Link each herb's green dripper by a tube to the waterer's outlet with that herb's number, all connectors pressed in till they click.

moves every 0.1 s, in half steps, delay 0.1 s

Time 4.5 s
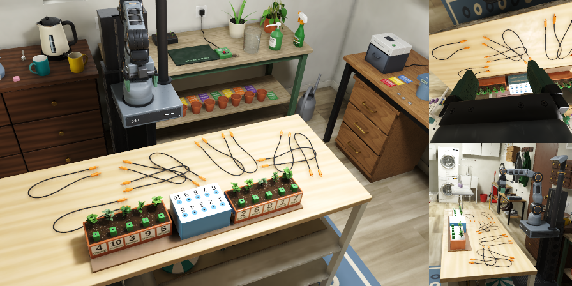C540 R445719582501600500592499538094e426676664

hold
B495500498
B482500493
B465500486
B454501481
B453501480
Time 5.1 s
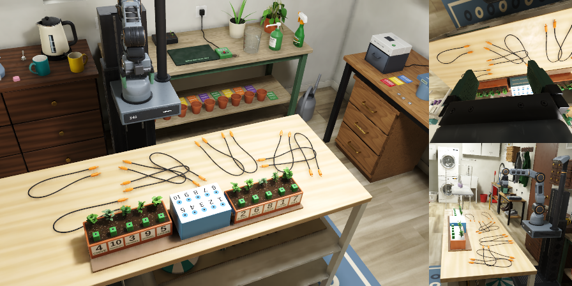C540 R438719592501600500594499535094e421676675

B461501483
B477500491
B493500494
B504500488
B509500472
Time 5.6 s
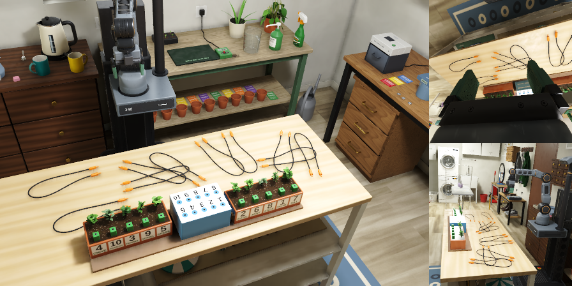C540 R430719601501600500595499531094e416676684

R497500499 B513500455
B517499442
B520499433
B522499426
R498500501 B523499424
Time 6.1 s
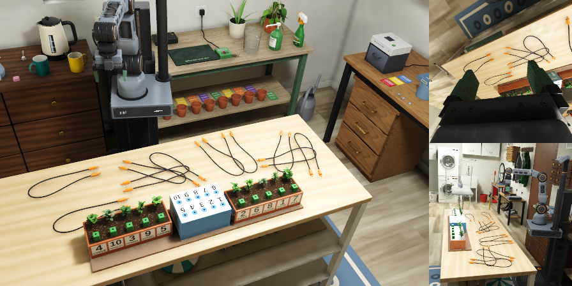C540 R410719591501600500599499511094e413676675

B523498422
B521498426
B519499434
B517499445
B514499456
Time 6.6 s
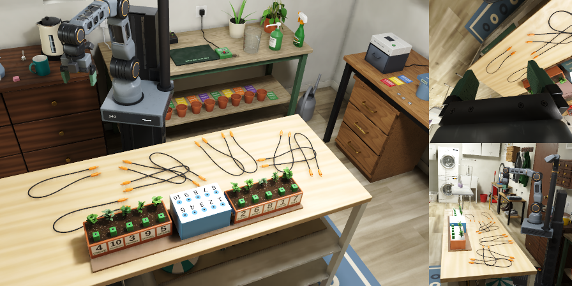C540 R383719584501600500599499486094e407676665

B509500470
R501498502 B504500487
R504498500 B502500503
B505500517
B510500532
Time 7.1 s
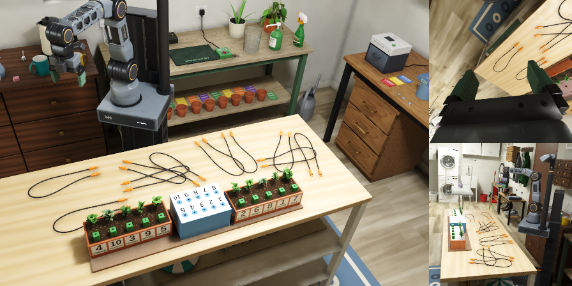C540 R378719582501600500598499482094e406676662

B515500546
R502500499 B518501558
B521501567
B523501574
B525502577
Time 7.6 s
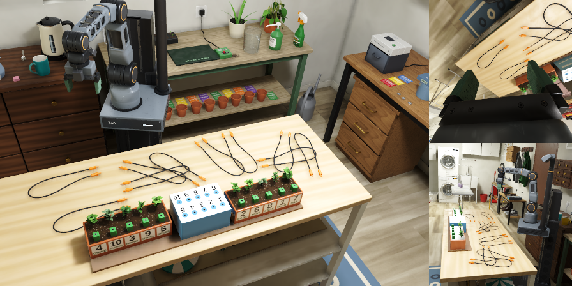C540 R399719568501600500600499503094e410676652

B525502580
B525502578
R501500502 B524502573
B522501567
B519501558
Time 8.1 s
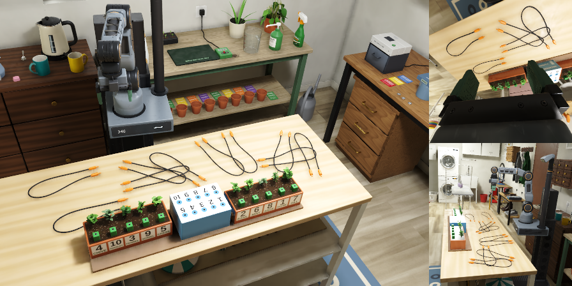C540 R431719556501600500596499530094e418676640

B515501547
B511501535
R497500499 B506500519
hold
hold
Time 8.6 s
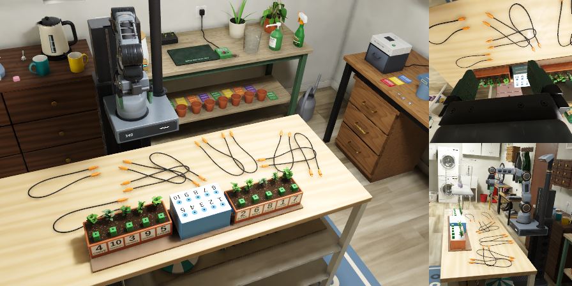C540 R444719554501600500592499540094e422676636

hold
hold
R510506466497520499500
R522514430495542498500
R531528403493566495500
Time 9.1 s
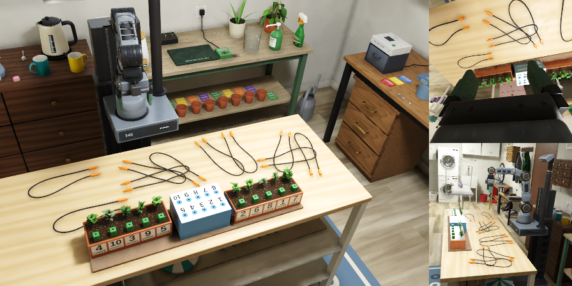C540 R445720548501600498596499526094e424677630

R532538400491582491500
R528542406490590489500
R527544414489592487460
R526546421491592486460
R525544428492590484460
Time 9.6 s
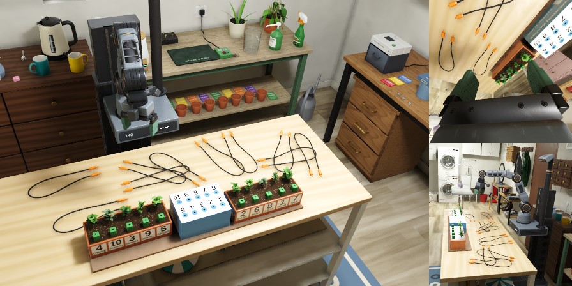C540 R453731524505599489587490452089e429683612

R523546429493590481460
R522546430492590479460
R521546432494590478460
R521548434495590476465
R522550436497590475500
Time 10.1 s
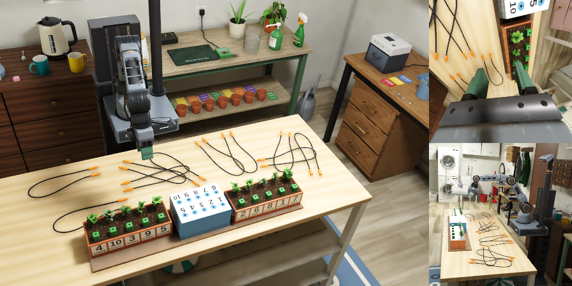C540 R459743507510597478523477405044e432691599

R522550436498588472500
R523552433499588470500
R522556430499588470500
R522560427500586467500
R525566423500584467500
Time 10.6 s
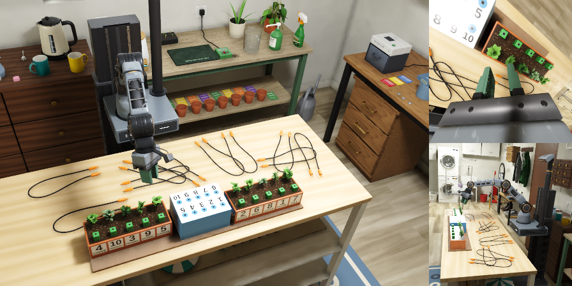C540 R465757489514594469444482419027e435703586

R527574418501580466500
R530578419500570469500
R523568433499546480500
R516550455500520491500
R507526479
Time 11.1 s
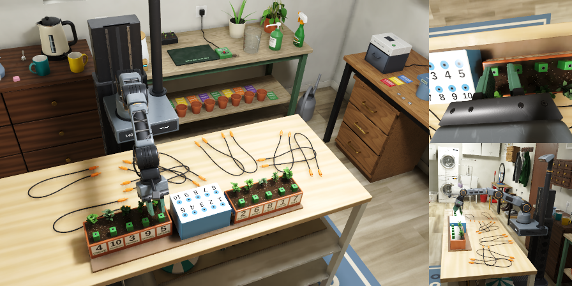C540 R471774471517591463410498456027e440730572

R501510493
hold
hold
R490478507497482508500
R481458516495460518500
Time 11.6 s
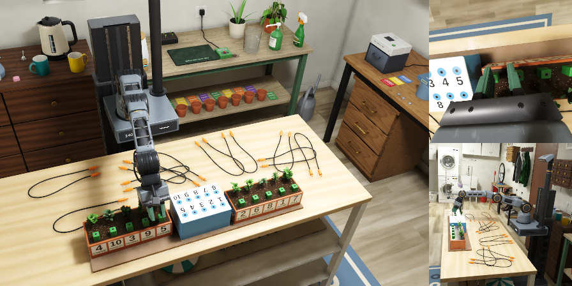C540 R471774471517591463412497452027e440731571

R471456527493438528500
R465474533494422534500
R461484534495412536500
R463490533495410536500
R466498532497410535500
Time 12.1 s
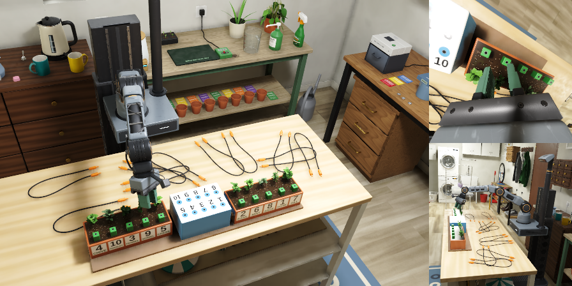C540 R462767479514594468466474410027e435715577

R468500531496408533500
R467502529498406532500
R469502528499408530500
R470506526498408528500
R470506526500406527500
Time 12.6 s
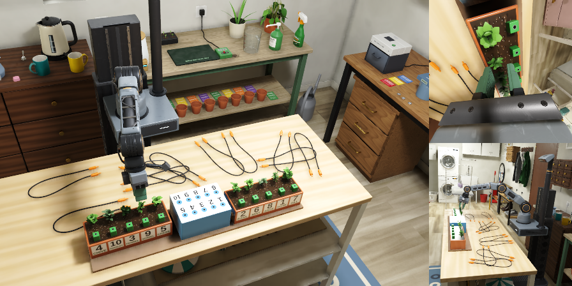C540 R454768486511596475550473418027e432708581

R473506526499406525500
R475508526501406524500
R472510525501406521500
R472510525501404520500
R472512525502404517500
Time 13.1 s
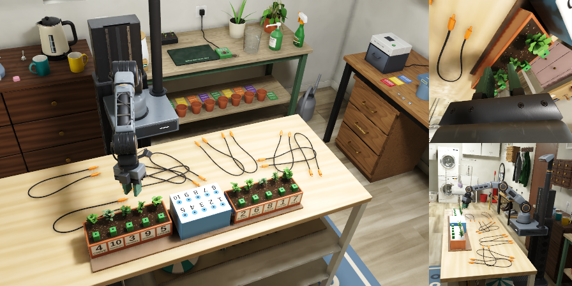C540 R446770493509598483598489485027e429705583

R475512526502404517500
R474514524502404514500
R474514524502404514500
R473516526502404513500
R473518526503402510500
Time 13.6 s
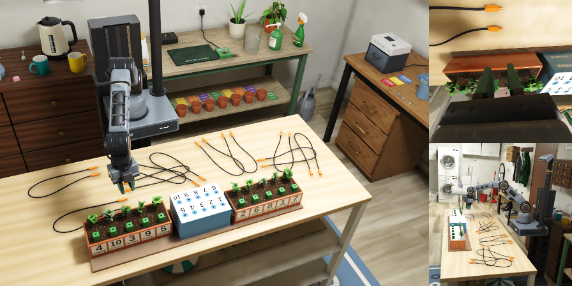C540 R440773500507599491576501565027e427702585

R470522526503402507500
R470524526503402507500
R471528527503404505500
R470532530504404503500
R466546530503410501500
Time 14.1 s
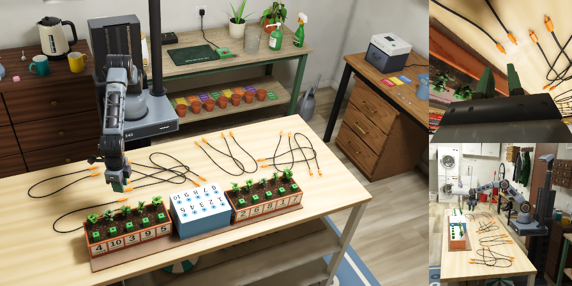C540 R432780507506600499500501600027e424701586

R464560531503420501500
R471574527503450501500
R480576519
R491550509
R497518504500500500500
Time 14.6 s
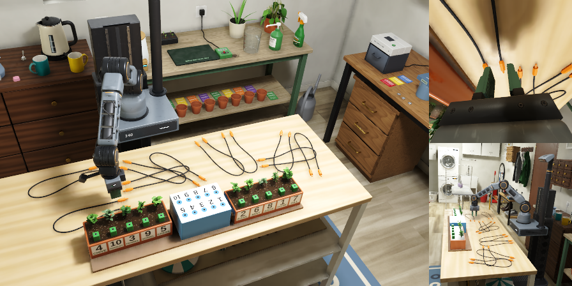C540 R425797512505600503462499593027e421704584

hold
R500498500
R500504500500500500494
R504518500499502498500
R508536503
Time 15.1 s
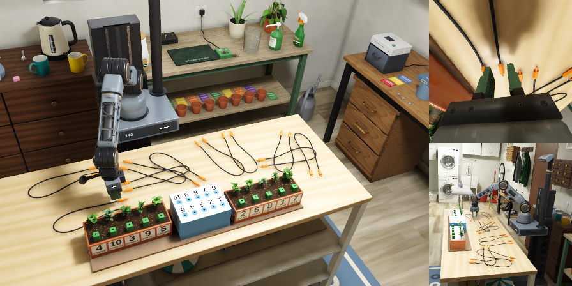C540 R426798513506600502463500593027e421704583

R508546503501502497500
R507546501501502497500
R503536501
R500526500
R500514500
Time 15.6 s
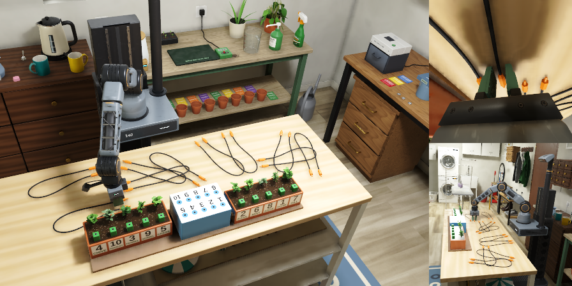C540 R427807513507600502464500593021e421708580

hold
hold
R500512500502500499479
hold
hold
hold
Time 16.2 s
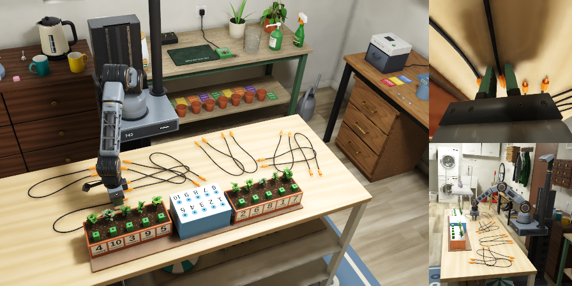C540 R427807513507600502464500593012e422708580

hold
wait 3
R492472497
R482432491
R467394478498498501500
R455382471495496504500
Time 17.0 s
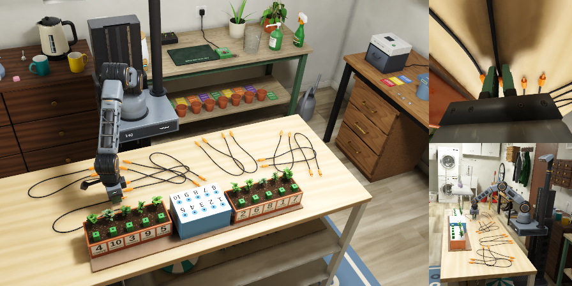C540 R425799512507600503464500593011e420704583

R446378462492488511500
R444382458487482515500
R445384455483476519500
R448382452482472522500
R457380448478470524500
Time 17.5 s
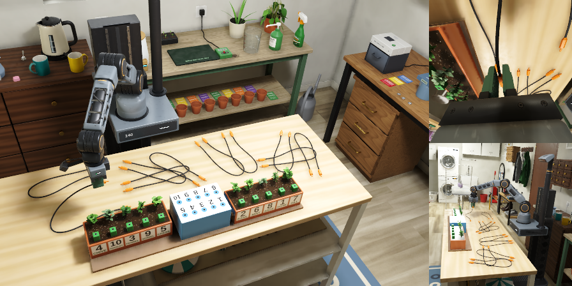C540 R411768501496600492450505586011e417699587

R473380444476468523500
R512386447474464524500
R553400454471462523500
R595436472468460522500
R621474488470460521500
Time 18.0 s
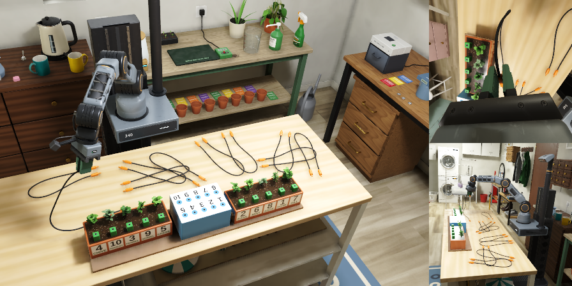C540 R413739488482592466425509565011e422696591

R633502500469460519500
R636516505470458517500
R632526512471458514500
R631532514473460513500
R631538514473462513500
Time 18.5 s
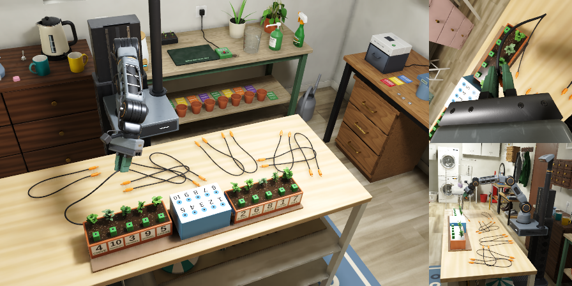C540 R447742489486577437405508531011e433689601

R629542515475464512500
R628544516478466509500
R624546513481470507500
R611546504486476507500
R589542495489482505500
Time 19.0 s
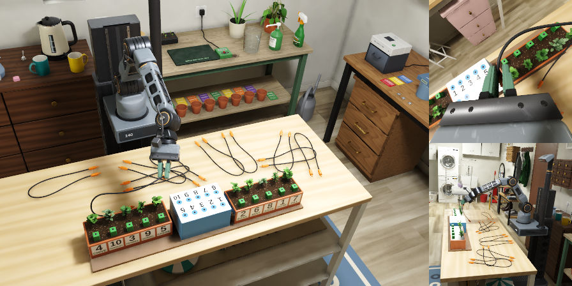C540 R481753493501562421400502500011e444692601

R552526493494488501500
R519508498
hold
hold
hold
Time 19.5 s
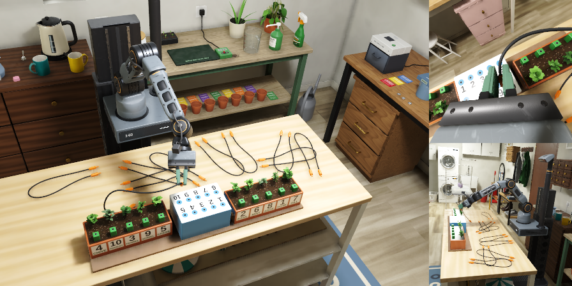C540 R490757492506559419400501493011e447695599

hold
R506498475489506505500
R515498448476512510500
R521504434463510507500
R522506436453504500500
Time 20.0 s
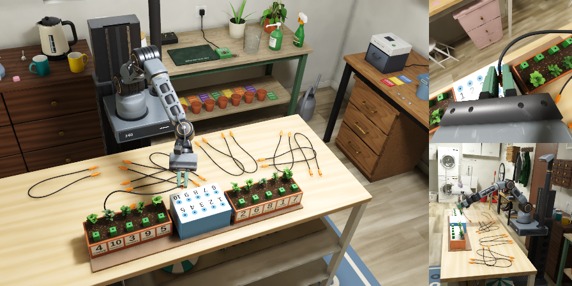C540 R492757485499550414400496499011e451702594

R519518451453494494500
R519538466460486491500
R512554483477488493500
R505558493
R501546497
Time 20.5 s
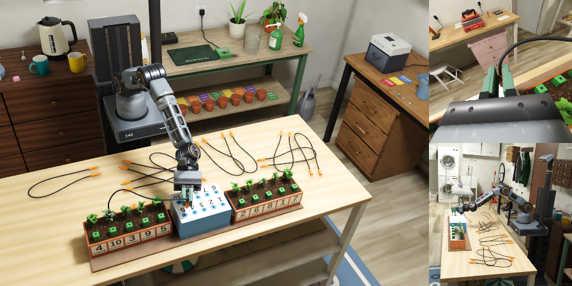C540 R496766476505522403400499494011e455713586

R498530501
R498514501
hold
hold
R500500500
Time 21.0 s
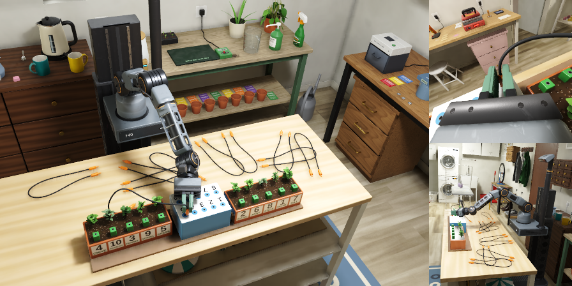C540 R496771476505522402400500494011e456715585

R497496499
R493496499
R488498499
R491508500
R497514499
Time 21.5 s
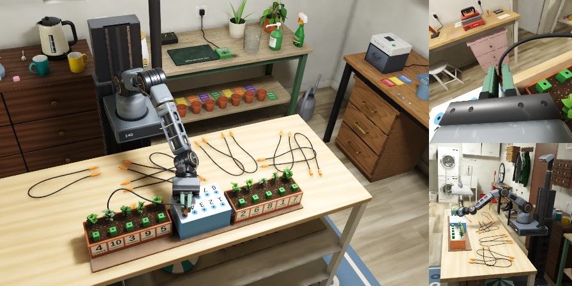C540 R494771476505522403400499494011e455715585

R500512500
hold
hold
R502508499503498501505
R502510499504498500500
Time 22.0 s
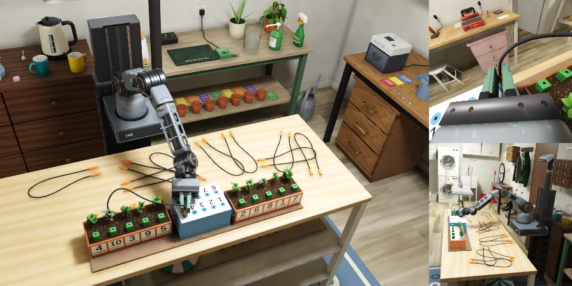C540 R494772476506522403400499494011e455715585

R498510501518500500500
R497512504532502502500
R495512507538500504500
R494510512533500504500
R497508512521500503500
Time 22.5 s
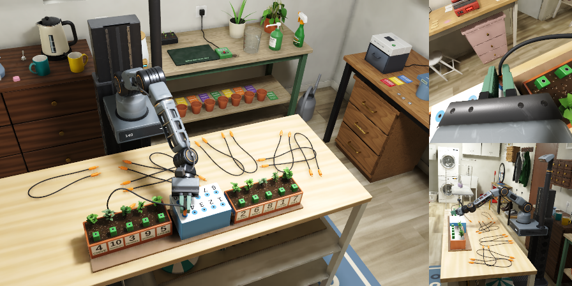C540 R494773476505541409400500494012e453713586

R498508510512500501505
R497508508
hold
R496508506504500503500
hold
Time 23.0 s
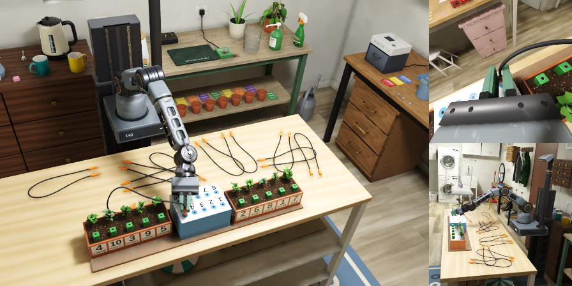C540 R494773476506544411400500494011e453712586

hold
hold
R497508508
R496508511
hold
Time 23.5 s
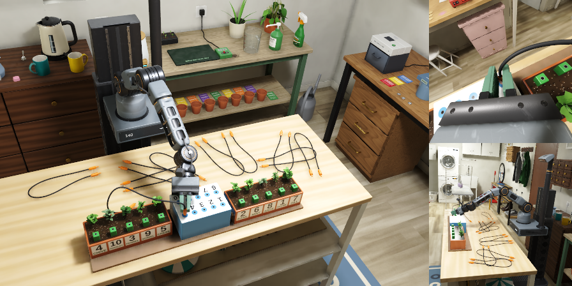C540 R494773476505544410400500494011e453712586

hold
hold
hold
R498514501505500502490
R498520496
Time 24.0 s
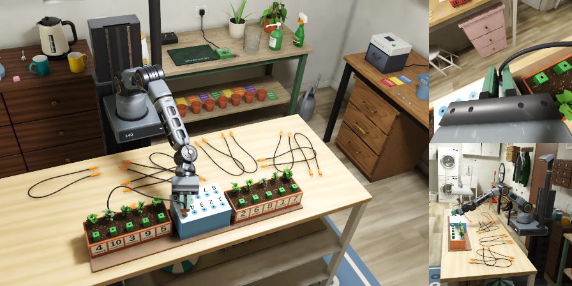C540 R494773477505545411400500494011e453712586

R498520496
hold
hold
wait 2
R498536496507500501500
R498552496
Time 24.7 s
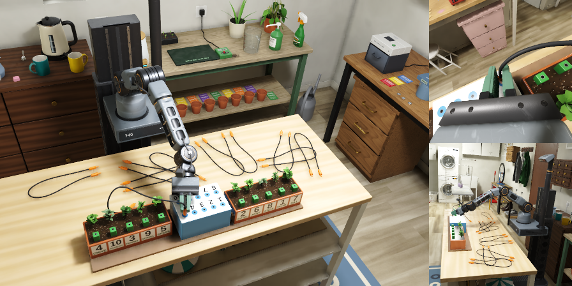C540 R494773476505546411400500494010e453713586

R496550497501500502500
R496544502494500501500
R498542501496500500500
R498544501504502503500
R496546497518502505500
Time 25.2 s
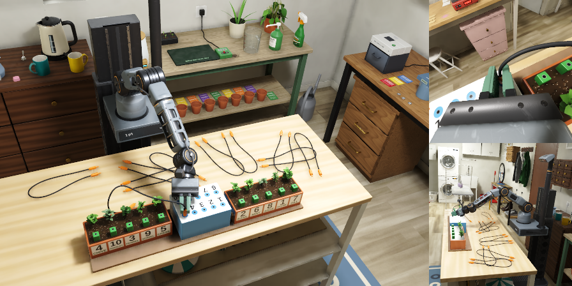C540 R494775477506540409400500494010e454714585

R497546493531502505500
R496548491533500504500
R497546493523498502500
R497544495510500502500
R496544497499500503500
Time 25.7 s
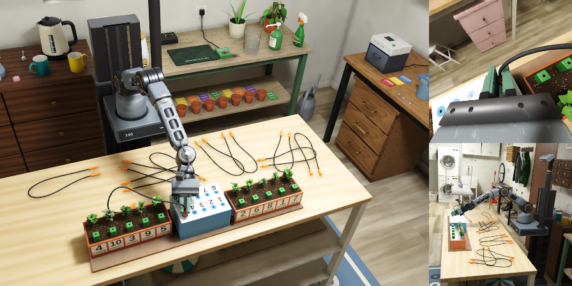C540 R494775476506552415400500494010e453714585

R497542499495500503500
R496542497498500501500
hold
hold
R497520499501500502500
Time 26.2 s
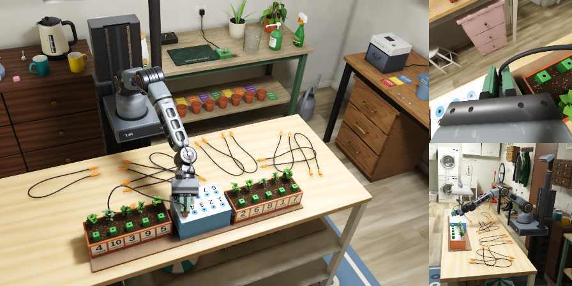C540 R494775476506547412400500494010e453714585

R498500501496500502500
R498496501
hold
hold
R497496499498502501512
hold
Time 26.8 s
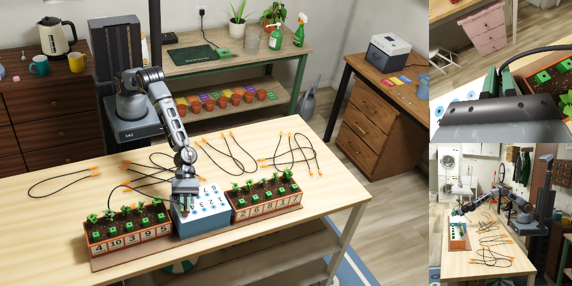C540 R494775476506546411400500493010e453713586

hold
hold
hold
hold
R502498504
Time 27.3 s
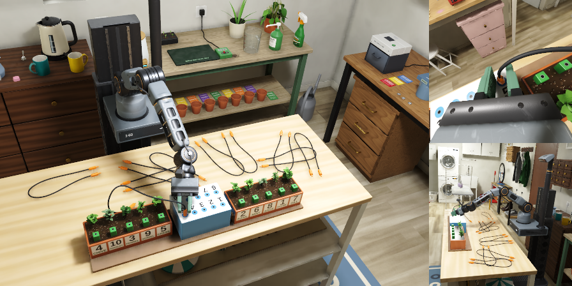C540 R494774476505545411400500494022e453713586

R500480522
R498460541
R498442556
R494432561
R471424565
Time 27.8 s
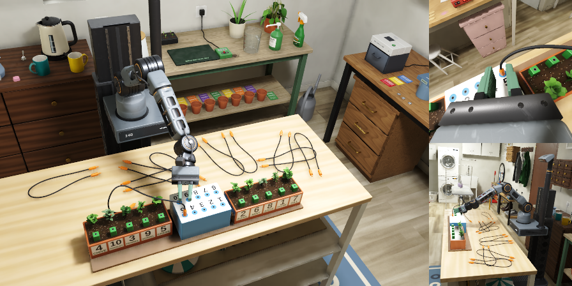C540 R493763487505545411400499494022e451701595

R444422572503508501500
R413442578513534498500
R392470581526560499504
R384498574543574497500
R388516563556574493500
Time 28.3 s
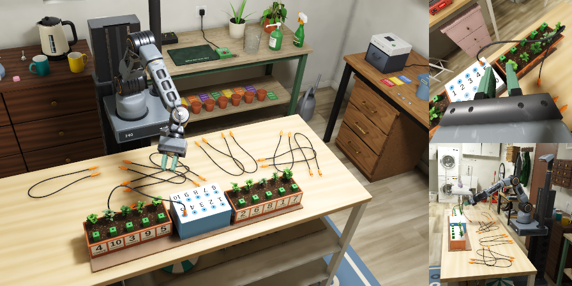C540 R471751506476559423404499529022e442687610

R396530550566566484500
R403538538571556472500
R409550519573544458500
R420560499570532446500
R431580476559522438500
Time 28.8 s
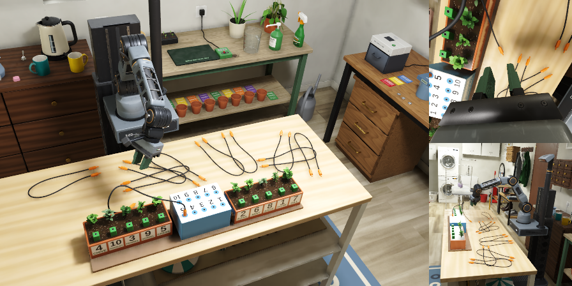C540 R447761514476596484424492565026e434691599

R444596458545514441500
R461614452524506462500
R476622454508502485500
R490614469
R496594482
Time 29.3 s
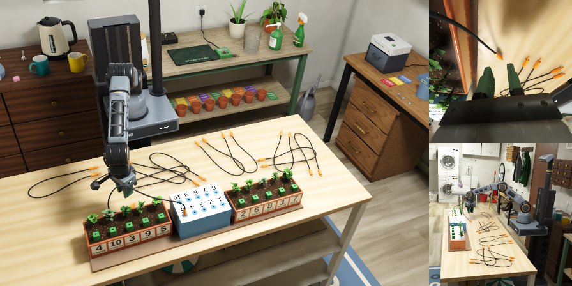C540 R437789503505600506427499569026e427710579

R499556494498500501500
R501520497
hold
hold
hold
hold
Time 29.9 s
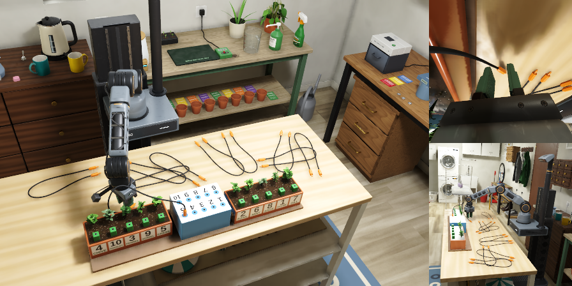C540 R437796502504600505428499569026e427713577

R505512502493492499500
R510526502484484499500
R512538503477478498500
R509542500474476497500
R504538500481484498500
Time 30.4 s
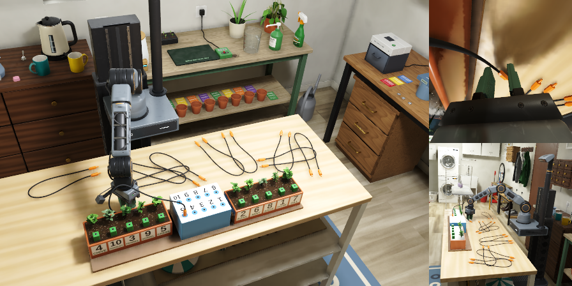C540 R439803503506599492419510557026e428710579

R502528499
R502516499497498499500
hold
hold
R500504500500500500473
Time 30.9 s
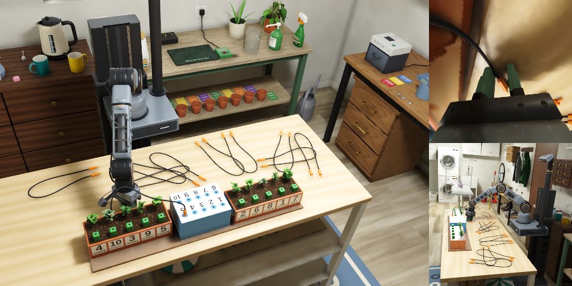C540 R440807503507599488417512554026e428711579

hold
hold
hold
hold
hold
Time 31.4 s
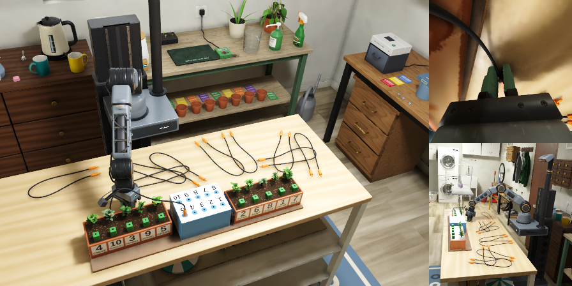C540 R439807503507599488417512554012e428711579

hold
hold
hold
R502466499
R503426501501500502500
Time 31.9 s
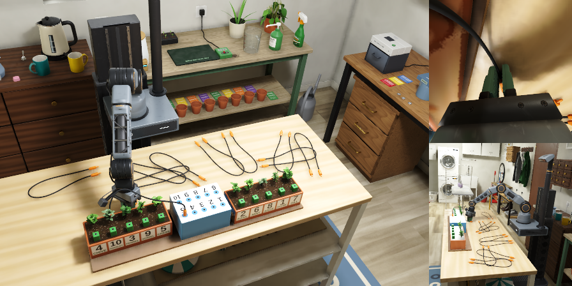C540 R440805503507599488417512554010e428710579

R508388503492496511500
R513372505483492519500
R522364505472486529500
R529364506465480533500
R544364508455474531500
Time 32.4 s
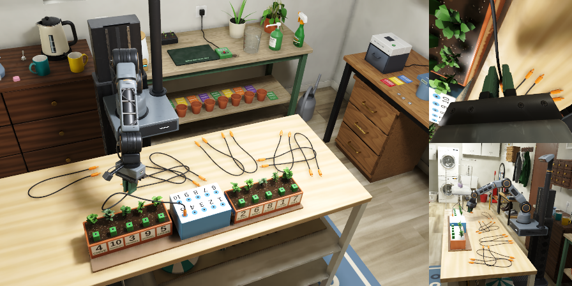C540 R444773504491595469410505544010e431693595

R558370510450470529500
R578384509449466523500
R596404500450462515500
R607452477456460510500
R602504453461462508500
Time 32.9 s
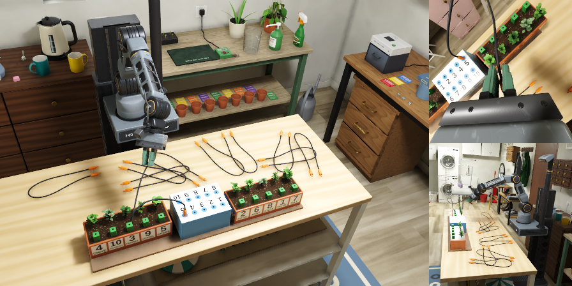C540 R465747504492570429401501513010e435684611

R572542438471470505500
R538554441481478502500
R511538463491488500500
R499518485
hold
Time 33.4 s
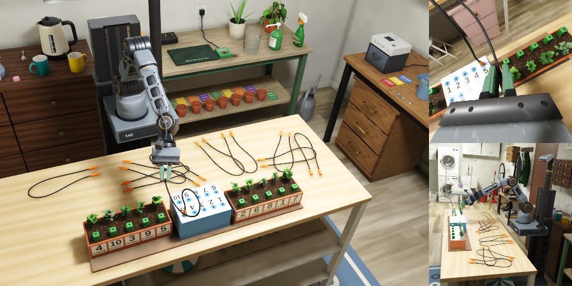C540 R476755493503559419400500496010e440690603

hold
hold
hold
hold
hold
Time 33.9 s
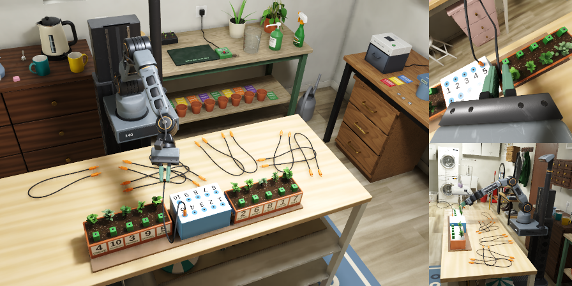C540 R475755493503559419400500496010e440690602

hold
hold
hold
hold
hold
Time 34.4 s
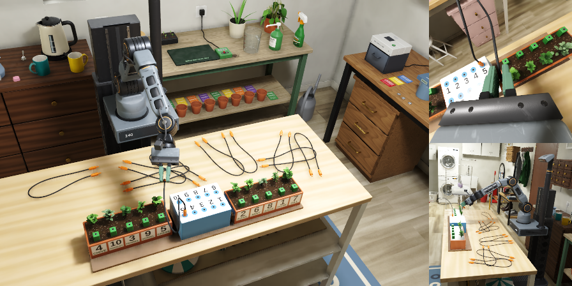C540 R475755493503559419400500496010e440690602

hold
hold
hold
hold
hold
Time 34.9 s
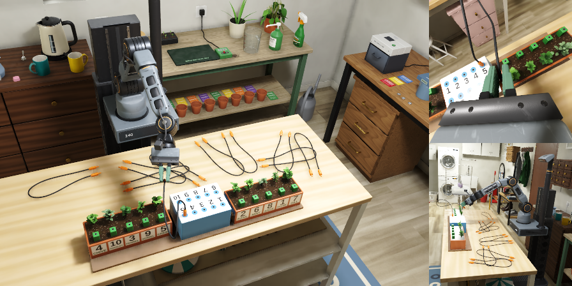C540 R475755493503559419400500496010e440690602

hold
hold
hold
hold
hold
R499506474502500499500
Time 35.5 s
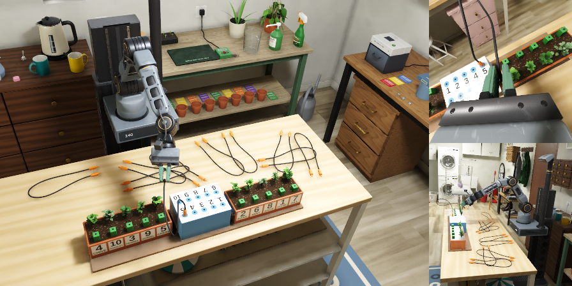C540 R475755493503559419400500496010e440690602

R498510445506500499500
R497518424512500501500
R497518415512500501500
R496522413512500501500
R496530418513498500500
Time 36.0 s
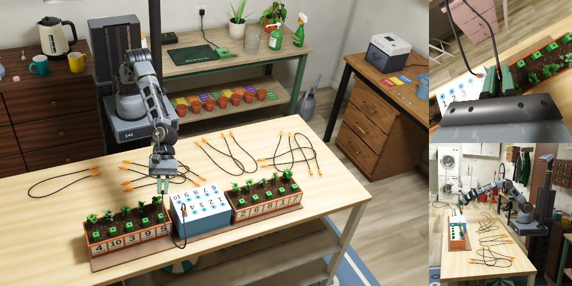C540 R475759477503565424400500496010e442704588

R497546430511498499500
R498560445
R498566468
R498560487500500500500
R499548498
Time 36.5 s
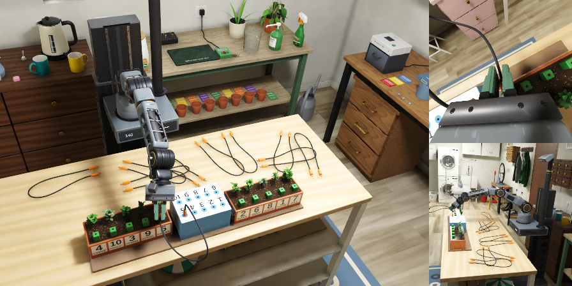C540 R474772463504569428400500495010e444721576

R500536500
R500520500
R501506502
hold
hold
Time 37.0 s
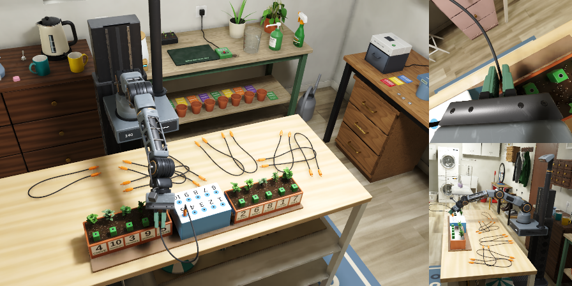C540 R474779463504569428400500496010e444723576

hold
hold
R500500500500500500509
hold
R499498507
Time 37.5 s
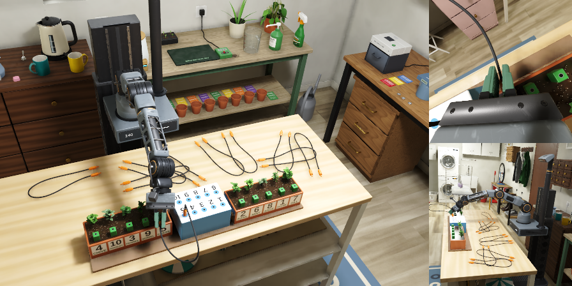C540 R474779463504569428400500495011e444723576

R500494513
R499492521501500502509
R499490521
R498492519
R498494519
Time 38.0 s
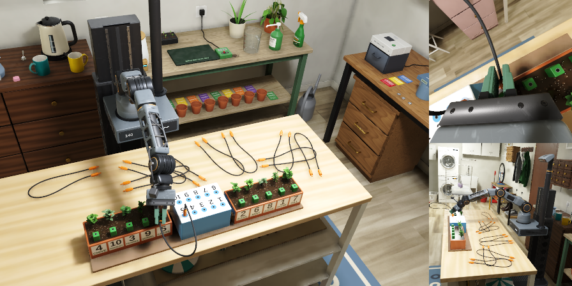C540 R474777466503569428400500495012e444718578

R499496521
R498498519
R498500514
hold
hold
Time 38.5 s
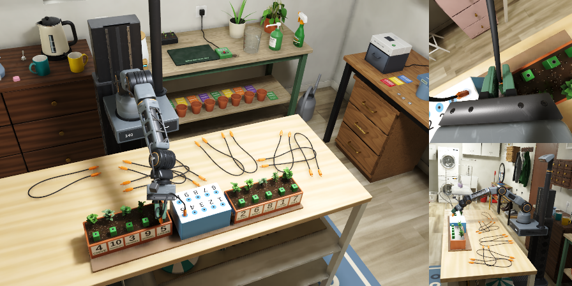C540 R474776470503569428400500495012e444714581

hold
hold
hold
R498484501502500499490
R498472501
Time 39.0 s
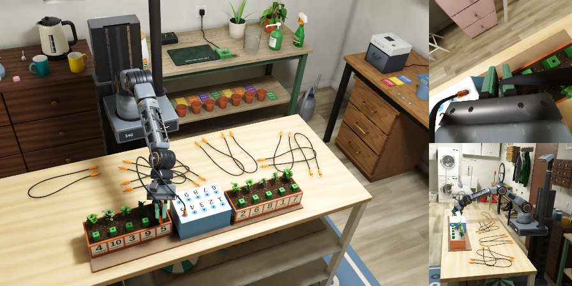C540 R474776470503569428400500495011e444713581

R499476512
R499496521
R499512516
R500520509
R498528505505502502500
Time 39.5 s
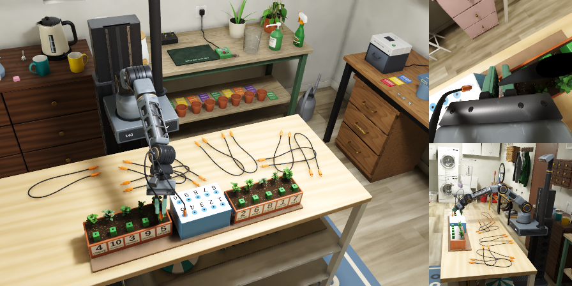C540 R474772472504568427400501495010e443710583

R498536505
R497540504
hold
hold
hold
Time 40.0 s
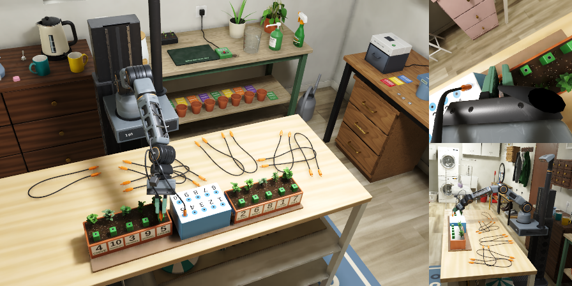C540 R474772473504568427400501496010e443710583

R499520498
R499502498505500502500
R502498499503500501500
R504498500
R508498503
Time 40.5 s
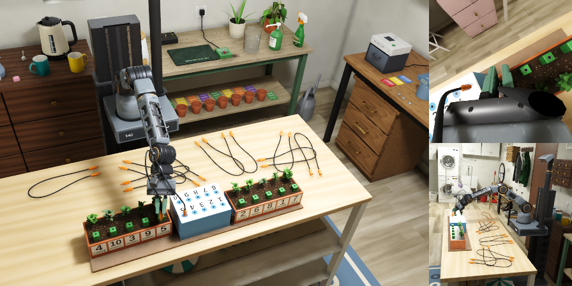C540 R474772473503570428400500496010e443710583

R508502503
R504508503
R500516500
R500526500503500501500
R499536498
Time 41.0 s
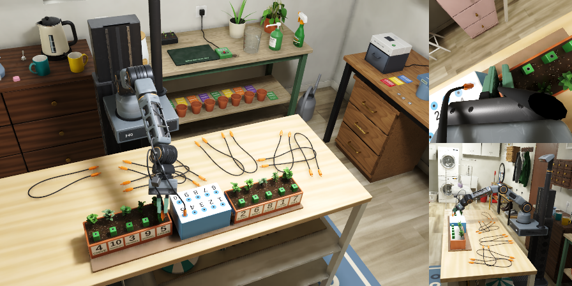C540 R475773473503569428400500496010e444710583

R499538498507500501500
hold
hold
hold
R499518498503500501500
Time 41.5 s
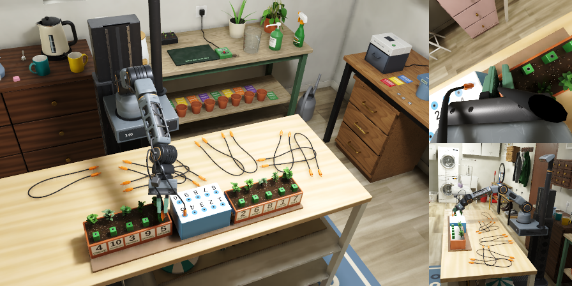C540 R475773473504569428400501495010e444711583

R497502499501500502500
R493498499
R488498499
R490504498
R496514500
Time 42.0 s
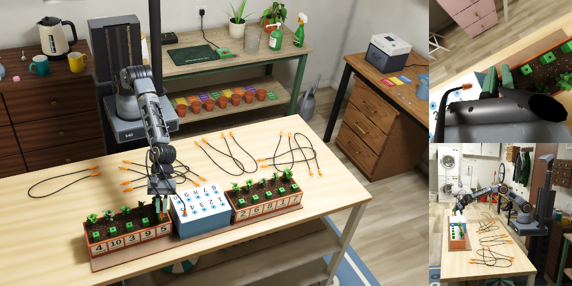C540 R474772473504569428400500495010e443710583

R498522501503502501500
R498530501505502502500
R498532501507500501500
hold
hold
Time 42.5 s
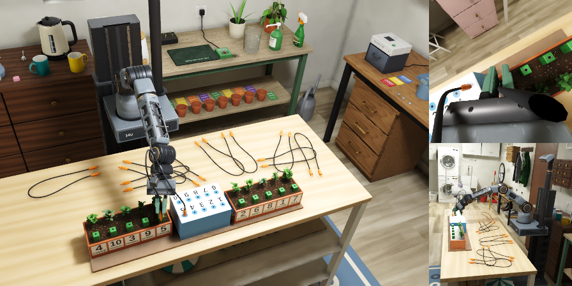C540 R474773473504569428400501495010e443710583

hold
R497516499503502501500
R497502499
R499498503
R499498507501500502500
R499504507
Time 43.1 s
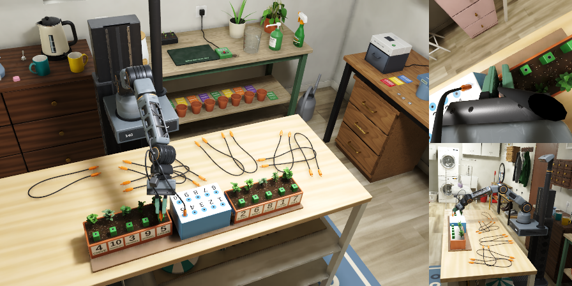C540 R474772473503569428400500496010e443710583

R499514507503500501500
R498524505
R497530504507500501500
R497532504
hold
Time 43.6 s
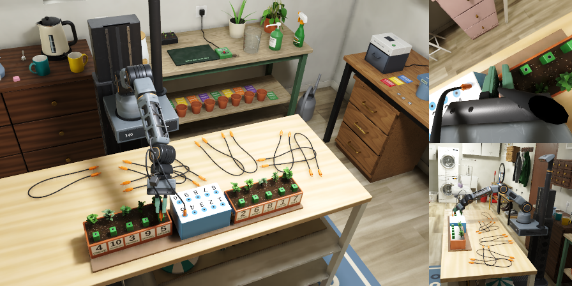C540 R474773473504569427400501495010e443710583

hold
hold
R497534499
R498536496
R498538496
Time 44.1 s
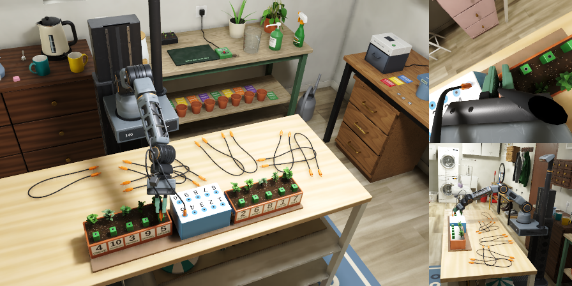C540 R474773473504569428400501495010e443710583

hold
hold
R499518498
R499500498503500501500
R498496496
R499498494498500501500
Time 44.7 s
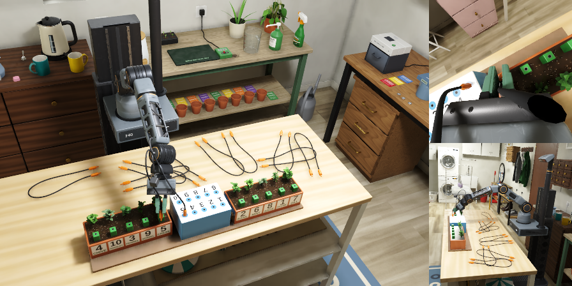C540 R474773473504570429400500495010e443710583

R499504494
R501514497500500500500
R500520500502502499500
R500528500504502500500
R500530500
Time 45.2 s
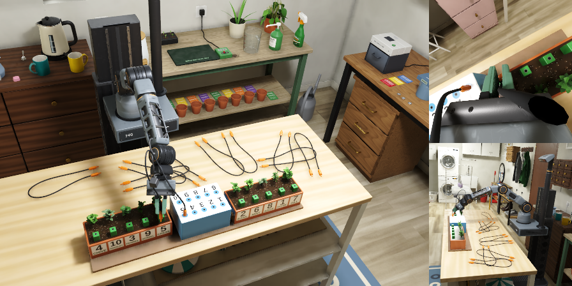C540 R474773472503569428400500496010e443711582

hold
hold
R499514498503500501500
R498500501
R502496504
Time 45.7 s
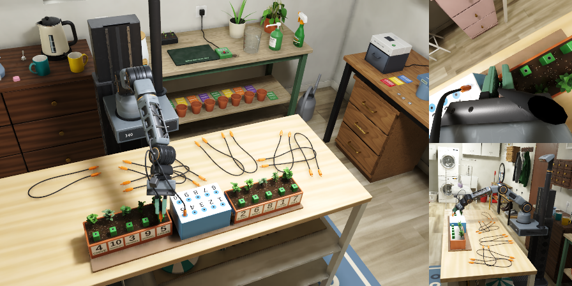C540 R474773472503569428400500496010e443710583

R503498507500500500500
R505504506
R504514503
R502520499503500501500
R502528499504500500500
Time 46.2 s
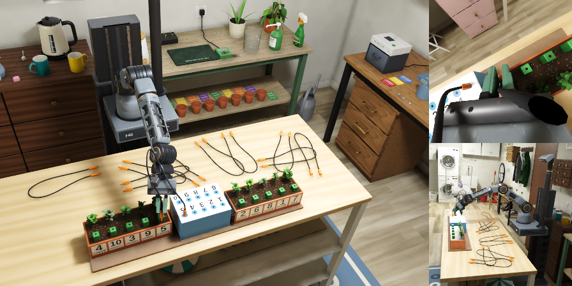C540 R474773473503569428400500496010e444710583

R500530500
hold
hold
R499514498504500500500
R497500499503500501500
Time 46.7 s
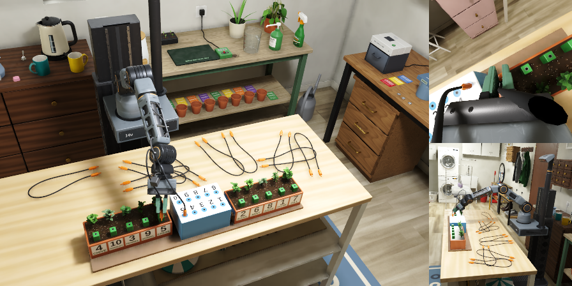C540 R474773473503569428400500496010e443710583

R493496499
R491498500
R494504501
R497514499
R498522501503500501500
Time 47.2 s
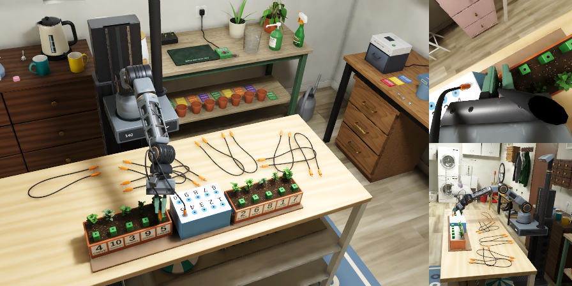C540 R473773473503569428400500496010e443709583

R498528501504500500500
R498530501
hold
hold
R497514499
R499500498504502503500
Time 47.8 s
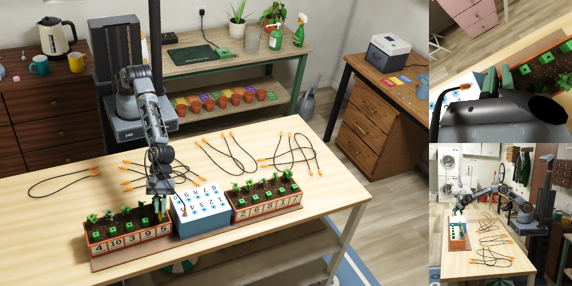C540 R473773473504569428400501495010e443710583

R504496498501502502500
R507498497
R507504497
R504514498
R502520499503498501500
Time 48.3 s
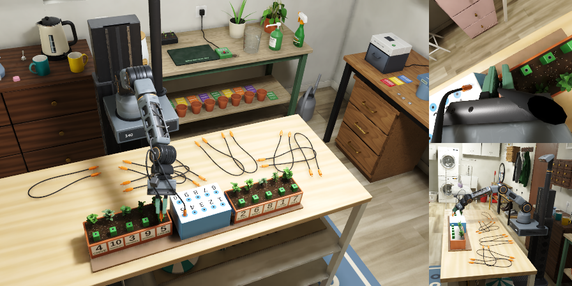C540 R474773472503569428400500496010e444711583

R502528499
R500530500504500500500
hold
hold
R499514498
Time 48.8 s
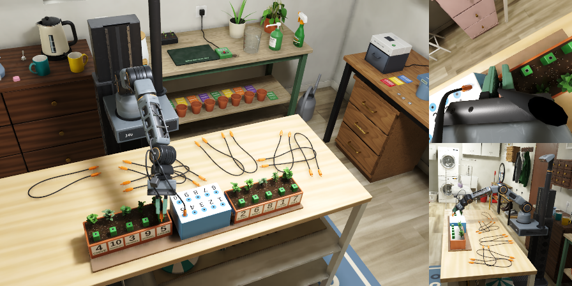C540 R474773472504569428400500496010e444711582

R497500499503500501500
R493496499
R489498501
R494506501
R497514499
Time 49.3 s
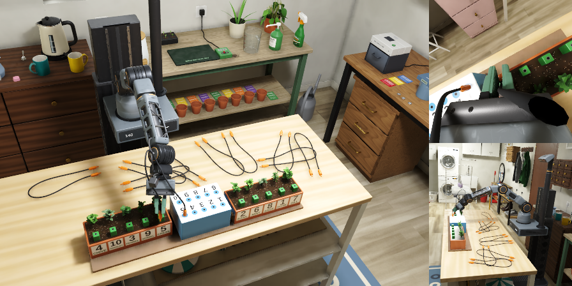C540 R473773472503570428400500496010e443710583

R499520498503500501500
R499528498
R499530498
hold
hold
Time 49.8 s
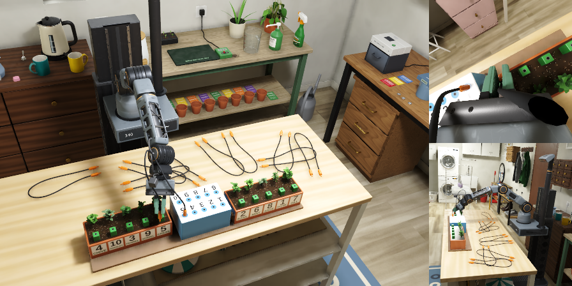C540 R473773472504569428400500495010e443710583

R499514498
R499500498503502501500
R499496503500502500500
R502496508
R503498512
R504500509
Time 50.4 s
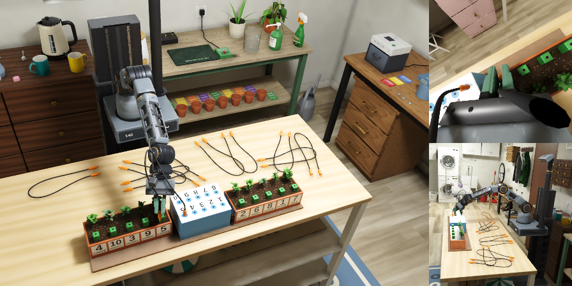C540 R473772473503569428400500496010e443709584

R502508508
R502516508504500500500
R501524506
R499528503507500501500
R499530503
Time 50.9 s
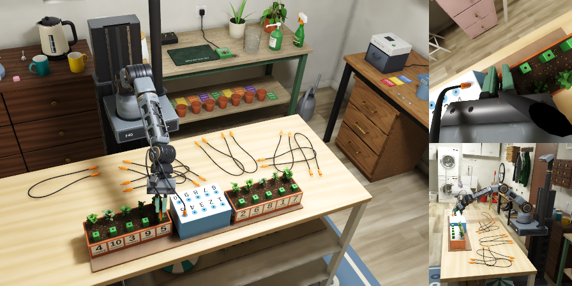C540 R474773474503569427400501496010e443709584

hold
hold
hold
R499532494
R499536489507500501500
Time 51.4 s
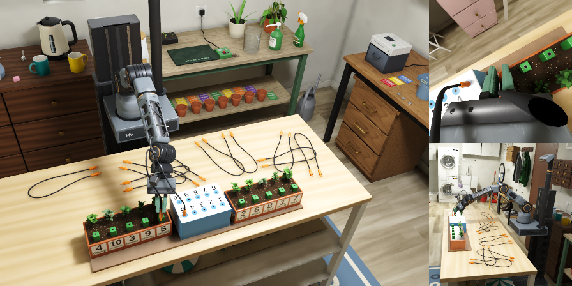C540 R474773474504569428400501496010e443709583

R500538487
hold
R499538489
hold
R500534491
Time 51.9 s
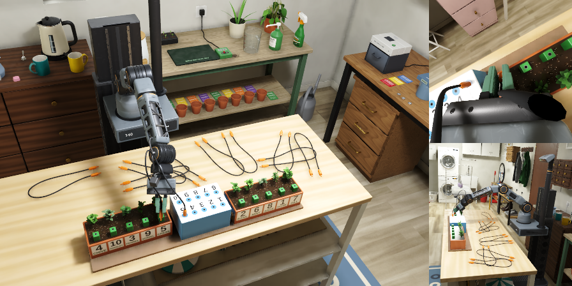C540 R474773474504570429400501495010e443710583

R500516496501500502500
R499498498498500501500
R498494496
R497492490
R501496488
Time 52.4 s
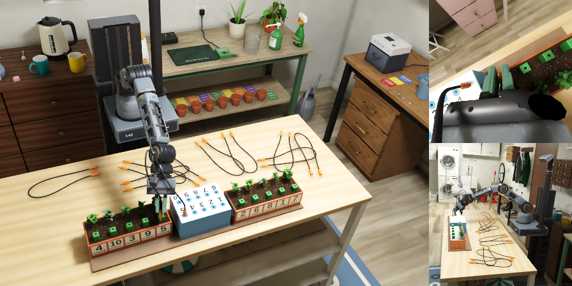C540 R473772473503570429400500495010e443710583

R501500488
R501508493
R498514496
R499520498
R500522500503500501500
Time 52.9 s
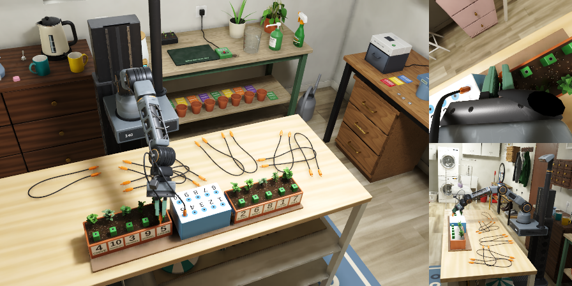C540 R474775471503570429400500496010e443712582

hold
hold
R499506503
hold
hold
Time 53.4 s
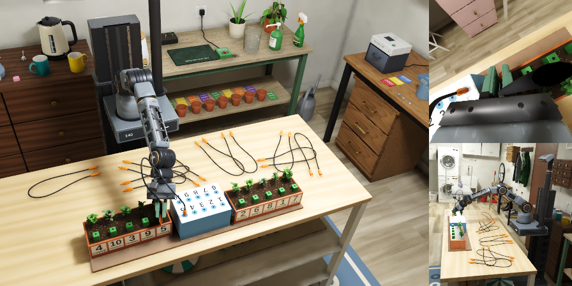C540 R474776471503570429400500495010e444713581

hold
hold
R497486504508504503500
R495466509517506503500
R496460524538506504500
R498472541555504504500
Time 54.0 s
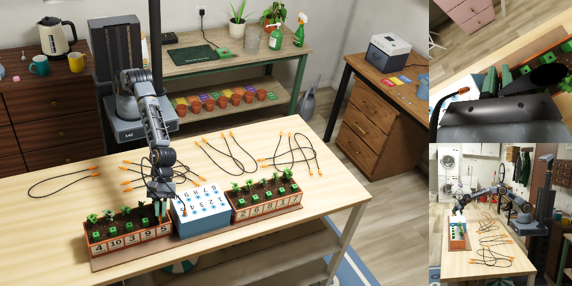C540 R473771472500576435400499498010e444713581

R502502541553498499500
R501526530536494496500
R499536516518494496500
R500530504
R500518500
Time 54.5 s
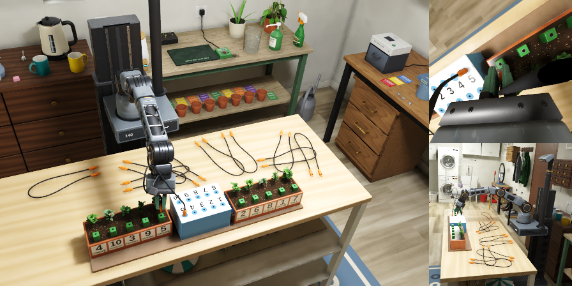C540 R473774480502593462400500496010e444719578

R500508500
hold
hold
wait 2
R500500500500500500509
hold
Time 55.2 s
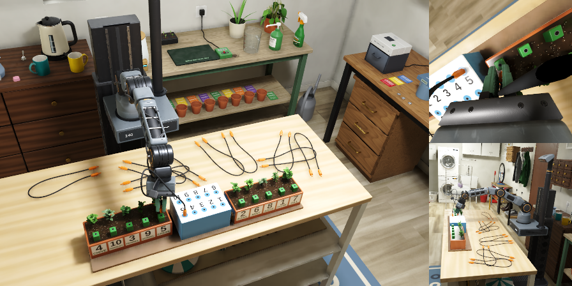C540 R473776480502593462400500496010e444719577

R501498493496500500500
R501498488487500502500
R500496487478500500500
R501496488472500498509
R502496490479500499500
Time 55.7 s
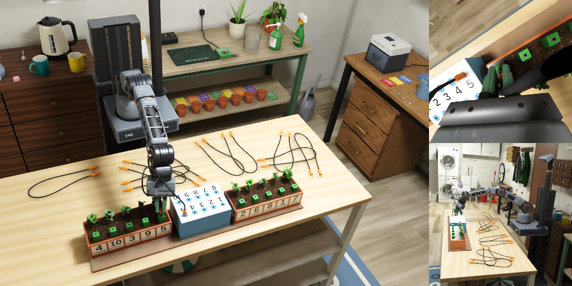C540 R473775477502587450400500496012e443715580

R502500495491500500500
R501500497
hold
hold
hold
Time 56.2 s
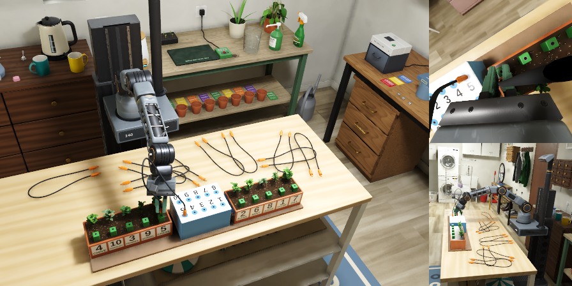C540 R473775477502585447400500496011e443714581

R498486505491500500490
R497474508484500499500
R501472493479500499500
R503484474479500499500
R504504471486500498500
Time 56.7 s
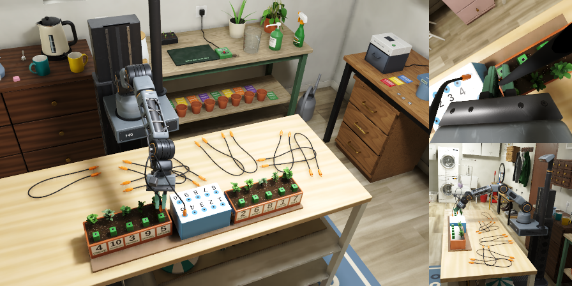C540 R473771476503578437400500496011e443710583

R501514484493500499500
R500526491
R501532493502500499500
R501520497
hold
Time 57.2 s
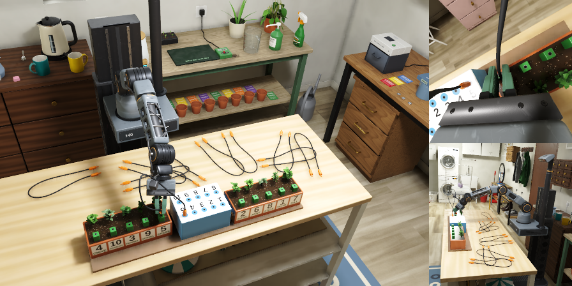C540 R473773474503576435400501495010e443712582

hold
hold
hold
hold
hold
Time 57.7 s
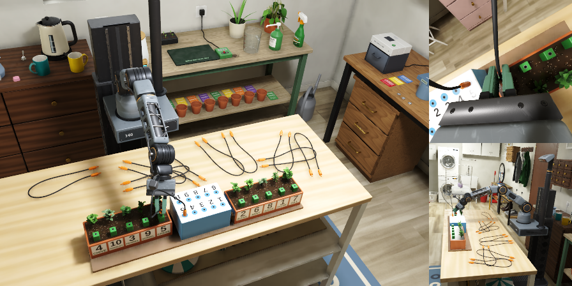C540 R474773474503576435400501495010e443712582

hold
hold
hold
hold
hold
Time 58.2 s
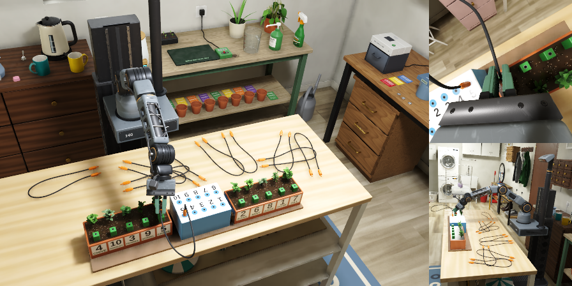C540 R474773474503576435400501495010e443712582

hold
hold
hold
hold
hold
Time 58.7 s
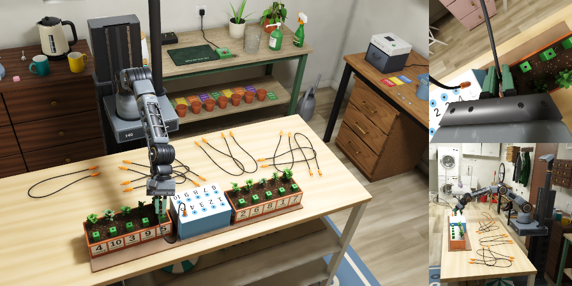C540 R474773474503576435400501495010e443712582

hold
hold
hold
hold
hold
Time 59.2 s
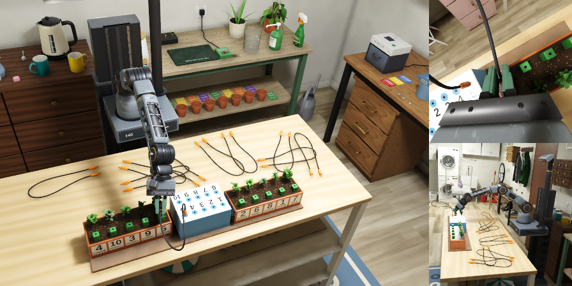C540 R474773474503576435400501495010e443712582

hold
hold
hold
hold
hold
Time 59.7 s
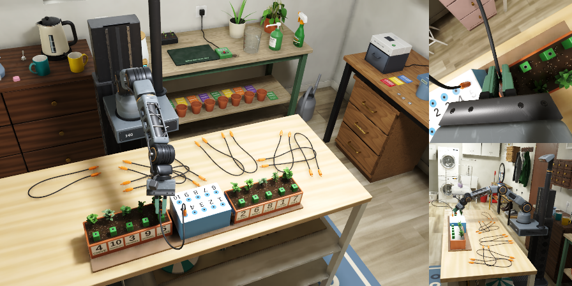C540 R474773474503576435400501495010e443712582

hold
hold
R499502498
R498486496501500502500
R498468487496500502500
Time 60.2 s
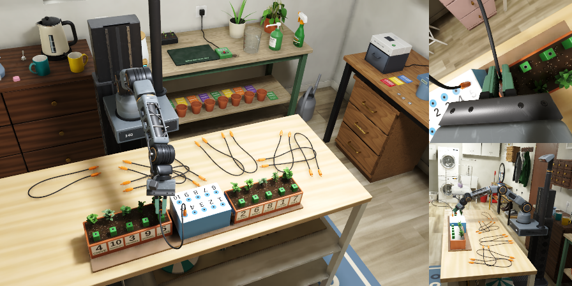C540 R474773473503576435400500495010e443712582

R499462479493500499500
R499478465491502500500
R499496456491500500500
R501514466493500499500
R501524484495500498500
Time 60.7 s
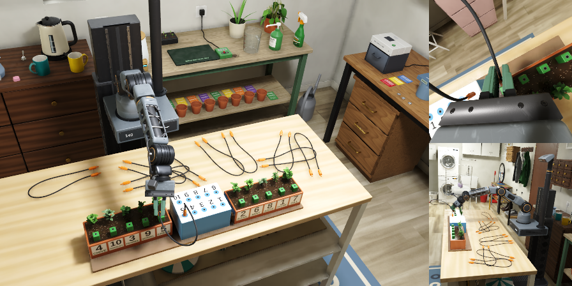C540 R473769465503572430400500496010e443718578

R500524496
R500520500
R500514500
hold
hold
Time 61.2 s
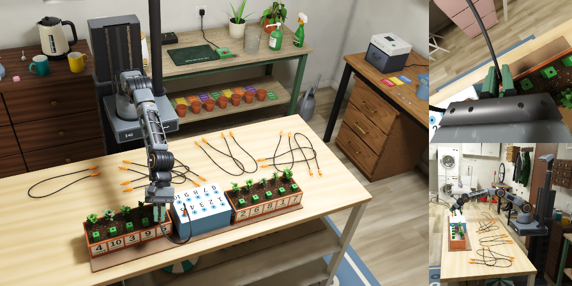C540 R473773464503571429400500496010e444719577

hold
hold
hold
hold
hold
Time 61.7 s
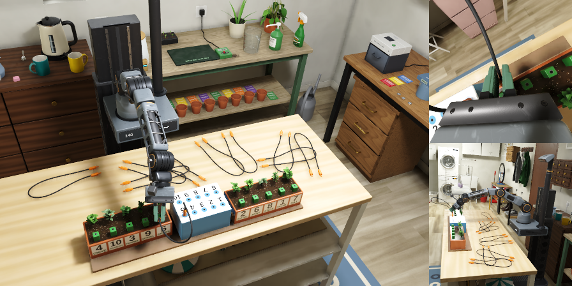C540 R473773464503571429400500496010e444719577

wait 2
R500500500500500500509
R499500503
R499500507
R499498516
R501496520
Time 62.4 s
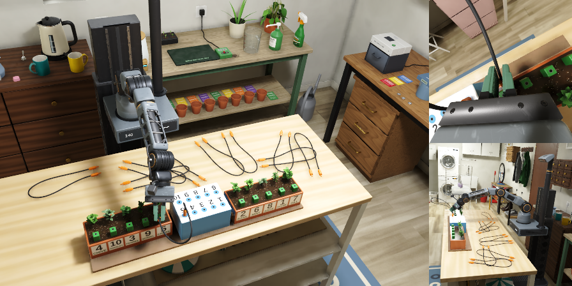C540 R473773466503571429400500496011e443717579

R501494520
R499496521501500502509
R498496519
R499498512
hold
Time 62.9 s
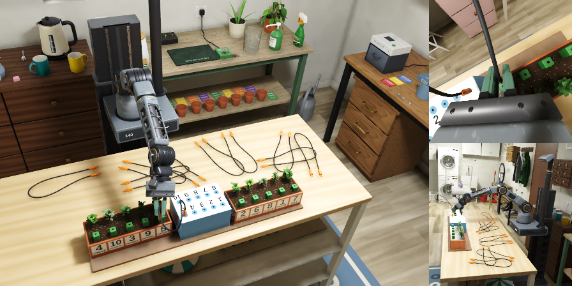C540 R473772470503571429400500496012e443712582

hold
hold
hold
R498500501
hold
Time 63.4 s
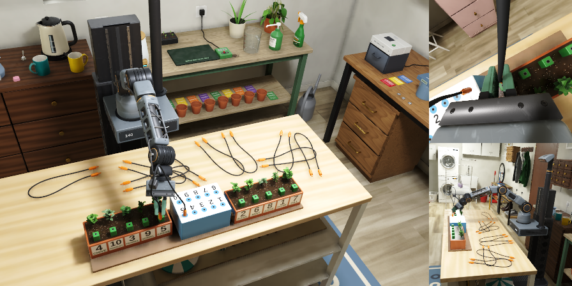C540 R473772471503571429400500496011e443712582

hold
hold
hold
hold
hold
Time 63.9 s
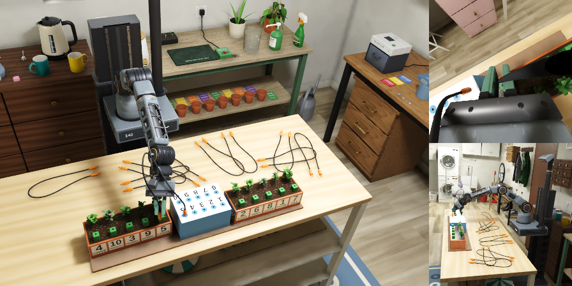C540 R473772471503571429400500496011e443712582

hold
hold
hold
hold
hold
R500500500500500500490
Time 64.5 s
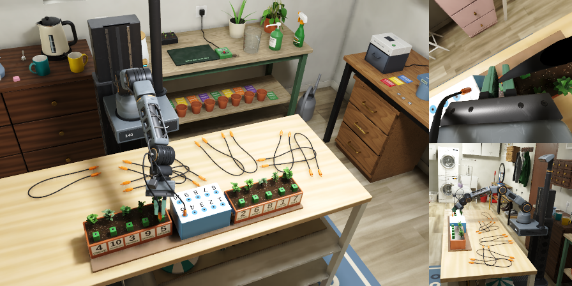C540 R473772471503571429400500496011e443712582

hold
hold
R501498502
R500486504
R500474509
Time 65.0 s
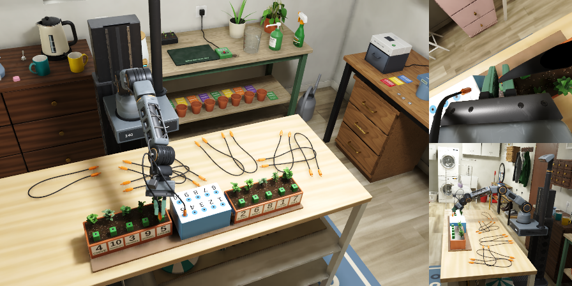C540 R473772471503571429400500496010e443711582

R499482516
R500502518
R499518512
R499520503502500499500
hold
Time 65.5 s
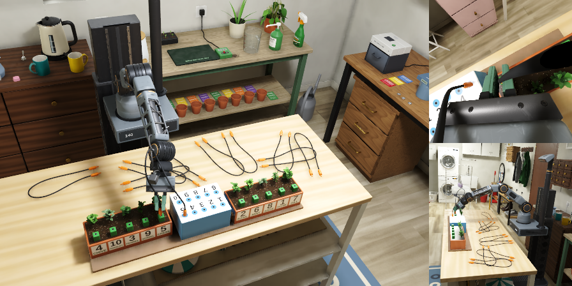C540 R473770474503570429400500496010e443708584

hold
hold
R499504498
R500496500
R502494499500500500500
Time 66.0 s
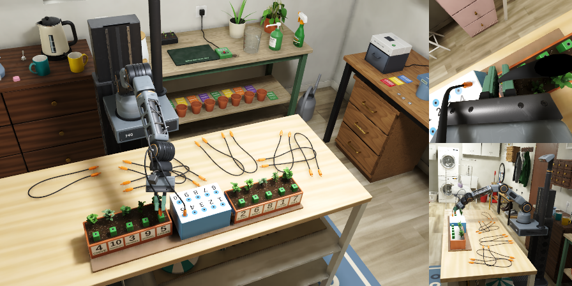C540 R473770474503571430400500495010e443708584

R504494500
R504502500
R502510499
R500514500
R500514500
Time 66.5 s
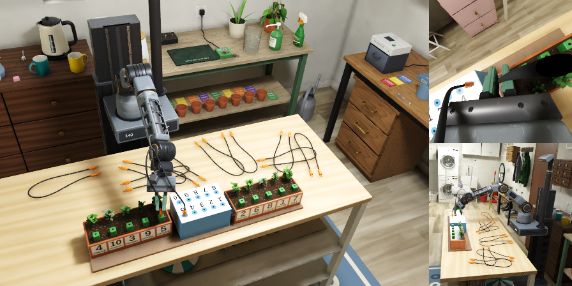C540 R474770474503571429400500496010e443709584

R500516500503500501500
hold
hold
R499506498
R497498499
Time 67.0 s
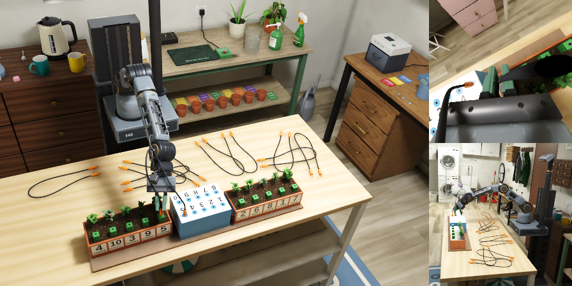C540 R474770474504570429400500495010e443709584

R499496503500500500500
R498496505
R501500506
R501508502
R500512500
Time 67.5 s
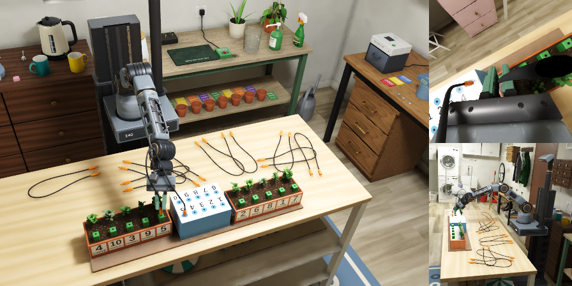C540 R474770475503571429400500495010e443708585

R500514500503500501500
R500512500
hold
hold
R501516497
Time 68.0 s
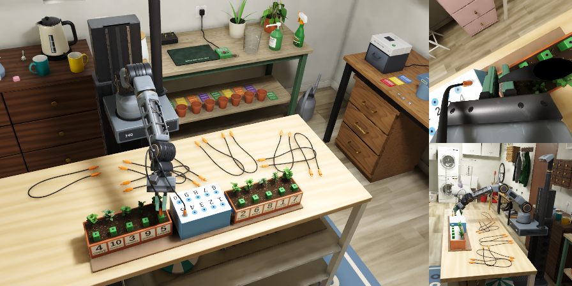C540 R474771474503571429400500495010e443708584

R499522494504502500500
R499520494
R500518496
hold
hold
R500536496503500501500
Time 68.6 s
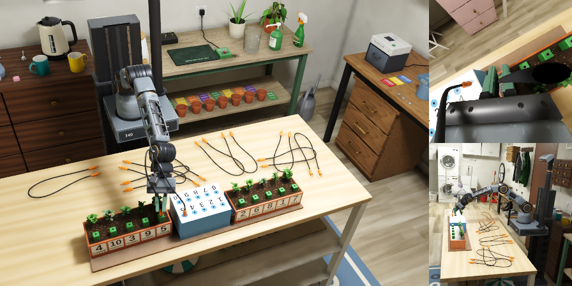C540 R474772474503572430400500496010e443709583

R499552494
R498552496498500501500
R499544503493500499500
R501544502496500500500
R500544500505500502500
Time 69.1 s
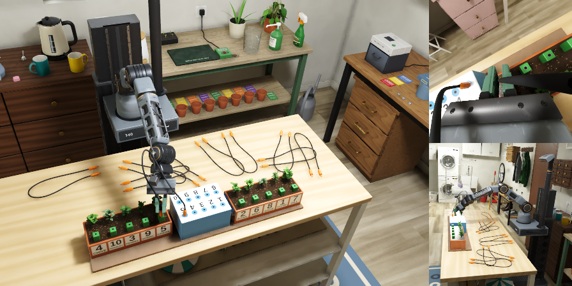C540 R474773474504566425400501496010e443709584

R499546494521502503500
R499548489535502503500
R499546489530500503500
R500544491
R499542494498500501500
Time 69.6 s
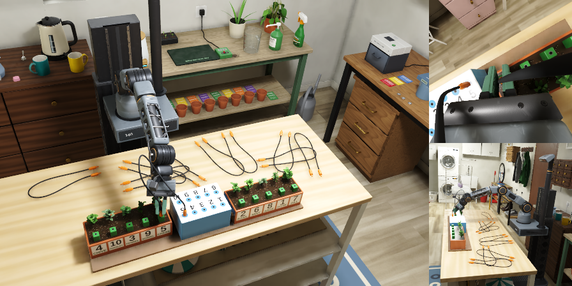C540 R474774473503577436400500496010e443713581

R501540497489500501500
hold
R501540497500500500500
hold
hold
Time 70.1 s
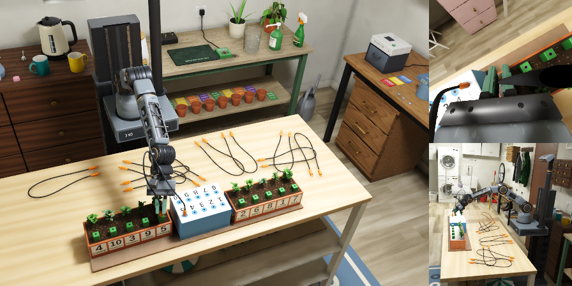C540 R474774474504572431400501496010e443711582

hold
R499518498501500502500
R498502501496500502500
R498498501
R500496500
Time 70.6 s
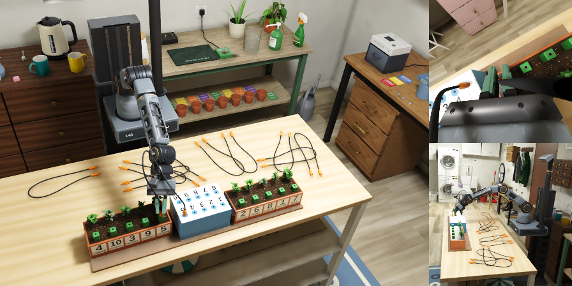C540 R474774474503571429400500496010e443710583

R500496500498500501500
hold
hold
hold
R500498500499500498512
hold
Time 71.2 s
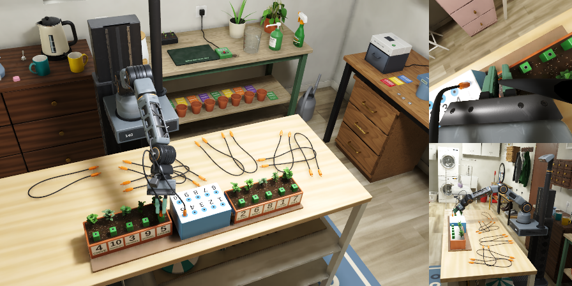C540 R474774474503571429400500496010e443710583

hold
hold
hold
hold
R498494505
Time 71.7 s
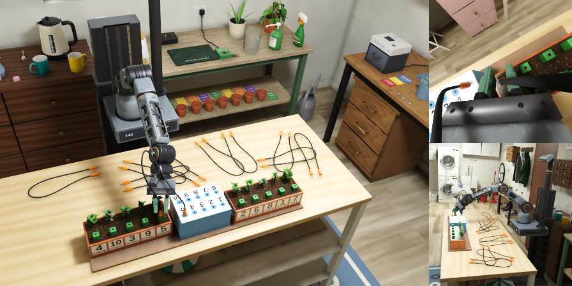C540 R474773474503570429400500496022e443709583

R497470517
R498456532507500501500
R497464553525500501500
R496482566544500503500
R496494580555500503500
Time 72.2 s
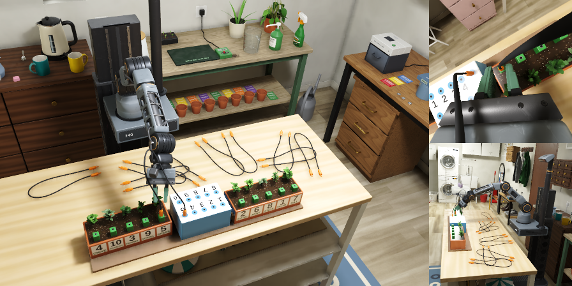C540 R473766484502580441400500496022e441702589

R498500583559500503500
R497500586556500502500
R497502586555500503500
R497502586552500502500
R496502584550500502500
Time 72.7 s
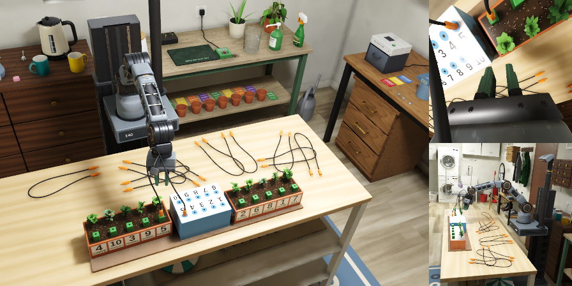C540 R472766506501599485400500496022e441700590

R494500585546500502500
R496496584543500501500
R496494584539500503500
R497494581535500503500
R496492580528500502500
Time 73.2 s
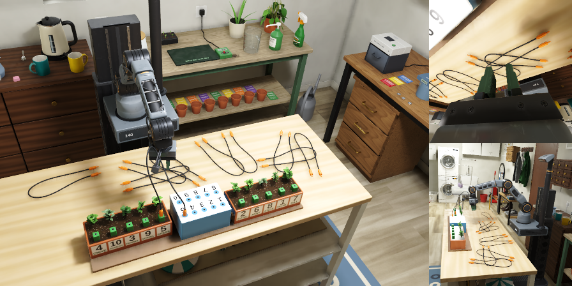C540 R471764527499598520400500496022e440697593

R495490578522500500500
R495490573518500500500
R497492557516500501500
R499494530
R500498509
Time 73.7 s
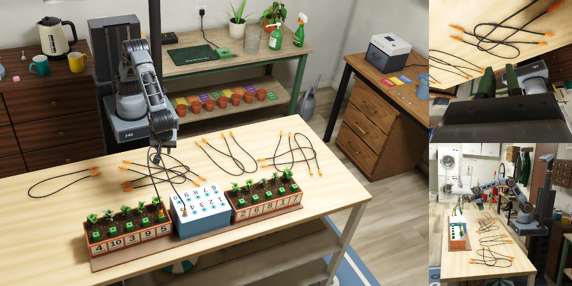C540 R470762543499594534400500496022e439691600

hold
hold
R491504527509500500500
R482508555516500501500
R477508576521500501500
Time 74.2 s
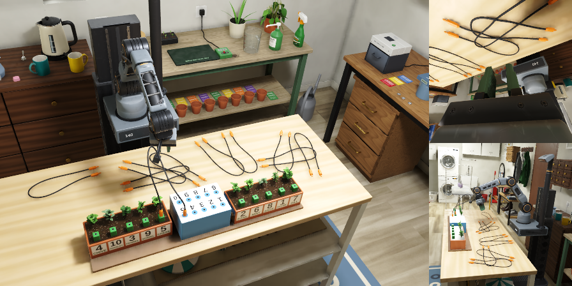C540 R469763548498592539400500496022e438690602

R477506580522500500500
R475508577523500502500
R478506569521500501500
R487504542512500501500
R496500515504500500500
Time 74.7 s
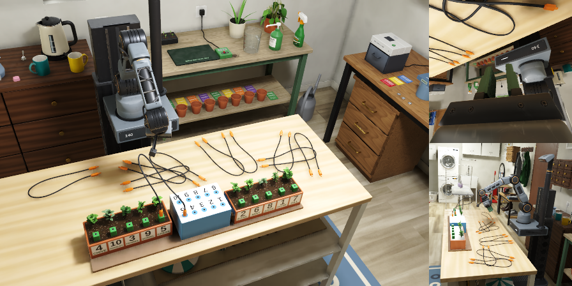C540 R463765566498584554400500496022e435685609

R500500500
hold
hold
hold
hold
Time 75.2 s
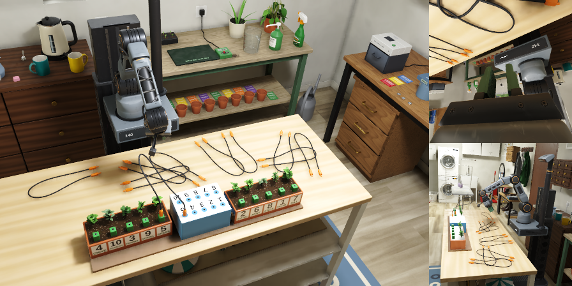C540 R463765566498584554400500496022e435685609

hold
hold
hold
hold
R477480493498506501500
R449466487495514503500
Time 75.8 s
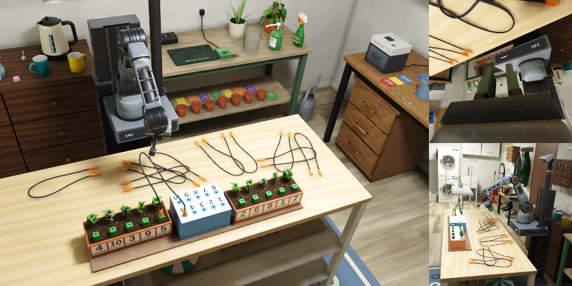C540 R463764566498584554400500496022e434685609

R414478477487530506500
R390506469481546511504
R378526463477558516500
R375540463475564517500
R377550462473568518500
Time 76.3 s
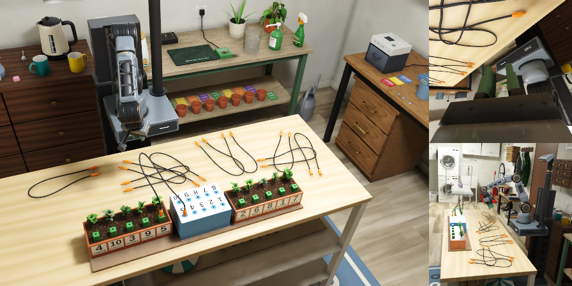C540 R438764559508591540406494533025e423681614

R379556461471570518500
R380564463473570518500
R385570464475566517500
R390578466478558515500
R398584469480550514500
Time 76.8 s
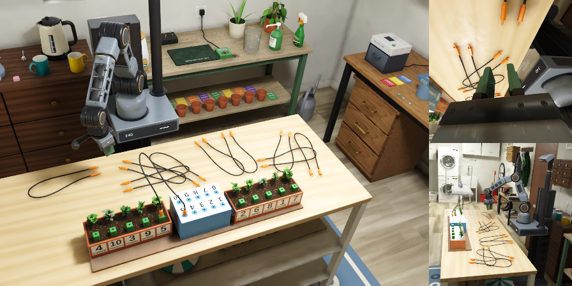C540 R410778550511598515438495579026e415682612

R422586477487534511500
R453576485492518506500
R479546493
R494518496498502501500
hold
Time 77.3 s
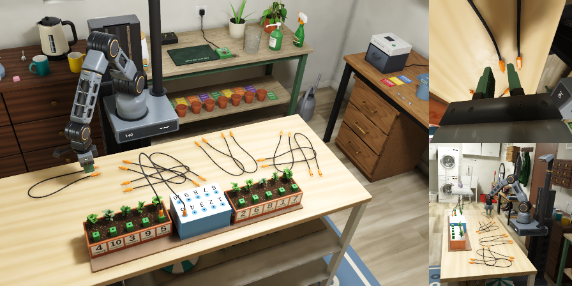C540 R393796545506600503462500592026e407689602

hold
hold
hold
R501516502500500500494
R499534503
R499546503
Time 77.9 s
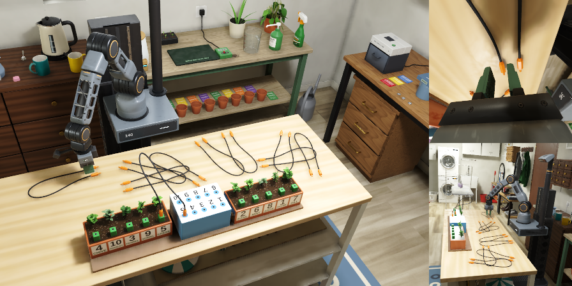C540 R393799545506600503462500592026e407690601

R501544502
R501536502
R500526500
R500514500
hold
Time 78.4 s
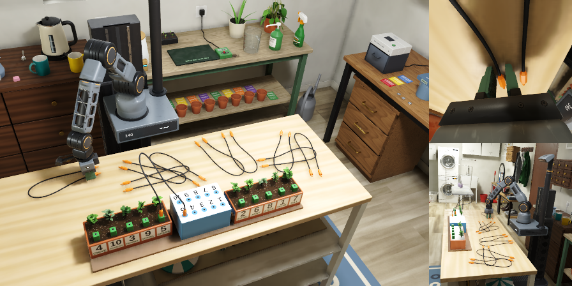C540 R393807546506600503462500592020e406693596

R500504500502498499480
hold
hold
hold
R500504504502502499500
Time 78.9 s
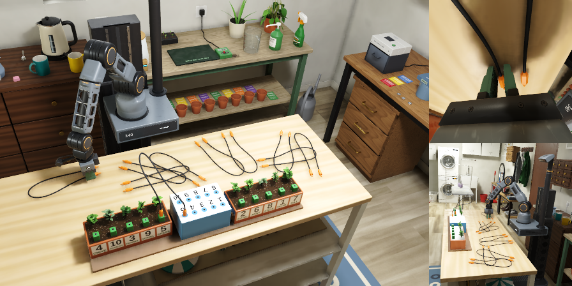C540 R393807545506600502461500592011e406693596

hold
hold
hold
R496466497
R495426489
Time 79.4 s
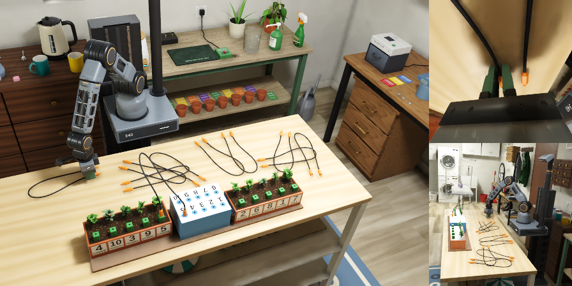C540 R393806545507600503462500592010e406692597

R492392470499496503500
R497386453496490506500
R514390433493482512500
R539400424489474519500
R567418423486468522500
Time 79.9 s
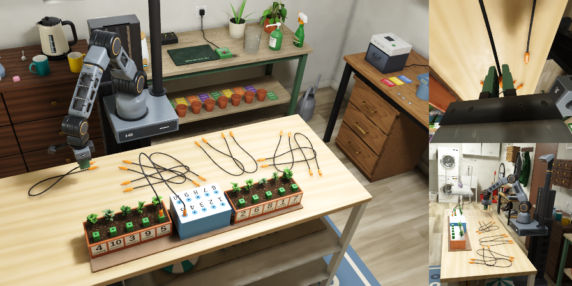C540 R395778532498600498451501587010e412687604

R587436427483464524500
R605450436479460526500
R616458442475456526500
R624466449471454523500
R625472455468454520500
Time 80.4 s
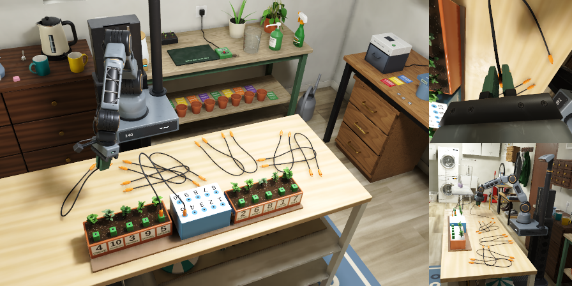C540 R422765515481595475423501563010e424685606

R630476462465452519500
R634478464464452517500
R636480468465454515500
R634482469465454510500
R635486472466456508500
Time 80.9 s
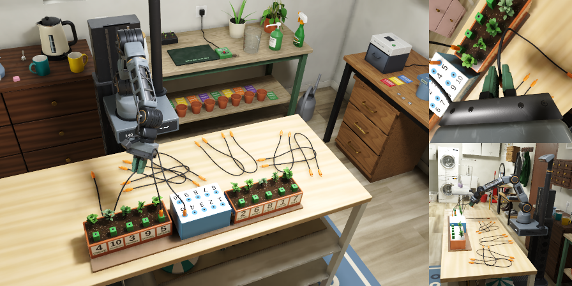C540 R457759506485579440403502526010e435686608

R638488473468458507500
R638490473470462503500
R634492473474466501500
R615498471480472501500
R593502468485480501500
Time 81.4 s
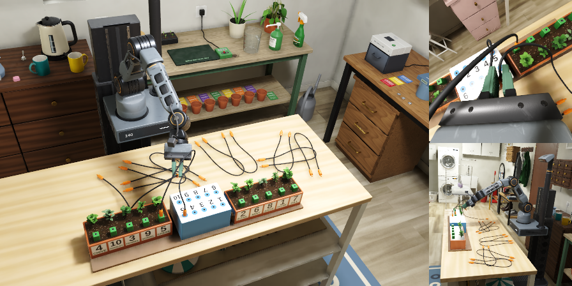C540 R491757500505562421400500493010e446692604

R553504477491488500500
R517502490
hold
hold
hold
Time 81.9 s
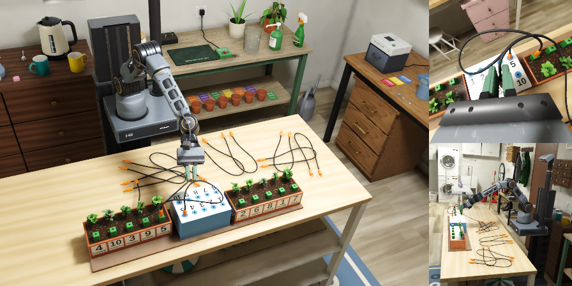C540 R498757497510559420401500488010e449695601

hold
hold
hold
hold
hold
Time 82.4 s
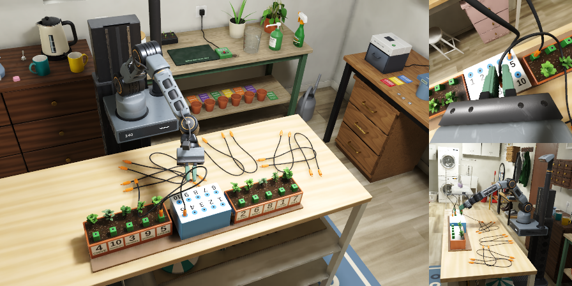C540 R498757497510559420401500488010e449695601

R508498474488506503500
R515498448476512505500
R522504431461510503500
R523506433452504497500
R520520446452492492500
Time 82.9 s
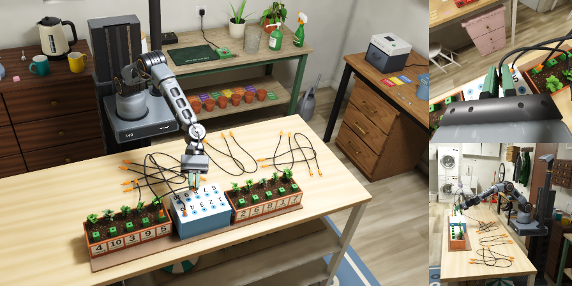C540 R502758484503538408400496495010e455705594

R518538463461486488500
R510556480478488491500
R505560493491494495500
R502548499
R500532500
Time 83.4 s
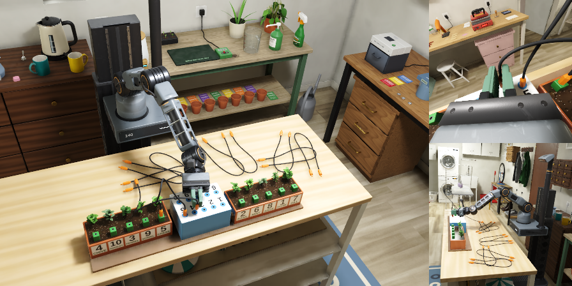C540 R504770479511520403401500489010e458715587

R500514500
R500510500
hold
hold
R499504498
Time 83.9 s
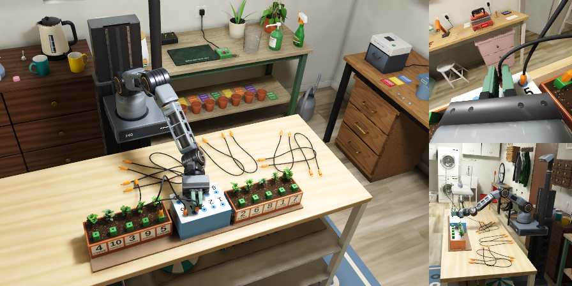C540 R504771479511519403401501489010e458716587

R499498498
R495498498
R488498499
R490506498
R495514498
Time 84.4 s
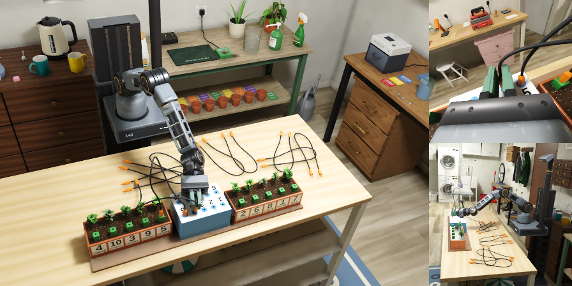C540 R503771479511520403401500489010e457715587

R499514498
R503510501503498501500
hold
hold
hold
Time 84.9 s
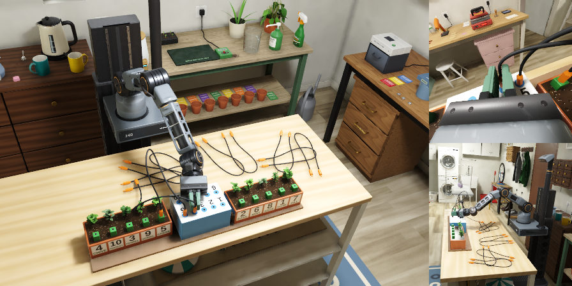C540 R502771479512520403401500488010e457715586

R500510500502500499505
R500510500504500500500
R499512503520500504500
R498514505534502506500
R495514509538500506500
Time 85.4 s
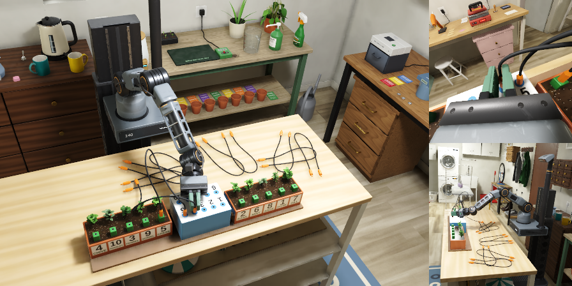C540 R502772478510530405401500489011e457714587

R495512513536500505505
R497512512523500502500
R498510510512500501505
hold
R498510505
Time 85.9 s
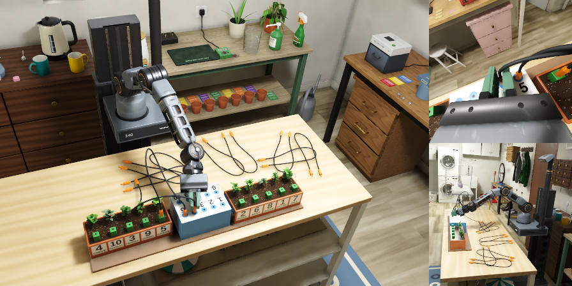C540 R502772479511544411401501489011e456712588

hold
hold
R497510508
hold
R497510508
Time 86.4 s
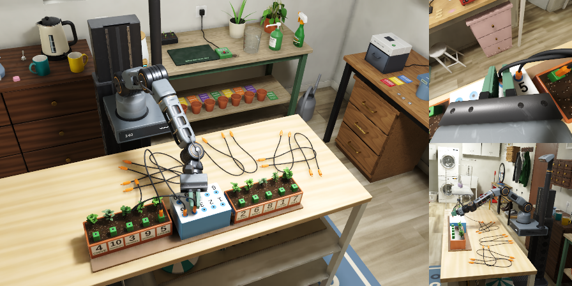C540 R502772480511544411401501489011e456712588

hold
hold
hold
R498516501505500502490
R499522498
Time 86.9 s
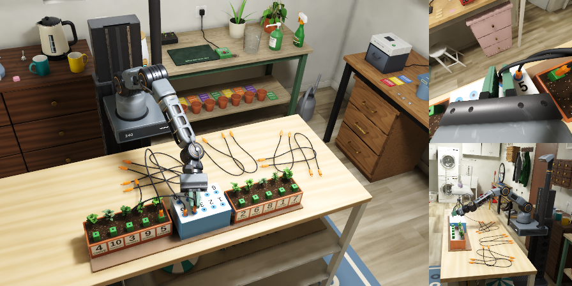C540 R502772480511544411401501489011e456712588

hold
R499516498
hold
hold
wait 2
R500536496506500504500
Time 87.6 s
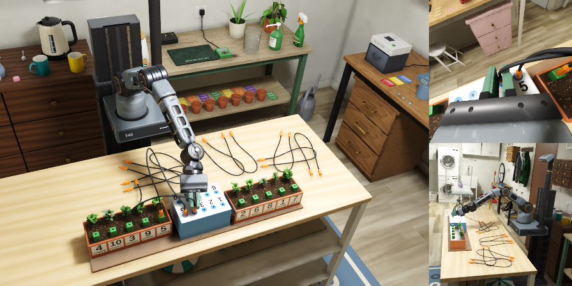C540 R502773480511545411401501489010e456713587

R500552496508500503500
R499554498501500502500
R498544501494500501500
R498544501496498500500
R498544501503500501500
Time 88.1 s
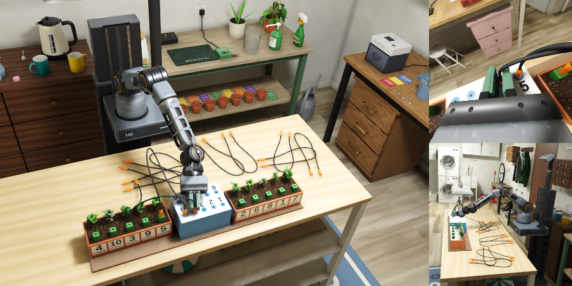C540 R502774480511540409401501489011e457714587

R498546496518500505500
R498548492531502505500
R497548490534500506500
R498546492
hold
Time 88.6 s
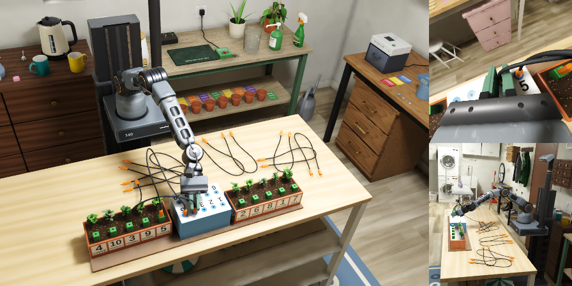C540 R502774479510551415401501488010e456715586

R498544496499500503500
R499542498494500501500
hold
R498542496503500501500
hold
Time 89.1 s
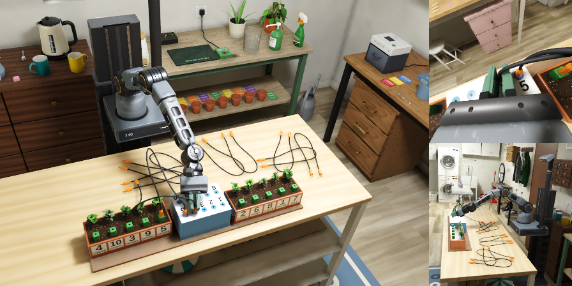C540 R502775480511547412401501488010e456714586

R498542496
hold
hold
hold
R499520498501500502500
R500500500496500502500
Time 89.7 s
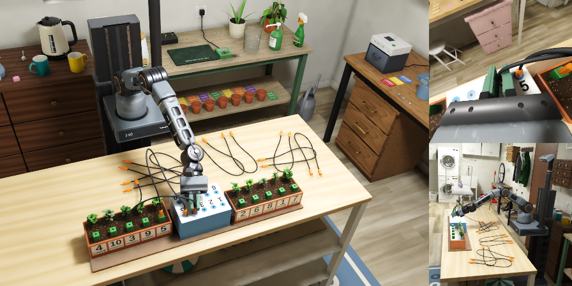C540 R502775480511546412401501488010e456714587

R500496500
hold
hold
hold
R500496500497500499512
hold
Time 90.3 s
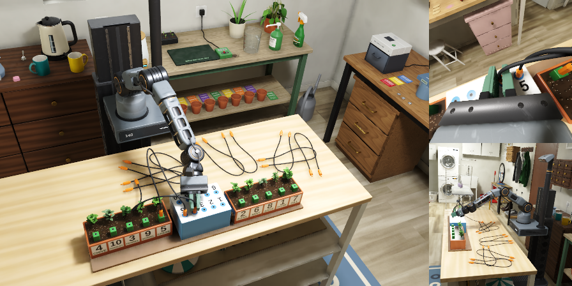C540 R502774480511545411401500488010e456713587

hold
hold
hold
R500502500
R498498505
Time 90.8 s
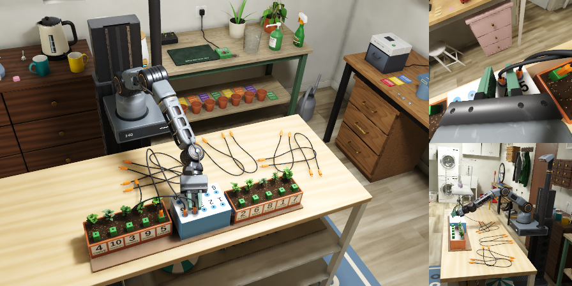C540 R502774480511544411401500488022e456713587

R497476526
R494454547
R491436560
R482432564502502499500
R463432576503508492500
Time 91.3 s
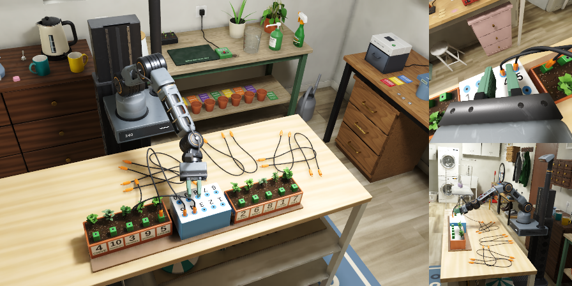C540 R501764489511544411401501488022e454704594

R447442579506518480500
R441466566511536455500
R447490550515552435500
R455504540515560426500
R458506538514564427504
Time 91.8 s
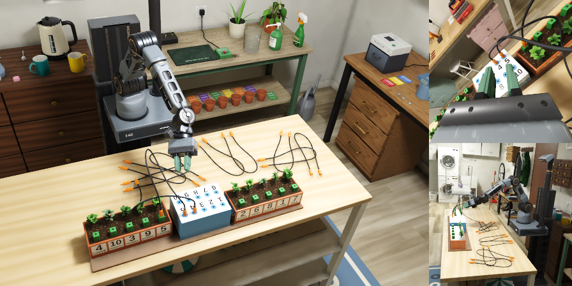C540 R487754507501550413412541523022e444687610

R461508534512566428500
R464510531510568429500
R465510528508568429500
R465512528505568431500
R466514525503570432500
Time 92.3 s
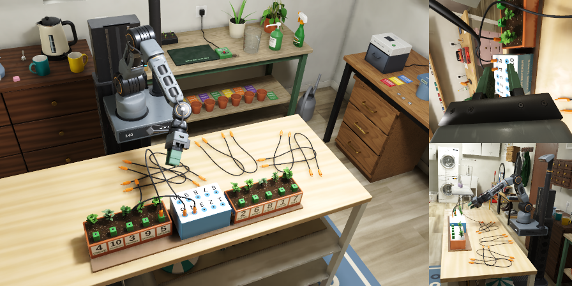C540 R478756515486561422479575563026e442684614

R467514525502572435500
R469514524501574437500
R469514524499576438500
R470514521498576441500
R470516521496578442500
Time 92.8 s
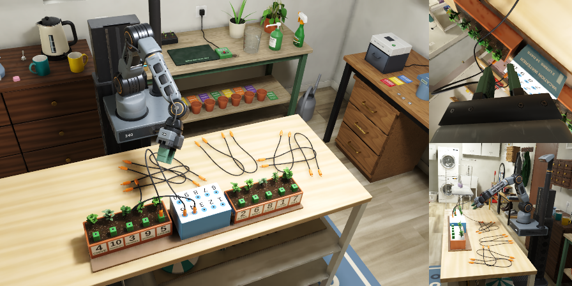C540 R470760522475573436561563548026e440683615

R470516521495580444500
R470518521496582446500
R471518518495582449500
R471518518494584452500
R473520518493584454500
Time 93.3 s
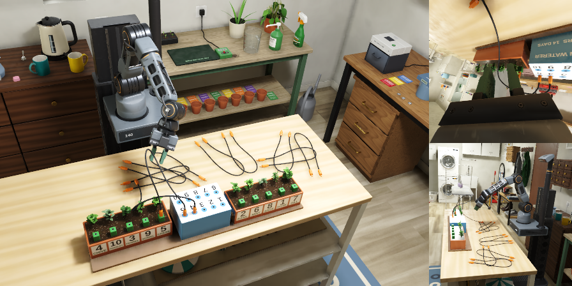C540 R462764527471583453596524484026e438683614

R472522516494586456500
R472524516495588458500
R472522516494590461500
R474524515496590464500
R473526513497590466500
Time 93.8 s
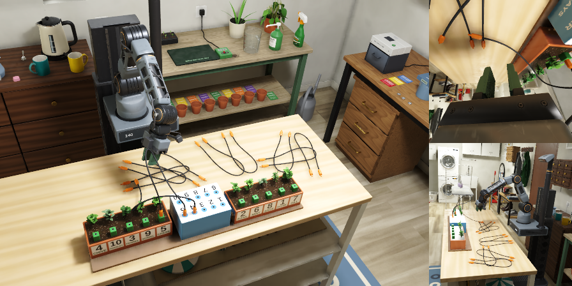C540 R455770531473592472557492418026e436684612

R474528510496590469500
R474530510498592472500
R474534510500594473500
R475536508501594475500
R476538505502594477500
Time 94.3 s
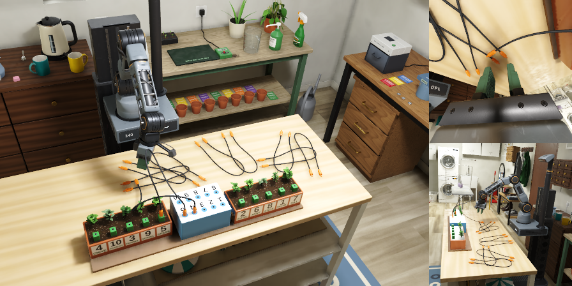C540 R448778534482598491474486404026e433686607

R477542502504594480500
R478550500505594482500
R480558496506588484500
R486564494506566488500
R491562495504540494500
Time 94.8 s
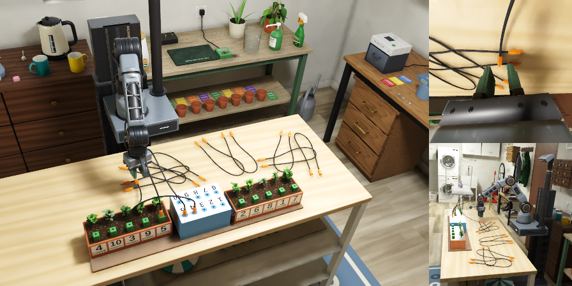C540 R443792533495600505413498450026e430692597

R495538498501518497500
R498512501500506500500
hold
hold
R503524501496502497494
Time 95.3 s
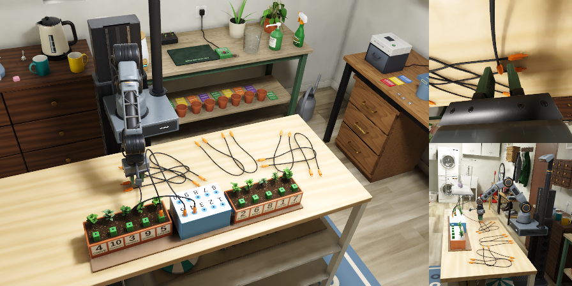C540 R443796533497600506409500458026e430694594

R504550505494506496500
R504554503495506498500
R503540501496504497500
R500522500
hold
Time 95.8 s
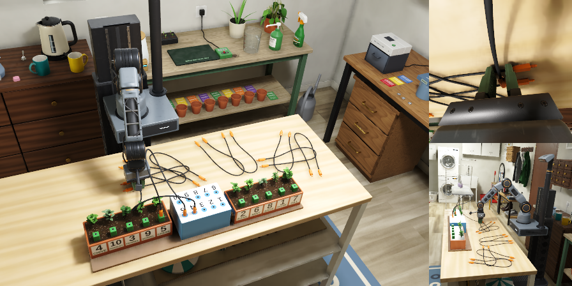C540 R444806533499600502408500462020e431697591

hold
R500504500500500500490
R500504500500500500490
R500504500500498500490
hold
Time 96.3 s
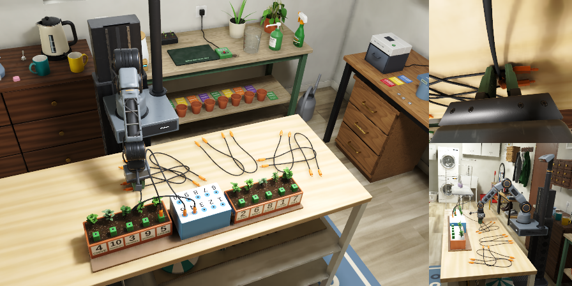C540 R443806533499600502408500461014e431697591

R501504502502500499493
R501504502503500501494
R500504500503500501494
R501504502500500500494
hold
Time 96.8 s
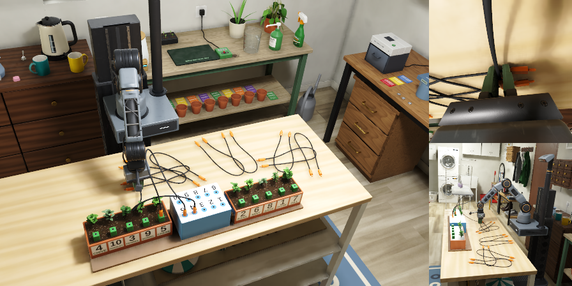C540 R443806533499600502408500462012e431697591

hold
hold
hold
R498470496
R494434492501500497500
R485400474493500490500
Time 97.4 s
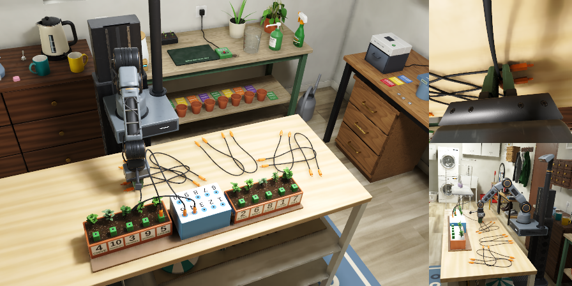C540 R443800532500600502408500461012e430694594

R476388454486500480500
R468390433475500472500
R461396419465500468500
R455406406453502467500
R452414396446502471500
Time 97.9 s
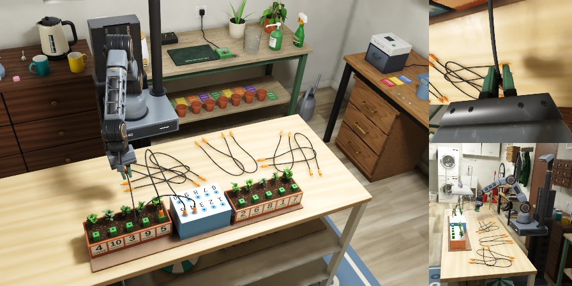C540 R434773515523595477409512460012e421688602

R449426389442504477500
R448434383440508482500
R445442378441510488500
R450452378446512495500
R466470392460510499500
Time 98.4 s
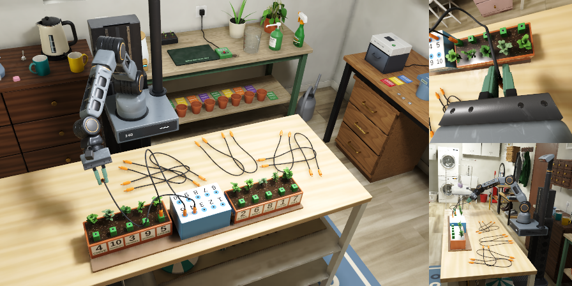C540 R421756485531568433408504461012e414692596

R482488413473508500500
R495498449485504501500
hold
R504502498
R503502501
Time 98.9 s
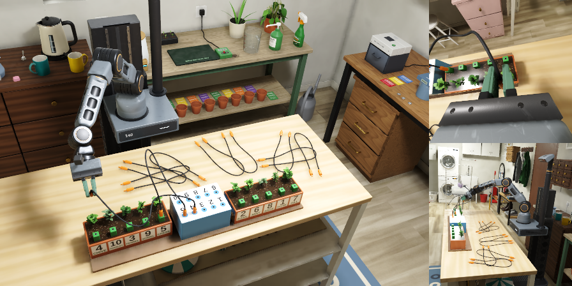C540 R418754473528559424406499465012e413697590

hold
hold
hold
R508502474
R514504447
R520510422499500498500
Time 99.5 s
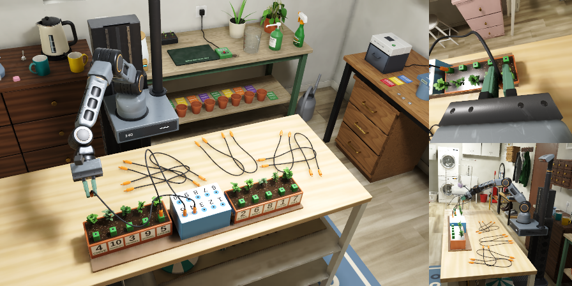C540 R419754470528559424407499464012e414701586

R521510414498502496500
R521512419
R520518426
R515528439
R511540455
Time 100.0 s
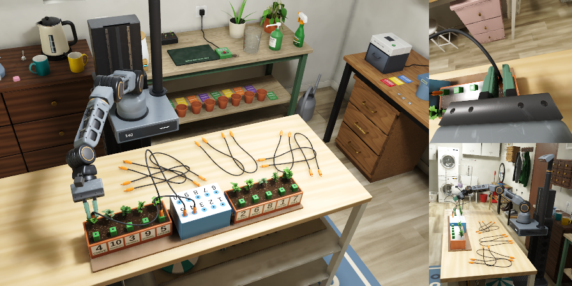C540 R424758449529558424406500465012e415727570

R507556472
R505566487
R502558495
R502540499
R500520500
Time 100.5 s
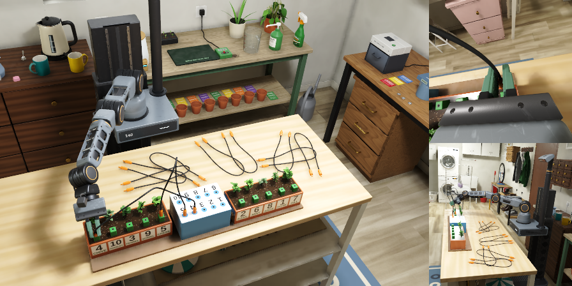C540 R426772444529558424406501465012e415740567

R500506500
hold
hold
hold
hold
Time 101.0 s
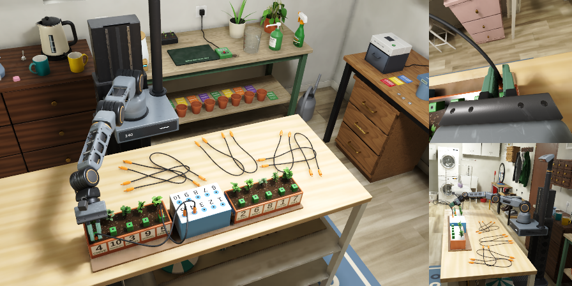C540 R426774444529558424406500465012e415741567

hold
R500500500500500500509
R498500501
R496500506503500501500
R494498514505500502500
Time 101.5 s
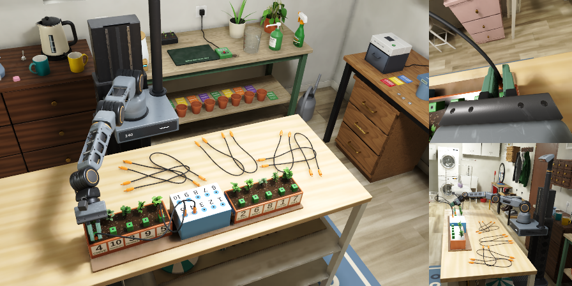C540 R425774444529558424406500465012e415739567

R492498520511500504509
R493498521516500506500
R494500514513502505500
hold
R501500502503500501500
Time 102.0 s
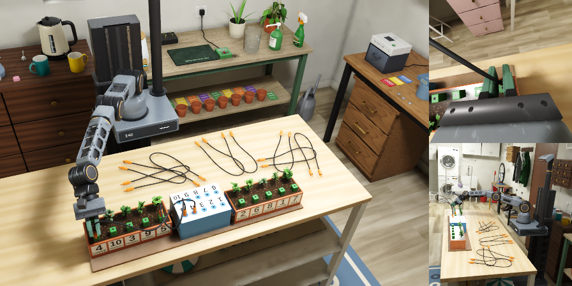C540 R424774448526566429406501466012e415735568

hold
hold
hold
hold
hold
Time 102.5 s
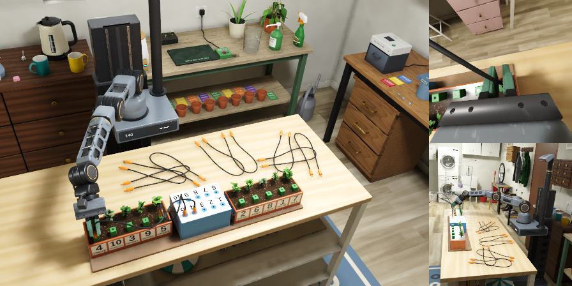C540 R424774448526566430406501465012e415736568

hold
R503498501
hold
hold
hold
hold
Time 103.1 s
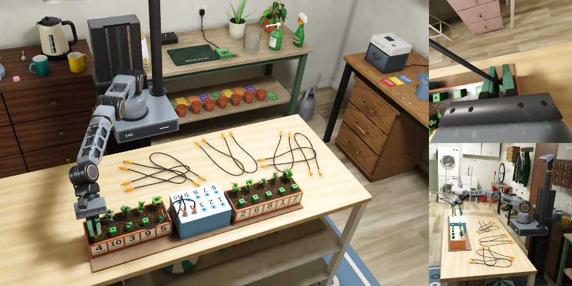C540 R424774448526566430406501465012e415735568

hold
R500500500500500500490
R500498500
R500484500
R501472502
R498478510
R493494519
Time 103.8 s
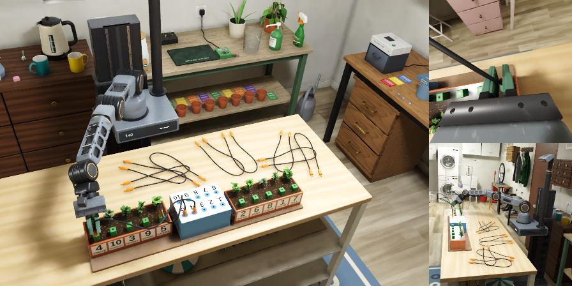C540 R424770449526566430406501465010e415732569

R492508515
R495520507
R500528500
R502528499503500501500
R502522499
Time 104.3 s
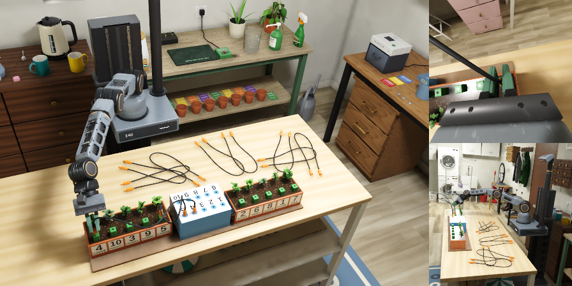C540 R423773451526566430406500466010e415729570

hold
hold
R503522496503500501500
R503534496
R505544496504498500500
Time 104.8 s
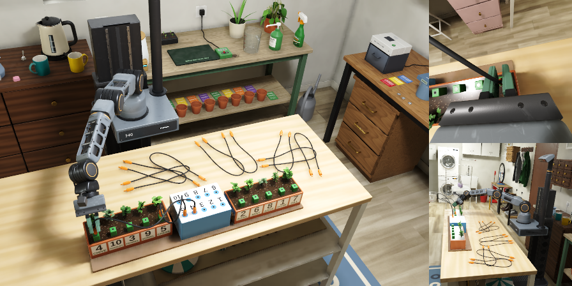C540 R423774451525567430406500466010e415730569

R504552494
R505546496499498498500
R504544498491500495500
hold
hold
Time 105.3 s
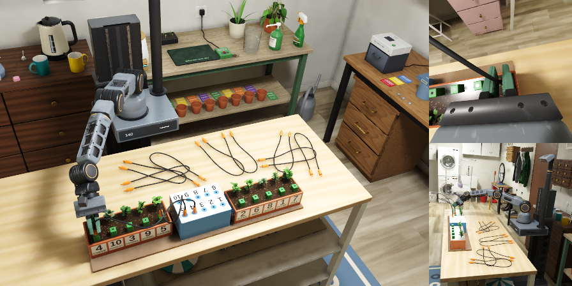C540 R423775451527562427406500466010e415728570

R505548493515498504500
R506550490525498506500
R505548491520500506500
hold
R505546496504500500500
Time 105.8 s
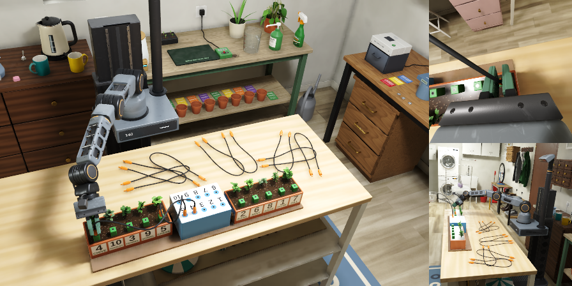C540 R423775451525569432406500465010e415735568

R504546498502500499500
R502546499502500499500
hold
R504546498504500500500
hold
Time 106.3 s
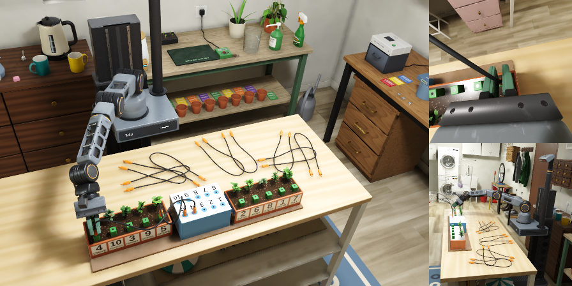C540 R423775451526567430406500465010e415732569

hold
hold
R504522498504500498500
R503502501498498496500
R503498501
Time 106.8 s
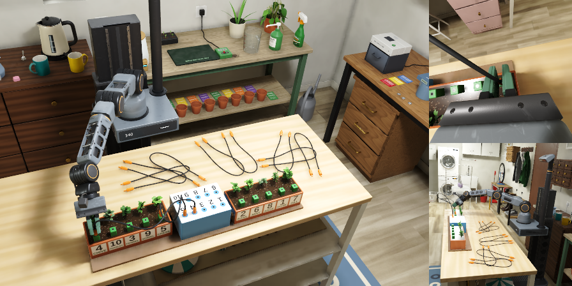C540 R423775451526566430406500465010e415729570

hold
R502496499
hold
R504496500
hold
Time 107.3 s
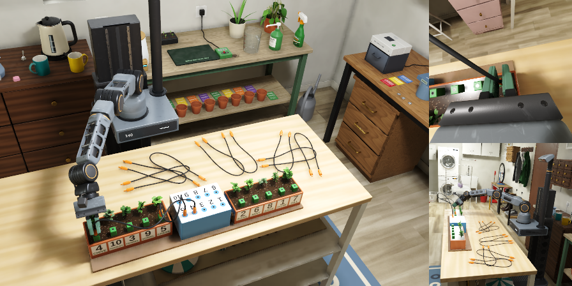C540 R423775451527566430406500465010e415729570

hold
R504496500499500498512
hold
hold
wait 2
R496502500
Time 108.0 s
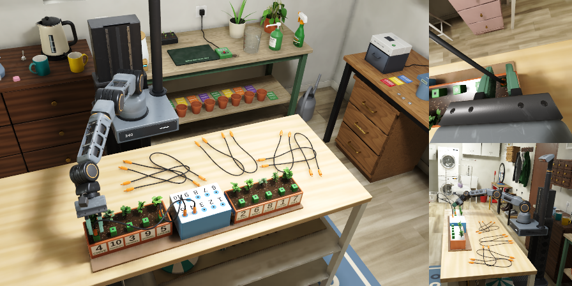C540 R424775451527566429406501465022e415729570

R496498502
R494478514
R491454527
R485434538
R485430547
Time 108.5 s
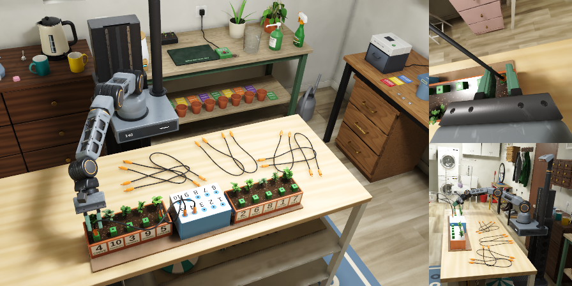C540 R422768455527565429406501465022e414719574

R490438562
R500452582
R507478601504496505500
R511498615509492509504
R514516625517486516500
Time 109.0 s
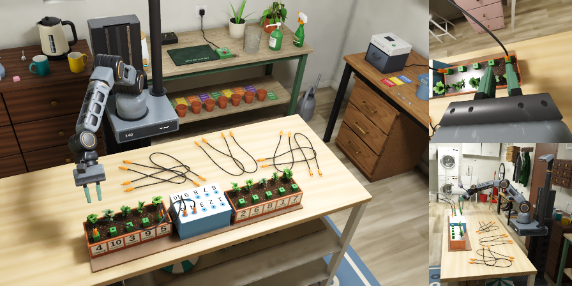C540 R421757475527567430407499464022e415695592

R516526634523478524500
R515534637530470530500
R514540635534466534500
R513546633536462538500
R514548635536456538500
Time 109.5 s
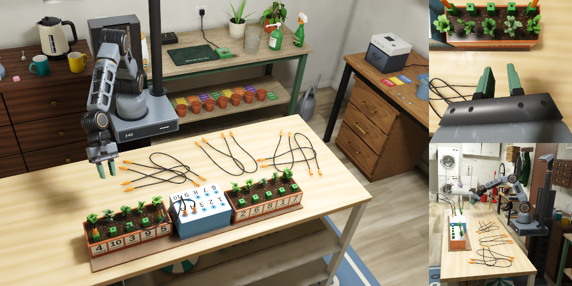C540 R425764509522586453419489442026e419683610

R514550635536454538500
R513554633537452535500
R513558629535452532500
R512562625532454529500
R514566620528458526500
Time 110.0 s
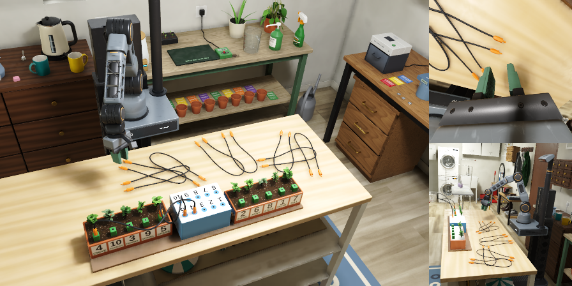C540 R429778544505599487453491412026e422679620

R514572611524464522500
R510574586517476512500
R505570557510488506500
R503544530
R503516510
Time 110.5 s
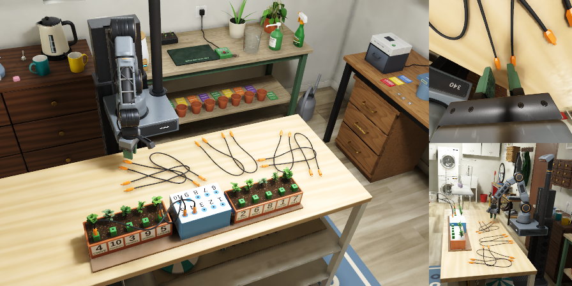C540 R431796567493600502476500403026e425680617

hold
hold
hold
hold
R502520499500500500494
R502538499500502500500
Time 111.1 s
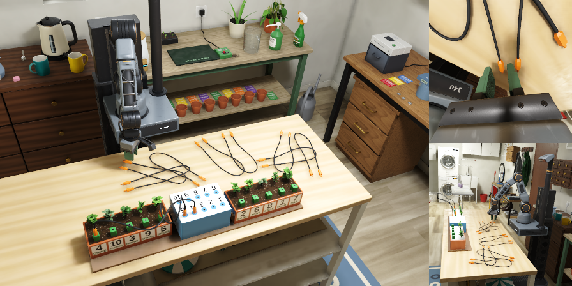C540 R432796567493600502475500403026e425681616

R502546499
R500542500500502500500
R500536500
R500526500
R500514500
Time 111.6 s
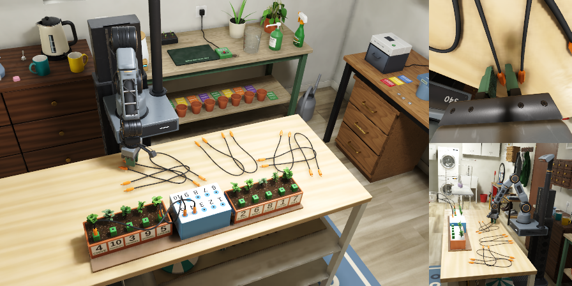C540 R432807567493600503474501403020e427685608

hold
R500508500500500500480
hold
hold
hold
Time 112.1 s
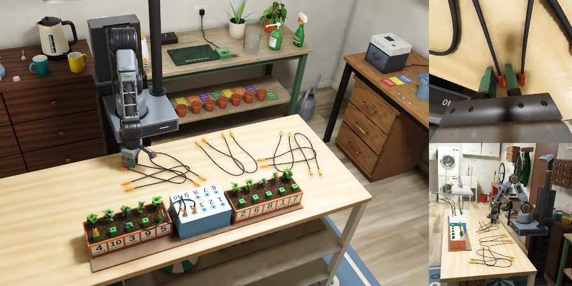C540 R432807567494600502474500403020e427685608

hold
hold
hold
hold
R505470496
R509430491501502502500
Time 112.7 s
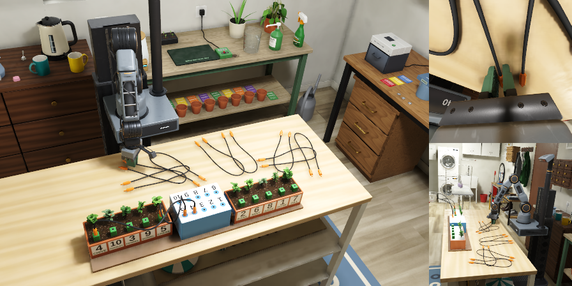C540 R432807567493600502474500403012e427685608

R515396486498506501500
R521386483495510498500
R525382479493514495500
R527384478491518491500
R526384476491522486500
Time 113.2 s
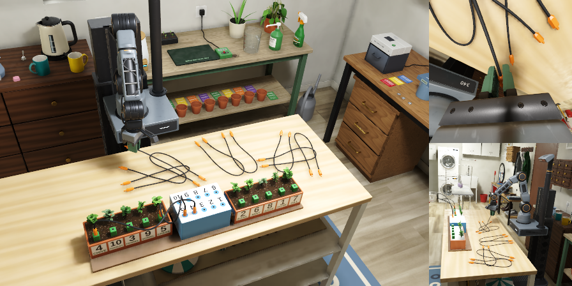C540 R438777562496600497465496407012e424677629

R526384476490522485500
R527384478489522481500
R528384480488520479500
R525382479488518475500
R524384480489514472500
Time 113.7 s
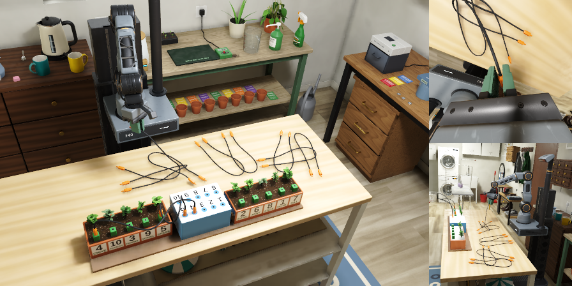C540 R445747556512598487447495415012e421675642

R524382480488510470500
R523382482486506471500
R522380485486502471500
R520380486486498471500
R518382487487494473500
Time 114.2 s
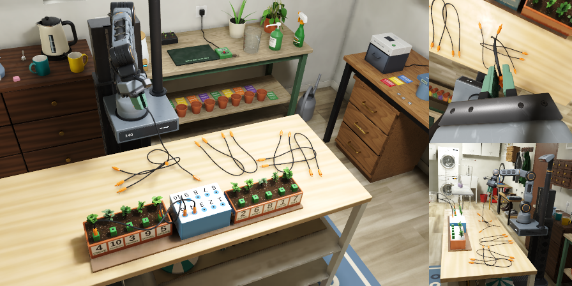C540 R451715552536590475443500418012e420675648

R514382489486492476500
R512380492487490477500
R511380495489490481500
R508390494489490486500
R505408496491492491500
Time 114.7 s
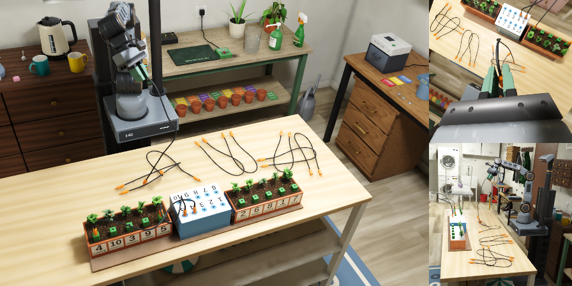C540 R454685550554579469450500414012e420675644

R502444499495494494500
hold
hold
hold
hold
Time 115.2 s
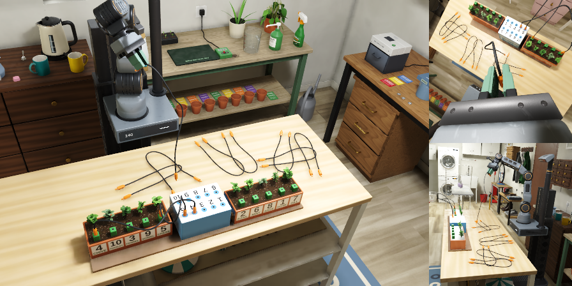C540 R454678550557576469452500412012e420675641

hold
R499500498
hold
hold
hold
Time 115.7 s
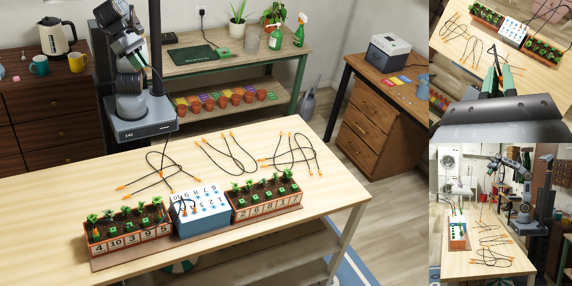C540 R454678549557576469452500412012e420675641

hold
hold
hold
hold
hold
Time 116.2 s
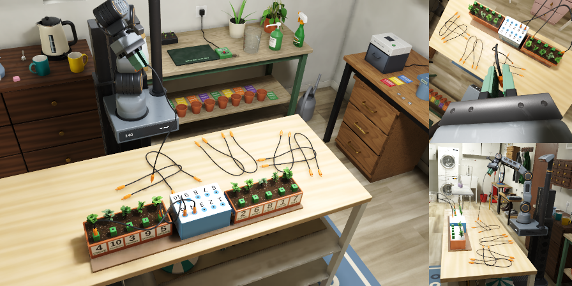C540 R454678549557576469452500412012e420675641

hold
hold
hold
hold
hold
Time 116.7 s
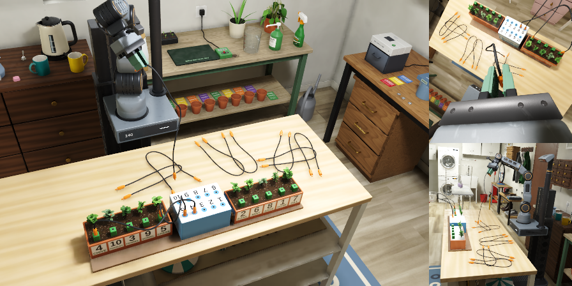C540 R454678549557576469452500412012e420675641

hold
hold
hold
hold
hold
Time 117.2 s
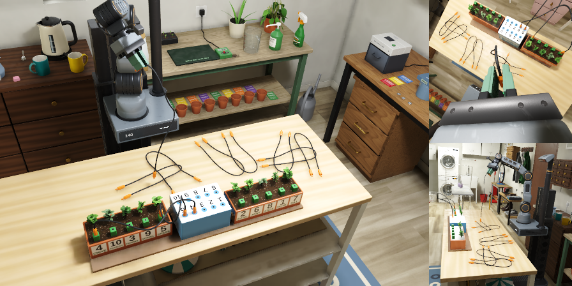C540 R454678549557576469452500412012e420675641

hold
hold
hold
hold
hold
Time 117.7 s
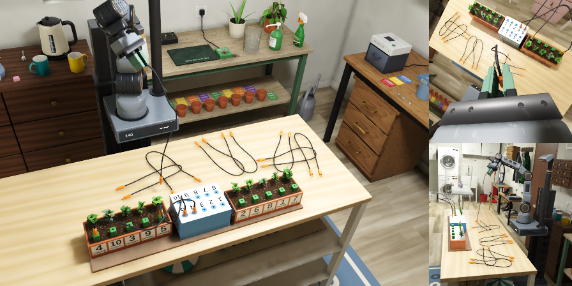C540 R454678549557576469452500412012e420675641

hold
hold
hold
hold
hold
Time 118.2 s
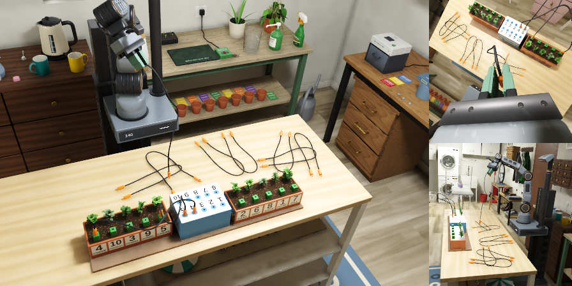C540 R454678549557576469452500412012e420675641

hold
hold
hold
hold
hold
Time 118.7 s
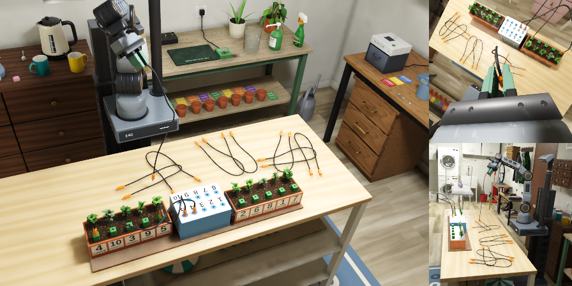C540 R454678549557576469452500412012e420675641

hold
hold
hold
hold
hold
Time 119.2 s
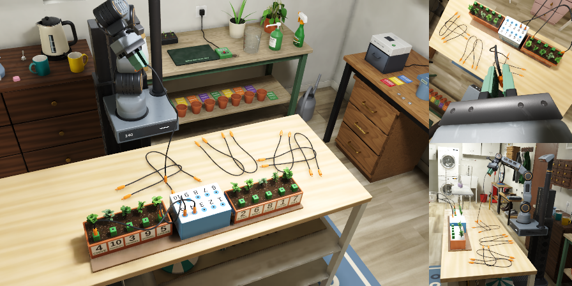C540 R454678549557576469452500412012e420675641

hold
hold
hold
hold
hold
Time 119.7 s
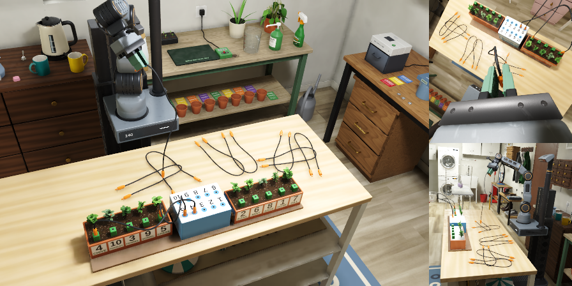C540 R454678549557576469452500412012e420675641

hold
hold
hold
hold
hold
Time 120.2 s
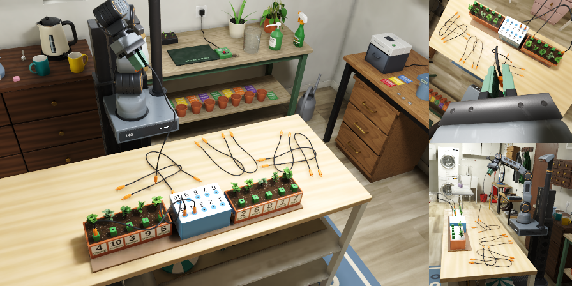C540 R454678549557576469452500412012e420675641

hold
hold
hold
hold
hold
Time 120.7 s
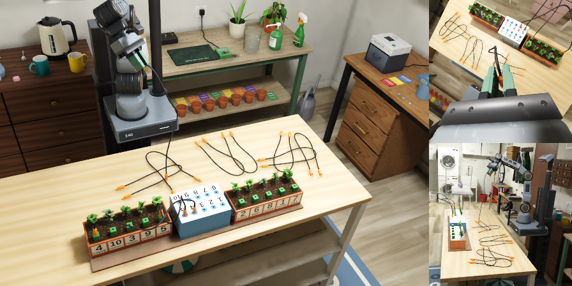C540 R454678549557576469452500412012e420675641

hold
hold
hold
hold
hold
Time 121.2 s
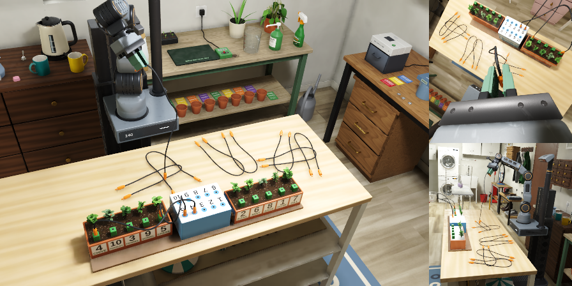C540 R454678549557576469452500412012e420675641

hold
hold
hold
hold
hold
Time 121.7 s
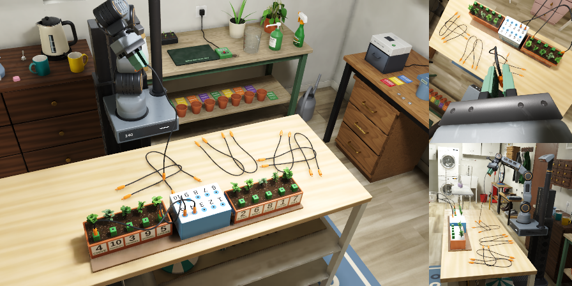C540 R454678549557576469452500412012e420675641

hold
hold
hold
hold
hold
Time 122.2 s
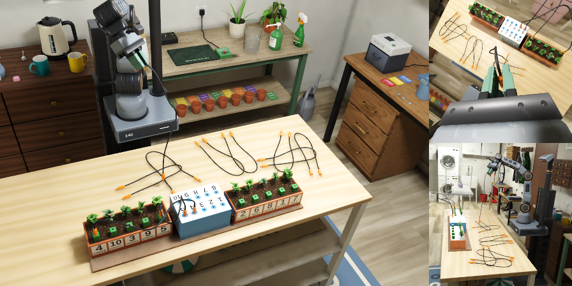C540 R454678549557576469452500412012e420675641

hold
hold
hold
hold
R460496499
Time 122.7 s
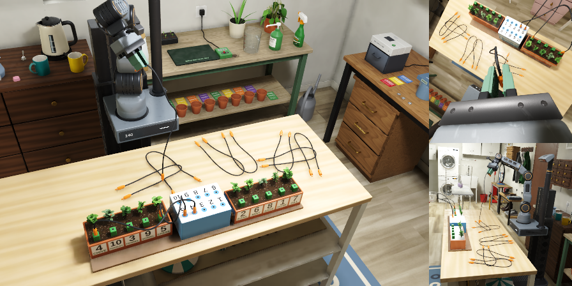C540 R454678549557576469452500412012e420675641

R418490500
R379486498
R366484498
R357484498498502496500
R355488499497502493500
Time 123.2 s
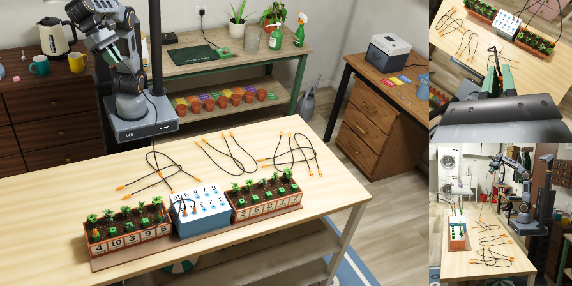C540 R425674549557575468452500412012e418676637

R357498498496502491500
R361514496495504489500
R369542495494506487500
R380570496494508487500
R409598495494508487500
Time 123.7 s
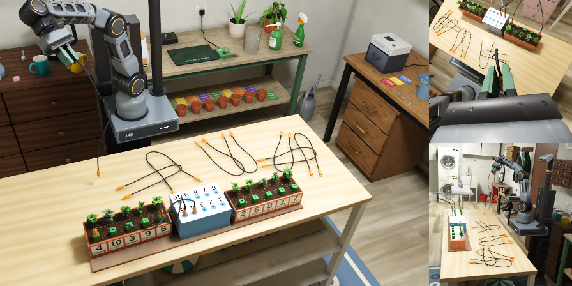C540 R390681548563567461448500415012e408678629

R436620491494510487500
R467634483494514487500
R493634472495516489500
R525626455496518491500
R550614438496520491500
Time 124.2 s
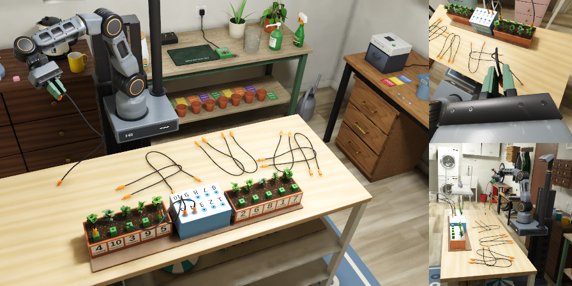C540 R384714542565558450438502422012e407678630

R569596427495522494500
R582582421496522495500
R591570416498524496500
R598562413499524498500
R601552411498524501500
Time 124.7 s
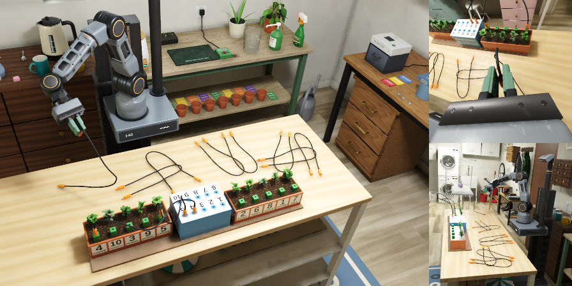C540 R405736522556554437424503436012e411678625

R603548410499524503500
R602548408501524502500
R602548408501524502500
R600546407502522504500
R597544407503518505500
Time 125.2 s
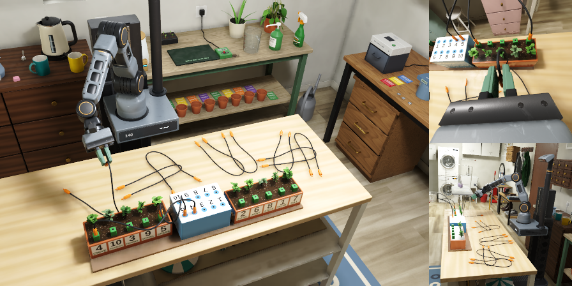C540 R430749499540557428412502453012e417683610

R581538410502514504500
R558530419501512502500
R531514449
hold
R503494496
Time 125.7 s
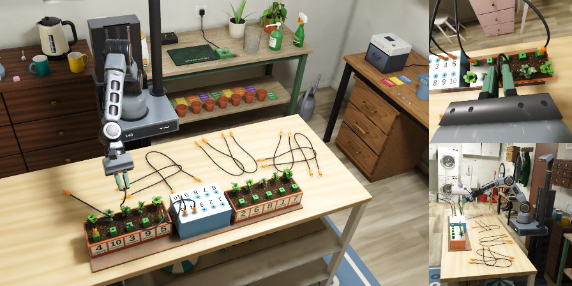C540 R443756483532559426408500460012e422691597

hold
hold
hold
R500496500
hold
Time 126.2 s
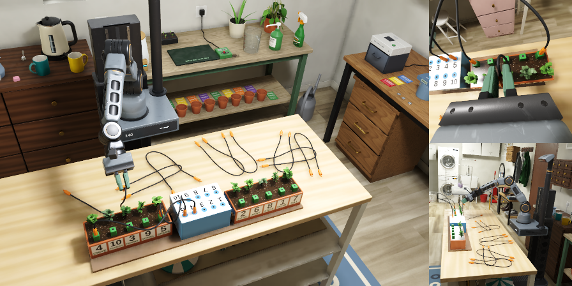C540 R443756483533559426408500460012e422691597

hold
hold
R500502473501500502500
R502506444504500503500
R506512420506500504500
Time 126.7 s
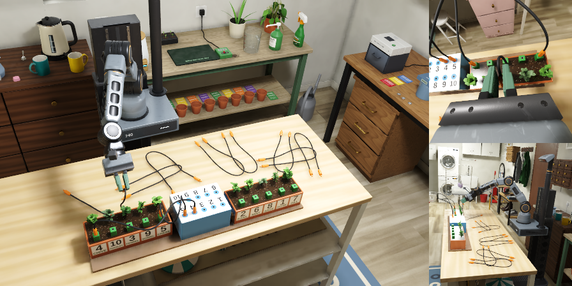C540 R443756478532560427408500460012e423695593

R507514410506500504500
R509514413506500504500
R513520421506502504500
R522534436
R530550452503500501500
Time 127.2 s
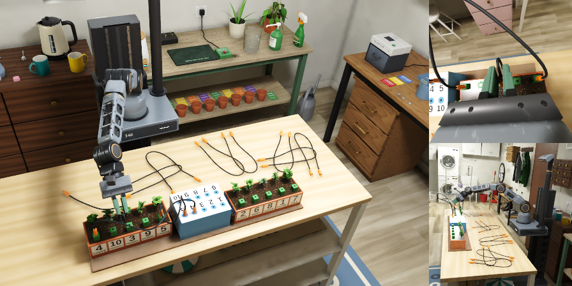C540 R446761457530565430408500460012e425716575

R535562476
R531564496
R522552505
R509538505
R500520500
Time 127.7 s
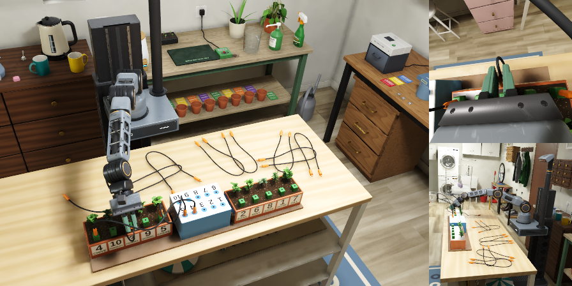C540 R452775454530566431408500460012e428725571

hold
hold
hold
hold
R500500500500500500509
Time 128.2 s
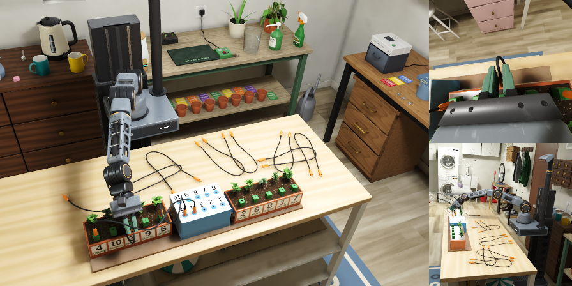C540 R452776454530566431408500460012e428726571

R499500503
R497498508
R494494514
R491492518
R492490520500500500509
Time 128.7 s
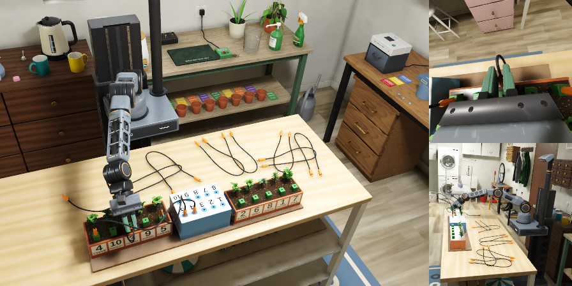C540 R451775457530565431408500460013e427722573

R491494522
R491496522502500499509
R494498514
hold
R501500502501500502500
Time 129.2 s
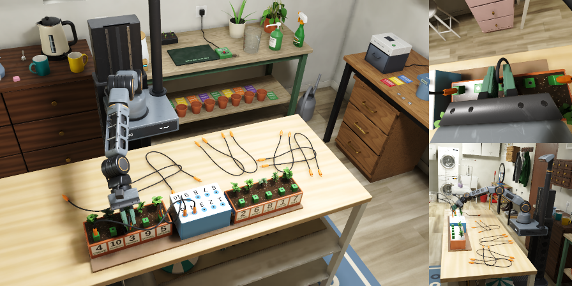C540 R450774460530565431408500460013e426716575

hold
hold
R500500500500500500490
R500498500
R500484500
R498472501
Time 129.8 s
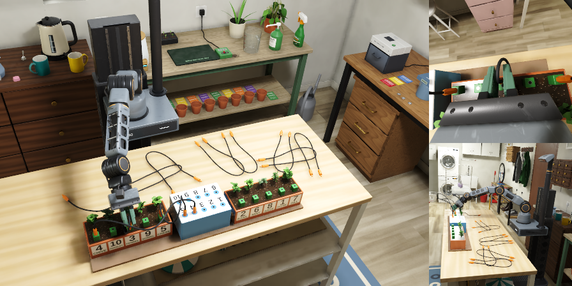C540 R450773460530566431408500460013e426716575

R496478511
R494496520
R497510517
R499516507
R500522500
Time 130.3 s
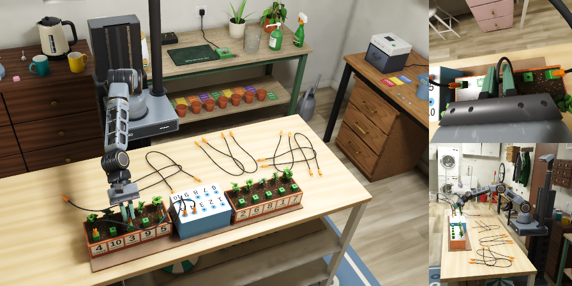C540 R449772463530565431408499460012e426712578

R502526499503500501500
R501524497
hold
hold
R501502497
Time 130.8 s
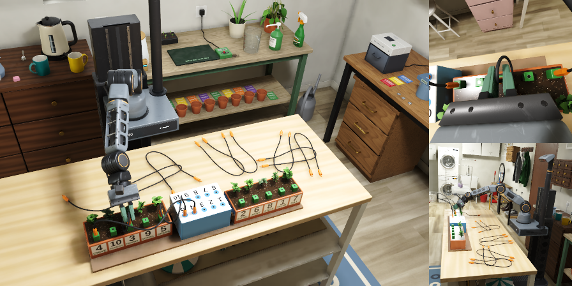C540 R449773463530566431408499460012e426713577

R501490497500500500500
R503486496
hold
R505494496
R505512496
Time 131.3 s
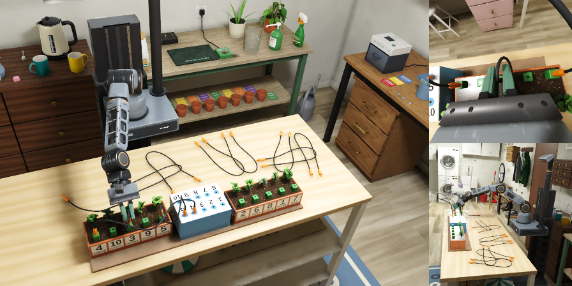C540 R449771463529566431408499460012e426712578

R501520497502498499500
R500526500
R501528497503500501500
hold
R501528497505500502500
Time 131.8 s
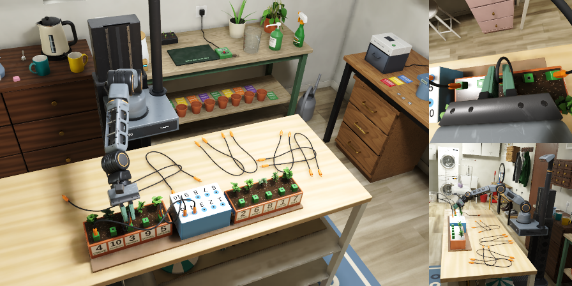C540 R449772463530565430408499460012e426713577

hold
hold
R501512497503500501500
R499496498502500499500
R498494501
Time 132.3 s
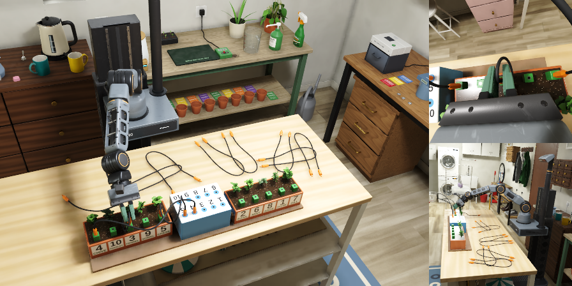C540 R449772463530566431408500460012e426713577

R497494504
R497502504
R498508501
R500512500
R500512500
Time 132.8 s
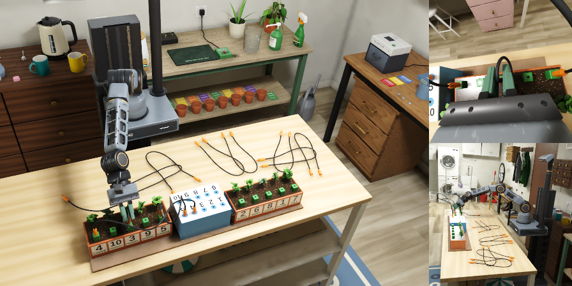C540 R449772463530566431408500460012e426712578

R503516496501500502500
R502518495504500503500
R504518494
R502514495
hold
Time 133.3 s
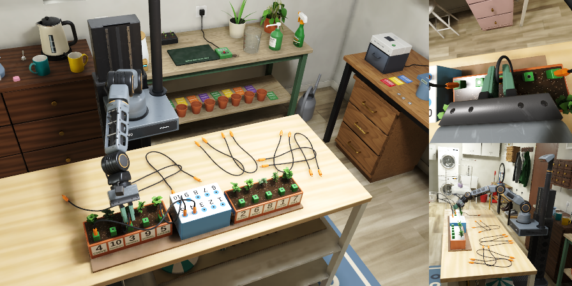C540 R449773463529567432408500460012e426714577

hold
R502534495503500501500
R504550494
R505550496496498497500
R502540499493498495500
R500540500495500498500
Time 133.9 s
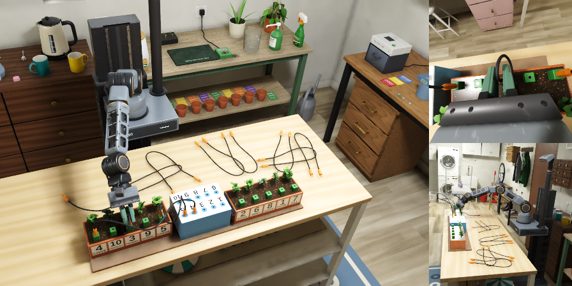C540 R449775463531564429408500460012e426714577

R502542499503500501500
R505542496514498506500
R505544493527498509500
R505544491528500513500
hold
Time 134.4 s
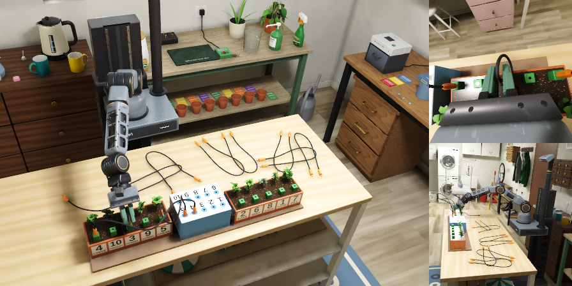C540 R449775462529569434409500459012e427717575

R502542495508500503500
R504540498496500497500
R502540499494500496500
R502540499496500497500
R501540497
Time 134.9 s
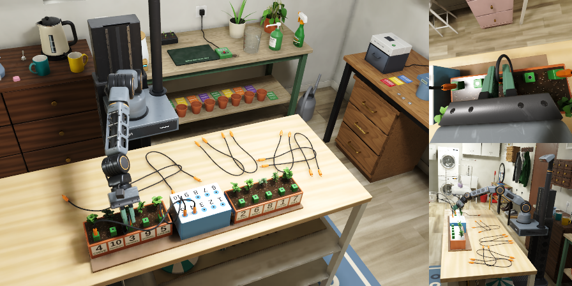C540 R449775463529567432408500460012e426715576

hold
hold
R502518499500500500500
R500500500496498497500
R500494500
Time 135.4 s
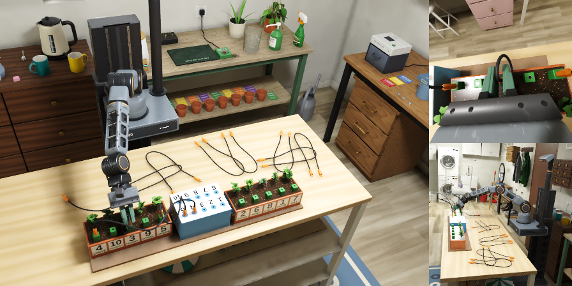C540 R449775463530566431408500460012e426714577

R500494500497500499500
hold
hold
R500494500498500501510
hold
hold
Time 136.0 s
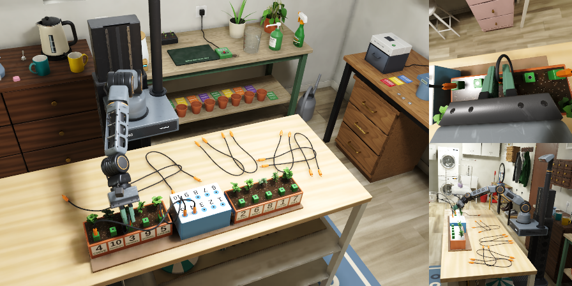C540 R449775463530566431408499460012e426713577

R500500500
R499502503
R495480513
R489454528
R482434537
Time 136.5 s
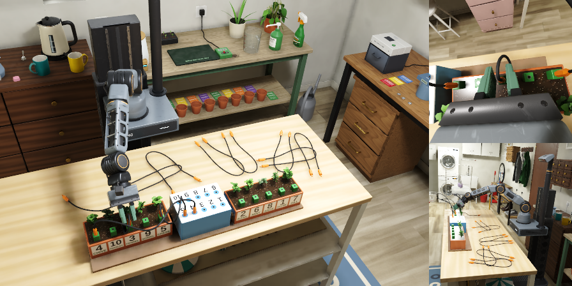C540 R448771464530565430408499460022e425709580

R481430543
R482434540
R485442534
R492466520
hold
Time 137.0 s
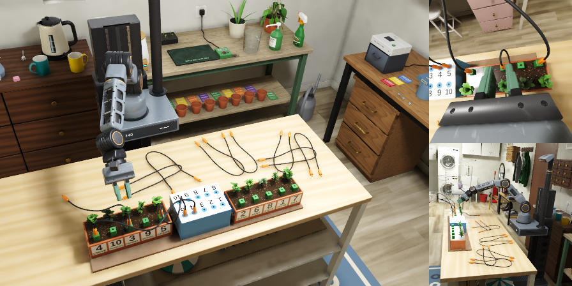C540 R444754474530565430408499460022e423697590

R500502500
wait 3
R500502500
hold
R500502500
hold
hold
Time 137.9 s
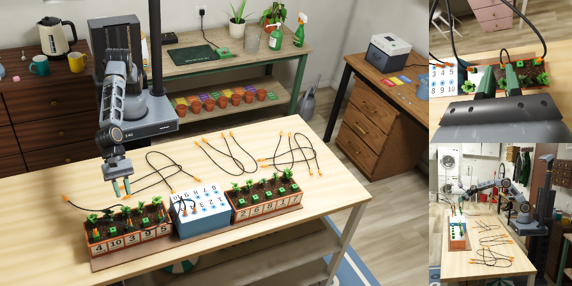C540 R444754474530565430408499460022e423697590

hold
R474502524504496505500
R443506548509490514500
R415510572516484523500
R403520585522478532505
R397530590529474537500
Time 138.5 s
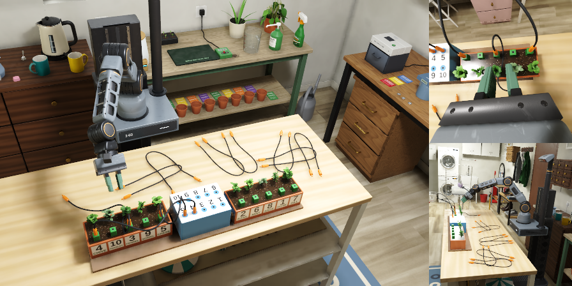C540 R431756485527574438413492452022e418691597

R392536590534470539500
R388546585540468541500
R386554577543468539500
R386568564546470536500
R390582549544472532500
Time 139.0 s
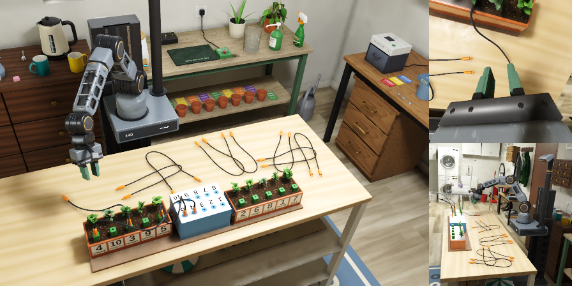C540 R404767507512595471434486426027e411691598

R403598529542476527500
R419608512537480522500
R445604502525488515500
R470586497513494509500
R488550499506496504500
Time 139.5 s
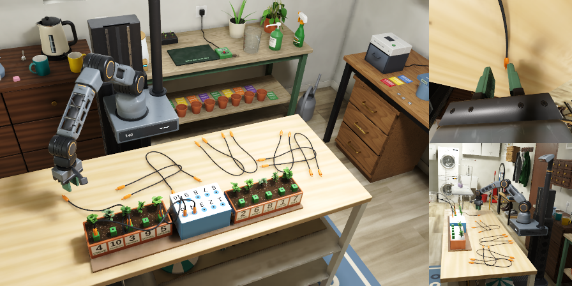C540 R384792512496600502449500414027e404706584

hold
hold
hold
hold
R493518495498512501494
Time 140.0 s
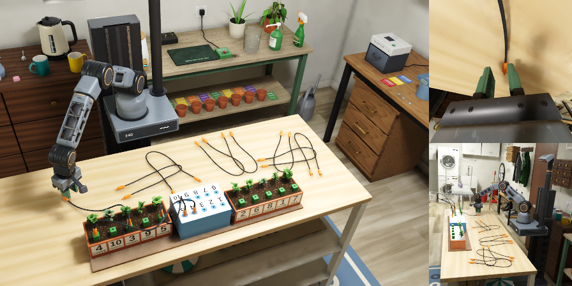C540 R383796512495600504450501413027e404707583

R487534491498524501500
R487546491500528500500
R492544493498526501500
R496538497498516501500
R497528499
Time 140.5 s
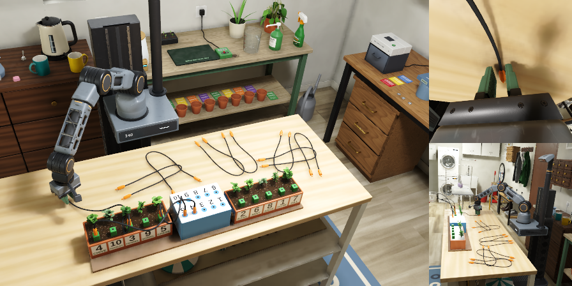C540 R381806510495600503435499424021e402714579

R500514500500502500500
hold
hold
R500506500500500500479
hold
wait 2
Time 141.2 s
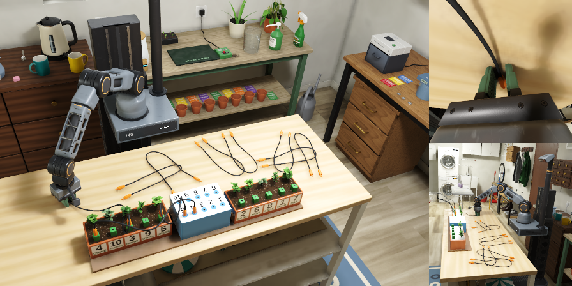C540 R380807510496600503433500425021e402715579

hold
hold
hold
hold
R499468498
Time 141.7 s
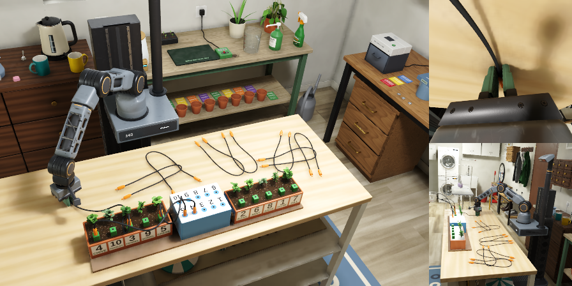C540 R381807510496600503433500425012e402715579

R501426497
R508386494494498496500
R514370489487496491500
R520364481479496484500
R524364480474496479500
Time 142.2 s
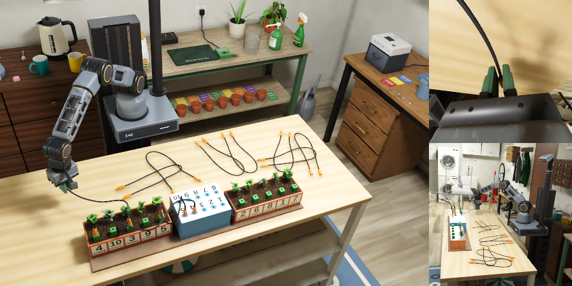C540 R383780508502600494435497424012e404702587

R524364477470496475500
R524362475466496472500
R524364475465498468500
R524362475466500466500
R527362474467502465500
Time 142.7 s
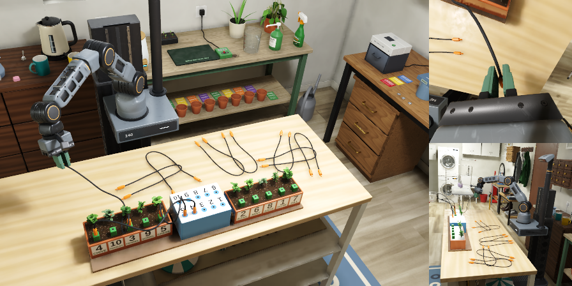C540 R389744501527590466434491425012e404692598

R532364478470504466500
R551374486473504467500
R573388500475506467500
R601434516481506469500
R620482528487506473500
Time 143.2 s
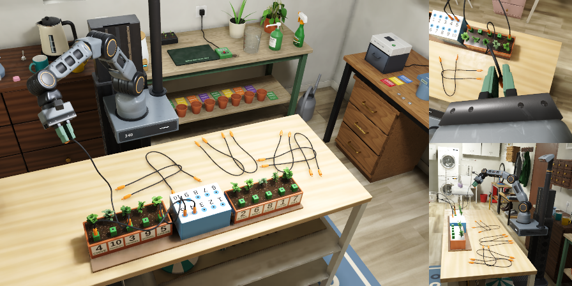C540 R405715500548569445429494430012e408686607

R628524527491506478500
R628542521493506481500
R626554512
R625558506498500496500
R625560502
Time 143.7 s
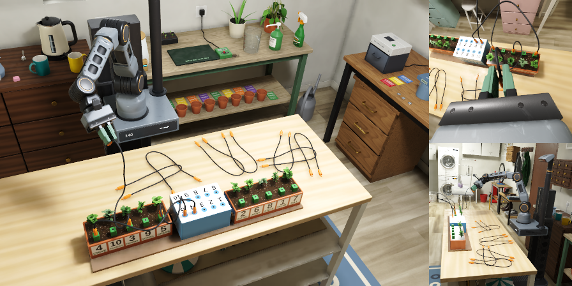C540 R438725504554559440425500433012e418680617

R623562498
R622564495
R623566492
R622566490499500498500
R622564490
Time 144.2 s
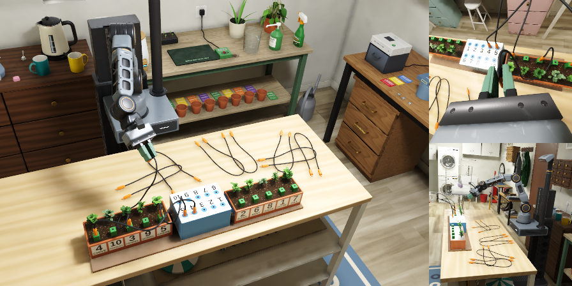C540 R470742503554559440425500433012e427683611

R622564486
R620560477
R601550465
R577538456
R541520469
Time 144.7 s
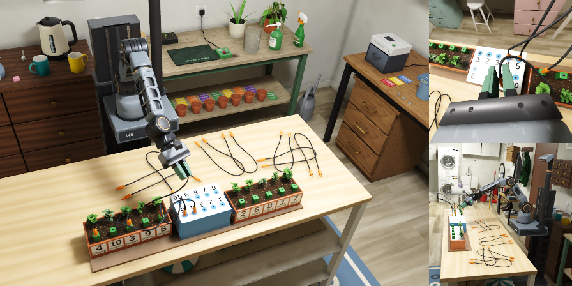C540 R497756496554559440425500434012e440693598

R515506486
R501496497
hold
hold
hold
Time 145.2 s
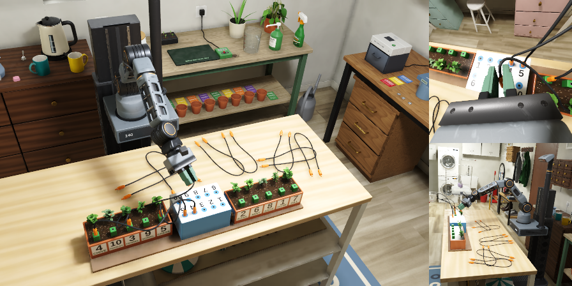C540 R499757495554559440425500433012e441695596

R499498498
R499498498
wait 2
R470496517500502500500
R439490534501506502500
R418486546501508502500
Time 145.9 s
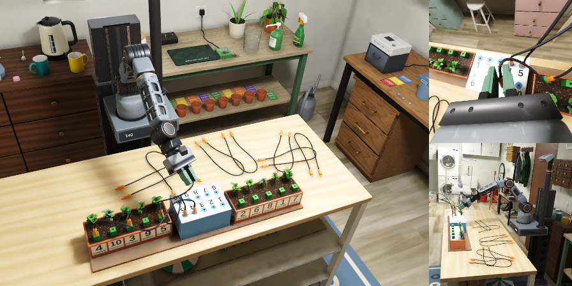C540 R495757496553559439425500434012e438691600

R417488544504508503500
R413492540504510503500
R408490535504512503500
R404490531504514503500
R404490526506516504500
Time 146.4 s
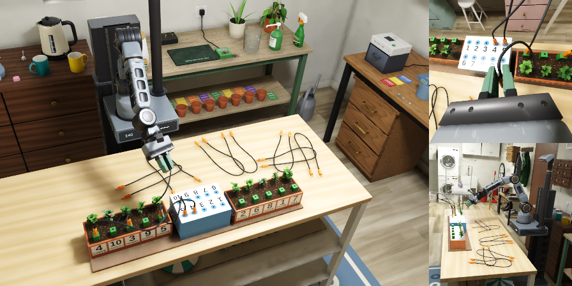C540 R473753507546561436419500441012e428683612

R402492523506518504500
R402492518506518504500
R402492514506520504500
R399490511506520504500
R401486510506520504500
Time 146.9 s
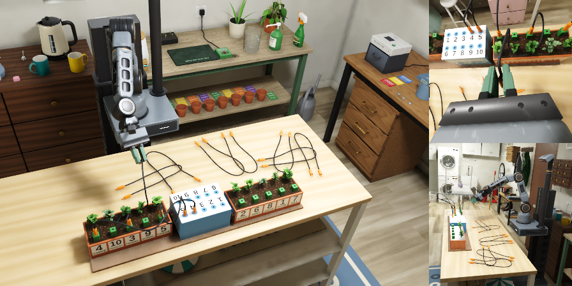C540 R448751512534565433411500455012e422679621

R401480508506520504500
R407470505504520503500
R411458501504520503500
R425442496503518501500
R438428490501514502500
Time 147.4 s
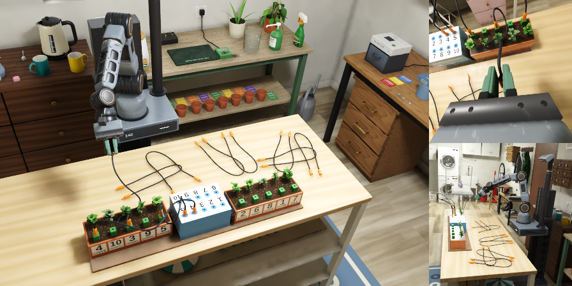C540 R426744514523568431405500469012e419677626

R455418486498510501500
R470410483
R484406481497504499500
R492406479496502500500
R497408479495500498500
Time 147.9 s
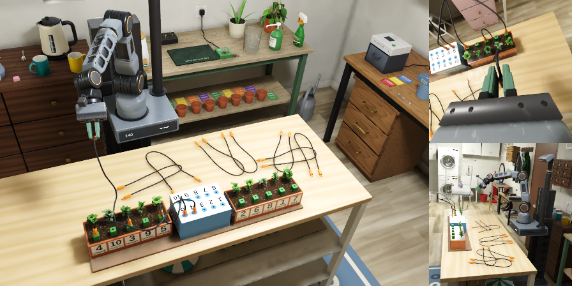C540 R415720510517568428403500477012e418677629

R499406479495500498500
R499408480495500498500
R500418482496500500500
R499450489
hold
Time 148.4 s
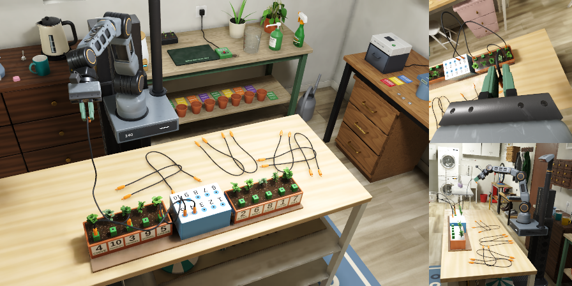C540 R415698505518565426403500477012e417678624

hold
R500500500
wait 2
R523518473504492500500
R545536447510484502500
R564554425516478506500
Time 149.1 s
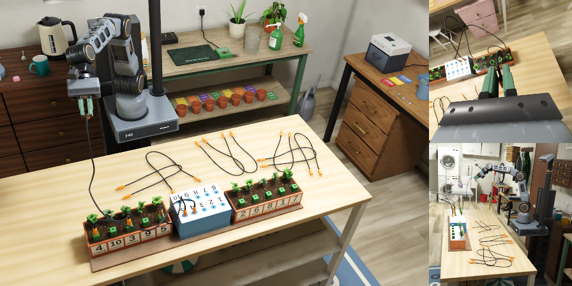C540 R417699502520566428404500473012e417680618

R569558422516476506500
R572562428514476506500
R574570433514478506500
R577576443514482506500
R577582452512486506500
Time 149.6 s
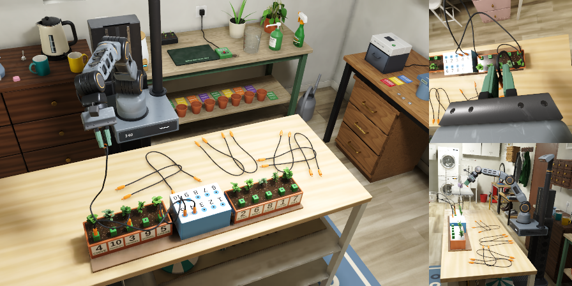C540 R436715483529577443411500454012e421695592

R575588462509490505500
R576590470506494504500
R578586482504496503500
R585584492501494502500
R590576507496492497500
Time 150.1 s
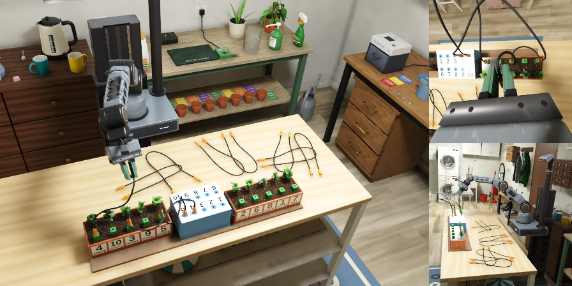C540 R456738475530582451415500448012e430706582

R597568522490490494500
R601552540483488488500
R605538552479486484500
R603528561478486482500
R601524562477484480500
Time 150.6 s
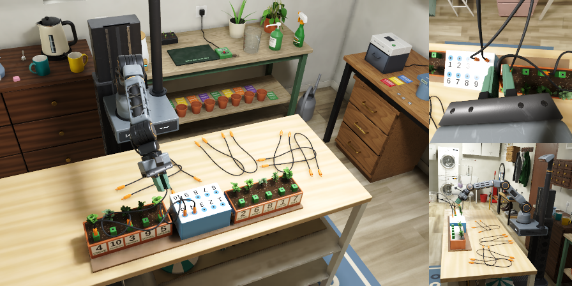C540 R482753483542572445420500440012e437698591

R587518556480486481500
R568514545484490485500
R539508526489494492500
hold
hold
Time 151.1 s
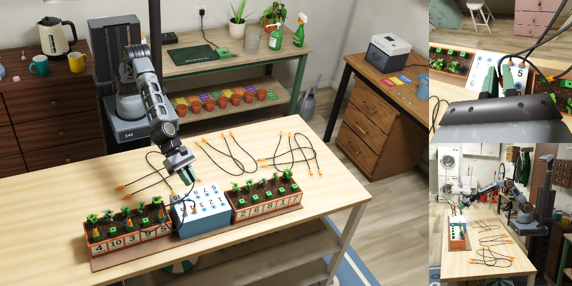C540 R499757495554558439426500433012e441695596

hold
hold
hold
hold
hold
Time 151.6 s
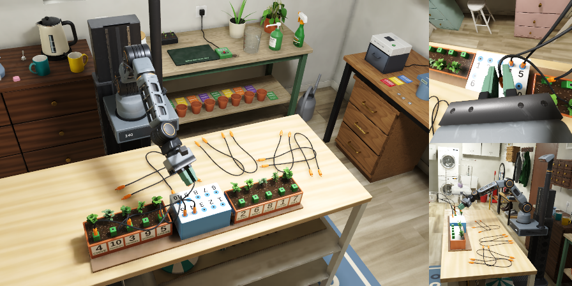C540 R499757494554558440426500433012e441695596

hold
R518498487500492491500
R535498476498484481500
R544498468490484474500
R542496468481488469500
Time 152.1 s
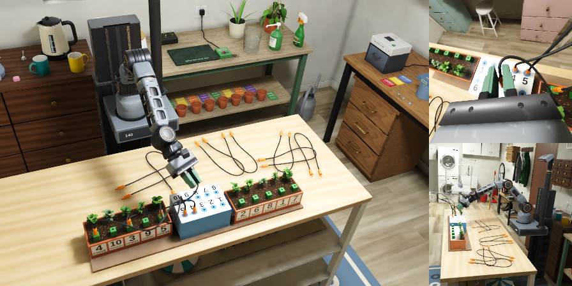C540 R505757490565551443432506427012e442700591

R536498469474496470500
R530506470470506475500
R522516476471514481500
R514528482473518486500
R506546488483516493500
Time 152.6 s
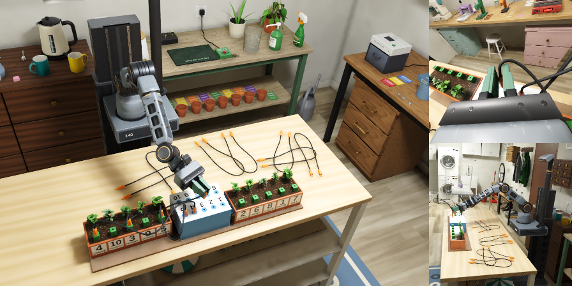C540 R512760484569523431429502430012e446708586

R501556493490510498500
R501546497
R500530500
R500524500
R500524500503500501500
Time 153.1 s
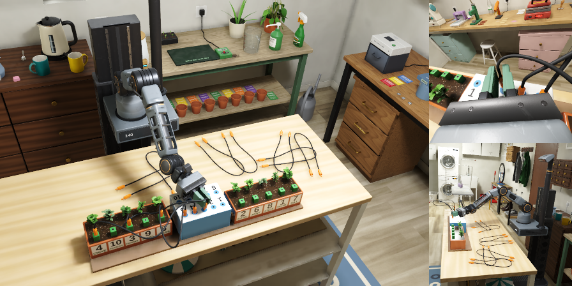C540 R512770483566519427426500433012e449714583

R501518497
hold
hold
hold
R501526497504500503500
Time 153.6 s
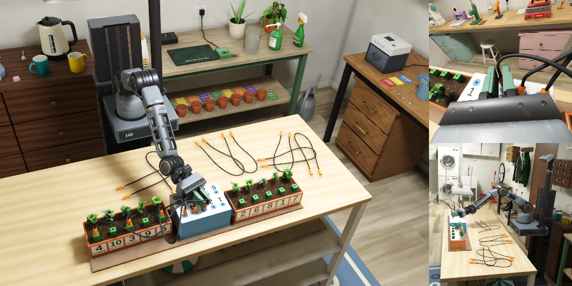C540 R512771483566519427426500433012e449714582

R501532497504500505500
R501532497
hold
R500532500506500504500
hold
R500532500506500504505
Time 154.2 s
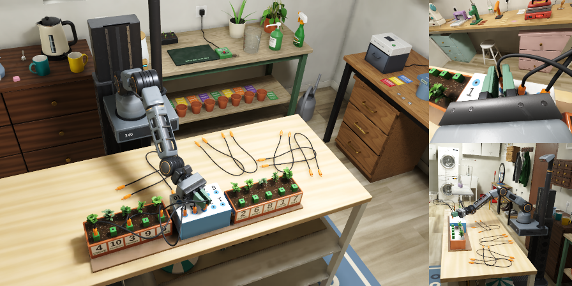C540 R512771483566518427426500433012e449715582

hold
R500530500507500505500
R498526501518500514500
R497522504527500523500
R495516507528500526505
R493508508525500524500
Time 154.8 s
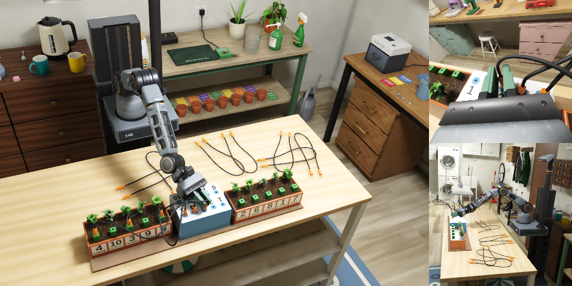C540 R512772483564534431426500432013e448712584

R495504504516502515505
hold
hold
R496502502
R498502501
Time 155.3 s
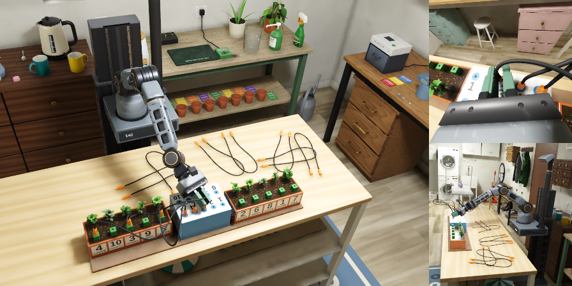C540 R512772484561542433426500433012e448711584

R501502497
R505502493
hold
hold
R503502496499500498505
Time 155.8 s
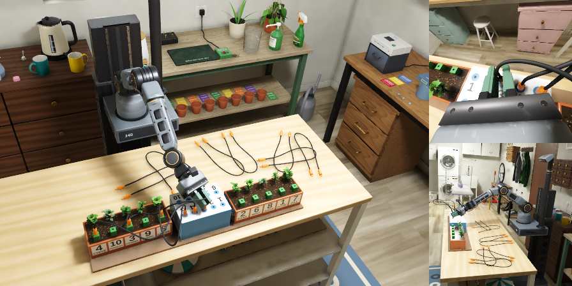C540 R512772483560543433426500433012e449712584

hold
hold
R505502497500500500500
hold
R503502496
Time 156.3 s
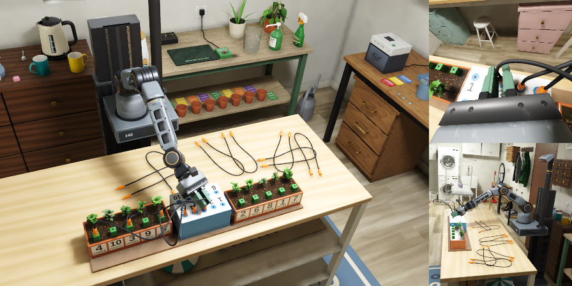C540 R512772483560543433426500433012e449712584

R505502497
hold
hold
R504510498500500500490
R500518500
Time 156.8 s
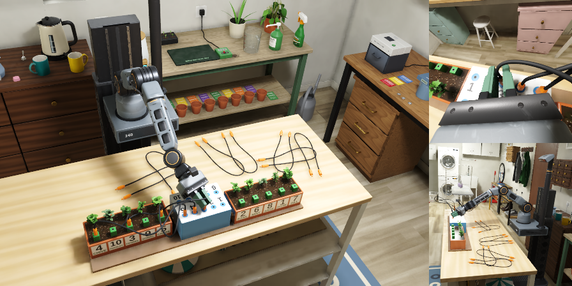C540 R512772483560543433426500433012e449712584

R500520500502500499500
hold
hold
R500518500504500503500
hold
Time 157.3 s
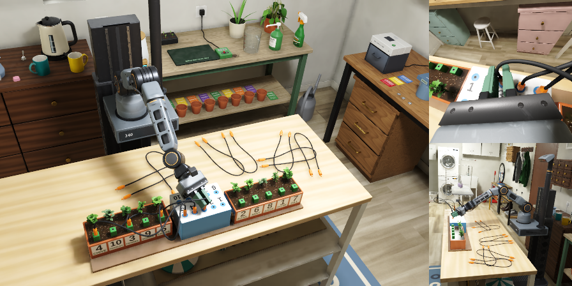C540 R512772483561542433426500433011e449712584

hold
R502536499506500504500
R502550499507500505500
R501552502503498501500
R499548503496500497500
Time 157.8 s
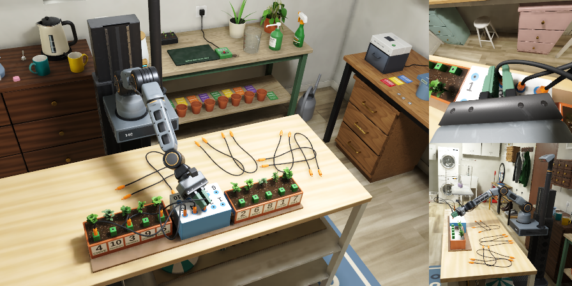C540 R512773483562541433426500432011e449713583

R498546501499502498500
R500544500
R502538499511500510500
R505540497519500515500
R507542497522500518500
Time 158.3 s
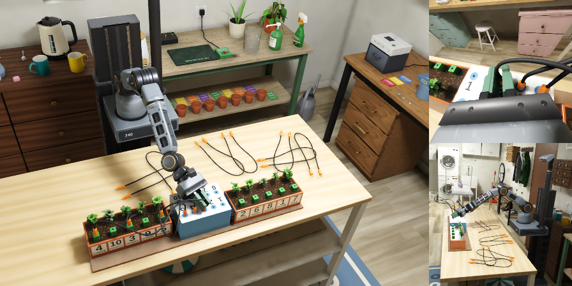C540 R512774483562542433427500432011e449713583

R506542495520502519500
R504540494515502513500
R505540496
R504538498502500499500
R502536499495502494500
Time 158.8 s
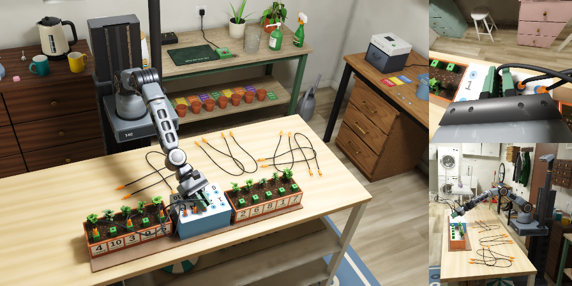C540 R512774483559549436426500432010e449714583

R500536500496502495500
hold
hold
hold
R500516500500500500500
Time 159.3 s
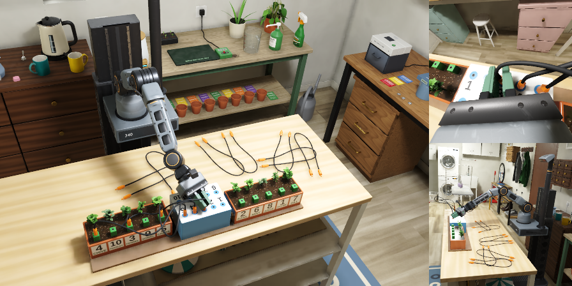C540 R512774483560545434426500433010e449713583

R498498501496500497500
R498494501
R498492501498500496500
hold
hold
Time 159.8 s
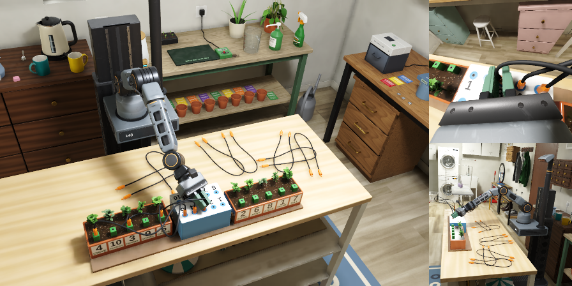C540 R511774483561543433426500433010e449712584

R500492500499500498511
hold
hold
hold
hold
hold
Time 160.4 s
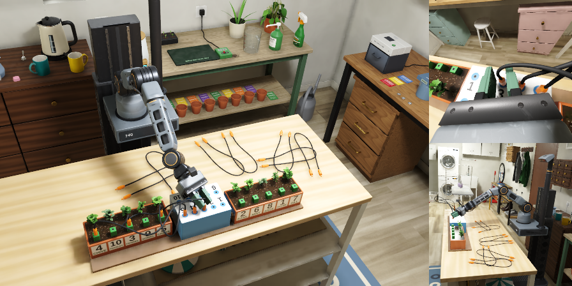C540 R511773483561542433426501433021e448712584

R497502504
R485482519
R469460533
R457440545
R452432552501500502500
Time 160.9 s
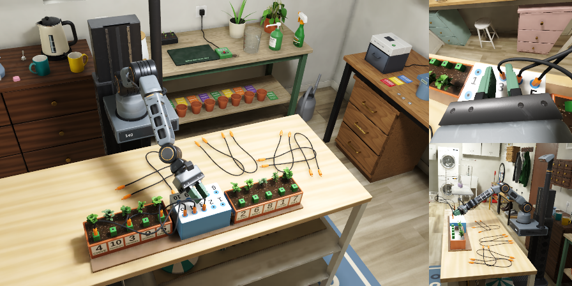C540 R507768488561542433426501433021e446706587

R438432565498496505500
R418438579496488511505
R401466590492468529500
R393498592487450546500
R394526584488438559500
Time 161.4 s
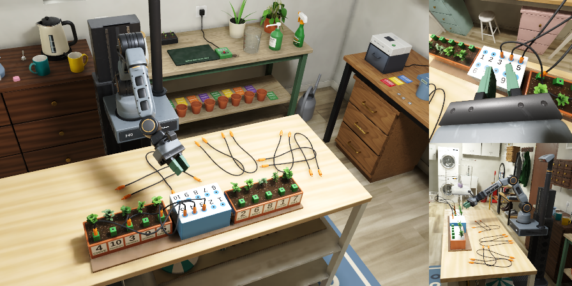C540 R485754510565550443442483420026e431685607

R399538571493436563500
R397552559500434569500
R395562549504434573500
R395574535511438577500
R395582522512442581500
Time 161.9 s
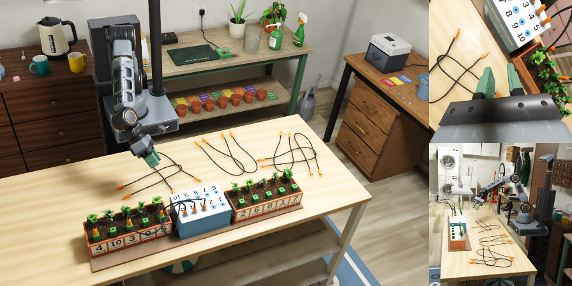C540 R459767524548585477511468406026e425684609

R398596500514446584500
R404610484515452582500
R429612477511466564500
R456600479506480539500
R480564487501490520500
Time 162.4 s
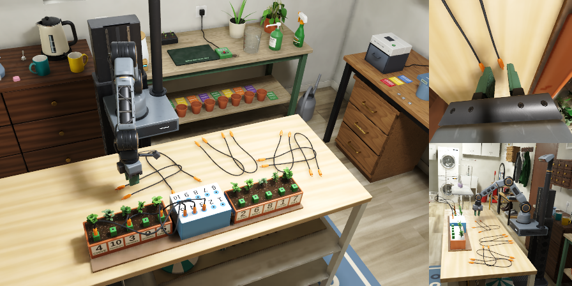C540 R439792522498600496555498416026e429695593

R493530495
R499504498499500503500
hold
hold
R500520500500496500494
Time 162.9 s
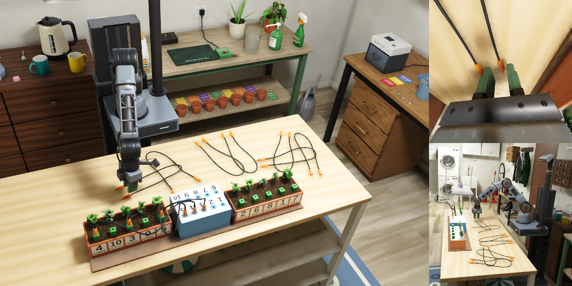C540 R438796521494600496556500417026e429697591

R499538503500492500500
R499548503500490500500
R499544503500492500500
R499538503
R500528500500498500500
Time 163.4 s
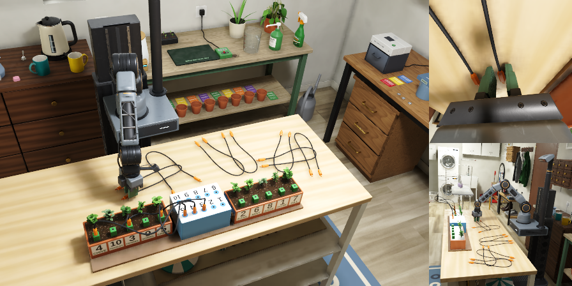C540 R438806522494600496561500421020e430701587

R500514500
R500506500
R500506500500500500480
hold
hold
hold
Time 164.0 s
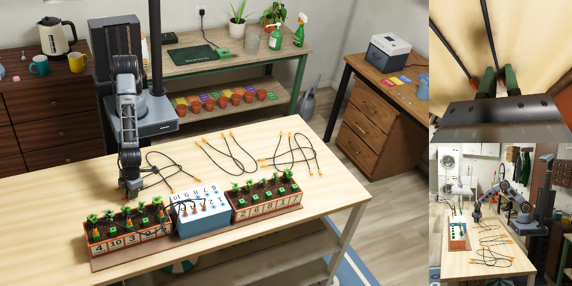C540 R438807522495600495562500421013e430701586

hold
hold
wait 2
R507466510
R517426521500502500500
R529392533496508497500
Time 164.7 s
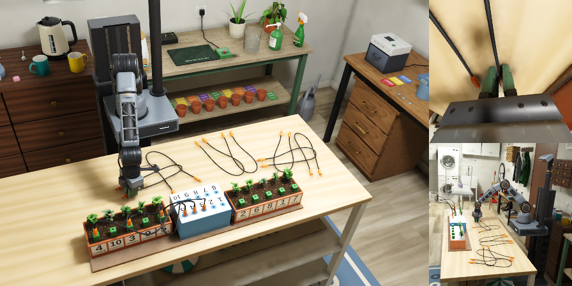C540 R440801524495600495561500421012e430697590

R536388543496518495500
R542388546491528491500
R544390550489534487500
R544390550488540484500
R544388550489544481500
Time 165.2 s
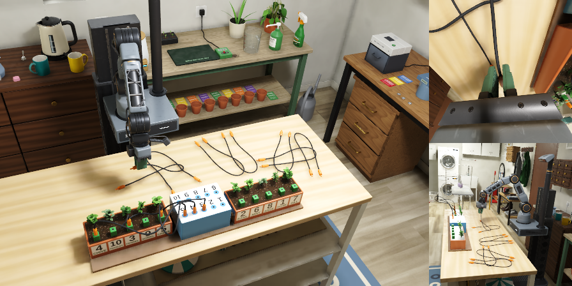C540 R450772536501599487539488409012e429682613

R543388548489546477500
R543388544489546472500
R542386542491546469500
R540382541492546466500
R539382539494542465500
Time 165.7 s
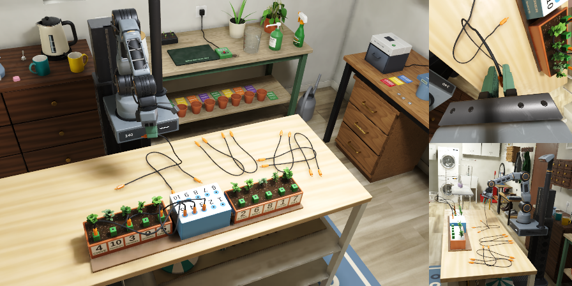C540 R461742547517595475495475403012e423676637

R535382536496540464500
R534380533500536462500
R530378530501532462500
R528376526503528465500
R524376522504524467500
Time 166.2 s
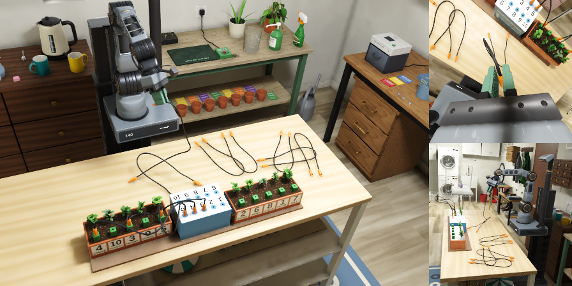C540 R470711555537586465457483411012e418676650

R520374519507520468500
R516376515506518471500
R511384508504514476500
R506400504505508482500
R503440501504504489500
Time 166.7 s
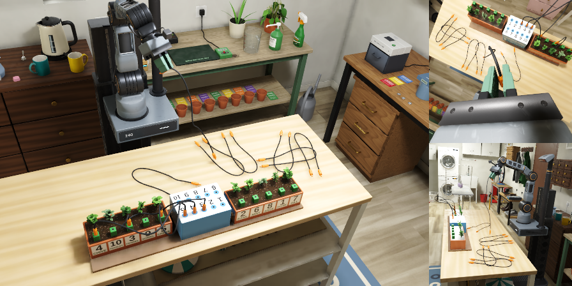C540 R473680559551577463443499418012e418676649

R502478499
hold
hold
hold
hold
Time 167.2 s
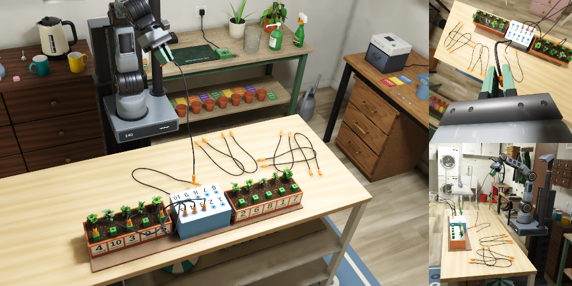C540 R474677559553577463442500418012e419675648

hold
hold
hold
hold
hold
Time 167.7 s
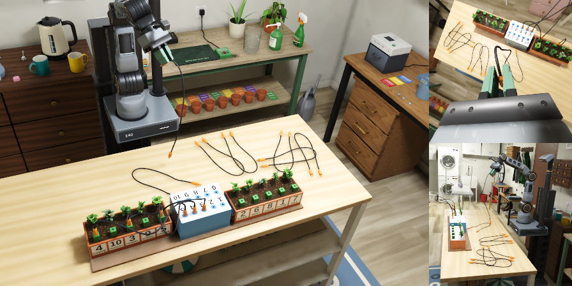C540 R474677559553577463442500418012e419675648

hold
hold
hold
hold
hold
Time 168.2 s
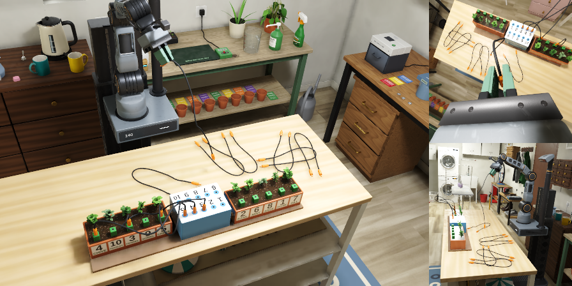C540 R474677559553577463442500418012e419675648

hold
hold
hold
hold
hold
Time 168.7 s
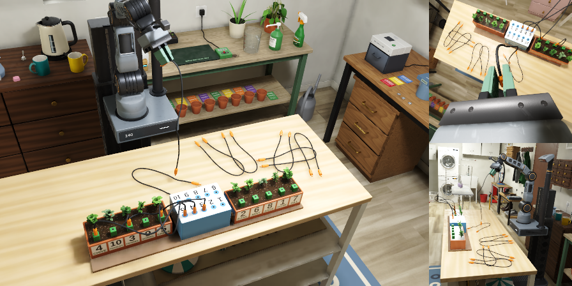C540 R474677559553577463442500418012e419675648

hold
hold
hold
hold
hold
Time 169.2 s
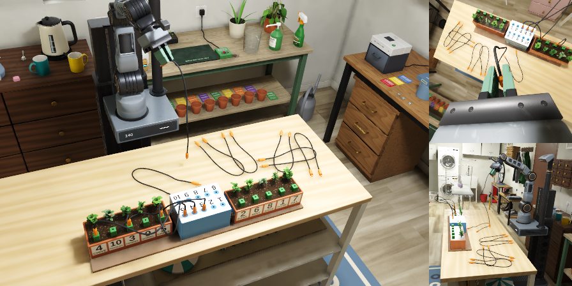C540 R474677559553577463442500418012e419675648

hold
hold
hold
hold
hold
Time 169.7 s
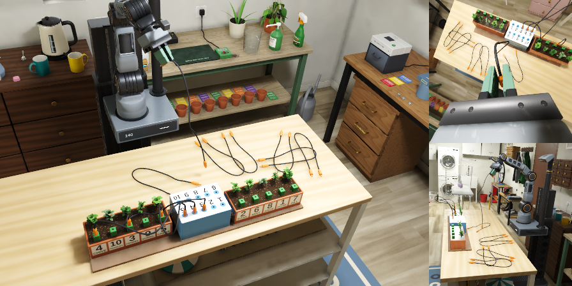C540 R474677559553577463442500418012e419675648

hold
hold
hold
hold
hold
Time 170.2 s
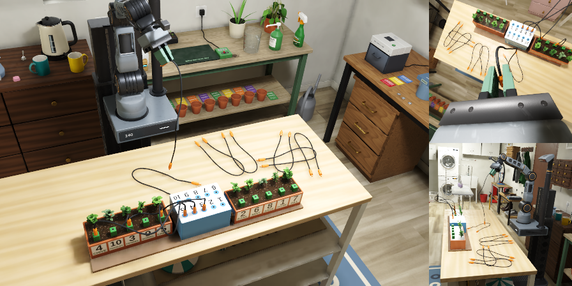C540 R474677559553577463442500418012e419675648

hold
hold
hold
hold
hold
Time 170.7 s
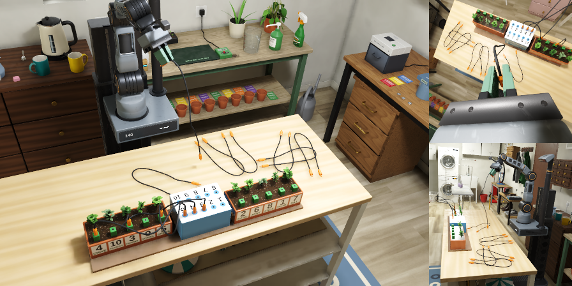C540 R474677559553577463442500418012e419675648

hold
hold
hold
hold
hold
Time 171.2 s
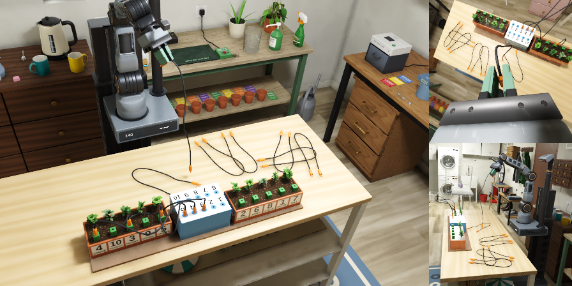C540 R474677559553577463442500418012e419675648

hold
hold
hold
hold
hold
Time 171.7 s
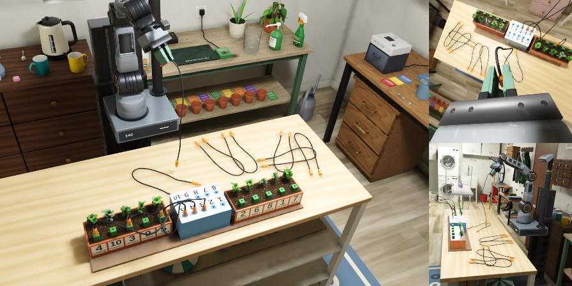C540 R474677559553577463442500418012e419675648

hold
hold
hold
hold
hold
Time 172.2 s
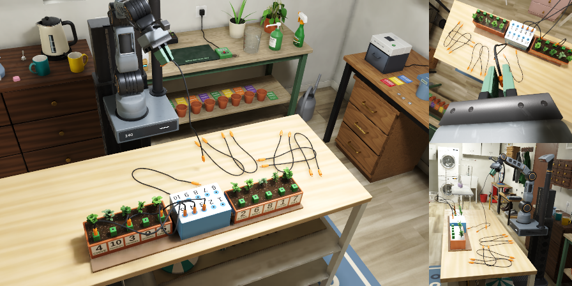C540 R474677559553577463442500418012e419675648

hold
hold
hold
hold
hold
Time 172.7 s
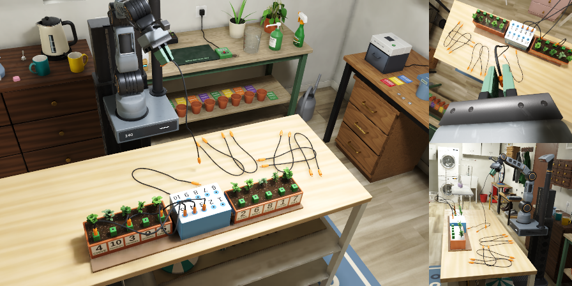C540 R474677559553577463442500418012e419675648

hold
hold
hold
hold
hold
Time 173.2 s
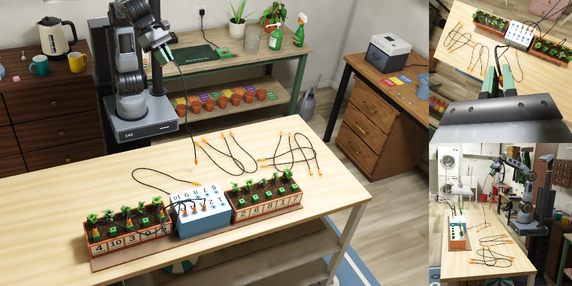C540 R474677559553577463442500418012e419675648

hold
hold
hold
hold
hold
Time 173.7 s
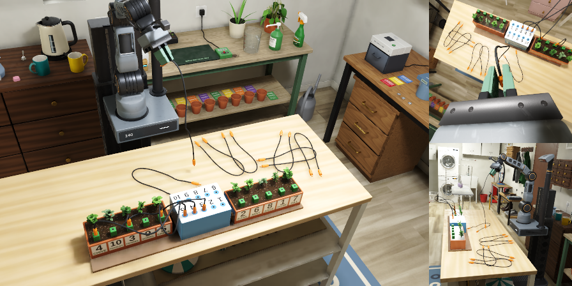C540 R474677559553577463442500418012e419675648

hold
hold
hold
hold
hold
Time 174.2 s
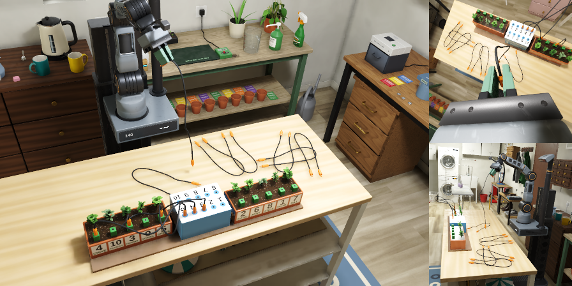C540 R474677559553577463442500418012e419675648

hold
hold
hold
hold
hold
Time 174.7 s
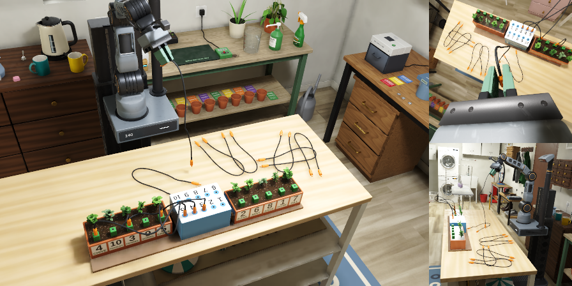C540 R474677559553577463442500418012e419675648

hold
hold
hold
hold
hold
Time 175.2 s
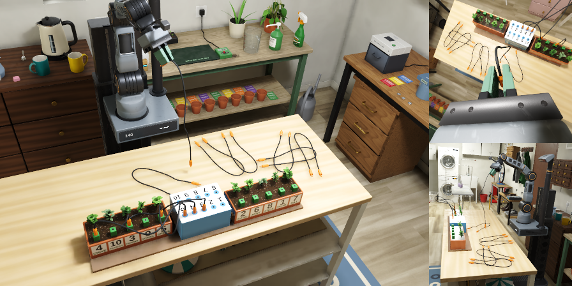C540 R474677559553577463442500418012e419675648

hold
hold
hold
hold
hold
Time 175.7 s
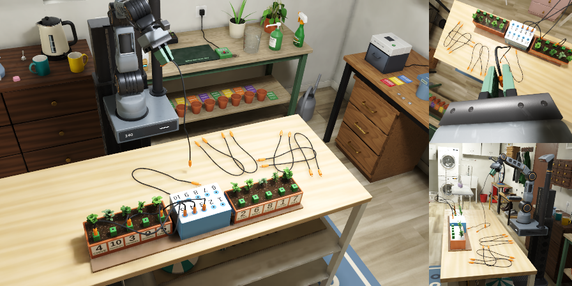C540 R474677559553577463442500418012e419675648

hold
hold
hold
R461498483
R420494468
R387492455
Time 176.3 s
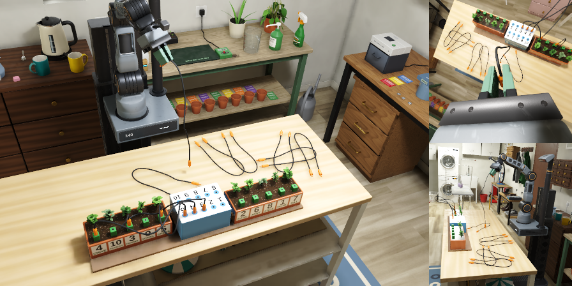C540 R469677557553577463442500418012e419675647

R375492449499500503500
R367492445492492511500
R367492445484482521500
R364494444475472532500
R364496444469466542500
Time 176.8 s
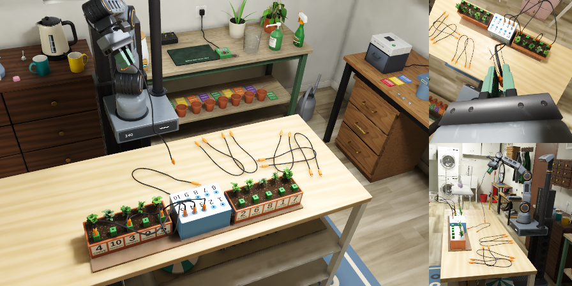C540 R436675543549578461450488414012e419676635

R365502441465458548500
R366506438464450555500
R368518433464444559500
R377528433466440563500
R390542433470438566500
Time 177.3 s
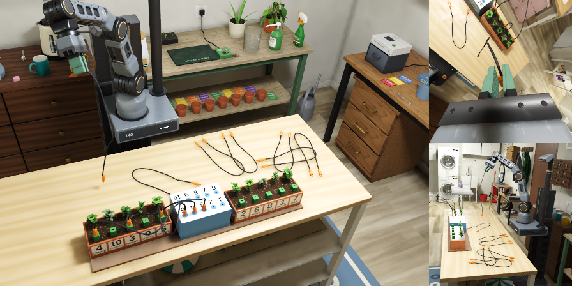C540 R401677528530583453503450414012e410681617

R404556435470436568500
R435574438473434569500
R465584446476434569500
R509586460480434570500
R545582474482432569500
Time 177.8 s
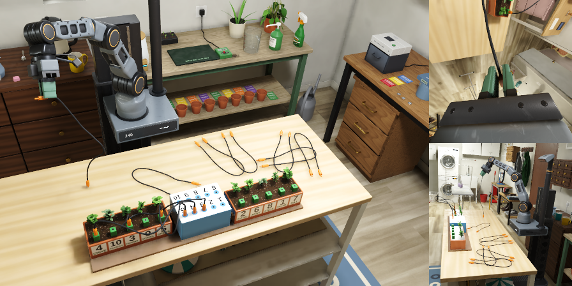C540 R384692514512583445569453445012e408682614

R569572487485432570500
R578564496485432570500
R581558498488434568500
R583552502491434569500
R586548503494434570500
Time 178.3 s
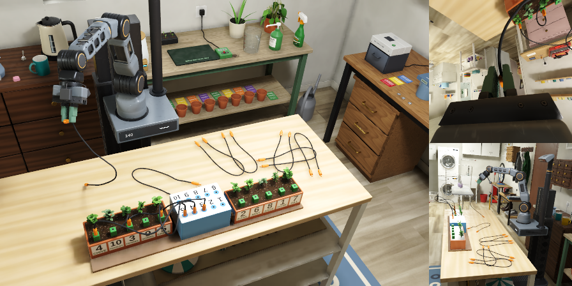C540 R401712510496576435599511508012e418677627

R588544507494434570500
R586542507495434567500
R587542509495434569500
R588540508496436571500
R591540509498436570500
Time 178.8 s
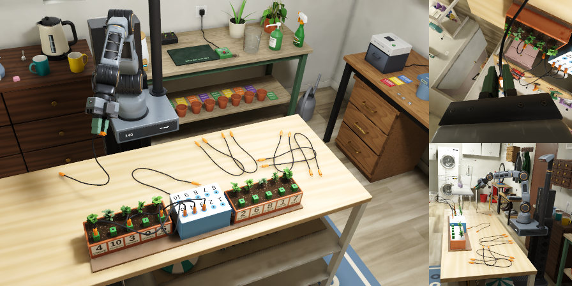C540 R424723512492568427554565554012e422676632

R593540508498436570500
R594540510498436570500
R596542511498436570500
R600542509498436570500
R603544510496436571500
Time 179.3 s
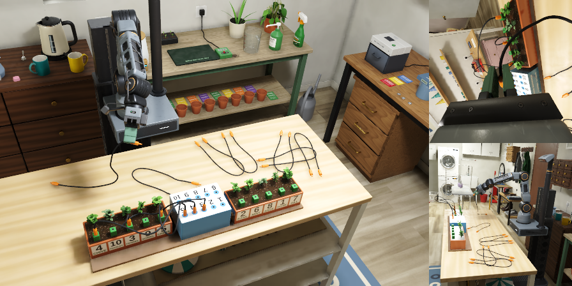C540 R449734515494562422471574561012e426677629

R607546510495436569500
R613550510497436568500
R620552509498436570500
R625556506496438566500
R623556498495442563500
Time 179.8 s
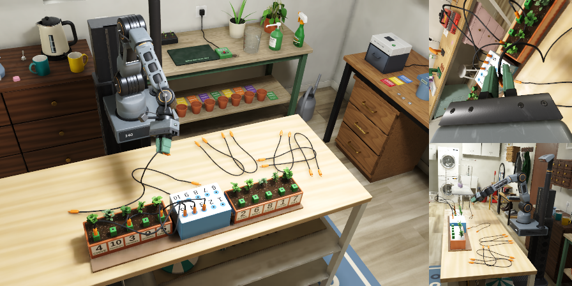C540 R478747518503559419408534522012e437681620

R597552475496450551500
R567542454497462539500
R531524463499478521500
R510506484499492507500
R498496496
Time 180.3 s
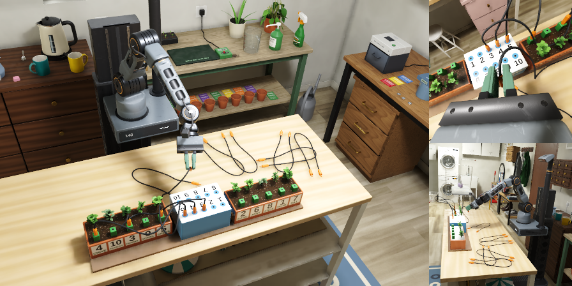C540 R497758511510559420401499488012e446688610

hold
hold
hold
R498498501
hold
hold
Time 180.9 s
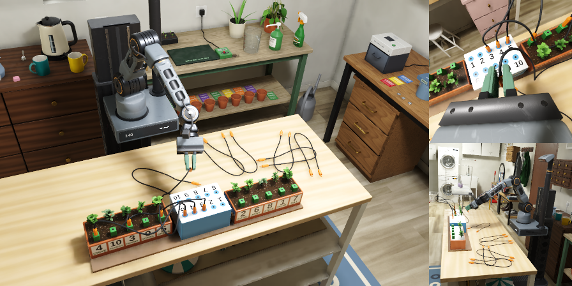C540 R497757511510559420401500488012e446688610

hold
R468480484488504499500
R434460470476508496500
R408444458469512495500
R402440454465512497500
R400436453462514499500
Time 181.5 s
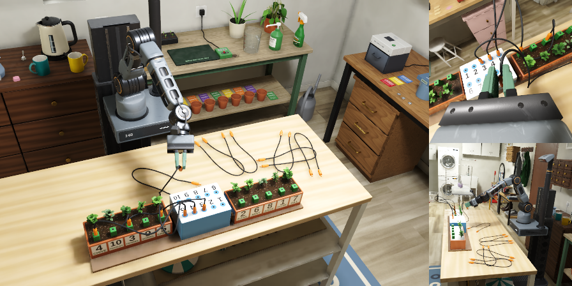C540 R483749505505545411400500494012e440685612

R396436459460516499500
R396432483456520501500
R408434516453524503500
R444450563455524504500
R482472600464524504500
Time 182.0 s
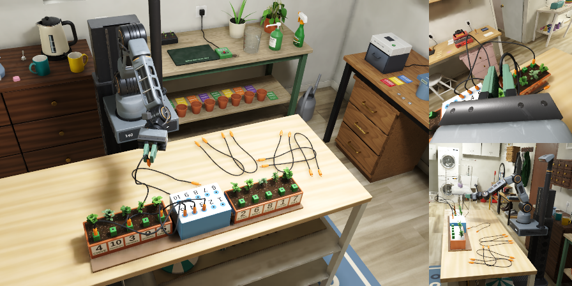C540 R457732501489508401401500511012e433682616

R515492619476522505500
R533504619484520503500
R549518610488514503500
R560528597492510502500
R577546554500498500500
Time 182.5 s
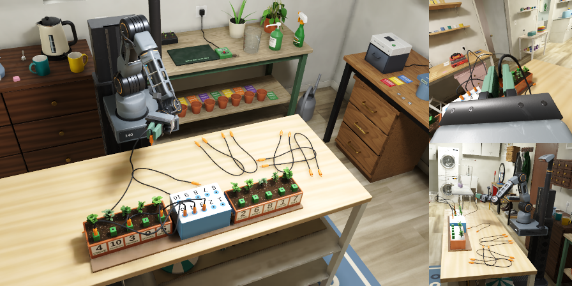C540 R463732530474490404403500526012e438680625

R588560502506488499500
R582564449511478499500
R570560420515474499500
R558556403517470498500
R555556398516470501500
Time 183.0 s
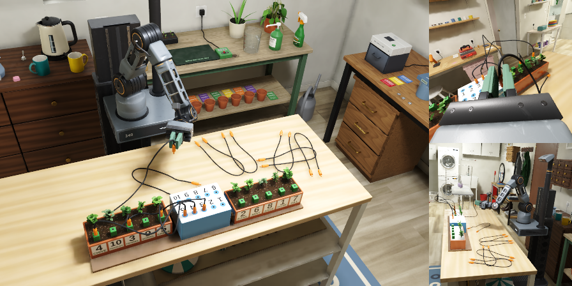C540 R483746523488497401401500512012e449688613

R552554397516470501500
R550554400514472502500
R541556411509478500500
R530556430503484501500
R517538461
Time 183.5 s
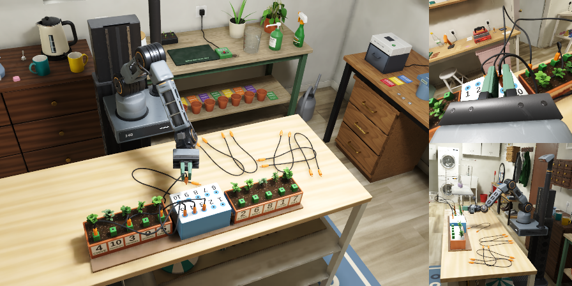C540 R495760498510507401400501490012e454701596

R506514486
hold
hold
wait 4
R501500502
hold
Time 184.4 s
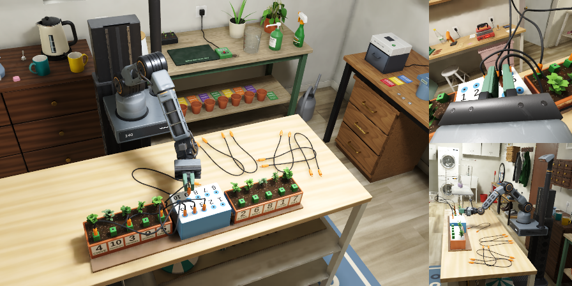C540 R496764495512507401401500488012e454703595

hold
hold
R501520502
R501540502
R501542502
R498530501
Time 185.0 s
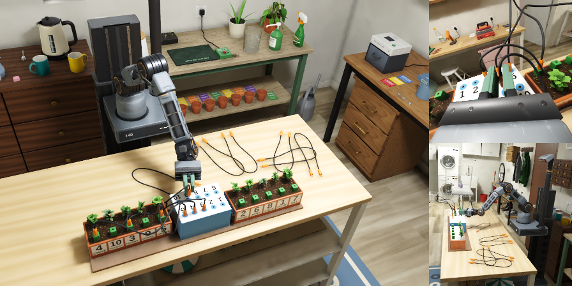C540 R496769495512507401401500488012e456706593

R498522501502500499500
R500528500504500500500
R504528498
hold
hold
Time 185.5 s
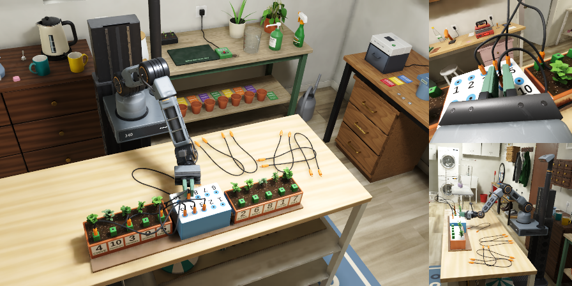C540 R496772495512506401401500488012e456708592

R503536496507498501500
R503552496510498502500
R501554497504498500500
R500552500503498501500
R501540497515500504500
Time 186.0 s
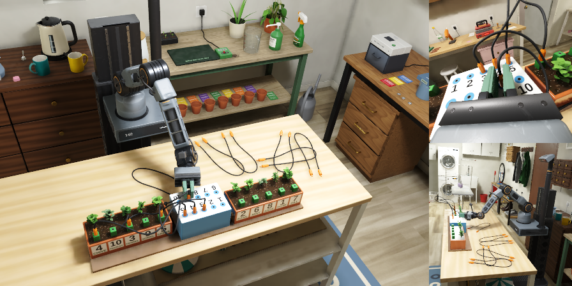C540 R496774495512503401401501488012e457710590

R500542491529500506500
R501540493522500505500
R501538497508498503500
R502538499503498501500
hold
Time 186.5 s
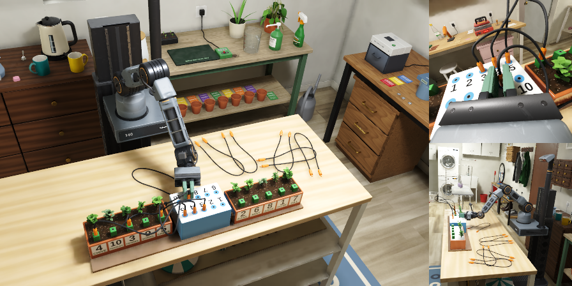C540 R496774495512507401401500488012e457709591

hold
R501518497505500502500
R500500500501500502500
R500496500
R500496500500500500500
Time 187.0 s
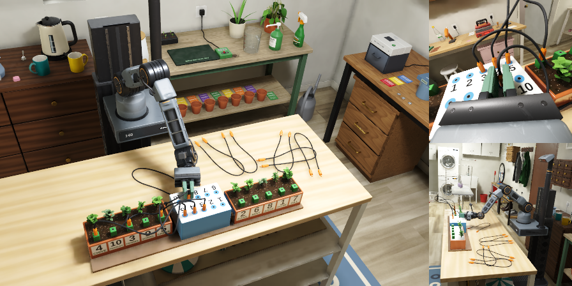C540 R496774495512507401401500488012e457708591

hold
hold
R500496500498500501510
hold
hold
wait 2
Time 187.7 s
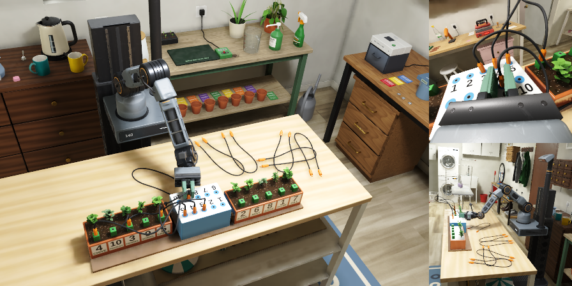C540 R496773495512506401401500488022e456708591

hold
R500500504
R497492526
R494480552
R491466569
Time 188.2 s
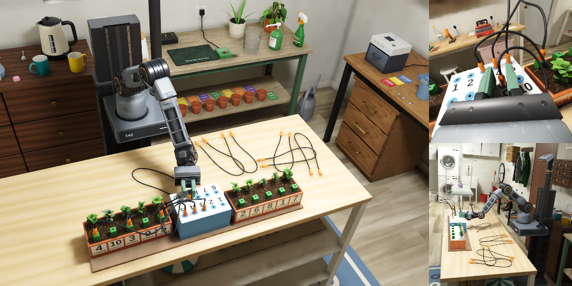C540 R495772498512507401401500488022e456705594

R488452568
R474422543
R456398515501502497500
R432400493507514488500
R419426484513532476500
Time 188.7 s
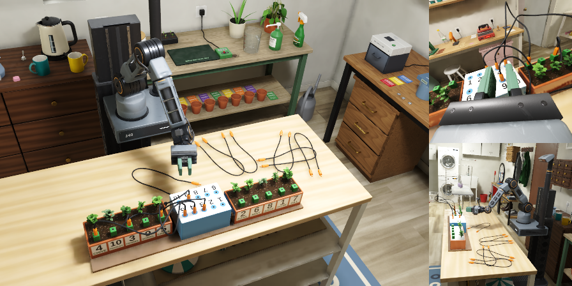C540 R488754509511507401401502489022e446689608

R422454482519550462500
R433478486522562449500
R446492490520568441500
R452498492520570439500
R455502495515570439500
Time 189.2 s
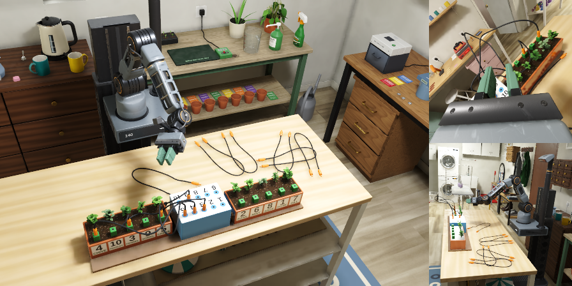C540 R471745506470527409416538539022e444687610

R456502497512570437497
R462504499507570437500
R463504498505570437500
R466508499502570439500
R468508498499570438500
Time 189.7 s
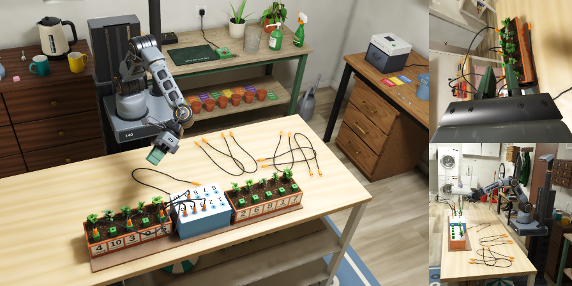C540 R460745505446559440485563576019e445692603

R470506497495572438500
R471506496493572439500
R474508497492570442500
R476506496490570443500
R477506493488572443500
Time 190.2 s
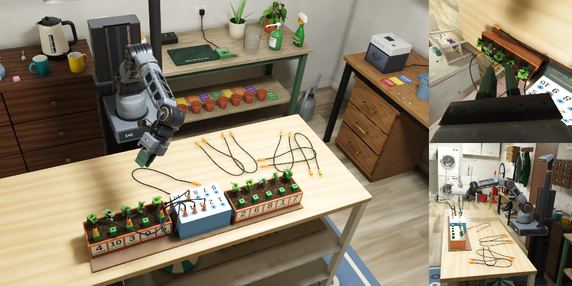C540 R453747504456584469563554556019e440695596

R476508492486574444500
R476508492485574445500
R475506490483574446500
R477506489484574448500
R476508487484574448500
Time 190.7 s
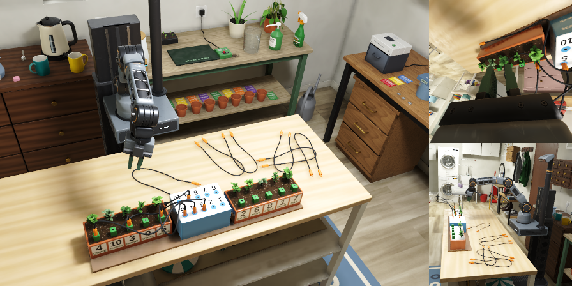C540 R447748502485596477599514493019e432694594

R475508485482574449500
R471508485480574450500
R470508483480576450500
R466512481480576450500
R461516479480574450500
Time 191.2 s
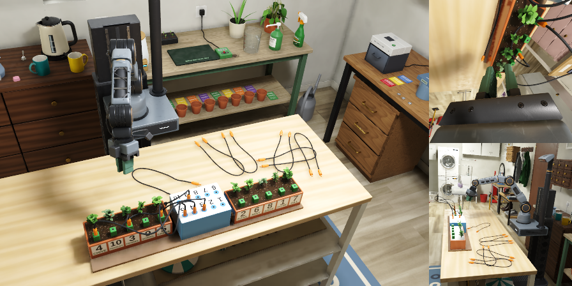C540 R440751497509592463567467434019e425690599

R453522476482570453500
R430540470489546468500
R409564464496520487500
R404588462
R413602467
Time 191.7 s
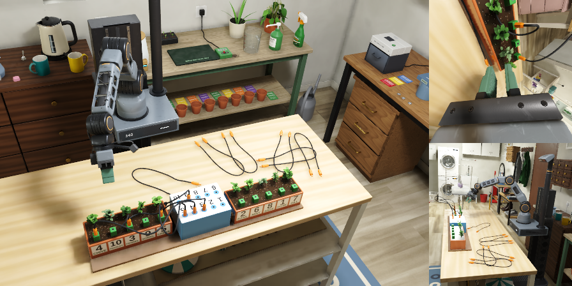C540 R422762490515584448523446419019e417693594

R431616473
R448622481
R470616488
R486598494
R495558498
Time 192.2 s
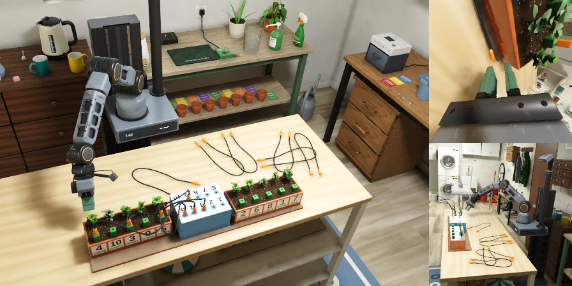C540 R408791484515584448523446419019e411707582

R498520501
hold
hold
R506516490502500499500
R514534482504498500500
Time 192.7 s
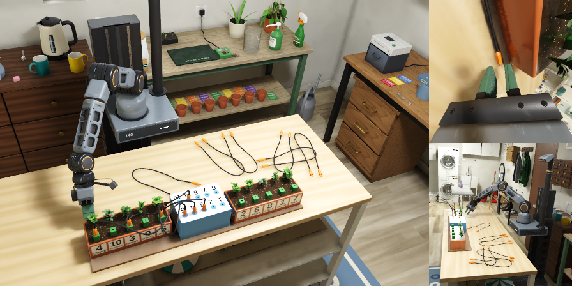C540 R408796484515584448523446419019e410708581

R514546478507498501500
R510542480505500502500
R506532486
R506524490501500502500
hold
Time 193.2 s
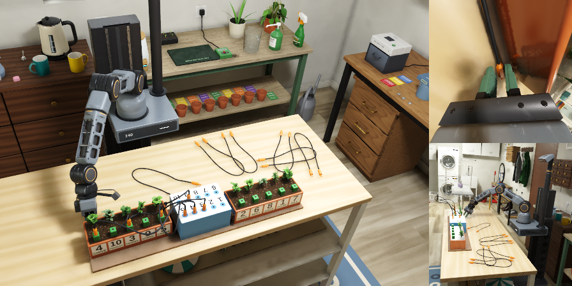C540 R410805479515586452524449417019e411718575

R503512496
R503512496500500500481
hold
hold
hold
hold
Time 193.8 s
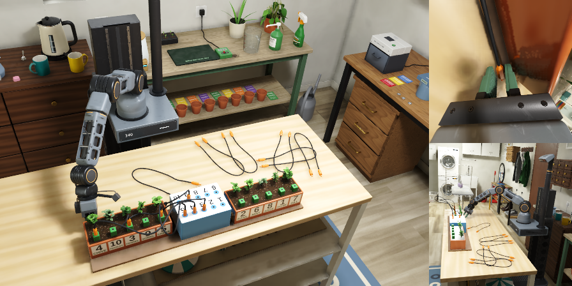C540 R410806480514587452524450417014e411718575

hold
R503508496
hold
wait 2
R497494512502500499500
R491482531511500499500
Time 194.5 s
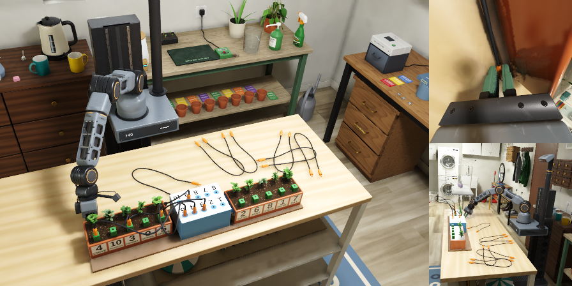C540 R410806479514586452524450417010e411717575

R486478549536504500500
R483486557560510504500
R481500553567518514500
R481506549557522521500
R486510536536516518500
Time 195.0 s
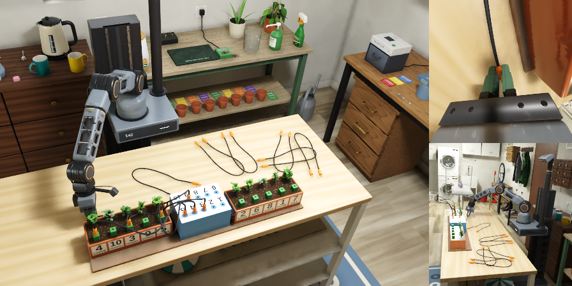C540 R407803490510598483520481404010e411718575

R490514520518508509500
R495512509506504504500
hold
hold
hold
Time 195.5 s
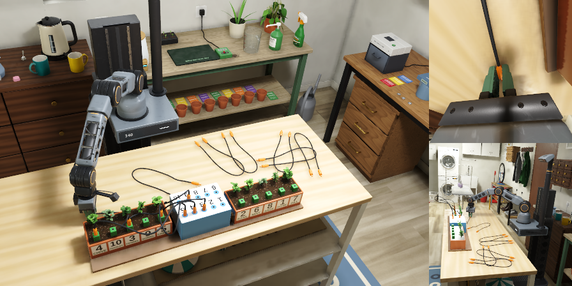C540 R405806496500600500513500401010e413721573

R500500500500500500517
hold
hold
hold
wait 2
R500496500
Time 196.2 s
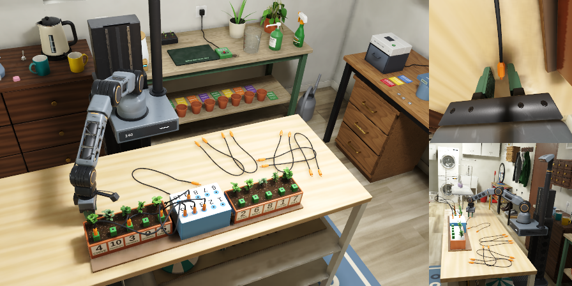C540 R405806496500600500513500401027e413721573

R504480500500500504500
R509462500499500507500
R519454502500500509500
R524460504500500509500
R519478502
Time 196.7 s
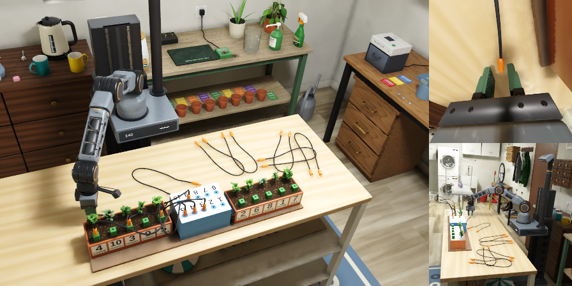C540 R408798496495600499512500401027e416717575

hold
hold
R498500501
R500502500500500500497
R504516500
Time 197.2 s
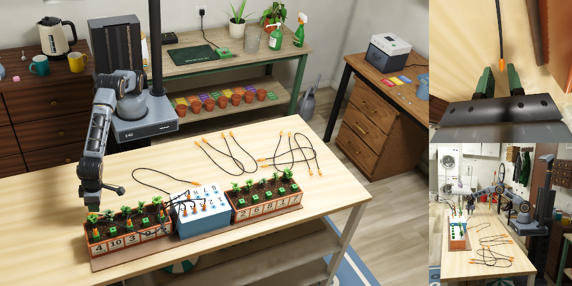C540 R410796496494600499513500401027e416716575

R508534498501502502500
R511546499
R508544498498502501500
R503538501
R500526500
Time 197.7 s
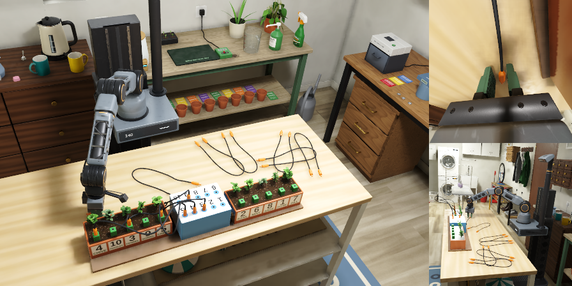C540 R411806496493600499511500401024e417721573

R500514500
hold
R500504500500500500476
hold
hold
hold
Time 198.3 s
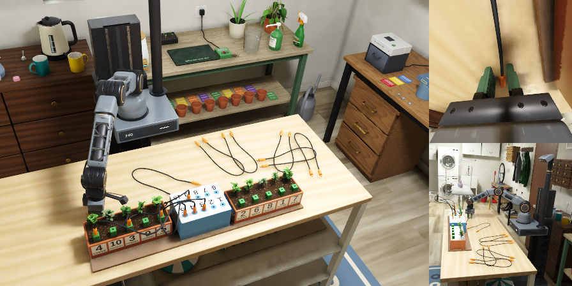C540 R411807496493600499511500401016e417721573

R501504497
R501504497
hold
hold
R502472504502500486500
R505438506504502471500
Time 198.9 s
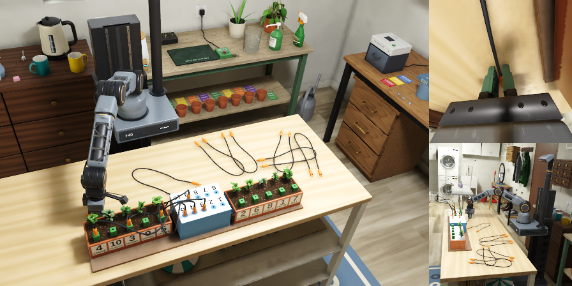C540 R412806496496600500511500401012e417720573

R514400502502514468500
R529384495502524472500
R540376485500534473500
R544378481499538471500
R548378475496540469500
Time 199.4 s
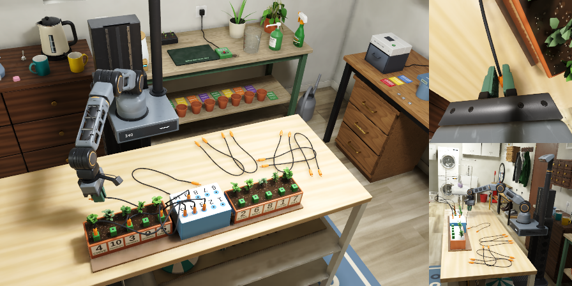C540 R419777494522597497489500401012e414712578

R550380471493542468500
R552380470489544468500
R551380469487544469500
R551380469485546469500
R553382468483546468500
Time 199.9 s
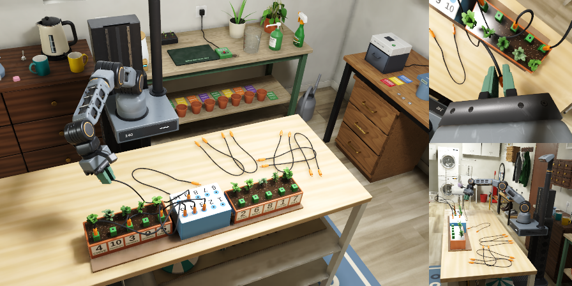C540 R432746486543587476451500413012e416705583

R557380466476550469500
R560388469473554471500
R564418476469556473500
R567460488468556475500
R552526506476542483500
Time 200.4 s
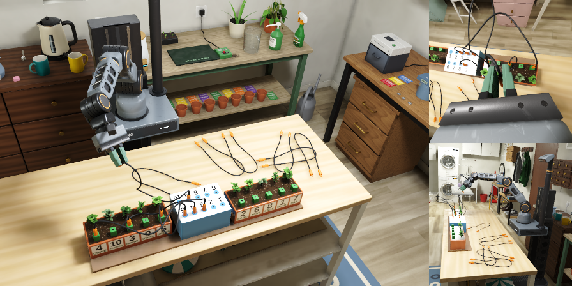C540 R448722479542564436416500446012e423692596

R534584524488522493500
R519620531495510498500
R516622532
R512610530500504500500
R510590524
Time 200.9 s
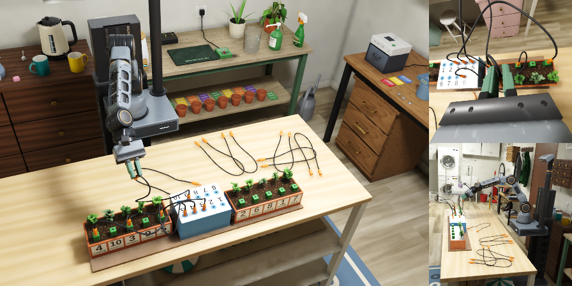C540 R454749487535559427410500456012e426688601

R505552515
hold
hold
hold
R509502478
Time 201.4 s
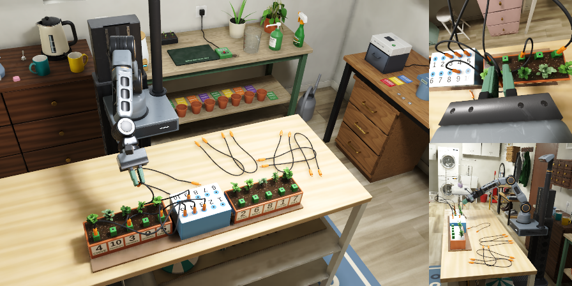C540 R454755489535559427410500457012e426689600

R518506454503502501500
R527512431505502502500
R531512421508502503500
R532514418508500503500
R530520419506500504500
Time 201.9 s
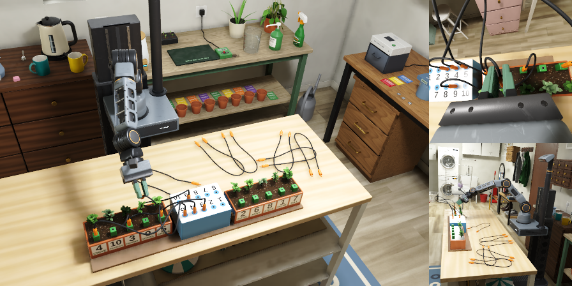C540 R461758472533564430410500457012e430701586

R525538432504502503500
R519554448503502501500
R514562469
R506560486
R501548497
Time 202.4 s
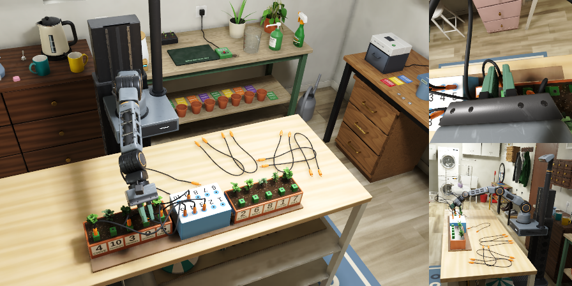C540 R465771460532566432409500458012e433719575

R500534500
R498518501
hold
hold
hold
R502500499500500500509
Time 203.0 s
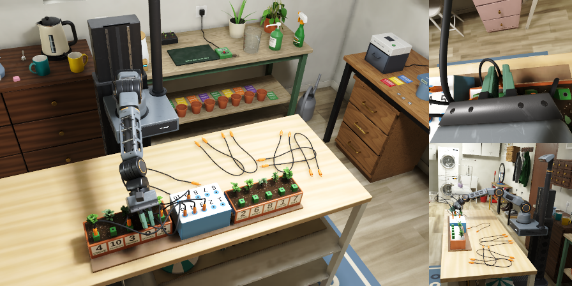C540 R465776460532566432409500458012e433720574

R501498502
R497498508
R494494514
R491494518
R491494518500500500509
R490496520
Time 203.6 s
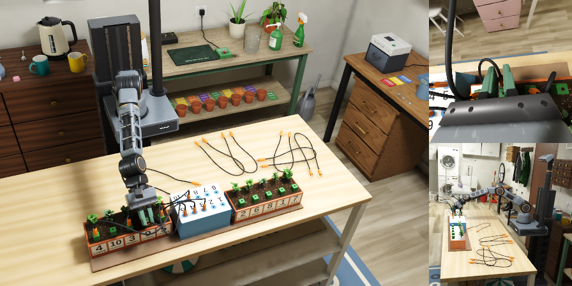C540 R464774463532565431409500458013e432715577

R492496520500500500509
R494498514
hold
R498500501503500501500
hold
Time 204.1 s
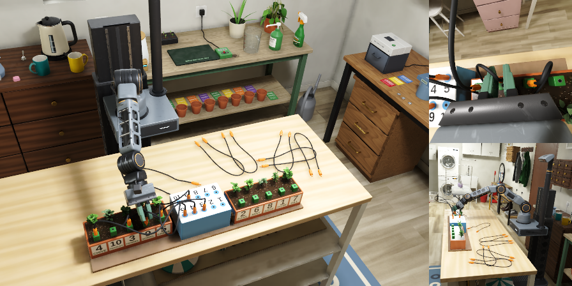C540 R462774466532565432409500458013e432712578

hold
R500500500500500500490
R500498500
R500484500
R499472503
R497478512
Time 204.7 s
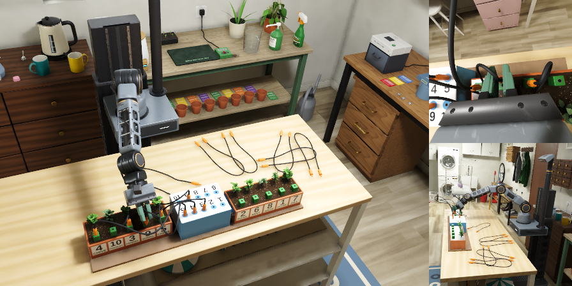C540 R462772466532566432409500458012e432711579

R494498520
R494510516
R496516506
R500522500
R502528499503500501500
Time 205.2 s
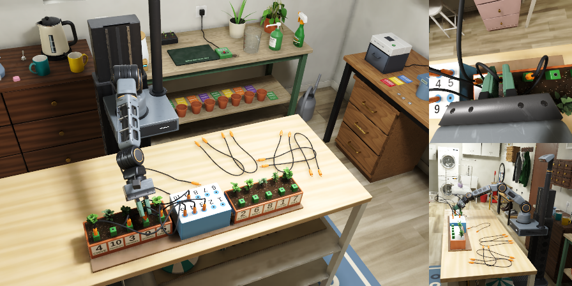C540 R461772469532566432409500458012e431709581

R502524499
hold
hold
R503538496505498502500
R504550494508498503500
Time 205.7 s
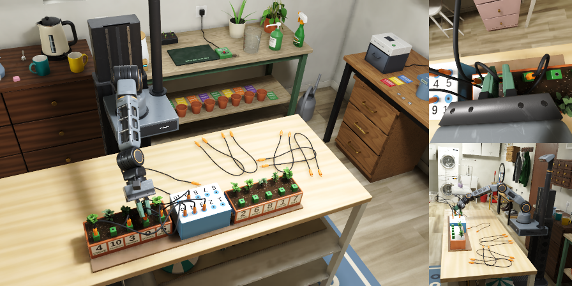C540 R461773469532566432409500458012e431710580

R505548497501498497500
R501538502493500495500
hold
hold
R504540498513500505500
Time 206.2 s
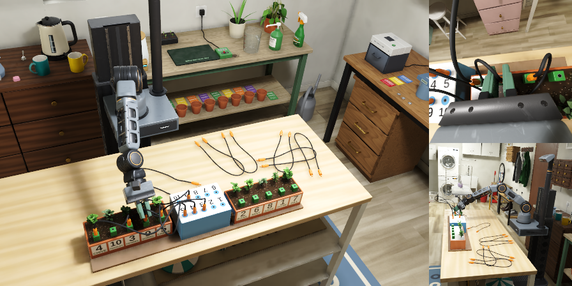C540 R461774469533562429409500457012e431710580

R505542496522500509500
R505542493528500513500
R503542492523500511500
hold
R503538496500500500500
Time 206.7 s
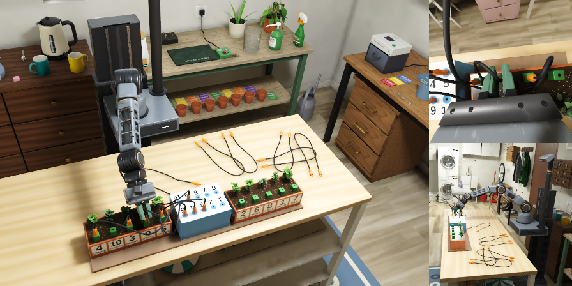C540 R462775468530572437410500457012e432713578

R502538499494500496500
R502538499494500496500
hold
hold
hold
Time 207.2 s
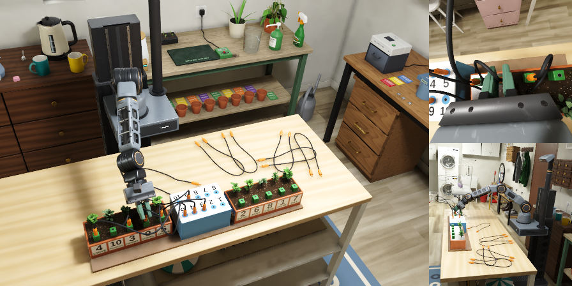C540 R462775469532567433410500457012e432711579

R502516499500500500500
R500498500496500497500
R500494500
R500494500496500497500
hold
hold
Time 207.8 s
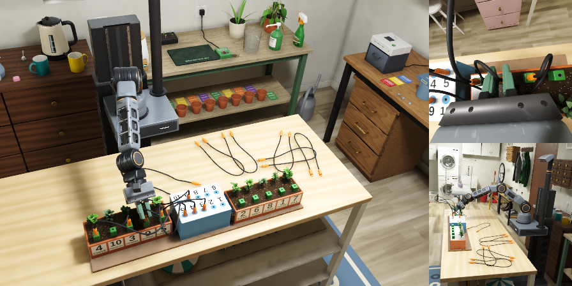C540 R461774469533566432410500457012e431710580

R500494500498502501510
hold
hold
hold
R501504502
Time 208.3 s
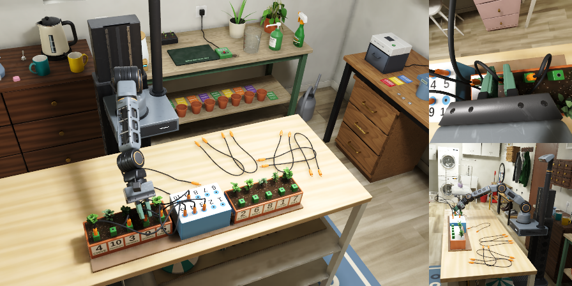C540 R461773469532565431409500458022e431709580

hold
R499498503
R494476514
R487452528
R482430540
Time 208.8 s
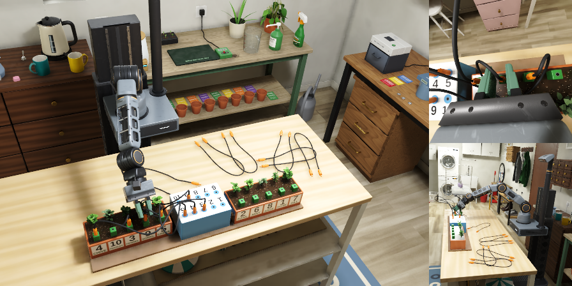C540 R461772470532565431409500458022e431708581

R481420547500498500500
R485422570500494504500
R491434591499486512500
R499458594495462531500
R506482581490440549500
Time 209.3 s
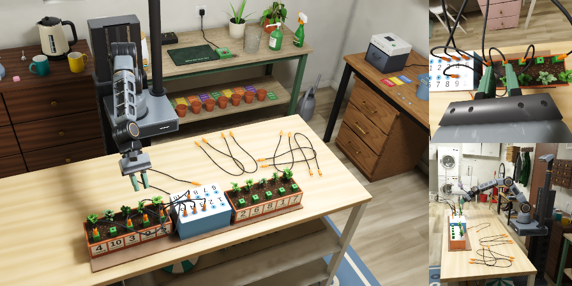C540 R457752488533566433413494451022e427688601

R510500566490428558500
R511504559488422559505
R511506555488420557500
R513510549488420553500
R515510546487420551500
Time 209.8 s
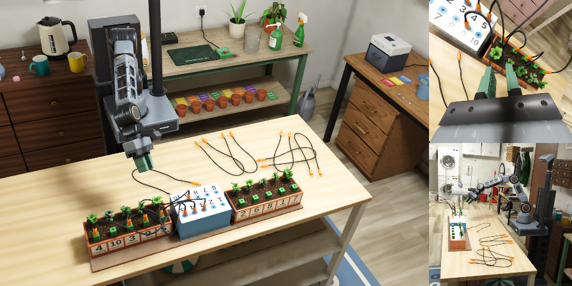C540 R460752505536578448473456414023e427684609

R516512543488420548500
R517512540490418547500
R517514540489416545500
R520516537488416544500
R523518533491414540500
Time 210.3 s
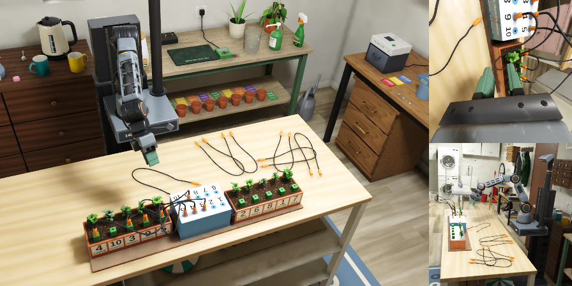C540 R464755516533588465555452431027e429683610

R527520529491414537500
R529524524493412537500
R530528521492412535500
R532532516494412534500
R534536510498410532500
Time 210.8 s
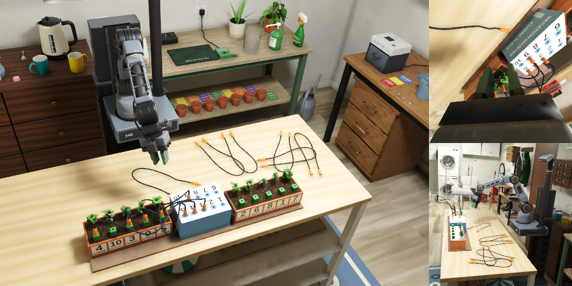C540 R471760522524595479596473490027e432685608

R536540505499410530500
R537550498501408529500
R539562492501414526500
R540588483502444517500
R541612478
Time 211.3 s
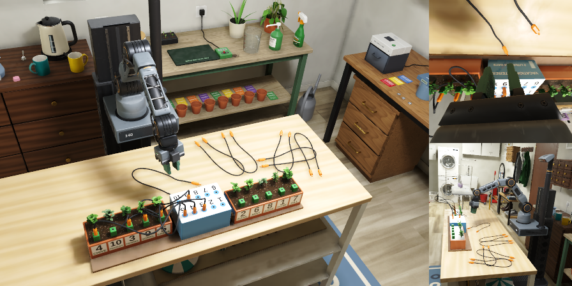C540 R481774522508599493573499569027e444697595

R530612479500496500500
R517592485
R505554493
R501520497
hold
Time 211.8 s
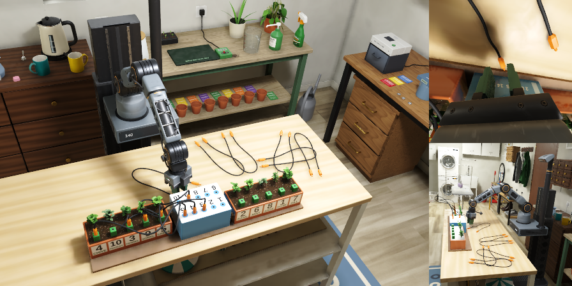C540 R486796518507600494569500572027e449707588

hold
R501516502500494500494
R499536503500488500500
R499546503500484500500
R499544503498486501500
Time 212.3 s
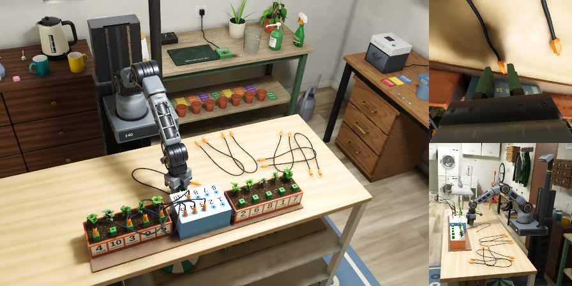C540 R486801519507600494565500576027e449709586

R499536503498492501500
R500528500
R499514498
hold
R500504500500500500500
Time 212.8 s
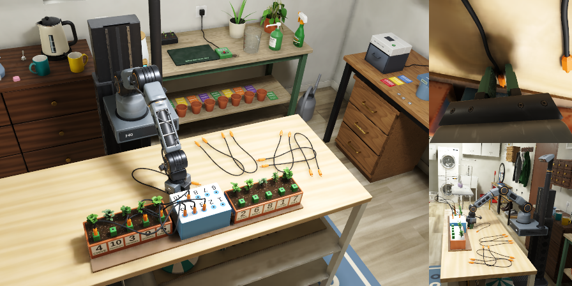C540 R486807519507600494561500579021e450712585

R500504500500500500479
hold
hold
hold
hold
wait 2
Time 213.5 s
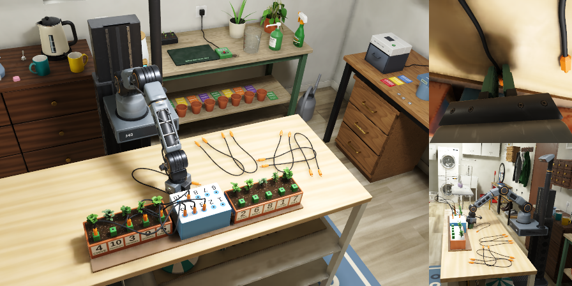C540 R486807519507600494561500579012e450711585

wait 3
R498462496
R497416499498498501500
R496376506495490503500
R494362516491482509500
R492360529484468517500
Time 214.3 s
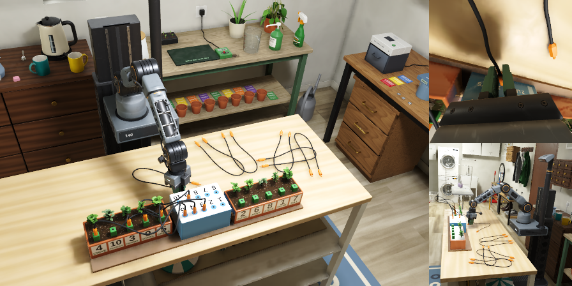C540 R486789520507599492558503582012e447700593

R487364542477454522500
R484366554473442526500
R480368561471434532500
R479372563469428537500
R479372563469424542500
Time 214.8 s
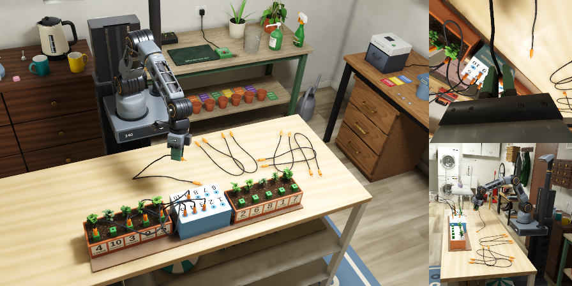C540 R482758531495596472517528594012e441685612

R479372568470420543500
R482374569471420545500
R483376570472420547500
R484380577472422549500
R486386587472424549500
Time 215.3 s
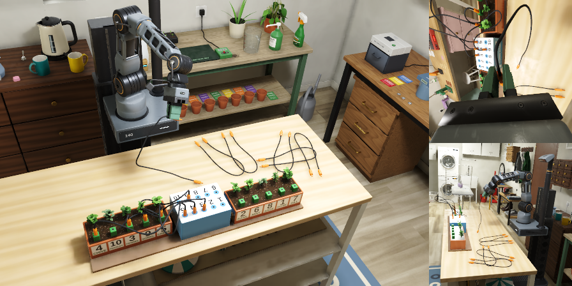C540 R477722550493579439435543563012e421675644

R491396596472426549500
R502428610476432547500
R514470616479440544500
R530532603482446540500
R540588578485454534500
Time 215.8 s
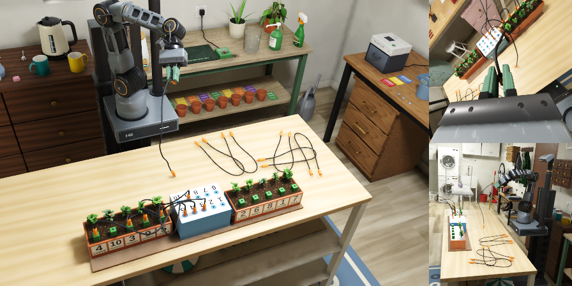C540 R477704577507562422401515503012e398679655

R544626545491470522500
R541634516496486511500
R535632476
R529618437500498500500
R517594401
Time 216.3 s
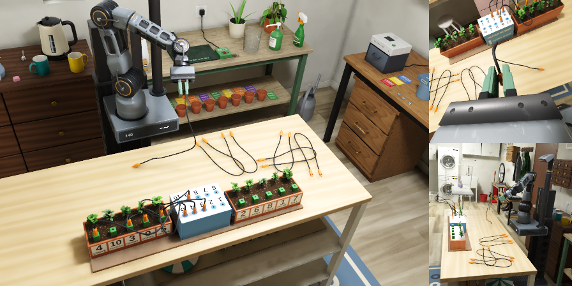C540 R487735581513559420401500484012e409676649

R508570378
R499546365500500500500
R495534356
R492526355
R492524355
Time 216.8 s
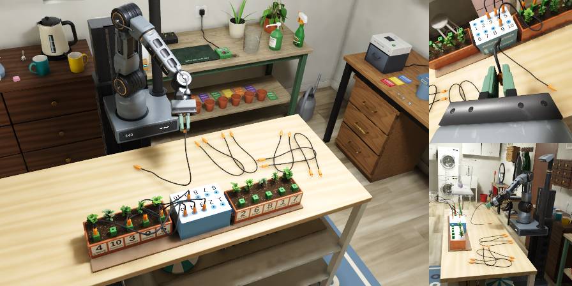C540 R488750549513559421401500484012e430676635

R494524354
R496524358
R500524371
R503522392
R504514434
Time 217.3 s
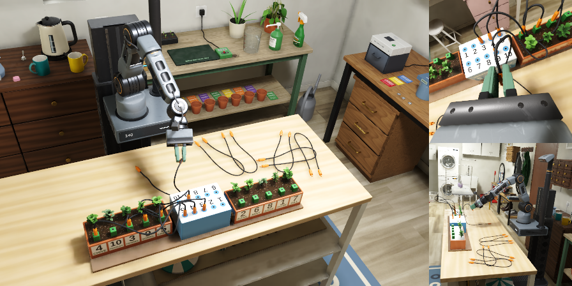C540 R488757514513559421401500484012e441685612

hold
hold
hold
hold
hold
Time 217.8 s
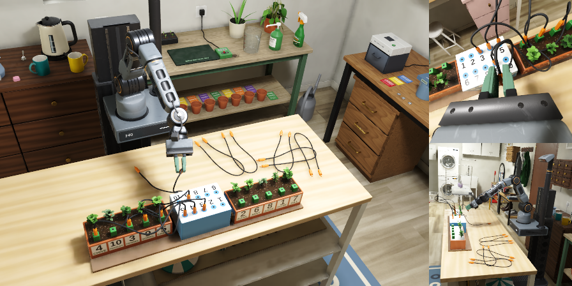C540 R488759509513559420401500484012e442686610

hold
R497500475489512510500
R493498452475524517500
R495500443459524516500
R496496446446514508500
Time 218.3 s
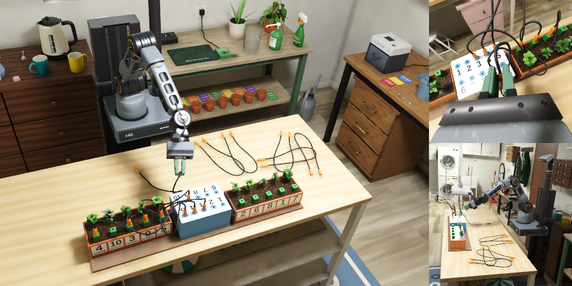C540 R487759502500550413400492495012e447691605

R501500455441498497500
R506510462442484486500
R508530471451474481500
R508552485467472483500
R506560495480478487500
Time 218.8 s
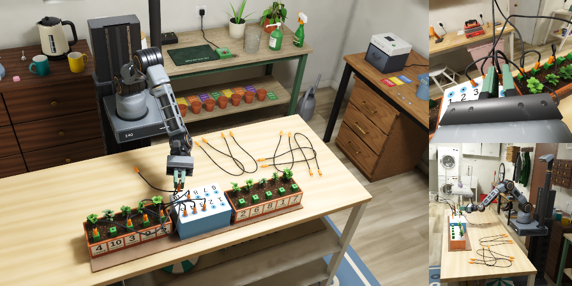C540 R488762492509506401400497491012e451703593

R502548499
R500534500
R500528500503500501500
R499524498
hold
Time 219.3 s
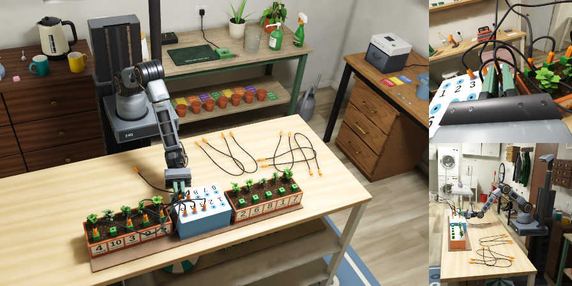C540 R488772492516499401401500484012e452708588

hold
hold
R501526497508500503500
R501532497510500502500
R501534497
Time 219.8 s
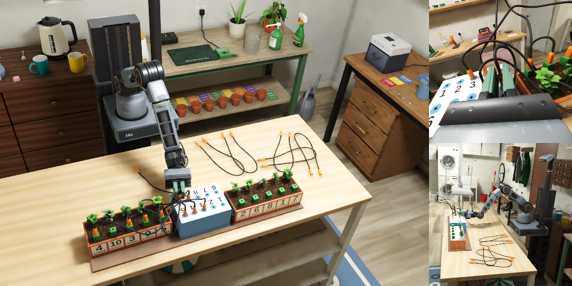C540 R488772492516499401401500484012e452709588

hold
hold
R501514497506500504500
R501498497504500503500
R500494500
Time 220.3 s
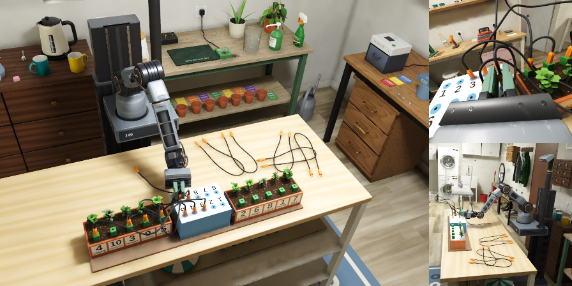C540 R488772492516500401401500484012e452708589

R498494505
R498500505
R501510502
R501516497502500499500
R499518498
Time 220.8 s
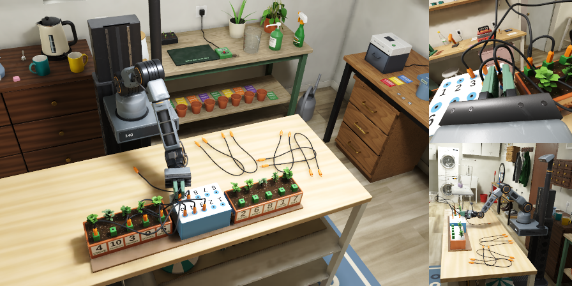C540 R488772492515500401401500485012e452708589

R502518499503500501500
hold
hold
R504512500
R504512500504498500505
hold
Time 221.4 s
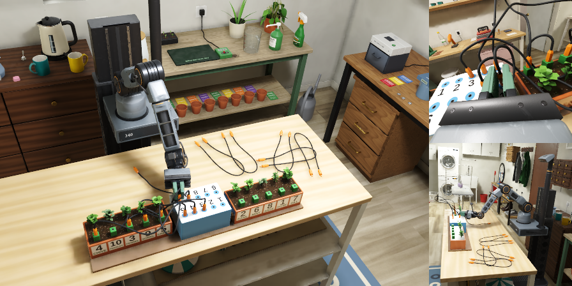C540 R487772492515500401401500485012e452708589

R503512501507498501500
R501510502517500503500
R499508503526500503500
R500506504521500503500
R498506505
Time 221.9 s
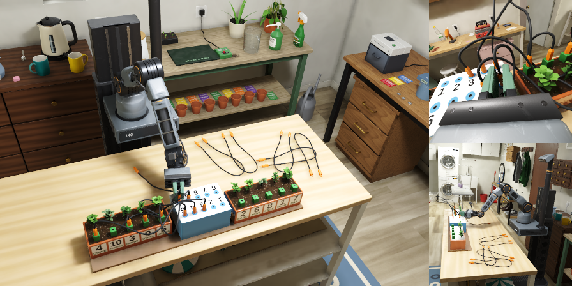C540 R488773492515510402401500485012e451705591

hold
hold
hold
R500512500504500500490
R501518497
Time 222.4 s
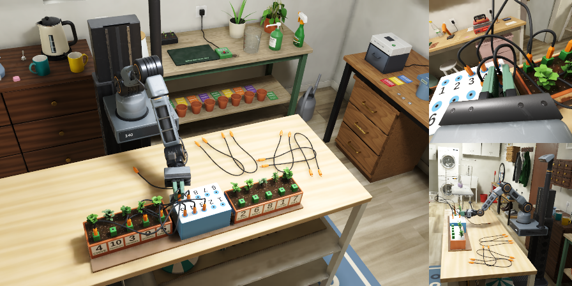C540 R487773492515512402401500485011e451705591

R503520496
hold
R501516497
hold
hold
hold
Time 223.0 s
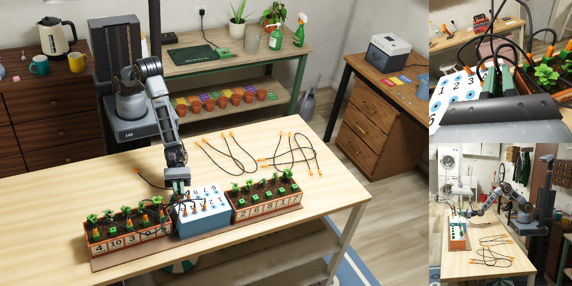C540 R487773492515512402401500485011e451705590

R501534497508498503500
R502550495
R501552497503500501500
R500550500498500501500
R500548500501500502500
R502548499510500502500
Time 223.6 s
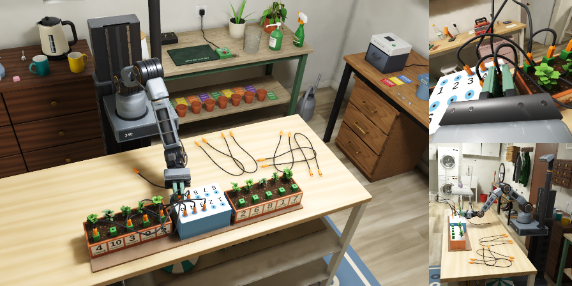C540 R487774492516506401401500484011e452708589

R502550495527500505500
R501550488539500508500
R500540491532500507500
hold
R501538497507500501500
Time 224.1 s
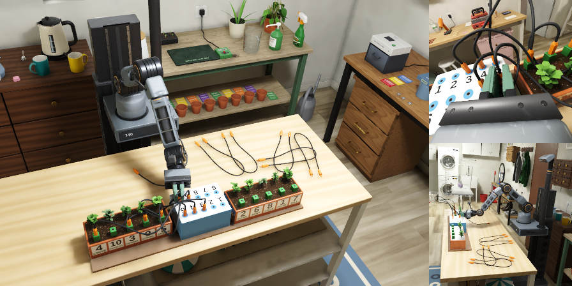C540 R488775491515518403401500485010e451706590

R501538502498500501500
hold
R500538500505500502500
hold
hold
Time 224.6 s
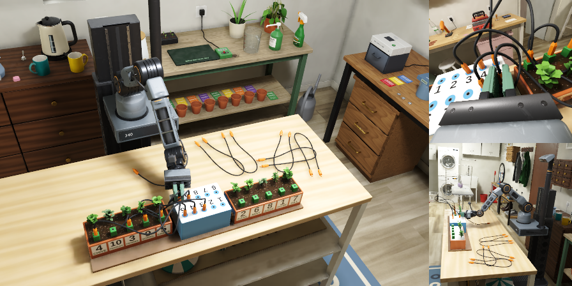C540 R488775492515514402401500485010e451707589

hold
R500516500503500501500
R500498500498500501500
R502494499
hold
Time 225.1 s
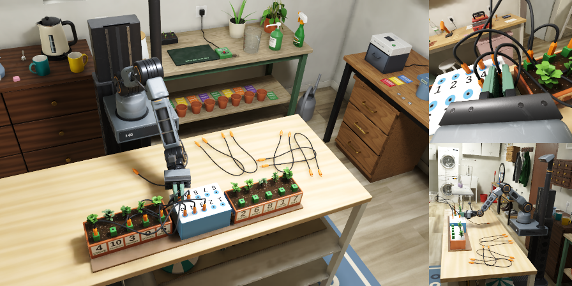C540 R488775492515514402401500485010e451706590

hold
R500494500497498499511
hold
R499494498497500499500
hold
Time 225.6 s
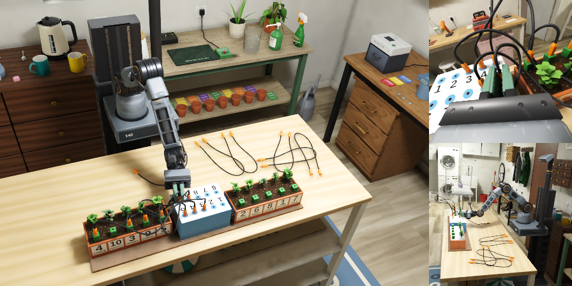C540 R488774491516513402401500484016e451706590

R500504500
hold
R498496514
R494484538
R489468561
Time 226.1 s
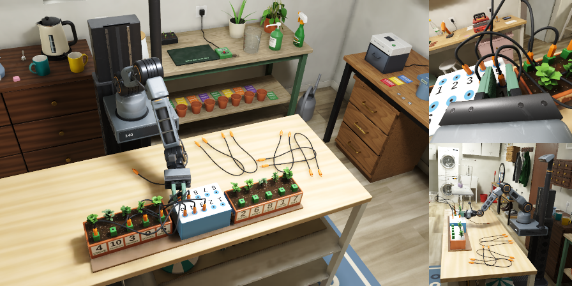C540 R487774493515513402401500484021e451703592

R488458572
R480448570502504495500
R466434563505510487500
R455438555509522469500
R451466546514536447500
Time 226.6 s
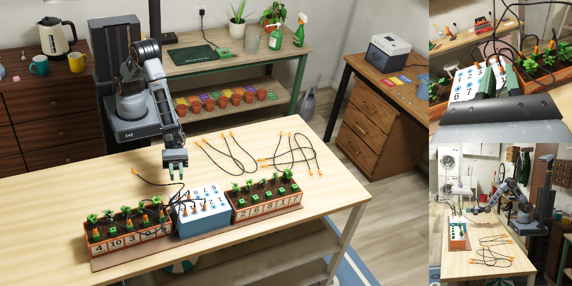C540 R482760511512514402401507489021e444689608

R454492538515548430500
R458506532512554423500
R458510529509556422505
R462514527506556424500
R467514527502558426500
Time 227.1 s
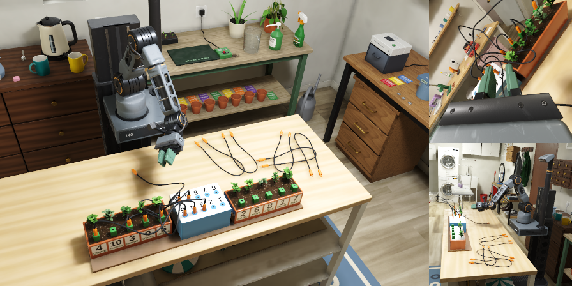C540 R470759520481526405428562532021e444685614

R470516526498560428500
R469516524497560428500
R469518524494562432500
R472518525490564434500
R476520523488564435500
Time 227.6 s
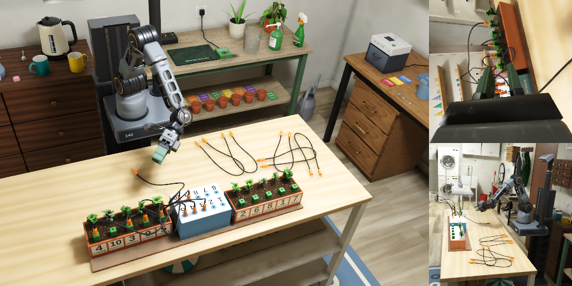C540 R462763527455544422503588548026e444685614

R476520523485566436500
R476520523484568439500
R476520523483570442500
R477520522482570444500
R479520521481572447500
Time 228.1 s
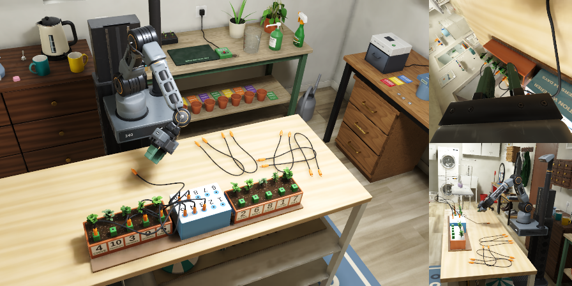C540 R456768533444564446570571512026e443685613

R481520520480576450500
R482522522479578452500
R482522522480578454500
R482522522479578457500
R483522519480580459500
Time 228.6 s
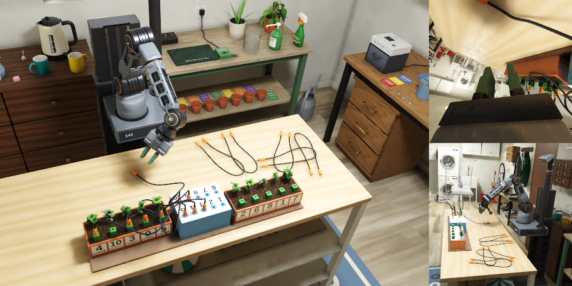C540 R452773538448580472578532447026e440685611

R483524519482582462500
R483524519484582463500
R484526521485584465500
R484526521484586468500
R485530519487586469500
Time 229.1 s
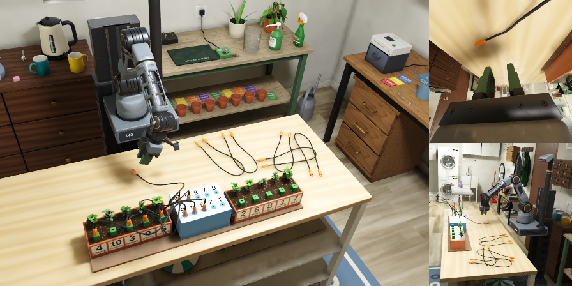C540 R447780544464593493524502403026e435685610

R485532519488588470500
R485534519491588471500
R485538520493588472500
R485546519495576476500
R487554515498556483500
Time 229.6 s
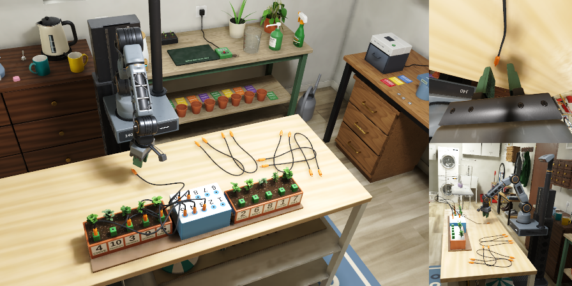C540 R443789549488599504447497415026e430685608

R491544509500532491500
R495524504
hold
hold
hold
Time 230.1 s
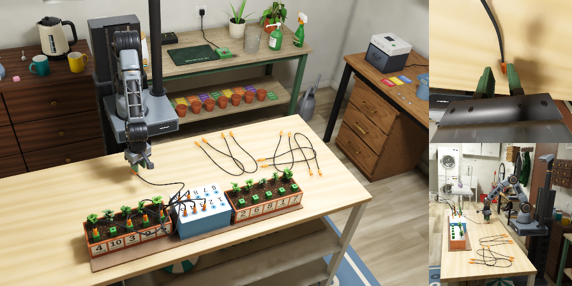C540 R442796550495600505431500428026e430686605

R496516500499504498494
R492534497499510498500
R490546498500512500500
R495546498500512500500
R496538502
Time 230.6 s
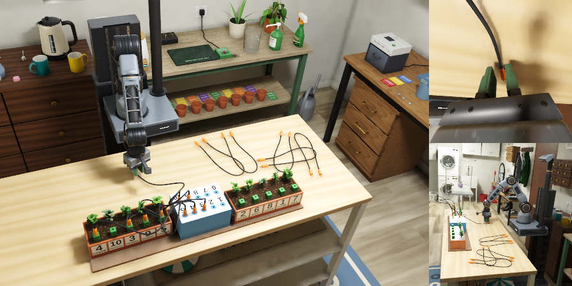C540 R440804550495600506426500433020e430690600

R498528501
R500514500498500501500
hold
R502504499500500500479
hold
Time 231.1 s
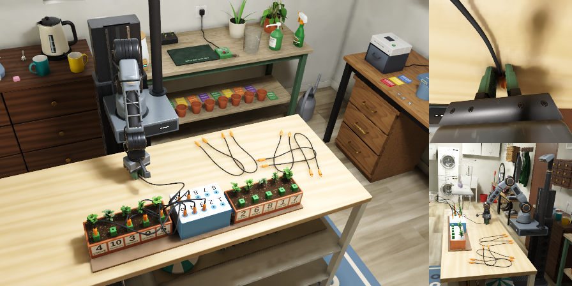C540 R440807550496600505425500434020e430691598

hold
hold
hold
hold
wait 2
R500470496489500490500
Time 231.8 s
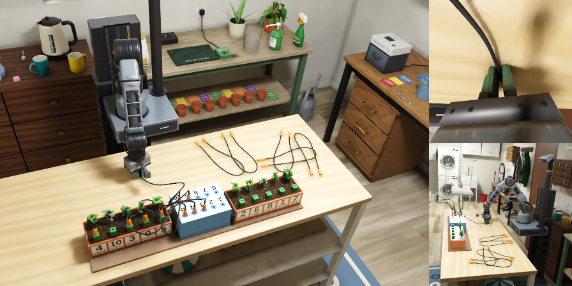C540 R440807550496600505425500434012e431691598

R498436487477502480500
R484402472472510478500
R468392453475518481500
R457392434475522481500
R452394428471526481500
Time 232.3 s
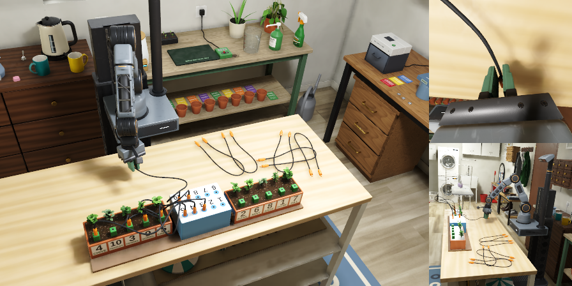C540 R436787543511598485419500441012e423681614

R448398425469528482500
R447400421467528483500
R443402419465528483500
R443402419464530486500
R443402419463530489500
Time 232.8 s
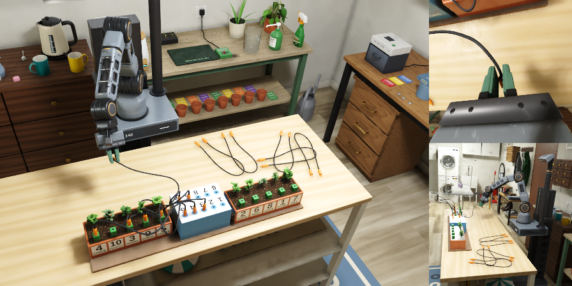C540 R422761522518587454407500463012e418679621

R445402418462530490500
R446404415460528491500
R449406409461526492500
R459416397460524495500
R479438392460518495500
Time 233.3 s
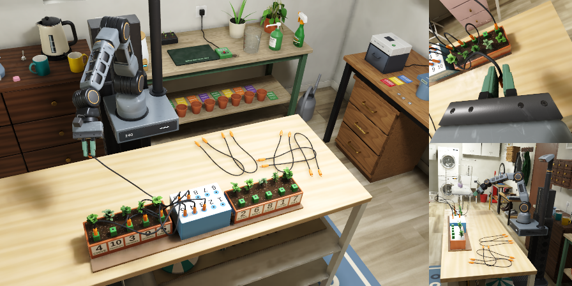C540 R408736500509565424401500488012e416680616

R524492406472502498500
R564546429488484499500
R589584455503474501500
R595596472508470503500
R588592484510470502500
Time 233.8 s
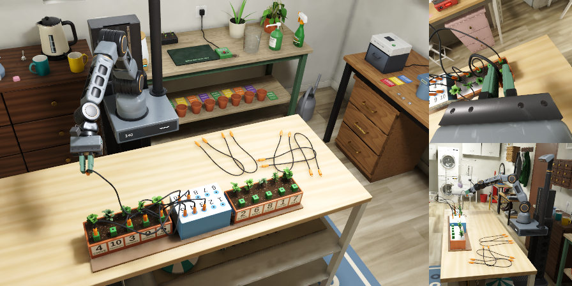C540 R419742481515554417402499481012e417688601

R573578489510474502500
R543546493507484501500
hold
R501502502
hold
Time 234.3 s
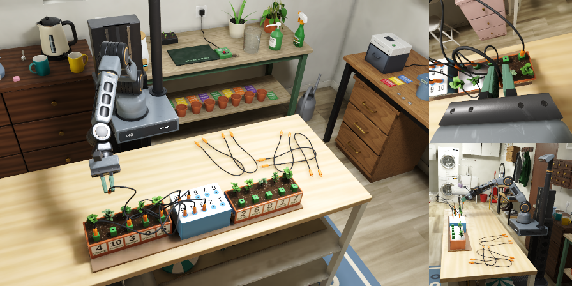C540 R431755478527559424406500467012e419693595

hold
R506502475
R512506447503500501500
R520514422505500502500
R523514414506500504500
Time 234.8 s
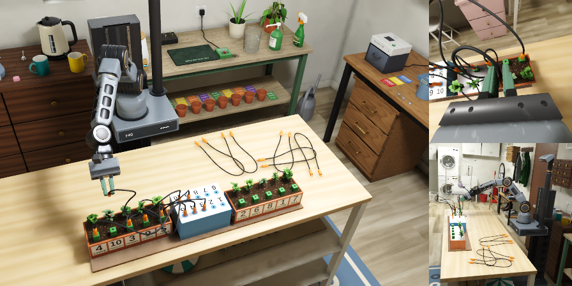C540 R433756472527560424406500467012e420700587

R522516416505500502500
R519520424505502502500
R515532435
R514544447503502501500
R509560467
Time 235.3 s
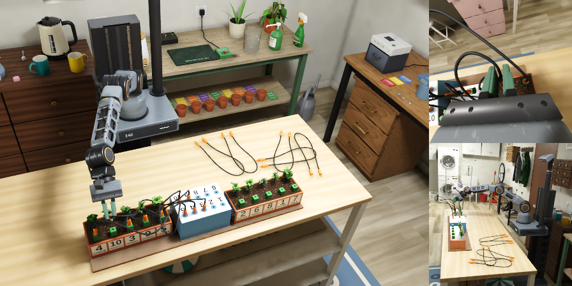C540 R437762452525564427406500467012e422725571

R504568485
R502556495
R502540499
R500518500
hold
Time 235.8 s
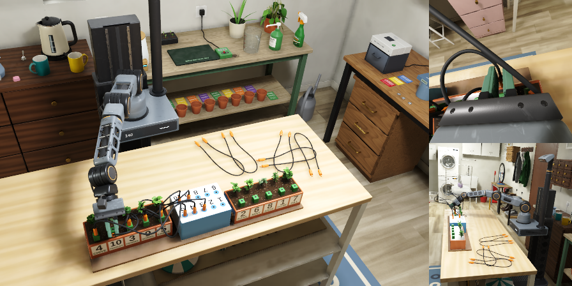C540 R438775448525564427405500467012e423732569

R500502500
hold
hold
hold
R498498501500498500509
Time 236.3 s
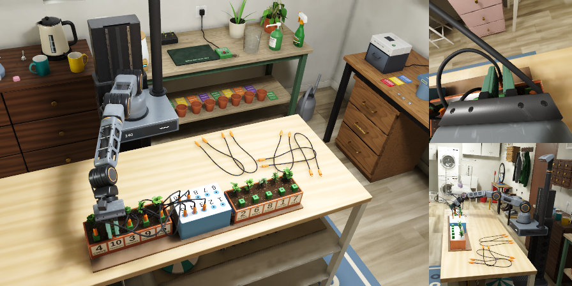C540 R438776448525564427405500467012e423732568

R499498503
R497498508
R495496513
R493492517500500500509
R493492519
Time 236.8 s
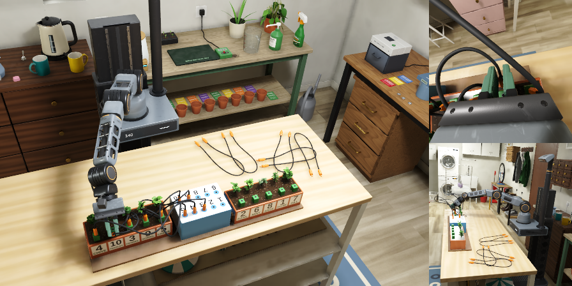C540 R438775451526564427406500467013e422727570

R494494520500500500509
R493494521
hold
R498500505
hold
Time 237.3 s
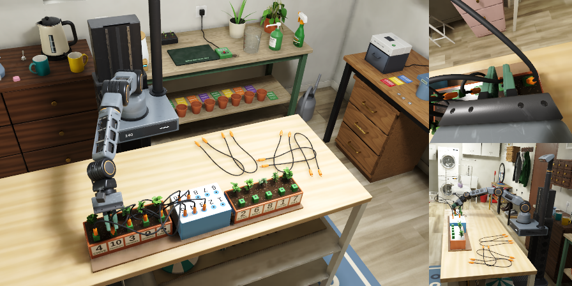C540 R436774454525564427406500467013e421721573

hold
R500500500500500500490
R500498500
R500486500
R499472503
R497476512
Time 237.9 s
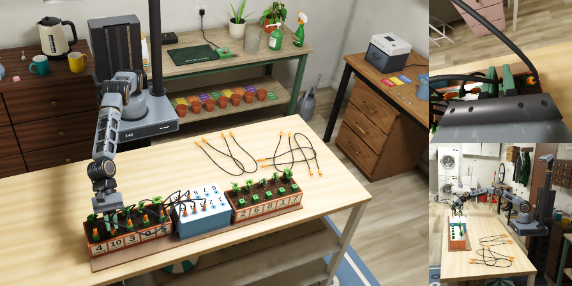C540 R436772454525564427406500467011e421720573

R494494520
R496510515
R498518505502500499500
R500524500503500501500
R500528500
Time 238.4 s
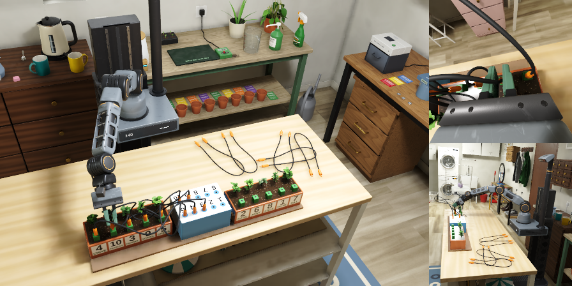C540 R436771458526564427406500467011e421717575

R500526500505500502500
hold
hold
hold
R501536497505500502500
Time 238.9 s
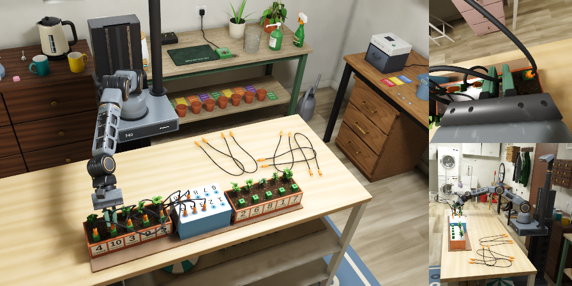C540 R436773458525565428406500467011e421717574

R502550495
R505550496499498498500
R502548499494498496500
R500548500496500497500
R501546497504500500500
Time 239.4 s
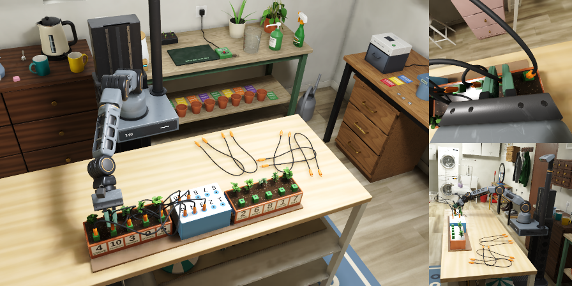C540 R436774457526560424406499467011e421717575

R503542496518500505500
R505544491529500508500
R502544490529500510500
R503542492519502507500
R502540495504500500500
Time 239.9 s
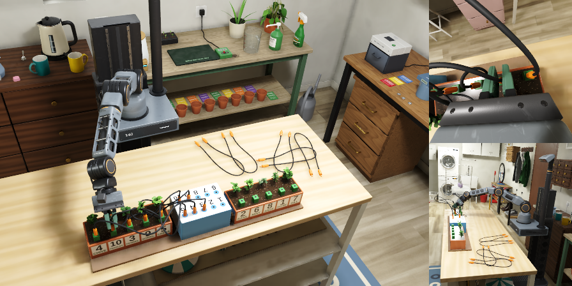C540 R436775457523571433406500467010e422722572

R503538496494500496500
R502538499492500497500
R501538497
hold
hold
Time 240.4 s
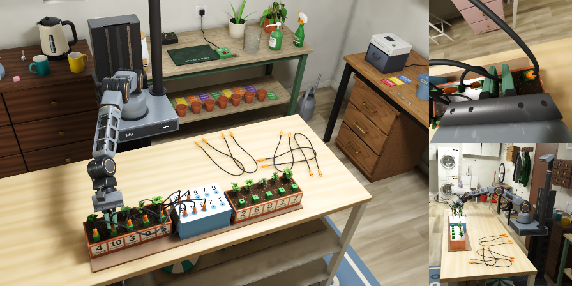C540 R436774457525566429406500467010e421719573

R499518498500500500500
R500500500496500497500
R500496500495500498500
R500494500
hold
hold
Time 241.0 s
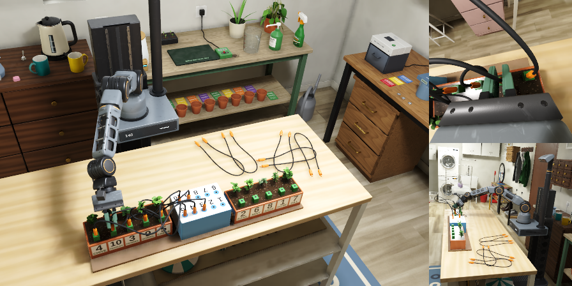C540 R436774457525564428406500467010e421718574

R500496500499500498511
hold
hold
hold
hold
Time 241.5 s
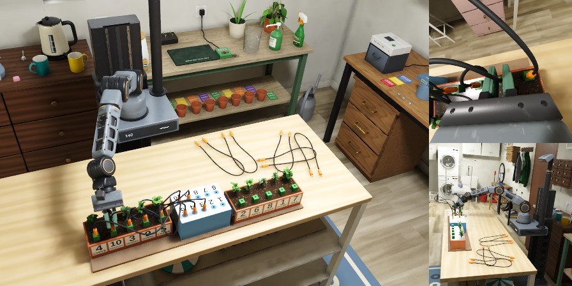C540 R436773457526564427406500467020e421717574

hold
R497488508
R492462524
R485436538
R483422548
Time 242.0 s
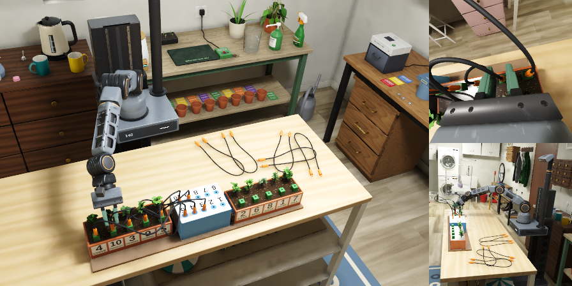C540 R435768460526564427406500467021e420710579

R477418562
R468414585
R457420605498500501528
R452434617496500500500
R449448625495500498500
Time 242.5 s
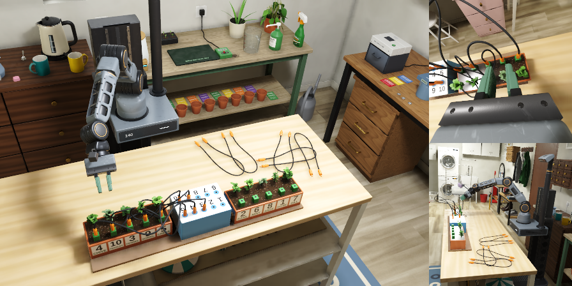C540 R426747481525563426406500467021e417688601

R447456630494500496500
R445464631495498498500
R444470632495498498500
R448480623
R458490602499500498500
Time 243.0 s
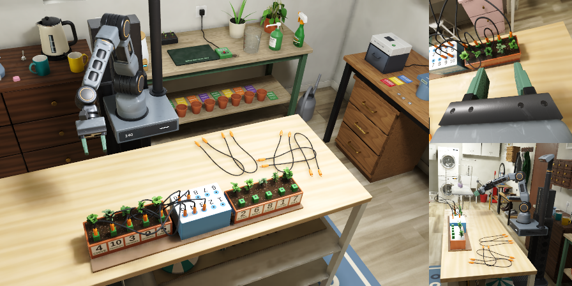C540 R412737515527557423406500467049e417676632

R472500567500500500500
R486502531
hold
hold
hold
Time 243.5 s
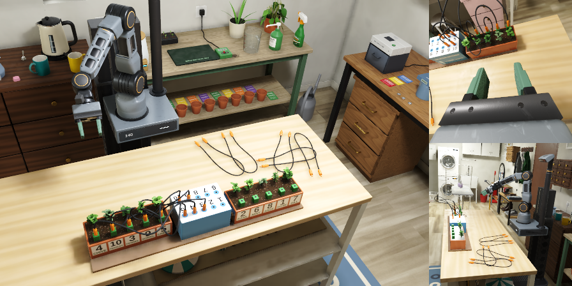C540 R408737527527557422406500467049e419675640

hold
hold
R497500499
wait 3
B500500501
B497500509
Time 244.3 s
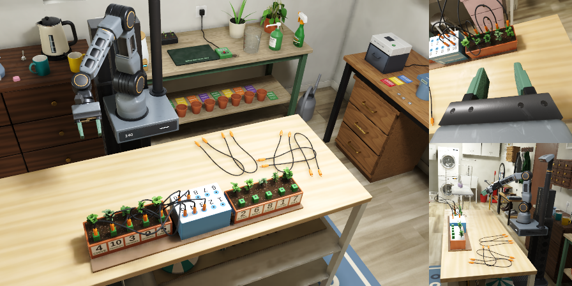C540 R407737527527557423406500467049e419676639

B491500523
R501500502 B483499540
B478499553
R503500501 B474499563
B471498570
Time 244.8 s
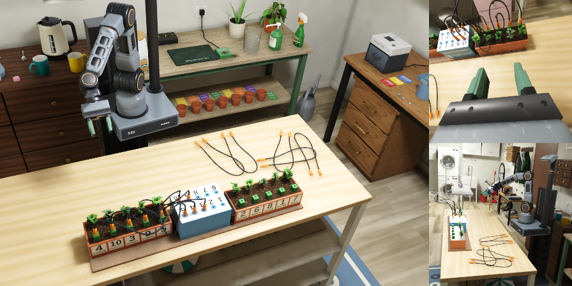C540 R421737533536557427410500455049e417676648

B469498574
B470498571
R500500500 B473498564
B477499555
B482499543
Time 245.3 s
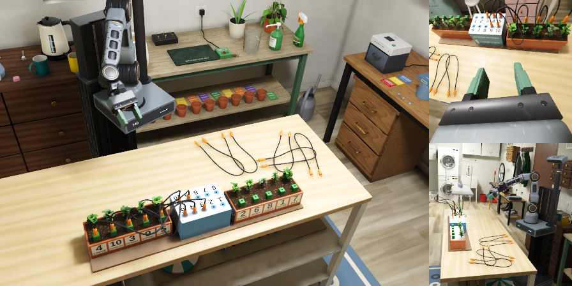C540 R445737552554557438425500434049e412676662

R499500498 B488500528
B495500514
R498500496 B499500507
B501500513
B500500524
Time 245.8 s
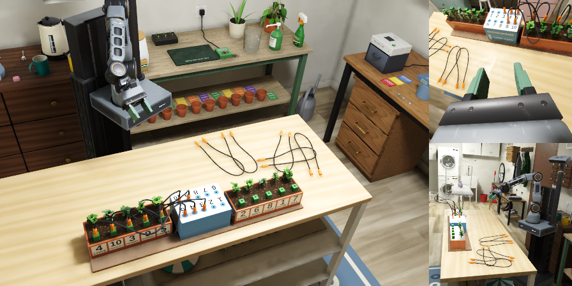C540 R450737558558557442430500429049e411676664

R501500502 B500500535
B500500544
R503500501 B501500552
B501500559
B500500565
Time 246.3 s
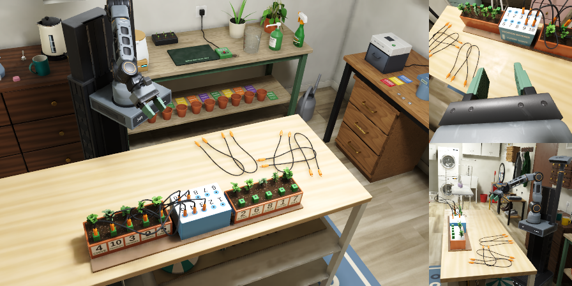C540 R467737567566557451441500420049e413676666

B500500571
B500500576
B501500581
R501500502 B501500584
R501500502 B501500586
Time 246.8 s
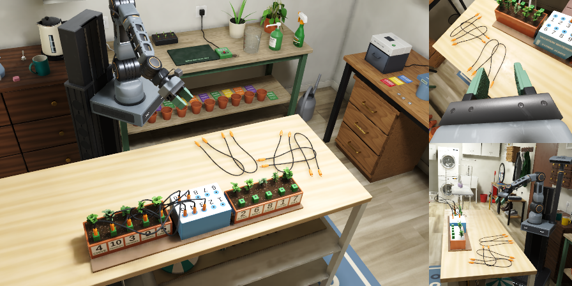C540 R495737589576557470464500407049e416676671

B500500586
B500500586
B500500584
B501500580
B501500576
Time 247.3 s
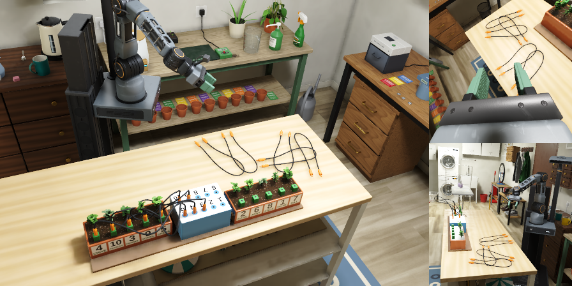C540 R518737622582557495494500400049e418676676

B501500571
B500500566
R499500498 B500500559
B500500550
B501500542
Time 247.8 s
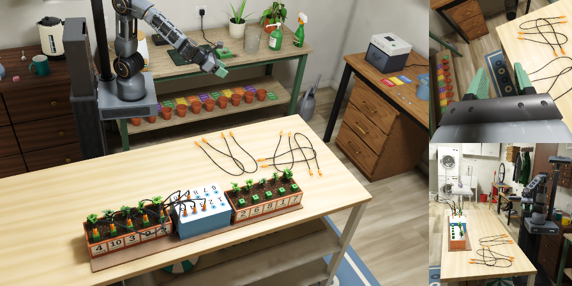C540 R528737652581557515518500402049e418676681

B500500533
R499500498 B500500524
B500500514
B502500505
R502500499 B508500502
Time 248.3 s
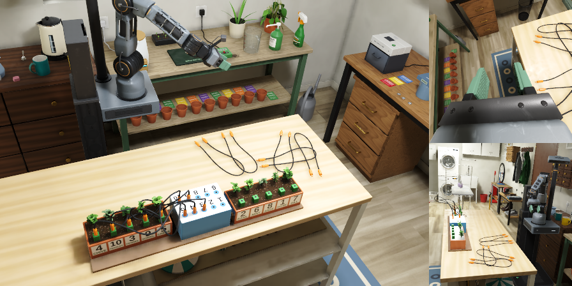C540 R530737664579557522527500404049e418676682

B519500501
B532500503
B543500505
B553500507
B560500508
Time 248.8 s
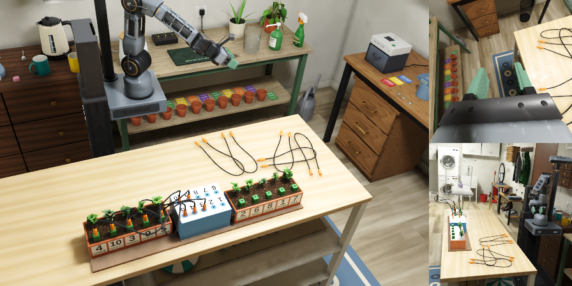C540 R544737670579557523528500404049e435676688

B566500509
B568501509
B568501508
B564500506
B560500504
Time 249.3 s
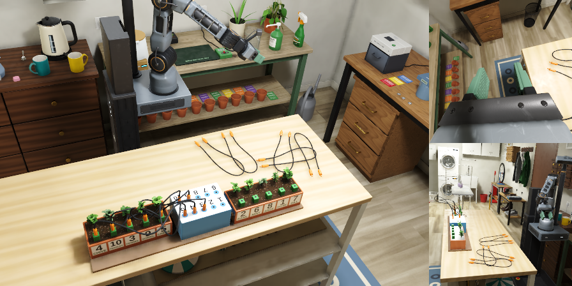C540 R576737686578557525531500405049e467676701

B553500506
B543500506
B532500504
B520500503
B509500501
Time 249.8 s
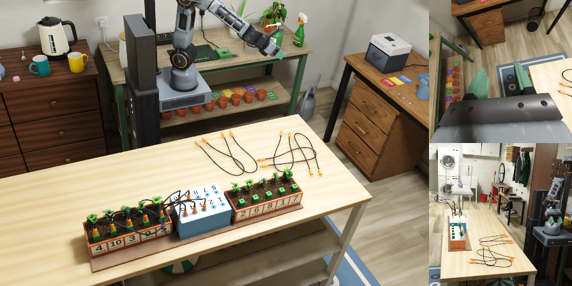C540 R598737697578557526532500405049e486676709

B502500494
B500500485
B501500475
R502502499 B502500467
R499500498 B502500459
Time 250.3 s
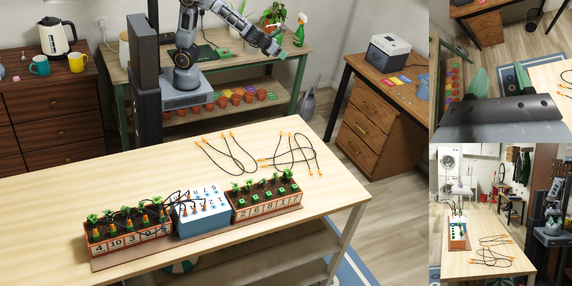C540 R599737692579557523528500404049e487676708

R499500498 B503500451
R499500498 B503500444
B504500438
B504500432
R499500498 B505500427
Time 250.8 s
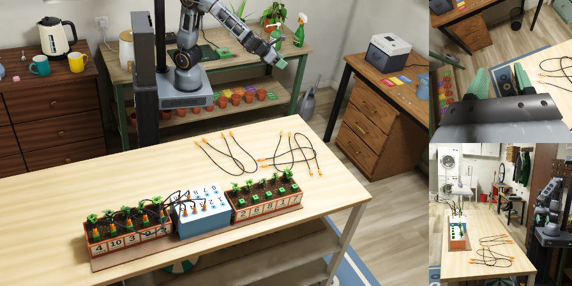C540 R595737667582557507509500400049e489676705

B505500422
B505500419
B505500416
B505500414
B505500413
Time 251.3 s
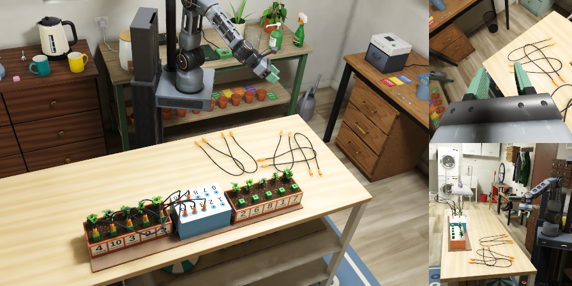C540 R581737633580557484481500402049e490676699

B506500412
B506500413
B505500416
B505500419
B505500424
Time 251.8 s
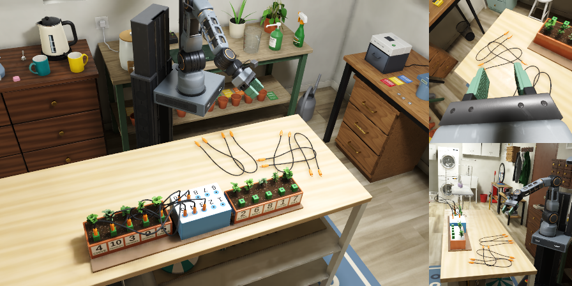C540 R557737602572557460452500412049e490676693

B505500429
B504500434
B503500441
B503500447
B503500455
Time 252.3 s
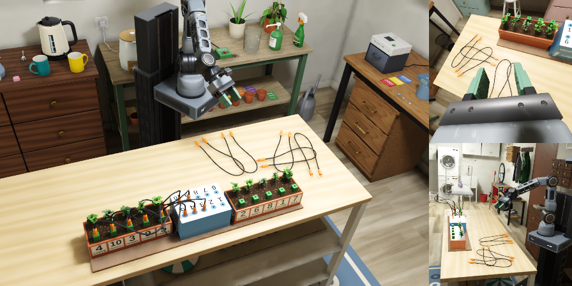C540 R531737585560557444432500427049e489676689

R502500499 B503500464
B502500473
B501500482
R501500502 B501500490
B502500493
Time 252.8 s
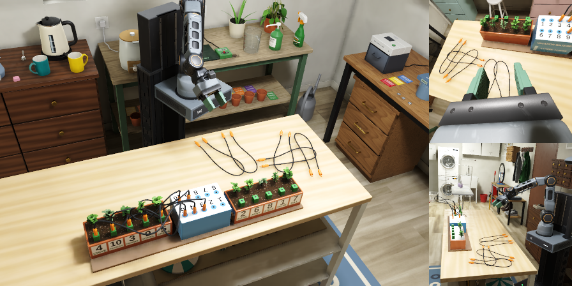C540 R519737579554557438425500434049e488676688

R503500501 B507500483
B513500466
R501500497 B519499448
R498500496 B523499436
B525498429
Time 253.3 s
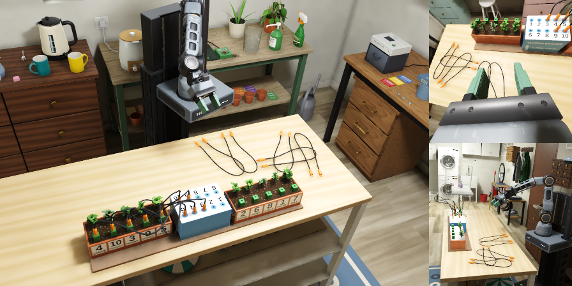C540 R510737571547557433418500443049e491676681

B526498428
B525498431
B523498441
B519499451
B512499468
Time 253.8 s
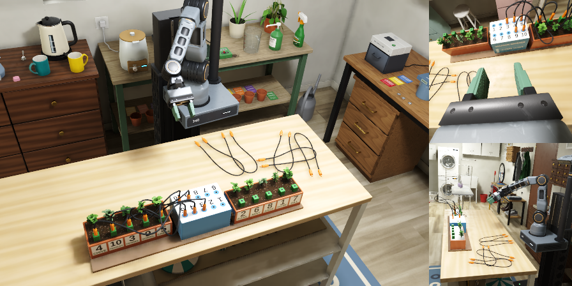C540 R485737557529557423407500464049e493676669

R501500502 B505500486
R502498504
hold
R502500499
hold
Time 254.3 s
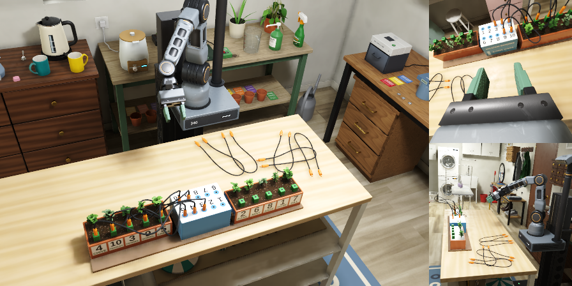C540 R481737555526557422405500468049e493676668

hold
hold
R532496478500500496500
R567494454501498488500
R600504432505494478500
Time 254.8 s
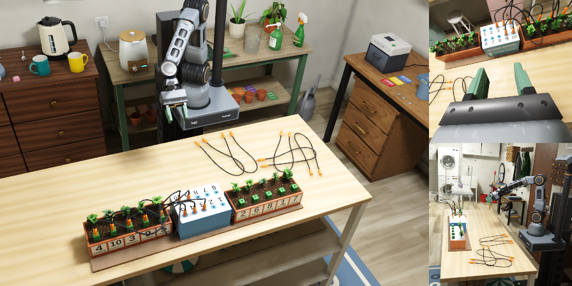C540 R487736551529556423406503467049e493676665

R612512424509492469477
R622520421512490461500
R625524422516490455500
R623526423522488454500
R620528422527486456500
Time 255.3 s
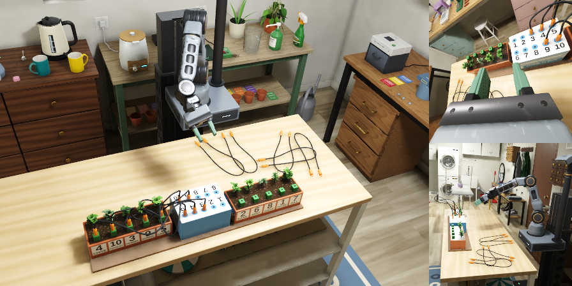C540 R514740533550552431414535463041e493680647

R619534425529486459500
R619536425531486463500
R619540425529488468500
R615542425526490476500
R611546426519494484500
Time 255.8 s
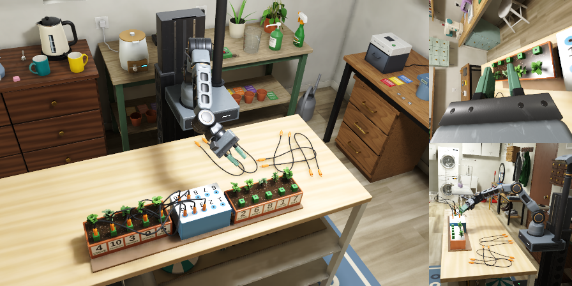C540 R548751511575547453436570469026e501701614

R606550429510496493500
R593554435
R578554445
R556556460499502498500
R538554473
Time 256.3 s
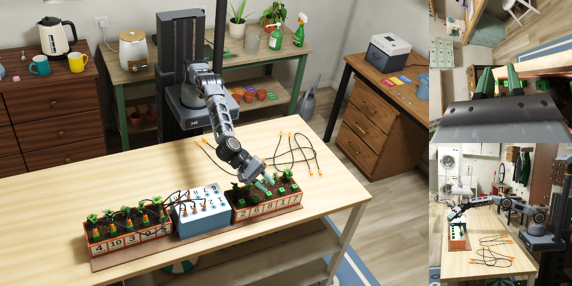C540 R571764496577547457439574471026e512732599

R517536485
R505514493
hold
hold
R528502513500496500500
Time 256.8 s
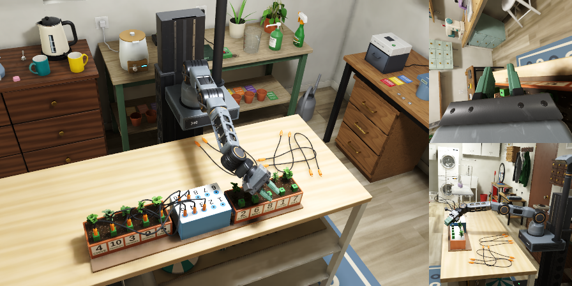C540 R573769494577547457439574471026e513741597

R560500527500490500500
R584500541500486500500
R589502546500486500500
R584500546500486500500
R571500541500488500500
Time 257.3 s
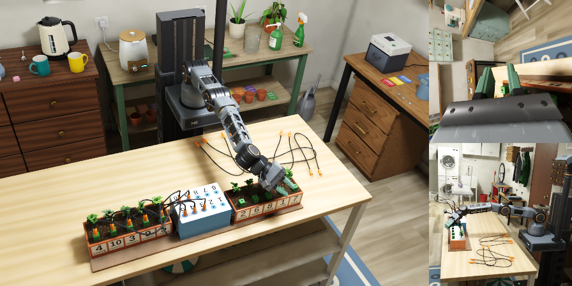C540 R592769503581547465442574465026e522741600

R541500525500492500500
hold
R500500500
hold
hold
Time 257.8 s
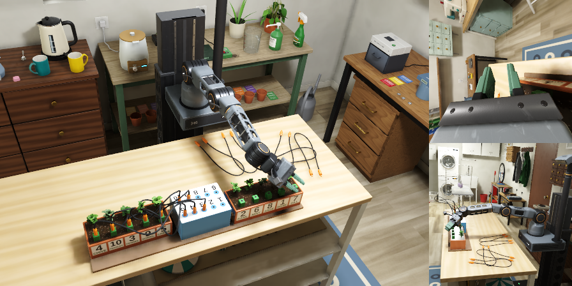C540 R598769506582547468444574463026e524741600

R483486502
R463472502
R442456504
R432452506
R433450523
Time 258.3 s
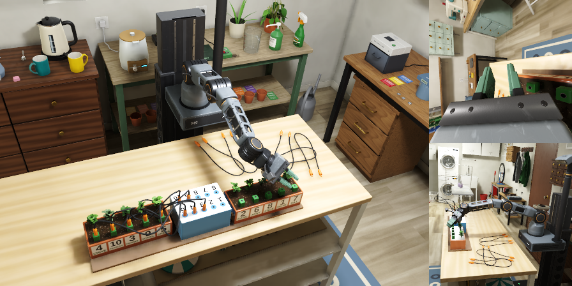C540 R587762507582547468444574463026e518727602

R439454543
R440470560
R435488572499500503500
R425506583502500514500
R415518595506498530500
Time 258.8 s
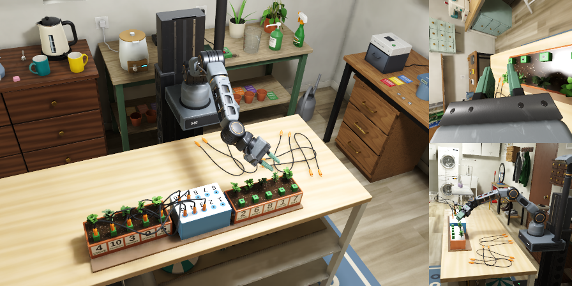C540 R570756523580549467441572463026e509701616

R409528602509498542500
R410534603510496548500
R410538603513492554500
R406542605513488558500
R406546603513484558500
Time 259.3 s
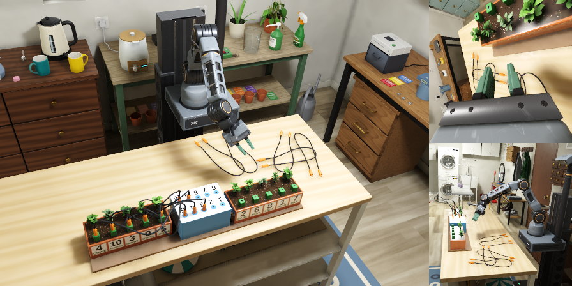C540 R547764550554581476418545464026e503685635

R406548603514482557500
R407548602515478555500
R411550601516474552500
R411554601516472548500
R412558598516470541500
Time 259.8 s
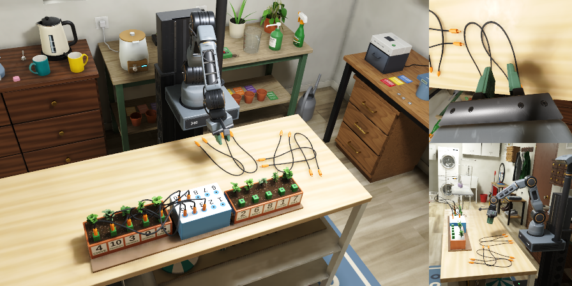C540 R523777577516599495414511450026e500680648

R415562595514472533500
R423568588513476527500
R441572571509484518500
R459570549504490509500
R479546526
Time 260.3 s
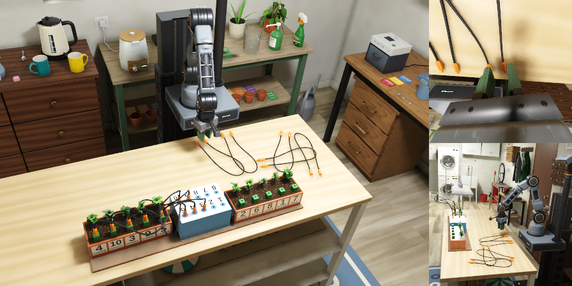C540 R506794598496600505423500436026e499679649

R493516508
hold
hold
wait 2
R496518500503504501494
R493538499503506501500
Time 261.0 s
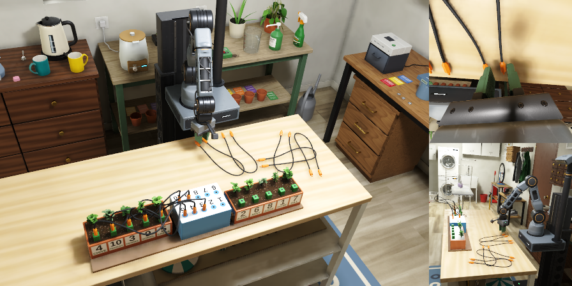C540 R505797599496600505423500436026e499680646

R492548497503508501500
R496544500501506502500
R498536501500504500500
R500526500
R500514500
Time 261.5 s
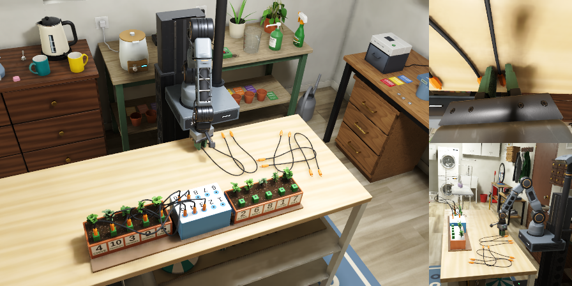C540 R504807599496600507420501440020e500684637

hold
R500506500501500502480
hold
hold
hold
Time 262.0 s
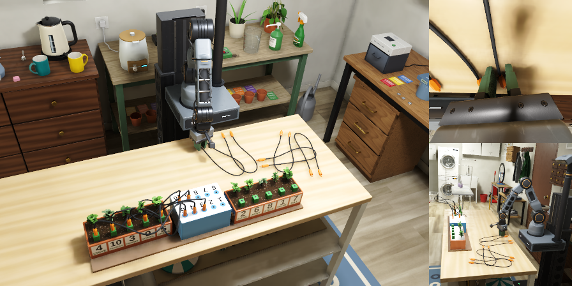C540 R504807599495600506420500440020e500684637

hold
hold
hold
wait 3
R502468495
R504428489
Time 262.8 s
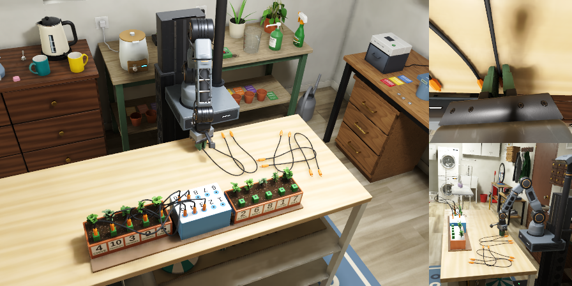C540 R504805598495600507420500440012e500683638

R507398483497502499500
R509388478496504495500
R511382472495506494500
R512380470491506491500
R513384472489506487500
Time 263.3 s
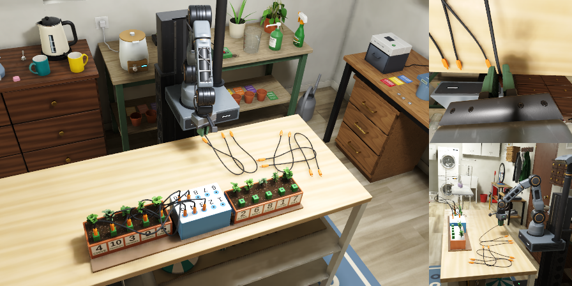C540 R507777592499600502418501443012e497677658

R513382472487506486500
R513382472486504485500
R513382472484502481500
R514382473482500477500
R515384475482496477500
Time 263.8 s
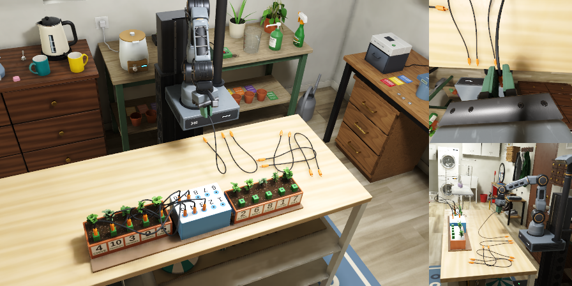C540 R510746585515598488417506444012e495675672

R513382476480492476500
R513380476478490477500
R512380479476486478500
R511380481477484480500
R510382484476482483500
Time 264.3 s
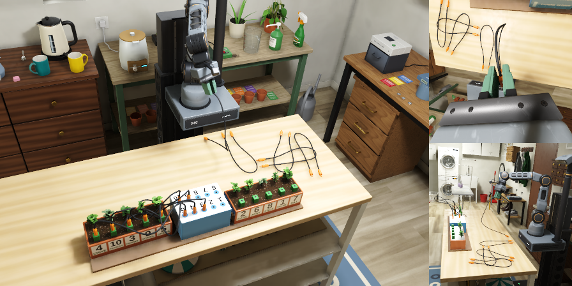C540 R513715579535589472425510435012e495676677

R509382487477480484500
R508380489476478487500
R506380490480480490500
R503390492481484493500
R502406495487486495500
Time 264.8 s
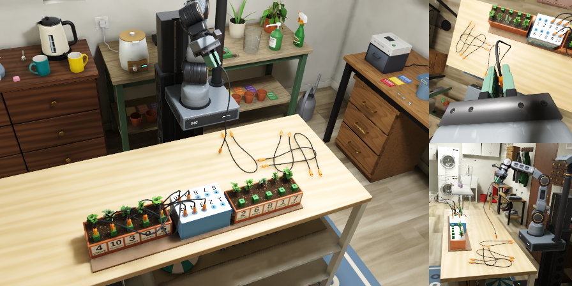C540 R515684577549579463438502422012e495675673

R501444497492492497500
hold
hold
hold
hold
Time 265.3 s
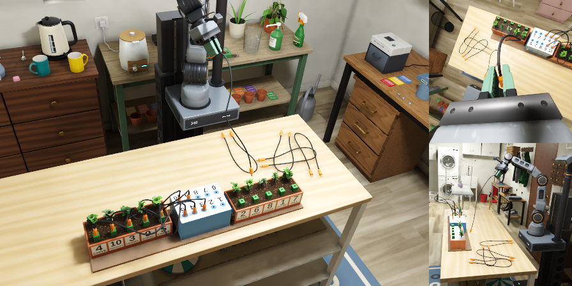C540 R515677576551577462441500419012e495675671

hold
hold
hold
hold
hold
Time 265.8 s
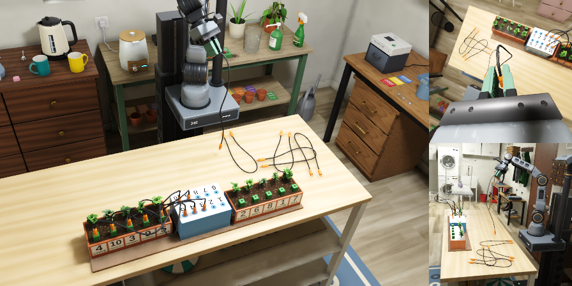C540 R515677576551577462441500419012e495675671

hold
hold
hold
hold
hold
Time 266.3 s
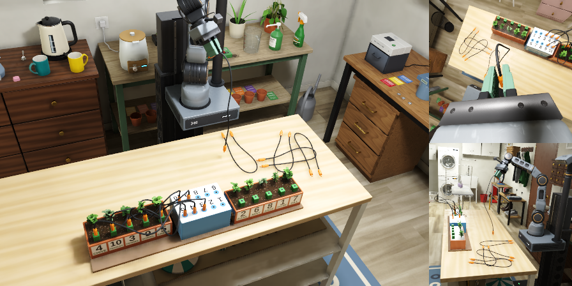C540 R515677576551577462441500419012e495675671

hold
hold
hold
hold
hold
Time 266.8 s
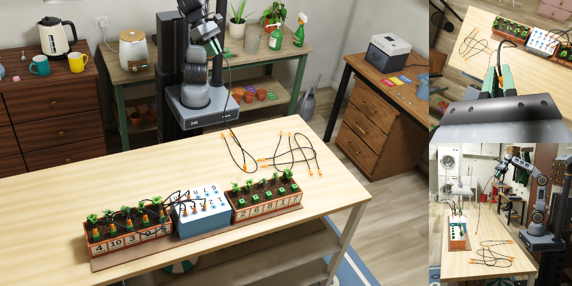C540 R515677576551577462441500419012e495675671

hold
hold
hold
hold
hold
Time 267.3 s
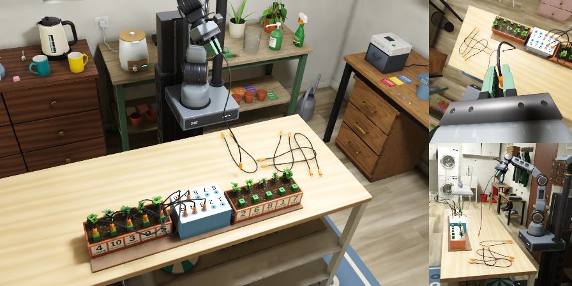C540 R515677576551577462441500419012e495675671

hold
hold
hold
hold
hold
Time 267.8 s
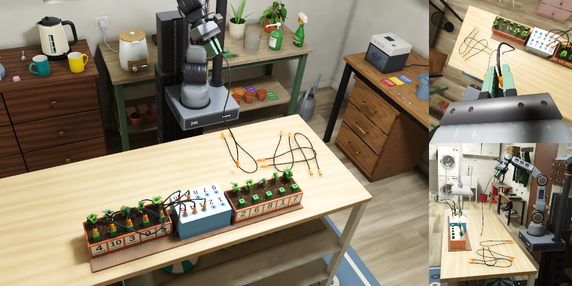C540 R515677576551577462441500419012e495675671

hold
hold
hold
hold
hold
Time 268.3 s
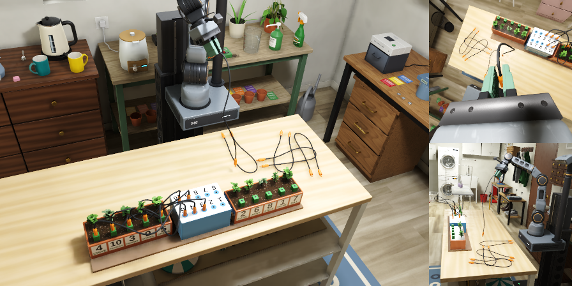C540 R515677576551577462441500419012e495675671

hold
hold
hold
hold
hold
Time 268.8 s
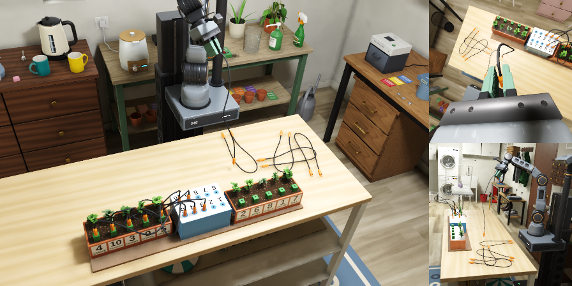C540 R515677576551577462441500419012e495675671

hold
hold
hold
hold
hold
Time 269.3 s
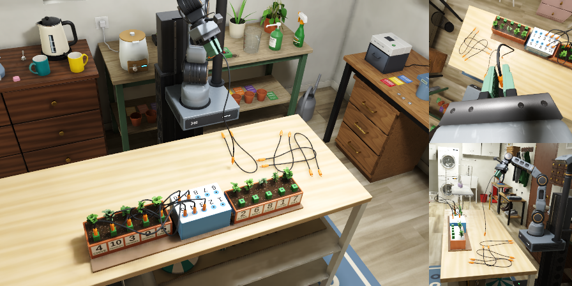C540 R515677576551577462441500419012e495675671

hold
hold
hold
hold
hold
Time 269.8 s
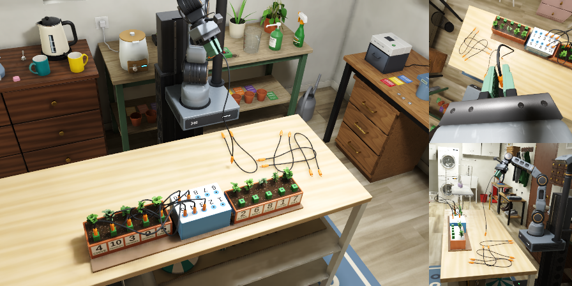C540 R515677576551577462441500419012e495675671

hold
hold
hold
hold
hold
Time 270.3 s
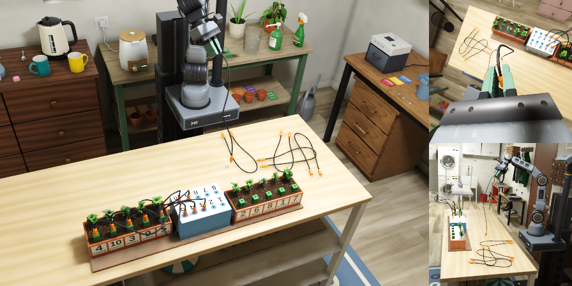C540 R515677576551577462441500419012e495675671

hold
hold
hold
hold
hold
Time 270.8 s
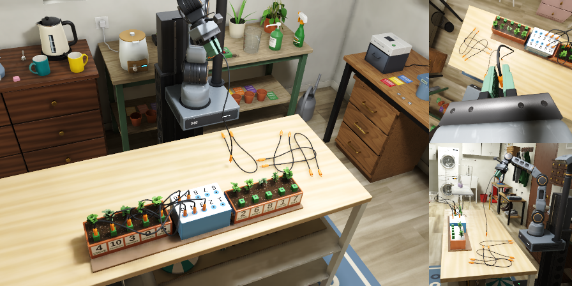C540 R515677576551577462441500419012e495675671

hold
hold
hold
hold
hold
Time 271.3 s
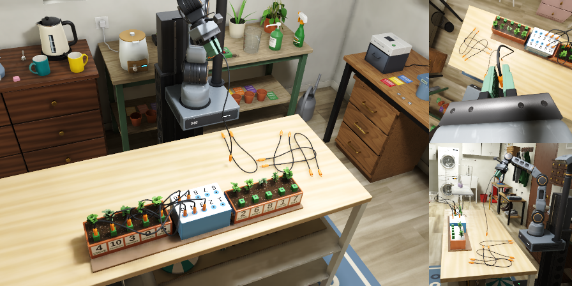C540 R515677576551577462441500419012e495675671

hold
hold
hold
R463500493
R421502485
R385506478
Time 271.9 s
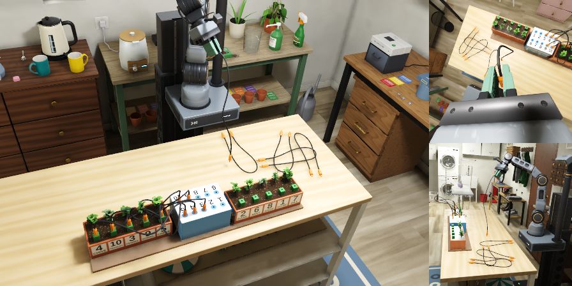C540 R511677575551577462441500419012e494675669

R370510474499500498500
R366522471499502498500
R373540468498504496500
R399574465496504497500
R429606463496504495500
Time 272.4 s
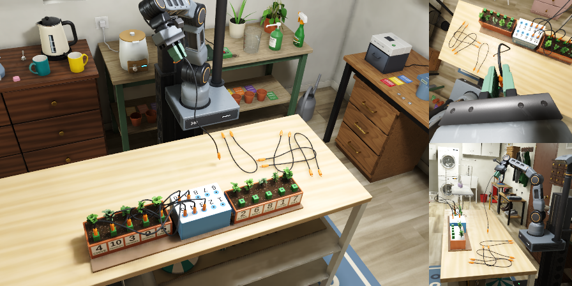C540 R478683568553575460440500420012e487677658

R464628466496506495500
R491636467496506495500
R512638470494506496500
R525636470493506495500
R534632466495506494500
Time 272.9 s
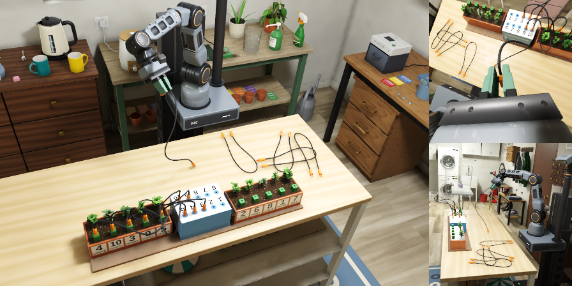C540 R473717560554571454436500423012e486677656

R541628456495506494500
R551616440495506494500
R561604428493506495500
R573580412493506495500
R581556401494508492500
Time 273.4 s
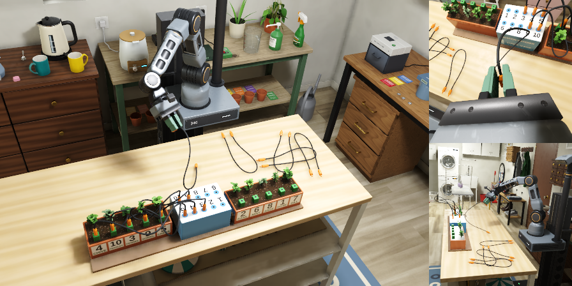C540 R486747545555566448432500427012e484682642

R585532390495506494500
R587516387493506495500
R591508385493506495500
R589510390495506494500
R580512404
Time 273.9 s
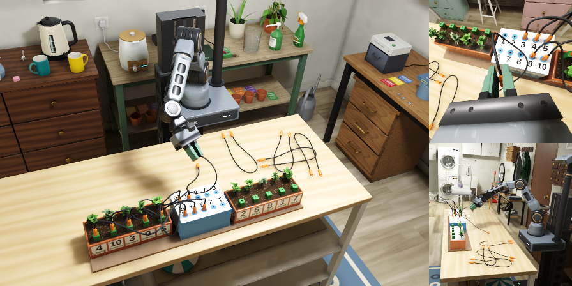C540 R507755517555561443428500431012e489694621

R565514424496502497500
R541508456
hold
hold
hold
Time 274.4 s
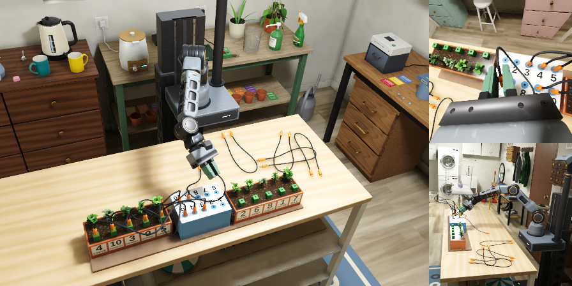C540 R519758504555559441427500432012e493702614

hold
hold
hold
hold
hold
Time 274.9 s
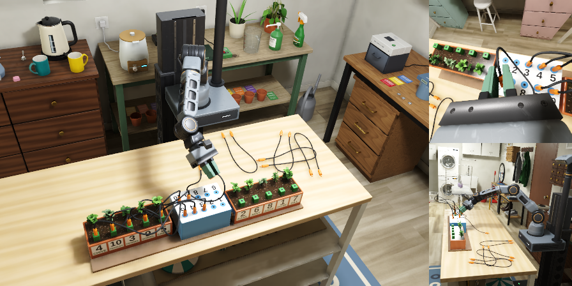C540 R518757504555559441427500432012e493702614

hold
R517498481493496490500
R535496463485494478500
R550502447474494468500
R552508442465498464500
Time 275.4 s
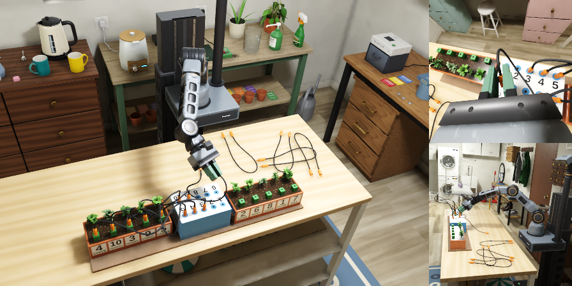C540 R523757499562549439429502430012e493708609

R539532452465504468500
R523554469472508478500
R511558486483508488500
R504548494
R500534500
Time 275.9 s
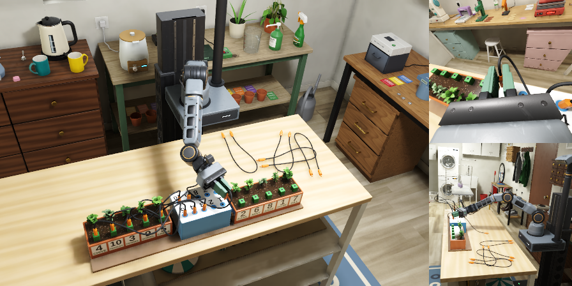C540 R530767490566521428427500432012e495720602

R500524500
hold
R500514500
hold
hold
R502504499
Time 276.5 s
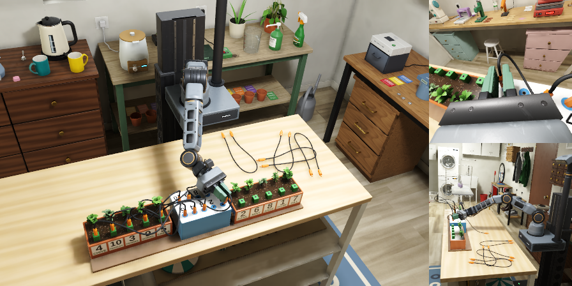C540 R530770490567520428427500432012e495721601

R501498497
R497496495
R492496493
R493506495
R497516499
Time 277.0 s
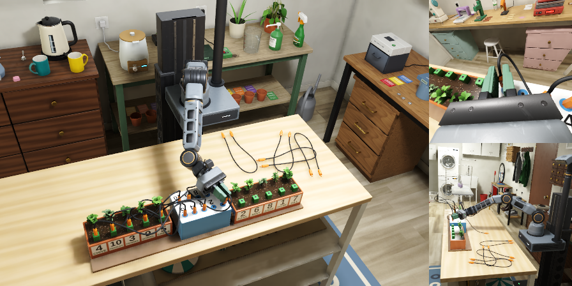C540 R529770489566521428427500432012e495722601

hold
R500512500503500501500
hold
hold
R500504500
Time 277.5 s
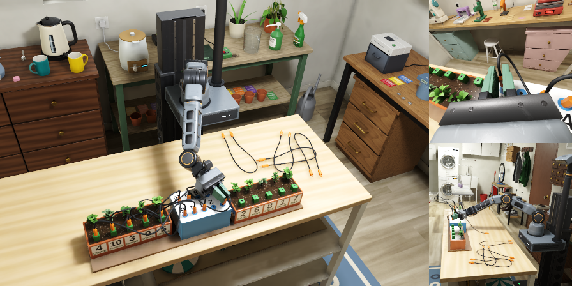C540 R529770489567521428427500432012e495722600

R500496500
R498494501
R495496504
R495508504
R498516501
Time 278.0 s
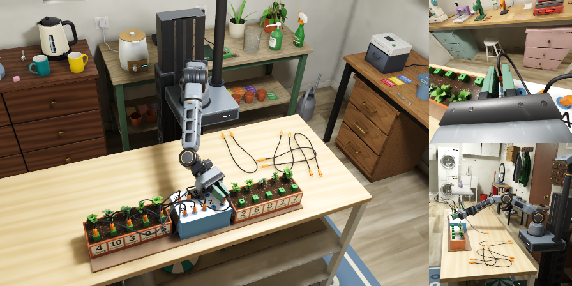C540 R529770490566522428427500432012e495721601

hold
R500508500
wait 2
R502508499501500502505
R500508500504500503500
R499510503511500510500
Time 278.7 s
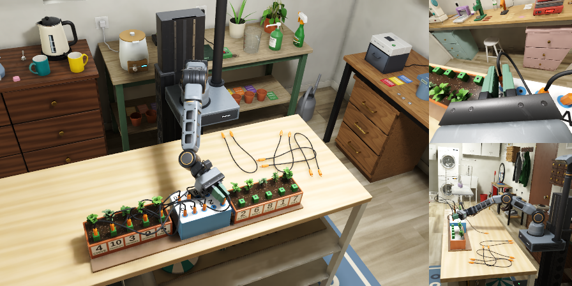C540 R529771490566522428427500432012e495722601

R495510504523500520500
R495510507527500525500
R492510506525500524500
R494510505516500515500
hold
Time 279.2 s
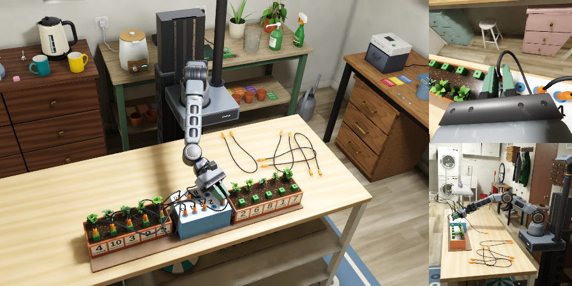C540 R528771490562543434427500432011e496719602

hold
R495508504504500503500
hold
hold
R500512500504500503490
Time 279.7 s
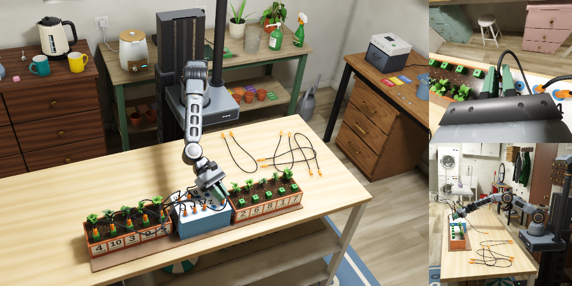C540 R528771491561544434427500432011e495719602

R504518498504500505500
hold
R501518497
hold
hold
hold
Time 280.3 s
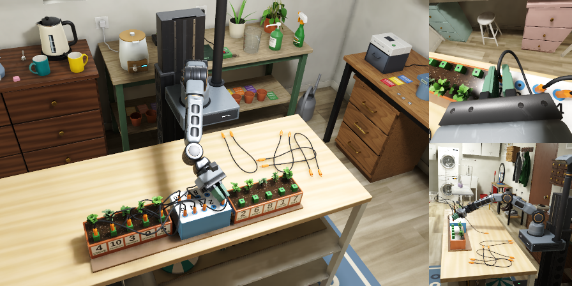C540 R528772490561545435427500432010e496720602

hold
R503532496504500505500
R503550496506500504500
R502550499502500499500
R500548500497500495500
R499540503498500496500
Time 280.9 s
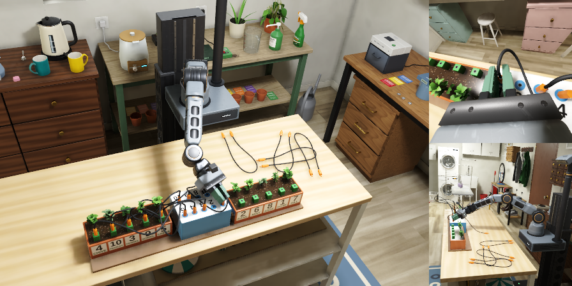C540 R528774490562542434427500432011e496721601

R500540500503500501500
R505542497517500512500
R506544495527500523500
R506542495523500520500
hold
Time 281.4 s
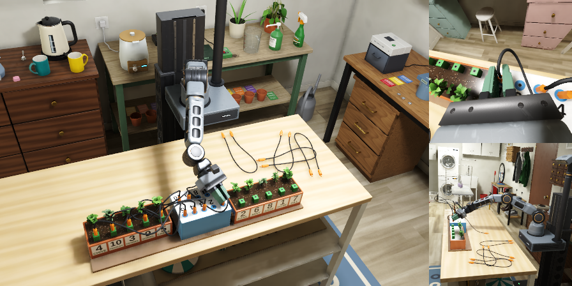C540 R529774490558552437427500432010e497722601

R504540498502500499500
R500538500496500495500
R500538500498500496500
R500538500502500499500
hold
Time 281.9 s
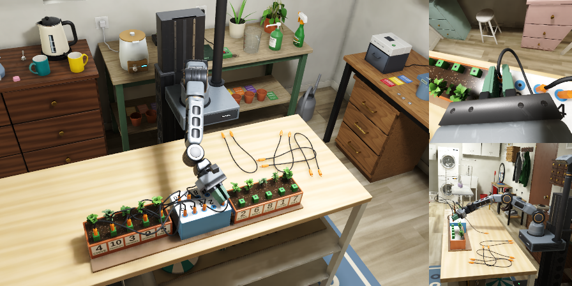C540 R528774490560547435427500432010e496721601

R502538499
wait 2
R502516499502500499500
R500498500498500496500
R500494500
hold
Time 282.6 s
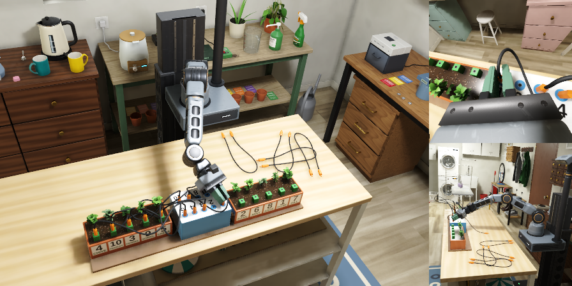C540 R528774490561546435427500432010e496720601

hold
R500492500499500498512
hold
hold
R500494500
hold
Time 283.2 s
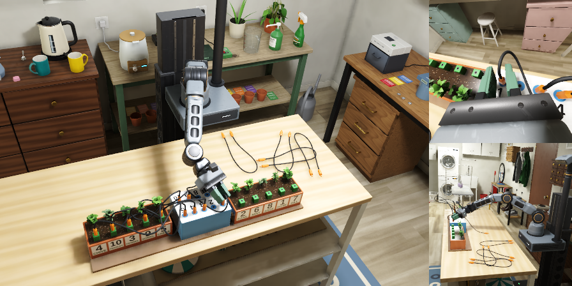C540 R528772490561545435427501432022e496720602

hold
R493490508
R478470524
R465448537
R457436545
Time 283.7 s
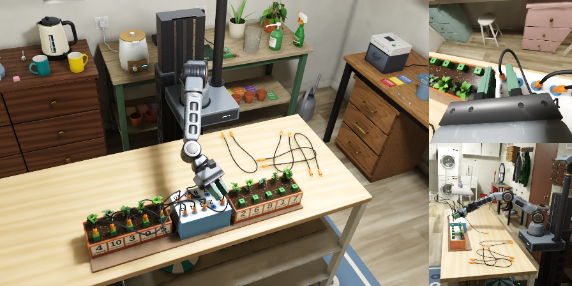C540 R524767494561545435427501432022e494713605

R459436562505500502500
R463442589513498500500
R466468614535500503504
R469508628565504506500
R472542627585510515500
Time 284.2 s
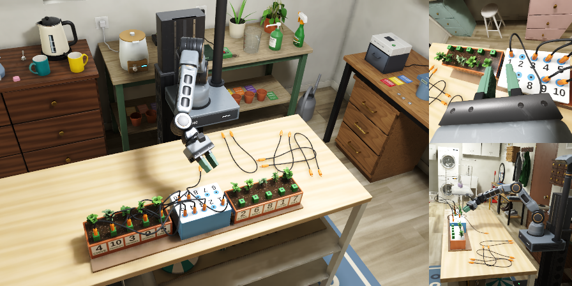C540 R515757518560560446426515434022e491694622

R473558619591520523500
R474568608587528533500
R474578602581536543500
R474592597568538549500
R476606589550536549500
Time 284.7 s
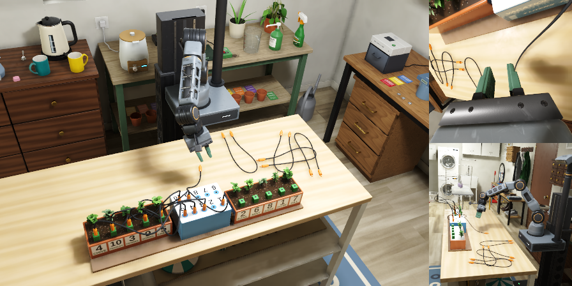C540 R509775546529595492407526474026e494690626

R481610571533526540500
R490602543
R496572520505502506500
R499534507
hold
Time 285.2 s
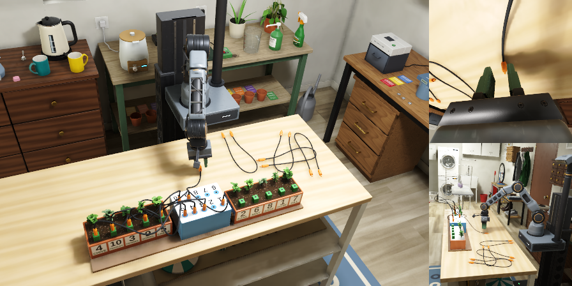C540 R506796557512599505401512488026e497694621

hold
R501518502500498500497
R501536502499496498500
R501546502497496499500
R500544500498496501500
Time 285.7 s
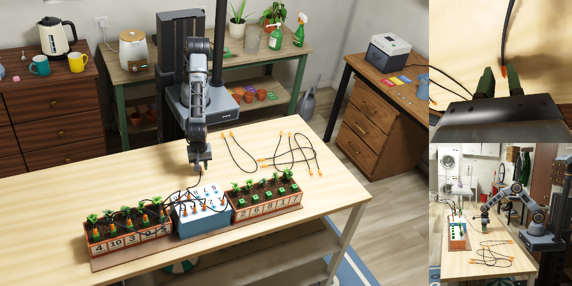C540 R506802557512599504402512486023e497697619

R501536502
R500528500
R500514500
hold
R500504500500500500477
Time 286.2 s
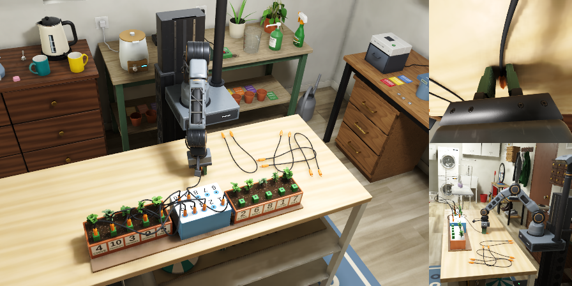C540 R506807557511599504402512484023e497699616

hold
hold
hold
hold
R503504501
hold
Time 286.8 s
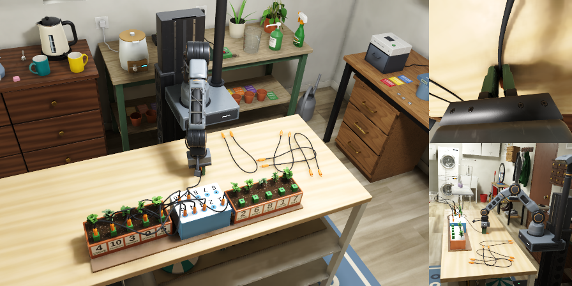C540 R506807557511599504402512484012e497699616

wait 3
R499480498482488509500
R499450494463476516500
R508410489461478510500
R515384486469488500500
R527372478467494491500
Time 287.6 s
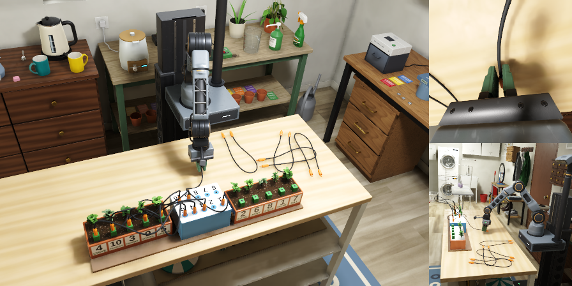C540 R507794556505598483404500471012e498688630

R534374475460492486500
R543376470455490484500
R551378467454488482500
R560384464458486482500
R569390458463484482500
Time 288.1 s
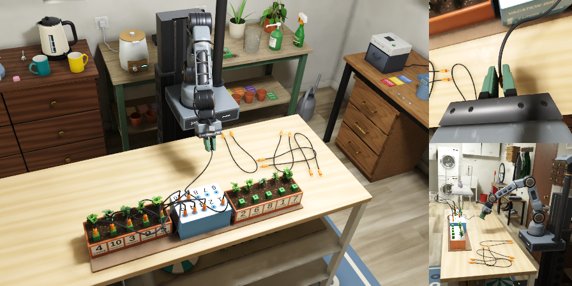C540 R518762548520584450407500463012e498679648

R576396455465482483500
R582400454468480484500
R587402454472478483500
R588408453474478484500
R592410451477478484500
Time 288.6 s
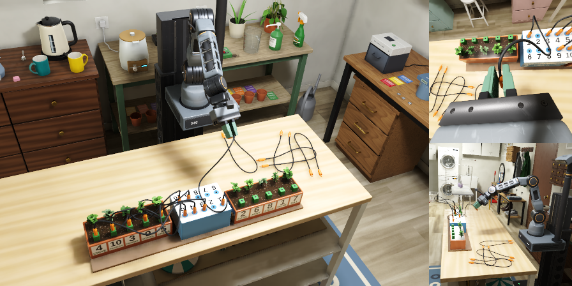C540 R538736537540563434415500448012e500680648

R594416450479478484500
R599422448479478484500
R602434449481478485500
R602470453488480488500
R594514461492482493500
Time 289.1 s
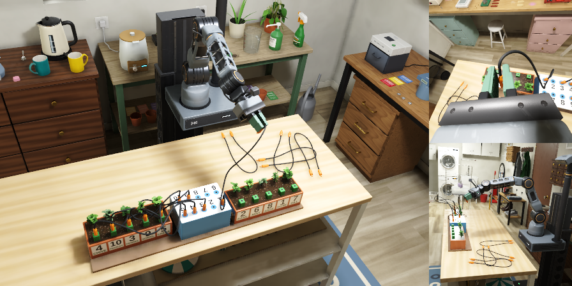C540 R563716524560544434426500433012e507686635

R558570478500492500500
R521612499508500507500
R495632513515506513500
R488634517516508515500
R485620516516508515500
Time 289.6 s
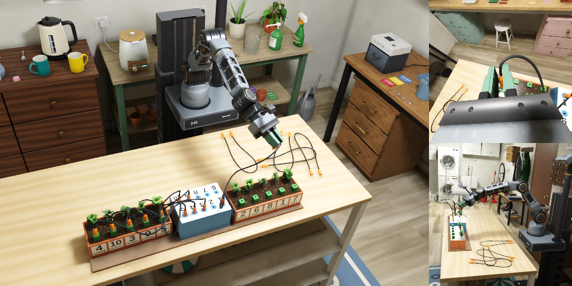C540 R573738521560550438428500431012e512692628

R486596513512506512500
R491558509508504507500
R497522504
hold
hold
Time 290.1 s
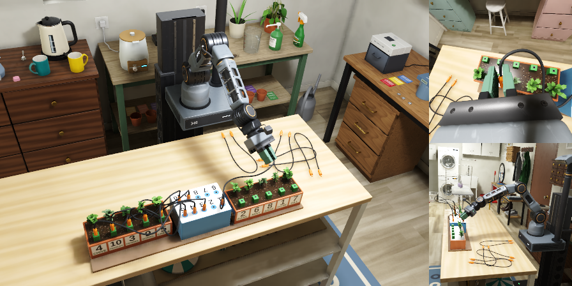C540 R570755524554559439425500434012e514693626

R461486497497506499500
R420472494496514497500
R384460494496520495500
R372458493496524495500
R367456491494524496500
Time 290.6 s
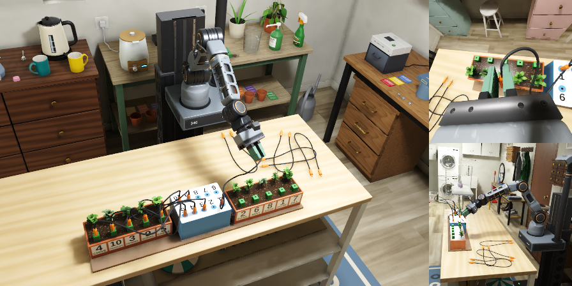C540 R553749523548556433419500442012e505687632

R366454489492524497500
R370452487491524495500
R374444483491524495500
R383430474489520496500
R395416462487518495500
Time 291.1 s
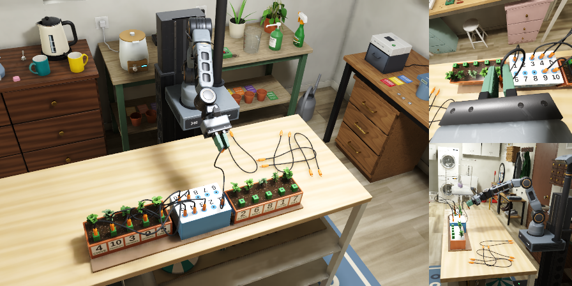C540 R519736519535549420408500460012e496683639

R420402450486514494500
R446392439484508494500
R478384431482502495500
R500382427481498493500
R514386429481496493500
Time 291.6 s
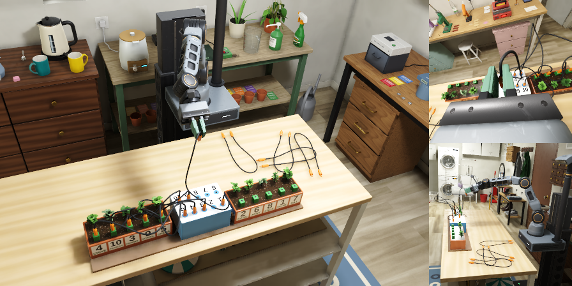C540 R504712507531537412406500467012e493685634

R517394434481494493500
R516412446484496494500
R513434458489496496500
R510462475
hold
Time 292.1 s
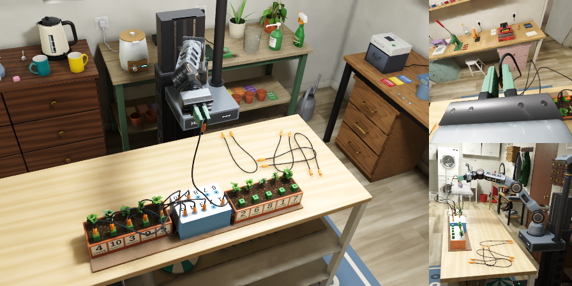C540 R507687490536524410407500463012e492699616

R502498499497500499500
R501498502
hold
hold
R537508509500496500500
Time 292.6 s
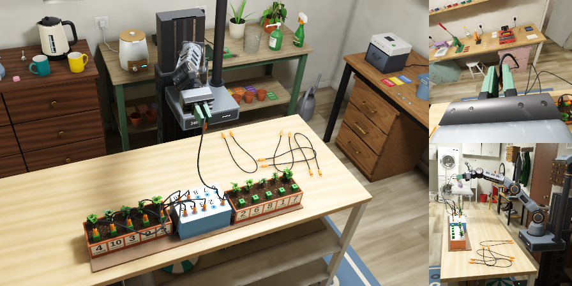C540 R508686490536522409407500463012e492699616

R575516517499490498500
R608522526499486498500
R618526528500484500500
R623530529500482500500
R626534530500482500500
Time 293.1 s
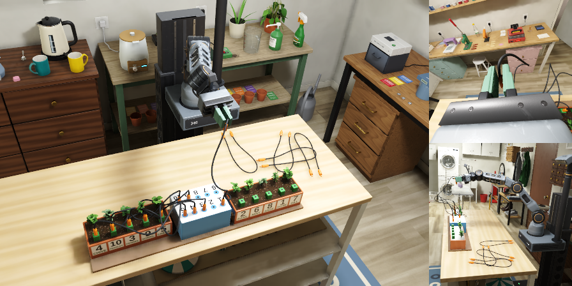C540 R530691495545522413411500454012e500694622

R621542530504480503500
R617552530507478505500
R608570530512476507500
R597582531516474510500
R578596533519476515500
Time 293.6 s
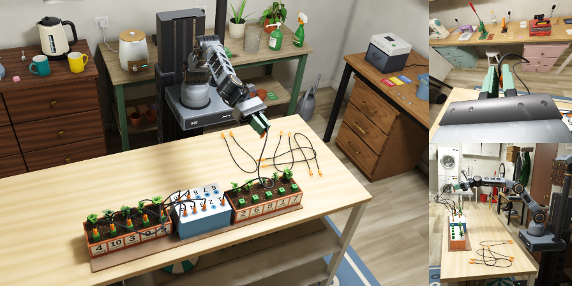C540 R561705503559529425421500438012e509696621

R560608537518482518500
R537616544517490516500
R520620550516496515500
R503620552516502515500
R495616554516506515500
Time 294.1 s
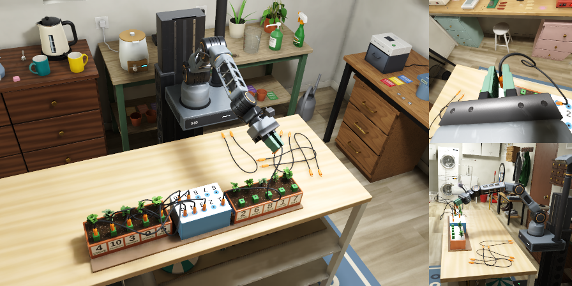C540 R572734514562548437429500430012e513695624

R490606549513508514500
R491586540511506510500
R493552523507504505500
hold
hold
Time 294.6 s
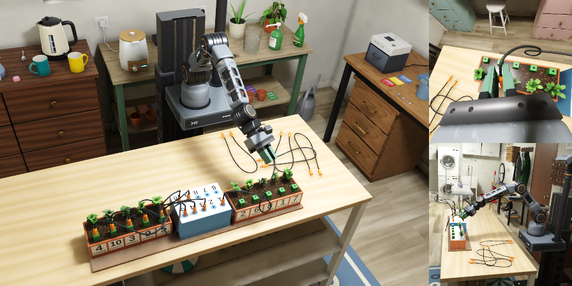C540 R570755524554559440425500434012e513693626

R500498500
hold
hold
hold
hold
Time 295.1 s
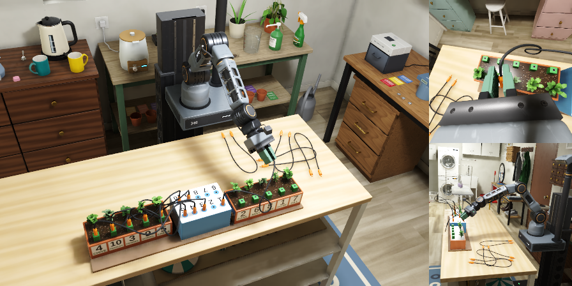C540 R570755524554559440425500434012e513693626

R518502482501500502500
R538506464
R555512449504500503500
R562512444504500505500
R561514442504500505500
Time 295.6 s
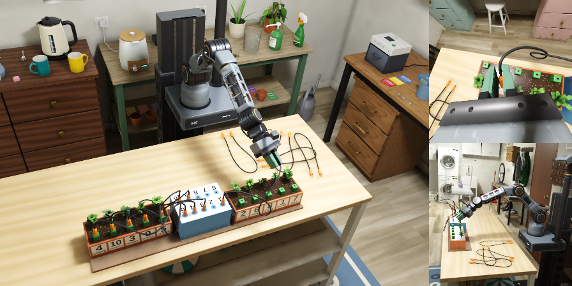C540 R579757516553561441425500433012e519703618

R558522445504500505500
R548536452
R538550464501500502500
R524562477
R511564490
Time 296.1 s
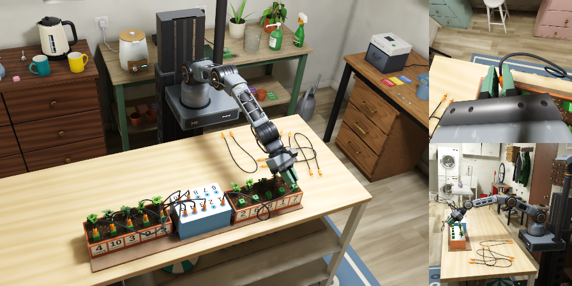C540 R591766504551564443426500433012e528726607

R502550499
R498534501
R500518500
hold
hold
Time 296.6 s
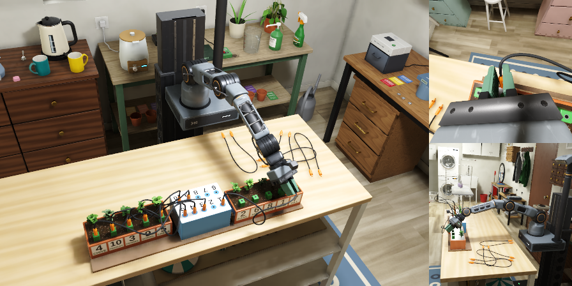C540 R592776503551564443426500433012e528729606

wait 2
R500500500500500500509
R499500503
R495496507
R490494511
R486492513500500500509
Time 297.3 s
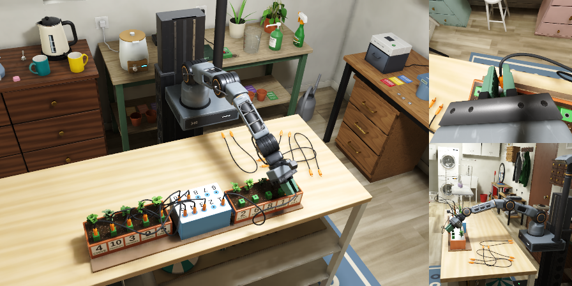C540 R591775505551564443426500433013e527725607

R485492516
R486494518500500500509
R486496518
R490498511
R495498504500500500497
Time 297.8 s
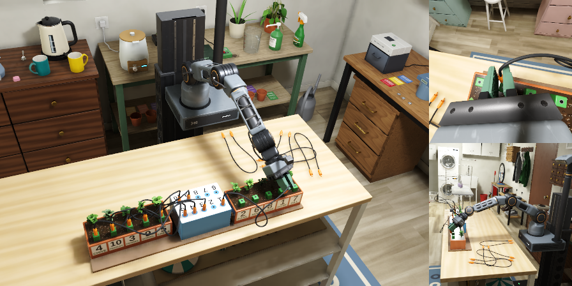C540 R587773508551564442425500434012e525718610

hold
hold
hold
R500500500500500500496
R500500500500500500509
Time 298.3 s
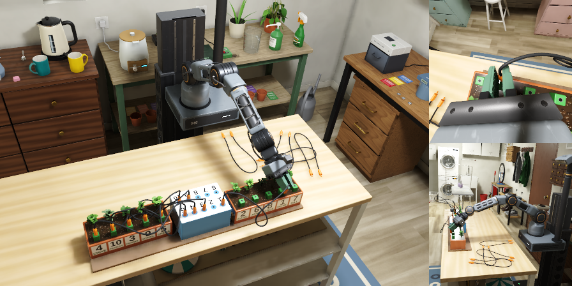C540 R587773508551564442425500434010e525718610

hold
hold
R500506500
R500510500
R498516501
R499520503
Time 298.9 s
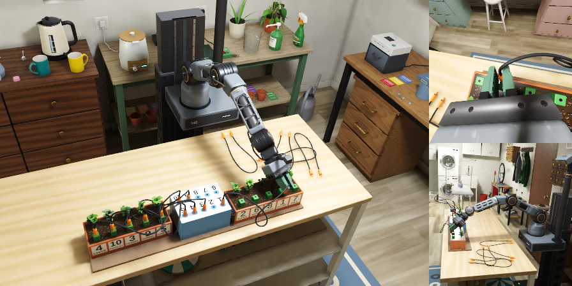C540 R587774508551563442425500434012e525718610

R499518503503498501509
hold
hold
hold
hold
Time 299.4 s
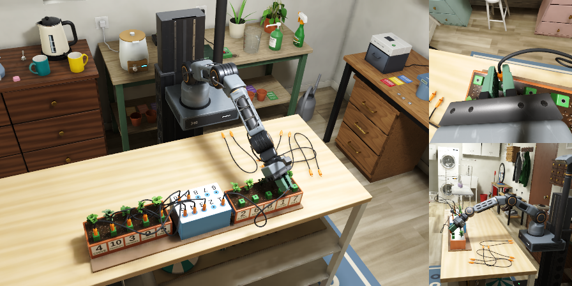C540 R587775509552564443426500433011e525718609

R500504500501500502490
R500502500
hold
hold
hold
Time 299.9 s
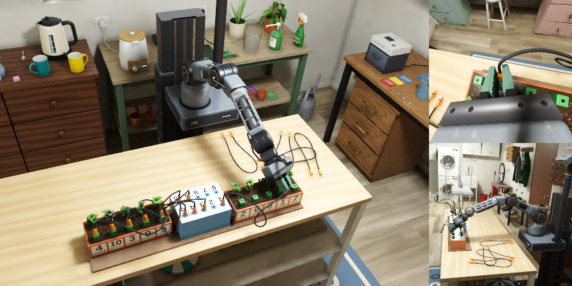C540 R587775508551564443426500433010e525719609

hold
R501502502500500500508
R499500503
R499498503
R495494504
R493492508
R491490509
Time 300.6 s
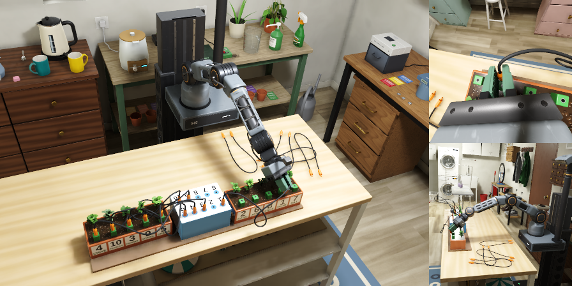C540 R587775509551564443426500433011e525717610

R495492507502500499508
hold
hold
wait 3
R498498501500500500490
hold
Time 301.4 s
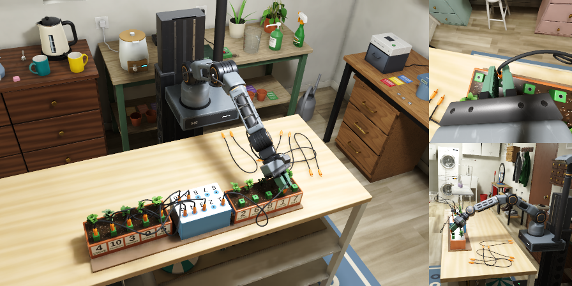C540 R586774510551564443426500433011e525716610

R500486500497500499500
R501474502494500496500
R494474512
R486488518
R487504515
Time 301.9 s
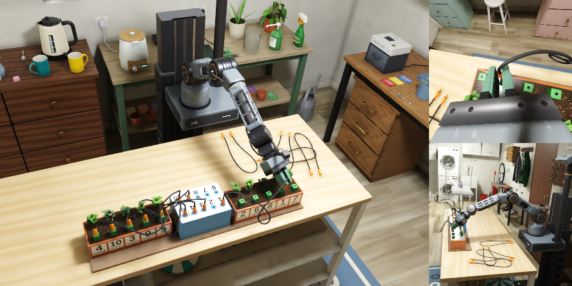C540 R585770512552561441425500433010e523711613

R494516505
R500524500
R502524499503500501500
R502518499
hold
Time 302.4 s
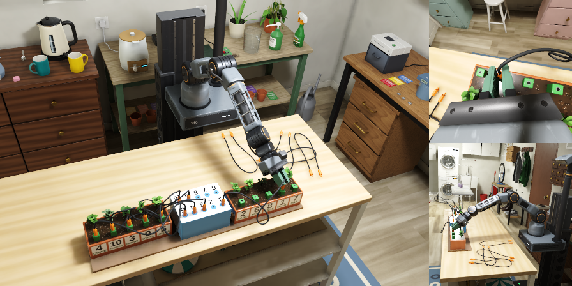C540 R584773513552562441425500433010e523712613

hold
hold
R502534499504500505500
R504550498
R504546500501498497500
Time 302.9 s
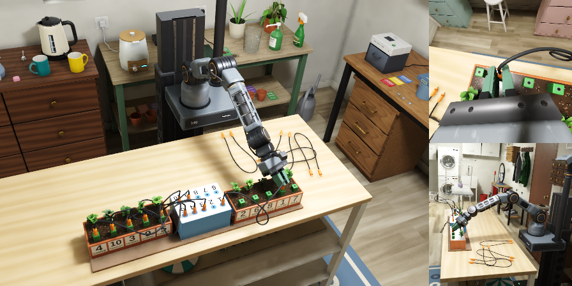C540 R584774512552562441425499434010e524713612

R503546501497498495500
R501544502498498496500
R501544502504500503500
R504546500513500509500
R505546497519500515500
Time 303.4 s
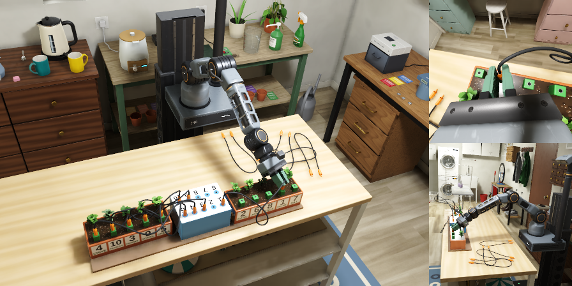C540 R584774512554557438425499434010e523712612

R507546497522498518500
R506546495522500518500
hold
R505544496507500505500
R506542499499498498500
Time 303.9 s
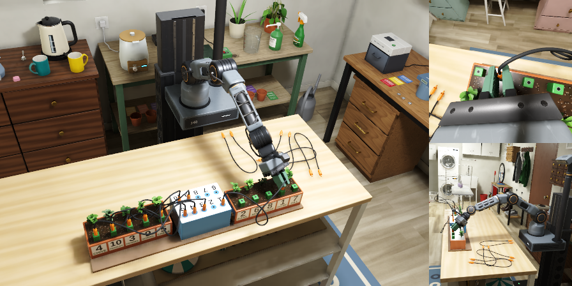C540 R584774512549567444425500433010e524715611

R504542498496498495500
R502542499499500498500
hold
hold
R502518499503500501500
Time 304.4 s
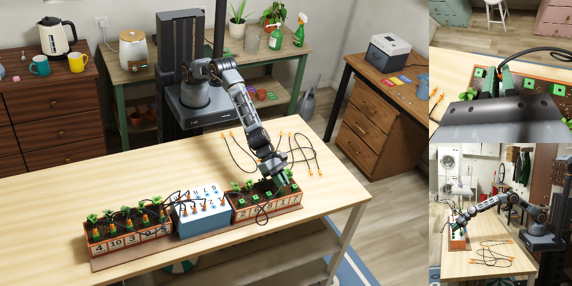C540 R584774512552562441425499434010e524713612

R502500499499498498500
R500494500
R500494500499500498500
hold
hold
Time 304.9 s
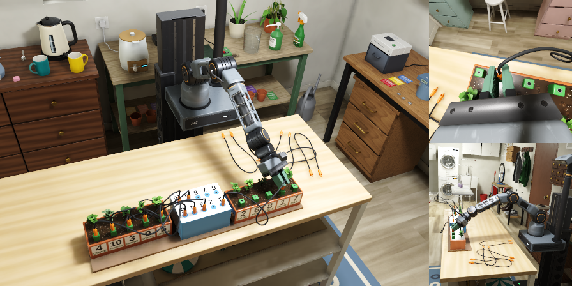C540 R584774512553561441426500433010e523712612

hold
R502510499501500502500
R502524499504500503500
R502540499507500505500
R504550498
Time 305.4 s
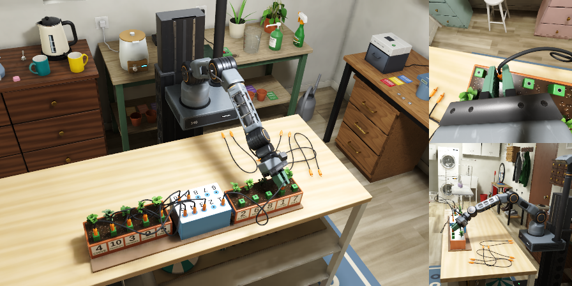C540 R584774512552562441425500433010e524713612

R505552502502498499500
R502552504497498495500
R500552504499500498500
hold
R503552501514498511500
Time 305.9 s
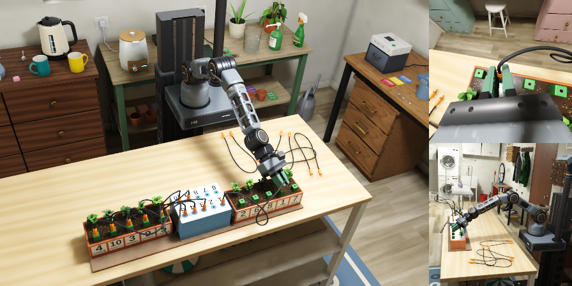C540 R584775512554556438425499434010e523713612

R505552497521498516500
R505552497523500520500
R505552496522500518500
hold
R505550497510500506500
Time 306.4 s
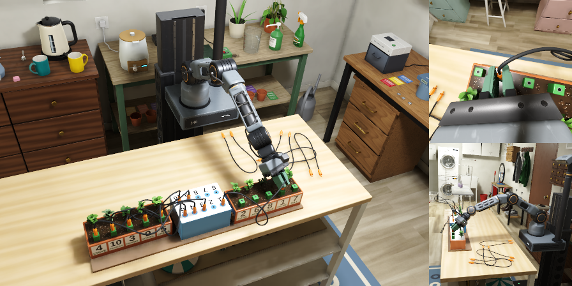C540 R584775512549567445426500433010e524715611

R506548499500498500500
R503548501496500497500
R502548499499500498500
hold
hold
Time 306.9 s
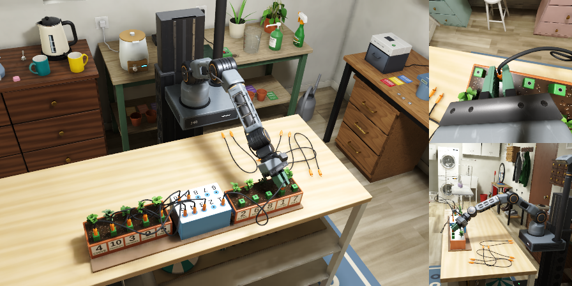C540 R584775512551563441425499434010e524714611

R502522499503500501500
R500500500498500496500
R500494500
hold
hold
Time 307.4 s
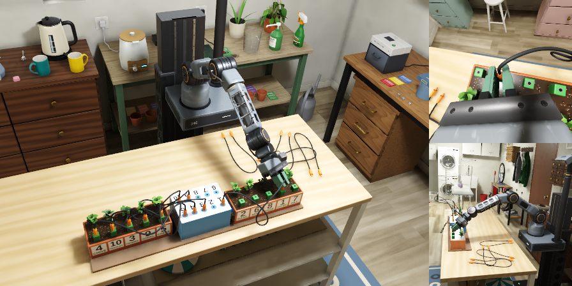C540 R584774512552562441425500434010e523712612

hold
R500498500499500498510
R500498500499500498507
hold
hold
R505504497501498502500
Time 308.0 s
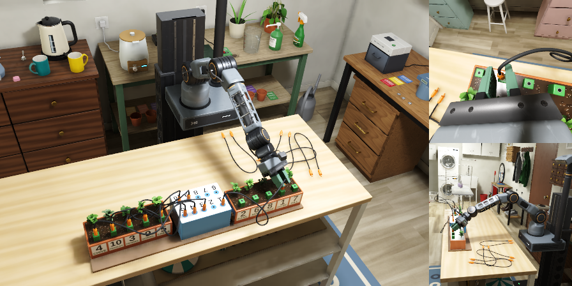C540 R584774512553561441425500434017e523712612

R511504490504498505500
R510506489505500506500
hold
hold
R500498500
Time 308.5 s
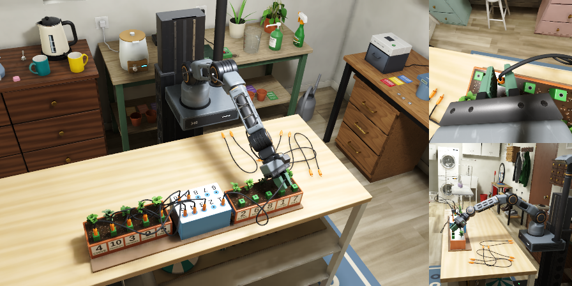C540 R586775510551564443426500433017e525715611

hold
R502500499504500503500
R504500498510500506500
R504502498511500508483
hold
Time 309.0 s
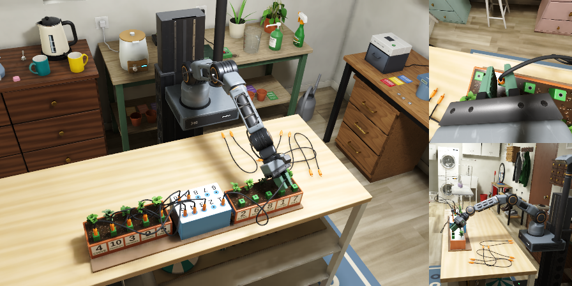C540 R586774510550568445426500433017e525717610

hold
hold
hold
R500500500
hold
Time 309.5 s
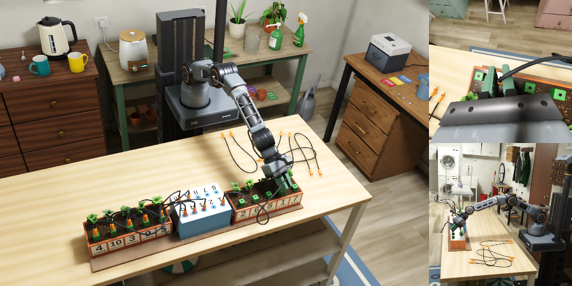C540 R586775510549569446426500433011e525718610

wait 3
R500512500
R498524501497500499500
R500536500497500499500
R501544502499500498500
R501544502497500495500
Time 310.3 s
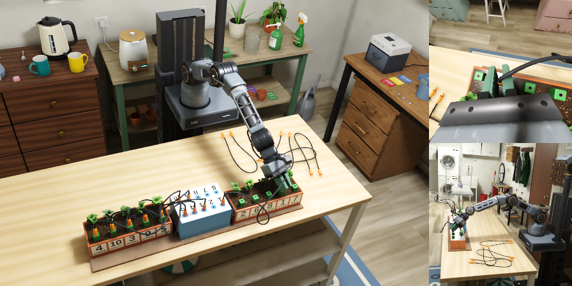C540 R586775510550566444426499433011e525717610

R499544503497500495500
R501544502499500498500
R503542501504498503500
R504538498511498510500
R505540496519500515500
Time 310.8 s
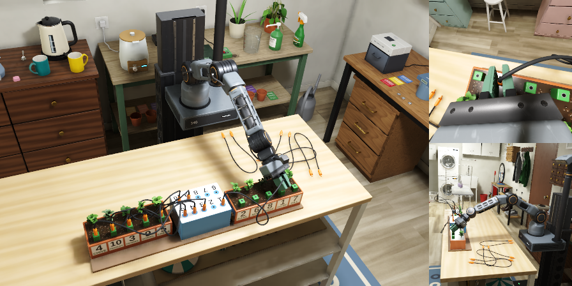C540 R586776511552562442425499433011e525717610

R505538496518502514500
hold
R503536501502498499500
R501536502496498497500
R500536500499500498500
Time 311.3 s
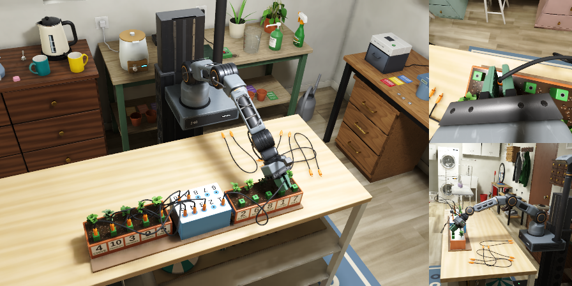C540 R586776510550567445426500433011e525718610

hold
hold
R500516500500500500500
R500498500496500497500
R500494500496500497500
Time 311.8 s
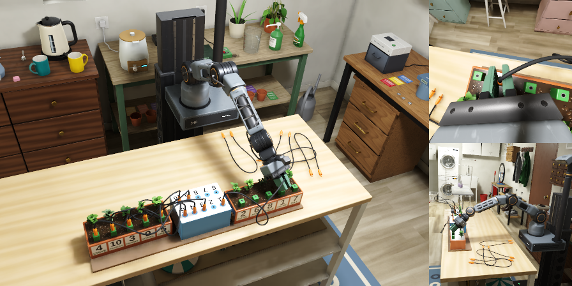C540 R586776510550565443425500434011e525716610

R500494500
hold
R500494500
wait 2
R500492500
R500488500
hold
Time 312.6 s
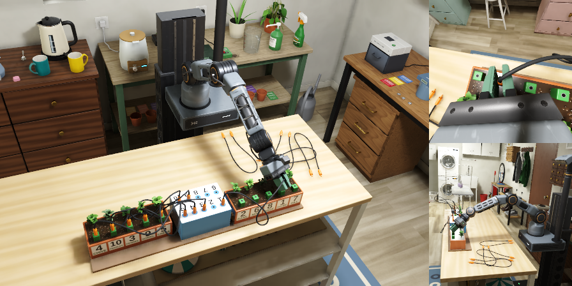C540 R586776510551564443425500434011e525716611

hold
R501488502499500498511
hold
hold
hold
hold
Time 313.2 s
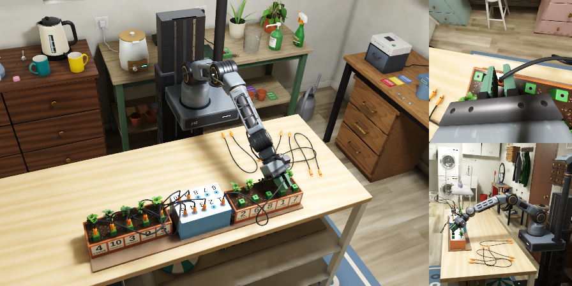C540 R586774510551564442425500434022e525715611

hold
R496500502
R487476515
R477448527
R469426537
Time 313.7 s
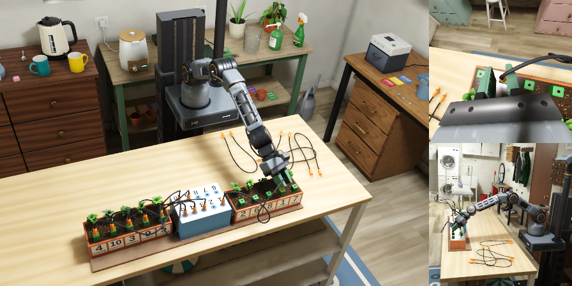C540 R585771512551564443425500433022e524713612

R468418549
R479428581
R493446610498492505500
R505472620487468524500
R510492608474444543500
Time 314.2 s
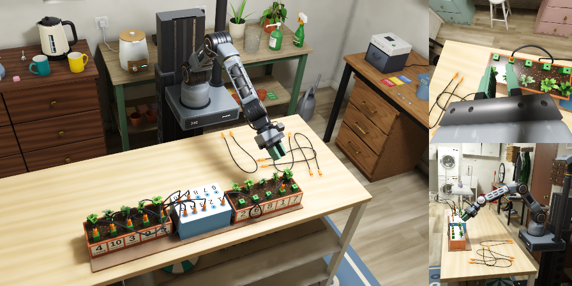C540 R580753535552565444432493427022e516690632

R511506592469428551500
R511510582467424551505
R511514573466420550500
R511514568466420550500
R511514564466420545500
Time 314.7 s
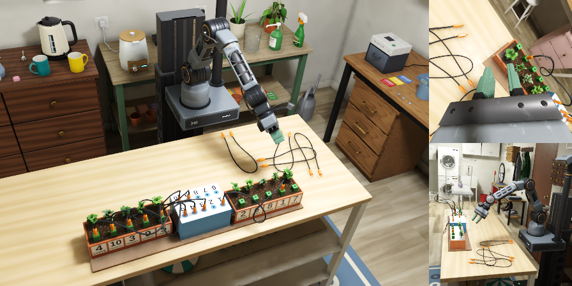C540 R582755556553574459502451413027e514684642

R511514559467418542500
R510514557468416540500
R511514555467416538500
R510514553466416536500
R510516553467414534500
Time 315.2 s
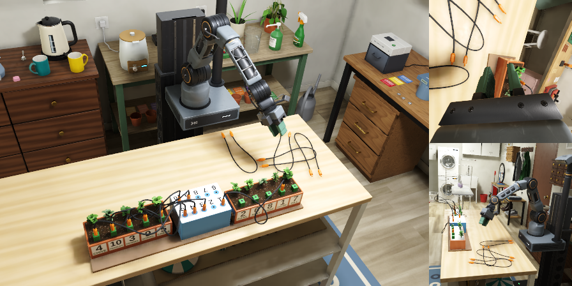C540 R585759571550583474573444460027e514683646

R509516551470414530500
R511514550470412530500
R510514548471410527500
R510516548471410527500
R510518548474410524500
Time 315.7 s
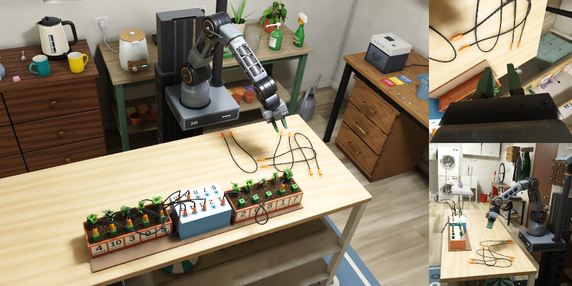C540 R588763584542590488585466540027e516682648

R512520548476408523500
R511520546476408520500
R513520545476408518500
R512520548477406518500
R514522547482406518500
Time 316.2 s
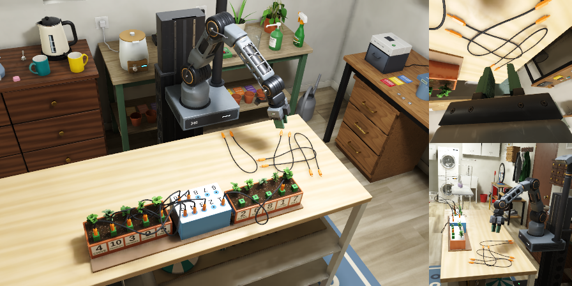C540 R591768596531595497528493596027e520683649

R514524547484406517500
R516526548485406514500
R517530549486404513500
R516532548488404512500
R519536549490404511500
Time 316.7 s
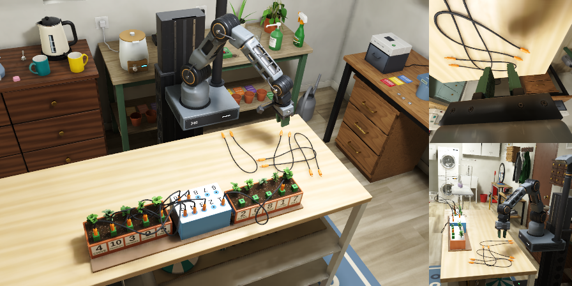C540 R595775609516599505446505584027e526686650

R520540550492404511500
R524550550494404512500
R525562548496410511500
R522574541497434508500
R517572530499460503500
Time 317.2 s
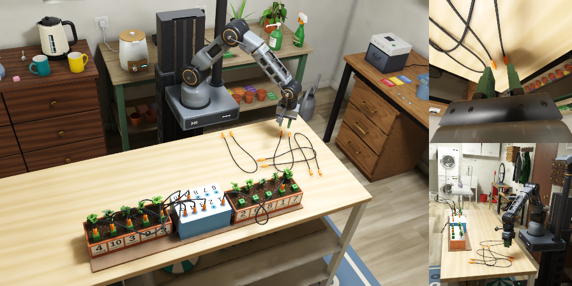C540 R601790621502600507402500521027e538692650

R509546514500482500500
hold
hold
R500498500
hold
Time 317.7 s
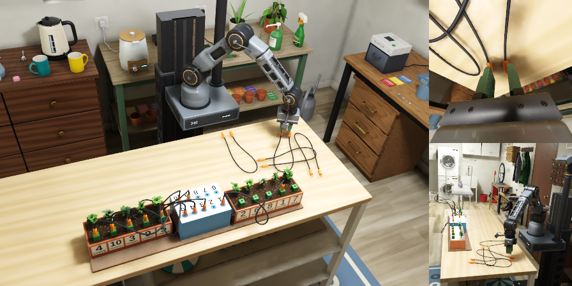C540 R602795623501600507401500513027e541695649

R500500500
R500504500
hold
hold
hold
R492518502500506500494
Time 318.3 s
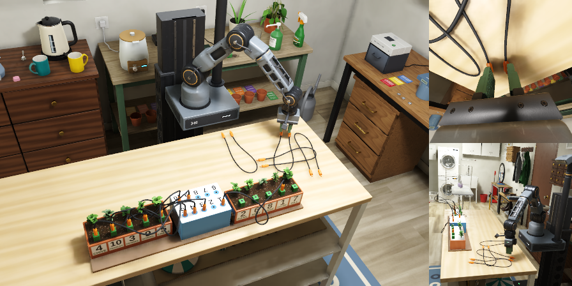C540 R602796623501600507401500513027e541695649

R485536505500512500500
R485548505500514500500
R488546503500512500500
R495538503
R498528501
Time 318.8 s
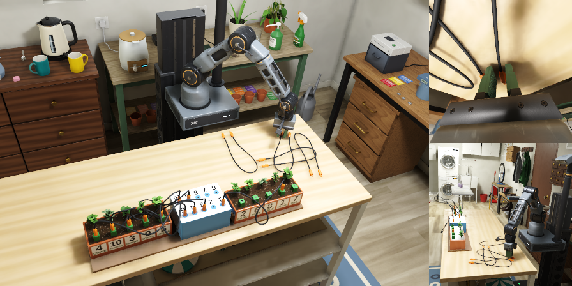C540 R599806624502600507403500522021e544698647

R500514500
hold
hold
R500506500501500502479
hold
hold
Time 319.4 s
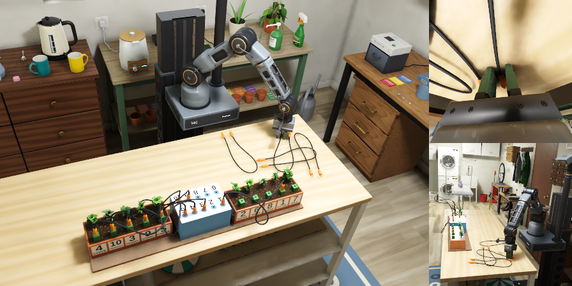C540 R599807624501600506403500523020e544698647

hold
hold
hold
hold
hold
R492468497
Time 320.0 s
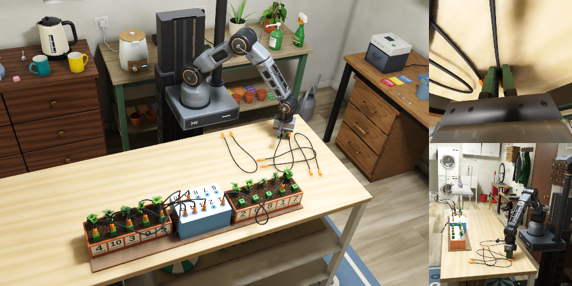C540 R600807624502600506403500522012e544699647

R485430492500500500500
R480396485496496497500
R473386482496488495500
R471382476490482494500
R470384475487478491500
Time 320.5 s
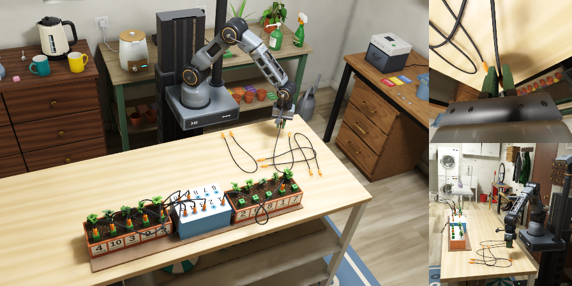C540 R594783620505600503401504515012e530687653

R470386475484474490500
R471384476481472489500
R471384476478472491500
R473382475476472492500
R475384476472472493500
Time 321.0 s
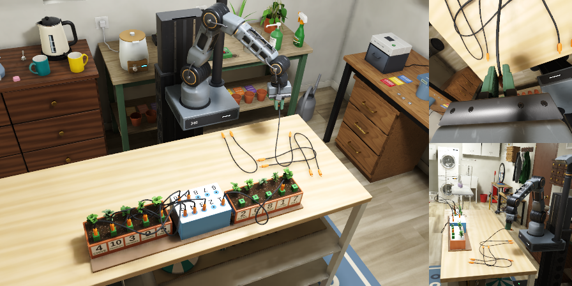C540 R587753614515598488402514489012e511678662

R475382476470474492500
R476382478470476492500
R479380479469478495500
R482380482470482497500
R485378483470484497500
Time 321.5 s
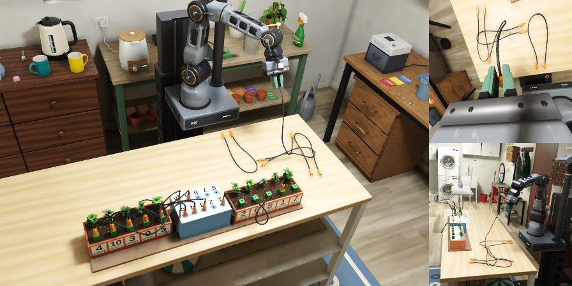C540 R581722608525591466407512465012e497675671

R486378485470486499500
R487376486471488501500
R489378490473492500500
R491382491478494500500
R495388494482496500500
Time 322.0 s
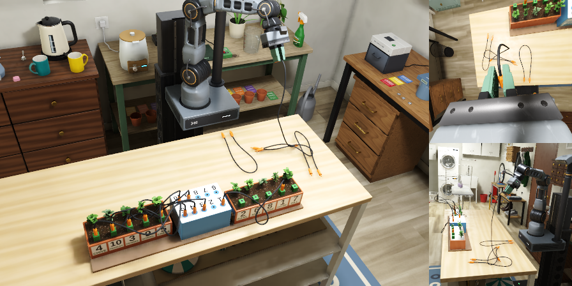C540 R578693605529581449411504455012e494675673

R497404495487498500500
R501444497491500500500
R501480497
hold
hold
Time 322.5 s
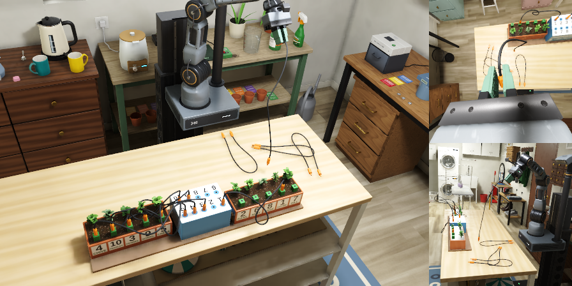C540 R578677604530576443412500453012e497675671

hold
hold
hold
hold
hold
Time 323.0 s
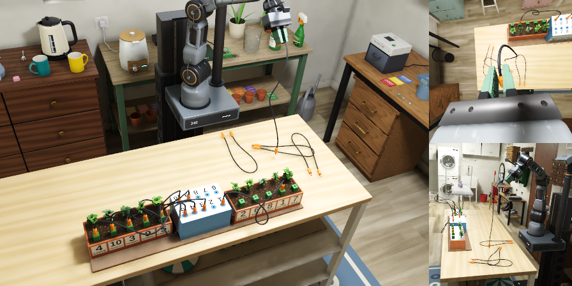C540 R578677604530577443412500453012e497675671

hold
hold
hold
hold
hold
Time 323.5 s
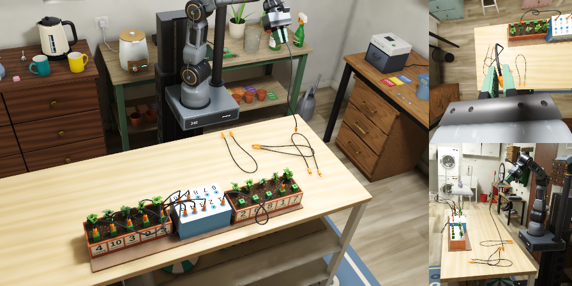C540 R578677604530577443412500453012e497675671

hold
hold
hold
hold
hold
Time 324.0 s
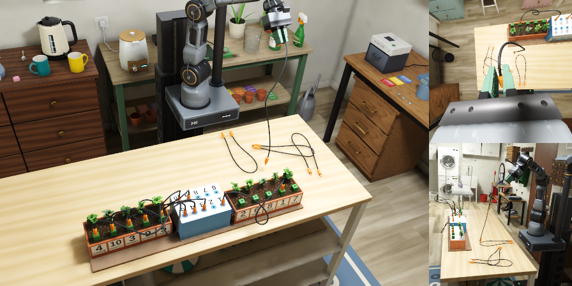C540 R578677604530577443412500453012e497675671

hold
hold
hold
hold
hold
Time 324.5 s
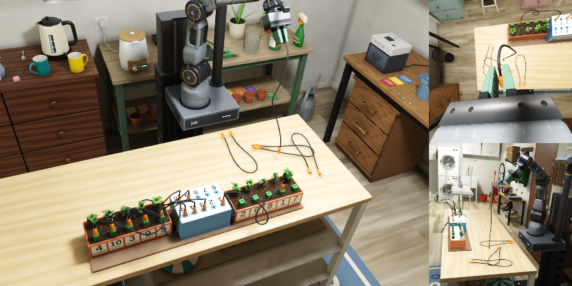C540 R578677604530577443412500453012e497675671

hold
hold
hold
hold
hold
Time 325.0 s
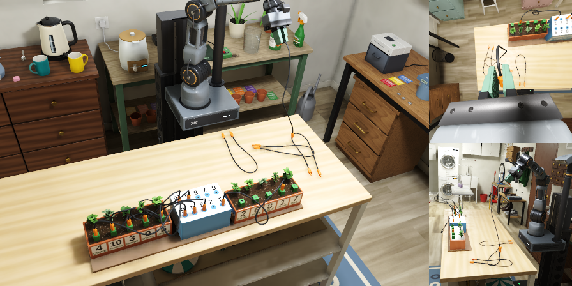C540 R578677604530577443412500453012e497675671

hold
hold
hold
hold
hold
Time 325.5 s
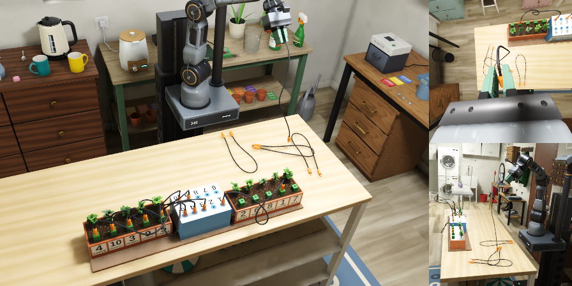C540 R578677604530577443412500453012e497675671

hold
hold
hold
hold
hold
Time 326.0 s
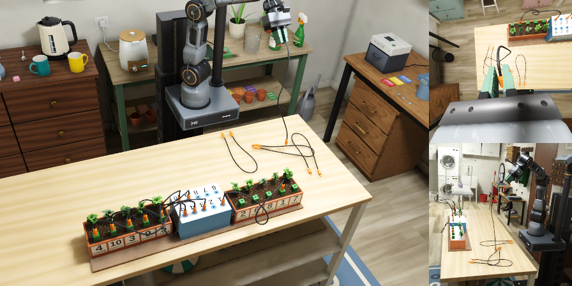C540 R578677604530577443412500453012e497675671

hold
hold
hold
hold
hold
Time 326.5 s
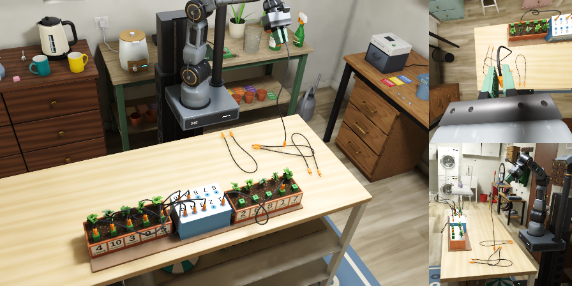C540 R578677604530577443412500453012e497675671

hold
hold
hold
hold
hold
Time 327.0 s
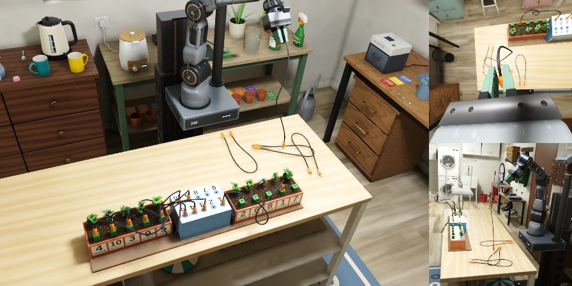C540 R578677604530577443412500453012e497675671

hold
hold
hold
hold
hold
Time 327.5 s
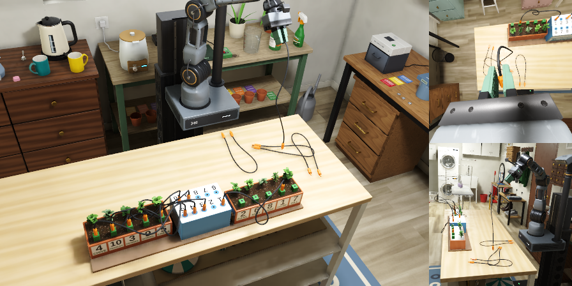C540 R578677604530577443412500453012e497675671

hold
hold
hold
hold
hold
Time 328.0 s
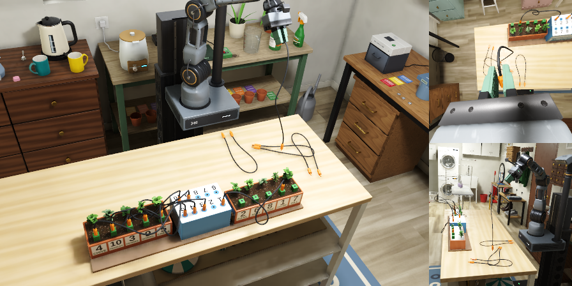C540 R578677604530577443412500453012e497675671

hold
hold
hold
hold
hold
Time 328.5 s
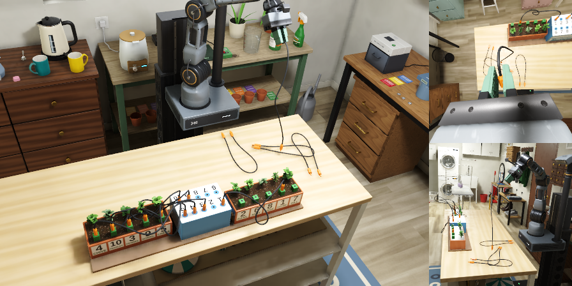C540 R578677604530577443412500453012e497675671

hold
hold
hold
hold
hold
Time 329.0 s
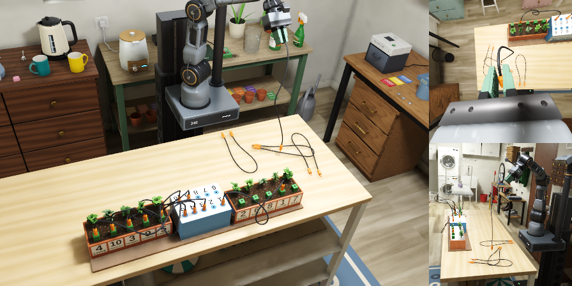C540 R578677604530577443412500453012e497675671

hold
hold
hold
R460490491
R419478479
R383470470
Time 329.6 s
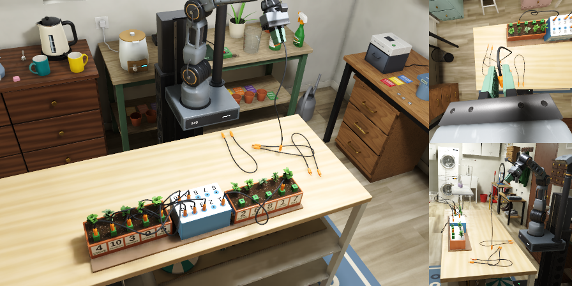C540 R570675602530576443412500453012e493675674

R373468466502502499500
R370470465509512491500
R368468466517526481500
R371468467525540470500
R375470467532550465500
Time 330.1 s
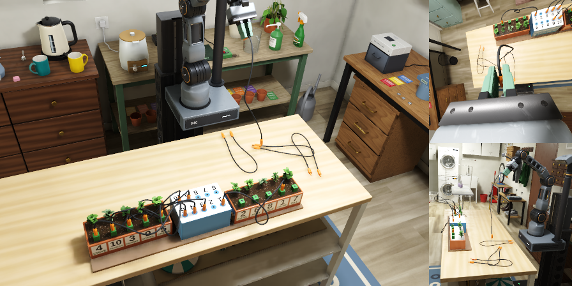C540 R536667594532578447407517469012e490676682

R377474466537558462500
R377478466538564459500
R380486467542570458500
R384494467544572457500
R389508467544574457500
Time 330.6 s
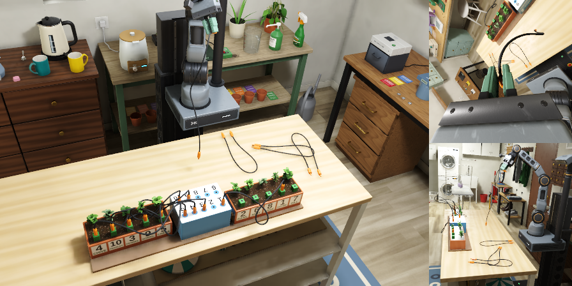C540 R505662586535583457420551533012e495675671

R394522469544576457500
R408540475545576456500
R424558477546576458500
R446576480545576460500
R467584487543576461500
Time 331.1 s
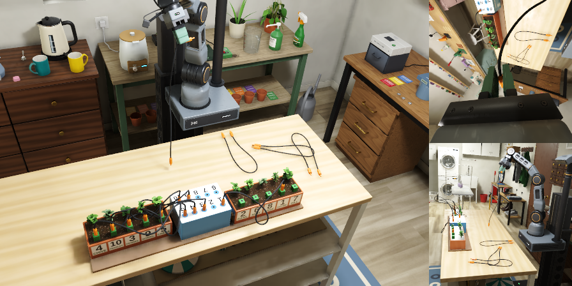C540 R483673579541584465483545588012e491676663

R486590494543576461500
R499590498543574461500
R508590498544574463500
R514588498544574463500
R516586492546574462500
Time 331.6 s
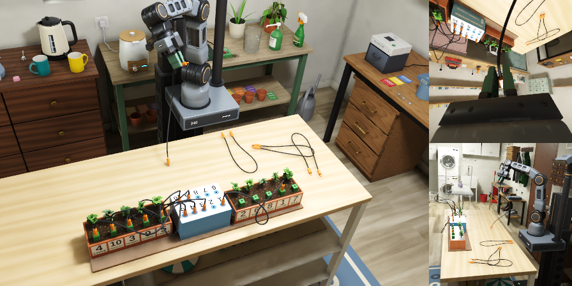C540 R483697578548582468554501584012e493675669

R518584487546574462500
R518584478546574462500
R520580473545574460500
R519578466545574460500
R520574459545574460500
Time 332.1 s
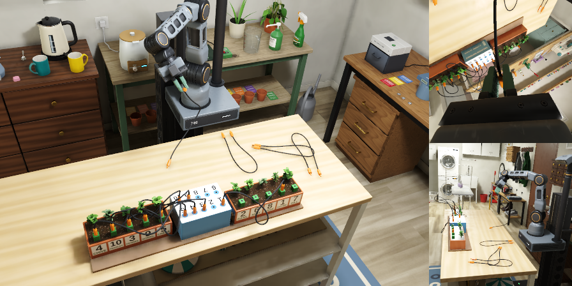C540 R488719572555577467584451525012e493676667

R522572449545574460500
R521566443547574459500
R521560434546572458500
R522556425545572456500
R522550416544572457500
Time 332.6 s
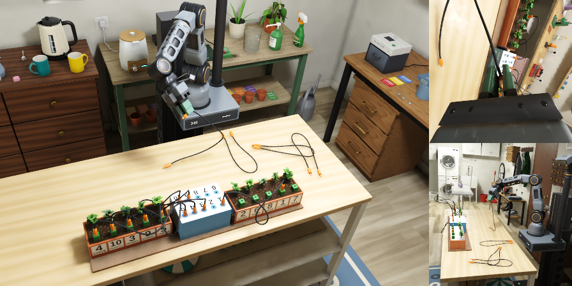C540 R494736557559571461551430450012e489678654

R524542411544572457500
R525538404544572454500
R525534399544572452500
R526536392543570450500
R527536387541570451500
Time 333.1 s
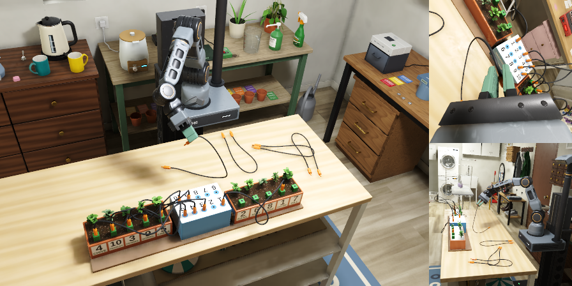C540 R500747532558564451480453414012e487685635

R530540379540570450500
R536542376536566451500
R544538390531556458500
R546528411522544467500
R532514447511526481500
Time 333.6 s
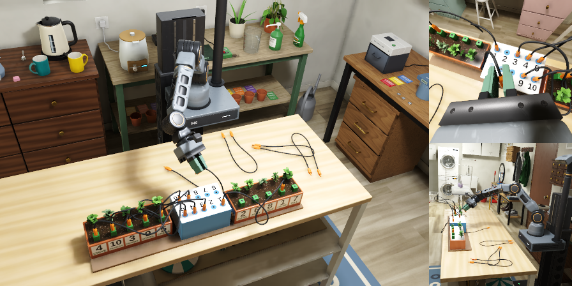C540 R510757504553560440427497432012e489701614

R512502479
R501496497499500498500
R500496500
hold
hold
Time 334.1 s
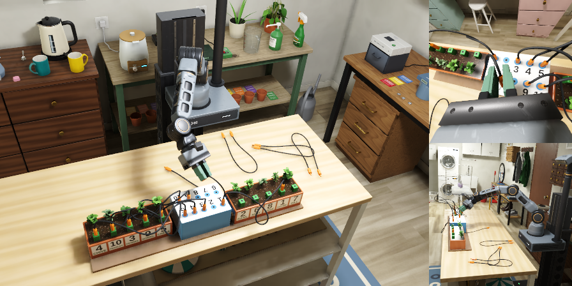C540 R511758501553559439424500435012e490703612

hold
hold
hold
R503498496499500498500
R515496481493498490500
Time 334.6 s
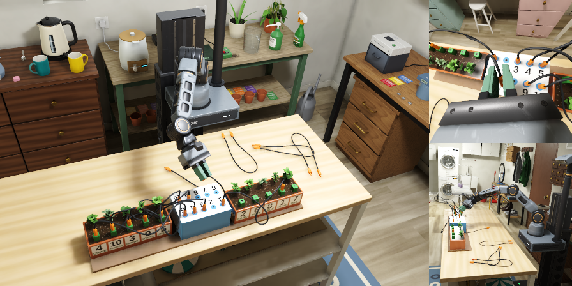C540 R511757501553558439424500435012e490704612

R531496463484494481500
R543502446471494472500
R546508438461498465500
R536530449463504469500
R520552468472510478500
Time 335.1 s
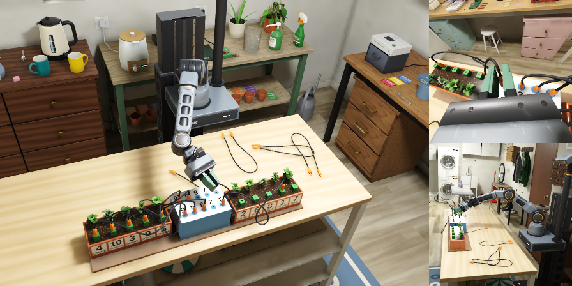C540 R521760489565529430426501433012e491716603

R508556485483508488500
R502548495
R500534500
R500524500
R500514500
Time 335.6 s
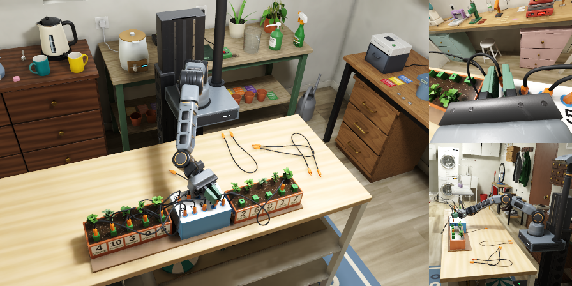C540 R522770487564520425424500435012e492723600

hold
hold
R500504500
R499496498
R496496495
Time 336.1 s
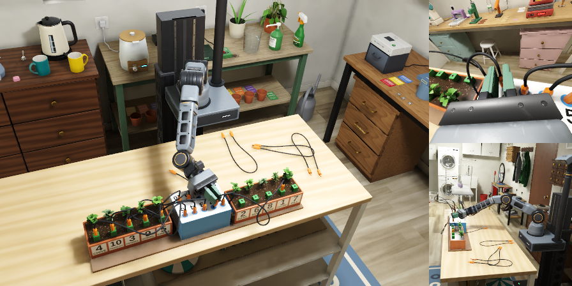C540 R522770487564520426424500435012e492723600

R492496493
R495508494501500502500
R498514496
R500512500
hold
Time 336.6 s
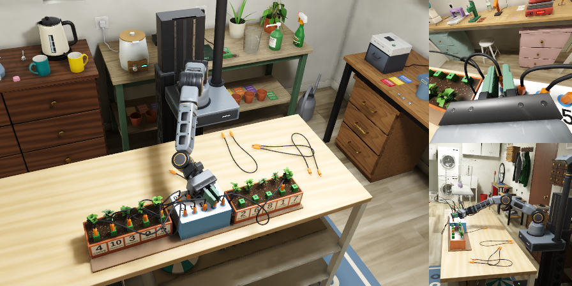C540 R521771486563521426424500435012e492725599

hold
R500508500500500500505
R500508500503500501500
R498510501513500509500
R495512504525500519500
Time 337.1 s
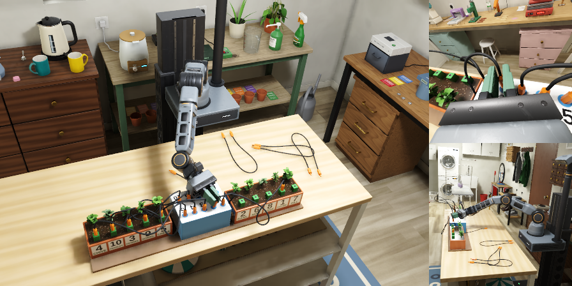C540 R521771486563524426424500435012e492724600

R493512508527500525500
R492512511527500523505
R493510508519502515500
hold
R496508502
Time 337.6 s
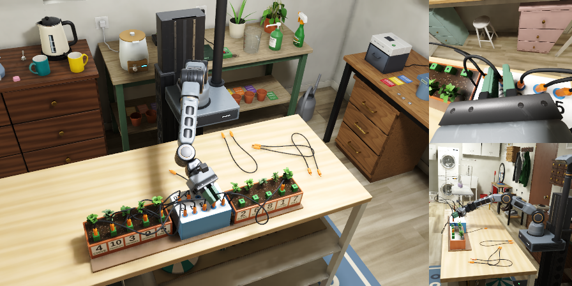C540 R520771487558544431424499435012e493722601

hold
hold
R501508497
R505508493
hold
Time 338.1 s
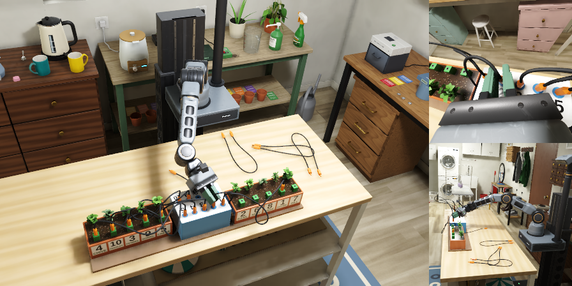C540 R520771486558544431424500435012e493722601

hold
hold
R501508497500500500505
hold
R501508497502500499490
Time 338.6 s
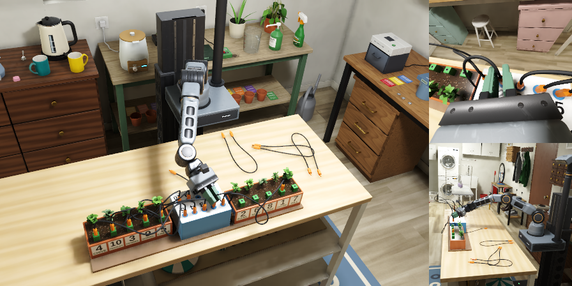C540 R520771486558544431424500435011e493723600

R500514500503500501500
R500518500
hold
R500518500
hold
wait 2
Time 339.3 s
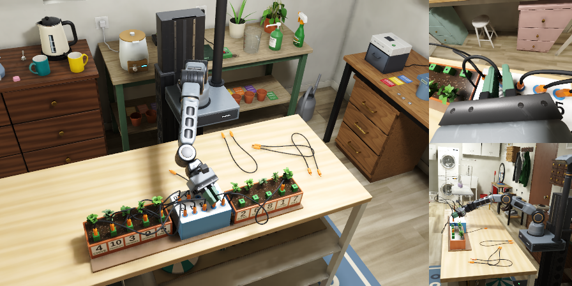C540 R520772486558544431424500435011e493723600

hold
R502536499506500504500
R502550499507500505500
R501548502502498499500
R499546503497498495500
R498544501500500496500
R500536500505502502500
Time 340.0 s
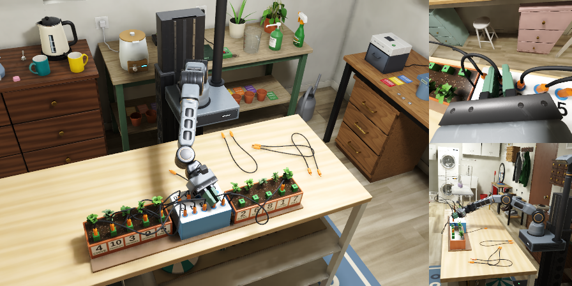C540 R520774486559540430424499435011e492724600

R505538496518500514500
R507540492527500523500
R505540493523500520500
R504538494512500507500
R503536496501500497500
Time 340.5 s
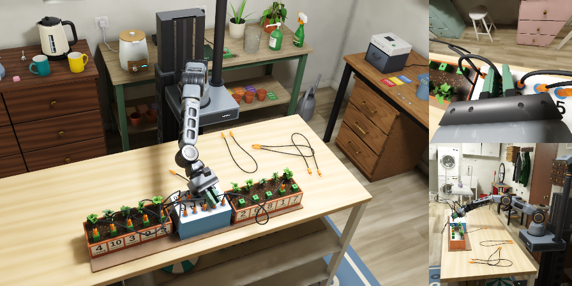C540 R521774486556552435424499435011e493726599

R502534499495502494500
hold
R501534497502500499500
R503534496503500501500
hold
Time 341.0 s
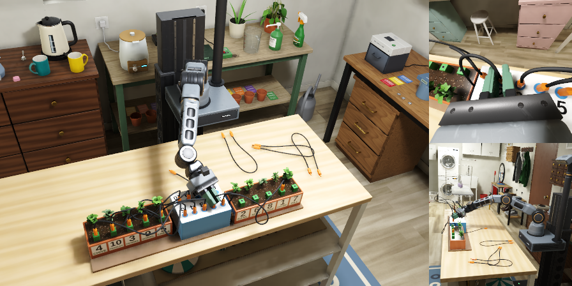C540 R520774486557547433424500435010e493725600

hold
R500514500499500498500
R498496501496500495500
R498494501
R498492501
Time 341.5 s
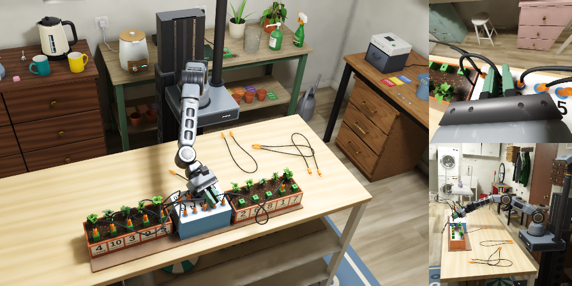C540 R520774486558545432424500435010e493723600

hold
hold
R500492500499500498511
hold
hold
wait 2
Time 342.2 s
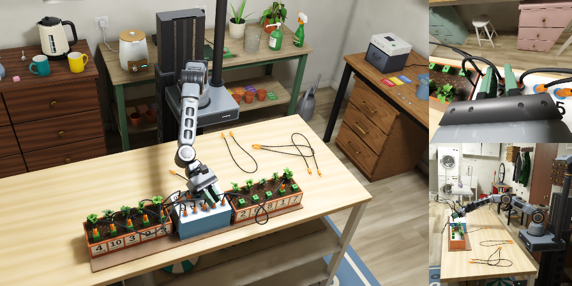C540 R520772486558544432424500435021e492723600

hold
R492492511
R479472526
R465450539
R461436548
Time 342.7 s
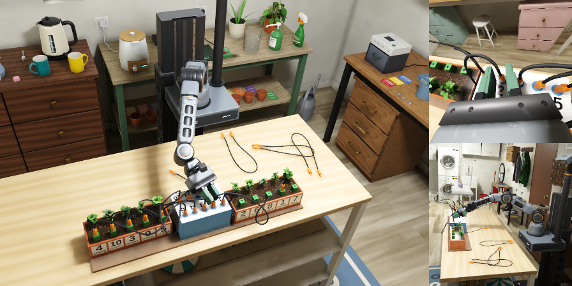C540 R517769490558544432424500435021e491715604

R454436562504498503500
R447442583507496505500
R440468607519490517505
R435504623539480535500
R433540628557476550500
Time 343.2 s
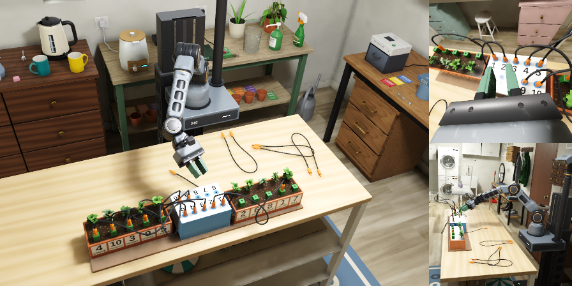C540 R504756511557555439427500432021e486696620

R432560622565478562500
R432572617568480572500
R431580611562484577500
R434592603551486573500
R442604590539490561500
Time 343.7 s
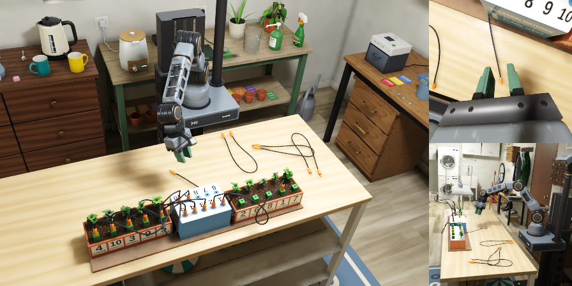C540 R487773541518598489440502420026e488692624

R457606567524494541500
R474600543512496521500
R488574521
R497536508
hold
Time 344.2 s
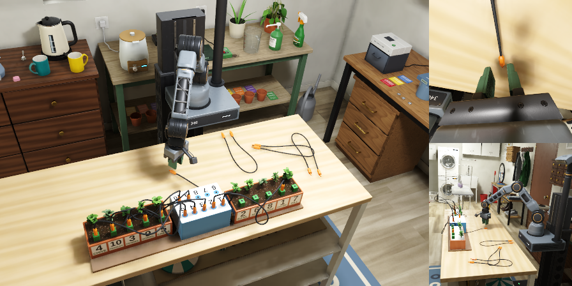C540 R479796554495600504443500418026e489696620

R500500500
hold
R500510496499502498494
R506526490496508497500
R507540488496512497500
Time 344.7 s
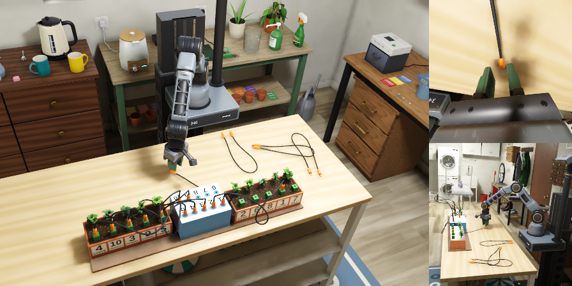C540 R480797554495600504442500418026e489697618

R508548489496512495500
R505544493496510495500
R502536499499506498500
R500522500
hold
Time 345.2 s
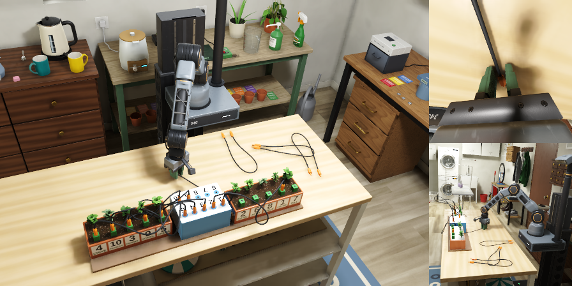C540 R481808552498600502435500424020e488702614

R500504500500500500479
hold
hold
hold
R498504496
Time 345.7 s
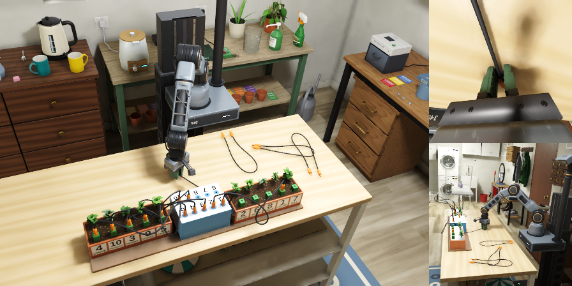C540 R481808552498600502436500424012e488702614

hold
hold
hold
R501466497496500495500
R504424494491502491500
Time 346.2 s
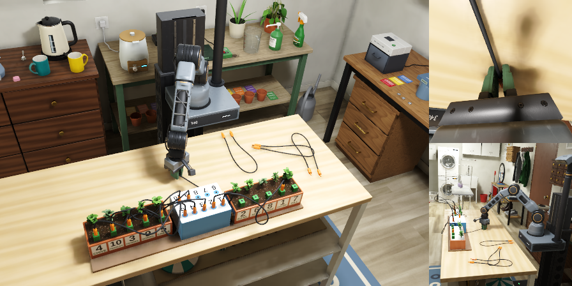C540 R481806552499600501435500424012e488701615

R515388486488504488500
R527378478489506487500
R535376467489508486500
R538376464488510484500
R541378460485512483500
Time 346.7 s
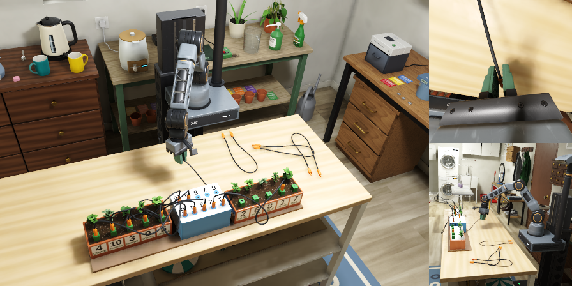C540 R488775545511599489431500428012e490690627

R543380459483512484500
R545380456481512485500
R546382453481512483500
R549386450480514481500
R549388445477514480500
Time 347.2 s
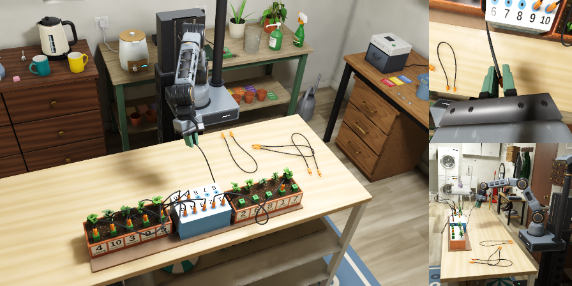C540 R500744533523593472423500436012e492687631

R554390441475514481500
R559394434473514480500
R565402427470516479500
R569418422465516477500
R578464427463516478500
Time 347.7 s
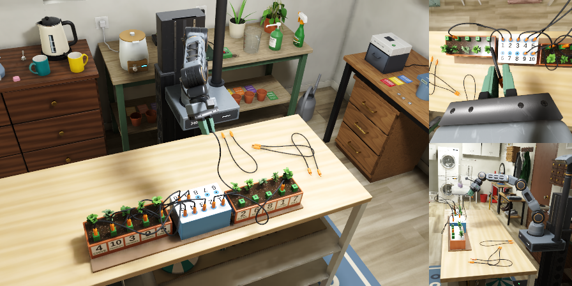C540 R515718516533578446415500447012e496690626

R581518438464516480500
R567576468472512484500
R546610498482508491500
R530628517491504495500
R525628519495502498500
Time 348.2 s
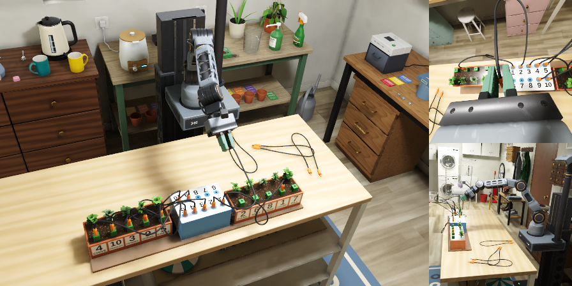C540 R530736509535561429410500456012e501690627

R521616516496502497500
R517594516
R510558511
hold
hold
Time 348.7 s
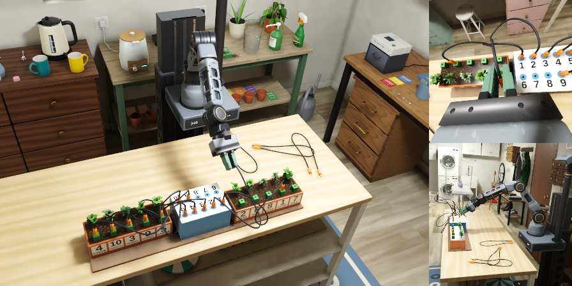C540 R534755512535559427410500457012e503692625

hold
R500500500498500501500
hold
hold
hold
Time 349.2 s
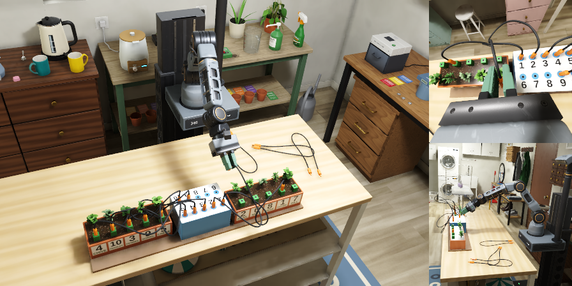C540 R534755513534559427410499457012e503692625

hold
hold
hold
hold
hold
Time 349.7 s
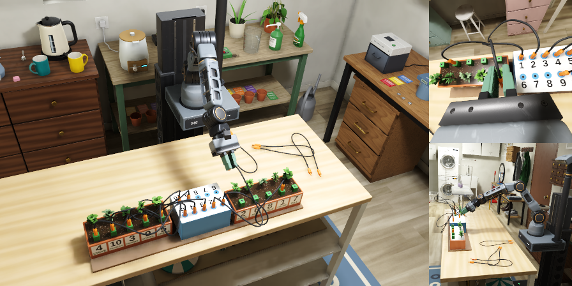C540 R534755513535559427410499457012e503692625

hold
hold
hold
hold
R512502479502500499500
R527504456505500502500
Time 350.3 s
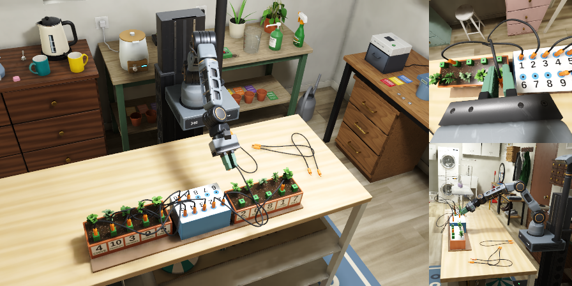C540 R534755511535559427410500457012e503693624

R541510433508500503500
R546510425509500505500
R544514425509500505500
R540520432509500505500
R537530442506502504500
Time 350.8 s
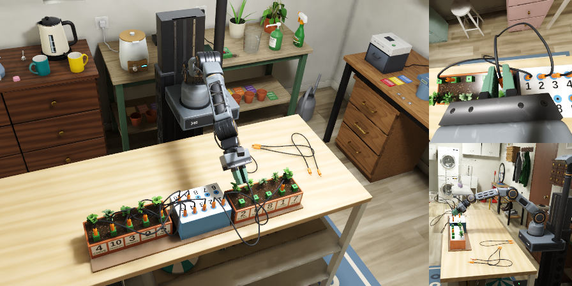C540 R545759493533566433410500456012e509711608

R529544450504502503500
R518560469
R508568485
R503556496
R502540499
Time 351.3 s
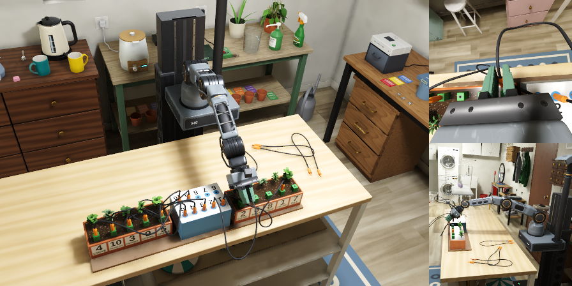C540 R550773486532568434410500457012e513728600

R500520500
R500506500
R500500500
hold
R500500500500500500509
hold
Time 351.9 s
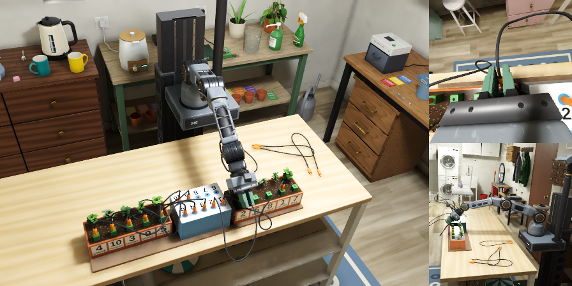C540 R550776486532568434410500457012e513729600

hold
R496498506
R493496512
R492494515500500500509
R493494517
R492496520503498501509
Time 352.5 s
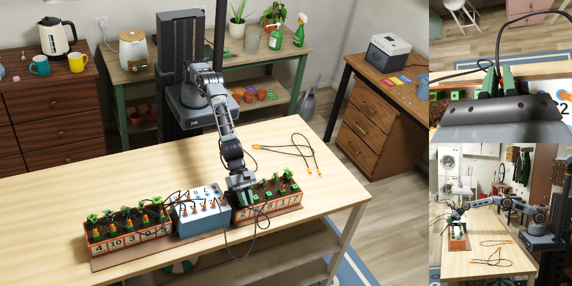C540 R549775488532567433410500457013e512723602

R492496520
R494498512500500500500
hold
R498500501500500500497
hold
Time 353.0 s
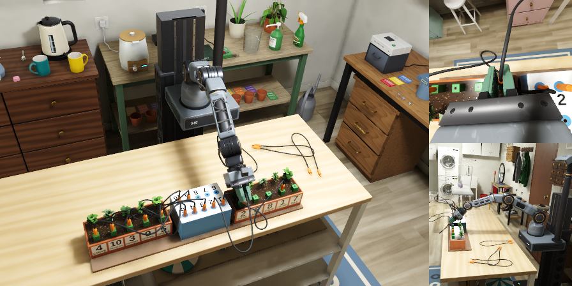C540 R547774491532568434410500456012e511719604

hold
hold
hold
R500498500500500500496
R500498500500500500509
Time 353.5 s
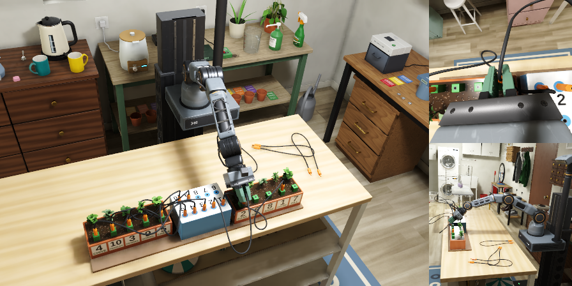C540 R547774491532568434410500456011e511719604

hold
R500500500
hold
hold
hold
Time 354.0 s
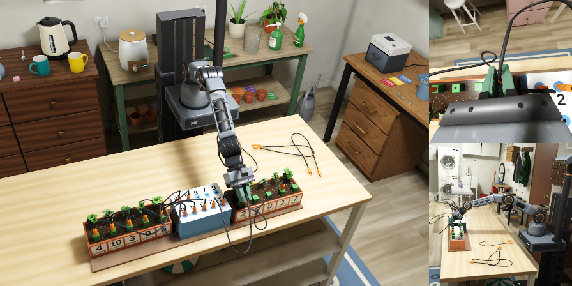C540 R547774491532568434410500456011e511719604

hold
hold
hold
R500500500500500500490
R500498500
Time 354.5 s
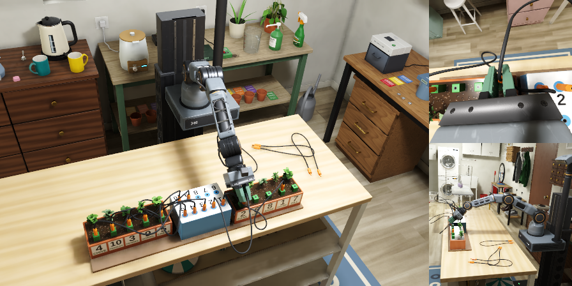C540 R547774491532568434410500456011e511719604

R500484500
R499472503
R494478512
R490496520
R492510515
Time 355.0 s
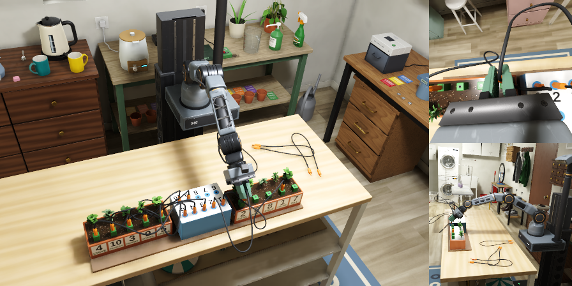C540 R547770493532568434410500456010e511715606

R496518506
R500524500503500501500
R500524500
R502524499504500503500
hold
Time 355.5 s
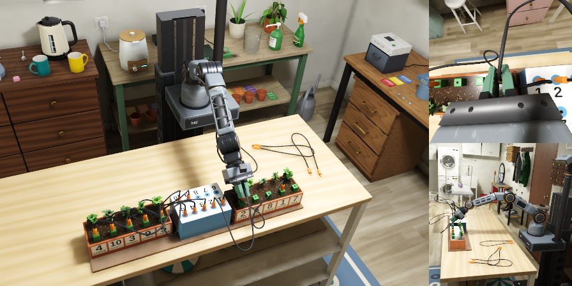C540 R546773494532568434410500456010e511716606

hold
hold
R501536497505500502500
R501550497
R504552498499498498500
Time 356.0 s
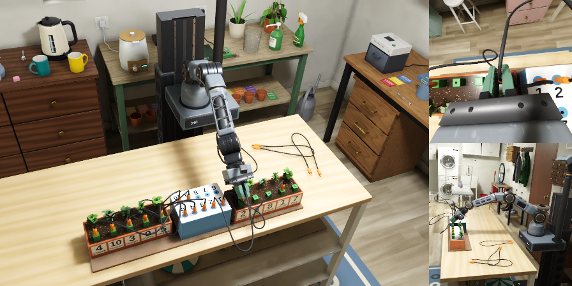C540 R546774494531568434410499457010e511717605

R503550501496500495500
R501542502496500497500
R502542499503500501500
R505544496520500508500
R505546493531500514500
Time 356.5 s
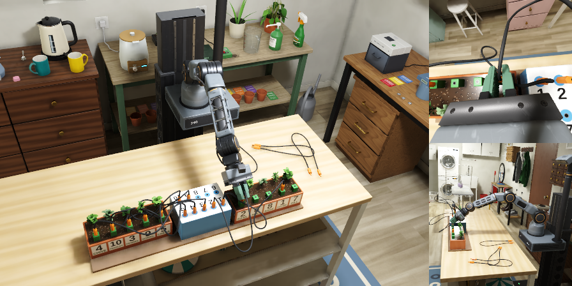C540 R546775494532567433410500457010e511716605

R504546494526500512500
hold
R503542496502500499500
R502542499494500496500
R500542500
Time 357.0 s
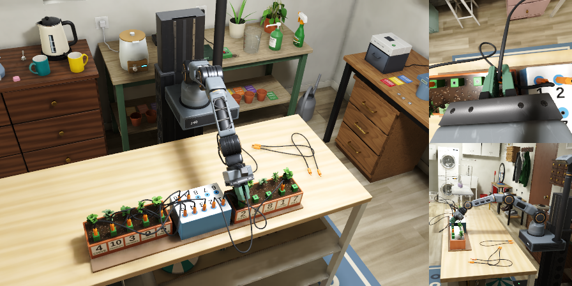C540 R546775494530571437410500457010e511719604

hold
hold
hold
R502518499500500500500
R500498500497500499500
R500494500497498499500
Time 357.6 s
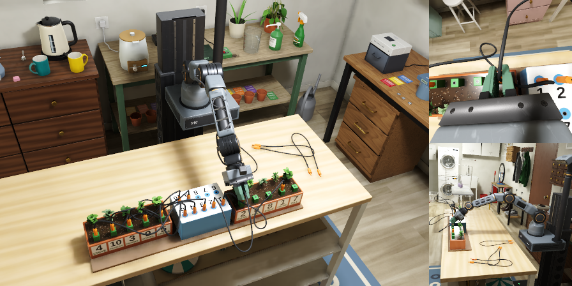C540 R546775494531568434410500457010e511716606

hold
R500494500497500499500
hold
hold
R500494500499500498512
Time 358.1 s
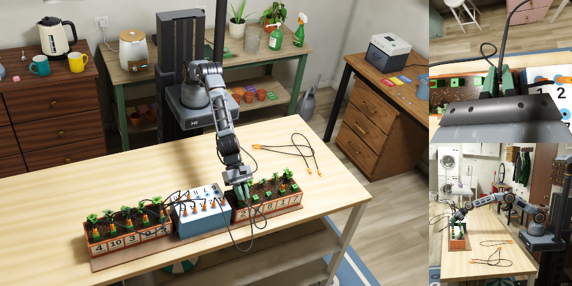C540 R546775494532568434410500456010e511716606

hold
hold
R500494500498500501500
hold
hold
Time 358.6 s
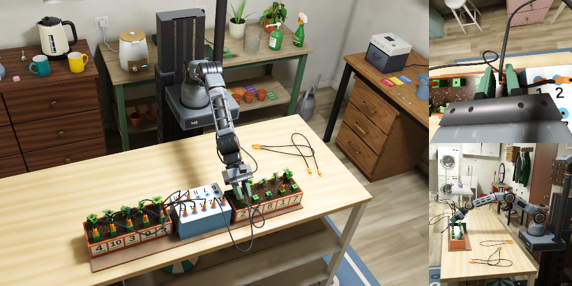C540 R546774494532567433410500456022e510715606

R497500504
R494478514
R486452527
R482428537
R481424549
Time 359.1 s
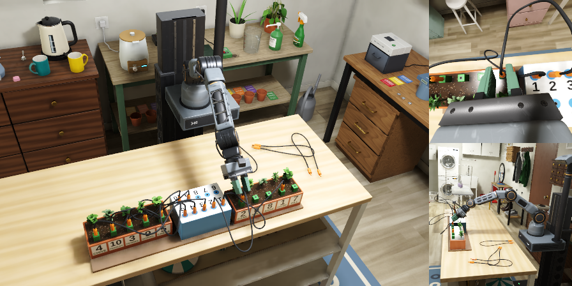C540 R544765499532567433410500456022e509707611

R483432575
R483446602499496503500
R487468611496478520500
R491490606491458537500
R496504593489442550500
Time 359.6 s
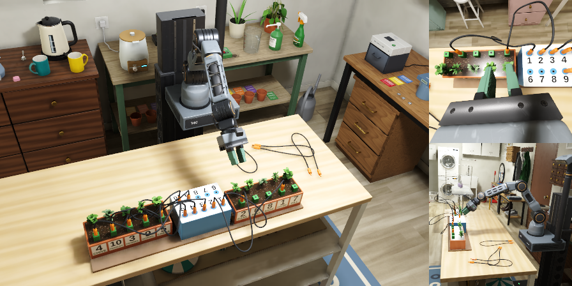C540 R540753523533569435418487444022e505688631

R497508581486432558500
R498510570484426559500
R499510563485424556504
R498510561485424556500
R498512556484424554500
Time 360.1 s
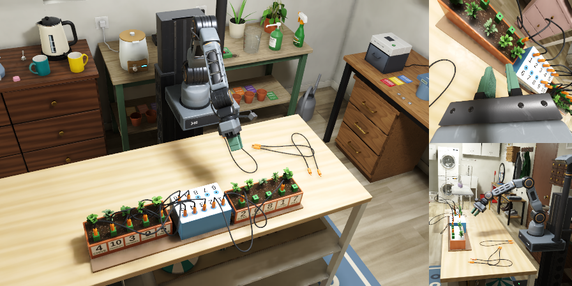C540 R539755541533578446483449416026e503682642

R499512554484422550500
R500512551485420547500
R500512551485420547500
R499512549484418545500
R500512547483418544500
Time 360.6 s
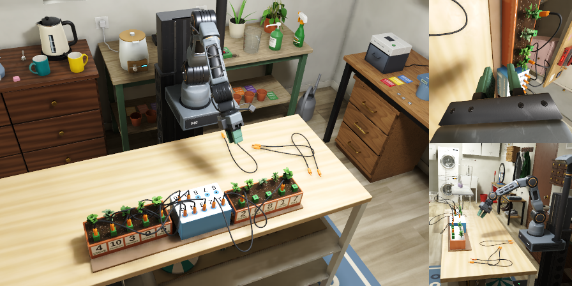C540 R539758554532584457554446435026e502680648

R500512547484418541500
R500512547486416540500
R500512547487414537500
R499514545486414536500
R501514544488414535500
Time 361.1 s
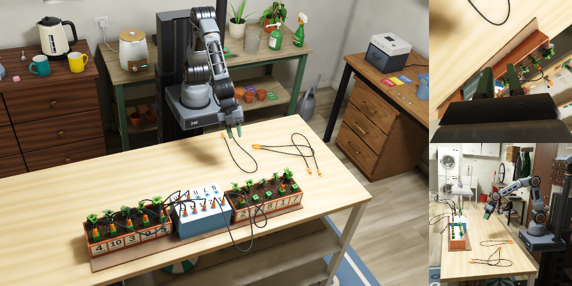C540 R539762567529591469596473510026e501678654

R501514544487412533500
R501514544488412530500
R499514545490412529500
R500516542492412529500
R502516541491410527500
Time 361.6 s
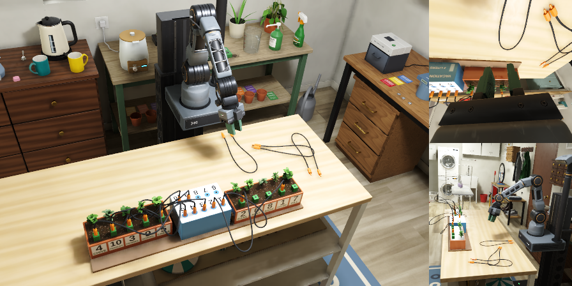C540 R540765578523595480563501578026e501677657

R501516544492408524500
R502518546493408521500
R503520543494408520500
R503520543496408520500
R502520546497408517500
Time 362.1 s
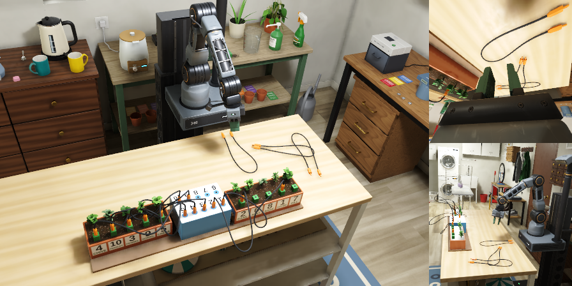C540 R540770590515598490483512598026e501677659

R502522546496408515500
R505524547498406514500
R505526547500406513500
R505528547502408513500
R506534548503408512500
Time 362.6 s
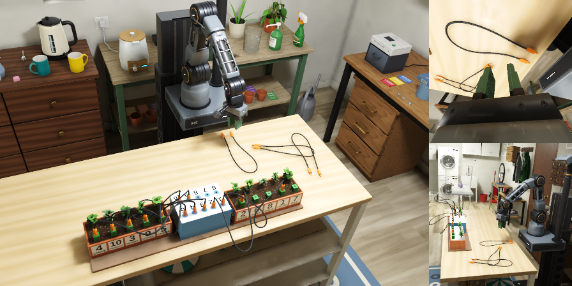C540 R541777602508600499415507553026e502677661

R506538550504408509500
R509546551506406508500
R511556550507412505500
R509568542506434504500
R509572531504460503500
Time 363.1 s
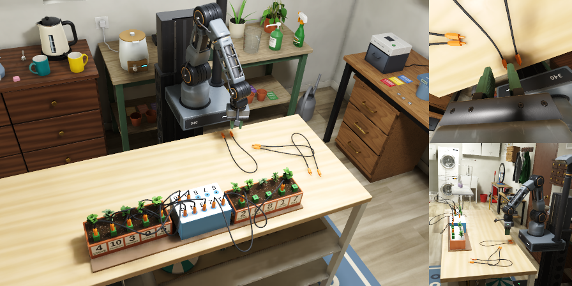C540 R543790615499600506402500479026e508678656

R503548516
R501518506500496500500
R500500500
hold
R500502500502500499494
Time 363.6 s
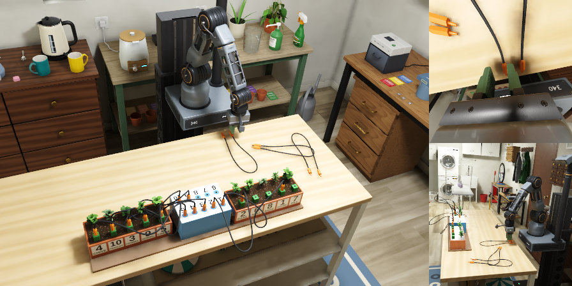C540 R544796617498600506404500472026e511679653

R493516503
R487534506502498499500
R489546505502496499500
R493546503
R496536502
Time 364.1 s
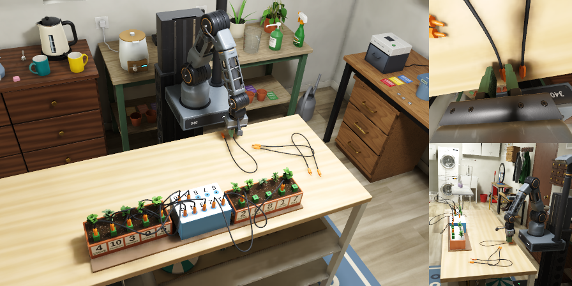C540 R542804618498600507405501470020e515682648

R498526501
R500514500
hold
R500504500503500501479
hold
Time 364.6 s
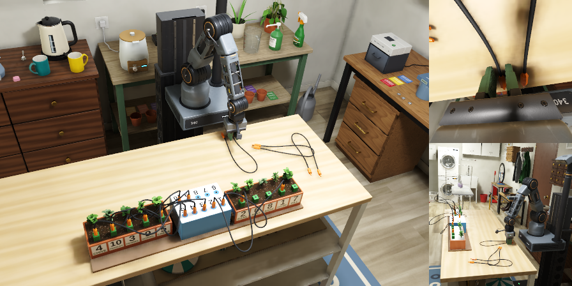C540 R542807618498600507405500470020e517683646

hold
hold
hold
hold
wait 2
R501468502500498500500
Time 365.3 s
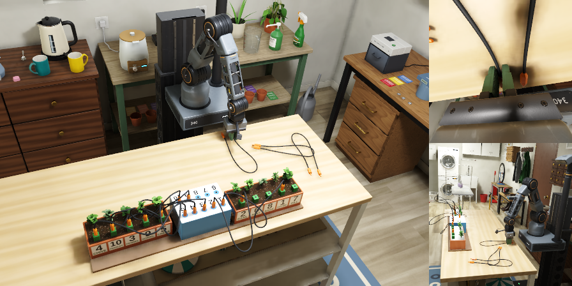C540 R542807618498600508405500470010e517683645

R502426499495500498500
R503386492480502494500
R505372478462502490500
R517380439444504485500
R529406404434506483500
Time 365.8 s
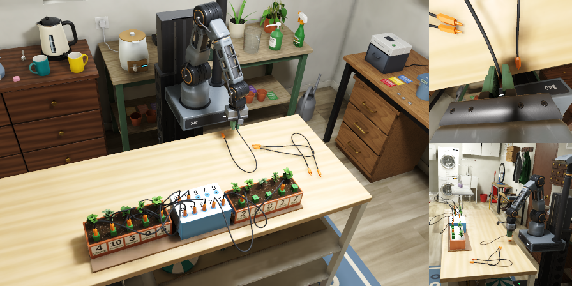C540 R543784615503599489404500471010e499676667

R535442392439506483500
R530472406450504484500
R523490420458502487500
R521496432464502491500
R521498439469502491500
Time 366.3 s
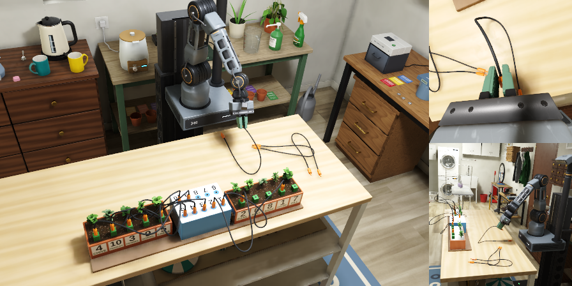C540 R550774591514583446403500474010e501676665

R521496437471500492500
R521494428471500492500
R524486406466500490500
R524472389466500490500
R513450380480500494500
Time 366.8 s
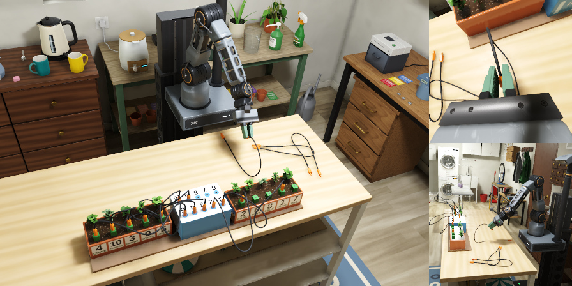C540 R555771571519564426403500475010e509679653

R501434382490500498500
R491430389
R487436400
R490450405501500502500
R493466403
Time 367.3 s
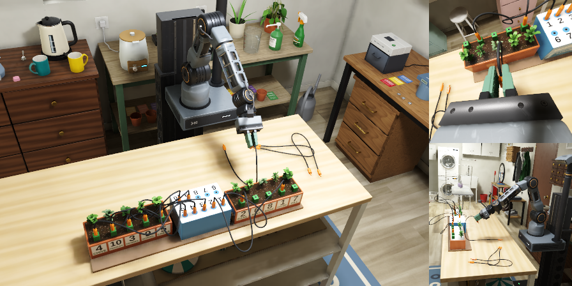C540 R555756543521559422403500475010e510682644

R499486401
R506502406500500500500
R512510423
R509508458
R503502488
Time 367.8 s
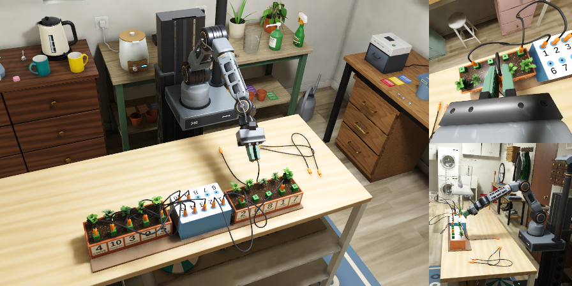C540 R556754520520559422403500475010e514691630

hold
hold
hold
hold
hold
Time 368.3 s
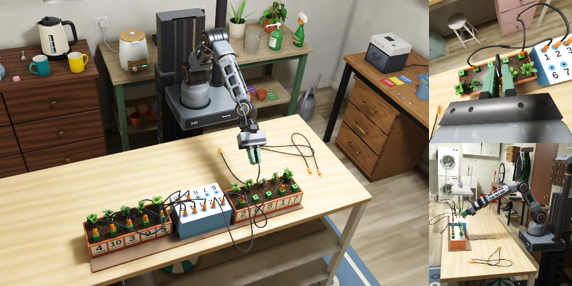C540 R556754520520559422403500475010e514691630

hold
hold
hold
R493500499500502500500
R462498496504516500500
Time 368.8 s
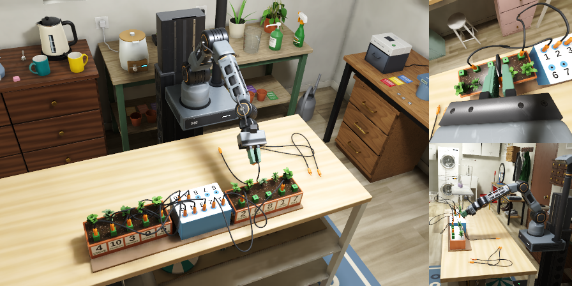C540 R556754520520559422403500475010e514691630

R426496494510532502500
R400494491512542501500
R396496486512542501500
R417502467512534501500
R455510444512522501500
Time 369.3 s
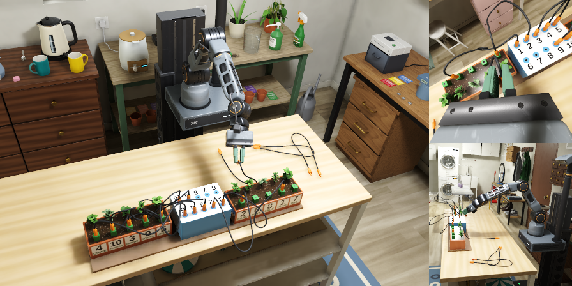C540 R535753517497566425400500504010e510691628

R511516430504500500500
R557518430498480501500
R584518435494470501500
R590522439493466499500
R589528441493466499500
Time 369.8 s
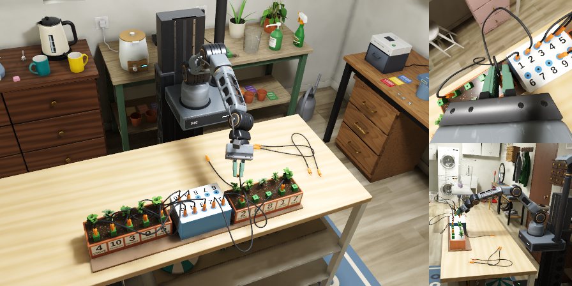C540 R541757502501568426400500498010e514703616

R586536448493468499500
R568556462495476498500
R546570480497486499500
R523562493
R511542499
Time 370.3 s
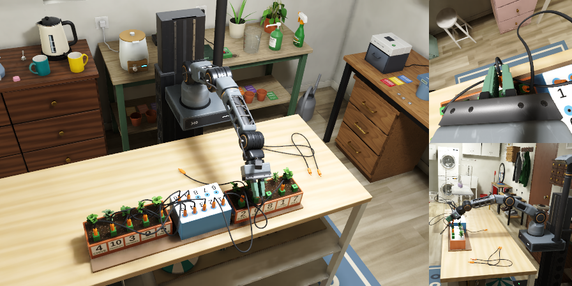C540 R560771491518565426403500476010e521724605

R503520501
hold
hold
hold
hold
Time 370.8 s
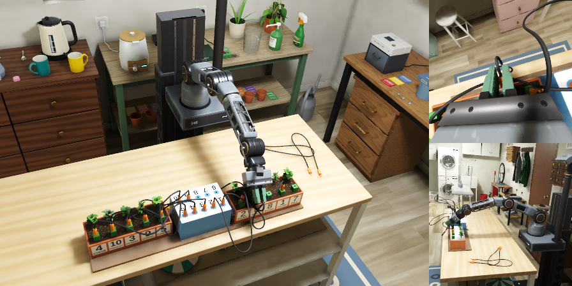C540 R561775490518565426403500476010e521725604

hold
hold
hold
hold
hold
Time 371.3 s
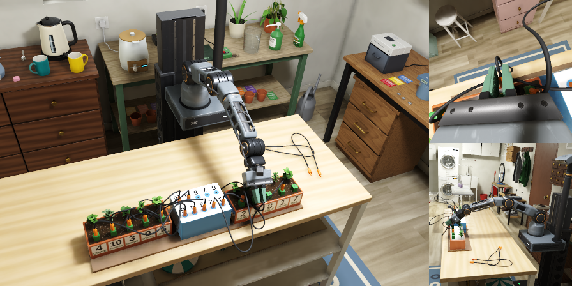C540 R561775491518565426403500476010e521725604

hold
R500500500500500500509
hold
R497498508
R496496515
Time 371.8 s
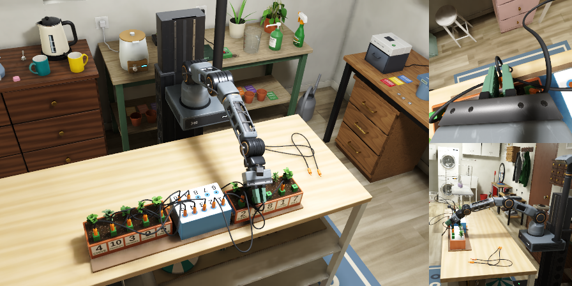C540 R561775491518565426403500476011e521724605

R494492520499500498509
R495492522
R493494523501500502509
R495496522
R497498512
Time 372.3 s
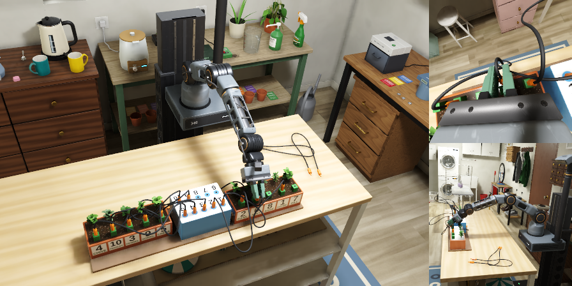C540 R559773496518564425403500476012e520716608

R498500505
hold
hold
hold
hold
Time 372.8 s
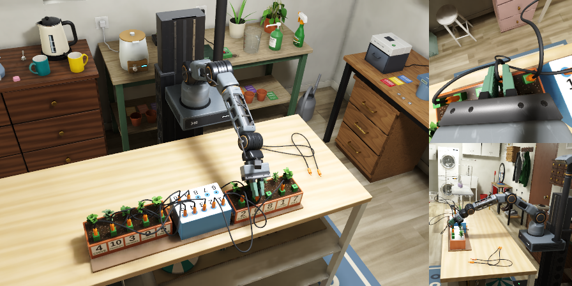C540 R559773497518564426403500476011e520715609

hold
hold
hold
hold
hold
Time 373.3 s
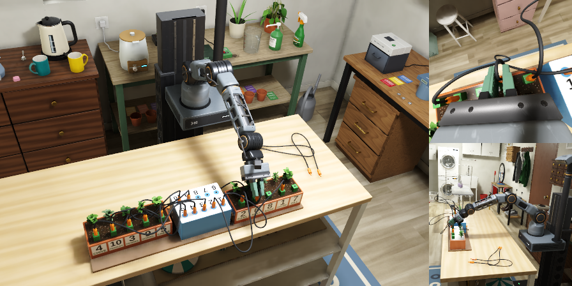C540 R559773497518564426403500476011e520715609

R501500502500500500490
R501498502
R500484500
R501472502
R498478510
R496496520
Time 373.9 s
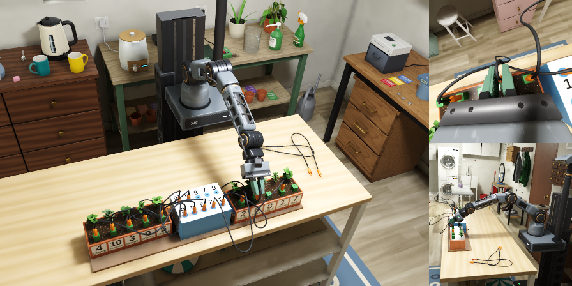C540 R559769497518564426403500476010e519713610

R496510515
R499516507502500499500
R500524500
R499522498503500501500
R499524498
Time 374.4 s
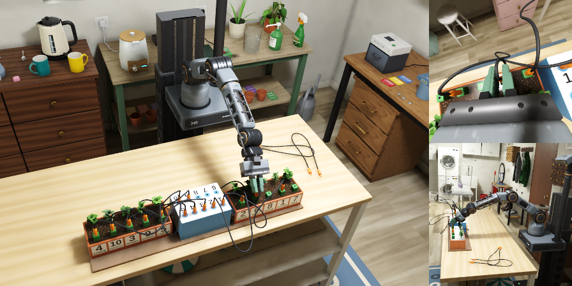C540 R559772500519565426403500476010e519712611

R501518497
hold
hold
R501536497504500500500
R502554495505500502500
R498548496498500501500
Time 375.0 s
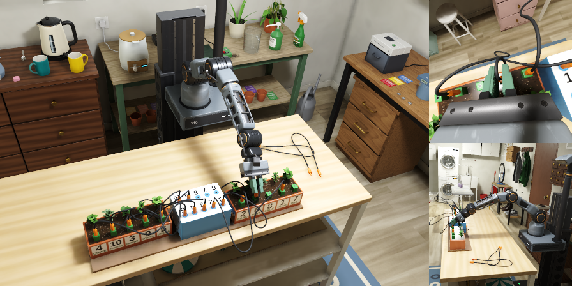C540 R559773500519565426403500476010e519713610

R499548498493500499500
R501538502495500498500
R502540499503500501500
R500540496516502506500
R501542493526500508500
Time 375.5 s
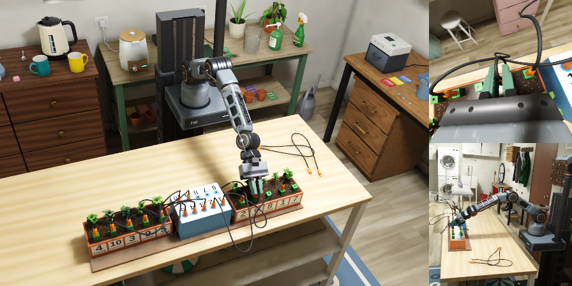C540 R559774500520560423403500475010e519713610

R503542492530500508500
R503542492522500505500
R502540495511500504500
R501538497498500501500
R502538499493500499500
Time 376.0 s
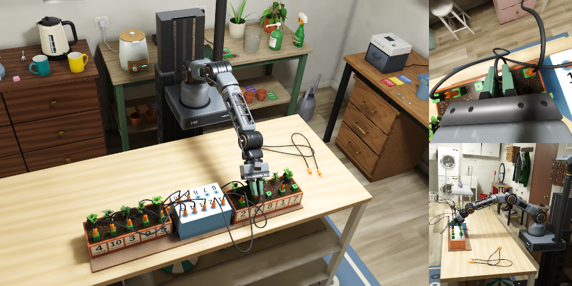C540 R559775499517570430403500476010e520715609

hold
R503538496502500499500
hold
hold
R502518499500500500500
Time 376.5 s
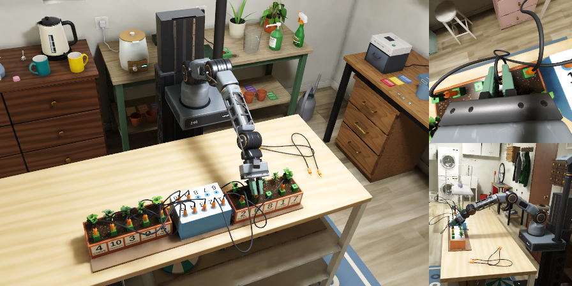C540 R559774500518566427403500476010e520714609

R501502502496500500500
R501498502496498500500
hold
hold
R500498500500500500512
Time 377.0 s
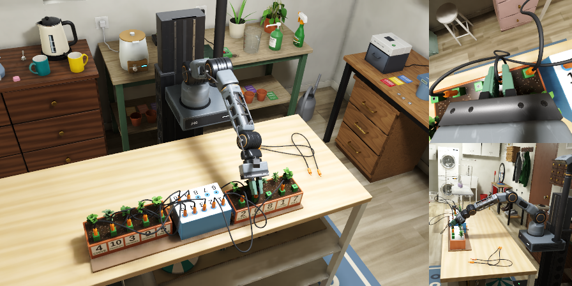C540 R559774500519564426403500475010e519712610

hold
hold
hold
hold
hold
R499496503
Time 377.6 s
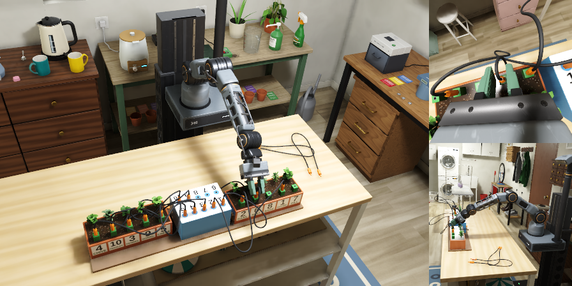C540 R559774500519564426403500475022e519712610

R496476515
R492452530
R489428541
R483418544
R460406537500500500500
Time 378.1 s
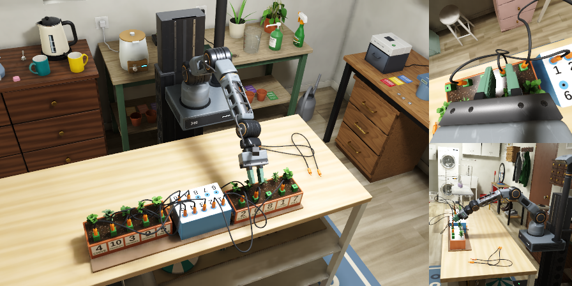C540 R556761507519564426403500475022e516701618

R435402527501504497500
R421424516508522480500
R427458509517542461500
R442482504521556448500
R453490503523564442500
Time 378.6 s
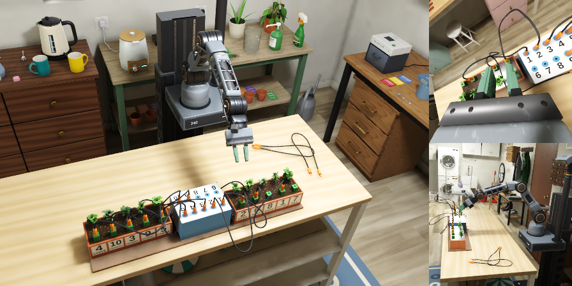C540 R539745512516567427403524501022e508691627

R459494502523570438500
R462498500521570439500
R465500501520570441500
R468502502520572441507
R470502503520572441500
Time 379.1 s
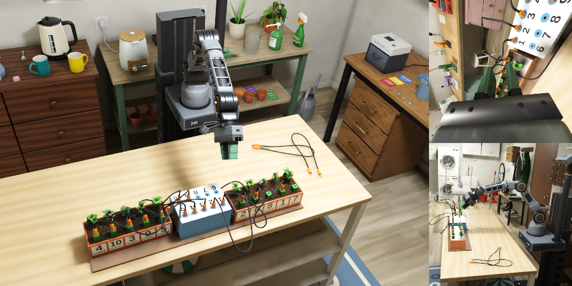C540 R530744512510574433448561560022e505691626

R470504501519574442500
R470504501517574443500
R472504502517576443500
R472504502517576443500
R471506501516576446500
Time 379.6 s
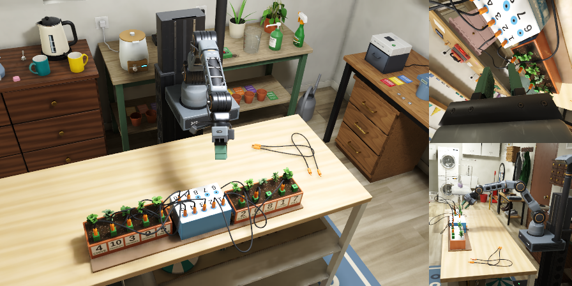C540 R522745513508580440530555578029e503692625

R471508501516576446500
R472508502516576446500
R472508502514576447500
R474508501514578447500
R474510501515578448500
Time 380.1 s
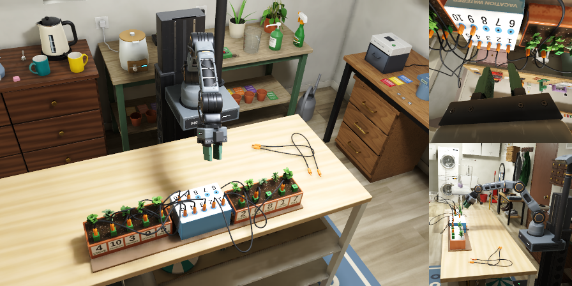C540 R515747513508584446591515538029e500693623

R474510501515578448500
R473510500515578448500
R471512501515580448500
R470516501516580450500
R470518501516580450500
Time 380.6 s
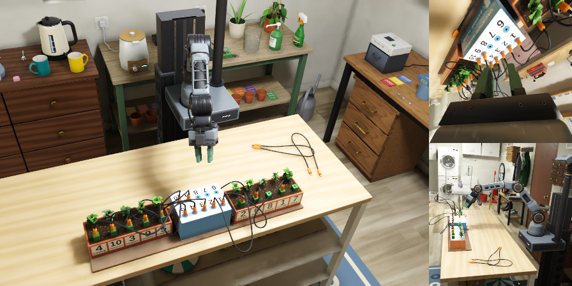C540 R508750514512587451590470468029e497694621

R467518500516580450500
R462522500517578452500
R451536499514566460500
R437556499510550471500
R426582498506528484500
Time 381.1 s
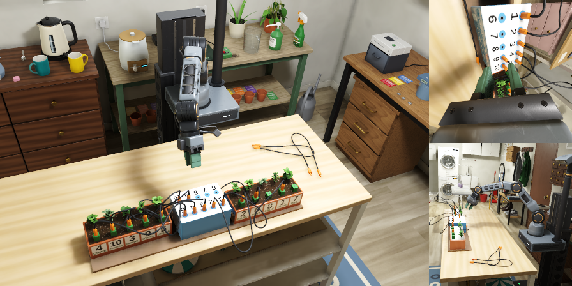C540 R496759514516588454538452421029e492696619

R421602498
R432622497499500498500
R450628498
R470618499
R487598500
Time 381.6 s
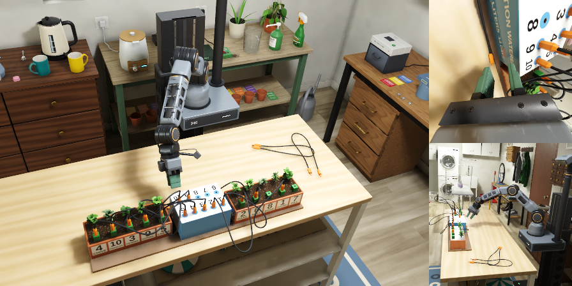C540 R481788513516587454533451419029e484706611

R496558502
hold
R500498500
hold
R501500497503500501513
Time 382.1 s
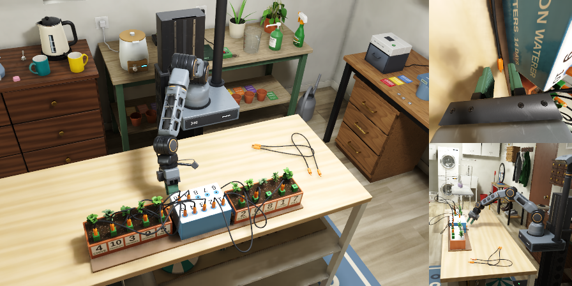C540 R480796513516587454533451419029e484709609

R502508495512500503500
R502518490523498507500
R502526490535498508500
R501528493542498509500
R500526496535498508500
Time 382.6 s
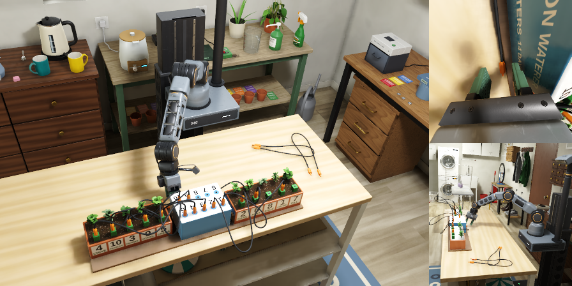C540 R481800511512596476536473411042e485721602

R501524497521500507500
R500524500511500504500
R502532499
R501526502
R499516507
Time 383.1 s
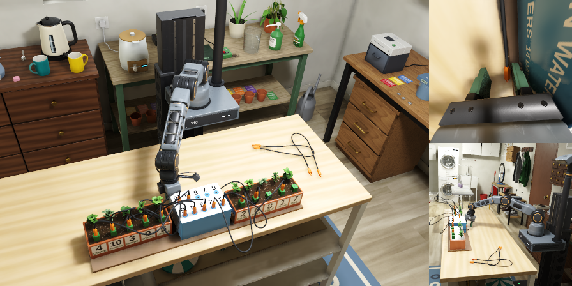C540 R481806511510598485537482409042e485729598

R496506511508500507500
R494506516514502515500
R495508518518506523500
R495510518517508525500
R496512515513506518500
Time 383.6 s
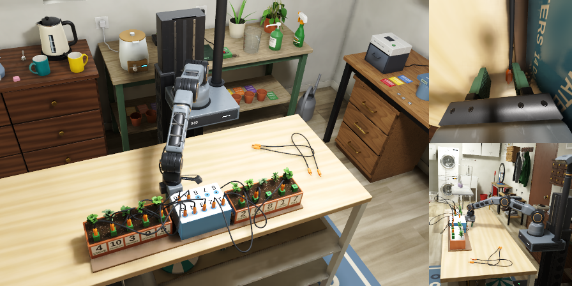C540 R480805514497600493536495407043e488731598

hold
hold
R498512505
R498506505504500503500
hold
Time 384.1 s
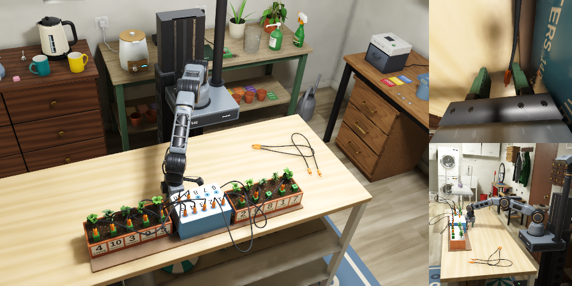C540 R480806515493600496535499406043e489731597

R499506503
R500500500503502501500
R502498499
R504498503
R504498505
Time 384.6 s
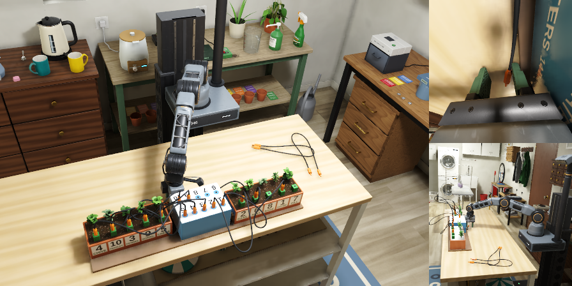C540 R480806515493600498533500406042e489732597

R503500505500502500500
hold
hold
R500502500500500500497
hold
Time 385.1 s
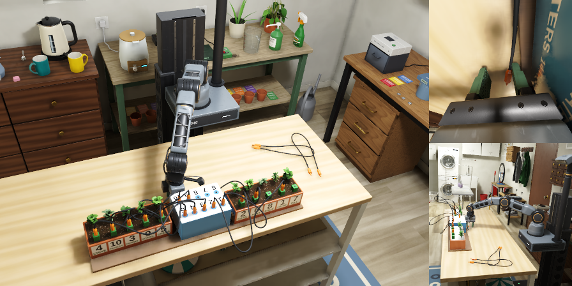C540 R480806516493600497533500405042e489731598

R500500500500500500496
hold
R500502500502500499497
hold
R500502500500500500497
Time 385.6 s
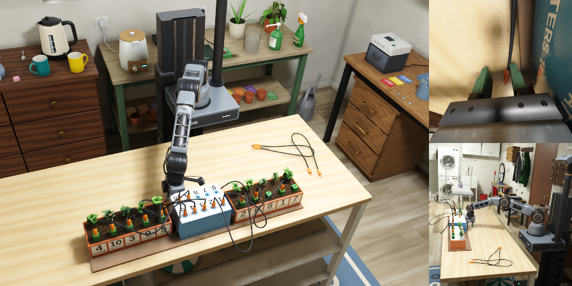C540 R480806516493600498533500405036e489731597

hold
R500500500500500500497
R500500500
R500500500500500500497
hold
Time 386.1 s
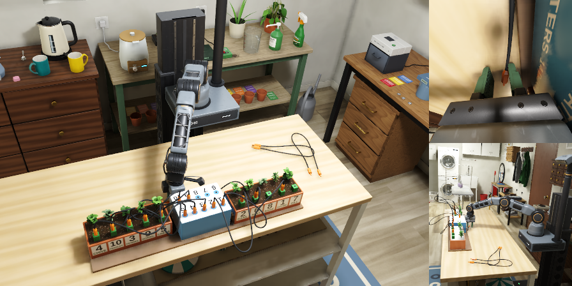C540 R481806516493600498533500405027e489731597

R500502500501500502497
hold
R500502500500500500497
hold
R498500501500500500497
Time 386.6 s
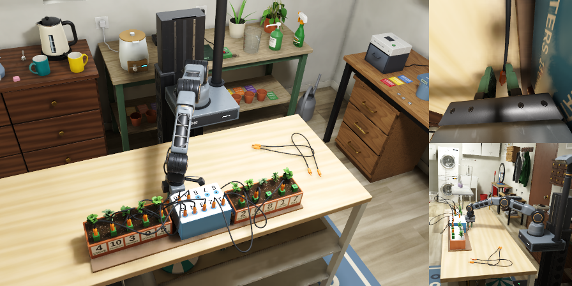C540 R481806516492600497533500405022e489731597

hold
R500502500500500500497
hold
R500500500500500500497
hold
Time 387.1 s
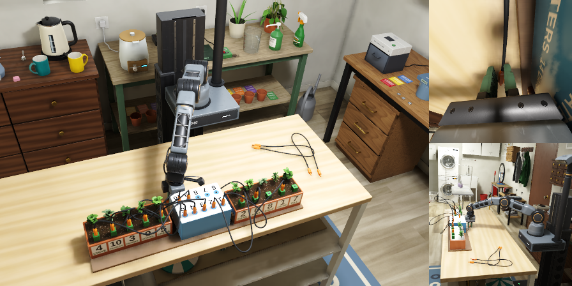C540 R480806515492600497533500405013e489731598

R501502502502500499497
hold
R500504500500500500497
hold
hold
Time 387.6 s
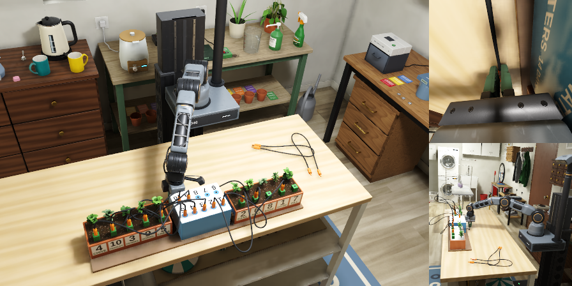C540 R480805516492600497533500405005e489731598

R500508500502500499497
hold
hold
hold
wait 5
R500500500500498500530
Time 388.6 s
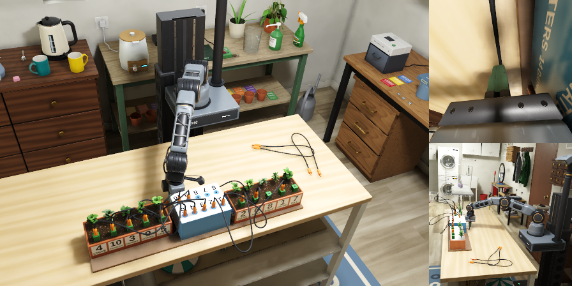C540 R480805516493600498533500405000e489731598

R501490497497498499500
R503480492492500497500
R505476491487500495500
R502484495
hold
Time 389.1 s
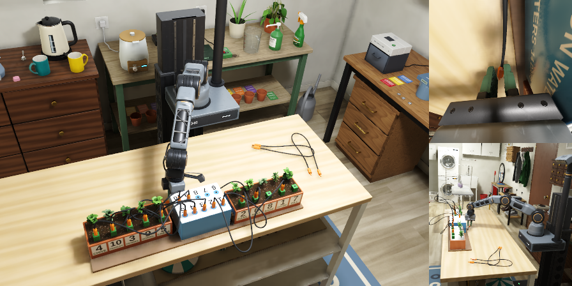C540 R481801515495599491533494406025e489726599

hold
hold
hold
hold
R498500505505504502511
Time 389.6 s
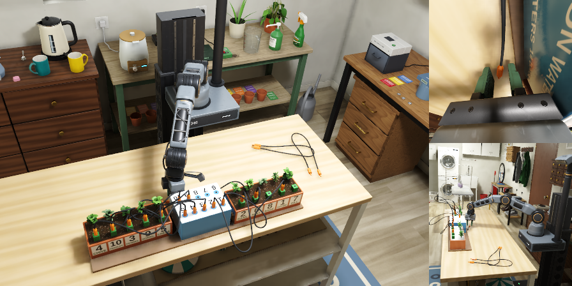C540 R481801514495599491533494406030e489726599

R496504511512508506500
R498516510
R498528505
R499532503
R500528500
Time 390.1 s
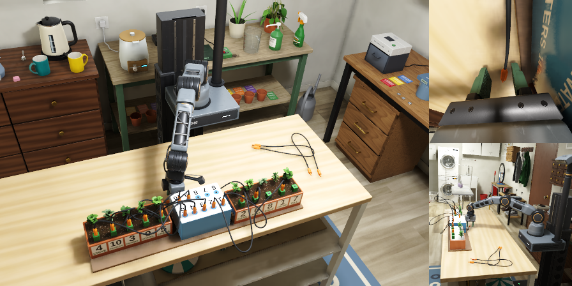C540 R480806516492600497530499405041e489729598

hold
R500506500
hold
R500504500502500499460
hold
hold
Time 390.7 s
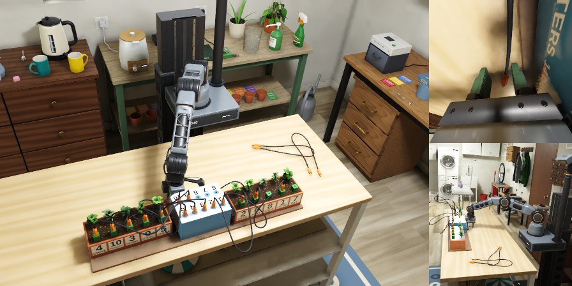C540 R480807516493600497530500405041e489731597

hold
hold
hold
hold
hold
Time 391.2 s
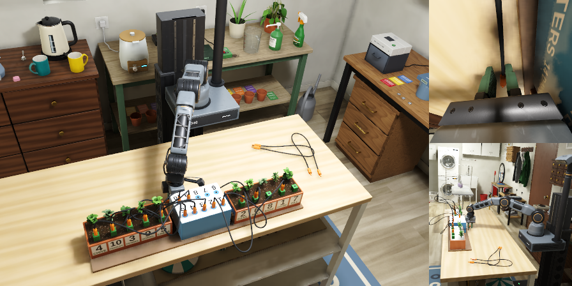C540 R480807516493600497530500405012e489731597

hold
hold
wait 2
R501472506506500484500
R505436511510504466500
R511396504508520461500
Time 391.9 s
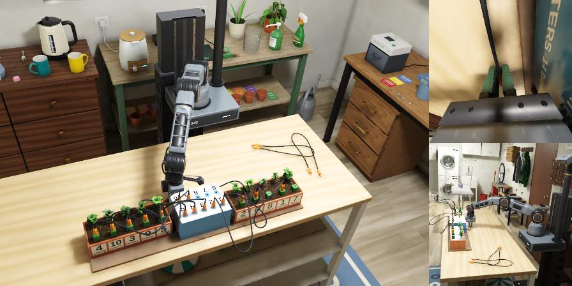C540 R481802517504600501529500404010e487730598

R521376497506540466500
R530364488504556467500
R534364483502564463500
R537366475496570460500
R539366470491572458500
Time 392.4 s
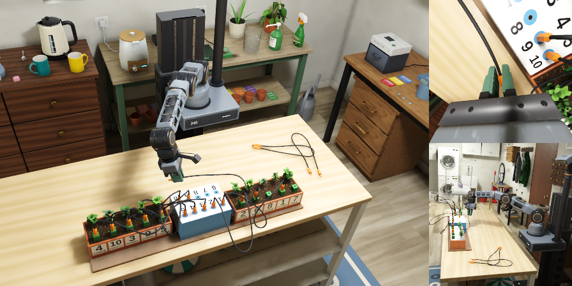C540 R488768514535594492480499402010e483723601

R541364469484576459500
R542368468479578461500
R549376472471578463500
R551396482466574466500
R555448503466558472500
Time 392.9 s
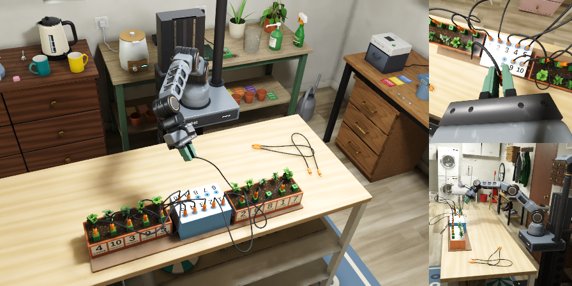C540 R500736506544572446422500437010e488698617

R554508525473536482500
R551568542484512490500
R545598552493494495500
R538606551496486497500
R533588540497486499500
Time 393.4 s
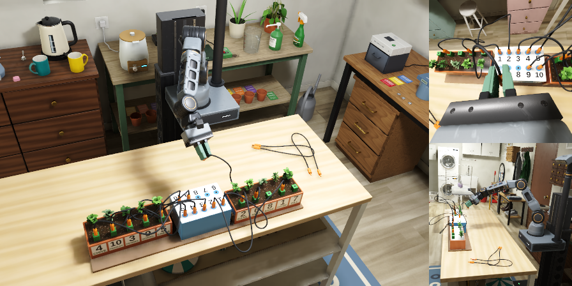C540 R512751517544559432416500446010e493689629

R521554525
hold
hold
hold
hold
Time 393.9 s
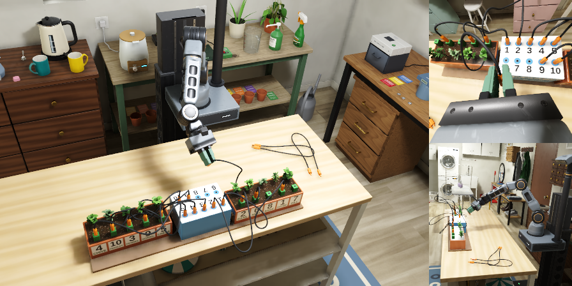C540 R515758520546559433418500443010e493689628

hold
R512500479493490486500
R525502459484482472500
R528504444470484461500
R528504444456492459500
R521516452447508463500
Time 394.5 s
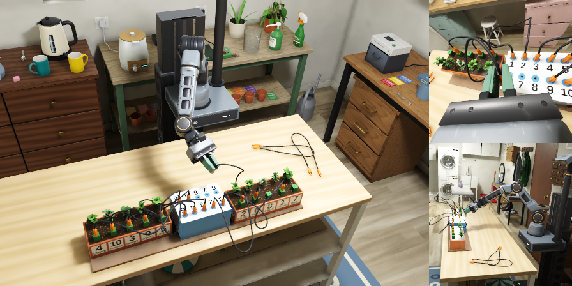C540 R520758510564533430425507435010e492698617

R511534463448520474500
R504552480464520486500
R501558493
R499548498
R500532500500500500500
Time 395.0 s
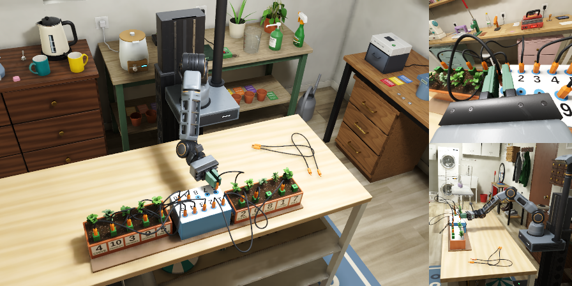C540 R521770505558507419418500442010e493709608

R500524500
R500528500504500503500
R501526497
hold
hold
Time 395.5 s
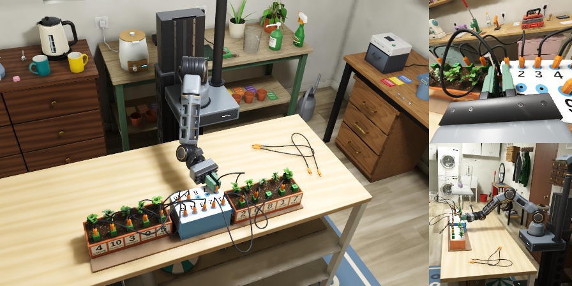C540 R521772505558506419419500442010e493711606

R501538497506500504500
R503552496509500505500
R501554497505502502500
R500544500498502496500
hold
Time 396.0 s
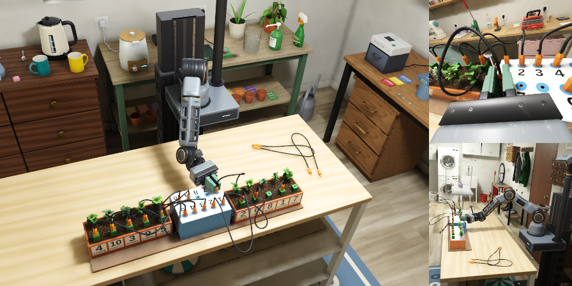C540 R521774505558501418418500442011e493714605

R500542500507500505500
R503544496521500512500
R505544493532500520500
R505542493529502519500
R504540494517502512500
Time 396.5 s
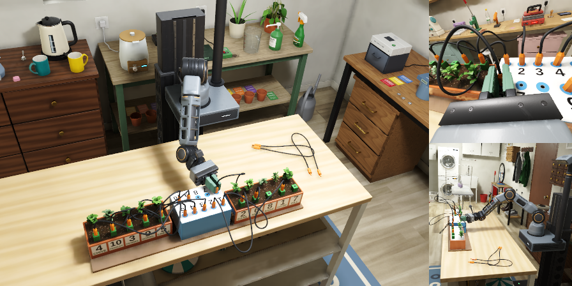C540 R522774505558511419419500442011e493712606

R503540496505500502500
R502540499499500498500
hold
R501540497505502502500
hold
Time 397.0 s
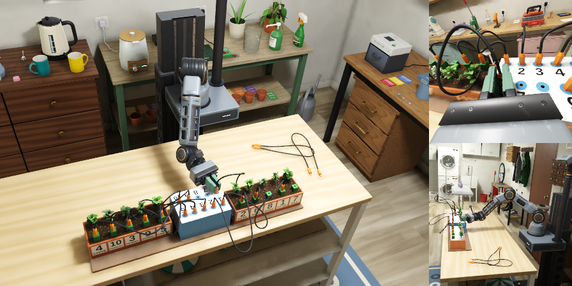C540 R522774505558507419419500442010e493713606

hold
R502518499504500503500
R500500500500500500500
R500496500499500498500
hold
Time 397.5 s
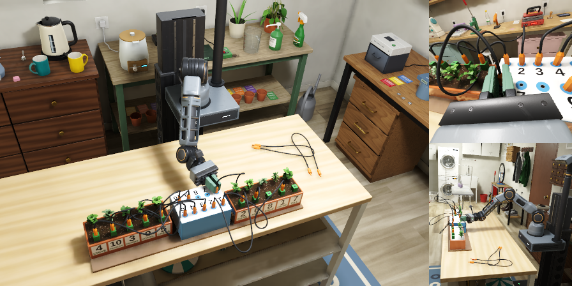C540 R522774505558507419418500442010e493712606

hold
R500496500498500501511
hold
hold
R500496500499500498500
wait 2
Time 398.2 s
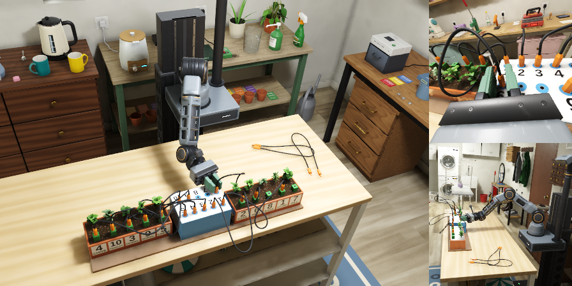C540 R522773505558506419418500442021e493712606

R497502504
R484492523
R470480543
R459466558
R463456562
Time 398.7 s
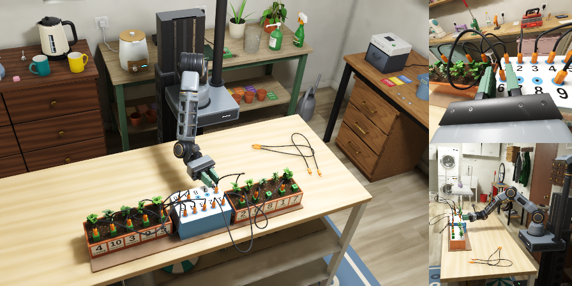C540 R516770513558506418418500442021e491705611

R487430566
R521412572500498500500
R561420584498484505500
R585446594494468512500
R599470594491444522500
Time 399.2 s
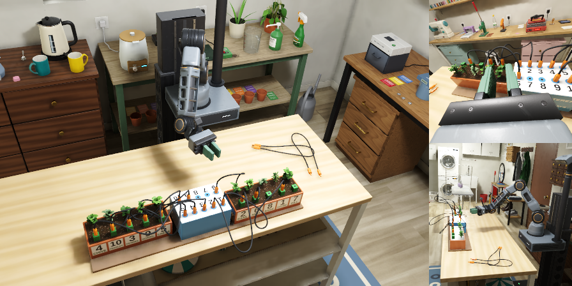C540 R524752533565507425425496434021e493688629

R603486588486424531505
R596498578484416536500
R591506574482414540500
R583510566481416543500
R580514559479416544500
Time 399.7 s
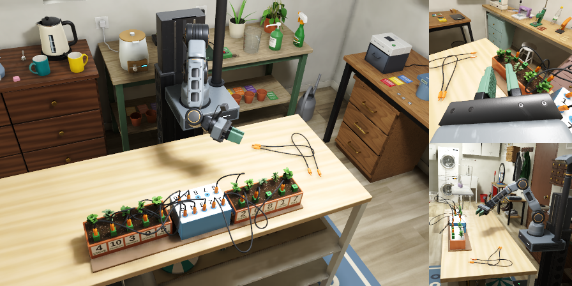C540 R548751553594527481490469405026e497688630

R576518552476420547500
R574518548471422550500
R573518545466426550500
R572520539464430549500
R576524532460434550500
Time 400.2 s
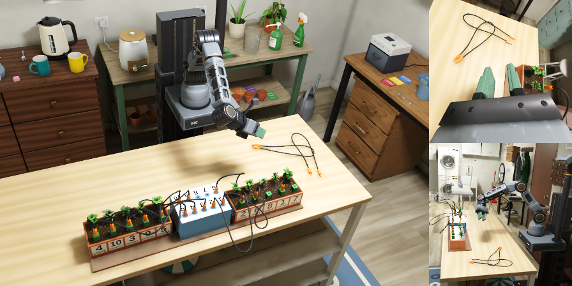C540 R566755564574562525558459430026e506691627

R580526528453438549500
R588530522447442548500
R595532518444446545500
R608538512442452541500
R617546508445460533500
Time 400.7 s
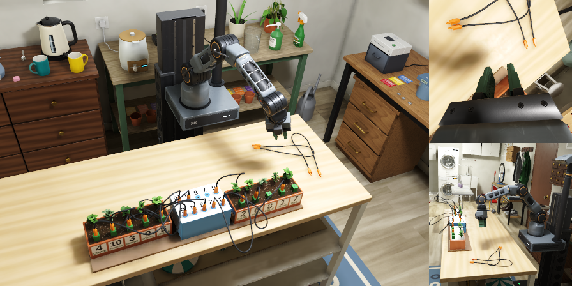C540 R592763570521597512598479494026e529698629

R622558503463476520500
R618570501
R603588497
R584602495
R556606493
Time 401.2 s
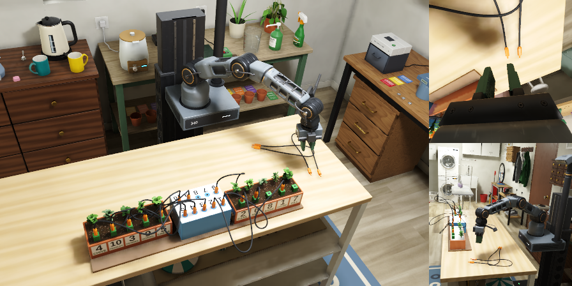C540 R618780571511599498599489508026e547717627

R530598494
R509562496
R501524497
R499502498500500500500
hold
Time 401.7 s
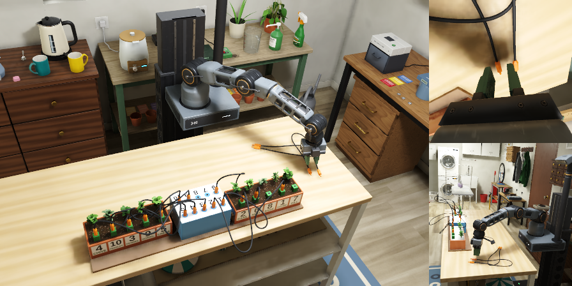C540 R625796570512599498599488507026e553735624

hold
hold
hold
R497500499
hold
R497498499
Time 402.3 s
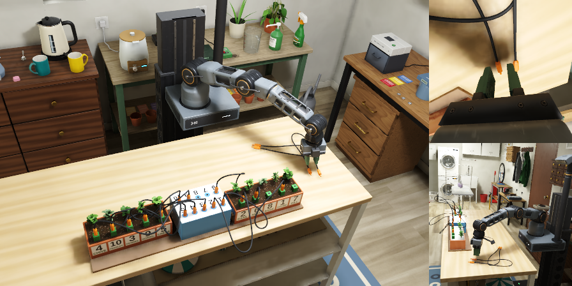C540 R624796570512599498599488507026e553735624

hold
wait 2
R501518502496498506494
R500538504494498512500
R498550505494498514500
R497544504494498514500
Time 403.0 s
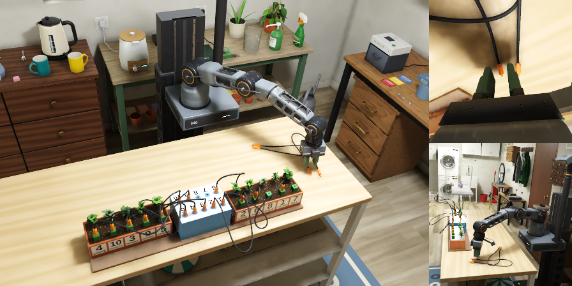C540 R624801570506600496599494509020e555740624

R498534501
R500528500
R499514498498500501500
hold
hold
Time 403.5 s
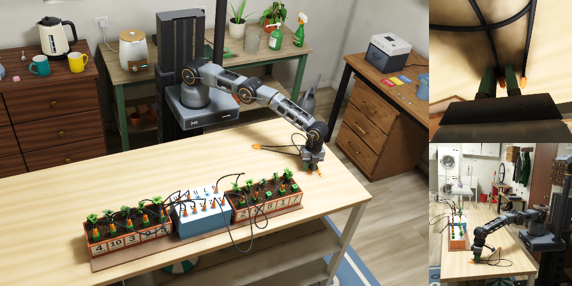C540 R624807571501600493600500510020e557745625

R500506500500500500480
hold
hold
hold
hold
hold
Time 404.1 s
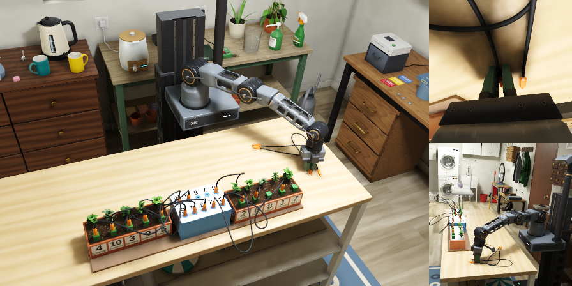C540 R624807571501600493600499510011e557745625

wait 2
R488472503507500501500
R473434509512500501500
R458402514514500502500
R443396521516500501500
R437398522514500502500
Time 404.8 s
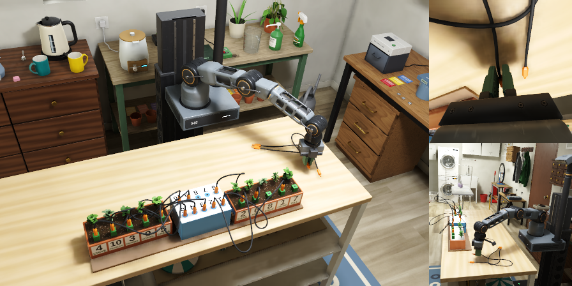C540 R618794573500600500600500510010e551727625

R433398521512498501500
R431400522
R432400520504498503500
R431400518501498502500
R433398517501498502500
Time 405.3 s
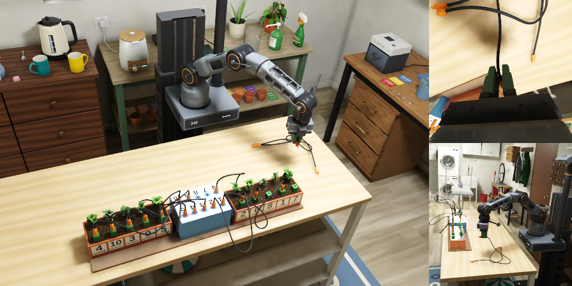C540 R601768578500600507599499511010e538702632

R433396517
R435396518501496502500
R439396516500490500500
R442398513500478500500
R450410511501452502500
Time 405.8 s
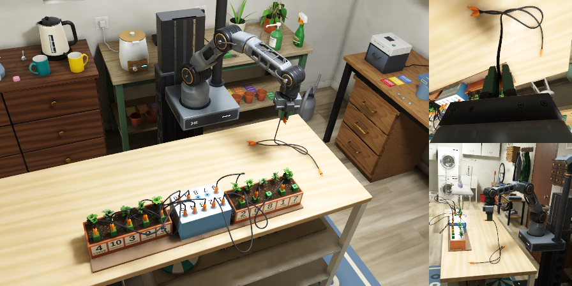C540 R584742583500600506599499517010e524688641

R458422509501424502500
R463432507501408502500
R469440504501408502500
R473446504501408502500
R478450504501406502500
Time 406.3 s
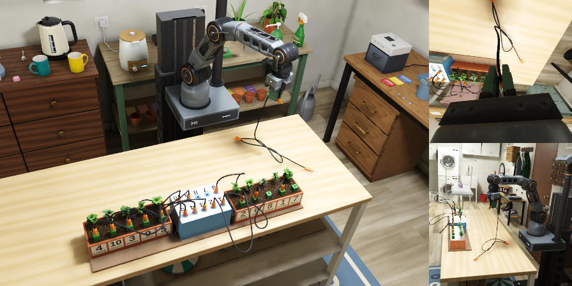C540 R575724584496600505570500571010e520685644

R478450504501406502500
R479452503501408502500
R480452501502406504500
R480452501501406506500
R480452501497408512500
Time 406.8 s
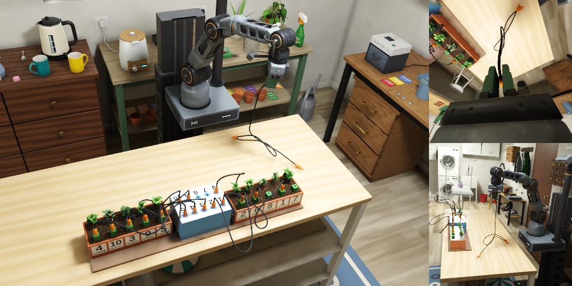C540 R569711585492600500494500600010e518684646

R479452499491408518500
R481452498485410520500
R483450497481410520500
R484448494476412520500
R486444494474412515500
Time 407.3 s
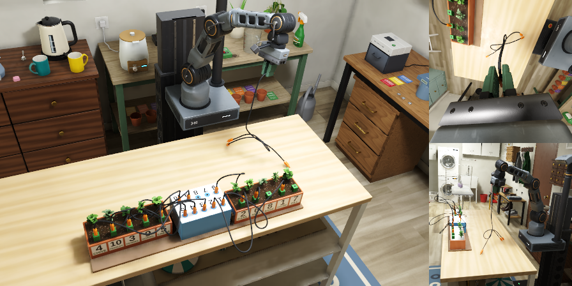C540 R564698585485596477418500557010e515681652

R488440494476410510500
R489434496478410506500
R490432498483418502500
R492436497491430500500
R495458498496458500500
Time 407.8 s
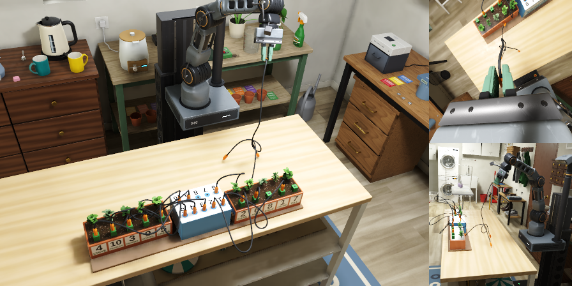C540 R561681584507589454401500485010e506677660

hold
hold
R501500502500500500500
hold
hold
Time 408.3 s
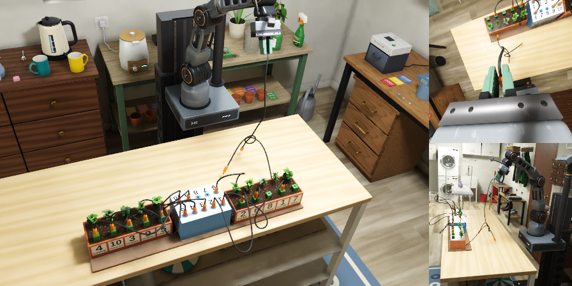C540 R561678583512588455404499473010e506677660

hold
hold
hold
hold
hold
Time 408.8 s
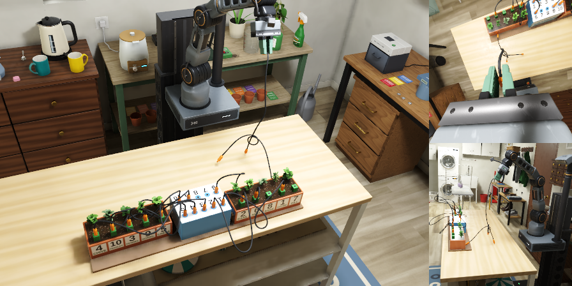C540 R561678583512588455404499473010e506677660

hold
hold
hold
hold
hold
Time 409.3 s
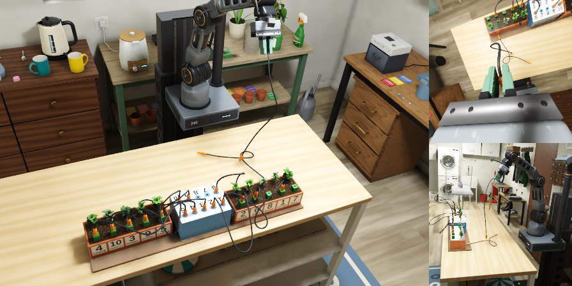C540 R561678583512588455404499473010e506677660

hold
hold
hold
hold
hold
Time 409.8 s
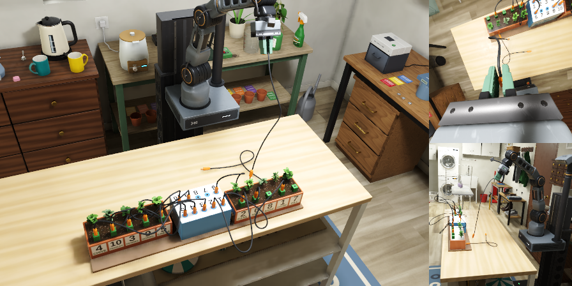C540 R561678583512588455404499473010e506677660

hold
hold
hold
hold
hold
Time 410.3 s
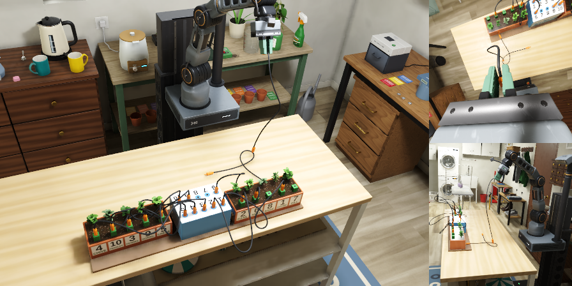C540 R561678583512588455404499473010e506677660

hold
hold
hold
hold
hold
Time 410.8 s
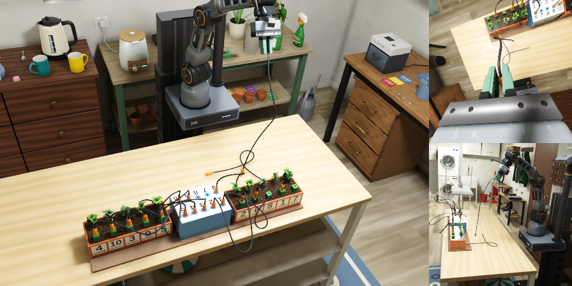C540 R561678583512588455404499473010e506677660

hold
hold
hold
hold
hold
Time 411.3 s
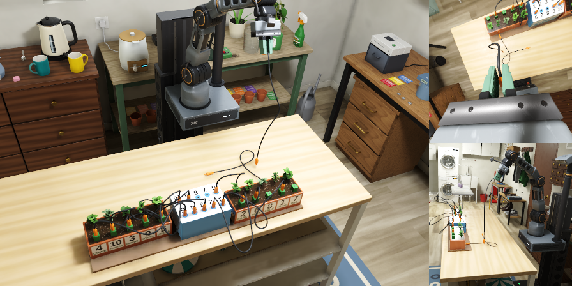C540 R561678583512588455404499473010e506677660

hold
hold
hold
hold
hold
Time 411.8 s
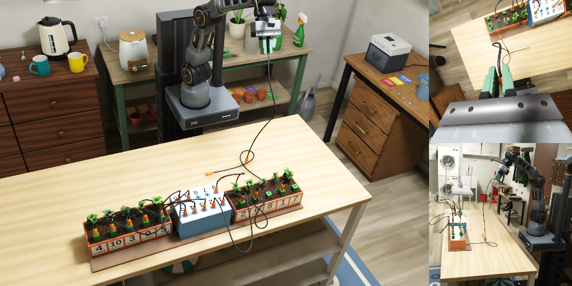C540 R561678583512588455404499473010e506677660

hold
hold
hold
hold
hold
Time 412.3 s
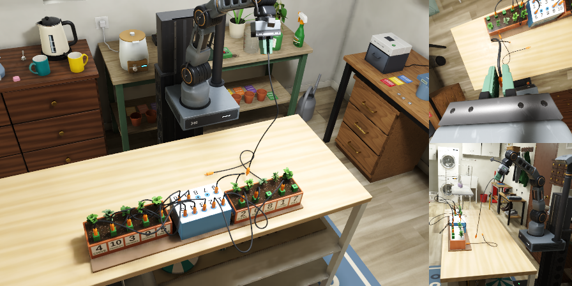C540 R561678583512588455404499473010e506677660

hold
hold
hold
hold
hold
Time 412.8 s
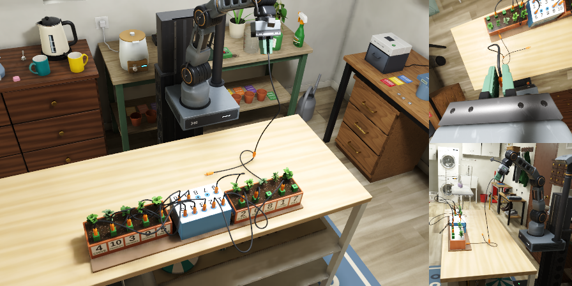C540 R561678583512588455404499473010e506677660

hold
hold
hold
hold
hold
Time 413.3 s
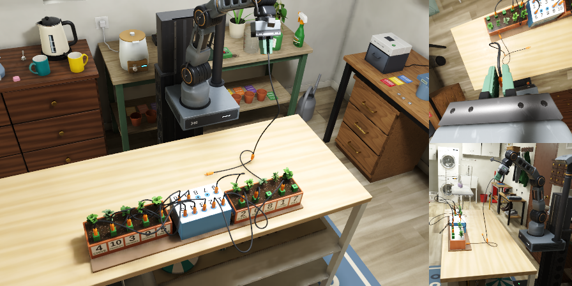C540 R561678583512588455404499473010e506677660

hold
hold
hold
hold
hold
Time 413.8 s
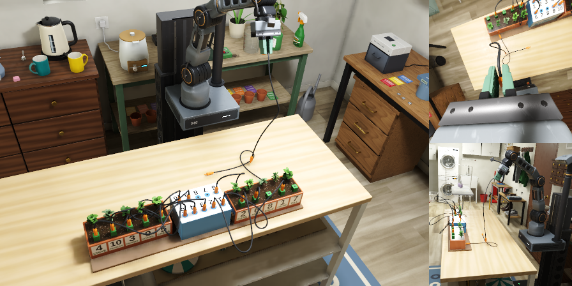C540 R561678583512588455404499473010e506677660

hold
hold
hold
hold
hold
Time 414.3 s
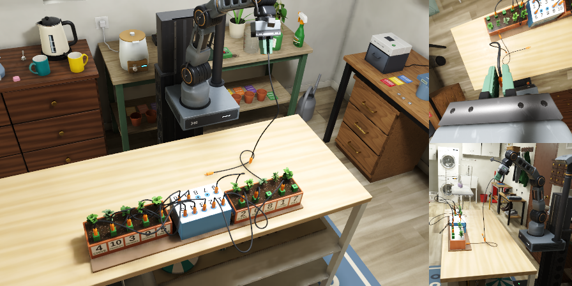C540 R561678583512588455404499473010e506677660

hold
hold
hold
hold
hold
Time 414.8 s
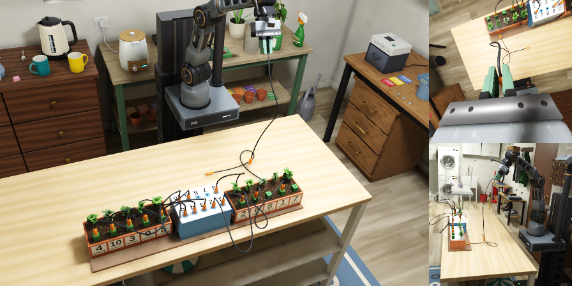C540 R561678583512588455404499473010e506677660

hold
hold
hold
hold
hold
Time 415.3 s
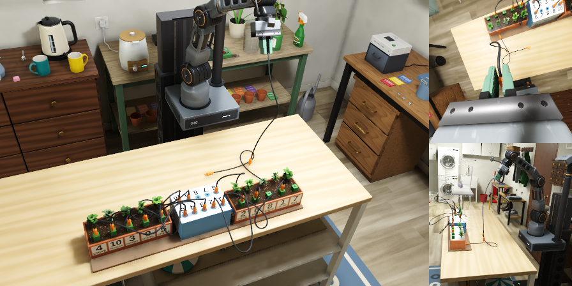C540 R561678583512588455404499473010e506677660

hold
hold
hold
hold
hold
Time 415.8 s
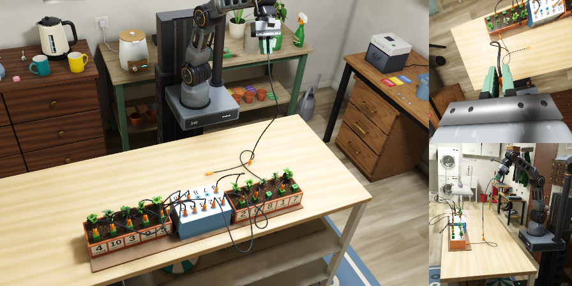C540 R561678583512588455404499473010e506677660

hold
hold
hold
hold
hold
R479482475
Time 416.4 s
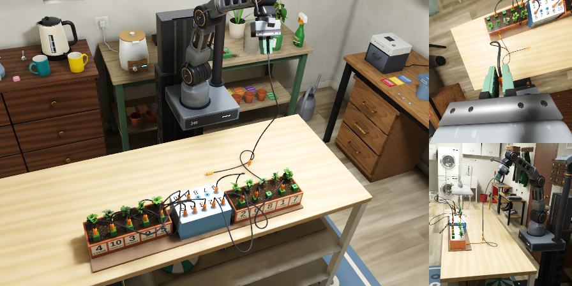C540 R561678583512588455404499473010e506677660

R457464448
R439464425497502499500
R438480426496506500500
R451514448492508502500
R468550475489510501500
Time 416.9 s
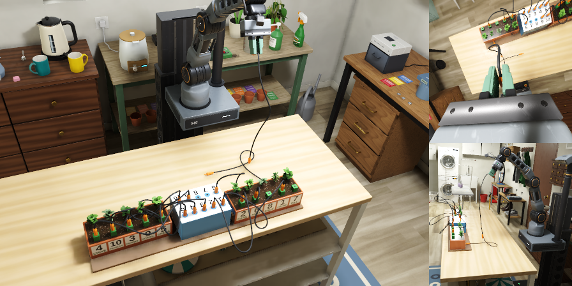C540 R548673568511587452403499476010e507680650

R483576497487512502500
R491590509485514501500
R495604513481514502500
R498612519477514502500
R502622519474512501500
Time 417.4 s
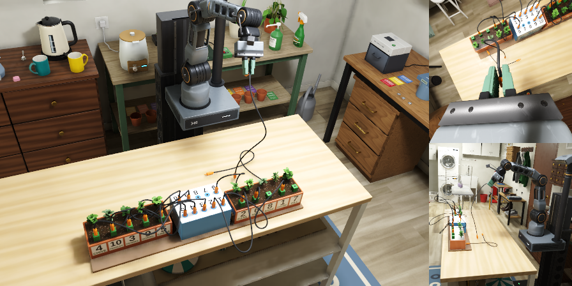C540 R545697570503579439401495488010e497675669

R507636514474508501500
R514638502474504501500
R522638485476500501500
R534628455479492497500
R545612427482486495500
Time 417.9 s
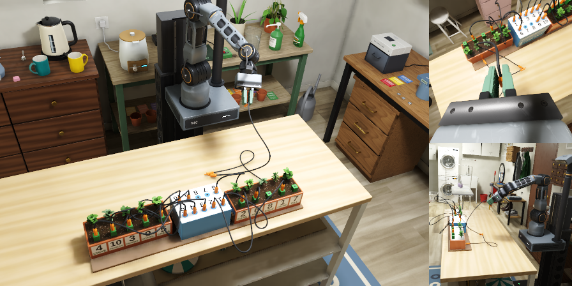C540 R549732567502563422401493492010e498675669

R552588401488484494500
R557566384493482495500
R556552373497480493500
R554546372498480492500
R545538385501484493500
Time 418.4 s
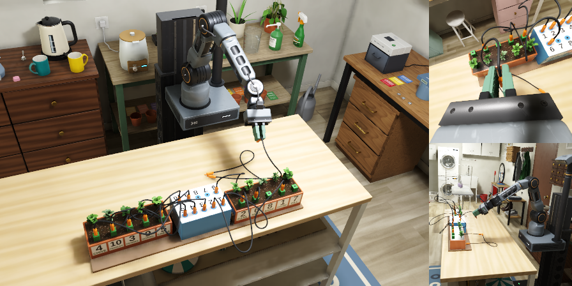C540 R564750539518559421403498476010e514684642

R533528407502490495500
R517512443501494497500
hold
hold
hold
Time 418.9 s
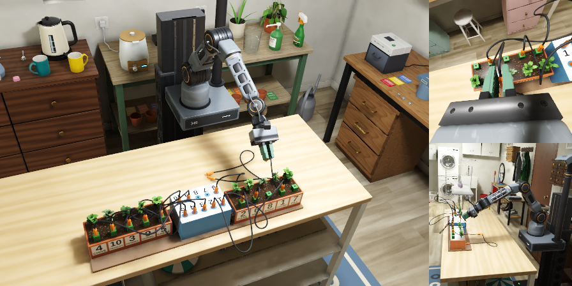C540 R568754527524559423405500470010e518691632

hold
hold
hold
hold
hold
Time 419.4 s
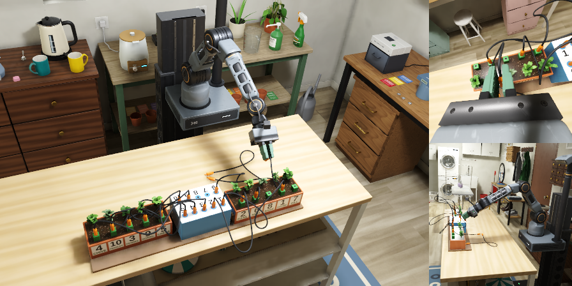C540 R568754526524559423404500471010e518691632

hold
hold
hold
hold
hold
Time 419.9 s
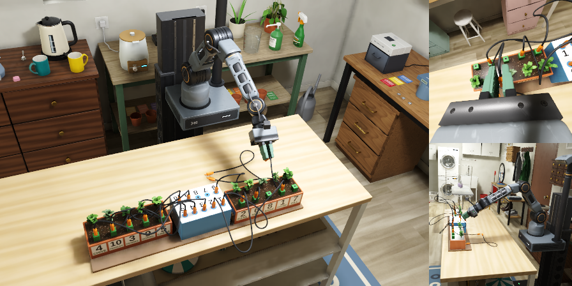C540 R568754526524559423404500471010e518691632

hold
hold
R503502479
R506504453503500501500
R509510427505500502500
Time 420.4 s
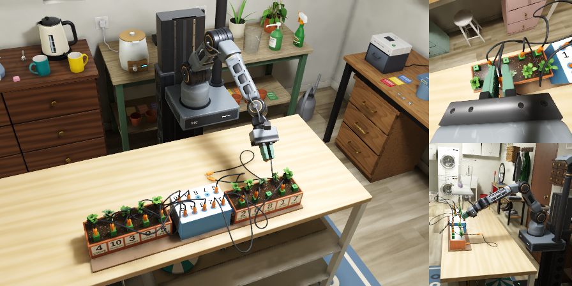C540 R569754522524560423404500471010e519693629

R510512415505500502500
R511514412505502502500
R513520416505502502500
R514538429
R514554447502500499500
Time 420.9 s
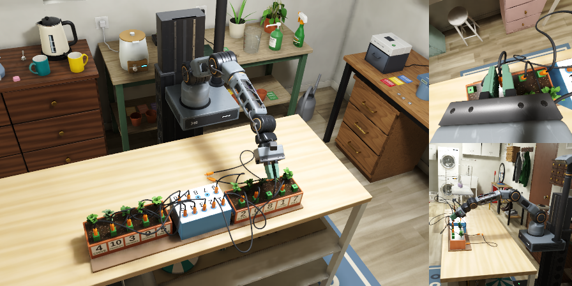C540 R572760501522564426404500472010e524713612

R512562470500500500500
R510562489
R506550499
R503536501
R500518500
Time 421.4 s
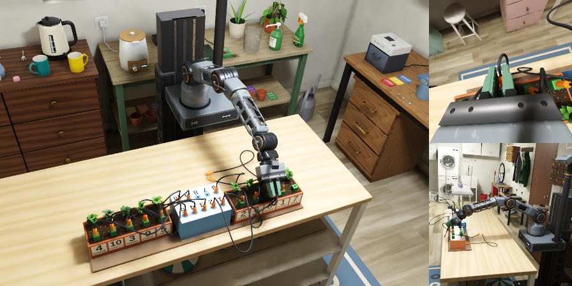C540 R574773497522564426404500472010e526723607

hold
hold
hold
hold
R500500500500500500509
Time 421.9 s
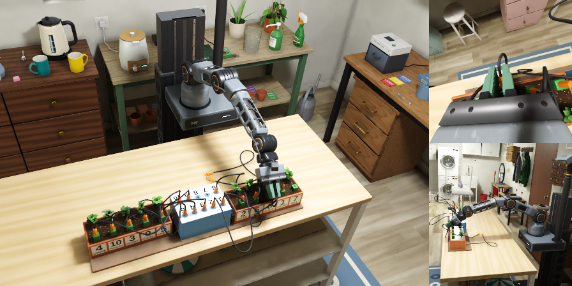C540 R574774497522564426404500472010e526723607

hold
R497498508
R495496513
R493492519
R494494520500500500509
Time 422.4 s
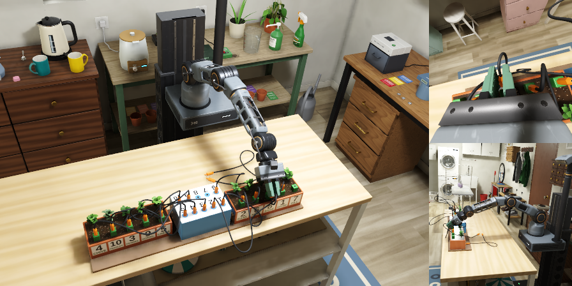C540 R573773499522563426404500472012e526720609

R493496523
R494496520
hold
R498498505
hold
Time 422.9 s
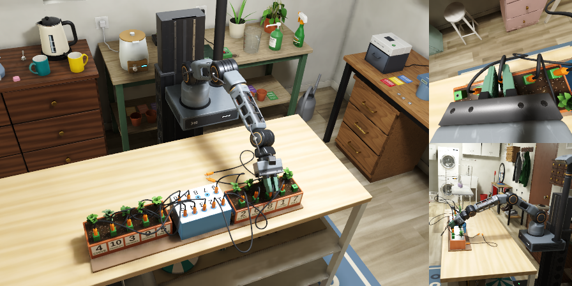C540 R572773503522564426404500472011e525715611

hold
hold
R500500500503500501490
R500498500
R500488496504500500500
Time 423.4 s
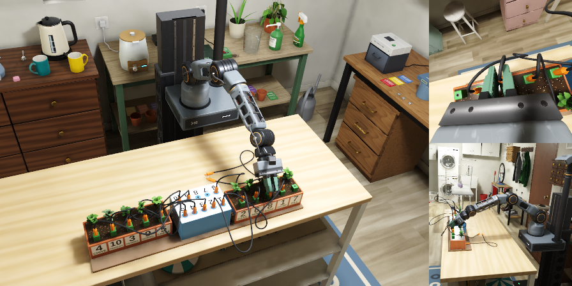C540 R572773503522565427404500472011e525715611

R499476494505500502500
R496480506508500503500
R493492519508500503500
R495506518
R499516507
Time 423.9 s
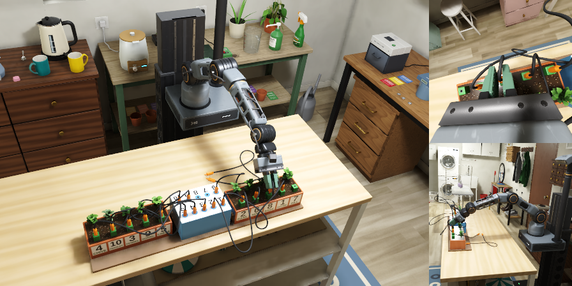C540 R571770505521569430404500472011e524713612

R500524500
R499524498503500501500
R499522498
hold
hold
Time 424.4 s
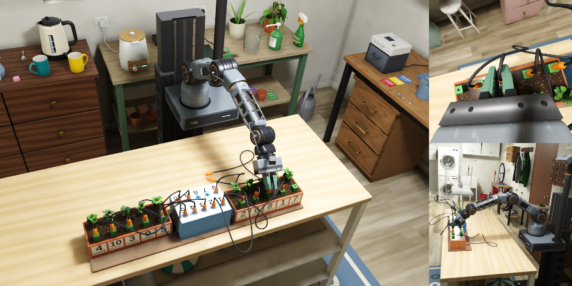C540 R572772505521569431404500471010e525714612

R500534496505500502500
R500550496
R498546496498500501500
R499544498493500499500
R500534500493500499500
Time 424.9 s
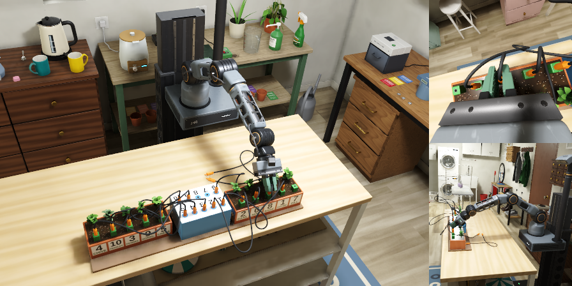C540 R572774505522567429404500471010e525714611

R499536498501500502500
R499538494519502507500
R501538488532502511500
R502538490527500509500
hold
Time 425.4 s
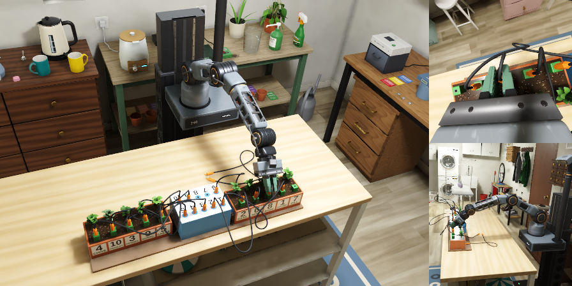C540 R572775504519574436404500472010e526719609

R499534494497500499500
R499534498492500497500
R499534498493500499500
hold
hold
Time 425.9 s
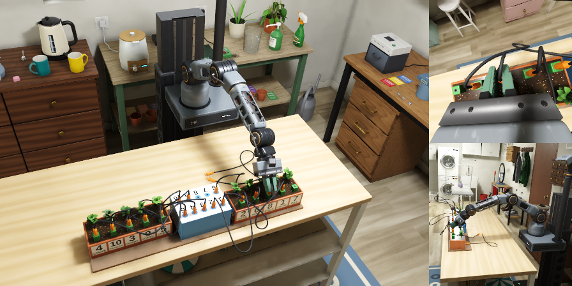C540 R572775505520570432404500471010e525716611

hold
R499514498498500501500
R499498498495500498500
R500494500
hold
R499494498497500499500
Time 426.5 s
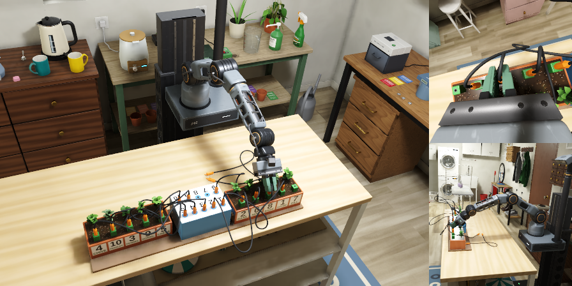C540 R572775505521569431404500471010e525714612

hold
hold
R499494498497500499512
hold
hold
R500494500498500501500
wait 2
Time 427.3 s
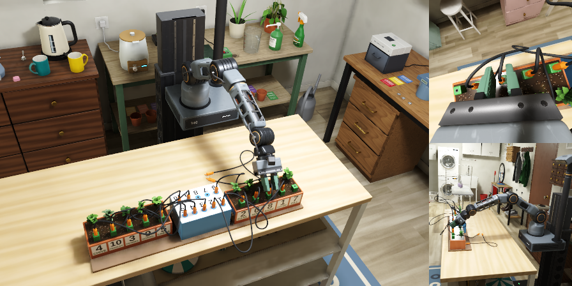C540 R572773505521568430404500471022e525714612

R499498503
R495476513
R492448529
R486424540
R481416543502502499500
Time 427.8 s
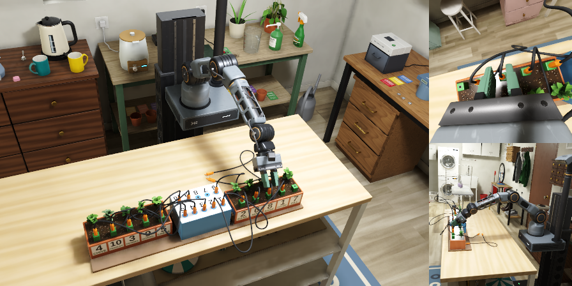C540 R570766509521568430404500471022e522706617

R461416548504506494500
R443422552507516488500
R442448546517538470500
R457478530527560454500
R467500518530574448500
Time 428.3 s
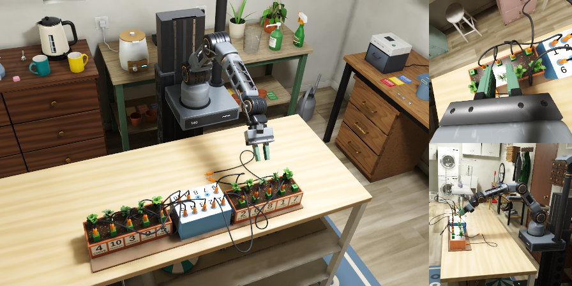C540 R559749521519571432402517490022e515692629

R470502517529576446500
R473502518526578448500
R475504517527578449504
R476506514525580450500
R477506513523582451500
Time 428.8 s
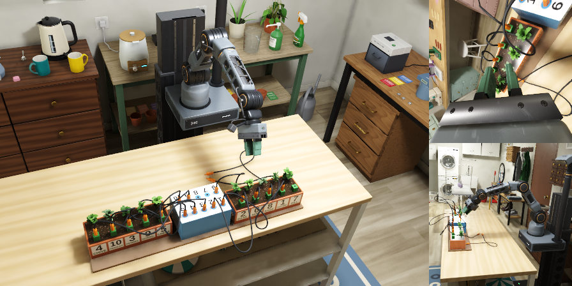C540 R552749525510580441437551559023e513691630

R477506513522584454500
R479508512521584456500
R477510513519586457500
R480510514517586461500
R482508513518588463500
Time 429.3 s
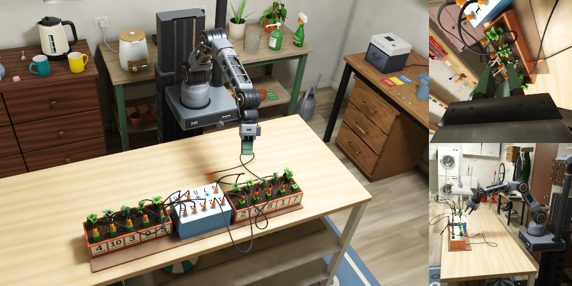C540 R546751529504588452518547587026e513691629

R482510513516588464500
R481510511515590466500
R479510512513590467500
R481512511512592470500
R482514513513594472500
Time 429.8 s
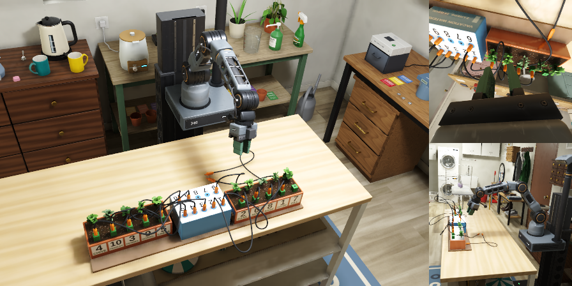C540 R542754532498593464586520547026e512692627

R484514512512592474500
R484512512511592477500
R481512511510594480500
R481516511508596480500
R481518511507596483500
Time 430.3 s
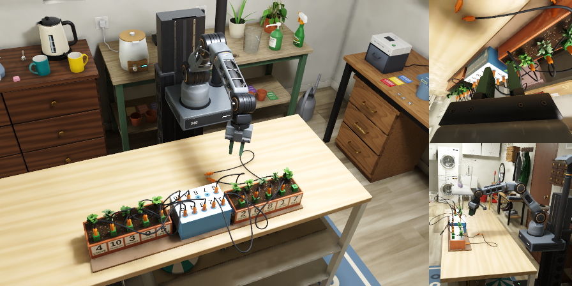C540 R537757535494597478594498467026e512694624

R482516513508596485500
R484518512508596489500
R484520512509596491500
R482524513508596494500
R477526513506596495500
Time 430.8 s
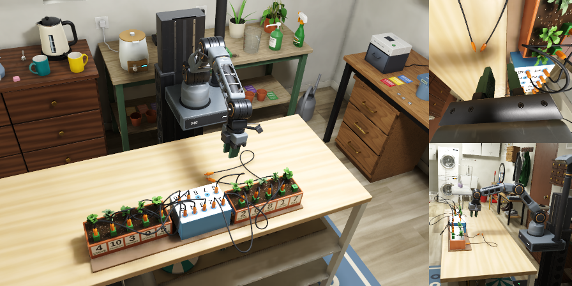C540 R533762538492599492536496407026e511697621

R470544517505588497500
R465566519504572500500
R461596521503542501500
R465618519
R476616514500502500500
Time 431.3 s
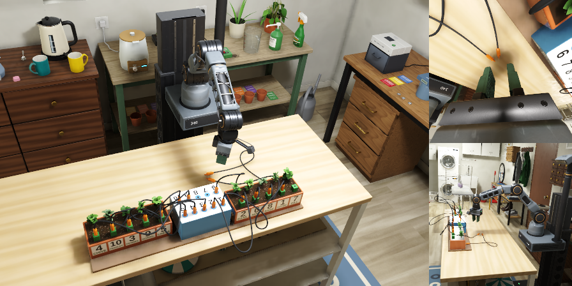C540 R524779543491600502476500403026e508699618

R487596506
R495556503
R498520501
R500500500
hold
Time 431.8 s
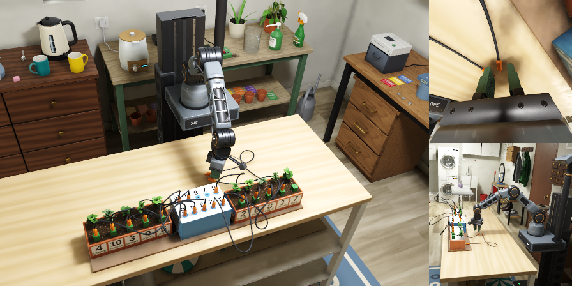C540 R522796545491600502476500403026e509703614

hold
hold
R499516503500506500494
R499536503500510500500
R499548503503512501500
R499546503502512499500
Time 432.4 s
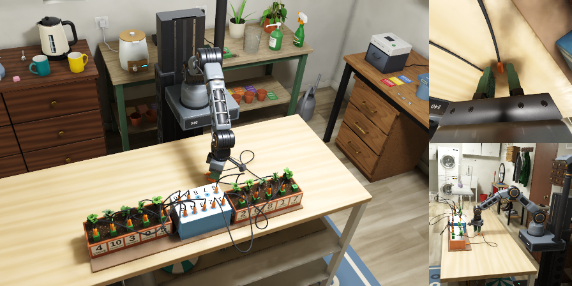C540 R522800545491600502472500404020e509706612

R499536503500508500500
R499526503
R502514499
hold
hold
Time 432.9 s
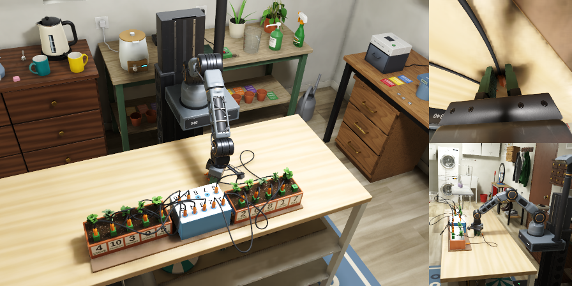C540 R521807545491600503467500406020e509708610

R500502500500500500479
hold
hold
hold
hold
hold
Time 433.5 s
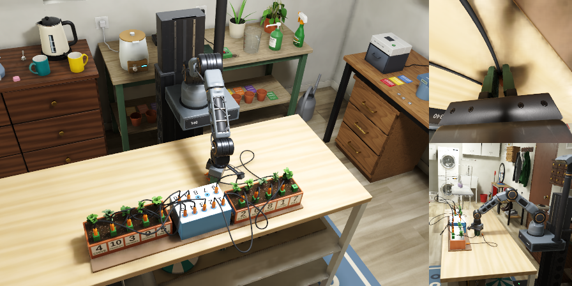C540 R522807545491600503467500405012e509708610

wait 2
R503476501493500481500
R504444503486502462500
R501404502488510466500
R500382496493520481500
R504372485497528488500
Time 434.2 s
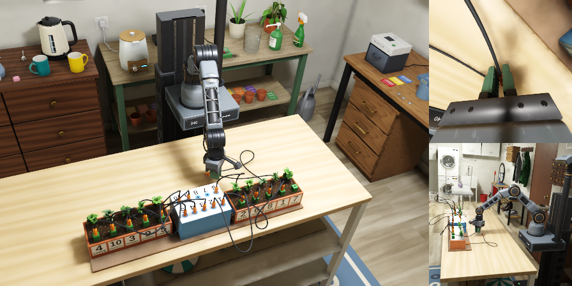C540 R522794546510599496463500407012e504697619

R506370480495534489500
R504372476493540490500
R506372471492542488500
R507374463489540487500
R510378455487538486500
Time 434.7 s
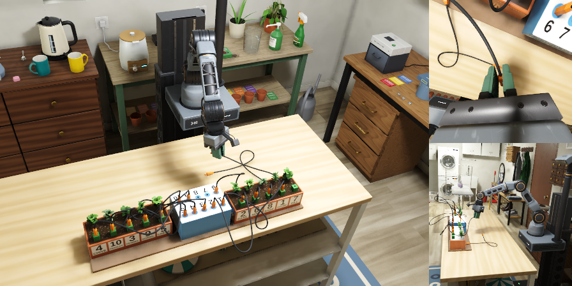C540 R523764540516598487437500422012e502690627

R512384443483534484500
R516390432478528482500
R517396416472522478500
R522406407466516476500
R525420395464508475500
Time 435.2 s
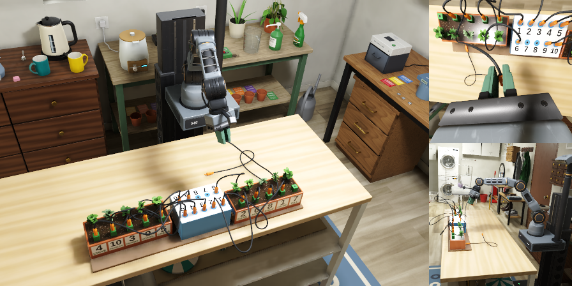C540 R527731522526589463417500444012e502693623

R527434387461500474500
R517454388457496472500
R502474394455496471500
R477504429462498476500
R458534469474502484500
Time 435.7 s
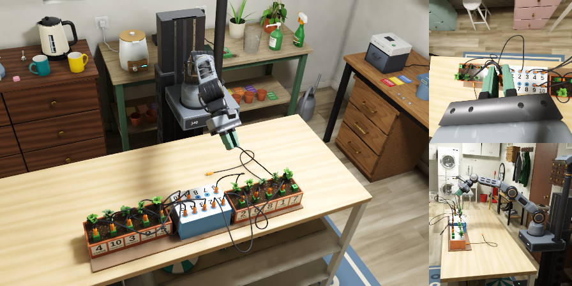C540 R532719495544564437418501443012e500708609

R440554509484506490500
R432572530494506496500
R429586546500506500500
R429592554504506503500
R427594560504506503500
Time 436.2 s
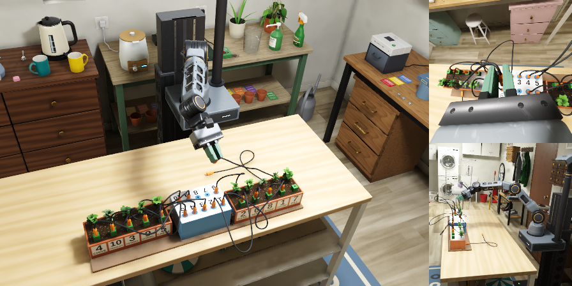C540 R515737500544555429415500447012e493695620

R430592558504506503500
R436582551505506502500
R448568543505504502500
R470540526
R491516509501502502500
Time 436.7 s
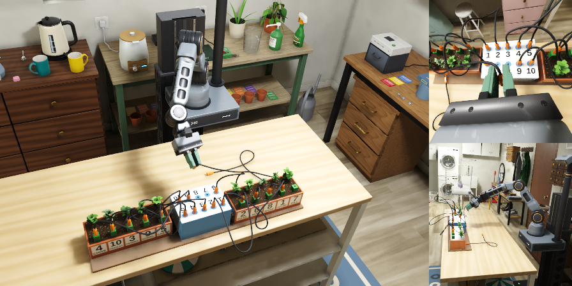C540 R499757514540559430413501451012e488692625

hold
R500498500
hold
R503490501
R516460510500496500500
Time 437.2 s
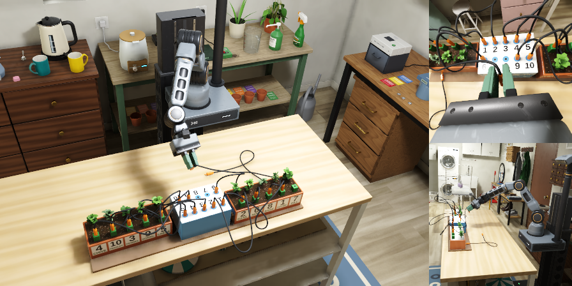C540 R499758514539559429412500452012e489691625

R528428522500494500500
R539402530500492500500
R549396532500490500500
R562398532499490498500
R574406533497488499500
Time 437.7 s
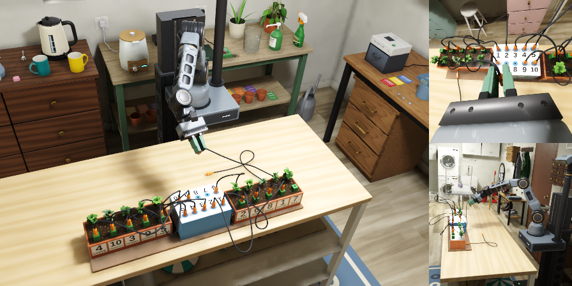C540 R507739520543559431415500447012e491685634

R587414533496486497500
R595422532496484497500
R603430530496482495500
R607436528496482495500
R610442525496482495500
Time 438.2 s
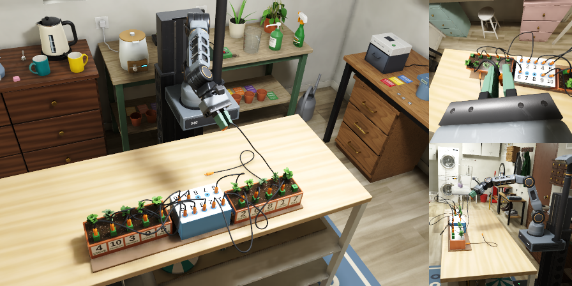C540 R533716529554555436424500435012e498681644

R611442522495484494500
R612442515495484494500
R613442508494486492500
R613442494494486492500
R610442485492490493500
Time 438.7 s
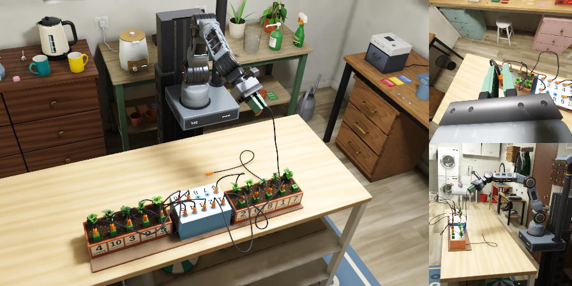C540 R562701533565550442433500425012e505683641

R606446471491492491500
R596450465493494490500
R578460464494496492500
R558468472495498494500
R531482485
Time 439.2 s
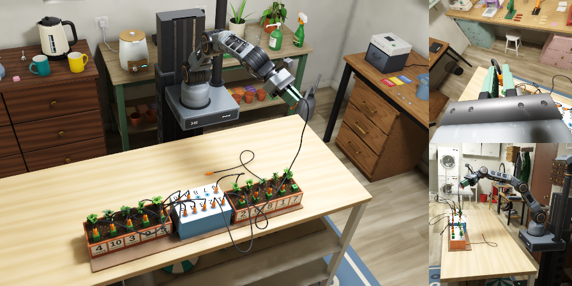C540 R585689526571543444438500421012e515693627

hold
hold
hold
hold
R470510479498504496500
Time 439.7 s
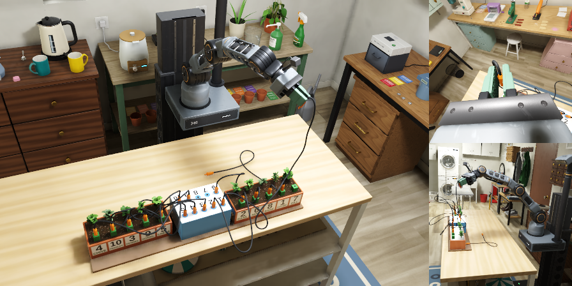C540 R589687524572541444438500421012e518698623

R438520459495508494500
R412530442494512492500
R404534435491514491500
R401538432491516491500
R397540434492516493500
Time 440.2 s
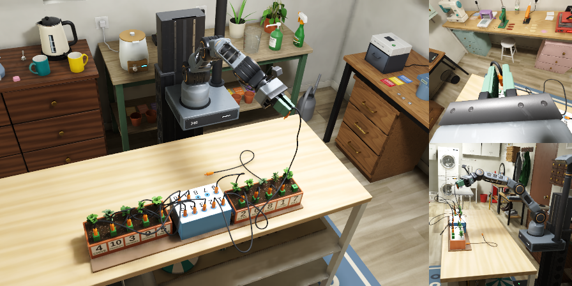C540 R570693512569533435432500427012e510695622

R396542437495516494500
R396546437496516495500
R400552440497516499500
R400558444500516500500
R400562449503516501500
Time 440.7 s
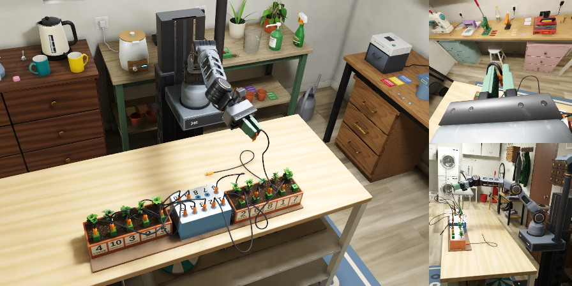C540 R544705496560528425422500438012e501700616

R400566453504516505500
R401574461508516507500
R405582473510516506500
R411588496512516507500
R418594519515516508500
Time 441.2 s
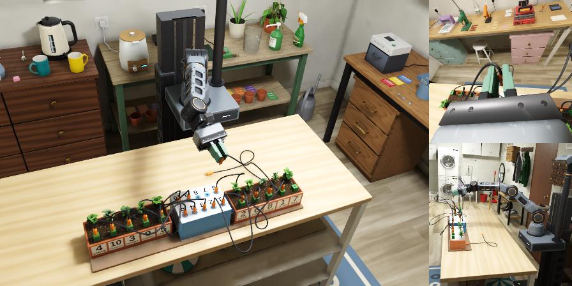C540 R518725486548535419414500449012e493705611

R435590549518512509500
R448590572520510510500
R464586586520508510500
R472582594518508509500
R478572588517506507500
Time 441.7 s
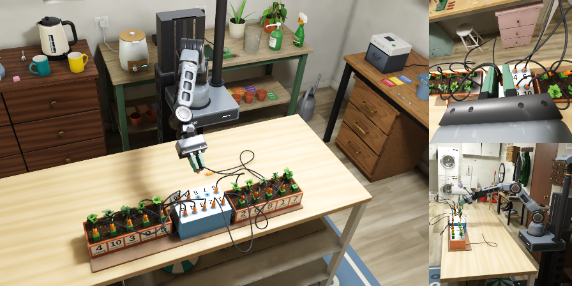C540 R504746499537550421409500458012e491696619

R482558573514504506500
R490536543
hold
hold
hold
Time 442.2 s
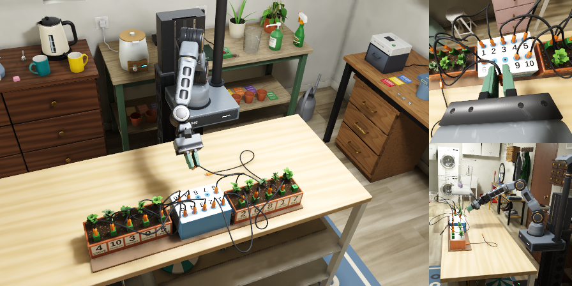C540 R500758514532558425408500461012e490690627

hold
hold
hold
R502500499
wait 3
R509498478494490487500
R518498454483482475500
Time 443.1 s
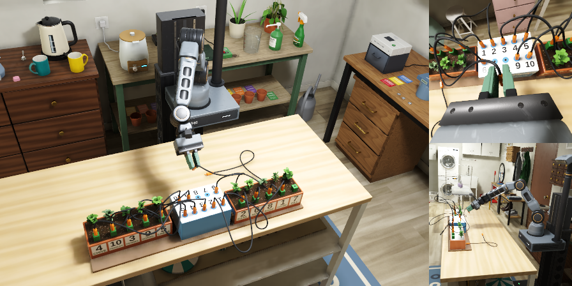C540 R501758513535556425409502458012e490691625

R520500441467484469500
R520500444454492469500
R512508452447506477500
R505522460446518484500
R499544476459522493500
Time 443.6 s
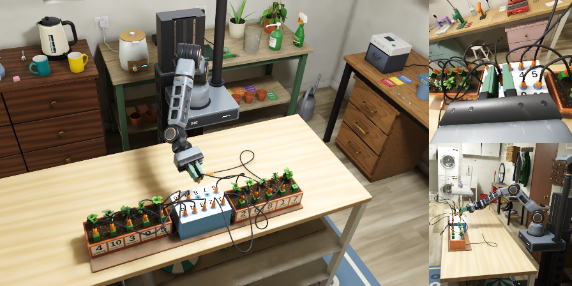C540 R505760500546516413411504454012e489704612

R499560489477516498500
R497554495491508500500
R499536498
R500526500
R502526499503500501500
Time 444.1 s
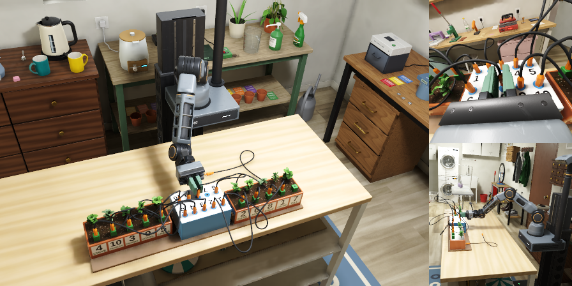C540 R505771498539506408408500461012e489712606

R502522499505500502500
hold
hold
R502534499505500502500
R501550497508500503500
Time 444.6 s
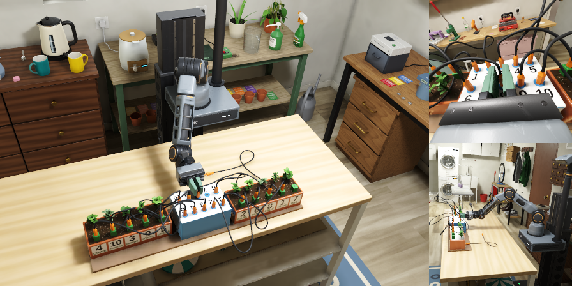C540 R505773498539507408408500461011e489713606

R500550500504500500500
R500542500502500499500
R502544495515500504500
R503544492528500511500
R504542494522502509500
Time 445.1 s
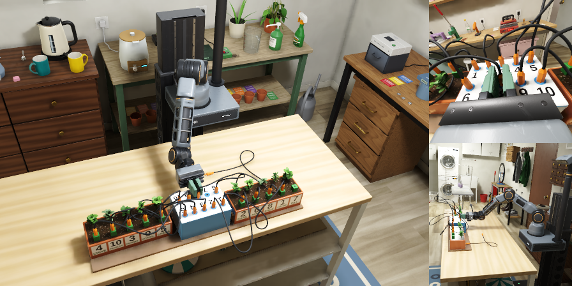C540 R505774498540508409408500460012e489714605

R501540497508502503500
hold
hold
hold
R501518497505502502500
R500500500500502500500
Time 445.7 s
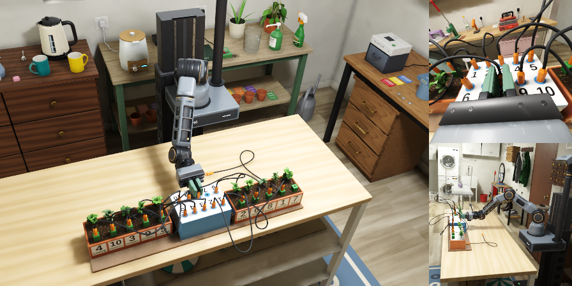C540 R505774498539507408408500461011e489713605

R500494500
R500494500500500500500
hold
hold
R500494500497500499511
hold
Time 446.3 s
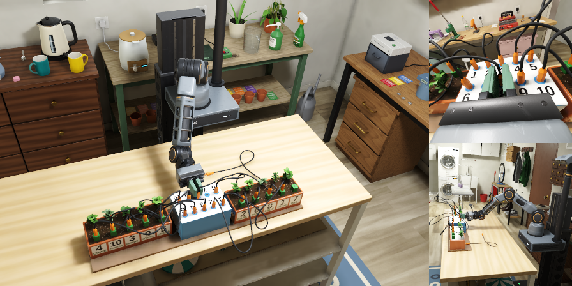C540 R505774498539508408408500461011e489713606

hold
R500494500500500500500
hold
hold
R494498514
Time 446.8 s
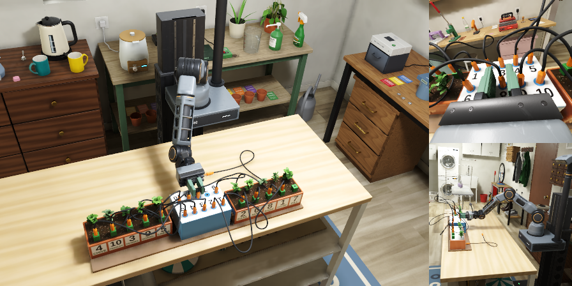C540 R505773498539507408408500461022e489712606

R483486539
R473476564
R469470579
R487472593499490507500
R522474605496472520500
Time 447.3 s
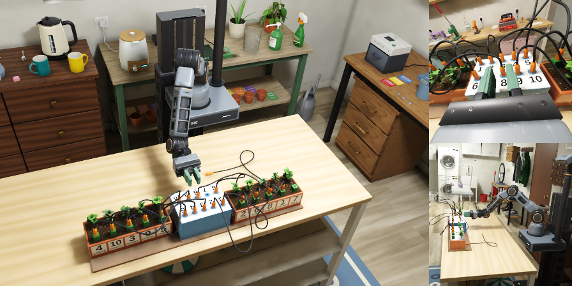C540 R500768512539507408408500461022e487700615

R554482607493452537500
R571490592489436550500
R576500574485426556505
R576506561484424559500
R574508553480424559500
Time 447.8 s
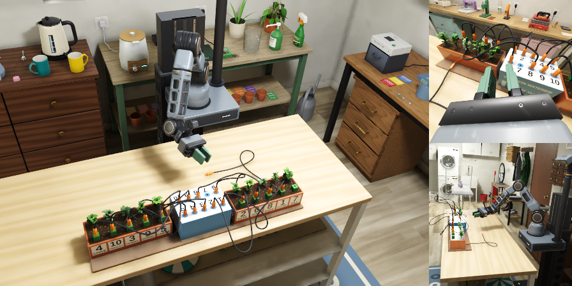C540 R515765535573522435444466425022e487692625

R569508547477424558500
R565510542474424557500
R562512537472426556500
R560516533469426555500
R560518527466426554500
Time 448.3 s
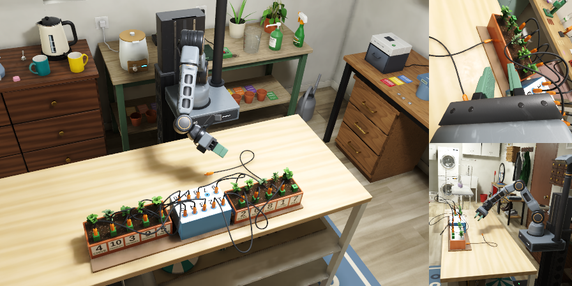C540 R532767546582554481523438425027e494692625

R558518523465426552500
R558518519464428551500
R558522514463430551500
R560526509460428550500
R562528504459428549500
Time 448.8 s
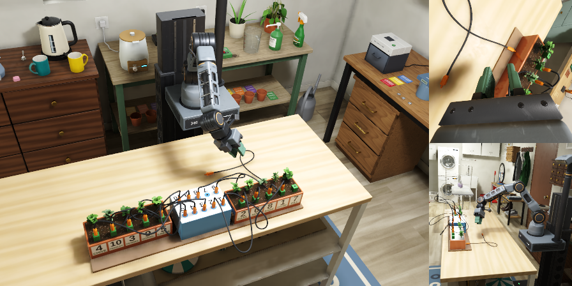C540 R547772551552585503584449482027e506693624

R566532499459430549500
R571544490458432547500
R579558480457432545500
R574572473466446536500
R558578472482474518500
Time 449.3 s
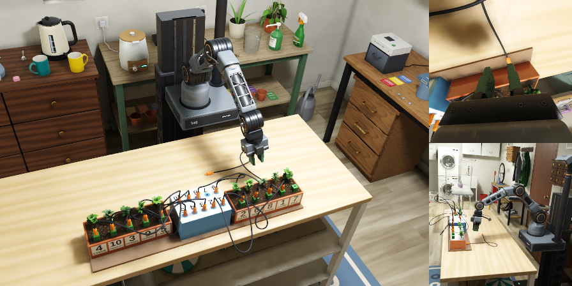C540 R566784549514598489586494551027e524702621

R532562478
R510532489
hold
R497500499500500500500
hold
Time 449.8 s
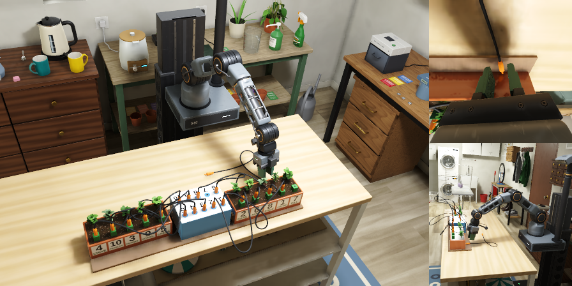C540 R572794545510598485583500556027e527708617

hold
R501516497500502500494
R504534494503502501500
R505546491503502501500
R503544492503502501500
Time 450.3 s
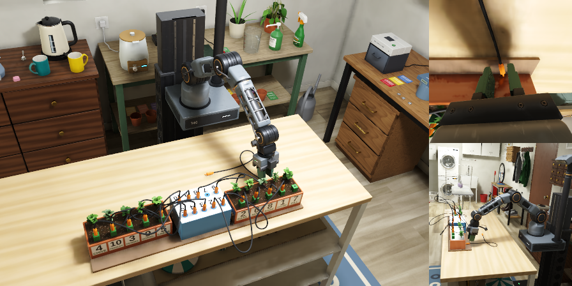C540 R573799544509599487583500556021e529712615

R502536495
R501526497
R502514499
hold
hold
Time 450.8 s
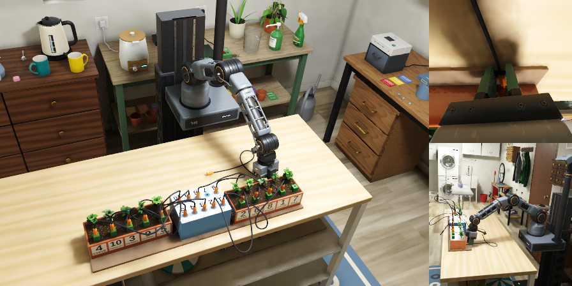C540 R573805543509599487584500555021e530716613

R500506500500500500479
hold
hold
hold
hold
hold
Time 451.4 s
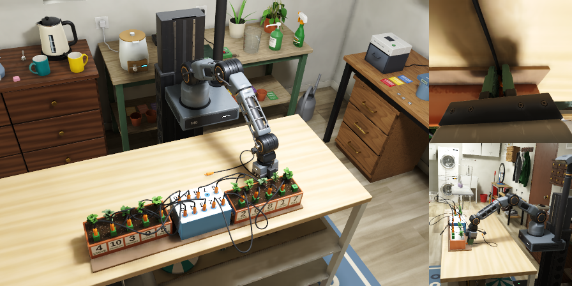C540 R573805543508599486584501555011e530716613

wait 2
R499472516502500499500
R491436533503496501500
R483402553507482505500
R479396568513466509500
R481394576516452515500
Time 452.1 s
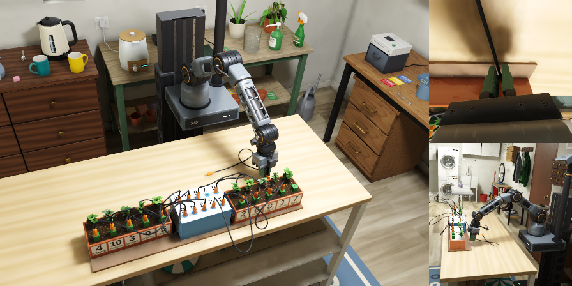C540 R571791551507599490579500562010e526703621

R478394579519444520500
R481396580517436525500
R486402578516428528500
R498412570513420531500
R509426556509416533500
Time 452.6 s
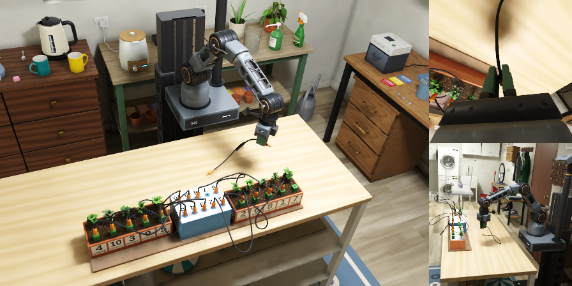C540 R566765571489599503534501594010e523691635

R519442540503412534500
R529456528498410532500
R536468516494412529500
R543476506489412528500
R543482493485412525500
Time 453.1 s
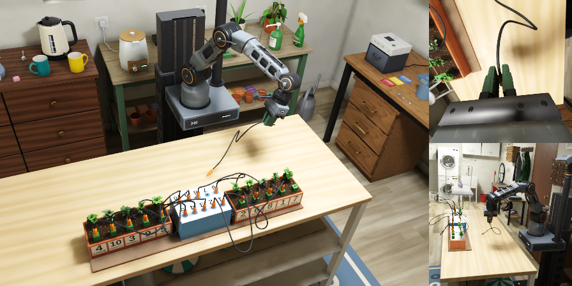C540 R573753579466592483457500590010e529690643

R541486480480412523500
R538492459476412518500
R536494441474412515500
R528500415472414511500
R522508394470416506500
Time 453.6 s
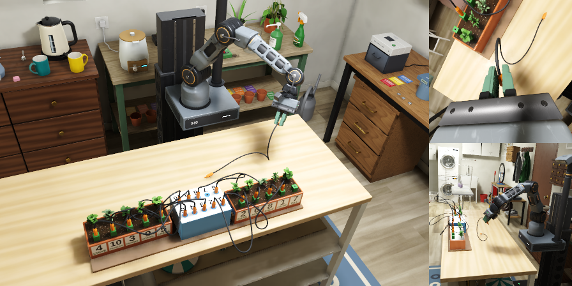C540 R583750569480579442405500532010e528687647

R516514377470420501500
R508514374472428498500
R504514385475438494500
R503512405479448493500
R502506444488470494500
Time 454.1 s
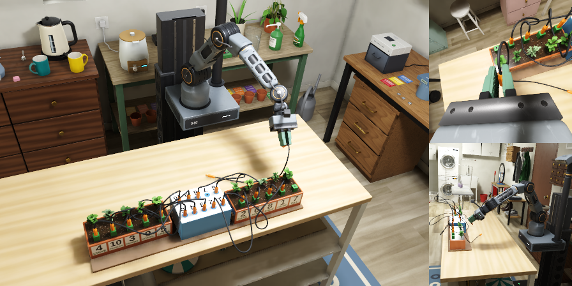C540 R587754540524562426405500468010e524691636

hold
R498498496499500498500
R497500499499500498500
hold
hold
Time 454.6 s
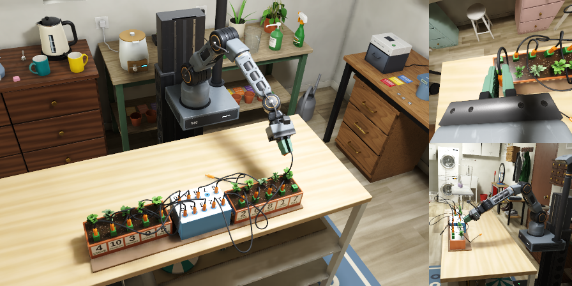C540 R587754535533559426409500460010e523692634

R512502479
R525506455503500501500
R536512432505500502500
R540512423505500502500
R538514422504500503500
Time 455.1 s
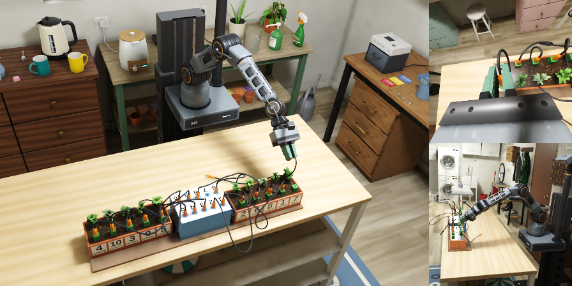C540 R592755525532561427408500460010e529702624

R536520427503500501500
R530532439503500501500
R525548450
R516562468
R506566486
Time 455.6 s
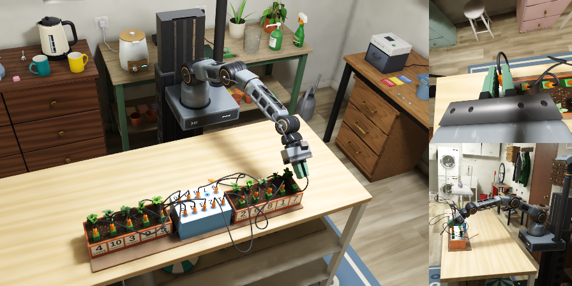C540 R601764509531563429408500460010e536725612

R501550497
R500536500
R500520500
hold
hold
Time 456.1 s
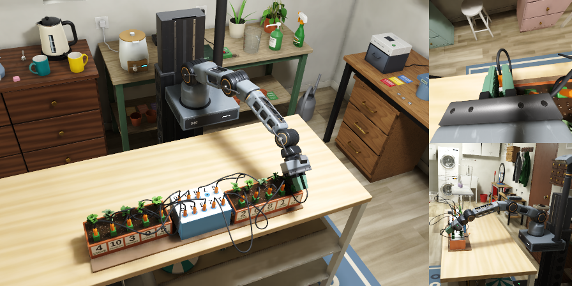C540 R601774508531563429408500460010e537728611

hold
R500500500500500500509
hold
R496498506
R494496514
R492492520
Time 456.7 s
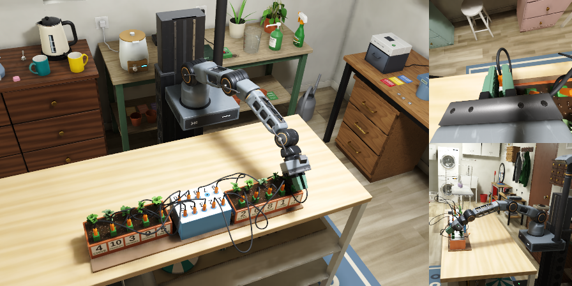C540 R600774509531563429408500460010e537726612

R492490520
R492494520503500501509
R492496520
R495500513
R496500506500500500500
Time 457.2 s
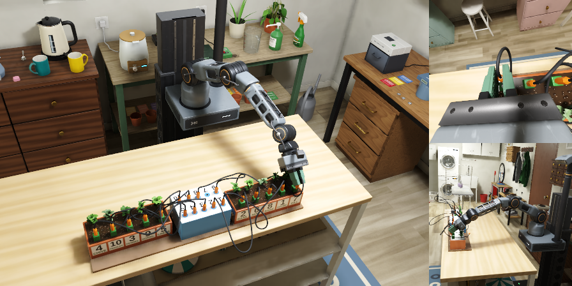C540 R599772513531563429408500460012e535719615

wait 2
R500500500
R500500500500500500490
hold
R500494500
R500480500
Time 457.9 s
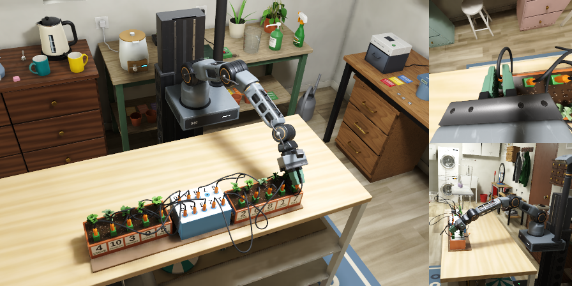C540 R598773514531563429408500460011e535718615

R498472505
R496482515
R493500519
R495514513
R497520504
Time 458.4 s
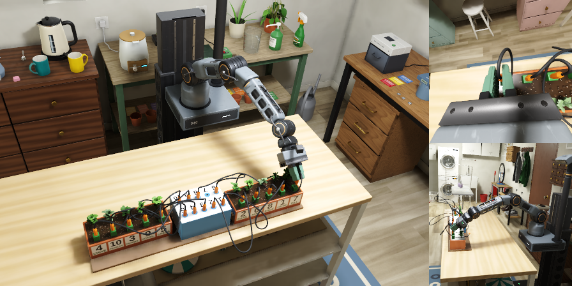C540 R598769516531563429408500460010e534714617

R500524500503500501500
R499522498504500503500
hold
hold
R501520497503500501500
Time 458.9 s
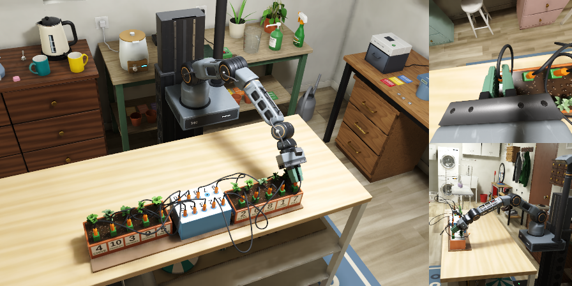C540 R597773517531564430408500460010e534715617

R501532497
R501540497505500502500
R501546497504502503500
R498544496498502501500
R498536501492500497500
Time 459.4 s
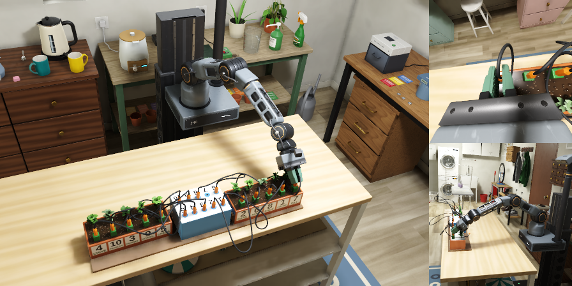C540 R597775516531563429408500460011e535716616

R499536503495500498500
hold
R499538498512502507500
R501538493523502511500
R503540492528500513500
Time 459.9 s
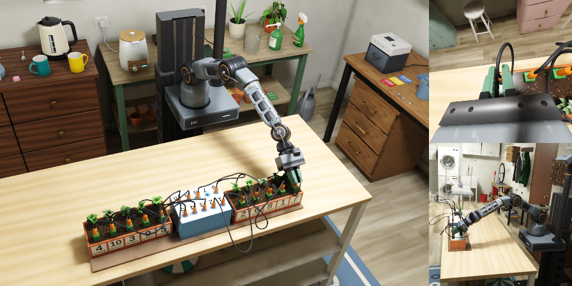C540 R598775516531562428408500460010e535717616

R502540495523498511500
R503538496512498506500
R501536497501500502500
R500536500495500498500
R500536500495500498500
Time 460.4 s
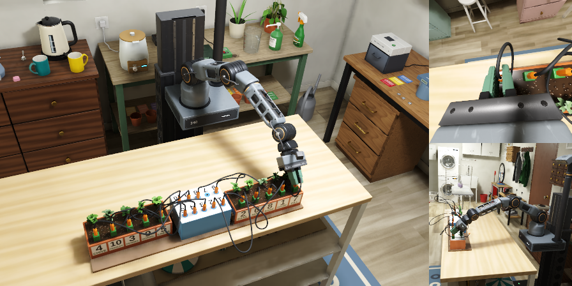C540 R598775516530567432408500460010e535718615

hold
hold
hold
R500516500500500500500
R499498503496500500500
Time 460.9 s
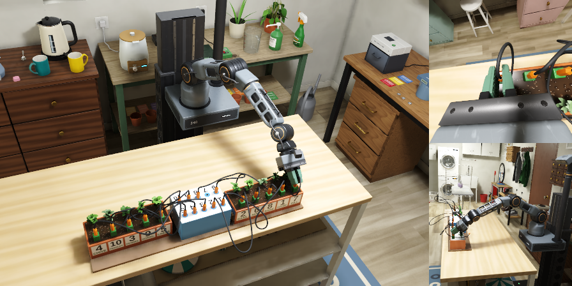C540 R598775516531564430408501460010e535717616

R499496503
hold
R499494503499500498500
hold
hold
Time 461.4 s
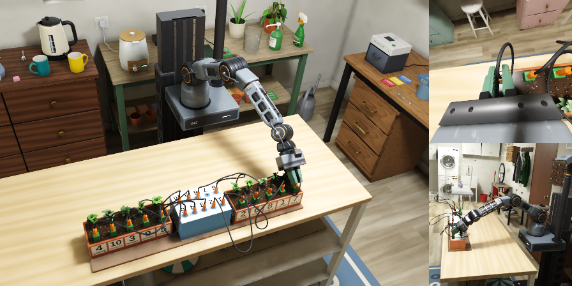C540 R597775517531563429408500460010e535715617

hold
R500494500500500500512
hold
hold
R499500503
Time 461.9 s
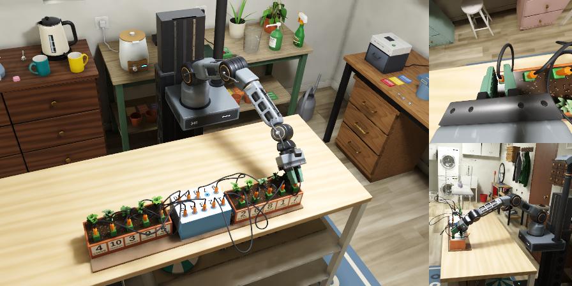C540 R598774517531563429408500460022e535715617

R497498504
R493474517
R484448532
R479432548
R471432559501504497500
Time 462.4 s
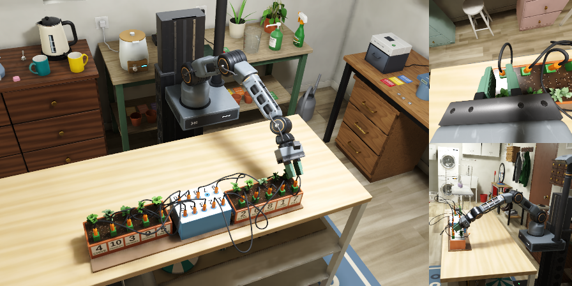C540 R595765523531563429408500460022e531706622

R454440571508514489500
R440454578517528476500
R436472569526548461500
R437486553533564449500
R441498539534572446500
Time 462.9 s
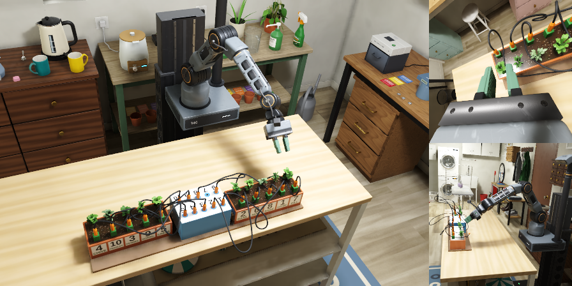C540 R581755540526567430405529492022e521689637

R442502532534574446512
R444506527531574445500
R445508520529574446500
R448510516528576447500
R451512515528578449500
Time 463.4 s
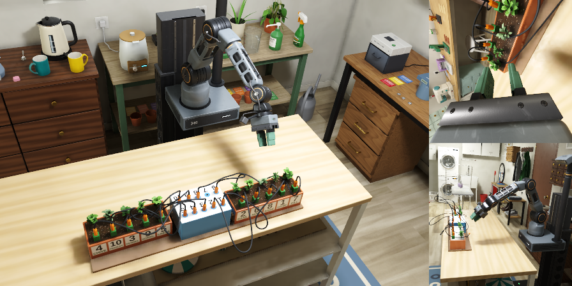C540 R566756547516575436446561558034e515684643

R451516513527578449500
R452516507523578451500
R453516505521580452500
R455520504521582452500
R454522502522584454500
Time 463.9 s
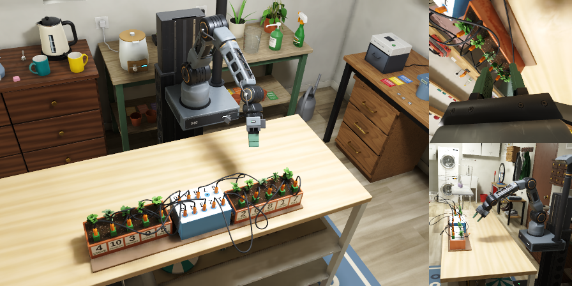C540 R554760549508583445527552581034e511683643

R455522499520584455500
R456522497519584457500
R458526496518584460500
R459526493517584461500
R460528491515588462500
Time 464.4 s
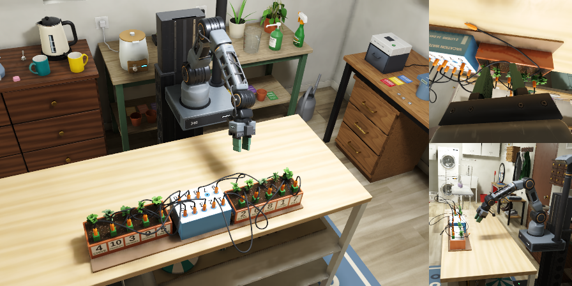C540 R543766548503590456590517540034e510684639

R461530488516588464500
R462532485517588465500
R461534483515588466500
R462536481514590469500
R463542478515590471500
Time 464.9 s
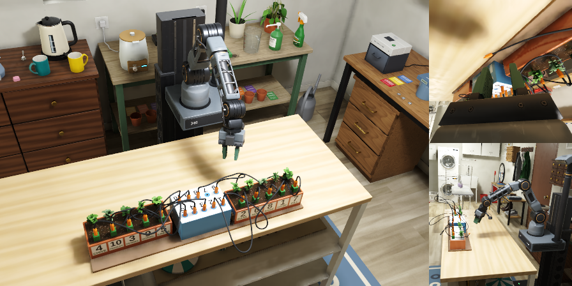C540 R533775544501595467591486462034e508688631

R466548472515590471500
R467558463514590473500
R468566456514582478500
R478574451507550488500
R489568454502518495500
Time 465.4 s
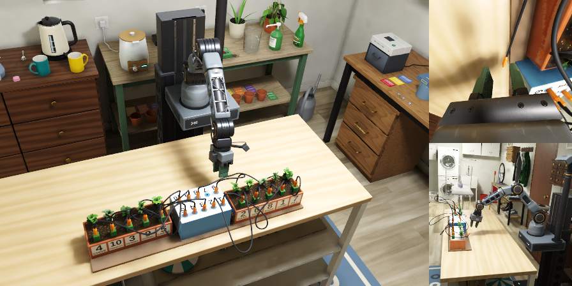C540 R525788535502598478542480412034e507697620

R498542472
R499514489
hold
hold
R500522491500500500497
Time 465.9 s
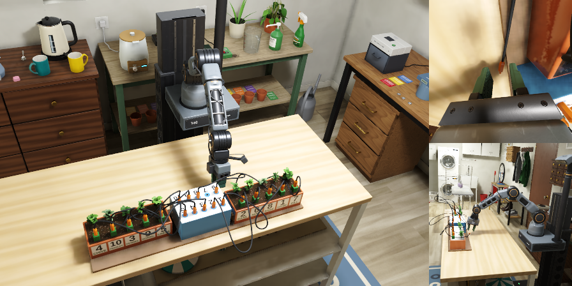C540 R524796531502598478539479410034e507705613

R497544484
R498552486
R497538495
R495524507504500500500
R493514517511500504500
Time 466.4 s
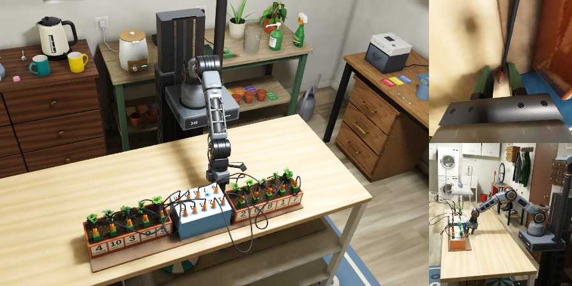C540 R524805529502598479540480410031e508710608

R488510521516500506500
R488508521517500507500
R492506515513502505500
hold
hold
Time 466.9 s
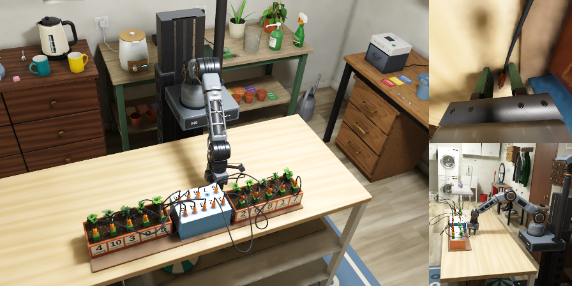C540 R522807533498599490540491409031e508712607

R499504498504508503500
R498506496504514505468
R498506496504510503500
hold
hold
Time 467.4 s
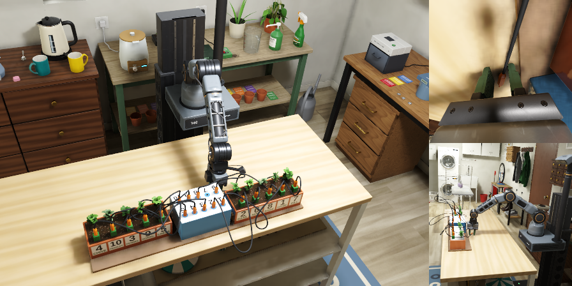C540 R521807533495600493534495406020e508713606

hold
hold
hold
hold
R500466504505500502500
R500426513510502502500
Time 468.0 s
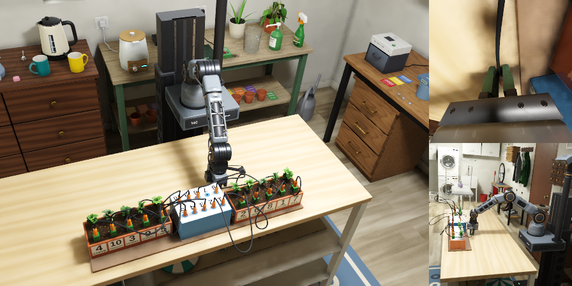C540 R521806533495600494534496406012e508713607

R510390524511506495500
R520382532508510485500
R531378536509514478500
R539378539509516473500
R543378539508518470500
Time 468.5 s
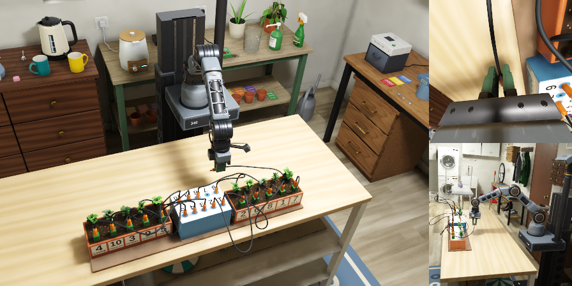C540 R527776540508600502524500403012e506699618

R546380536507520468500
R548376526506522466500
R550374511505524464500
R548376499504526462500
R549374485501528462500
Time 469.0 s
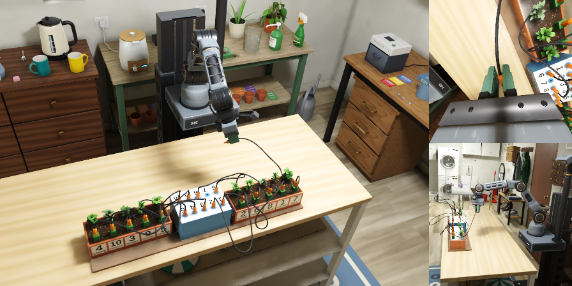C540 R539744546538593501504499400012e504690627

R548376475499530461500
R547376464495532462500
R546378453493534463500
R543382446491536462500
R534390432487546460500
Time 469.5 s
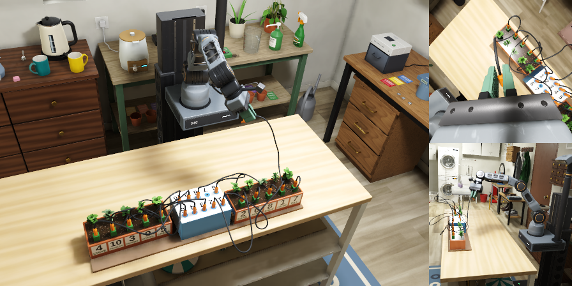C540 R551712536563575483475499403012e503692625

R516408423484554459500
R480464427483558466500
R446528439484556477500
R425574461489548487500
R418598477496538495500
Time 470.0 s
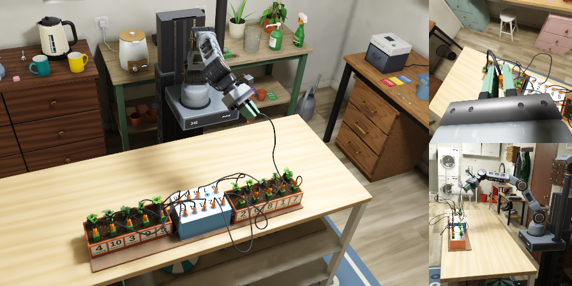C540 R545707520563554445434500425012e501687631

R420612485501530502500
R421612492502526504500
R424610494504522503500
R424610494504522503500
R424610494504522503500
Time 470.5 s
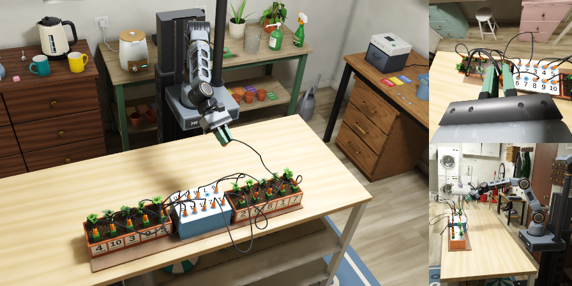C540 R524736518548556432419500442012e496686633

R425608496504522503500
R432596497504520503500
R445580496504518503500
R468548498
hold
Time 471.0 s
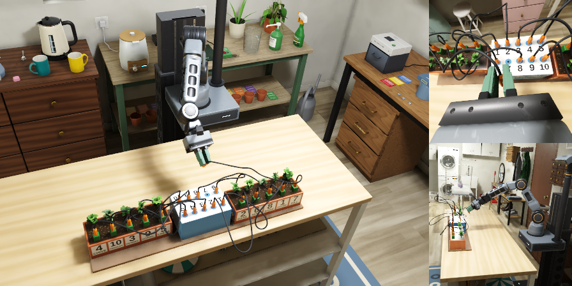C540 R509758517536559428411499455012e493689629

R498500501500502500500
hold
R502500499
R503500496499498498500
R507506483494488487500
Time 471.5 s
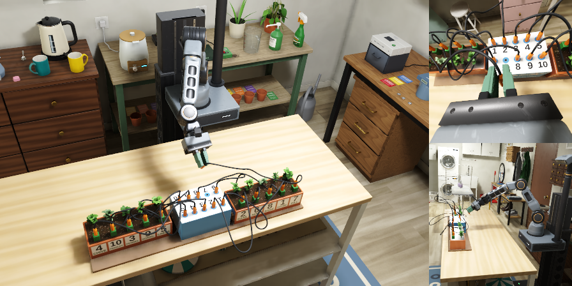C540 R509758517535559427410499456012e493689628

R510510471487480473500
R511512463473482467500
R511510463458490465500
R510510466449504472500
R506514466444520480500
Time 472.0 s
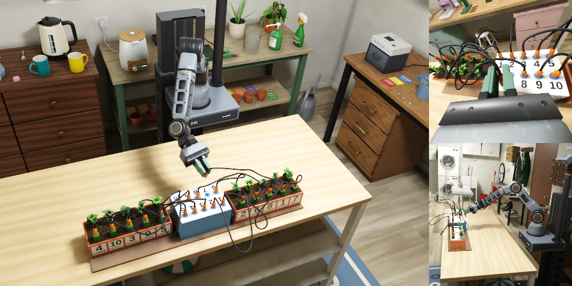C540 R512761508555526420417508445012e490699617

R504526467453524490500
R508544465471518496500
R507546472488510497500
R506534488496504500500
R502524499
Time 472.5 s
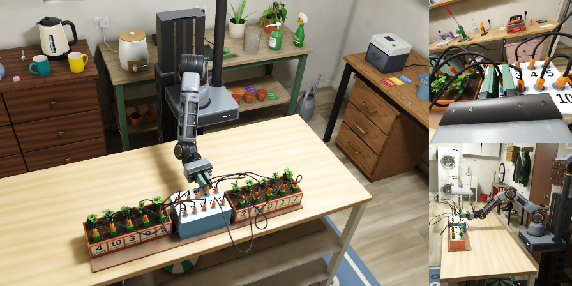C540 R513770502544504410410500456012e492710607

R500526500503500501500
R499530498
R501530497508500503500
hold
hold
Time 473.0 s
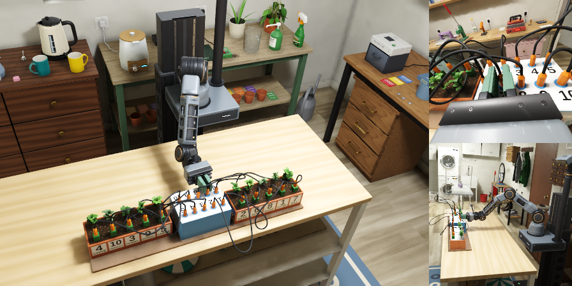C540 R513772502544504410410499456012e492711606

R503536496508500503500
R503552496
R501554497505500502500
R500552500507502501500
R503542496516502506500
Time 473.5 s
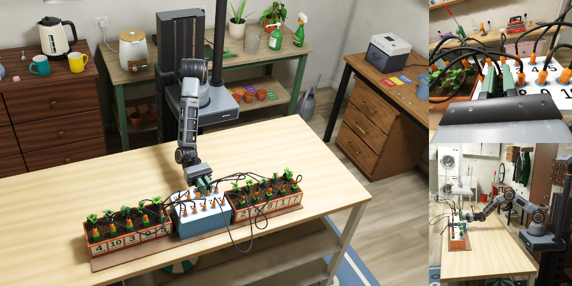C540 R513774502544500410410499456012e492714605

R505542493525500510500
R504542494520500508500
R504540498508500503500
R502540499
hold
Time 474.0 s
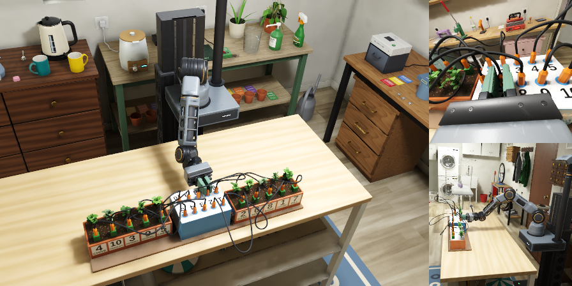C540 R513774502544504410410499456012e493713605

hold
R502518499505498502500
R502500499502498499500
R502496499
R502494499500500500500
hold
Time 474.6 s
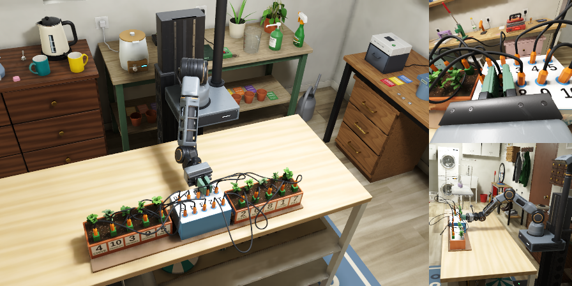C540 R513774502544504410410500456012e492712606

hold
R502494499499500498510
hold
hold
hold
hold
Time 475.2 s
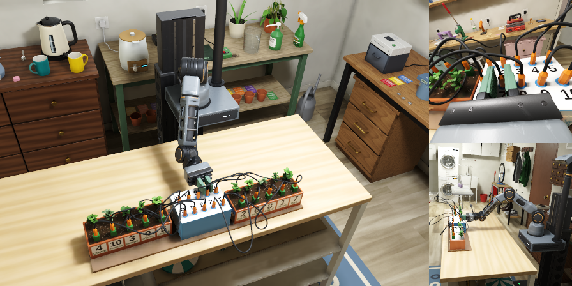C540 R513773501544504410410500456022e493712606

R498504501500500500500
R496502506
R486492527
R475480550500500500528
R465472570
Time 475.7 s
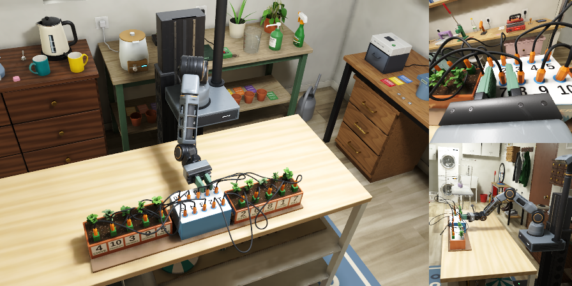C540 R511771507544504410410500456022e491708609

R458474583
R450478593
R443480603
R439482607
R438484606
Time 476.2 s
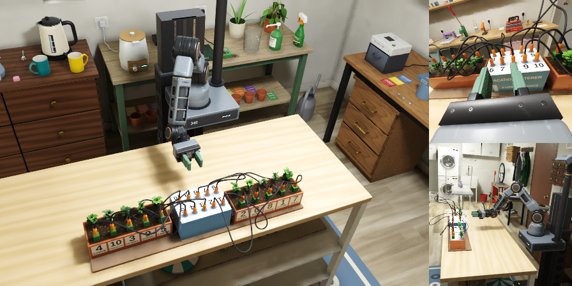C540 R497766531544504410410500456046e485694623

R445488589
R454492571500498500500
R474496539
hold
R500500500
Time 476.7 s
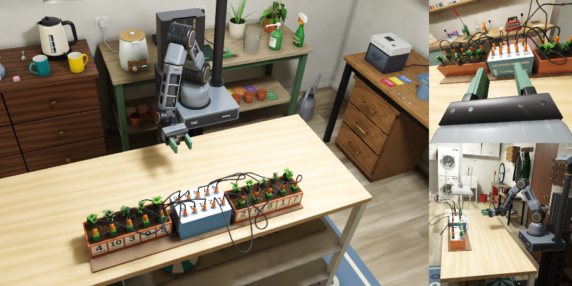C540 R488763546544504410410500456050e480689631

hold
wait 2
R500502500
R498502501
hold
hold
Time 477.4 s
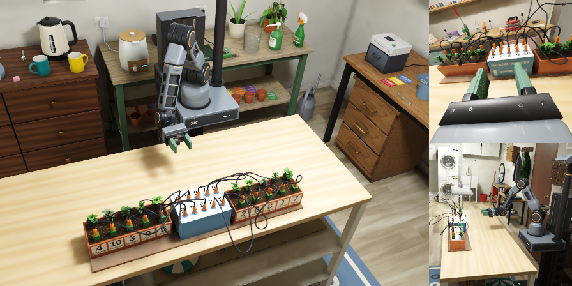C540 R488764546544504411410500455050e480689631

hold
hold
hold
hold
hold
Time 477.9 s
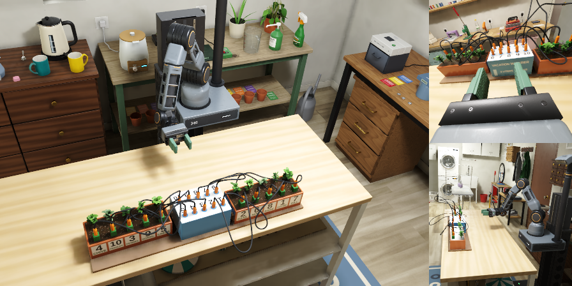C540 R488764546544504411410500455050e480689631

hold
hold
hold
hold
hold
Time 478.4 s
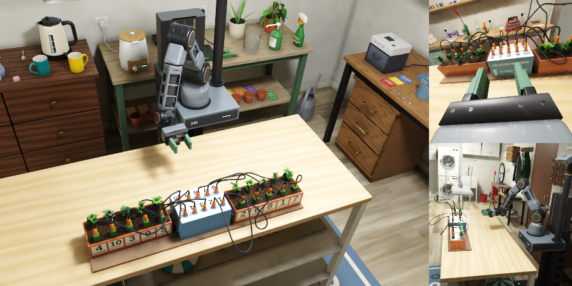C540 R488764546544504411410500455050e480689631

done
